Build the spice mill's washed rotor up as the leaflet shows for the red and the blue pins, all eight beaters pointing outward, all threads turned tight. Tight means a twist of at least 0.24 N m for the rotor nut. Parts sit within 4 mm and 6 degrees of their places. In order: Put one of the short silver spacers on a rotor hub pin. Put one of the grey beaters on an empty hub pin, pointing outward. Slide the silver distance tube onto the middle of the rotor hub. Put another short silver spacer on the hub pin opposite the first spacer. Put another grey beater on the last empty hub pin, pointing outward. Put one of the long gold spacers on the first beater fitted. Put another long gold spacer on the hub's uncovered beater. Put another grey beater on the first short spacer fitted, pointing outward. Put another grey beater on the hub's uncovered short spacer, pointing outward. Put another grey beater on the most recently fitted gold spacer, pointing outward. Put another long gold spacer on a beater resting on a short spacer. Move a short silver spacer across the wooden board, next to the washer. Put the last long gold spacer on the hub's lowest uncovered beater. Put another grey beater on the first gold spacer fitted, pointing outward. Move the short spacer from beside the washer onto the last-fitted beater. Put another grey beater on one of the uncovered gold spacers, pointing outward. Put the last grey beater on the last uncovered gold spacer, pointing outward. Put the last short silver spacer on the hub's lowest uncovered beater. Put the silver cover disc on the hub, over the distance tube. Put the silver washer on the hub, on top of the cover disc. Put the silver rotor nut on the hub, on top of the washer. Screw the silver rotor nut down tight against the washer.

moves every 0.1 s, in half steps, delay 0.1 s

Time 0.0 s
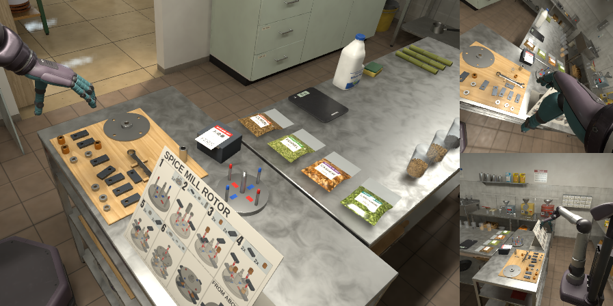C541 R414634437500600500585500552096t515488623i521606624m504606625r487607622l472604602e310588450

hold
B500497501
B501491502
R500500498 B502481504
B504471505
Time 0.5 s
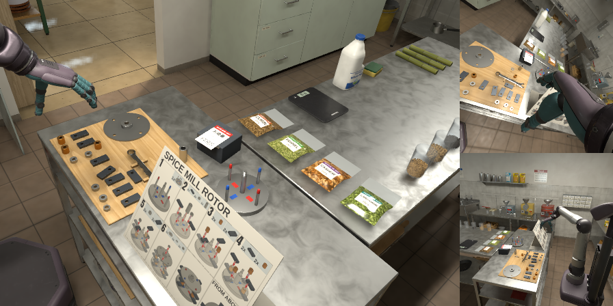C541 R416634436500600500585500552096t515488623i521606624m504606625r487607622l472604602e312588447

B505462507
B506455509
B507448510
B508443511
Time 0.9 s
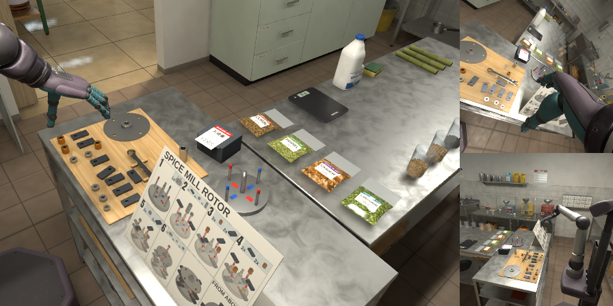C541 R426634425500600500584500554096t515488623i521606624m504606625r487607622l472604602e320588437

B508438513
B508435513
B509432513
B509432513
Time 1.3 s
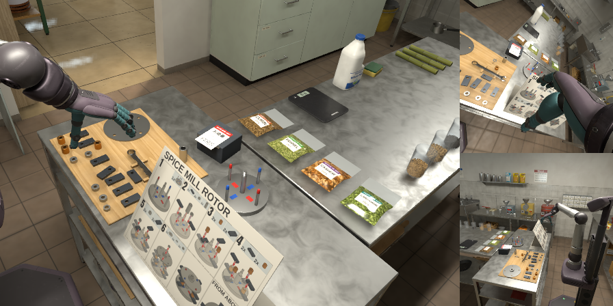C541 R444634409500600500582500557096t515488623i521606624m504606625r487607622l472604602e337588417

B509433514
B509435513
B508438513
B507442512
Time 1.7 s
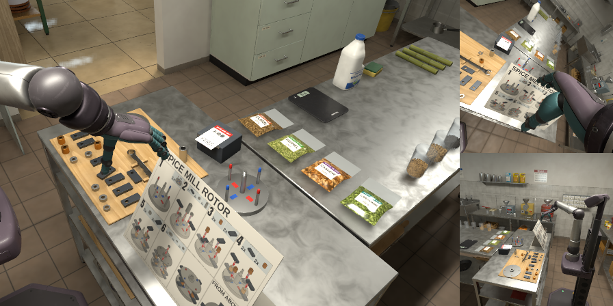C541 R467635390500600500579500561096t515488623i521606624m504606625r487607622l472604602e362588391

B506448510
B506456508
B505464507
B504472506
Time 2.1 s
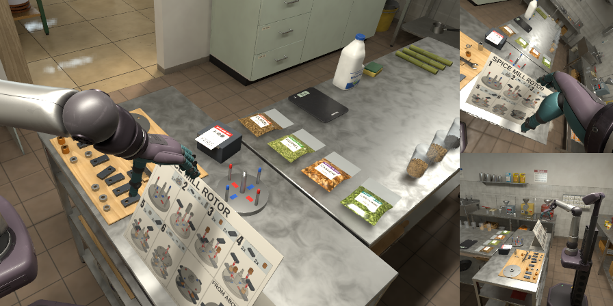C541 R480635380500600500578500563096t515488623i521606624m504606625r487607622l472604602e373588380

B502481504
B501490502
hold
hold
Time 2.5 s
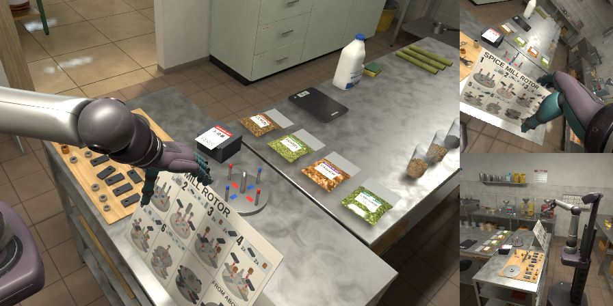C541 R485635376500600500577500564096t515488623i521606624m504606625r487607622l472604602e380588374

hold
hold
hold
R498496500
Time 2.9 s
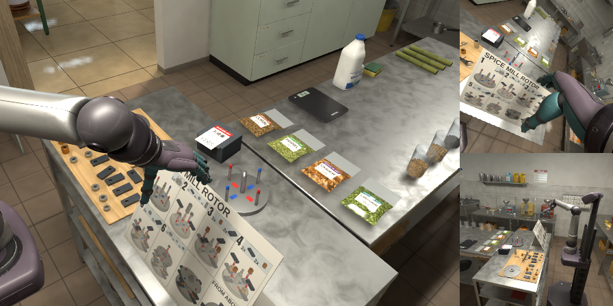C541 R485635377500600500577500564096t515488623i521606624m504606625r487607622l472604602e380588374

R498490500e500490500
R498478500e500478500
R500466498e500464500
R500454498e500454500
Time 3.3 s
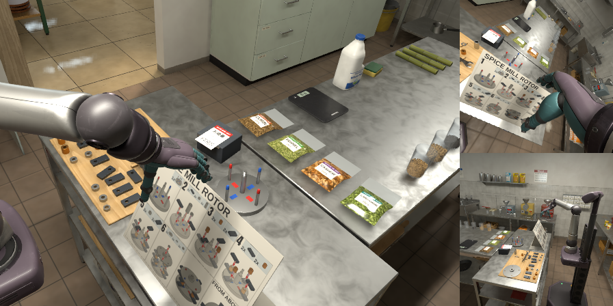C541 R485631377500600500577500564096t515488623i521606624m504606625r487607622l472604602e380586374

R500444498e500448500
R498432500e500446500
R498436500e500446500
R498440500e500446500
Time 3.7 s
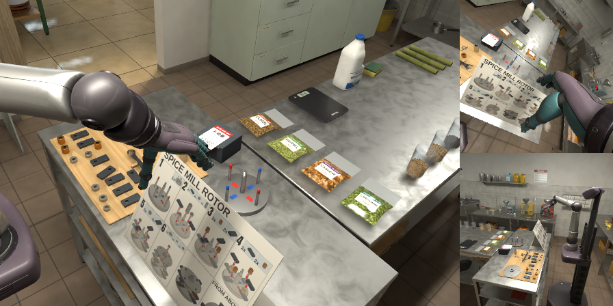C541 R485621377500600500577500564096t515488623i521606624m504606625r487607622l472604602e380577374

R498446500e500446500
R500446500e500446500
R500444500e500446500
R500446498e500446500
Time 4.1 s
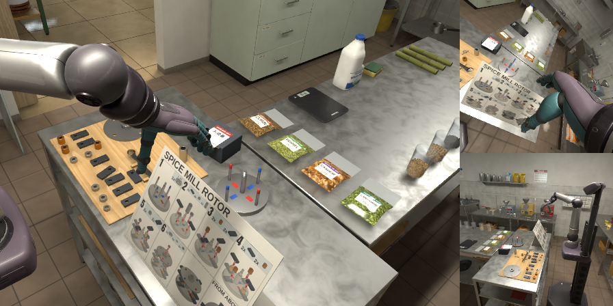C541 R485612377500600500577500564096t515488623i521606624m504606625r487607622l472604602e380568374

R498446498e500446500
R498448498e500446500
R498444500e500446500
R498446500e500446500
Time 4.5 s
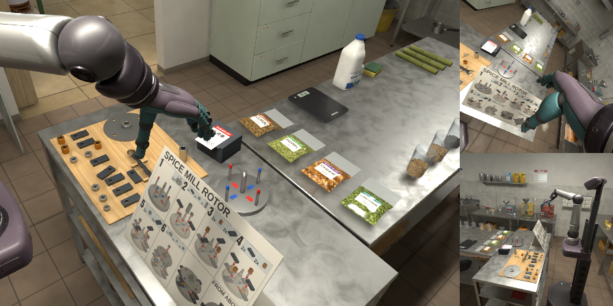C541 R485603377500600500577500564096t515488623i521606624m504606625r487607622l472604602e380559374

R498446500e500446500
R500446498e500446500
R500446498e500446500
R500446498e500446500
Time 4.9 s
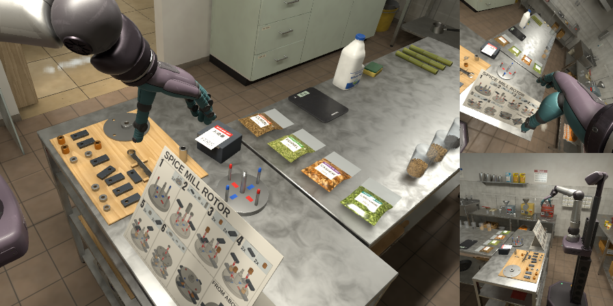C541 R485595377500600500577500564096t515488623i521606624m504606625r487607622l472604602e380552374

R498446500e500446500
R498446500e500446500
R498446500e500446500
R498446500e500446500
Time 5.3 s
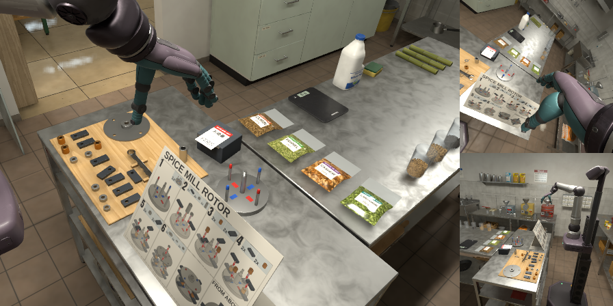C541 R485586377500600500577500564096t515488623i521606624m504606625r487607622l472604602e380543374

R498446498e500446500
R498452498e500446500
R500462498e500450500
R500476500e500464500
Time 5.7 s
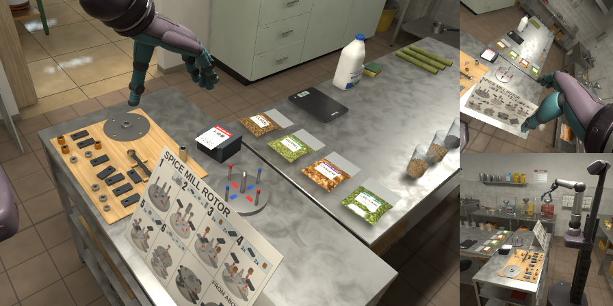C541 R485577376500600500577500564096t515488623i521606624m504606625r487607622l472604602e380532374

hold
hold
hold
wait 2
R498498498i501500500m501500500r500484501l500495502
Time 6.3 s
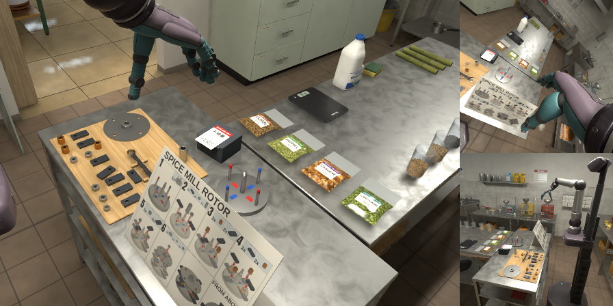C541 R485576377500600500577500564096t515488623i521606624m504606625r487607622l472604602e380530374

Ri502500500r500456492l502471507
Ri502500500m502500500r502439465l506443491
Rr503455448l507443463
Rl504470455
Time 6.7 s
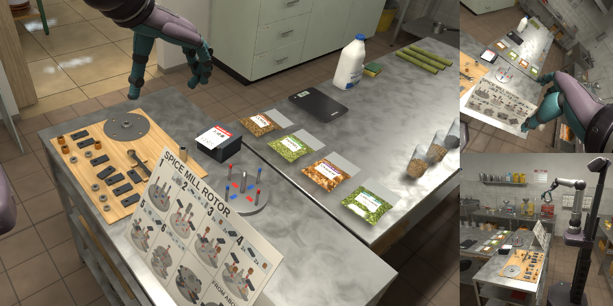C541 R485576377500600500577500564096t515488623i523605624m506606625r489548599l476555602e380530374

Rl500494469
Rl500500491
Rr500500496l501500496
hold
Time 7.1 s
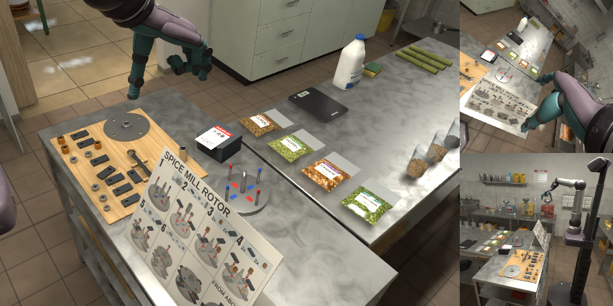C541 R485576377500600500577500564096t515488623i523606624m506606625r490540570l478538562e380530374

Rr500500498
Rr500500499
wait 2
Re502500510
hold
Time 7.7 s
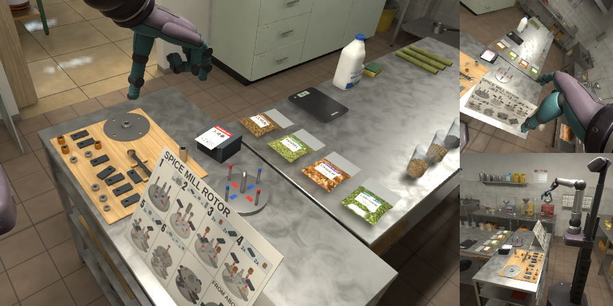C541 R485576377500600500577500564096t515488623i523606624m506606625r490540566l479539560e380530374

hold
hold
hold
Re502502510
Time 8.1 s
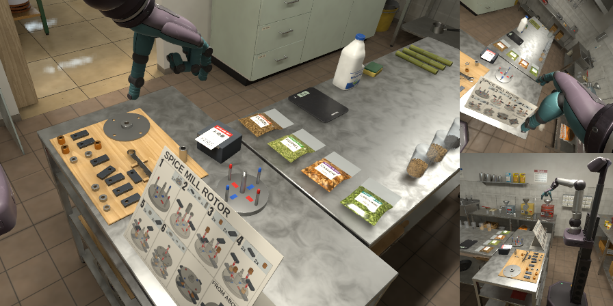C541 R485576377500600500577500564096t515488623i523606624m506606625r490540566l479539560e380530375

hold
hold
Re504500514
hold
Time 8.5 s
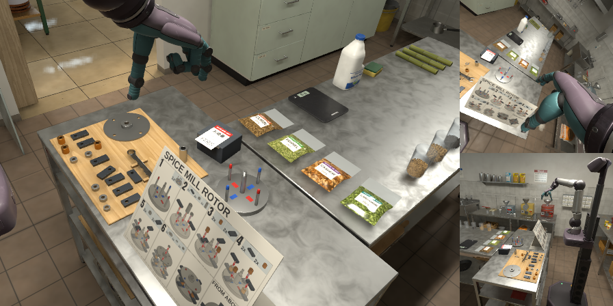C541 R485576377500600500577500564096t515488623i523606624m506606625r490540566l479539560e380530376

Re504500516
hold
Re506502520
hold
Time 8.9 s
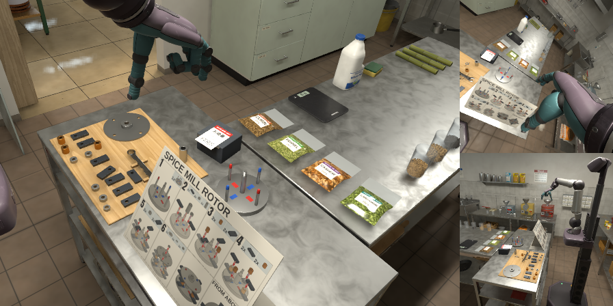C541 R485576377500600500577500564096t515488623i523606624m506606625r490540566l479539560e381530378

Re510502530
Re513504538
Re517506548
Re521508556
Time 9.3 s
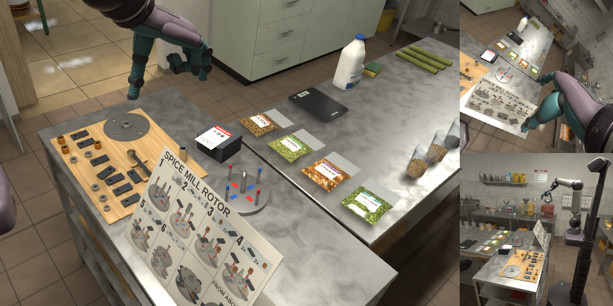C541 R485576377500600500577500564096t515488623i523606624m506606625r490540566l479539560e382530382

Rt500501500i500499500m500499500e527512566
R494508504t500512501i500485501m500488500e519512556
R488520512e500508536
R476540522t500513501i501488500m500488500e476504524
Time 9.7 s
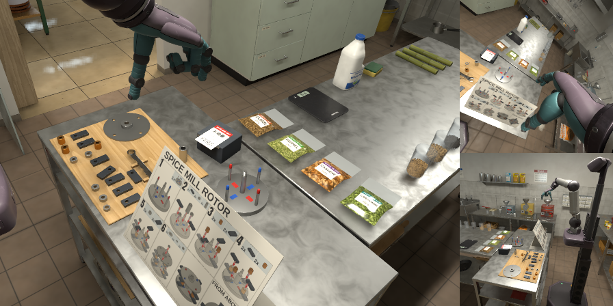C541 R485576377500600500577500564095t515491624i523600625m506602625r490540566l479539560e386532392

R466560534500502500500t500511500i501489500m500488500e462504531
R455584547500506500500t500512500i500488500m500488500e457514561
R443602559500510500500t500512500i500488500m500488500e453526591
R435616569500516500500t500511500i500489500m500488500
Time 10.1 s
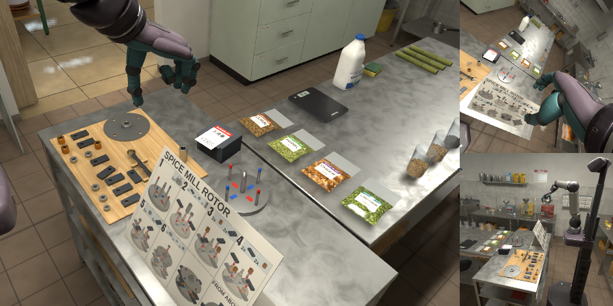C541 R480585382500600500578500563061t515508624i524582625m506585625r490540566l479539560e381533398

R431624573500520500500t500510500i500495500m500490500
R429628573500524500500t500502500i500496500m500495500
R429628571500524500500t500503500m500497500
R431628571500526500500t500503499i500497499m500497499
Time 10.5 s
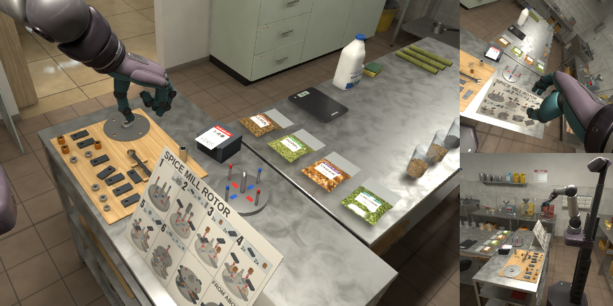C541 R468608396500600500585500553038t515519625i524572625m506573625r490540566l479539560e369543420

R431630571500526500500t501519496i499491498m500490497r500501498l500501498
R431630571500526500500t500506499i499497500m500497499r500501499l500500499e419576569
R429630573500526500500t500496501i500503501m500503501e415580561
R431630571500524500500r500500501l500500501e415582553
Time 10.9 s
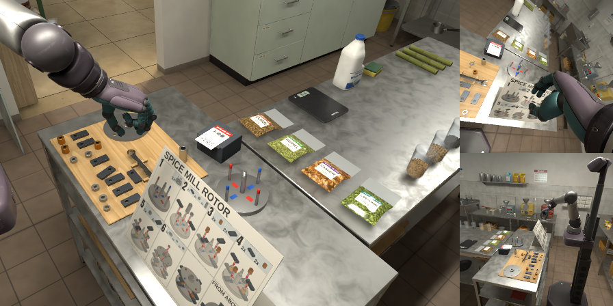C541 R458627407500600500591500542020t516531622i523566624m506566623r490540565l479539559e359551430

R431630571500524500500
R431630569500526500500
R431630569500526500500
R431630567500526500500
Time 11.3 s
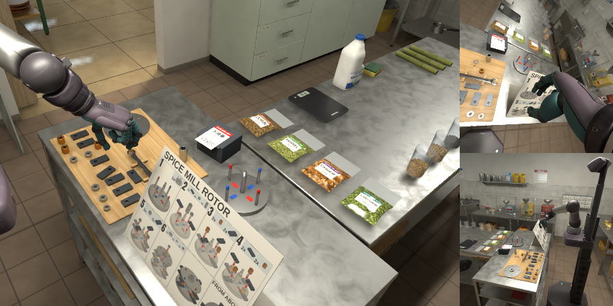C541 R447649420500600500596500528034t515522624i524571625m506571625r490540566l479539560e345565437

R435632567500526500500e420594513
R437636563500524500500
R441642559500524500500
R447646553502520500500
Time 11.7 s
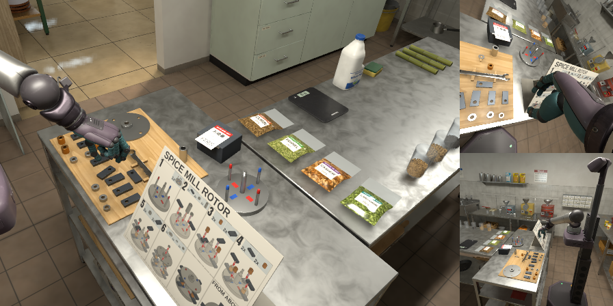C541 R436671432500600499599500514034t515522624i524571625m506571625r490540566l479539560e332580440

R453648547502516500500
R464642535500512500500
R474630526
R484606514
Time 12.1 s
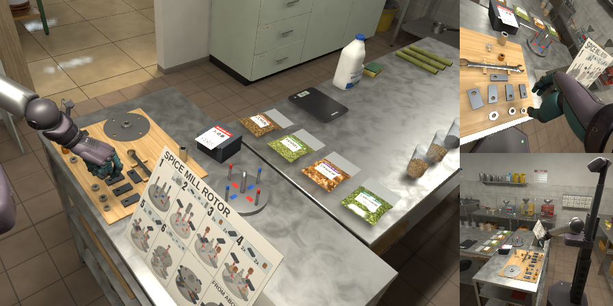C541 R428695441500600500600500504034t515522624i524571625m506571625r490540566l479539560e327596443

R492580506
R496550500
R498526498
hold
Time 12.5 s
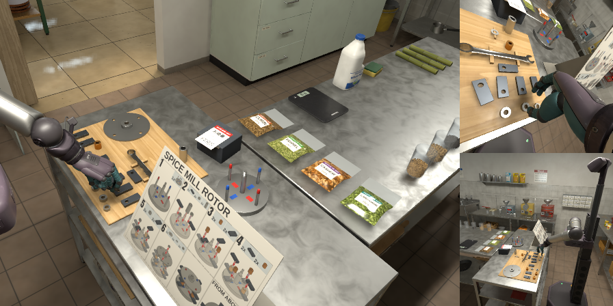C541 R426711443500600499600500502034t515522624i524571625m506571625r490540566l479539560e325611445

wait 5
R500498496
hold
hold
hold
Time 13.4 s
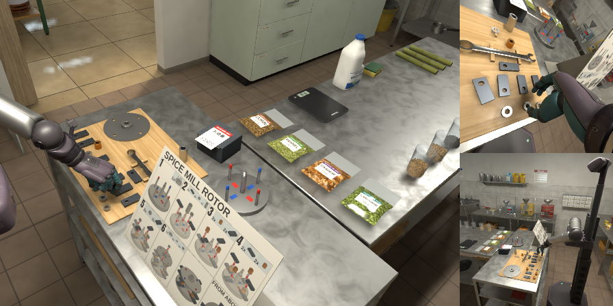C541 R425712442500600499600500502034t515522624i524571625m506571625r490540566l479539560e325611445

R502498498
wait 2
R496508494
R490518490502502500500
R488534490
R492544490
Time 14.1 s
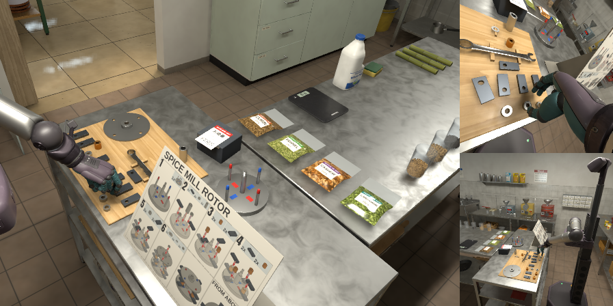C541 R425713442500600500600500502034t515522624i524571625m506571625r490540566l479539560e324614444

R496544494
R498536496
R500522498
hold
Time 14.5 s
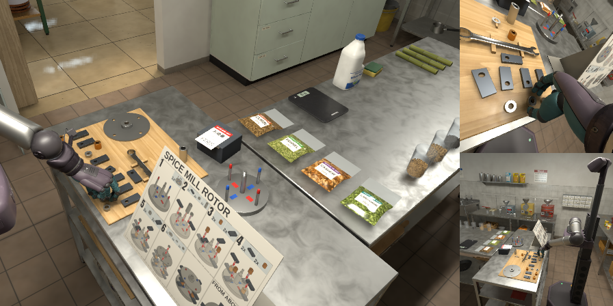C541 R424720441500600500600500501034t515522624i524571625m506571625r490540566l479539560e323620444

hold
Rt500501500i500501500
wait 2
Rt500512500i500489500m500489500
Rt500506499i500498499m500498499r500500499
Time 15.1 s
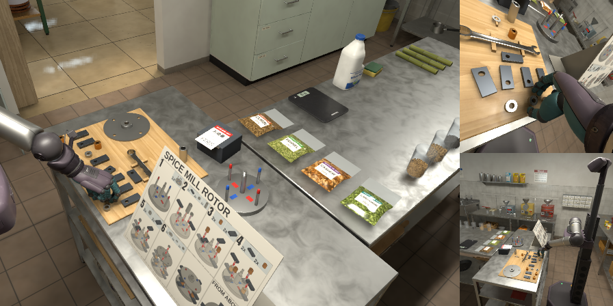C541 R424720441500600500600500501032t515522625i524569626m506569625r490540566l479539560e323621444

Rt501515497i499494498m500495498r500500497l500500497
Rt502520494i499492498m500493497l501500497
Rr500500497
Rt501512497r500500497l501501498
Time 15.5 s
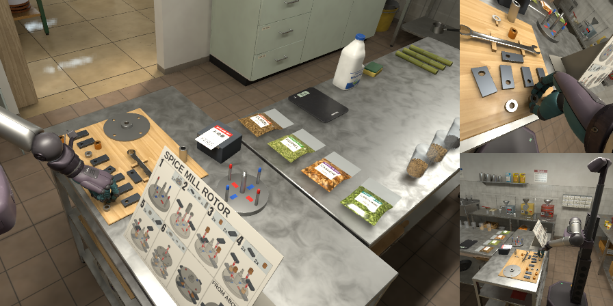C541 R424721441500600500600500501015t515532623i523564625m506562623r490540563l479539557e323621443

Rm500496499l500500498
Rt501513496i499493498r500500497l500500498
R500500498t502514496i499492498m500495499r500500497l500500498
hold
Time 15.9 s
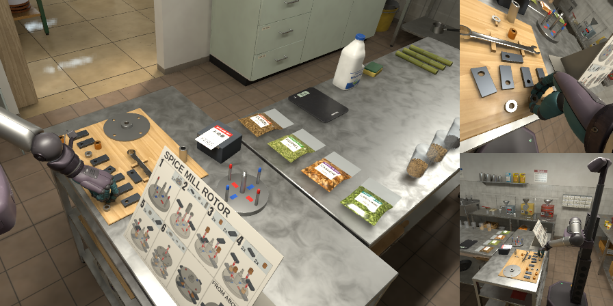C541 R424721441500600500600500501015t515532623i523564625m506562624r490540560l479540554e323621443

Rr500501498l500501498
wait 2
Rt501509498i499494499m500497499
Rt500502500i500499500m500499500
Rt500499500i500502500m500502500
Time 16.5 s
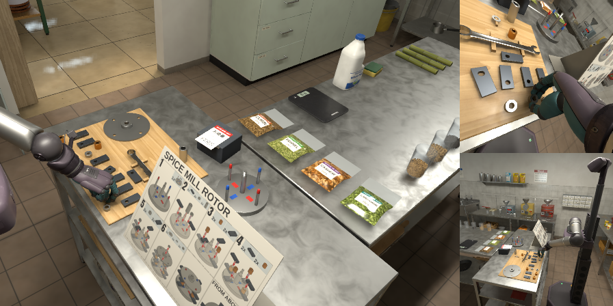C541 R424720441500600500600500501016t515532624i524564625m506562624r491541558l479541552e322621443

Rt500497500i500504500m500504500
Rt500494500i500507500m500507500r500499501l500499501
Rt500491500i500508500m500507500r500500502
R502500498t500491500i500507500r500499506l500499505
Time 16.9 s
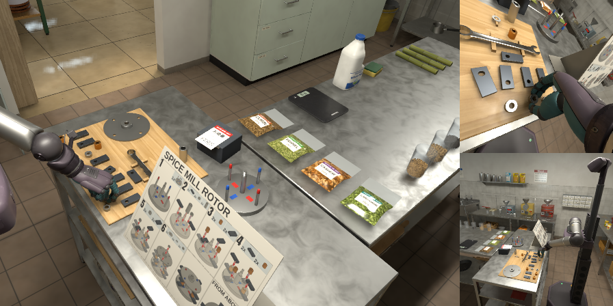C541 R424721441500600500600500501025t515528624i524568625m506568624r491540558l478540553e323621443

Rt500492500i500505500
Rt500495501m500501501
Rt500499501i500503501r499500503l501500503
Rt500505500i500499500m500499500
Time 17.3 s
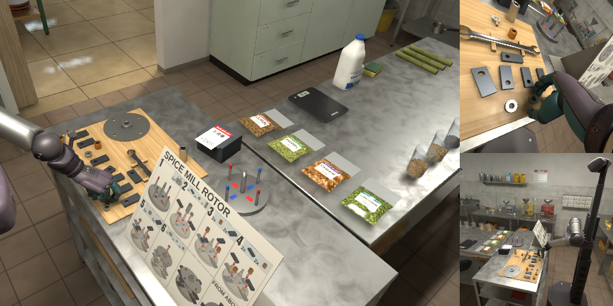C541 R424721441500600500600500501038t515520624i524574625m506571625r491540564l478539557e323621443

Rt501512498i500495499m500496498r500501499l500500499
Rt501518496i499491499m499493498r500500497l500500497
Rt500498501i500499501m500502501r500500499l501500500
Rr500500502l500500502
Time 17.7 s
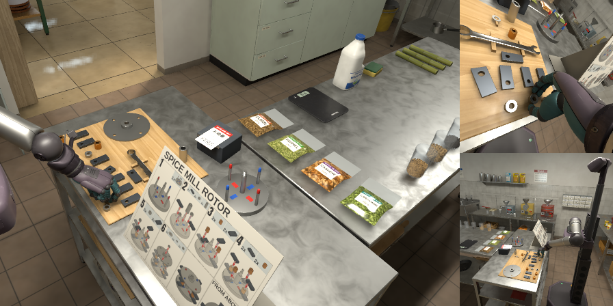C541 R424721441500600500600500501019t516533622i523568625m506566624r490540563l479539557e323621444

Rt499490502i501504501r500500502l500500502
Rr500500502l500500501
Rt500496500i500502500l500500501
Ri500502500
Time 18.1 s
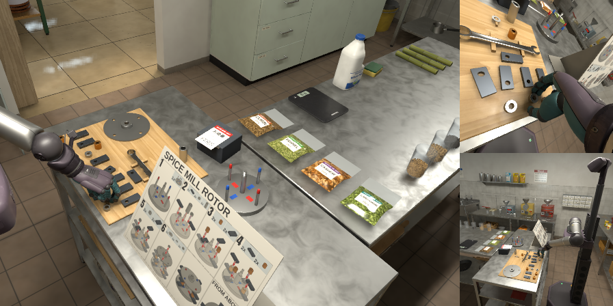C541 R424720441500600500600500501033t515523624i524571626m506571625r490540566l479539559e323621443

R500490498
R500474498t500498500
R500462496500512500500t500500501e522426516
R502460494500526500500t500501500i500499500
R502464496500538500500
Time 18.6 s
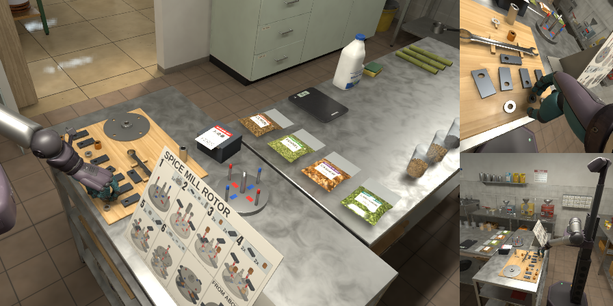C541 R424717441500600500600500500037t515520625i524573626m506572625r490540566l478539560e323617444

R508468502500542500500
R514468508502542500500e746302529
R516472510502536500500e702360505
Re620426494
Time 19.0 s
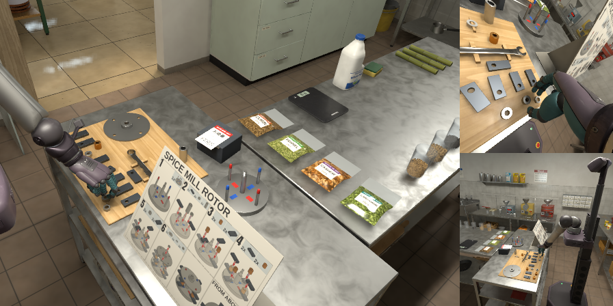C541 R425712441500600500597500477035t515522624i524572626m506572625r490540566l478539560e352586453

hold
hold
hold
hold
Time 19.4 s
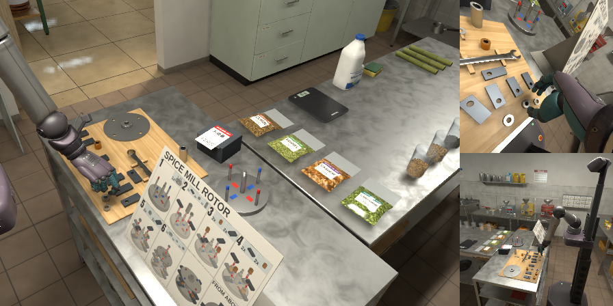C541 R426710442500600500595500468035t515522624i524572626m506572625r490540566l478539560e366577452

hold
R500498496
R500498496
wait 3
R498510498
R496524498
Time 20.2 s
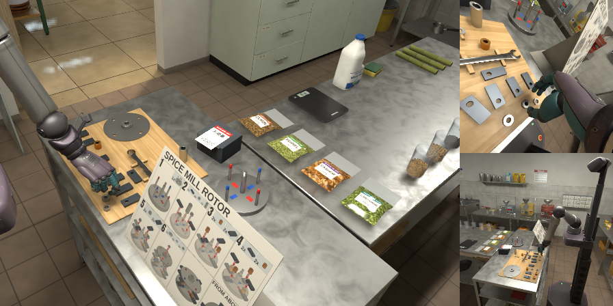C541 R426710441500600500595500468035t515522624i524572626m506572625r490540566l478539560e366577452

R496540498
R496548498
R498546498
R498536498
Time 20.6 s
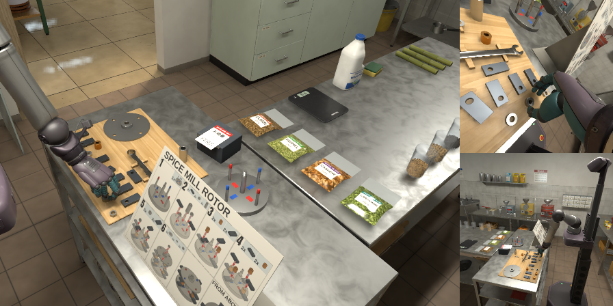C541 R425718442500600500595500468035t515522624i524572626m506572625r490540566l478539560e364585455

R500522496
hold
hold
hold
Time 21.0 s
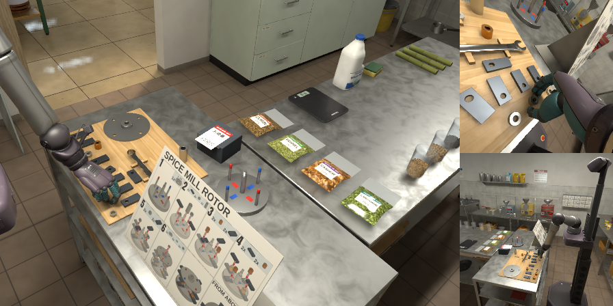C541 R425720442500600500595500468035t515522624i524572626m506571625r490540566l478539560e363589456

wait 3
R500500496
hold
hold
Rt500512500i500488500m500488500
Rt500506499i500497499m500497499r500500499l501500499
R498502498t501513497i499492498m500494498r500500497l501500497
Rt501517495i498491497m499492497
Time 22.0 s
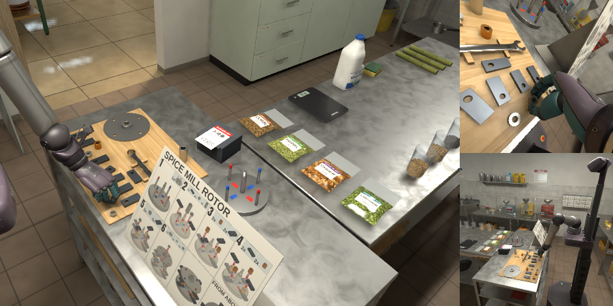C541 R425720441500600500595500468021t515529624i524565626m506565625r490540566l479539560e362589456

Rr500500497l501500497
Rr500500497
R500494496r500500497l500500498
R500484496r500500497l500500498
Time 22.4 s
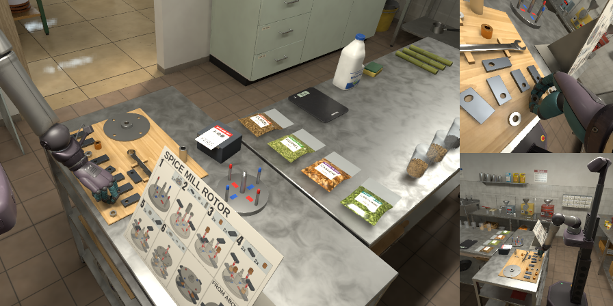C541 R425721442500600500595500468016t515533623i523563625m506564625r490540562l479539556e362589456

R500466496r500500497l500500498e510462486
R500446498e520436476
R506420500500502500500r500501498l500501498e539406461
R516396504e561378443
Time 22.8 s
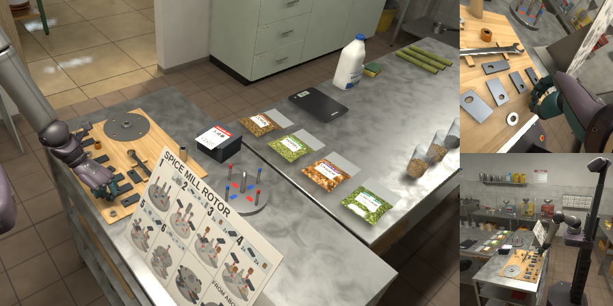C541 R425716441500600500595500468016t515532624i523563625m506563625r491540559l479539553e364584455

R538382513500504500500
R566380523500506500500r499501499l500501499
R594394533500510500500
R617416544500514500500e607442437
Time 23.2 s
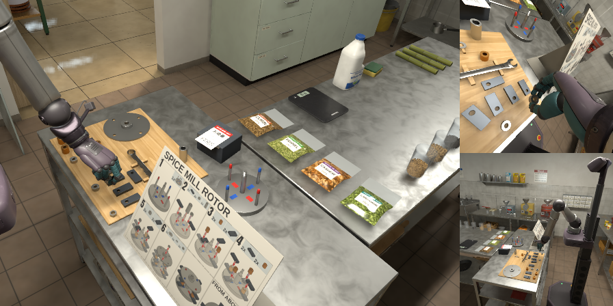C541 R430698444500600500594500466016t515532624i523563625m506563625r490541557l479541552e376563444

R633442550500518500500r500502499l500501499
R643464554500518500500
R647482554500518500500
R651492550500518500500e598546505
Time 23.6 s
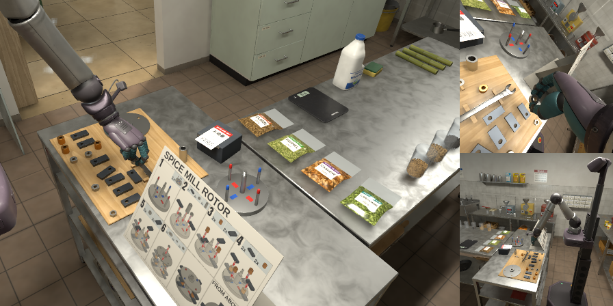C541 R451687452500600500590500457016t515532624i523563625m506563625r490543556l478542551e394557436

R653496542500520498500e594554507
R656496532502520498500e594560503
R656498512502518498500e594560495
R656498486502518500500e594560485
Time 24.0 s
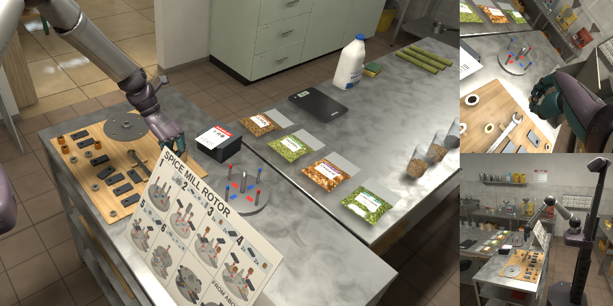C541 R476686460500600499585500448016t515532624i523563625m506563625r490543556l478542551e411565436

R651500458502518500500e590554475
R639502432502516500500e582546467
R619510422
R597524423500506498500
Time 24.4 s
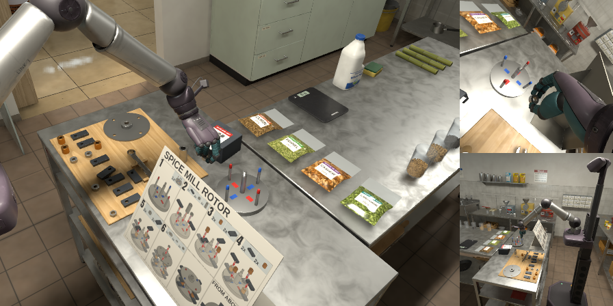C541 R504687454499600500579500438016t515532624i523563625m506563625r490543556l478542551e429575431

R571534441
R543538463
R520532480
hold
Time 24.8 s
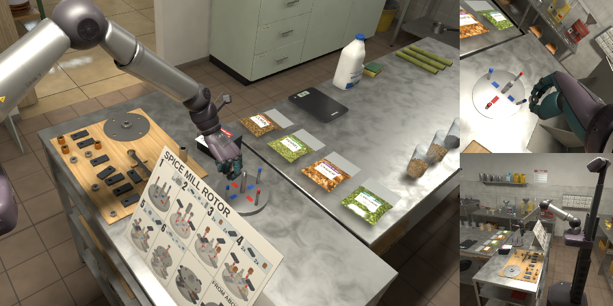C541 R516691445500600500578500437016t515532624i523563625m506563625r490543556l478542551e435580428

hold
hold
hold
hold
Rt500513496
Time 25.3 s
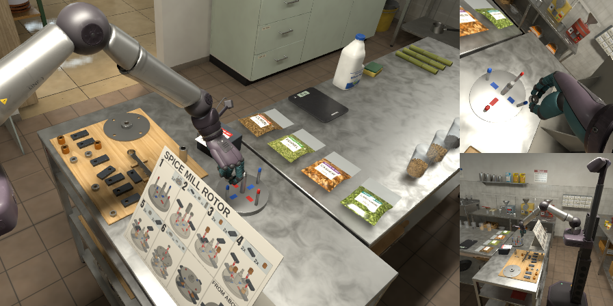C541 R517694445500600500578500437016t515532624i523563625m506563625r490543556l478542551e436582428

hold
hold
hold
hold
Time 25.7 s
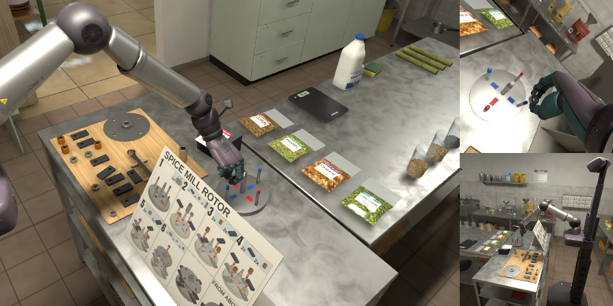C541 R516694445500600500578500437016t514532624i523563625m506564625r490543556l478542551e436582428

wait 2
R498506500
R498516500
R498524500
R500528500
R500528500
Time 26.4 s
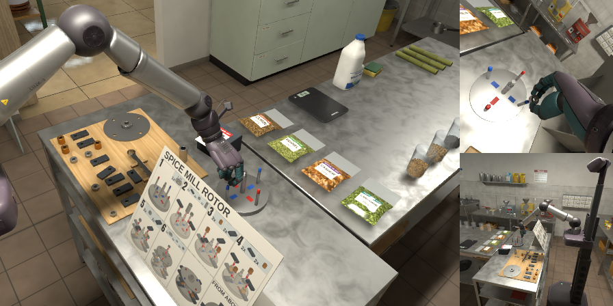C541 R516697445500600500578500437016t514532624i523563625m506564625r490543556l478542551e437584429

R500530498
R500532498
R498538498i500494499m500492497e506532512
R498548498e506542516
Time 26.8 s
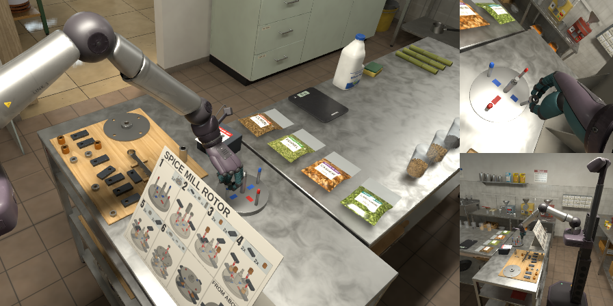C541 R516702445500600500578500437016t514532624i523563625m506564625r490543556l478542551e438589430

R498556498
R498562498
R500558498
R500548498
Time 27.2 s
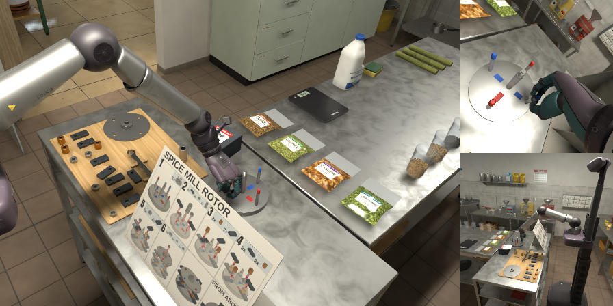C541 R516712445500600500578500437015t514532624i524562625m506564625r490543556l478542551e439596432

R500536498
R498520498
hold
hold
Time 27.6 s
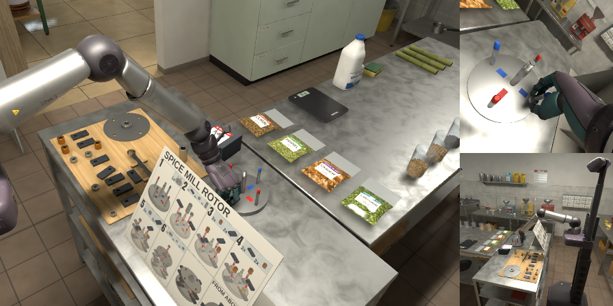C541 R516717445500600500578500437015t514532624i524562625m506564625r490543556l478542551e440600433

hold
Rt501510497i499496499m500494498
Rt500503499i500499499m500498499
Rt500499500i500501500m500501500
Rt500497500i500503500m500503500
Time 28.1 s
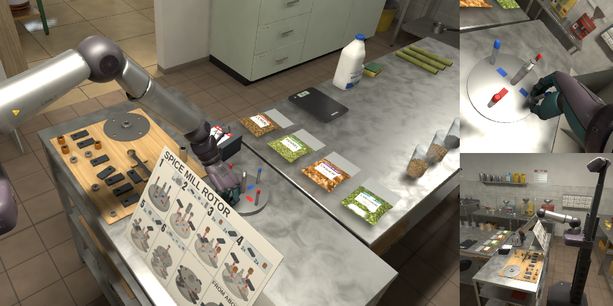C541 R516718445500600500578500437017t514531624i524563625m506564625r490543556l478542551e440600433

Rt500495500i500505500m500505500
Rt501491500i500509500m500508500r500499502l500498504
Ri500507500m500505500r500498506l500499503
Rr500499504l501498506
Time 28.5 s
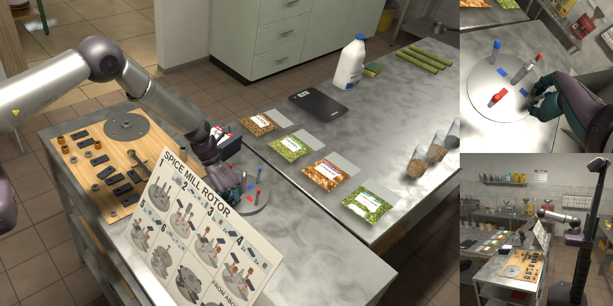C541 R516718445500600500578500437034t515523624i524571625m506572625r490541559l478541553e440600433

Rl501500503
Rr500500502l500500503
R500496498m501500500l500500502
R500484498r500500502
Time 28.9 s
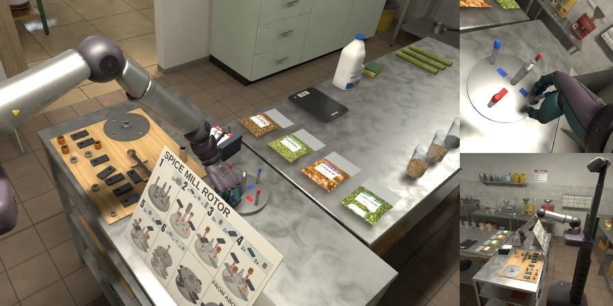C541 R516718445500600500578500437036t515521624i524572625m506572625r490541562l478540557e440600433

R500466498r500500502
R498438498r500500502l500500501e490454494
R498412498r500500502e484434490
R498384500e478414484
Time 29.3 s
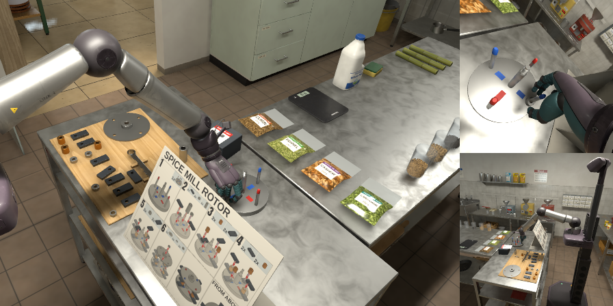C541 R517711445500600500578500437036t515521624i524572625m507572625r490541564l478540559e440596432

R492368508r500499501l501499501e472406480
R471380540500502500500r500499501e464422494
R447408577500504500500e454448513
R424442609500506502500e456480529
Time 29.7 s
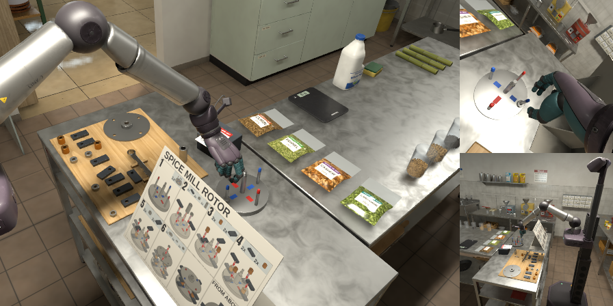C541 R514691449501600500577500437036t515521624i524572625m507572625r490540566l479539560e435582430

R414468623500508502500e466502534
R404486623500508500500
R394494611500510500500
R377498576500510500500
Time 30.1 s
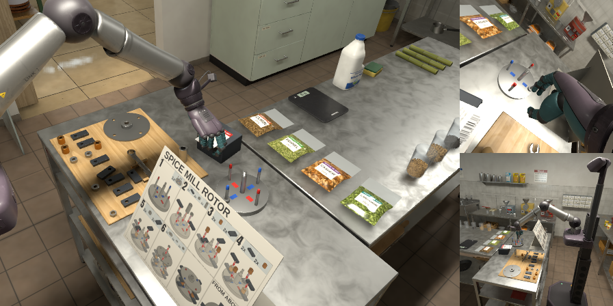C541 R498686471500600500574500433036t515521624i524572625m507572625r490540566l479539560e426580437

R361498536500510500500e434470527
R358498482500510500500e430444511
R363498440500510500500e432430495
R375500406500510502500e440426481
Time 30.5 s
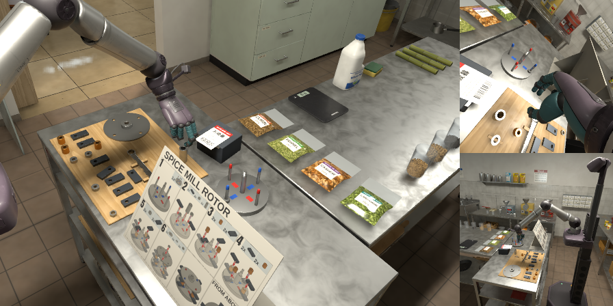C541 R478686474501600500571499429036t515521624i524572625m507572625r490540566l479539560e418576440

R384504390500510502500e446430475
R390512382500510502500e450444477
R394526383500510502500e456460485
R404550391500510502500e464488506
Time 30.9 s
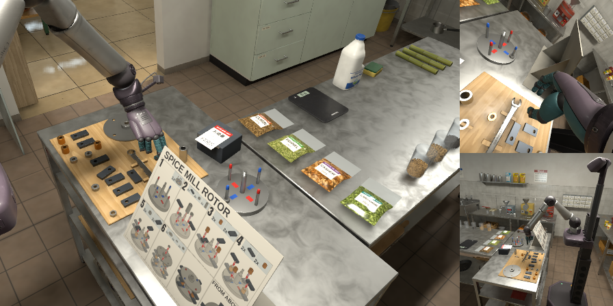C541 R458687457501600500567500425036t515521624i524572625m507572625r490540566l479539560e408564437

R415572405e474516526
R437588429498506500500
R459590451
R478578472
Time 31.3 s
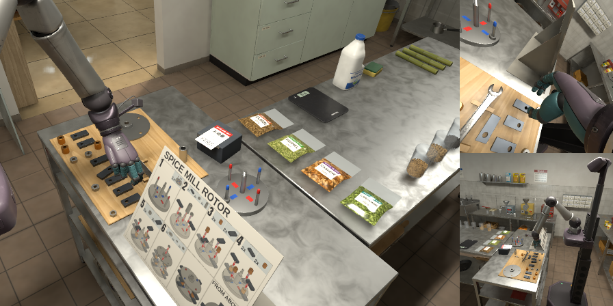C541 R445699443500600500563500423036t515521624i524572625m507572625r490540566l479539560e402564439

R490558486
R496534494
hold
hold
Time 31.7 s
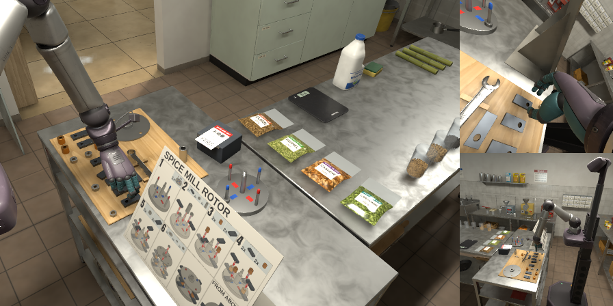C541 R443709440500600500563499422036t515521624i524572625m507572625r490540566l479539560e403573446

hold
hold
hold
R500498496
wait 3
R500512496
R500526496
R500544496
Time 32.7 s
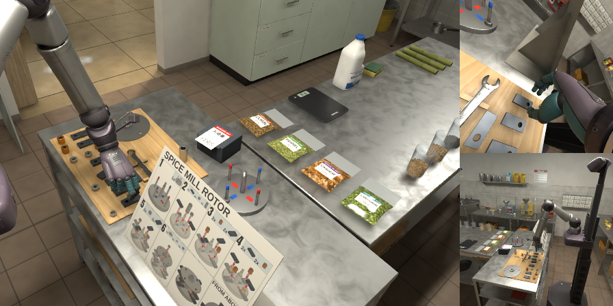C541 R443710440500600500563500422036t515521624i524572625m507572625r490540566l479539560e403574446

R500554496502498500500e502550526
R500552498e498550526
R500542498e498540520
R498524498e500524512
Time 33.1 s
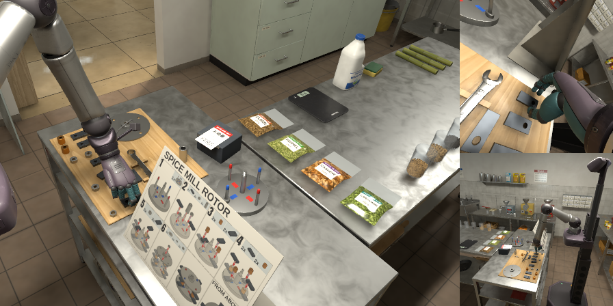C541 R443717440500600500563500423036t515521624i524572625m507572625r490540566l479539560e404581450

Re500514506
hold
R500500496
hold
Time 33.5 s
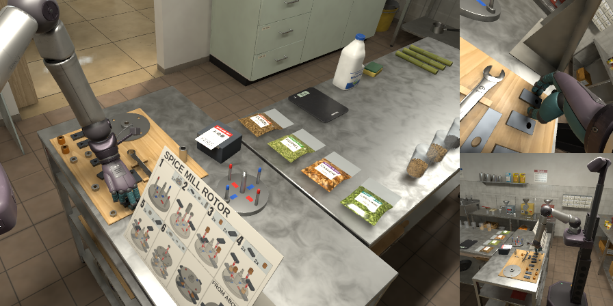C541 R443721440500600500564500423036t515521624i524572625m507572625r490540566l479539560e403583451

hold
Rt500500501m499501501
hold
hold
R500502496
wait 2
Rt500506500i500490500m500495500
R500502498
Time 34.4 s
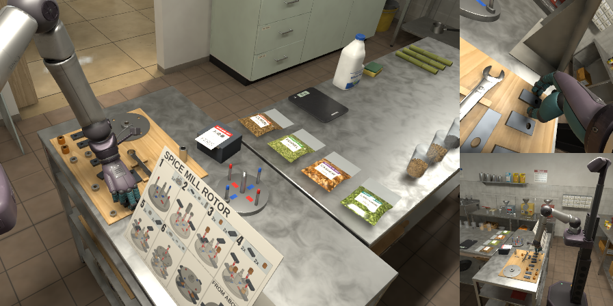C541 R443720440500600500564500423036t515521625i524572625m506572625r490540566l479539560e403583451

Ri499495500m500495500
Rt500507499i499501500m501495500
Rt500507499m501495500
Rm500497500
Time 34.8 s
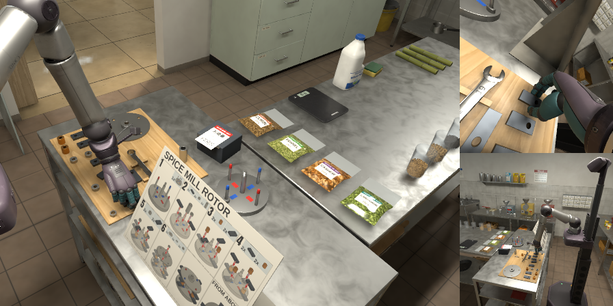C541 R443720440500600501564501423026t515524625i523565625m506566626r490540566l479539560e404583451

Rt501506499i500497500m500498499
Rt501515496i499493498m499494497r500500497l500500498
Rt502524492i499489496m499490495l501500497
Rt503525492i499489497m499489496r500500497
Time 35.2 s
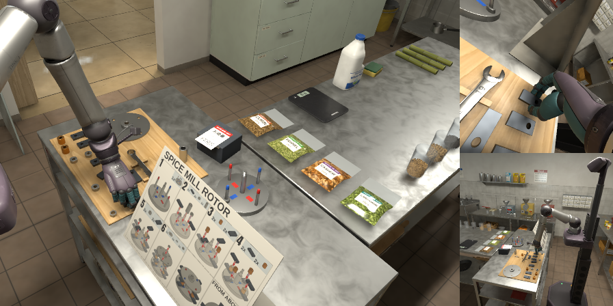C541 R443720440500600501564500423022t515527624i523564625m506564625r490540565l479539559e404583451

R500496496i499489497m500489496r500500497l501501497
R500486496r500500497
R500470496t502524492r500500497l500500498
R500450498r500500497l500500498
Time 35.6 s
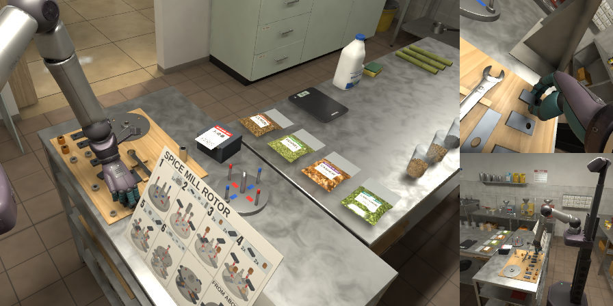C541 R443720440500600500564500423021t515528624i524564625m506564625r490540561l479540555e404583451

R504426502
R508402506r500501498l500501498e495416452
R522384520500490500500e493408442
R539378539500476500500e491410436
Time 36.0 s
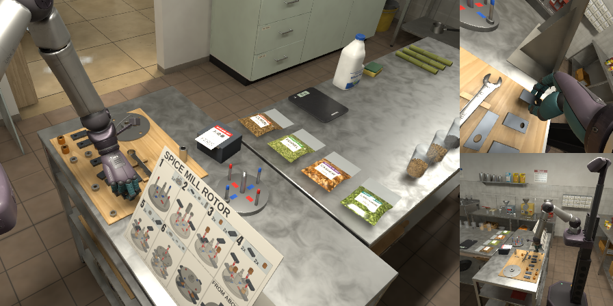C541 R444707441500600501564500423020t515528624i524564625m507564625r490541558l479540553e403569443

R557390559500460500500m499488495r499501499l500501499e497428442
R571412575500444500500e503450456
R579436585500434500500e510474472
R585458591500428500500r500501499l500501499e518492484
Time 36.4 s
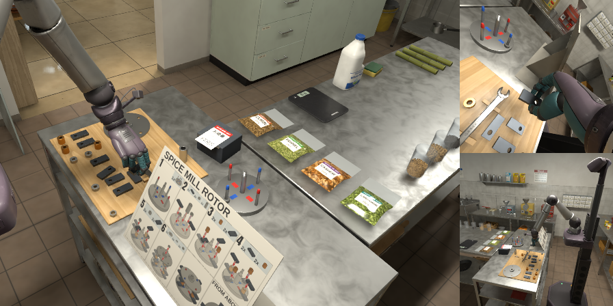C541 R452691449500600501577500437020t515528624i524564625m506564625r490541557l478541552e403560436

R589476593500426500500
R591488593500426498500
R593494591502426498500
R597498585502426498500
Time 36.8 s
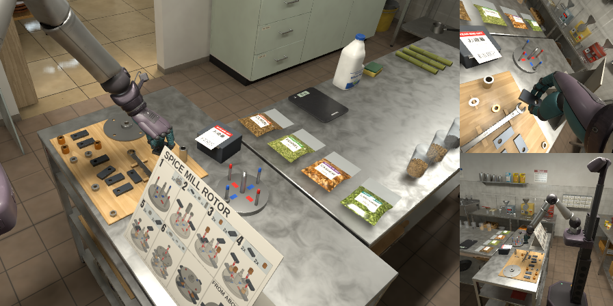C541 R466686465499600499596501473020t515528624i524564625m506564625r490542556l478542551e407560434

R605498575502426500500e574534483
R613500564502426500500
R621500540502426500500
R626500508502426500500
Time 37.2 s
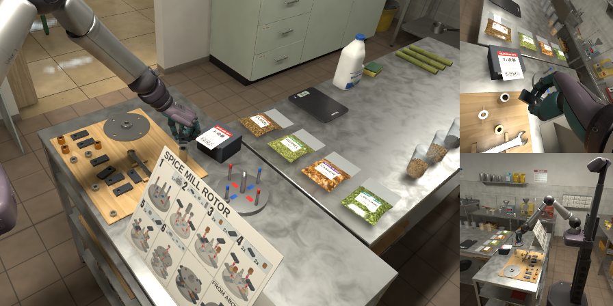C541 R485686480499600499598501521020t515528624i524564625m506564625r490542556l478542551e424567428

R628502476504430500500
R629506448504438500500
R617514436504454498500
R597528437504472498500
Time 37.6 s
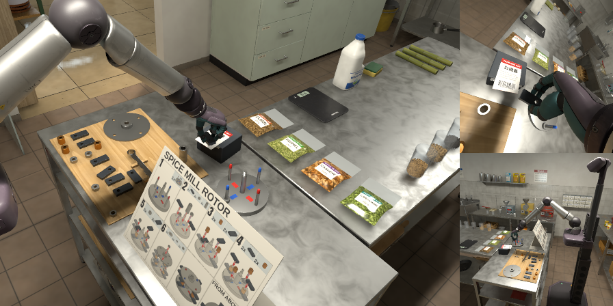C541 R503687478499600498585502553020t515528624i524564625m506564625r490542556l478542551e443573411

R567540455504486498500
R538546473504494500500e534556468
R516536488e516536494
R504520494e508520502
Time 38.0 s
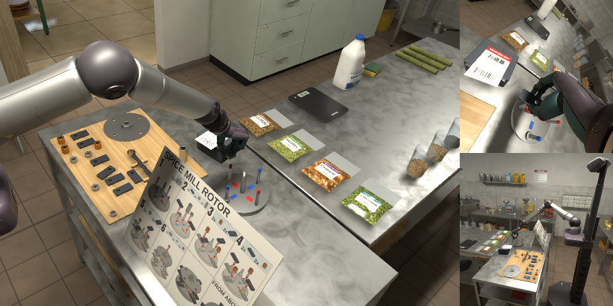C541 R517693470500600499577501564020t515528624i524564625m506564625r490542556l478542551e456585396

hold
hold
hold
hold
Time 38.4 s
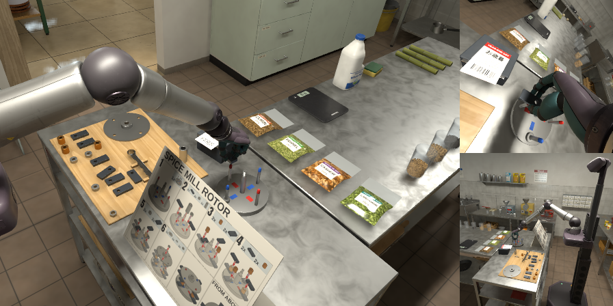C541 R518696469499600500577500564020t515528624i524564625m506564625r490542556l478542551e456587396

hold
hold
R498496500
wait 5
R498508500
R498516502
R498526502
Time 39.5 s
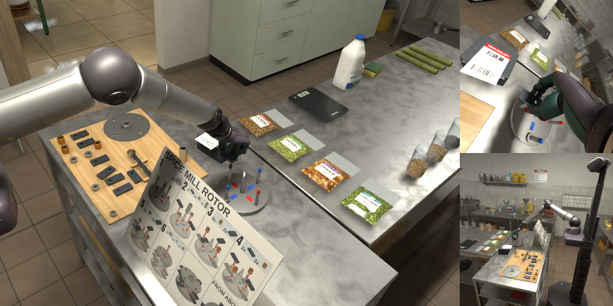C541 R518696470499600500577500564020t515528624i524564625m506564625r490542556l478542551e456587396

R498528500
R498532498
R498536498
R498546500
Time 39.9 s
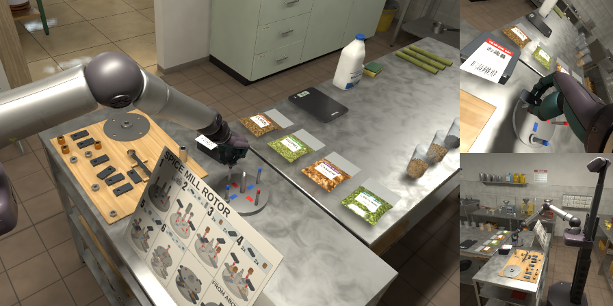C541 R518701470499600500577501564020t515528624i524564625m506564625r490542556l478542551e457591398

R498556500
R498562500
R498562498500500498500
R498552498
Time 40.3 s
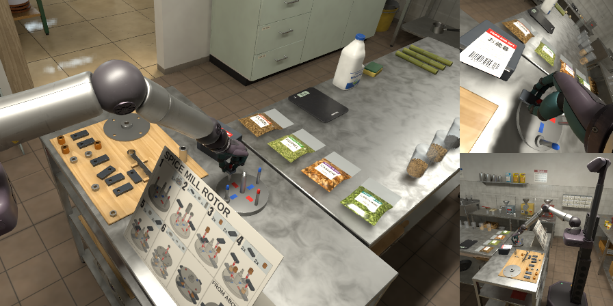C541 R518710470499600500577501564020t515528624i524564625m506563625r490542556l478542551e458597400

R498538498
R498520498
R498508500
hold
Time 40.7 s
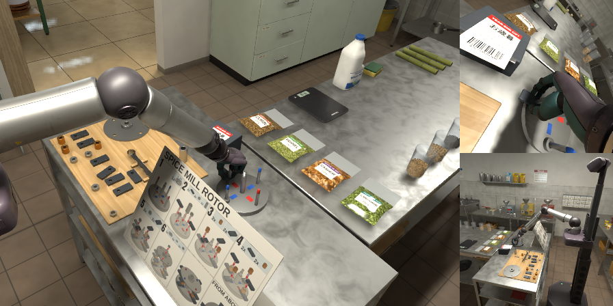C541 R518717470500600500577500564020t515528624i524563625m506563625r490542556l478542551e458602404

hold
hold
Rt501512497i499494498m500494498
Rt500501500i500500501m500499500
Rt500498500i500502500m500502500
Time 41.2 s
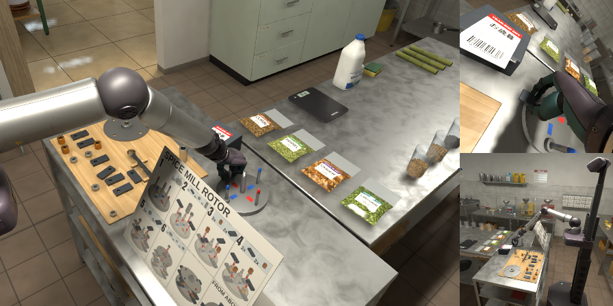C541 R518718470500600500577500564021t515527624i524564625m506564625r490542556l478542551e458602404

Rt500497500i500504500m500504500
Rt500493499i500509499m500510499r500499502l500499501
Ri500508500m500508500r500497503l501498505
Rt501496500r500499506l500499503
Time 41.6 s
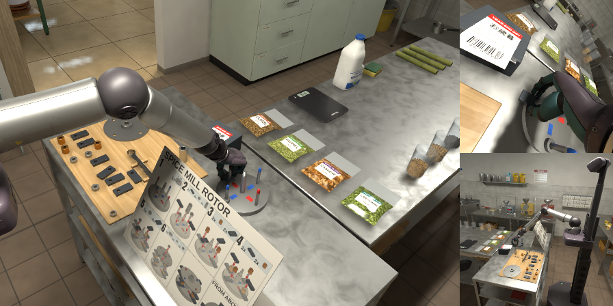C541 R518717470500600500577500564031t514523624i524569625m506569625r490542556l478542551e458602404

Rt501500500r500500504l501498505
Rr500500503l501499504
Rt500501500r500500502l501499504
R498490498r500500502l500500502e500496496
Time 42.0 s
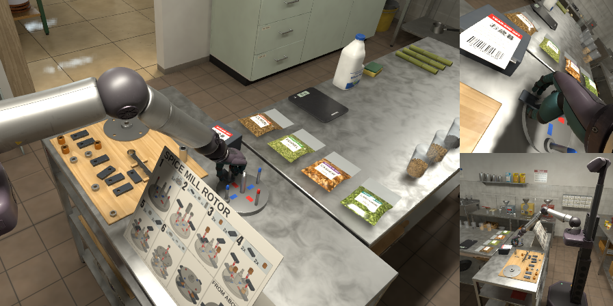C541 R518717470500600500577500564038t515520624i524573625m506573625r490540562l479539557e458602404

R498476498r500500502e500486492
R498450498r500500502l500500501e500470482
R498420498r500500502e498450470
R494392500e495434462
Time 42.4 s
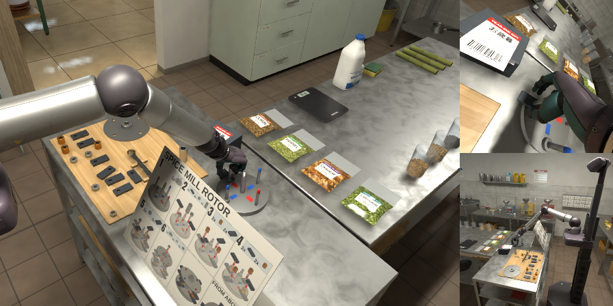C541 R518713470500600500577500564038t515520624i524574625m506573625r490540565l478539559e457597402

R492366502e487416454
R466370516e472408476
R425392537500498502500e452402517
R385430558
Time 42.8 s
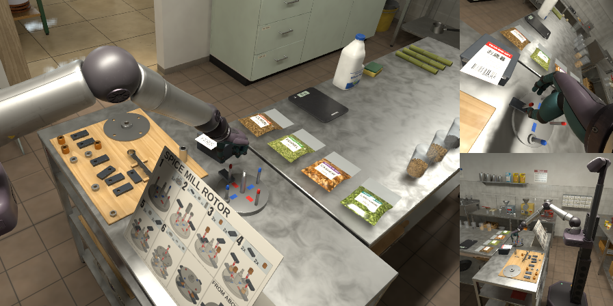C541 R517695471501600500577499564038t515520624i524574625m506574625r490540566l479539560e455586398

R363462570
R357484574500498500500
R355494572
R375516562500498500500e376476630
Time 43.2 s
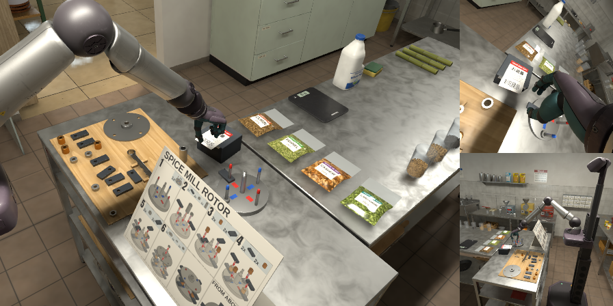C541 R497686482500600500576500565038t515520624i524574625m506574625r490540566l479539560e441571411

R409546543e382514634
R450562523
R478560508
R492542502
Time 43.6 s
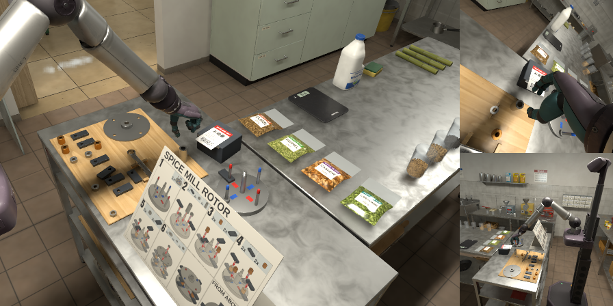C541 R479694491500600500576500565038t515520624i524574625m506574625r490540566l479539560e418572437

R498522498
hold
hold
hold
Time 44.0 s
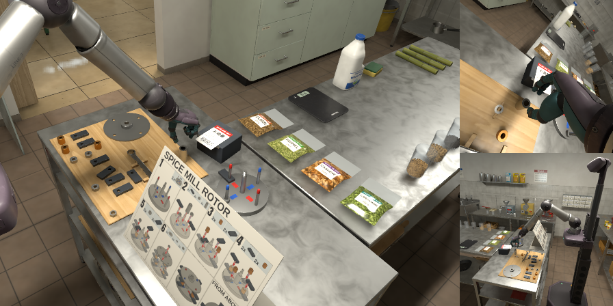C541 R479698491500600500576500565038t515520624i524574625m506574625r490540566l479539560e415575441

hold
hold
hold
R500498494
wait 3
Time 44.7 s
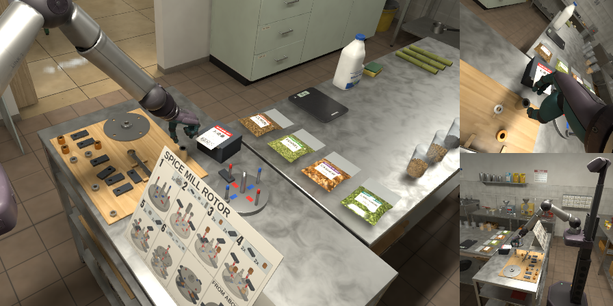C541 R479698491500600500576500565038t515520624i524574625m506574625r490540566l479539560e415575442

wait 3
R500510496
R500522496
R498540496
R498550498500498500500
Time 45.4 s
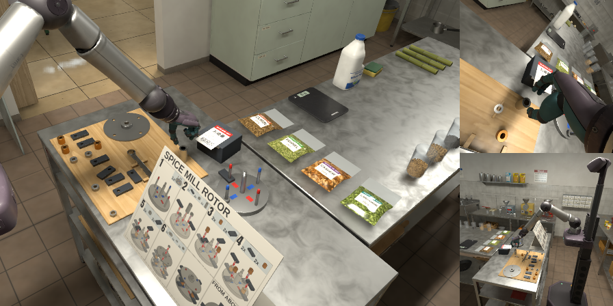C541 R479700490500600500576500565038t515520624i524574625m506574625r490540566l479539560e414577443

R500556498e486558536
R500556498e490558532
R500548496e492552526
R498536496e492540520
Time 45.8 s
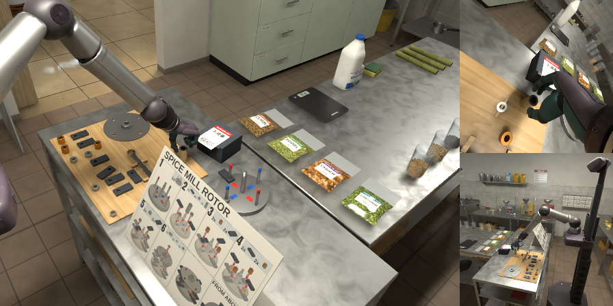C541 R479710490500600500575501566038t515520624i524574625m506574625r490540566l479539560e411588450

R498520498e494526512
Re498514506
R500502498
hold
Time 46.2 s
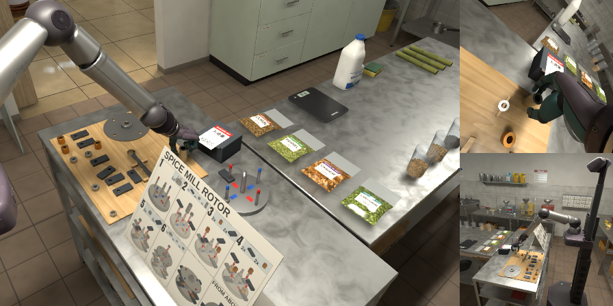C541 R479713490500600500575500566038t515520624i524574625m506573625r490540566l479539560e410591451

hold
hold
Rt500511500i500488500m500489500
hold
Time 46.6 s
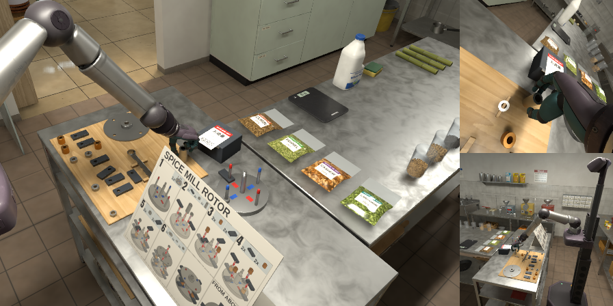C541 R479713491500600500575500566037t515521624i524573625m506572625r490540566l479539560e410591452

Rt500504500i500495500m500499500
Rt500505499i499500499m500499499r500500499l500500499
Rt501513496i499496498m500495497r500500497l501500497
Rt501516495i499493498m499492497
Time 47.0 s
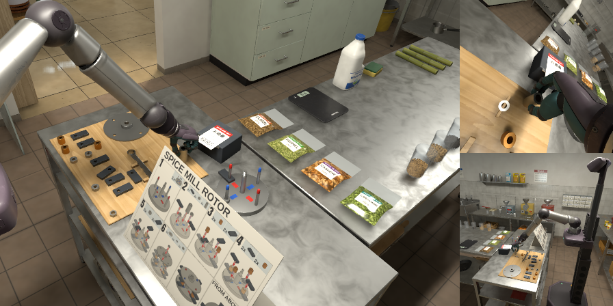C541 R479713490500600500575500566022t515528624i523565625m506566625r490540565l478539559e410591451

R500494496i499493498r500500497l501501497
R500484496t501515496i499491498m500491497r500500497
R500466496m500490497r500500497l500500498
R498446498t501516495i499490497r500500497l500500498
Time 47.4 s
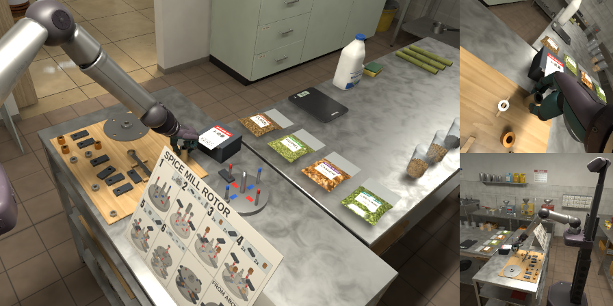C541 R479711490500600500575500566020t515530624i524564625m506565625r490540561l479540555e410589451

R498422498t502518494l500500498e525424454
R498400496t502519494m500490496r500501497l500501498e547400423
R500380496500502500500l500501498e578384381
R504366494500504500500l500501498
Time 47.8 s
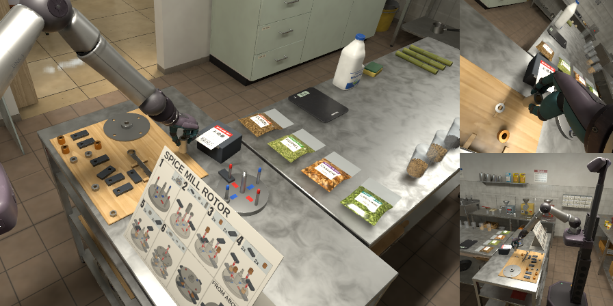C541 R479697490500600500576500565019t515529624i524563625m507564625r490541558l479541553e416575440

R516368488500506500500r499501499
R551398463500508500500
R585436439500510500500
R611470420500512500500r500501499l500501499e577508407
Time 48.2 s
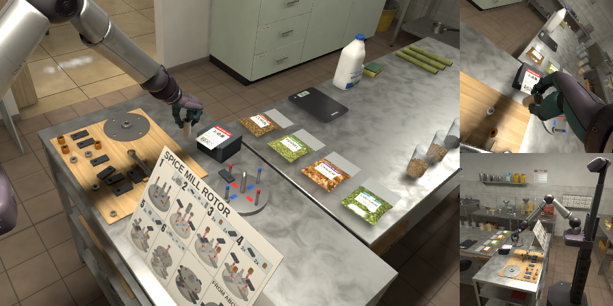C541 R483680487500600500578500563019t515529624i524563625m507564625r490542557l478541551e428563422

R623486412500514500500
R625494408502514500500
R625498408502514500500
R623500408502512500500
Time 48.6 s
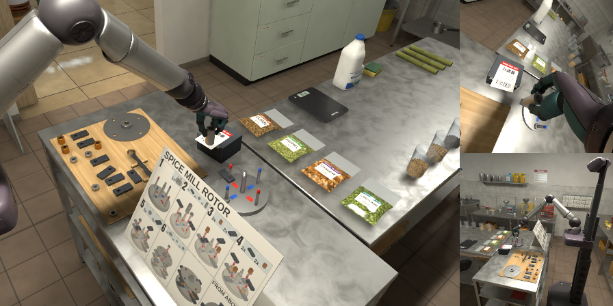C541 R504678473500600500583500556019t515529624i524563625m507564625r490542556l478542551e440566406

R619500414500510500500e563556417
R605504423e553556429
R585508437
R559514455
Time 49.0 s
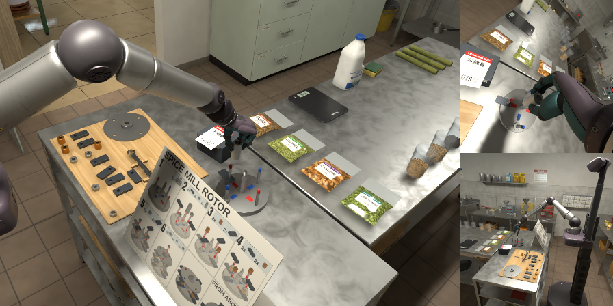C541 R523679460500600500585501552019t515529624i524563625m507564625r490542556l478542551e451574392

R536516473
R516512486
hold
hold
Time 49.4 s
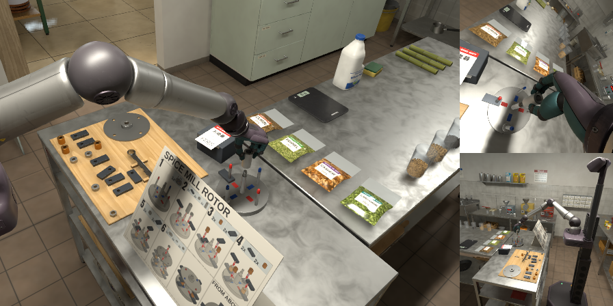C541 R529682455500600500585501552019t515529624i524563625m507564625r490542556l478542551e455580386

hold
R498498498
hold
hold
hold
R498496500
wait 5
R496498500
hold
hold
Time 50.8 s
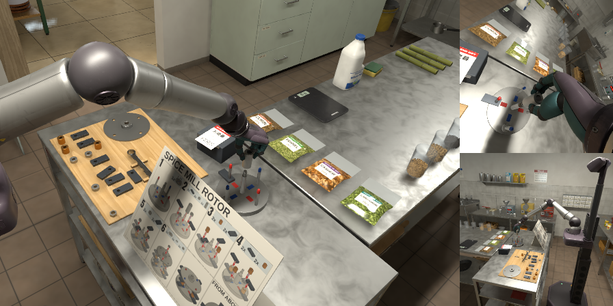C541 R529682455500600500586500552019t515529624i524563625m507564625r490542556l478542551e455580386

hold
R496506498
R494514498
R494524500
R496528500
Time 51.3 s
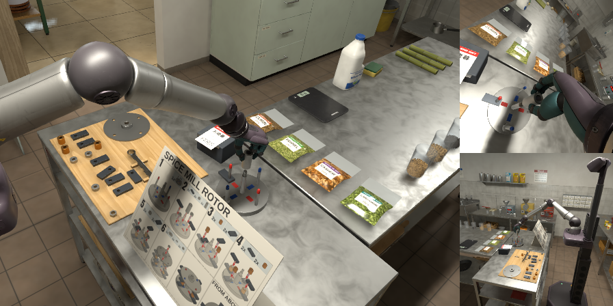C541 R529683455500600500585500552019t515529624i524563625m507564625r490542556l478542551e455581386

R496532500
R498534500
R498542498
R498554498
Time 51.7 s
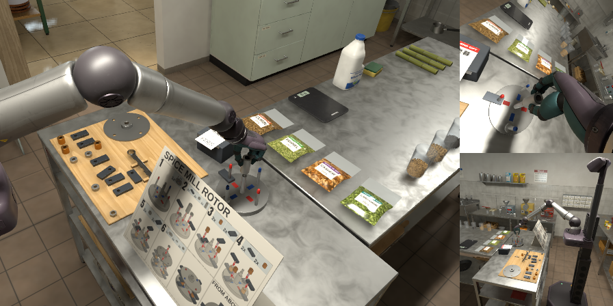C541 R529688455500600500585500552019t515529624i524563625m507564625r490542556l478542551e456583388

R498566498e510540530
R498572498
R496572500
R498564500
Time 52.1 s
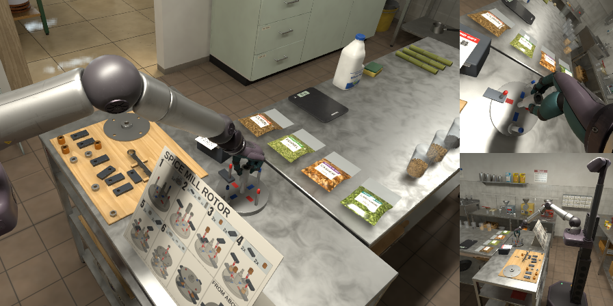C541 R529700455500600500585500552019t515529624i524563625m507564625r490542556l478542551e458591393

R498552500
R498536500
R498522498
hold
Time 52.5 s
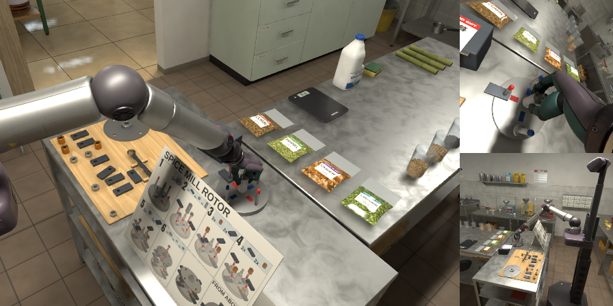C541 R529709455500600500585500552019t515529624i524563625m507564625r490542556l478542551e459596395

hold
hold
hold
Rt501510498i499496499m499495498
Rt501500500i500499500m500499500
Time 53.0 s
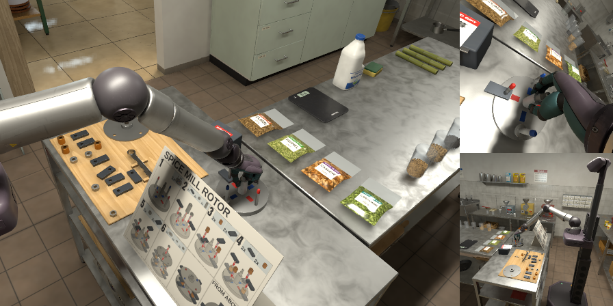C541 R529710455500600500585500552019t515529624i524563625m507564625r490542556l478542551e459597396

Rt500498500i500502500m500502500
Rt500497500i500504500m501504500
Rt500495500i500507500m500506500r500499502l500499501
Rt500495500r500497503l501497503
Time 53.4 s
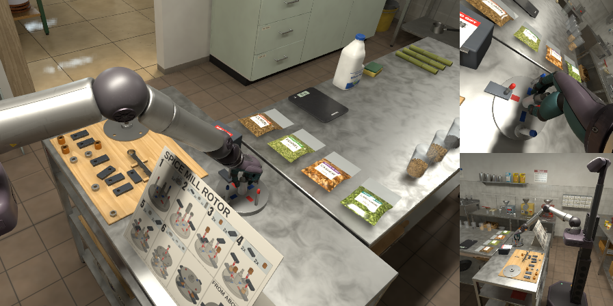C541 R529710455500600500585500552025t515526624i524566625m507567625r490542556l478542551e459597396

Rt500497500r500499506l501497504
Rr500499504l501499506
Rr500500503l500500504
Rr500500502l500500503
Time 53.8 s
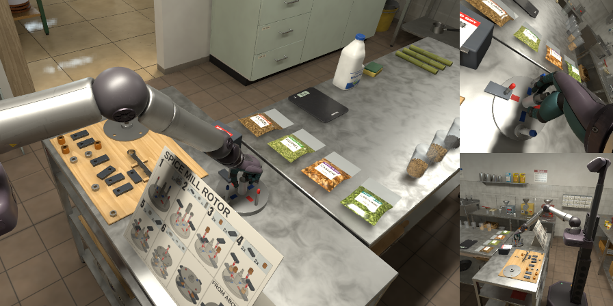C541 R529710455500600500585500552034t515522624i524571625m506571625r490540561l479539555e459597396

R498490500r500500502
R498476500r500500502l501500502
R498452498r500500502
R496428498r500500502
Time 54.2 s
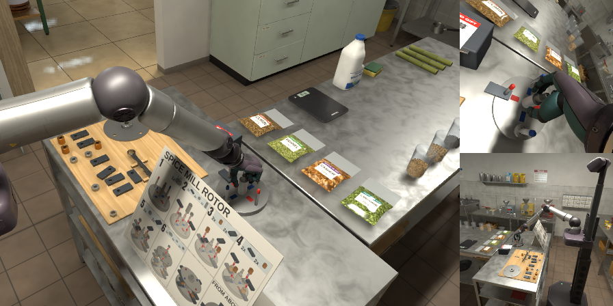C541 R529709456500600500585500552034t515522624i524571625m506571625r490540564l479539559e459596395

R492402500e484436474
R484380508500498500500e478424470
R460376523500494500500e468414480
R429390543500488500500e462416493
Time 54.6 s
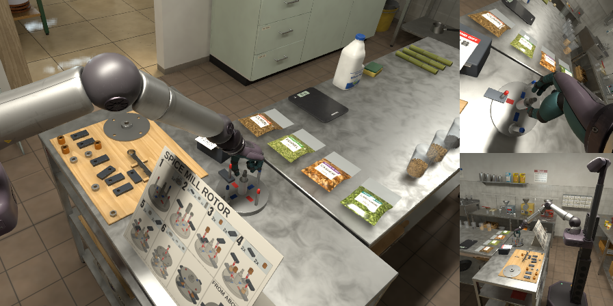C541 R528692456500600500585500552034t515522624i524571625m506571625r490540566l479539559e455582390

R399420561500482500500e456422515
R379450574500476500500e454434535
R371474580500476500500e451446551
R367488582500474502500e449456561
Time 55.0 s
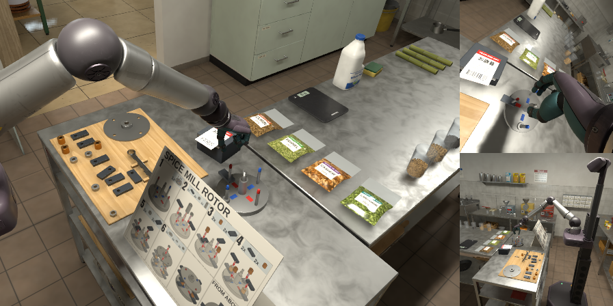C541 R512679466501600500579499561034t515522624i524571625m506571625r490540566l479539559e447570395

R365496582500474502500e447462569
R365498582500474502500e443466571
R365500582500474500500e441472573
R365500582500474500500e439476571
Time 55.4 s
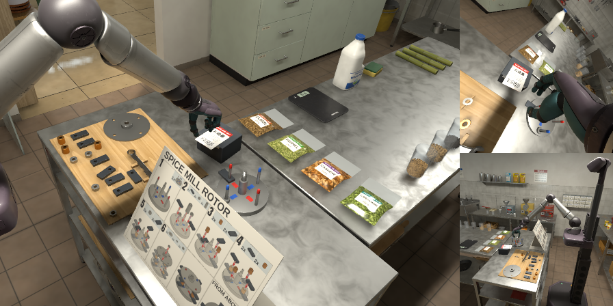C541 R493678479500600500571500571034t515522624i524571625m506571625r490540566l479539559e440564404

R367498580500476500500
R369498580500478500500
R377498572500482500500
R393500565
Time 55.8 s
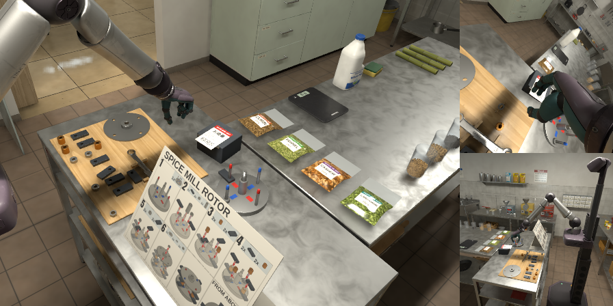C541 R468678494500600500559500581034t515522624i524571625m506571625r490540566l479539559e426560419

R413500549500494500500
R438498535e449498541
R460498521e466498526
Re482500514
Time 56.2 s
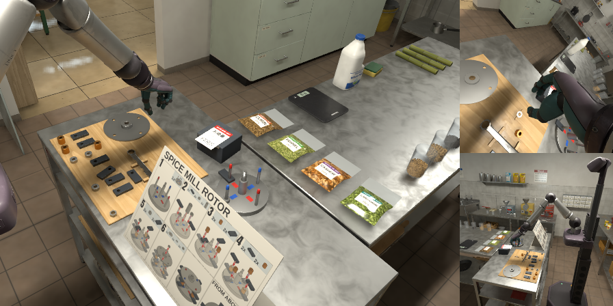C541 R455678502500600500556500583034t515522624i524571625m506571625r490540566l479539559e418559426

R492498502
hold
hold
hold
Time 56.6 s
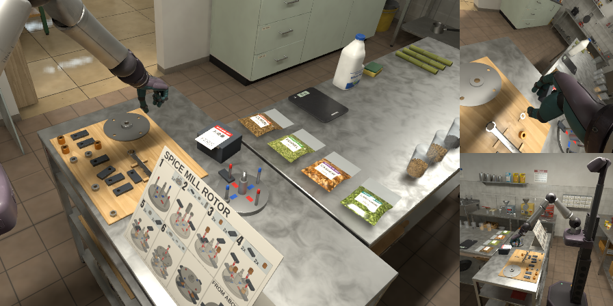C541 R452678504500600500556500583034t515522624i524571625m506571625r490540566l479539559e416559427

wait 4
B500497500
B500486500
B501472500
B502458500
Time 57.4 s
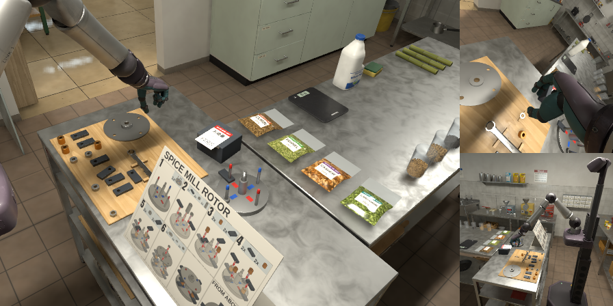C541 R454679502501600499556500583034t515522624i524571625m506571625r490540566l479539559e420559423

R506498490 B502448499
B502442500
B502441500
B502444500
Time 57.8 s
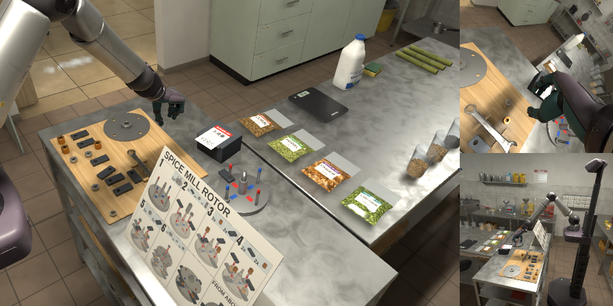C541 R471678483500600500556500583034t515522624i524571625m506571625r490540566l479539559e436559405

B502451499
B501461500
B501473500
B500488500
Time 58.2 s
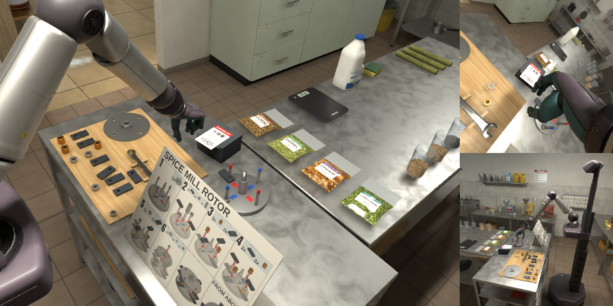C541 R483678470500600500556500583034t515522624i524571625m506571625r490540566l479539559e446559393

hold
hold
hold
hold
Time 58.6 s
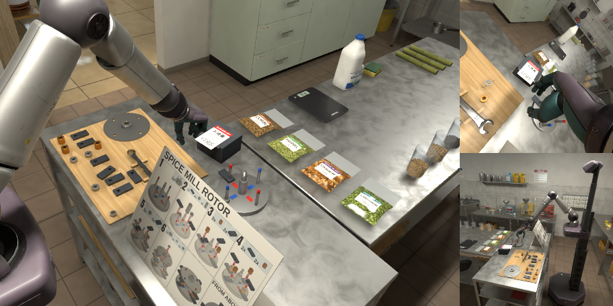C541 R484678468500600500556500583034t515522624i524571625m506571625r490540566l479539559e448559391

hold
R500498496
hold
hold
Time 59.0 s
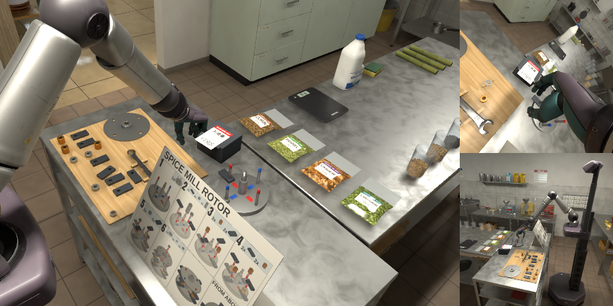C541 R485678468500600500556500583034t515522624i524571625m506571625r490540566l479539559e448559391

R484500498
R464500502
R432504507500496500500
R406506511500494500500
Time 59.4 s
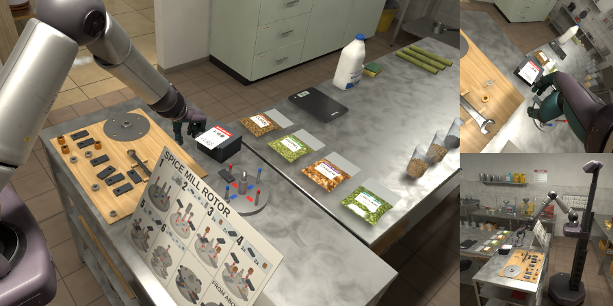C541 R483679468500600500556500583034t515522624i524571625m506571625r490540566l479539559e445558393

R376510512500488500500
R356508516500484500500e331504552
R342508518500480500500e342510536
R338510520500476500500e360510518
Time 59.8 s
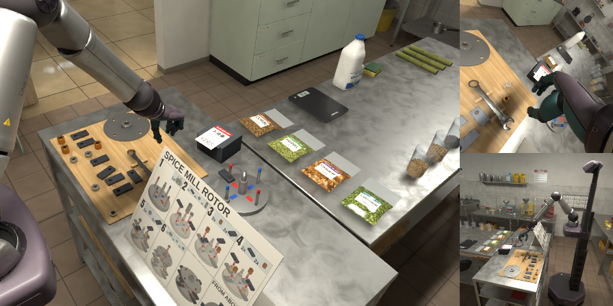C541 R461680471500600500550500587034t515522624i524571625m506571625r490540566l479539559e415558403

R336512518500474500500e374512508
R336512520500474500500e386514501
R334514520500476500500e394516495
R334518520502476500500e402520493
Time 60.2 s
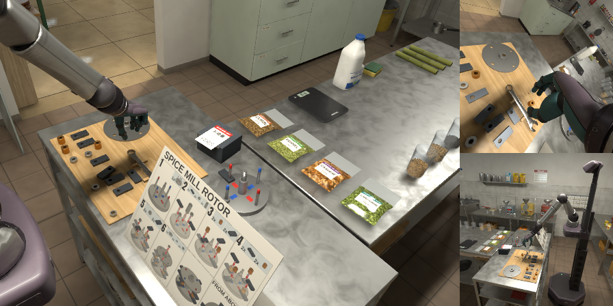C541 R434682475500600500537500593034t515522624i524571625m506571625r490540566l479539559e395560404

R336528520502476500500e404530495
R340540518500476500500e404542499
R350560516500478500500e400562507
R366578514500480500500e398580511
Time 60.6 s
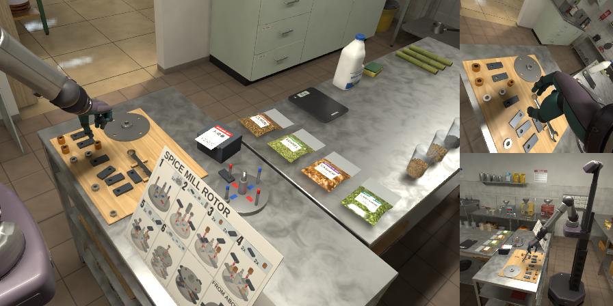C541 R410686478500600500525500597034t515522624i524571625m506571625r490540566l479539559e383564403

R398592511
R430594507502492500500
R462580504
R482560500
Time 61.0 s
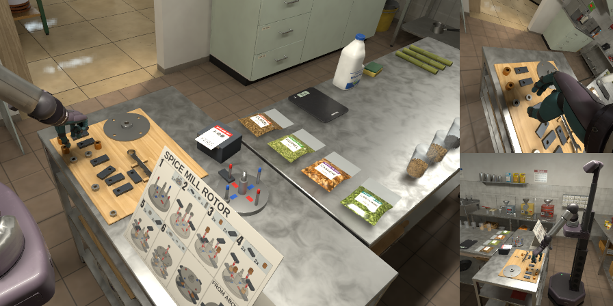C541 R391701481500600500517500599034t515522624i524571625m506571625r490540566l479539559e367578405

R494536498
hold
hold
hold
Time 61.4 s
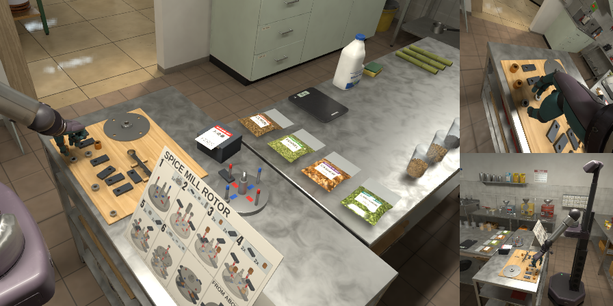C541 R389709481500600500516500599034t515522624i524571625m506571625r490540566l479539559e361588406

hold
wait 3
R500510498
R500524498
R500542498
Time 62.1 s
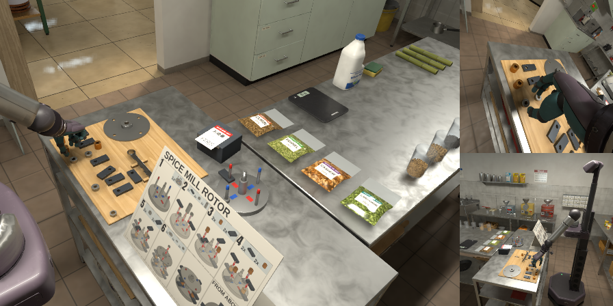C541 R389710481500600500516499599034t515522624i524571625m506571625r490540566l479539559e360589406

R500552498
R500550498500498502500e494552512
R500542498e502538512
R500526498e504520508
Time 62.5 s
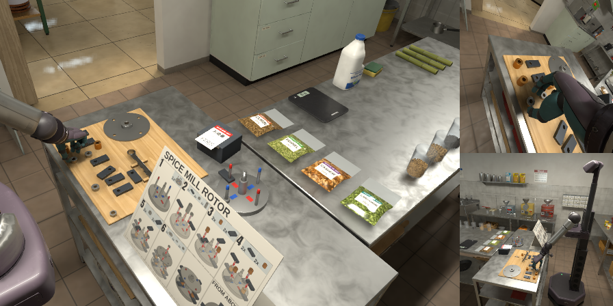C541 R389718481500600500516500599034t515522624i524571625m506571625r490540566l479539559e359597408

R500512498500500500500e500514504
R500502498
hold
hold
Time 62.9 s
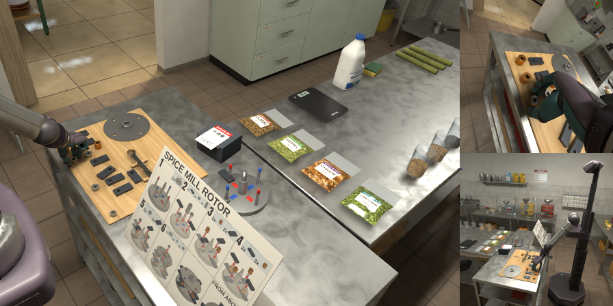C541 R389720481500600500515500599034t515522624i524571625m506571625r490540566l479539559e359599408

hold
Rt500512500i500489500m500489500
Rt500504499i499499500m500498499
Rt500503500i500497500m500496500
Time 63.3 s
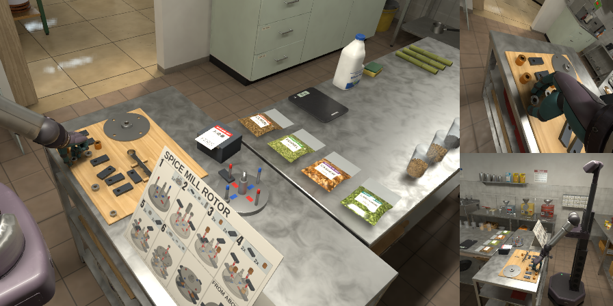C541 R389720481500600500515500599023t515528624i524566625m506566626r490540566l479539559e358599408

Rt500503500i500495500m500495500
Rt500502500i500495500m500495500
Rt500504500i500495500m500495500
Rt500504499i499498499m500498499
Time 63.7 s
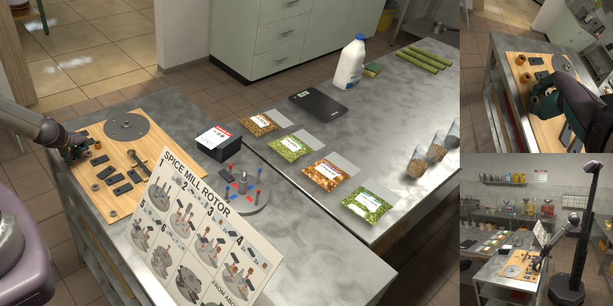C541 R389720481500600500515500599019t515529624i524562625m507563626r490540566l479539559e358599408

Rt501511497i499496498m499495497r500501498l500500498
Rt501517495i499494498m499492496r500500497
Rt501513496m500493497r500500497l501500497
R500492498t500510497i499496499m500494498r500500497
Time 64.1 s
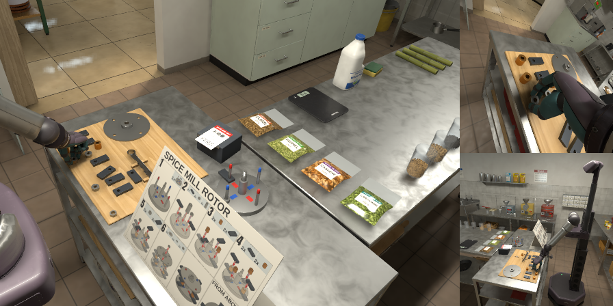C541 R389720481500600500515500599015t515531624i524561625m506562625r490540563l479539558e358599408

R500482498r500500497l501500498
R502466498r500500497l500500498
R502446498r500500497l500500498
R508420496
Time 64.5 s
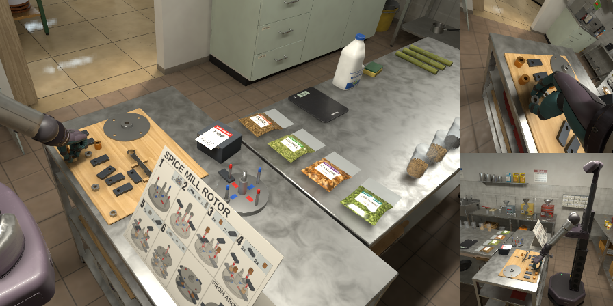C541 R389717481500600500515500599016t515531624i523561625m506563625r490540560l479539555e359597408

R518394496r500501498l500501498
R542380493500502500500e578374487
R572378491r500501498l500501498
R602392487
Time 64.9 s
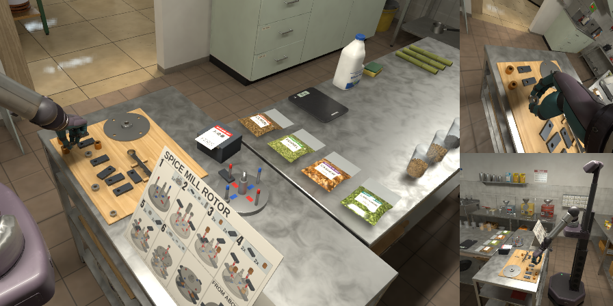C541 R394698481500600500516500599016t515531624i523561625m506563625r490541557l479540552e369576405

R628416484498504500500t501512496i500495498m500493497r499501499l500501499
R644442482t500510497l500501499
R654466482500506500500i500496499m500494498r500502499
R658482480500506500500e600486517
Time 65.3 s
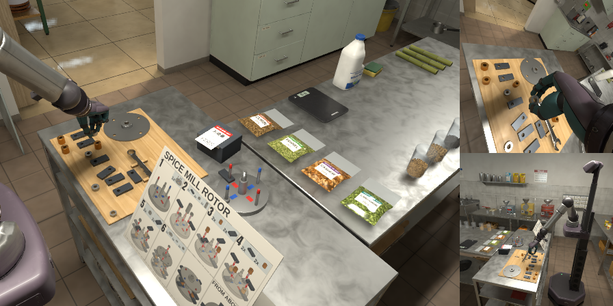C541 R414687479500600500518500598016t515531624i524561625m506562625r490542556l478542551e384565405

R660492480500506500500e598498519
R662496480500506500500e602504519
R662498480500506500500
R660498478500508500500
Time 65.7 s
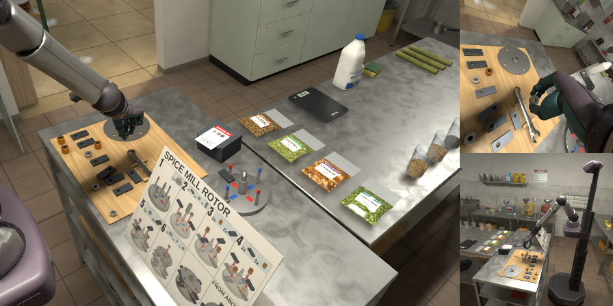C541 R441686476500600500521500598016t515531624i524561625m506563625r490543556l478542551e401564408

R660498478
R660498480502506500500
R660498480502506500500
R662498480502508500500t501510497i499496499m499493497
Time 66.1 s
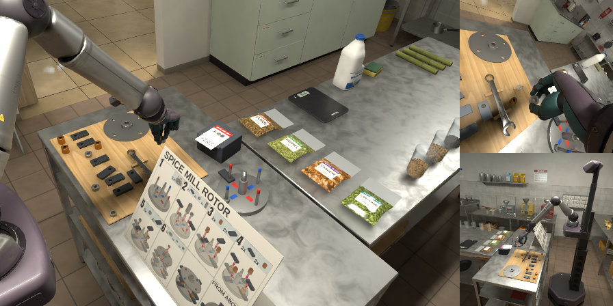C541 R471686473500600500525500597016t515531624i524561625m506563625r490543556l478542551e420568410

R660498480500508500500t502512497i499495499m499492497e582546511
R660498480t501510497i499496499m500493497e582554509
R660498480500506500500t501512497i499495498m500492497e582560507
R660498478500506500500t501514496i499494498e588564501
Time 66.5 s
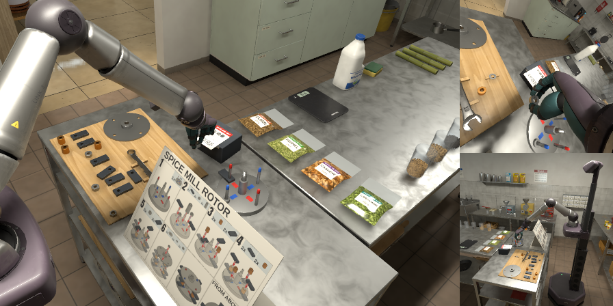C541 R494686471499600500528500596016t515531624i524561625m506562625r490543556l478542551e431574411

R660498478502506498500t501515496e592568495
R660500478502506498500m500492496e596576489
R656504480m500491496
R642516482500504500500
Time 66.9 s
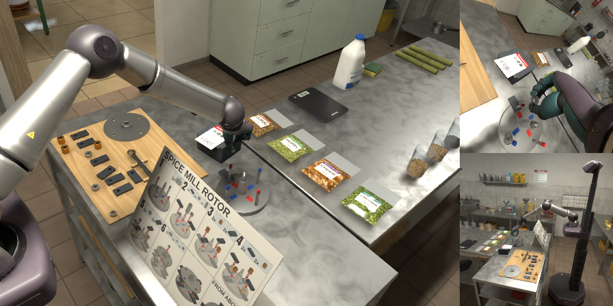C541 R521686468500600500532500595015t515531624i524561625m506562625r490543556l478542551e446585411

R616534483
R582546487
R548546491
R522536496
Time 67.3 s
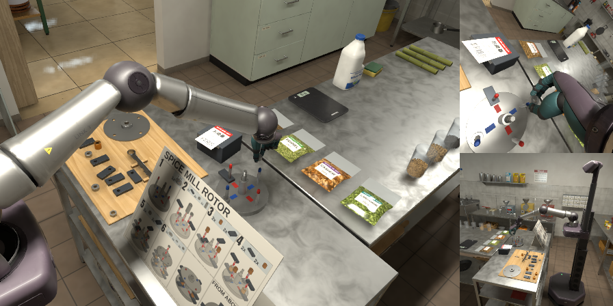C541 R540692466499600499533501594015t515531624i524560625m507562625r490543556l478542551e461600407

R506520498502500498500t501512496i499496498m499493497
Rt501509497i499497499m499494498r499500500
hold
hold
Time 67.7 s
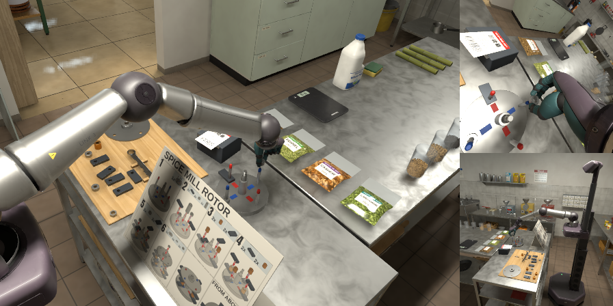C541 R541696466500600500533500595016t515531624i524561625m506562625r490543556l478542551e464605406

R500498496
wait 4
R500506498
R500516498
R500526498
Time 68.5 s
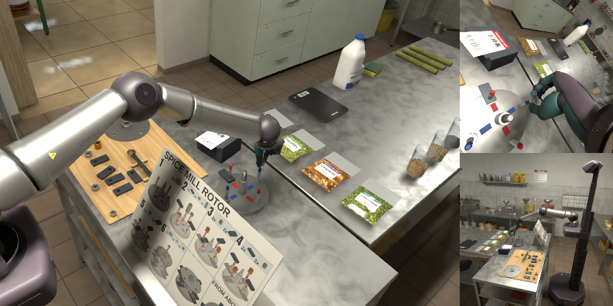C541 R542696466500600500533500595016t515531624i524561625m506563625r490543556l478542551e464605406

R500530498
R500532498
R498536498
R498546496
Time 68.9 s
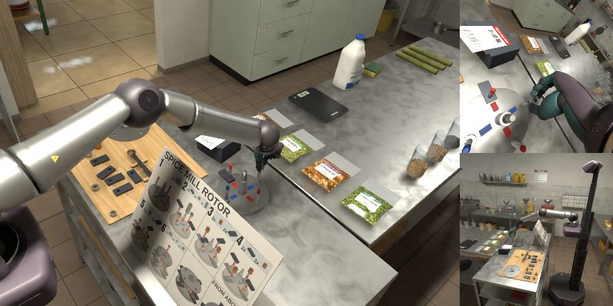C541 R542701466500600500533500595016t515531624i524561625m506563625r490543556l478542551e465608405

R500556498e508554496
R500562496
R500562498
R498550496
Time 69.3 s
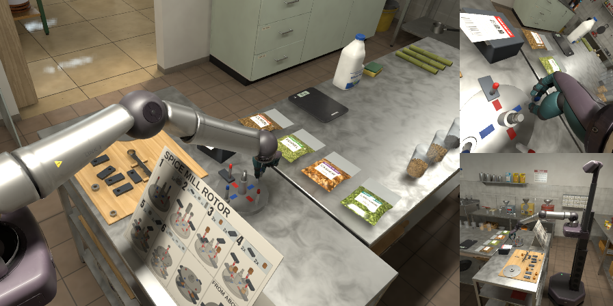C541 R542710466500600500533500595016t516531624i524561625m506562625r490543556l478542551e466616405

R498538496t499509498
R498522498
hold
hold
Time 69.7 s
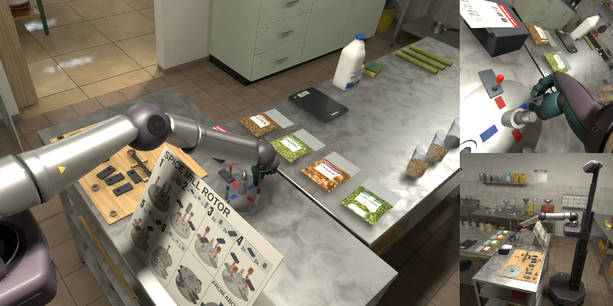C541 R542717466500600500533500595016t515531624i524561625m506562625r490543556l478542551e467622403

hold
hold
Rt500505499i500498500m500497499
Rt500501500i500500501m500499500
Rt500498500i500502500m500502500
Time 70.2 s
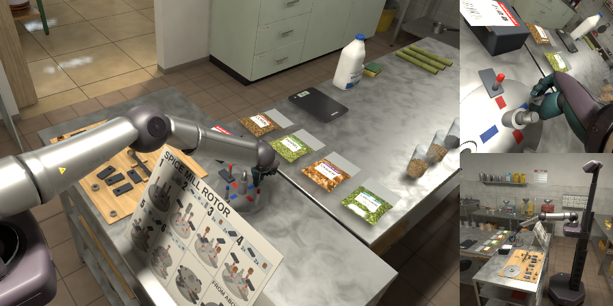C541 R542718466500600500533500594017t515530624i524561625m506563626r490543556l478542551e468622403

Rt500496500i500504500m500504500
Rt500491499i500510499m500510499r500499502l500499501
Rt500493500i500509500m500508500r501497503l501497503
Rr500498506l501498505
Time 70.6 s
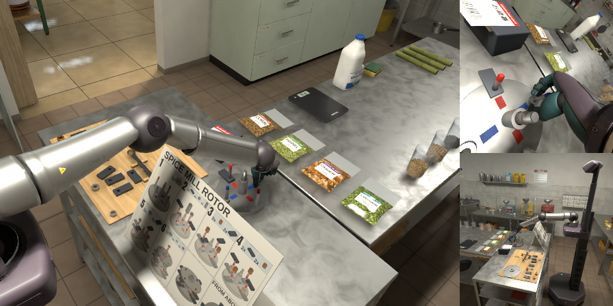C541 R542718466500600500533500595031t515524624i524568625m506570625r490542557l478541552e468622403

Rr500499504
Rl500500502
Rr500500502l500500502
R500488496r500500502
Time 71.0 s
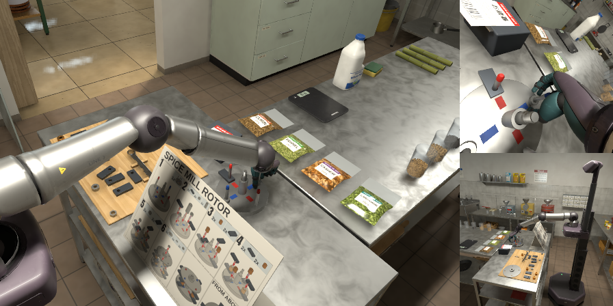C541 R542718466500600500533500595036t514521624i524572625m506572626r490540562l478539556e468622403

R500474496r500500502
R498448498r500500502l501500502
R498422498r500500502
R496392498r500500502l500500502e482424516
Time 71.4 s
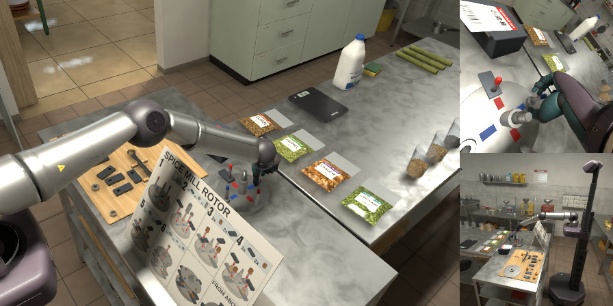C541 R542713466500600500533500594036t514521624i524572625m506572626r490540565l479539558e467619404

R490368500l500500501e470406516
R464370508500498500500e452398521
R422392521500494500500e432394527
R382428533500488500500e416404531
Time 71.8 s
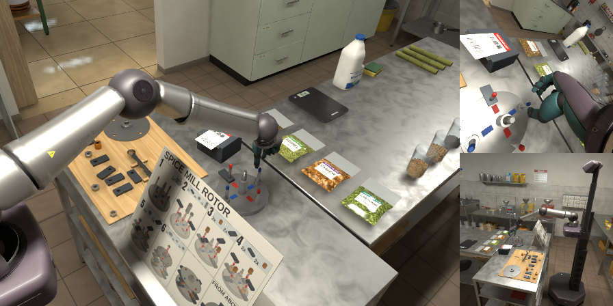C541 R539693467500600500532499595036t514521624i524572625m506573626r490540566l479539560e462604407

R355460540498482500500e410420531
R343482544498478502500e414438527
R341492544498472502500e420448521
R341496544500468502500e426456515
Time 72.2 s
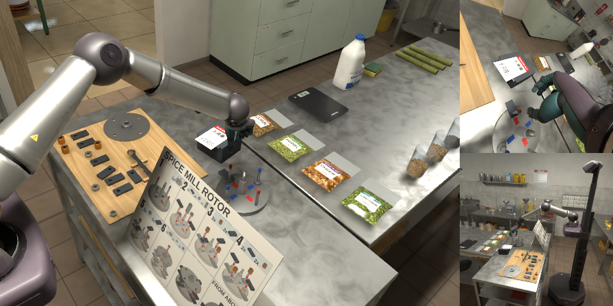C541 R512686475500600500521500598036t514521624i524572625m506573626r490540566l479539560e444586412

R341498544500466500500e430464513
R341498544500466500500e428468511
R341498544500466500500e432474511
R341498544500466502500e434480509
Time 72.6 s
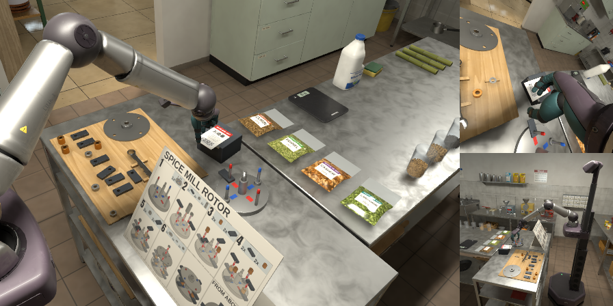C541 R489686482500600500504500600036t514521624i524572625m506573626r490540566l479539560e435581414

R343498544500466502500e436486509
R343498544500466502500e434490509
R343498544500466500500
R341498544500466500500
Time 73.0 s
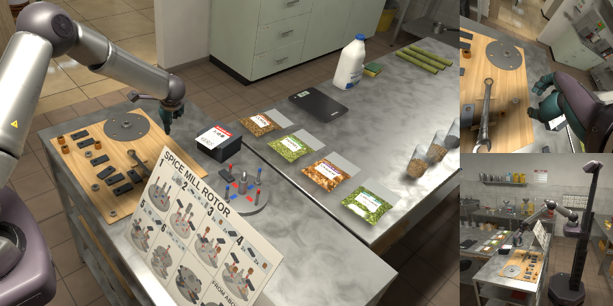C541 R463686490500600500484500599036t514521624i524572625m506573626r490540566l479539560e424578415

R341498544500466500500
R341498544500466500500e434510509
R341498544500466500500e434516511
R341500544500466500500e434524513
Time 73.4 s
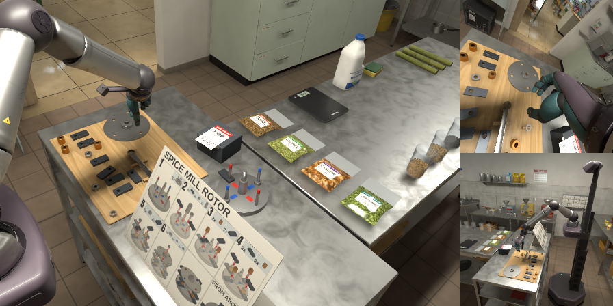C541 R437686498500600500465500594036t514521624i524572625m506573626r490540566l479539560e414577416

R343500546500466502500e438528511
R343508544500466502500e440540515
R345520544502468502500e442550515
R349538540502474500500
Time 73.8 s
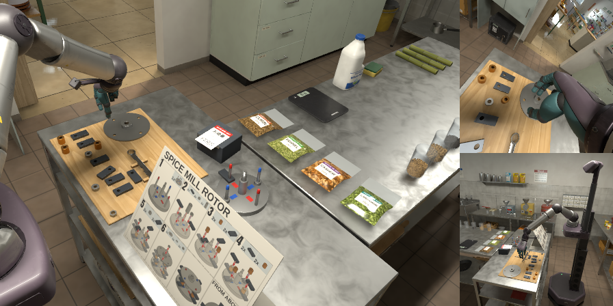C541 R411687506500600499447501585036t514521624i524572625m506573626r490540566l479539560e403581418

R360560538502480500500
R384576531500486500500
R418588521
R452584511502496500500
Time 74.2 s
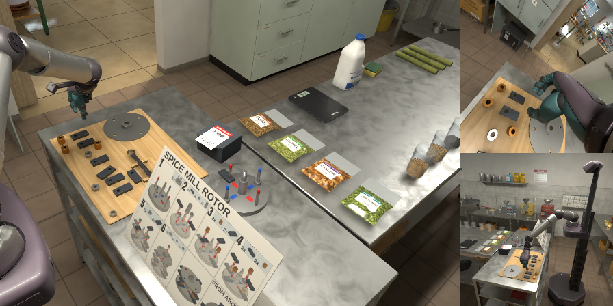C541 R387699513500600499437501578036t514521624i524572625m506573626r490540566l479539560e393597422

R474568504
R488544500
R496522498
hold
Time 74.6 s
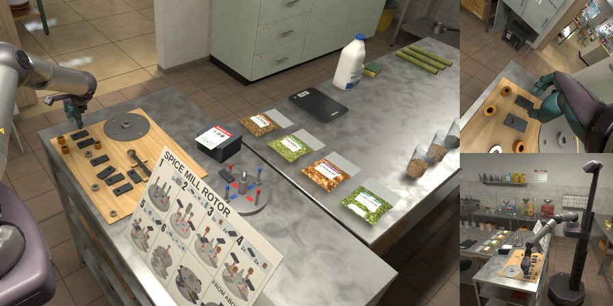C541 R384708514500600500437500578036t514521624i524572625m506573626r490540566l479539560e393604424

hold
hold
R500512496e492520502
R498526494500498500500e496530504
R494544494
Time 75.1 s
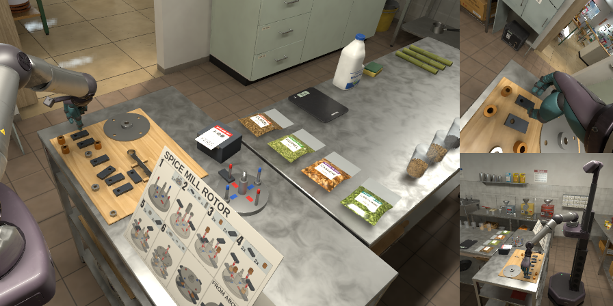C541 R384710514500600500437500578036t514521624i524572625m506573626r490540566l479539560e393606424

R494552494
R498550494500498500500
R500540496
R500524496
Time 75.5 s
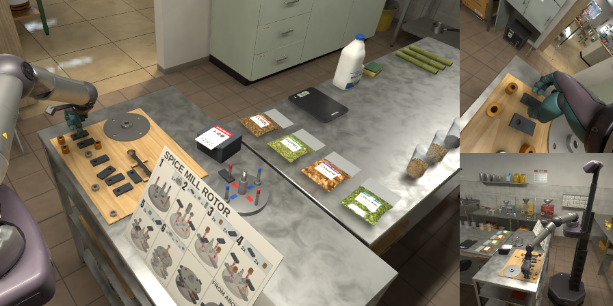C541 R383717513500600500436500577036t514521624i524572625m506573626r490540566l479539560e394612425

hold
hold
hold
Rt501506500i500495500m501495500
Rt501510500
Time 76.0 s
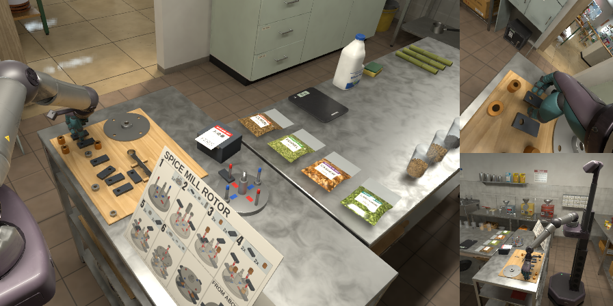C541 R383721513500600500436500577036t514521624i524572625m506572625r490540566l479539560e394614425

Rt500505500i500495500m500495500
Rt500504500i500495500m500495500
Rt500501500i500499500m500499500
Rt501510497i499496498m500496498r500500499l500500499
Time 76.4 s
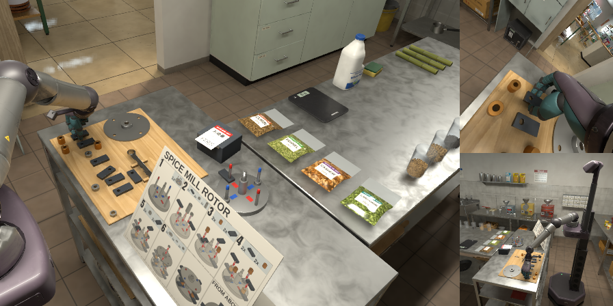C541 R383720513500600500436500577024t515527625i524566626m506567626r490540566l479539560e394614425

Rt502519494i499493497m499493496r500500497l501500497
Rt502524492i499489497m499490496
R500496498r500500497l501501497
R500488498m500489496r500500497l501500497
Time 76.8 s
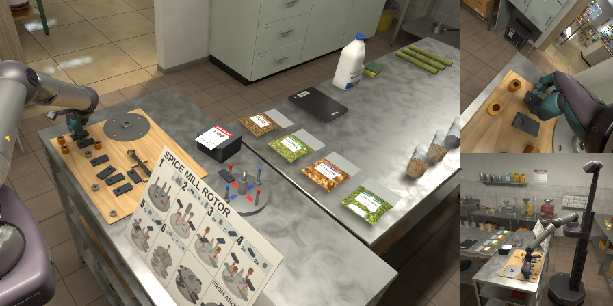C541 R383721513500600500436500577021t515530624i524566625m506566625r490540563l479539557e394614425

R500474498i498489497l500500498
R500450498r500500497l500500498
R502428496
R512398490r500501497l500501498e488420488
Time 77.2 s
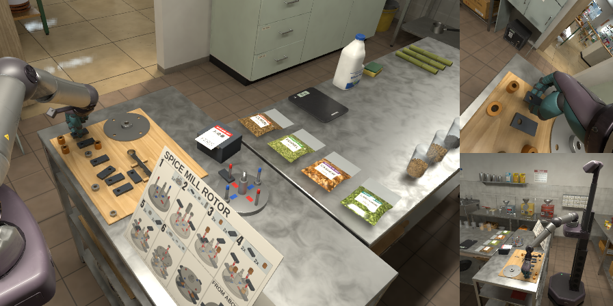C541 R383718513500600500436500577021t515530624i524565625m507566625r490540560l479539554e394612425

R528378484500502500500e492402482
R558372471500508500500e502386474
R587380457500516500500r500501498l500501499e516384470
R615406443500526500500e530392468
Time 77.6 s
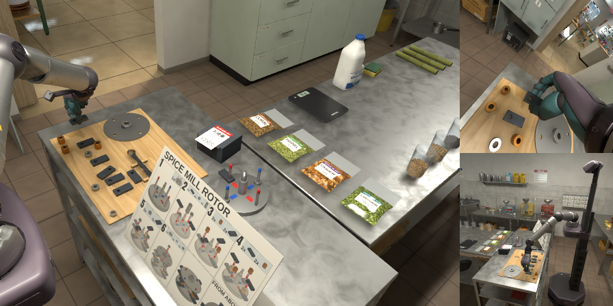C541 R387700512500600500437500578021t515530624i523565625m507566625r490541558l479540552e393596422

R633432436498534500500e540408468
R645460432498542500500r499502499l500501499e546426473
R649478428498546500500e548442477
R651490428500550500500e548454479
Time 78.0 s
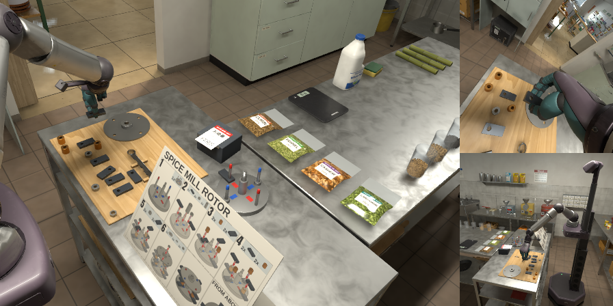C541 R408687502500600500452500587021t515530624i523565625m507566625r490542556l478541551e400579417

R651494426500552500500e550462481
R653496426500552500500e550470483
R653498426500552500500e550478487
R653498426498552498500
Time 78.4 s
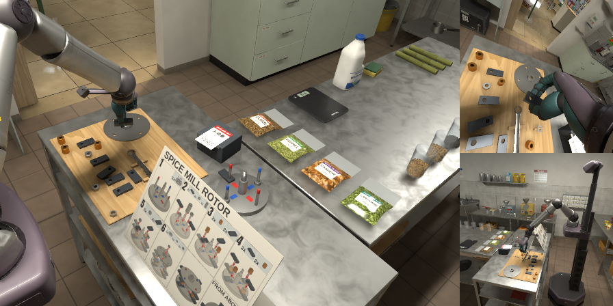C541 R433686491499600500479499598021t515530624i523565625m507566625r490543556l478542551e408571413

R651498428498552498500
R651498428500552498500
R653498426500552500500e550500495
R653498426500552500500e550506497
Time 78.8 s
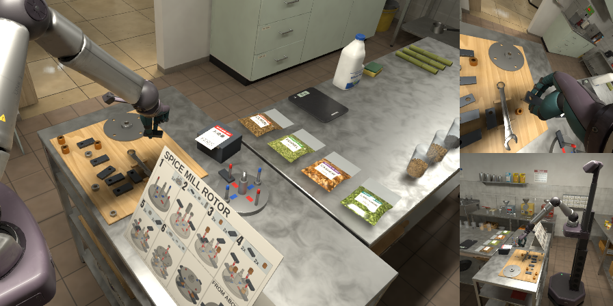C541 R462686478500600500513500599021t515530624i523565625m507566625r490543556l478542551e419568411

R651498428500552500500e550510497
R651498428500552500500e554514497
R653498428500552498500e556518497
R653498426500552498500e556522499
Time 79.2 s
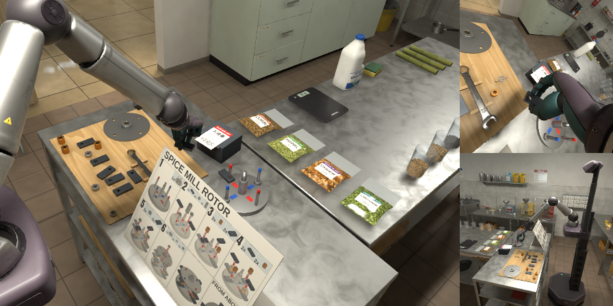C541 R484686468499600500538500592021t515530624i523565625m507566625r490543556l478542551e426569410

R651498426500550498500e558526499
R651496426500548500500e560532499
R649498426500542500500e562538499
R649500426500536498500e568544495
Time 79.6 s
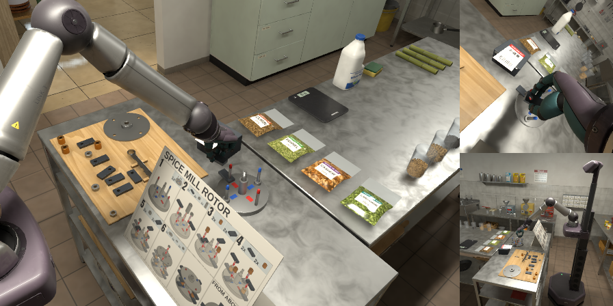C541 R510686456499600500563500578021t515530624i523565625m507566625r490543556l478542551e435573410

R643508426500526498500e574552493
R623524436500518498500
R599540447
R562546465
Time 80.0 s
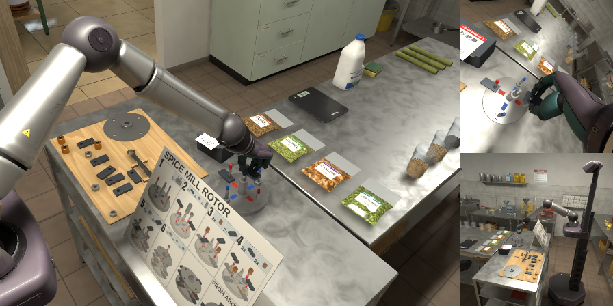C541 R534688444500600500576500565021t515530624i523565625m507566625r490543556l478542551e447581409

R534544478
R514528490
hold
hold
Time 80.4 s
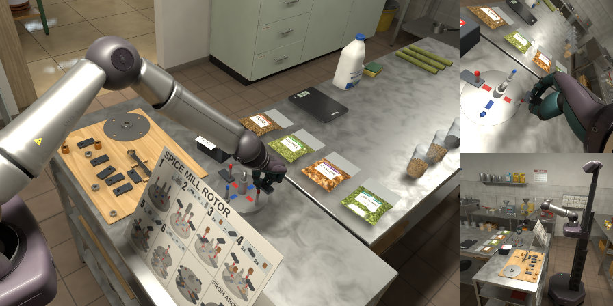C541 R542695440500600500577500564021t515530624i523565625m507566625r490543556l478542551e455588407

hold
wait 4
R496506500500502500500
R494516500
R494526500
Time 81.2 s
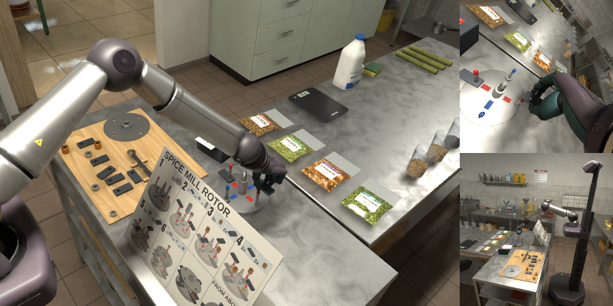C541 R542696440500600500577500564021t515530624i523565625m507566625r490543556l478542551e455589407

R496530498
R498532498
R498534498
R498544498e512536504
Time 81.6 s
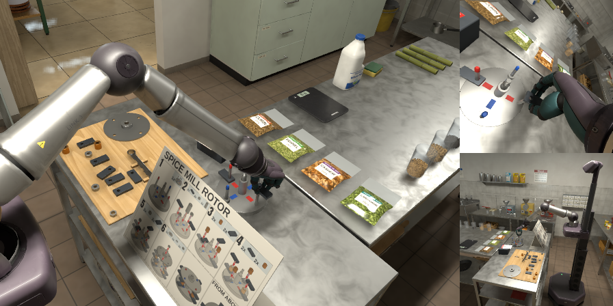C541 R541701441500600500577500564021t515530624i523565625m507566625r490543556l478542551e456591407

R500554498e514544504
R500562496e518550502
R500562496e520550500
R500552496502502500500e516544500
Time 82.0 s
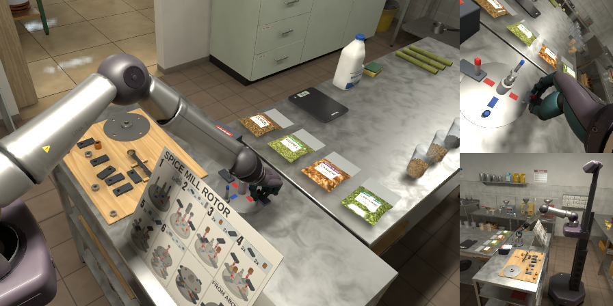C541 R541709441500600500577500564021t515530624i523565625m507566625r490543556l478542551e459597408

R498540498
hold
R498510498500500500500
hold
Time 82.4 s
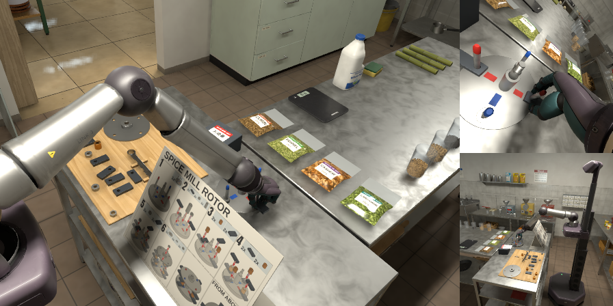C541 R541717441500600500578500563021t515530624i523565625m507566625r490543556l478542551e461603408

hold
hold
Rt502517495i499492498m499492498
Rt501506498i500497499m500497499
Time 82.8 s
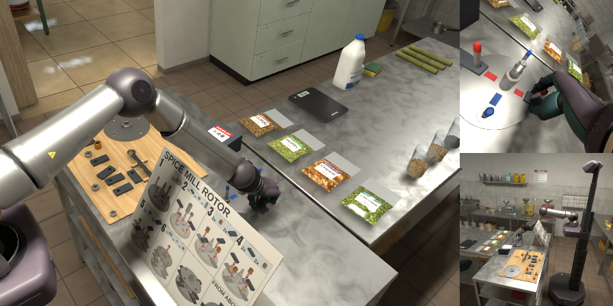C541 R541718441500600500578500563021t515530624i523565625m507566625r490543556l478542551e461604408

Rt500499500i500501500m500501500
Rt500497500i500503500m500503500
Rt500495500i500505500m500505500
Rt500494500i500505500m500505500r500498504l501498503
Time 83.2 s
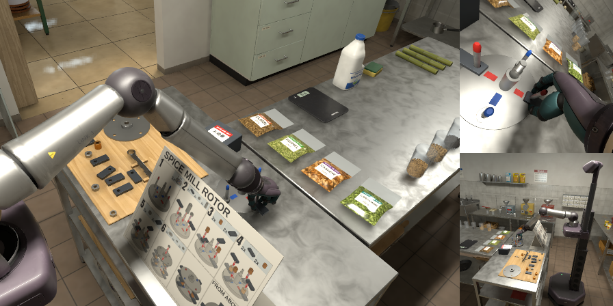C541 R541718441500600500578500563026t515527624i524568625m507568625r490543556l478542551e461604408

Rt500496500i500503500m500502500l500499503
Rr500498507l501498505
Rr500500504l500499503
Rr500500504
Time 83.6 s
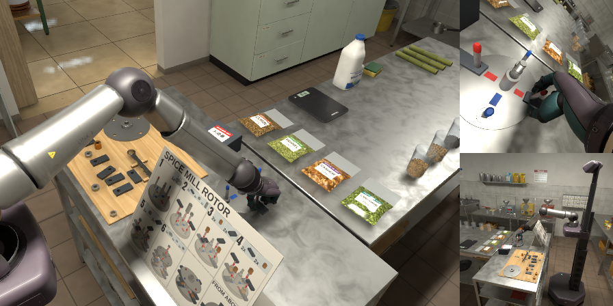C541 R541717441500600500578500563034t515522624i524572625m507571625r490541562l478540555e461603408

R500496496l500500502
R500484496r500500502
R500464496r500500502l501500502
R498434498
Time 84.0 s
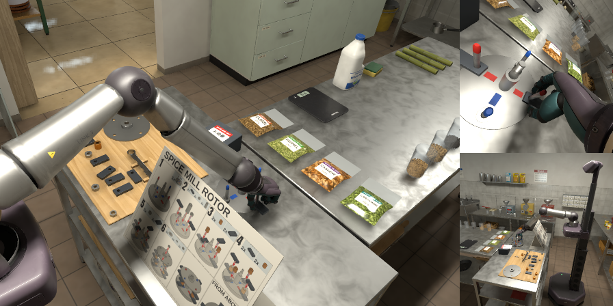C541 R542716441500600500577500563034t515522624i524572625m507571625r490541565l478540558e461603408

R496408498r500499501l501500501
R494378500l500500501e464420500
R484364504e448412501
R450378519e428414509
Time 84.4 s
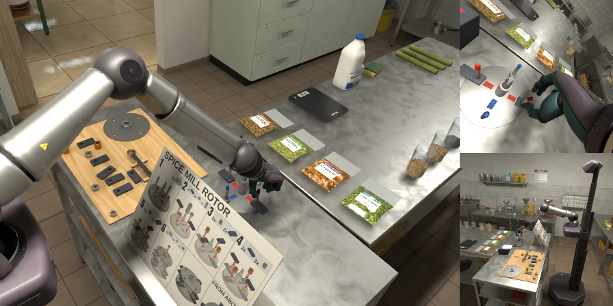C541 R541698441500600500578500563034t515522624i524572625m507571625r490540566l478539559e455589407

R407408541500498502500e410424517
R373448556e402438521
R357474564500496500500e400452521
R351492562500494500500e402460517
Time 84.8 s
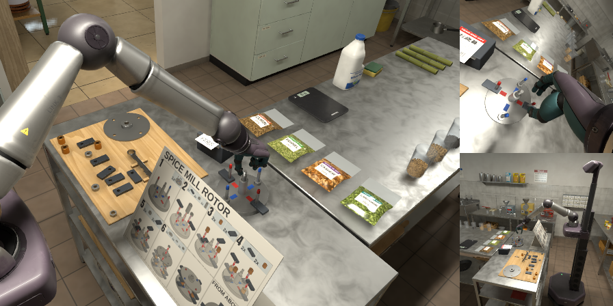C541 R526686448500600500577500564034t515522624i524572625m507571625r490540566l478539559e444579409

R347498560500494500500
R345500556500494500500
R343500556500494500500
R345498552500494500500e406478503
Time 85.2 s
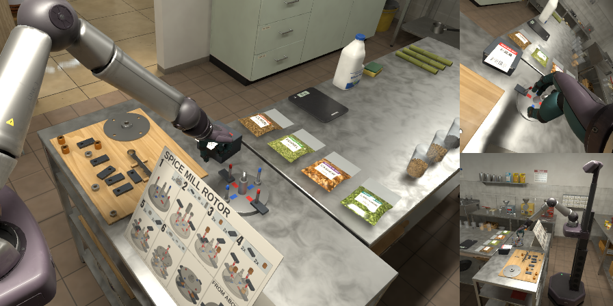C541 R501686459500600501575499566034t515522624i524572625m507571625r490540566l478539559e428572411

R343500550500494502500e404484501
R343500550500494502500
R343500550500494500500
R343500550500492500500
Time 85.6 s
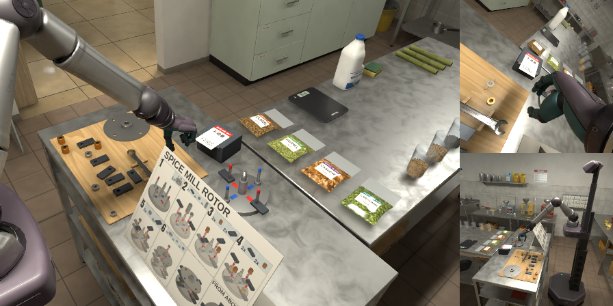C541 R475686468500600501573500569034t515522624i524572625m507571625r490540566l478539559e412569411

R343500550
R343500550500494500500
R343498550500494500500
R343498550500494500500e336584466
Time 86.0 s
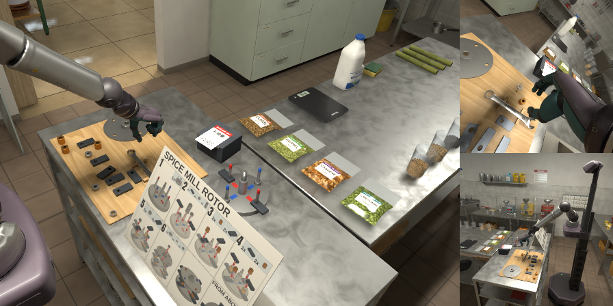C541 R449686477500600500570500572034t515522624i524572625m507571625r490540566l478539559e385575412

R343496550500494500500e353588458
R343498550500494500500e371588454
R343498552500494500500e391582451
R343500552500494500500e411582455
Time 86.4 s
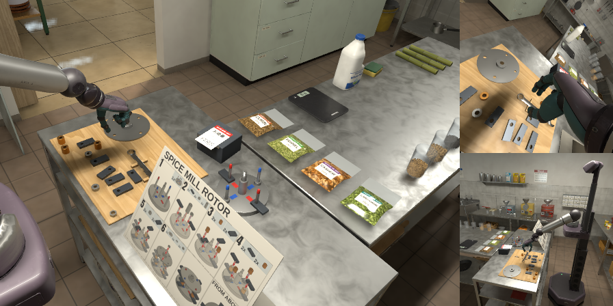C541 R423686486500600500567500574034t515522624i524572625m507571625r490540566l478539559e360588405

R345504552500494500500e427580457
R345510550500494500500e440582463
R347522550e456582471
R353540548500496502500e470592482
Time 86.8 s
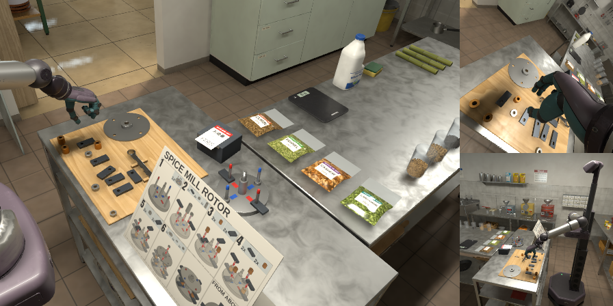C541 R394687496500600500564500577034t515522624i524572625m507571625r490540566l478539559e345605397

R365560542e484596492
R394576533
R426584521
R460574512
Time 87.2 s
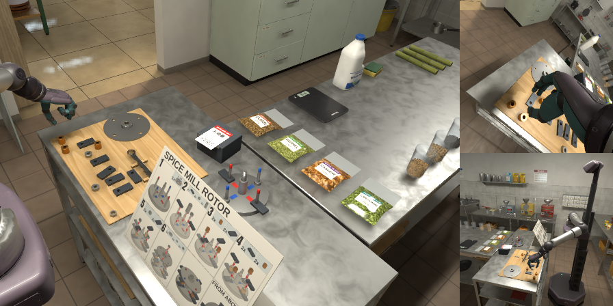C541 R375699503500600499564500577034t515522624i524572625m507571625r490540566l478539559e343620397

R480558506502498500500
R492534502
R498516498
hold
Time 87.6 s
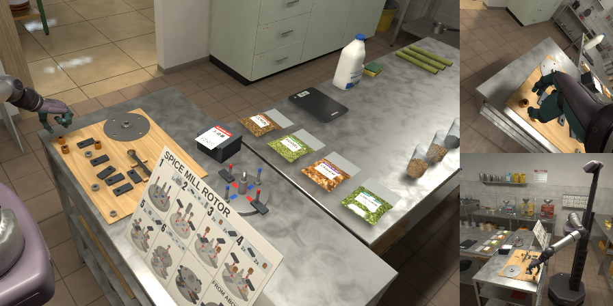C541 R372706504500600500563500578034t515522624i524572625m507571625r490540566l478539559e344625397

hold
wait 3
R502498500
R502496500
hold
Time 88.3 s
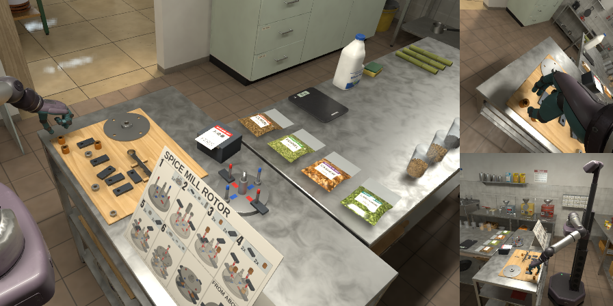C541 R372707504500600500563500578034t515522624i524572625m507571625r490540566l478539559e344625397

hold
R502498498
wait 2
R500510498
R498524498
R498542498
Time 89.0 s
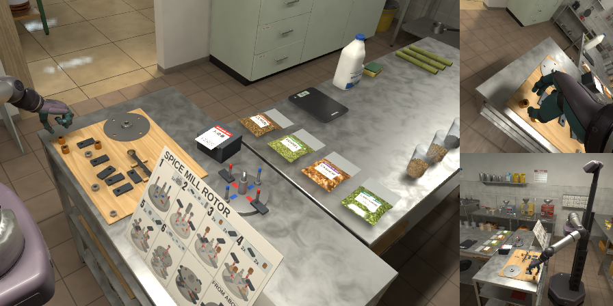C541 R372707504500600500563500578034t515522624i524572625m507571625r490540566l478539559e344626397

R498554498
R500552498
R500542498
R500526496
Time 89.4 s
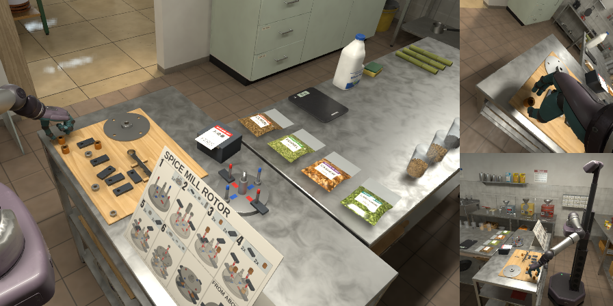C541 R372716504500600500563500578034t515522624i524572625m507571625r490540566l478539559e347632398

hold
hold
hold
hold
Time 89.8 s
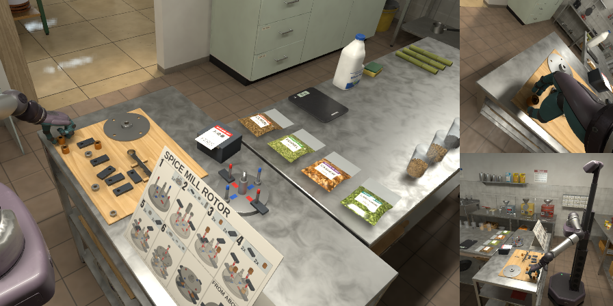C541 R372718504500600500563500578034t515522624i524572625m507571625r490540566l478539559e347633399

Rt500511500i500488500m500489500
hold
Rt500502500i500499500m500499500
Rt501506498i499499499m499498498r500500499l501500499
Rt502512496i499496498m499495497r500500497l501500497
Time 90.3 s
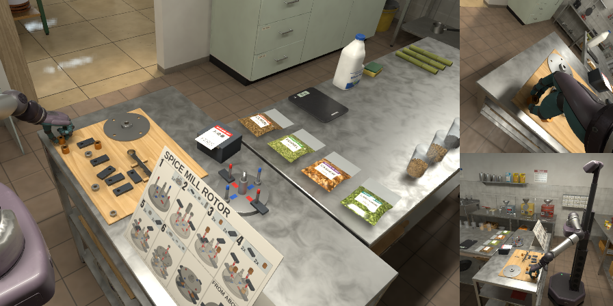C541 R372718504500600500563500578021t515529624i524565626m507564625r490540566l478539559e347633399

Rt502517495i499491498m500491497
Rt501514496r500500497l501500497
Rr500500497
R500492498i499492497l500500498
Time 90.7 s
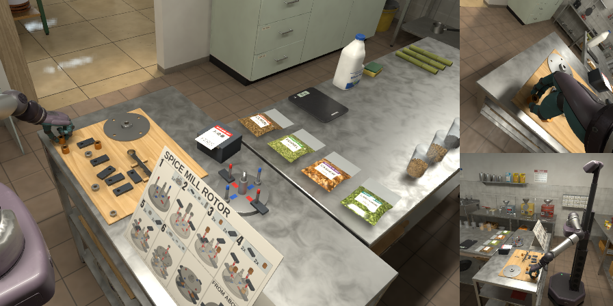C541 R372718504500600500563500578015t515532623i524564625m506562624r490540563l479540556e347633399

R500482498r500500497l500500498
R502464498l500500498e494486498
R502446498t501514496r500501497l500501498e490474496
R508420496e486454496
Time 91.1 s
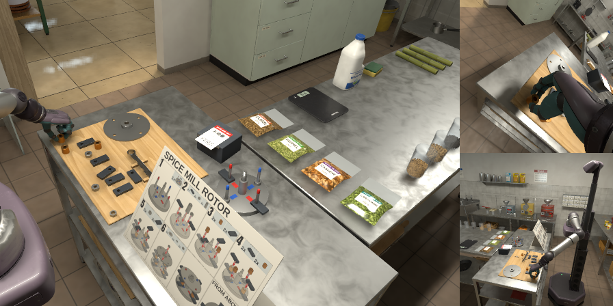C541 R372716504500600500563500578015t515532623i524563625m507562625r490540560l479540553e346631398

R516394494e484430494
R540380488r500501499l500501499e486416494
R568378481e494406498
R598394473e504408502
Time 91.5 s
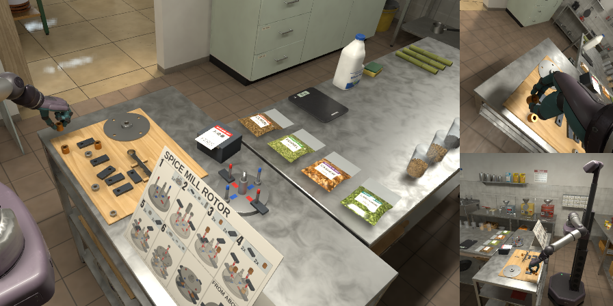C541 R376698503500600500563500578015t515532624i524563625m507562625r490541557l478541552e343617397

R622416468r500501499
R640442464
R648464462
R655482460
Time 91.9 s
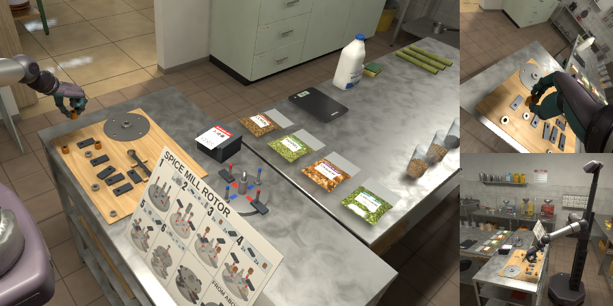C541 R396685499500600500563500578015t515532624i524563625m507562625r490542557l478541551e348601399

R657492458e573432545
R657496458500502500500e585436547
R657498458e599436547
R657498458e615434545
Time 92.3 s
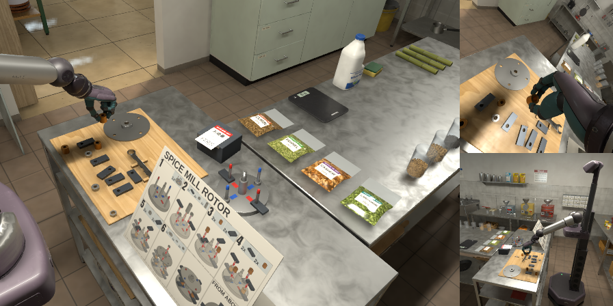C541 R421684492500600500563500578015t515532624i524563625m507562625r490542556l478541551e362589407

R657496458e627436542
R657496458e638440536
R655496458e646448528
R655498458e648456520
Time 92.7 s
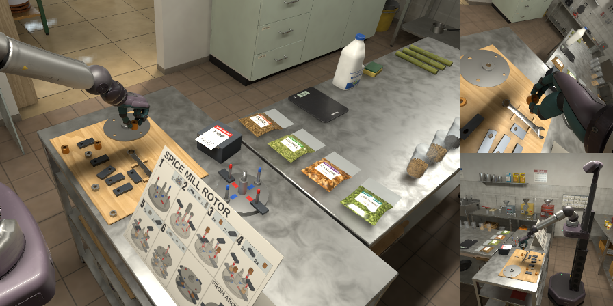C541 R444684487500600500563500577015t515532624i524563625m507562625r490542556l478541551e378581412

R655496458e646468514
R655496458e638482508
R657496458e630494504
R657496458e622508502
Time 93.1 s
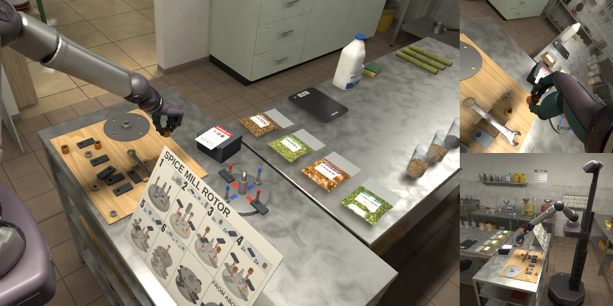C541 R470684480500600500564500577015t515532624i524563625m507562625r490542556l478541551e402575415

R657496458e616516499
R655500458e610528499
R651504460e608536497
R636518462e600546497
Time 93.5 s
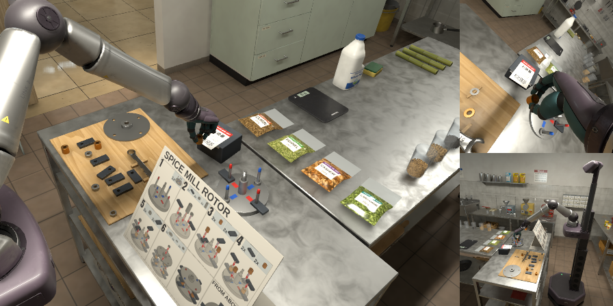C541 R499684473500600500563500577015t515532624i524563625m507562625r490542556l478541551e426578415

R612534467e588552497
R578546475
R546546485
R522534492
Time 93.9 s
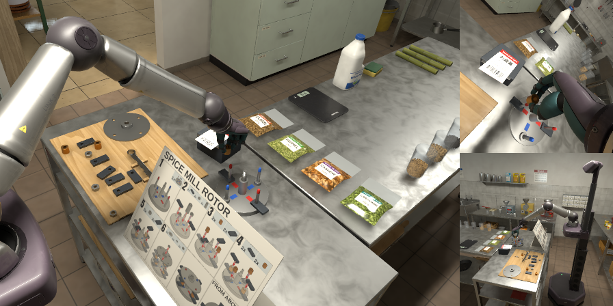C541 R516689469499600500563501577015t515532624i524563625m507562625r490542556l478541551e437584415

R508518496
hold
hold
hold
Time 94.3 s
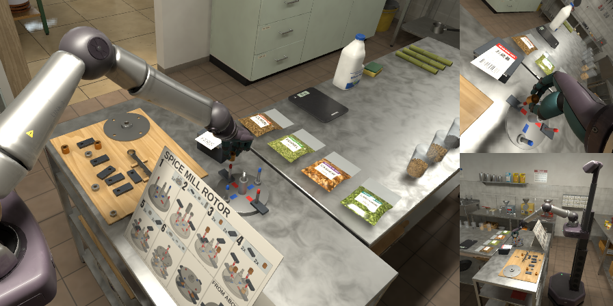C541 R519693468500600500563500577015t515532624i524563625m507562625r490542556l478541551e441588415

hold
hold
R498498496
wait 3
R500498496
hold
hold
R500506496
R500516494
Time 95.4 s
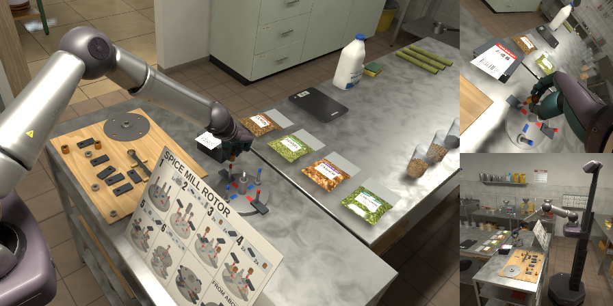C541 R519693468500600500563500577015t515532624i524563625m507562625r490542556l478541551e441587414

R500524494
R500528496
R498530496
R498532496
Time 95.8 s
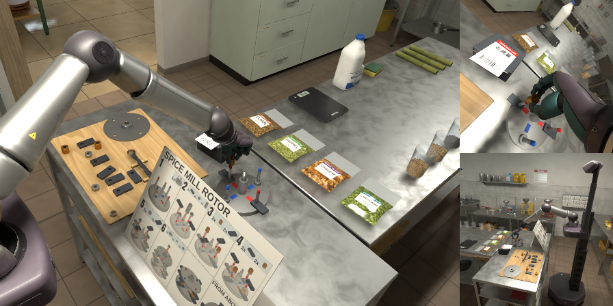C541 R519698468500600500563500577015t515532624i524563625m507562625r490542556l478541551e442589415

R500538496
R500546498e512536506
R500554496
R498554498
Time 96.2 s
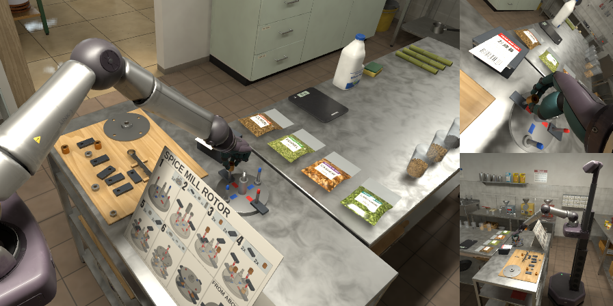C541 R519706468500600500563500577015t515532624i524563625m507562625r490542556l478541551e445595415

R500546498
R498534498
R500518496
hold
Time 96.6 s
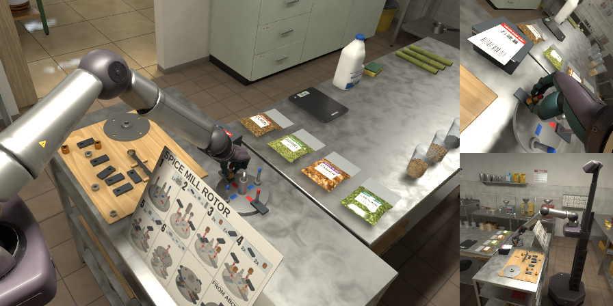C541 R519712468500600500563500577015t515532624i524563625m507562624r490542556l478541551e447599415

hold
hold
Rt501511497i499495499m499496499r500501499
Rt500504499i500498500m500499500r500501500
Rt500499500i500501500m500501500r500499500
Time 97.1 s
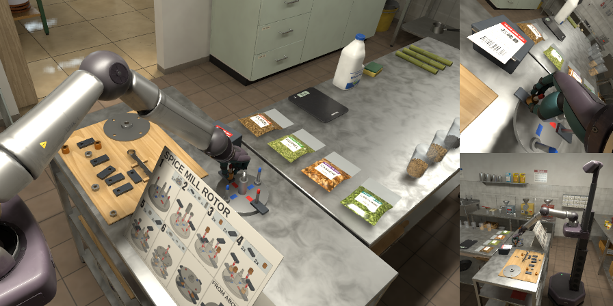C541 R519713468500600500563500577016t515532624i524563625m506562625r490543556l478541551e447600415

Rt500497500i500503500m501503500r500499500
Rt500495500i500505500m500505500
Rt500492500i500507500m500508500r500499504l500499501
Rt500494500i500504500l501498505
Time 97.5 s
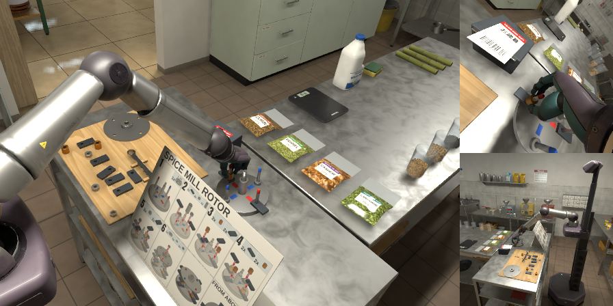C541 R519713468500600500563500577022t515528624i524567625m507565625r490542556l478541551e447600415

Rr500499507l501498505
Ri499501500l500499502
Rr500500504l500500502
R498496498
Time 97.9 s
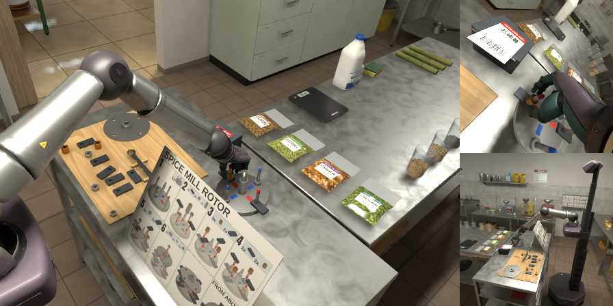C541 R519713468500600500563500577034t515523624i524571625m507571625r490540564l478539556e447600415

R498484498r500500502l501499502
R500464496l500500502
R500434496l500500502
R496406498e466444500
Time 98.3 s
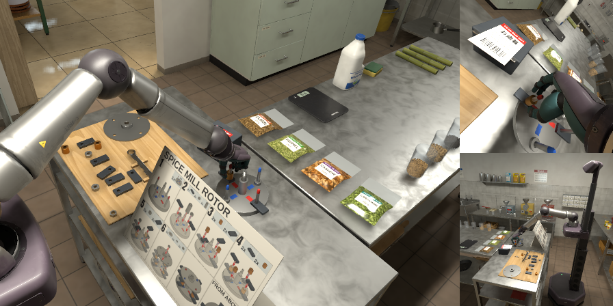C541 R519711468500600500563500577034t515522624i523572625m507571625r490540566l479539558e447598415

R478386502e446428499
R450380511e426422501
R412404521e410426503
R376436530e396438505
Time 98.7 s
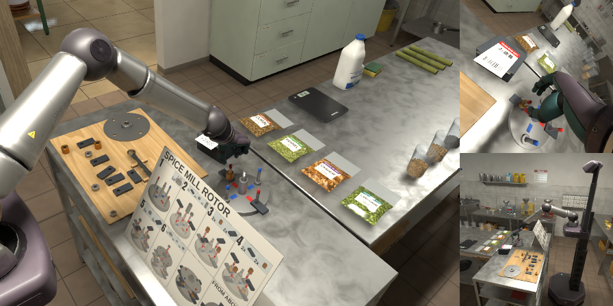C541 R514692469500600500563500577034t515522624i523572625m507571625r490540566l479539559e436583415

R354468538e390456507
R343486542e386470507
R339494542e382482507
R339498542e374494506
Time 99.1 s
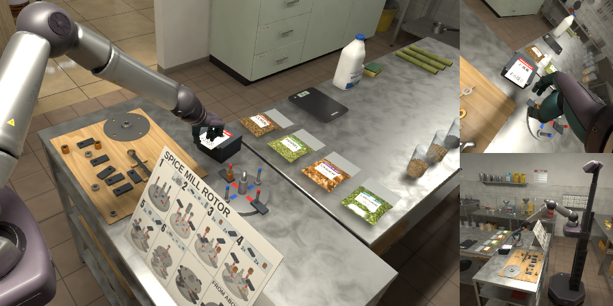C541 R494686475500600500564500577034t515522624i523572625m507571625r490540566l479539559e422577415

R339498540e364508504
R339498540e354522500
R339500542e346536494
R339500542e342550486
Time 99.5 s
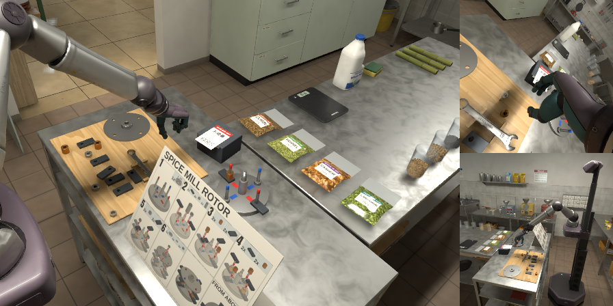C541 R467686483500600500564500577034t515522624i523572625m507571625r490540566l479539559e400577416

R339500542e344562478
R337502542e352572470
R339508542e364580464
R341520542e378590462
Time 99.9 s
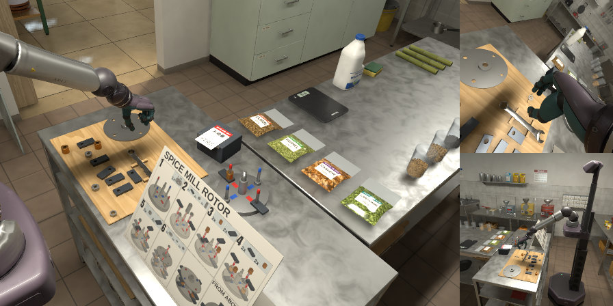C541 R441686490500600500563500577034t515522624i523572625m507571625r490540566l479539559e375586413

R350538538e398602467
R360558536
R390576527
R422584519
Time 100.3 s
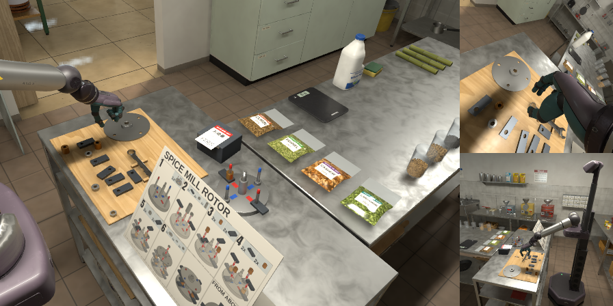C541 R415692497500600500563500577034t515522624i523572625m507571625r490540566l479539559e357601407

R456576509
R478558504
R492534500
R498516498
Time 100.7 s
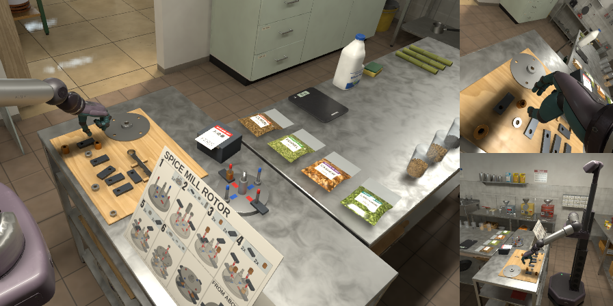C541 R405705500500600500564500577034t515522624i523572625m507571625r490540566l479539559e353614406

hold
hold
hold
R498510498
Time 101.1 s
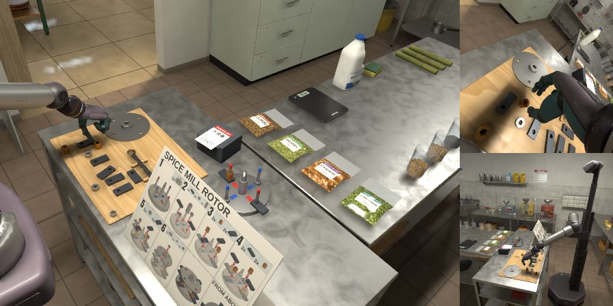C541 R404707500500600500563500577034t515522624i523572625m507571625r490540566l479539559e353615406

R496524498
R494542496e502538502
R496552496e502548500
R496550498500498500500
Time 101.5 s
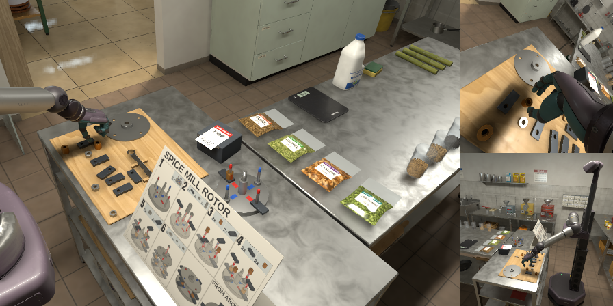C541 R404713500500600500563500577034t515522624i523572625m507571625r490540566l479539559e353619407

R500540498
R500524498
hold
hold
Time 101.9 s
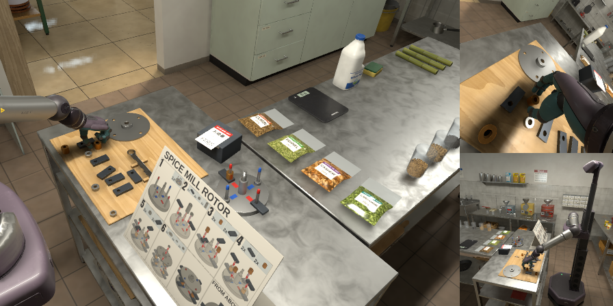C541 R403718500500600500563500578034t515522624i523572625m507571625r490540566l479539559e354623407

hold
hold
Rt500511500i500489500m500489500
hold
Rt500504500i500495500m500496500
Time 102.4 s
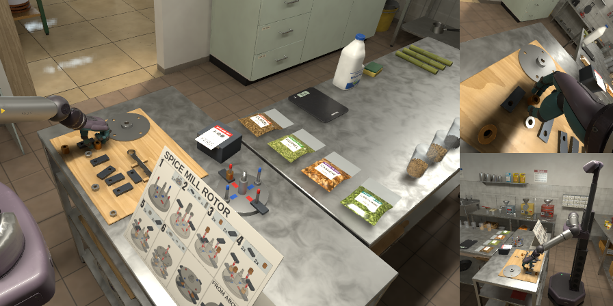C541 R404718500500600500563500578023t515528624i523566626m507566625r490540566l479539559e354623407

Rt500504499i500499499m499499499r500500499
Rt501510497i499497499m499496498r500500497l501500498
Rt501515495i499494498m499492497
R500494498r500500497l501500497
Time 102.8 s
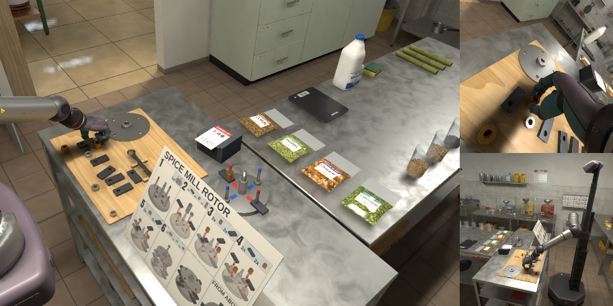C541 R404718500500600500563500578017t515532623i523562625m506564625r491540564l479539558e354623407

R500484496t500508498m500493498r500500497
R500466496l501500497
R500446496i500496499r499500497
R506422496l500500498
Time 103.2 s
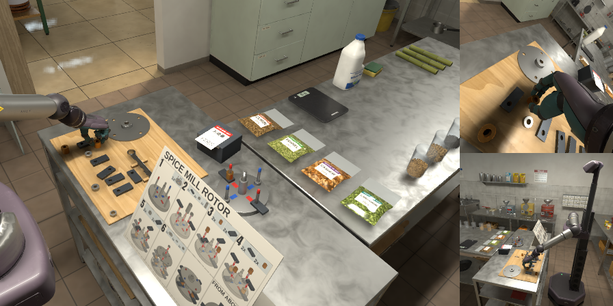C541 R404715500500600500563500578016t515532624i523561625m506563625r491540561l480539555e354622407

R514398492r500501497l500500498e492430492
R534382484t500511497i499496499m500493497e496416490
R560378473t500512497i499495499m500492497r500501498l500501498e510400494
R589392459t500514496i499494498m500491496
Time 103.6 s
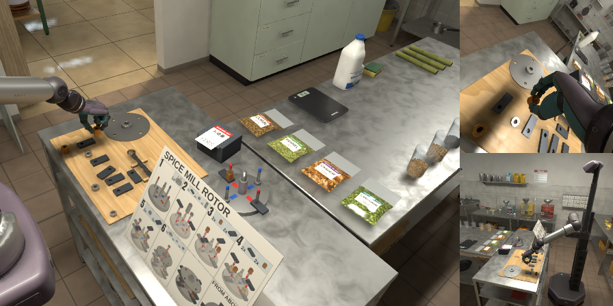C541 R408696498500600500563500578015t515532624i524561625m506563625r490541558l479539552e353606405

R613412449r499501499
R629440444t500515495i499493498m500490496l500501499
R639462440i499494498r500501499e596404525
R643480438
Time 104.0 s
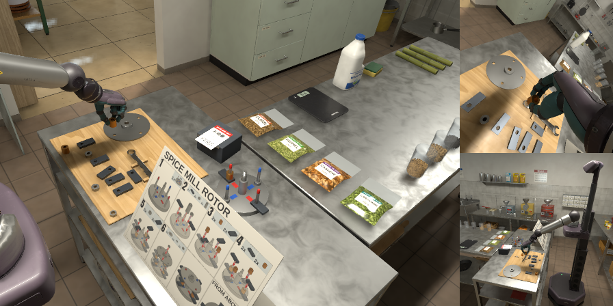C541 R425685491500600500563500578015t515532624i524560625m506563625r490542557l478541551e361591407

R645490436
R645494434e654418518
R645496434e668424508
R645496434e676432494
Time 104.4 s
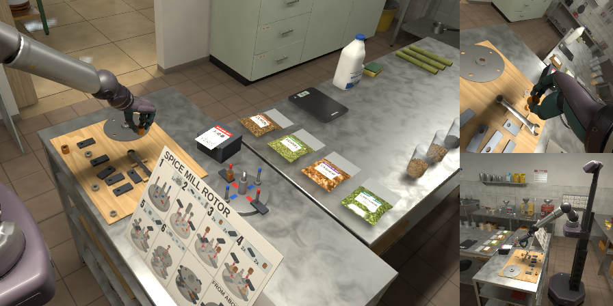C541 R449684481500600500563500578015t515532624i524560625m506563625r490542556l478541551e383576411

R645496434e674446484
R645496434e650468482
R645496434e620490487
R645498434e596508493
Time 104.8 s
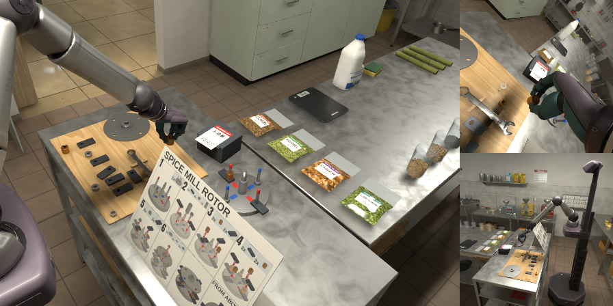C541 R474684471500600500563500578015t515532624i524560625m506563625r490542556l478541551e411566410

R645498436
R645498434
R647498434
R645498434
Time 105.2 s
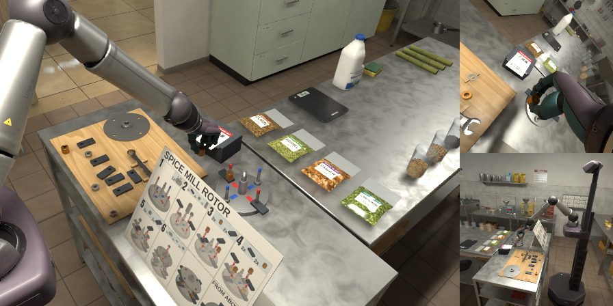C541 R501684459500600500563500578015t515532624i524560625m506563625r490542556l478541551e431569408

R645498434e586536491
R643500436e586544491
R641506438e588552487
R627518444e586556485
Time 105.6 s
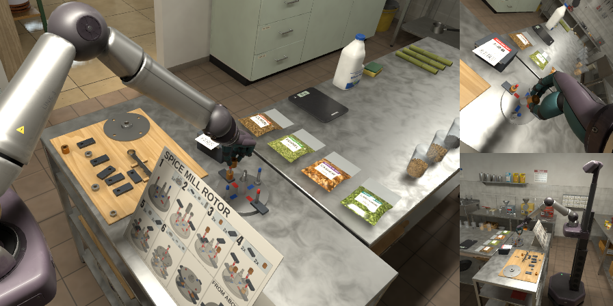C541 R522684451500600500563500578015t515532624i524560625m506563625r490542556l478541551e442573407

R603534451e578560485
R572544465
R542546479
R520534488
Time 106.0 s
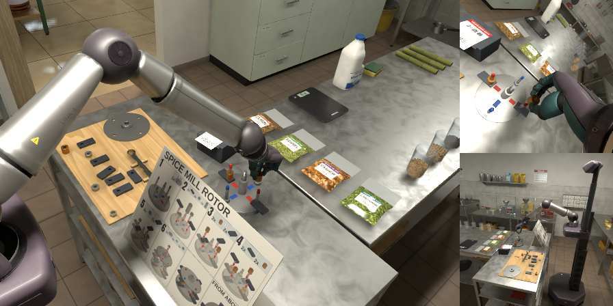C541 R538690443499600500563501578015t515532624i524560625m506563625r490542556l478541551e455583405

R506520494
hold
hold
hold
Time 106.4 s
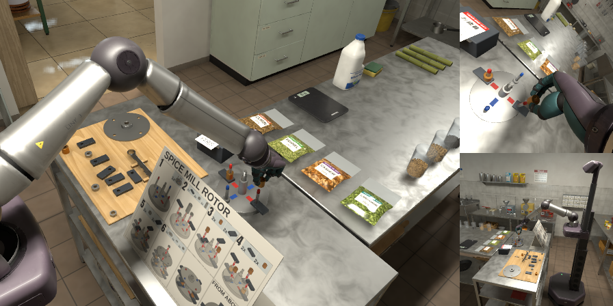C541 R540693443500600500563500578015t515532624i524560625m506563625r490542556l478541551e458586404

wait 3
R498506496
R496514496
R496524496
R496528498
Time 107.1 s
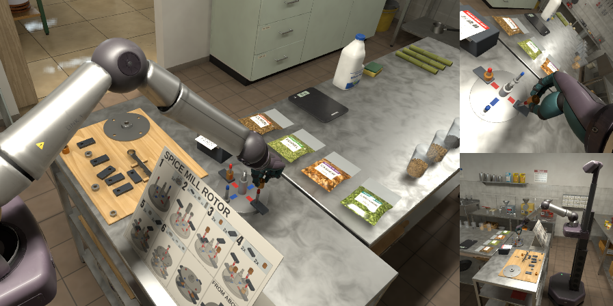C541 R540696442500600500563500578015t515532624i524560625m506563625r490542556l478541551e459587404

R498530498
R498532498
R498538498
R498546498e512538506
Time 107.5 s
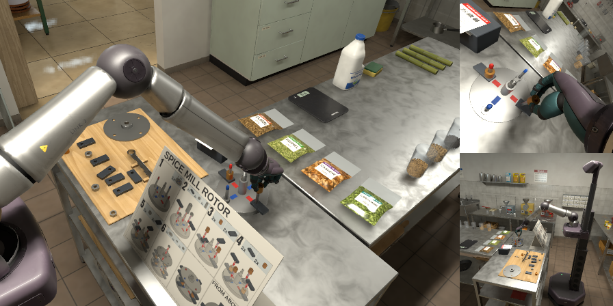C541 R540700443500600500563500578015t515532624i524560625m506563625r490542556l478541551e460590404

R500552498
R500554498
R500546498
R500534498
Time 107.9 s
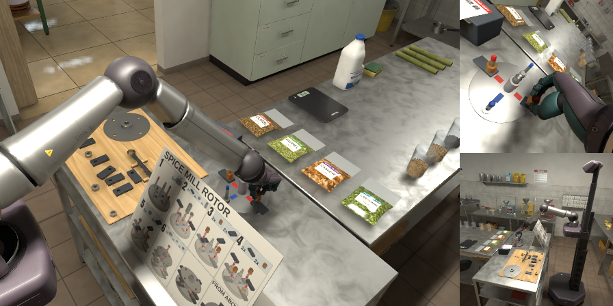C541 R540709443500600500563501578015t515532624i524560625m506563625r490542556l478541551e462596405

R498520496
hold
hold
hold
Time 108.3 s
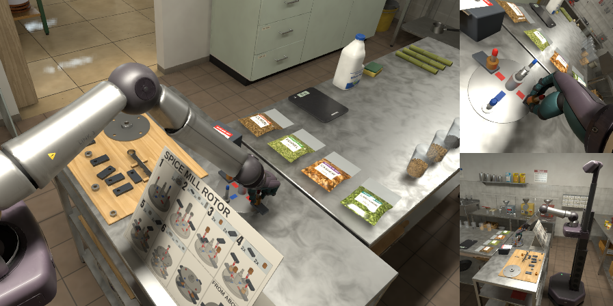C541 R540713443500600500563500578015t515532624i524560625m506563625r490542556l478541551e464599404

hold
Rt500508498i499497499m500495498
R500498498t501500500i500499500m500499500
Rt500498500i500502500m500502500
Rt500496500i500504500m500504500
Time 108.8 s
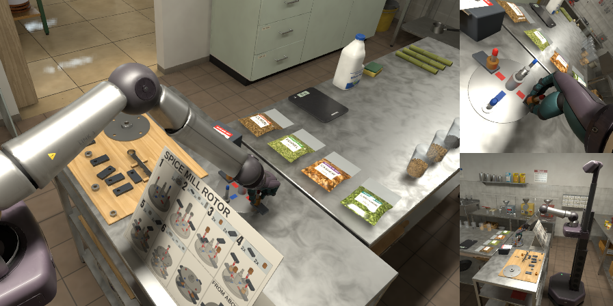C541 R540713443500600500563500578017t515530624i524561625m506564626r490542556l478541551e464599404

Rt500492500i500510500m500509500r500499502l500499502
Rt500492500i500509500m500507500r500497503l500499505
Rt500495500r500499506l500499504
Ri500502501r500500504
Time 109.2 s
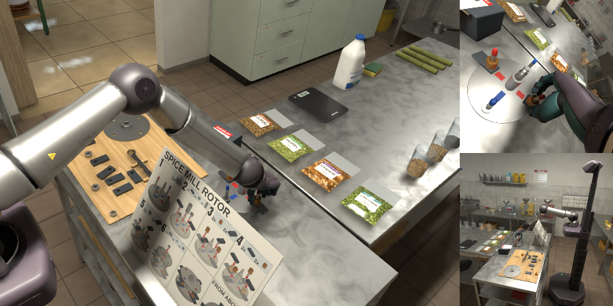C541 R540713443500600500563500578034t515522624i524570625m506572625r490540559l478540554e464599404

Ri500501501r500499503l500500502
Rr500500502
R498490498r500500502
R498476498r500500502l501500502
R498452498r500500502
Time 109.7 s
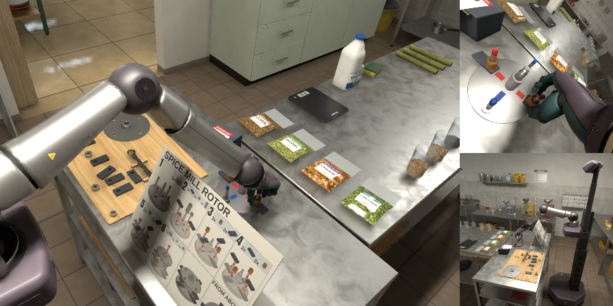C541 R540713443500600500563500578036t515521624i524572626m506572625r490540564l478540557e464599404

R498426498
R492402502l500500501e466438504
R482382512500498500500e452426505
R458390533500492500500e442430511
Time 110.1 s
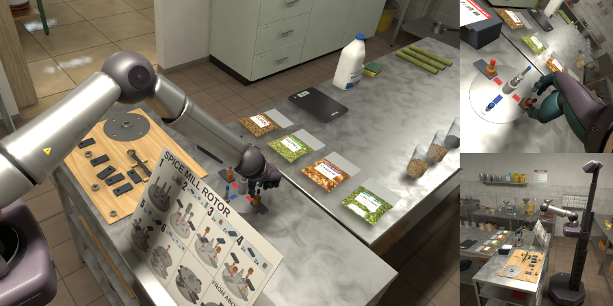C541 R539702443500600500563500578036t515521624i524572626m506572625r490540565l479540559e461591404

R427414561500482500500e436442515
R403448585500470500500e438462519
R389472599500458500500e448478519
R383488601500448500500e458492519
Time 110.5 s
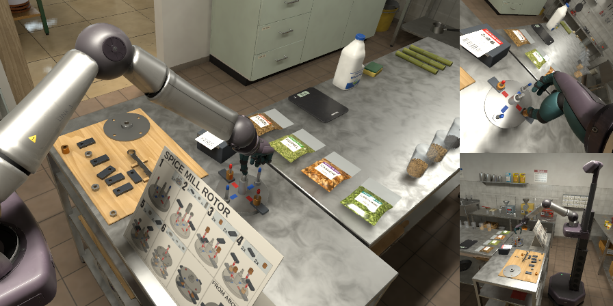C541 R530687452500600500556500583036t515521624i524572626m506572625r490540566l479540559e451581406

R381494603500440500500e466502520
R377498598500436500500e470508520
R373498590500436502500e470510520
R365498580500436502500e468506518
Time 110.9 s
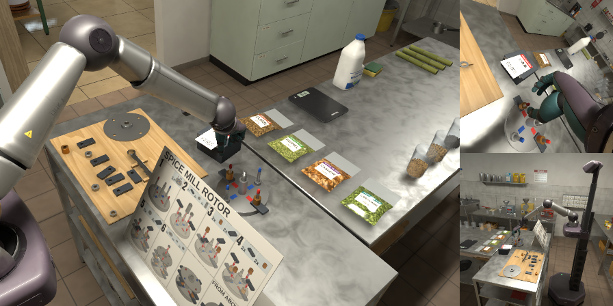C541 R510686469501600500527500596036t515521624i524572626m506572625r490540566l479540559e444580410

R359498564500436502500e464500516
R351498546502436500500e462492512
R346498528502436500500e460484508
R344498508502436500500e458478503
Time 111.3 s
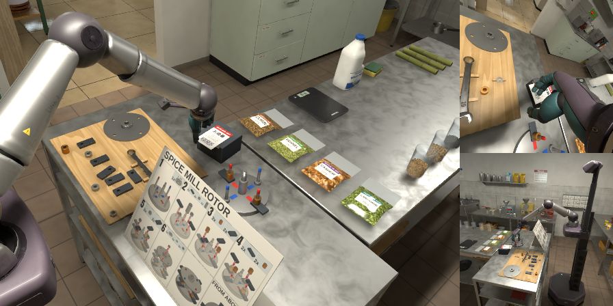C541 R487686481500600500490500600036t515521624i524572626m506572625r490540566l479540559e438580412

R344498490500436502500e456474499
R344498476500436502500e456472497
R344500466500436502500e456474497
R346508460500438502500e456478499
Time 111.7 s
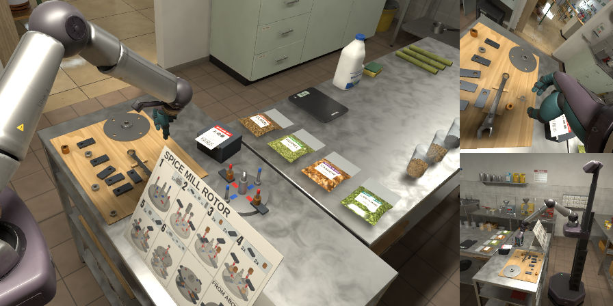C541 R461686482500600500455500589036t515521624i524572626m506572625r490540566l479540559e430575412

R349520458500440500500e456488503
R356540460500446500500e460502510
R368564462500456500500e466520518
R394582469498470502500e478538526
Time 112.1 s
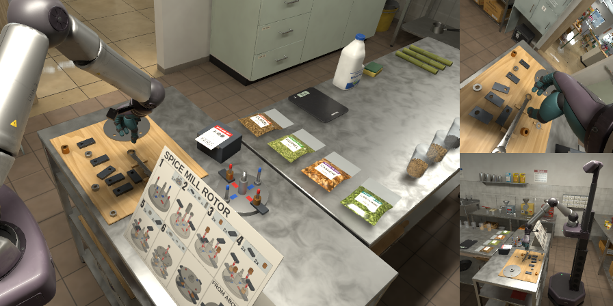C541 R436689476500600501427500568036t515521624i524572626m506572625r490540566l479540559e423572412

R426590477500482502500e490552530
R456582485
R480566492
R492544496500500500500
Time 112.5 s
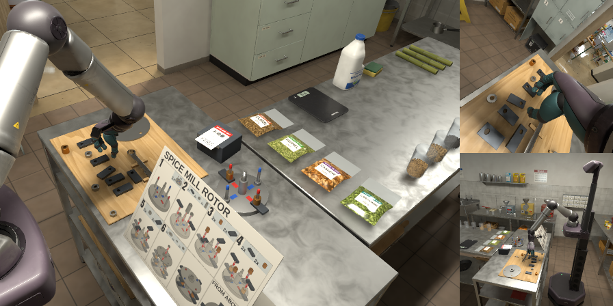C541 R421705472500600500418500557036t515521624i524572626m506572625r490540566l479540559e421581417

hold
hold
hold
hold
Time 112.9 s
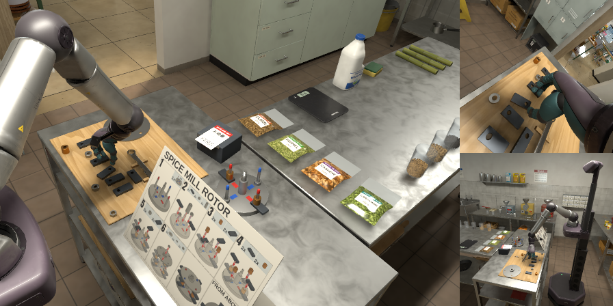C541 R420709472500600500418500557036t515521624i524572626m506572625r490540566l479540559e421583418

R498510494
R496524490500498500500
R496542490
R496554490
R498552494
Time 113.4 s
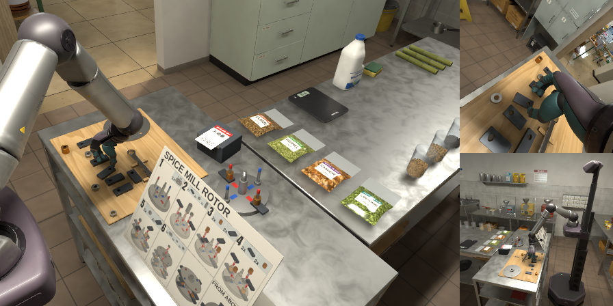C541 R420712471500600500418500557036t515521624i524572626m506572625r490540566l479540559e422585419

R498542496
R500524496
hold
hold
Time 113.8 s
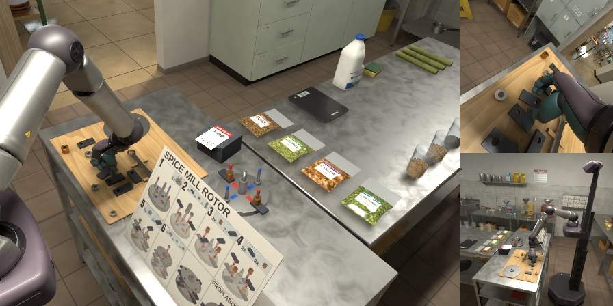C541 R419720470500600500418500557036t515522624i524572626m506572625r490540566l479540559e424591421

R500500498
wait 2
Rt500510501i500494500m500495500
Rt500510500
Rt500505500i500493500m500495500
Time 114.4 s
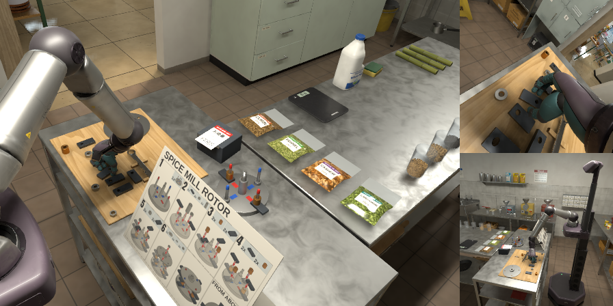C541 R420720471500600500418500557029t515525625i524569626m506570625r490540566l479540559e424591421

Ri500495500m500495500
Rt500502499i499498499m500499499
Rt501512497i499495498m500497498r500501499l500500499
Rt502521494i499491497m500493497r500500497l500500497
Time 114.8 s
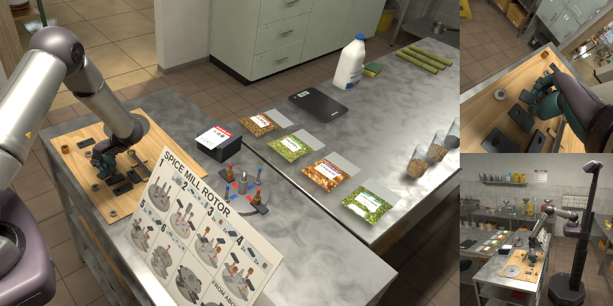C541 R420720471500600500418500557024t515527625i524565626m506566625r490540566l479540559e424592421

Rt503526491i498488496m500490496l501500497
R498494498r500500497e492500502
R498484498r500500497l501501498e490492500
R500466498t503523492i499487496m499490496r500500497l500500498e488476494
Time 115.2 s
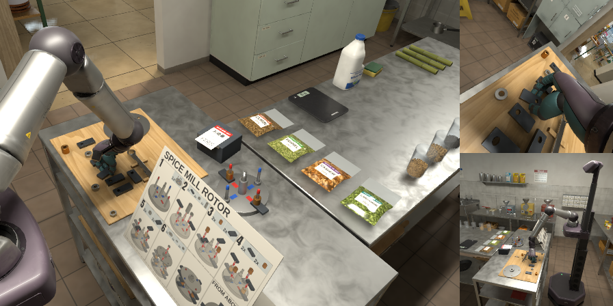C541 R420720470500600500418500557020t515530624i523565625m507566625r490540562l479540556e424592421

R500444496r500500497l500500498e488460488
R502418496r500500497l500500498e484440480
R502394496e480422470
R520376498r499501498l500501498e484414462
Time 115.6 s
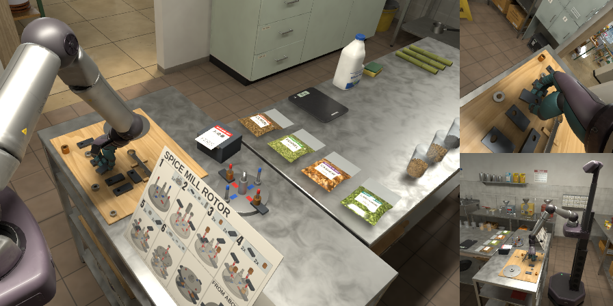C541 R420713470500600500418500557020t515530624i524565625m506566625r491540559l479540553e422585419

R546370499500504500500e495418458
R582384499500506500500e512438462
R616412499500508500500r500502499l500501499e534468474
R640444500500510500500e552498489
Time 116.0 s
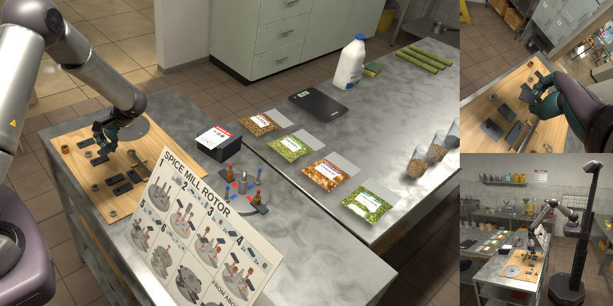C541 R428691471500600500419500558020t515530624i524565625m506566625r490541557l478541552e422570411

R654470500500510500500e566522499
R658486500500510500500e574540503
R660494500500510500500e580550503
R658498500500510500500e582558501
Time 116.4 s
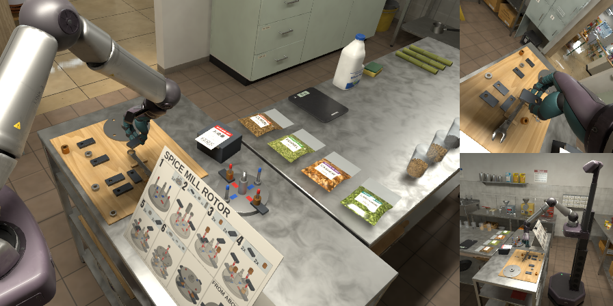C541 R450686471500600500422500562020t515530624i524565625m506566625r490542556l478542551e431573411

R656498500500508500500e584564499
R644498498500508500500
R628498498
R602498497
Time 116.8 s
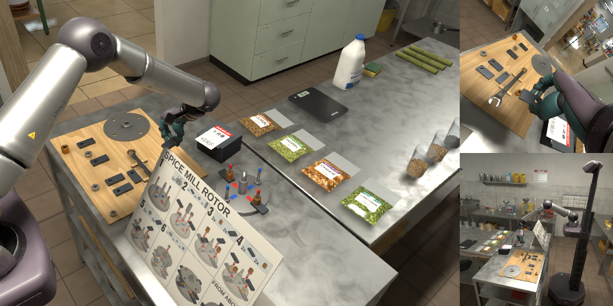C541 R479686472500600500425500567020t515530624i524565625m506566625r490542556l478542551e447585411

R576498497
R548498499
R524498498
hold
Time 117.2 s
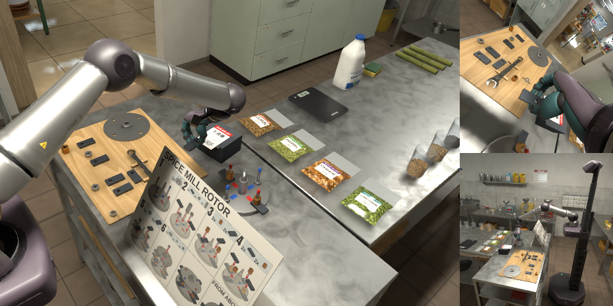C541 R491686472499600500426500567020t515530624i524565625m506566625r490542556l478542551e453591409

hold
hold
B500499500
B500491500
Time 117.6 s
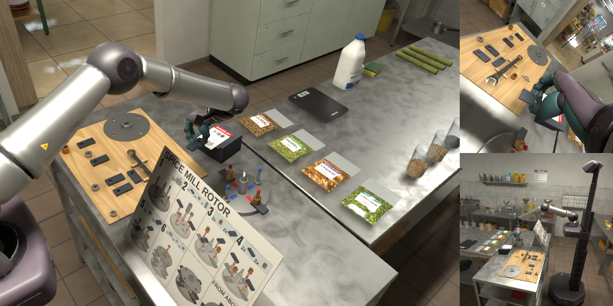C541 R492686472500600500426500567020t515530624i524565625m506566625r490542556l478542551e454592409

B500477500
B500462500
B500451499
B501445499
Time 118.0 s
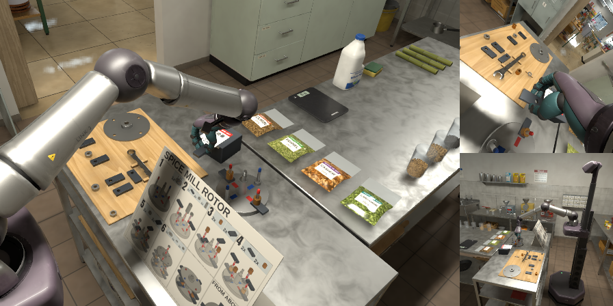C541 R502686461500600500426500567020t515530624i524565625m506566625r490542556l478542551e464591398

B501446499
B500454500
B500466500
B500482500
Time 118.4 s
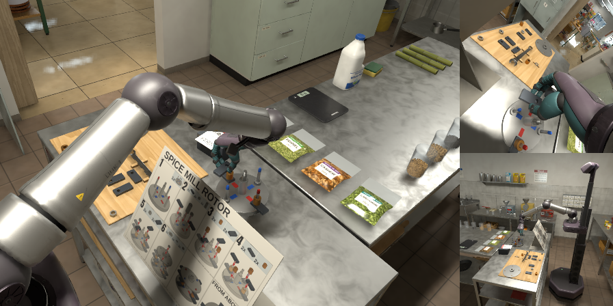C541 R515686444500600500426499567020t515530624i524565625m506566625r490542556l478542551e477592382

hold
hold
hold
hold
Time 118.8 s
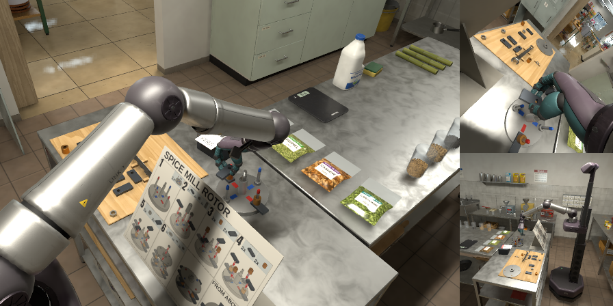C541 R515686445500600500426500567020t515530624i524565625m506566625r490542556l478542551e477592381

hold
hold
hold
hold
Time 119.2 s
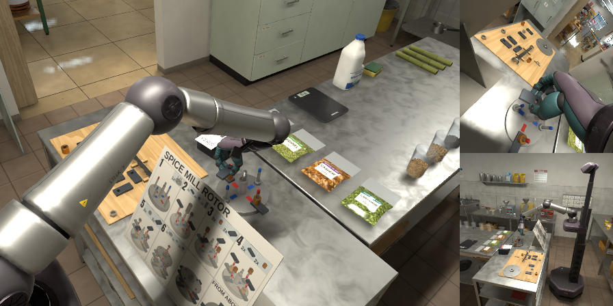C541 R516686444500600500426500567020t515530624i524565625m506566625r490542556l478542551e478591381

R500506496500508500500
R502516494500516500500
R502532492500522500500
R500542494500522500500
R500544496500516500500
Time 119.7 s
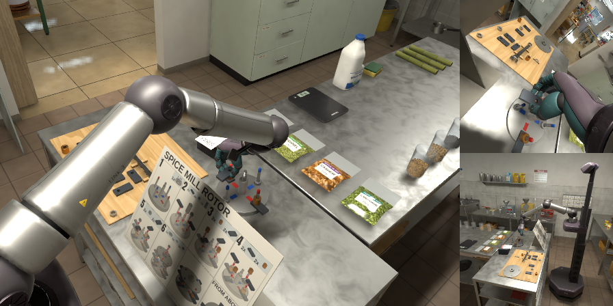C541 R516689444500600500431500572020t515530624i524565625m506566625r490542556l478542551e477591381

R500536496
R500520496
R500508496
hold
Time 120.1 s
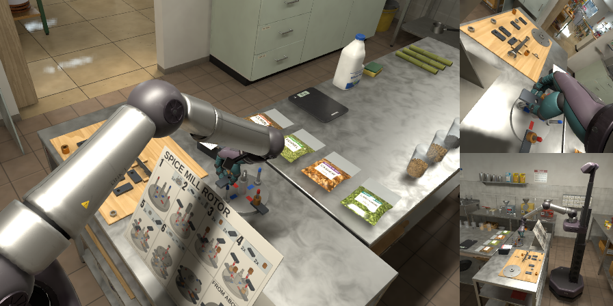C541 R516695444500600500436500577020t515530624i524565625m506566625r490542556l478542551e478594382

hold
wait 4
R496506496500502500500
R494514496500504500500
R494522496
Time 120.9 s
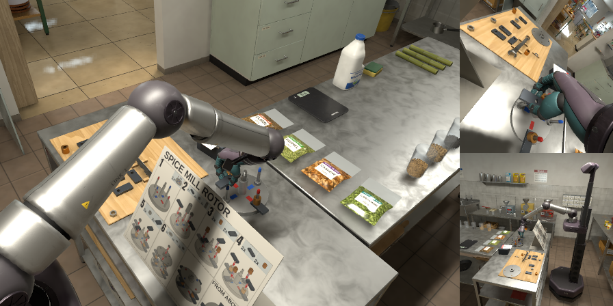C541 R516696443500600500436500577020t515530624i524565625m506566625r490542556l478542551e478594382

R496526496500504500500
R498528496
R498530498
R498536498
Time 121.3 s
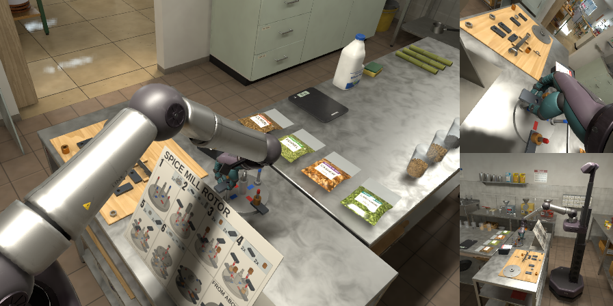C541 R515701443500600500438500579020t515530624i524565625m506566625r490542556l478542551e479597382

R498544496e504540508
R500550496
R500552496
R500544498
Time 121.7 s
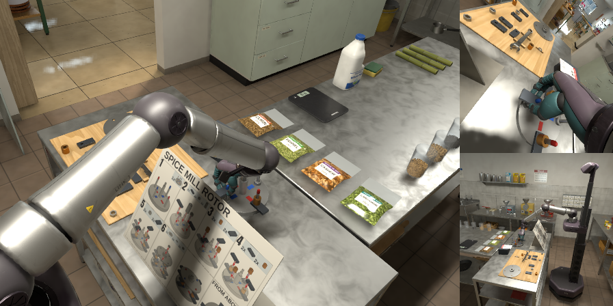C541 R515709443500600500438500579020t515530624i524565625m506566624r490542556l478542551e480603383

R500534498
hold
hold
hold
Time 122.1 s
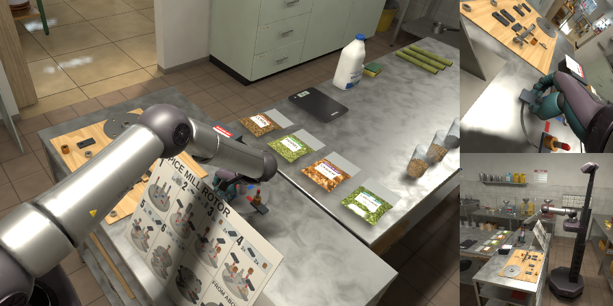C541 R515714443500600500438500579020t515530624i524565625m506566624r490542556l478542551e481607383

hold
R498500496t502512497i499493499m500495499
Rt499500500i500499500m500499500
Rt500498500i500502500m500502500
Rt500496500i500504500m500504500
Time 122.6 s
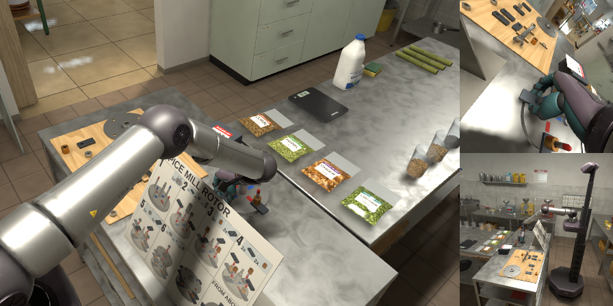C541 R515715443500600500438500579023t514528625i525566626m506567625r490542556l478542551e481607383

R500496498t501494500i500507500m500507500r500499502l500499501
Rt500494500i499505500m500505500r500497503l501497503
Rm500501500r500499506l500499504
Rt500499500r500499504l500499503
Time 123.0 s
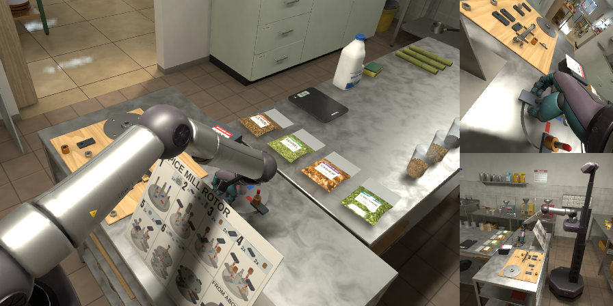C541 R515715443500600500438500579036t515522624i524572626m506573625r490540559l478540553e481607383

Rr500500503l500501504
Rr500500502
R500490496m500501500r500500502
R500476496r500500502l500500501
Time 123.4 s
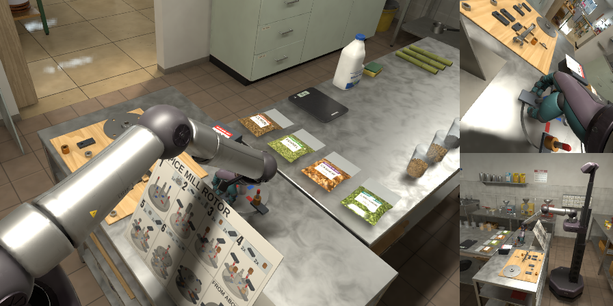C541 R515715443500600500438500579036t515522624i524572626m506572625r490540563l478540557e481607383

R500450496r500500502
R498420498r500500502
R492394500l501499501e474424498
R480374504e462410498
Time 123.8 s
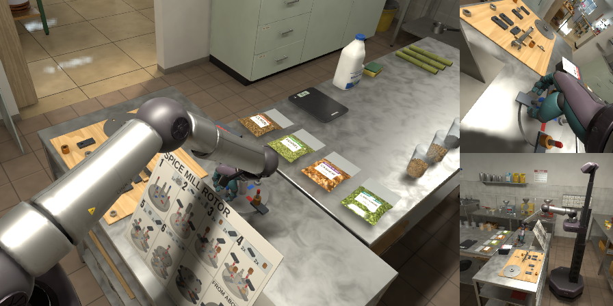C541 R515708443500600500438500579036t515522624i524572626m506573625r490540565l478540558e480601383

R450382516
R408408531l500499501
R374444545
R353470553500498500500e412452519
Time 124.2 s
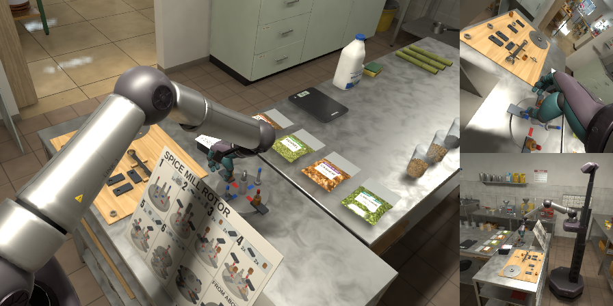C541 R506688447500600500438500579036t515522624i524572626m506573625r490540566l479539559e468583383

R349486555e412468521
R347494552e412476519
R345498552e416482517
R345498552e416488515
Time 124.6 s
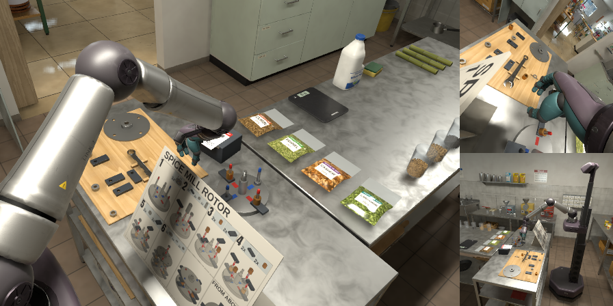C541 R484686455500600500438500578036t515522624i524572626m506573625r490540566l478539560e457579386

R345498554e418494515
R345498554e418500513
R345498555e418506513
R345500555e418514513
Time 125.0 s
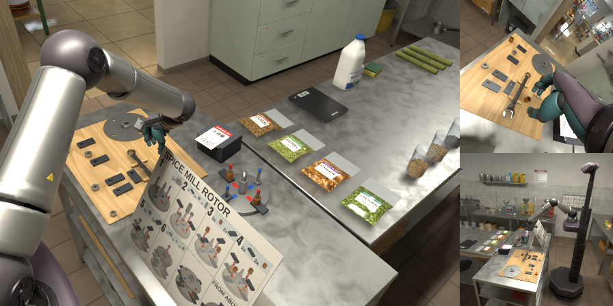C541 R458686465500600500438500578036t515522624i524572626m506573625r490540566l478539560e443577388

R347508555e420524515
R347520553e422538517
R353538551e426554521
R364558547e432572523
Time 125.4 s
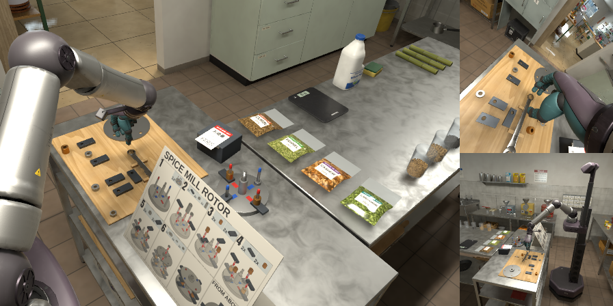C541 R433688474500600499438500578036t515522624i524572626m506573625r490540566l478539560e430580390

R388576539
R420588525
R452584516
R476570506
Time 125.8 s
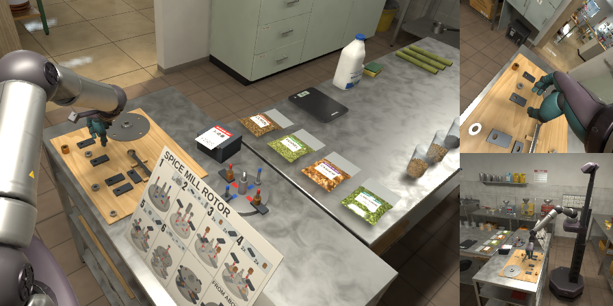C541 R412701482500600499438501578036t515522624i524572626m506573625r490540566l478539560e420596395

R490546500
hold
R500508498
hold
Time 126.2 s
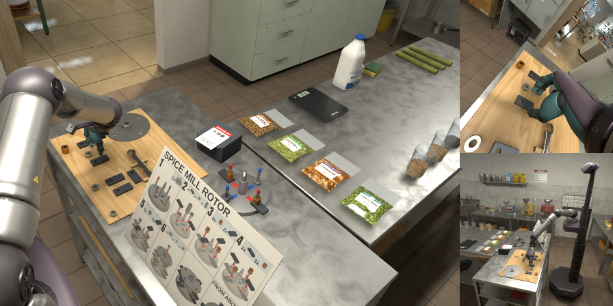C541 R410709483500600500438500578036t515522624i524572626m506573625r490540566l478539560e420600396

hold
hold
R498510494500498500500
R496524494500496500500
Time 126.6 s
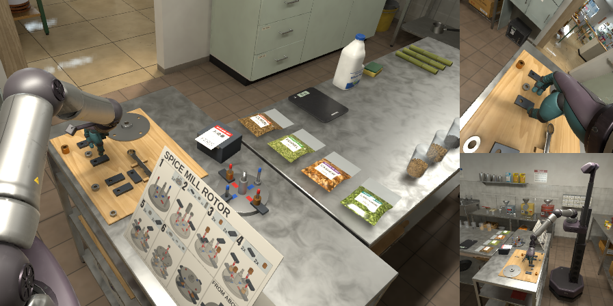C541 R410709483500600500438500578036t515522624i524572626m506573625r490540566l478539560e420601396

R496542494
R496554494500496500500e502550506
R498550496e500550506
R500542496
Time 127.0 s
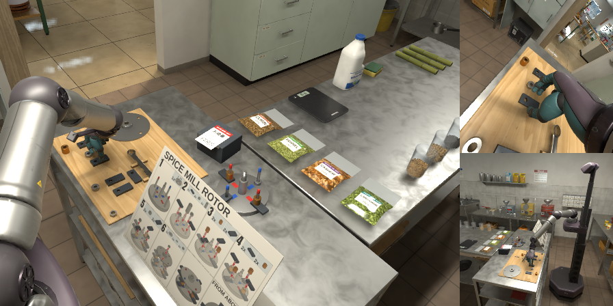C541 R409716483500600500436500577036t515522624i524572626m506573625r490540566l478539560e421606397

R500524496
hold
hold
hold
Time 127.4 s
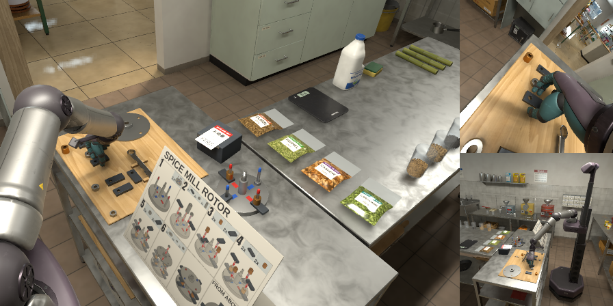C541 R409720483500600500436500577036t515522624i524572626m506573625r490540566l478539560e421610398

Rt500505500i500494500m500495500
Rm500490500
Rt500505500i500494500m500495500
Rt500504500i500494500m500495500
Rt500505500m500501500
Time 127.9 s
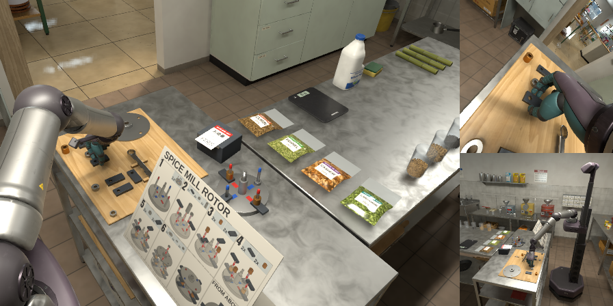C541 R409720483500600500436500577025t515526625i524567626m506566625r490540566l478539560e421610398

Rt500504499i500497499m500498499
Rt501513496i499493497m499494497r500501498l501501498
Rt502521493i498489496m499489496r500500497
R498498498t502523492i498489496m499489496r500500497l501500497
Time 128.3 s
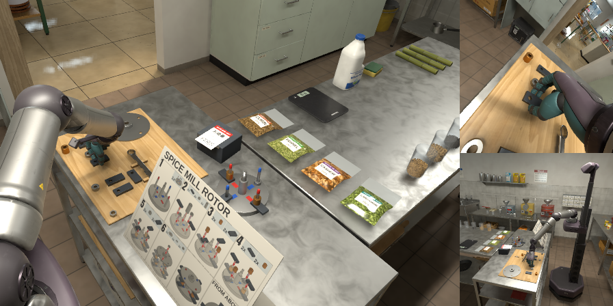C541 R409720482500600500436500577022t515528624i524565625m506565625r490540565l479539559e422610398

R498488498t502523492i499488497m500489496r500500497l500500497
R498474498r500500497
R500450498r500500497l500500498
R500426498i498488496r500500497l501501498
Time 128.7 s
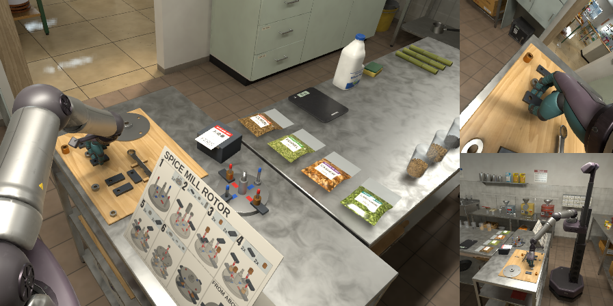C541 R409720482500600500436500577020t515529624i524564625m506564625r490540561l479539556e421609397

R502396496
R506372494500502500500r500501497l500501498e480408478
R524354490500504500500
R546350484500506500500
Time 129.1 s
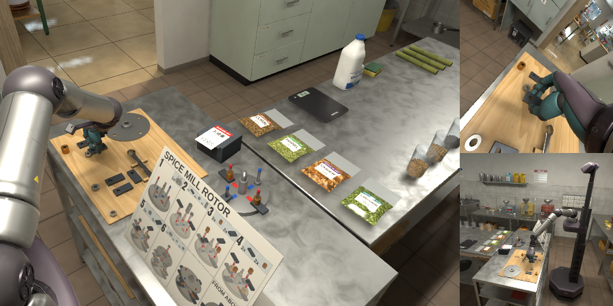C541 R410702482500600500436500577020t515529624i524564625m507564625r491541558l479541553e419593394

R580368475500510500500t503523492r499501499l500501499
R612396467500514500500e534416468
R638432459500518500500e546438474
R650462455500522500500r500502499l500500499
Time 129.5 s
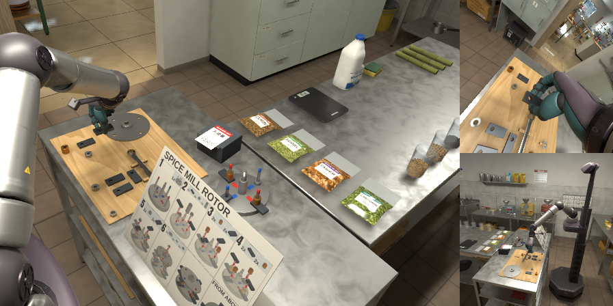C541 R421683479500600500440500580020t515529624i524564625m507564625r490542557l478542552e423580389

R658484454498524500500
R660492454498524500500
R660496454500524500500e568490493
R660498452500524500500e566496493
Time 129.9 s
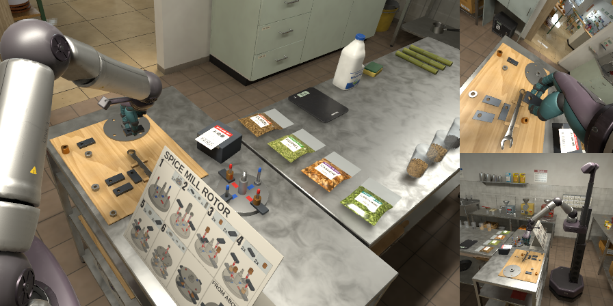C541 R446678473500600500451500587020t515529624i524564625m507564625r490543556l478542551e433573387

R660498452500524498500e566500493
R662496452500524498500e570504493
R663496450500524500500e570508493
R661498448500524500500
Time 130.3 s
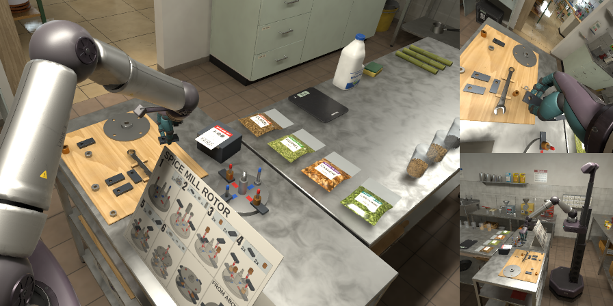C541 R477678464500600500465500594020t515529624i524564625m507564625r490543556l478542551e448573385

R657498442500524500500
R655498436500526500500
R651498425500526500500e570512481
R647498419500524498500e566514481
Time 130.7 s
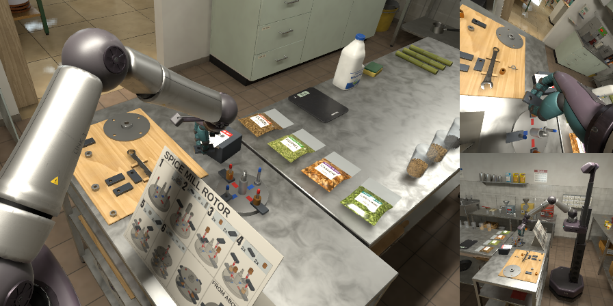C541 R503678455500600500479500598020t515529624i524564625m507564625r490543556l478542551e460574382

R643498411500524498500e566512477
R639498405500524498500e568512473
R635498397500526500500e568510469
R631498393500524500500e568512467
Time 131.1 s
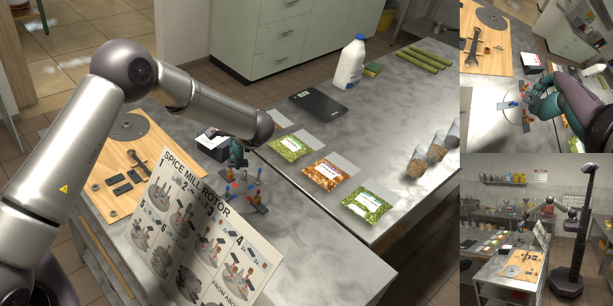C541 R524678443500600500491500600020t515529624i524564625m507564625r490543556l478542551e468575379

R629496391500522500500e568516465
R629498389500520500500e570520461
R627498389500516500500e574528459
R623498391500514500500e574532455
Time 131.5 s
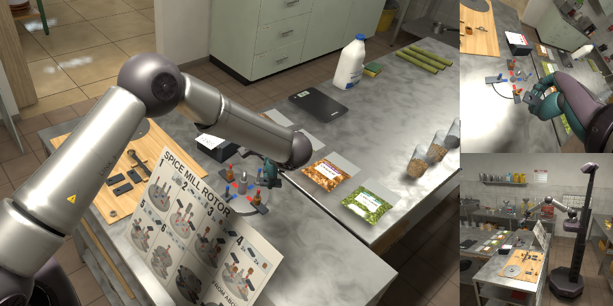C541 R549678423500600500505500600020t515529624i524564625m507564625r490543556l478542551e482579371

R611498403e570538457
R597498417500506498500e564538459
R573498437e550534468
R550498454
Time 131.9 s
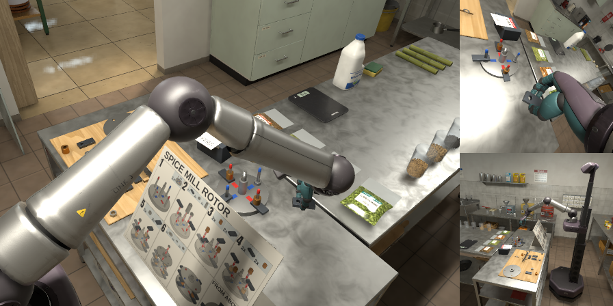C541 R565678409500600499510501599020t515529624i524564625m507564625r490543556l478542551e491583366

R526498472
hold
hold
hold
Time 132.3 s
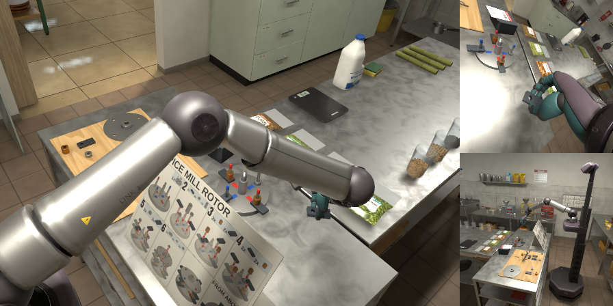C541 R572678403501600499511500599020t515529624i524564625m507564625r490543556l478542551e495586362

hold
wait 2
R498498500t504523492m499488495
hold
hold
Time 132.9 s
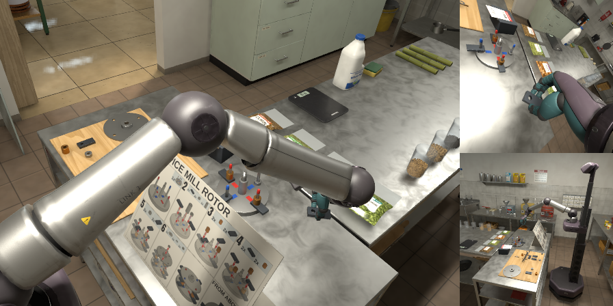C541 R572678404501600499511500599020t516529624i524564625m506564625r490543556l478542551e495586363

B499498501
B498492506
B496483513
R500496494502500502500 B493473519
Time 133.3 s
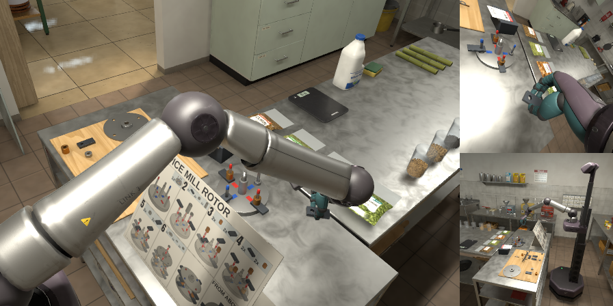C541 R571679404501600499510501600020t516529624i524564625m506564625r490543556l478542551e495586362

B490464525
B489457531
B488451536
B487445540
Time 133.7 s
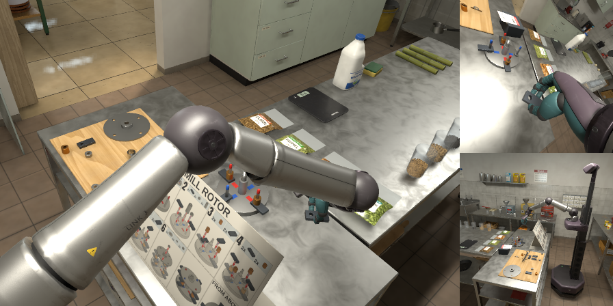C541 R570678400500600500501500600020t516529624i524564625m506564625r490543556l478542551e498586353

B485440544
B485436546
B485434548
B484433549
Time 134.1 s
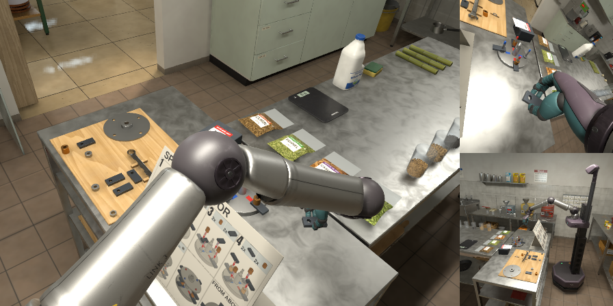C541 R568678395500600500488500599020t516529624i524564625m506564625r490543556l478542551e502586339

B484433548
Rt502523492m499489496 B485435547
B486438545
B486442542
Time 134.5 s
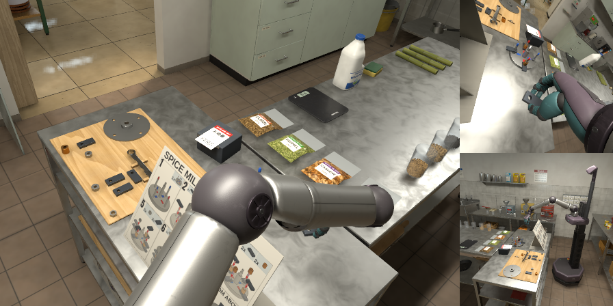C541 R567678389500600500474500596020t516529624i524564625m506564625r490543556l478542551e510586325

B487448538
B488454533
B490461528
B492469523
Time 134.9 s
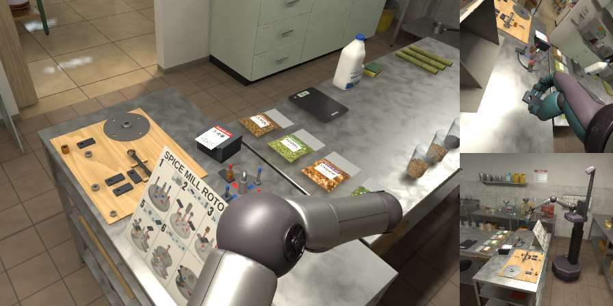C541 R567678384500600500462500593020t516529624i524564625m506564625r490543556l478542551e519586312

B495478516
B497488509
R496498500 B499495504
Rt501523492i498488496m500489495 B500492507
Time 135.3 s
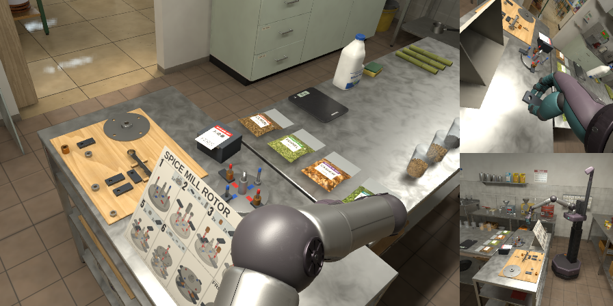C541 R567678383500600500459500591020t516529624i524564625m506564625r490543556l478542551e521586309

B502480515
B503467524
B504456532
B505447538
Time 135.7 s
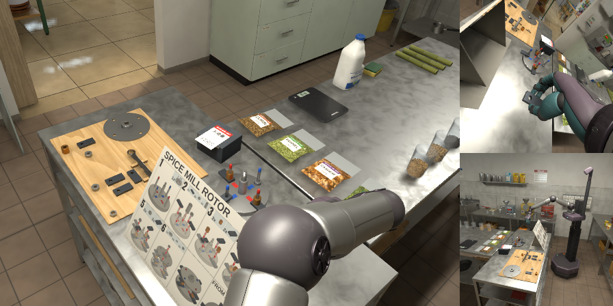C541 R567678385500600500454500589020t515529624i524564625m506564625r490543556l478542551e525586308

B507441543
B508438546
B508437547
B507438546
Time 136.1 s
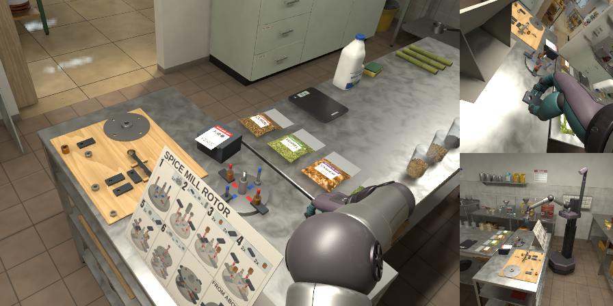C541 R570678389500600500443500582020t515529624i524564625m506564625r490543556l478542551e538586307

B506442543
B505449538
B505458531
B504469523
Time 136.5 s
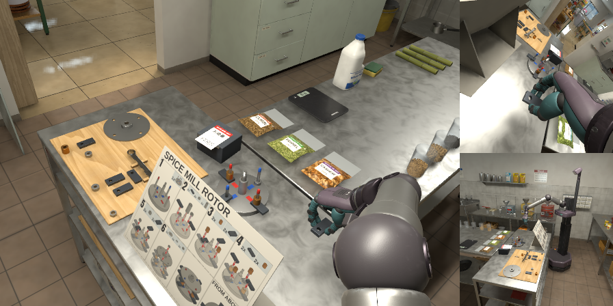C541 R573678392500600500433500574020t515529624i524564625m506564625r490543556l478542551e551586308

B502481514
B500493506
B501496504
B503491508
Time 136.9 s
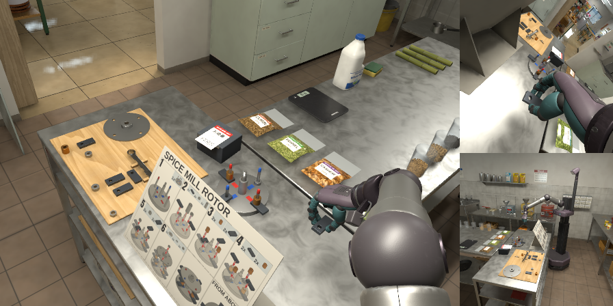C541 R572678393500600500430500572020t515529624i524564625m506564625r490543556l478542551e555586308

B506482514
B509474519
B512467524
B515462529
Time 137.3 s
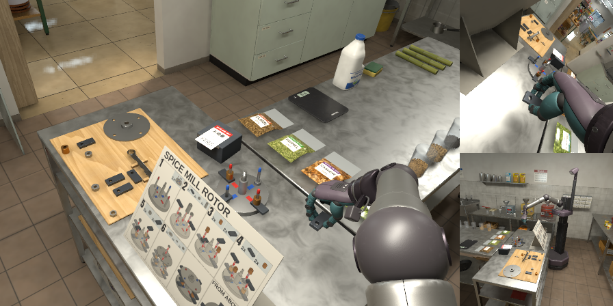C541 R572678397500600500427500568020t515529624i524564625m506564625r490543556l478542551e559586311

B517457534
B518451538
B520447541
B522443544
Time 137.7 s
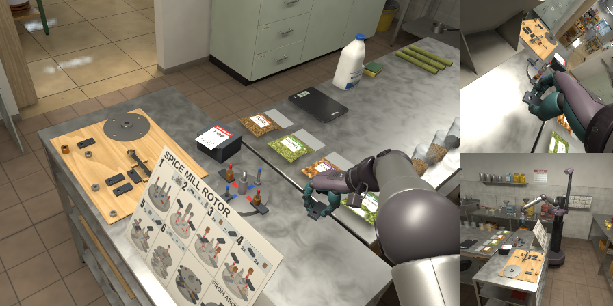C541 R572678406500600500420500560020t515529624i524564625m506564625r490543556l478542551e567586318

B524440547
B525437549
B526435551
B526434552
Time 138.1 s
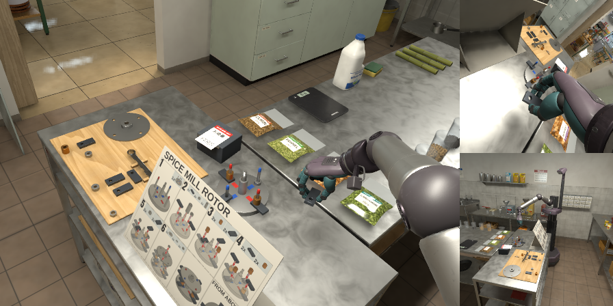C541 R570678419500600500411500546020t515529624i524564625m506564625r490543556l478542551e581586333

B526434552
R501498497 B526434551
B525435550
B525437549
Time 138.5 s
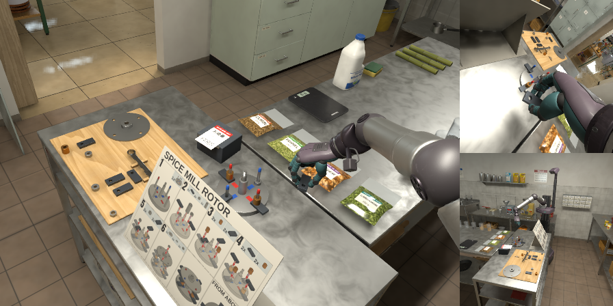C541 R566678430500600500406500534020t515529624i524564625m506564625r490543556l478542551e588586344

B524440547
B522443545
B520447541
B519452538
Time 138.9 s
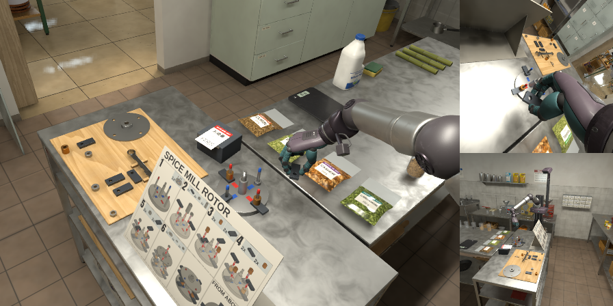C541 R561679440500600500402500520020t515529624i524564625m506564625r490543556l478542551e595586359

B517457534
B514463529
B511469524
B509475519
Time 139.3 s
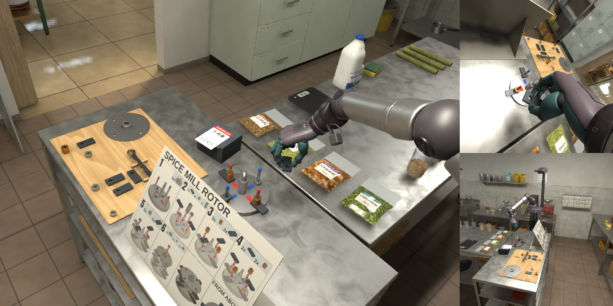C541 R557679447500600500401500511020t515529624i524564625m506564625r490543556l478542551e598586370

B506482514
B503489508
hold
hold
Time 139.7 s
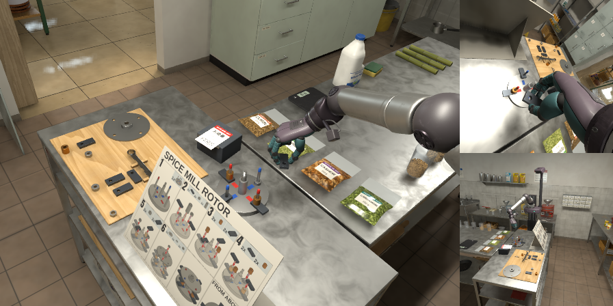C541 R555679449500600500400500507020t515529624i524564625m506564625r490543556l478542551e600586374

hold
hold
hold
hold
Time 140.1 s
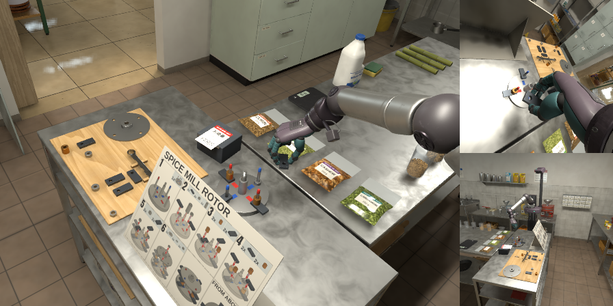C541 R555678449500600500400500507020t515529624i524564625m506564625r490543556l478542551e599586374

hold
R500498500
R496502510500508500500
R489508523500518500500
R482514537500536500500
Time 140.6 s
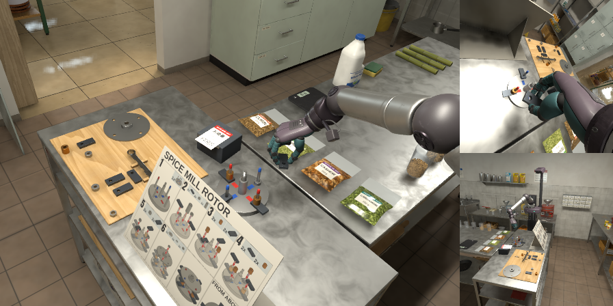C541 R554679450500600500400500509020t515529624i524564625m506564625r490543556l478542551e599587375

R478516545500554500500
R476518549502568500500
R474520549502574500500
R476522547502576500500e455542474
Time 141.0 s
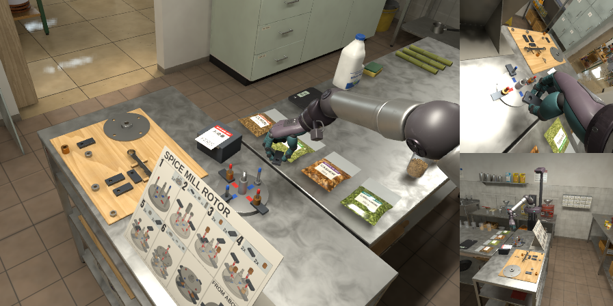C541 R551682457501600499408501539020t515529624i524564625m506564625r490543556l478542551e596591373

R476528545502574500500e453556474
R478542541502564500500e459572480
R480552535502552502500e468582492
R487554523502532500500
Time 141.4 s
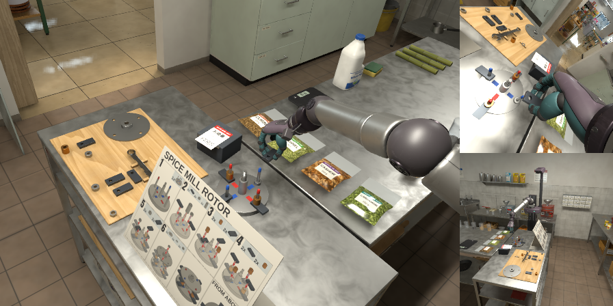C541 R547687464501600499427501569020t515529624i524564625m506564625r490543556l478542551e590598370

R493546514
R498528504502506500500
R502514502
hold
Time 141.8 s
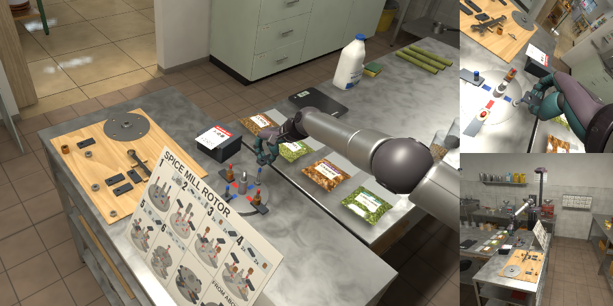C541 R545695467500600499438501578020t515529624i524564625m506564625r490543556l478542551e588607370

hold
hold
hold
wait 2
Rt503523492m499488494
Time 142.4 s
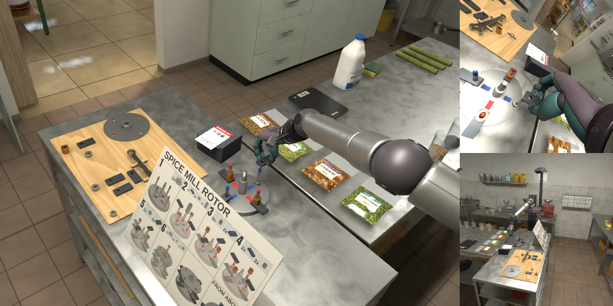C541 R545696468500600500438500578020t515529624i524564625m506564625r490543556l478542551e588608370

hold
hold
R500506498
R498514500500498500500
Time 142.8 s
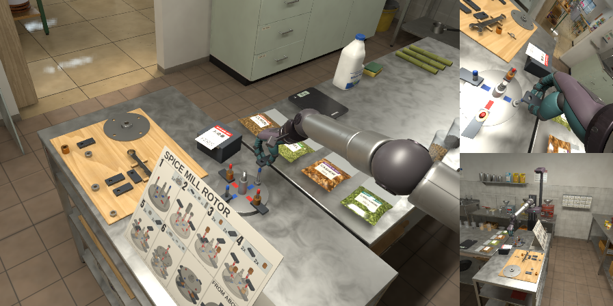C541 R545696468500600500438500578020t515528624i524564625m506564624r490543556l478542551e588608370

R500522500500496500500
R500526500
R502528500
R504532498
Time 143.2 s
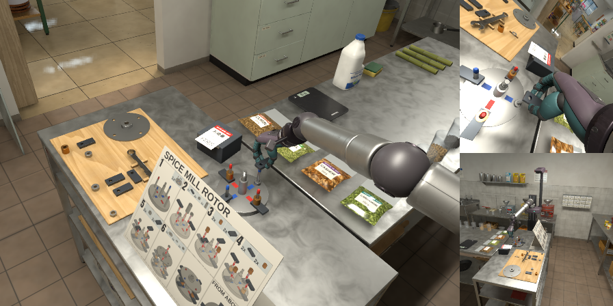C541 R544700468500600500437500577020t515528624i524564625m506564624r490543556l478542551e589611372

R502536500
R502544498
R502552498
R502552498
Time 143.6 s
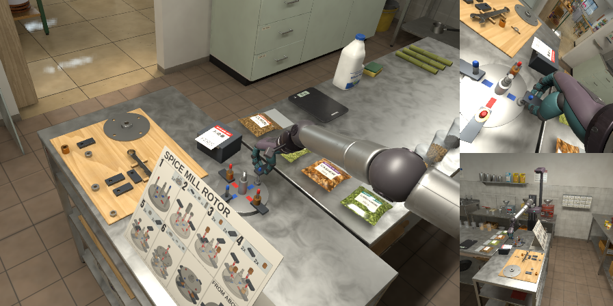C541 R544707468500600500437501577020t515528624i524564625m506564624r490543556l478542551e590615373

R504544498
R504532498
R502518498
R502508498t501523492m500489495
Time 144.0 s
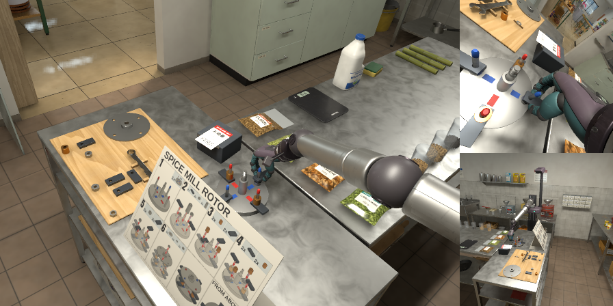C541 R544714468500600500437500577020t516528624i524564625m506564624r490543556l478542551e591622375

hold
hold
hold
Rt501512497i499494499m500494498
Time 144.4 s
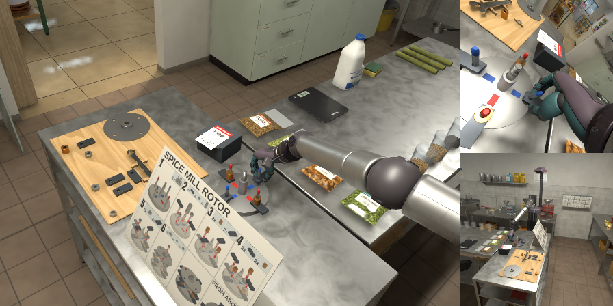C541 R544715468500600500437500577020t515529624i524564625m507564624r490543556l478542551e591622375

Rt501500500i500500501m500499500
Rt500498500i500502500m500502500
Rt500496500i500504500m500504500
Rt500494500i500507499m500507500r500499502l500499501
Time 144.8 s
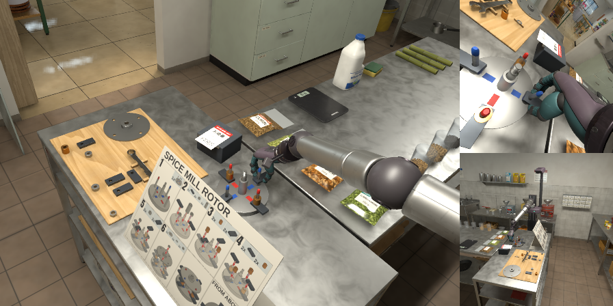C541 R544715468500600500437500577025t515526624i524566626m507566625r490543556l478542551e591622375

Rr500500504l501497503
Rt500497500r500499504l501498505
Ri500501500r500497504
Rm499500500r500497504l500500502
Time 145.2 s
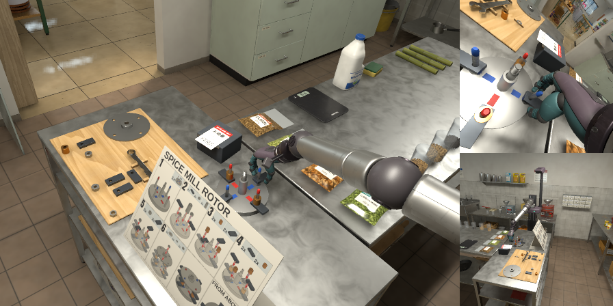C541 R544715468500600500437500577036t515521624i524572625m507572625r490542560l479539555e591622375

Rr500499505l500500502
R502490498
R502476498r500500502l501500502
R502452498r500500501
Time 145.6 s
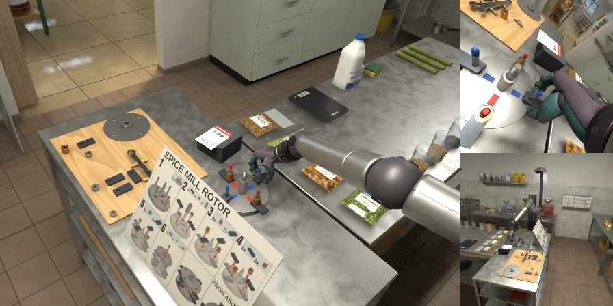C541 R544714468500600500437500577036t515521624i524572625m506572625r490540565l478539557e591622375

R502426498l500500502e489448487
R502400498e485434481
R504378498l500500501e485424477
R504370498e489422477
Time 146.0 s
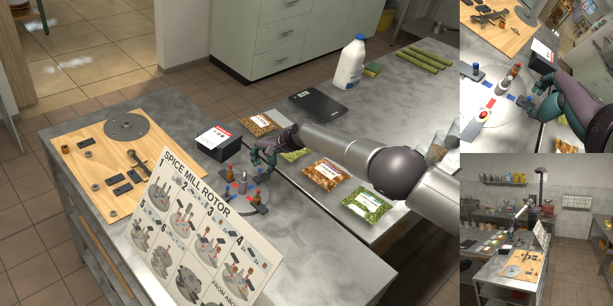C541 R544699468500600500437500577036t515521624i524572625m506572625r490540566l478539559e589610372

R502376498e495428478
R504398498500500500500e497446484
R502426498
R504452500
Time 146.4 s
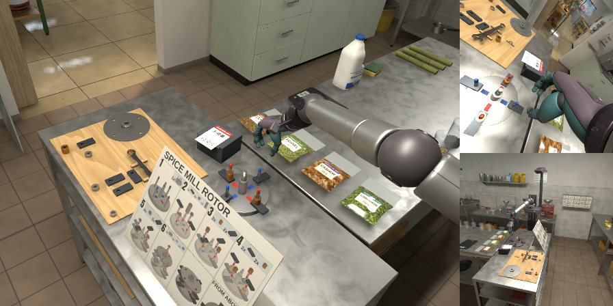C541 R544683468500600500437500577036t515521624i524572625m506572625r490540566l478539559e588601369

hold
hold
R502494498
R502496498
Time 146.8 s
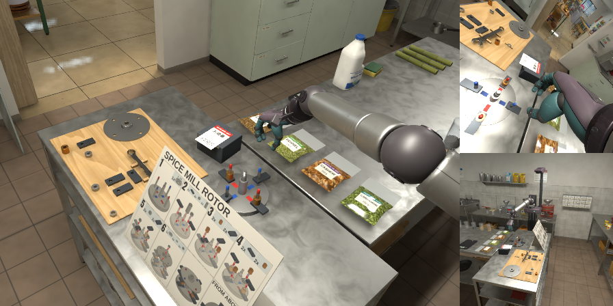C541 R545678468500600500437500577036t515521624i524572625m506572625r490540566l478539559e588598368

hold
hold
B499504498
B498510494
B496518489
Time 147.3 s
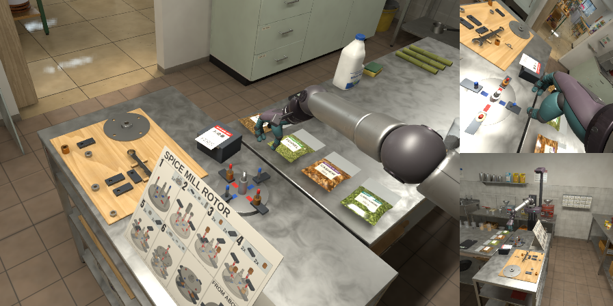C541 R545678468500600500437500578036t515521624i524572625m506572625r490540566l478539559e587598367

B495525485
B493533482
B492539478
B491545474
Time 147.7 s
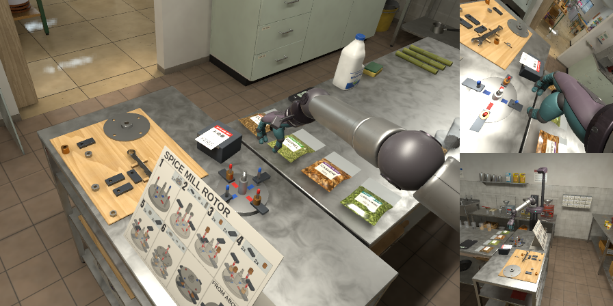C541 R546678464500600500440500580036t515521624i524572625m506572625r490540566l478539559e584598362

B490550471
B489555468
B489559465
B488563463
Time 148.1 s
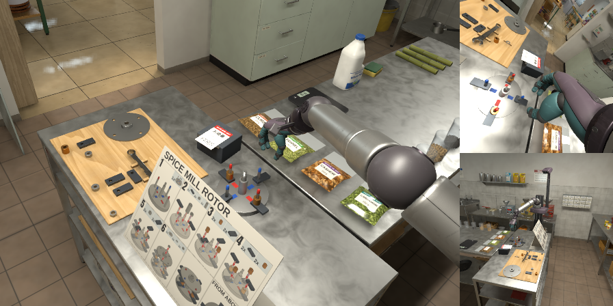C541 R547678456500600500447500585036t515521624i524572625m506572625r490540566l478539559e576598352

B487566462
B487568461
B487569459
B487570459
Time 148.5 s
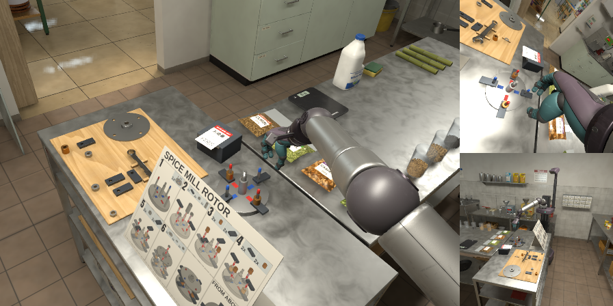C541 R547678446500600500457500591036t515521624i524572625m506572625r490540566l478539559e565598339

B487570459
B487569460
B488567461
B488564463
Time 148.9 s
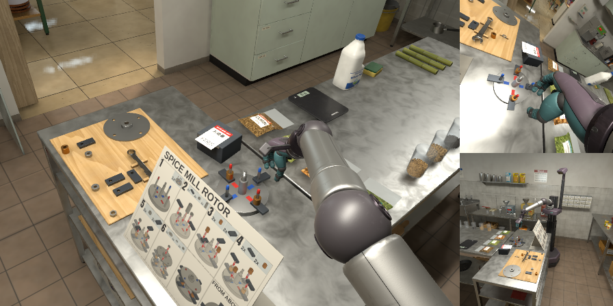C541 R546678435500600500469500595036t515521624i524572625m506572625r490540566l478539559e550598327

B488561464
B489557466
B490553469
B491547473
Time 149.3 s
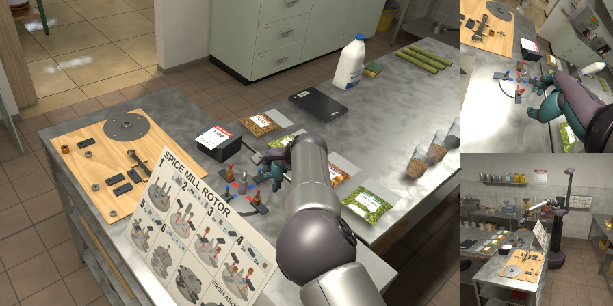C541 R544678426500600500480500598036t515521624i524572625m506572625r490540566l478539559e537598317

B492541476
B493535480
B494528483
B495521487
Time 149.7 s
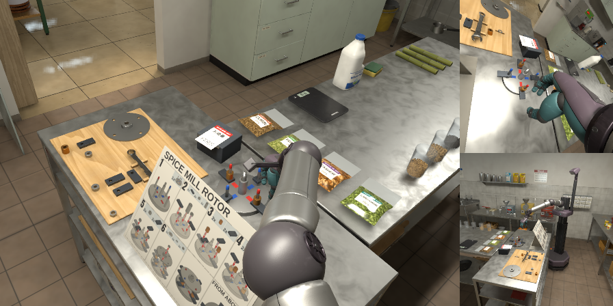C541 R542678420500600500487500599036t515521624i524572625m506572625r490540566l478539559e527598312

B496514492
B498507496
B500506497
B502513492
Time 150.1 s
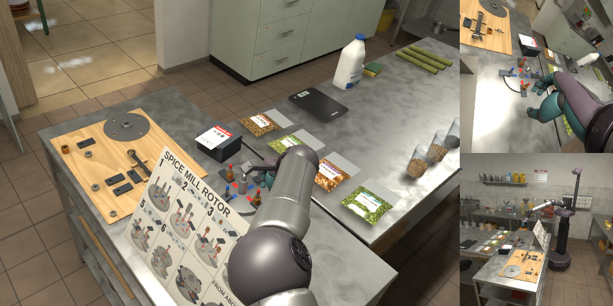C541 R542678417500600500490500599036t515521624i524572625m506572625r490540566l478539559e523598310

B504526485
B506538478
B508549472
B509556467
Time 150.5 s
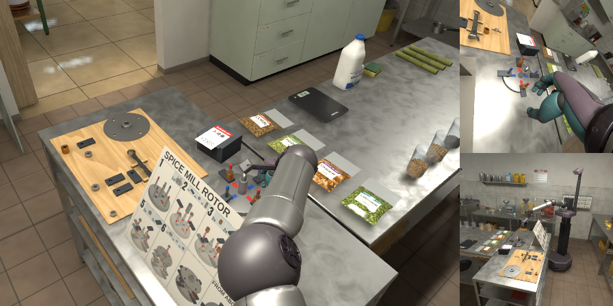C541 R540678418500600500495500600036t515521624i524572625m506572625r490540566l478539559e513598312

B509560464
B510562463
B510562463
B510559465
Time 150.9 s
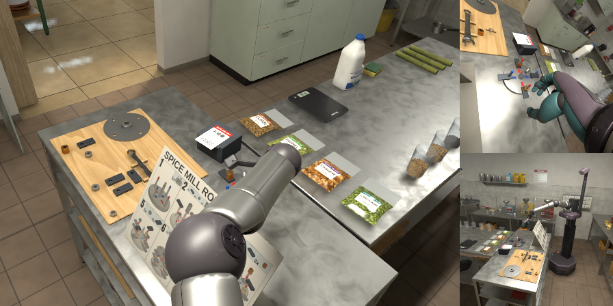C541 R535678418500600500506500600036t515521624i524572625m506572625r490540566l478539559e497598316

B509553468
B507545473
B505535479
B503524486
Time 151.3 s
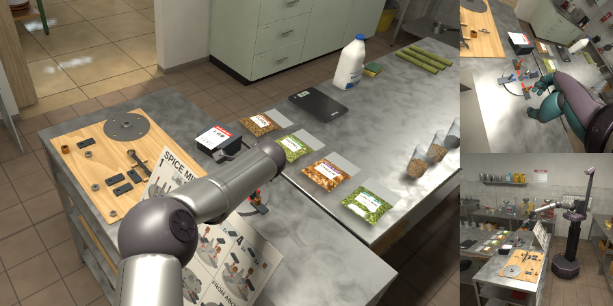C541 R531678420500600500514500599036t515521624i524572625m506572625r490540566l478539559e488598320

B502512493
B501504497
B502505497
B505511493
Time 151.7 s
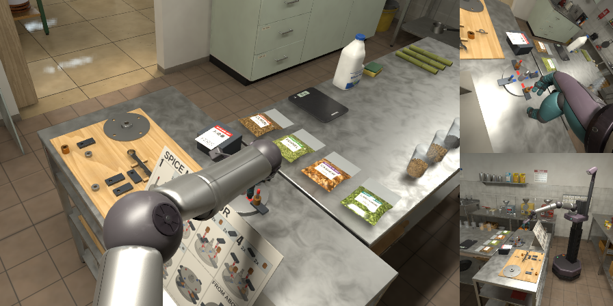C541 R531678420500600500517500599036t515521624i524572625m506572625r490540566l478539559e484598322

B507517490
B510523487
B512528483
B514533480
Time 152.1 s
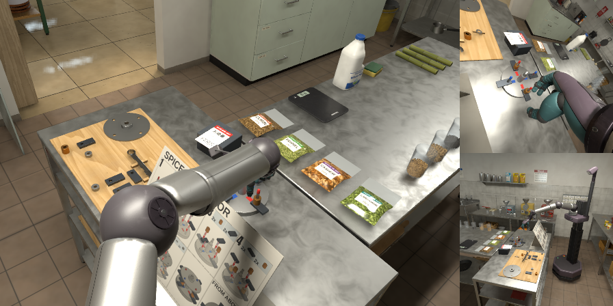C541 R530678422500600500520500598036t515521624i524572625m506572625r490540566l478539559e480598326

B516537478
B519542475
B521546472
B522550470
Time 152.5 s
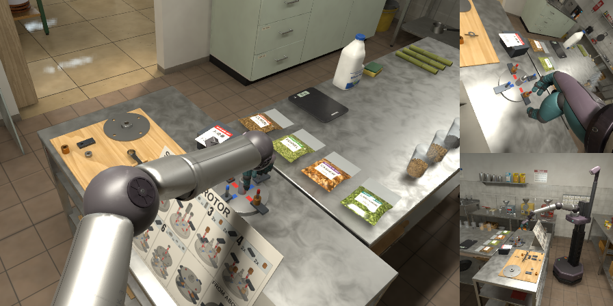C541 R529678429500600500528500596036t515521624i524572625m506572625r490540566l478539559e470598338

B523553468
B525556466
B527559464
B528561462
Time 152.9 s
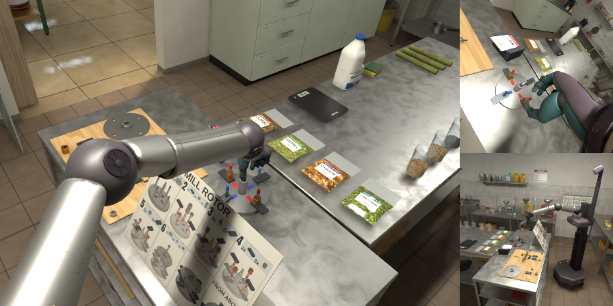C541 R528678436500600500536500593036t515521624i524572625m506572625r490540566l478539559e462598349

B529563461
B530565461
B530566460
B531566459
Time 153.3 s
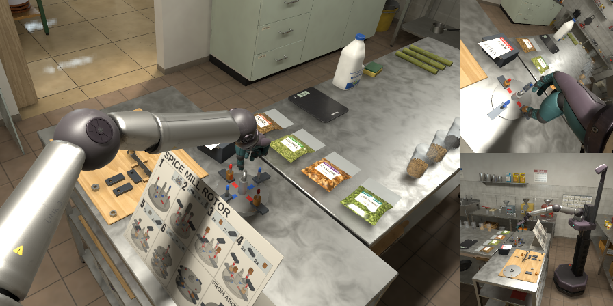C541 R527678446500600500547500589036t515521624i524572625m506572625r490540566l478539559e452598367

B531567459
B531567459
B530566460
B529564461
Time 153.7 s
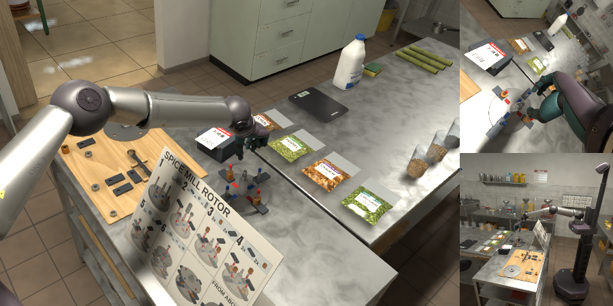C541 R528678458500600500558500581036t515521624i524572625m506572625r490540566l478539559e442598393

B529563461
B528561462
B527559464
B525556466
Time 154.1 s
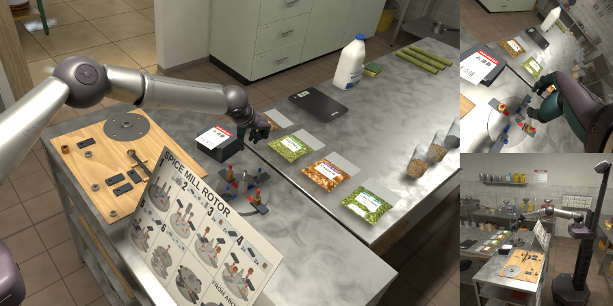C541 R530678466500600500567500575036t515521624i524572625m506572625r490540566l478539559e438598408

B524553468
B522550470
B520546472
B518541475
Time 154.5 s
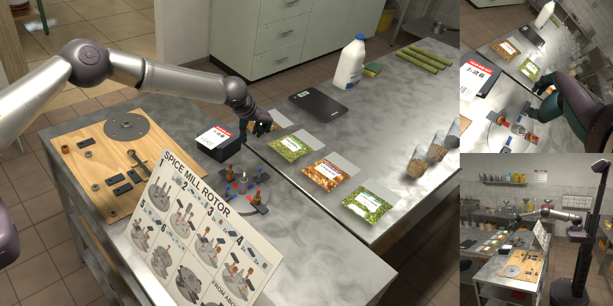C541 R532678475500600500574500568036t515521624i524572625m506572625r490540566l478539559e435598425

B516537478
B514532480
B512527483
B510522487
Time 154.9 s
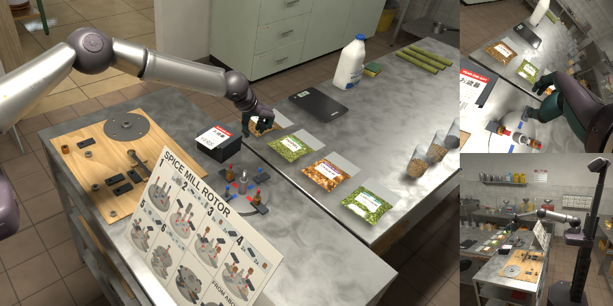C541 R535678480500600500579500562036t515521624i524572625m506572625r490540566l478539559e434598440

B507517490
B505512493
B503506496
hold
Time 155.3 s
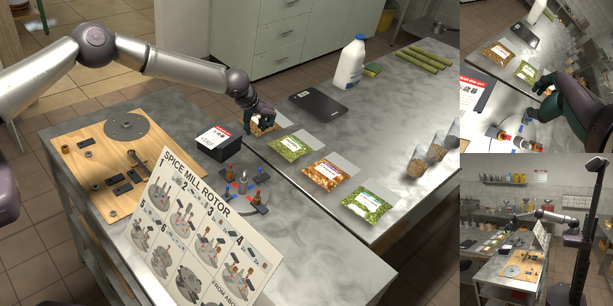C541 R536678483500600500580500560036t515521624i524572625m506572625r490540566l478539559e434598444

hold
hold
hold
hold
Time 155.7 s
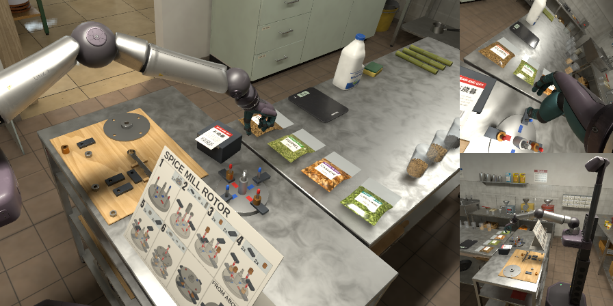C541 R536678482500600500580500560036t515521624i524572625m506572625r490540566l478539559e434598444

R484500494
R464500490500498500500
R434502486500492500500
R404504484500482500500
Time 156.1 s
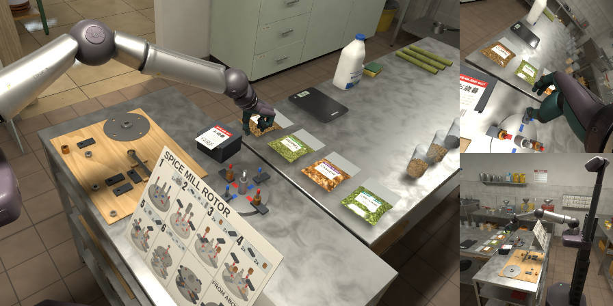C541 R534678482500600500580500560036t515521624i524572625m506572625r490540566l478539559e433596445

R376508478500466500500e458404490
R356510476500448500500e464400474
R344510472500434502500e474408464
R340510474500426502500e480420460
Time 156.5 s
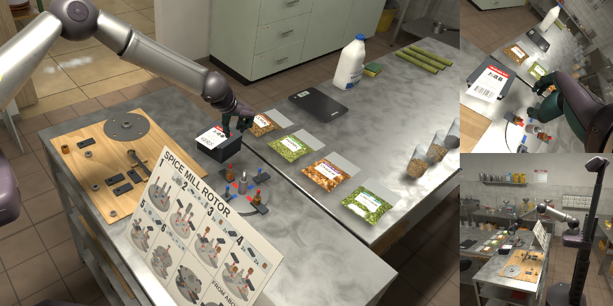C541 R516680479501600500569500572036t515521624i524572625m506572625r490540566l478539559e426581444

R338510472500422502500e482432464
R338510472500420500500e482446470
R338510472500418502500e480456476
R340510472500418502500e480464482
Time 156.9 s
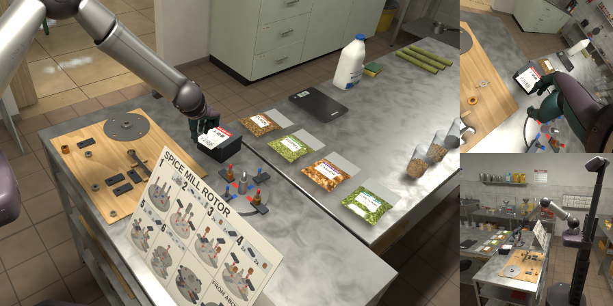C541 R487682474501600500528500596036t515521624i524572625m506572625r490540566l478539559e421566436

R340512472500420502500e478472488
R340516472500420502500e478478496
R342526472500420502500e480488504
R346538472500420502500e486502514
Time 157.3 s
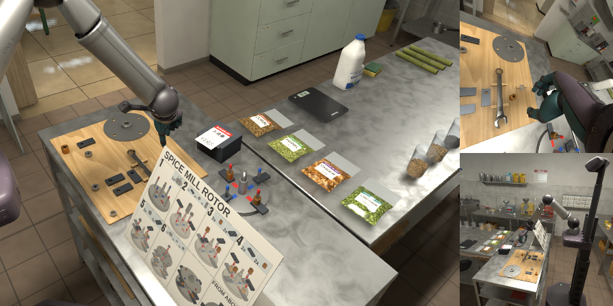C541 R463684471501600500488500599036t515521624i524572625m506572625r490540566l478539559e418562435

R356560474500428502500e494520524
R368578476500440504500e502538534
R398592480500460502500
R428594484500476502500
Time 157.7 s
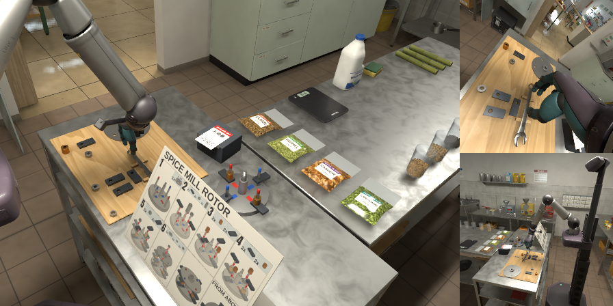C541 R439693467501600500448500586036t515521624i524572625m506572625r490540566l478539559e416563438

R460582490
R482562492
R494536496
hold
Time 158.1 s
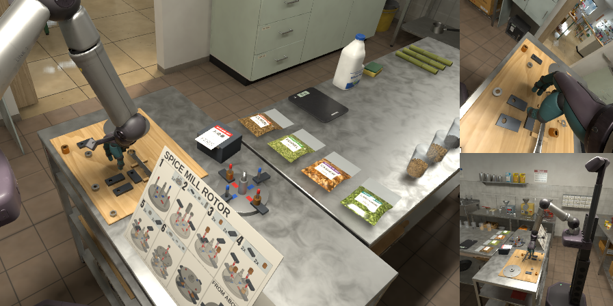C541 R430707465500600500440500580036t515521624i524572625m506572625r490540566l478539559e420572442

hold
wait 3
R500500496
R502500496
hold
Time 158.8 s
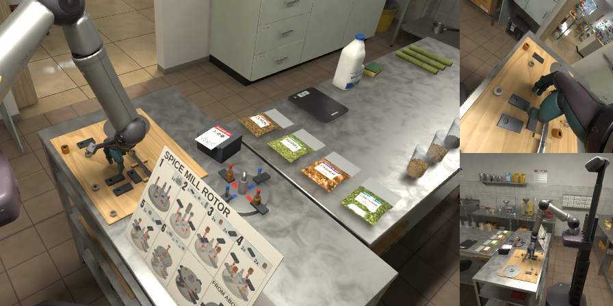C541 R430709465500600500440500580036t515521624i524572625m506572625r490540566l478539559e421574443

R502498496
R500498496
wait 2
R496504492
R490512486500498500500
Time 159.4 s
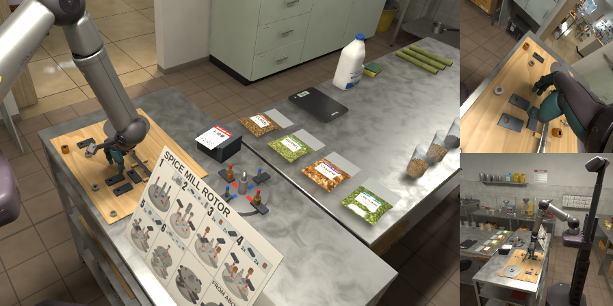C541 R430709465500600500440500580036t515521624i524572625m506572625r490540566l478539559e421574443

R486524478500496500500
R484534476500494500500e512528510
R488544480e514540514
R492548488
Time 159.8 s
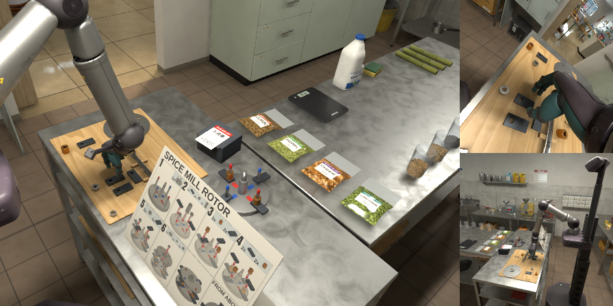C541 R428712463500600500438500579036t515521624i524572625m506572625r490540566l478539559e423577443

R496542494
R498530496
R498518496
hold
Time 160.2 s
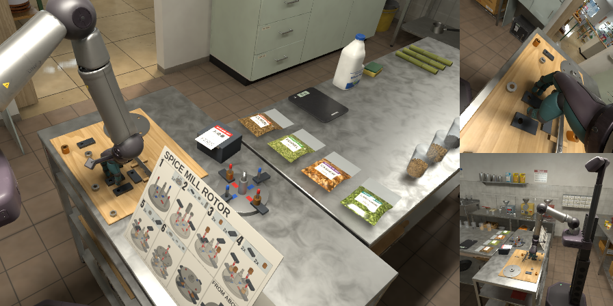C541 R427720461500600500437500578036t515521624i524572625m506572625r490540566l478539559e425583445

hold
Rt500501500
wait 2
Rt500510500i500490500m500490500
Rt500509498i499496499m500496499r500500499l500500499
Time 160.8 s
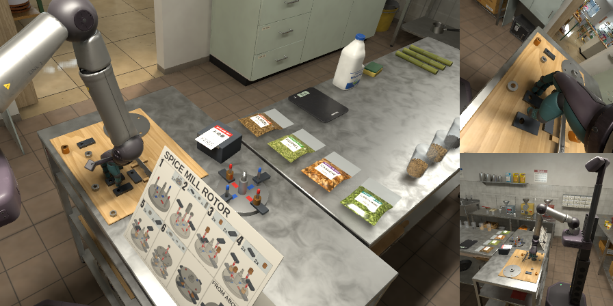C541 R427720461500600500437500578036t515521624i524572625m506572625r490540566l478539559e426584445

Rt501519495i499491498m500492497r500500497l501500498
Rt502524492i498489497m500489496l501501497
Rt502520494i499488497r500500497
Rr500500497l501500498
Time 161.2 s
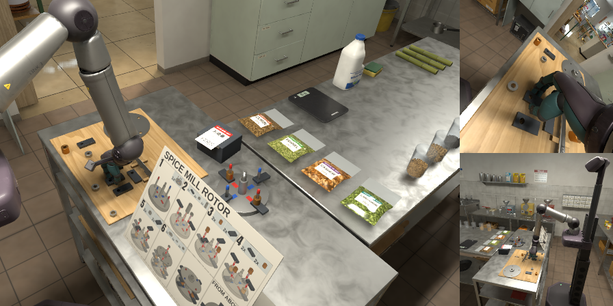C541 R427721461500600500437500578021t515530623i523566625m506566624r490540563l479540557e426584445

R500494498r500500497l500500498
R500484496t502520493r500500497l500500498
R500468498r500500497l500500498
R500448498
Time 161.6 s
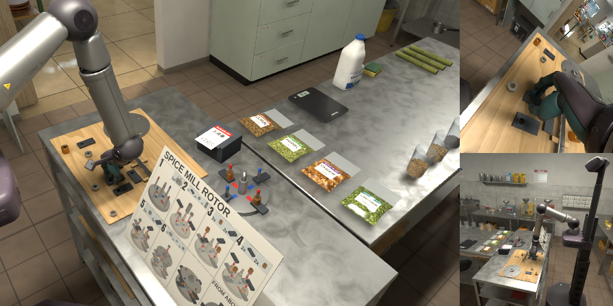C541 R427719461500600500438500578021t515530623i524565625m507565625r490540560l479540554e425582445

R504424498m499490496r500501498l500501498e470436484
R512400498e460418476
R532382500500506500500e456410466
R556376502500516500500r499501499l500501499e462414456
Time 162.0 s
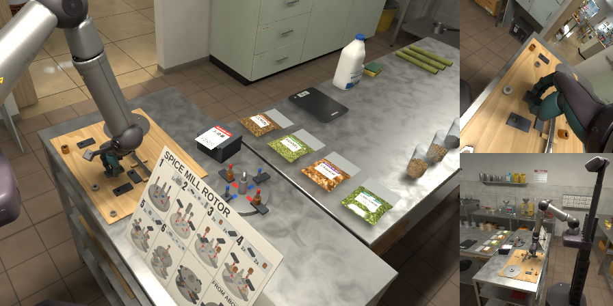C541 R428709461500600500438500578021t515530623i524565625m506565625r490541558l479541552e421574443

R588388502500530500500e476432456
R614410504500544500500e494456462
R636436504500556500500r500501499e514484472
R648462506500564500500e528506482
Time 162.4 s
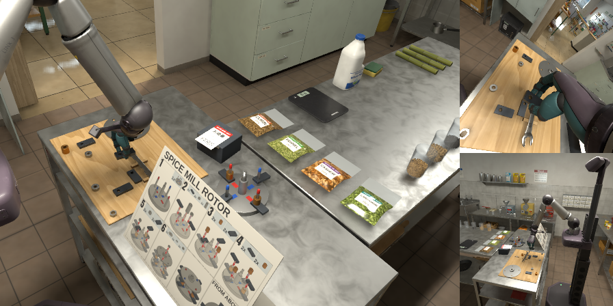C541 R443689462500600500453500588021t515530623i524565625m506565625r490542557l478542551e417561434

R654480504500568500500e536520490
R656492498500568500500e542530494
R656496490502568500500e544534494
R656498482502568498500
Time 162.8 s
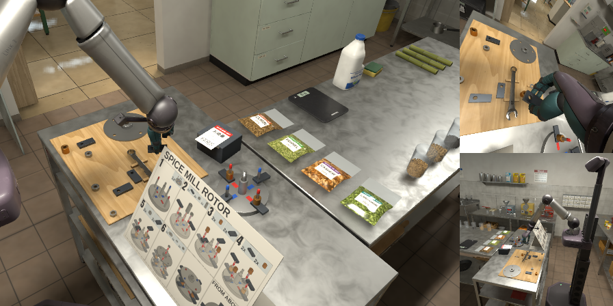C541 R465686463499600499484500599021t515530623i524565625m506565625r490542556l478542551e422563433

R654498472500570498500
R652498462500570498500
R648500452500570498500
R646498444500570498500e542542494
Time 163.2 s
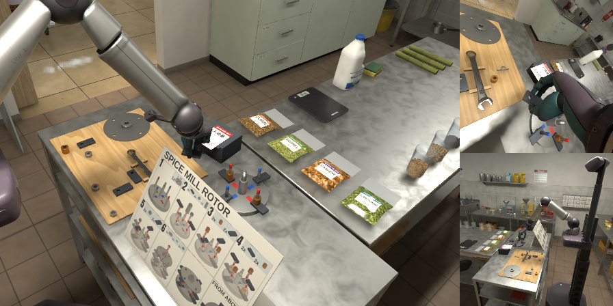C541 R491686460499600500524501597021t515530623i524565625m506565625r490542556l478542551e429569432

R644498436500568498500e540546494
R642498430500568498500e540550494
R638502428500560498500e546558490
R634508426500550498500e552566482
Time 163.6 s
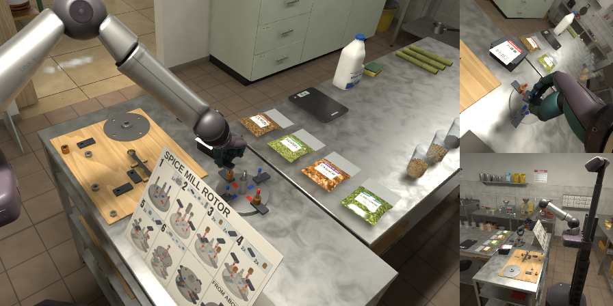C541 R515686450499600500559501581021t515530623i524565625m506565625r490542556l478542551e436576430

R620520434500534498500e556576478
R598538444500522498500
R568546462
R538548476
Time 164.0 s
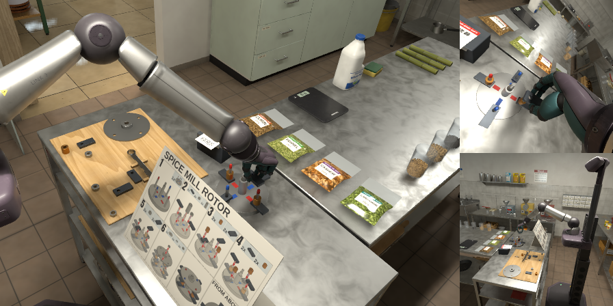C541 R536689439499600500576501565021t515530623i524565625m506565625r490542556l478542551e445588427

R516536488
hold
R500508498
hold
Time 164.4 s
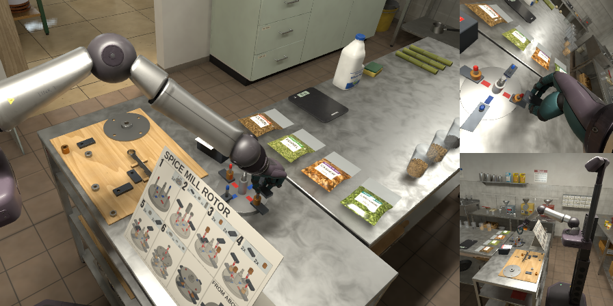C541 R541695436499600500578500563021t515530623i524565625m506565625r490542556l478542551e449595424

hold
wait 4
R496496500
hold
hold
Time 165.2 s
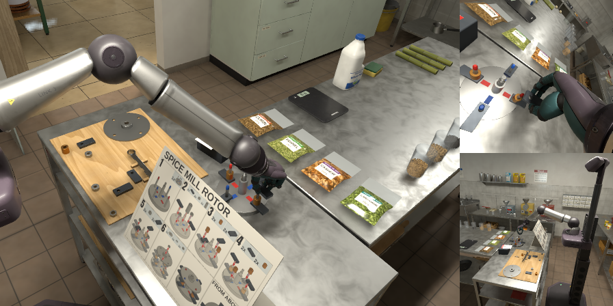C541 R541696436500600500578500563021t515530623i524565625m506565625r490542556l478542551e449595424

hold
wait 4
R498498506
R500498514
R500498520
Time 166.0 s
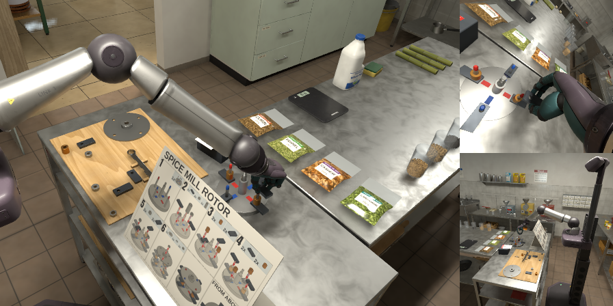C541 R541696437500600500578500563021t515530623i524565625m506565625r490542556l478542551e449595424

R502498520
R500498512500498498500t501519494m500489495r500501500
hold
R498498502
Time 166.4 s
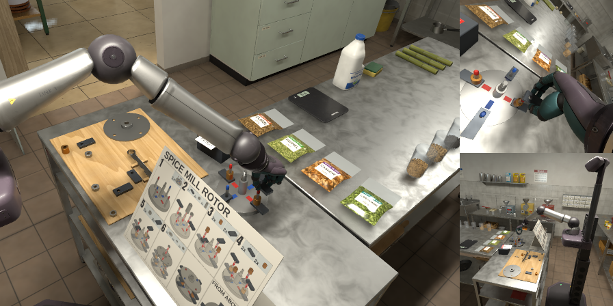C541 R542696440500600500577500564021t515529624i524565625m506565624r490543556l478542551e449596425

R498498500500500500500
hold
hold
hold
R498506498
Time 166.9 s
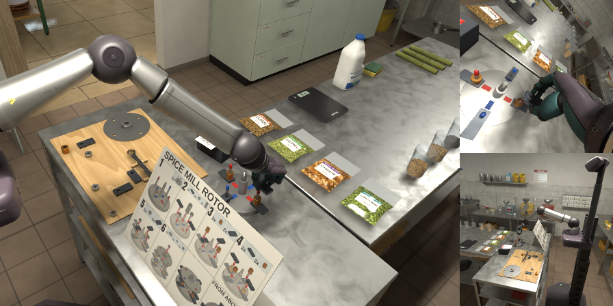C541 R542696440500600500577500564021t515529624i524565625m507565624r490543556l478542551e449596426

R498514498
R498522498
R498526498
R498528498
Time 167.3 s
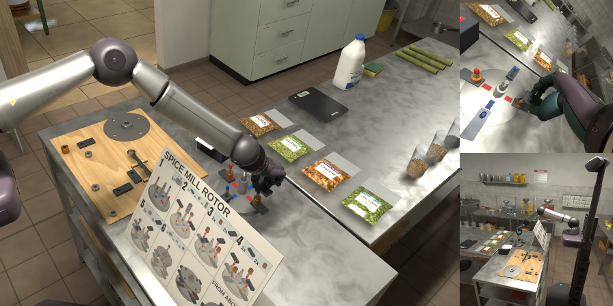C541 R542698440500600500577500564021t515529624i524565625m507565624r490543556l478542551e449597425

R498530498
R498534498
R498540498e508536500
R498536500
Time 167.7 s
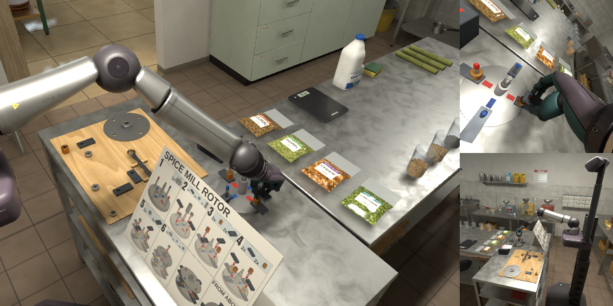C541 R542704440500600500577500564021t515529624i524565625m507565624r490543556l478542551e450600425

R498530500
R498518500t502520493m499490496
hold
hold
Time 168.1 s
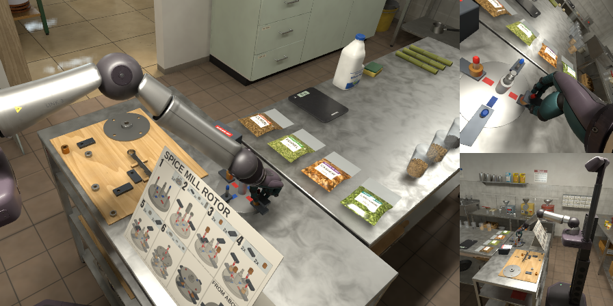C541 R542709440500600500577500564021t515529624i524565625m506565624r490543556l478542551e451605424

hold
hold
Rt501510497i499495498m500495498
Rt500499500i500499500m500499500
Rt500498500i500502500m500502500
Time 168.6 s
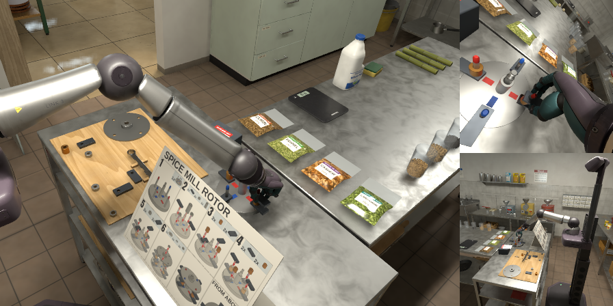C541 R542709440500600500577500564022t515528624i524565624m506565624r490543556l478542551e451605424

Rt500497500i500504500m500504500
Rt500497500i500504500m500504500
Ri500502500
Rt500498500i500501500m500502500r500500503l500499503
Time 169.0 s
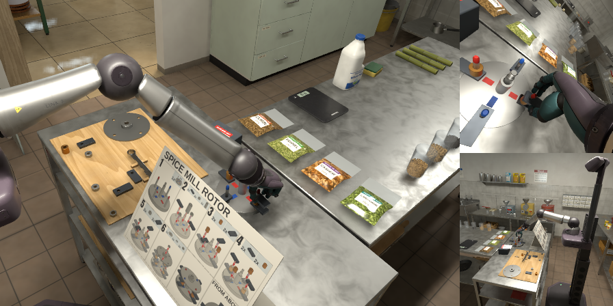C541 R542709440500600500577500564030t515524624i524569625m506569625r490543556l478542551e451605424

Rt500498500i500501500r500500504
Ri500502501r500499503l501497504
R498498498t500499501m500501501r500498505l501499504
R498490498r500498505l501499504
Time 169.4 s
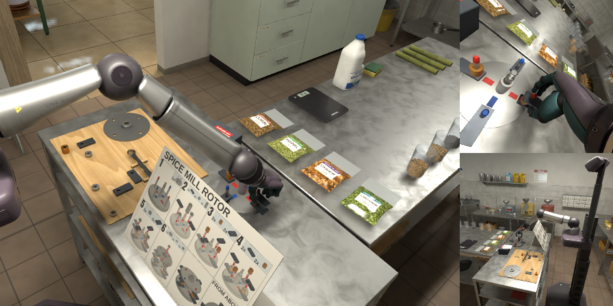C541 R542709440500600500577500564033t515523624i524571626m506571625r490542561l479539556e451605424

R498476498r500500503
R498454498r500500502l500500502
R498428500
R486408506
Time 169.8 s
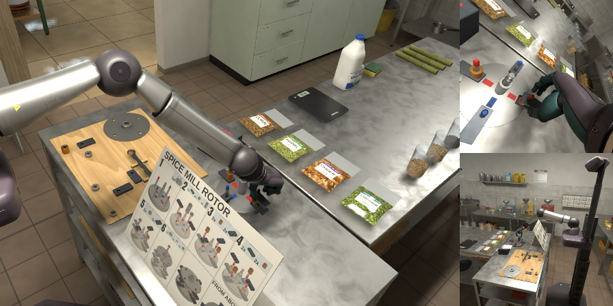C541 R542705440500600500577500564034t515522625i524571626m506571626r490541565l479539559e451603425

R462396516r500499501e458418528
R430406532e440406540
R398432550e426406546
R376460562e418412546
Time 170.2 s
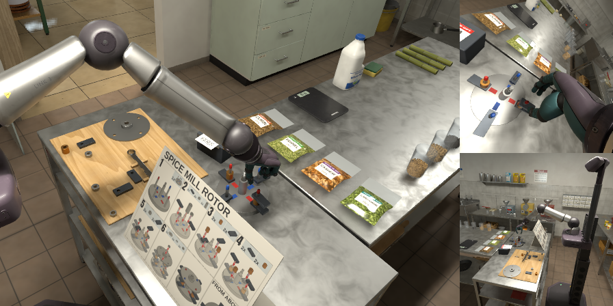C541 R535689444500600500577499564034t515522625i524571626m506571626r490540566l479539559e445589428

R364482568e416424542
R360492568e416432538
R358498568e416440536
R358500568e416448534
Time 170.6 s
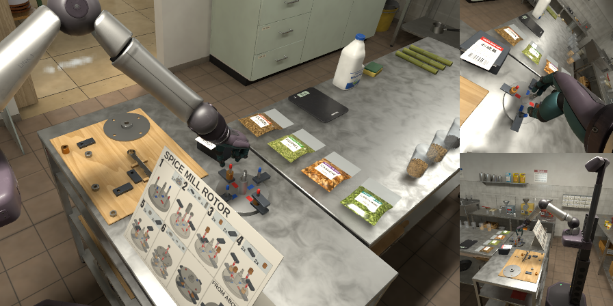C541 R513686455501600500577499563034t515522625i524571626m506571626r490540566l479539559e431575435

R358500568e412456534
R358500568
R358500568500502502500
R358500568
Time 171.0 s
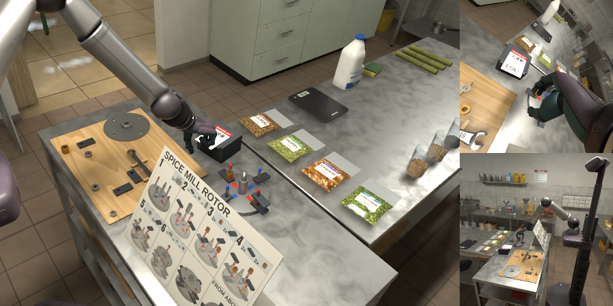C541 R487686468501600500577499563034t515522625i524571626m506571626r490540566l479539559e412566443

R358500568
R374520560
R402554544
R438584526
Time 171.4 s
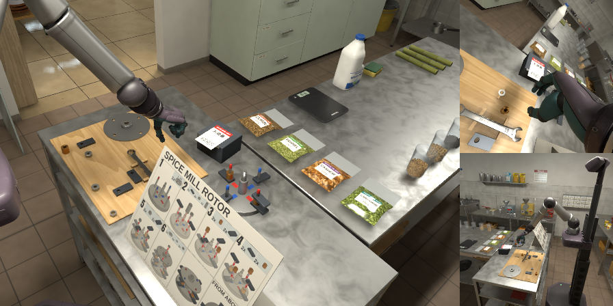C541 R467687478500600500578500563034t515522625i524571626m506571626r490540566l479539559e398565448

R470596512
R488586504e482592552
R496568500e492572536
R498544498e498548522
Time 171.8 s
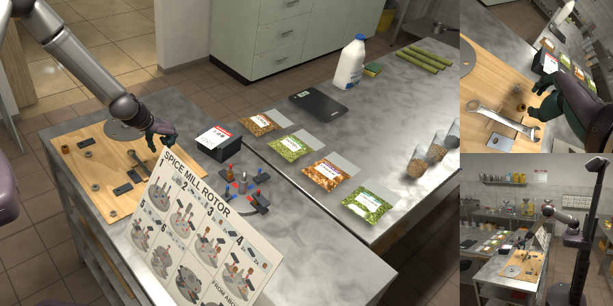C541 R462702481500600500578500563034t515522625i524571626m506571626r490540566l479539559e389579459

Re498526512
R500508496
hold
hold
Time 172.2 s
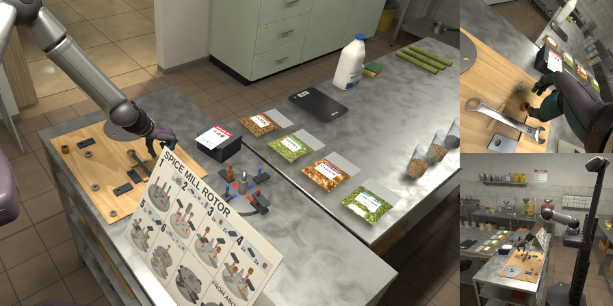C541 R462707481500600500578500563034t515522625i524571626m506571626r490540566l479539559e389585462

hold
hold
hold
R502498496
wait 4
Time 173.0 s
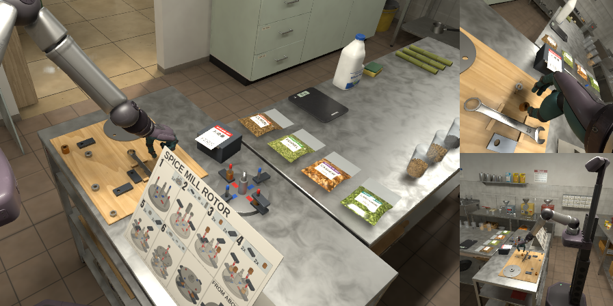C541 R462707481500600500578500563034t515522625i524571626m506571626r490540566l479539559e389585462

R498510492
R496524486
R494542484
R494554484
R496552490e494554518
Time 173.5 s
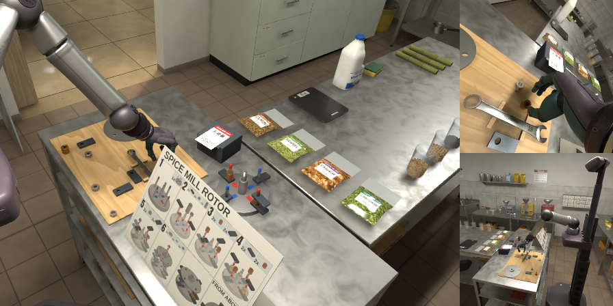C541 R462710479500600500578500563034t515522625i524571626m506571626r490540566l479539559e389589463

R496542494e500544512
R498526496
hold
hold
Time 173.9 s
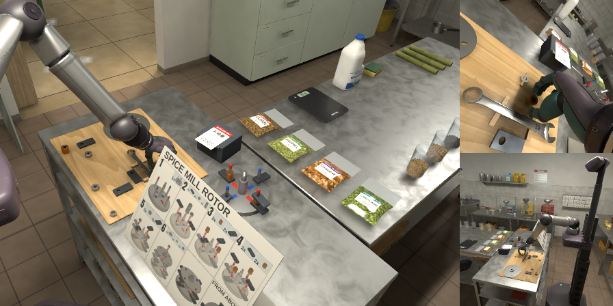C541 R461718479500600500578500563034t515522625i524571626m506571626r490540566l479539559e388597466

hold
hold
Rt500511500i500489500m500488500
R500498498t501506499i500497499m500497499
Rt500504499i500495499m500496499
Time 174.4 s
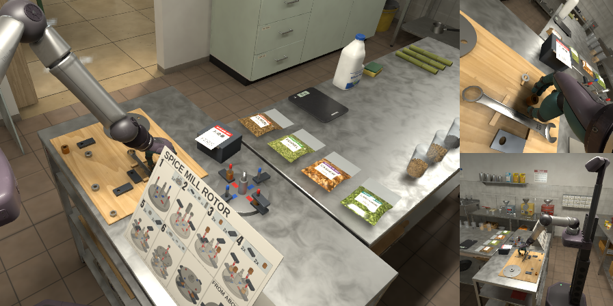C541 R461718478500600500578500563029t515525625i524569626m506569626r490540566l479539559e388597466

Rt500504500i500495500m500495500
Rt500503500i500496500m500496500
Rt500499500i499500500
Rt501506498i499498499m500499499r500500499
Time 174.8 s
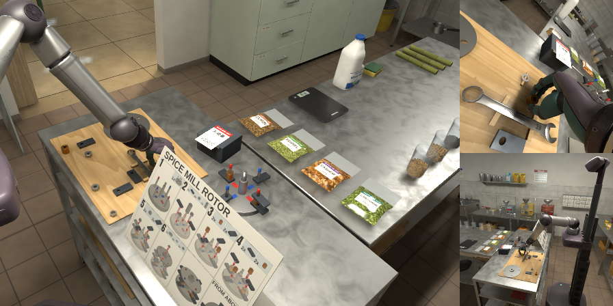C541 R461718479500600500578500563018t515530625i524563626m506562626r490540566l479539559e388597466

Rt502513496i499494498m500496498r500500497l501500497
Rt502516495i499492497m500494497
Ri499491497r500500497
R500494498i499490497m499493497r500500497l501500498
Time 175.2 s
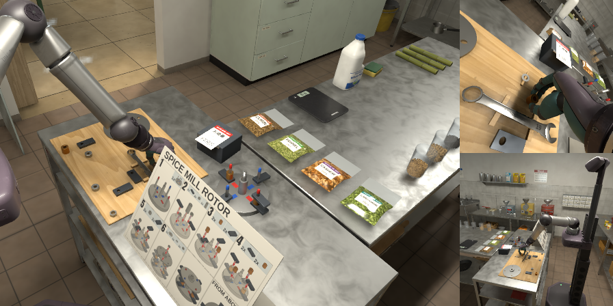C541 R461718478500600500578500563015t515532624i524563625m506561624r490540563l479539557e388597466

R500484498t501514496r500500497l501500498
R500468498m500494498r500500497l500500498
R500450496r500500497l500500498
R498426498
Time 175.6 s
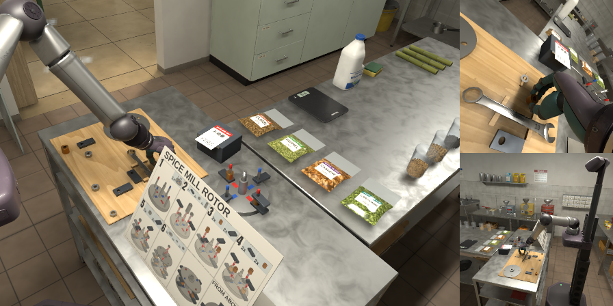C541 R461715478500600500578500563015t515532624i524563625m506560624r491540560l479539554e388593465

R500400498r500501498l500501498e502398462
R500378498500502500500e506372442
R502362496500506500500e512354420
R526374492500510500500r499501499l500501499e536368412
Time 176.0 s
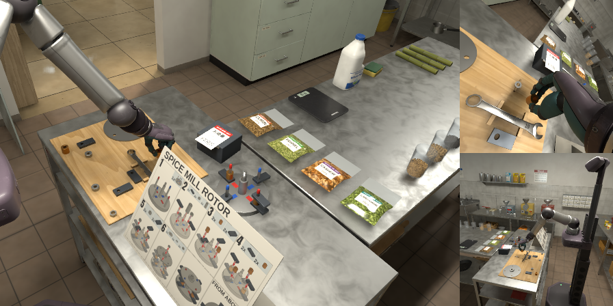C541 R461699479500600500578500562015t515532624i524563625m506560624r491540557l479540552e388574457

R570406486500514500500
R612444478498516500500
R640474476500518500500t502515495r500502499l500501499
R646488474500518500500
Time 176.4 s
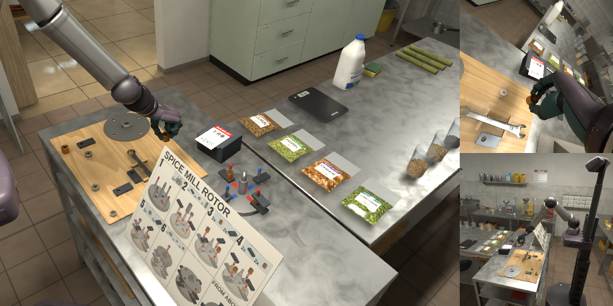C541 R473685477500600500583500556015t515532624i524563625m506560624r490541557l478541551e404562444

R640494474500518500500
R636492476502518498500e666514368
R644488474502518498500e654534366
R648490474502520498500e632556384
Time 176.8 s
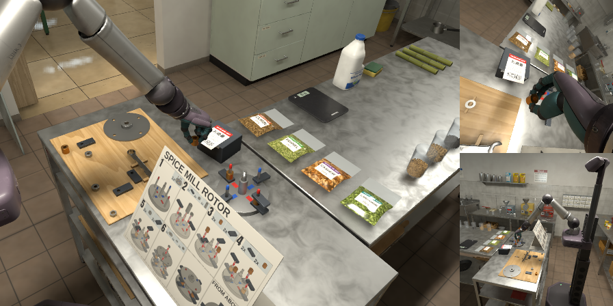C541 R493685474500600499588501548015t515532624i524563625m506561624r490543556l478542550e425562429

R650494472502520500500e616574398
R650498472502520500500e596586420
R648504472502516500500
R638512474502514500500
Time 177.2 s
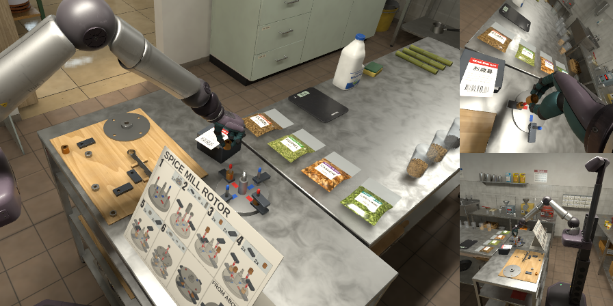C541 R518684470500600499592500538015t515532624i524563625m506561624r490543556l478542550e446573411

R614530476
R586542482
R552546490500502498500
R526540496
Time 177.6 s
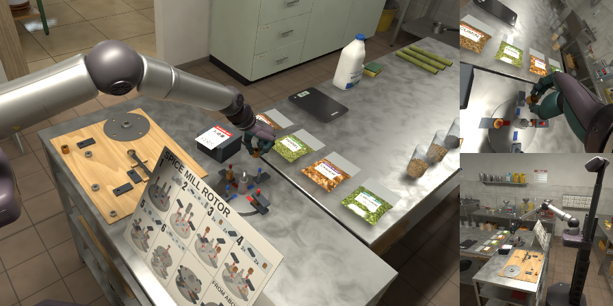C541 R540689466499600500595501532015t515532624i524563625m506561624r490543556l478542550e457593404

R508526498
hold
hold
hold
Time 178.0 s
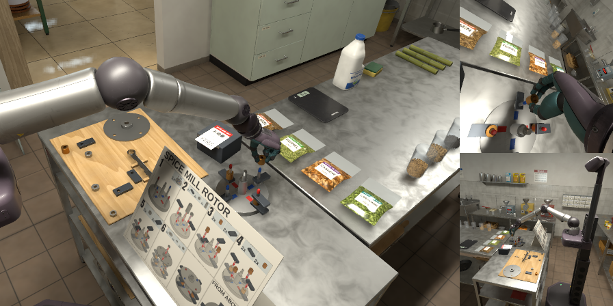C541 R542693466500600500595500532015t515532624i524563625m506561624r490543556l478542550e458597405

hold
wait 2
R496498502
hold
hold
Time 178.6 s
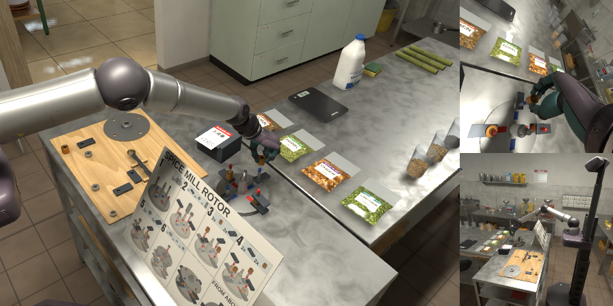C541 R542693466500600500595500532015t515532624i524563625m506561624r490543556l478542550e458597405

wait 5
R498506496
R498516494
R498526492
R498530494
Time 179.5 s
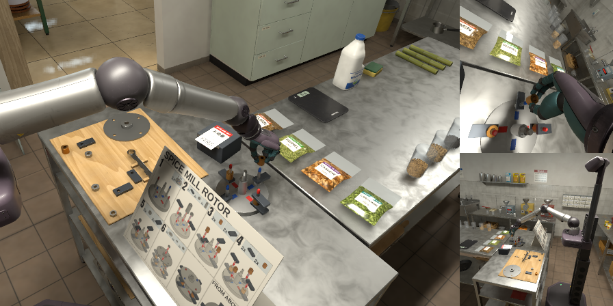C541 R542695466500600500595500532015t515532624i524563625m506561624r490543556l478542550e458597405

R498534498
R498538500
R498546500e500534516
R498550498
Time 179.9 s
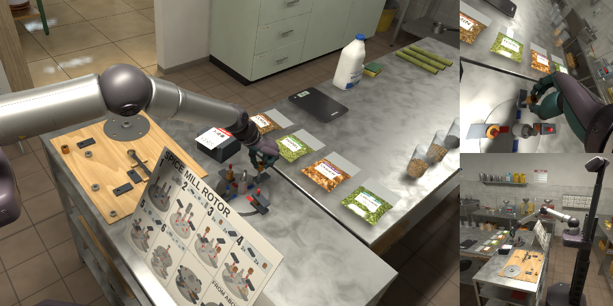C541 R542701465500600500595500532015t515532624i524563625m506561624r490543556l478542550e459603406

R498546498t503515495i498490497m500495498
R498538500
R498522500
hold
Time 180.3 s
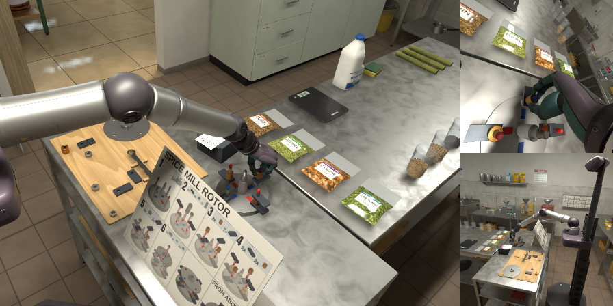C541 R542708465500600500595500532015t515532624i524563625m507561624r490543556l478542550e459607408

hold
hold
hold
R498498498t501508498i499495498m500498499
Rt500501500i500499500m500499500
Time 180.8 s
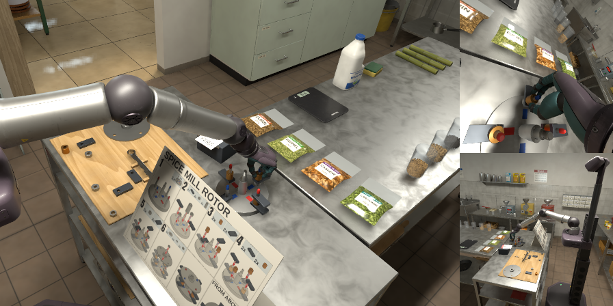C541 R542710465500600500595500532015t515532624i524563625m507561624r490543556l478542550e459608408

Rt500498500i500502500m500502500
Rt500496500i500504500m500504500
Rt500492500i500508500m500510500r500499502l500499501
Rr500497503l501498505
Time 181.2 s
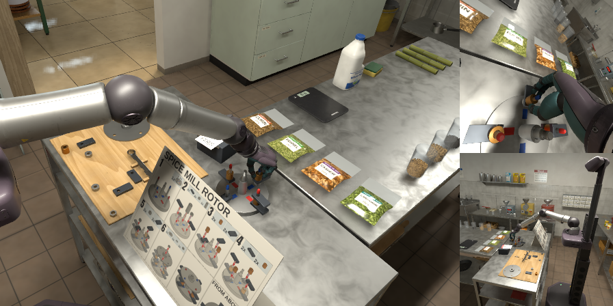C541 R542710465500600500595500532022t515528624i524566625m507564625r490543556l478542550e459608408

Rr500498506l500499504
Ri499501500r500499504l501498504
Rl500499504
Rr500500502l501499504
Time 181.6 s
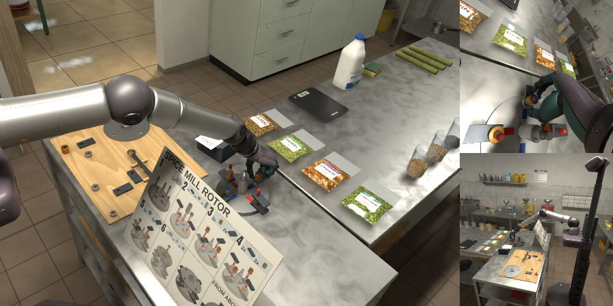C541 R542710465500600500595500532034t515522624i524572625m507571625r490540562l479539556e459608408

R498490500r500500502
R498474500r500500502
R498448498r500500502l500500501
R498418498r500500502
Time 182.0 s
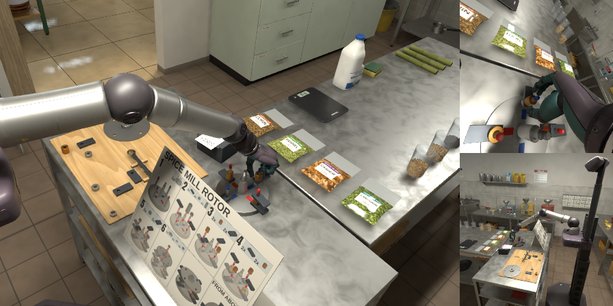C541 R542707465500600500595500532035t515522624i523572625m507571625r490540564l479539559e459605408

R480398502
R448390510
R406408518e450370518
R370436524e430370548
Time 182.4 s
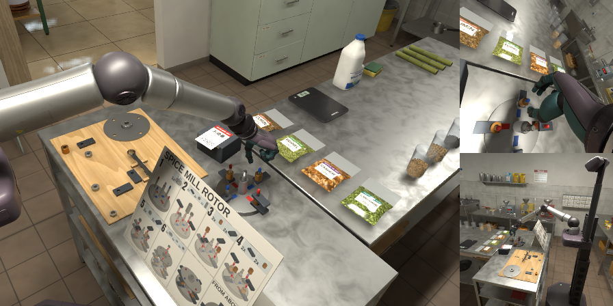C541 R536690467501600500595500532035t515522624i523572625m507571625r490540566l479539560e455588406

R346466528e410382574
R336484528e396400592
R334494528e382418604
R334498528
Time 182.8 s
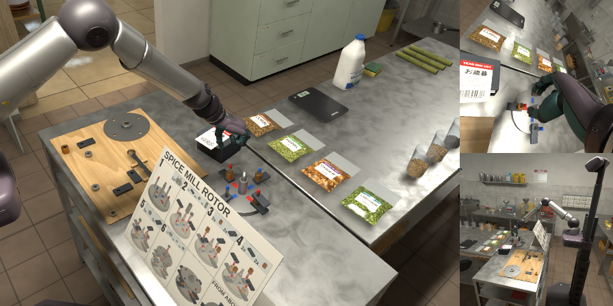C541 R513686471501600500595499532035t515522624i523572625m507571625r490540566l479539560e443573416

R332500528
R332500528e330470620
R332500528e312488616
R334498528e304502600
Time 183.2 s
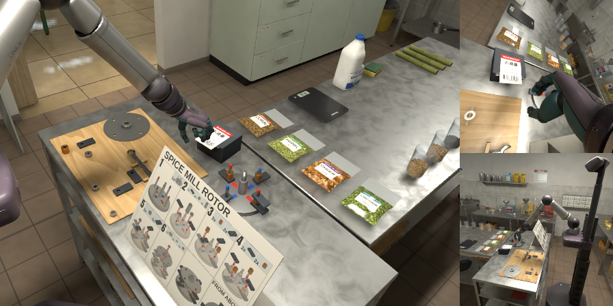C541 R486686476500600500595500532035t515522624i523572625m507571625r490540566l479539560e419564436

R334498528e314504570
R334498526e340498536
R336498526e370486506
R336500526e400476486
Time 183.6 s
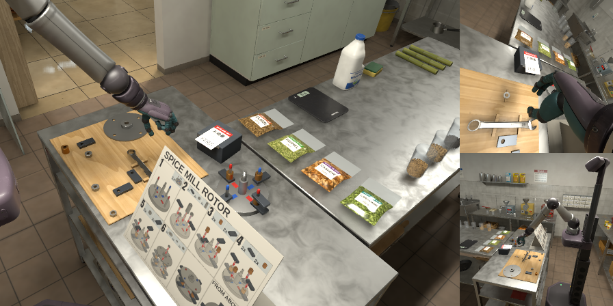C541 R458686482500600500595500532035t515522624i523572625m507571625r490540566l479539560e386564450

R336500526e422470474
R334502528e436470470
R334500528
R334502528
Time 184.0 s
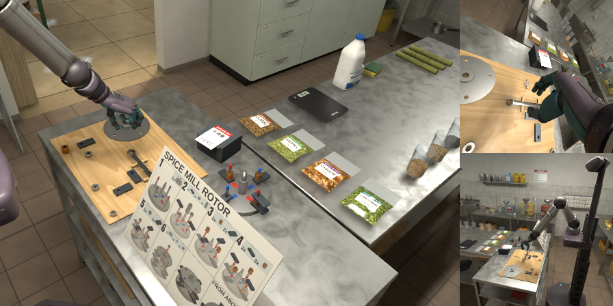C541 R428686488501600500595499532035t515522624i523572625m507571625r490540566l479539560e368559446

R336506526
R336516526e442504490
R340530526e436520502
R348550526e430540516
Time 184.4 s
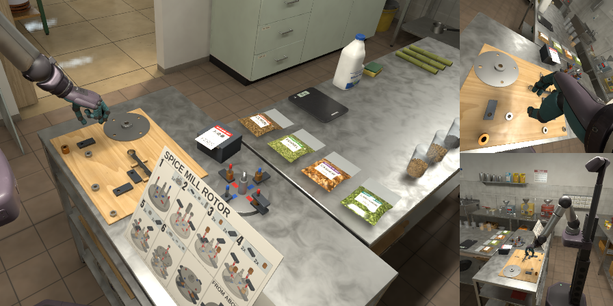C541 R400688493501600500595499532035t515522624i523572625m507571625r490540566l479539560e358558443

R370568522
R402582516
R438580508
R466568504
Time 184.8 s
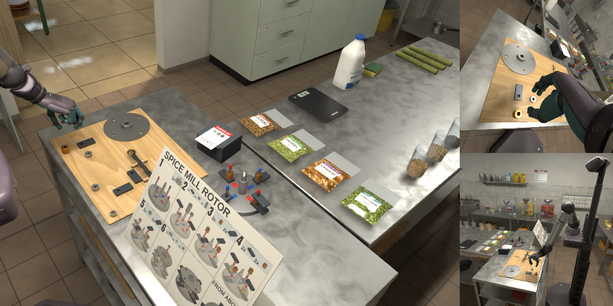C541 R383699496501600500595500532035t515522624i523572625m507571625r490540566l479539560e350566447

R484546500
R494526498
hold
hold
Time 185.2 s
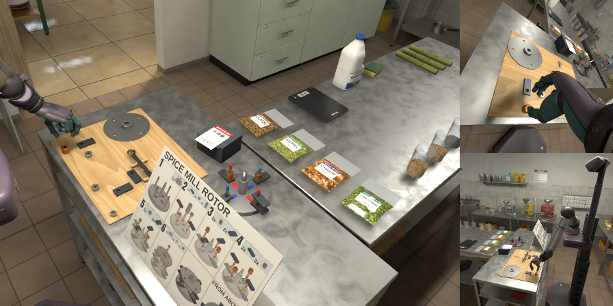C541 R380706496500600500595500532035t515522624i523572625m507571625r490540566l479539560e346573451

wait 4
R504498496
hold
hold
hold
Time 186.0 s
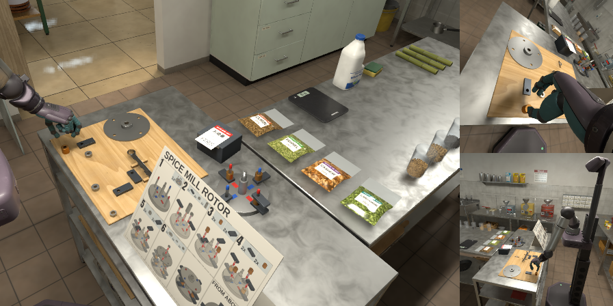C541 R381707496500600500595500532035t515522624i523572625m507571625r490540566l479539560e346574451

hold
R500482498
R500462496502502500500e506472484
R506434490502506500500e518448472
R514414480500512500500e530430460
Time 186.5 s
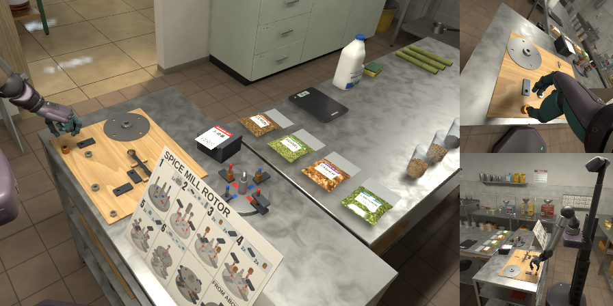C541 R381703496500600500595500532035t515522624i523572625m507571625r490540566l479539560e347570449

R536408450500522500500e540420452
R560416420500532500500e542422446
R580438392500538500500e538436452
R592464378500540500500e532454464
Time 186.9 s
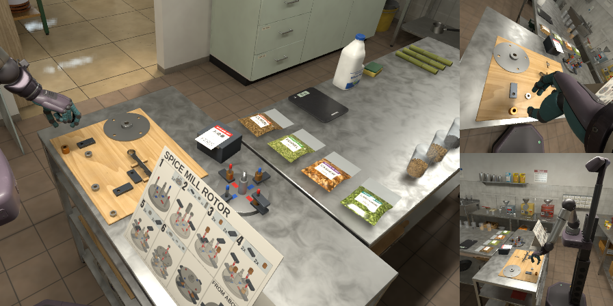C541 R386690490500600500598500522035t515522624i523572625m507571625r490540566l479539560e352559443

R598488370500540500500e526474482
R598508370498540500500e520494500
R594536374498540500500e508522526
R584560386500536500500
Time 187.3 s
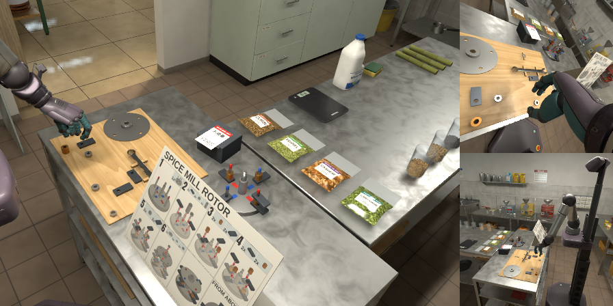C541 R403687467500600500600500496035t515522624i523572625m507571625r490540566l479539560e357554439

R564580412500526500500
R544586440500516500500
R524578466
R512560482
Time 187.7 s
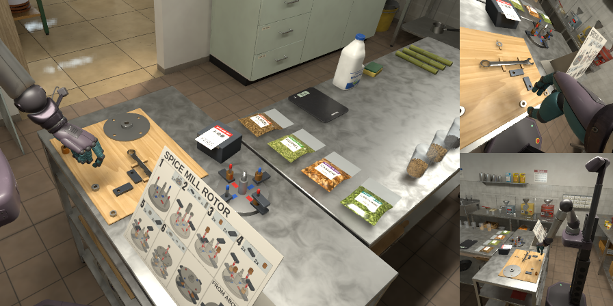C541 R413699454500600500598500482035t515522624i523572625m507571625r490540566l479539560e355565448

R504536490
hold
hold
hold
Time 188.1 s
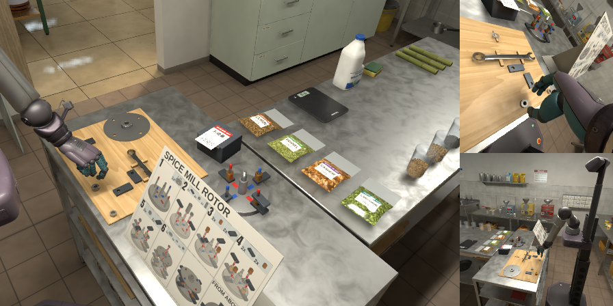C541 R414706452500600500598500481035t515522624i523572625m507571625r490540566l479539560e351575453

hold
R498510502
R494524504e490528512
R494542504e482550520
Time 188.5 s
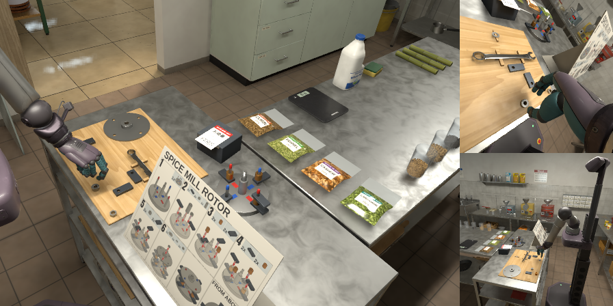C541 R414708452500600500598500481035t515522624i523572625m507571625r490540566l479539560e350576454

R494554504e478564524
R496552500e480562520
R498542500500500500500e486550516
R500526498e488532508
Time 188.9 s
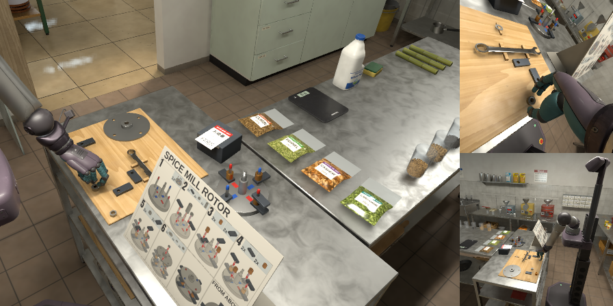C541 R413716453500600500598500481035t515522624i523572625m507571625r490540566l479539560e347584457

R500512498
hold
hold
hold
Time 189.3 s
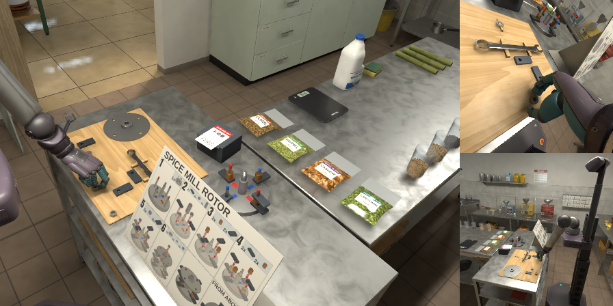C541 R413718453500600500598500481035t515522624i523572625m507571625r490540566l479539560e346588458

Rt500511500i500488500m500489500
hold
Rt500501500i500499500m499500500
Rt500506499i500497499m499498499r500500499l500500499
Rt501509498i500496499m500496499r500500497l501500498
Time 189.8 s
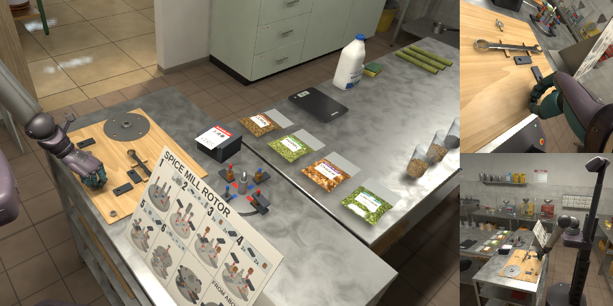C541 R413718453500600500598500481017t515530624i523563626m507563625r490540566l479539560e345588458

Rt500503500i500496500m500496500r500500501l501500500
Ri500501500m500501500l500500501
Rt500503499i500498499m500499499r500500501l500501500
Rt501512496i499494498m500495498r500500497l500500498
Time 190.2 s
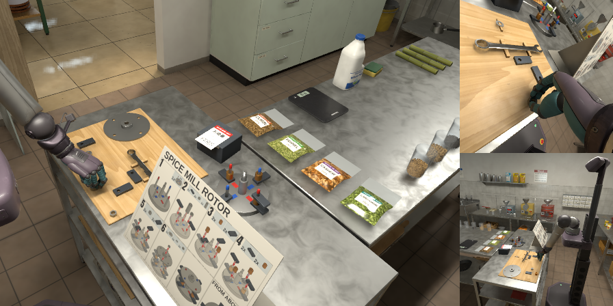C541 R413718453500600500598500481012t515534624i524561625m506562624r490540566l479539559e345588458

Rt501514495i499492498m500493498l501500497
Rt501510497i499496499m500494498r500500497l501500497
Rr500500497
R500494498r500500497l500500498
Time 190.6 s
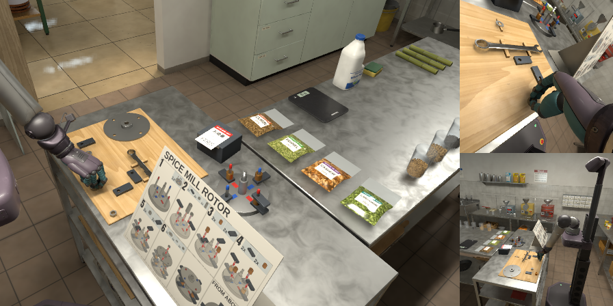C541 R413718453500600500598500481007t515537623i523556624m507562625r490540562l479539556e345588458

R500484498r500500497l500500498
R500466498r500500497l500501498
R502448498
R508424498r499501498l500501498
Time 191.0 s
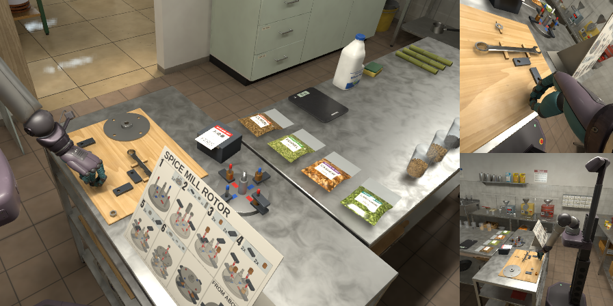C541 R413714453500600500598500481007t515537623i523556624m507562625r491540558l479540553e347583456

R518398500e560382454
R538382506500502500500e584368440
R566380512500506500500r500501499l500501499
R596394516500510500500t501511496i500497499m499493497
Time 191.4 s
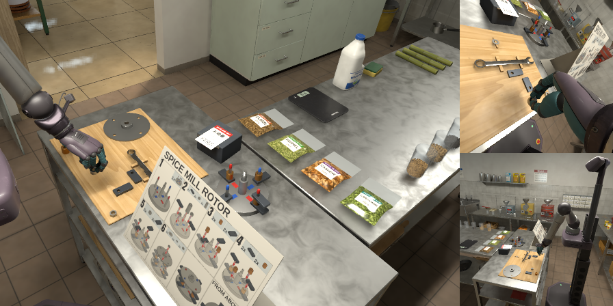C541 R417698454500600500598500480007t515537623i523556624m507562625r490541557l478541552e355568451

R622416522500512500500i499496499r500502499
R640440526500514500500t502512496e614466472
R650464528500516498500
R654480528500518498500
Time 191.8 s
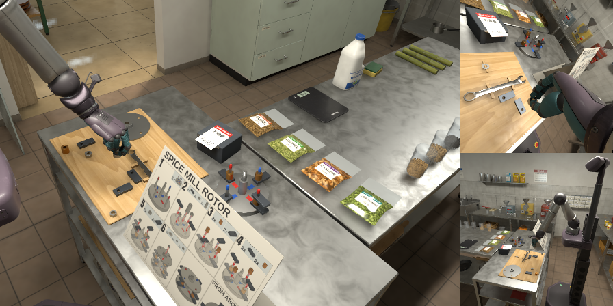C541 R437685458500600500596500473006t515538623i523556624m506562625r490543556l478542551e376554442

R656490528500518498500t501505498i500499499m500495498
R656496524500516500500m500496498e610534506
R658498518502516500500t501504499m500496499e606540504
R658498506502516500500t501506498
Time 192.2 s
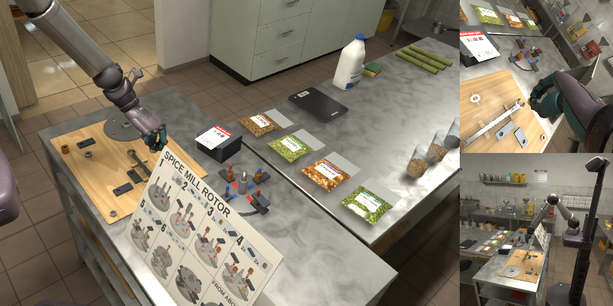C541 R463684464500600499593500464007t515537623i523556624m506562625r490543556l478542551e394557443

R658498494502516498500t501509497i500497499m500494498
R654498474500518498500t502511496m500493497
R650498454500518498500i500497499e596542476
R640500432502516500500e590538468
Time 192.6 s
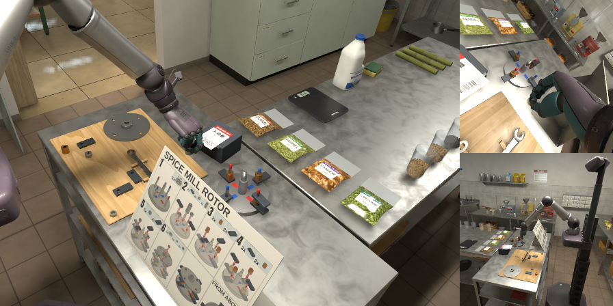C541 R489684463500600499589500455004t516539623i523554623m506562625r490543556l478542551e412564441

R630504416502512500500e584536464
R612518414502508500500
R590534426
R562546446500502498500
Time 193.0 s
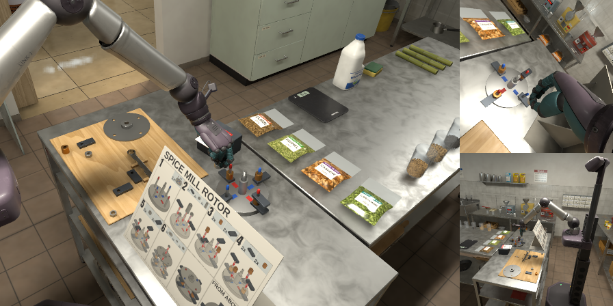C541 R510686450499600500586500449004t516539623i523553623m506563625r490543556l478542551e427570435

R536546468
R516536484
hold
Rt500508497i500501501m500493497
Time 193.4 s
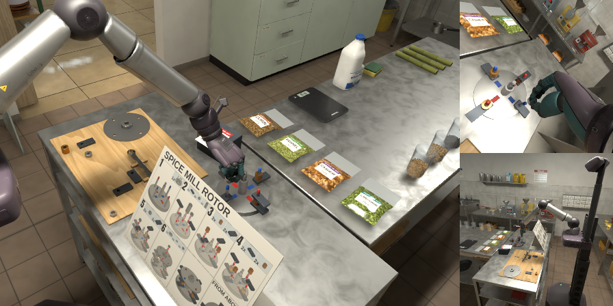C541 R517693445500600500586500448004t516539623i523553623m506563625r490543556l478542551e434578434

hold
hold
Rt500507498i500501500
R498500498t500505498m500494497
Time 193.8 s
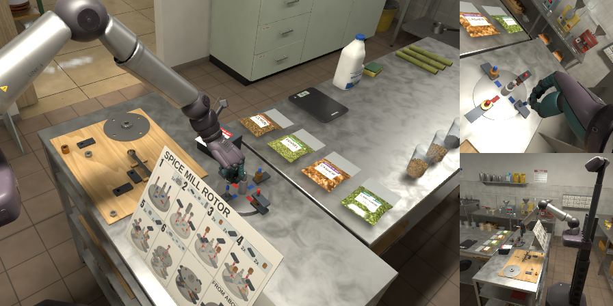C541 R517693445500600500586500448004t516539623i523554624m506563626r490543556l478542551e434578434

Rt500504498i500502500
R496500498t500504499m500495498
Rt500507498i500499500m499494498
R498498498t501510496i500498499m499493497
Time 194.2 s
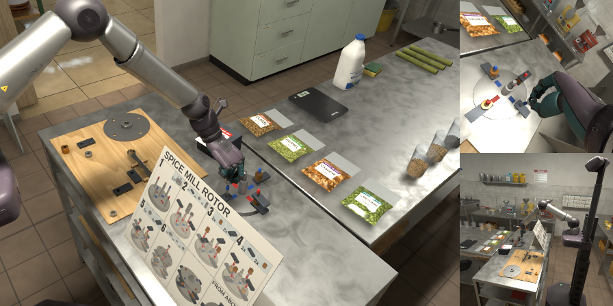C541 R517694445500600500586500448006t516538623i523555623m507562625r490543556l478542551e434578434

Rt501510496
hold
hold
Rm500491496
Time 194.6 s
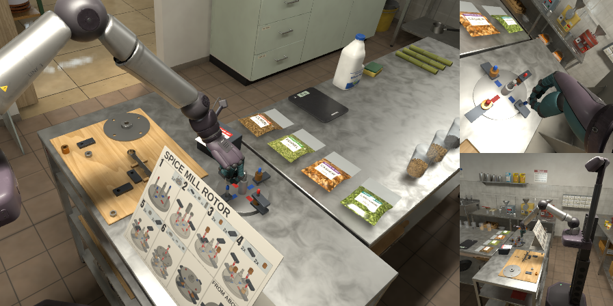C541 R517693445500600500586500448004t517540622i523553622m506563625r490543556l478542551e434578434

hold
hold
R488498506
R478498514
R462498526500498500500e474494522
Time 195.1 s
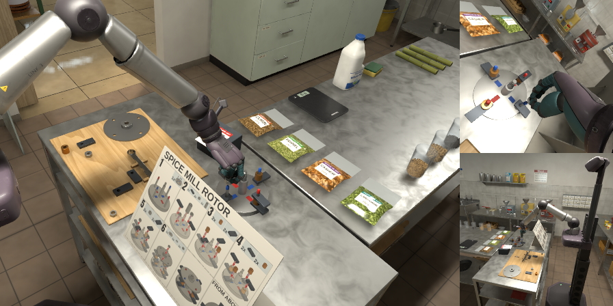C541 R516693445500600500586500448004t517540622i523553622m506563625r490543556l478542551e434578434

R450498536500494500500e466492528
R434498548500490500500e454486532
R422498556500484500500e448482534
R414498562500480500500e442482534
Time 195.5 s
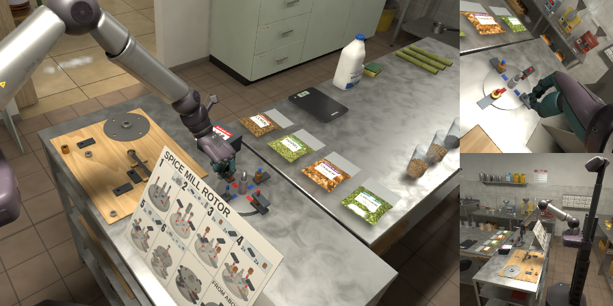C541 R507693452500600500587500452004t517540622i523553622m506563625r490543556l478542551e426575440

R410498566500478500500e438482534
R408500568500478500500e438484532
R406502568500478500500e438488532
R408508566500478502500e438494532
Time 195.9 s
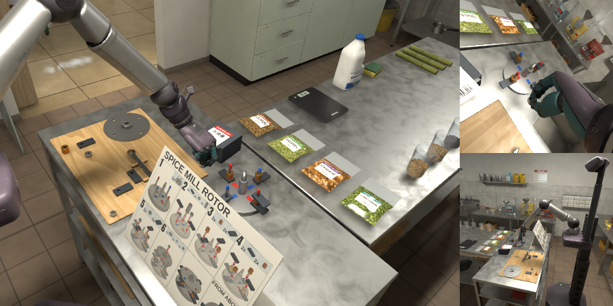C541 R493693463501600500593499463004t517540622i523553622m506563625r490543556l478542551e416572445

R410516564500478502500e440502534
R416536560502478502500
R426554552502480500500
R446574538502486500500
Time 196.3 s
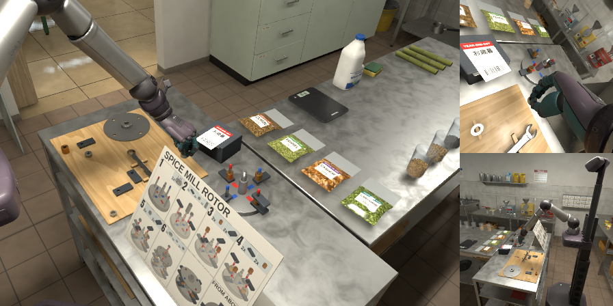C541 R478697474500600500597500475004t517540622i523553622m506563625r490543556l478542551e406574452

R464586522500490500500
R482586510
R492576502
R498556498e496556524
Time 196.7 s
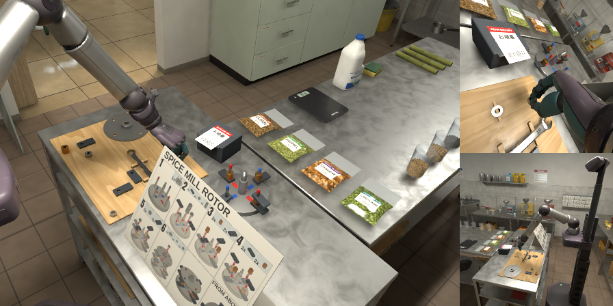C541 R472709479500600500598500480004t517540622i523553622m506563625r490543556l478542551e404583457

R500540498
R500522498
hold
hold
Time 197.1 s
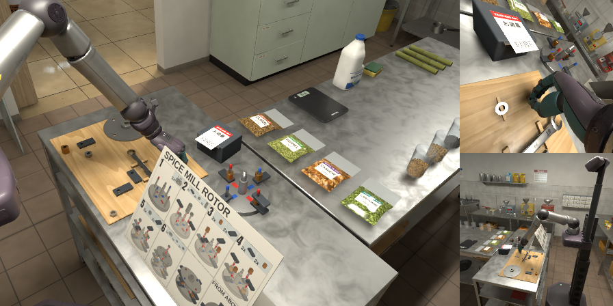C541 R472718479500600500598500480003t517540622i523553622m506563625r490543556l478542551e403590460

Rt500504499i499498500m500499500
Rt498489504i500505502m501505504r500498510l501498508
Ri501505502
Rt499491503
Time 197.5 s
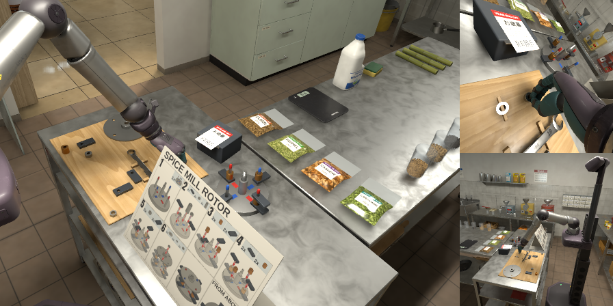C541 R472718479500600500598500480000t516543622i523555624m506556623r490542558l479541553e403591460

Ri501504502m500501500
R500498498i501504502l500500501
Ri501504502
Ri501505501
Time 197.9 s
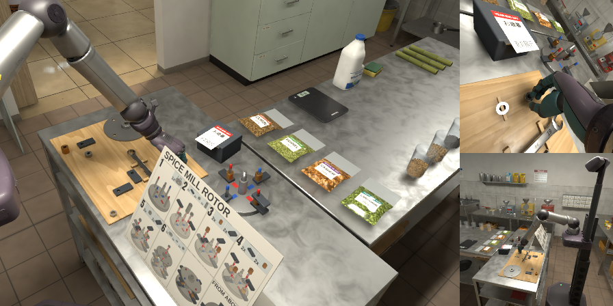C541 R472718479500600500598500480010t515534625i524558625m506560625r490541566l479539559e403590460

hold
hold
hold
R500486496t500495500i500508501m500506500
R500468496t500489500i500516500m500512500
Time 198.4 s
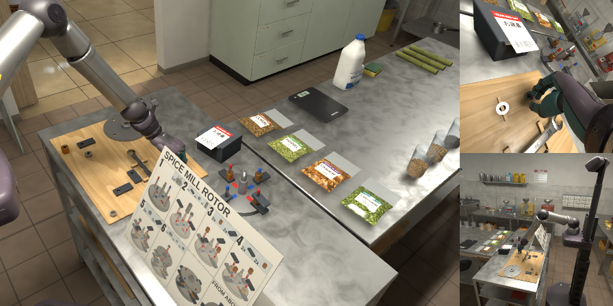C541 R472717479500600500598500480012t515533625i524560625m506560625r490541566l479539560e403590460

R500438498i499512499
R498414498500498500500i500504499
R490386498500496500500i500498500e490406458
R476372500500496500500e478394448
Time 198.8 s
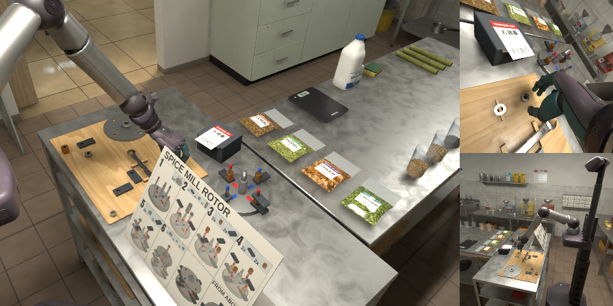C541 R472707479500600500598500481034t515523625i524574625m506571625r490541566l479539560e403579456

R440380506500494500500e452398452
R402404510500494500500e432412460
R370438516500492500500e416434474
R354464518500492500500e410454484
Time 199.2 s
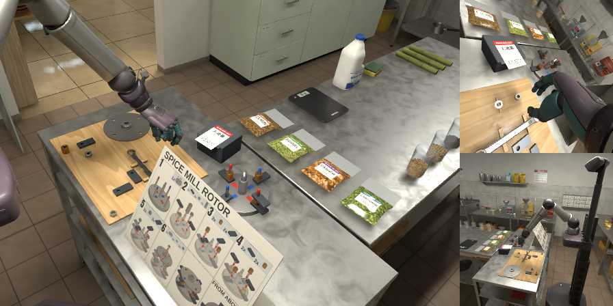C541 R464690480500600500599500484034t515523625i524572625m506572625r490541566l479539560e396566450

R346484518500492502500e408470490
R344494518500492502500
R344498518500492500500
R344500518500492500500
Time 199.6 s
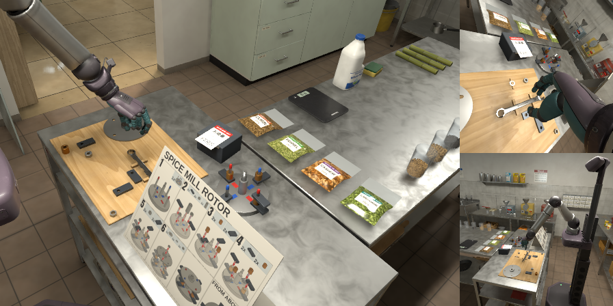C541 R439686484500600500599500488034t515523625i524572625m506572625r490541566l479539560e381560447

R344500518500492500500e422494488
R344504518500492502500e424500490
R344514518498492502500
R346526518498492500500
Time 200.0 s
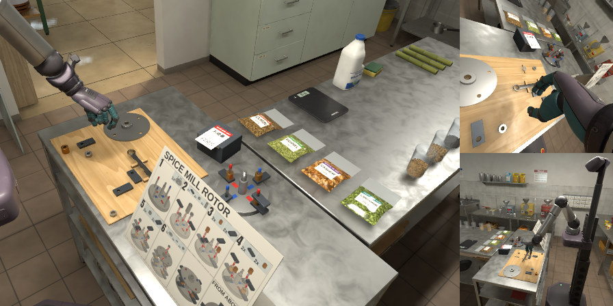C541 R413686487500600501600500493034t515523625i524572625m506572625r490541566l479539560e367558445

R356544516500494500500
R368560514500494500500
R398576510e440564530
R430580506e450568534
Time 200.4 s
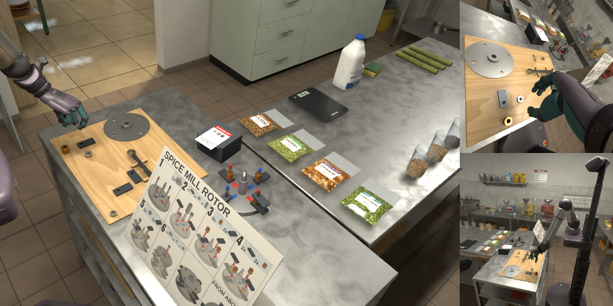C541 R386694491501600500600499497034t515523625i524572625m506572625r490541566l479539560e353566448

R460572502e464560530
R482554500e480546522
R494532498
R498514498
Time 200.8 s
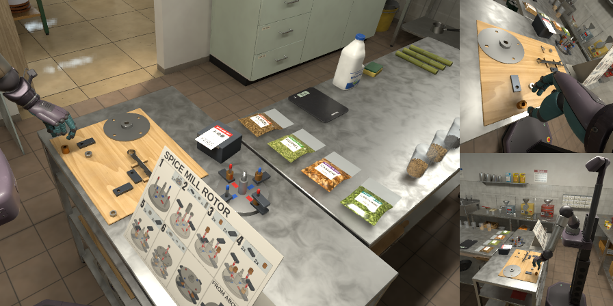C541 R380705492501600500600499498034t515523625i524572625m506572625r490541566l479539560e349573452

hold
hold
hold
R500510500
R498524502
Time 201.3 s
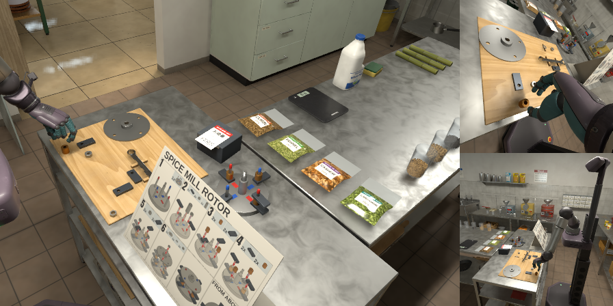C541 R379707492500600500600500498034t515523625i524572625m506572625r490541566l479539560e348575453

R496542502
R496554502
R498552500
R500542498e488538514
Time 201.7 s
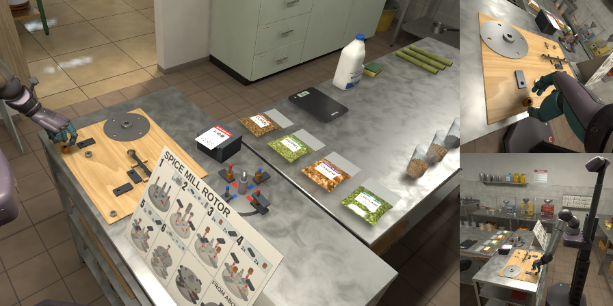C541 R379712492500600500600500498034t515523625i524572625m506572625r490541566l479539560e348580455

R500524496e490524508
Re492512502
R500502498
hold
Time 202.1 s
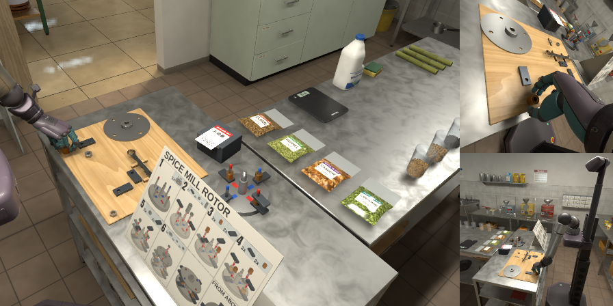C541 R379718492500600500600500498034t515523625i524572625m506572625r490541566l479539560e346585457

hold
hold
Rt500506500i500488500m500488500
hold
Rt500506500i500494500m500495500
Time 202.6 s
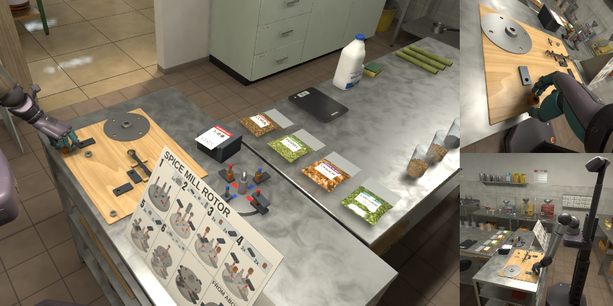C541 R379718492500600500600500498025t515526625i524565626m507565626r490541566l479539560e346585457

Rt500505500i500497500
Rt501505499i499497499m500497499
Rt501510497i499493498m499493498r500500498l500500498
Rt502516495i498490497m499491497r500500497
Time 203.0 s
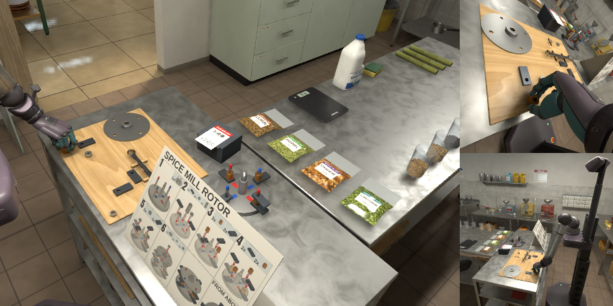C541 R379718492500600500600500498018t515529625i524562626m507563625r490541566l479539560e346585457

Rt502517495r500500497l501500497
R500494498t502518495i498490497m500491497r500500497
R500484498r500500497l501501498
R500466498m500492497r500500497l500500498
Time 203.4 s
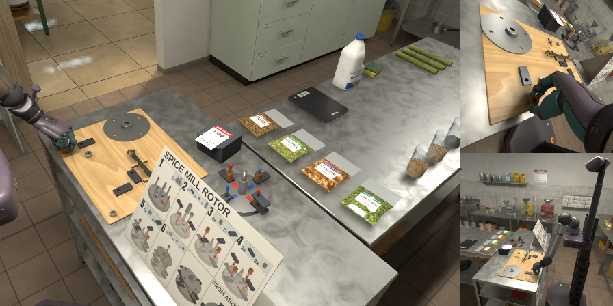C541 R379718492500600500600500498016t515530625i524560626m506560625r490541562l479539556e346584457

R502446496t501515495i499491497m500493497r500500497l500500498
R508422496t501512497i499492498m500494498l500500498e514434472
R516398492r500501497l500501498e524416462
R536382488500502500500t501514496l500501498e536404452
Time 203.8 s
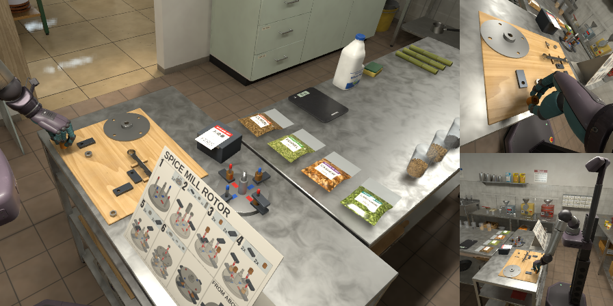C541 R379711492500600500600500498016t515529625i524560626m507560626r490540559l479540554e348578454

R564378478500504500500t501516495i498492497m499493497l500501498e552402448
R596392470500508500500r500501499e560412452
R620416464500510500500l500501499e566432462
R636442460500514500500t502517495i499491497m500492497r499501499e568454474
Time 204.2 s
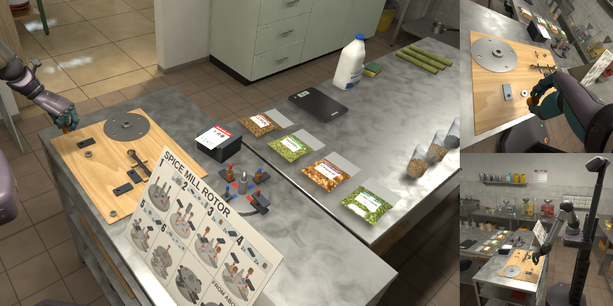C541 R390690489500600500600500495016t514529624i523560626m506560626r490542557l478541551e358559445

R646464456500516500500m500492496r499501499e568472488
R652480454500518500500i498490496e568486498
R652490454500520500500e570496506
R654496454500520500500e574504510
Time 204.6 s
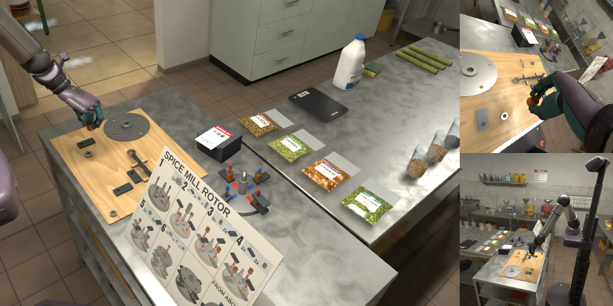C541 R415684483500600500599500486016t514529624i524560625m506560625r490543556l478542551e370556443

R652498454500520498500e576508510
R654498452500518498500e580512508
R652498452500518498500e584514506
R654496452500518500500e590516502
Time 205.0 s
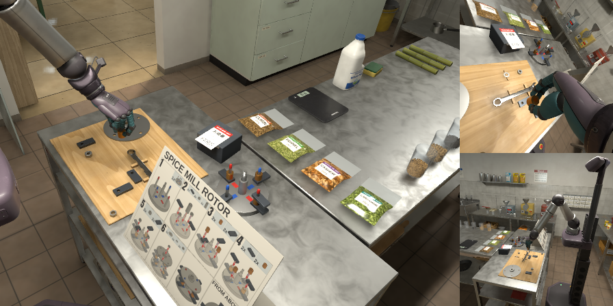C541 R437684476500600500597500476016t514529624i523560625m506560625r490543556l478542551e380557445

R654498454500520500500e594520500
R654498454502520500500e596524496
R652498454502520498500
R652496452502518498500
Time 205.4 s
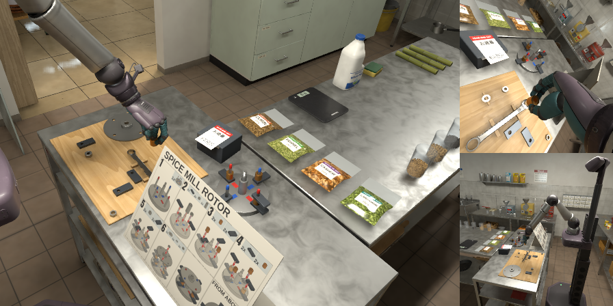C541 R463684469499600500594500465016t514529624i523560625m506560625r490543556l478542551e395560445

R652498452500518498500
R652498450500518500500e602538476
R652498446500518500500
R646498438500516500500e604538456
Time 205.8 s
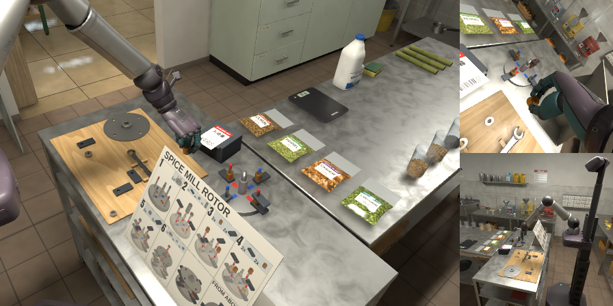C541 R488684462500600500590500456016t514529624i523560625m506560625r490543556l478542551e413565441

R636498428500512498500e600534446
R612510424502508498500e584534452
R578534430e562540472
R544550448
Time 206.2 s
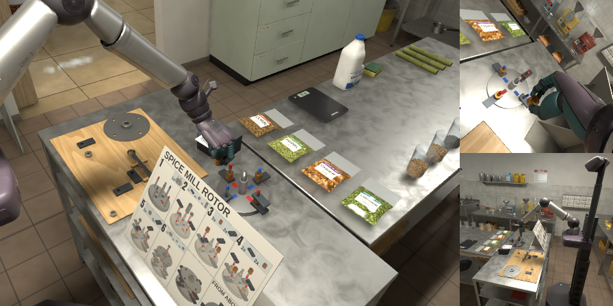C541 R511684451500600500586500449016t514529624i523560625m506560625r490543556l478542551e429571434

R518552468
R506538486
R500520494
hold
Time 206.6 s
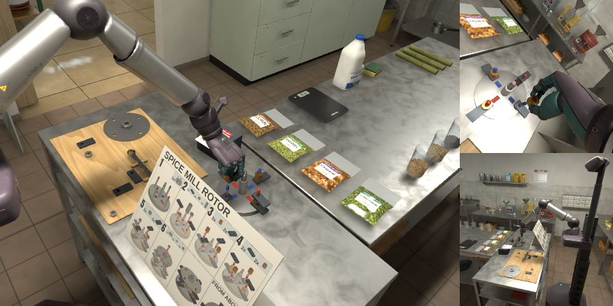C541 R517693445500600500586500448016t514529624i523560625m506560625r490543556l478542551e435577433

hold
hold
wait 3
R500508496
R500518496
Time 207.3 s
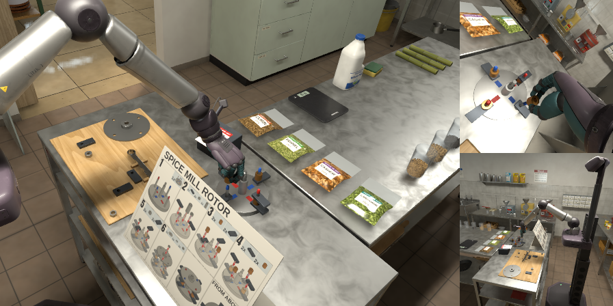C541 R517693445500600500586500448016t514529624i523560625m506560625r490543556l478542551e435578433

R502528496
R500532498
R500534498
R500538500500500500500
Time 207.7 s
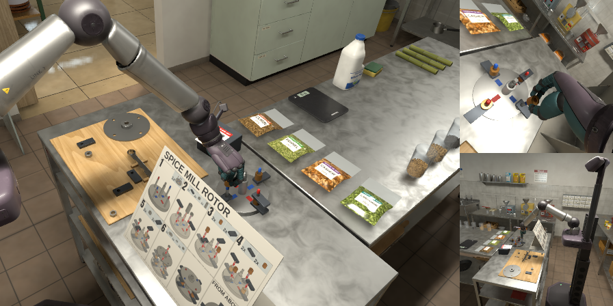C541 R517697445500600500586500448016t514529624i523560625m506560625r490543556l478542551e436580434

R498546498e508540516
R498550498e508546518
R498546498
R500538498
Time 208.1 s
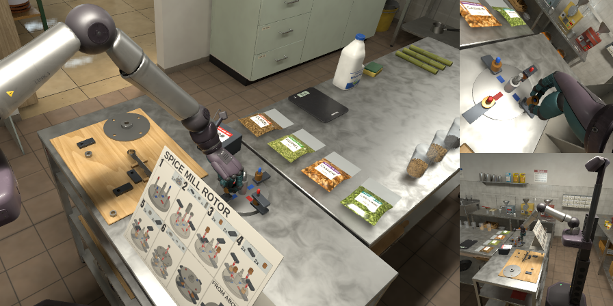C541 R517705445500600500586500448016t514529624i523560625m506560625r490543556l478542551e437586436

R500522498
hold
Rt500512497i499494498m500495498
hold
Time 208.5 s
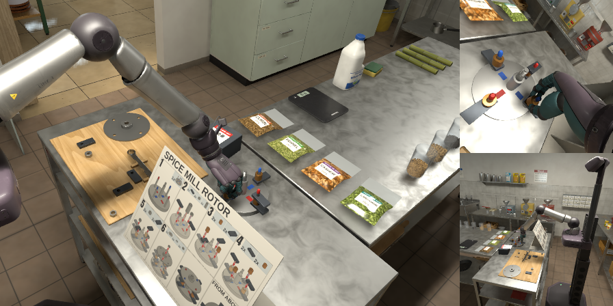C541 R517710445500600500586500448016t514529624i523560625m506560625r490543556l478542551e438590437

Rt500513496
hold
Rt500507498i500497499m500497499
Rt501500500i500501500m500499500
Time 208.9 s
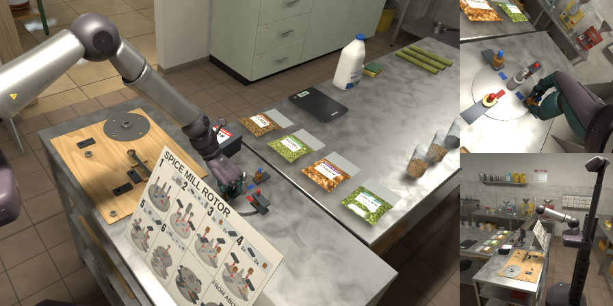C541 R517710445500600500586500448016t514529624i523560625m506560625r490543556l478542551e438590437

Rt500498500i500502500m500502500
Rt500496500i500504500m500504500
Rt500491500i500511500m500512500r500499502l500499501
Rt501493500r501497503l500500503
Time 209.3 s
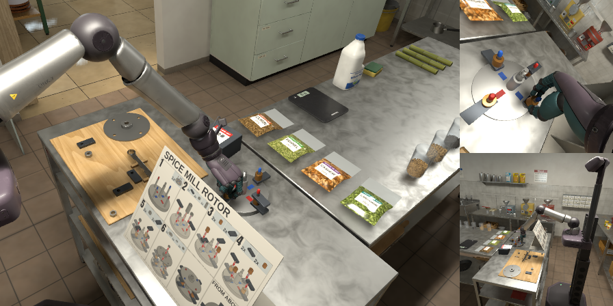C541 R517710445500600500586500448024t514525624i524563625m506564625r490543556l478542551e438590437

Rt501498500m500506500r500498506l500499503
Rr500499504l501498506
hold
Rr500500502l500500503
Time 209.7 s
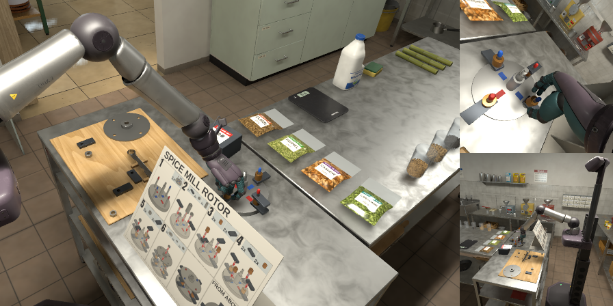C541 R517710445500600500586500448036t515521624i524572625m506572626r490540561l478540555e438590437

Rr500500502l500500502
Rr500500502
R498490498r500500502
R498476498r500500502
R498450498
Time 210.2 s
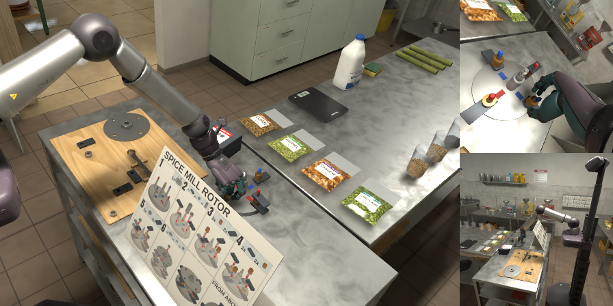C541 R517709445500600500586500448036t515521625i524572625m506572626r490540565l478539559e438589437

R500422498r500500501
R486400506e474426482
R462390524500502500500e456418492
R430406550500506502500e438426510
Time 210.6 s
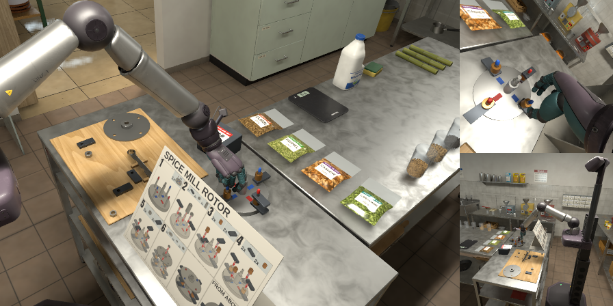C541 R517699445500600500586500448036t515521625i524572625m506572626r490540566l478539559e436581435

R400436572500512502500
R376466580498516502500
R360486574498518500500
R348494554500518500500e414474540
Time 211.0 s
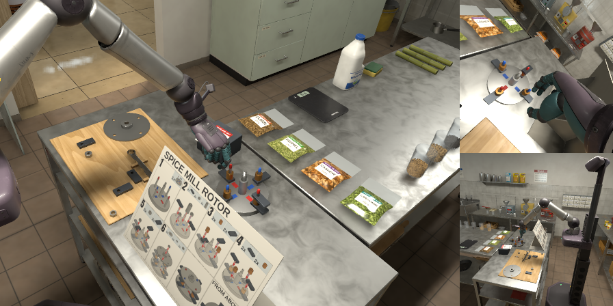C541 R503686455500600500583500444036t515521625i524572625m506572626r490540566l478539559e425571438

R340498528500518500500e410468532
R338498500500520500500e410464522
R338500478500520502500
R340504464500520502500e436460494
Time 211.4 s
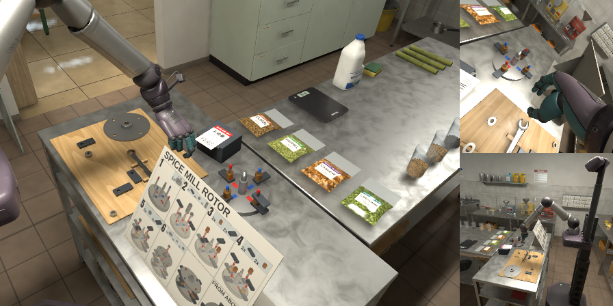C541 R474686462501600500575500434036t515521625i524572625m506572626r490540566l478539559e406564444

R344514454500520502500e444466494
R352534452500518500500
R366560454498516500500
R392584462498512502500
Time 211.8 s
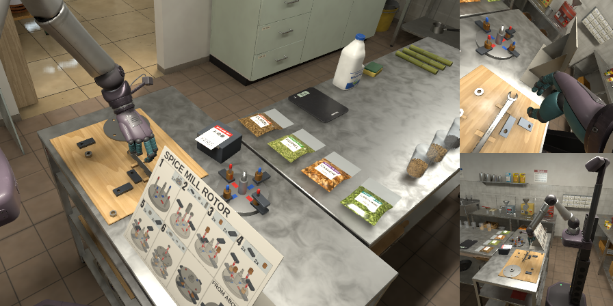C541 R448689455501600501567500426036t515521625i524572625m506572626r490540566l478539559e396560445

R426596472500508502500
R458590482e506564546
R478572488e516556534
R490548494
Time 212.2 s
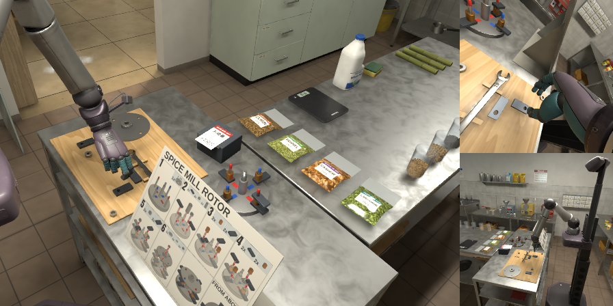C541 R436704451500600500564500423036t515521625i524572625m506572626r490540566l478539559e396570453

R496526496
hold
hold
hold
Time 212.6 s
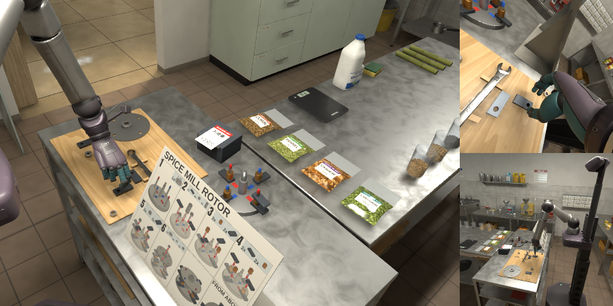C541 R435709451500600500564500423036t515521625i524572625m506572626r490540566l478539559e397573454

hold
R498510498
R498524500
R496542500
R496554500500498500500
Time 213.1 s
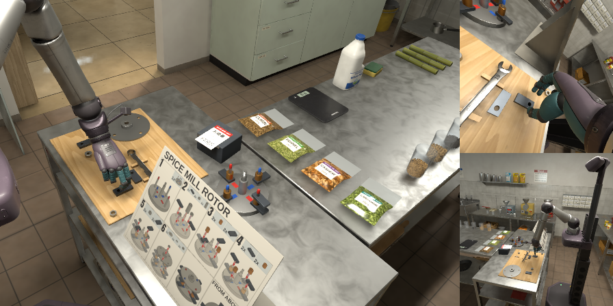C541 R435711451500600500564500423036t515521625i524572625m506572626r490540566l478539559e397574455

R498552498
R500542498
R500526498500500500500
hold
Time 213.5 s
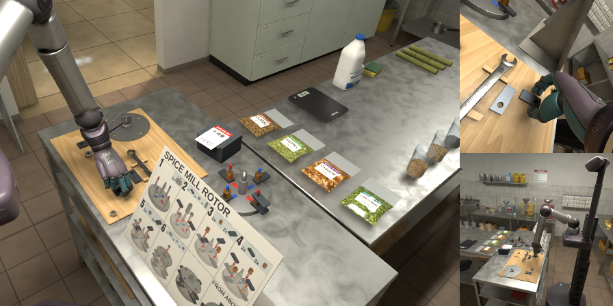C541 R435720451500600500565500424036t515521625i524572625m506572626r490540566l478539559e398583459

hold
hold
Rt500506500i500495500m500495500
hold
Ri500495500m500495500
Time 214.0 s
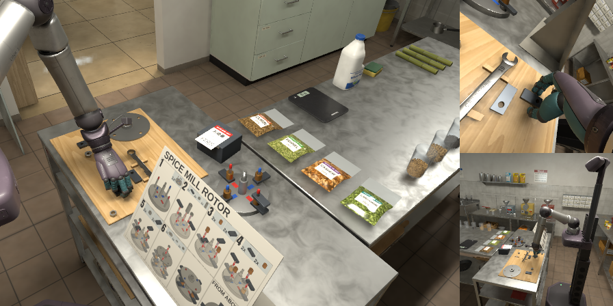C541 R435720452500600500565500424032t515522625i524569626m506570626r490540566l478539559e398583459

Rt500506500i500494500m500494500
Rt500506500
Rt500507500
R500502494t501511497i499496498m500497498r500500499
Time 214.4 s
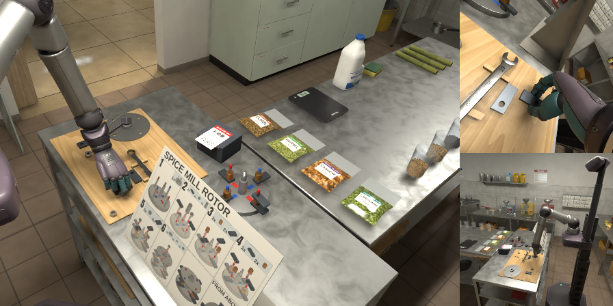C541 R434720452500600500565501424024t515525625i524564626m506564626r490540566l478539559e398583459

Rt502520494i499492497m500493496r500500497l501500498
R500500494t502523493i499491497m499491496
R500490494t502524492i498490497m499490496r500500497l501501497e492496500
R500478494i498489497r500500497e490482494
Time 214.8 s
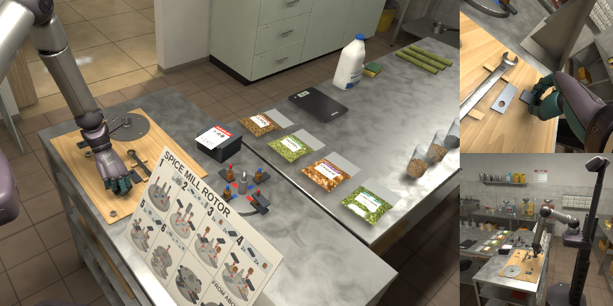C541 R434720452500600500565501424021t515527625i524563625m506563625r490540563l479539558e398583459

R500454496t503525491i498487496m500488495l500500498e492460484
R502430498t502524492r500500497l500500498e496440470
R512402502500498500500e500414452
R524380504500492500500r500501497l500501498e498402438
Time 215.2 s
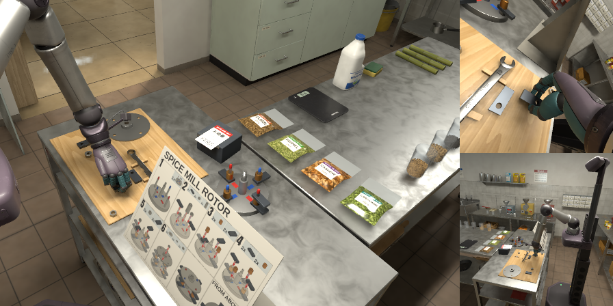C541 R435714451500600500565500424020t515528624i523564625m507563625r490540560l479540555e397578457

R548372512500474500500
R572380518500454500500r500501498l500501498
R594406526500438500500
R610432530500430500500
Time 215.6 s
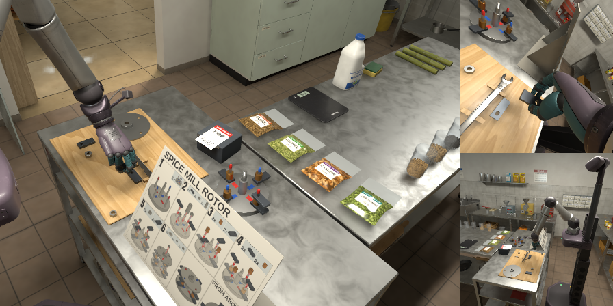C541 R441695453500600500573500432020t515528624i523563625m507563625r490541557l478541553e397561446

R618460532500424498500r500501499l500500499e526484472
R622478534500422498500e532500486
R624490534500422498500e538514496
R626496534502422500500r499502499e546522502
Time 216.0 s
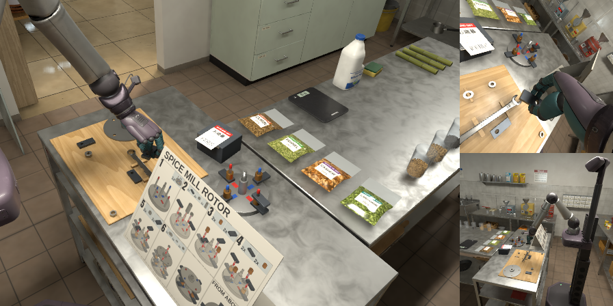C541 R460686459500600500595500468020t515528624i523563625m507563625r490542556l478541551e401556439

R628498532502422500500e548532506
R624500528502424500500e542542518
R600502518500436500500e572526482
R578498512500450500500e588512450
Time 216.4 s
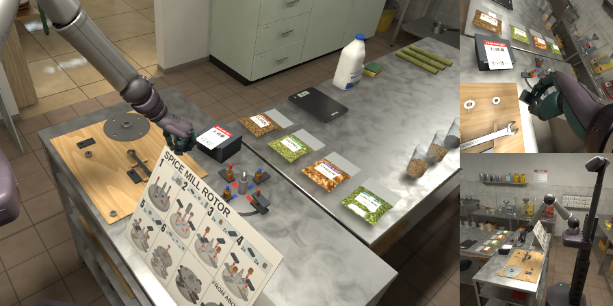C541 R481686465500600500599501512020t515528624i523563625m507563625r490543556l478542551e409561439

R562496510502460500500e590504434
R558494510502466498500
R562496510502466498500
R588500510502458500500
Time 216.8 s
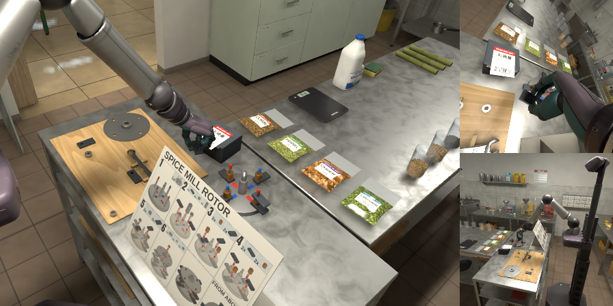C541 R493686467500600499593501538020t515528624i523563625m507563625r489543556l478542551e423562432

R612508508502452500500
R616526504502458500500
R596542502502472500500
R562548502
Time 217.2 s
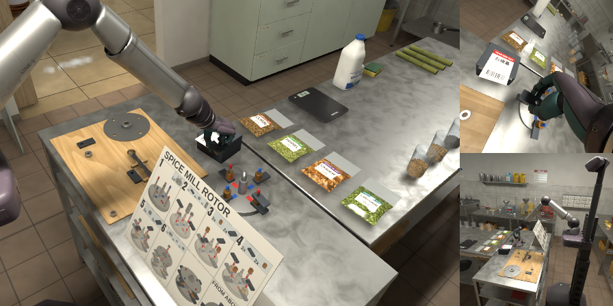C541 R509688469500600499581501559020t515528624i523563625m507563625r489543556l478542551e436570425

R532542502
R512526500
hold
R500504498
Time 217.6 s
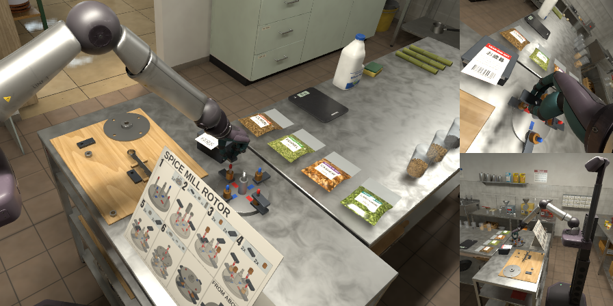C541 R517695470500600499577501564020t515528624i523563625m507563625r489543556l478542551e443579424

hold
hold
hold
hold
hold
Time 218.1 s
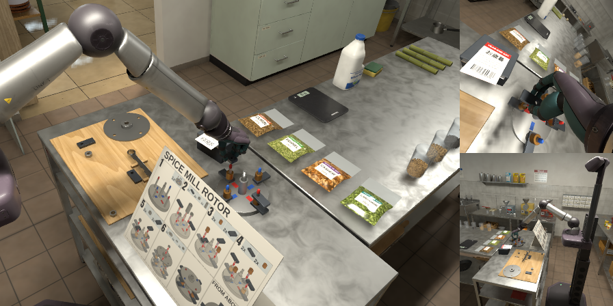C541 R518696470500600500577500564020t515528624i523563625m507563625r489543556l478542551e444580423

hold
R498506500
R498514502
R498522502
R498526500
R498528498
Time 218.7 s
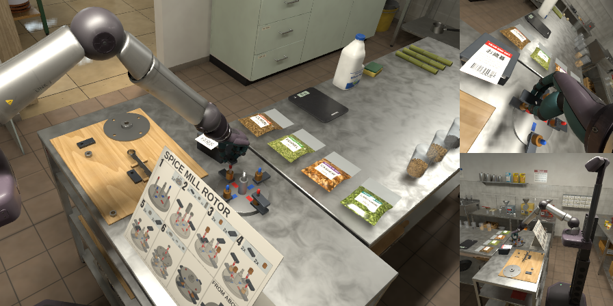C541 R518698470500600500577500564020t515528624i523563625m507563625r489543556l478542551e444581423

R498530498
R498534498
R498540498
R498536498
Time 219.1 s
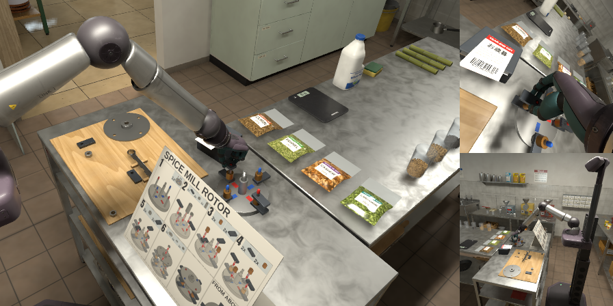C541 R518705470500600500577500564020t515528624i523563625m507563625r489543556l478542551e448586422

R498530498
R500516498
hold
hold
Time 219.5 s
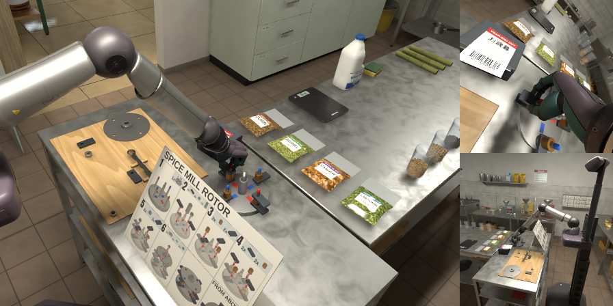C541 R518709470500600500577500564020t515528624i523563625m507563625r489543556l478542551e449589421

hold
R498498498t502519495i499490497m499491497
Rt501506499i500497499m500497499
Rt500499500i500501500m500501500
Rt500497500i500503500m500503500
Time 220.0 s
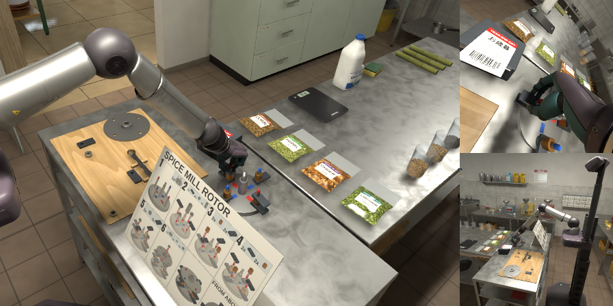C541 R518709470500600500577500564022t515527625i524564625m507564625r489543556l478542551e450590420

Rt500496500i499505500m500505500
Rt500495500i500507500m500507500r500498504l501499504
Rt500497500i500505500m500505500l500499503
Rr500498506l501498506
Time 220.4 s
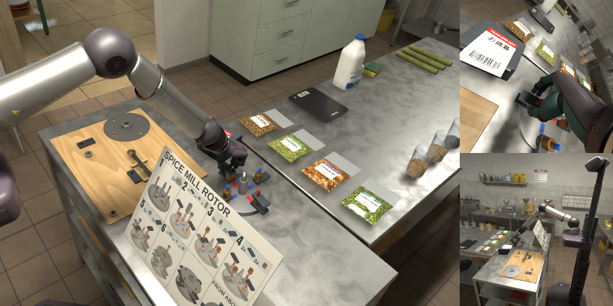C541 R518709470500600500577500564035t514522625i524571625m507571625r490542559l478541554e450590420

Rl500500503
Rt501501500r500500504l500500503
R498496498l500500502
R498486498r500500502
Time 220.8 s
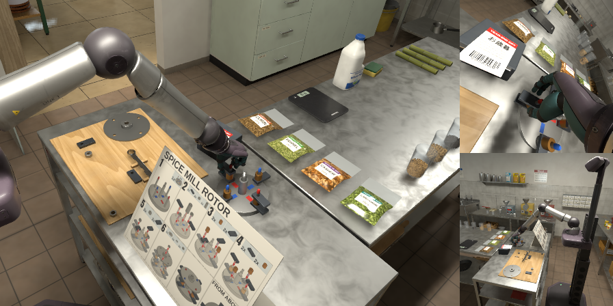C541 R518709470500600500577500564035t515522625i524572625m507572625r490541563l478540557e450590420

R498468498r500500502l501500501
R498444498l501500501
R494422498r500499501
R478402504
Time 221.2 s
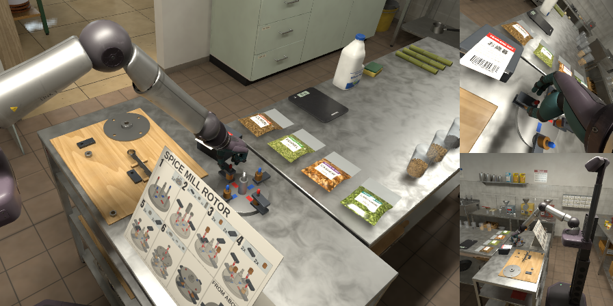C541 R518702470500600500577500564034t515522625i524572625m507572625r490541566l479540559e446584422

R452398510e434414524
R416416520500502500500e432414518
R384444528e438420506
R364472534
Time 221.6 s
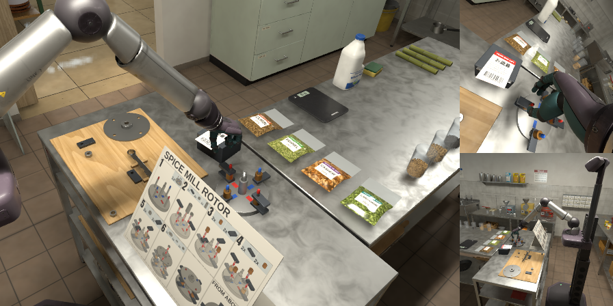C541 R506687473500600500578500563034t515522625i524572625m507572625r490540566l479540559e436569423

R356488534
R354500534
R360512532
R394548524
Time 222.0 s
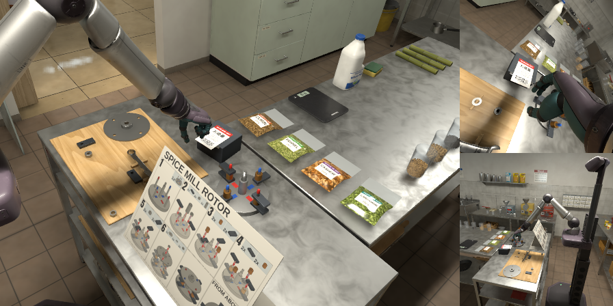C541 R483686479500600500578500563034t515522625i524572625m507572625r490540566l479540559e432562420

R434586514
R470606506500502502500
R488600502e568590494
R496576500e552574492
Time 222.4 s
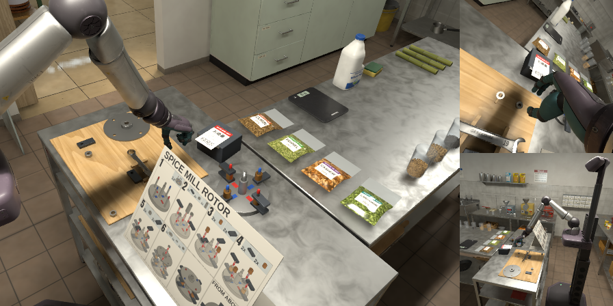C541 R475700482500600499578501563034t515522625i524572625m507572625r490540566l479540559e439569420

R498554498e538556492
R500530498e520532498
Re510516498
hold
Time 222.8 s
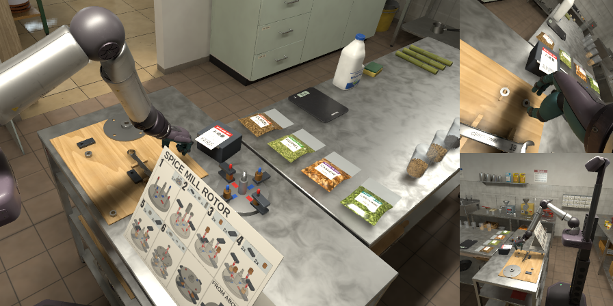C541 R474709482499600500578501562034t515522625i524572625m507572625r490540566l479540559e446580419

hold
hold
R500510496
R500524496
R502542496
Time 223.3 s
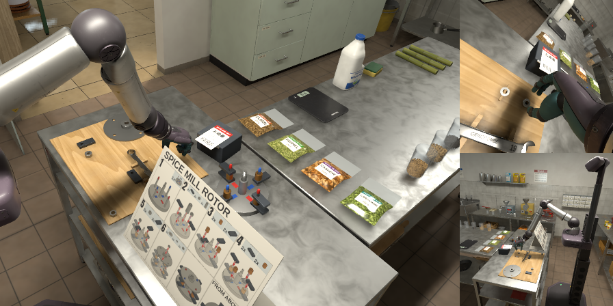C541 R474710481500600500578500562034t515522625i524572625m507572625r490540566l479540559e447582419

R502552498
R500552498
R500542498
hold
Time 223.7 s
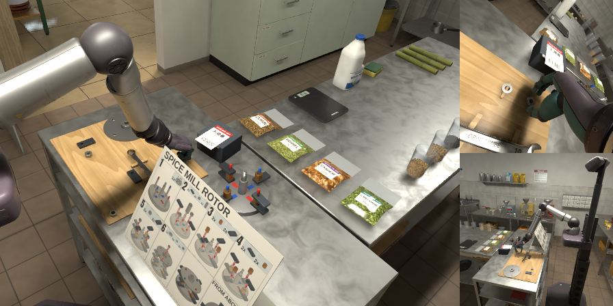C541 R475718481499600500578501562034t515522625i524572625m507572625r490540566l479540559e450589420

hold
R500502498
hold
hold
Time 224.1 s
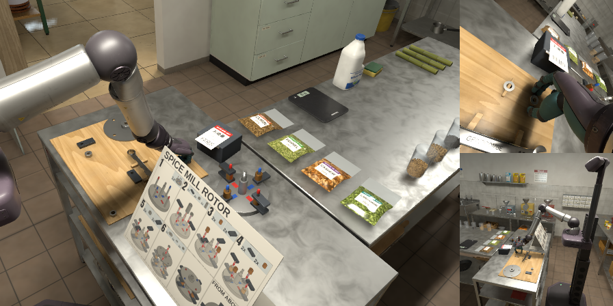C541 R475720481500600500578500562034t515522625i524572625m507572625r490540566l479540559e450591420

hold
Rt500511500i500488500m500488500
Rt500506499i500498500m499498500
Rt500505500i500496500m499497500
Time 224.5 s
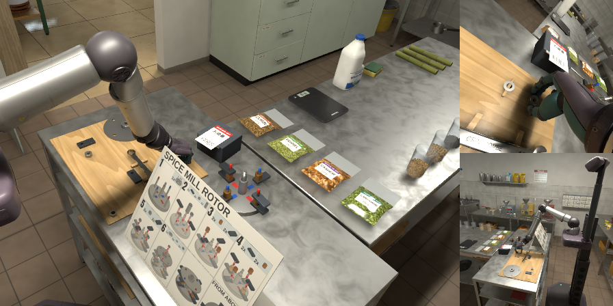C541 R475720481500600500578500562023t515528625i524566626m507566626r490540566l479540559e451591420

Rt500503500i500497500m500497500
Rt500506499i499494499m500494499r500500499l500500499
Rt501513496i499492498m500492497r500500497l500500497
Rt501517494i499492497m499491496
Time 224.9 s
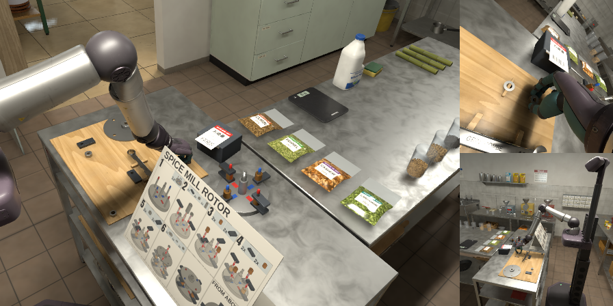C541 R475720481500600500578500562017t516531625i523562625m506564625r490540565l478540559e451591420

Rr500500497l501501497
R498492498i499492498m500491497r500500497
R498484498t500510497i499495499m500493498l501501498
R498466498r500501497l500500498
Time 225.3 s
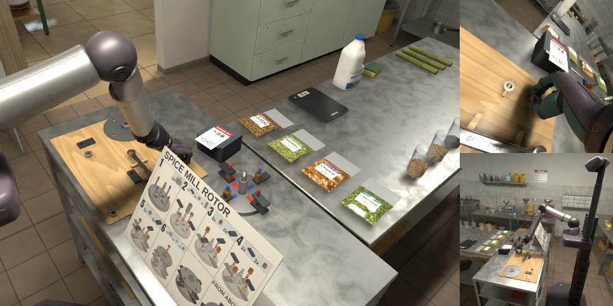C541 R475720481500600500578501562015t516533624i524561625m506564625r490540561l479541555e450591420

R500448498t500510497l500500498
R500422498r500501497l500500498
R500398498
R500374498r500501498l500501498
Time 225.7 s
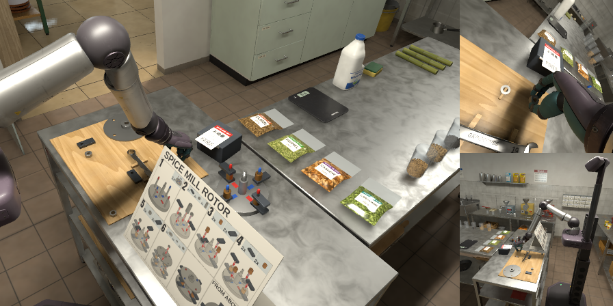C541 R475711481500600500578500562015t516532624i524561625m506563626r490541558l478541553e448584419

R504358496e416378498
R530372488r500501499e422398498
R574410474t500512496i499494498m500493497r500501499e448440502
R616452464t500514496m500492497r500502499e478484514
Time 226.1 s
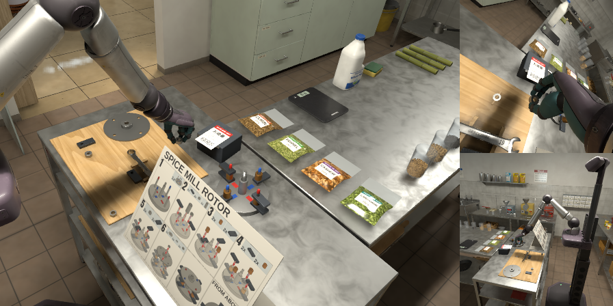C541 R479688480500600500578500562015t516532624i524561625m506563625r490542556l478542551e434563419

R640478456t499510497i499495498m500493497e498516524
R646494454502498498500e514538528
R646504452t500512497e526554526
R634518454t501514496i499494499m500492497e540566518
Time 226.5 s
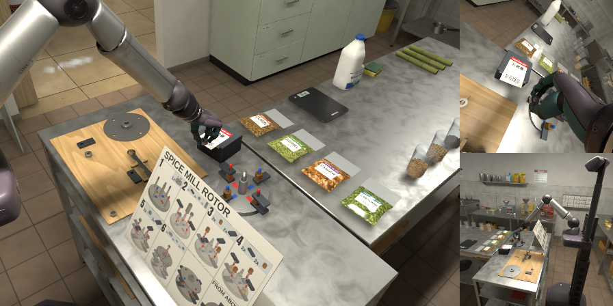C541 R503686473500600500578500563015t515532624i523561625m506563625r490543556l478542551e435567423

R608534464t501516495m500491497e548570506
R576544474i499493498e546566498
R544546484m500491496e538554492
R520534490e526536492
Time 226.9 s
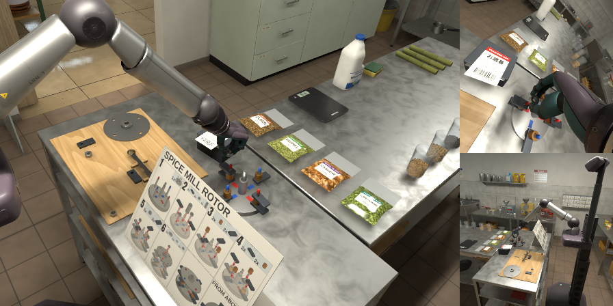C541 R517692469500600500578500563015t515532624i523561625m506563626r490543556l478542551e440576424

R506520496t500510497i499496499m500493497e514520496
Re508510498
hold
Rt500511497m500494498
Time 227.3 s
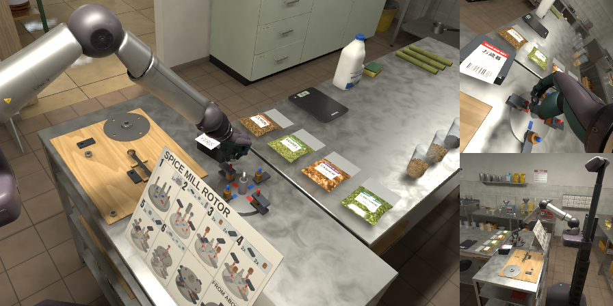C541 R519696468500600500578500563015t515531624i523561625m506563625r490543556l478542551e444580423

hold
hold
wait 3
R496508498
R496516498
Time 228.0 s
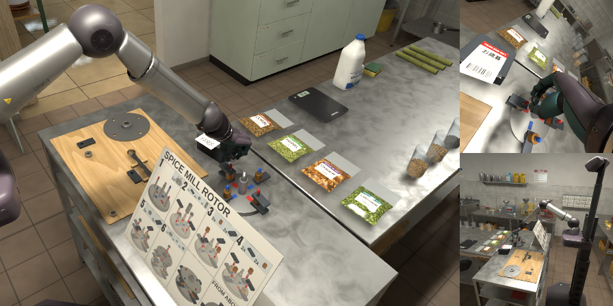C541 R519696468500600500578500563015t515532624i523561625m506563626r490543556l478542551e444580422

R496526498
R496530500
R498534498
R498534498500500500500
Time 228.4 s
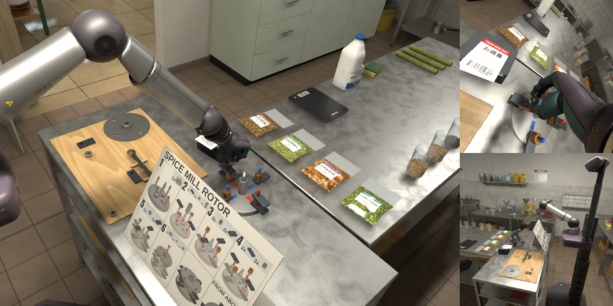C541 R518700468500600500578500563015t515532624i523561625m506563626r490543556l478542551e446583421

R498534498
R498530498
hold
R498510498
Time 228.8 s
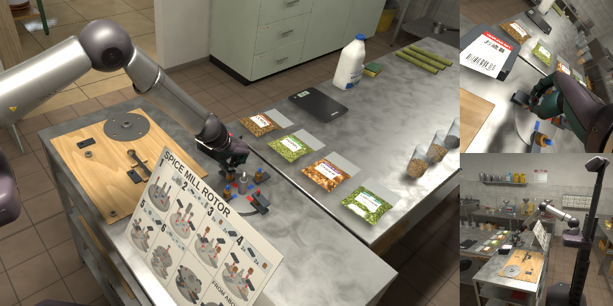C541 R519706468500600500578500563015t515532624i523561625m506563626r490543556l478542551e449587420

hold
hold
hold
Rt501508498i500497499m500495498
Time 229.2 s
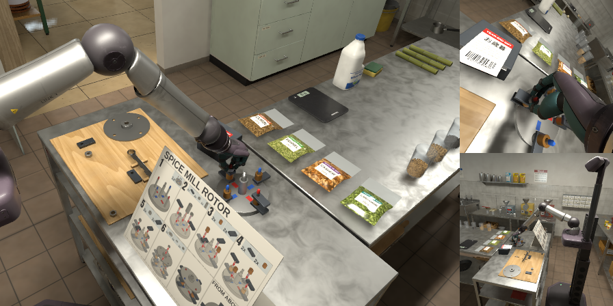C541 R518707468500600500578500563015t515532624i523561625m506563626r490543556l478542551e449587420

Rt500503499i500499499m500498499
Rt500499500i500501500m500501500
Rt500497500i500503500m500503500
Rt500495500i500505500m500505500
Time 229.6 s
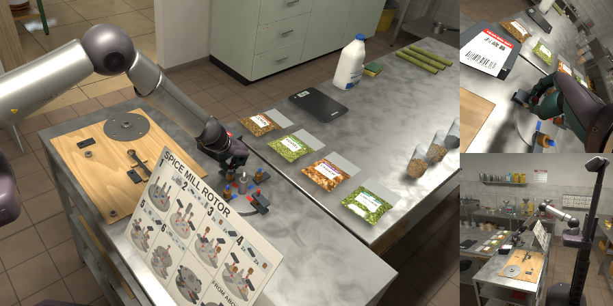C541 R518707468500600500578500563019t515529624i524562625m506565626r490543556l478542551e449587420

Rt500491500i500510500m500509500r500498504l500498504
Rt500493500m500506500r500499503l500499503
Rr500498506l501498505
Rt500499500r500499504l501500503
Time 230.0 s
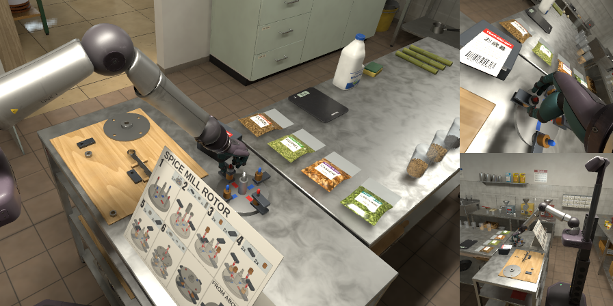C541 R518707468500600500578500563035t515522624i524572625m506572626r490542559l478540554e449587420

Rr500500504l500500503
Rr500500502l500500502
Rr500500502
R498496498r500500502l500500501
R498482498r500500502l500500501
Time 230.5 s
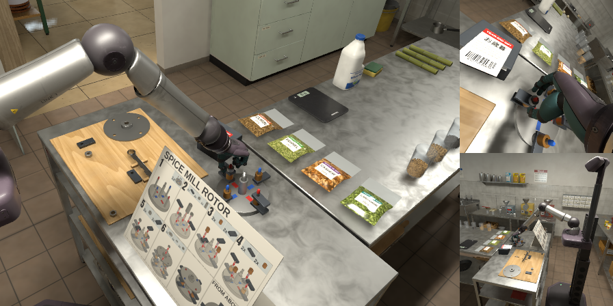C541 R518706468500600500578500563036t515521624i524572625m506572626r490541565l478540558e449587420

R498464498r500499501
R498436498r500499501
R490416500l501499501
R460408508500494500500
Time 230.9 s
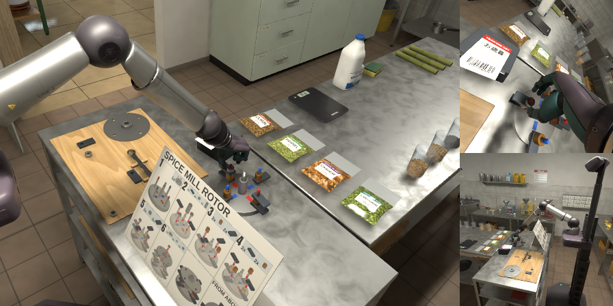C541 R518700468500600500578500563036t515521624i524572625m506572626r490540566l478539559e447584421

R420414520500488500500
R382438530500476500500
R360462536500462500500
R348484538498450502500
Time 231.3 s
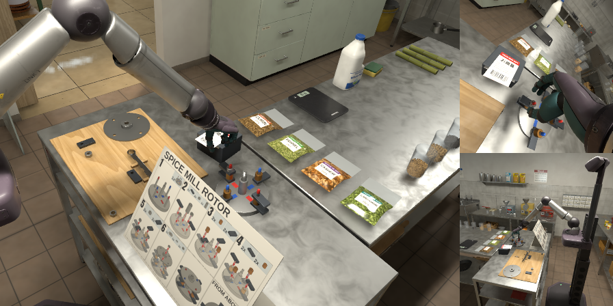C541 R502687473501600500570499571036t515521624i524572625m506572626r490540566l479539560e440568416

R346492540498442502500
R344496542500438500500
R342498542502436500500
R342498542502434500500
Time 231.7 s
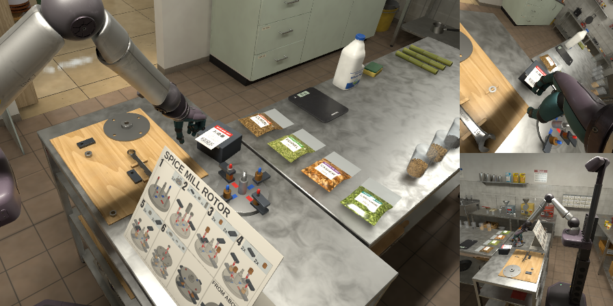C541 R480686479500600499546500589036t515521624i524572625m506572626r490540566l479539560e441564408

R344498540500434502500
R344498542500434502500
R342498542500436502500e484496532
R342500540500436502500e480498542
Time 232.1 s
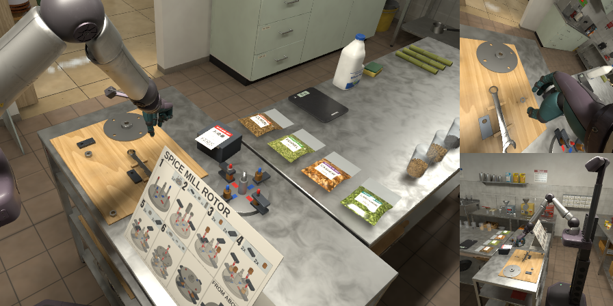C541 R451686487500600500506500600036t515521624i524572625m506572626r490540566l479539560e441564407

R344500540500436500500e474498552
R344502540500434500500e472502560
R344506540500436500500e470506568
R346516540500438502500e470518576
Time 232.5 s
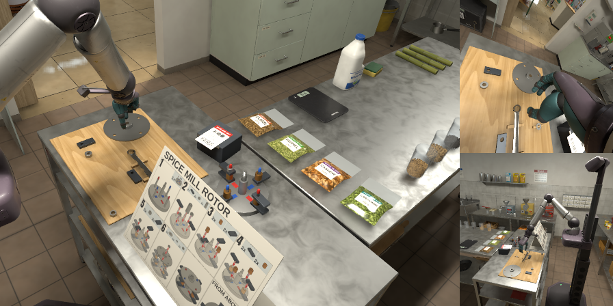C541 R425686494501600500469501595036t515521624i524572625m506572626r490540566l479539560e436564416

R348530538500442502500e472530582
R360550536500450502500e480550584
R374570532502460500500e488568582
R406584522502476500500
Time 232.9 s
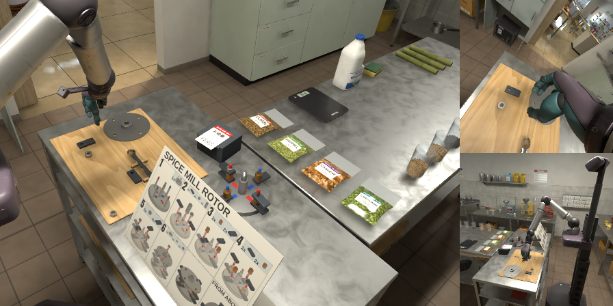C541 R401694501500600499442501581036t515521624i524572625m506572626r490540566l479539560e432571430

R436588514502486500500
R466574506
R484556502
R494532498
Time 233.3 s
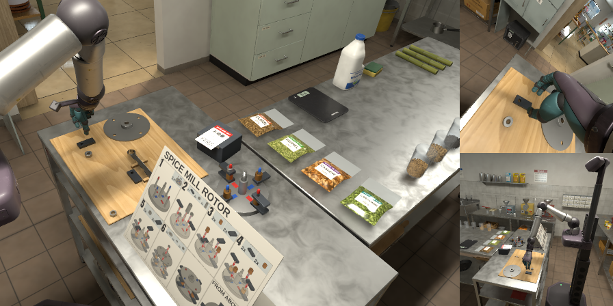C541 R393706503500600500437500578036t515521624i524572625m506572626r490540566l479539560e434581436

hold
hold
hold
hold
R498512496
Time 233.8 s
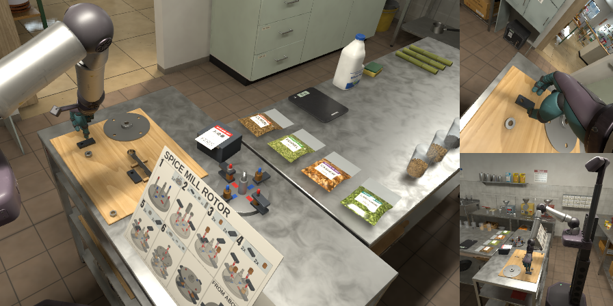C541 R393709503500600500437500578036t515521624i524572625m506572626r490540566l479539560e436586437

R496526496
R496544496500498500500
R498552496
R498552496
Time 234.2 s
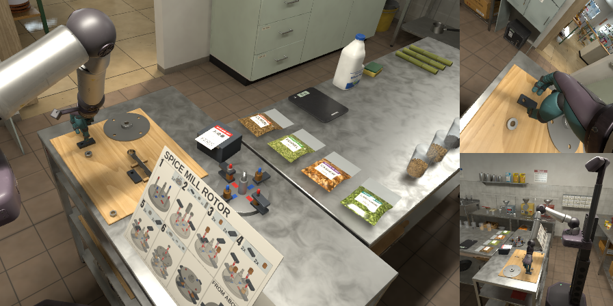C541 R392713503500600500437500577036t515521624i524572625m506572626r490540566l479539560e437589438

R500542496
R500524498
R500510498
hold
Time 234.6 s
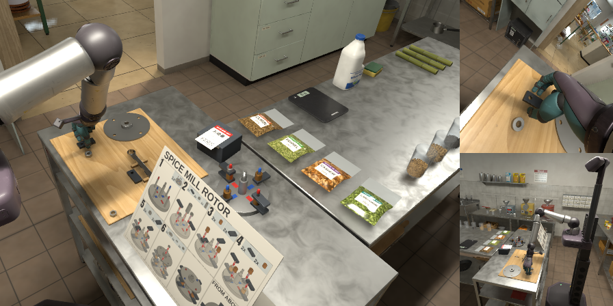C541 R392720503500600500436500577036t515521624i524572625m506572626r490540566l479539560e439597439

hold
Rt500506500i500494500m500495500
Rt500510500i500490500
Rt500505500i500495500m500495500
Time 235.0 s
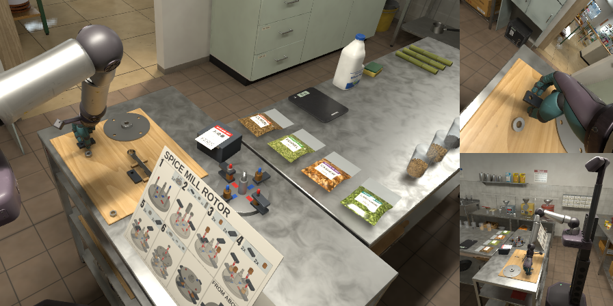C541 R392720503500600500436500577027t515526624i524567626m506569626r490540566l479539560e439597439

Rt500504500i500500499m500495500
Rt500504499i500497499m500498499
Rt501513496i499492498m500495497r500500498l500501498
Rt502522493i498488498m500491496r500500497l501500497
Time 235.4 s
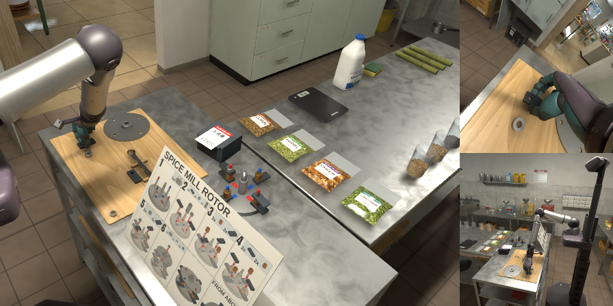C541 R392720503500600500436500577023t515528624i524565625m506566625r490540566l479539560e439597439

Rt503523492i498488497m499490496l501500497
Rt503523492m499490496r500500497l501500497
R500490498i499488496r500500497
R500478498r500500497l500500498
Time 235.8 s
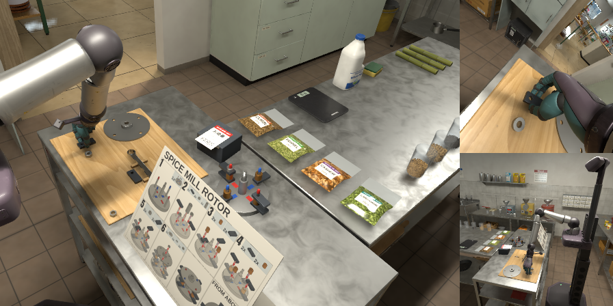C541 R392721503500600500436500577021t515529624i523564625m506565625r491540562l480539556e439597439

R500456498r500500497l500500498
R498434498
R500406498500504500500i498488496r499501497l500501498
R498384496500512500500
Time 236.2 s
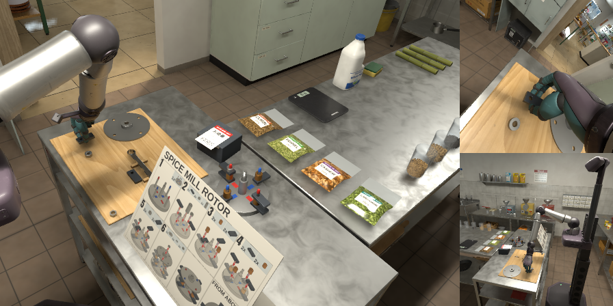C541 R392713503500600500436500577020t515529624i524564625m506565625r491540559l479539553e438592438

R500376492500532500500
R498376486500552500500r500501499l500501499
R498384478500566500500
R496390470500572500500e470408438
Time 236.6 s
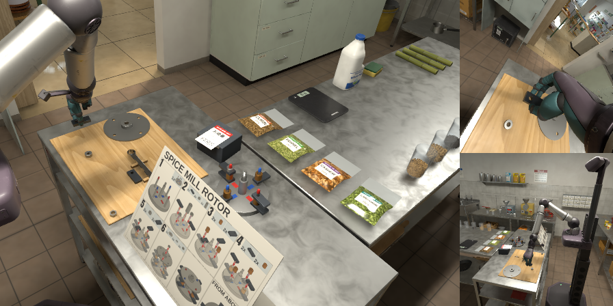C541 R392693502500600500453500588020t515529624i524564625m506565625r490541557l478541552e433574432

R494398456500576500500m500490497r500501499l500501499e472416436
R492408442500574500500e466422436
R492426428500564500500e466430438
R490444420500550500500e468442444
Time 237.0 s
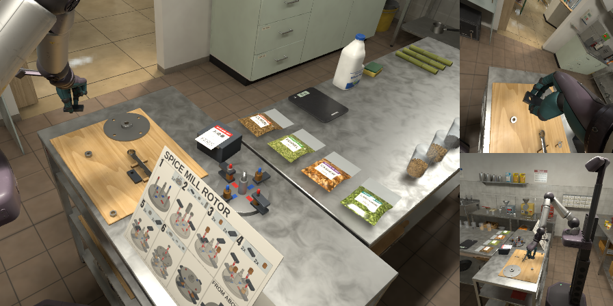C541 R391677495500600500494500600020t515529624i524564625m506565625r490542556l478542551e428559421

R492466428498530500500e480460454
R494482442e490474468
R496492464e496488482
Re496494492
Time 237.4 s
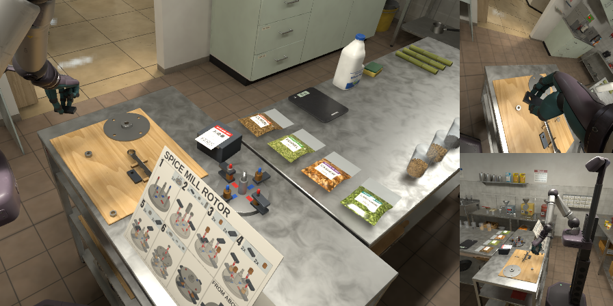C541 R390671484500600500511500599020t515529624i524564625m506565625r490542556l478542551e425551412

R498498492500500500500
hold
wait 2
B500499501
B498495503
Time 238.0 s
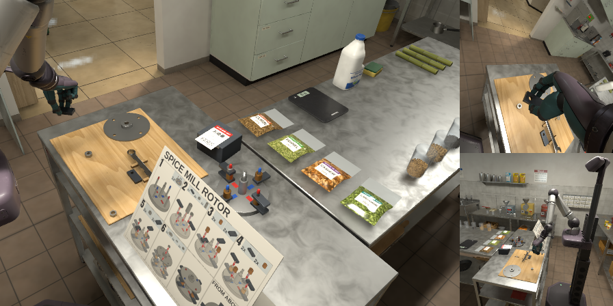C541 R389671483500600500511500599020t515529624i524564625m506565625r490542556l478542551e425551412

B496490506
B493484509
Ri498487496r499501500 B491478512
B490473516
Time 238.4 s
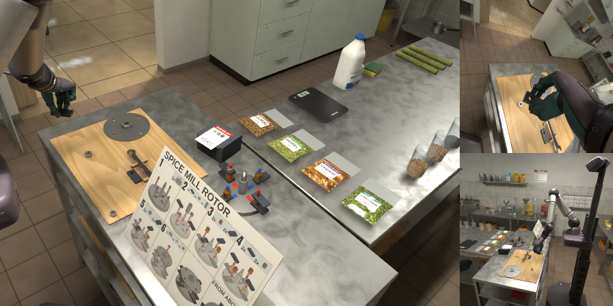C541 R389671480500600500510500600020t515529624i524564625m506565625r490542556l478542551e425551409

B488469519
B486464521
B484459524
B483455527
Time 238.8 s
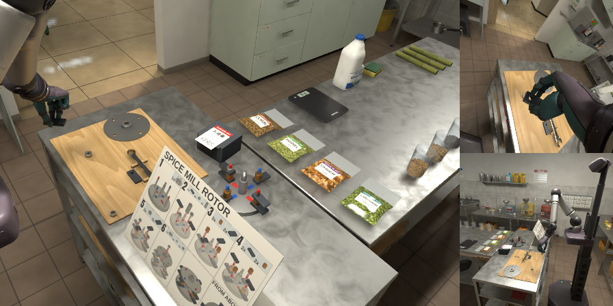C541 R387671465500600500503500600020t515529624i524564625m506565625r489543556l478542551e429551395

B481451529
B480447531
B479443533
B478440535
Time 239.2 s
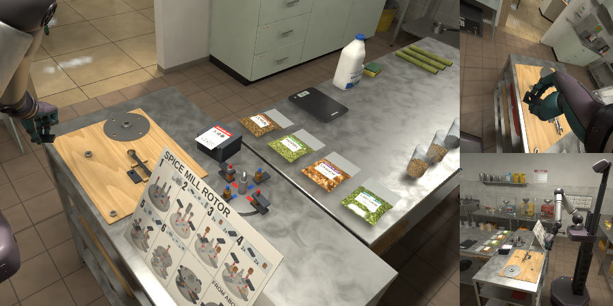C541 R386671447500600500495500600020t515529624i524564625m506565625r489543556l478542551e432551382

B477438536
B477436538
B476434539
B475432540
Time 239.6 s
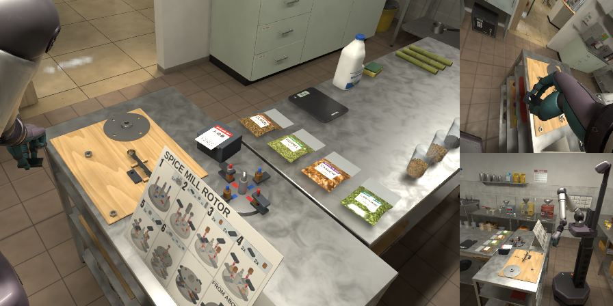C541 R388671419500600500483500599020t515529624i524564625m506565625r489543556l478542551e443551358

B475432540
Rt504522493i498486495 B475431540
B475431540
B475431540
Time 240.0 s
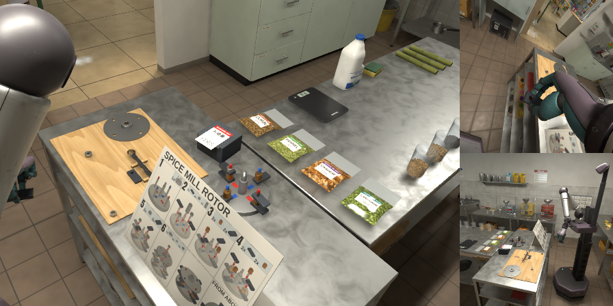C541 R392671395500600500473500596020t515529624i524564625m506565625r489543556l478542551e452551342

B475432540
B475434539
B476436538
B477438537
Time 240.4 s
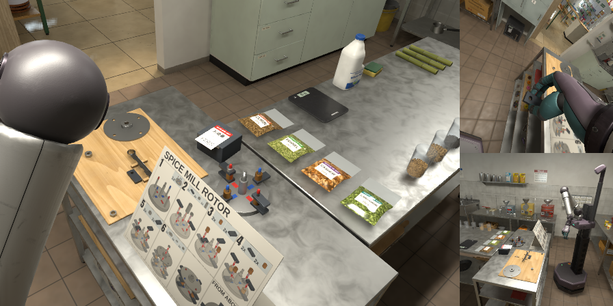C541 R402671365500600500460500592020t515529624i524564625m506565625r489543556l478542551e470551319

B478440535
B479443533
B480446531
B481450530
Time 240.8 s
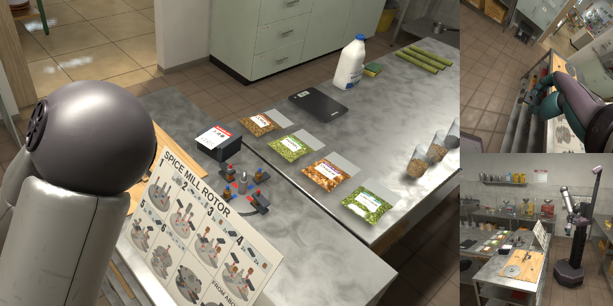C541 R412671343500600500450500587020t515529624i524564625m506565625r489543556l478542551e484551305

B483454527
B484458524
B486463522
B487468520
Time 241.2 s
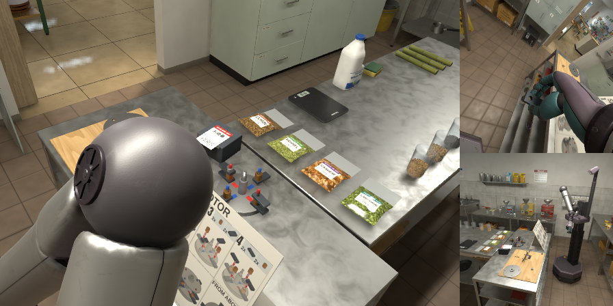C541 R420671329500600500444500583020t515529624i524564625m506565625r489543556l478542551e493551298

B489473516
B491478513
B494483510
B496489507
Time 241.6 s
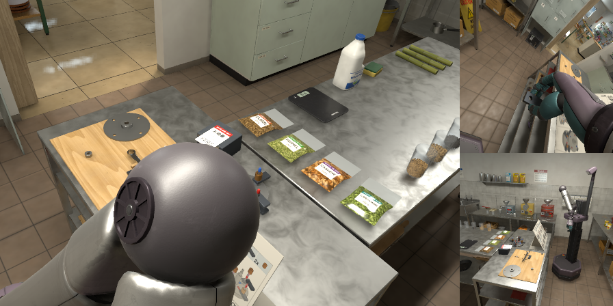C541 R426671319500600500440500580020t515529624i524564625m506565625r489543556l478542551e500551292

B498494503
B499495503
B498489507
B497477513
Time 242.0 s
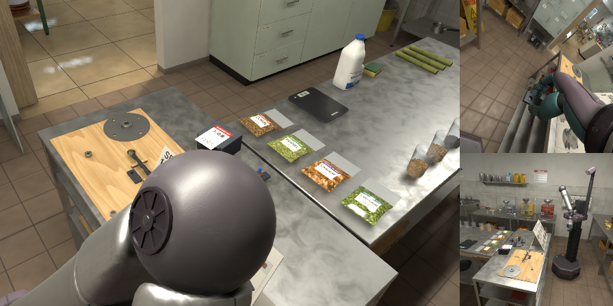C541 R428671316500600500439500579020t515529624i524564625m506565625r489543556l478542551e504551290

B496464520
B495453526
B495445531
B495440534
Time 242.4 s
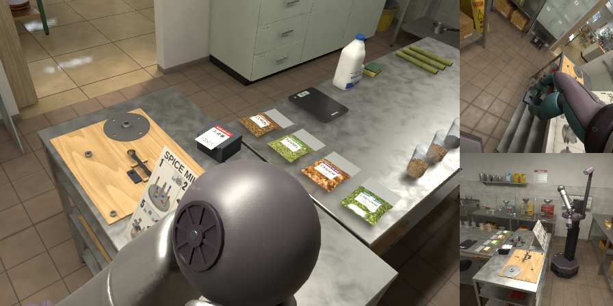C541 R439671308500600500434500575020t515529624i524564625m506565625r489543556l478542551e518550286

B494438536
B494437536
Rt502523492m499492497 B494440534
B495445531
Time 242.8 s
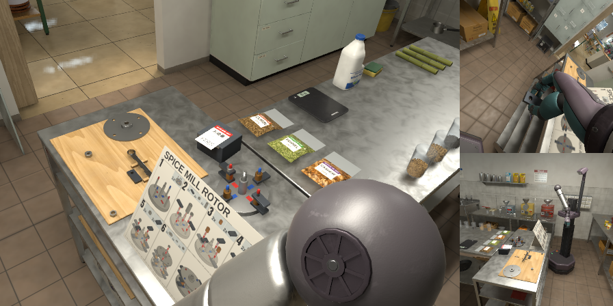C541 R454671299500600500427500568020t515529624i524564625m506565625r489543556l478542551e532551285

B496452528
B496461523
B497472516
B498485508
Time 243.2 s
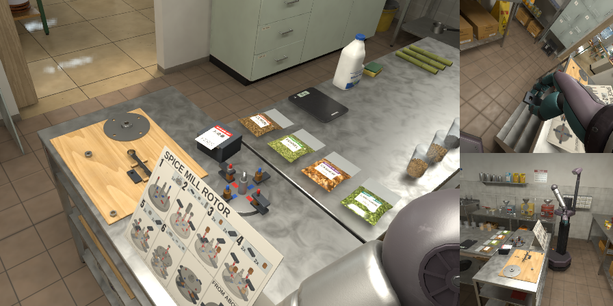C541 R470671291500600500421500561020t514529624i524564625m506565625r489543556l478542551e549551284

B500494503
B501495503
B503488507
B505480512
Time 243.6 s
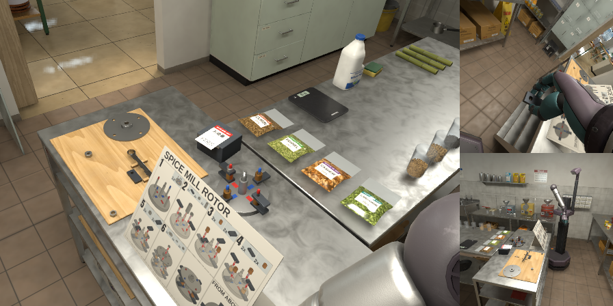C541 R471671290500600500420500560020t514529624i524564625m506565625r489543556l478542551e551551285

B507472516
B509465519
B511459523
B512454526
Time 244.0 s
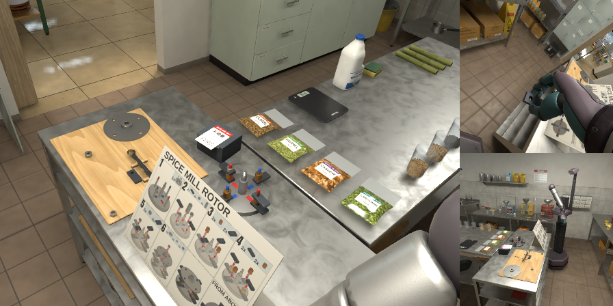C541 R479671291500600500417500556020t514529624i524564625m506565625r489543556l478542551e558551289

B514449529
B515444532
B516440535
B517437536
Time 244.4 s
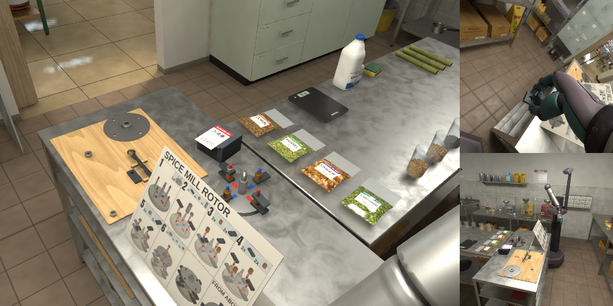C541 R493671293500600500413500549020t514529624i524564625m506565625r489543556l478542551e572551298

B518434537
B519433539
Rt504522493i497486495 B519432540
B519431540
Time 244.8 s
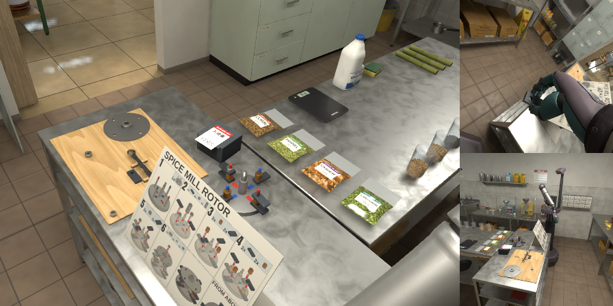C541 R513671299500600500407500537020t514529624i524564625m506565625r489543556l478542551e593551316

B519431539
B519433538
B518435537
B517438536
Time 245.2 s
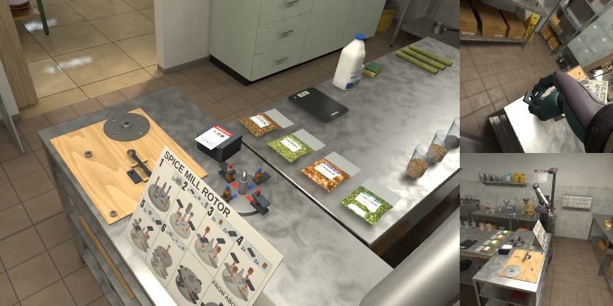C541 R529671306500600500404500527021t515529624i523564625m506565625r489543556l478542551e605551329

B516441534
B515445531
B514450529
B512456526
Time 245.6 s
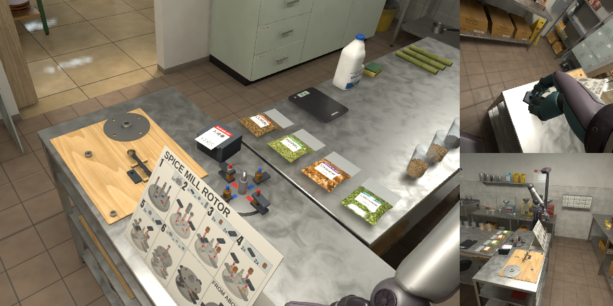C541 R545671315500600500401500516021t515529624i523564625m506565625r489543556l478542551e619551348

B510462522
B508467518
Rt502522493 B506474515
B505481511
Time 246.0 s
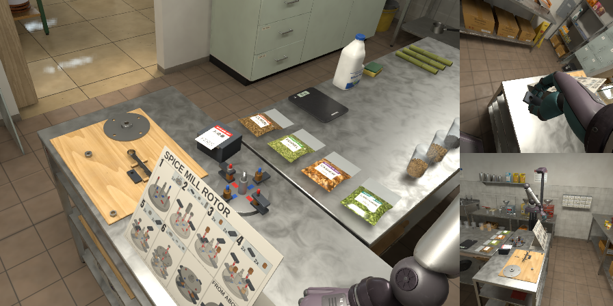C541 R554671321500600500400500510021t515529624i523564625m506565625r489543556l478542551e625551358

B503488507
hold
hold
hold
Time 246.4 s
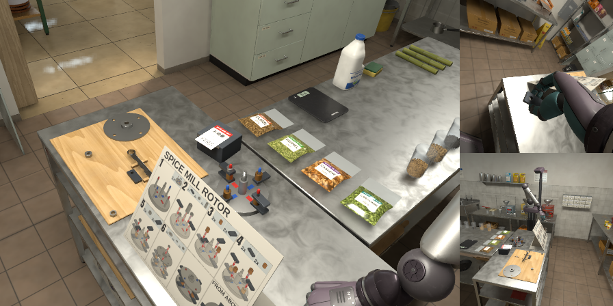C541 R556671323500600500400500508021t514529624i523564625m506565625r489543556l478542551e626551360

R512504510
R525512525
R546524546500502500500
R562534560500506500500
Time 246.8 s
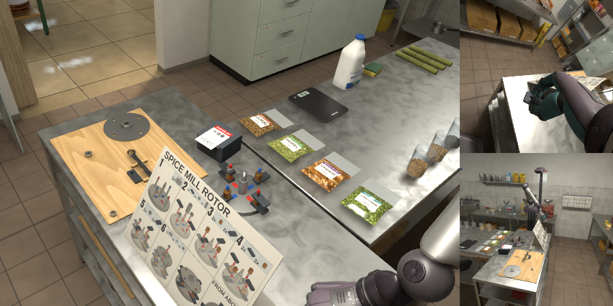C541 R557672324500600500400500508021t514529624i523564625m506565625r489543556l478542551e627551361

R579544583500510500500e565546580
R587550601500516500500
R578548621500522500500
R561542636500526500500
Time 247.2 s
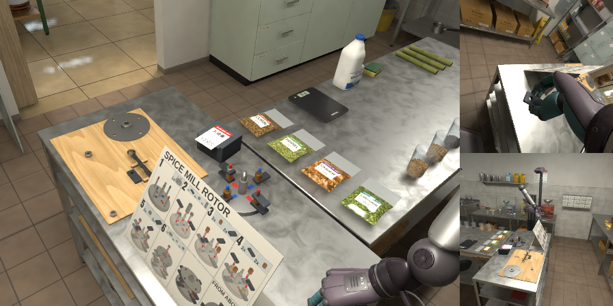C541 R568679336501600500401501513021t514529624i523564625m506565625r489543556l478542551e636557373

R535532649500528500500e581530541
R513522659502530500500e559520524
R493514662502532500500e532508511
R479506661502532500500e502500500
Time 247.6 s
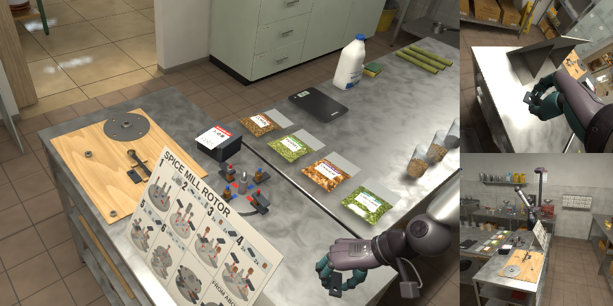C541 R576685360500600499404501528021t514529624i523564625m506565625r489543556l478542551e650563381

R469502659500532500500e480496493
R463498659502530500500e462494491
R461496659502530500500e444496488
R461494659502530502500e429498484
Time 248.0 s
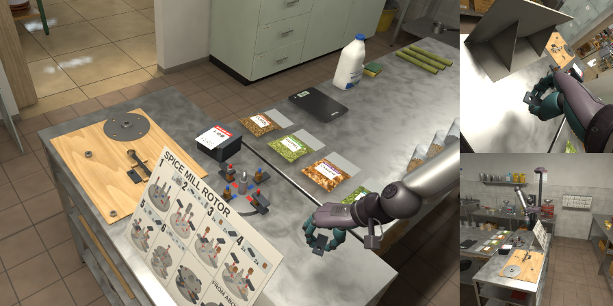C541 R570686391501600499412501547021t514529624i523564625m506565625r489543556l478542551e646563380

R461496659502532502500e409502477
R461496659502532500500e387508466
R461496659502532500500t501522493e359518453
R459494659502532502500e342536445
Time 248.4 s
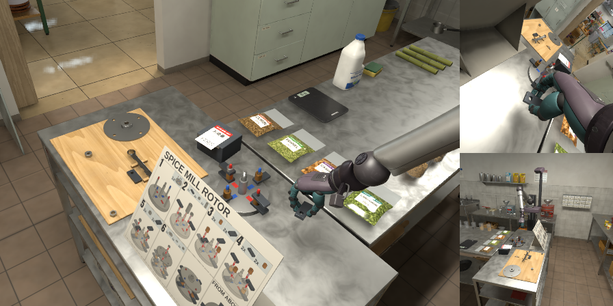C541 R565687414501600499420501561021t514529624i523564625m506565625r489543556l478542551e635563377

R457492661502530502500e340562447
R457492659504528500500e355592461
R459496657504522500500e386616484
R461504649504518498500
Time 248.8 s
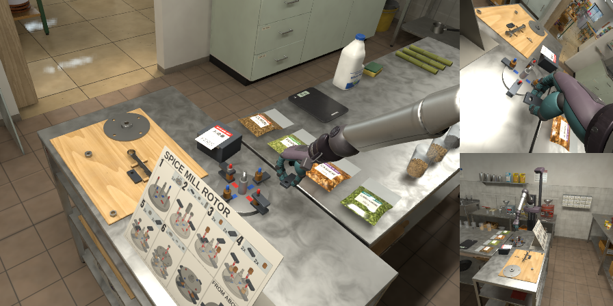C541 R556686444500600499434500575021t513528624i523563625m506565625r489543556l478542551e604576369

R468524629t504522493i499486495
R477542599
R488552564500504500500
R499548534
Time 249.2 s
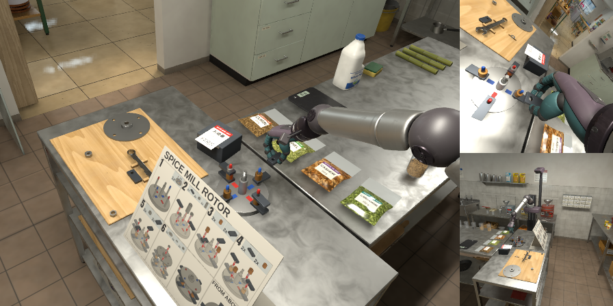C541 R551689464501600500438500578021t513528624i523563625m506565625r489543556l478542551e599593372

R504534514
hold
hold
hold
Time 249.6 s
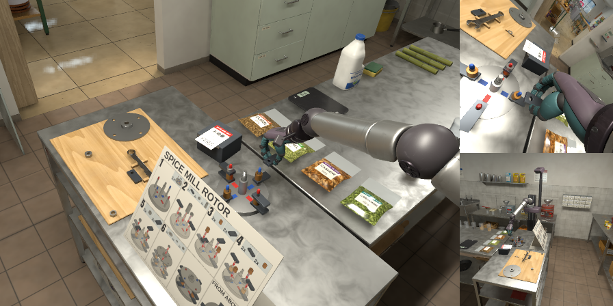C541 R550695468500600500439500579021t513528624i523563625m506565625r489543556l478542551e599602376

hold
hold
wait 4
R490498498500498500500t505523493
R480498495500496500500
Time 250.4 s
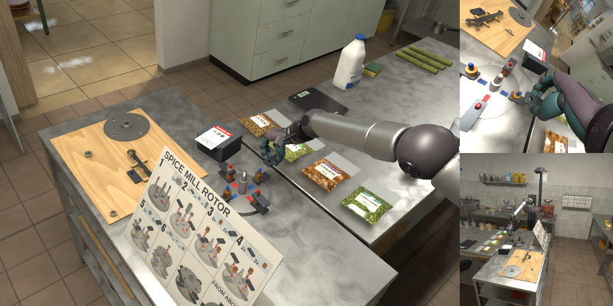C541 R550696468500600500439500579021t513528624i523563625m506565625r489543556l478542551e599603376

R470498495
R472498495500496500500
R480498495
hold
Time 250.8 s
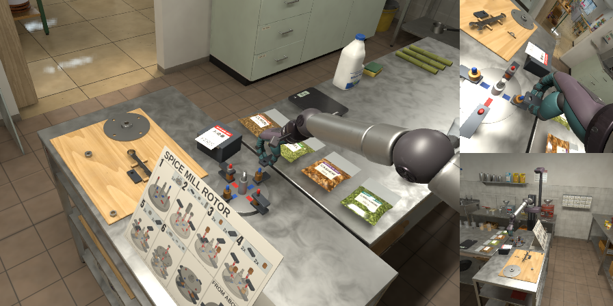C541 R545696468501600500437501578021t514528624i523563625m506565625r489543556l478542551e598606375

hold
hold
R502496498
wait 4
R504496500
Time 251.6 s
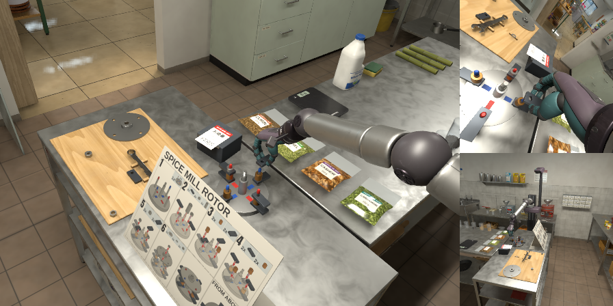C541 R544696468500600500437500577021t514528624i523563625m506565625r489543556l478542551e598606375

hold
hold
R500506498502502502500
R498516498502504502500
R498526498
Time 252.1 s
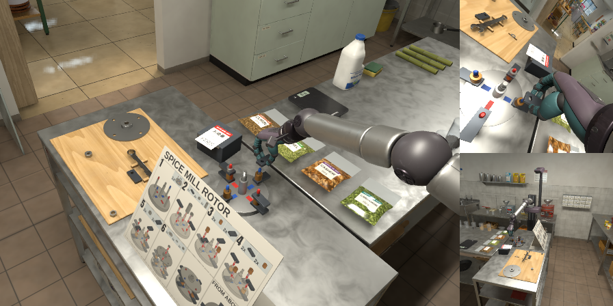C541 R544696468500600500437500578021t514528624i523563625m506565625r489543556l478542551e598606375

R500528500500504500500
R502530498
R502532498
R502532498
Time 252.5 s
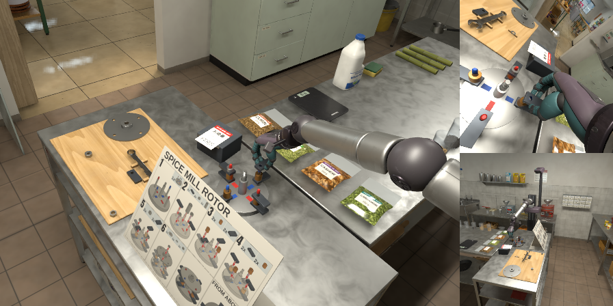C541 R544701468500600500439500579021t514528624i523563625m506565625r489543556l478542551e598610375

R502528498
hold
R504508498
hold
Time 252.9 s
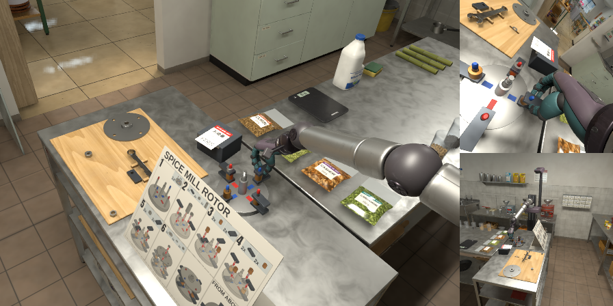C541 R544706468500600500439500579021t514528624i523563625m506565625r489543556l478542551e598614376

hold
hold
Rt502517495i499489496m500495498
Rt501506499i500496499m500498500
Rt500499500i500501500m500501500
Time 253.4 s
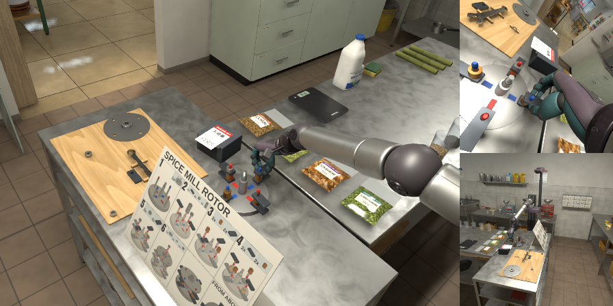C541 R544706468500600500439500579021t514528624i524563625m506565625r489543556l478542551e598615376

Rt500497500i499503500m500503500
Rt500496500i499505500m500505500
Rt501494500i500508500m500506500r500499502l500498504
Rt501496500i500505501r500498506l500499503
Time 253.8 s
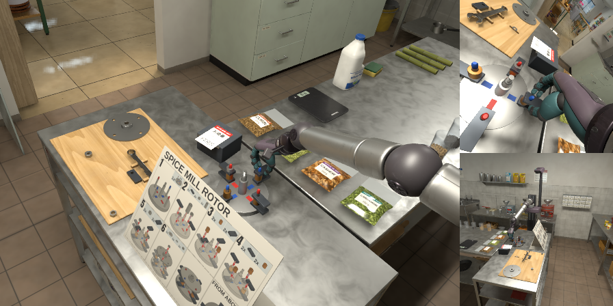C541 R544706468500600500439500579028t514525625i523567625m506568626r489543556l478542551e598614376

Rr500500505l501498506
Rr500500502l501500503
Rr500500502l500500503
R502496500r500500502l500500502
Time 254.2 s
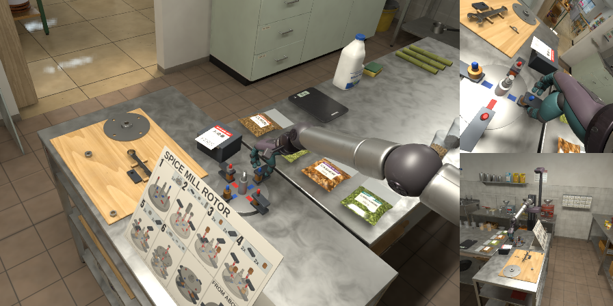C541 R544706468500600500439500579036t515521625i523572626m506572626r490542562l478540556e598615376

R502486500
R502470500r500500502
R502448498l501500501
R502428496
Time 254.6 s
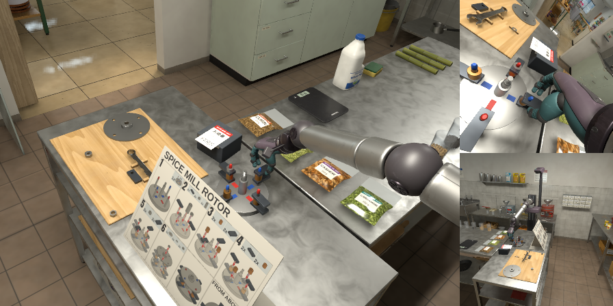C541 R544704468500600500439500579036t515521625i523572626m506572626r490541564l478540558e598613376

R504420496r500499501
R502418498l500499501
R502432498e494464488
R502448498r500500501
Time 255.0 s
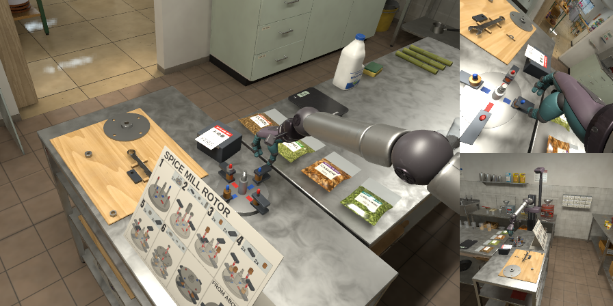C541 R544691468500600500439500579036t515521625i523572626m506572626r490540565l478539560e597602374

R504468498
hold
hold
hold
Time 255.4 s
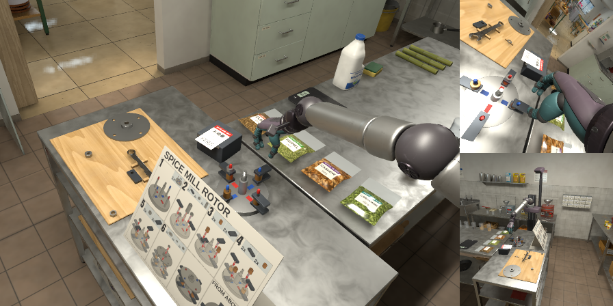C541 R544686468500600500439500579036t515521625i523572626m506572626r490540566l478539560e597600373

hold
B500501499
B499506496
B496514491
B494522486
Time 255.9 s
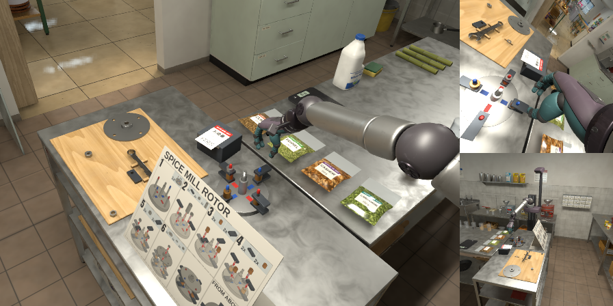C541 R544686468500600500439500579036t515521625i523572626m506572626r490541566l478539560e597600372

B493530482
B492537478
B490543473
B488548470
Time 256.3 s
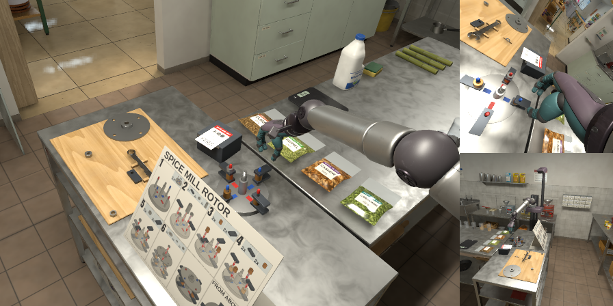C541 R546686463500600500444500583036t515521625i523572626m506572626r490541566l478539560e592600363

B487553467
B487558464
B487562461
B486566459
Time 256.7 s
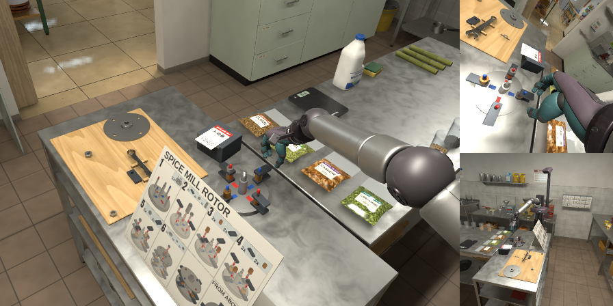C541 R549686456500600500452500588036t515521625i523572626m506572626r490541566l478539560e586600354

B485568457
B485569456
B485569457
B485569457
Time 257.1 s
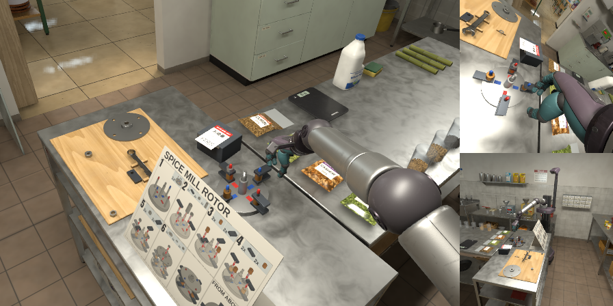C541 R551686447500600500464500593036t515521625i523572626m506572626r490541566l478539560e575600341

B485568457
B485566458
B486564461
B487560463
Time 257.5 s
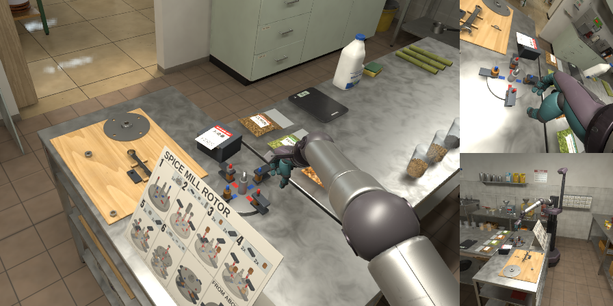C541 R552686437500600500476500597036t515521625i523572626m506572626r490541566l478539560e562600329

B488555465
B488550468
B489545472
B491539476
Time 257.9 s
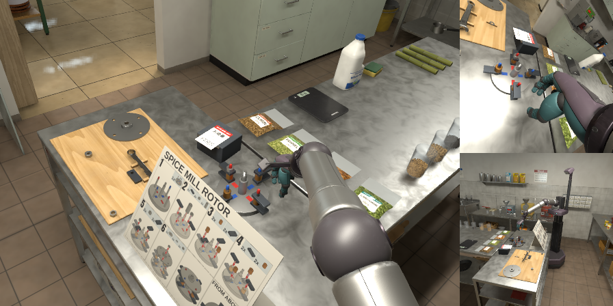C541 R551686429500600500487500599036t515521625i523572626m506572626r490541566l478539560e550600320

B493532480
B494525484
B495517489
B497509494
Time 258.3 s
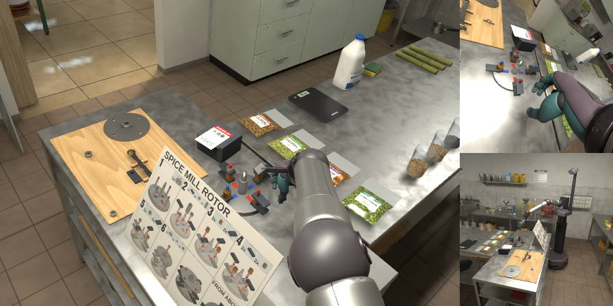C541 R551686424500600500493500600036t515521625i523572626m506572626r490541566l478539560e542600316

B499505497
B501510494
B502521487
B502534480
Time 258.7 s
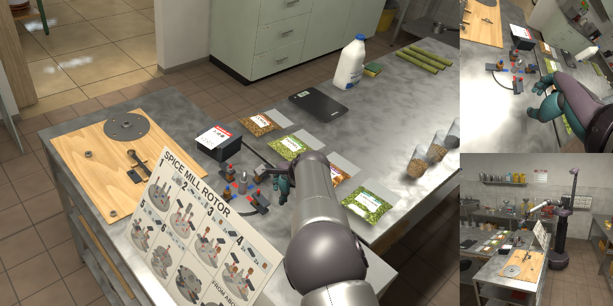C541 R552686423500600500495500600036t515521625i523572626m506572626r490541566l478539560e539600315

B502545474
B503553469
B505559465
B505562462
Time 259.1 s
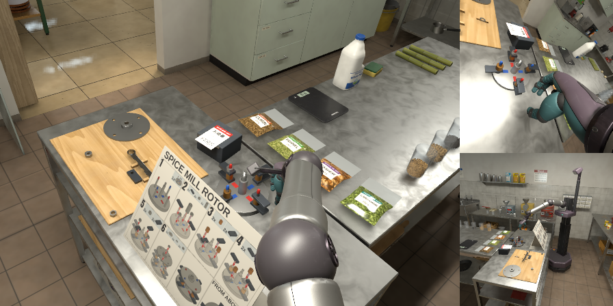C541 R548686422500600500503500600036t515521625i523572626m506572626r490541566l478539560e525600316

B505563461
R500498497 B505562462
B505558465
B504551470
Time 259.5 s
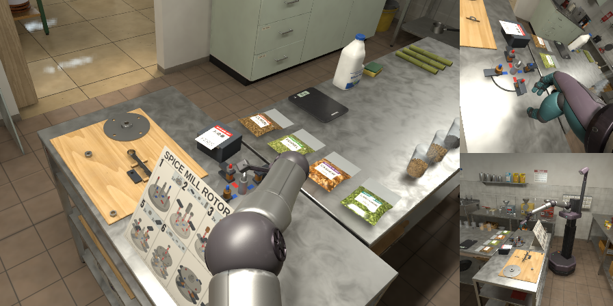C541 R545686422500600500514500599036t515521625i523572626m506572626r490541566l478539560e514600318

B503541475
B502531481
B501519488
hold
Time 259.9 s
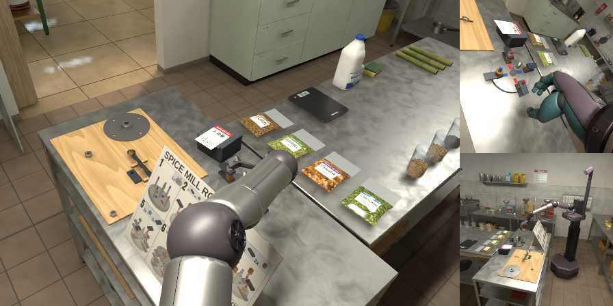C541 R542686422500600500521500598036t515521625i523572626m506572626r490541566l478539560e503600321

B501504497
B503509494
B506516490
B508523487
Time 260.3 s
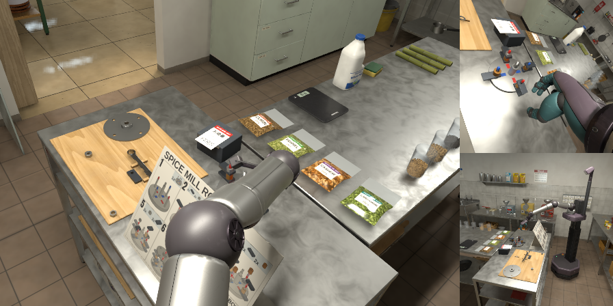C541 R543686422500600500523500597036t515521625i523572626m506572626r490541566l478539560e501600322

B510530482
B513535478
B515540475
B517545472
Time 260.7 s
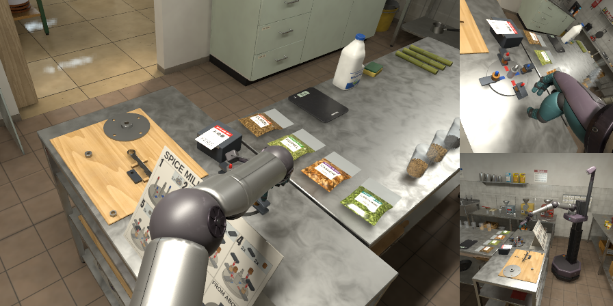C541 R541686426500600500529500596036t515521625i523572626m506572626r490541566l478539560e493600330

B519550468
B521554466
B522557464
B523560462
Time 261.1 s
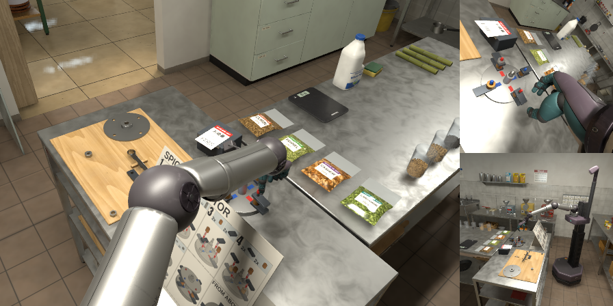C541 R541686433500600500538500592036t515521625i523572626m506572626r490541566l478539560e483600342

B525563460
B526565459
B526566458
B526567457
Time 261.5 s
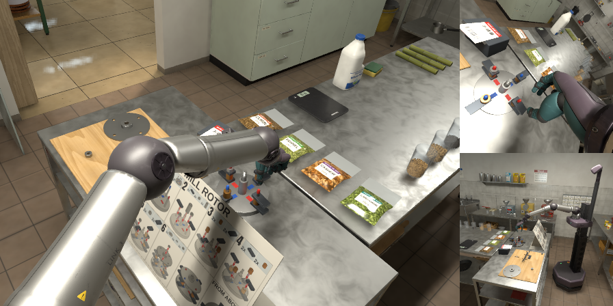C541 R541686441500600500548500588036t515521625i523572626m506572626r490541566l478539560e476600354

B526567457
B526567458
B526566458
B526564459
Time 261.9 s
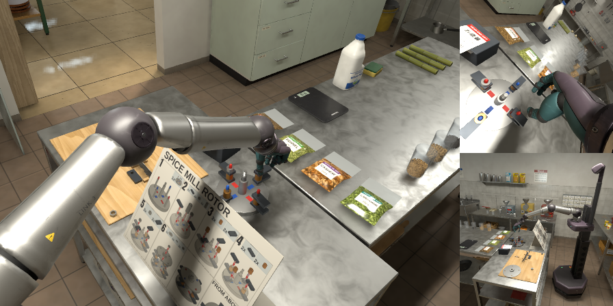C541 R543686450500600500560500580036t515521625i523572626m506572626r490541566l478539560e465600377

B524561461
B523559463
B521556465
B520552467
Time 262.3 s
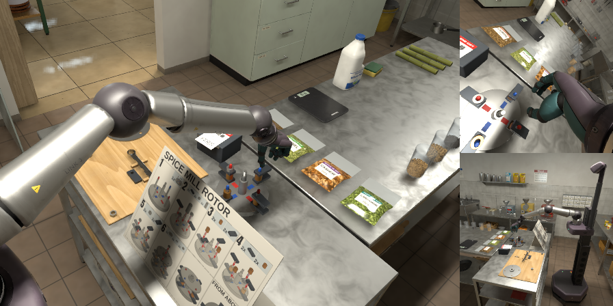C541 R546686457500600500568500573036t515521625i523572626m506572626r490541566l478539560e460600390

B518547470
B516542473
B514537477
B511531480
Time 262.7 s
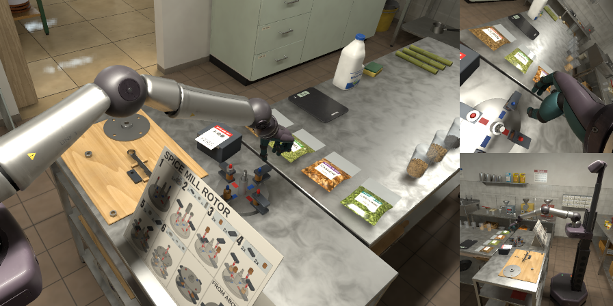C541 R548686463500600500575500566036t515521625i523572626m506572626r490541566l478539560e457600404

B509525484
B507519488
B505513492
B502507496
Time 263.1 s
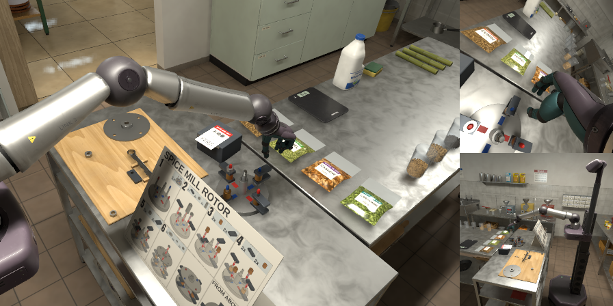C541 R550686467500600500578500562036t515521625i523572626m506572626r490541566l478539560e456600413

hold
hold
hold
hold
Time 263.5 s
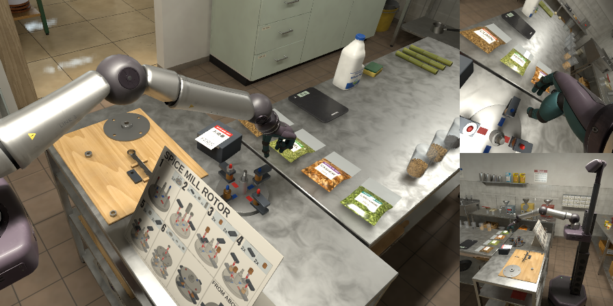C541 R550686467500600500578500562036t515521625i523572626m506572626r490541566l478539560e456600413

R496498498
R482498497500498500500
R464498496500496500500
R434498499500484500500
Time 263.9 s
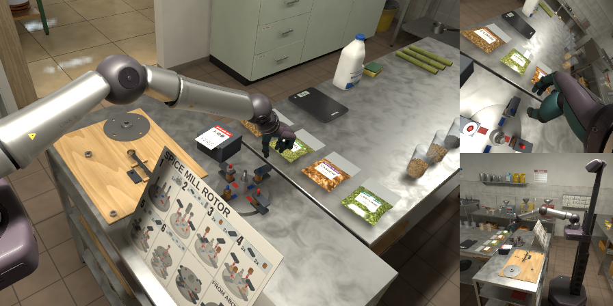C541 R549686467500600500578500562036t515521625i523572626m506572626r490541566l478539560e454598413

R408498498500468500500
R396498498500450500500
R394498497500434500500
R400498500500424500500
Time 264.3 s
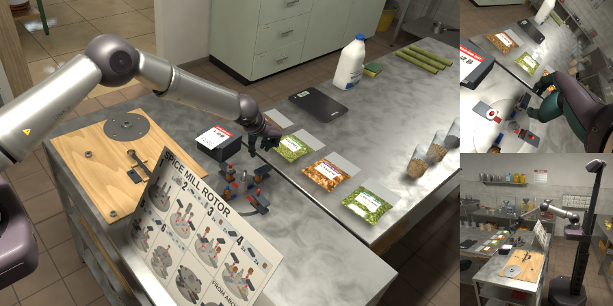C541 R537686467500600500568500573036t515521625i523572626m506572626r490541566l478539560e453587411

R408496500500420500500e532468445
R414496500502420502500e526484457
R416498500502420502500e523496469
R418498498500420502500
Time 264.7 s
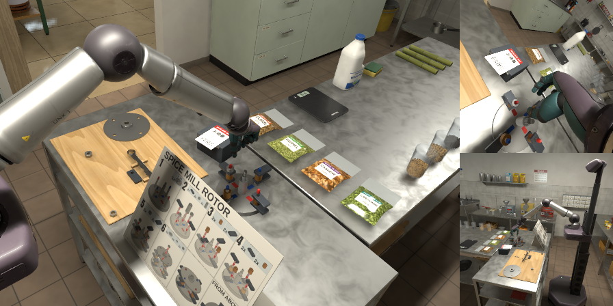C541 R521686467501600500531500595036t515521625i523572626m506572626r490541566l478539560e457579401

R420498497500420502500
R420498497500420502500
R420500497500420502500
R420500497500420502500
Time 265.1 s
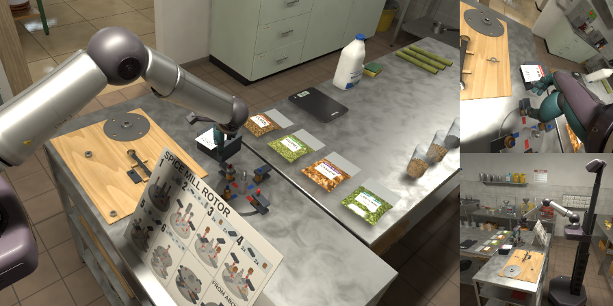C541 R507686467501600500486500599036t515521625i523572626m506572626r490541566l478539560e460579398

R418500496500420502500
R418498498500420502500
R418500496500420500500
R418500496500420500500e485520533
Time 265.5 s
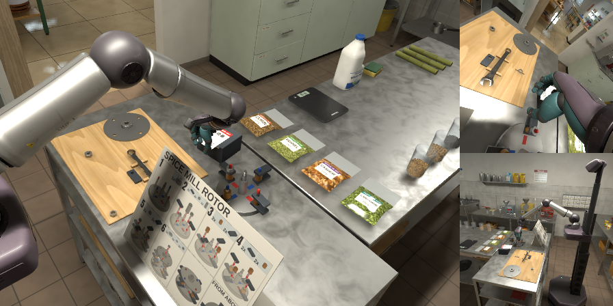C541 R494686467500600500443500582036t515521625i523572626m506572626r490541566l478539560e460581399

R418500498500422500500
R418500498498422502500
R418500498498422502500
R418502496498420500500
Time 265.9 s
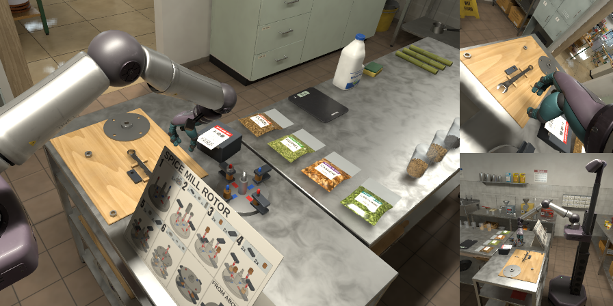C541 R480686468500600501413500548036t515521625i523572626m506572626r490541566l478539560e457583404

R420504499500420500500
R418508498500420500500
R420512499500422500500
R420518499498422500500
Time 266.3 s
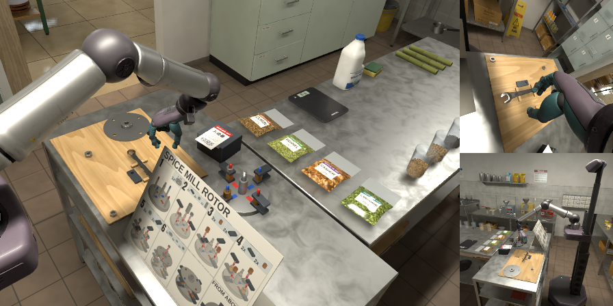C541 R467687468500600500400500504036t515521625i523572626m506572626r490541566l478539560e452586411

R418524498498422500500e448522552
R410540498498424500500e444526554
R406558498500428500500e440532555
R418578496500444502500
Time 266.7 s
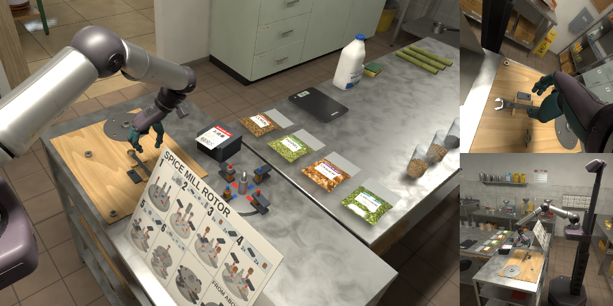C541 R453691468501600500408500460036t515521625i523572626m506572626r490541566l478539560e444588418

R438586497500464500500
R464578496500482500500
R482560497
R492536496
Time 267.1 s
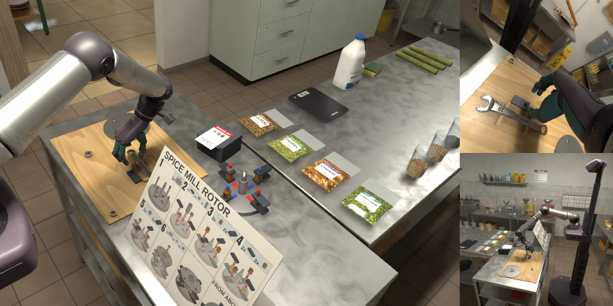C541 R441706468500600500422500438036t515521625i523572626m506572626r490541566l478539560e437598426

hold
hold
hold
R500498498
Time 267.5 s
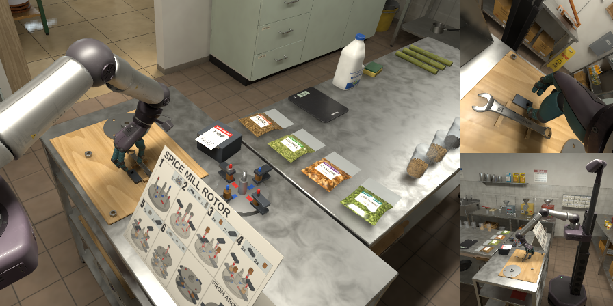C541 R441709468500600500422500437036t515521625i523572626m506572626r490541566l478539560e437599426

hold
R500504498
R498516496
R498534496500498500500
R498548496
R498554496
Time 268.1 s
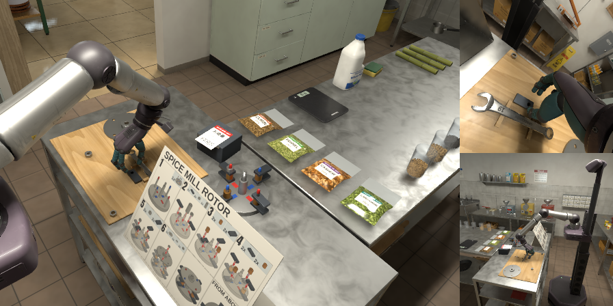C541 R440711468500600500422500437036t515521625i523572626m506572626r490541566l478539560e438601426

R498548496
R498534496
hold
hold
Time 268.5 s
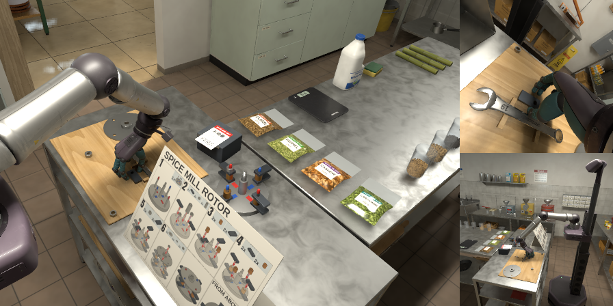C541 R440720468500600500423500437036t515521625i523572626m506572626r490541566l478539560e438608428

hold
Ri500501500
Ri501501499
Rt500505500i500493500m500494500
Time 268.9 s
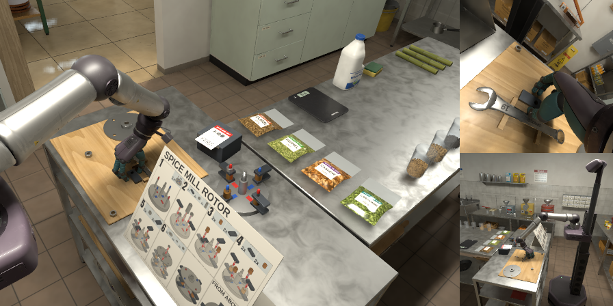C541 R440720468500600500423500437036t515521625i523572626m506572626r490541566l478539560e438609428

Ri500495500
Rt500505500i500495500
Rt500505500i500495500m500494500
Rt500506500
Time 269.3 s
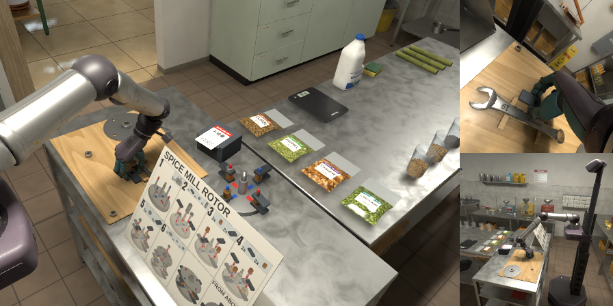C541 R440720468500600500423500437027t515525625i524566626m506567626r490541566l478539560e438609428

Rt500506500
Rt501510497i499496498m500496498r500500499l501500499
R500502496t501519494i499492497m500492496r500500497l501500497
R500500496t502521493i499490497m500491496
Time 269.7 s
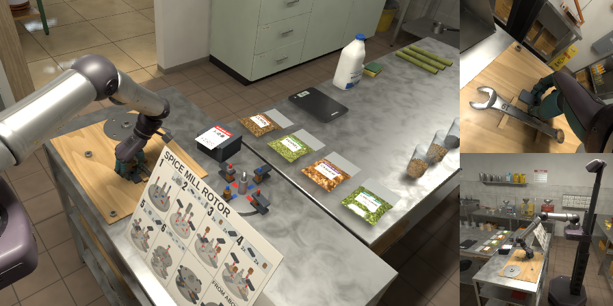C541 R440720468500600500423500437022t515526625i523564625m506564626r490540566l479539559e438609428

R500490496t502525491i499489496m500490495r500500497l501500497
R500476496t502524492r500500497l501501497
R500454498m499489495
R502430498i498488496r500500497l500500498
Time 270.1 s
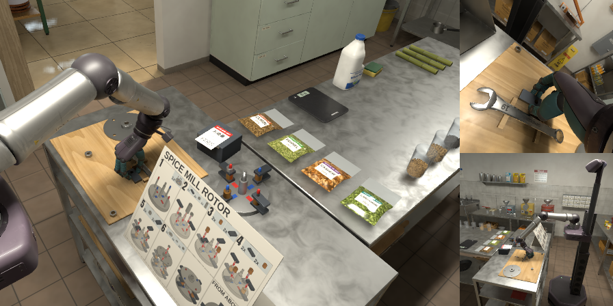C541 R440718468500600500423500437020t515528624i524563625m506564625r490540561l479540555e438606427

R512402495500502500500l500500498
R526382491500508500500r500501497l500500498e507416476
R555376486500526500500e524418463
R579384483500546500500r500501498l500501499e538430452
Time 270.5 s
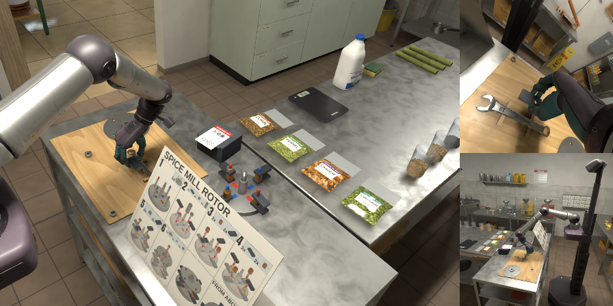C541 R444700467500600500420500441020t515528624i524563625m506564625r490541558l479540553e439593423

R601408480500562500500e552452446
R611434477500572502500e560472445
R617456477500576502500r500501499l500501499
R621472475500578500500
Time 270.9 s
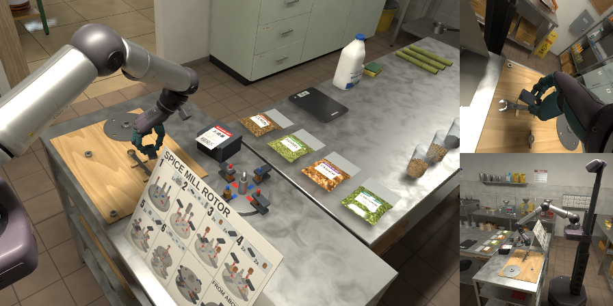C541 R459688464500600500405500470020t515528624i524563625m506564625r490541557l478541552e446586416

R621484475500578500500
R623492475500578500500
R623496473502578500500
R623498471502578498500
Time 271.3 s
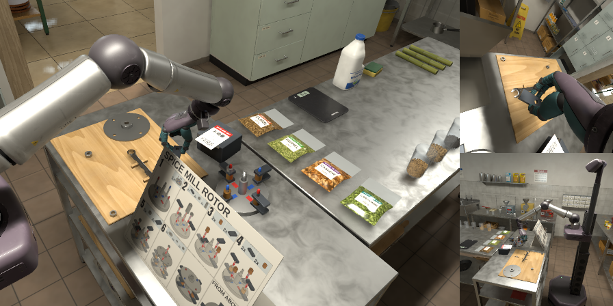C541 R480686461500600499401500514020t515528624i524563625m506564625r490542556l478541551e456587407

R622498467500576498500
R620498463500576500500
R620498451500574500500
R613502437502568498500e534504447
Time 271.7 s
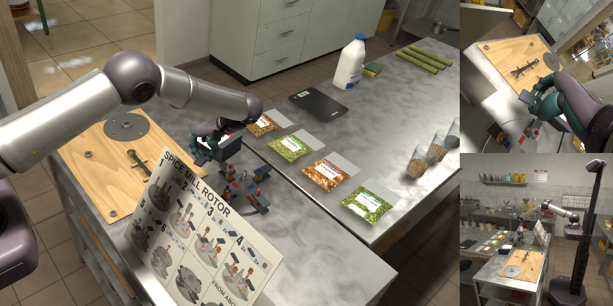C541 R500686456500600499417500556020t515528624i524563625m506564625r490542556l478541551e465589398

R585522430502550498500
R553542434500530498500
R524552453
R509548474
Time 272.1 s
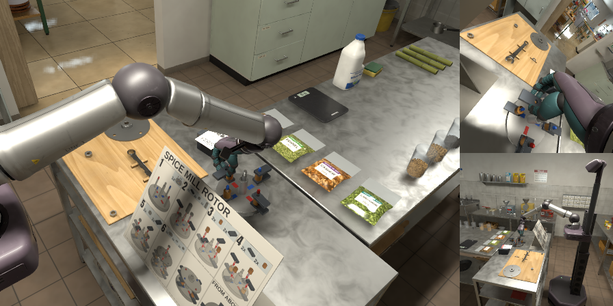C541 R514690445500600500435500576020t515528624i524563625m506564625r490542556l478541551e470591390

R503532488
hold
hold
hold
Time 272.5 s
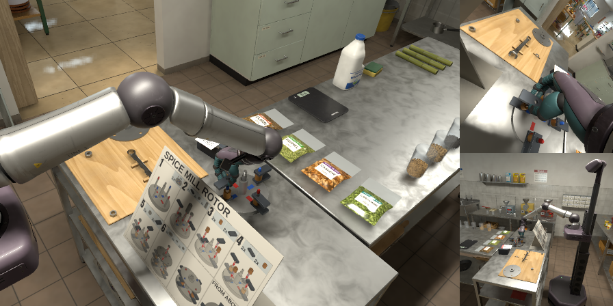C541 R515696443500600500436500577020t515528624i524563625m506564625r490542556l478541551e472594389

hold
hold
hold
R496498500
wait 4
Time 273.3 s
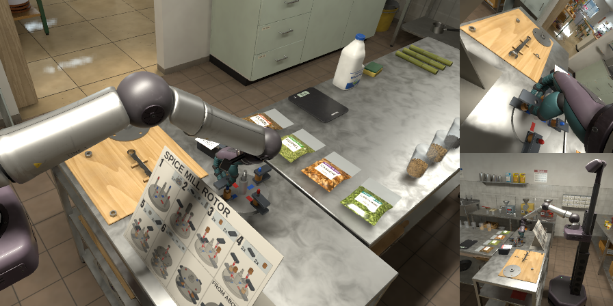C541 R514696443500600500436501577020t515528624i524563625m506564625r490542556l478541551e472594389

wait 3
R500506500
R502516502502502500500
R502524502
R500528500
R498532500
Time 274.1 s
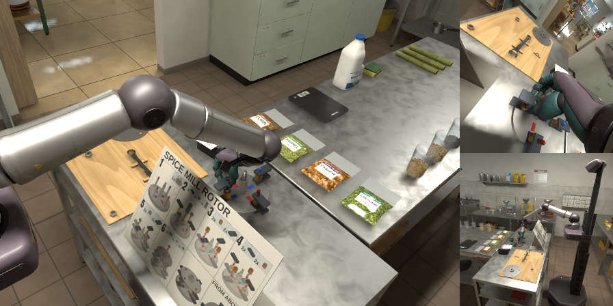C541 R515698444500600500436500577020t515528624i524563625m506564625r490542556l478541551e472596389

R498532498
R498530498
R498528498
R498518500
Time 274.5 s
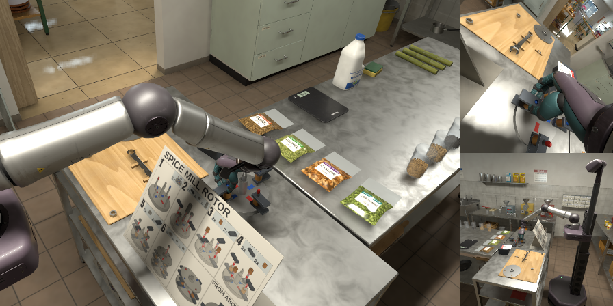C541 R515704444500600500436500577020t515528624i524563625m506563625r490542556l478541551e473602389

hold
hold
hold
Rt502518494i498491497m500492497r500501499
Rt501506498i499497499m500497499r500501500
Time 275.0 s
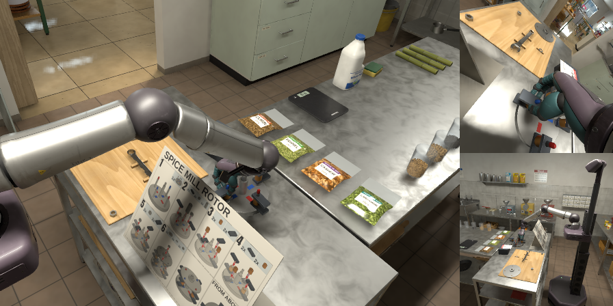C541 R515706444500600500436500577020t515528624i524563625m506563625r490542556l478541551e473603389

Rt500499500i500501500m500501500r500499500
Rt500497500i501503500m500503500r500499500
Rt500496500i501505500m500505500
Rt500496500i500506500m500506500r500499504l500500503
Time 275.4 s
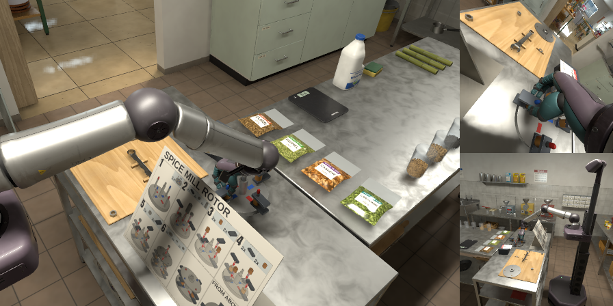C541 R515706444500600500436500577025t515525624i524565625m506565625r490542556l478541551e473603390

Rl500499503
Rt500499500r500499507l501498506
Rm500501500
Rr500500504l500500503
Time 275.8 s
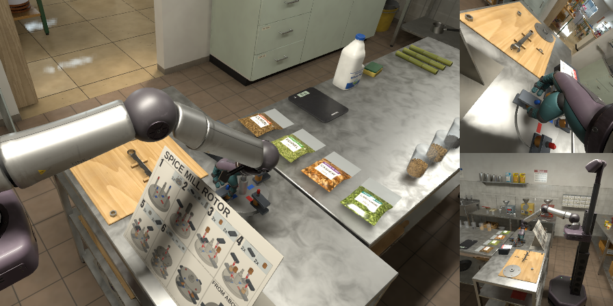C541 R515706444500600500436500577034t515522624i524571625m506571625r490541561l478540555e473603390

R498496498l500500502
R498484498r500500502
R498466498
R498440498l500500501
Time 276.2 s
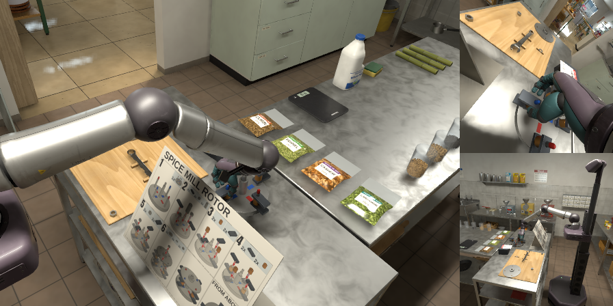C541 R515706444500600500436500577034t515522624i524571625m506571625r490540565l478539559e473602389

R494418502
R471408523500502500500
R442412546500506500500e461416522
R411436572500512500500
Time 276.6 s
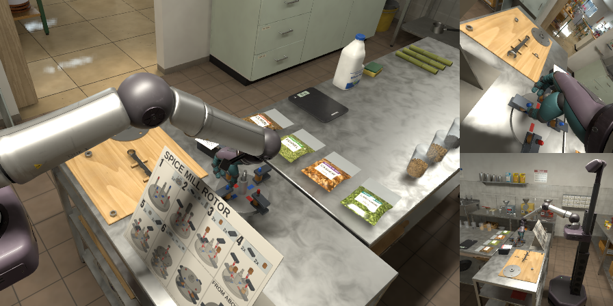C541 R514694445500600500437500577034t515522624i524571625m506571625r490540566l478539560e471593389

R392462585500518500500
R378482587500524500500
R368492582500526502500
R361496572500528500500e439442533
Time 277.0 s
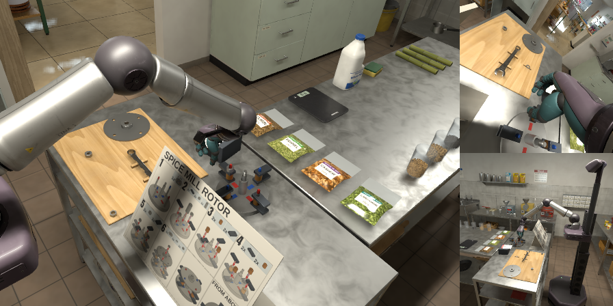C541 R498686458500600500444500583034t515522624i524571625m506571625r490540566l478539560e462579394

R355498564500530500500e437444529
R351498556500532500500e437446525
R350498548500532500500e443452520
R350498540500530500500e447458514
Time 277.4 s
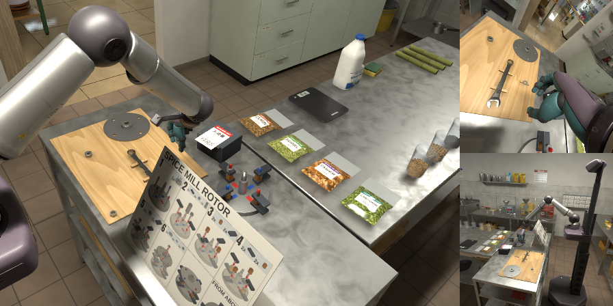C541 R474686470500600500459500591034t515522624i524571625m506571625r490540566l478539560e452570399

R348498536500530500500e453466512
R346498533500530500500e464476510
R346498533500530500500e484490505
R346504533500530500500e528522495
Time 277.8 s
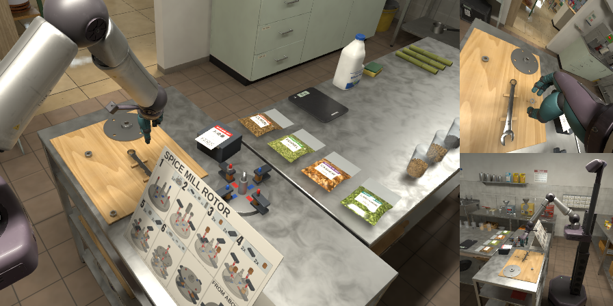C541 R449686477500600500476500597034t515522624i524571625m506571625r490540566l478539560e444563401

R347510531500530500500e560558497
R351518530500530500500e561584515
R357526532500528500500e534592544
R366546532502524500500
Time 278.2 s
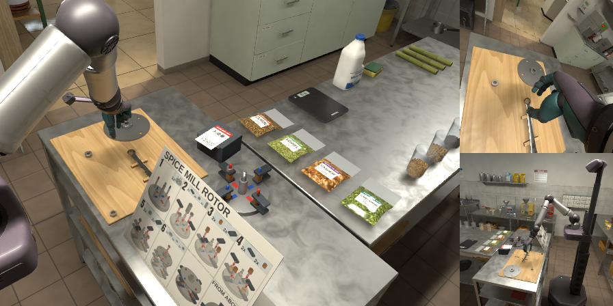C541 R424688483500600499493501600034t515522624i524571625m506571625r490540566l478539560e450570402

R379566529502518500500
R409582520502512500500
R439584511e488596556
R468572505e494578536
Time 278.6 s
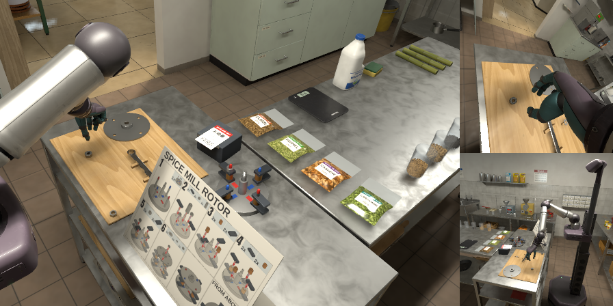C541 R403698488500600499504501600034t515522624i524571625m506571625r490540566l478539560e449586413

R486554499e501560520
R496532498
hold
hold
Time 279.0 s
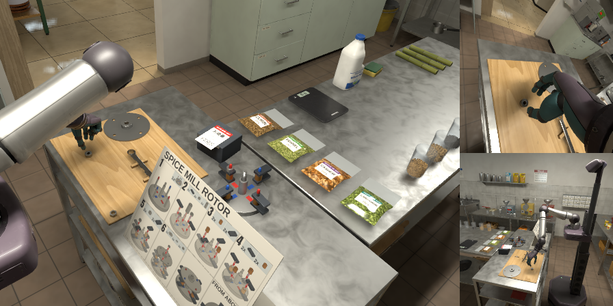C541 R399708489500600500506500600034t515522624i524571625m506571625r490540566l478539560e449596418

hold
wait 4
R502498496
hold
hold
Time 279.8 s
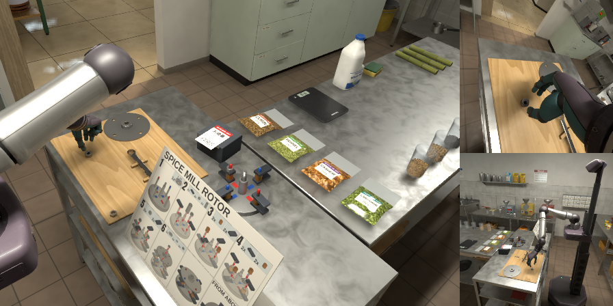C541 R399709489500600500505500600034t515522624i524571625m506571625r490540566l478539560e449597418

hold
hold
R498510498
R498524498
R496542498
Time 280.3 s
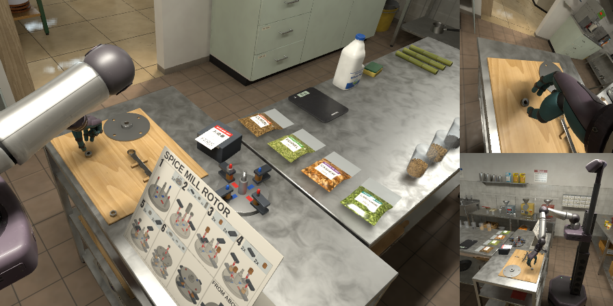C541 R399710489500600500505500600034t515522624i524571625m506571625r490540566l478539560e449597418

R498552498
R498550496
R500542496
R498524496
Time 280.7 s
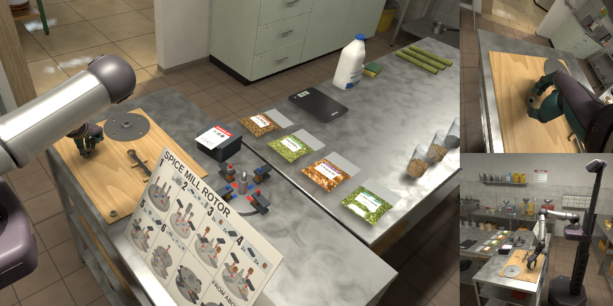C541 R399719489500600500505500600034t515522624i524571625m506571625r490540566l478539560e449605420

hold
R500502498
hold
hold
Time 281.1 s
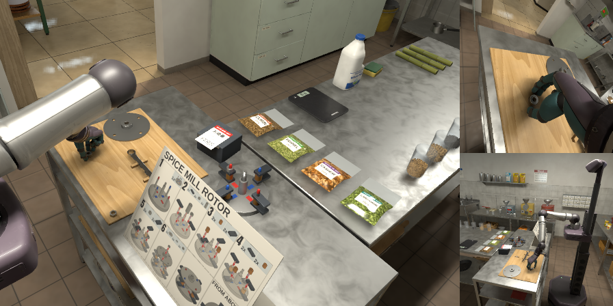C541 R399720489500600500505500600034t515522624i524571625m506571625r490540566l478539560e449607420

hold
Rt500512500i500489500m500489500
hold
Rt500503500i500499500m500499500
Rt501508498i499498499m500498499r500500498l501500499
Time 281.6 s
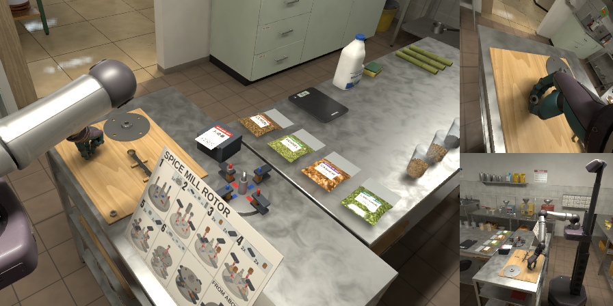C541 R399720489500600500505500600018t515529625i524563626m506563625r490540566l478539560e449607420

Rt501514496i499494498m500495498r500500497l501500497
Rt501517495i499491498m500492497
R500492498t501515495m500493497r500500497l501500497
R500484498t501512496m500494498r500500497
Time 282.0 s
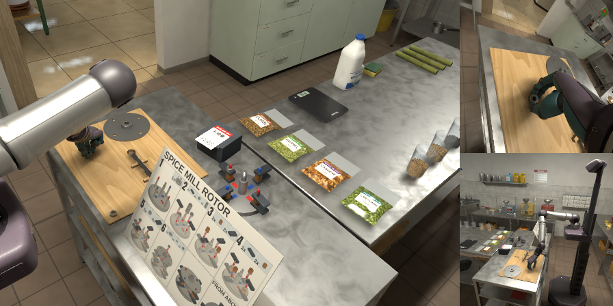C541 R399720489500600500505500600015t515533624i524564625m506563625r491540563l479539557e449607420

R500466498t501509497i499493498m500495498l500500498e502474494
R500446498r500500497l500500498e500460492
R506422496l500500498e501436484
R514398493t501510497r499500497l500501498e501412474
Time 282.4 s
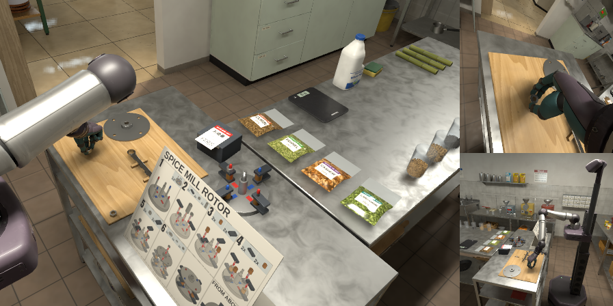C541 R399713489500600500505500600016t515532624i524563625m506562624r491540559l479539554e449601418

R537384488500502498500
R563378481
R591392474500502500500m500496499r500501499l500501499
R618414467500504500500t501512497i498493498m500495499e524404415
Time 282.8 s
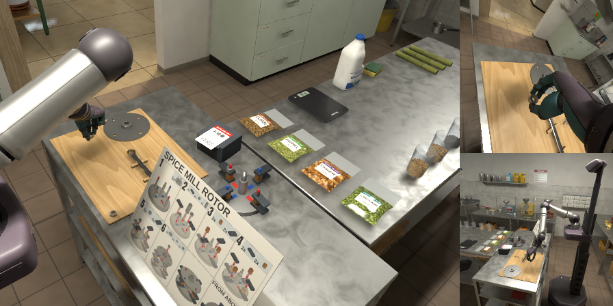C541 R408694487501600500506500600016t515532624i524563625m506562625r490540558l478541552e451582410

R636440464t501510497i498494498r500501499l500501499e530428415
R646462460500506500500r500501499e529448423
R652480460500506500500e523460433
R652490458500506500500m500496498r500502499e516466443
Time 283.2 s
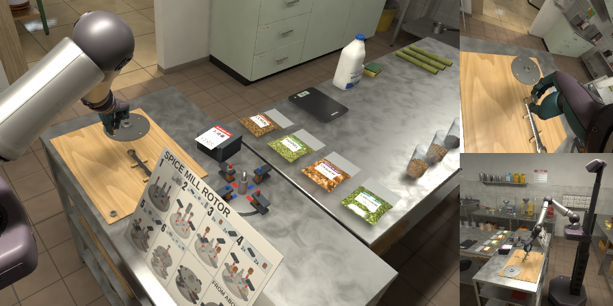C541 R428686482500600500509500600016t515532624i523563625m506562625r490541556l478542551e455573399

R654496459500506500500e502468460
R652498458498508500500e474460489
R654498459500508500500e445456522
R654496461t501511497e438464539
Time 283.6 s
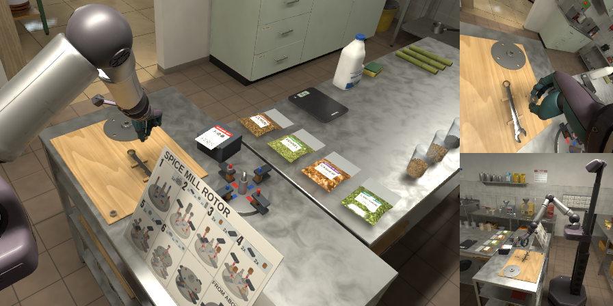C541 R457686475500600499513501599016t515532624i523563625m507562625r490543556l478542551e453565392

R654494457502506498500e458484534
R652494451500506498500t502513496i499493498m499495498
R650496446500508500500t502515496i499492498m499494498
R649498442500508500500t502516495i499491497
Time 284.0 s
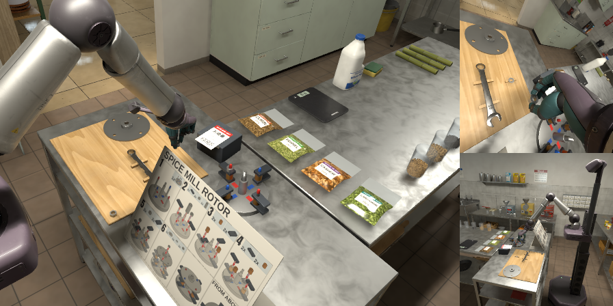C541 R479686469500600500516500599016t515532624i523563625m506562625r490543556l478542551e449563396

R647500440500508500500t501515495
R647498436
R645498434500506500500e542544490
R645498432500506498500
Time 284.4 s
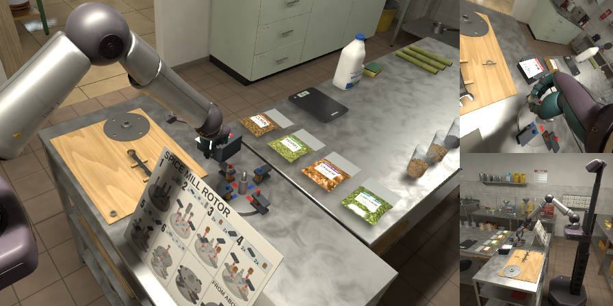C541 R504686460500600500520500598015t515532624i524563625m506562625r490543556l478542551e454568395

R641502430
R637506432500504498500
R623520437
R600536448500502500500
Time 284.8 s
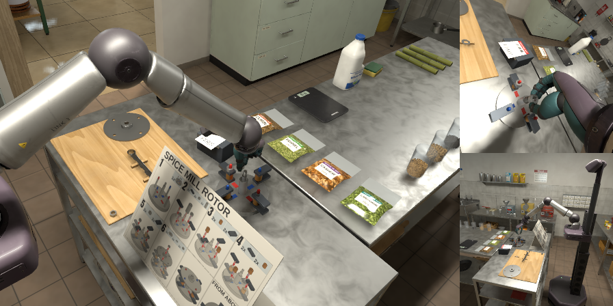C541 R530687447501600500523500597015t515532624i524563625m506562625r490543556l478542551e464580391

R572546463
R541546478
R518534489
R504520494t501512497i499492498
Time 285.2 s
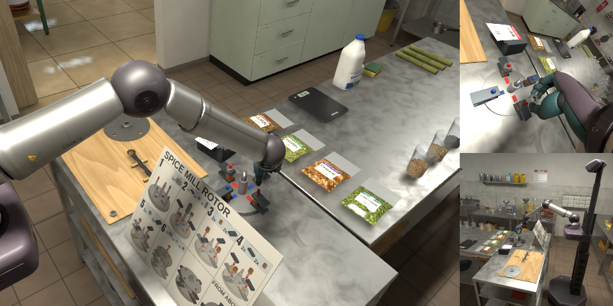C541 R540695443500600500523500597015t515532624i524563625m506562625r490543556l478542551e470590389

R500506498t501509497i499493498m500496498
hold
Ri499494498
hold
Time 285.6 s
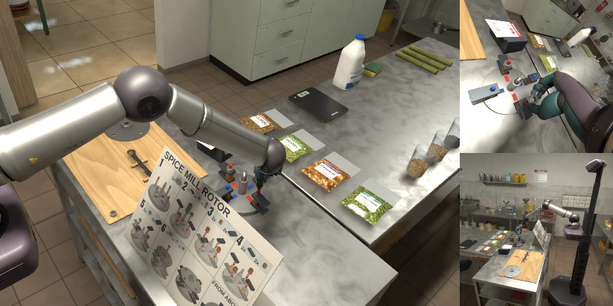C541 R540696443500600500523500597016t515532624i524563625m506562625r490543556l478542551e471591389

hold
hold
R496498500
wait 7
R498508498
R498518496
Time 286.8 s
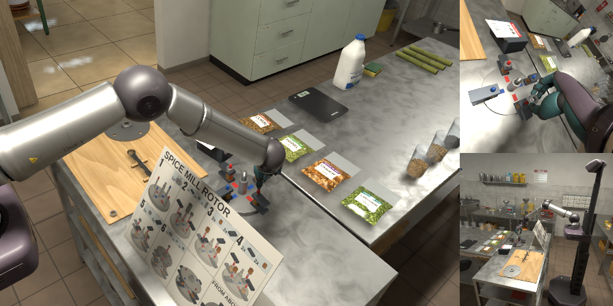C541 R540696443500600500523500597016t515532624i524563625m506562625r490543556l478542551e471591389

R500528496
R500530496e506528506
R500532498
R498534498500500500500
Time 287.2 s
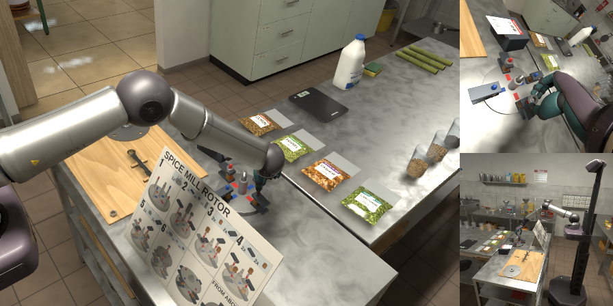C541 R540700442500600500523500597016t515532624i524563625m506562625r490543556l478542551e472595389

R498532500
R498530498
R498520498
hold
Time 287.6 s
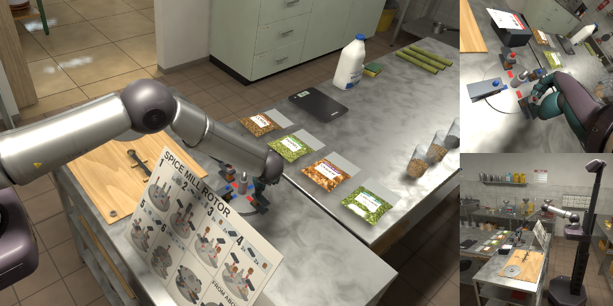C541 R540706442500600500523500597016t515531624i524563625m506562625r490543556l478542551e473599389

hold
hold
Rt500508498i499495499m500497499
Rt500503500i500498500m500499500
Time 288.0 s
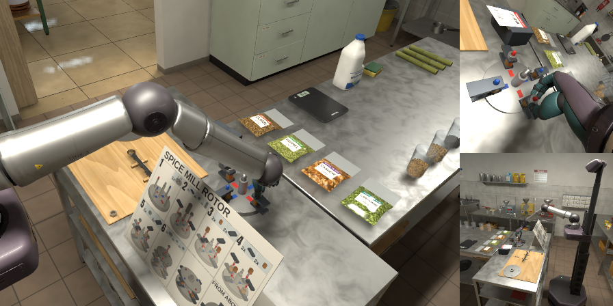C541 R540707442500600500523500597016t515531624i524563625m506562625r490543556l478542551e473599389

R498498500t500499500i500501500m500501500
Rt500497500i500503500m500503500
Rt500495500i500505500m500505500
Rt500483500i500516500m500517500r500498504l501498502
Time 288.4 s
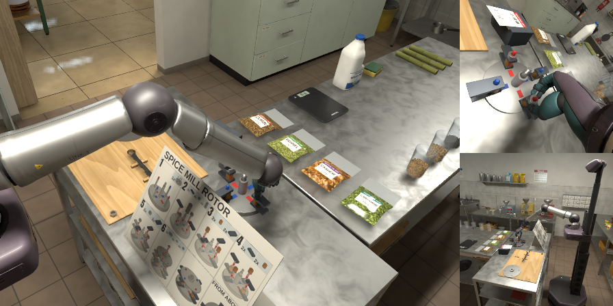C541 R540707442500600500523500597021t515529624i524565625m506564625r490543556l478542551e473600389

Rt500485500i500514500r500499504l500499503
Rt500490500r500498506l500498506
Rr500500504
Rr500500503l500500503
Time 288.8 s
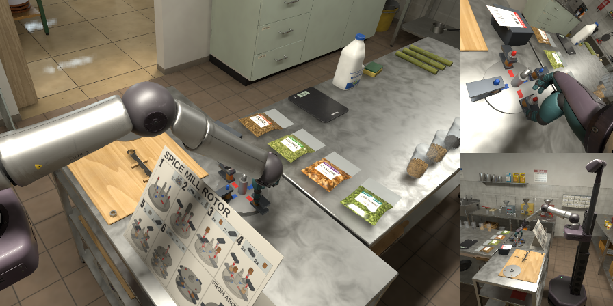C541 R540707442500600500523500597051t515514624i524580625m506580625r490541561l478539556e473600389

Rr500500502l501500502
Rr500500502
hold
Rr500500502l500500501
R498496498r500499501
R498482498r500499501
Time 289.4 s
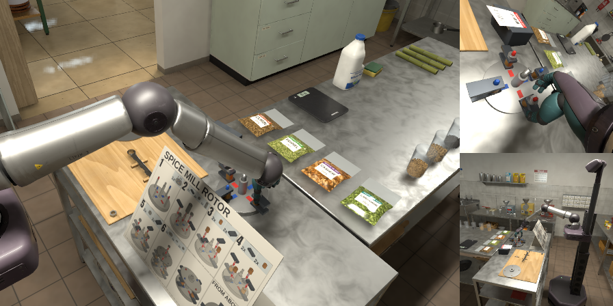C541 R540707442500600500523500597052t515513624i524580625m506580625r490541566l479539559e473599389

R498464498
R498436498
R492414504
R465406525
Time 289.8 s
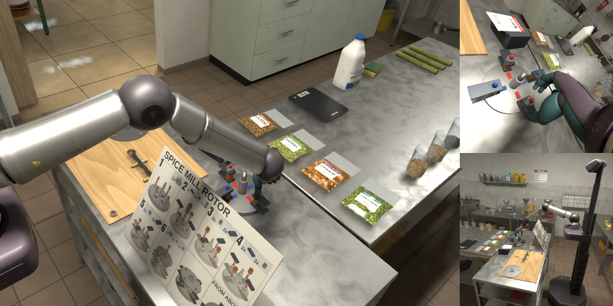C541 R540700442500600500523500597052t515513624i524580625m506580625r490540566l479539560e472596389

R430414551e449414530
R399438574500502502500e438420541
R380462587e434432547
R372482593500504500500e436446547
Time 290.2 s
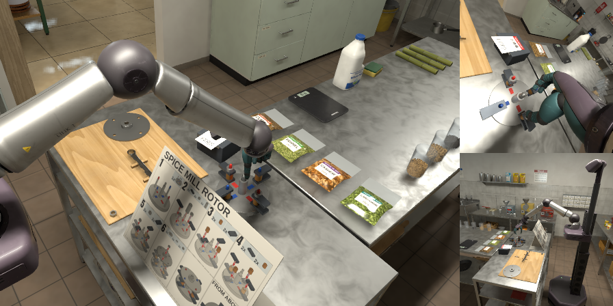C541 R526687453500600500524500597052t515513624i524580625m506580625r490540566l479539560e462579394

R370492596500504500500e436458549
R368496596500504500500e436468549
R368498596500504500500e436474551
R368498594500504500500e432480553
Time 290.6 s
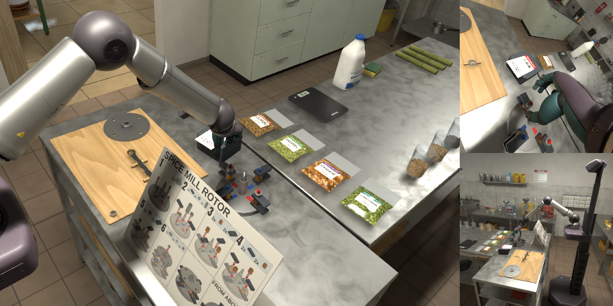C541 R507686467500600500526500597052t515513624i524580625m506580625r490540566l479539560e454573400

R370498595500506500500
R368498594
R368498594500504500500
R370498596500504500500
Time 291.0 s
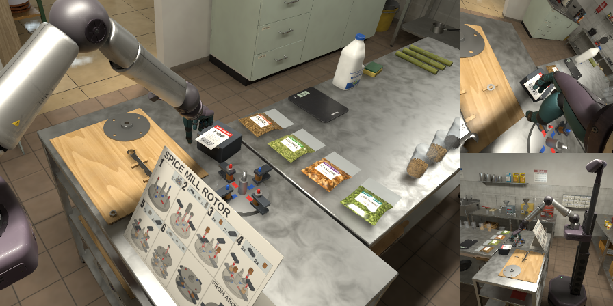C541 R483686486500600500529500596052t515513624i524580625m506580625r490540566l479539560e439570411

R370498596500504500500
R370498596500504500500
R370498595500504500500e363530570
R370500595500506500500e353542566
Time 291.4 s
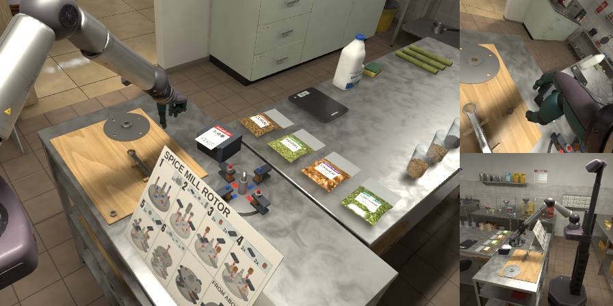C541 R464686500500600500531500595052t515513624i524580625m506580625r490540566l479539560e426571420

R370502595e349554558
R370512595502504498500e356570552
R372524593502504498500
R378544589
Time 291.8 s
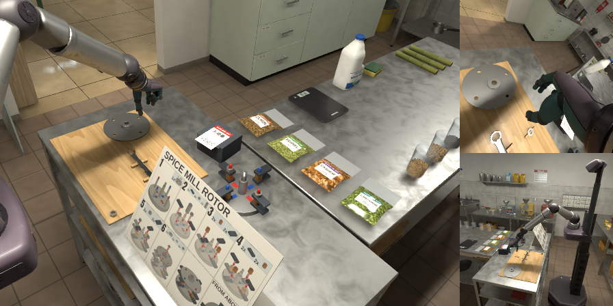C541 R443687516500600500534500594052t515513624i524580625m506580625r490540566l479539560e402579430

R389562579
R413578560500502500500
R440584539
R467574521
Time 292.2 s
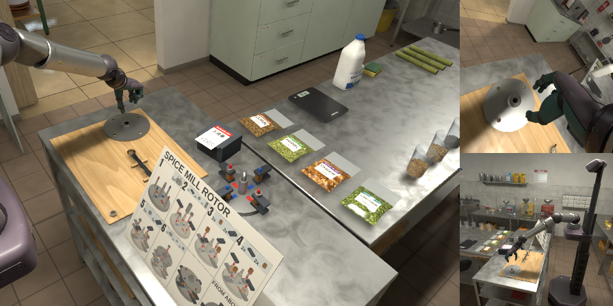C541 R425698529500600499535500594052t515513624i524580625m506580625r490540566l479539560e385596436

R484556507
R494532502
hold
hold
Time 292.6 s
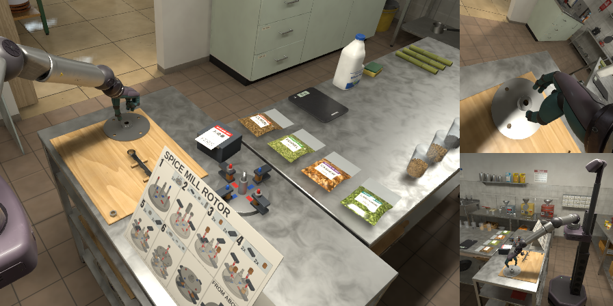C541 R422707532500600499535501594052t515513624i524580625m506580625r490540566l479539560e383607437

hold
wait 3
R502496494
hold
hold
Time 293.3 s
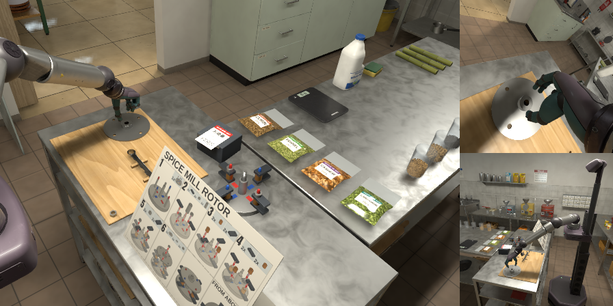C541 R423708532500600500535500594052t515513624i524580625m506580625r490540566l479539560e384608437

hold
hold
R500512498
R500526498
R502544498500498500500
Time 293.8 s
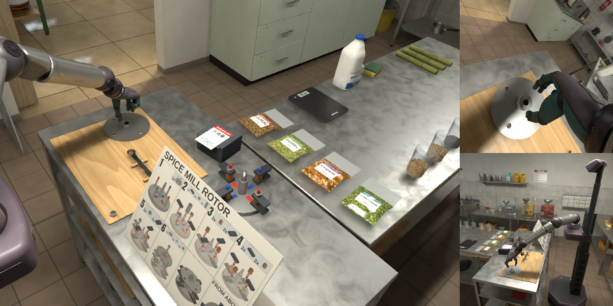C541 R423708531500600500535500594052t515513624i524580625m506580625r490540566l479539560e384609437

R500552498
R500550496
R498540496
R500524496
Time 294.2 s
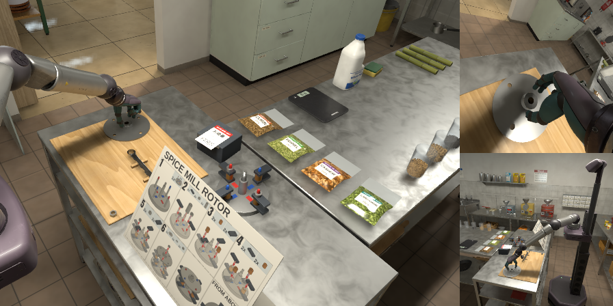C541 R423716531500600499534501594052t515513624i524580625m506580625r490540566l479539560e386614438

hold
R500502498502500500500
hold
hold
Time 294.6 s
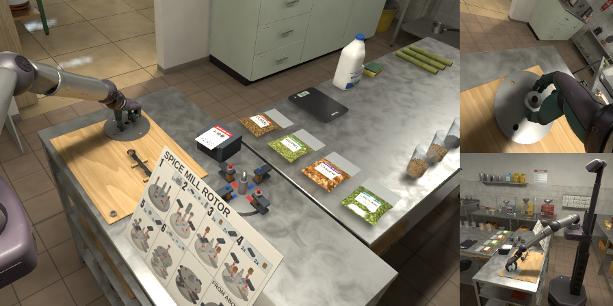C541 R423719531500600500534500594052t515513624i524580625m506580625r490540566l479539560e386617438

hold
Rt500505500i500495500m501496500
hold
Rt500505500i500495500m500496500
Rt500504500i500495500m500496500
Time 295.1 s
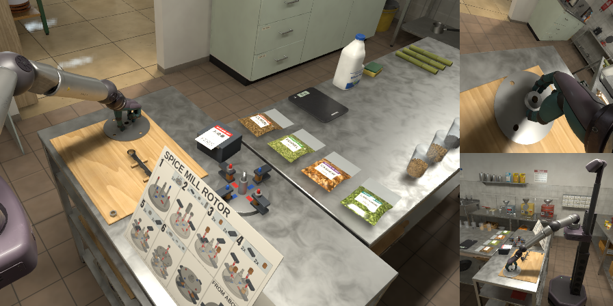C541 R423719532500600500534500594046t515516624i524577625m507577625r490540566l479539560e387617438

Rt500504500i500495500m500496500
Rt500504500i500495500m500496500
Rt500504500i500495500m500496501
Rt500505500i499500500m500496501
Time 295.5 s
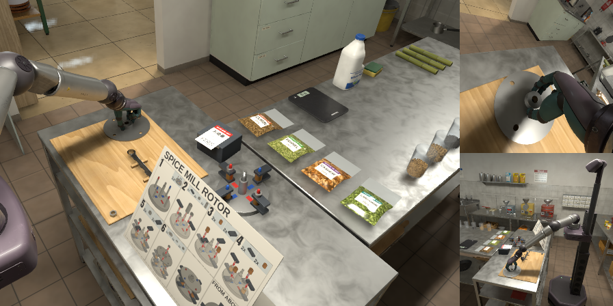C541 R423719532500600500534500594036t515520625i524571626m506571626r490540566l479539560e387617438

Rt500500499m500498500
Rt501513497i499492498m500495498r500500499l500500499
Rt502527492i499484496m499488495r500500497l501500497
R500498496t503528492i499484496m499487495
Rm500489496r500500497l501501497
Rt503530490i498483495m500488495r500500497
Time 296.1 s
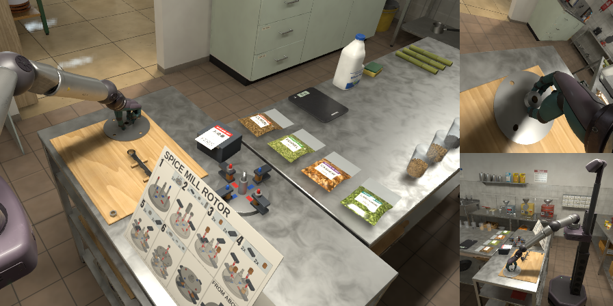C541 R423719531500600500534500594032t515523624i524570625m506569625r490540563l479539557e387617438

Rt503533489i497482495m500486495r500500497l500500498
Rt503535487i497481494m500485494r500500497l500500498
R498492498r500500497l500500498e494502498
R500482498t503531490i498482495m500487495l500501498e494496500
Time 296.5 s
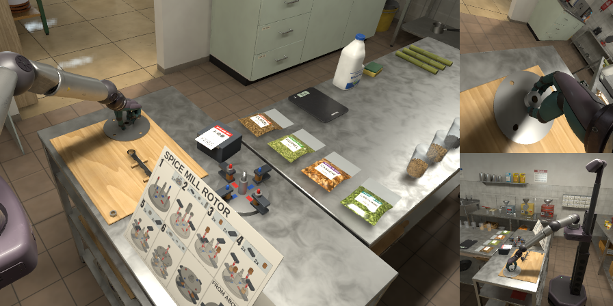C541 R423719531500600500535500594031t515523624i524570625m506569624r491540560l479540554e387617438

R498466498t503534487i497480494m499485494r499501498l500501498e490480498
R500446498e488466497
R500420498r500501499l500501499
R504394494r500501499l500501499
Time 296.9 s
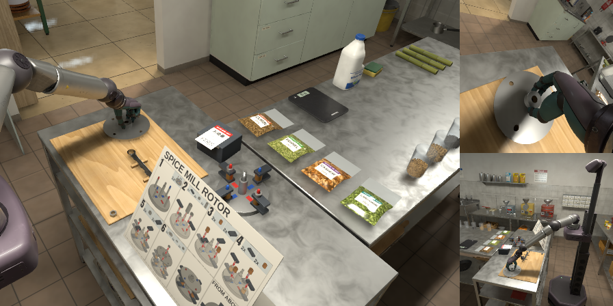C541 R423717531500600500534500594031t514523624i524570625m505569625r490541557l479541552e385614438

R513374489
R525358481500502500500
R548366462500504500500r500502499
R577388441500508500500
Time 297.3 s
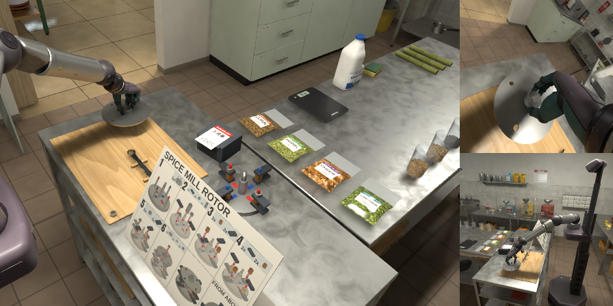C541 R424699530500600500535500594031t514524624i524570625m505569625r490542556l478542551e384599436

R603424422500510500500e547416478
R622456409500512500500e569432481
R628478403500514500500
R632488402500514500500
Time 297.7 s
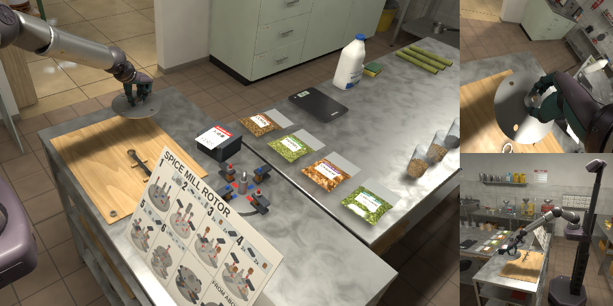C541 R442685518500600500540500591031t514524624i524570626m505569625r490543556l478542551e395581431

R632490402500514500500
R632492402500516500500
R632492400500516500500
R632492400500514500500e602478462
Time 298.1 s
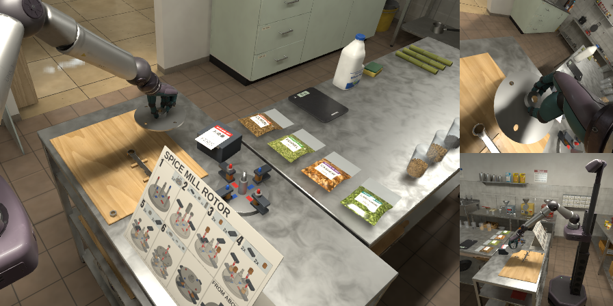C541 R465685502500600500548500588031t514524624i524570626m505569625r490543556l478542551e413573425

R632492400500514500500
R632492400500514500500
R630492400500516500500
R632492400500516500500
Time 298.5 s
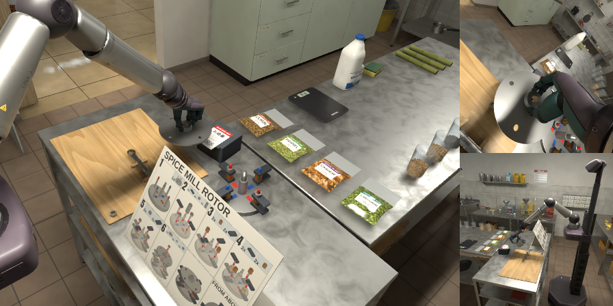C541 R484684488500600500554500584031t514524624i524570626m505569625r490543556l478542551e425571419

R632492400500514500500e578510461
R630492402500512500500e574516463
R626494405500510500500e570522465
R616496413500508500500e565526469
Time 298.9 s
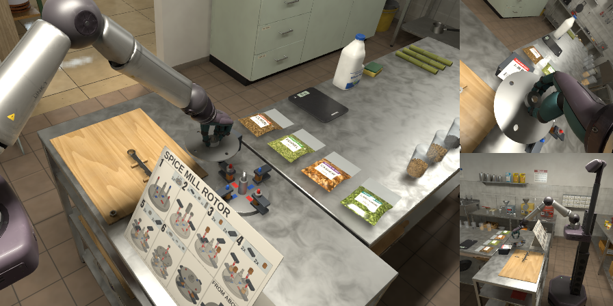C541 R506685472500600500561500579031t514524624i524570626m505569625r490543556l478542551e439571412

R601500422502506500500e563530471
R583508435
R560514451
R537518468
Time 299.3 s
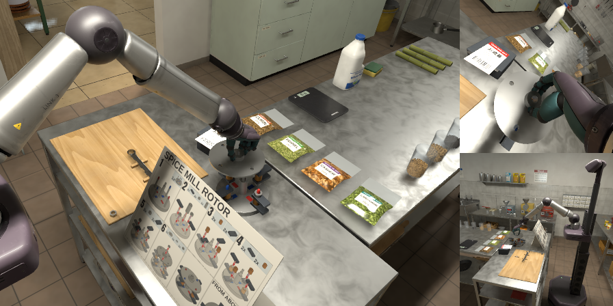C541 R524686459500600500564500577031t514524624i524570626m505569625r490543556l478542551e450575406

R521516481
hold
hold
hold
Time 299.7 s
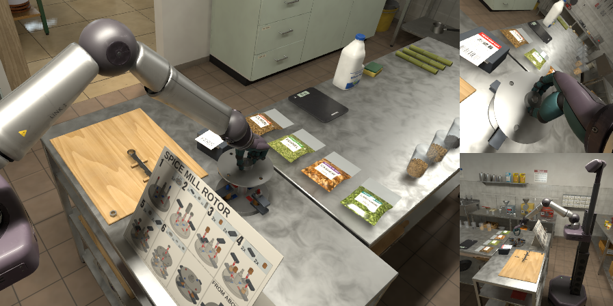C541 R530690455500600500564500577031t514524624i524570626m505569625r490543556l478542551e454579404

R498492498
hold
hold
hold
Rt504533488i497479493m501486494
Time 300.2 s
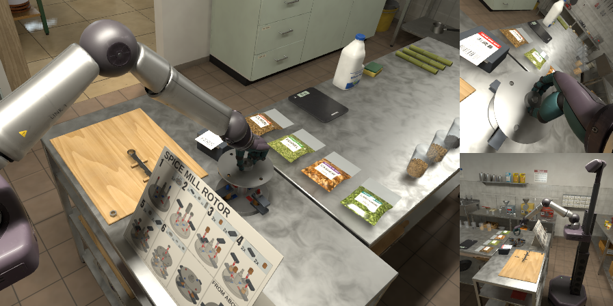C541 R530690455500600500564500576031t514524624i524570626m505569625r490543556l478542551e454579404

R496492498
hold
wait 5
R498496496
R500500496500502500500
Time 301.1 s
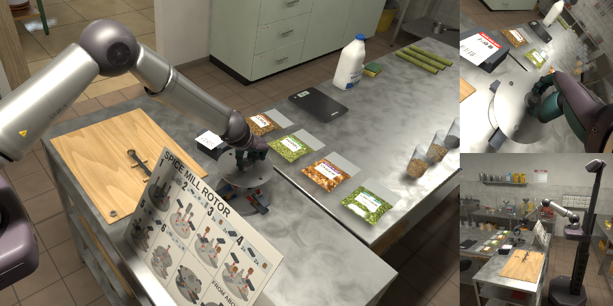C541 R529690455500600500564500576031t514523624i524570625m506569625r490543556l478542551e454578404

R500504494
R500504496500504500500
R500504496500504500500
R500506496500504500500
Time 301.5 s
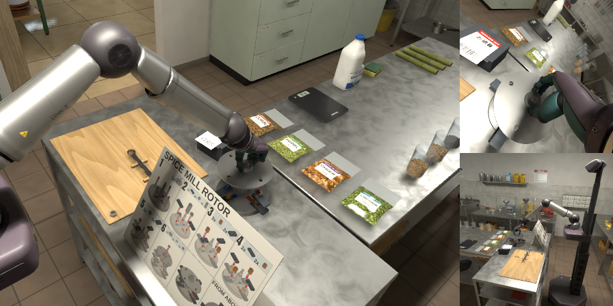C541 R529692455500600500566500576031t514523624i524570625m506569625r490543556l478542551e455580404

R498506496500504500500
R498508498
R498506498
R498506498
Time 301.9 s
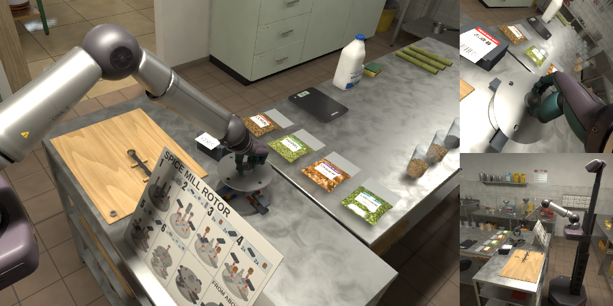C541 R529694455500600500567500574031t514523624i524570625m506569625r490543556l478542551e455581405

R500506496
R500506496
R498506496
R498506498
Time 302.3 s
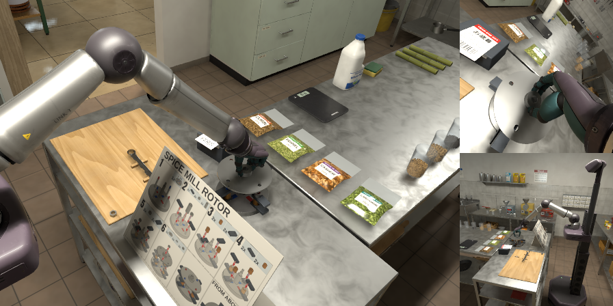C541 R530696455500600500567500574031t514523624i524570625m506569625r490543556l478542551e457583404

R496508498
R498508498
R498508498t505533488i497478493m500486495
R498506498
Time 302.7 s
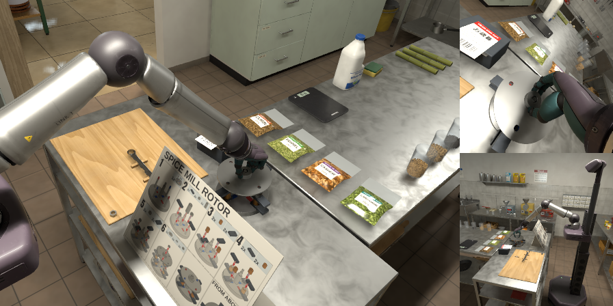C541 R530698455500600500567500574031t514523624i524570625m506569625r490543556l478542551e457584404

R498506498
R498506498
R498506498
R498506498
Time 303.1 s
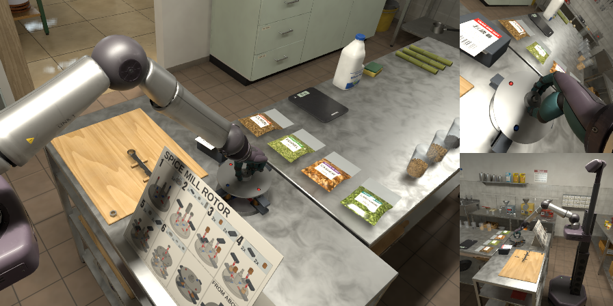C541 R530701455500600500567500574031t515523624i525570626m506569625r490543556l478542551e458585404

R498504498
hold
hold
hold
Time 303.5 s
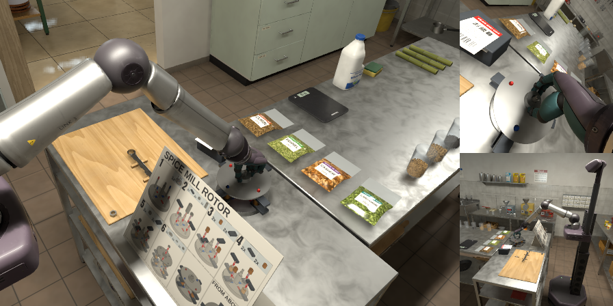C541 R530702455500600500567500574031t515523624i525570626m506569625r490543556l478542551e459587403

R498502496t502518496i498489497m500493498
Rt500501500i500500501m500499500
Rt500498500i500502500m500502500
Rt500497500i500504500m500504500
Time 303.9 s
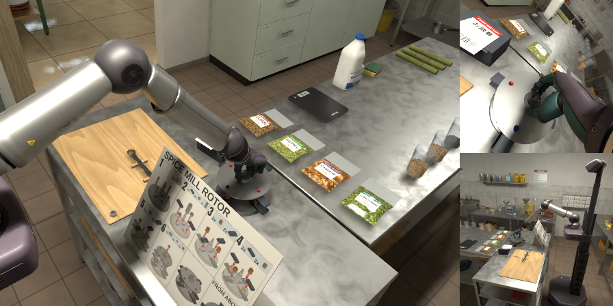C541 R530702455500600500567500574033t515522624i525570626m506569625r490543556l478542551e460587403

Rt500491499i500510499m500511500r500499502l500499501
Rt500490500i499512499m500512500r500496503l500500503
Rt500494500i499511499m500507500r500499505l500499503
R498500498t500499500m500501500r500499503l501498506
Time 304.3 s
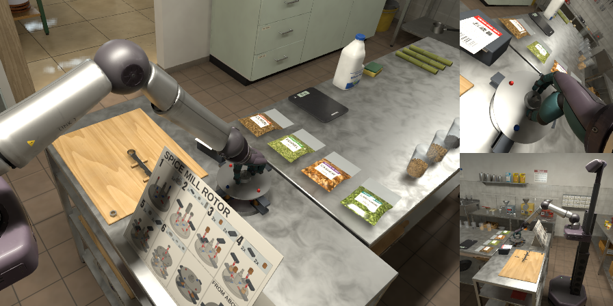C541 R530703455500600500567500574054t514512624i524582625m506581625r490541558l478541553e460587403

Ri499500500r500501505
Rt501501500i500496500l500500503
R498494498t501503500i500498500r500499504l500500502
R498482498t501510500i500496501m500496500r500499501l501500500
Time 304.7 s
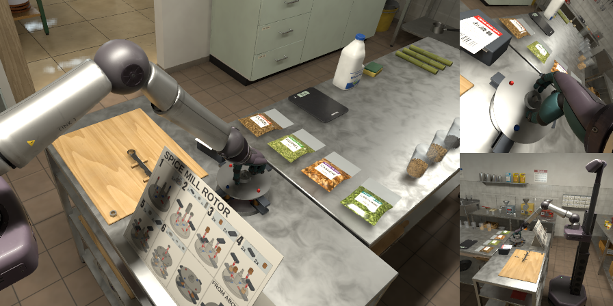C541 R530703455500600500567500574055t515512624i523583625m506581625r490541563l479540558e460587403

R498466498t501516498i499493500m500492499r500500497l501500498
R498448498t500497500i500499500m500501500r500500501l500499501
R498444498l500500502e473470513
R498450498l500500502e473474513
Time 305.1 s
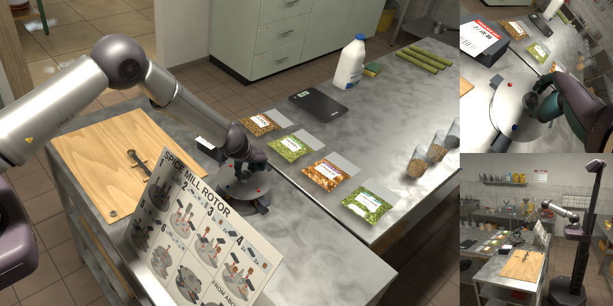C541 R530698455500600500567500574039t516523623i523578625m506576625r490540563l479539558e458584404

R498466496
R500480498
hold
hold
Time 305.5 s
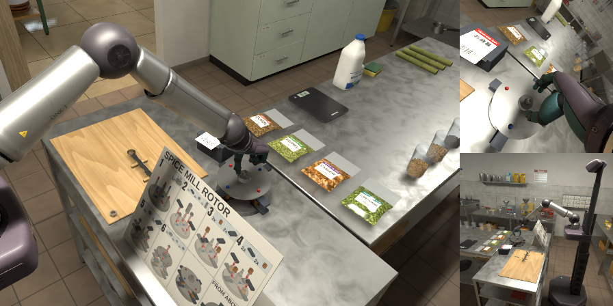C541 R529692455500600500567500574052t515513624i524581625m506581625r490540566l479539560e454580405

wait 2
Rt500499501i500501501m500499500
R498498496t499494501i498507501m499490497
Rt499485501i495515501m499471480
Rt500480499i494518499m499466461
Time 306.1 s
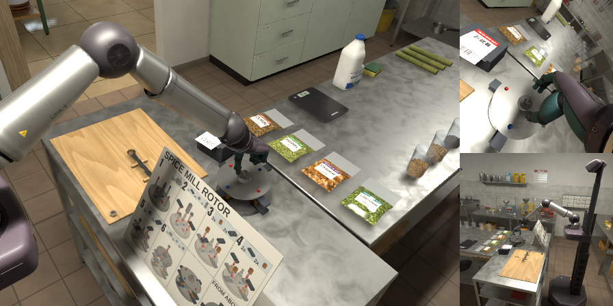C541 R530692455500600500567500574054t515511625i523583626m506577624r490540566l479539560e454580405

Rt501482498i494516497m500478457
Ri498510498
Ri498505499m501498491
Rm501500497
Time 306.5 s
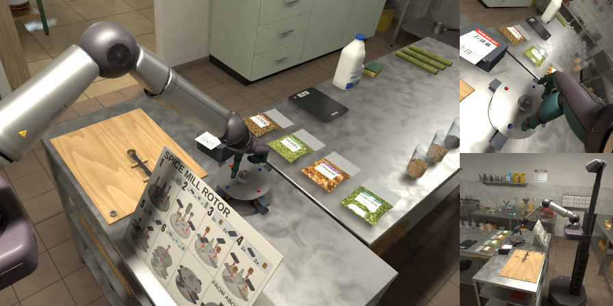C541 R529692455500600500567500574071t515489623i516606624m506544576r490540566l479539560e454580405

Rm500500498
R494492502t500515501i500489501
R488482505t500516500i500488501
R469472517t500513498i500488499
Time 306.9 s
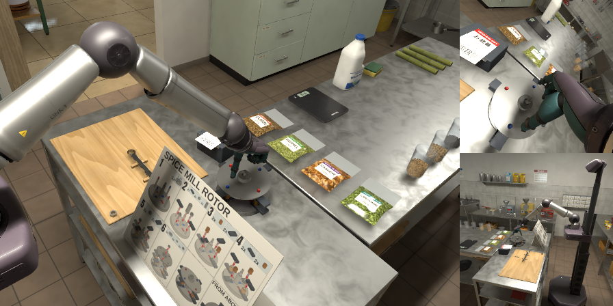C541 R529692455500600500567500574065t515492624i515601625m506543574r490540566l479539560e454580405

R447470530500502500500t500509493i500488489
R420474545500504500500t500511485i500487482
R395480560500506500500t501510485i501490485
R377488571500506500500t501510490i501491493
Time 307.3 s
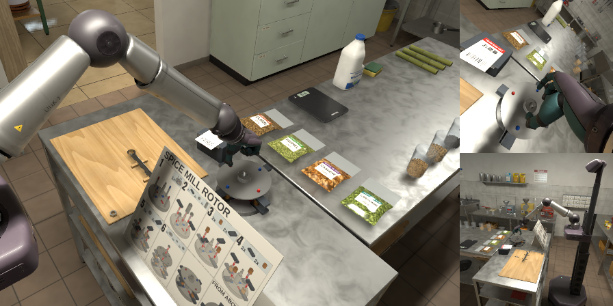C541 R520687461500600500568500573033t516513613i516579611m506543574r490540566l479539560e446573409

R367494576500508500500t500505496i500496498e395482560
R365498578500508500500t500510497i501491498m500500498r500500498l500500498e379494569
R363498578500508500500t500502499i500497499m500500499r499500500l500499500e361508576
R363498578500508500500t500508498i501491498m500500498r500500498l500500499
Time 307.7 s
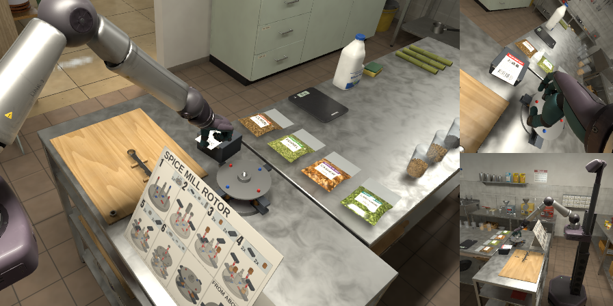C541 R499686474500600500571500570019t516523606i517570606m506543573r490540565l479539559e427571419

R363498578500508500500t500498501i500499501m500500501r500500501l500500501
R365502576500510500500i499503502
R367508576500510500500
R389536565500508498500
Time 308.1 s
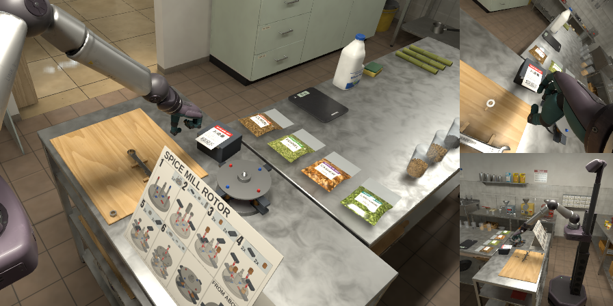C541 R479686486499600500574500567017t516523606i517568607m506543574r490540565l478539559e407575427

R428578543500508498500i500501500
R465608519e477594533
R490616504e511582526
R496598498
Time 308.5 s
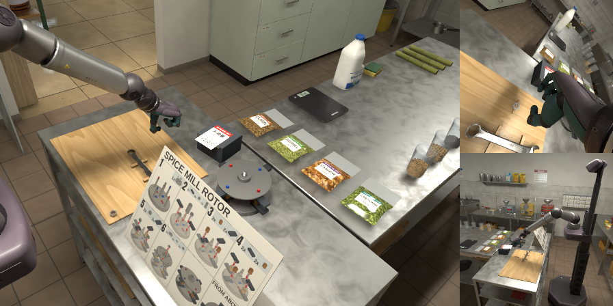C541 R464696494501600500577500564020t516522606i517571608m506543574r490540566l478539560e390589434

R498572496
R498544496
R500522496
hold
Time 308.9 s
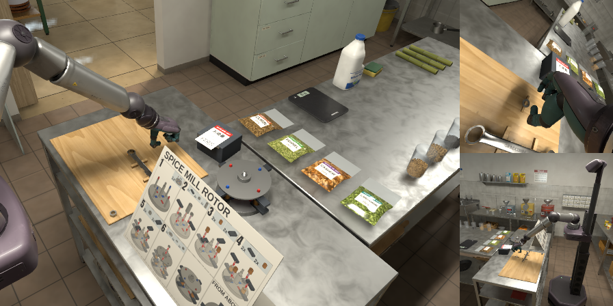C541 R464710495500600500577500563020t516522606i517571608m506543574r490540566l478539560e393597436

hold
hold
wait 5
R500510496
R500526496
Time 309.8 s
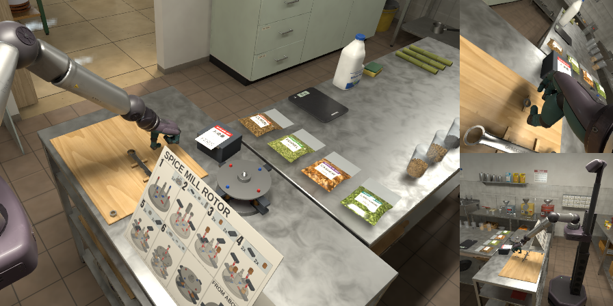C541 R464712495500600500577500563020t516522606i517571608m506543574r490540566l478539560e394598437

R500544496
R500554496
R498552496
R498542496
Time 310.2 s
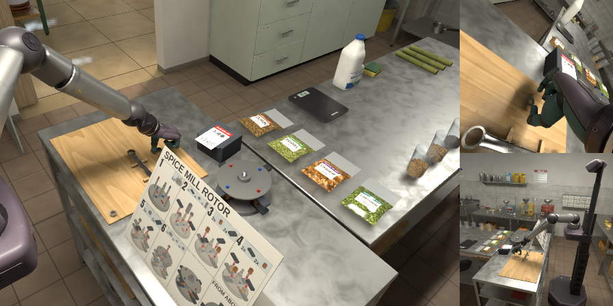C541 R464719494500600500577500563020t516522606i517571608m506543574r490540566l478539560e397603438

R498524498
hold
hold
hold
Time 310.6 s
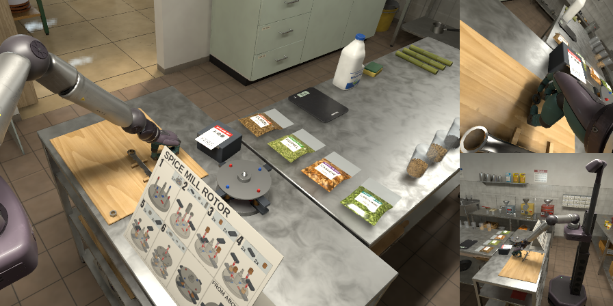C541 R464723494500600500577500563020t516522606i517571607m506543574r490540566l478539560e398606438

Rt501505500i501495500
hold
hold
Ri500495500
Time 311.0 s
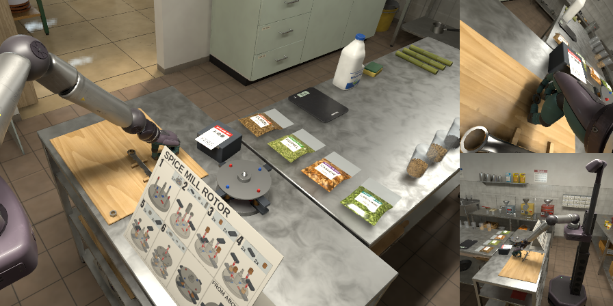C541 R464723494500600500577500563014t517526606i518567607m506543574r490540566l478539560e398606438

Rt500502500
Rt500502500i500495500
Rt500503500i500495500
Ri500498500
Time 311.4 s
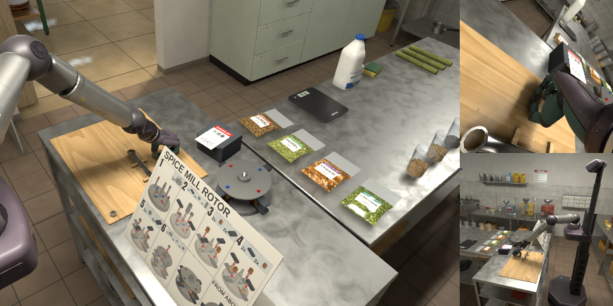C541 R464723495500600500577500563010t517528606i518563608m506543574r490540566l478539560e398606438

R500500496t500502499
Rt501503498i501497498m500500497r500500497l501500497
R500496496
R500486496t500504498i501495498m500500497r500500497
R500468498m500500497r500500497l501500498
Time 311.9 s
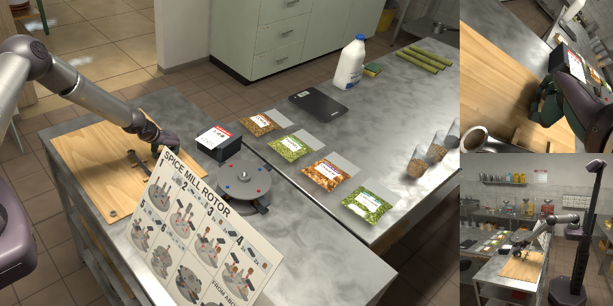C541 R464723494500600500577500563009t518529606i518563608m506543571r490540563l479539557e398605438

R500448498
R500424496m500500497r500500497l500500498
R500400496e460444488
R502378494t500502499i501495498m500500497r500501498l500501498
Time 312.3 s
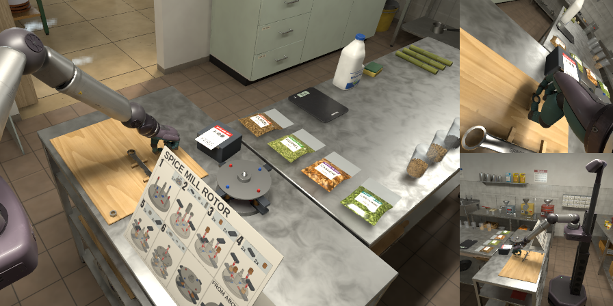C541 R464716495500600500577500563009t518529607i518564608m506543568r490540560l479539555e396600437

R506362492500502502500i500496498m500501499l500501499
R531376477m500501500r499501500l500501500
R570414455t499501499m500500502r499501501l500500501
R607456433500502500500t500502498i501495498e595446478
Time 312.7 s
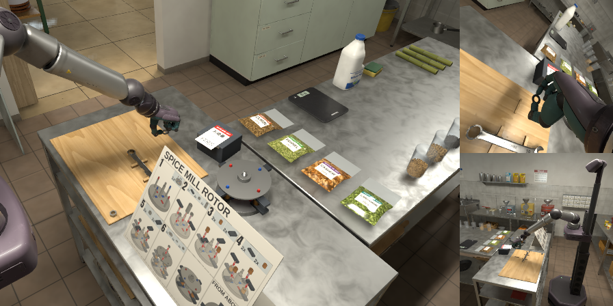C541 R465696494500600500578500563010t518529607i518563608m506544566r490541559l479540553e390588434

R625482421500504500500e625454473
R632492420t500502499e636464466
R632496418i501496499
R632496418500502500500t499501499r500500501
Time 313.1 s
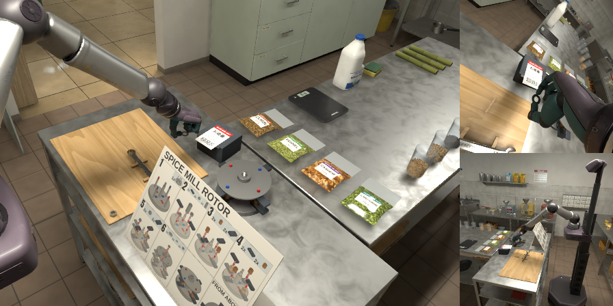C541 R484690483500600500579500561009t518529607i518563608m506544568r490541560l478540554e408579429

R634498416500502500500
R632496418
R630498418500502500500e602512454
R619498425e586520460
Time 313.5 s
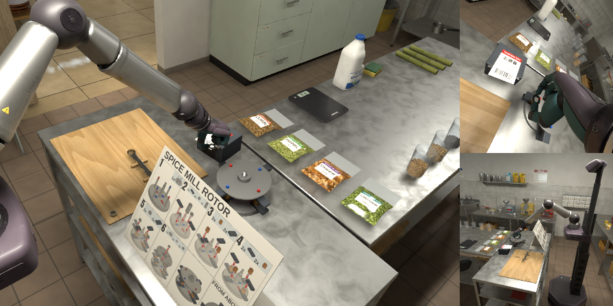C541 R506690469500600500580500561009t517529607i518563609m506544568r490541561l478540554e431576421

R605500434502502500500e571524467
R582502447
R560506461
R537506474
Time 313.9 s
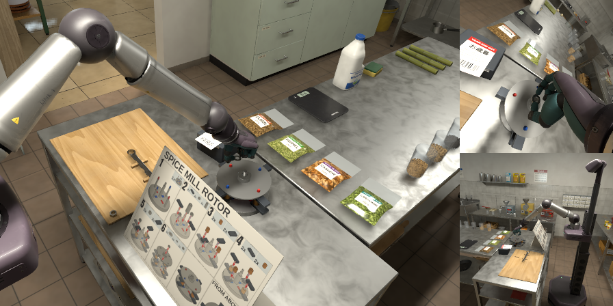C541 R524690458499600500580501560009t517529607i518563609m506544568r490541561l478540554e443579414

R519504485500500498500
hold
hold
hold
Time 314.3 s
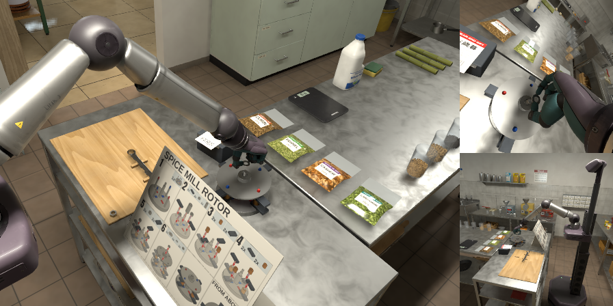C541 R529691455500600500580500560009t517529607i518563609m506544568r490541561l478540554e447581412

hold
hold
hold
R498498500
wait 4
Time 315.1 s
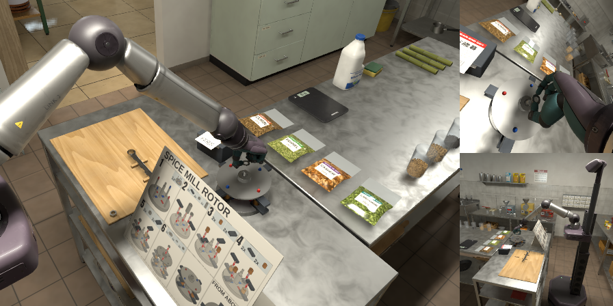C541 R529691456500600500580500560009t517529607i518563609m506544568r490541561l478540554e447581413

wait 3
R500508496
R500516496
R500524496
R500528498
R500530496
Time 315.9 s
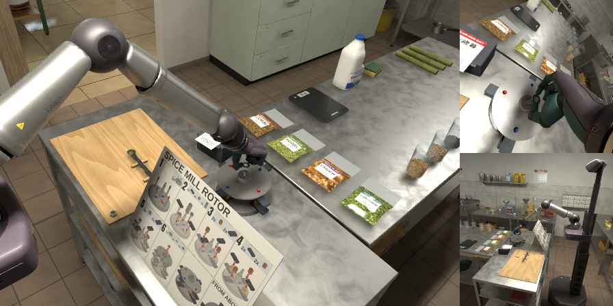C541 R529694456500600500580500560009t517529607i518563609m506544568r490541561l478540554e449583412

R500532496
R498532496
R500530498
R498526498
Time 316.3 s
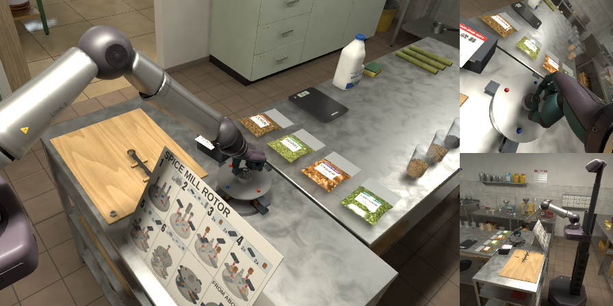C541 R529700455500600500580500560009t517529607i518563609m506544568r490541561l478540554e452586411

R500520498
R500512498
hold
hold
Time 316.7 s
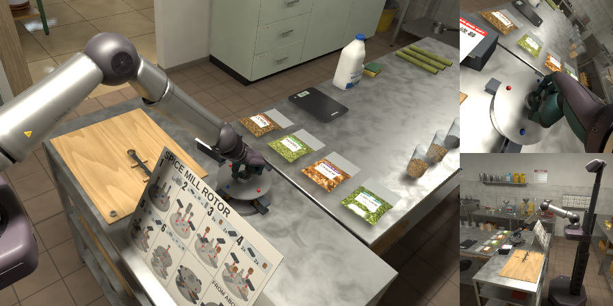C541 R530703455500600500580500560009t517529607i518563609m506544568r490541561l478540554e453588411

hold
hold
Rt500501500i500499500
Rt500499500i500501500
Rt500496500i500503500
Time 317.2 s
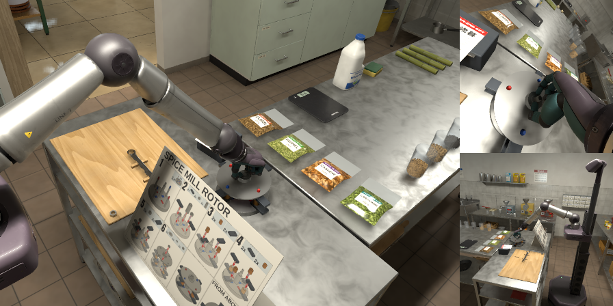C541 R530703455500600500580500560010t517529607i518563609m506544568r490541561l478540554e453588411

Rt499494501i499506500
Rt500496500i499508500m500500503r500500502l500500502
Rt500498499i499507499m500500505
Rt500500499i499505499r500500502
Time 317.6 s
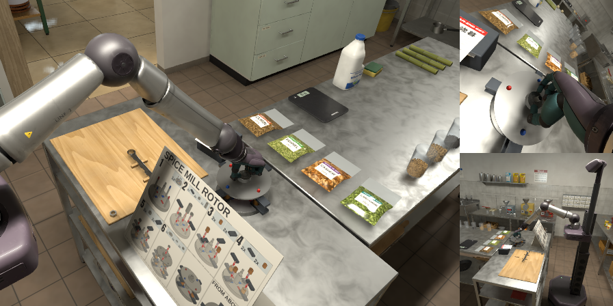C541 R530703455500600500580500560018t517524607i517570608m506544570r490541562l478540556e453588411

Ri499500500m500500503r500500502l500500502
Ri500498500r500500502
R498496498m500500501r500500502
R498482496m500500501l501500501
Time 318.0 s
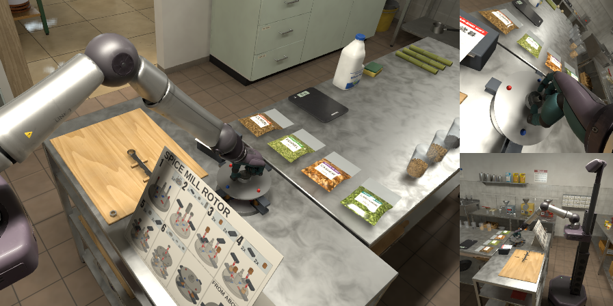C541 R530703455500600500580500560019t517524606i517571608m506544574r490541564l478540558e453588411

R496466498r500499501
R492438500r500499501
R482420505l500499501
R449418522500498500500e433444523
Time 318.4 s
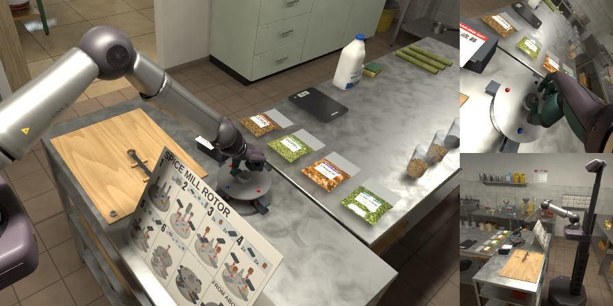C541 R529697456500600500580500560018t517524606i517571607m506544574r490540566l479540559e451585411

R410432540500494502500e421440525
R378456555500488502500e423444519
R363474560500482500500e434448509
R357490562500478500500e446456504
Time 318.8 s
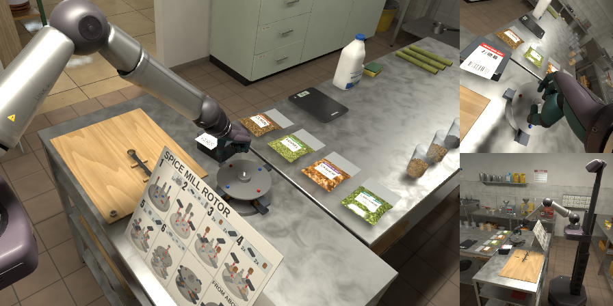C541 R514687463500600500578500563018t517524606i517571607m506544574r490540566l478539559e440574414

R355496562500476500500e456462498
R353498560500474500500e468466493
R350500554500474500500e485468487
R346500533498474502500e516466463
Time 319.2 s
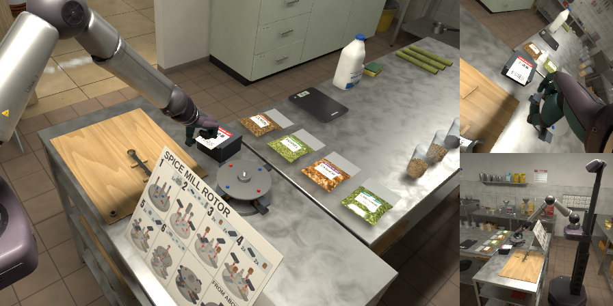C541 R487686475500600501567499574018t517524606i517571607m506544574r490540566l478539559e432566413

R346502507498474502500e540468444
R353498472500474500500e563470423
R362496440502474500500
R380494407502474500500
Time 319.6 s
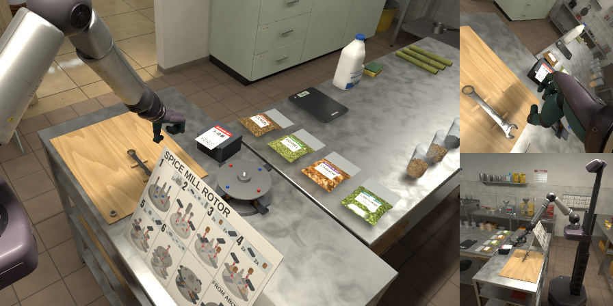C541 R466687474500600499557501582018t517524606i517571607m506544574r490540566l478539559e437561405

R399494386502474502500
R414500368502472502500
R424508359502474502500
R430522357500474502500e574518409
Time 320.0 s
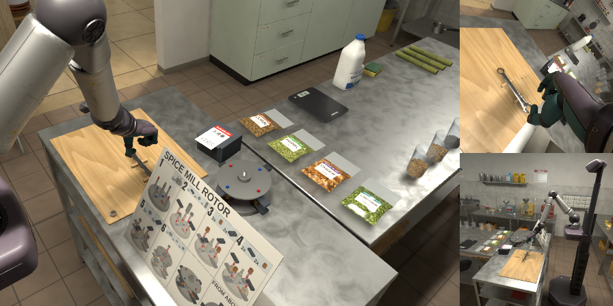C541 R447687452501600500542500591018t517524606i517571607m506544574r490540566l478539559e450557385

R436540361500476502500
R443568379500480502500
R452590402500484502500
R465602434
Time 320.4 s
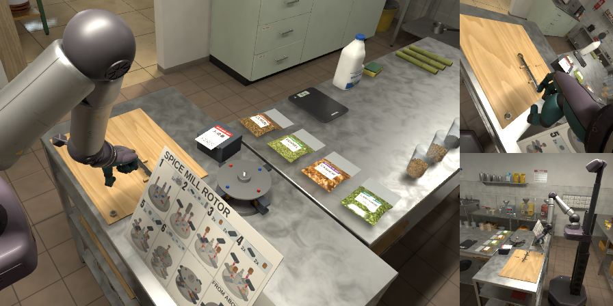C541 R439694434500600500532500595018t517524606i517571607m506544574r490540566l478539559e461563376

R478600459500494500500e568626507
R489582480
R494560490
R498534496
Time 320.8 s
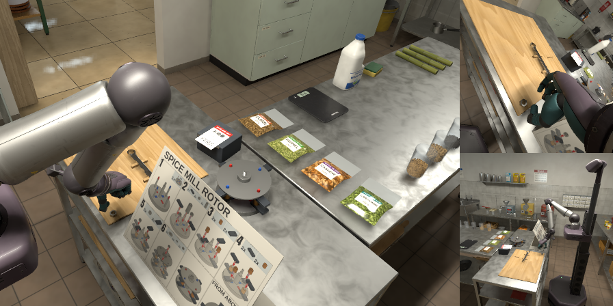C541 R435711427500600500528500596018t517524606i517571607m506544574r490540566l478539559e474586377

R498516498
hold
hold
hold
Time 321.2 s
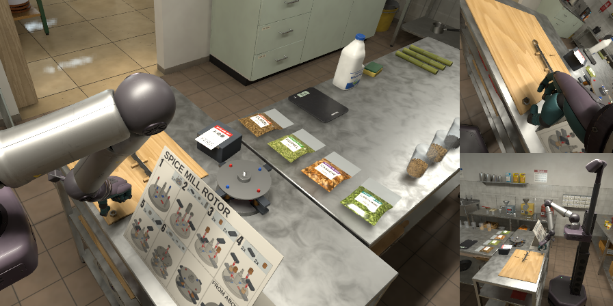C541 R435713427500600500528500596018t517524606i517571607m506544574r490540566l478539559e474588377

R498512498
R496524498
R496542500
R496552500
R496552500
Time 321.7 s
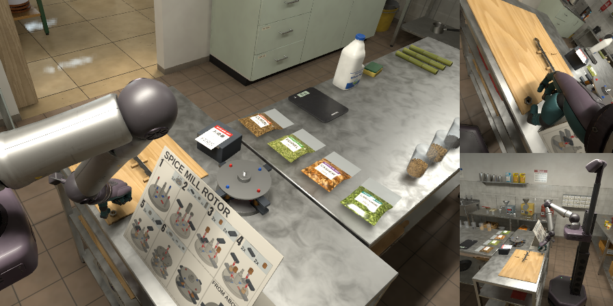C541 R435716427500600500528500596018t517524606i517571607m506544574r490540566l478539559e475592379

R496542498
R498526498
hold
hold
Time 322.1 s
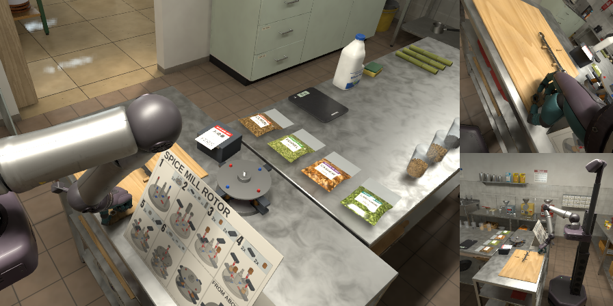C541 R434724427500600500528500596018t517524606i517571607m506544574r490540566l478539559e477601380

hold
hold
Rt500505500i500495500
hold
Ri501495500
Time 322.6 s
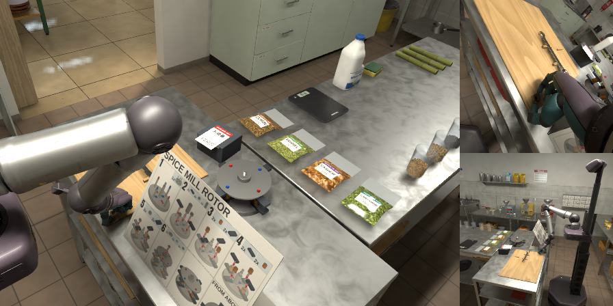C541 R434724427500600500528500596013t517527606i517567608m506544574r490540566l478539559e477601381

Rt501502500i501495500
Ri501495500
Rt500502500i500495500
Rt500503500i500495500
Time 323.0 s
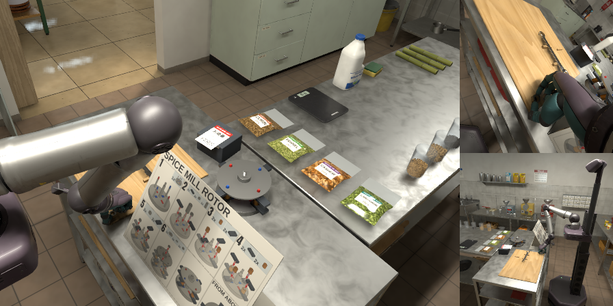C541 R434724427500600500528500596009t518529607i518562608m506543574r490540566l478539559e477601381

Rt500499500i500499500
Rt500501498i500498498m500500499r500500499l501500499
Rt500504497i501496497m500500497r500500497l501500497
Rt501506497i501495497
Rt500504499m500500497r500500497l501500497
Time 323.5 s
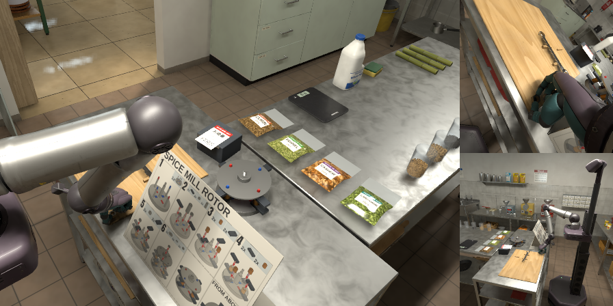C541 R434724427500600500528500596007t518530606i518561607m506543573r490540565l479539558e477601381

R500494498t500505498i501493497m500500497r500500497
R500484498m500500497l501501498e500488490
R500468498m500500497r500500497l500500498
R500448498
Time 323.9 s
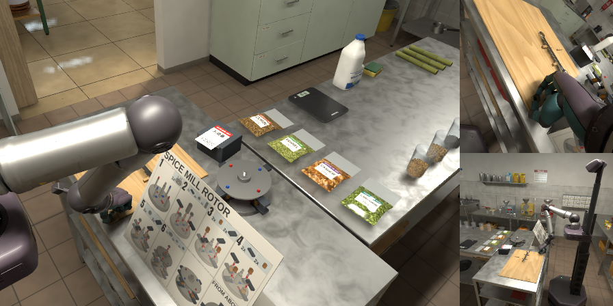C541 R434723427500600500528500596006t518531606i518561608m506544568r490540561l479540555e477599379

R502424502m500500497r500501497l500500498
R508400510
R521386525m500500497l500501498
R540380544500502500500e435354475
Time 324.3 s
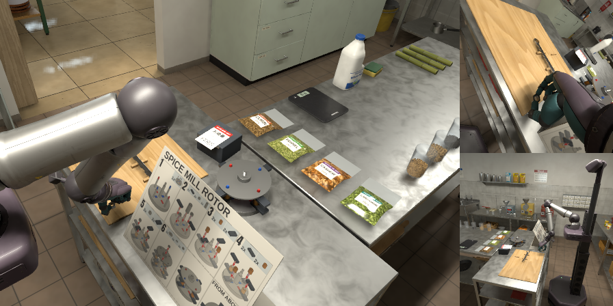C541 R435713428500600500528500596006t518531606i518561608m506544565r490540558l479540553e474588378

R559392567m500501498r500501499l500501499
R576410587500504500500
R588436602502504500500
R595458612502506500500r499501499l500501500
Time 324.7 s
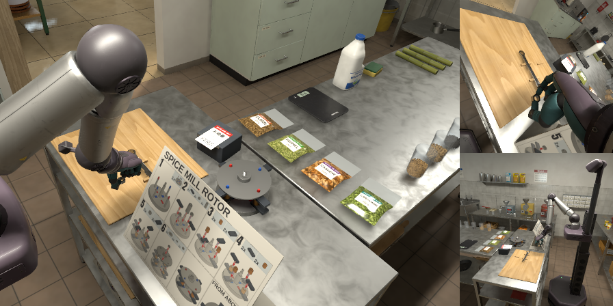C541 R446694440500600499530500595006t518531606i518561608m506545563r490541557l478541551e461563377

R599474614
R601486616500504500500
R603492615500504500500
R605496613500506500500
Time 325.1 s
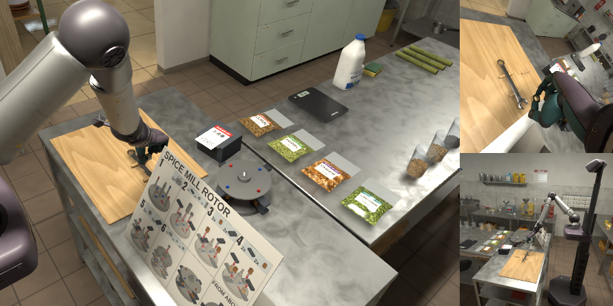C541 R462690459500600500532501595006t518531606i518561608m506545563r490542556l478542551e455563387

R614496601502506498500
R624496585502506498500
R636496556502506498500
R645496524
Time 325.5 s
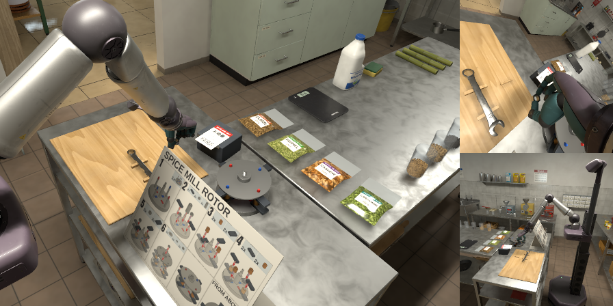C541 R479690474499600500535501594006t518531606i518561608m506545563r490542556l478542551e453568396

R647498484502506498500e540548492
R642498448e551540466
R633498424500506500500e554532448
R624498411500504500500e557530436
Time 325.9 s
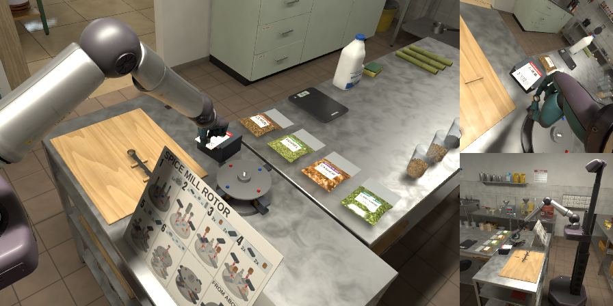C541 R503690475500600500538500593006t518531606i518561608m506545563r490542556l478542551e458576397

R612498411e553530438
R598500418e544528446
R577502435
R556506452
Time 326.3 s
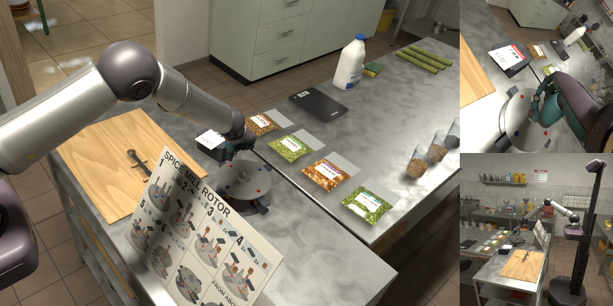C541 R522690461500600500539500592006t518531606i518561608m506545563r490542556l478542551e467580387

R533506469
hold
hold
R500500498
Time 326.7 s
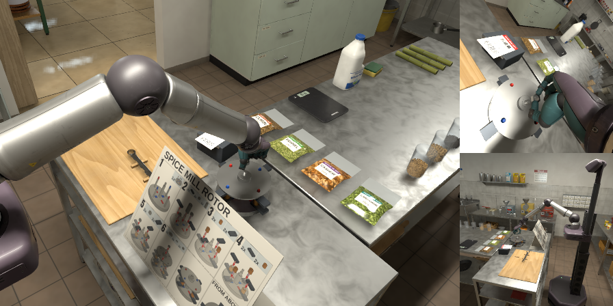C541 R530691455500600500539500592006t518531606i518561608m506545563r490542556l478542551e471583383

hold
hold
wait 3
R498506498
R498516498
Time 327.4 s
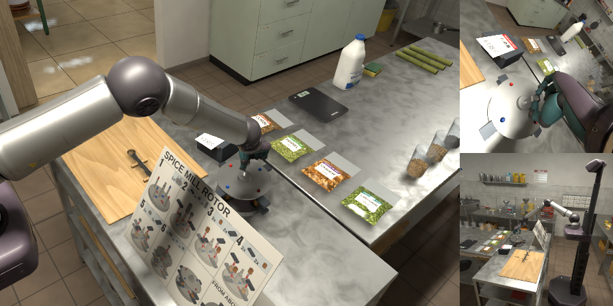C541 R530691455500600500539500592006t518531606i518561608m506545563r490542556l478542551e471584383

R498526498
R498532500
R498534500t499504498i502492496r500501500
R498536498
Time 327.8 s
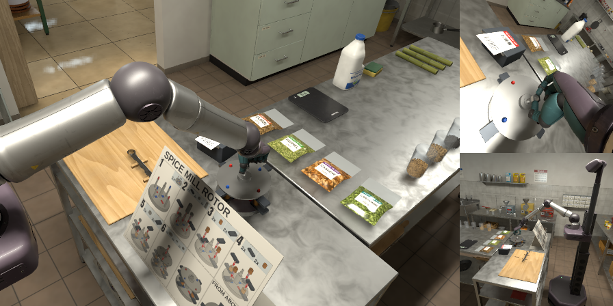C541 R530695455500600500539500592006t518531606i518561608m506545563r490542556l478542551e472586383

R498530498
R498524498
R498514498
hold
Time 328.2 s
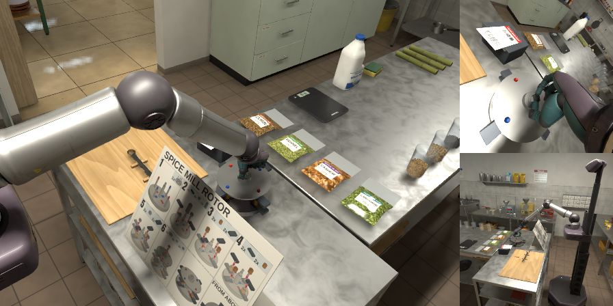C541 R530700455500600500539500592006t518531606i519561608m506545563r490543556l478542551e473590383

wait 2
Rt500502499i500496498
Rt500499500i500499500
Rt500498500i500502500
Rt500495501i500504500
R498498498t499489500i499511499m500499503r500499502l500499501
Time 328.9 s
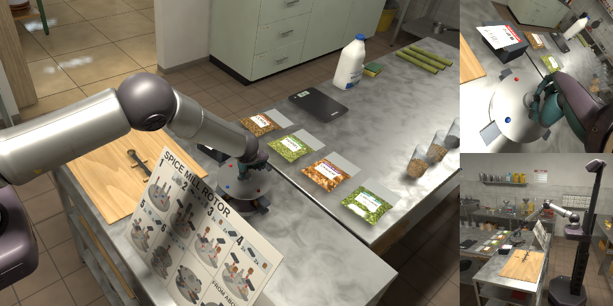C541 R530701455500600500539500592009t517530606i519563608m506545563r490543556l478542551e473591383

Rt497482507i497522507m500500506r500498504l500500503
Rt498481514i497525517m500500506r500499503l501498505
Rt501483516i498515515m500500506r500499507l501499503
Rt501490509i500507507m500499505r500499505l501498503
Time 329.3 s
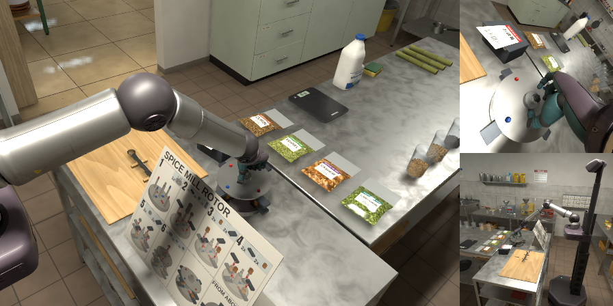C541 R530701455500600500539500592046t516507621i515591624m506544570r490541561l478540556e473591383

Rt500496503m500500504r500499504l501499503
Rt499498501r500500502
Rt500499500m500500501l500500502
Rt499499500
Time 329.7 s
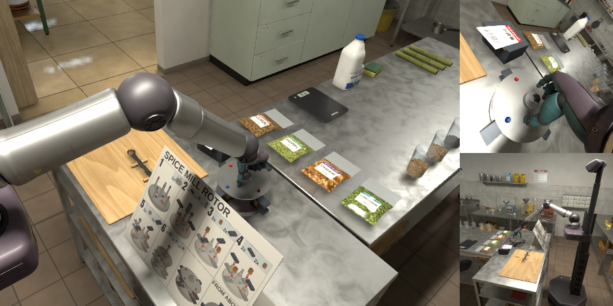C541 R530701455500600500539500592051t516502625i515593625m506544574r490540566l479539558e473591383

R498496500
R496494500
R496490500
R496488498
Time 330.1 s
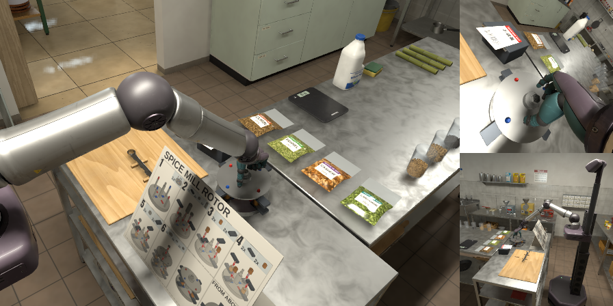C541 R530701455500600500539500592052t515501624i515593625m506544574r490540566l478539559e473591383

R496486498
R494488496
R494490492
R494494490
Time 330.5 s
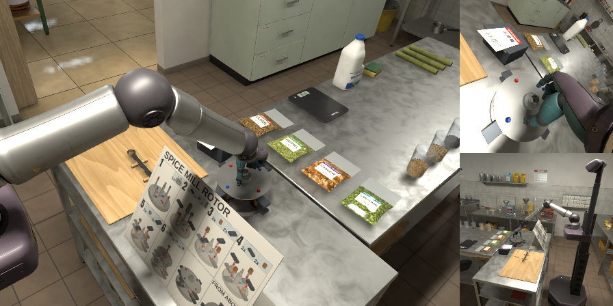C541 R529699455500600500539500592052t515501624i515593625m506544574r490540566l478539559e473589383

R493496486
R493500486
R493498484
R493498486
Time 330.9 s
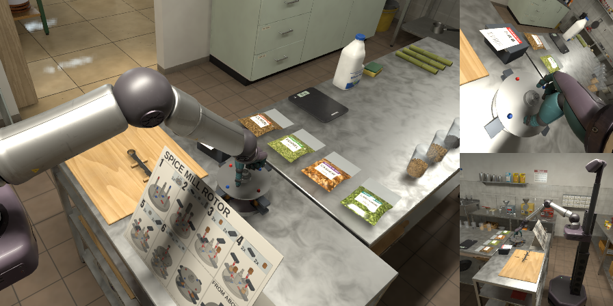C541 R528699453500600500539500592052t515501624i515593625m506544574r490540566l478539559e473587380

R493498484
R493498484
R493498484
R493498486
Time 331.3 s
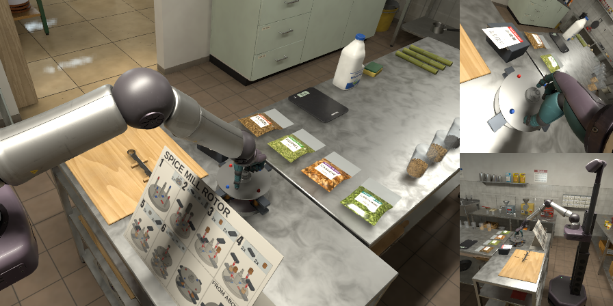C541 R527698451500600500540500592052t515501624i515593625m506544574r490540566l478539559e473587379

R493500486
R493500484
R497500484
R503498486
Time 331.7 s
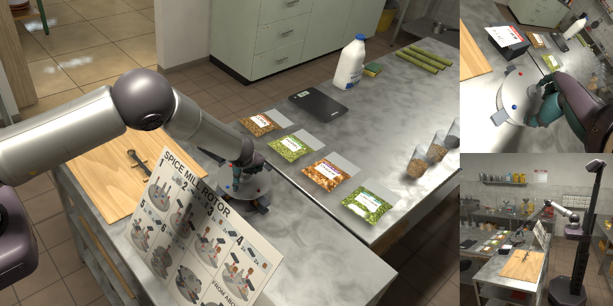C541 R526699448500600500539500592052t515501624i515593625m506544574r490540566l478539559e474586377

R507498488i499498500
R509498486
R507498484i499496500
R503498482i499495501
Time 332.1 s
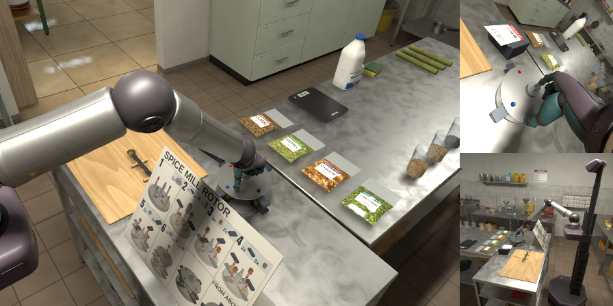C541 R528698447500600500539500592053t515501624i515596625m506544574r490540566l478539559e474586375

R501498482i500494501
R497498482i500493501
R493500484
R489500485i501493501
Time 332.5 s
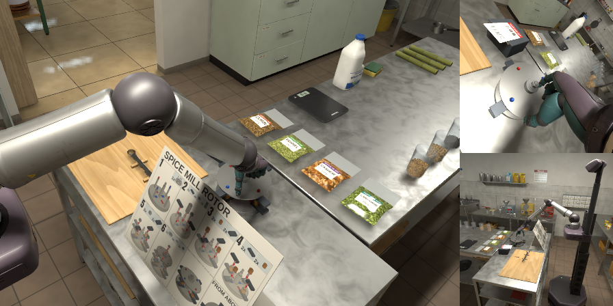C541 R528698444500600500540500592052t515501624i514594625m506544574r490540566l478539559e475585373

R487500487i502494501
R484498489
R482498493
R480498497i502499500
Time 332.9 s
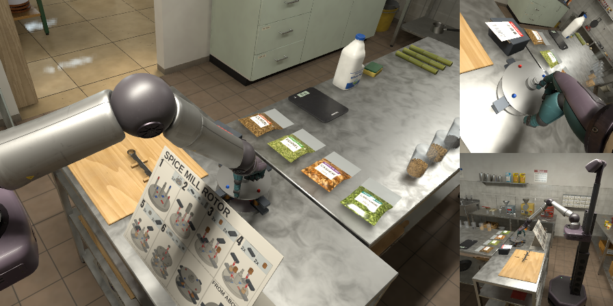C541 R526698442500600500540500592049t515501624i515587626m506544574r490540566l478539559e475584371

R482498499i502502500
R484500501i501504500
R484500503i501505500
R486500507i500506499
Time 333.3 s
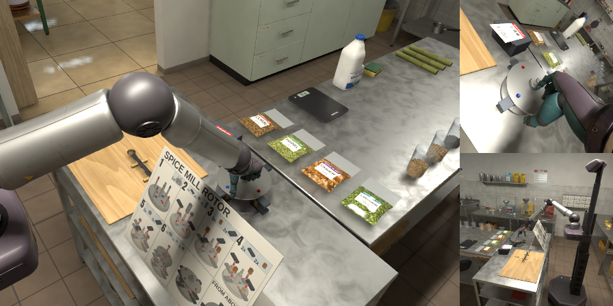C541 R524698442500600500540500592049t515501624i516587626m506544574r490540566l478539559e475583370

R486500509
R486498511i500507499
R489498514i500508499
R493498516i500509499
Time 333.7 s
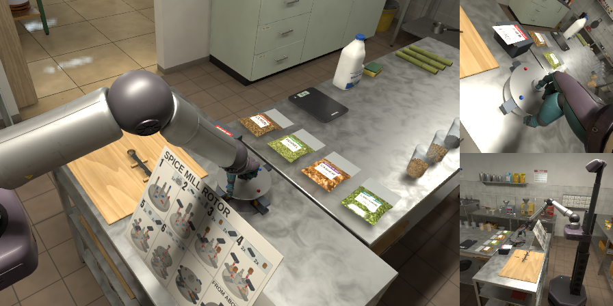C541 R522698443500600500540500592049t515501624i515588626m506544574r490540566l478539559e474583371

R499498516
R501498518i500510499
R505498514i499509499
R508498510i499506499
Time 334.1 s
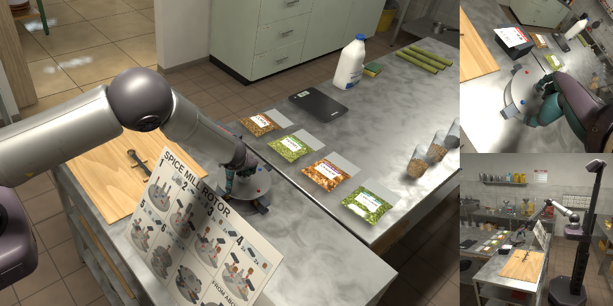C541 R521699446499600500539500592052t515501624i517594625m506544574r490540566l478539559e474583373

R510498508i498504499
R510498508i498500500
R510498506i499496500
R512498503i500494501
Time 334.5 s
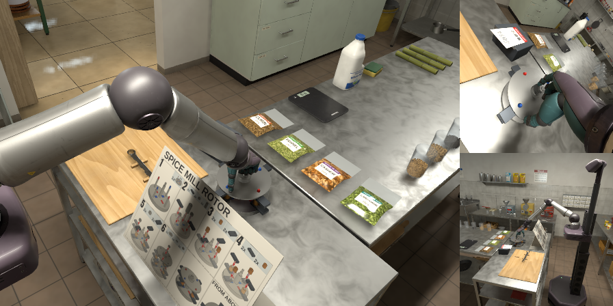C541 R523699448500600500539500592054t515501624i515598625m506544574r490540566l478539559e474584375

R514498499
R514498497i500497501
R514498493i500497500
R512500491i499496500
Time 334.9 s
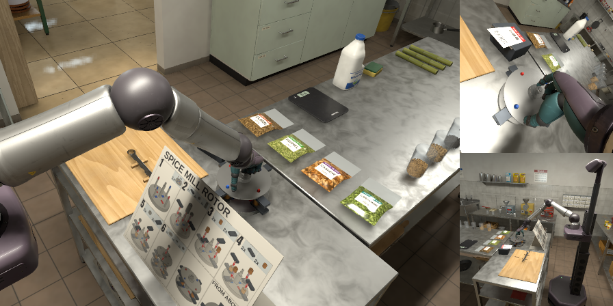C541 R526698448500600500539500592053t515501624i516594625m506544574r490540566l478539559e474585376

R511500486i499496500
R511498484i499495500
R507498484
R503498482i499494501
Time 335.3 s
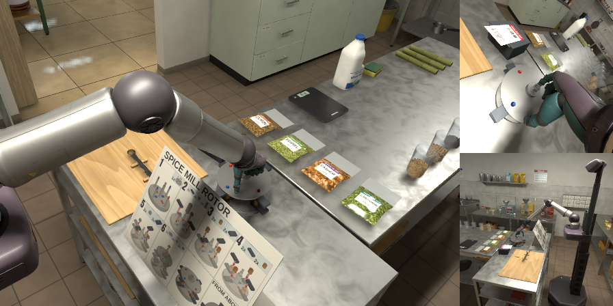C541 R528698447500600500539500592053t515501624i515595625m506544574r490540566l478539559e474586375

R499500482i499493501
R497500482i500493501
R493500484i501493501
R489500486i502494501
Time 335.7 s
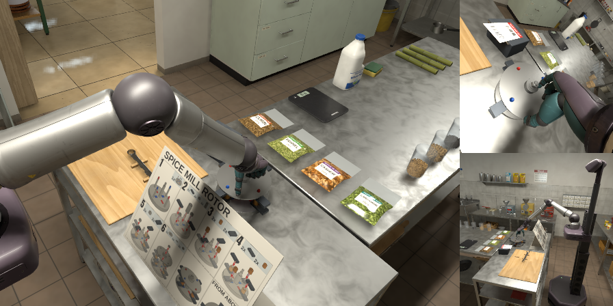C541 R528698444500600500540500592051t515501624i513592625m506544574r490540566l478539559e475585372

R487498487
R484498489
R482498493i502498501
R480500497i502501500
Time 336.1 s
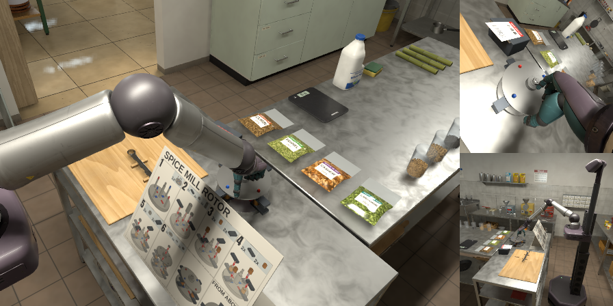C541 R527698442500600500540500592049t515501624i514587626m506544574r490540566l478539559e475584371

R482500499i501503500
R484498499i501504500
R484498503i501505500
R484498507i501506499
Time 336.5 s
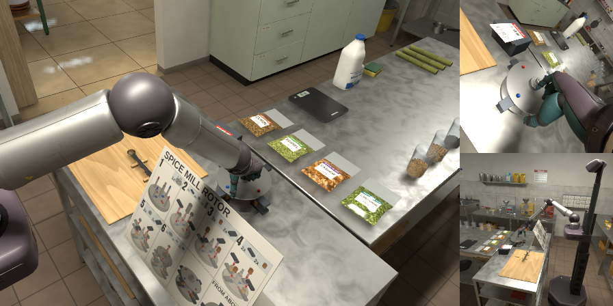C541 R524698442500600500540500592049t515501624i515587626m506544574r490540566l478539559e475583370

R485498511i501506499
R487500511i500507499
R489500514i500508499
R493500514i500509499
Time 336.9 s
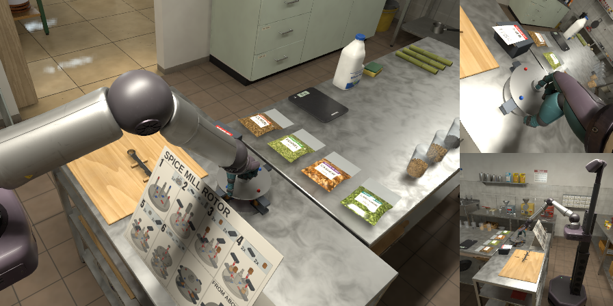C541 R522698443500600500540500592049t515501624i516588626m506544574r490540566l478539559e474583371

R497498518i500510498
R501498518i500510498
R505498514i499509498
R510498510i498506499
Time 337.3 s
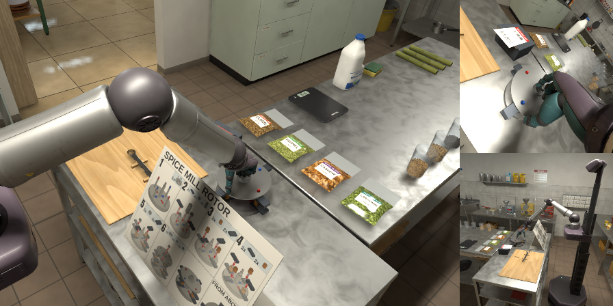C541 R522699446500600500539500592053t515501624i517596624m506544574r490540566l478539559e474583373

R510498508i498503500
R508498508i498499500
R510498504i500494501
R512498503i500494501
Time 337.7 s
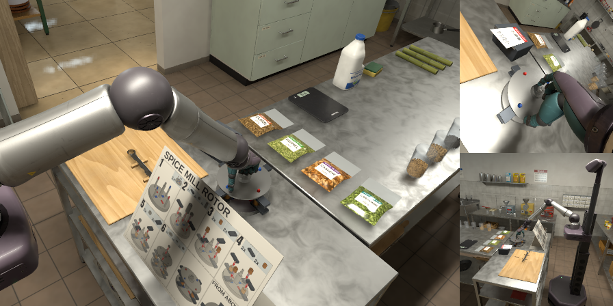C541 R523699448500600500539500592054t515501624i514598624m506544574r490540566l478539559e474584375

R514498499
R514498497i500496501
R514498493
R513498489i499496500
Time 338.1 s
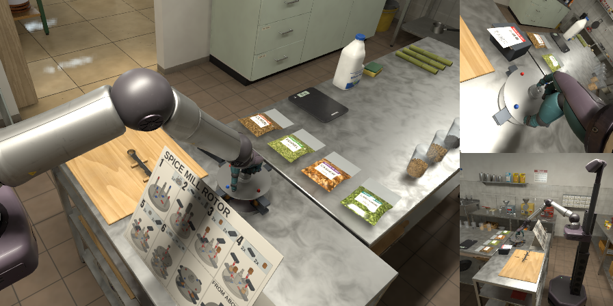C541 R526698448500600500539500592052t515501624i516594625m506544574r490540566l478539559e474585376

R511500486i499496500
R511500484
R507500484i499495501
R503498482i499494501e500498496
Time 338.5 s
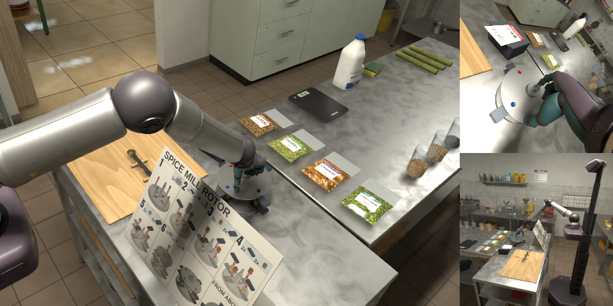C541 R527698447500600500539500592053t515501624i515595625m506544574r490540566l478539559e474586375

R499498480i499493501e500496494
R497500480i500493501
R493500482i501493501
R489500486
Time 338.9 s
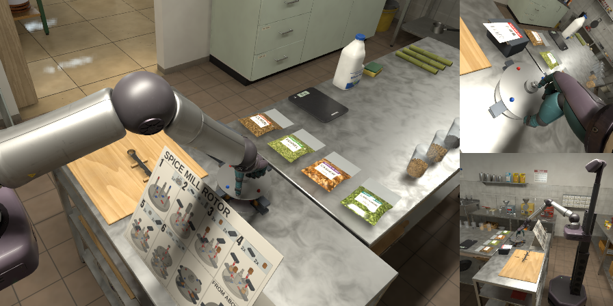C541 R528698444500600500540500592052t515501624i513593625m506544574r490540566l478539559e475585373

R487498487i502495500
R484498489
R484498493i502498500
R482500497i502501500
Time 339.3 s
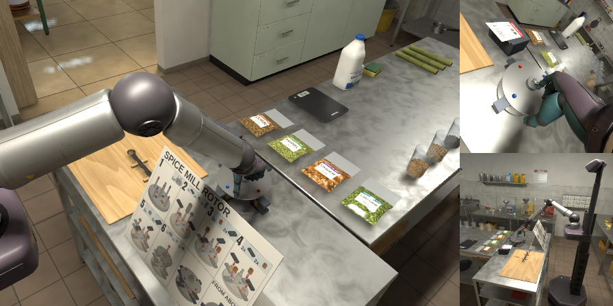C541 R527698442500600500540500592049t515501624i514587625m506544574r490540566l478539559e475584371

R480500499i502502500
R480500501i502503500
R480500505i502504500
R484498509i501505500
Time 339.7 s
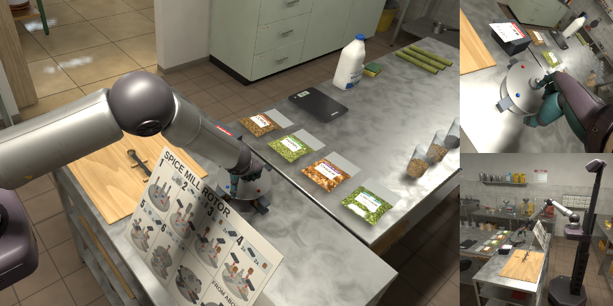C541 R524698441500600500540500592049t515501624i515587625m506544574r490540566l478539559e475583370

R484498511i501506500
R485498513i501506500
R489500514i501507500
R493498516i500508499
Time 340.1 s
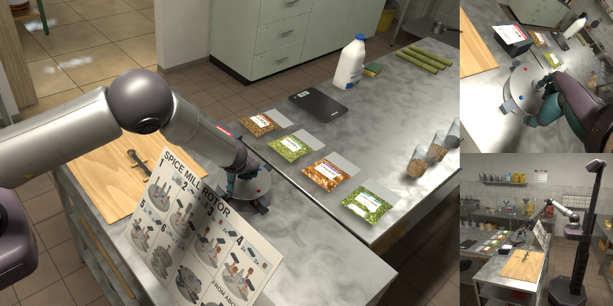C541 R522698443500600500540500592049t515501624i516588626m506544574r490540566l478539559e474582371

R497498518i500509499
R499498518i499510498
R505498516
R507498512
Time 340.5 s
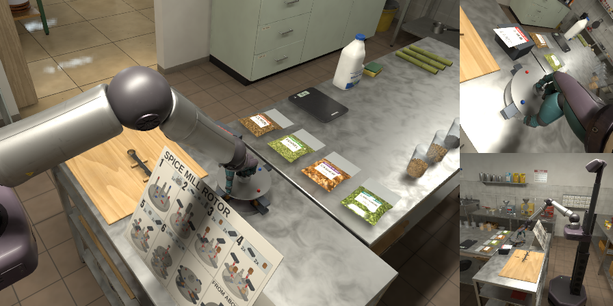C541 R521699446499600500539500592052t515501624i517593626m506544574r490540566l478539559e474583373

R510498508i498504499
R510498506i498500500
R510498504i499496501
R512498503i500495501
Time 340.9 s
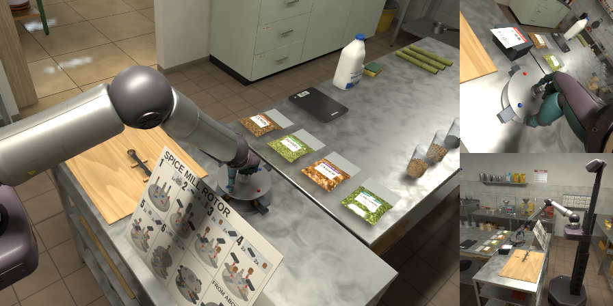C541 R523699448500600500539500592054t515501624i515598625m506544574r490540566l478539559e473584375

R512498501i500495501
R514498499i500495500
hold
Ri499496500
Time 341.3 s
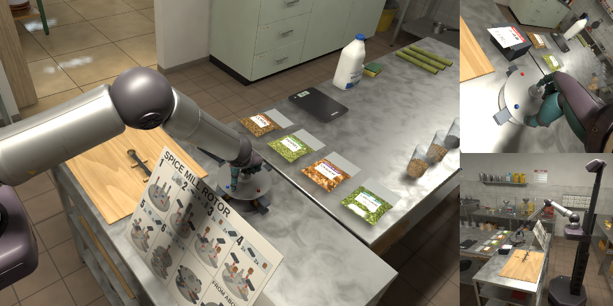C541 R526698448500600500539500592052t515501624i516593625m506544574r490540566l478539559e474585376

hold
hold
hold
R502498494i498496501
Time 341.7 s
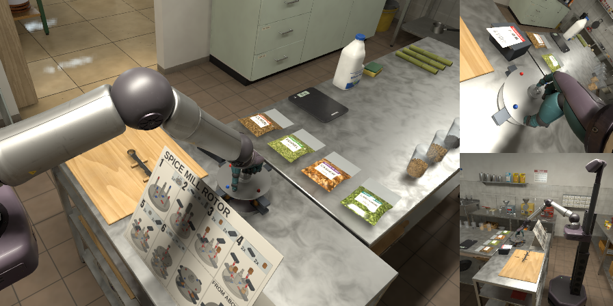C541 R526698448500600500539500592052t515501624i516593625m506544574r490540566l478539559e474585376

R506498490
R511498486i498495500
R511500484
R509500484
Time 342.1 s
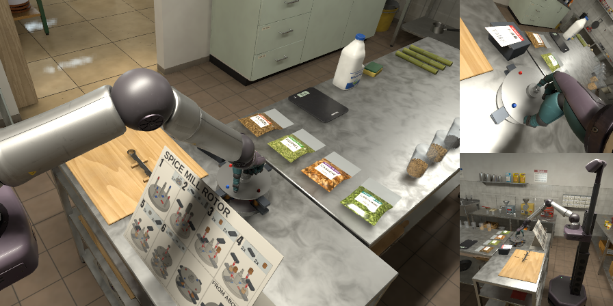C541 R527698447500600500539500592052t515501624i514594625m506544574r490540566l478539559e474585376

R505500484i500494501
R501500482i501494501
R497500482
R495498482i502495501
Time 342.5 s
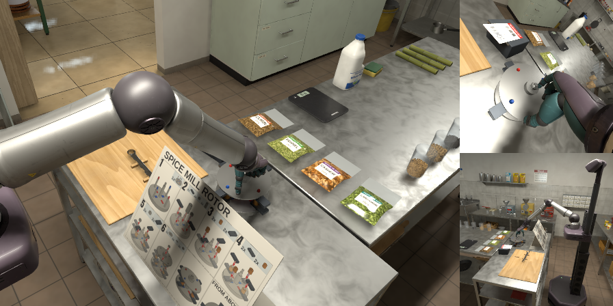C541 R528698445500600500540500592052t515501624i513592625m506544574r490540566l478539559e474585374

R491498486i502495501
R487498487
R484500489i502497500
R484500489
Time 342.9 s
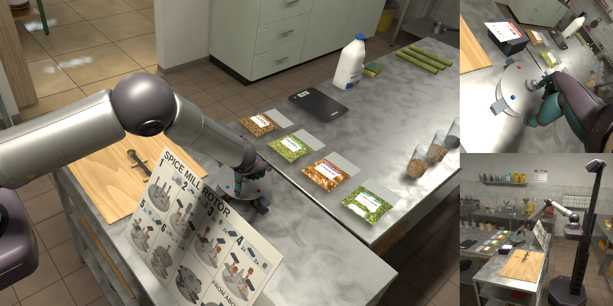C541 R527698443500600500540500592050t515501624i514588626m506544574r490540566l478539559e475584372

R484500493i502500500
R482498497i501502500
R480498501i502503500
R480498503
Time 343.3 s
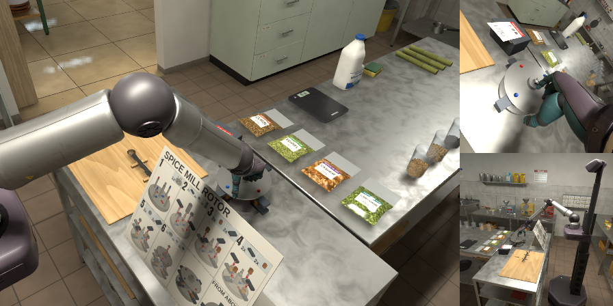C541 R525699441500600500540500592049t515501624i515588626m506544574r490540566l478539559e475583370

R482498507i502504500
R484498511i501505500
R485498513i501506500
R487498513i500507499
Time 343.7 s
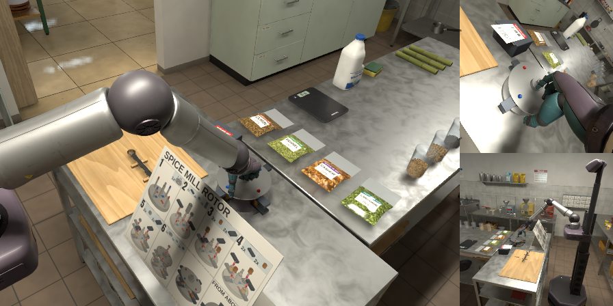C541 R523699442500600500540500592049t515501624i516588626m506544574r490540566l478539559e474583370

R491498516i500508499
R495498516i500509499
R497498518i500510499
R501498516i499511498
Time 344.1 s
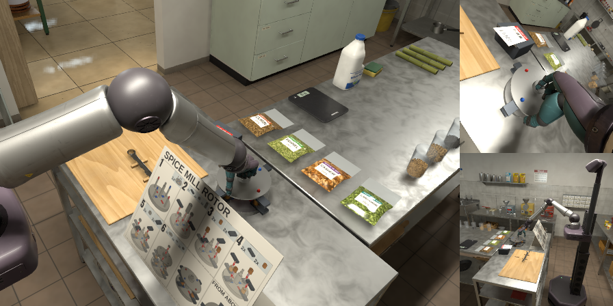C541 R522699444499600500539500592050t515501624i517588626m506544574r490540566l478539559e474583372

R507498514i498510498
R510496510
R512496511
R510498506i499498500
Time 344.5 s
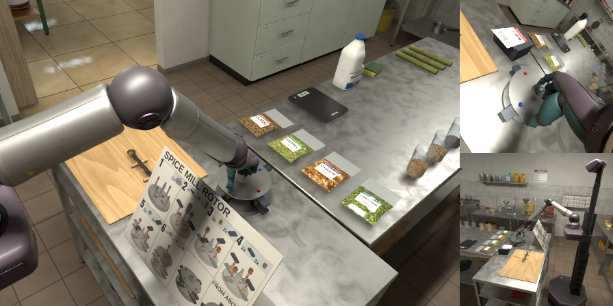C541 R523698447500600500539500592055t515501624i515599624m506544574r490540566l478539559e473583374

R510498504i500494501
R512498501i500494501
R512498499i500495501
R514498497
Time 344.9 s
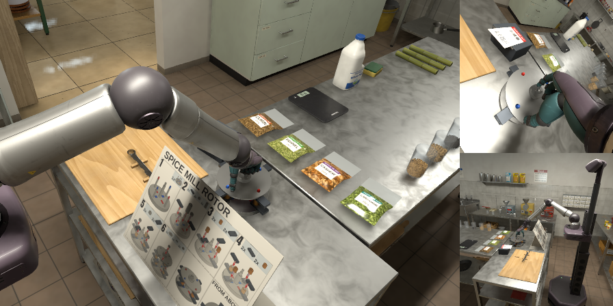C541 R525698448500600500539500592053t515501624i516595625m506544574r490540566l478539559e474584376

R514500493i499496500
R513500489
R511500484i498495500
R507498484i499495501
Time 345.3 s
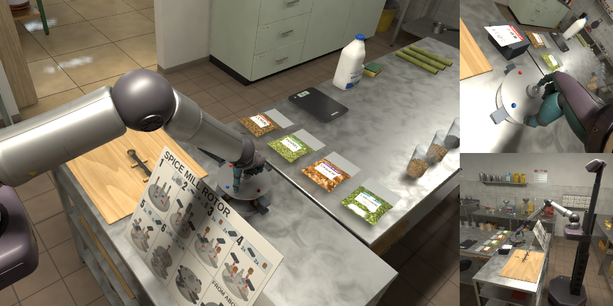C541 R527699447500600500539500592052t515501624i515594625m506544574r490540566l478539559e474585376

R503498484i500495501
R501498484
R499500484i501494501
R497500484i501493501
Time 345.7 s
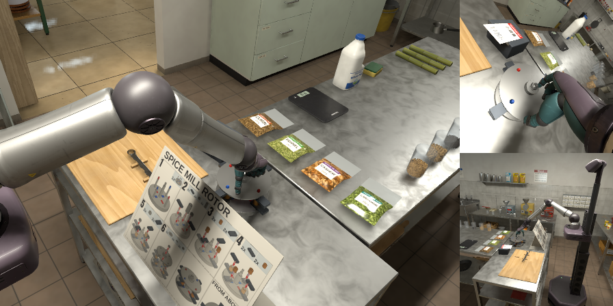C541 R528698445500600500540500592053t515501624i514594625m506544574r490540566l478539559e474585374

R491500484
R487498487i502495501
R487498487i502498500
R486498491i502499500
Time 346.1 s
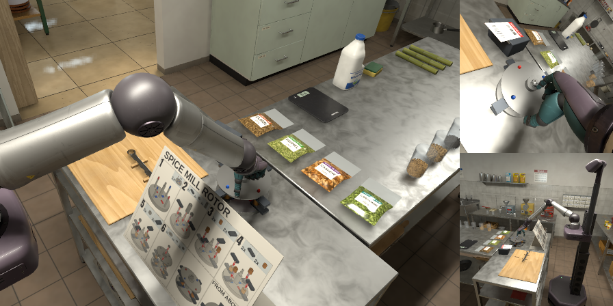C541 R527698442500600500540500592049t515501624i514588626m506544574r490540566l478539559e475584371

R484498495i502501500
R482498497i501503500
R480498501i502502500
R478498503i503502500
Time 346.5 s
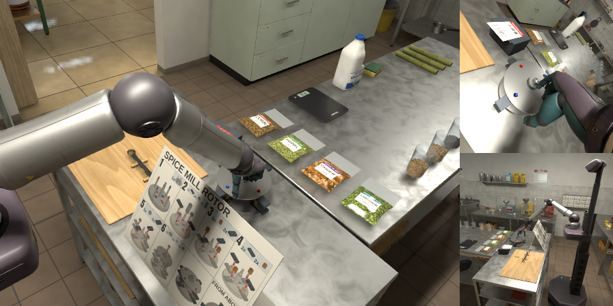C541 R526699441500600500540500592050t515501624i514590625m506544574r490540566l478539559e475584370

R478498509
R477498513i504502500
R498498498500498500500i505502501
Ri506503501
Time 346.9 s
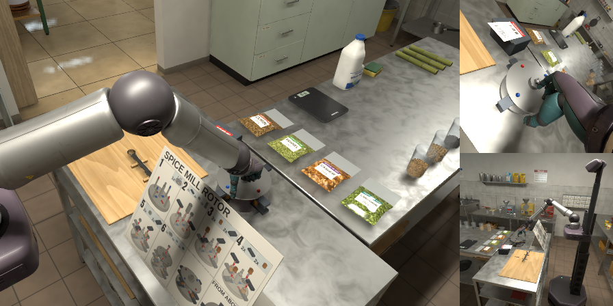C541 R525699441500600500541500591050t515501624i512590625m506544574r490540566l478539559e474583370

hold
Ri505503500
hold
hold
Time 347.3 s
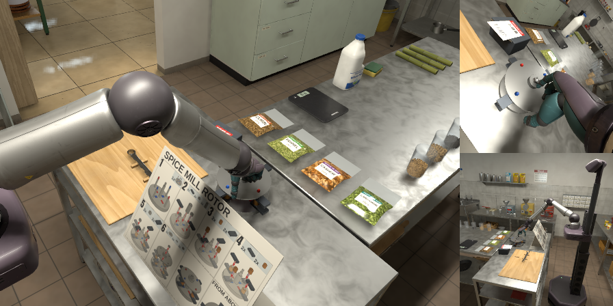C541 R526699440500600499541500591051t515501624i516591626m506544574r490540566l478539559e474583370

R492486504502496500500t501505498i500495494
R494476506t501510491i499490486
R502470510t501513483i499488483
R507474516i500490488
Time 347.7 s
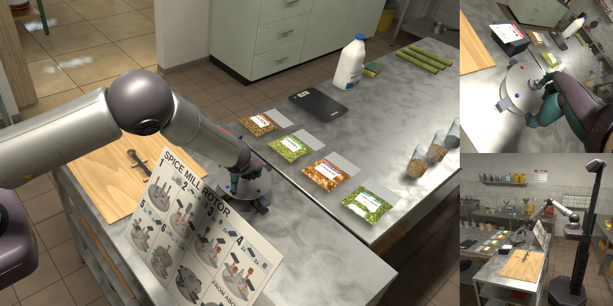C541 R525696441500600500540500592037t516510619i516582616m506544574r490540566l478539559e474582370

R509484524t500509491i501490495
R509492532500498502500t499500500i500501500
R508498536t500505498i500497499m500500498r500500498l501500499
R510498536500496500500t501504499i501497500m500500501r500500501l500500501
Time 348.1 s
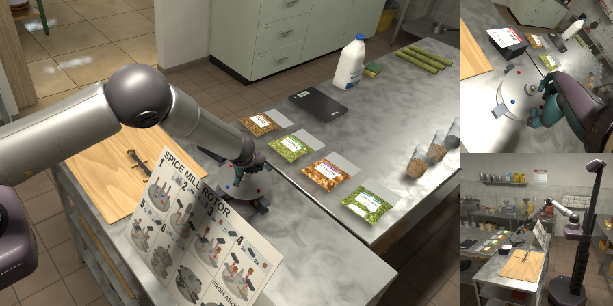C541 R527694446500600500539500592026t516518608i516575608m506544574r490540566l478539559e473581373

R508498538t501503499i501496500m500500501r500500501l500500501
R508500536502496500500t501503500i500498500r500500501
R509506534502496500500t500499500
R509514528502496500500t500502499i500496499m500500498r500500498l501500498
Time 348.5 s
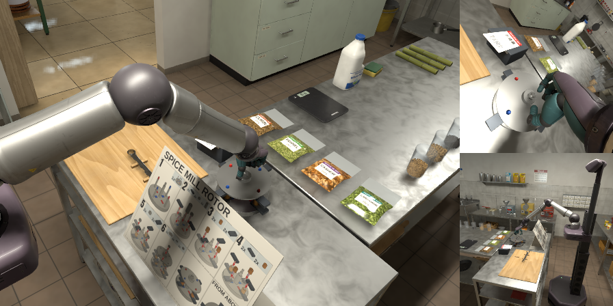C541 R528694452499600500537500593019t517523607i517570608m506543574r490540566l478539560e473584378

R503524518500496500500t500500499i500499500m500500499r500500499l501500500
R502532508500496500500t500503499i500497499m500500499r500500499l500500499
R500534502t500501500i500502500m500500501r500500501l500500501
R498532500t500500501
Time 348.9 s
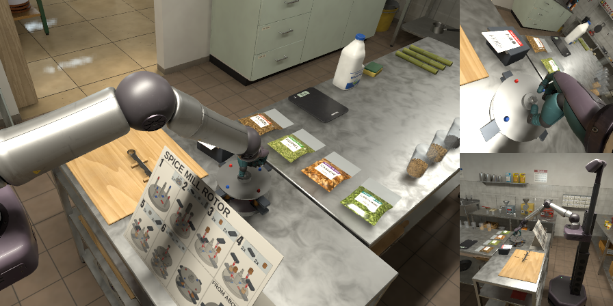C541 R529699455499600500535500594017t517524606i517568607m506544573r490540565l479539559e474589381

R498522498
hold
hold
hold
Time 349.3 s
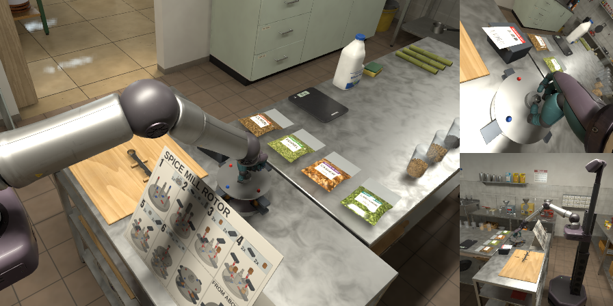C541 R529702455499600501535500594018t517524607i517570607m506543574r490540566l479539560e475593381

hold
R500500498500498498500
R502500496500496498500
hold
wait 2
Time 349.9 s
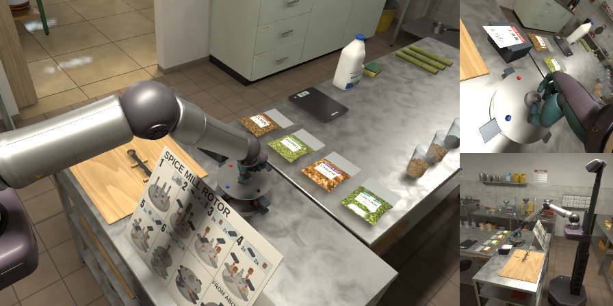C541 R530702455500600501533499594018t517524607i517570607m506543574r490540566l479539560e475594381

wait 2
Rt501505500i500496501
hold
Ri500495500
Rt500502500i501495500
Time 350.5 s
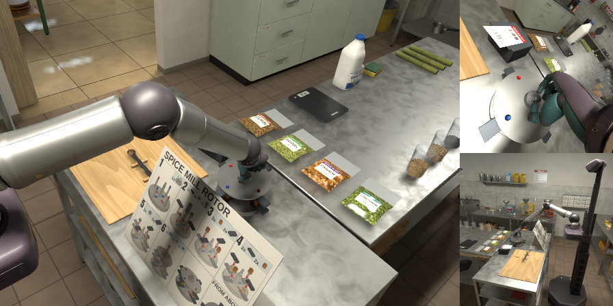C541 R530702455500600501533499594012t518528607i517566608m506543574r490540566l479539560e475594381

Ri501495500
Rt500502500i501495500
Rt500503500i500500499
Rt500503499
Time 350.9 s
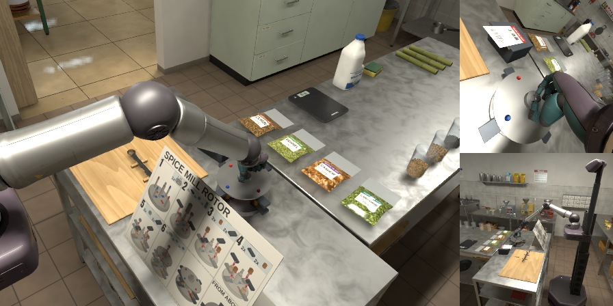C541 R530702455500600501533499594007t517531607i518563608m506543574r490540566l479539560e475594381

Ri500499499
Rt500501499i500495499m500500499r500500499l500500499
Rt501503498i501492497m500500497r500500497l501500498
Rt501506497i502491496l501500497
Rm500500497r500500497
Ri501491496m500500497r500500497l501500497
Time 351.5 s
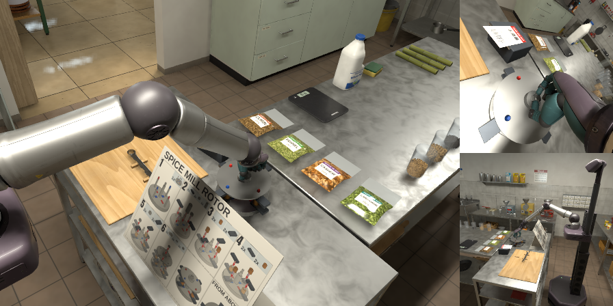C541 R530702455500600501533499594006t518532606i518562608m506544571r490540563l479539557e475594381

Ri501491496m500500497r500500497
Rm500500497r500500497l500501498
Rm500500497r500500497l500500498
hold
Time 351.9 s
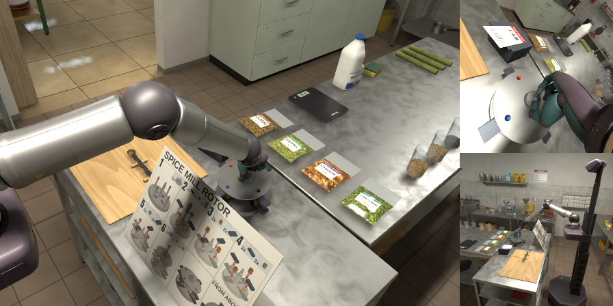C541 R530702455500600501533499594006t518532606i518562608m506544567r490540560l479539554e475594381

Rt501509496i502489494m500500497r500501498l500501498
R498498496500506500500t502516492i504483490m500501498l500501499
R498498496500514500500t503521488i505478486l500501499
R498500496500518500500m500501499r500501499l500501499
R498500496500520500500t503522487i505477485
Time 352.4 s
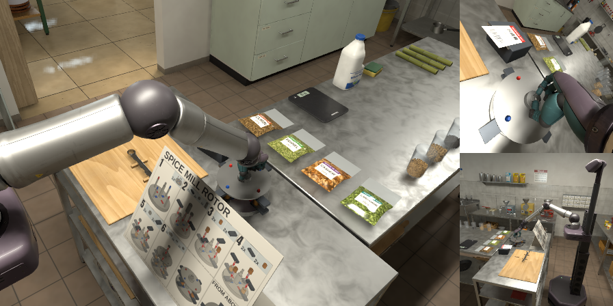C541 R530702455500600501537500593006t517532606i518562608m506544564r490541558l479540552e474592382

R498500496500522500500r499501499l500501499
R498500496500522500500m500500499r499501499
R498500496500522500500
R498500496500520500500
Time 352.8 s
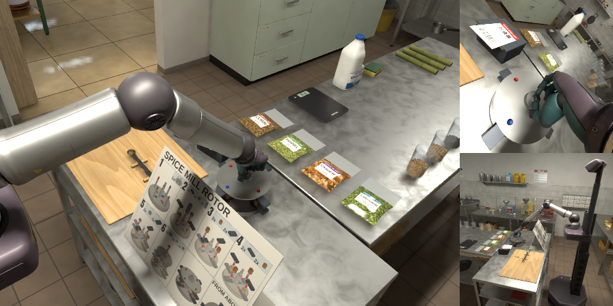C541 R530702455500600501546500589006t516532606i518562608m506545563r490542556l478542551e473591384

R498502496500522500500
R498502496500522500500
R498502496498522500500
R498502496500522500500
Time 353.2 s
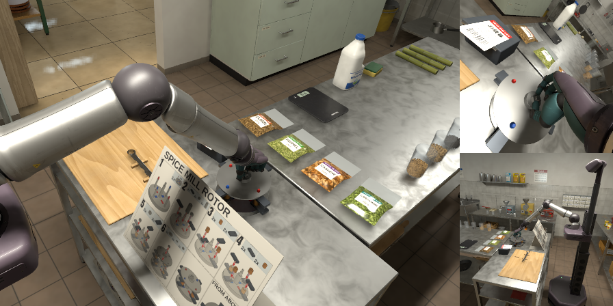C541 R530702455500600501558499582006t516532606i519562608m506545563r490542556l478542551e470588388

R498502496500522500500
R498502496500522500500
R498502496500522500500
R498502496498522500500
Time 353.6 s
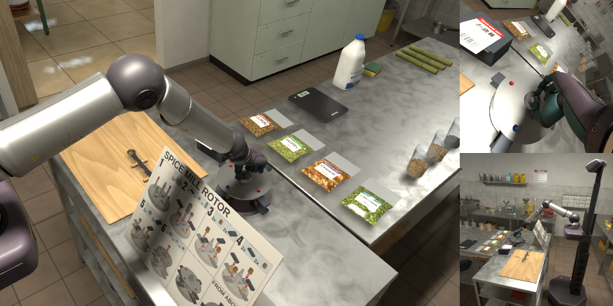C541 R530702455500600501566499575006t516532606i519562608m506545563r490542556l478542551e468587392

R498502496500522500500
R498502496500522500500
R498502496500518500500
R498502496500514500500
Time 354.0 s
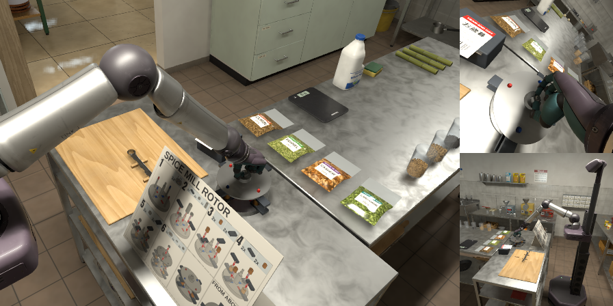C541 R530702455500600501575499566006t516532606i519562608m506545563r490542556l478542551e462586399

R498502496500510500500
R498502496500508500500
R498502496498508500500
R498502496498508500500
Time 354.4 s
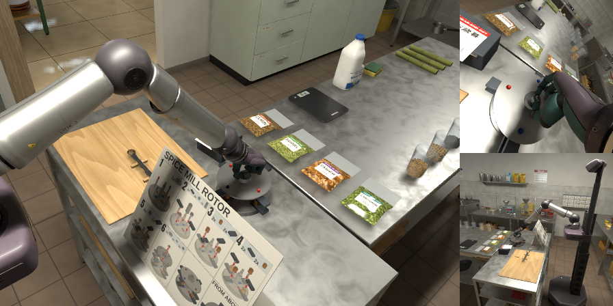C541 R530702455500600501578499562006t515532606i519562608m506545563r490542556l478542551e460585401

R498502496500510500500
R498502496500510500500
R498502496500508500500
R498502496500508500500t506522487r500501499
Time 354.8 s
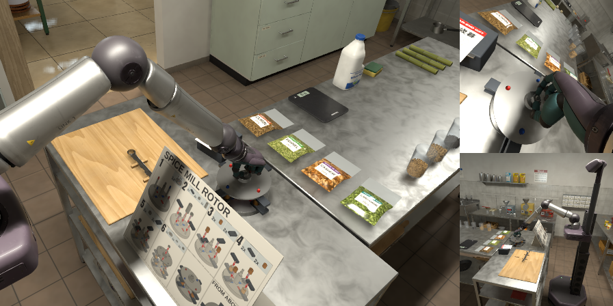C541 R530702455500600500581499559006t515532606i519562609m506545563r490542556l478542551e459585404

R498502496500508500500
R498502496500510500500
R498502496500510500500
hold
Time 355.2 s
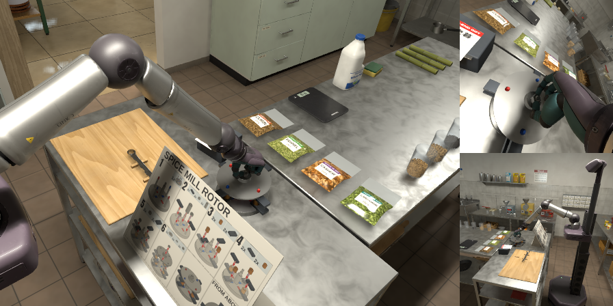C541 R530702455501600500583499556006t515532606i519562609m506545563r490543556l478542551e457586406

R498502494500508502500
R498502496500508502500
R498502496500510500500
R498502496500510500500
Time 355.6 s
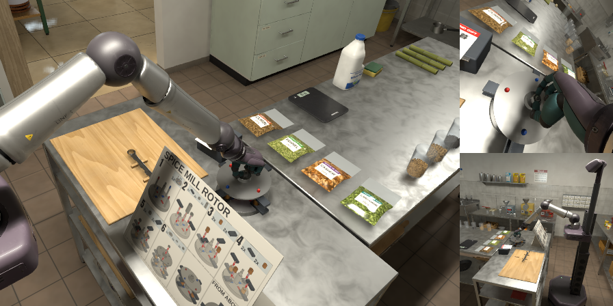C541 R530702455500600500585500553006t515532607i519562609m506545563r490543556l478542551e455586408

R498502496500510500500
R498502494500510500500t507522487
R498502494500508500500
R498502494500508500500
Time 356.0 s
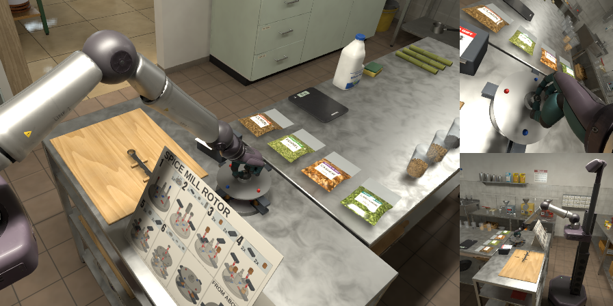C541 R530702455500600500587500549006t515532607i519562609m506545563r490543556l478542551e452587411

R498502496500508500500
R498502496500510500500
R496502496500514500500
R496502496500518500500
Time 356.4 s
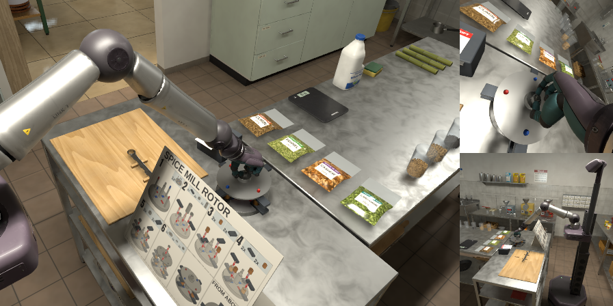C541 R530702455500600500589499546006t515532607i519562609m506545563r490543556l478542551e450587413

R496502494500522500500
R496502494500524500500
R498502494500524502500t508522487
R498502494500522502500
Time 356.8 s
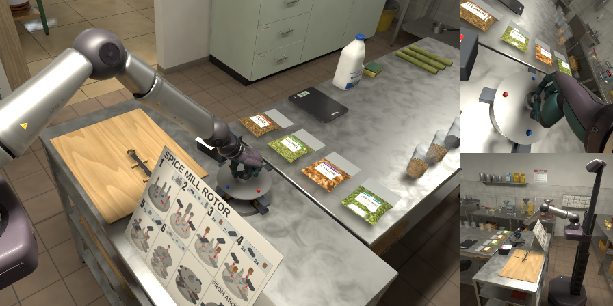C541 R530702455501600500593499537006t515532606i519562609m506545563r490543556l478542551e444590419

R498502494500520500500
R500498496500498500500
hold
Rt509523486
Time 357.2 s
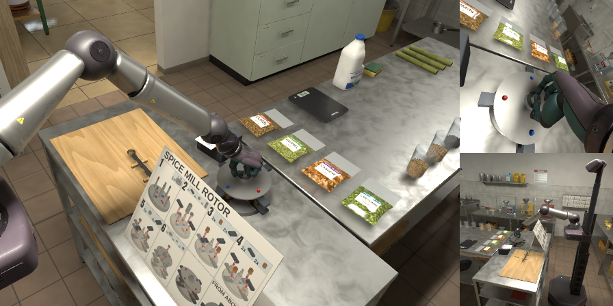C541 R530702455500600500596500529006t515532607i519562609m506545563r490543556l478542551e439594424

hold
hold
R498498498500504500500
R498498498500508500500
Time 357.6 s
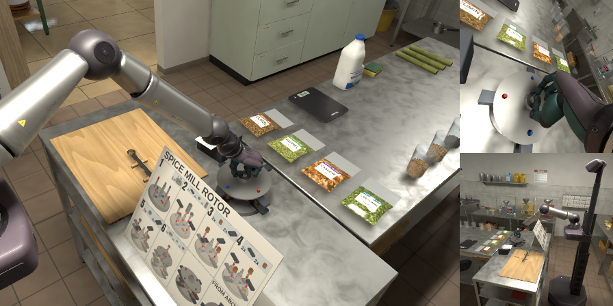C541 R530702455500600500594500533006t516532607i519561609m506545563r490543556l478542551e442592421

R498498498500510500500
R498498498502510500500
R498498498502510500500
R498498498500510500500
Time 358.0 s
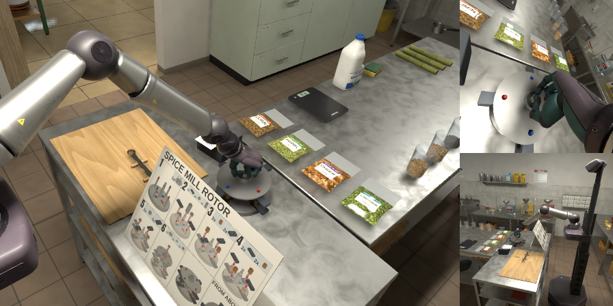C541 R530702455500600500595500530006t516532607i519561609m506545563r490543556l478542551e440593423

R498498498500512500500
R498498498500512500500
R498498498500512500500
R498498498500510500500
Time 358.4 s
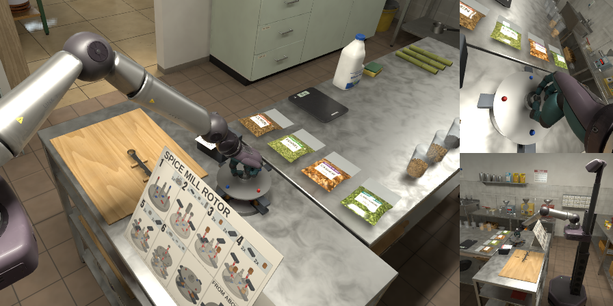C541 R530702455500600501597500525006t515532607i519561609m506545563r490543556l478542551e437595426

R498498496500510500500
R498498498500510500500t510523486
hold
hold
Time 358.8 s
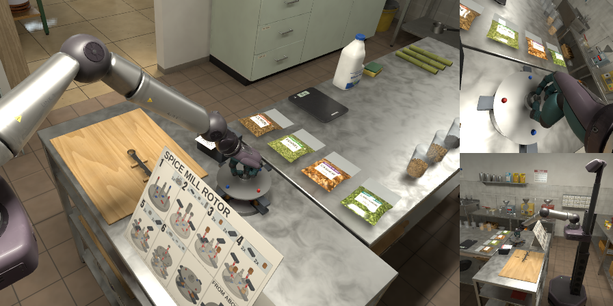C541 R530702455500600500598500520006t515532607i519561609m506545563r490543556l478542551e434598428

hold
hold
hold
hold
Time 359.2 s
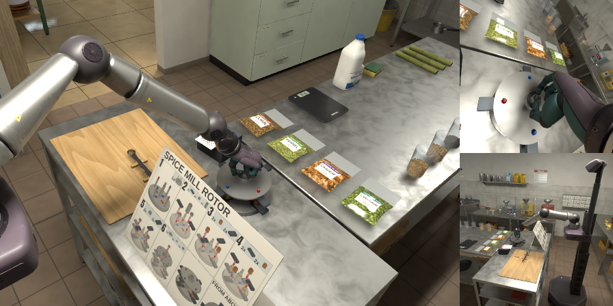C541 R530702455500600500598500519006t516532607i519561609m506545563r490543556l478542551e434598428

hold
hold
hold
hold
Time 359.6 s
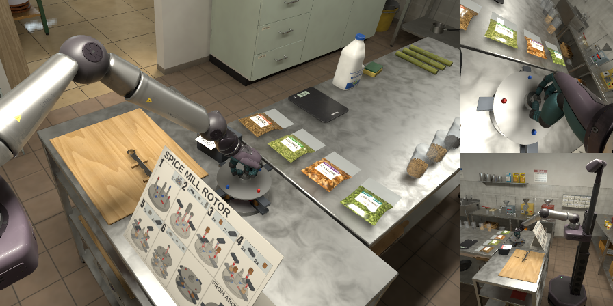C541 R530702455500600500598500519006t517532607i519561609m506545563r490543556l478542551e434598428

R498498498
hold
Rt507519489i503481488
Rt503508497i501492496
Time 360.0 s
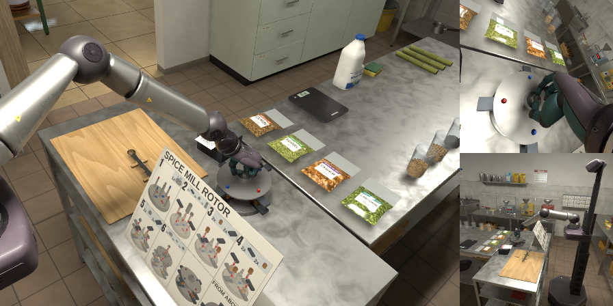C541 R530702455500600500598500519006t517532607i519561609m506545563r490543556l478542551e434598428

Rt500499500i500501500
Rt500497500i500503500
Rt499494501i499505500
R500500496t498486500i498516498m500499505r500499502l500499501
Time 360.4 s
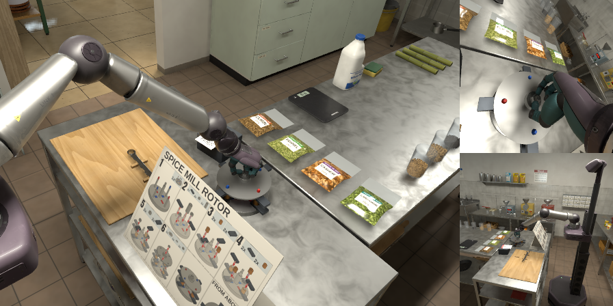C541 R529702455500600501598500519008t517531607i519563609m506545563r490543556l478542551e433599428

Rt497481508i497523510m500498507r500498506l501498506
Rt499479515i498526517m500499508r500499504l500499504
Rt502482515i499516514m500500506r500497504l500499503
Rt502490508i500506505m500501504r500498504l501499503
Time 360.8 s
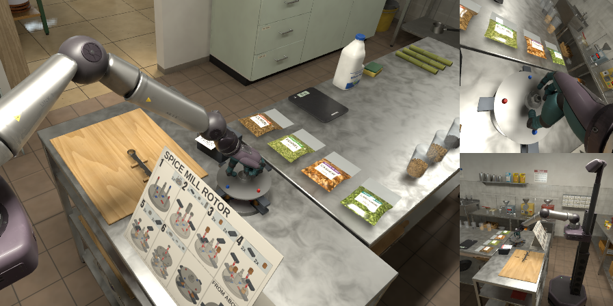C541 R529702455500600500598500519046t515507620i515593624m506543571r490541560l478540555e433599428

Rt500497502
Rt498498501m500500501l501499502
Rm500500501r500501502l500500502
Rt499499500
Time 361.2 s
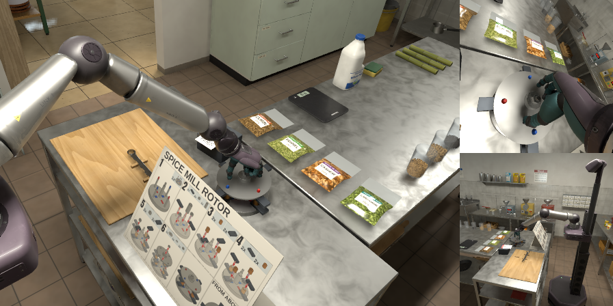C541 R530702455500600500598500518055t515499625i515595626m506544574r490539564l479538558e433599428

hold
R498486498
R498472498
R498448498500496500500
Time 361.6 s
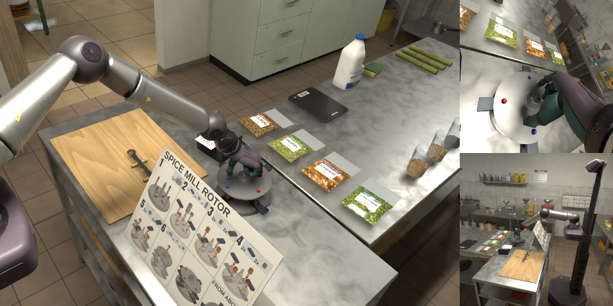C541 R529701455500600500598500518055t515499625i515595626m506544574r490540566l478539559e433599428

R498430496500488500500
R496414492500474500500
R491406486500460500500
R481402479500448500500
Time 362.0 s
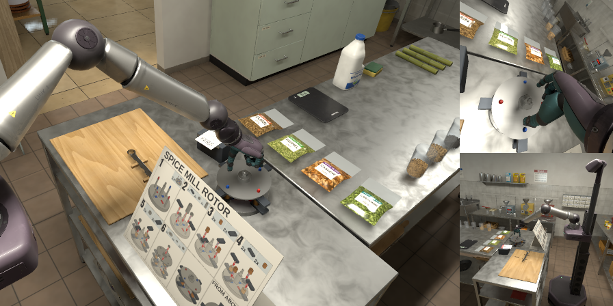C541 R529688454500600500595500530055t515499625i515595626m506544574r490540566l478539559e435584422

R471400475502444500500
R463408470502450500500
R459418470502458498500
R463438472500474500500
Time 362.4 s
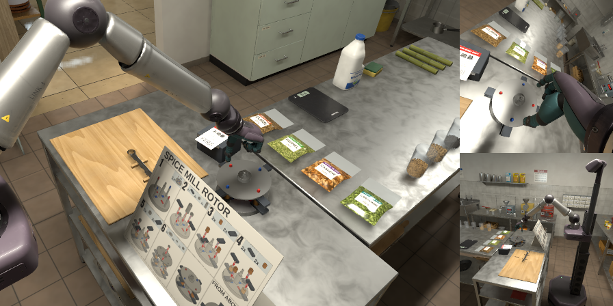C541 R524675451500600500584500554055t515499625i515595626m506544574r490540566l478539559e442567406

R469458477500486500500
R481476485
hold
hold
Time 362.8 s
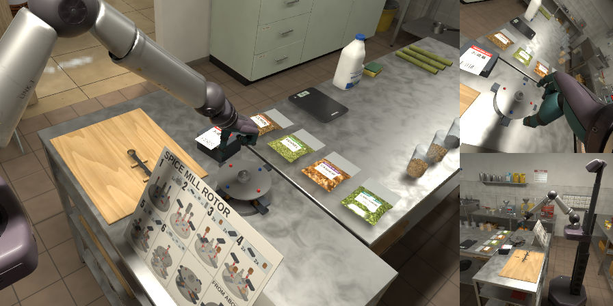C541 R520668447501600501579499561055t515499625i515595626m506544574r490540566l478539559e442557396

hold
hold
hold
hold
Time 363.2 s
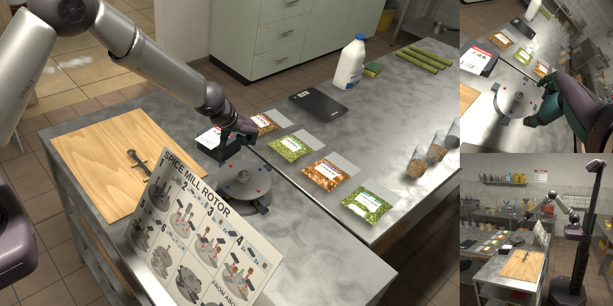C541 R520668447500600500579499561055t515499625i515595626m506544574r490540566l478539559e442557396

hold
hold
hold
hold
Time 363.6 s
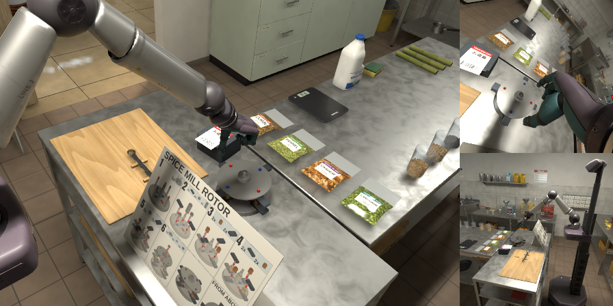C541 R520668447500600500579499561055t515499625i515595626m506544574r490540566l478539559e442557396

done
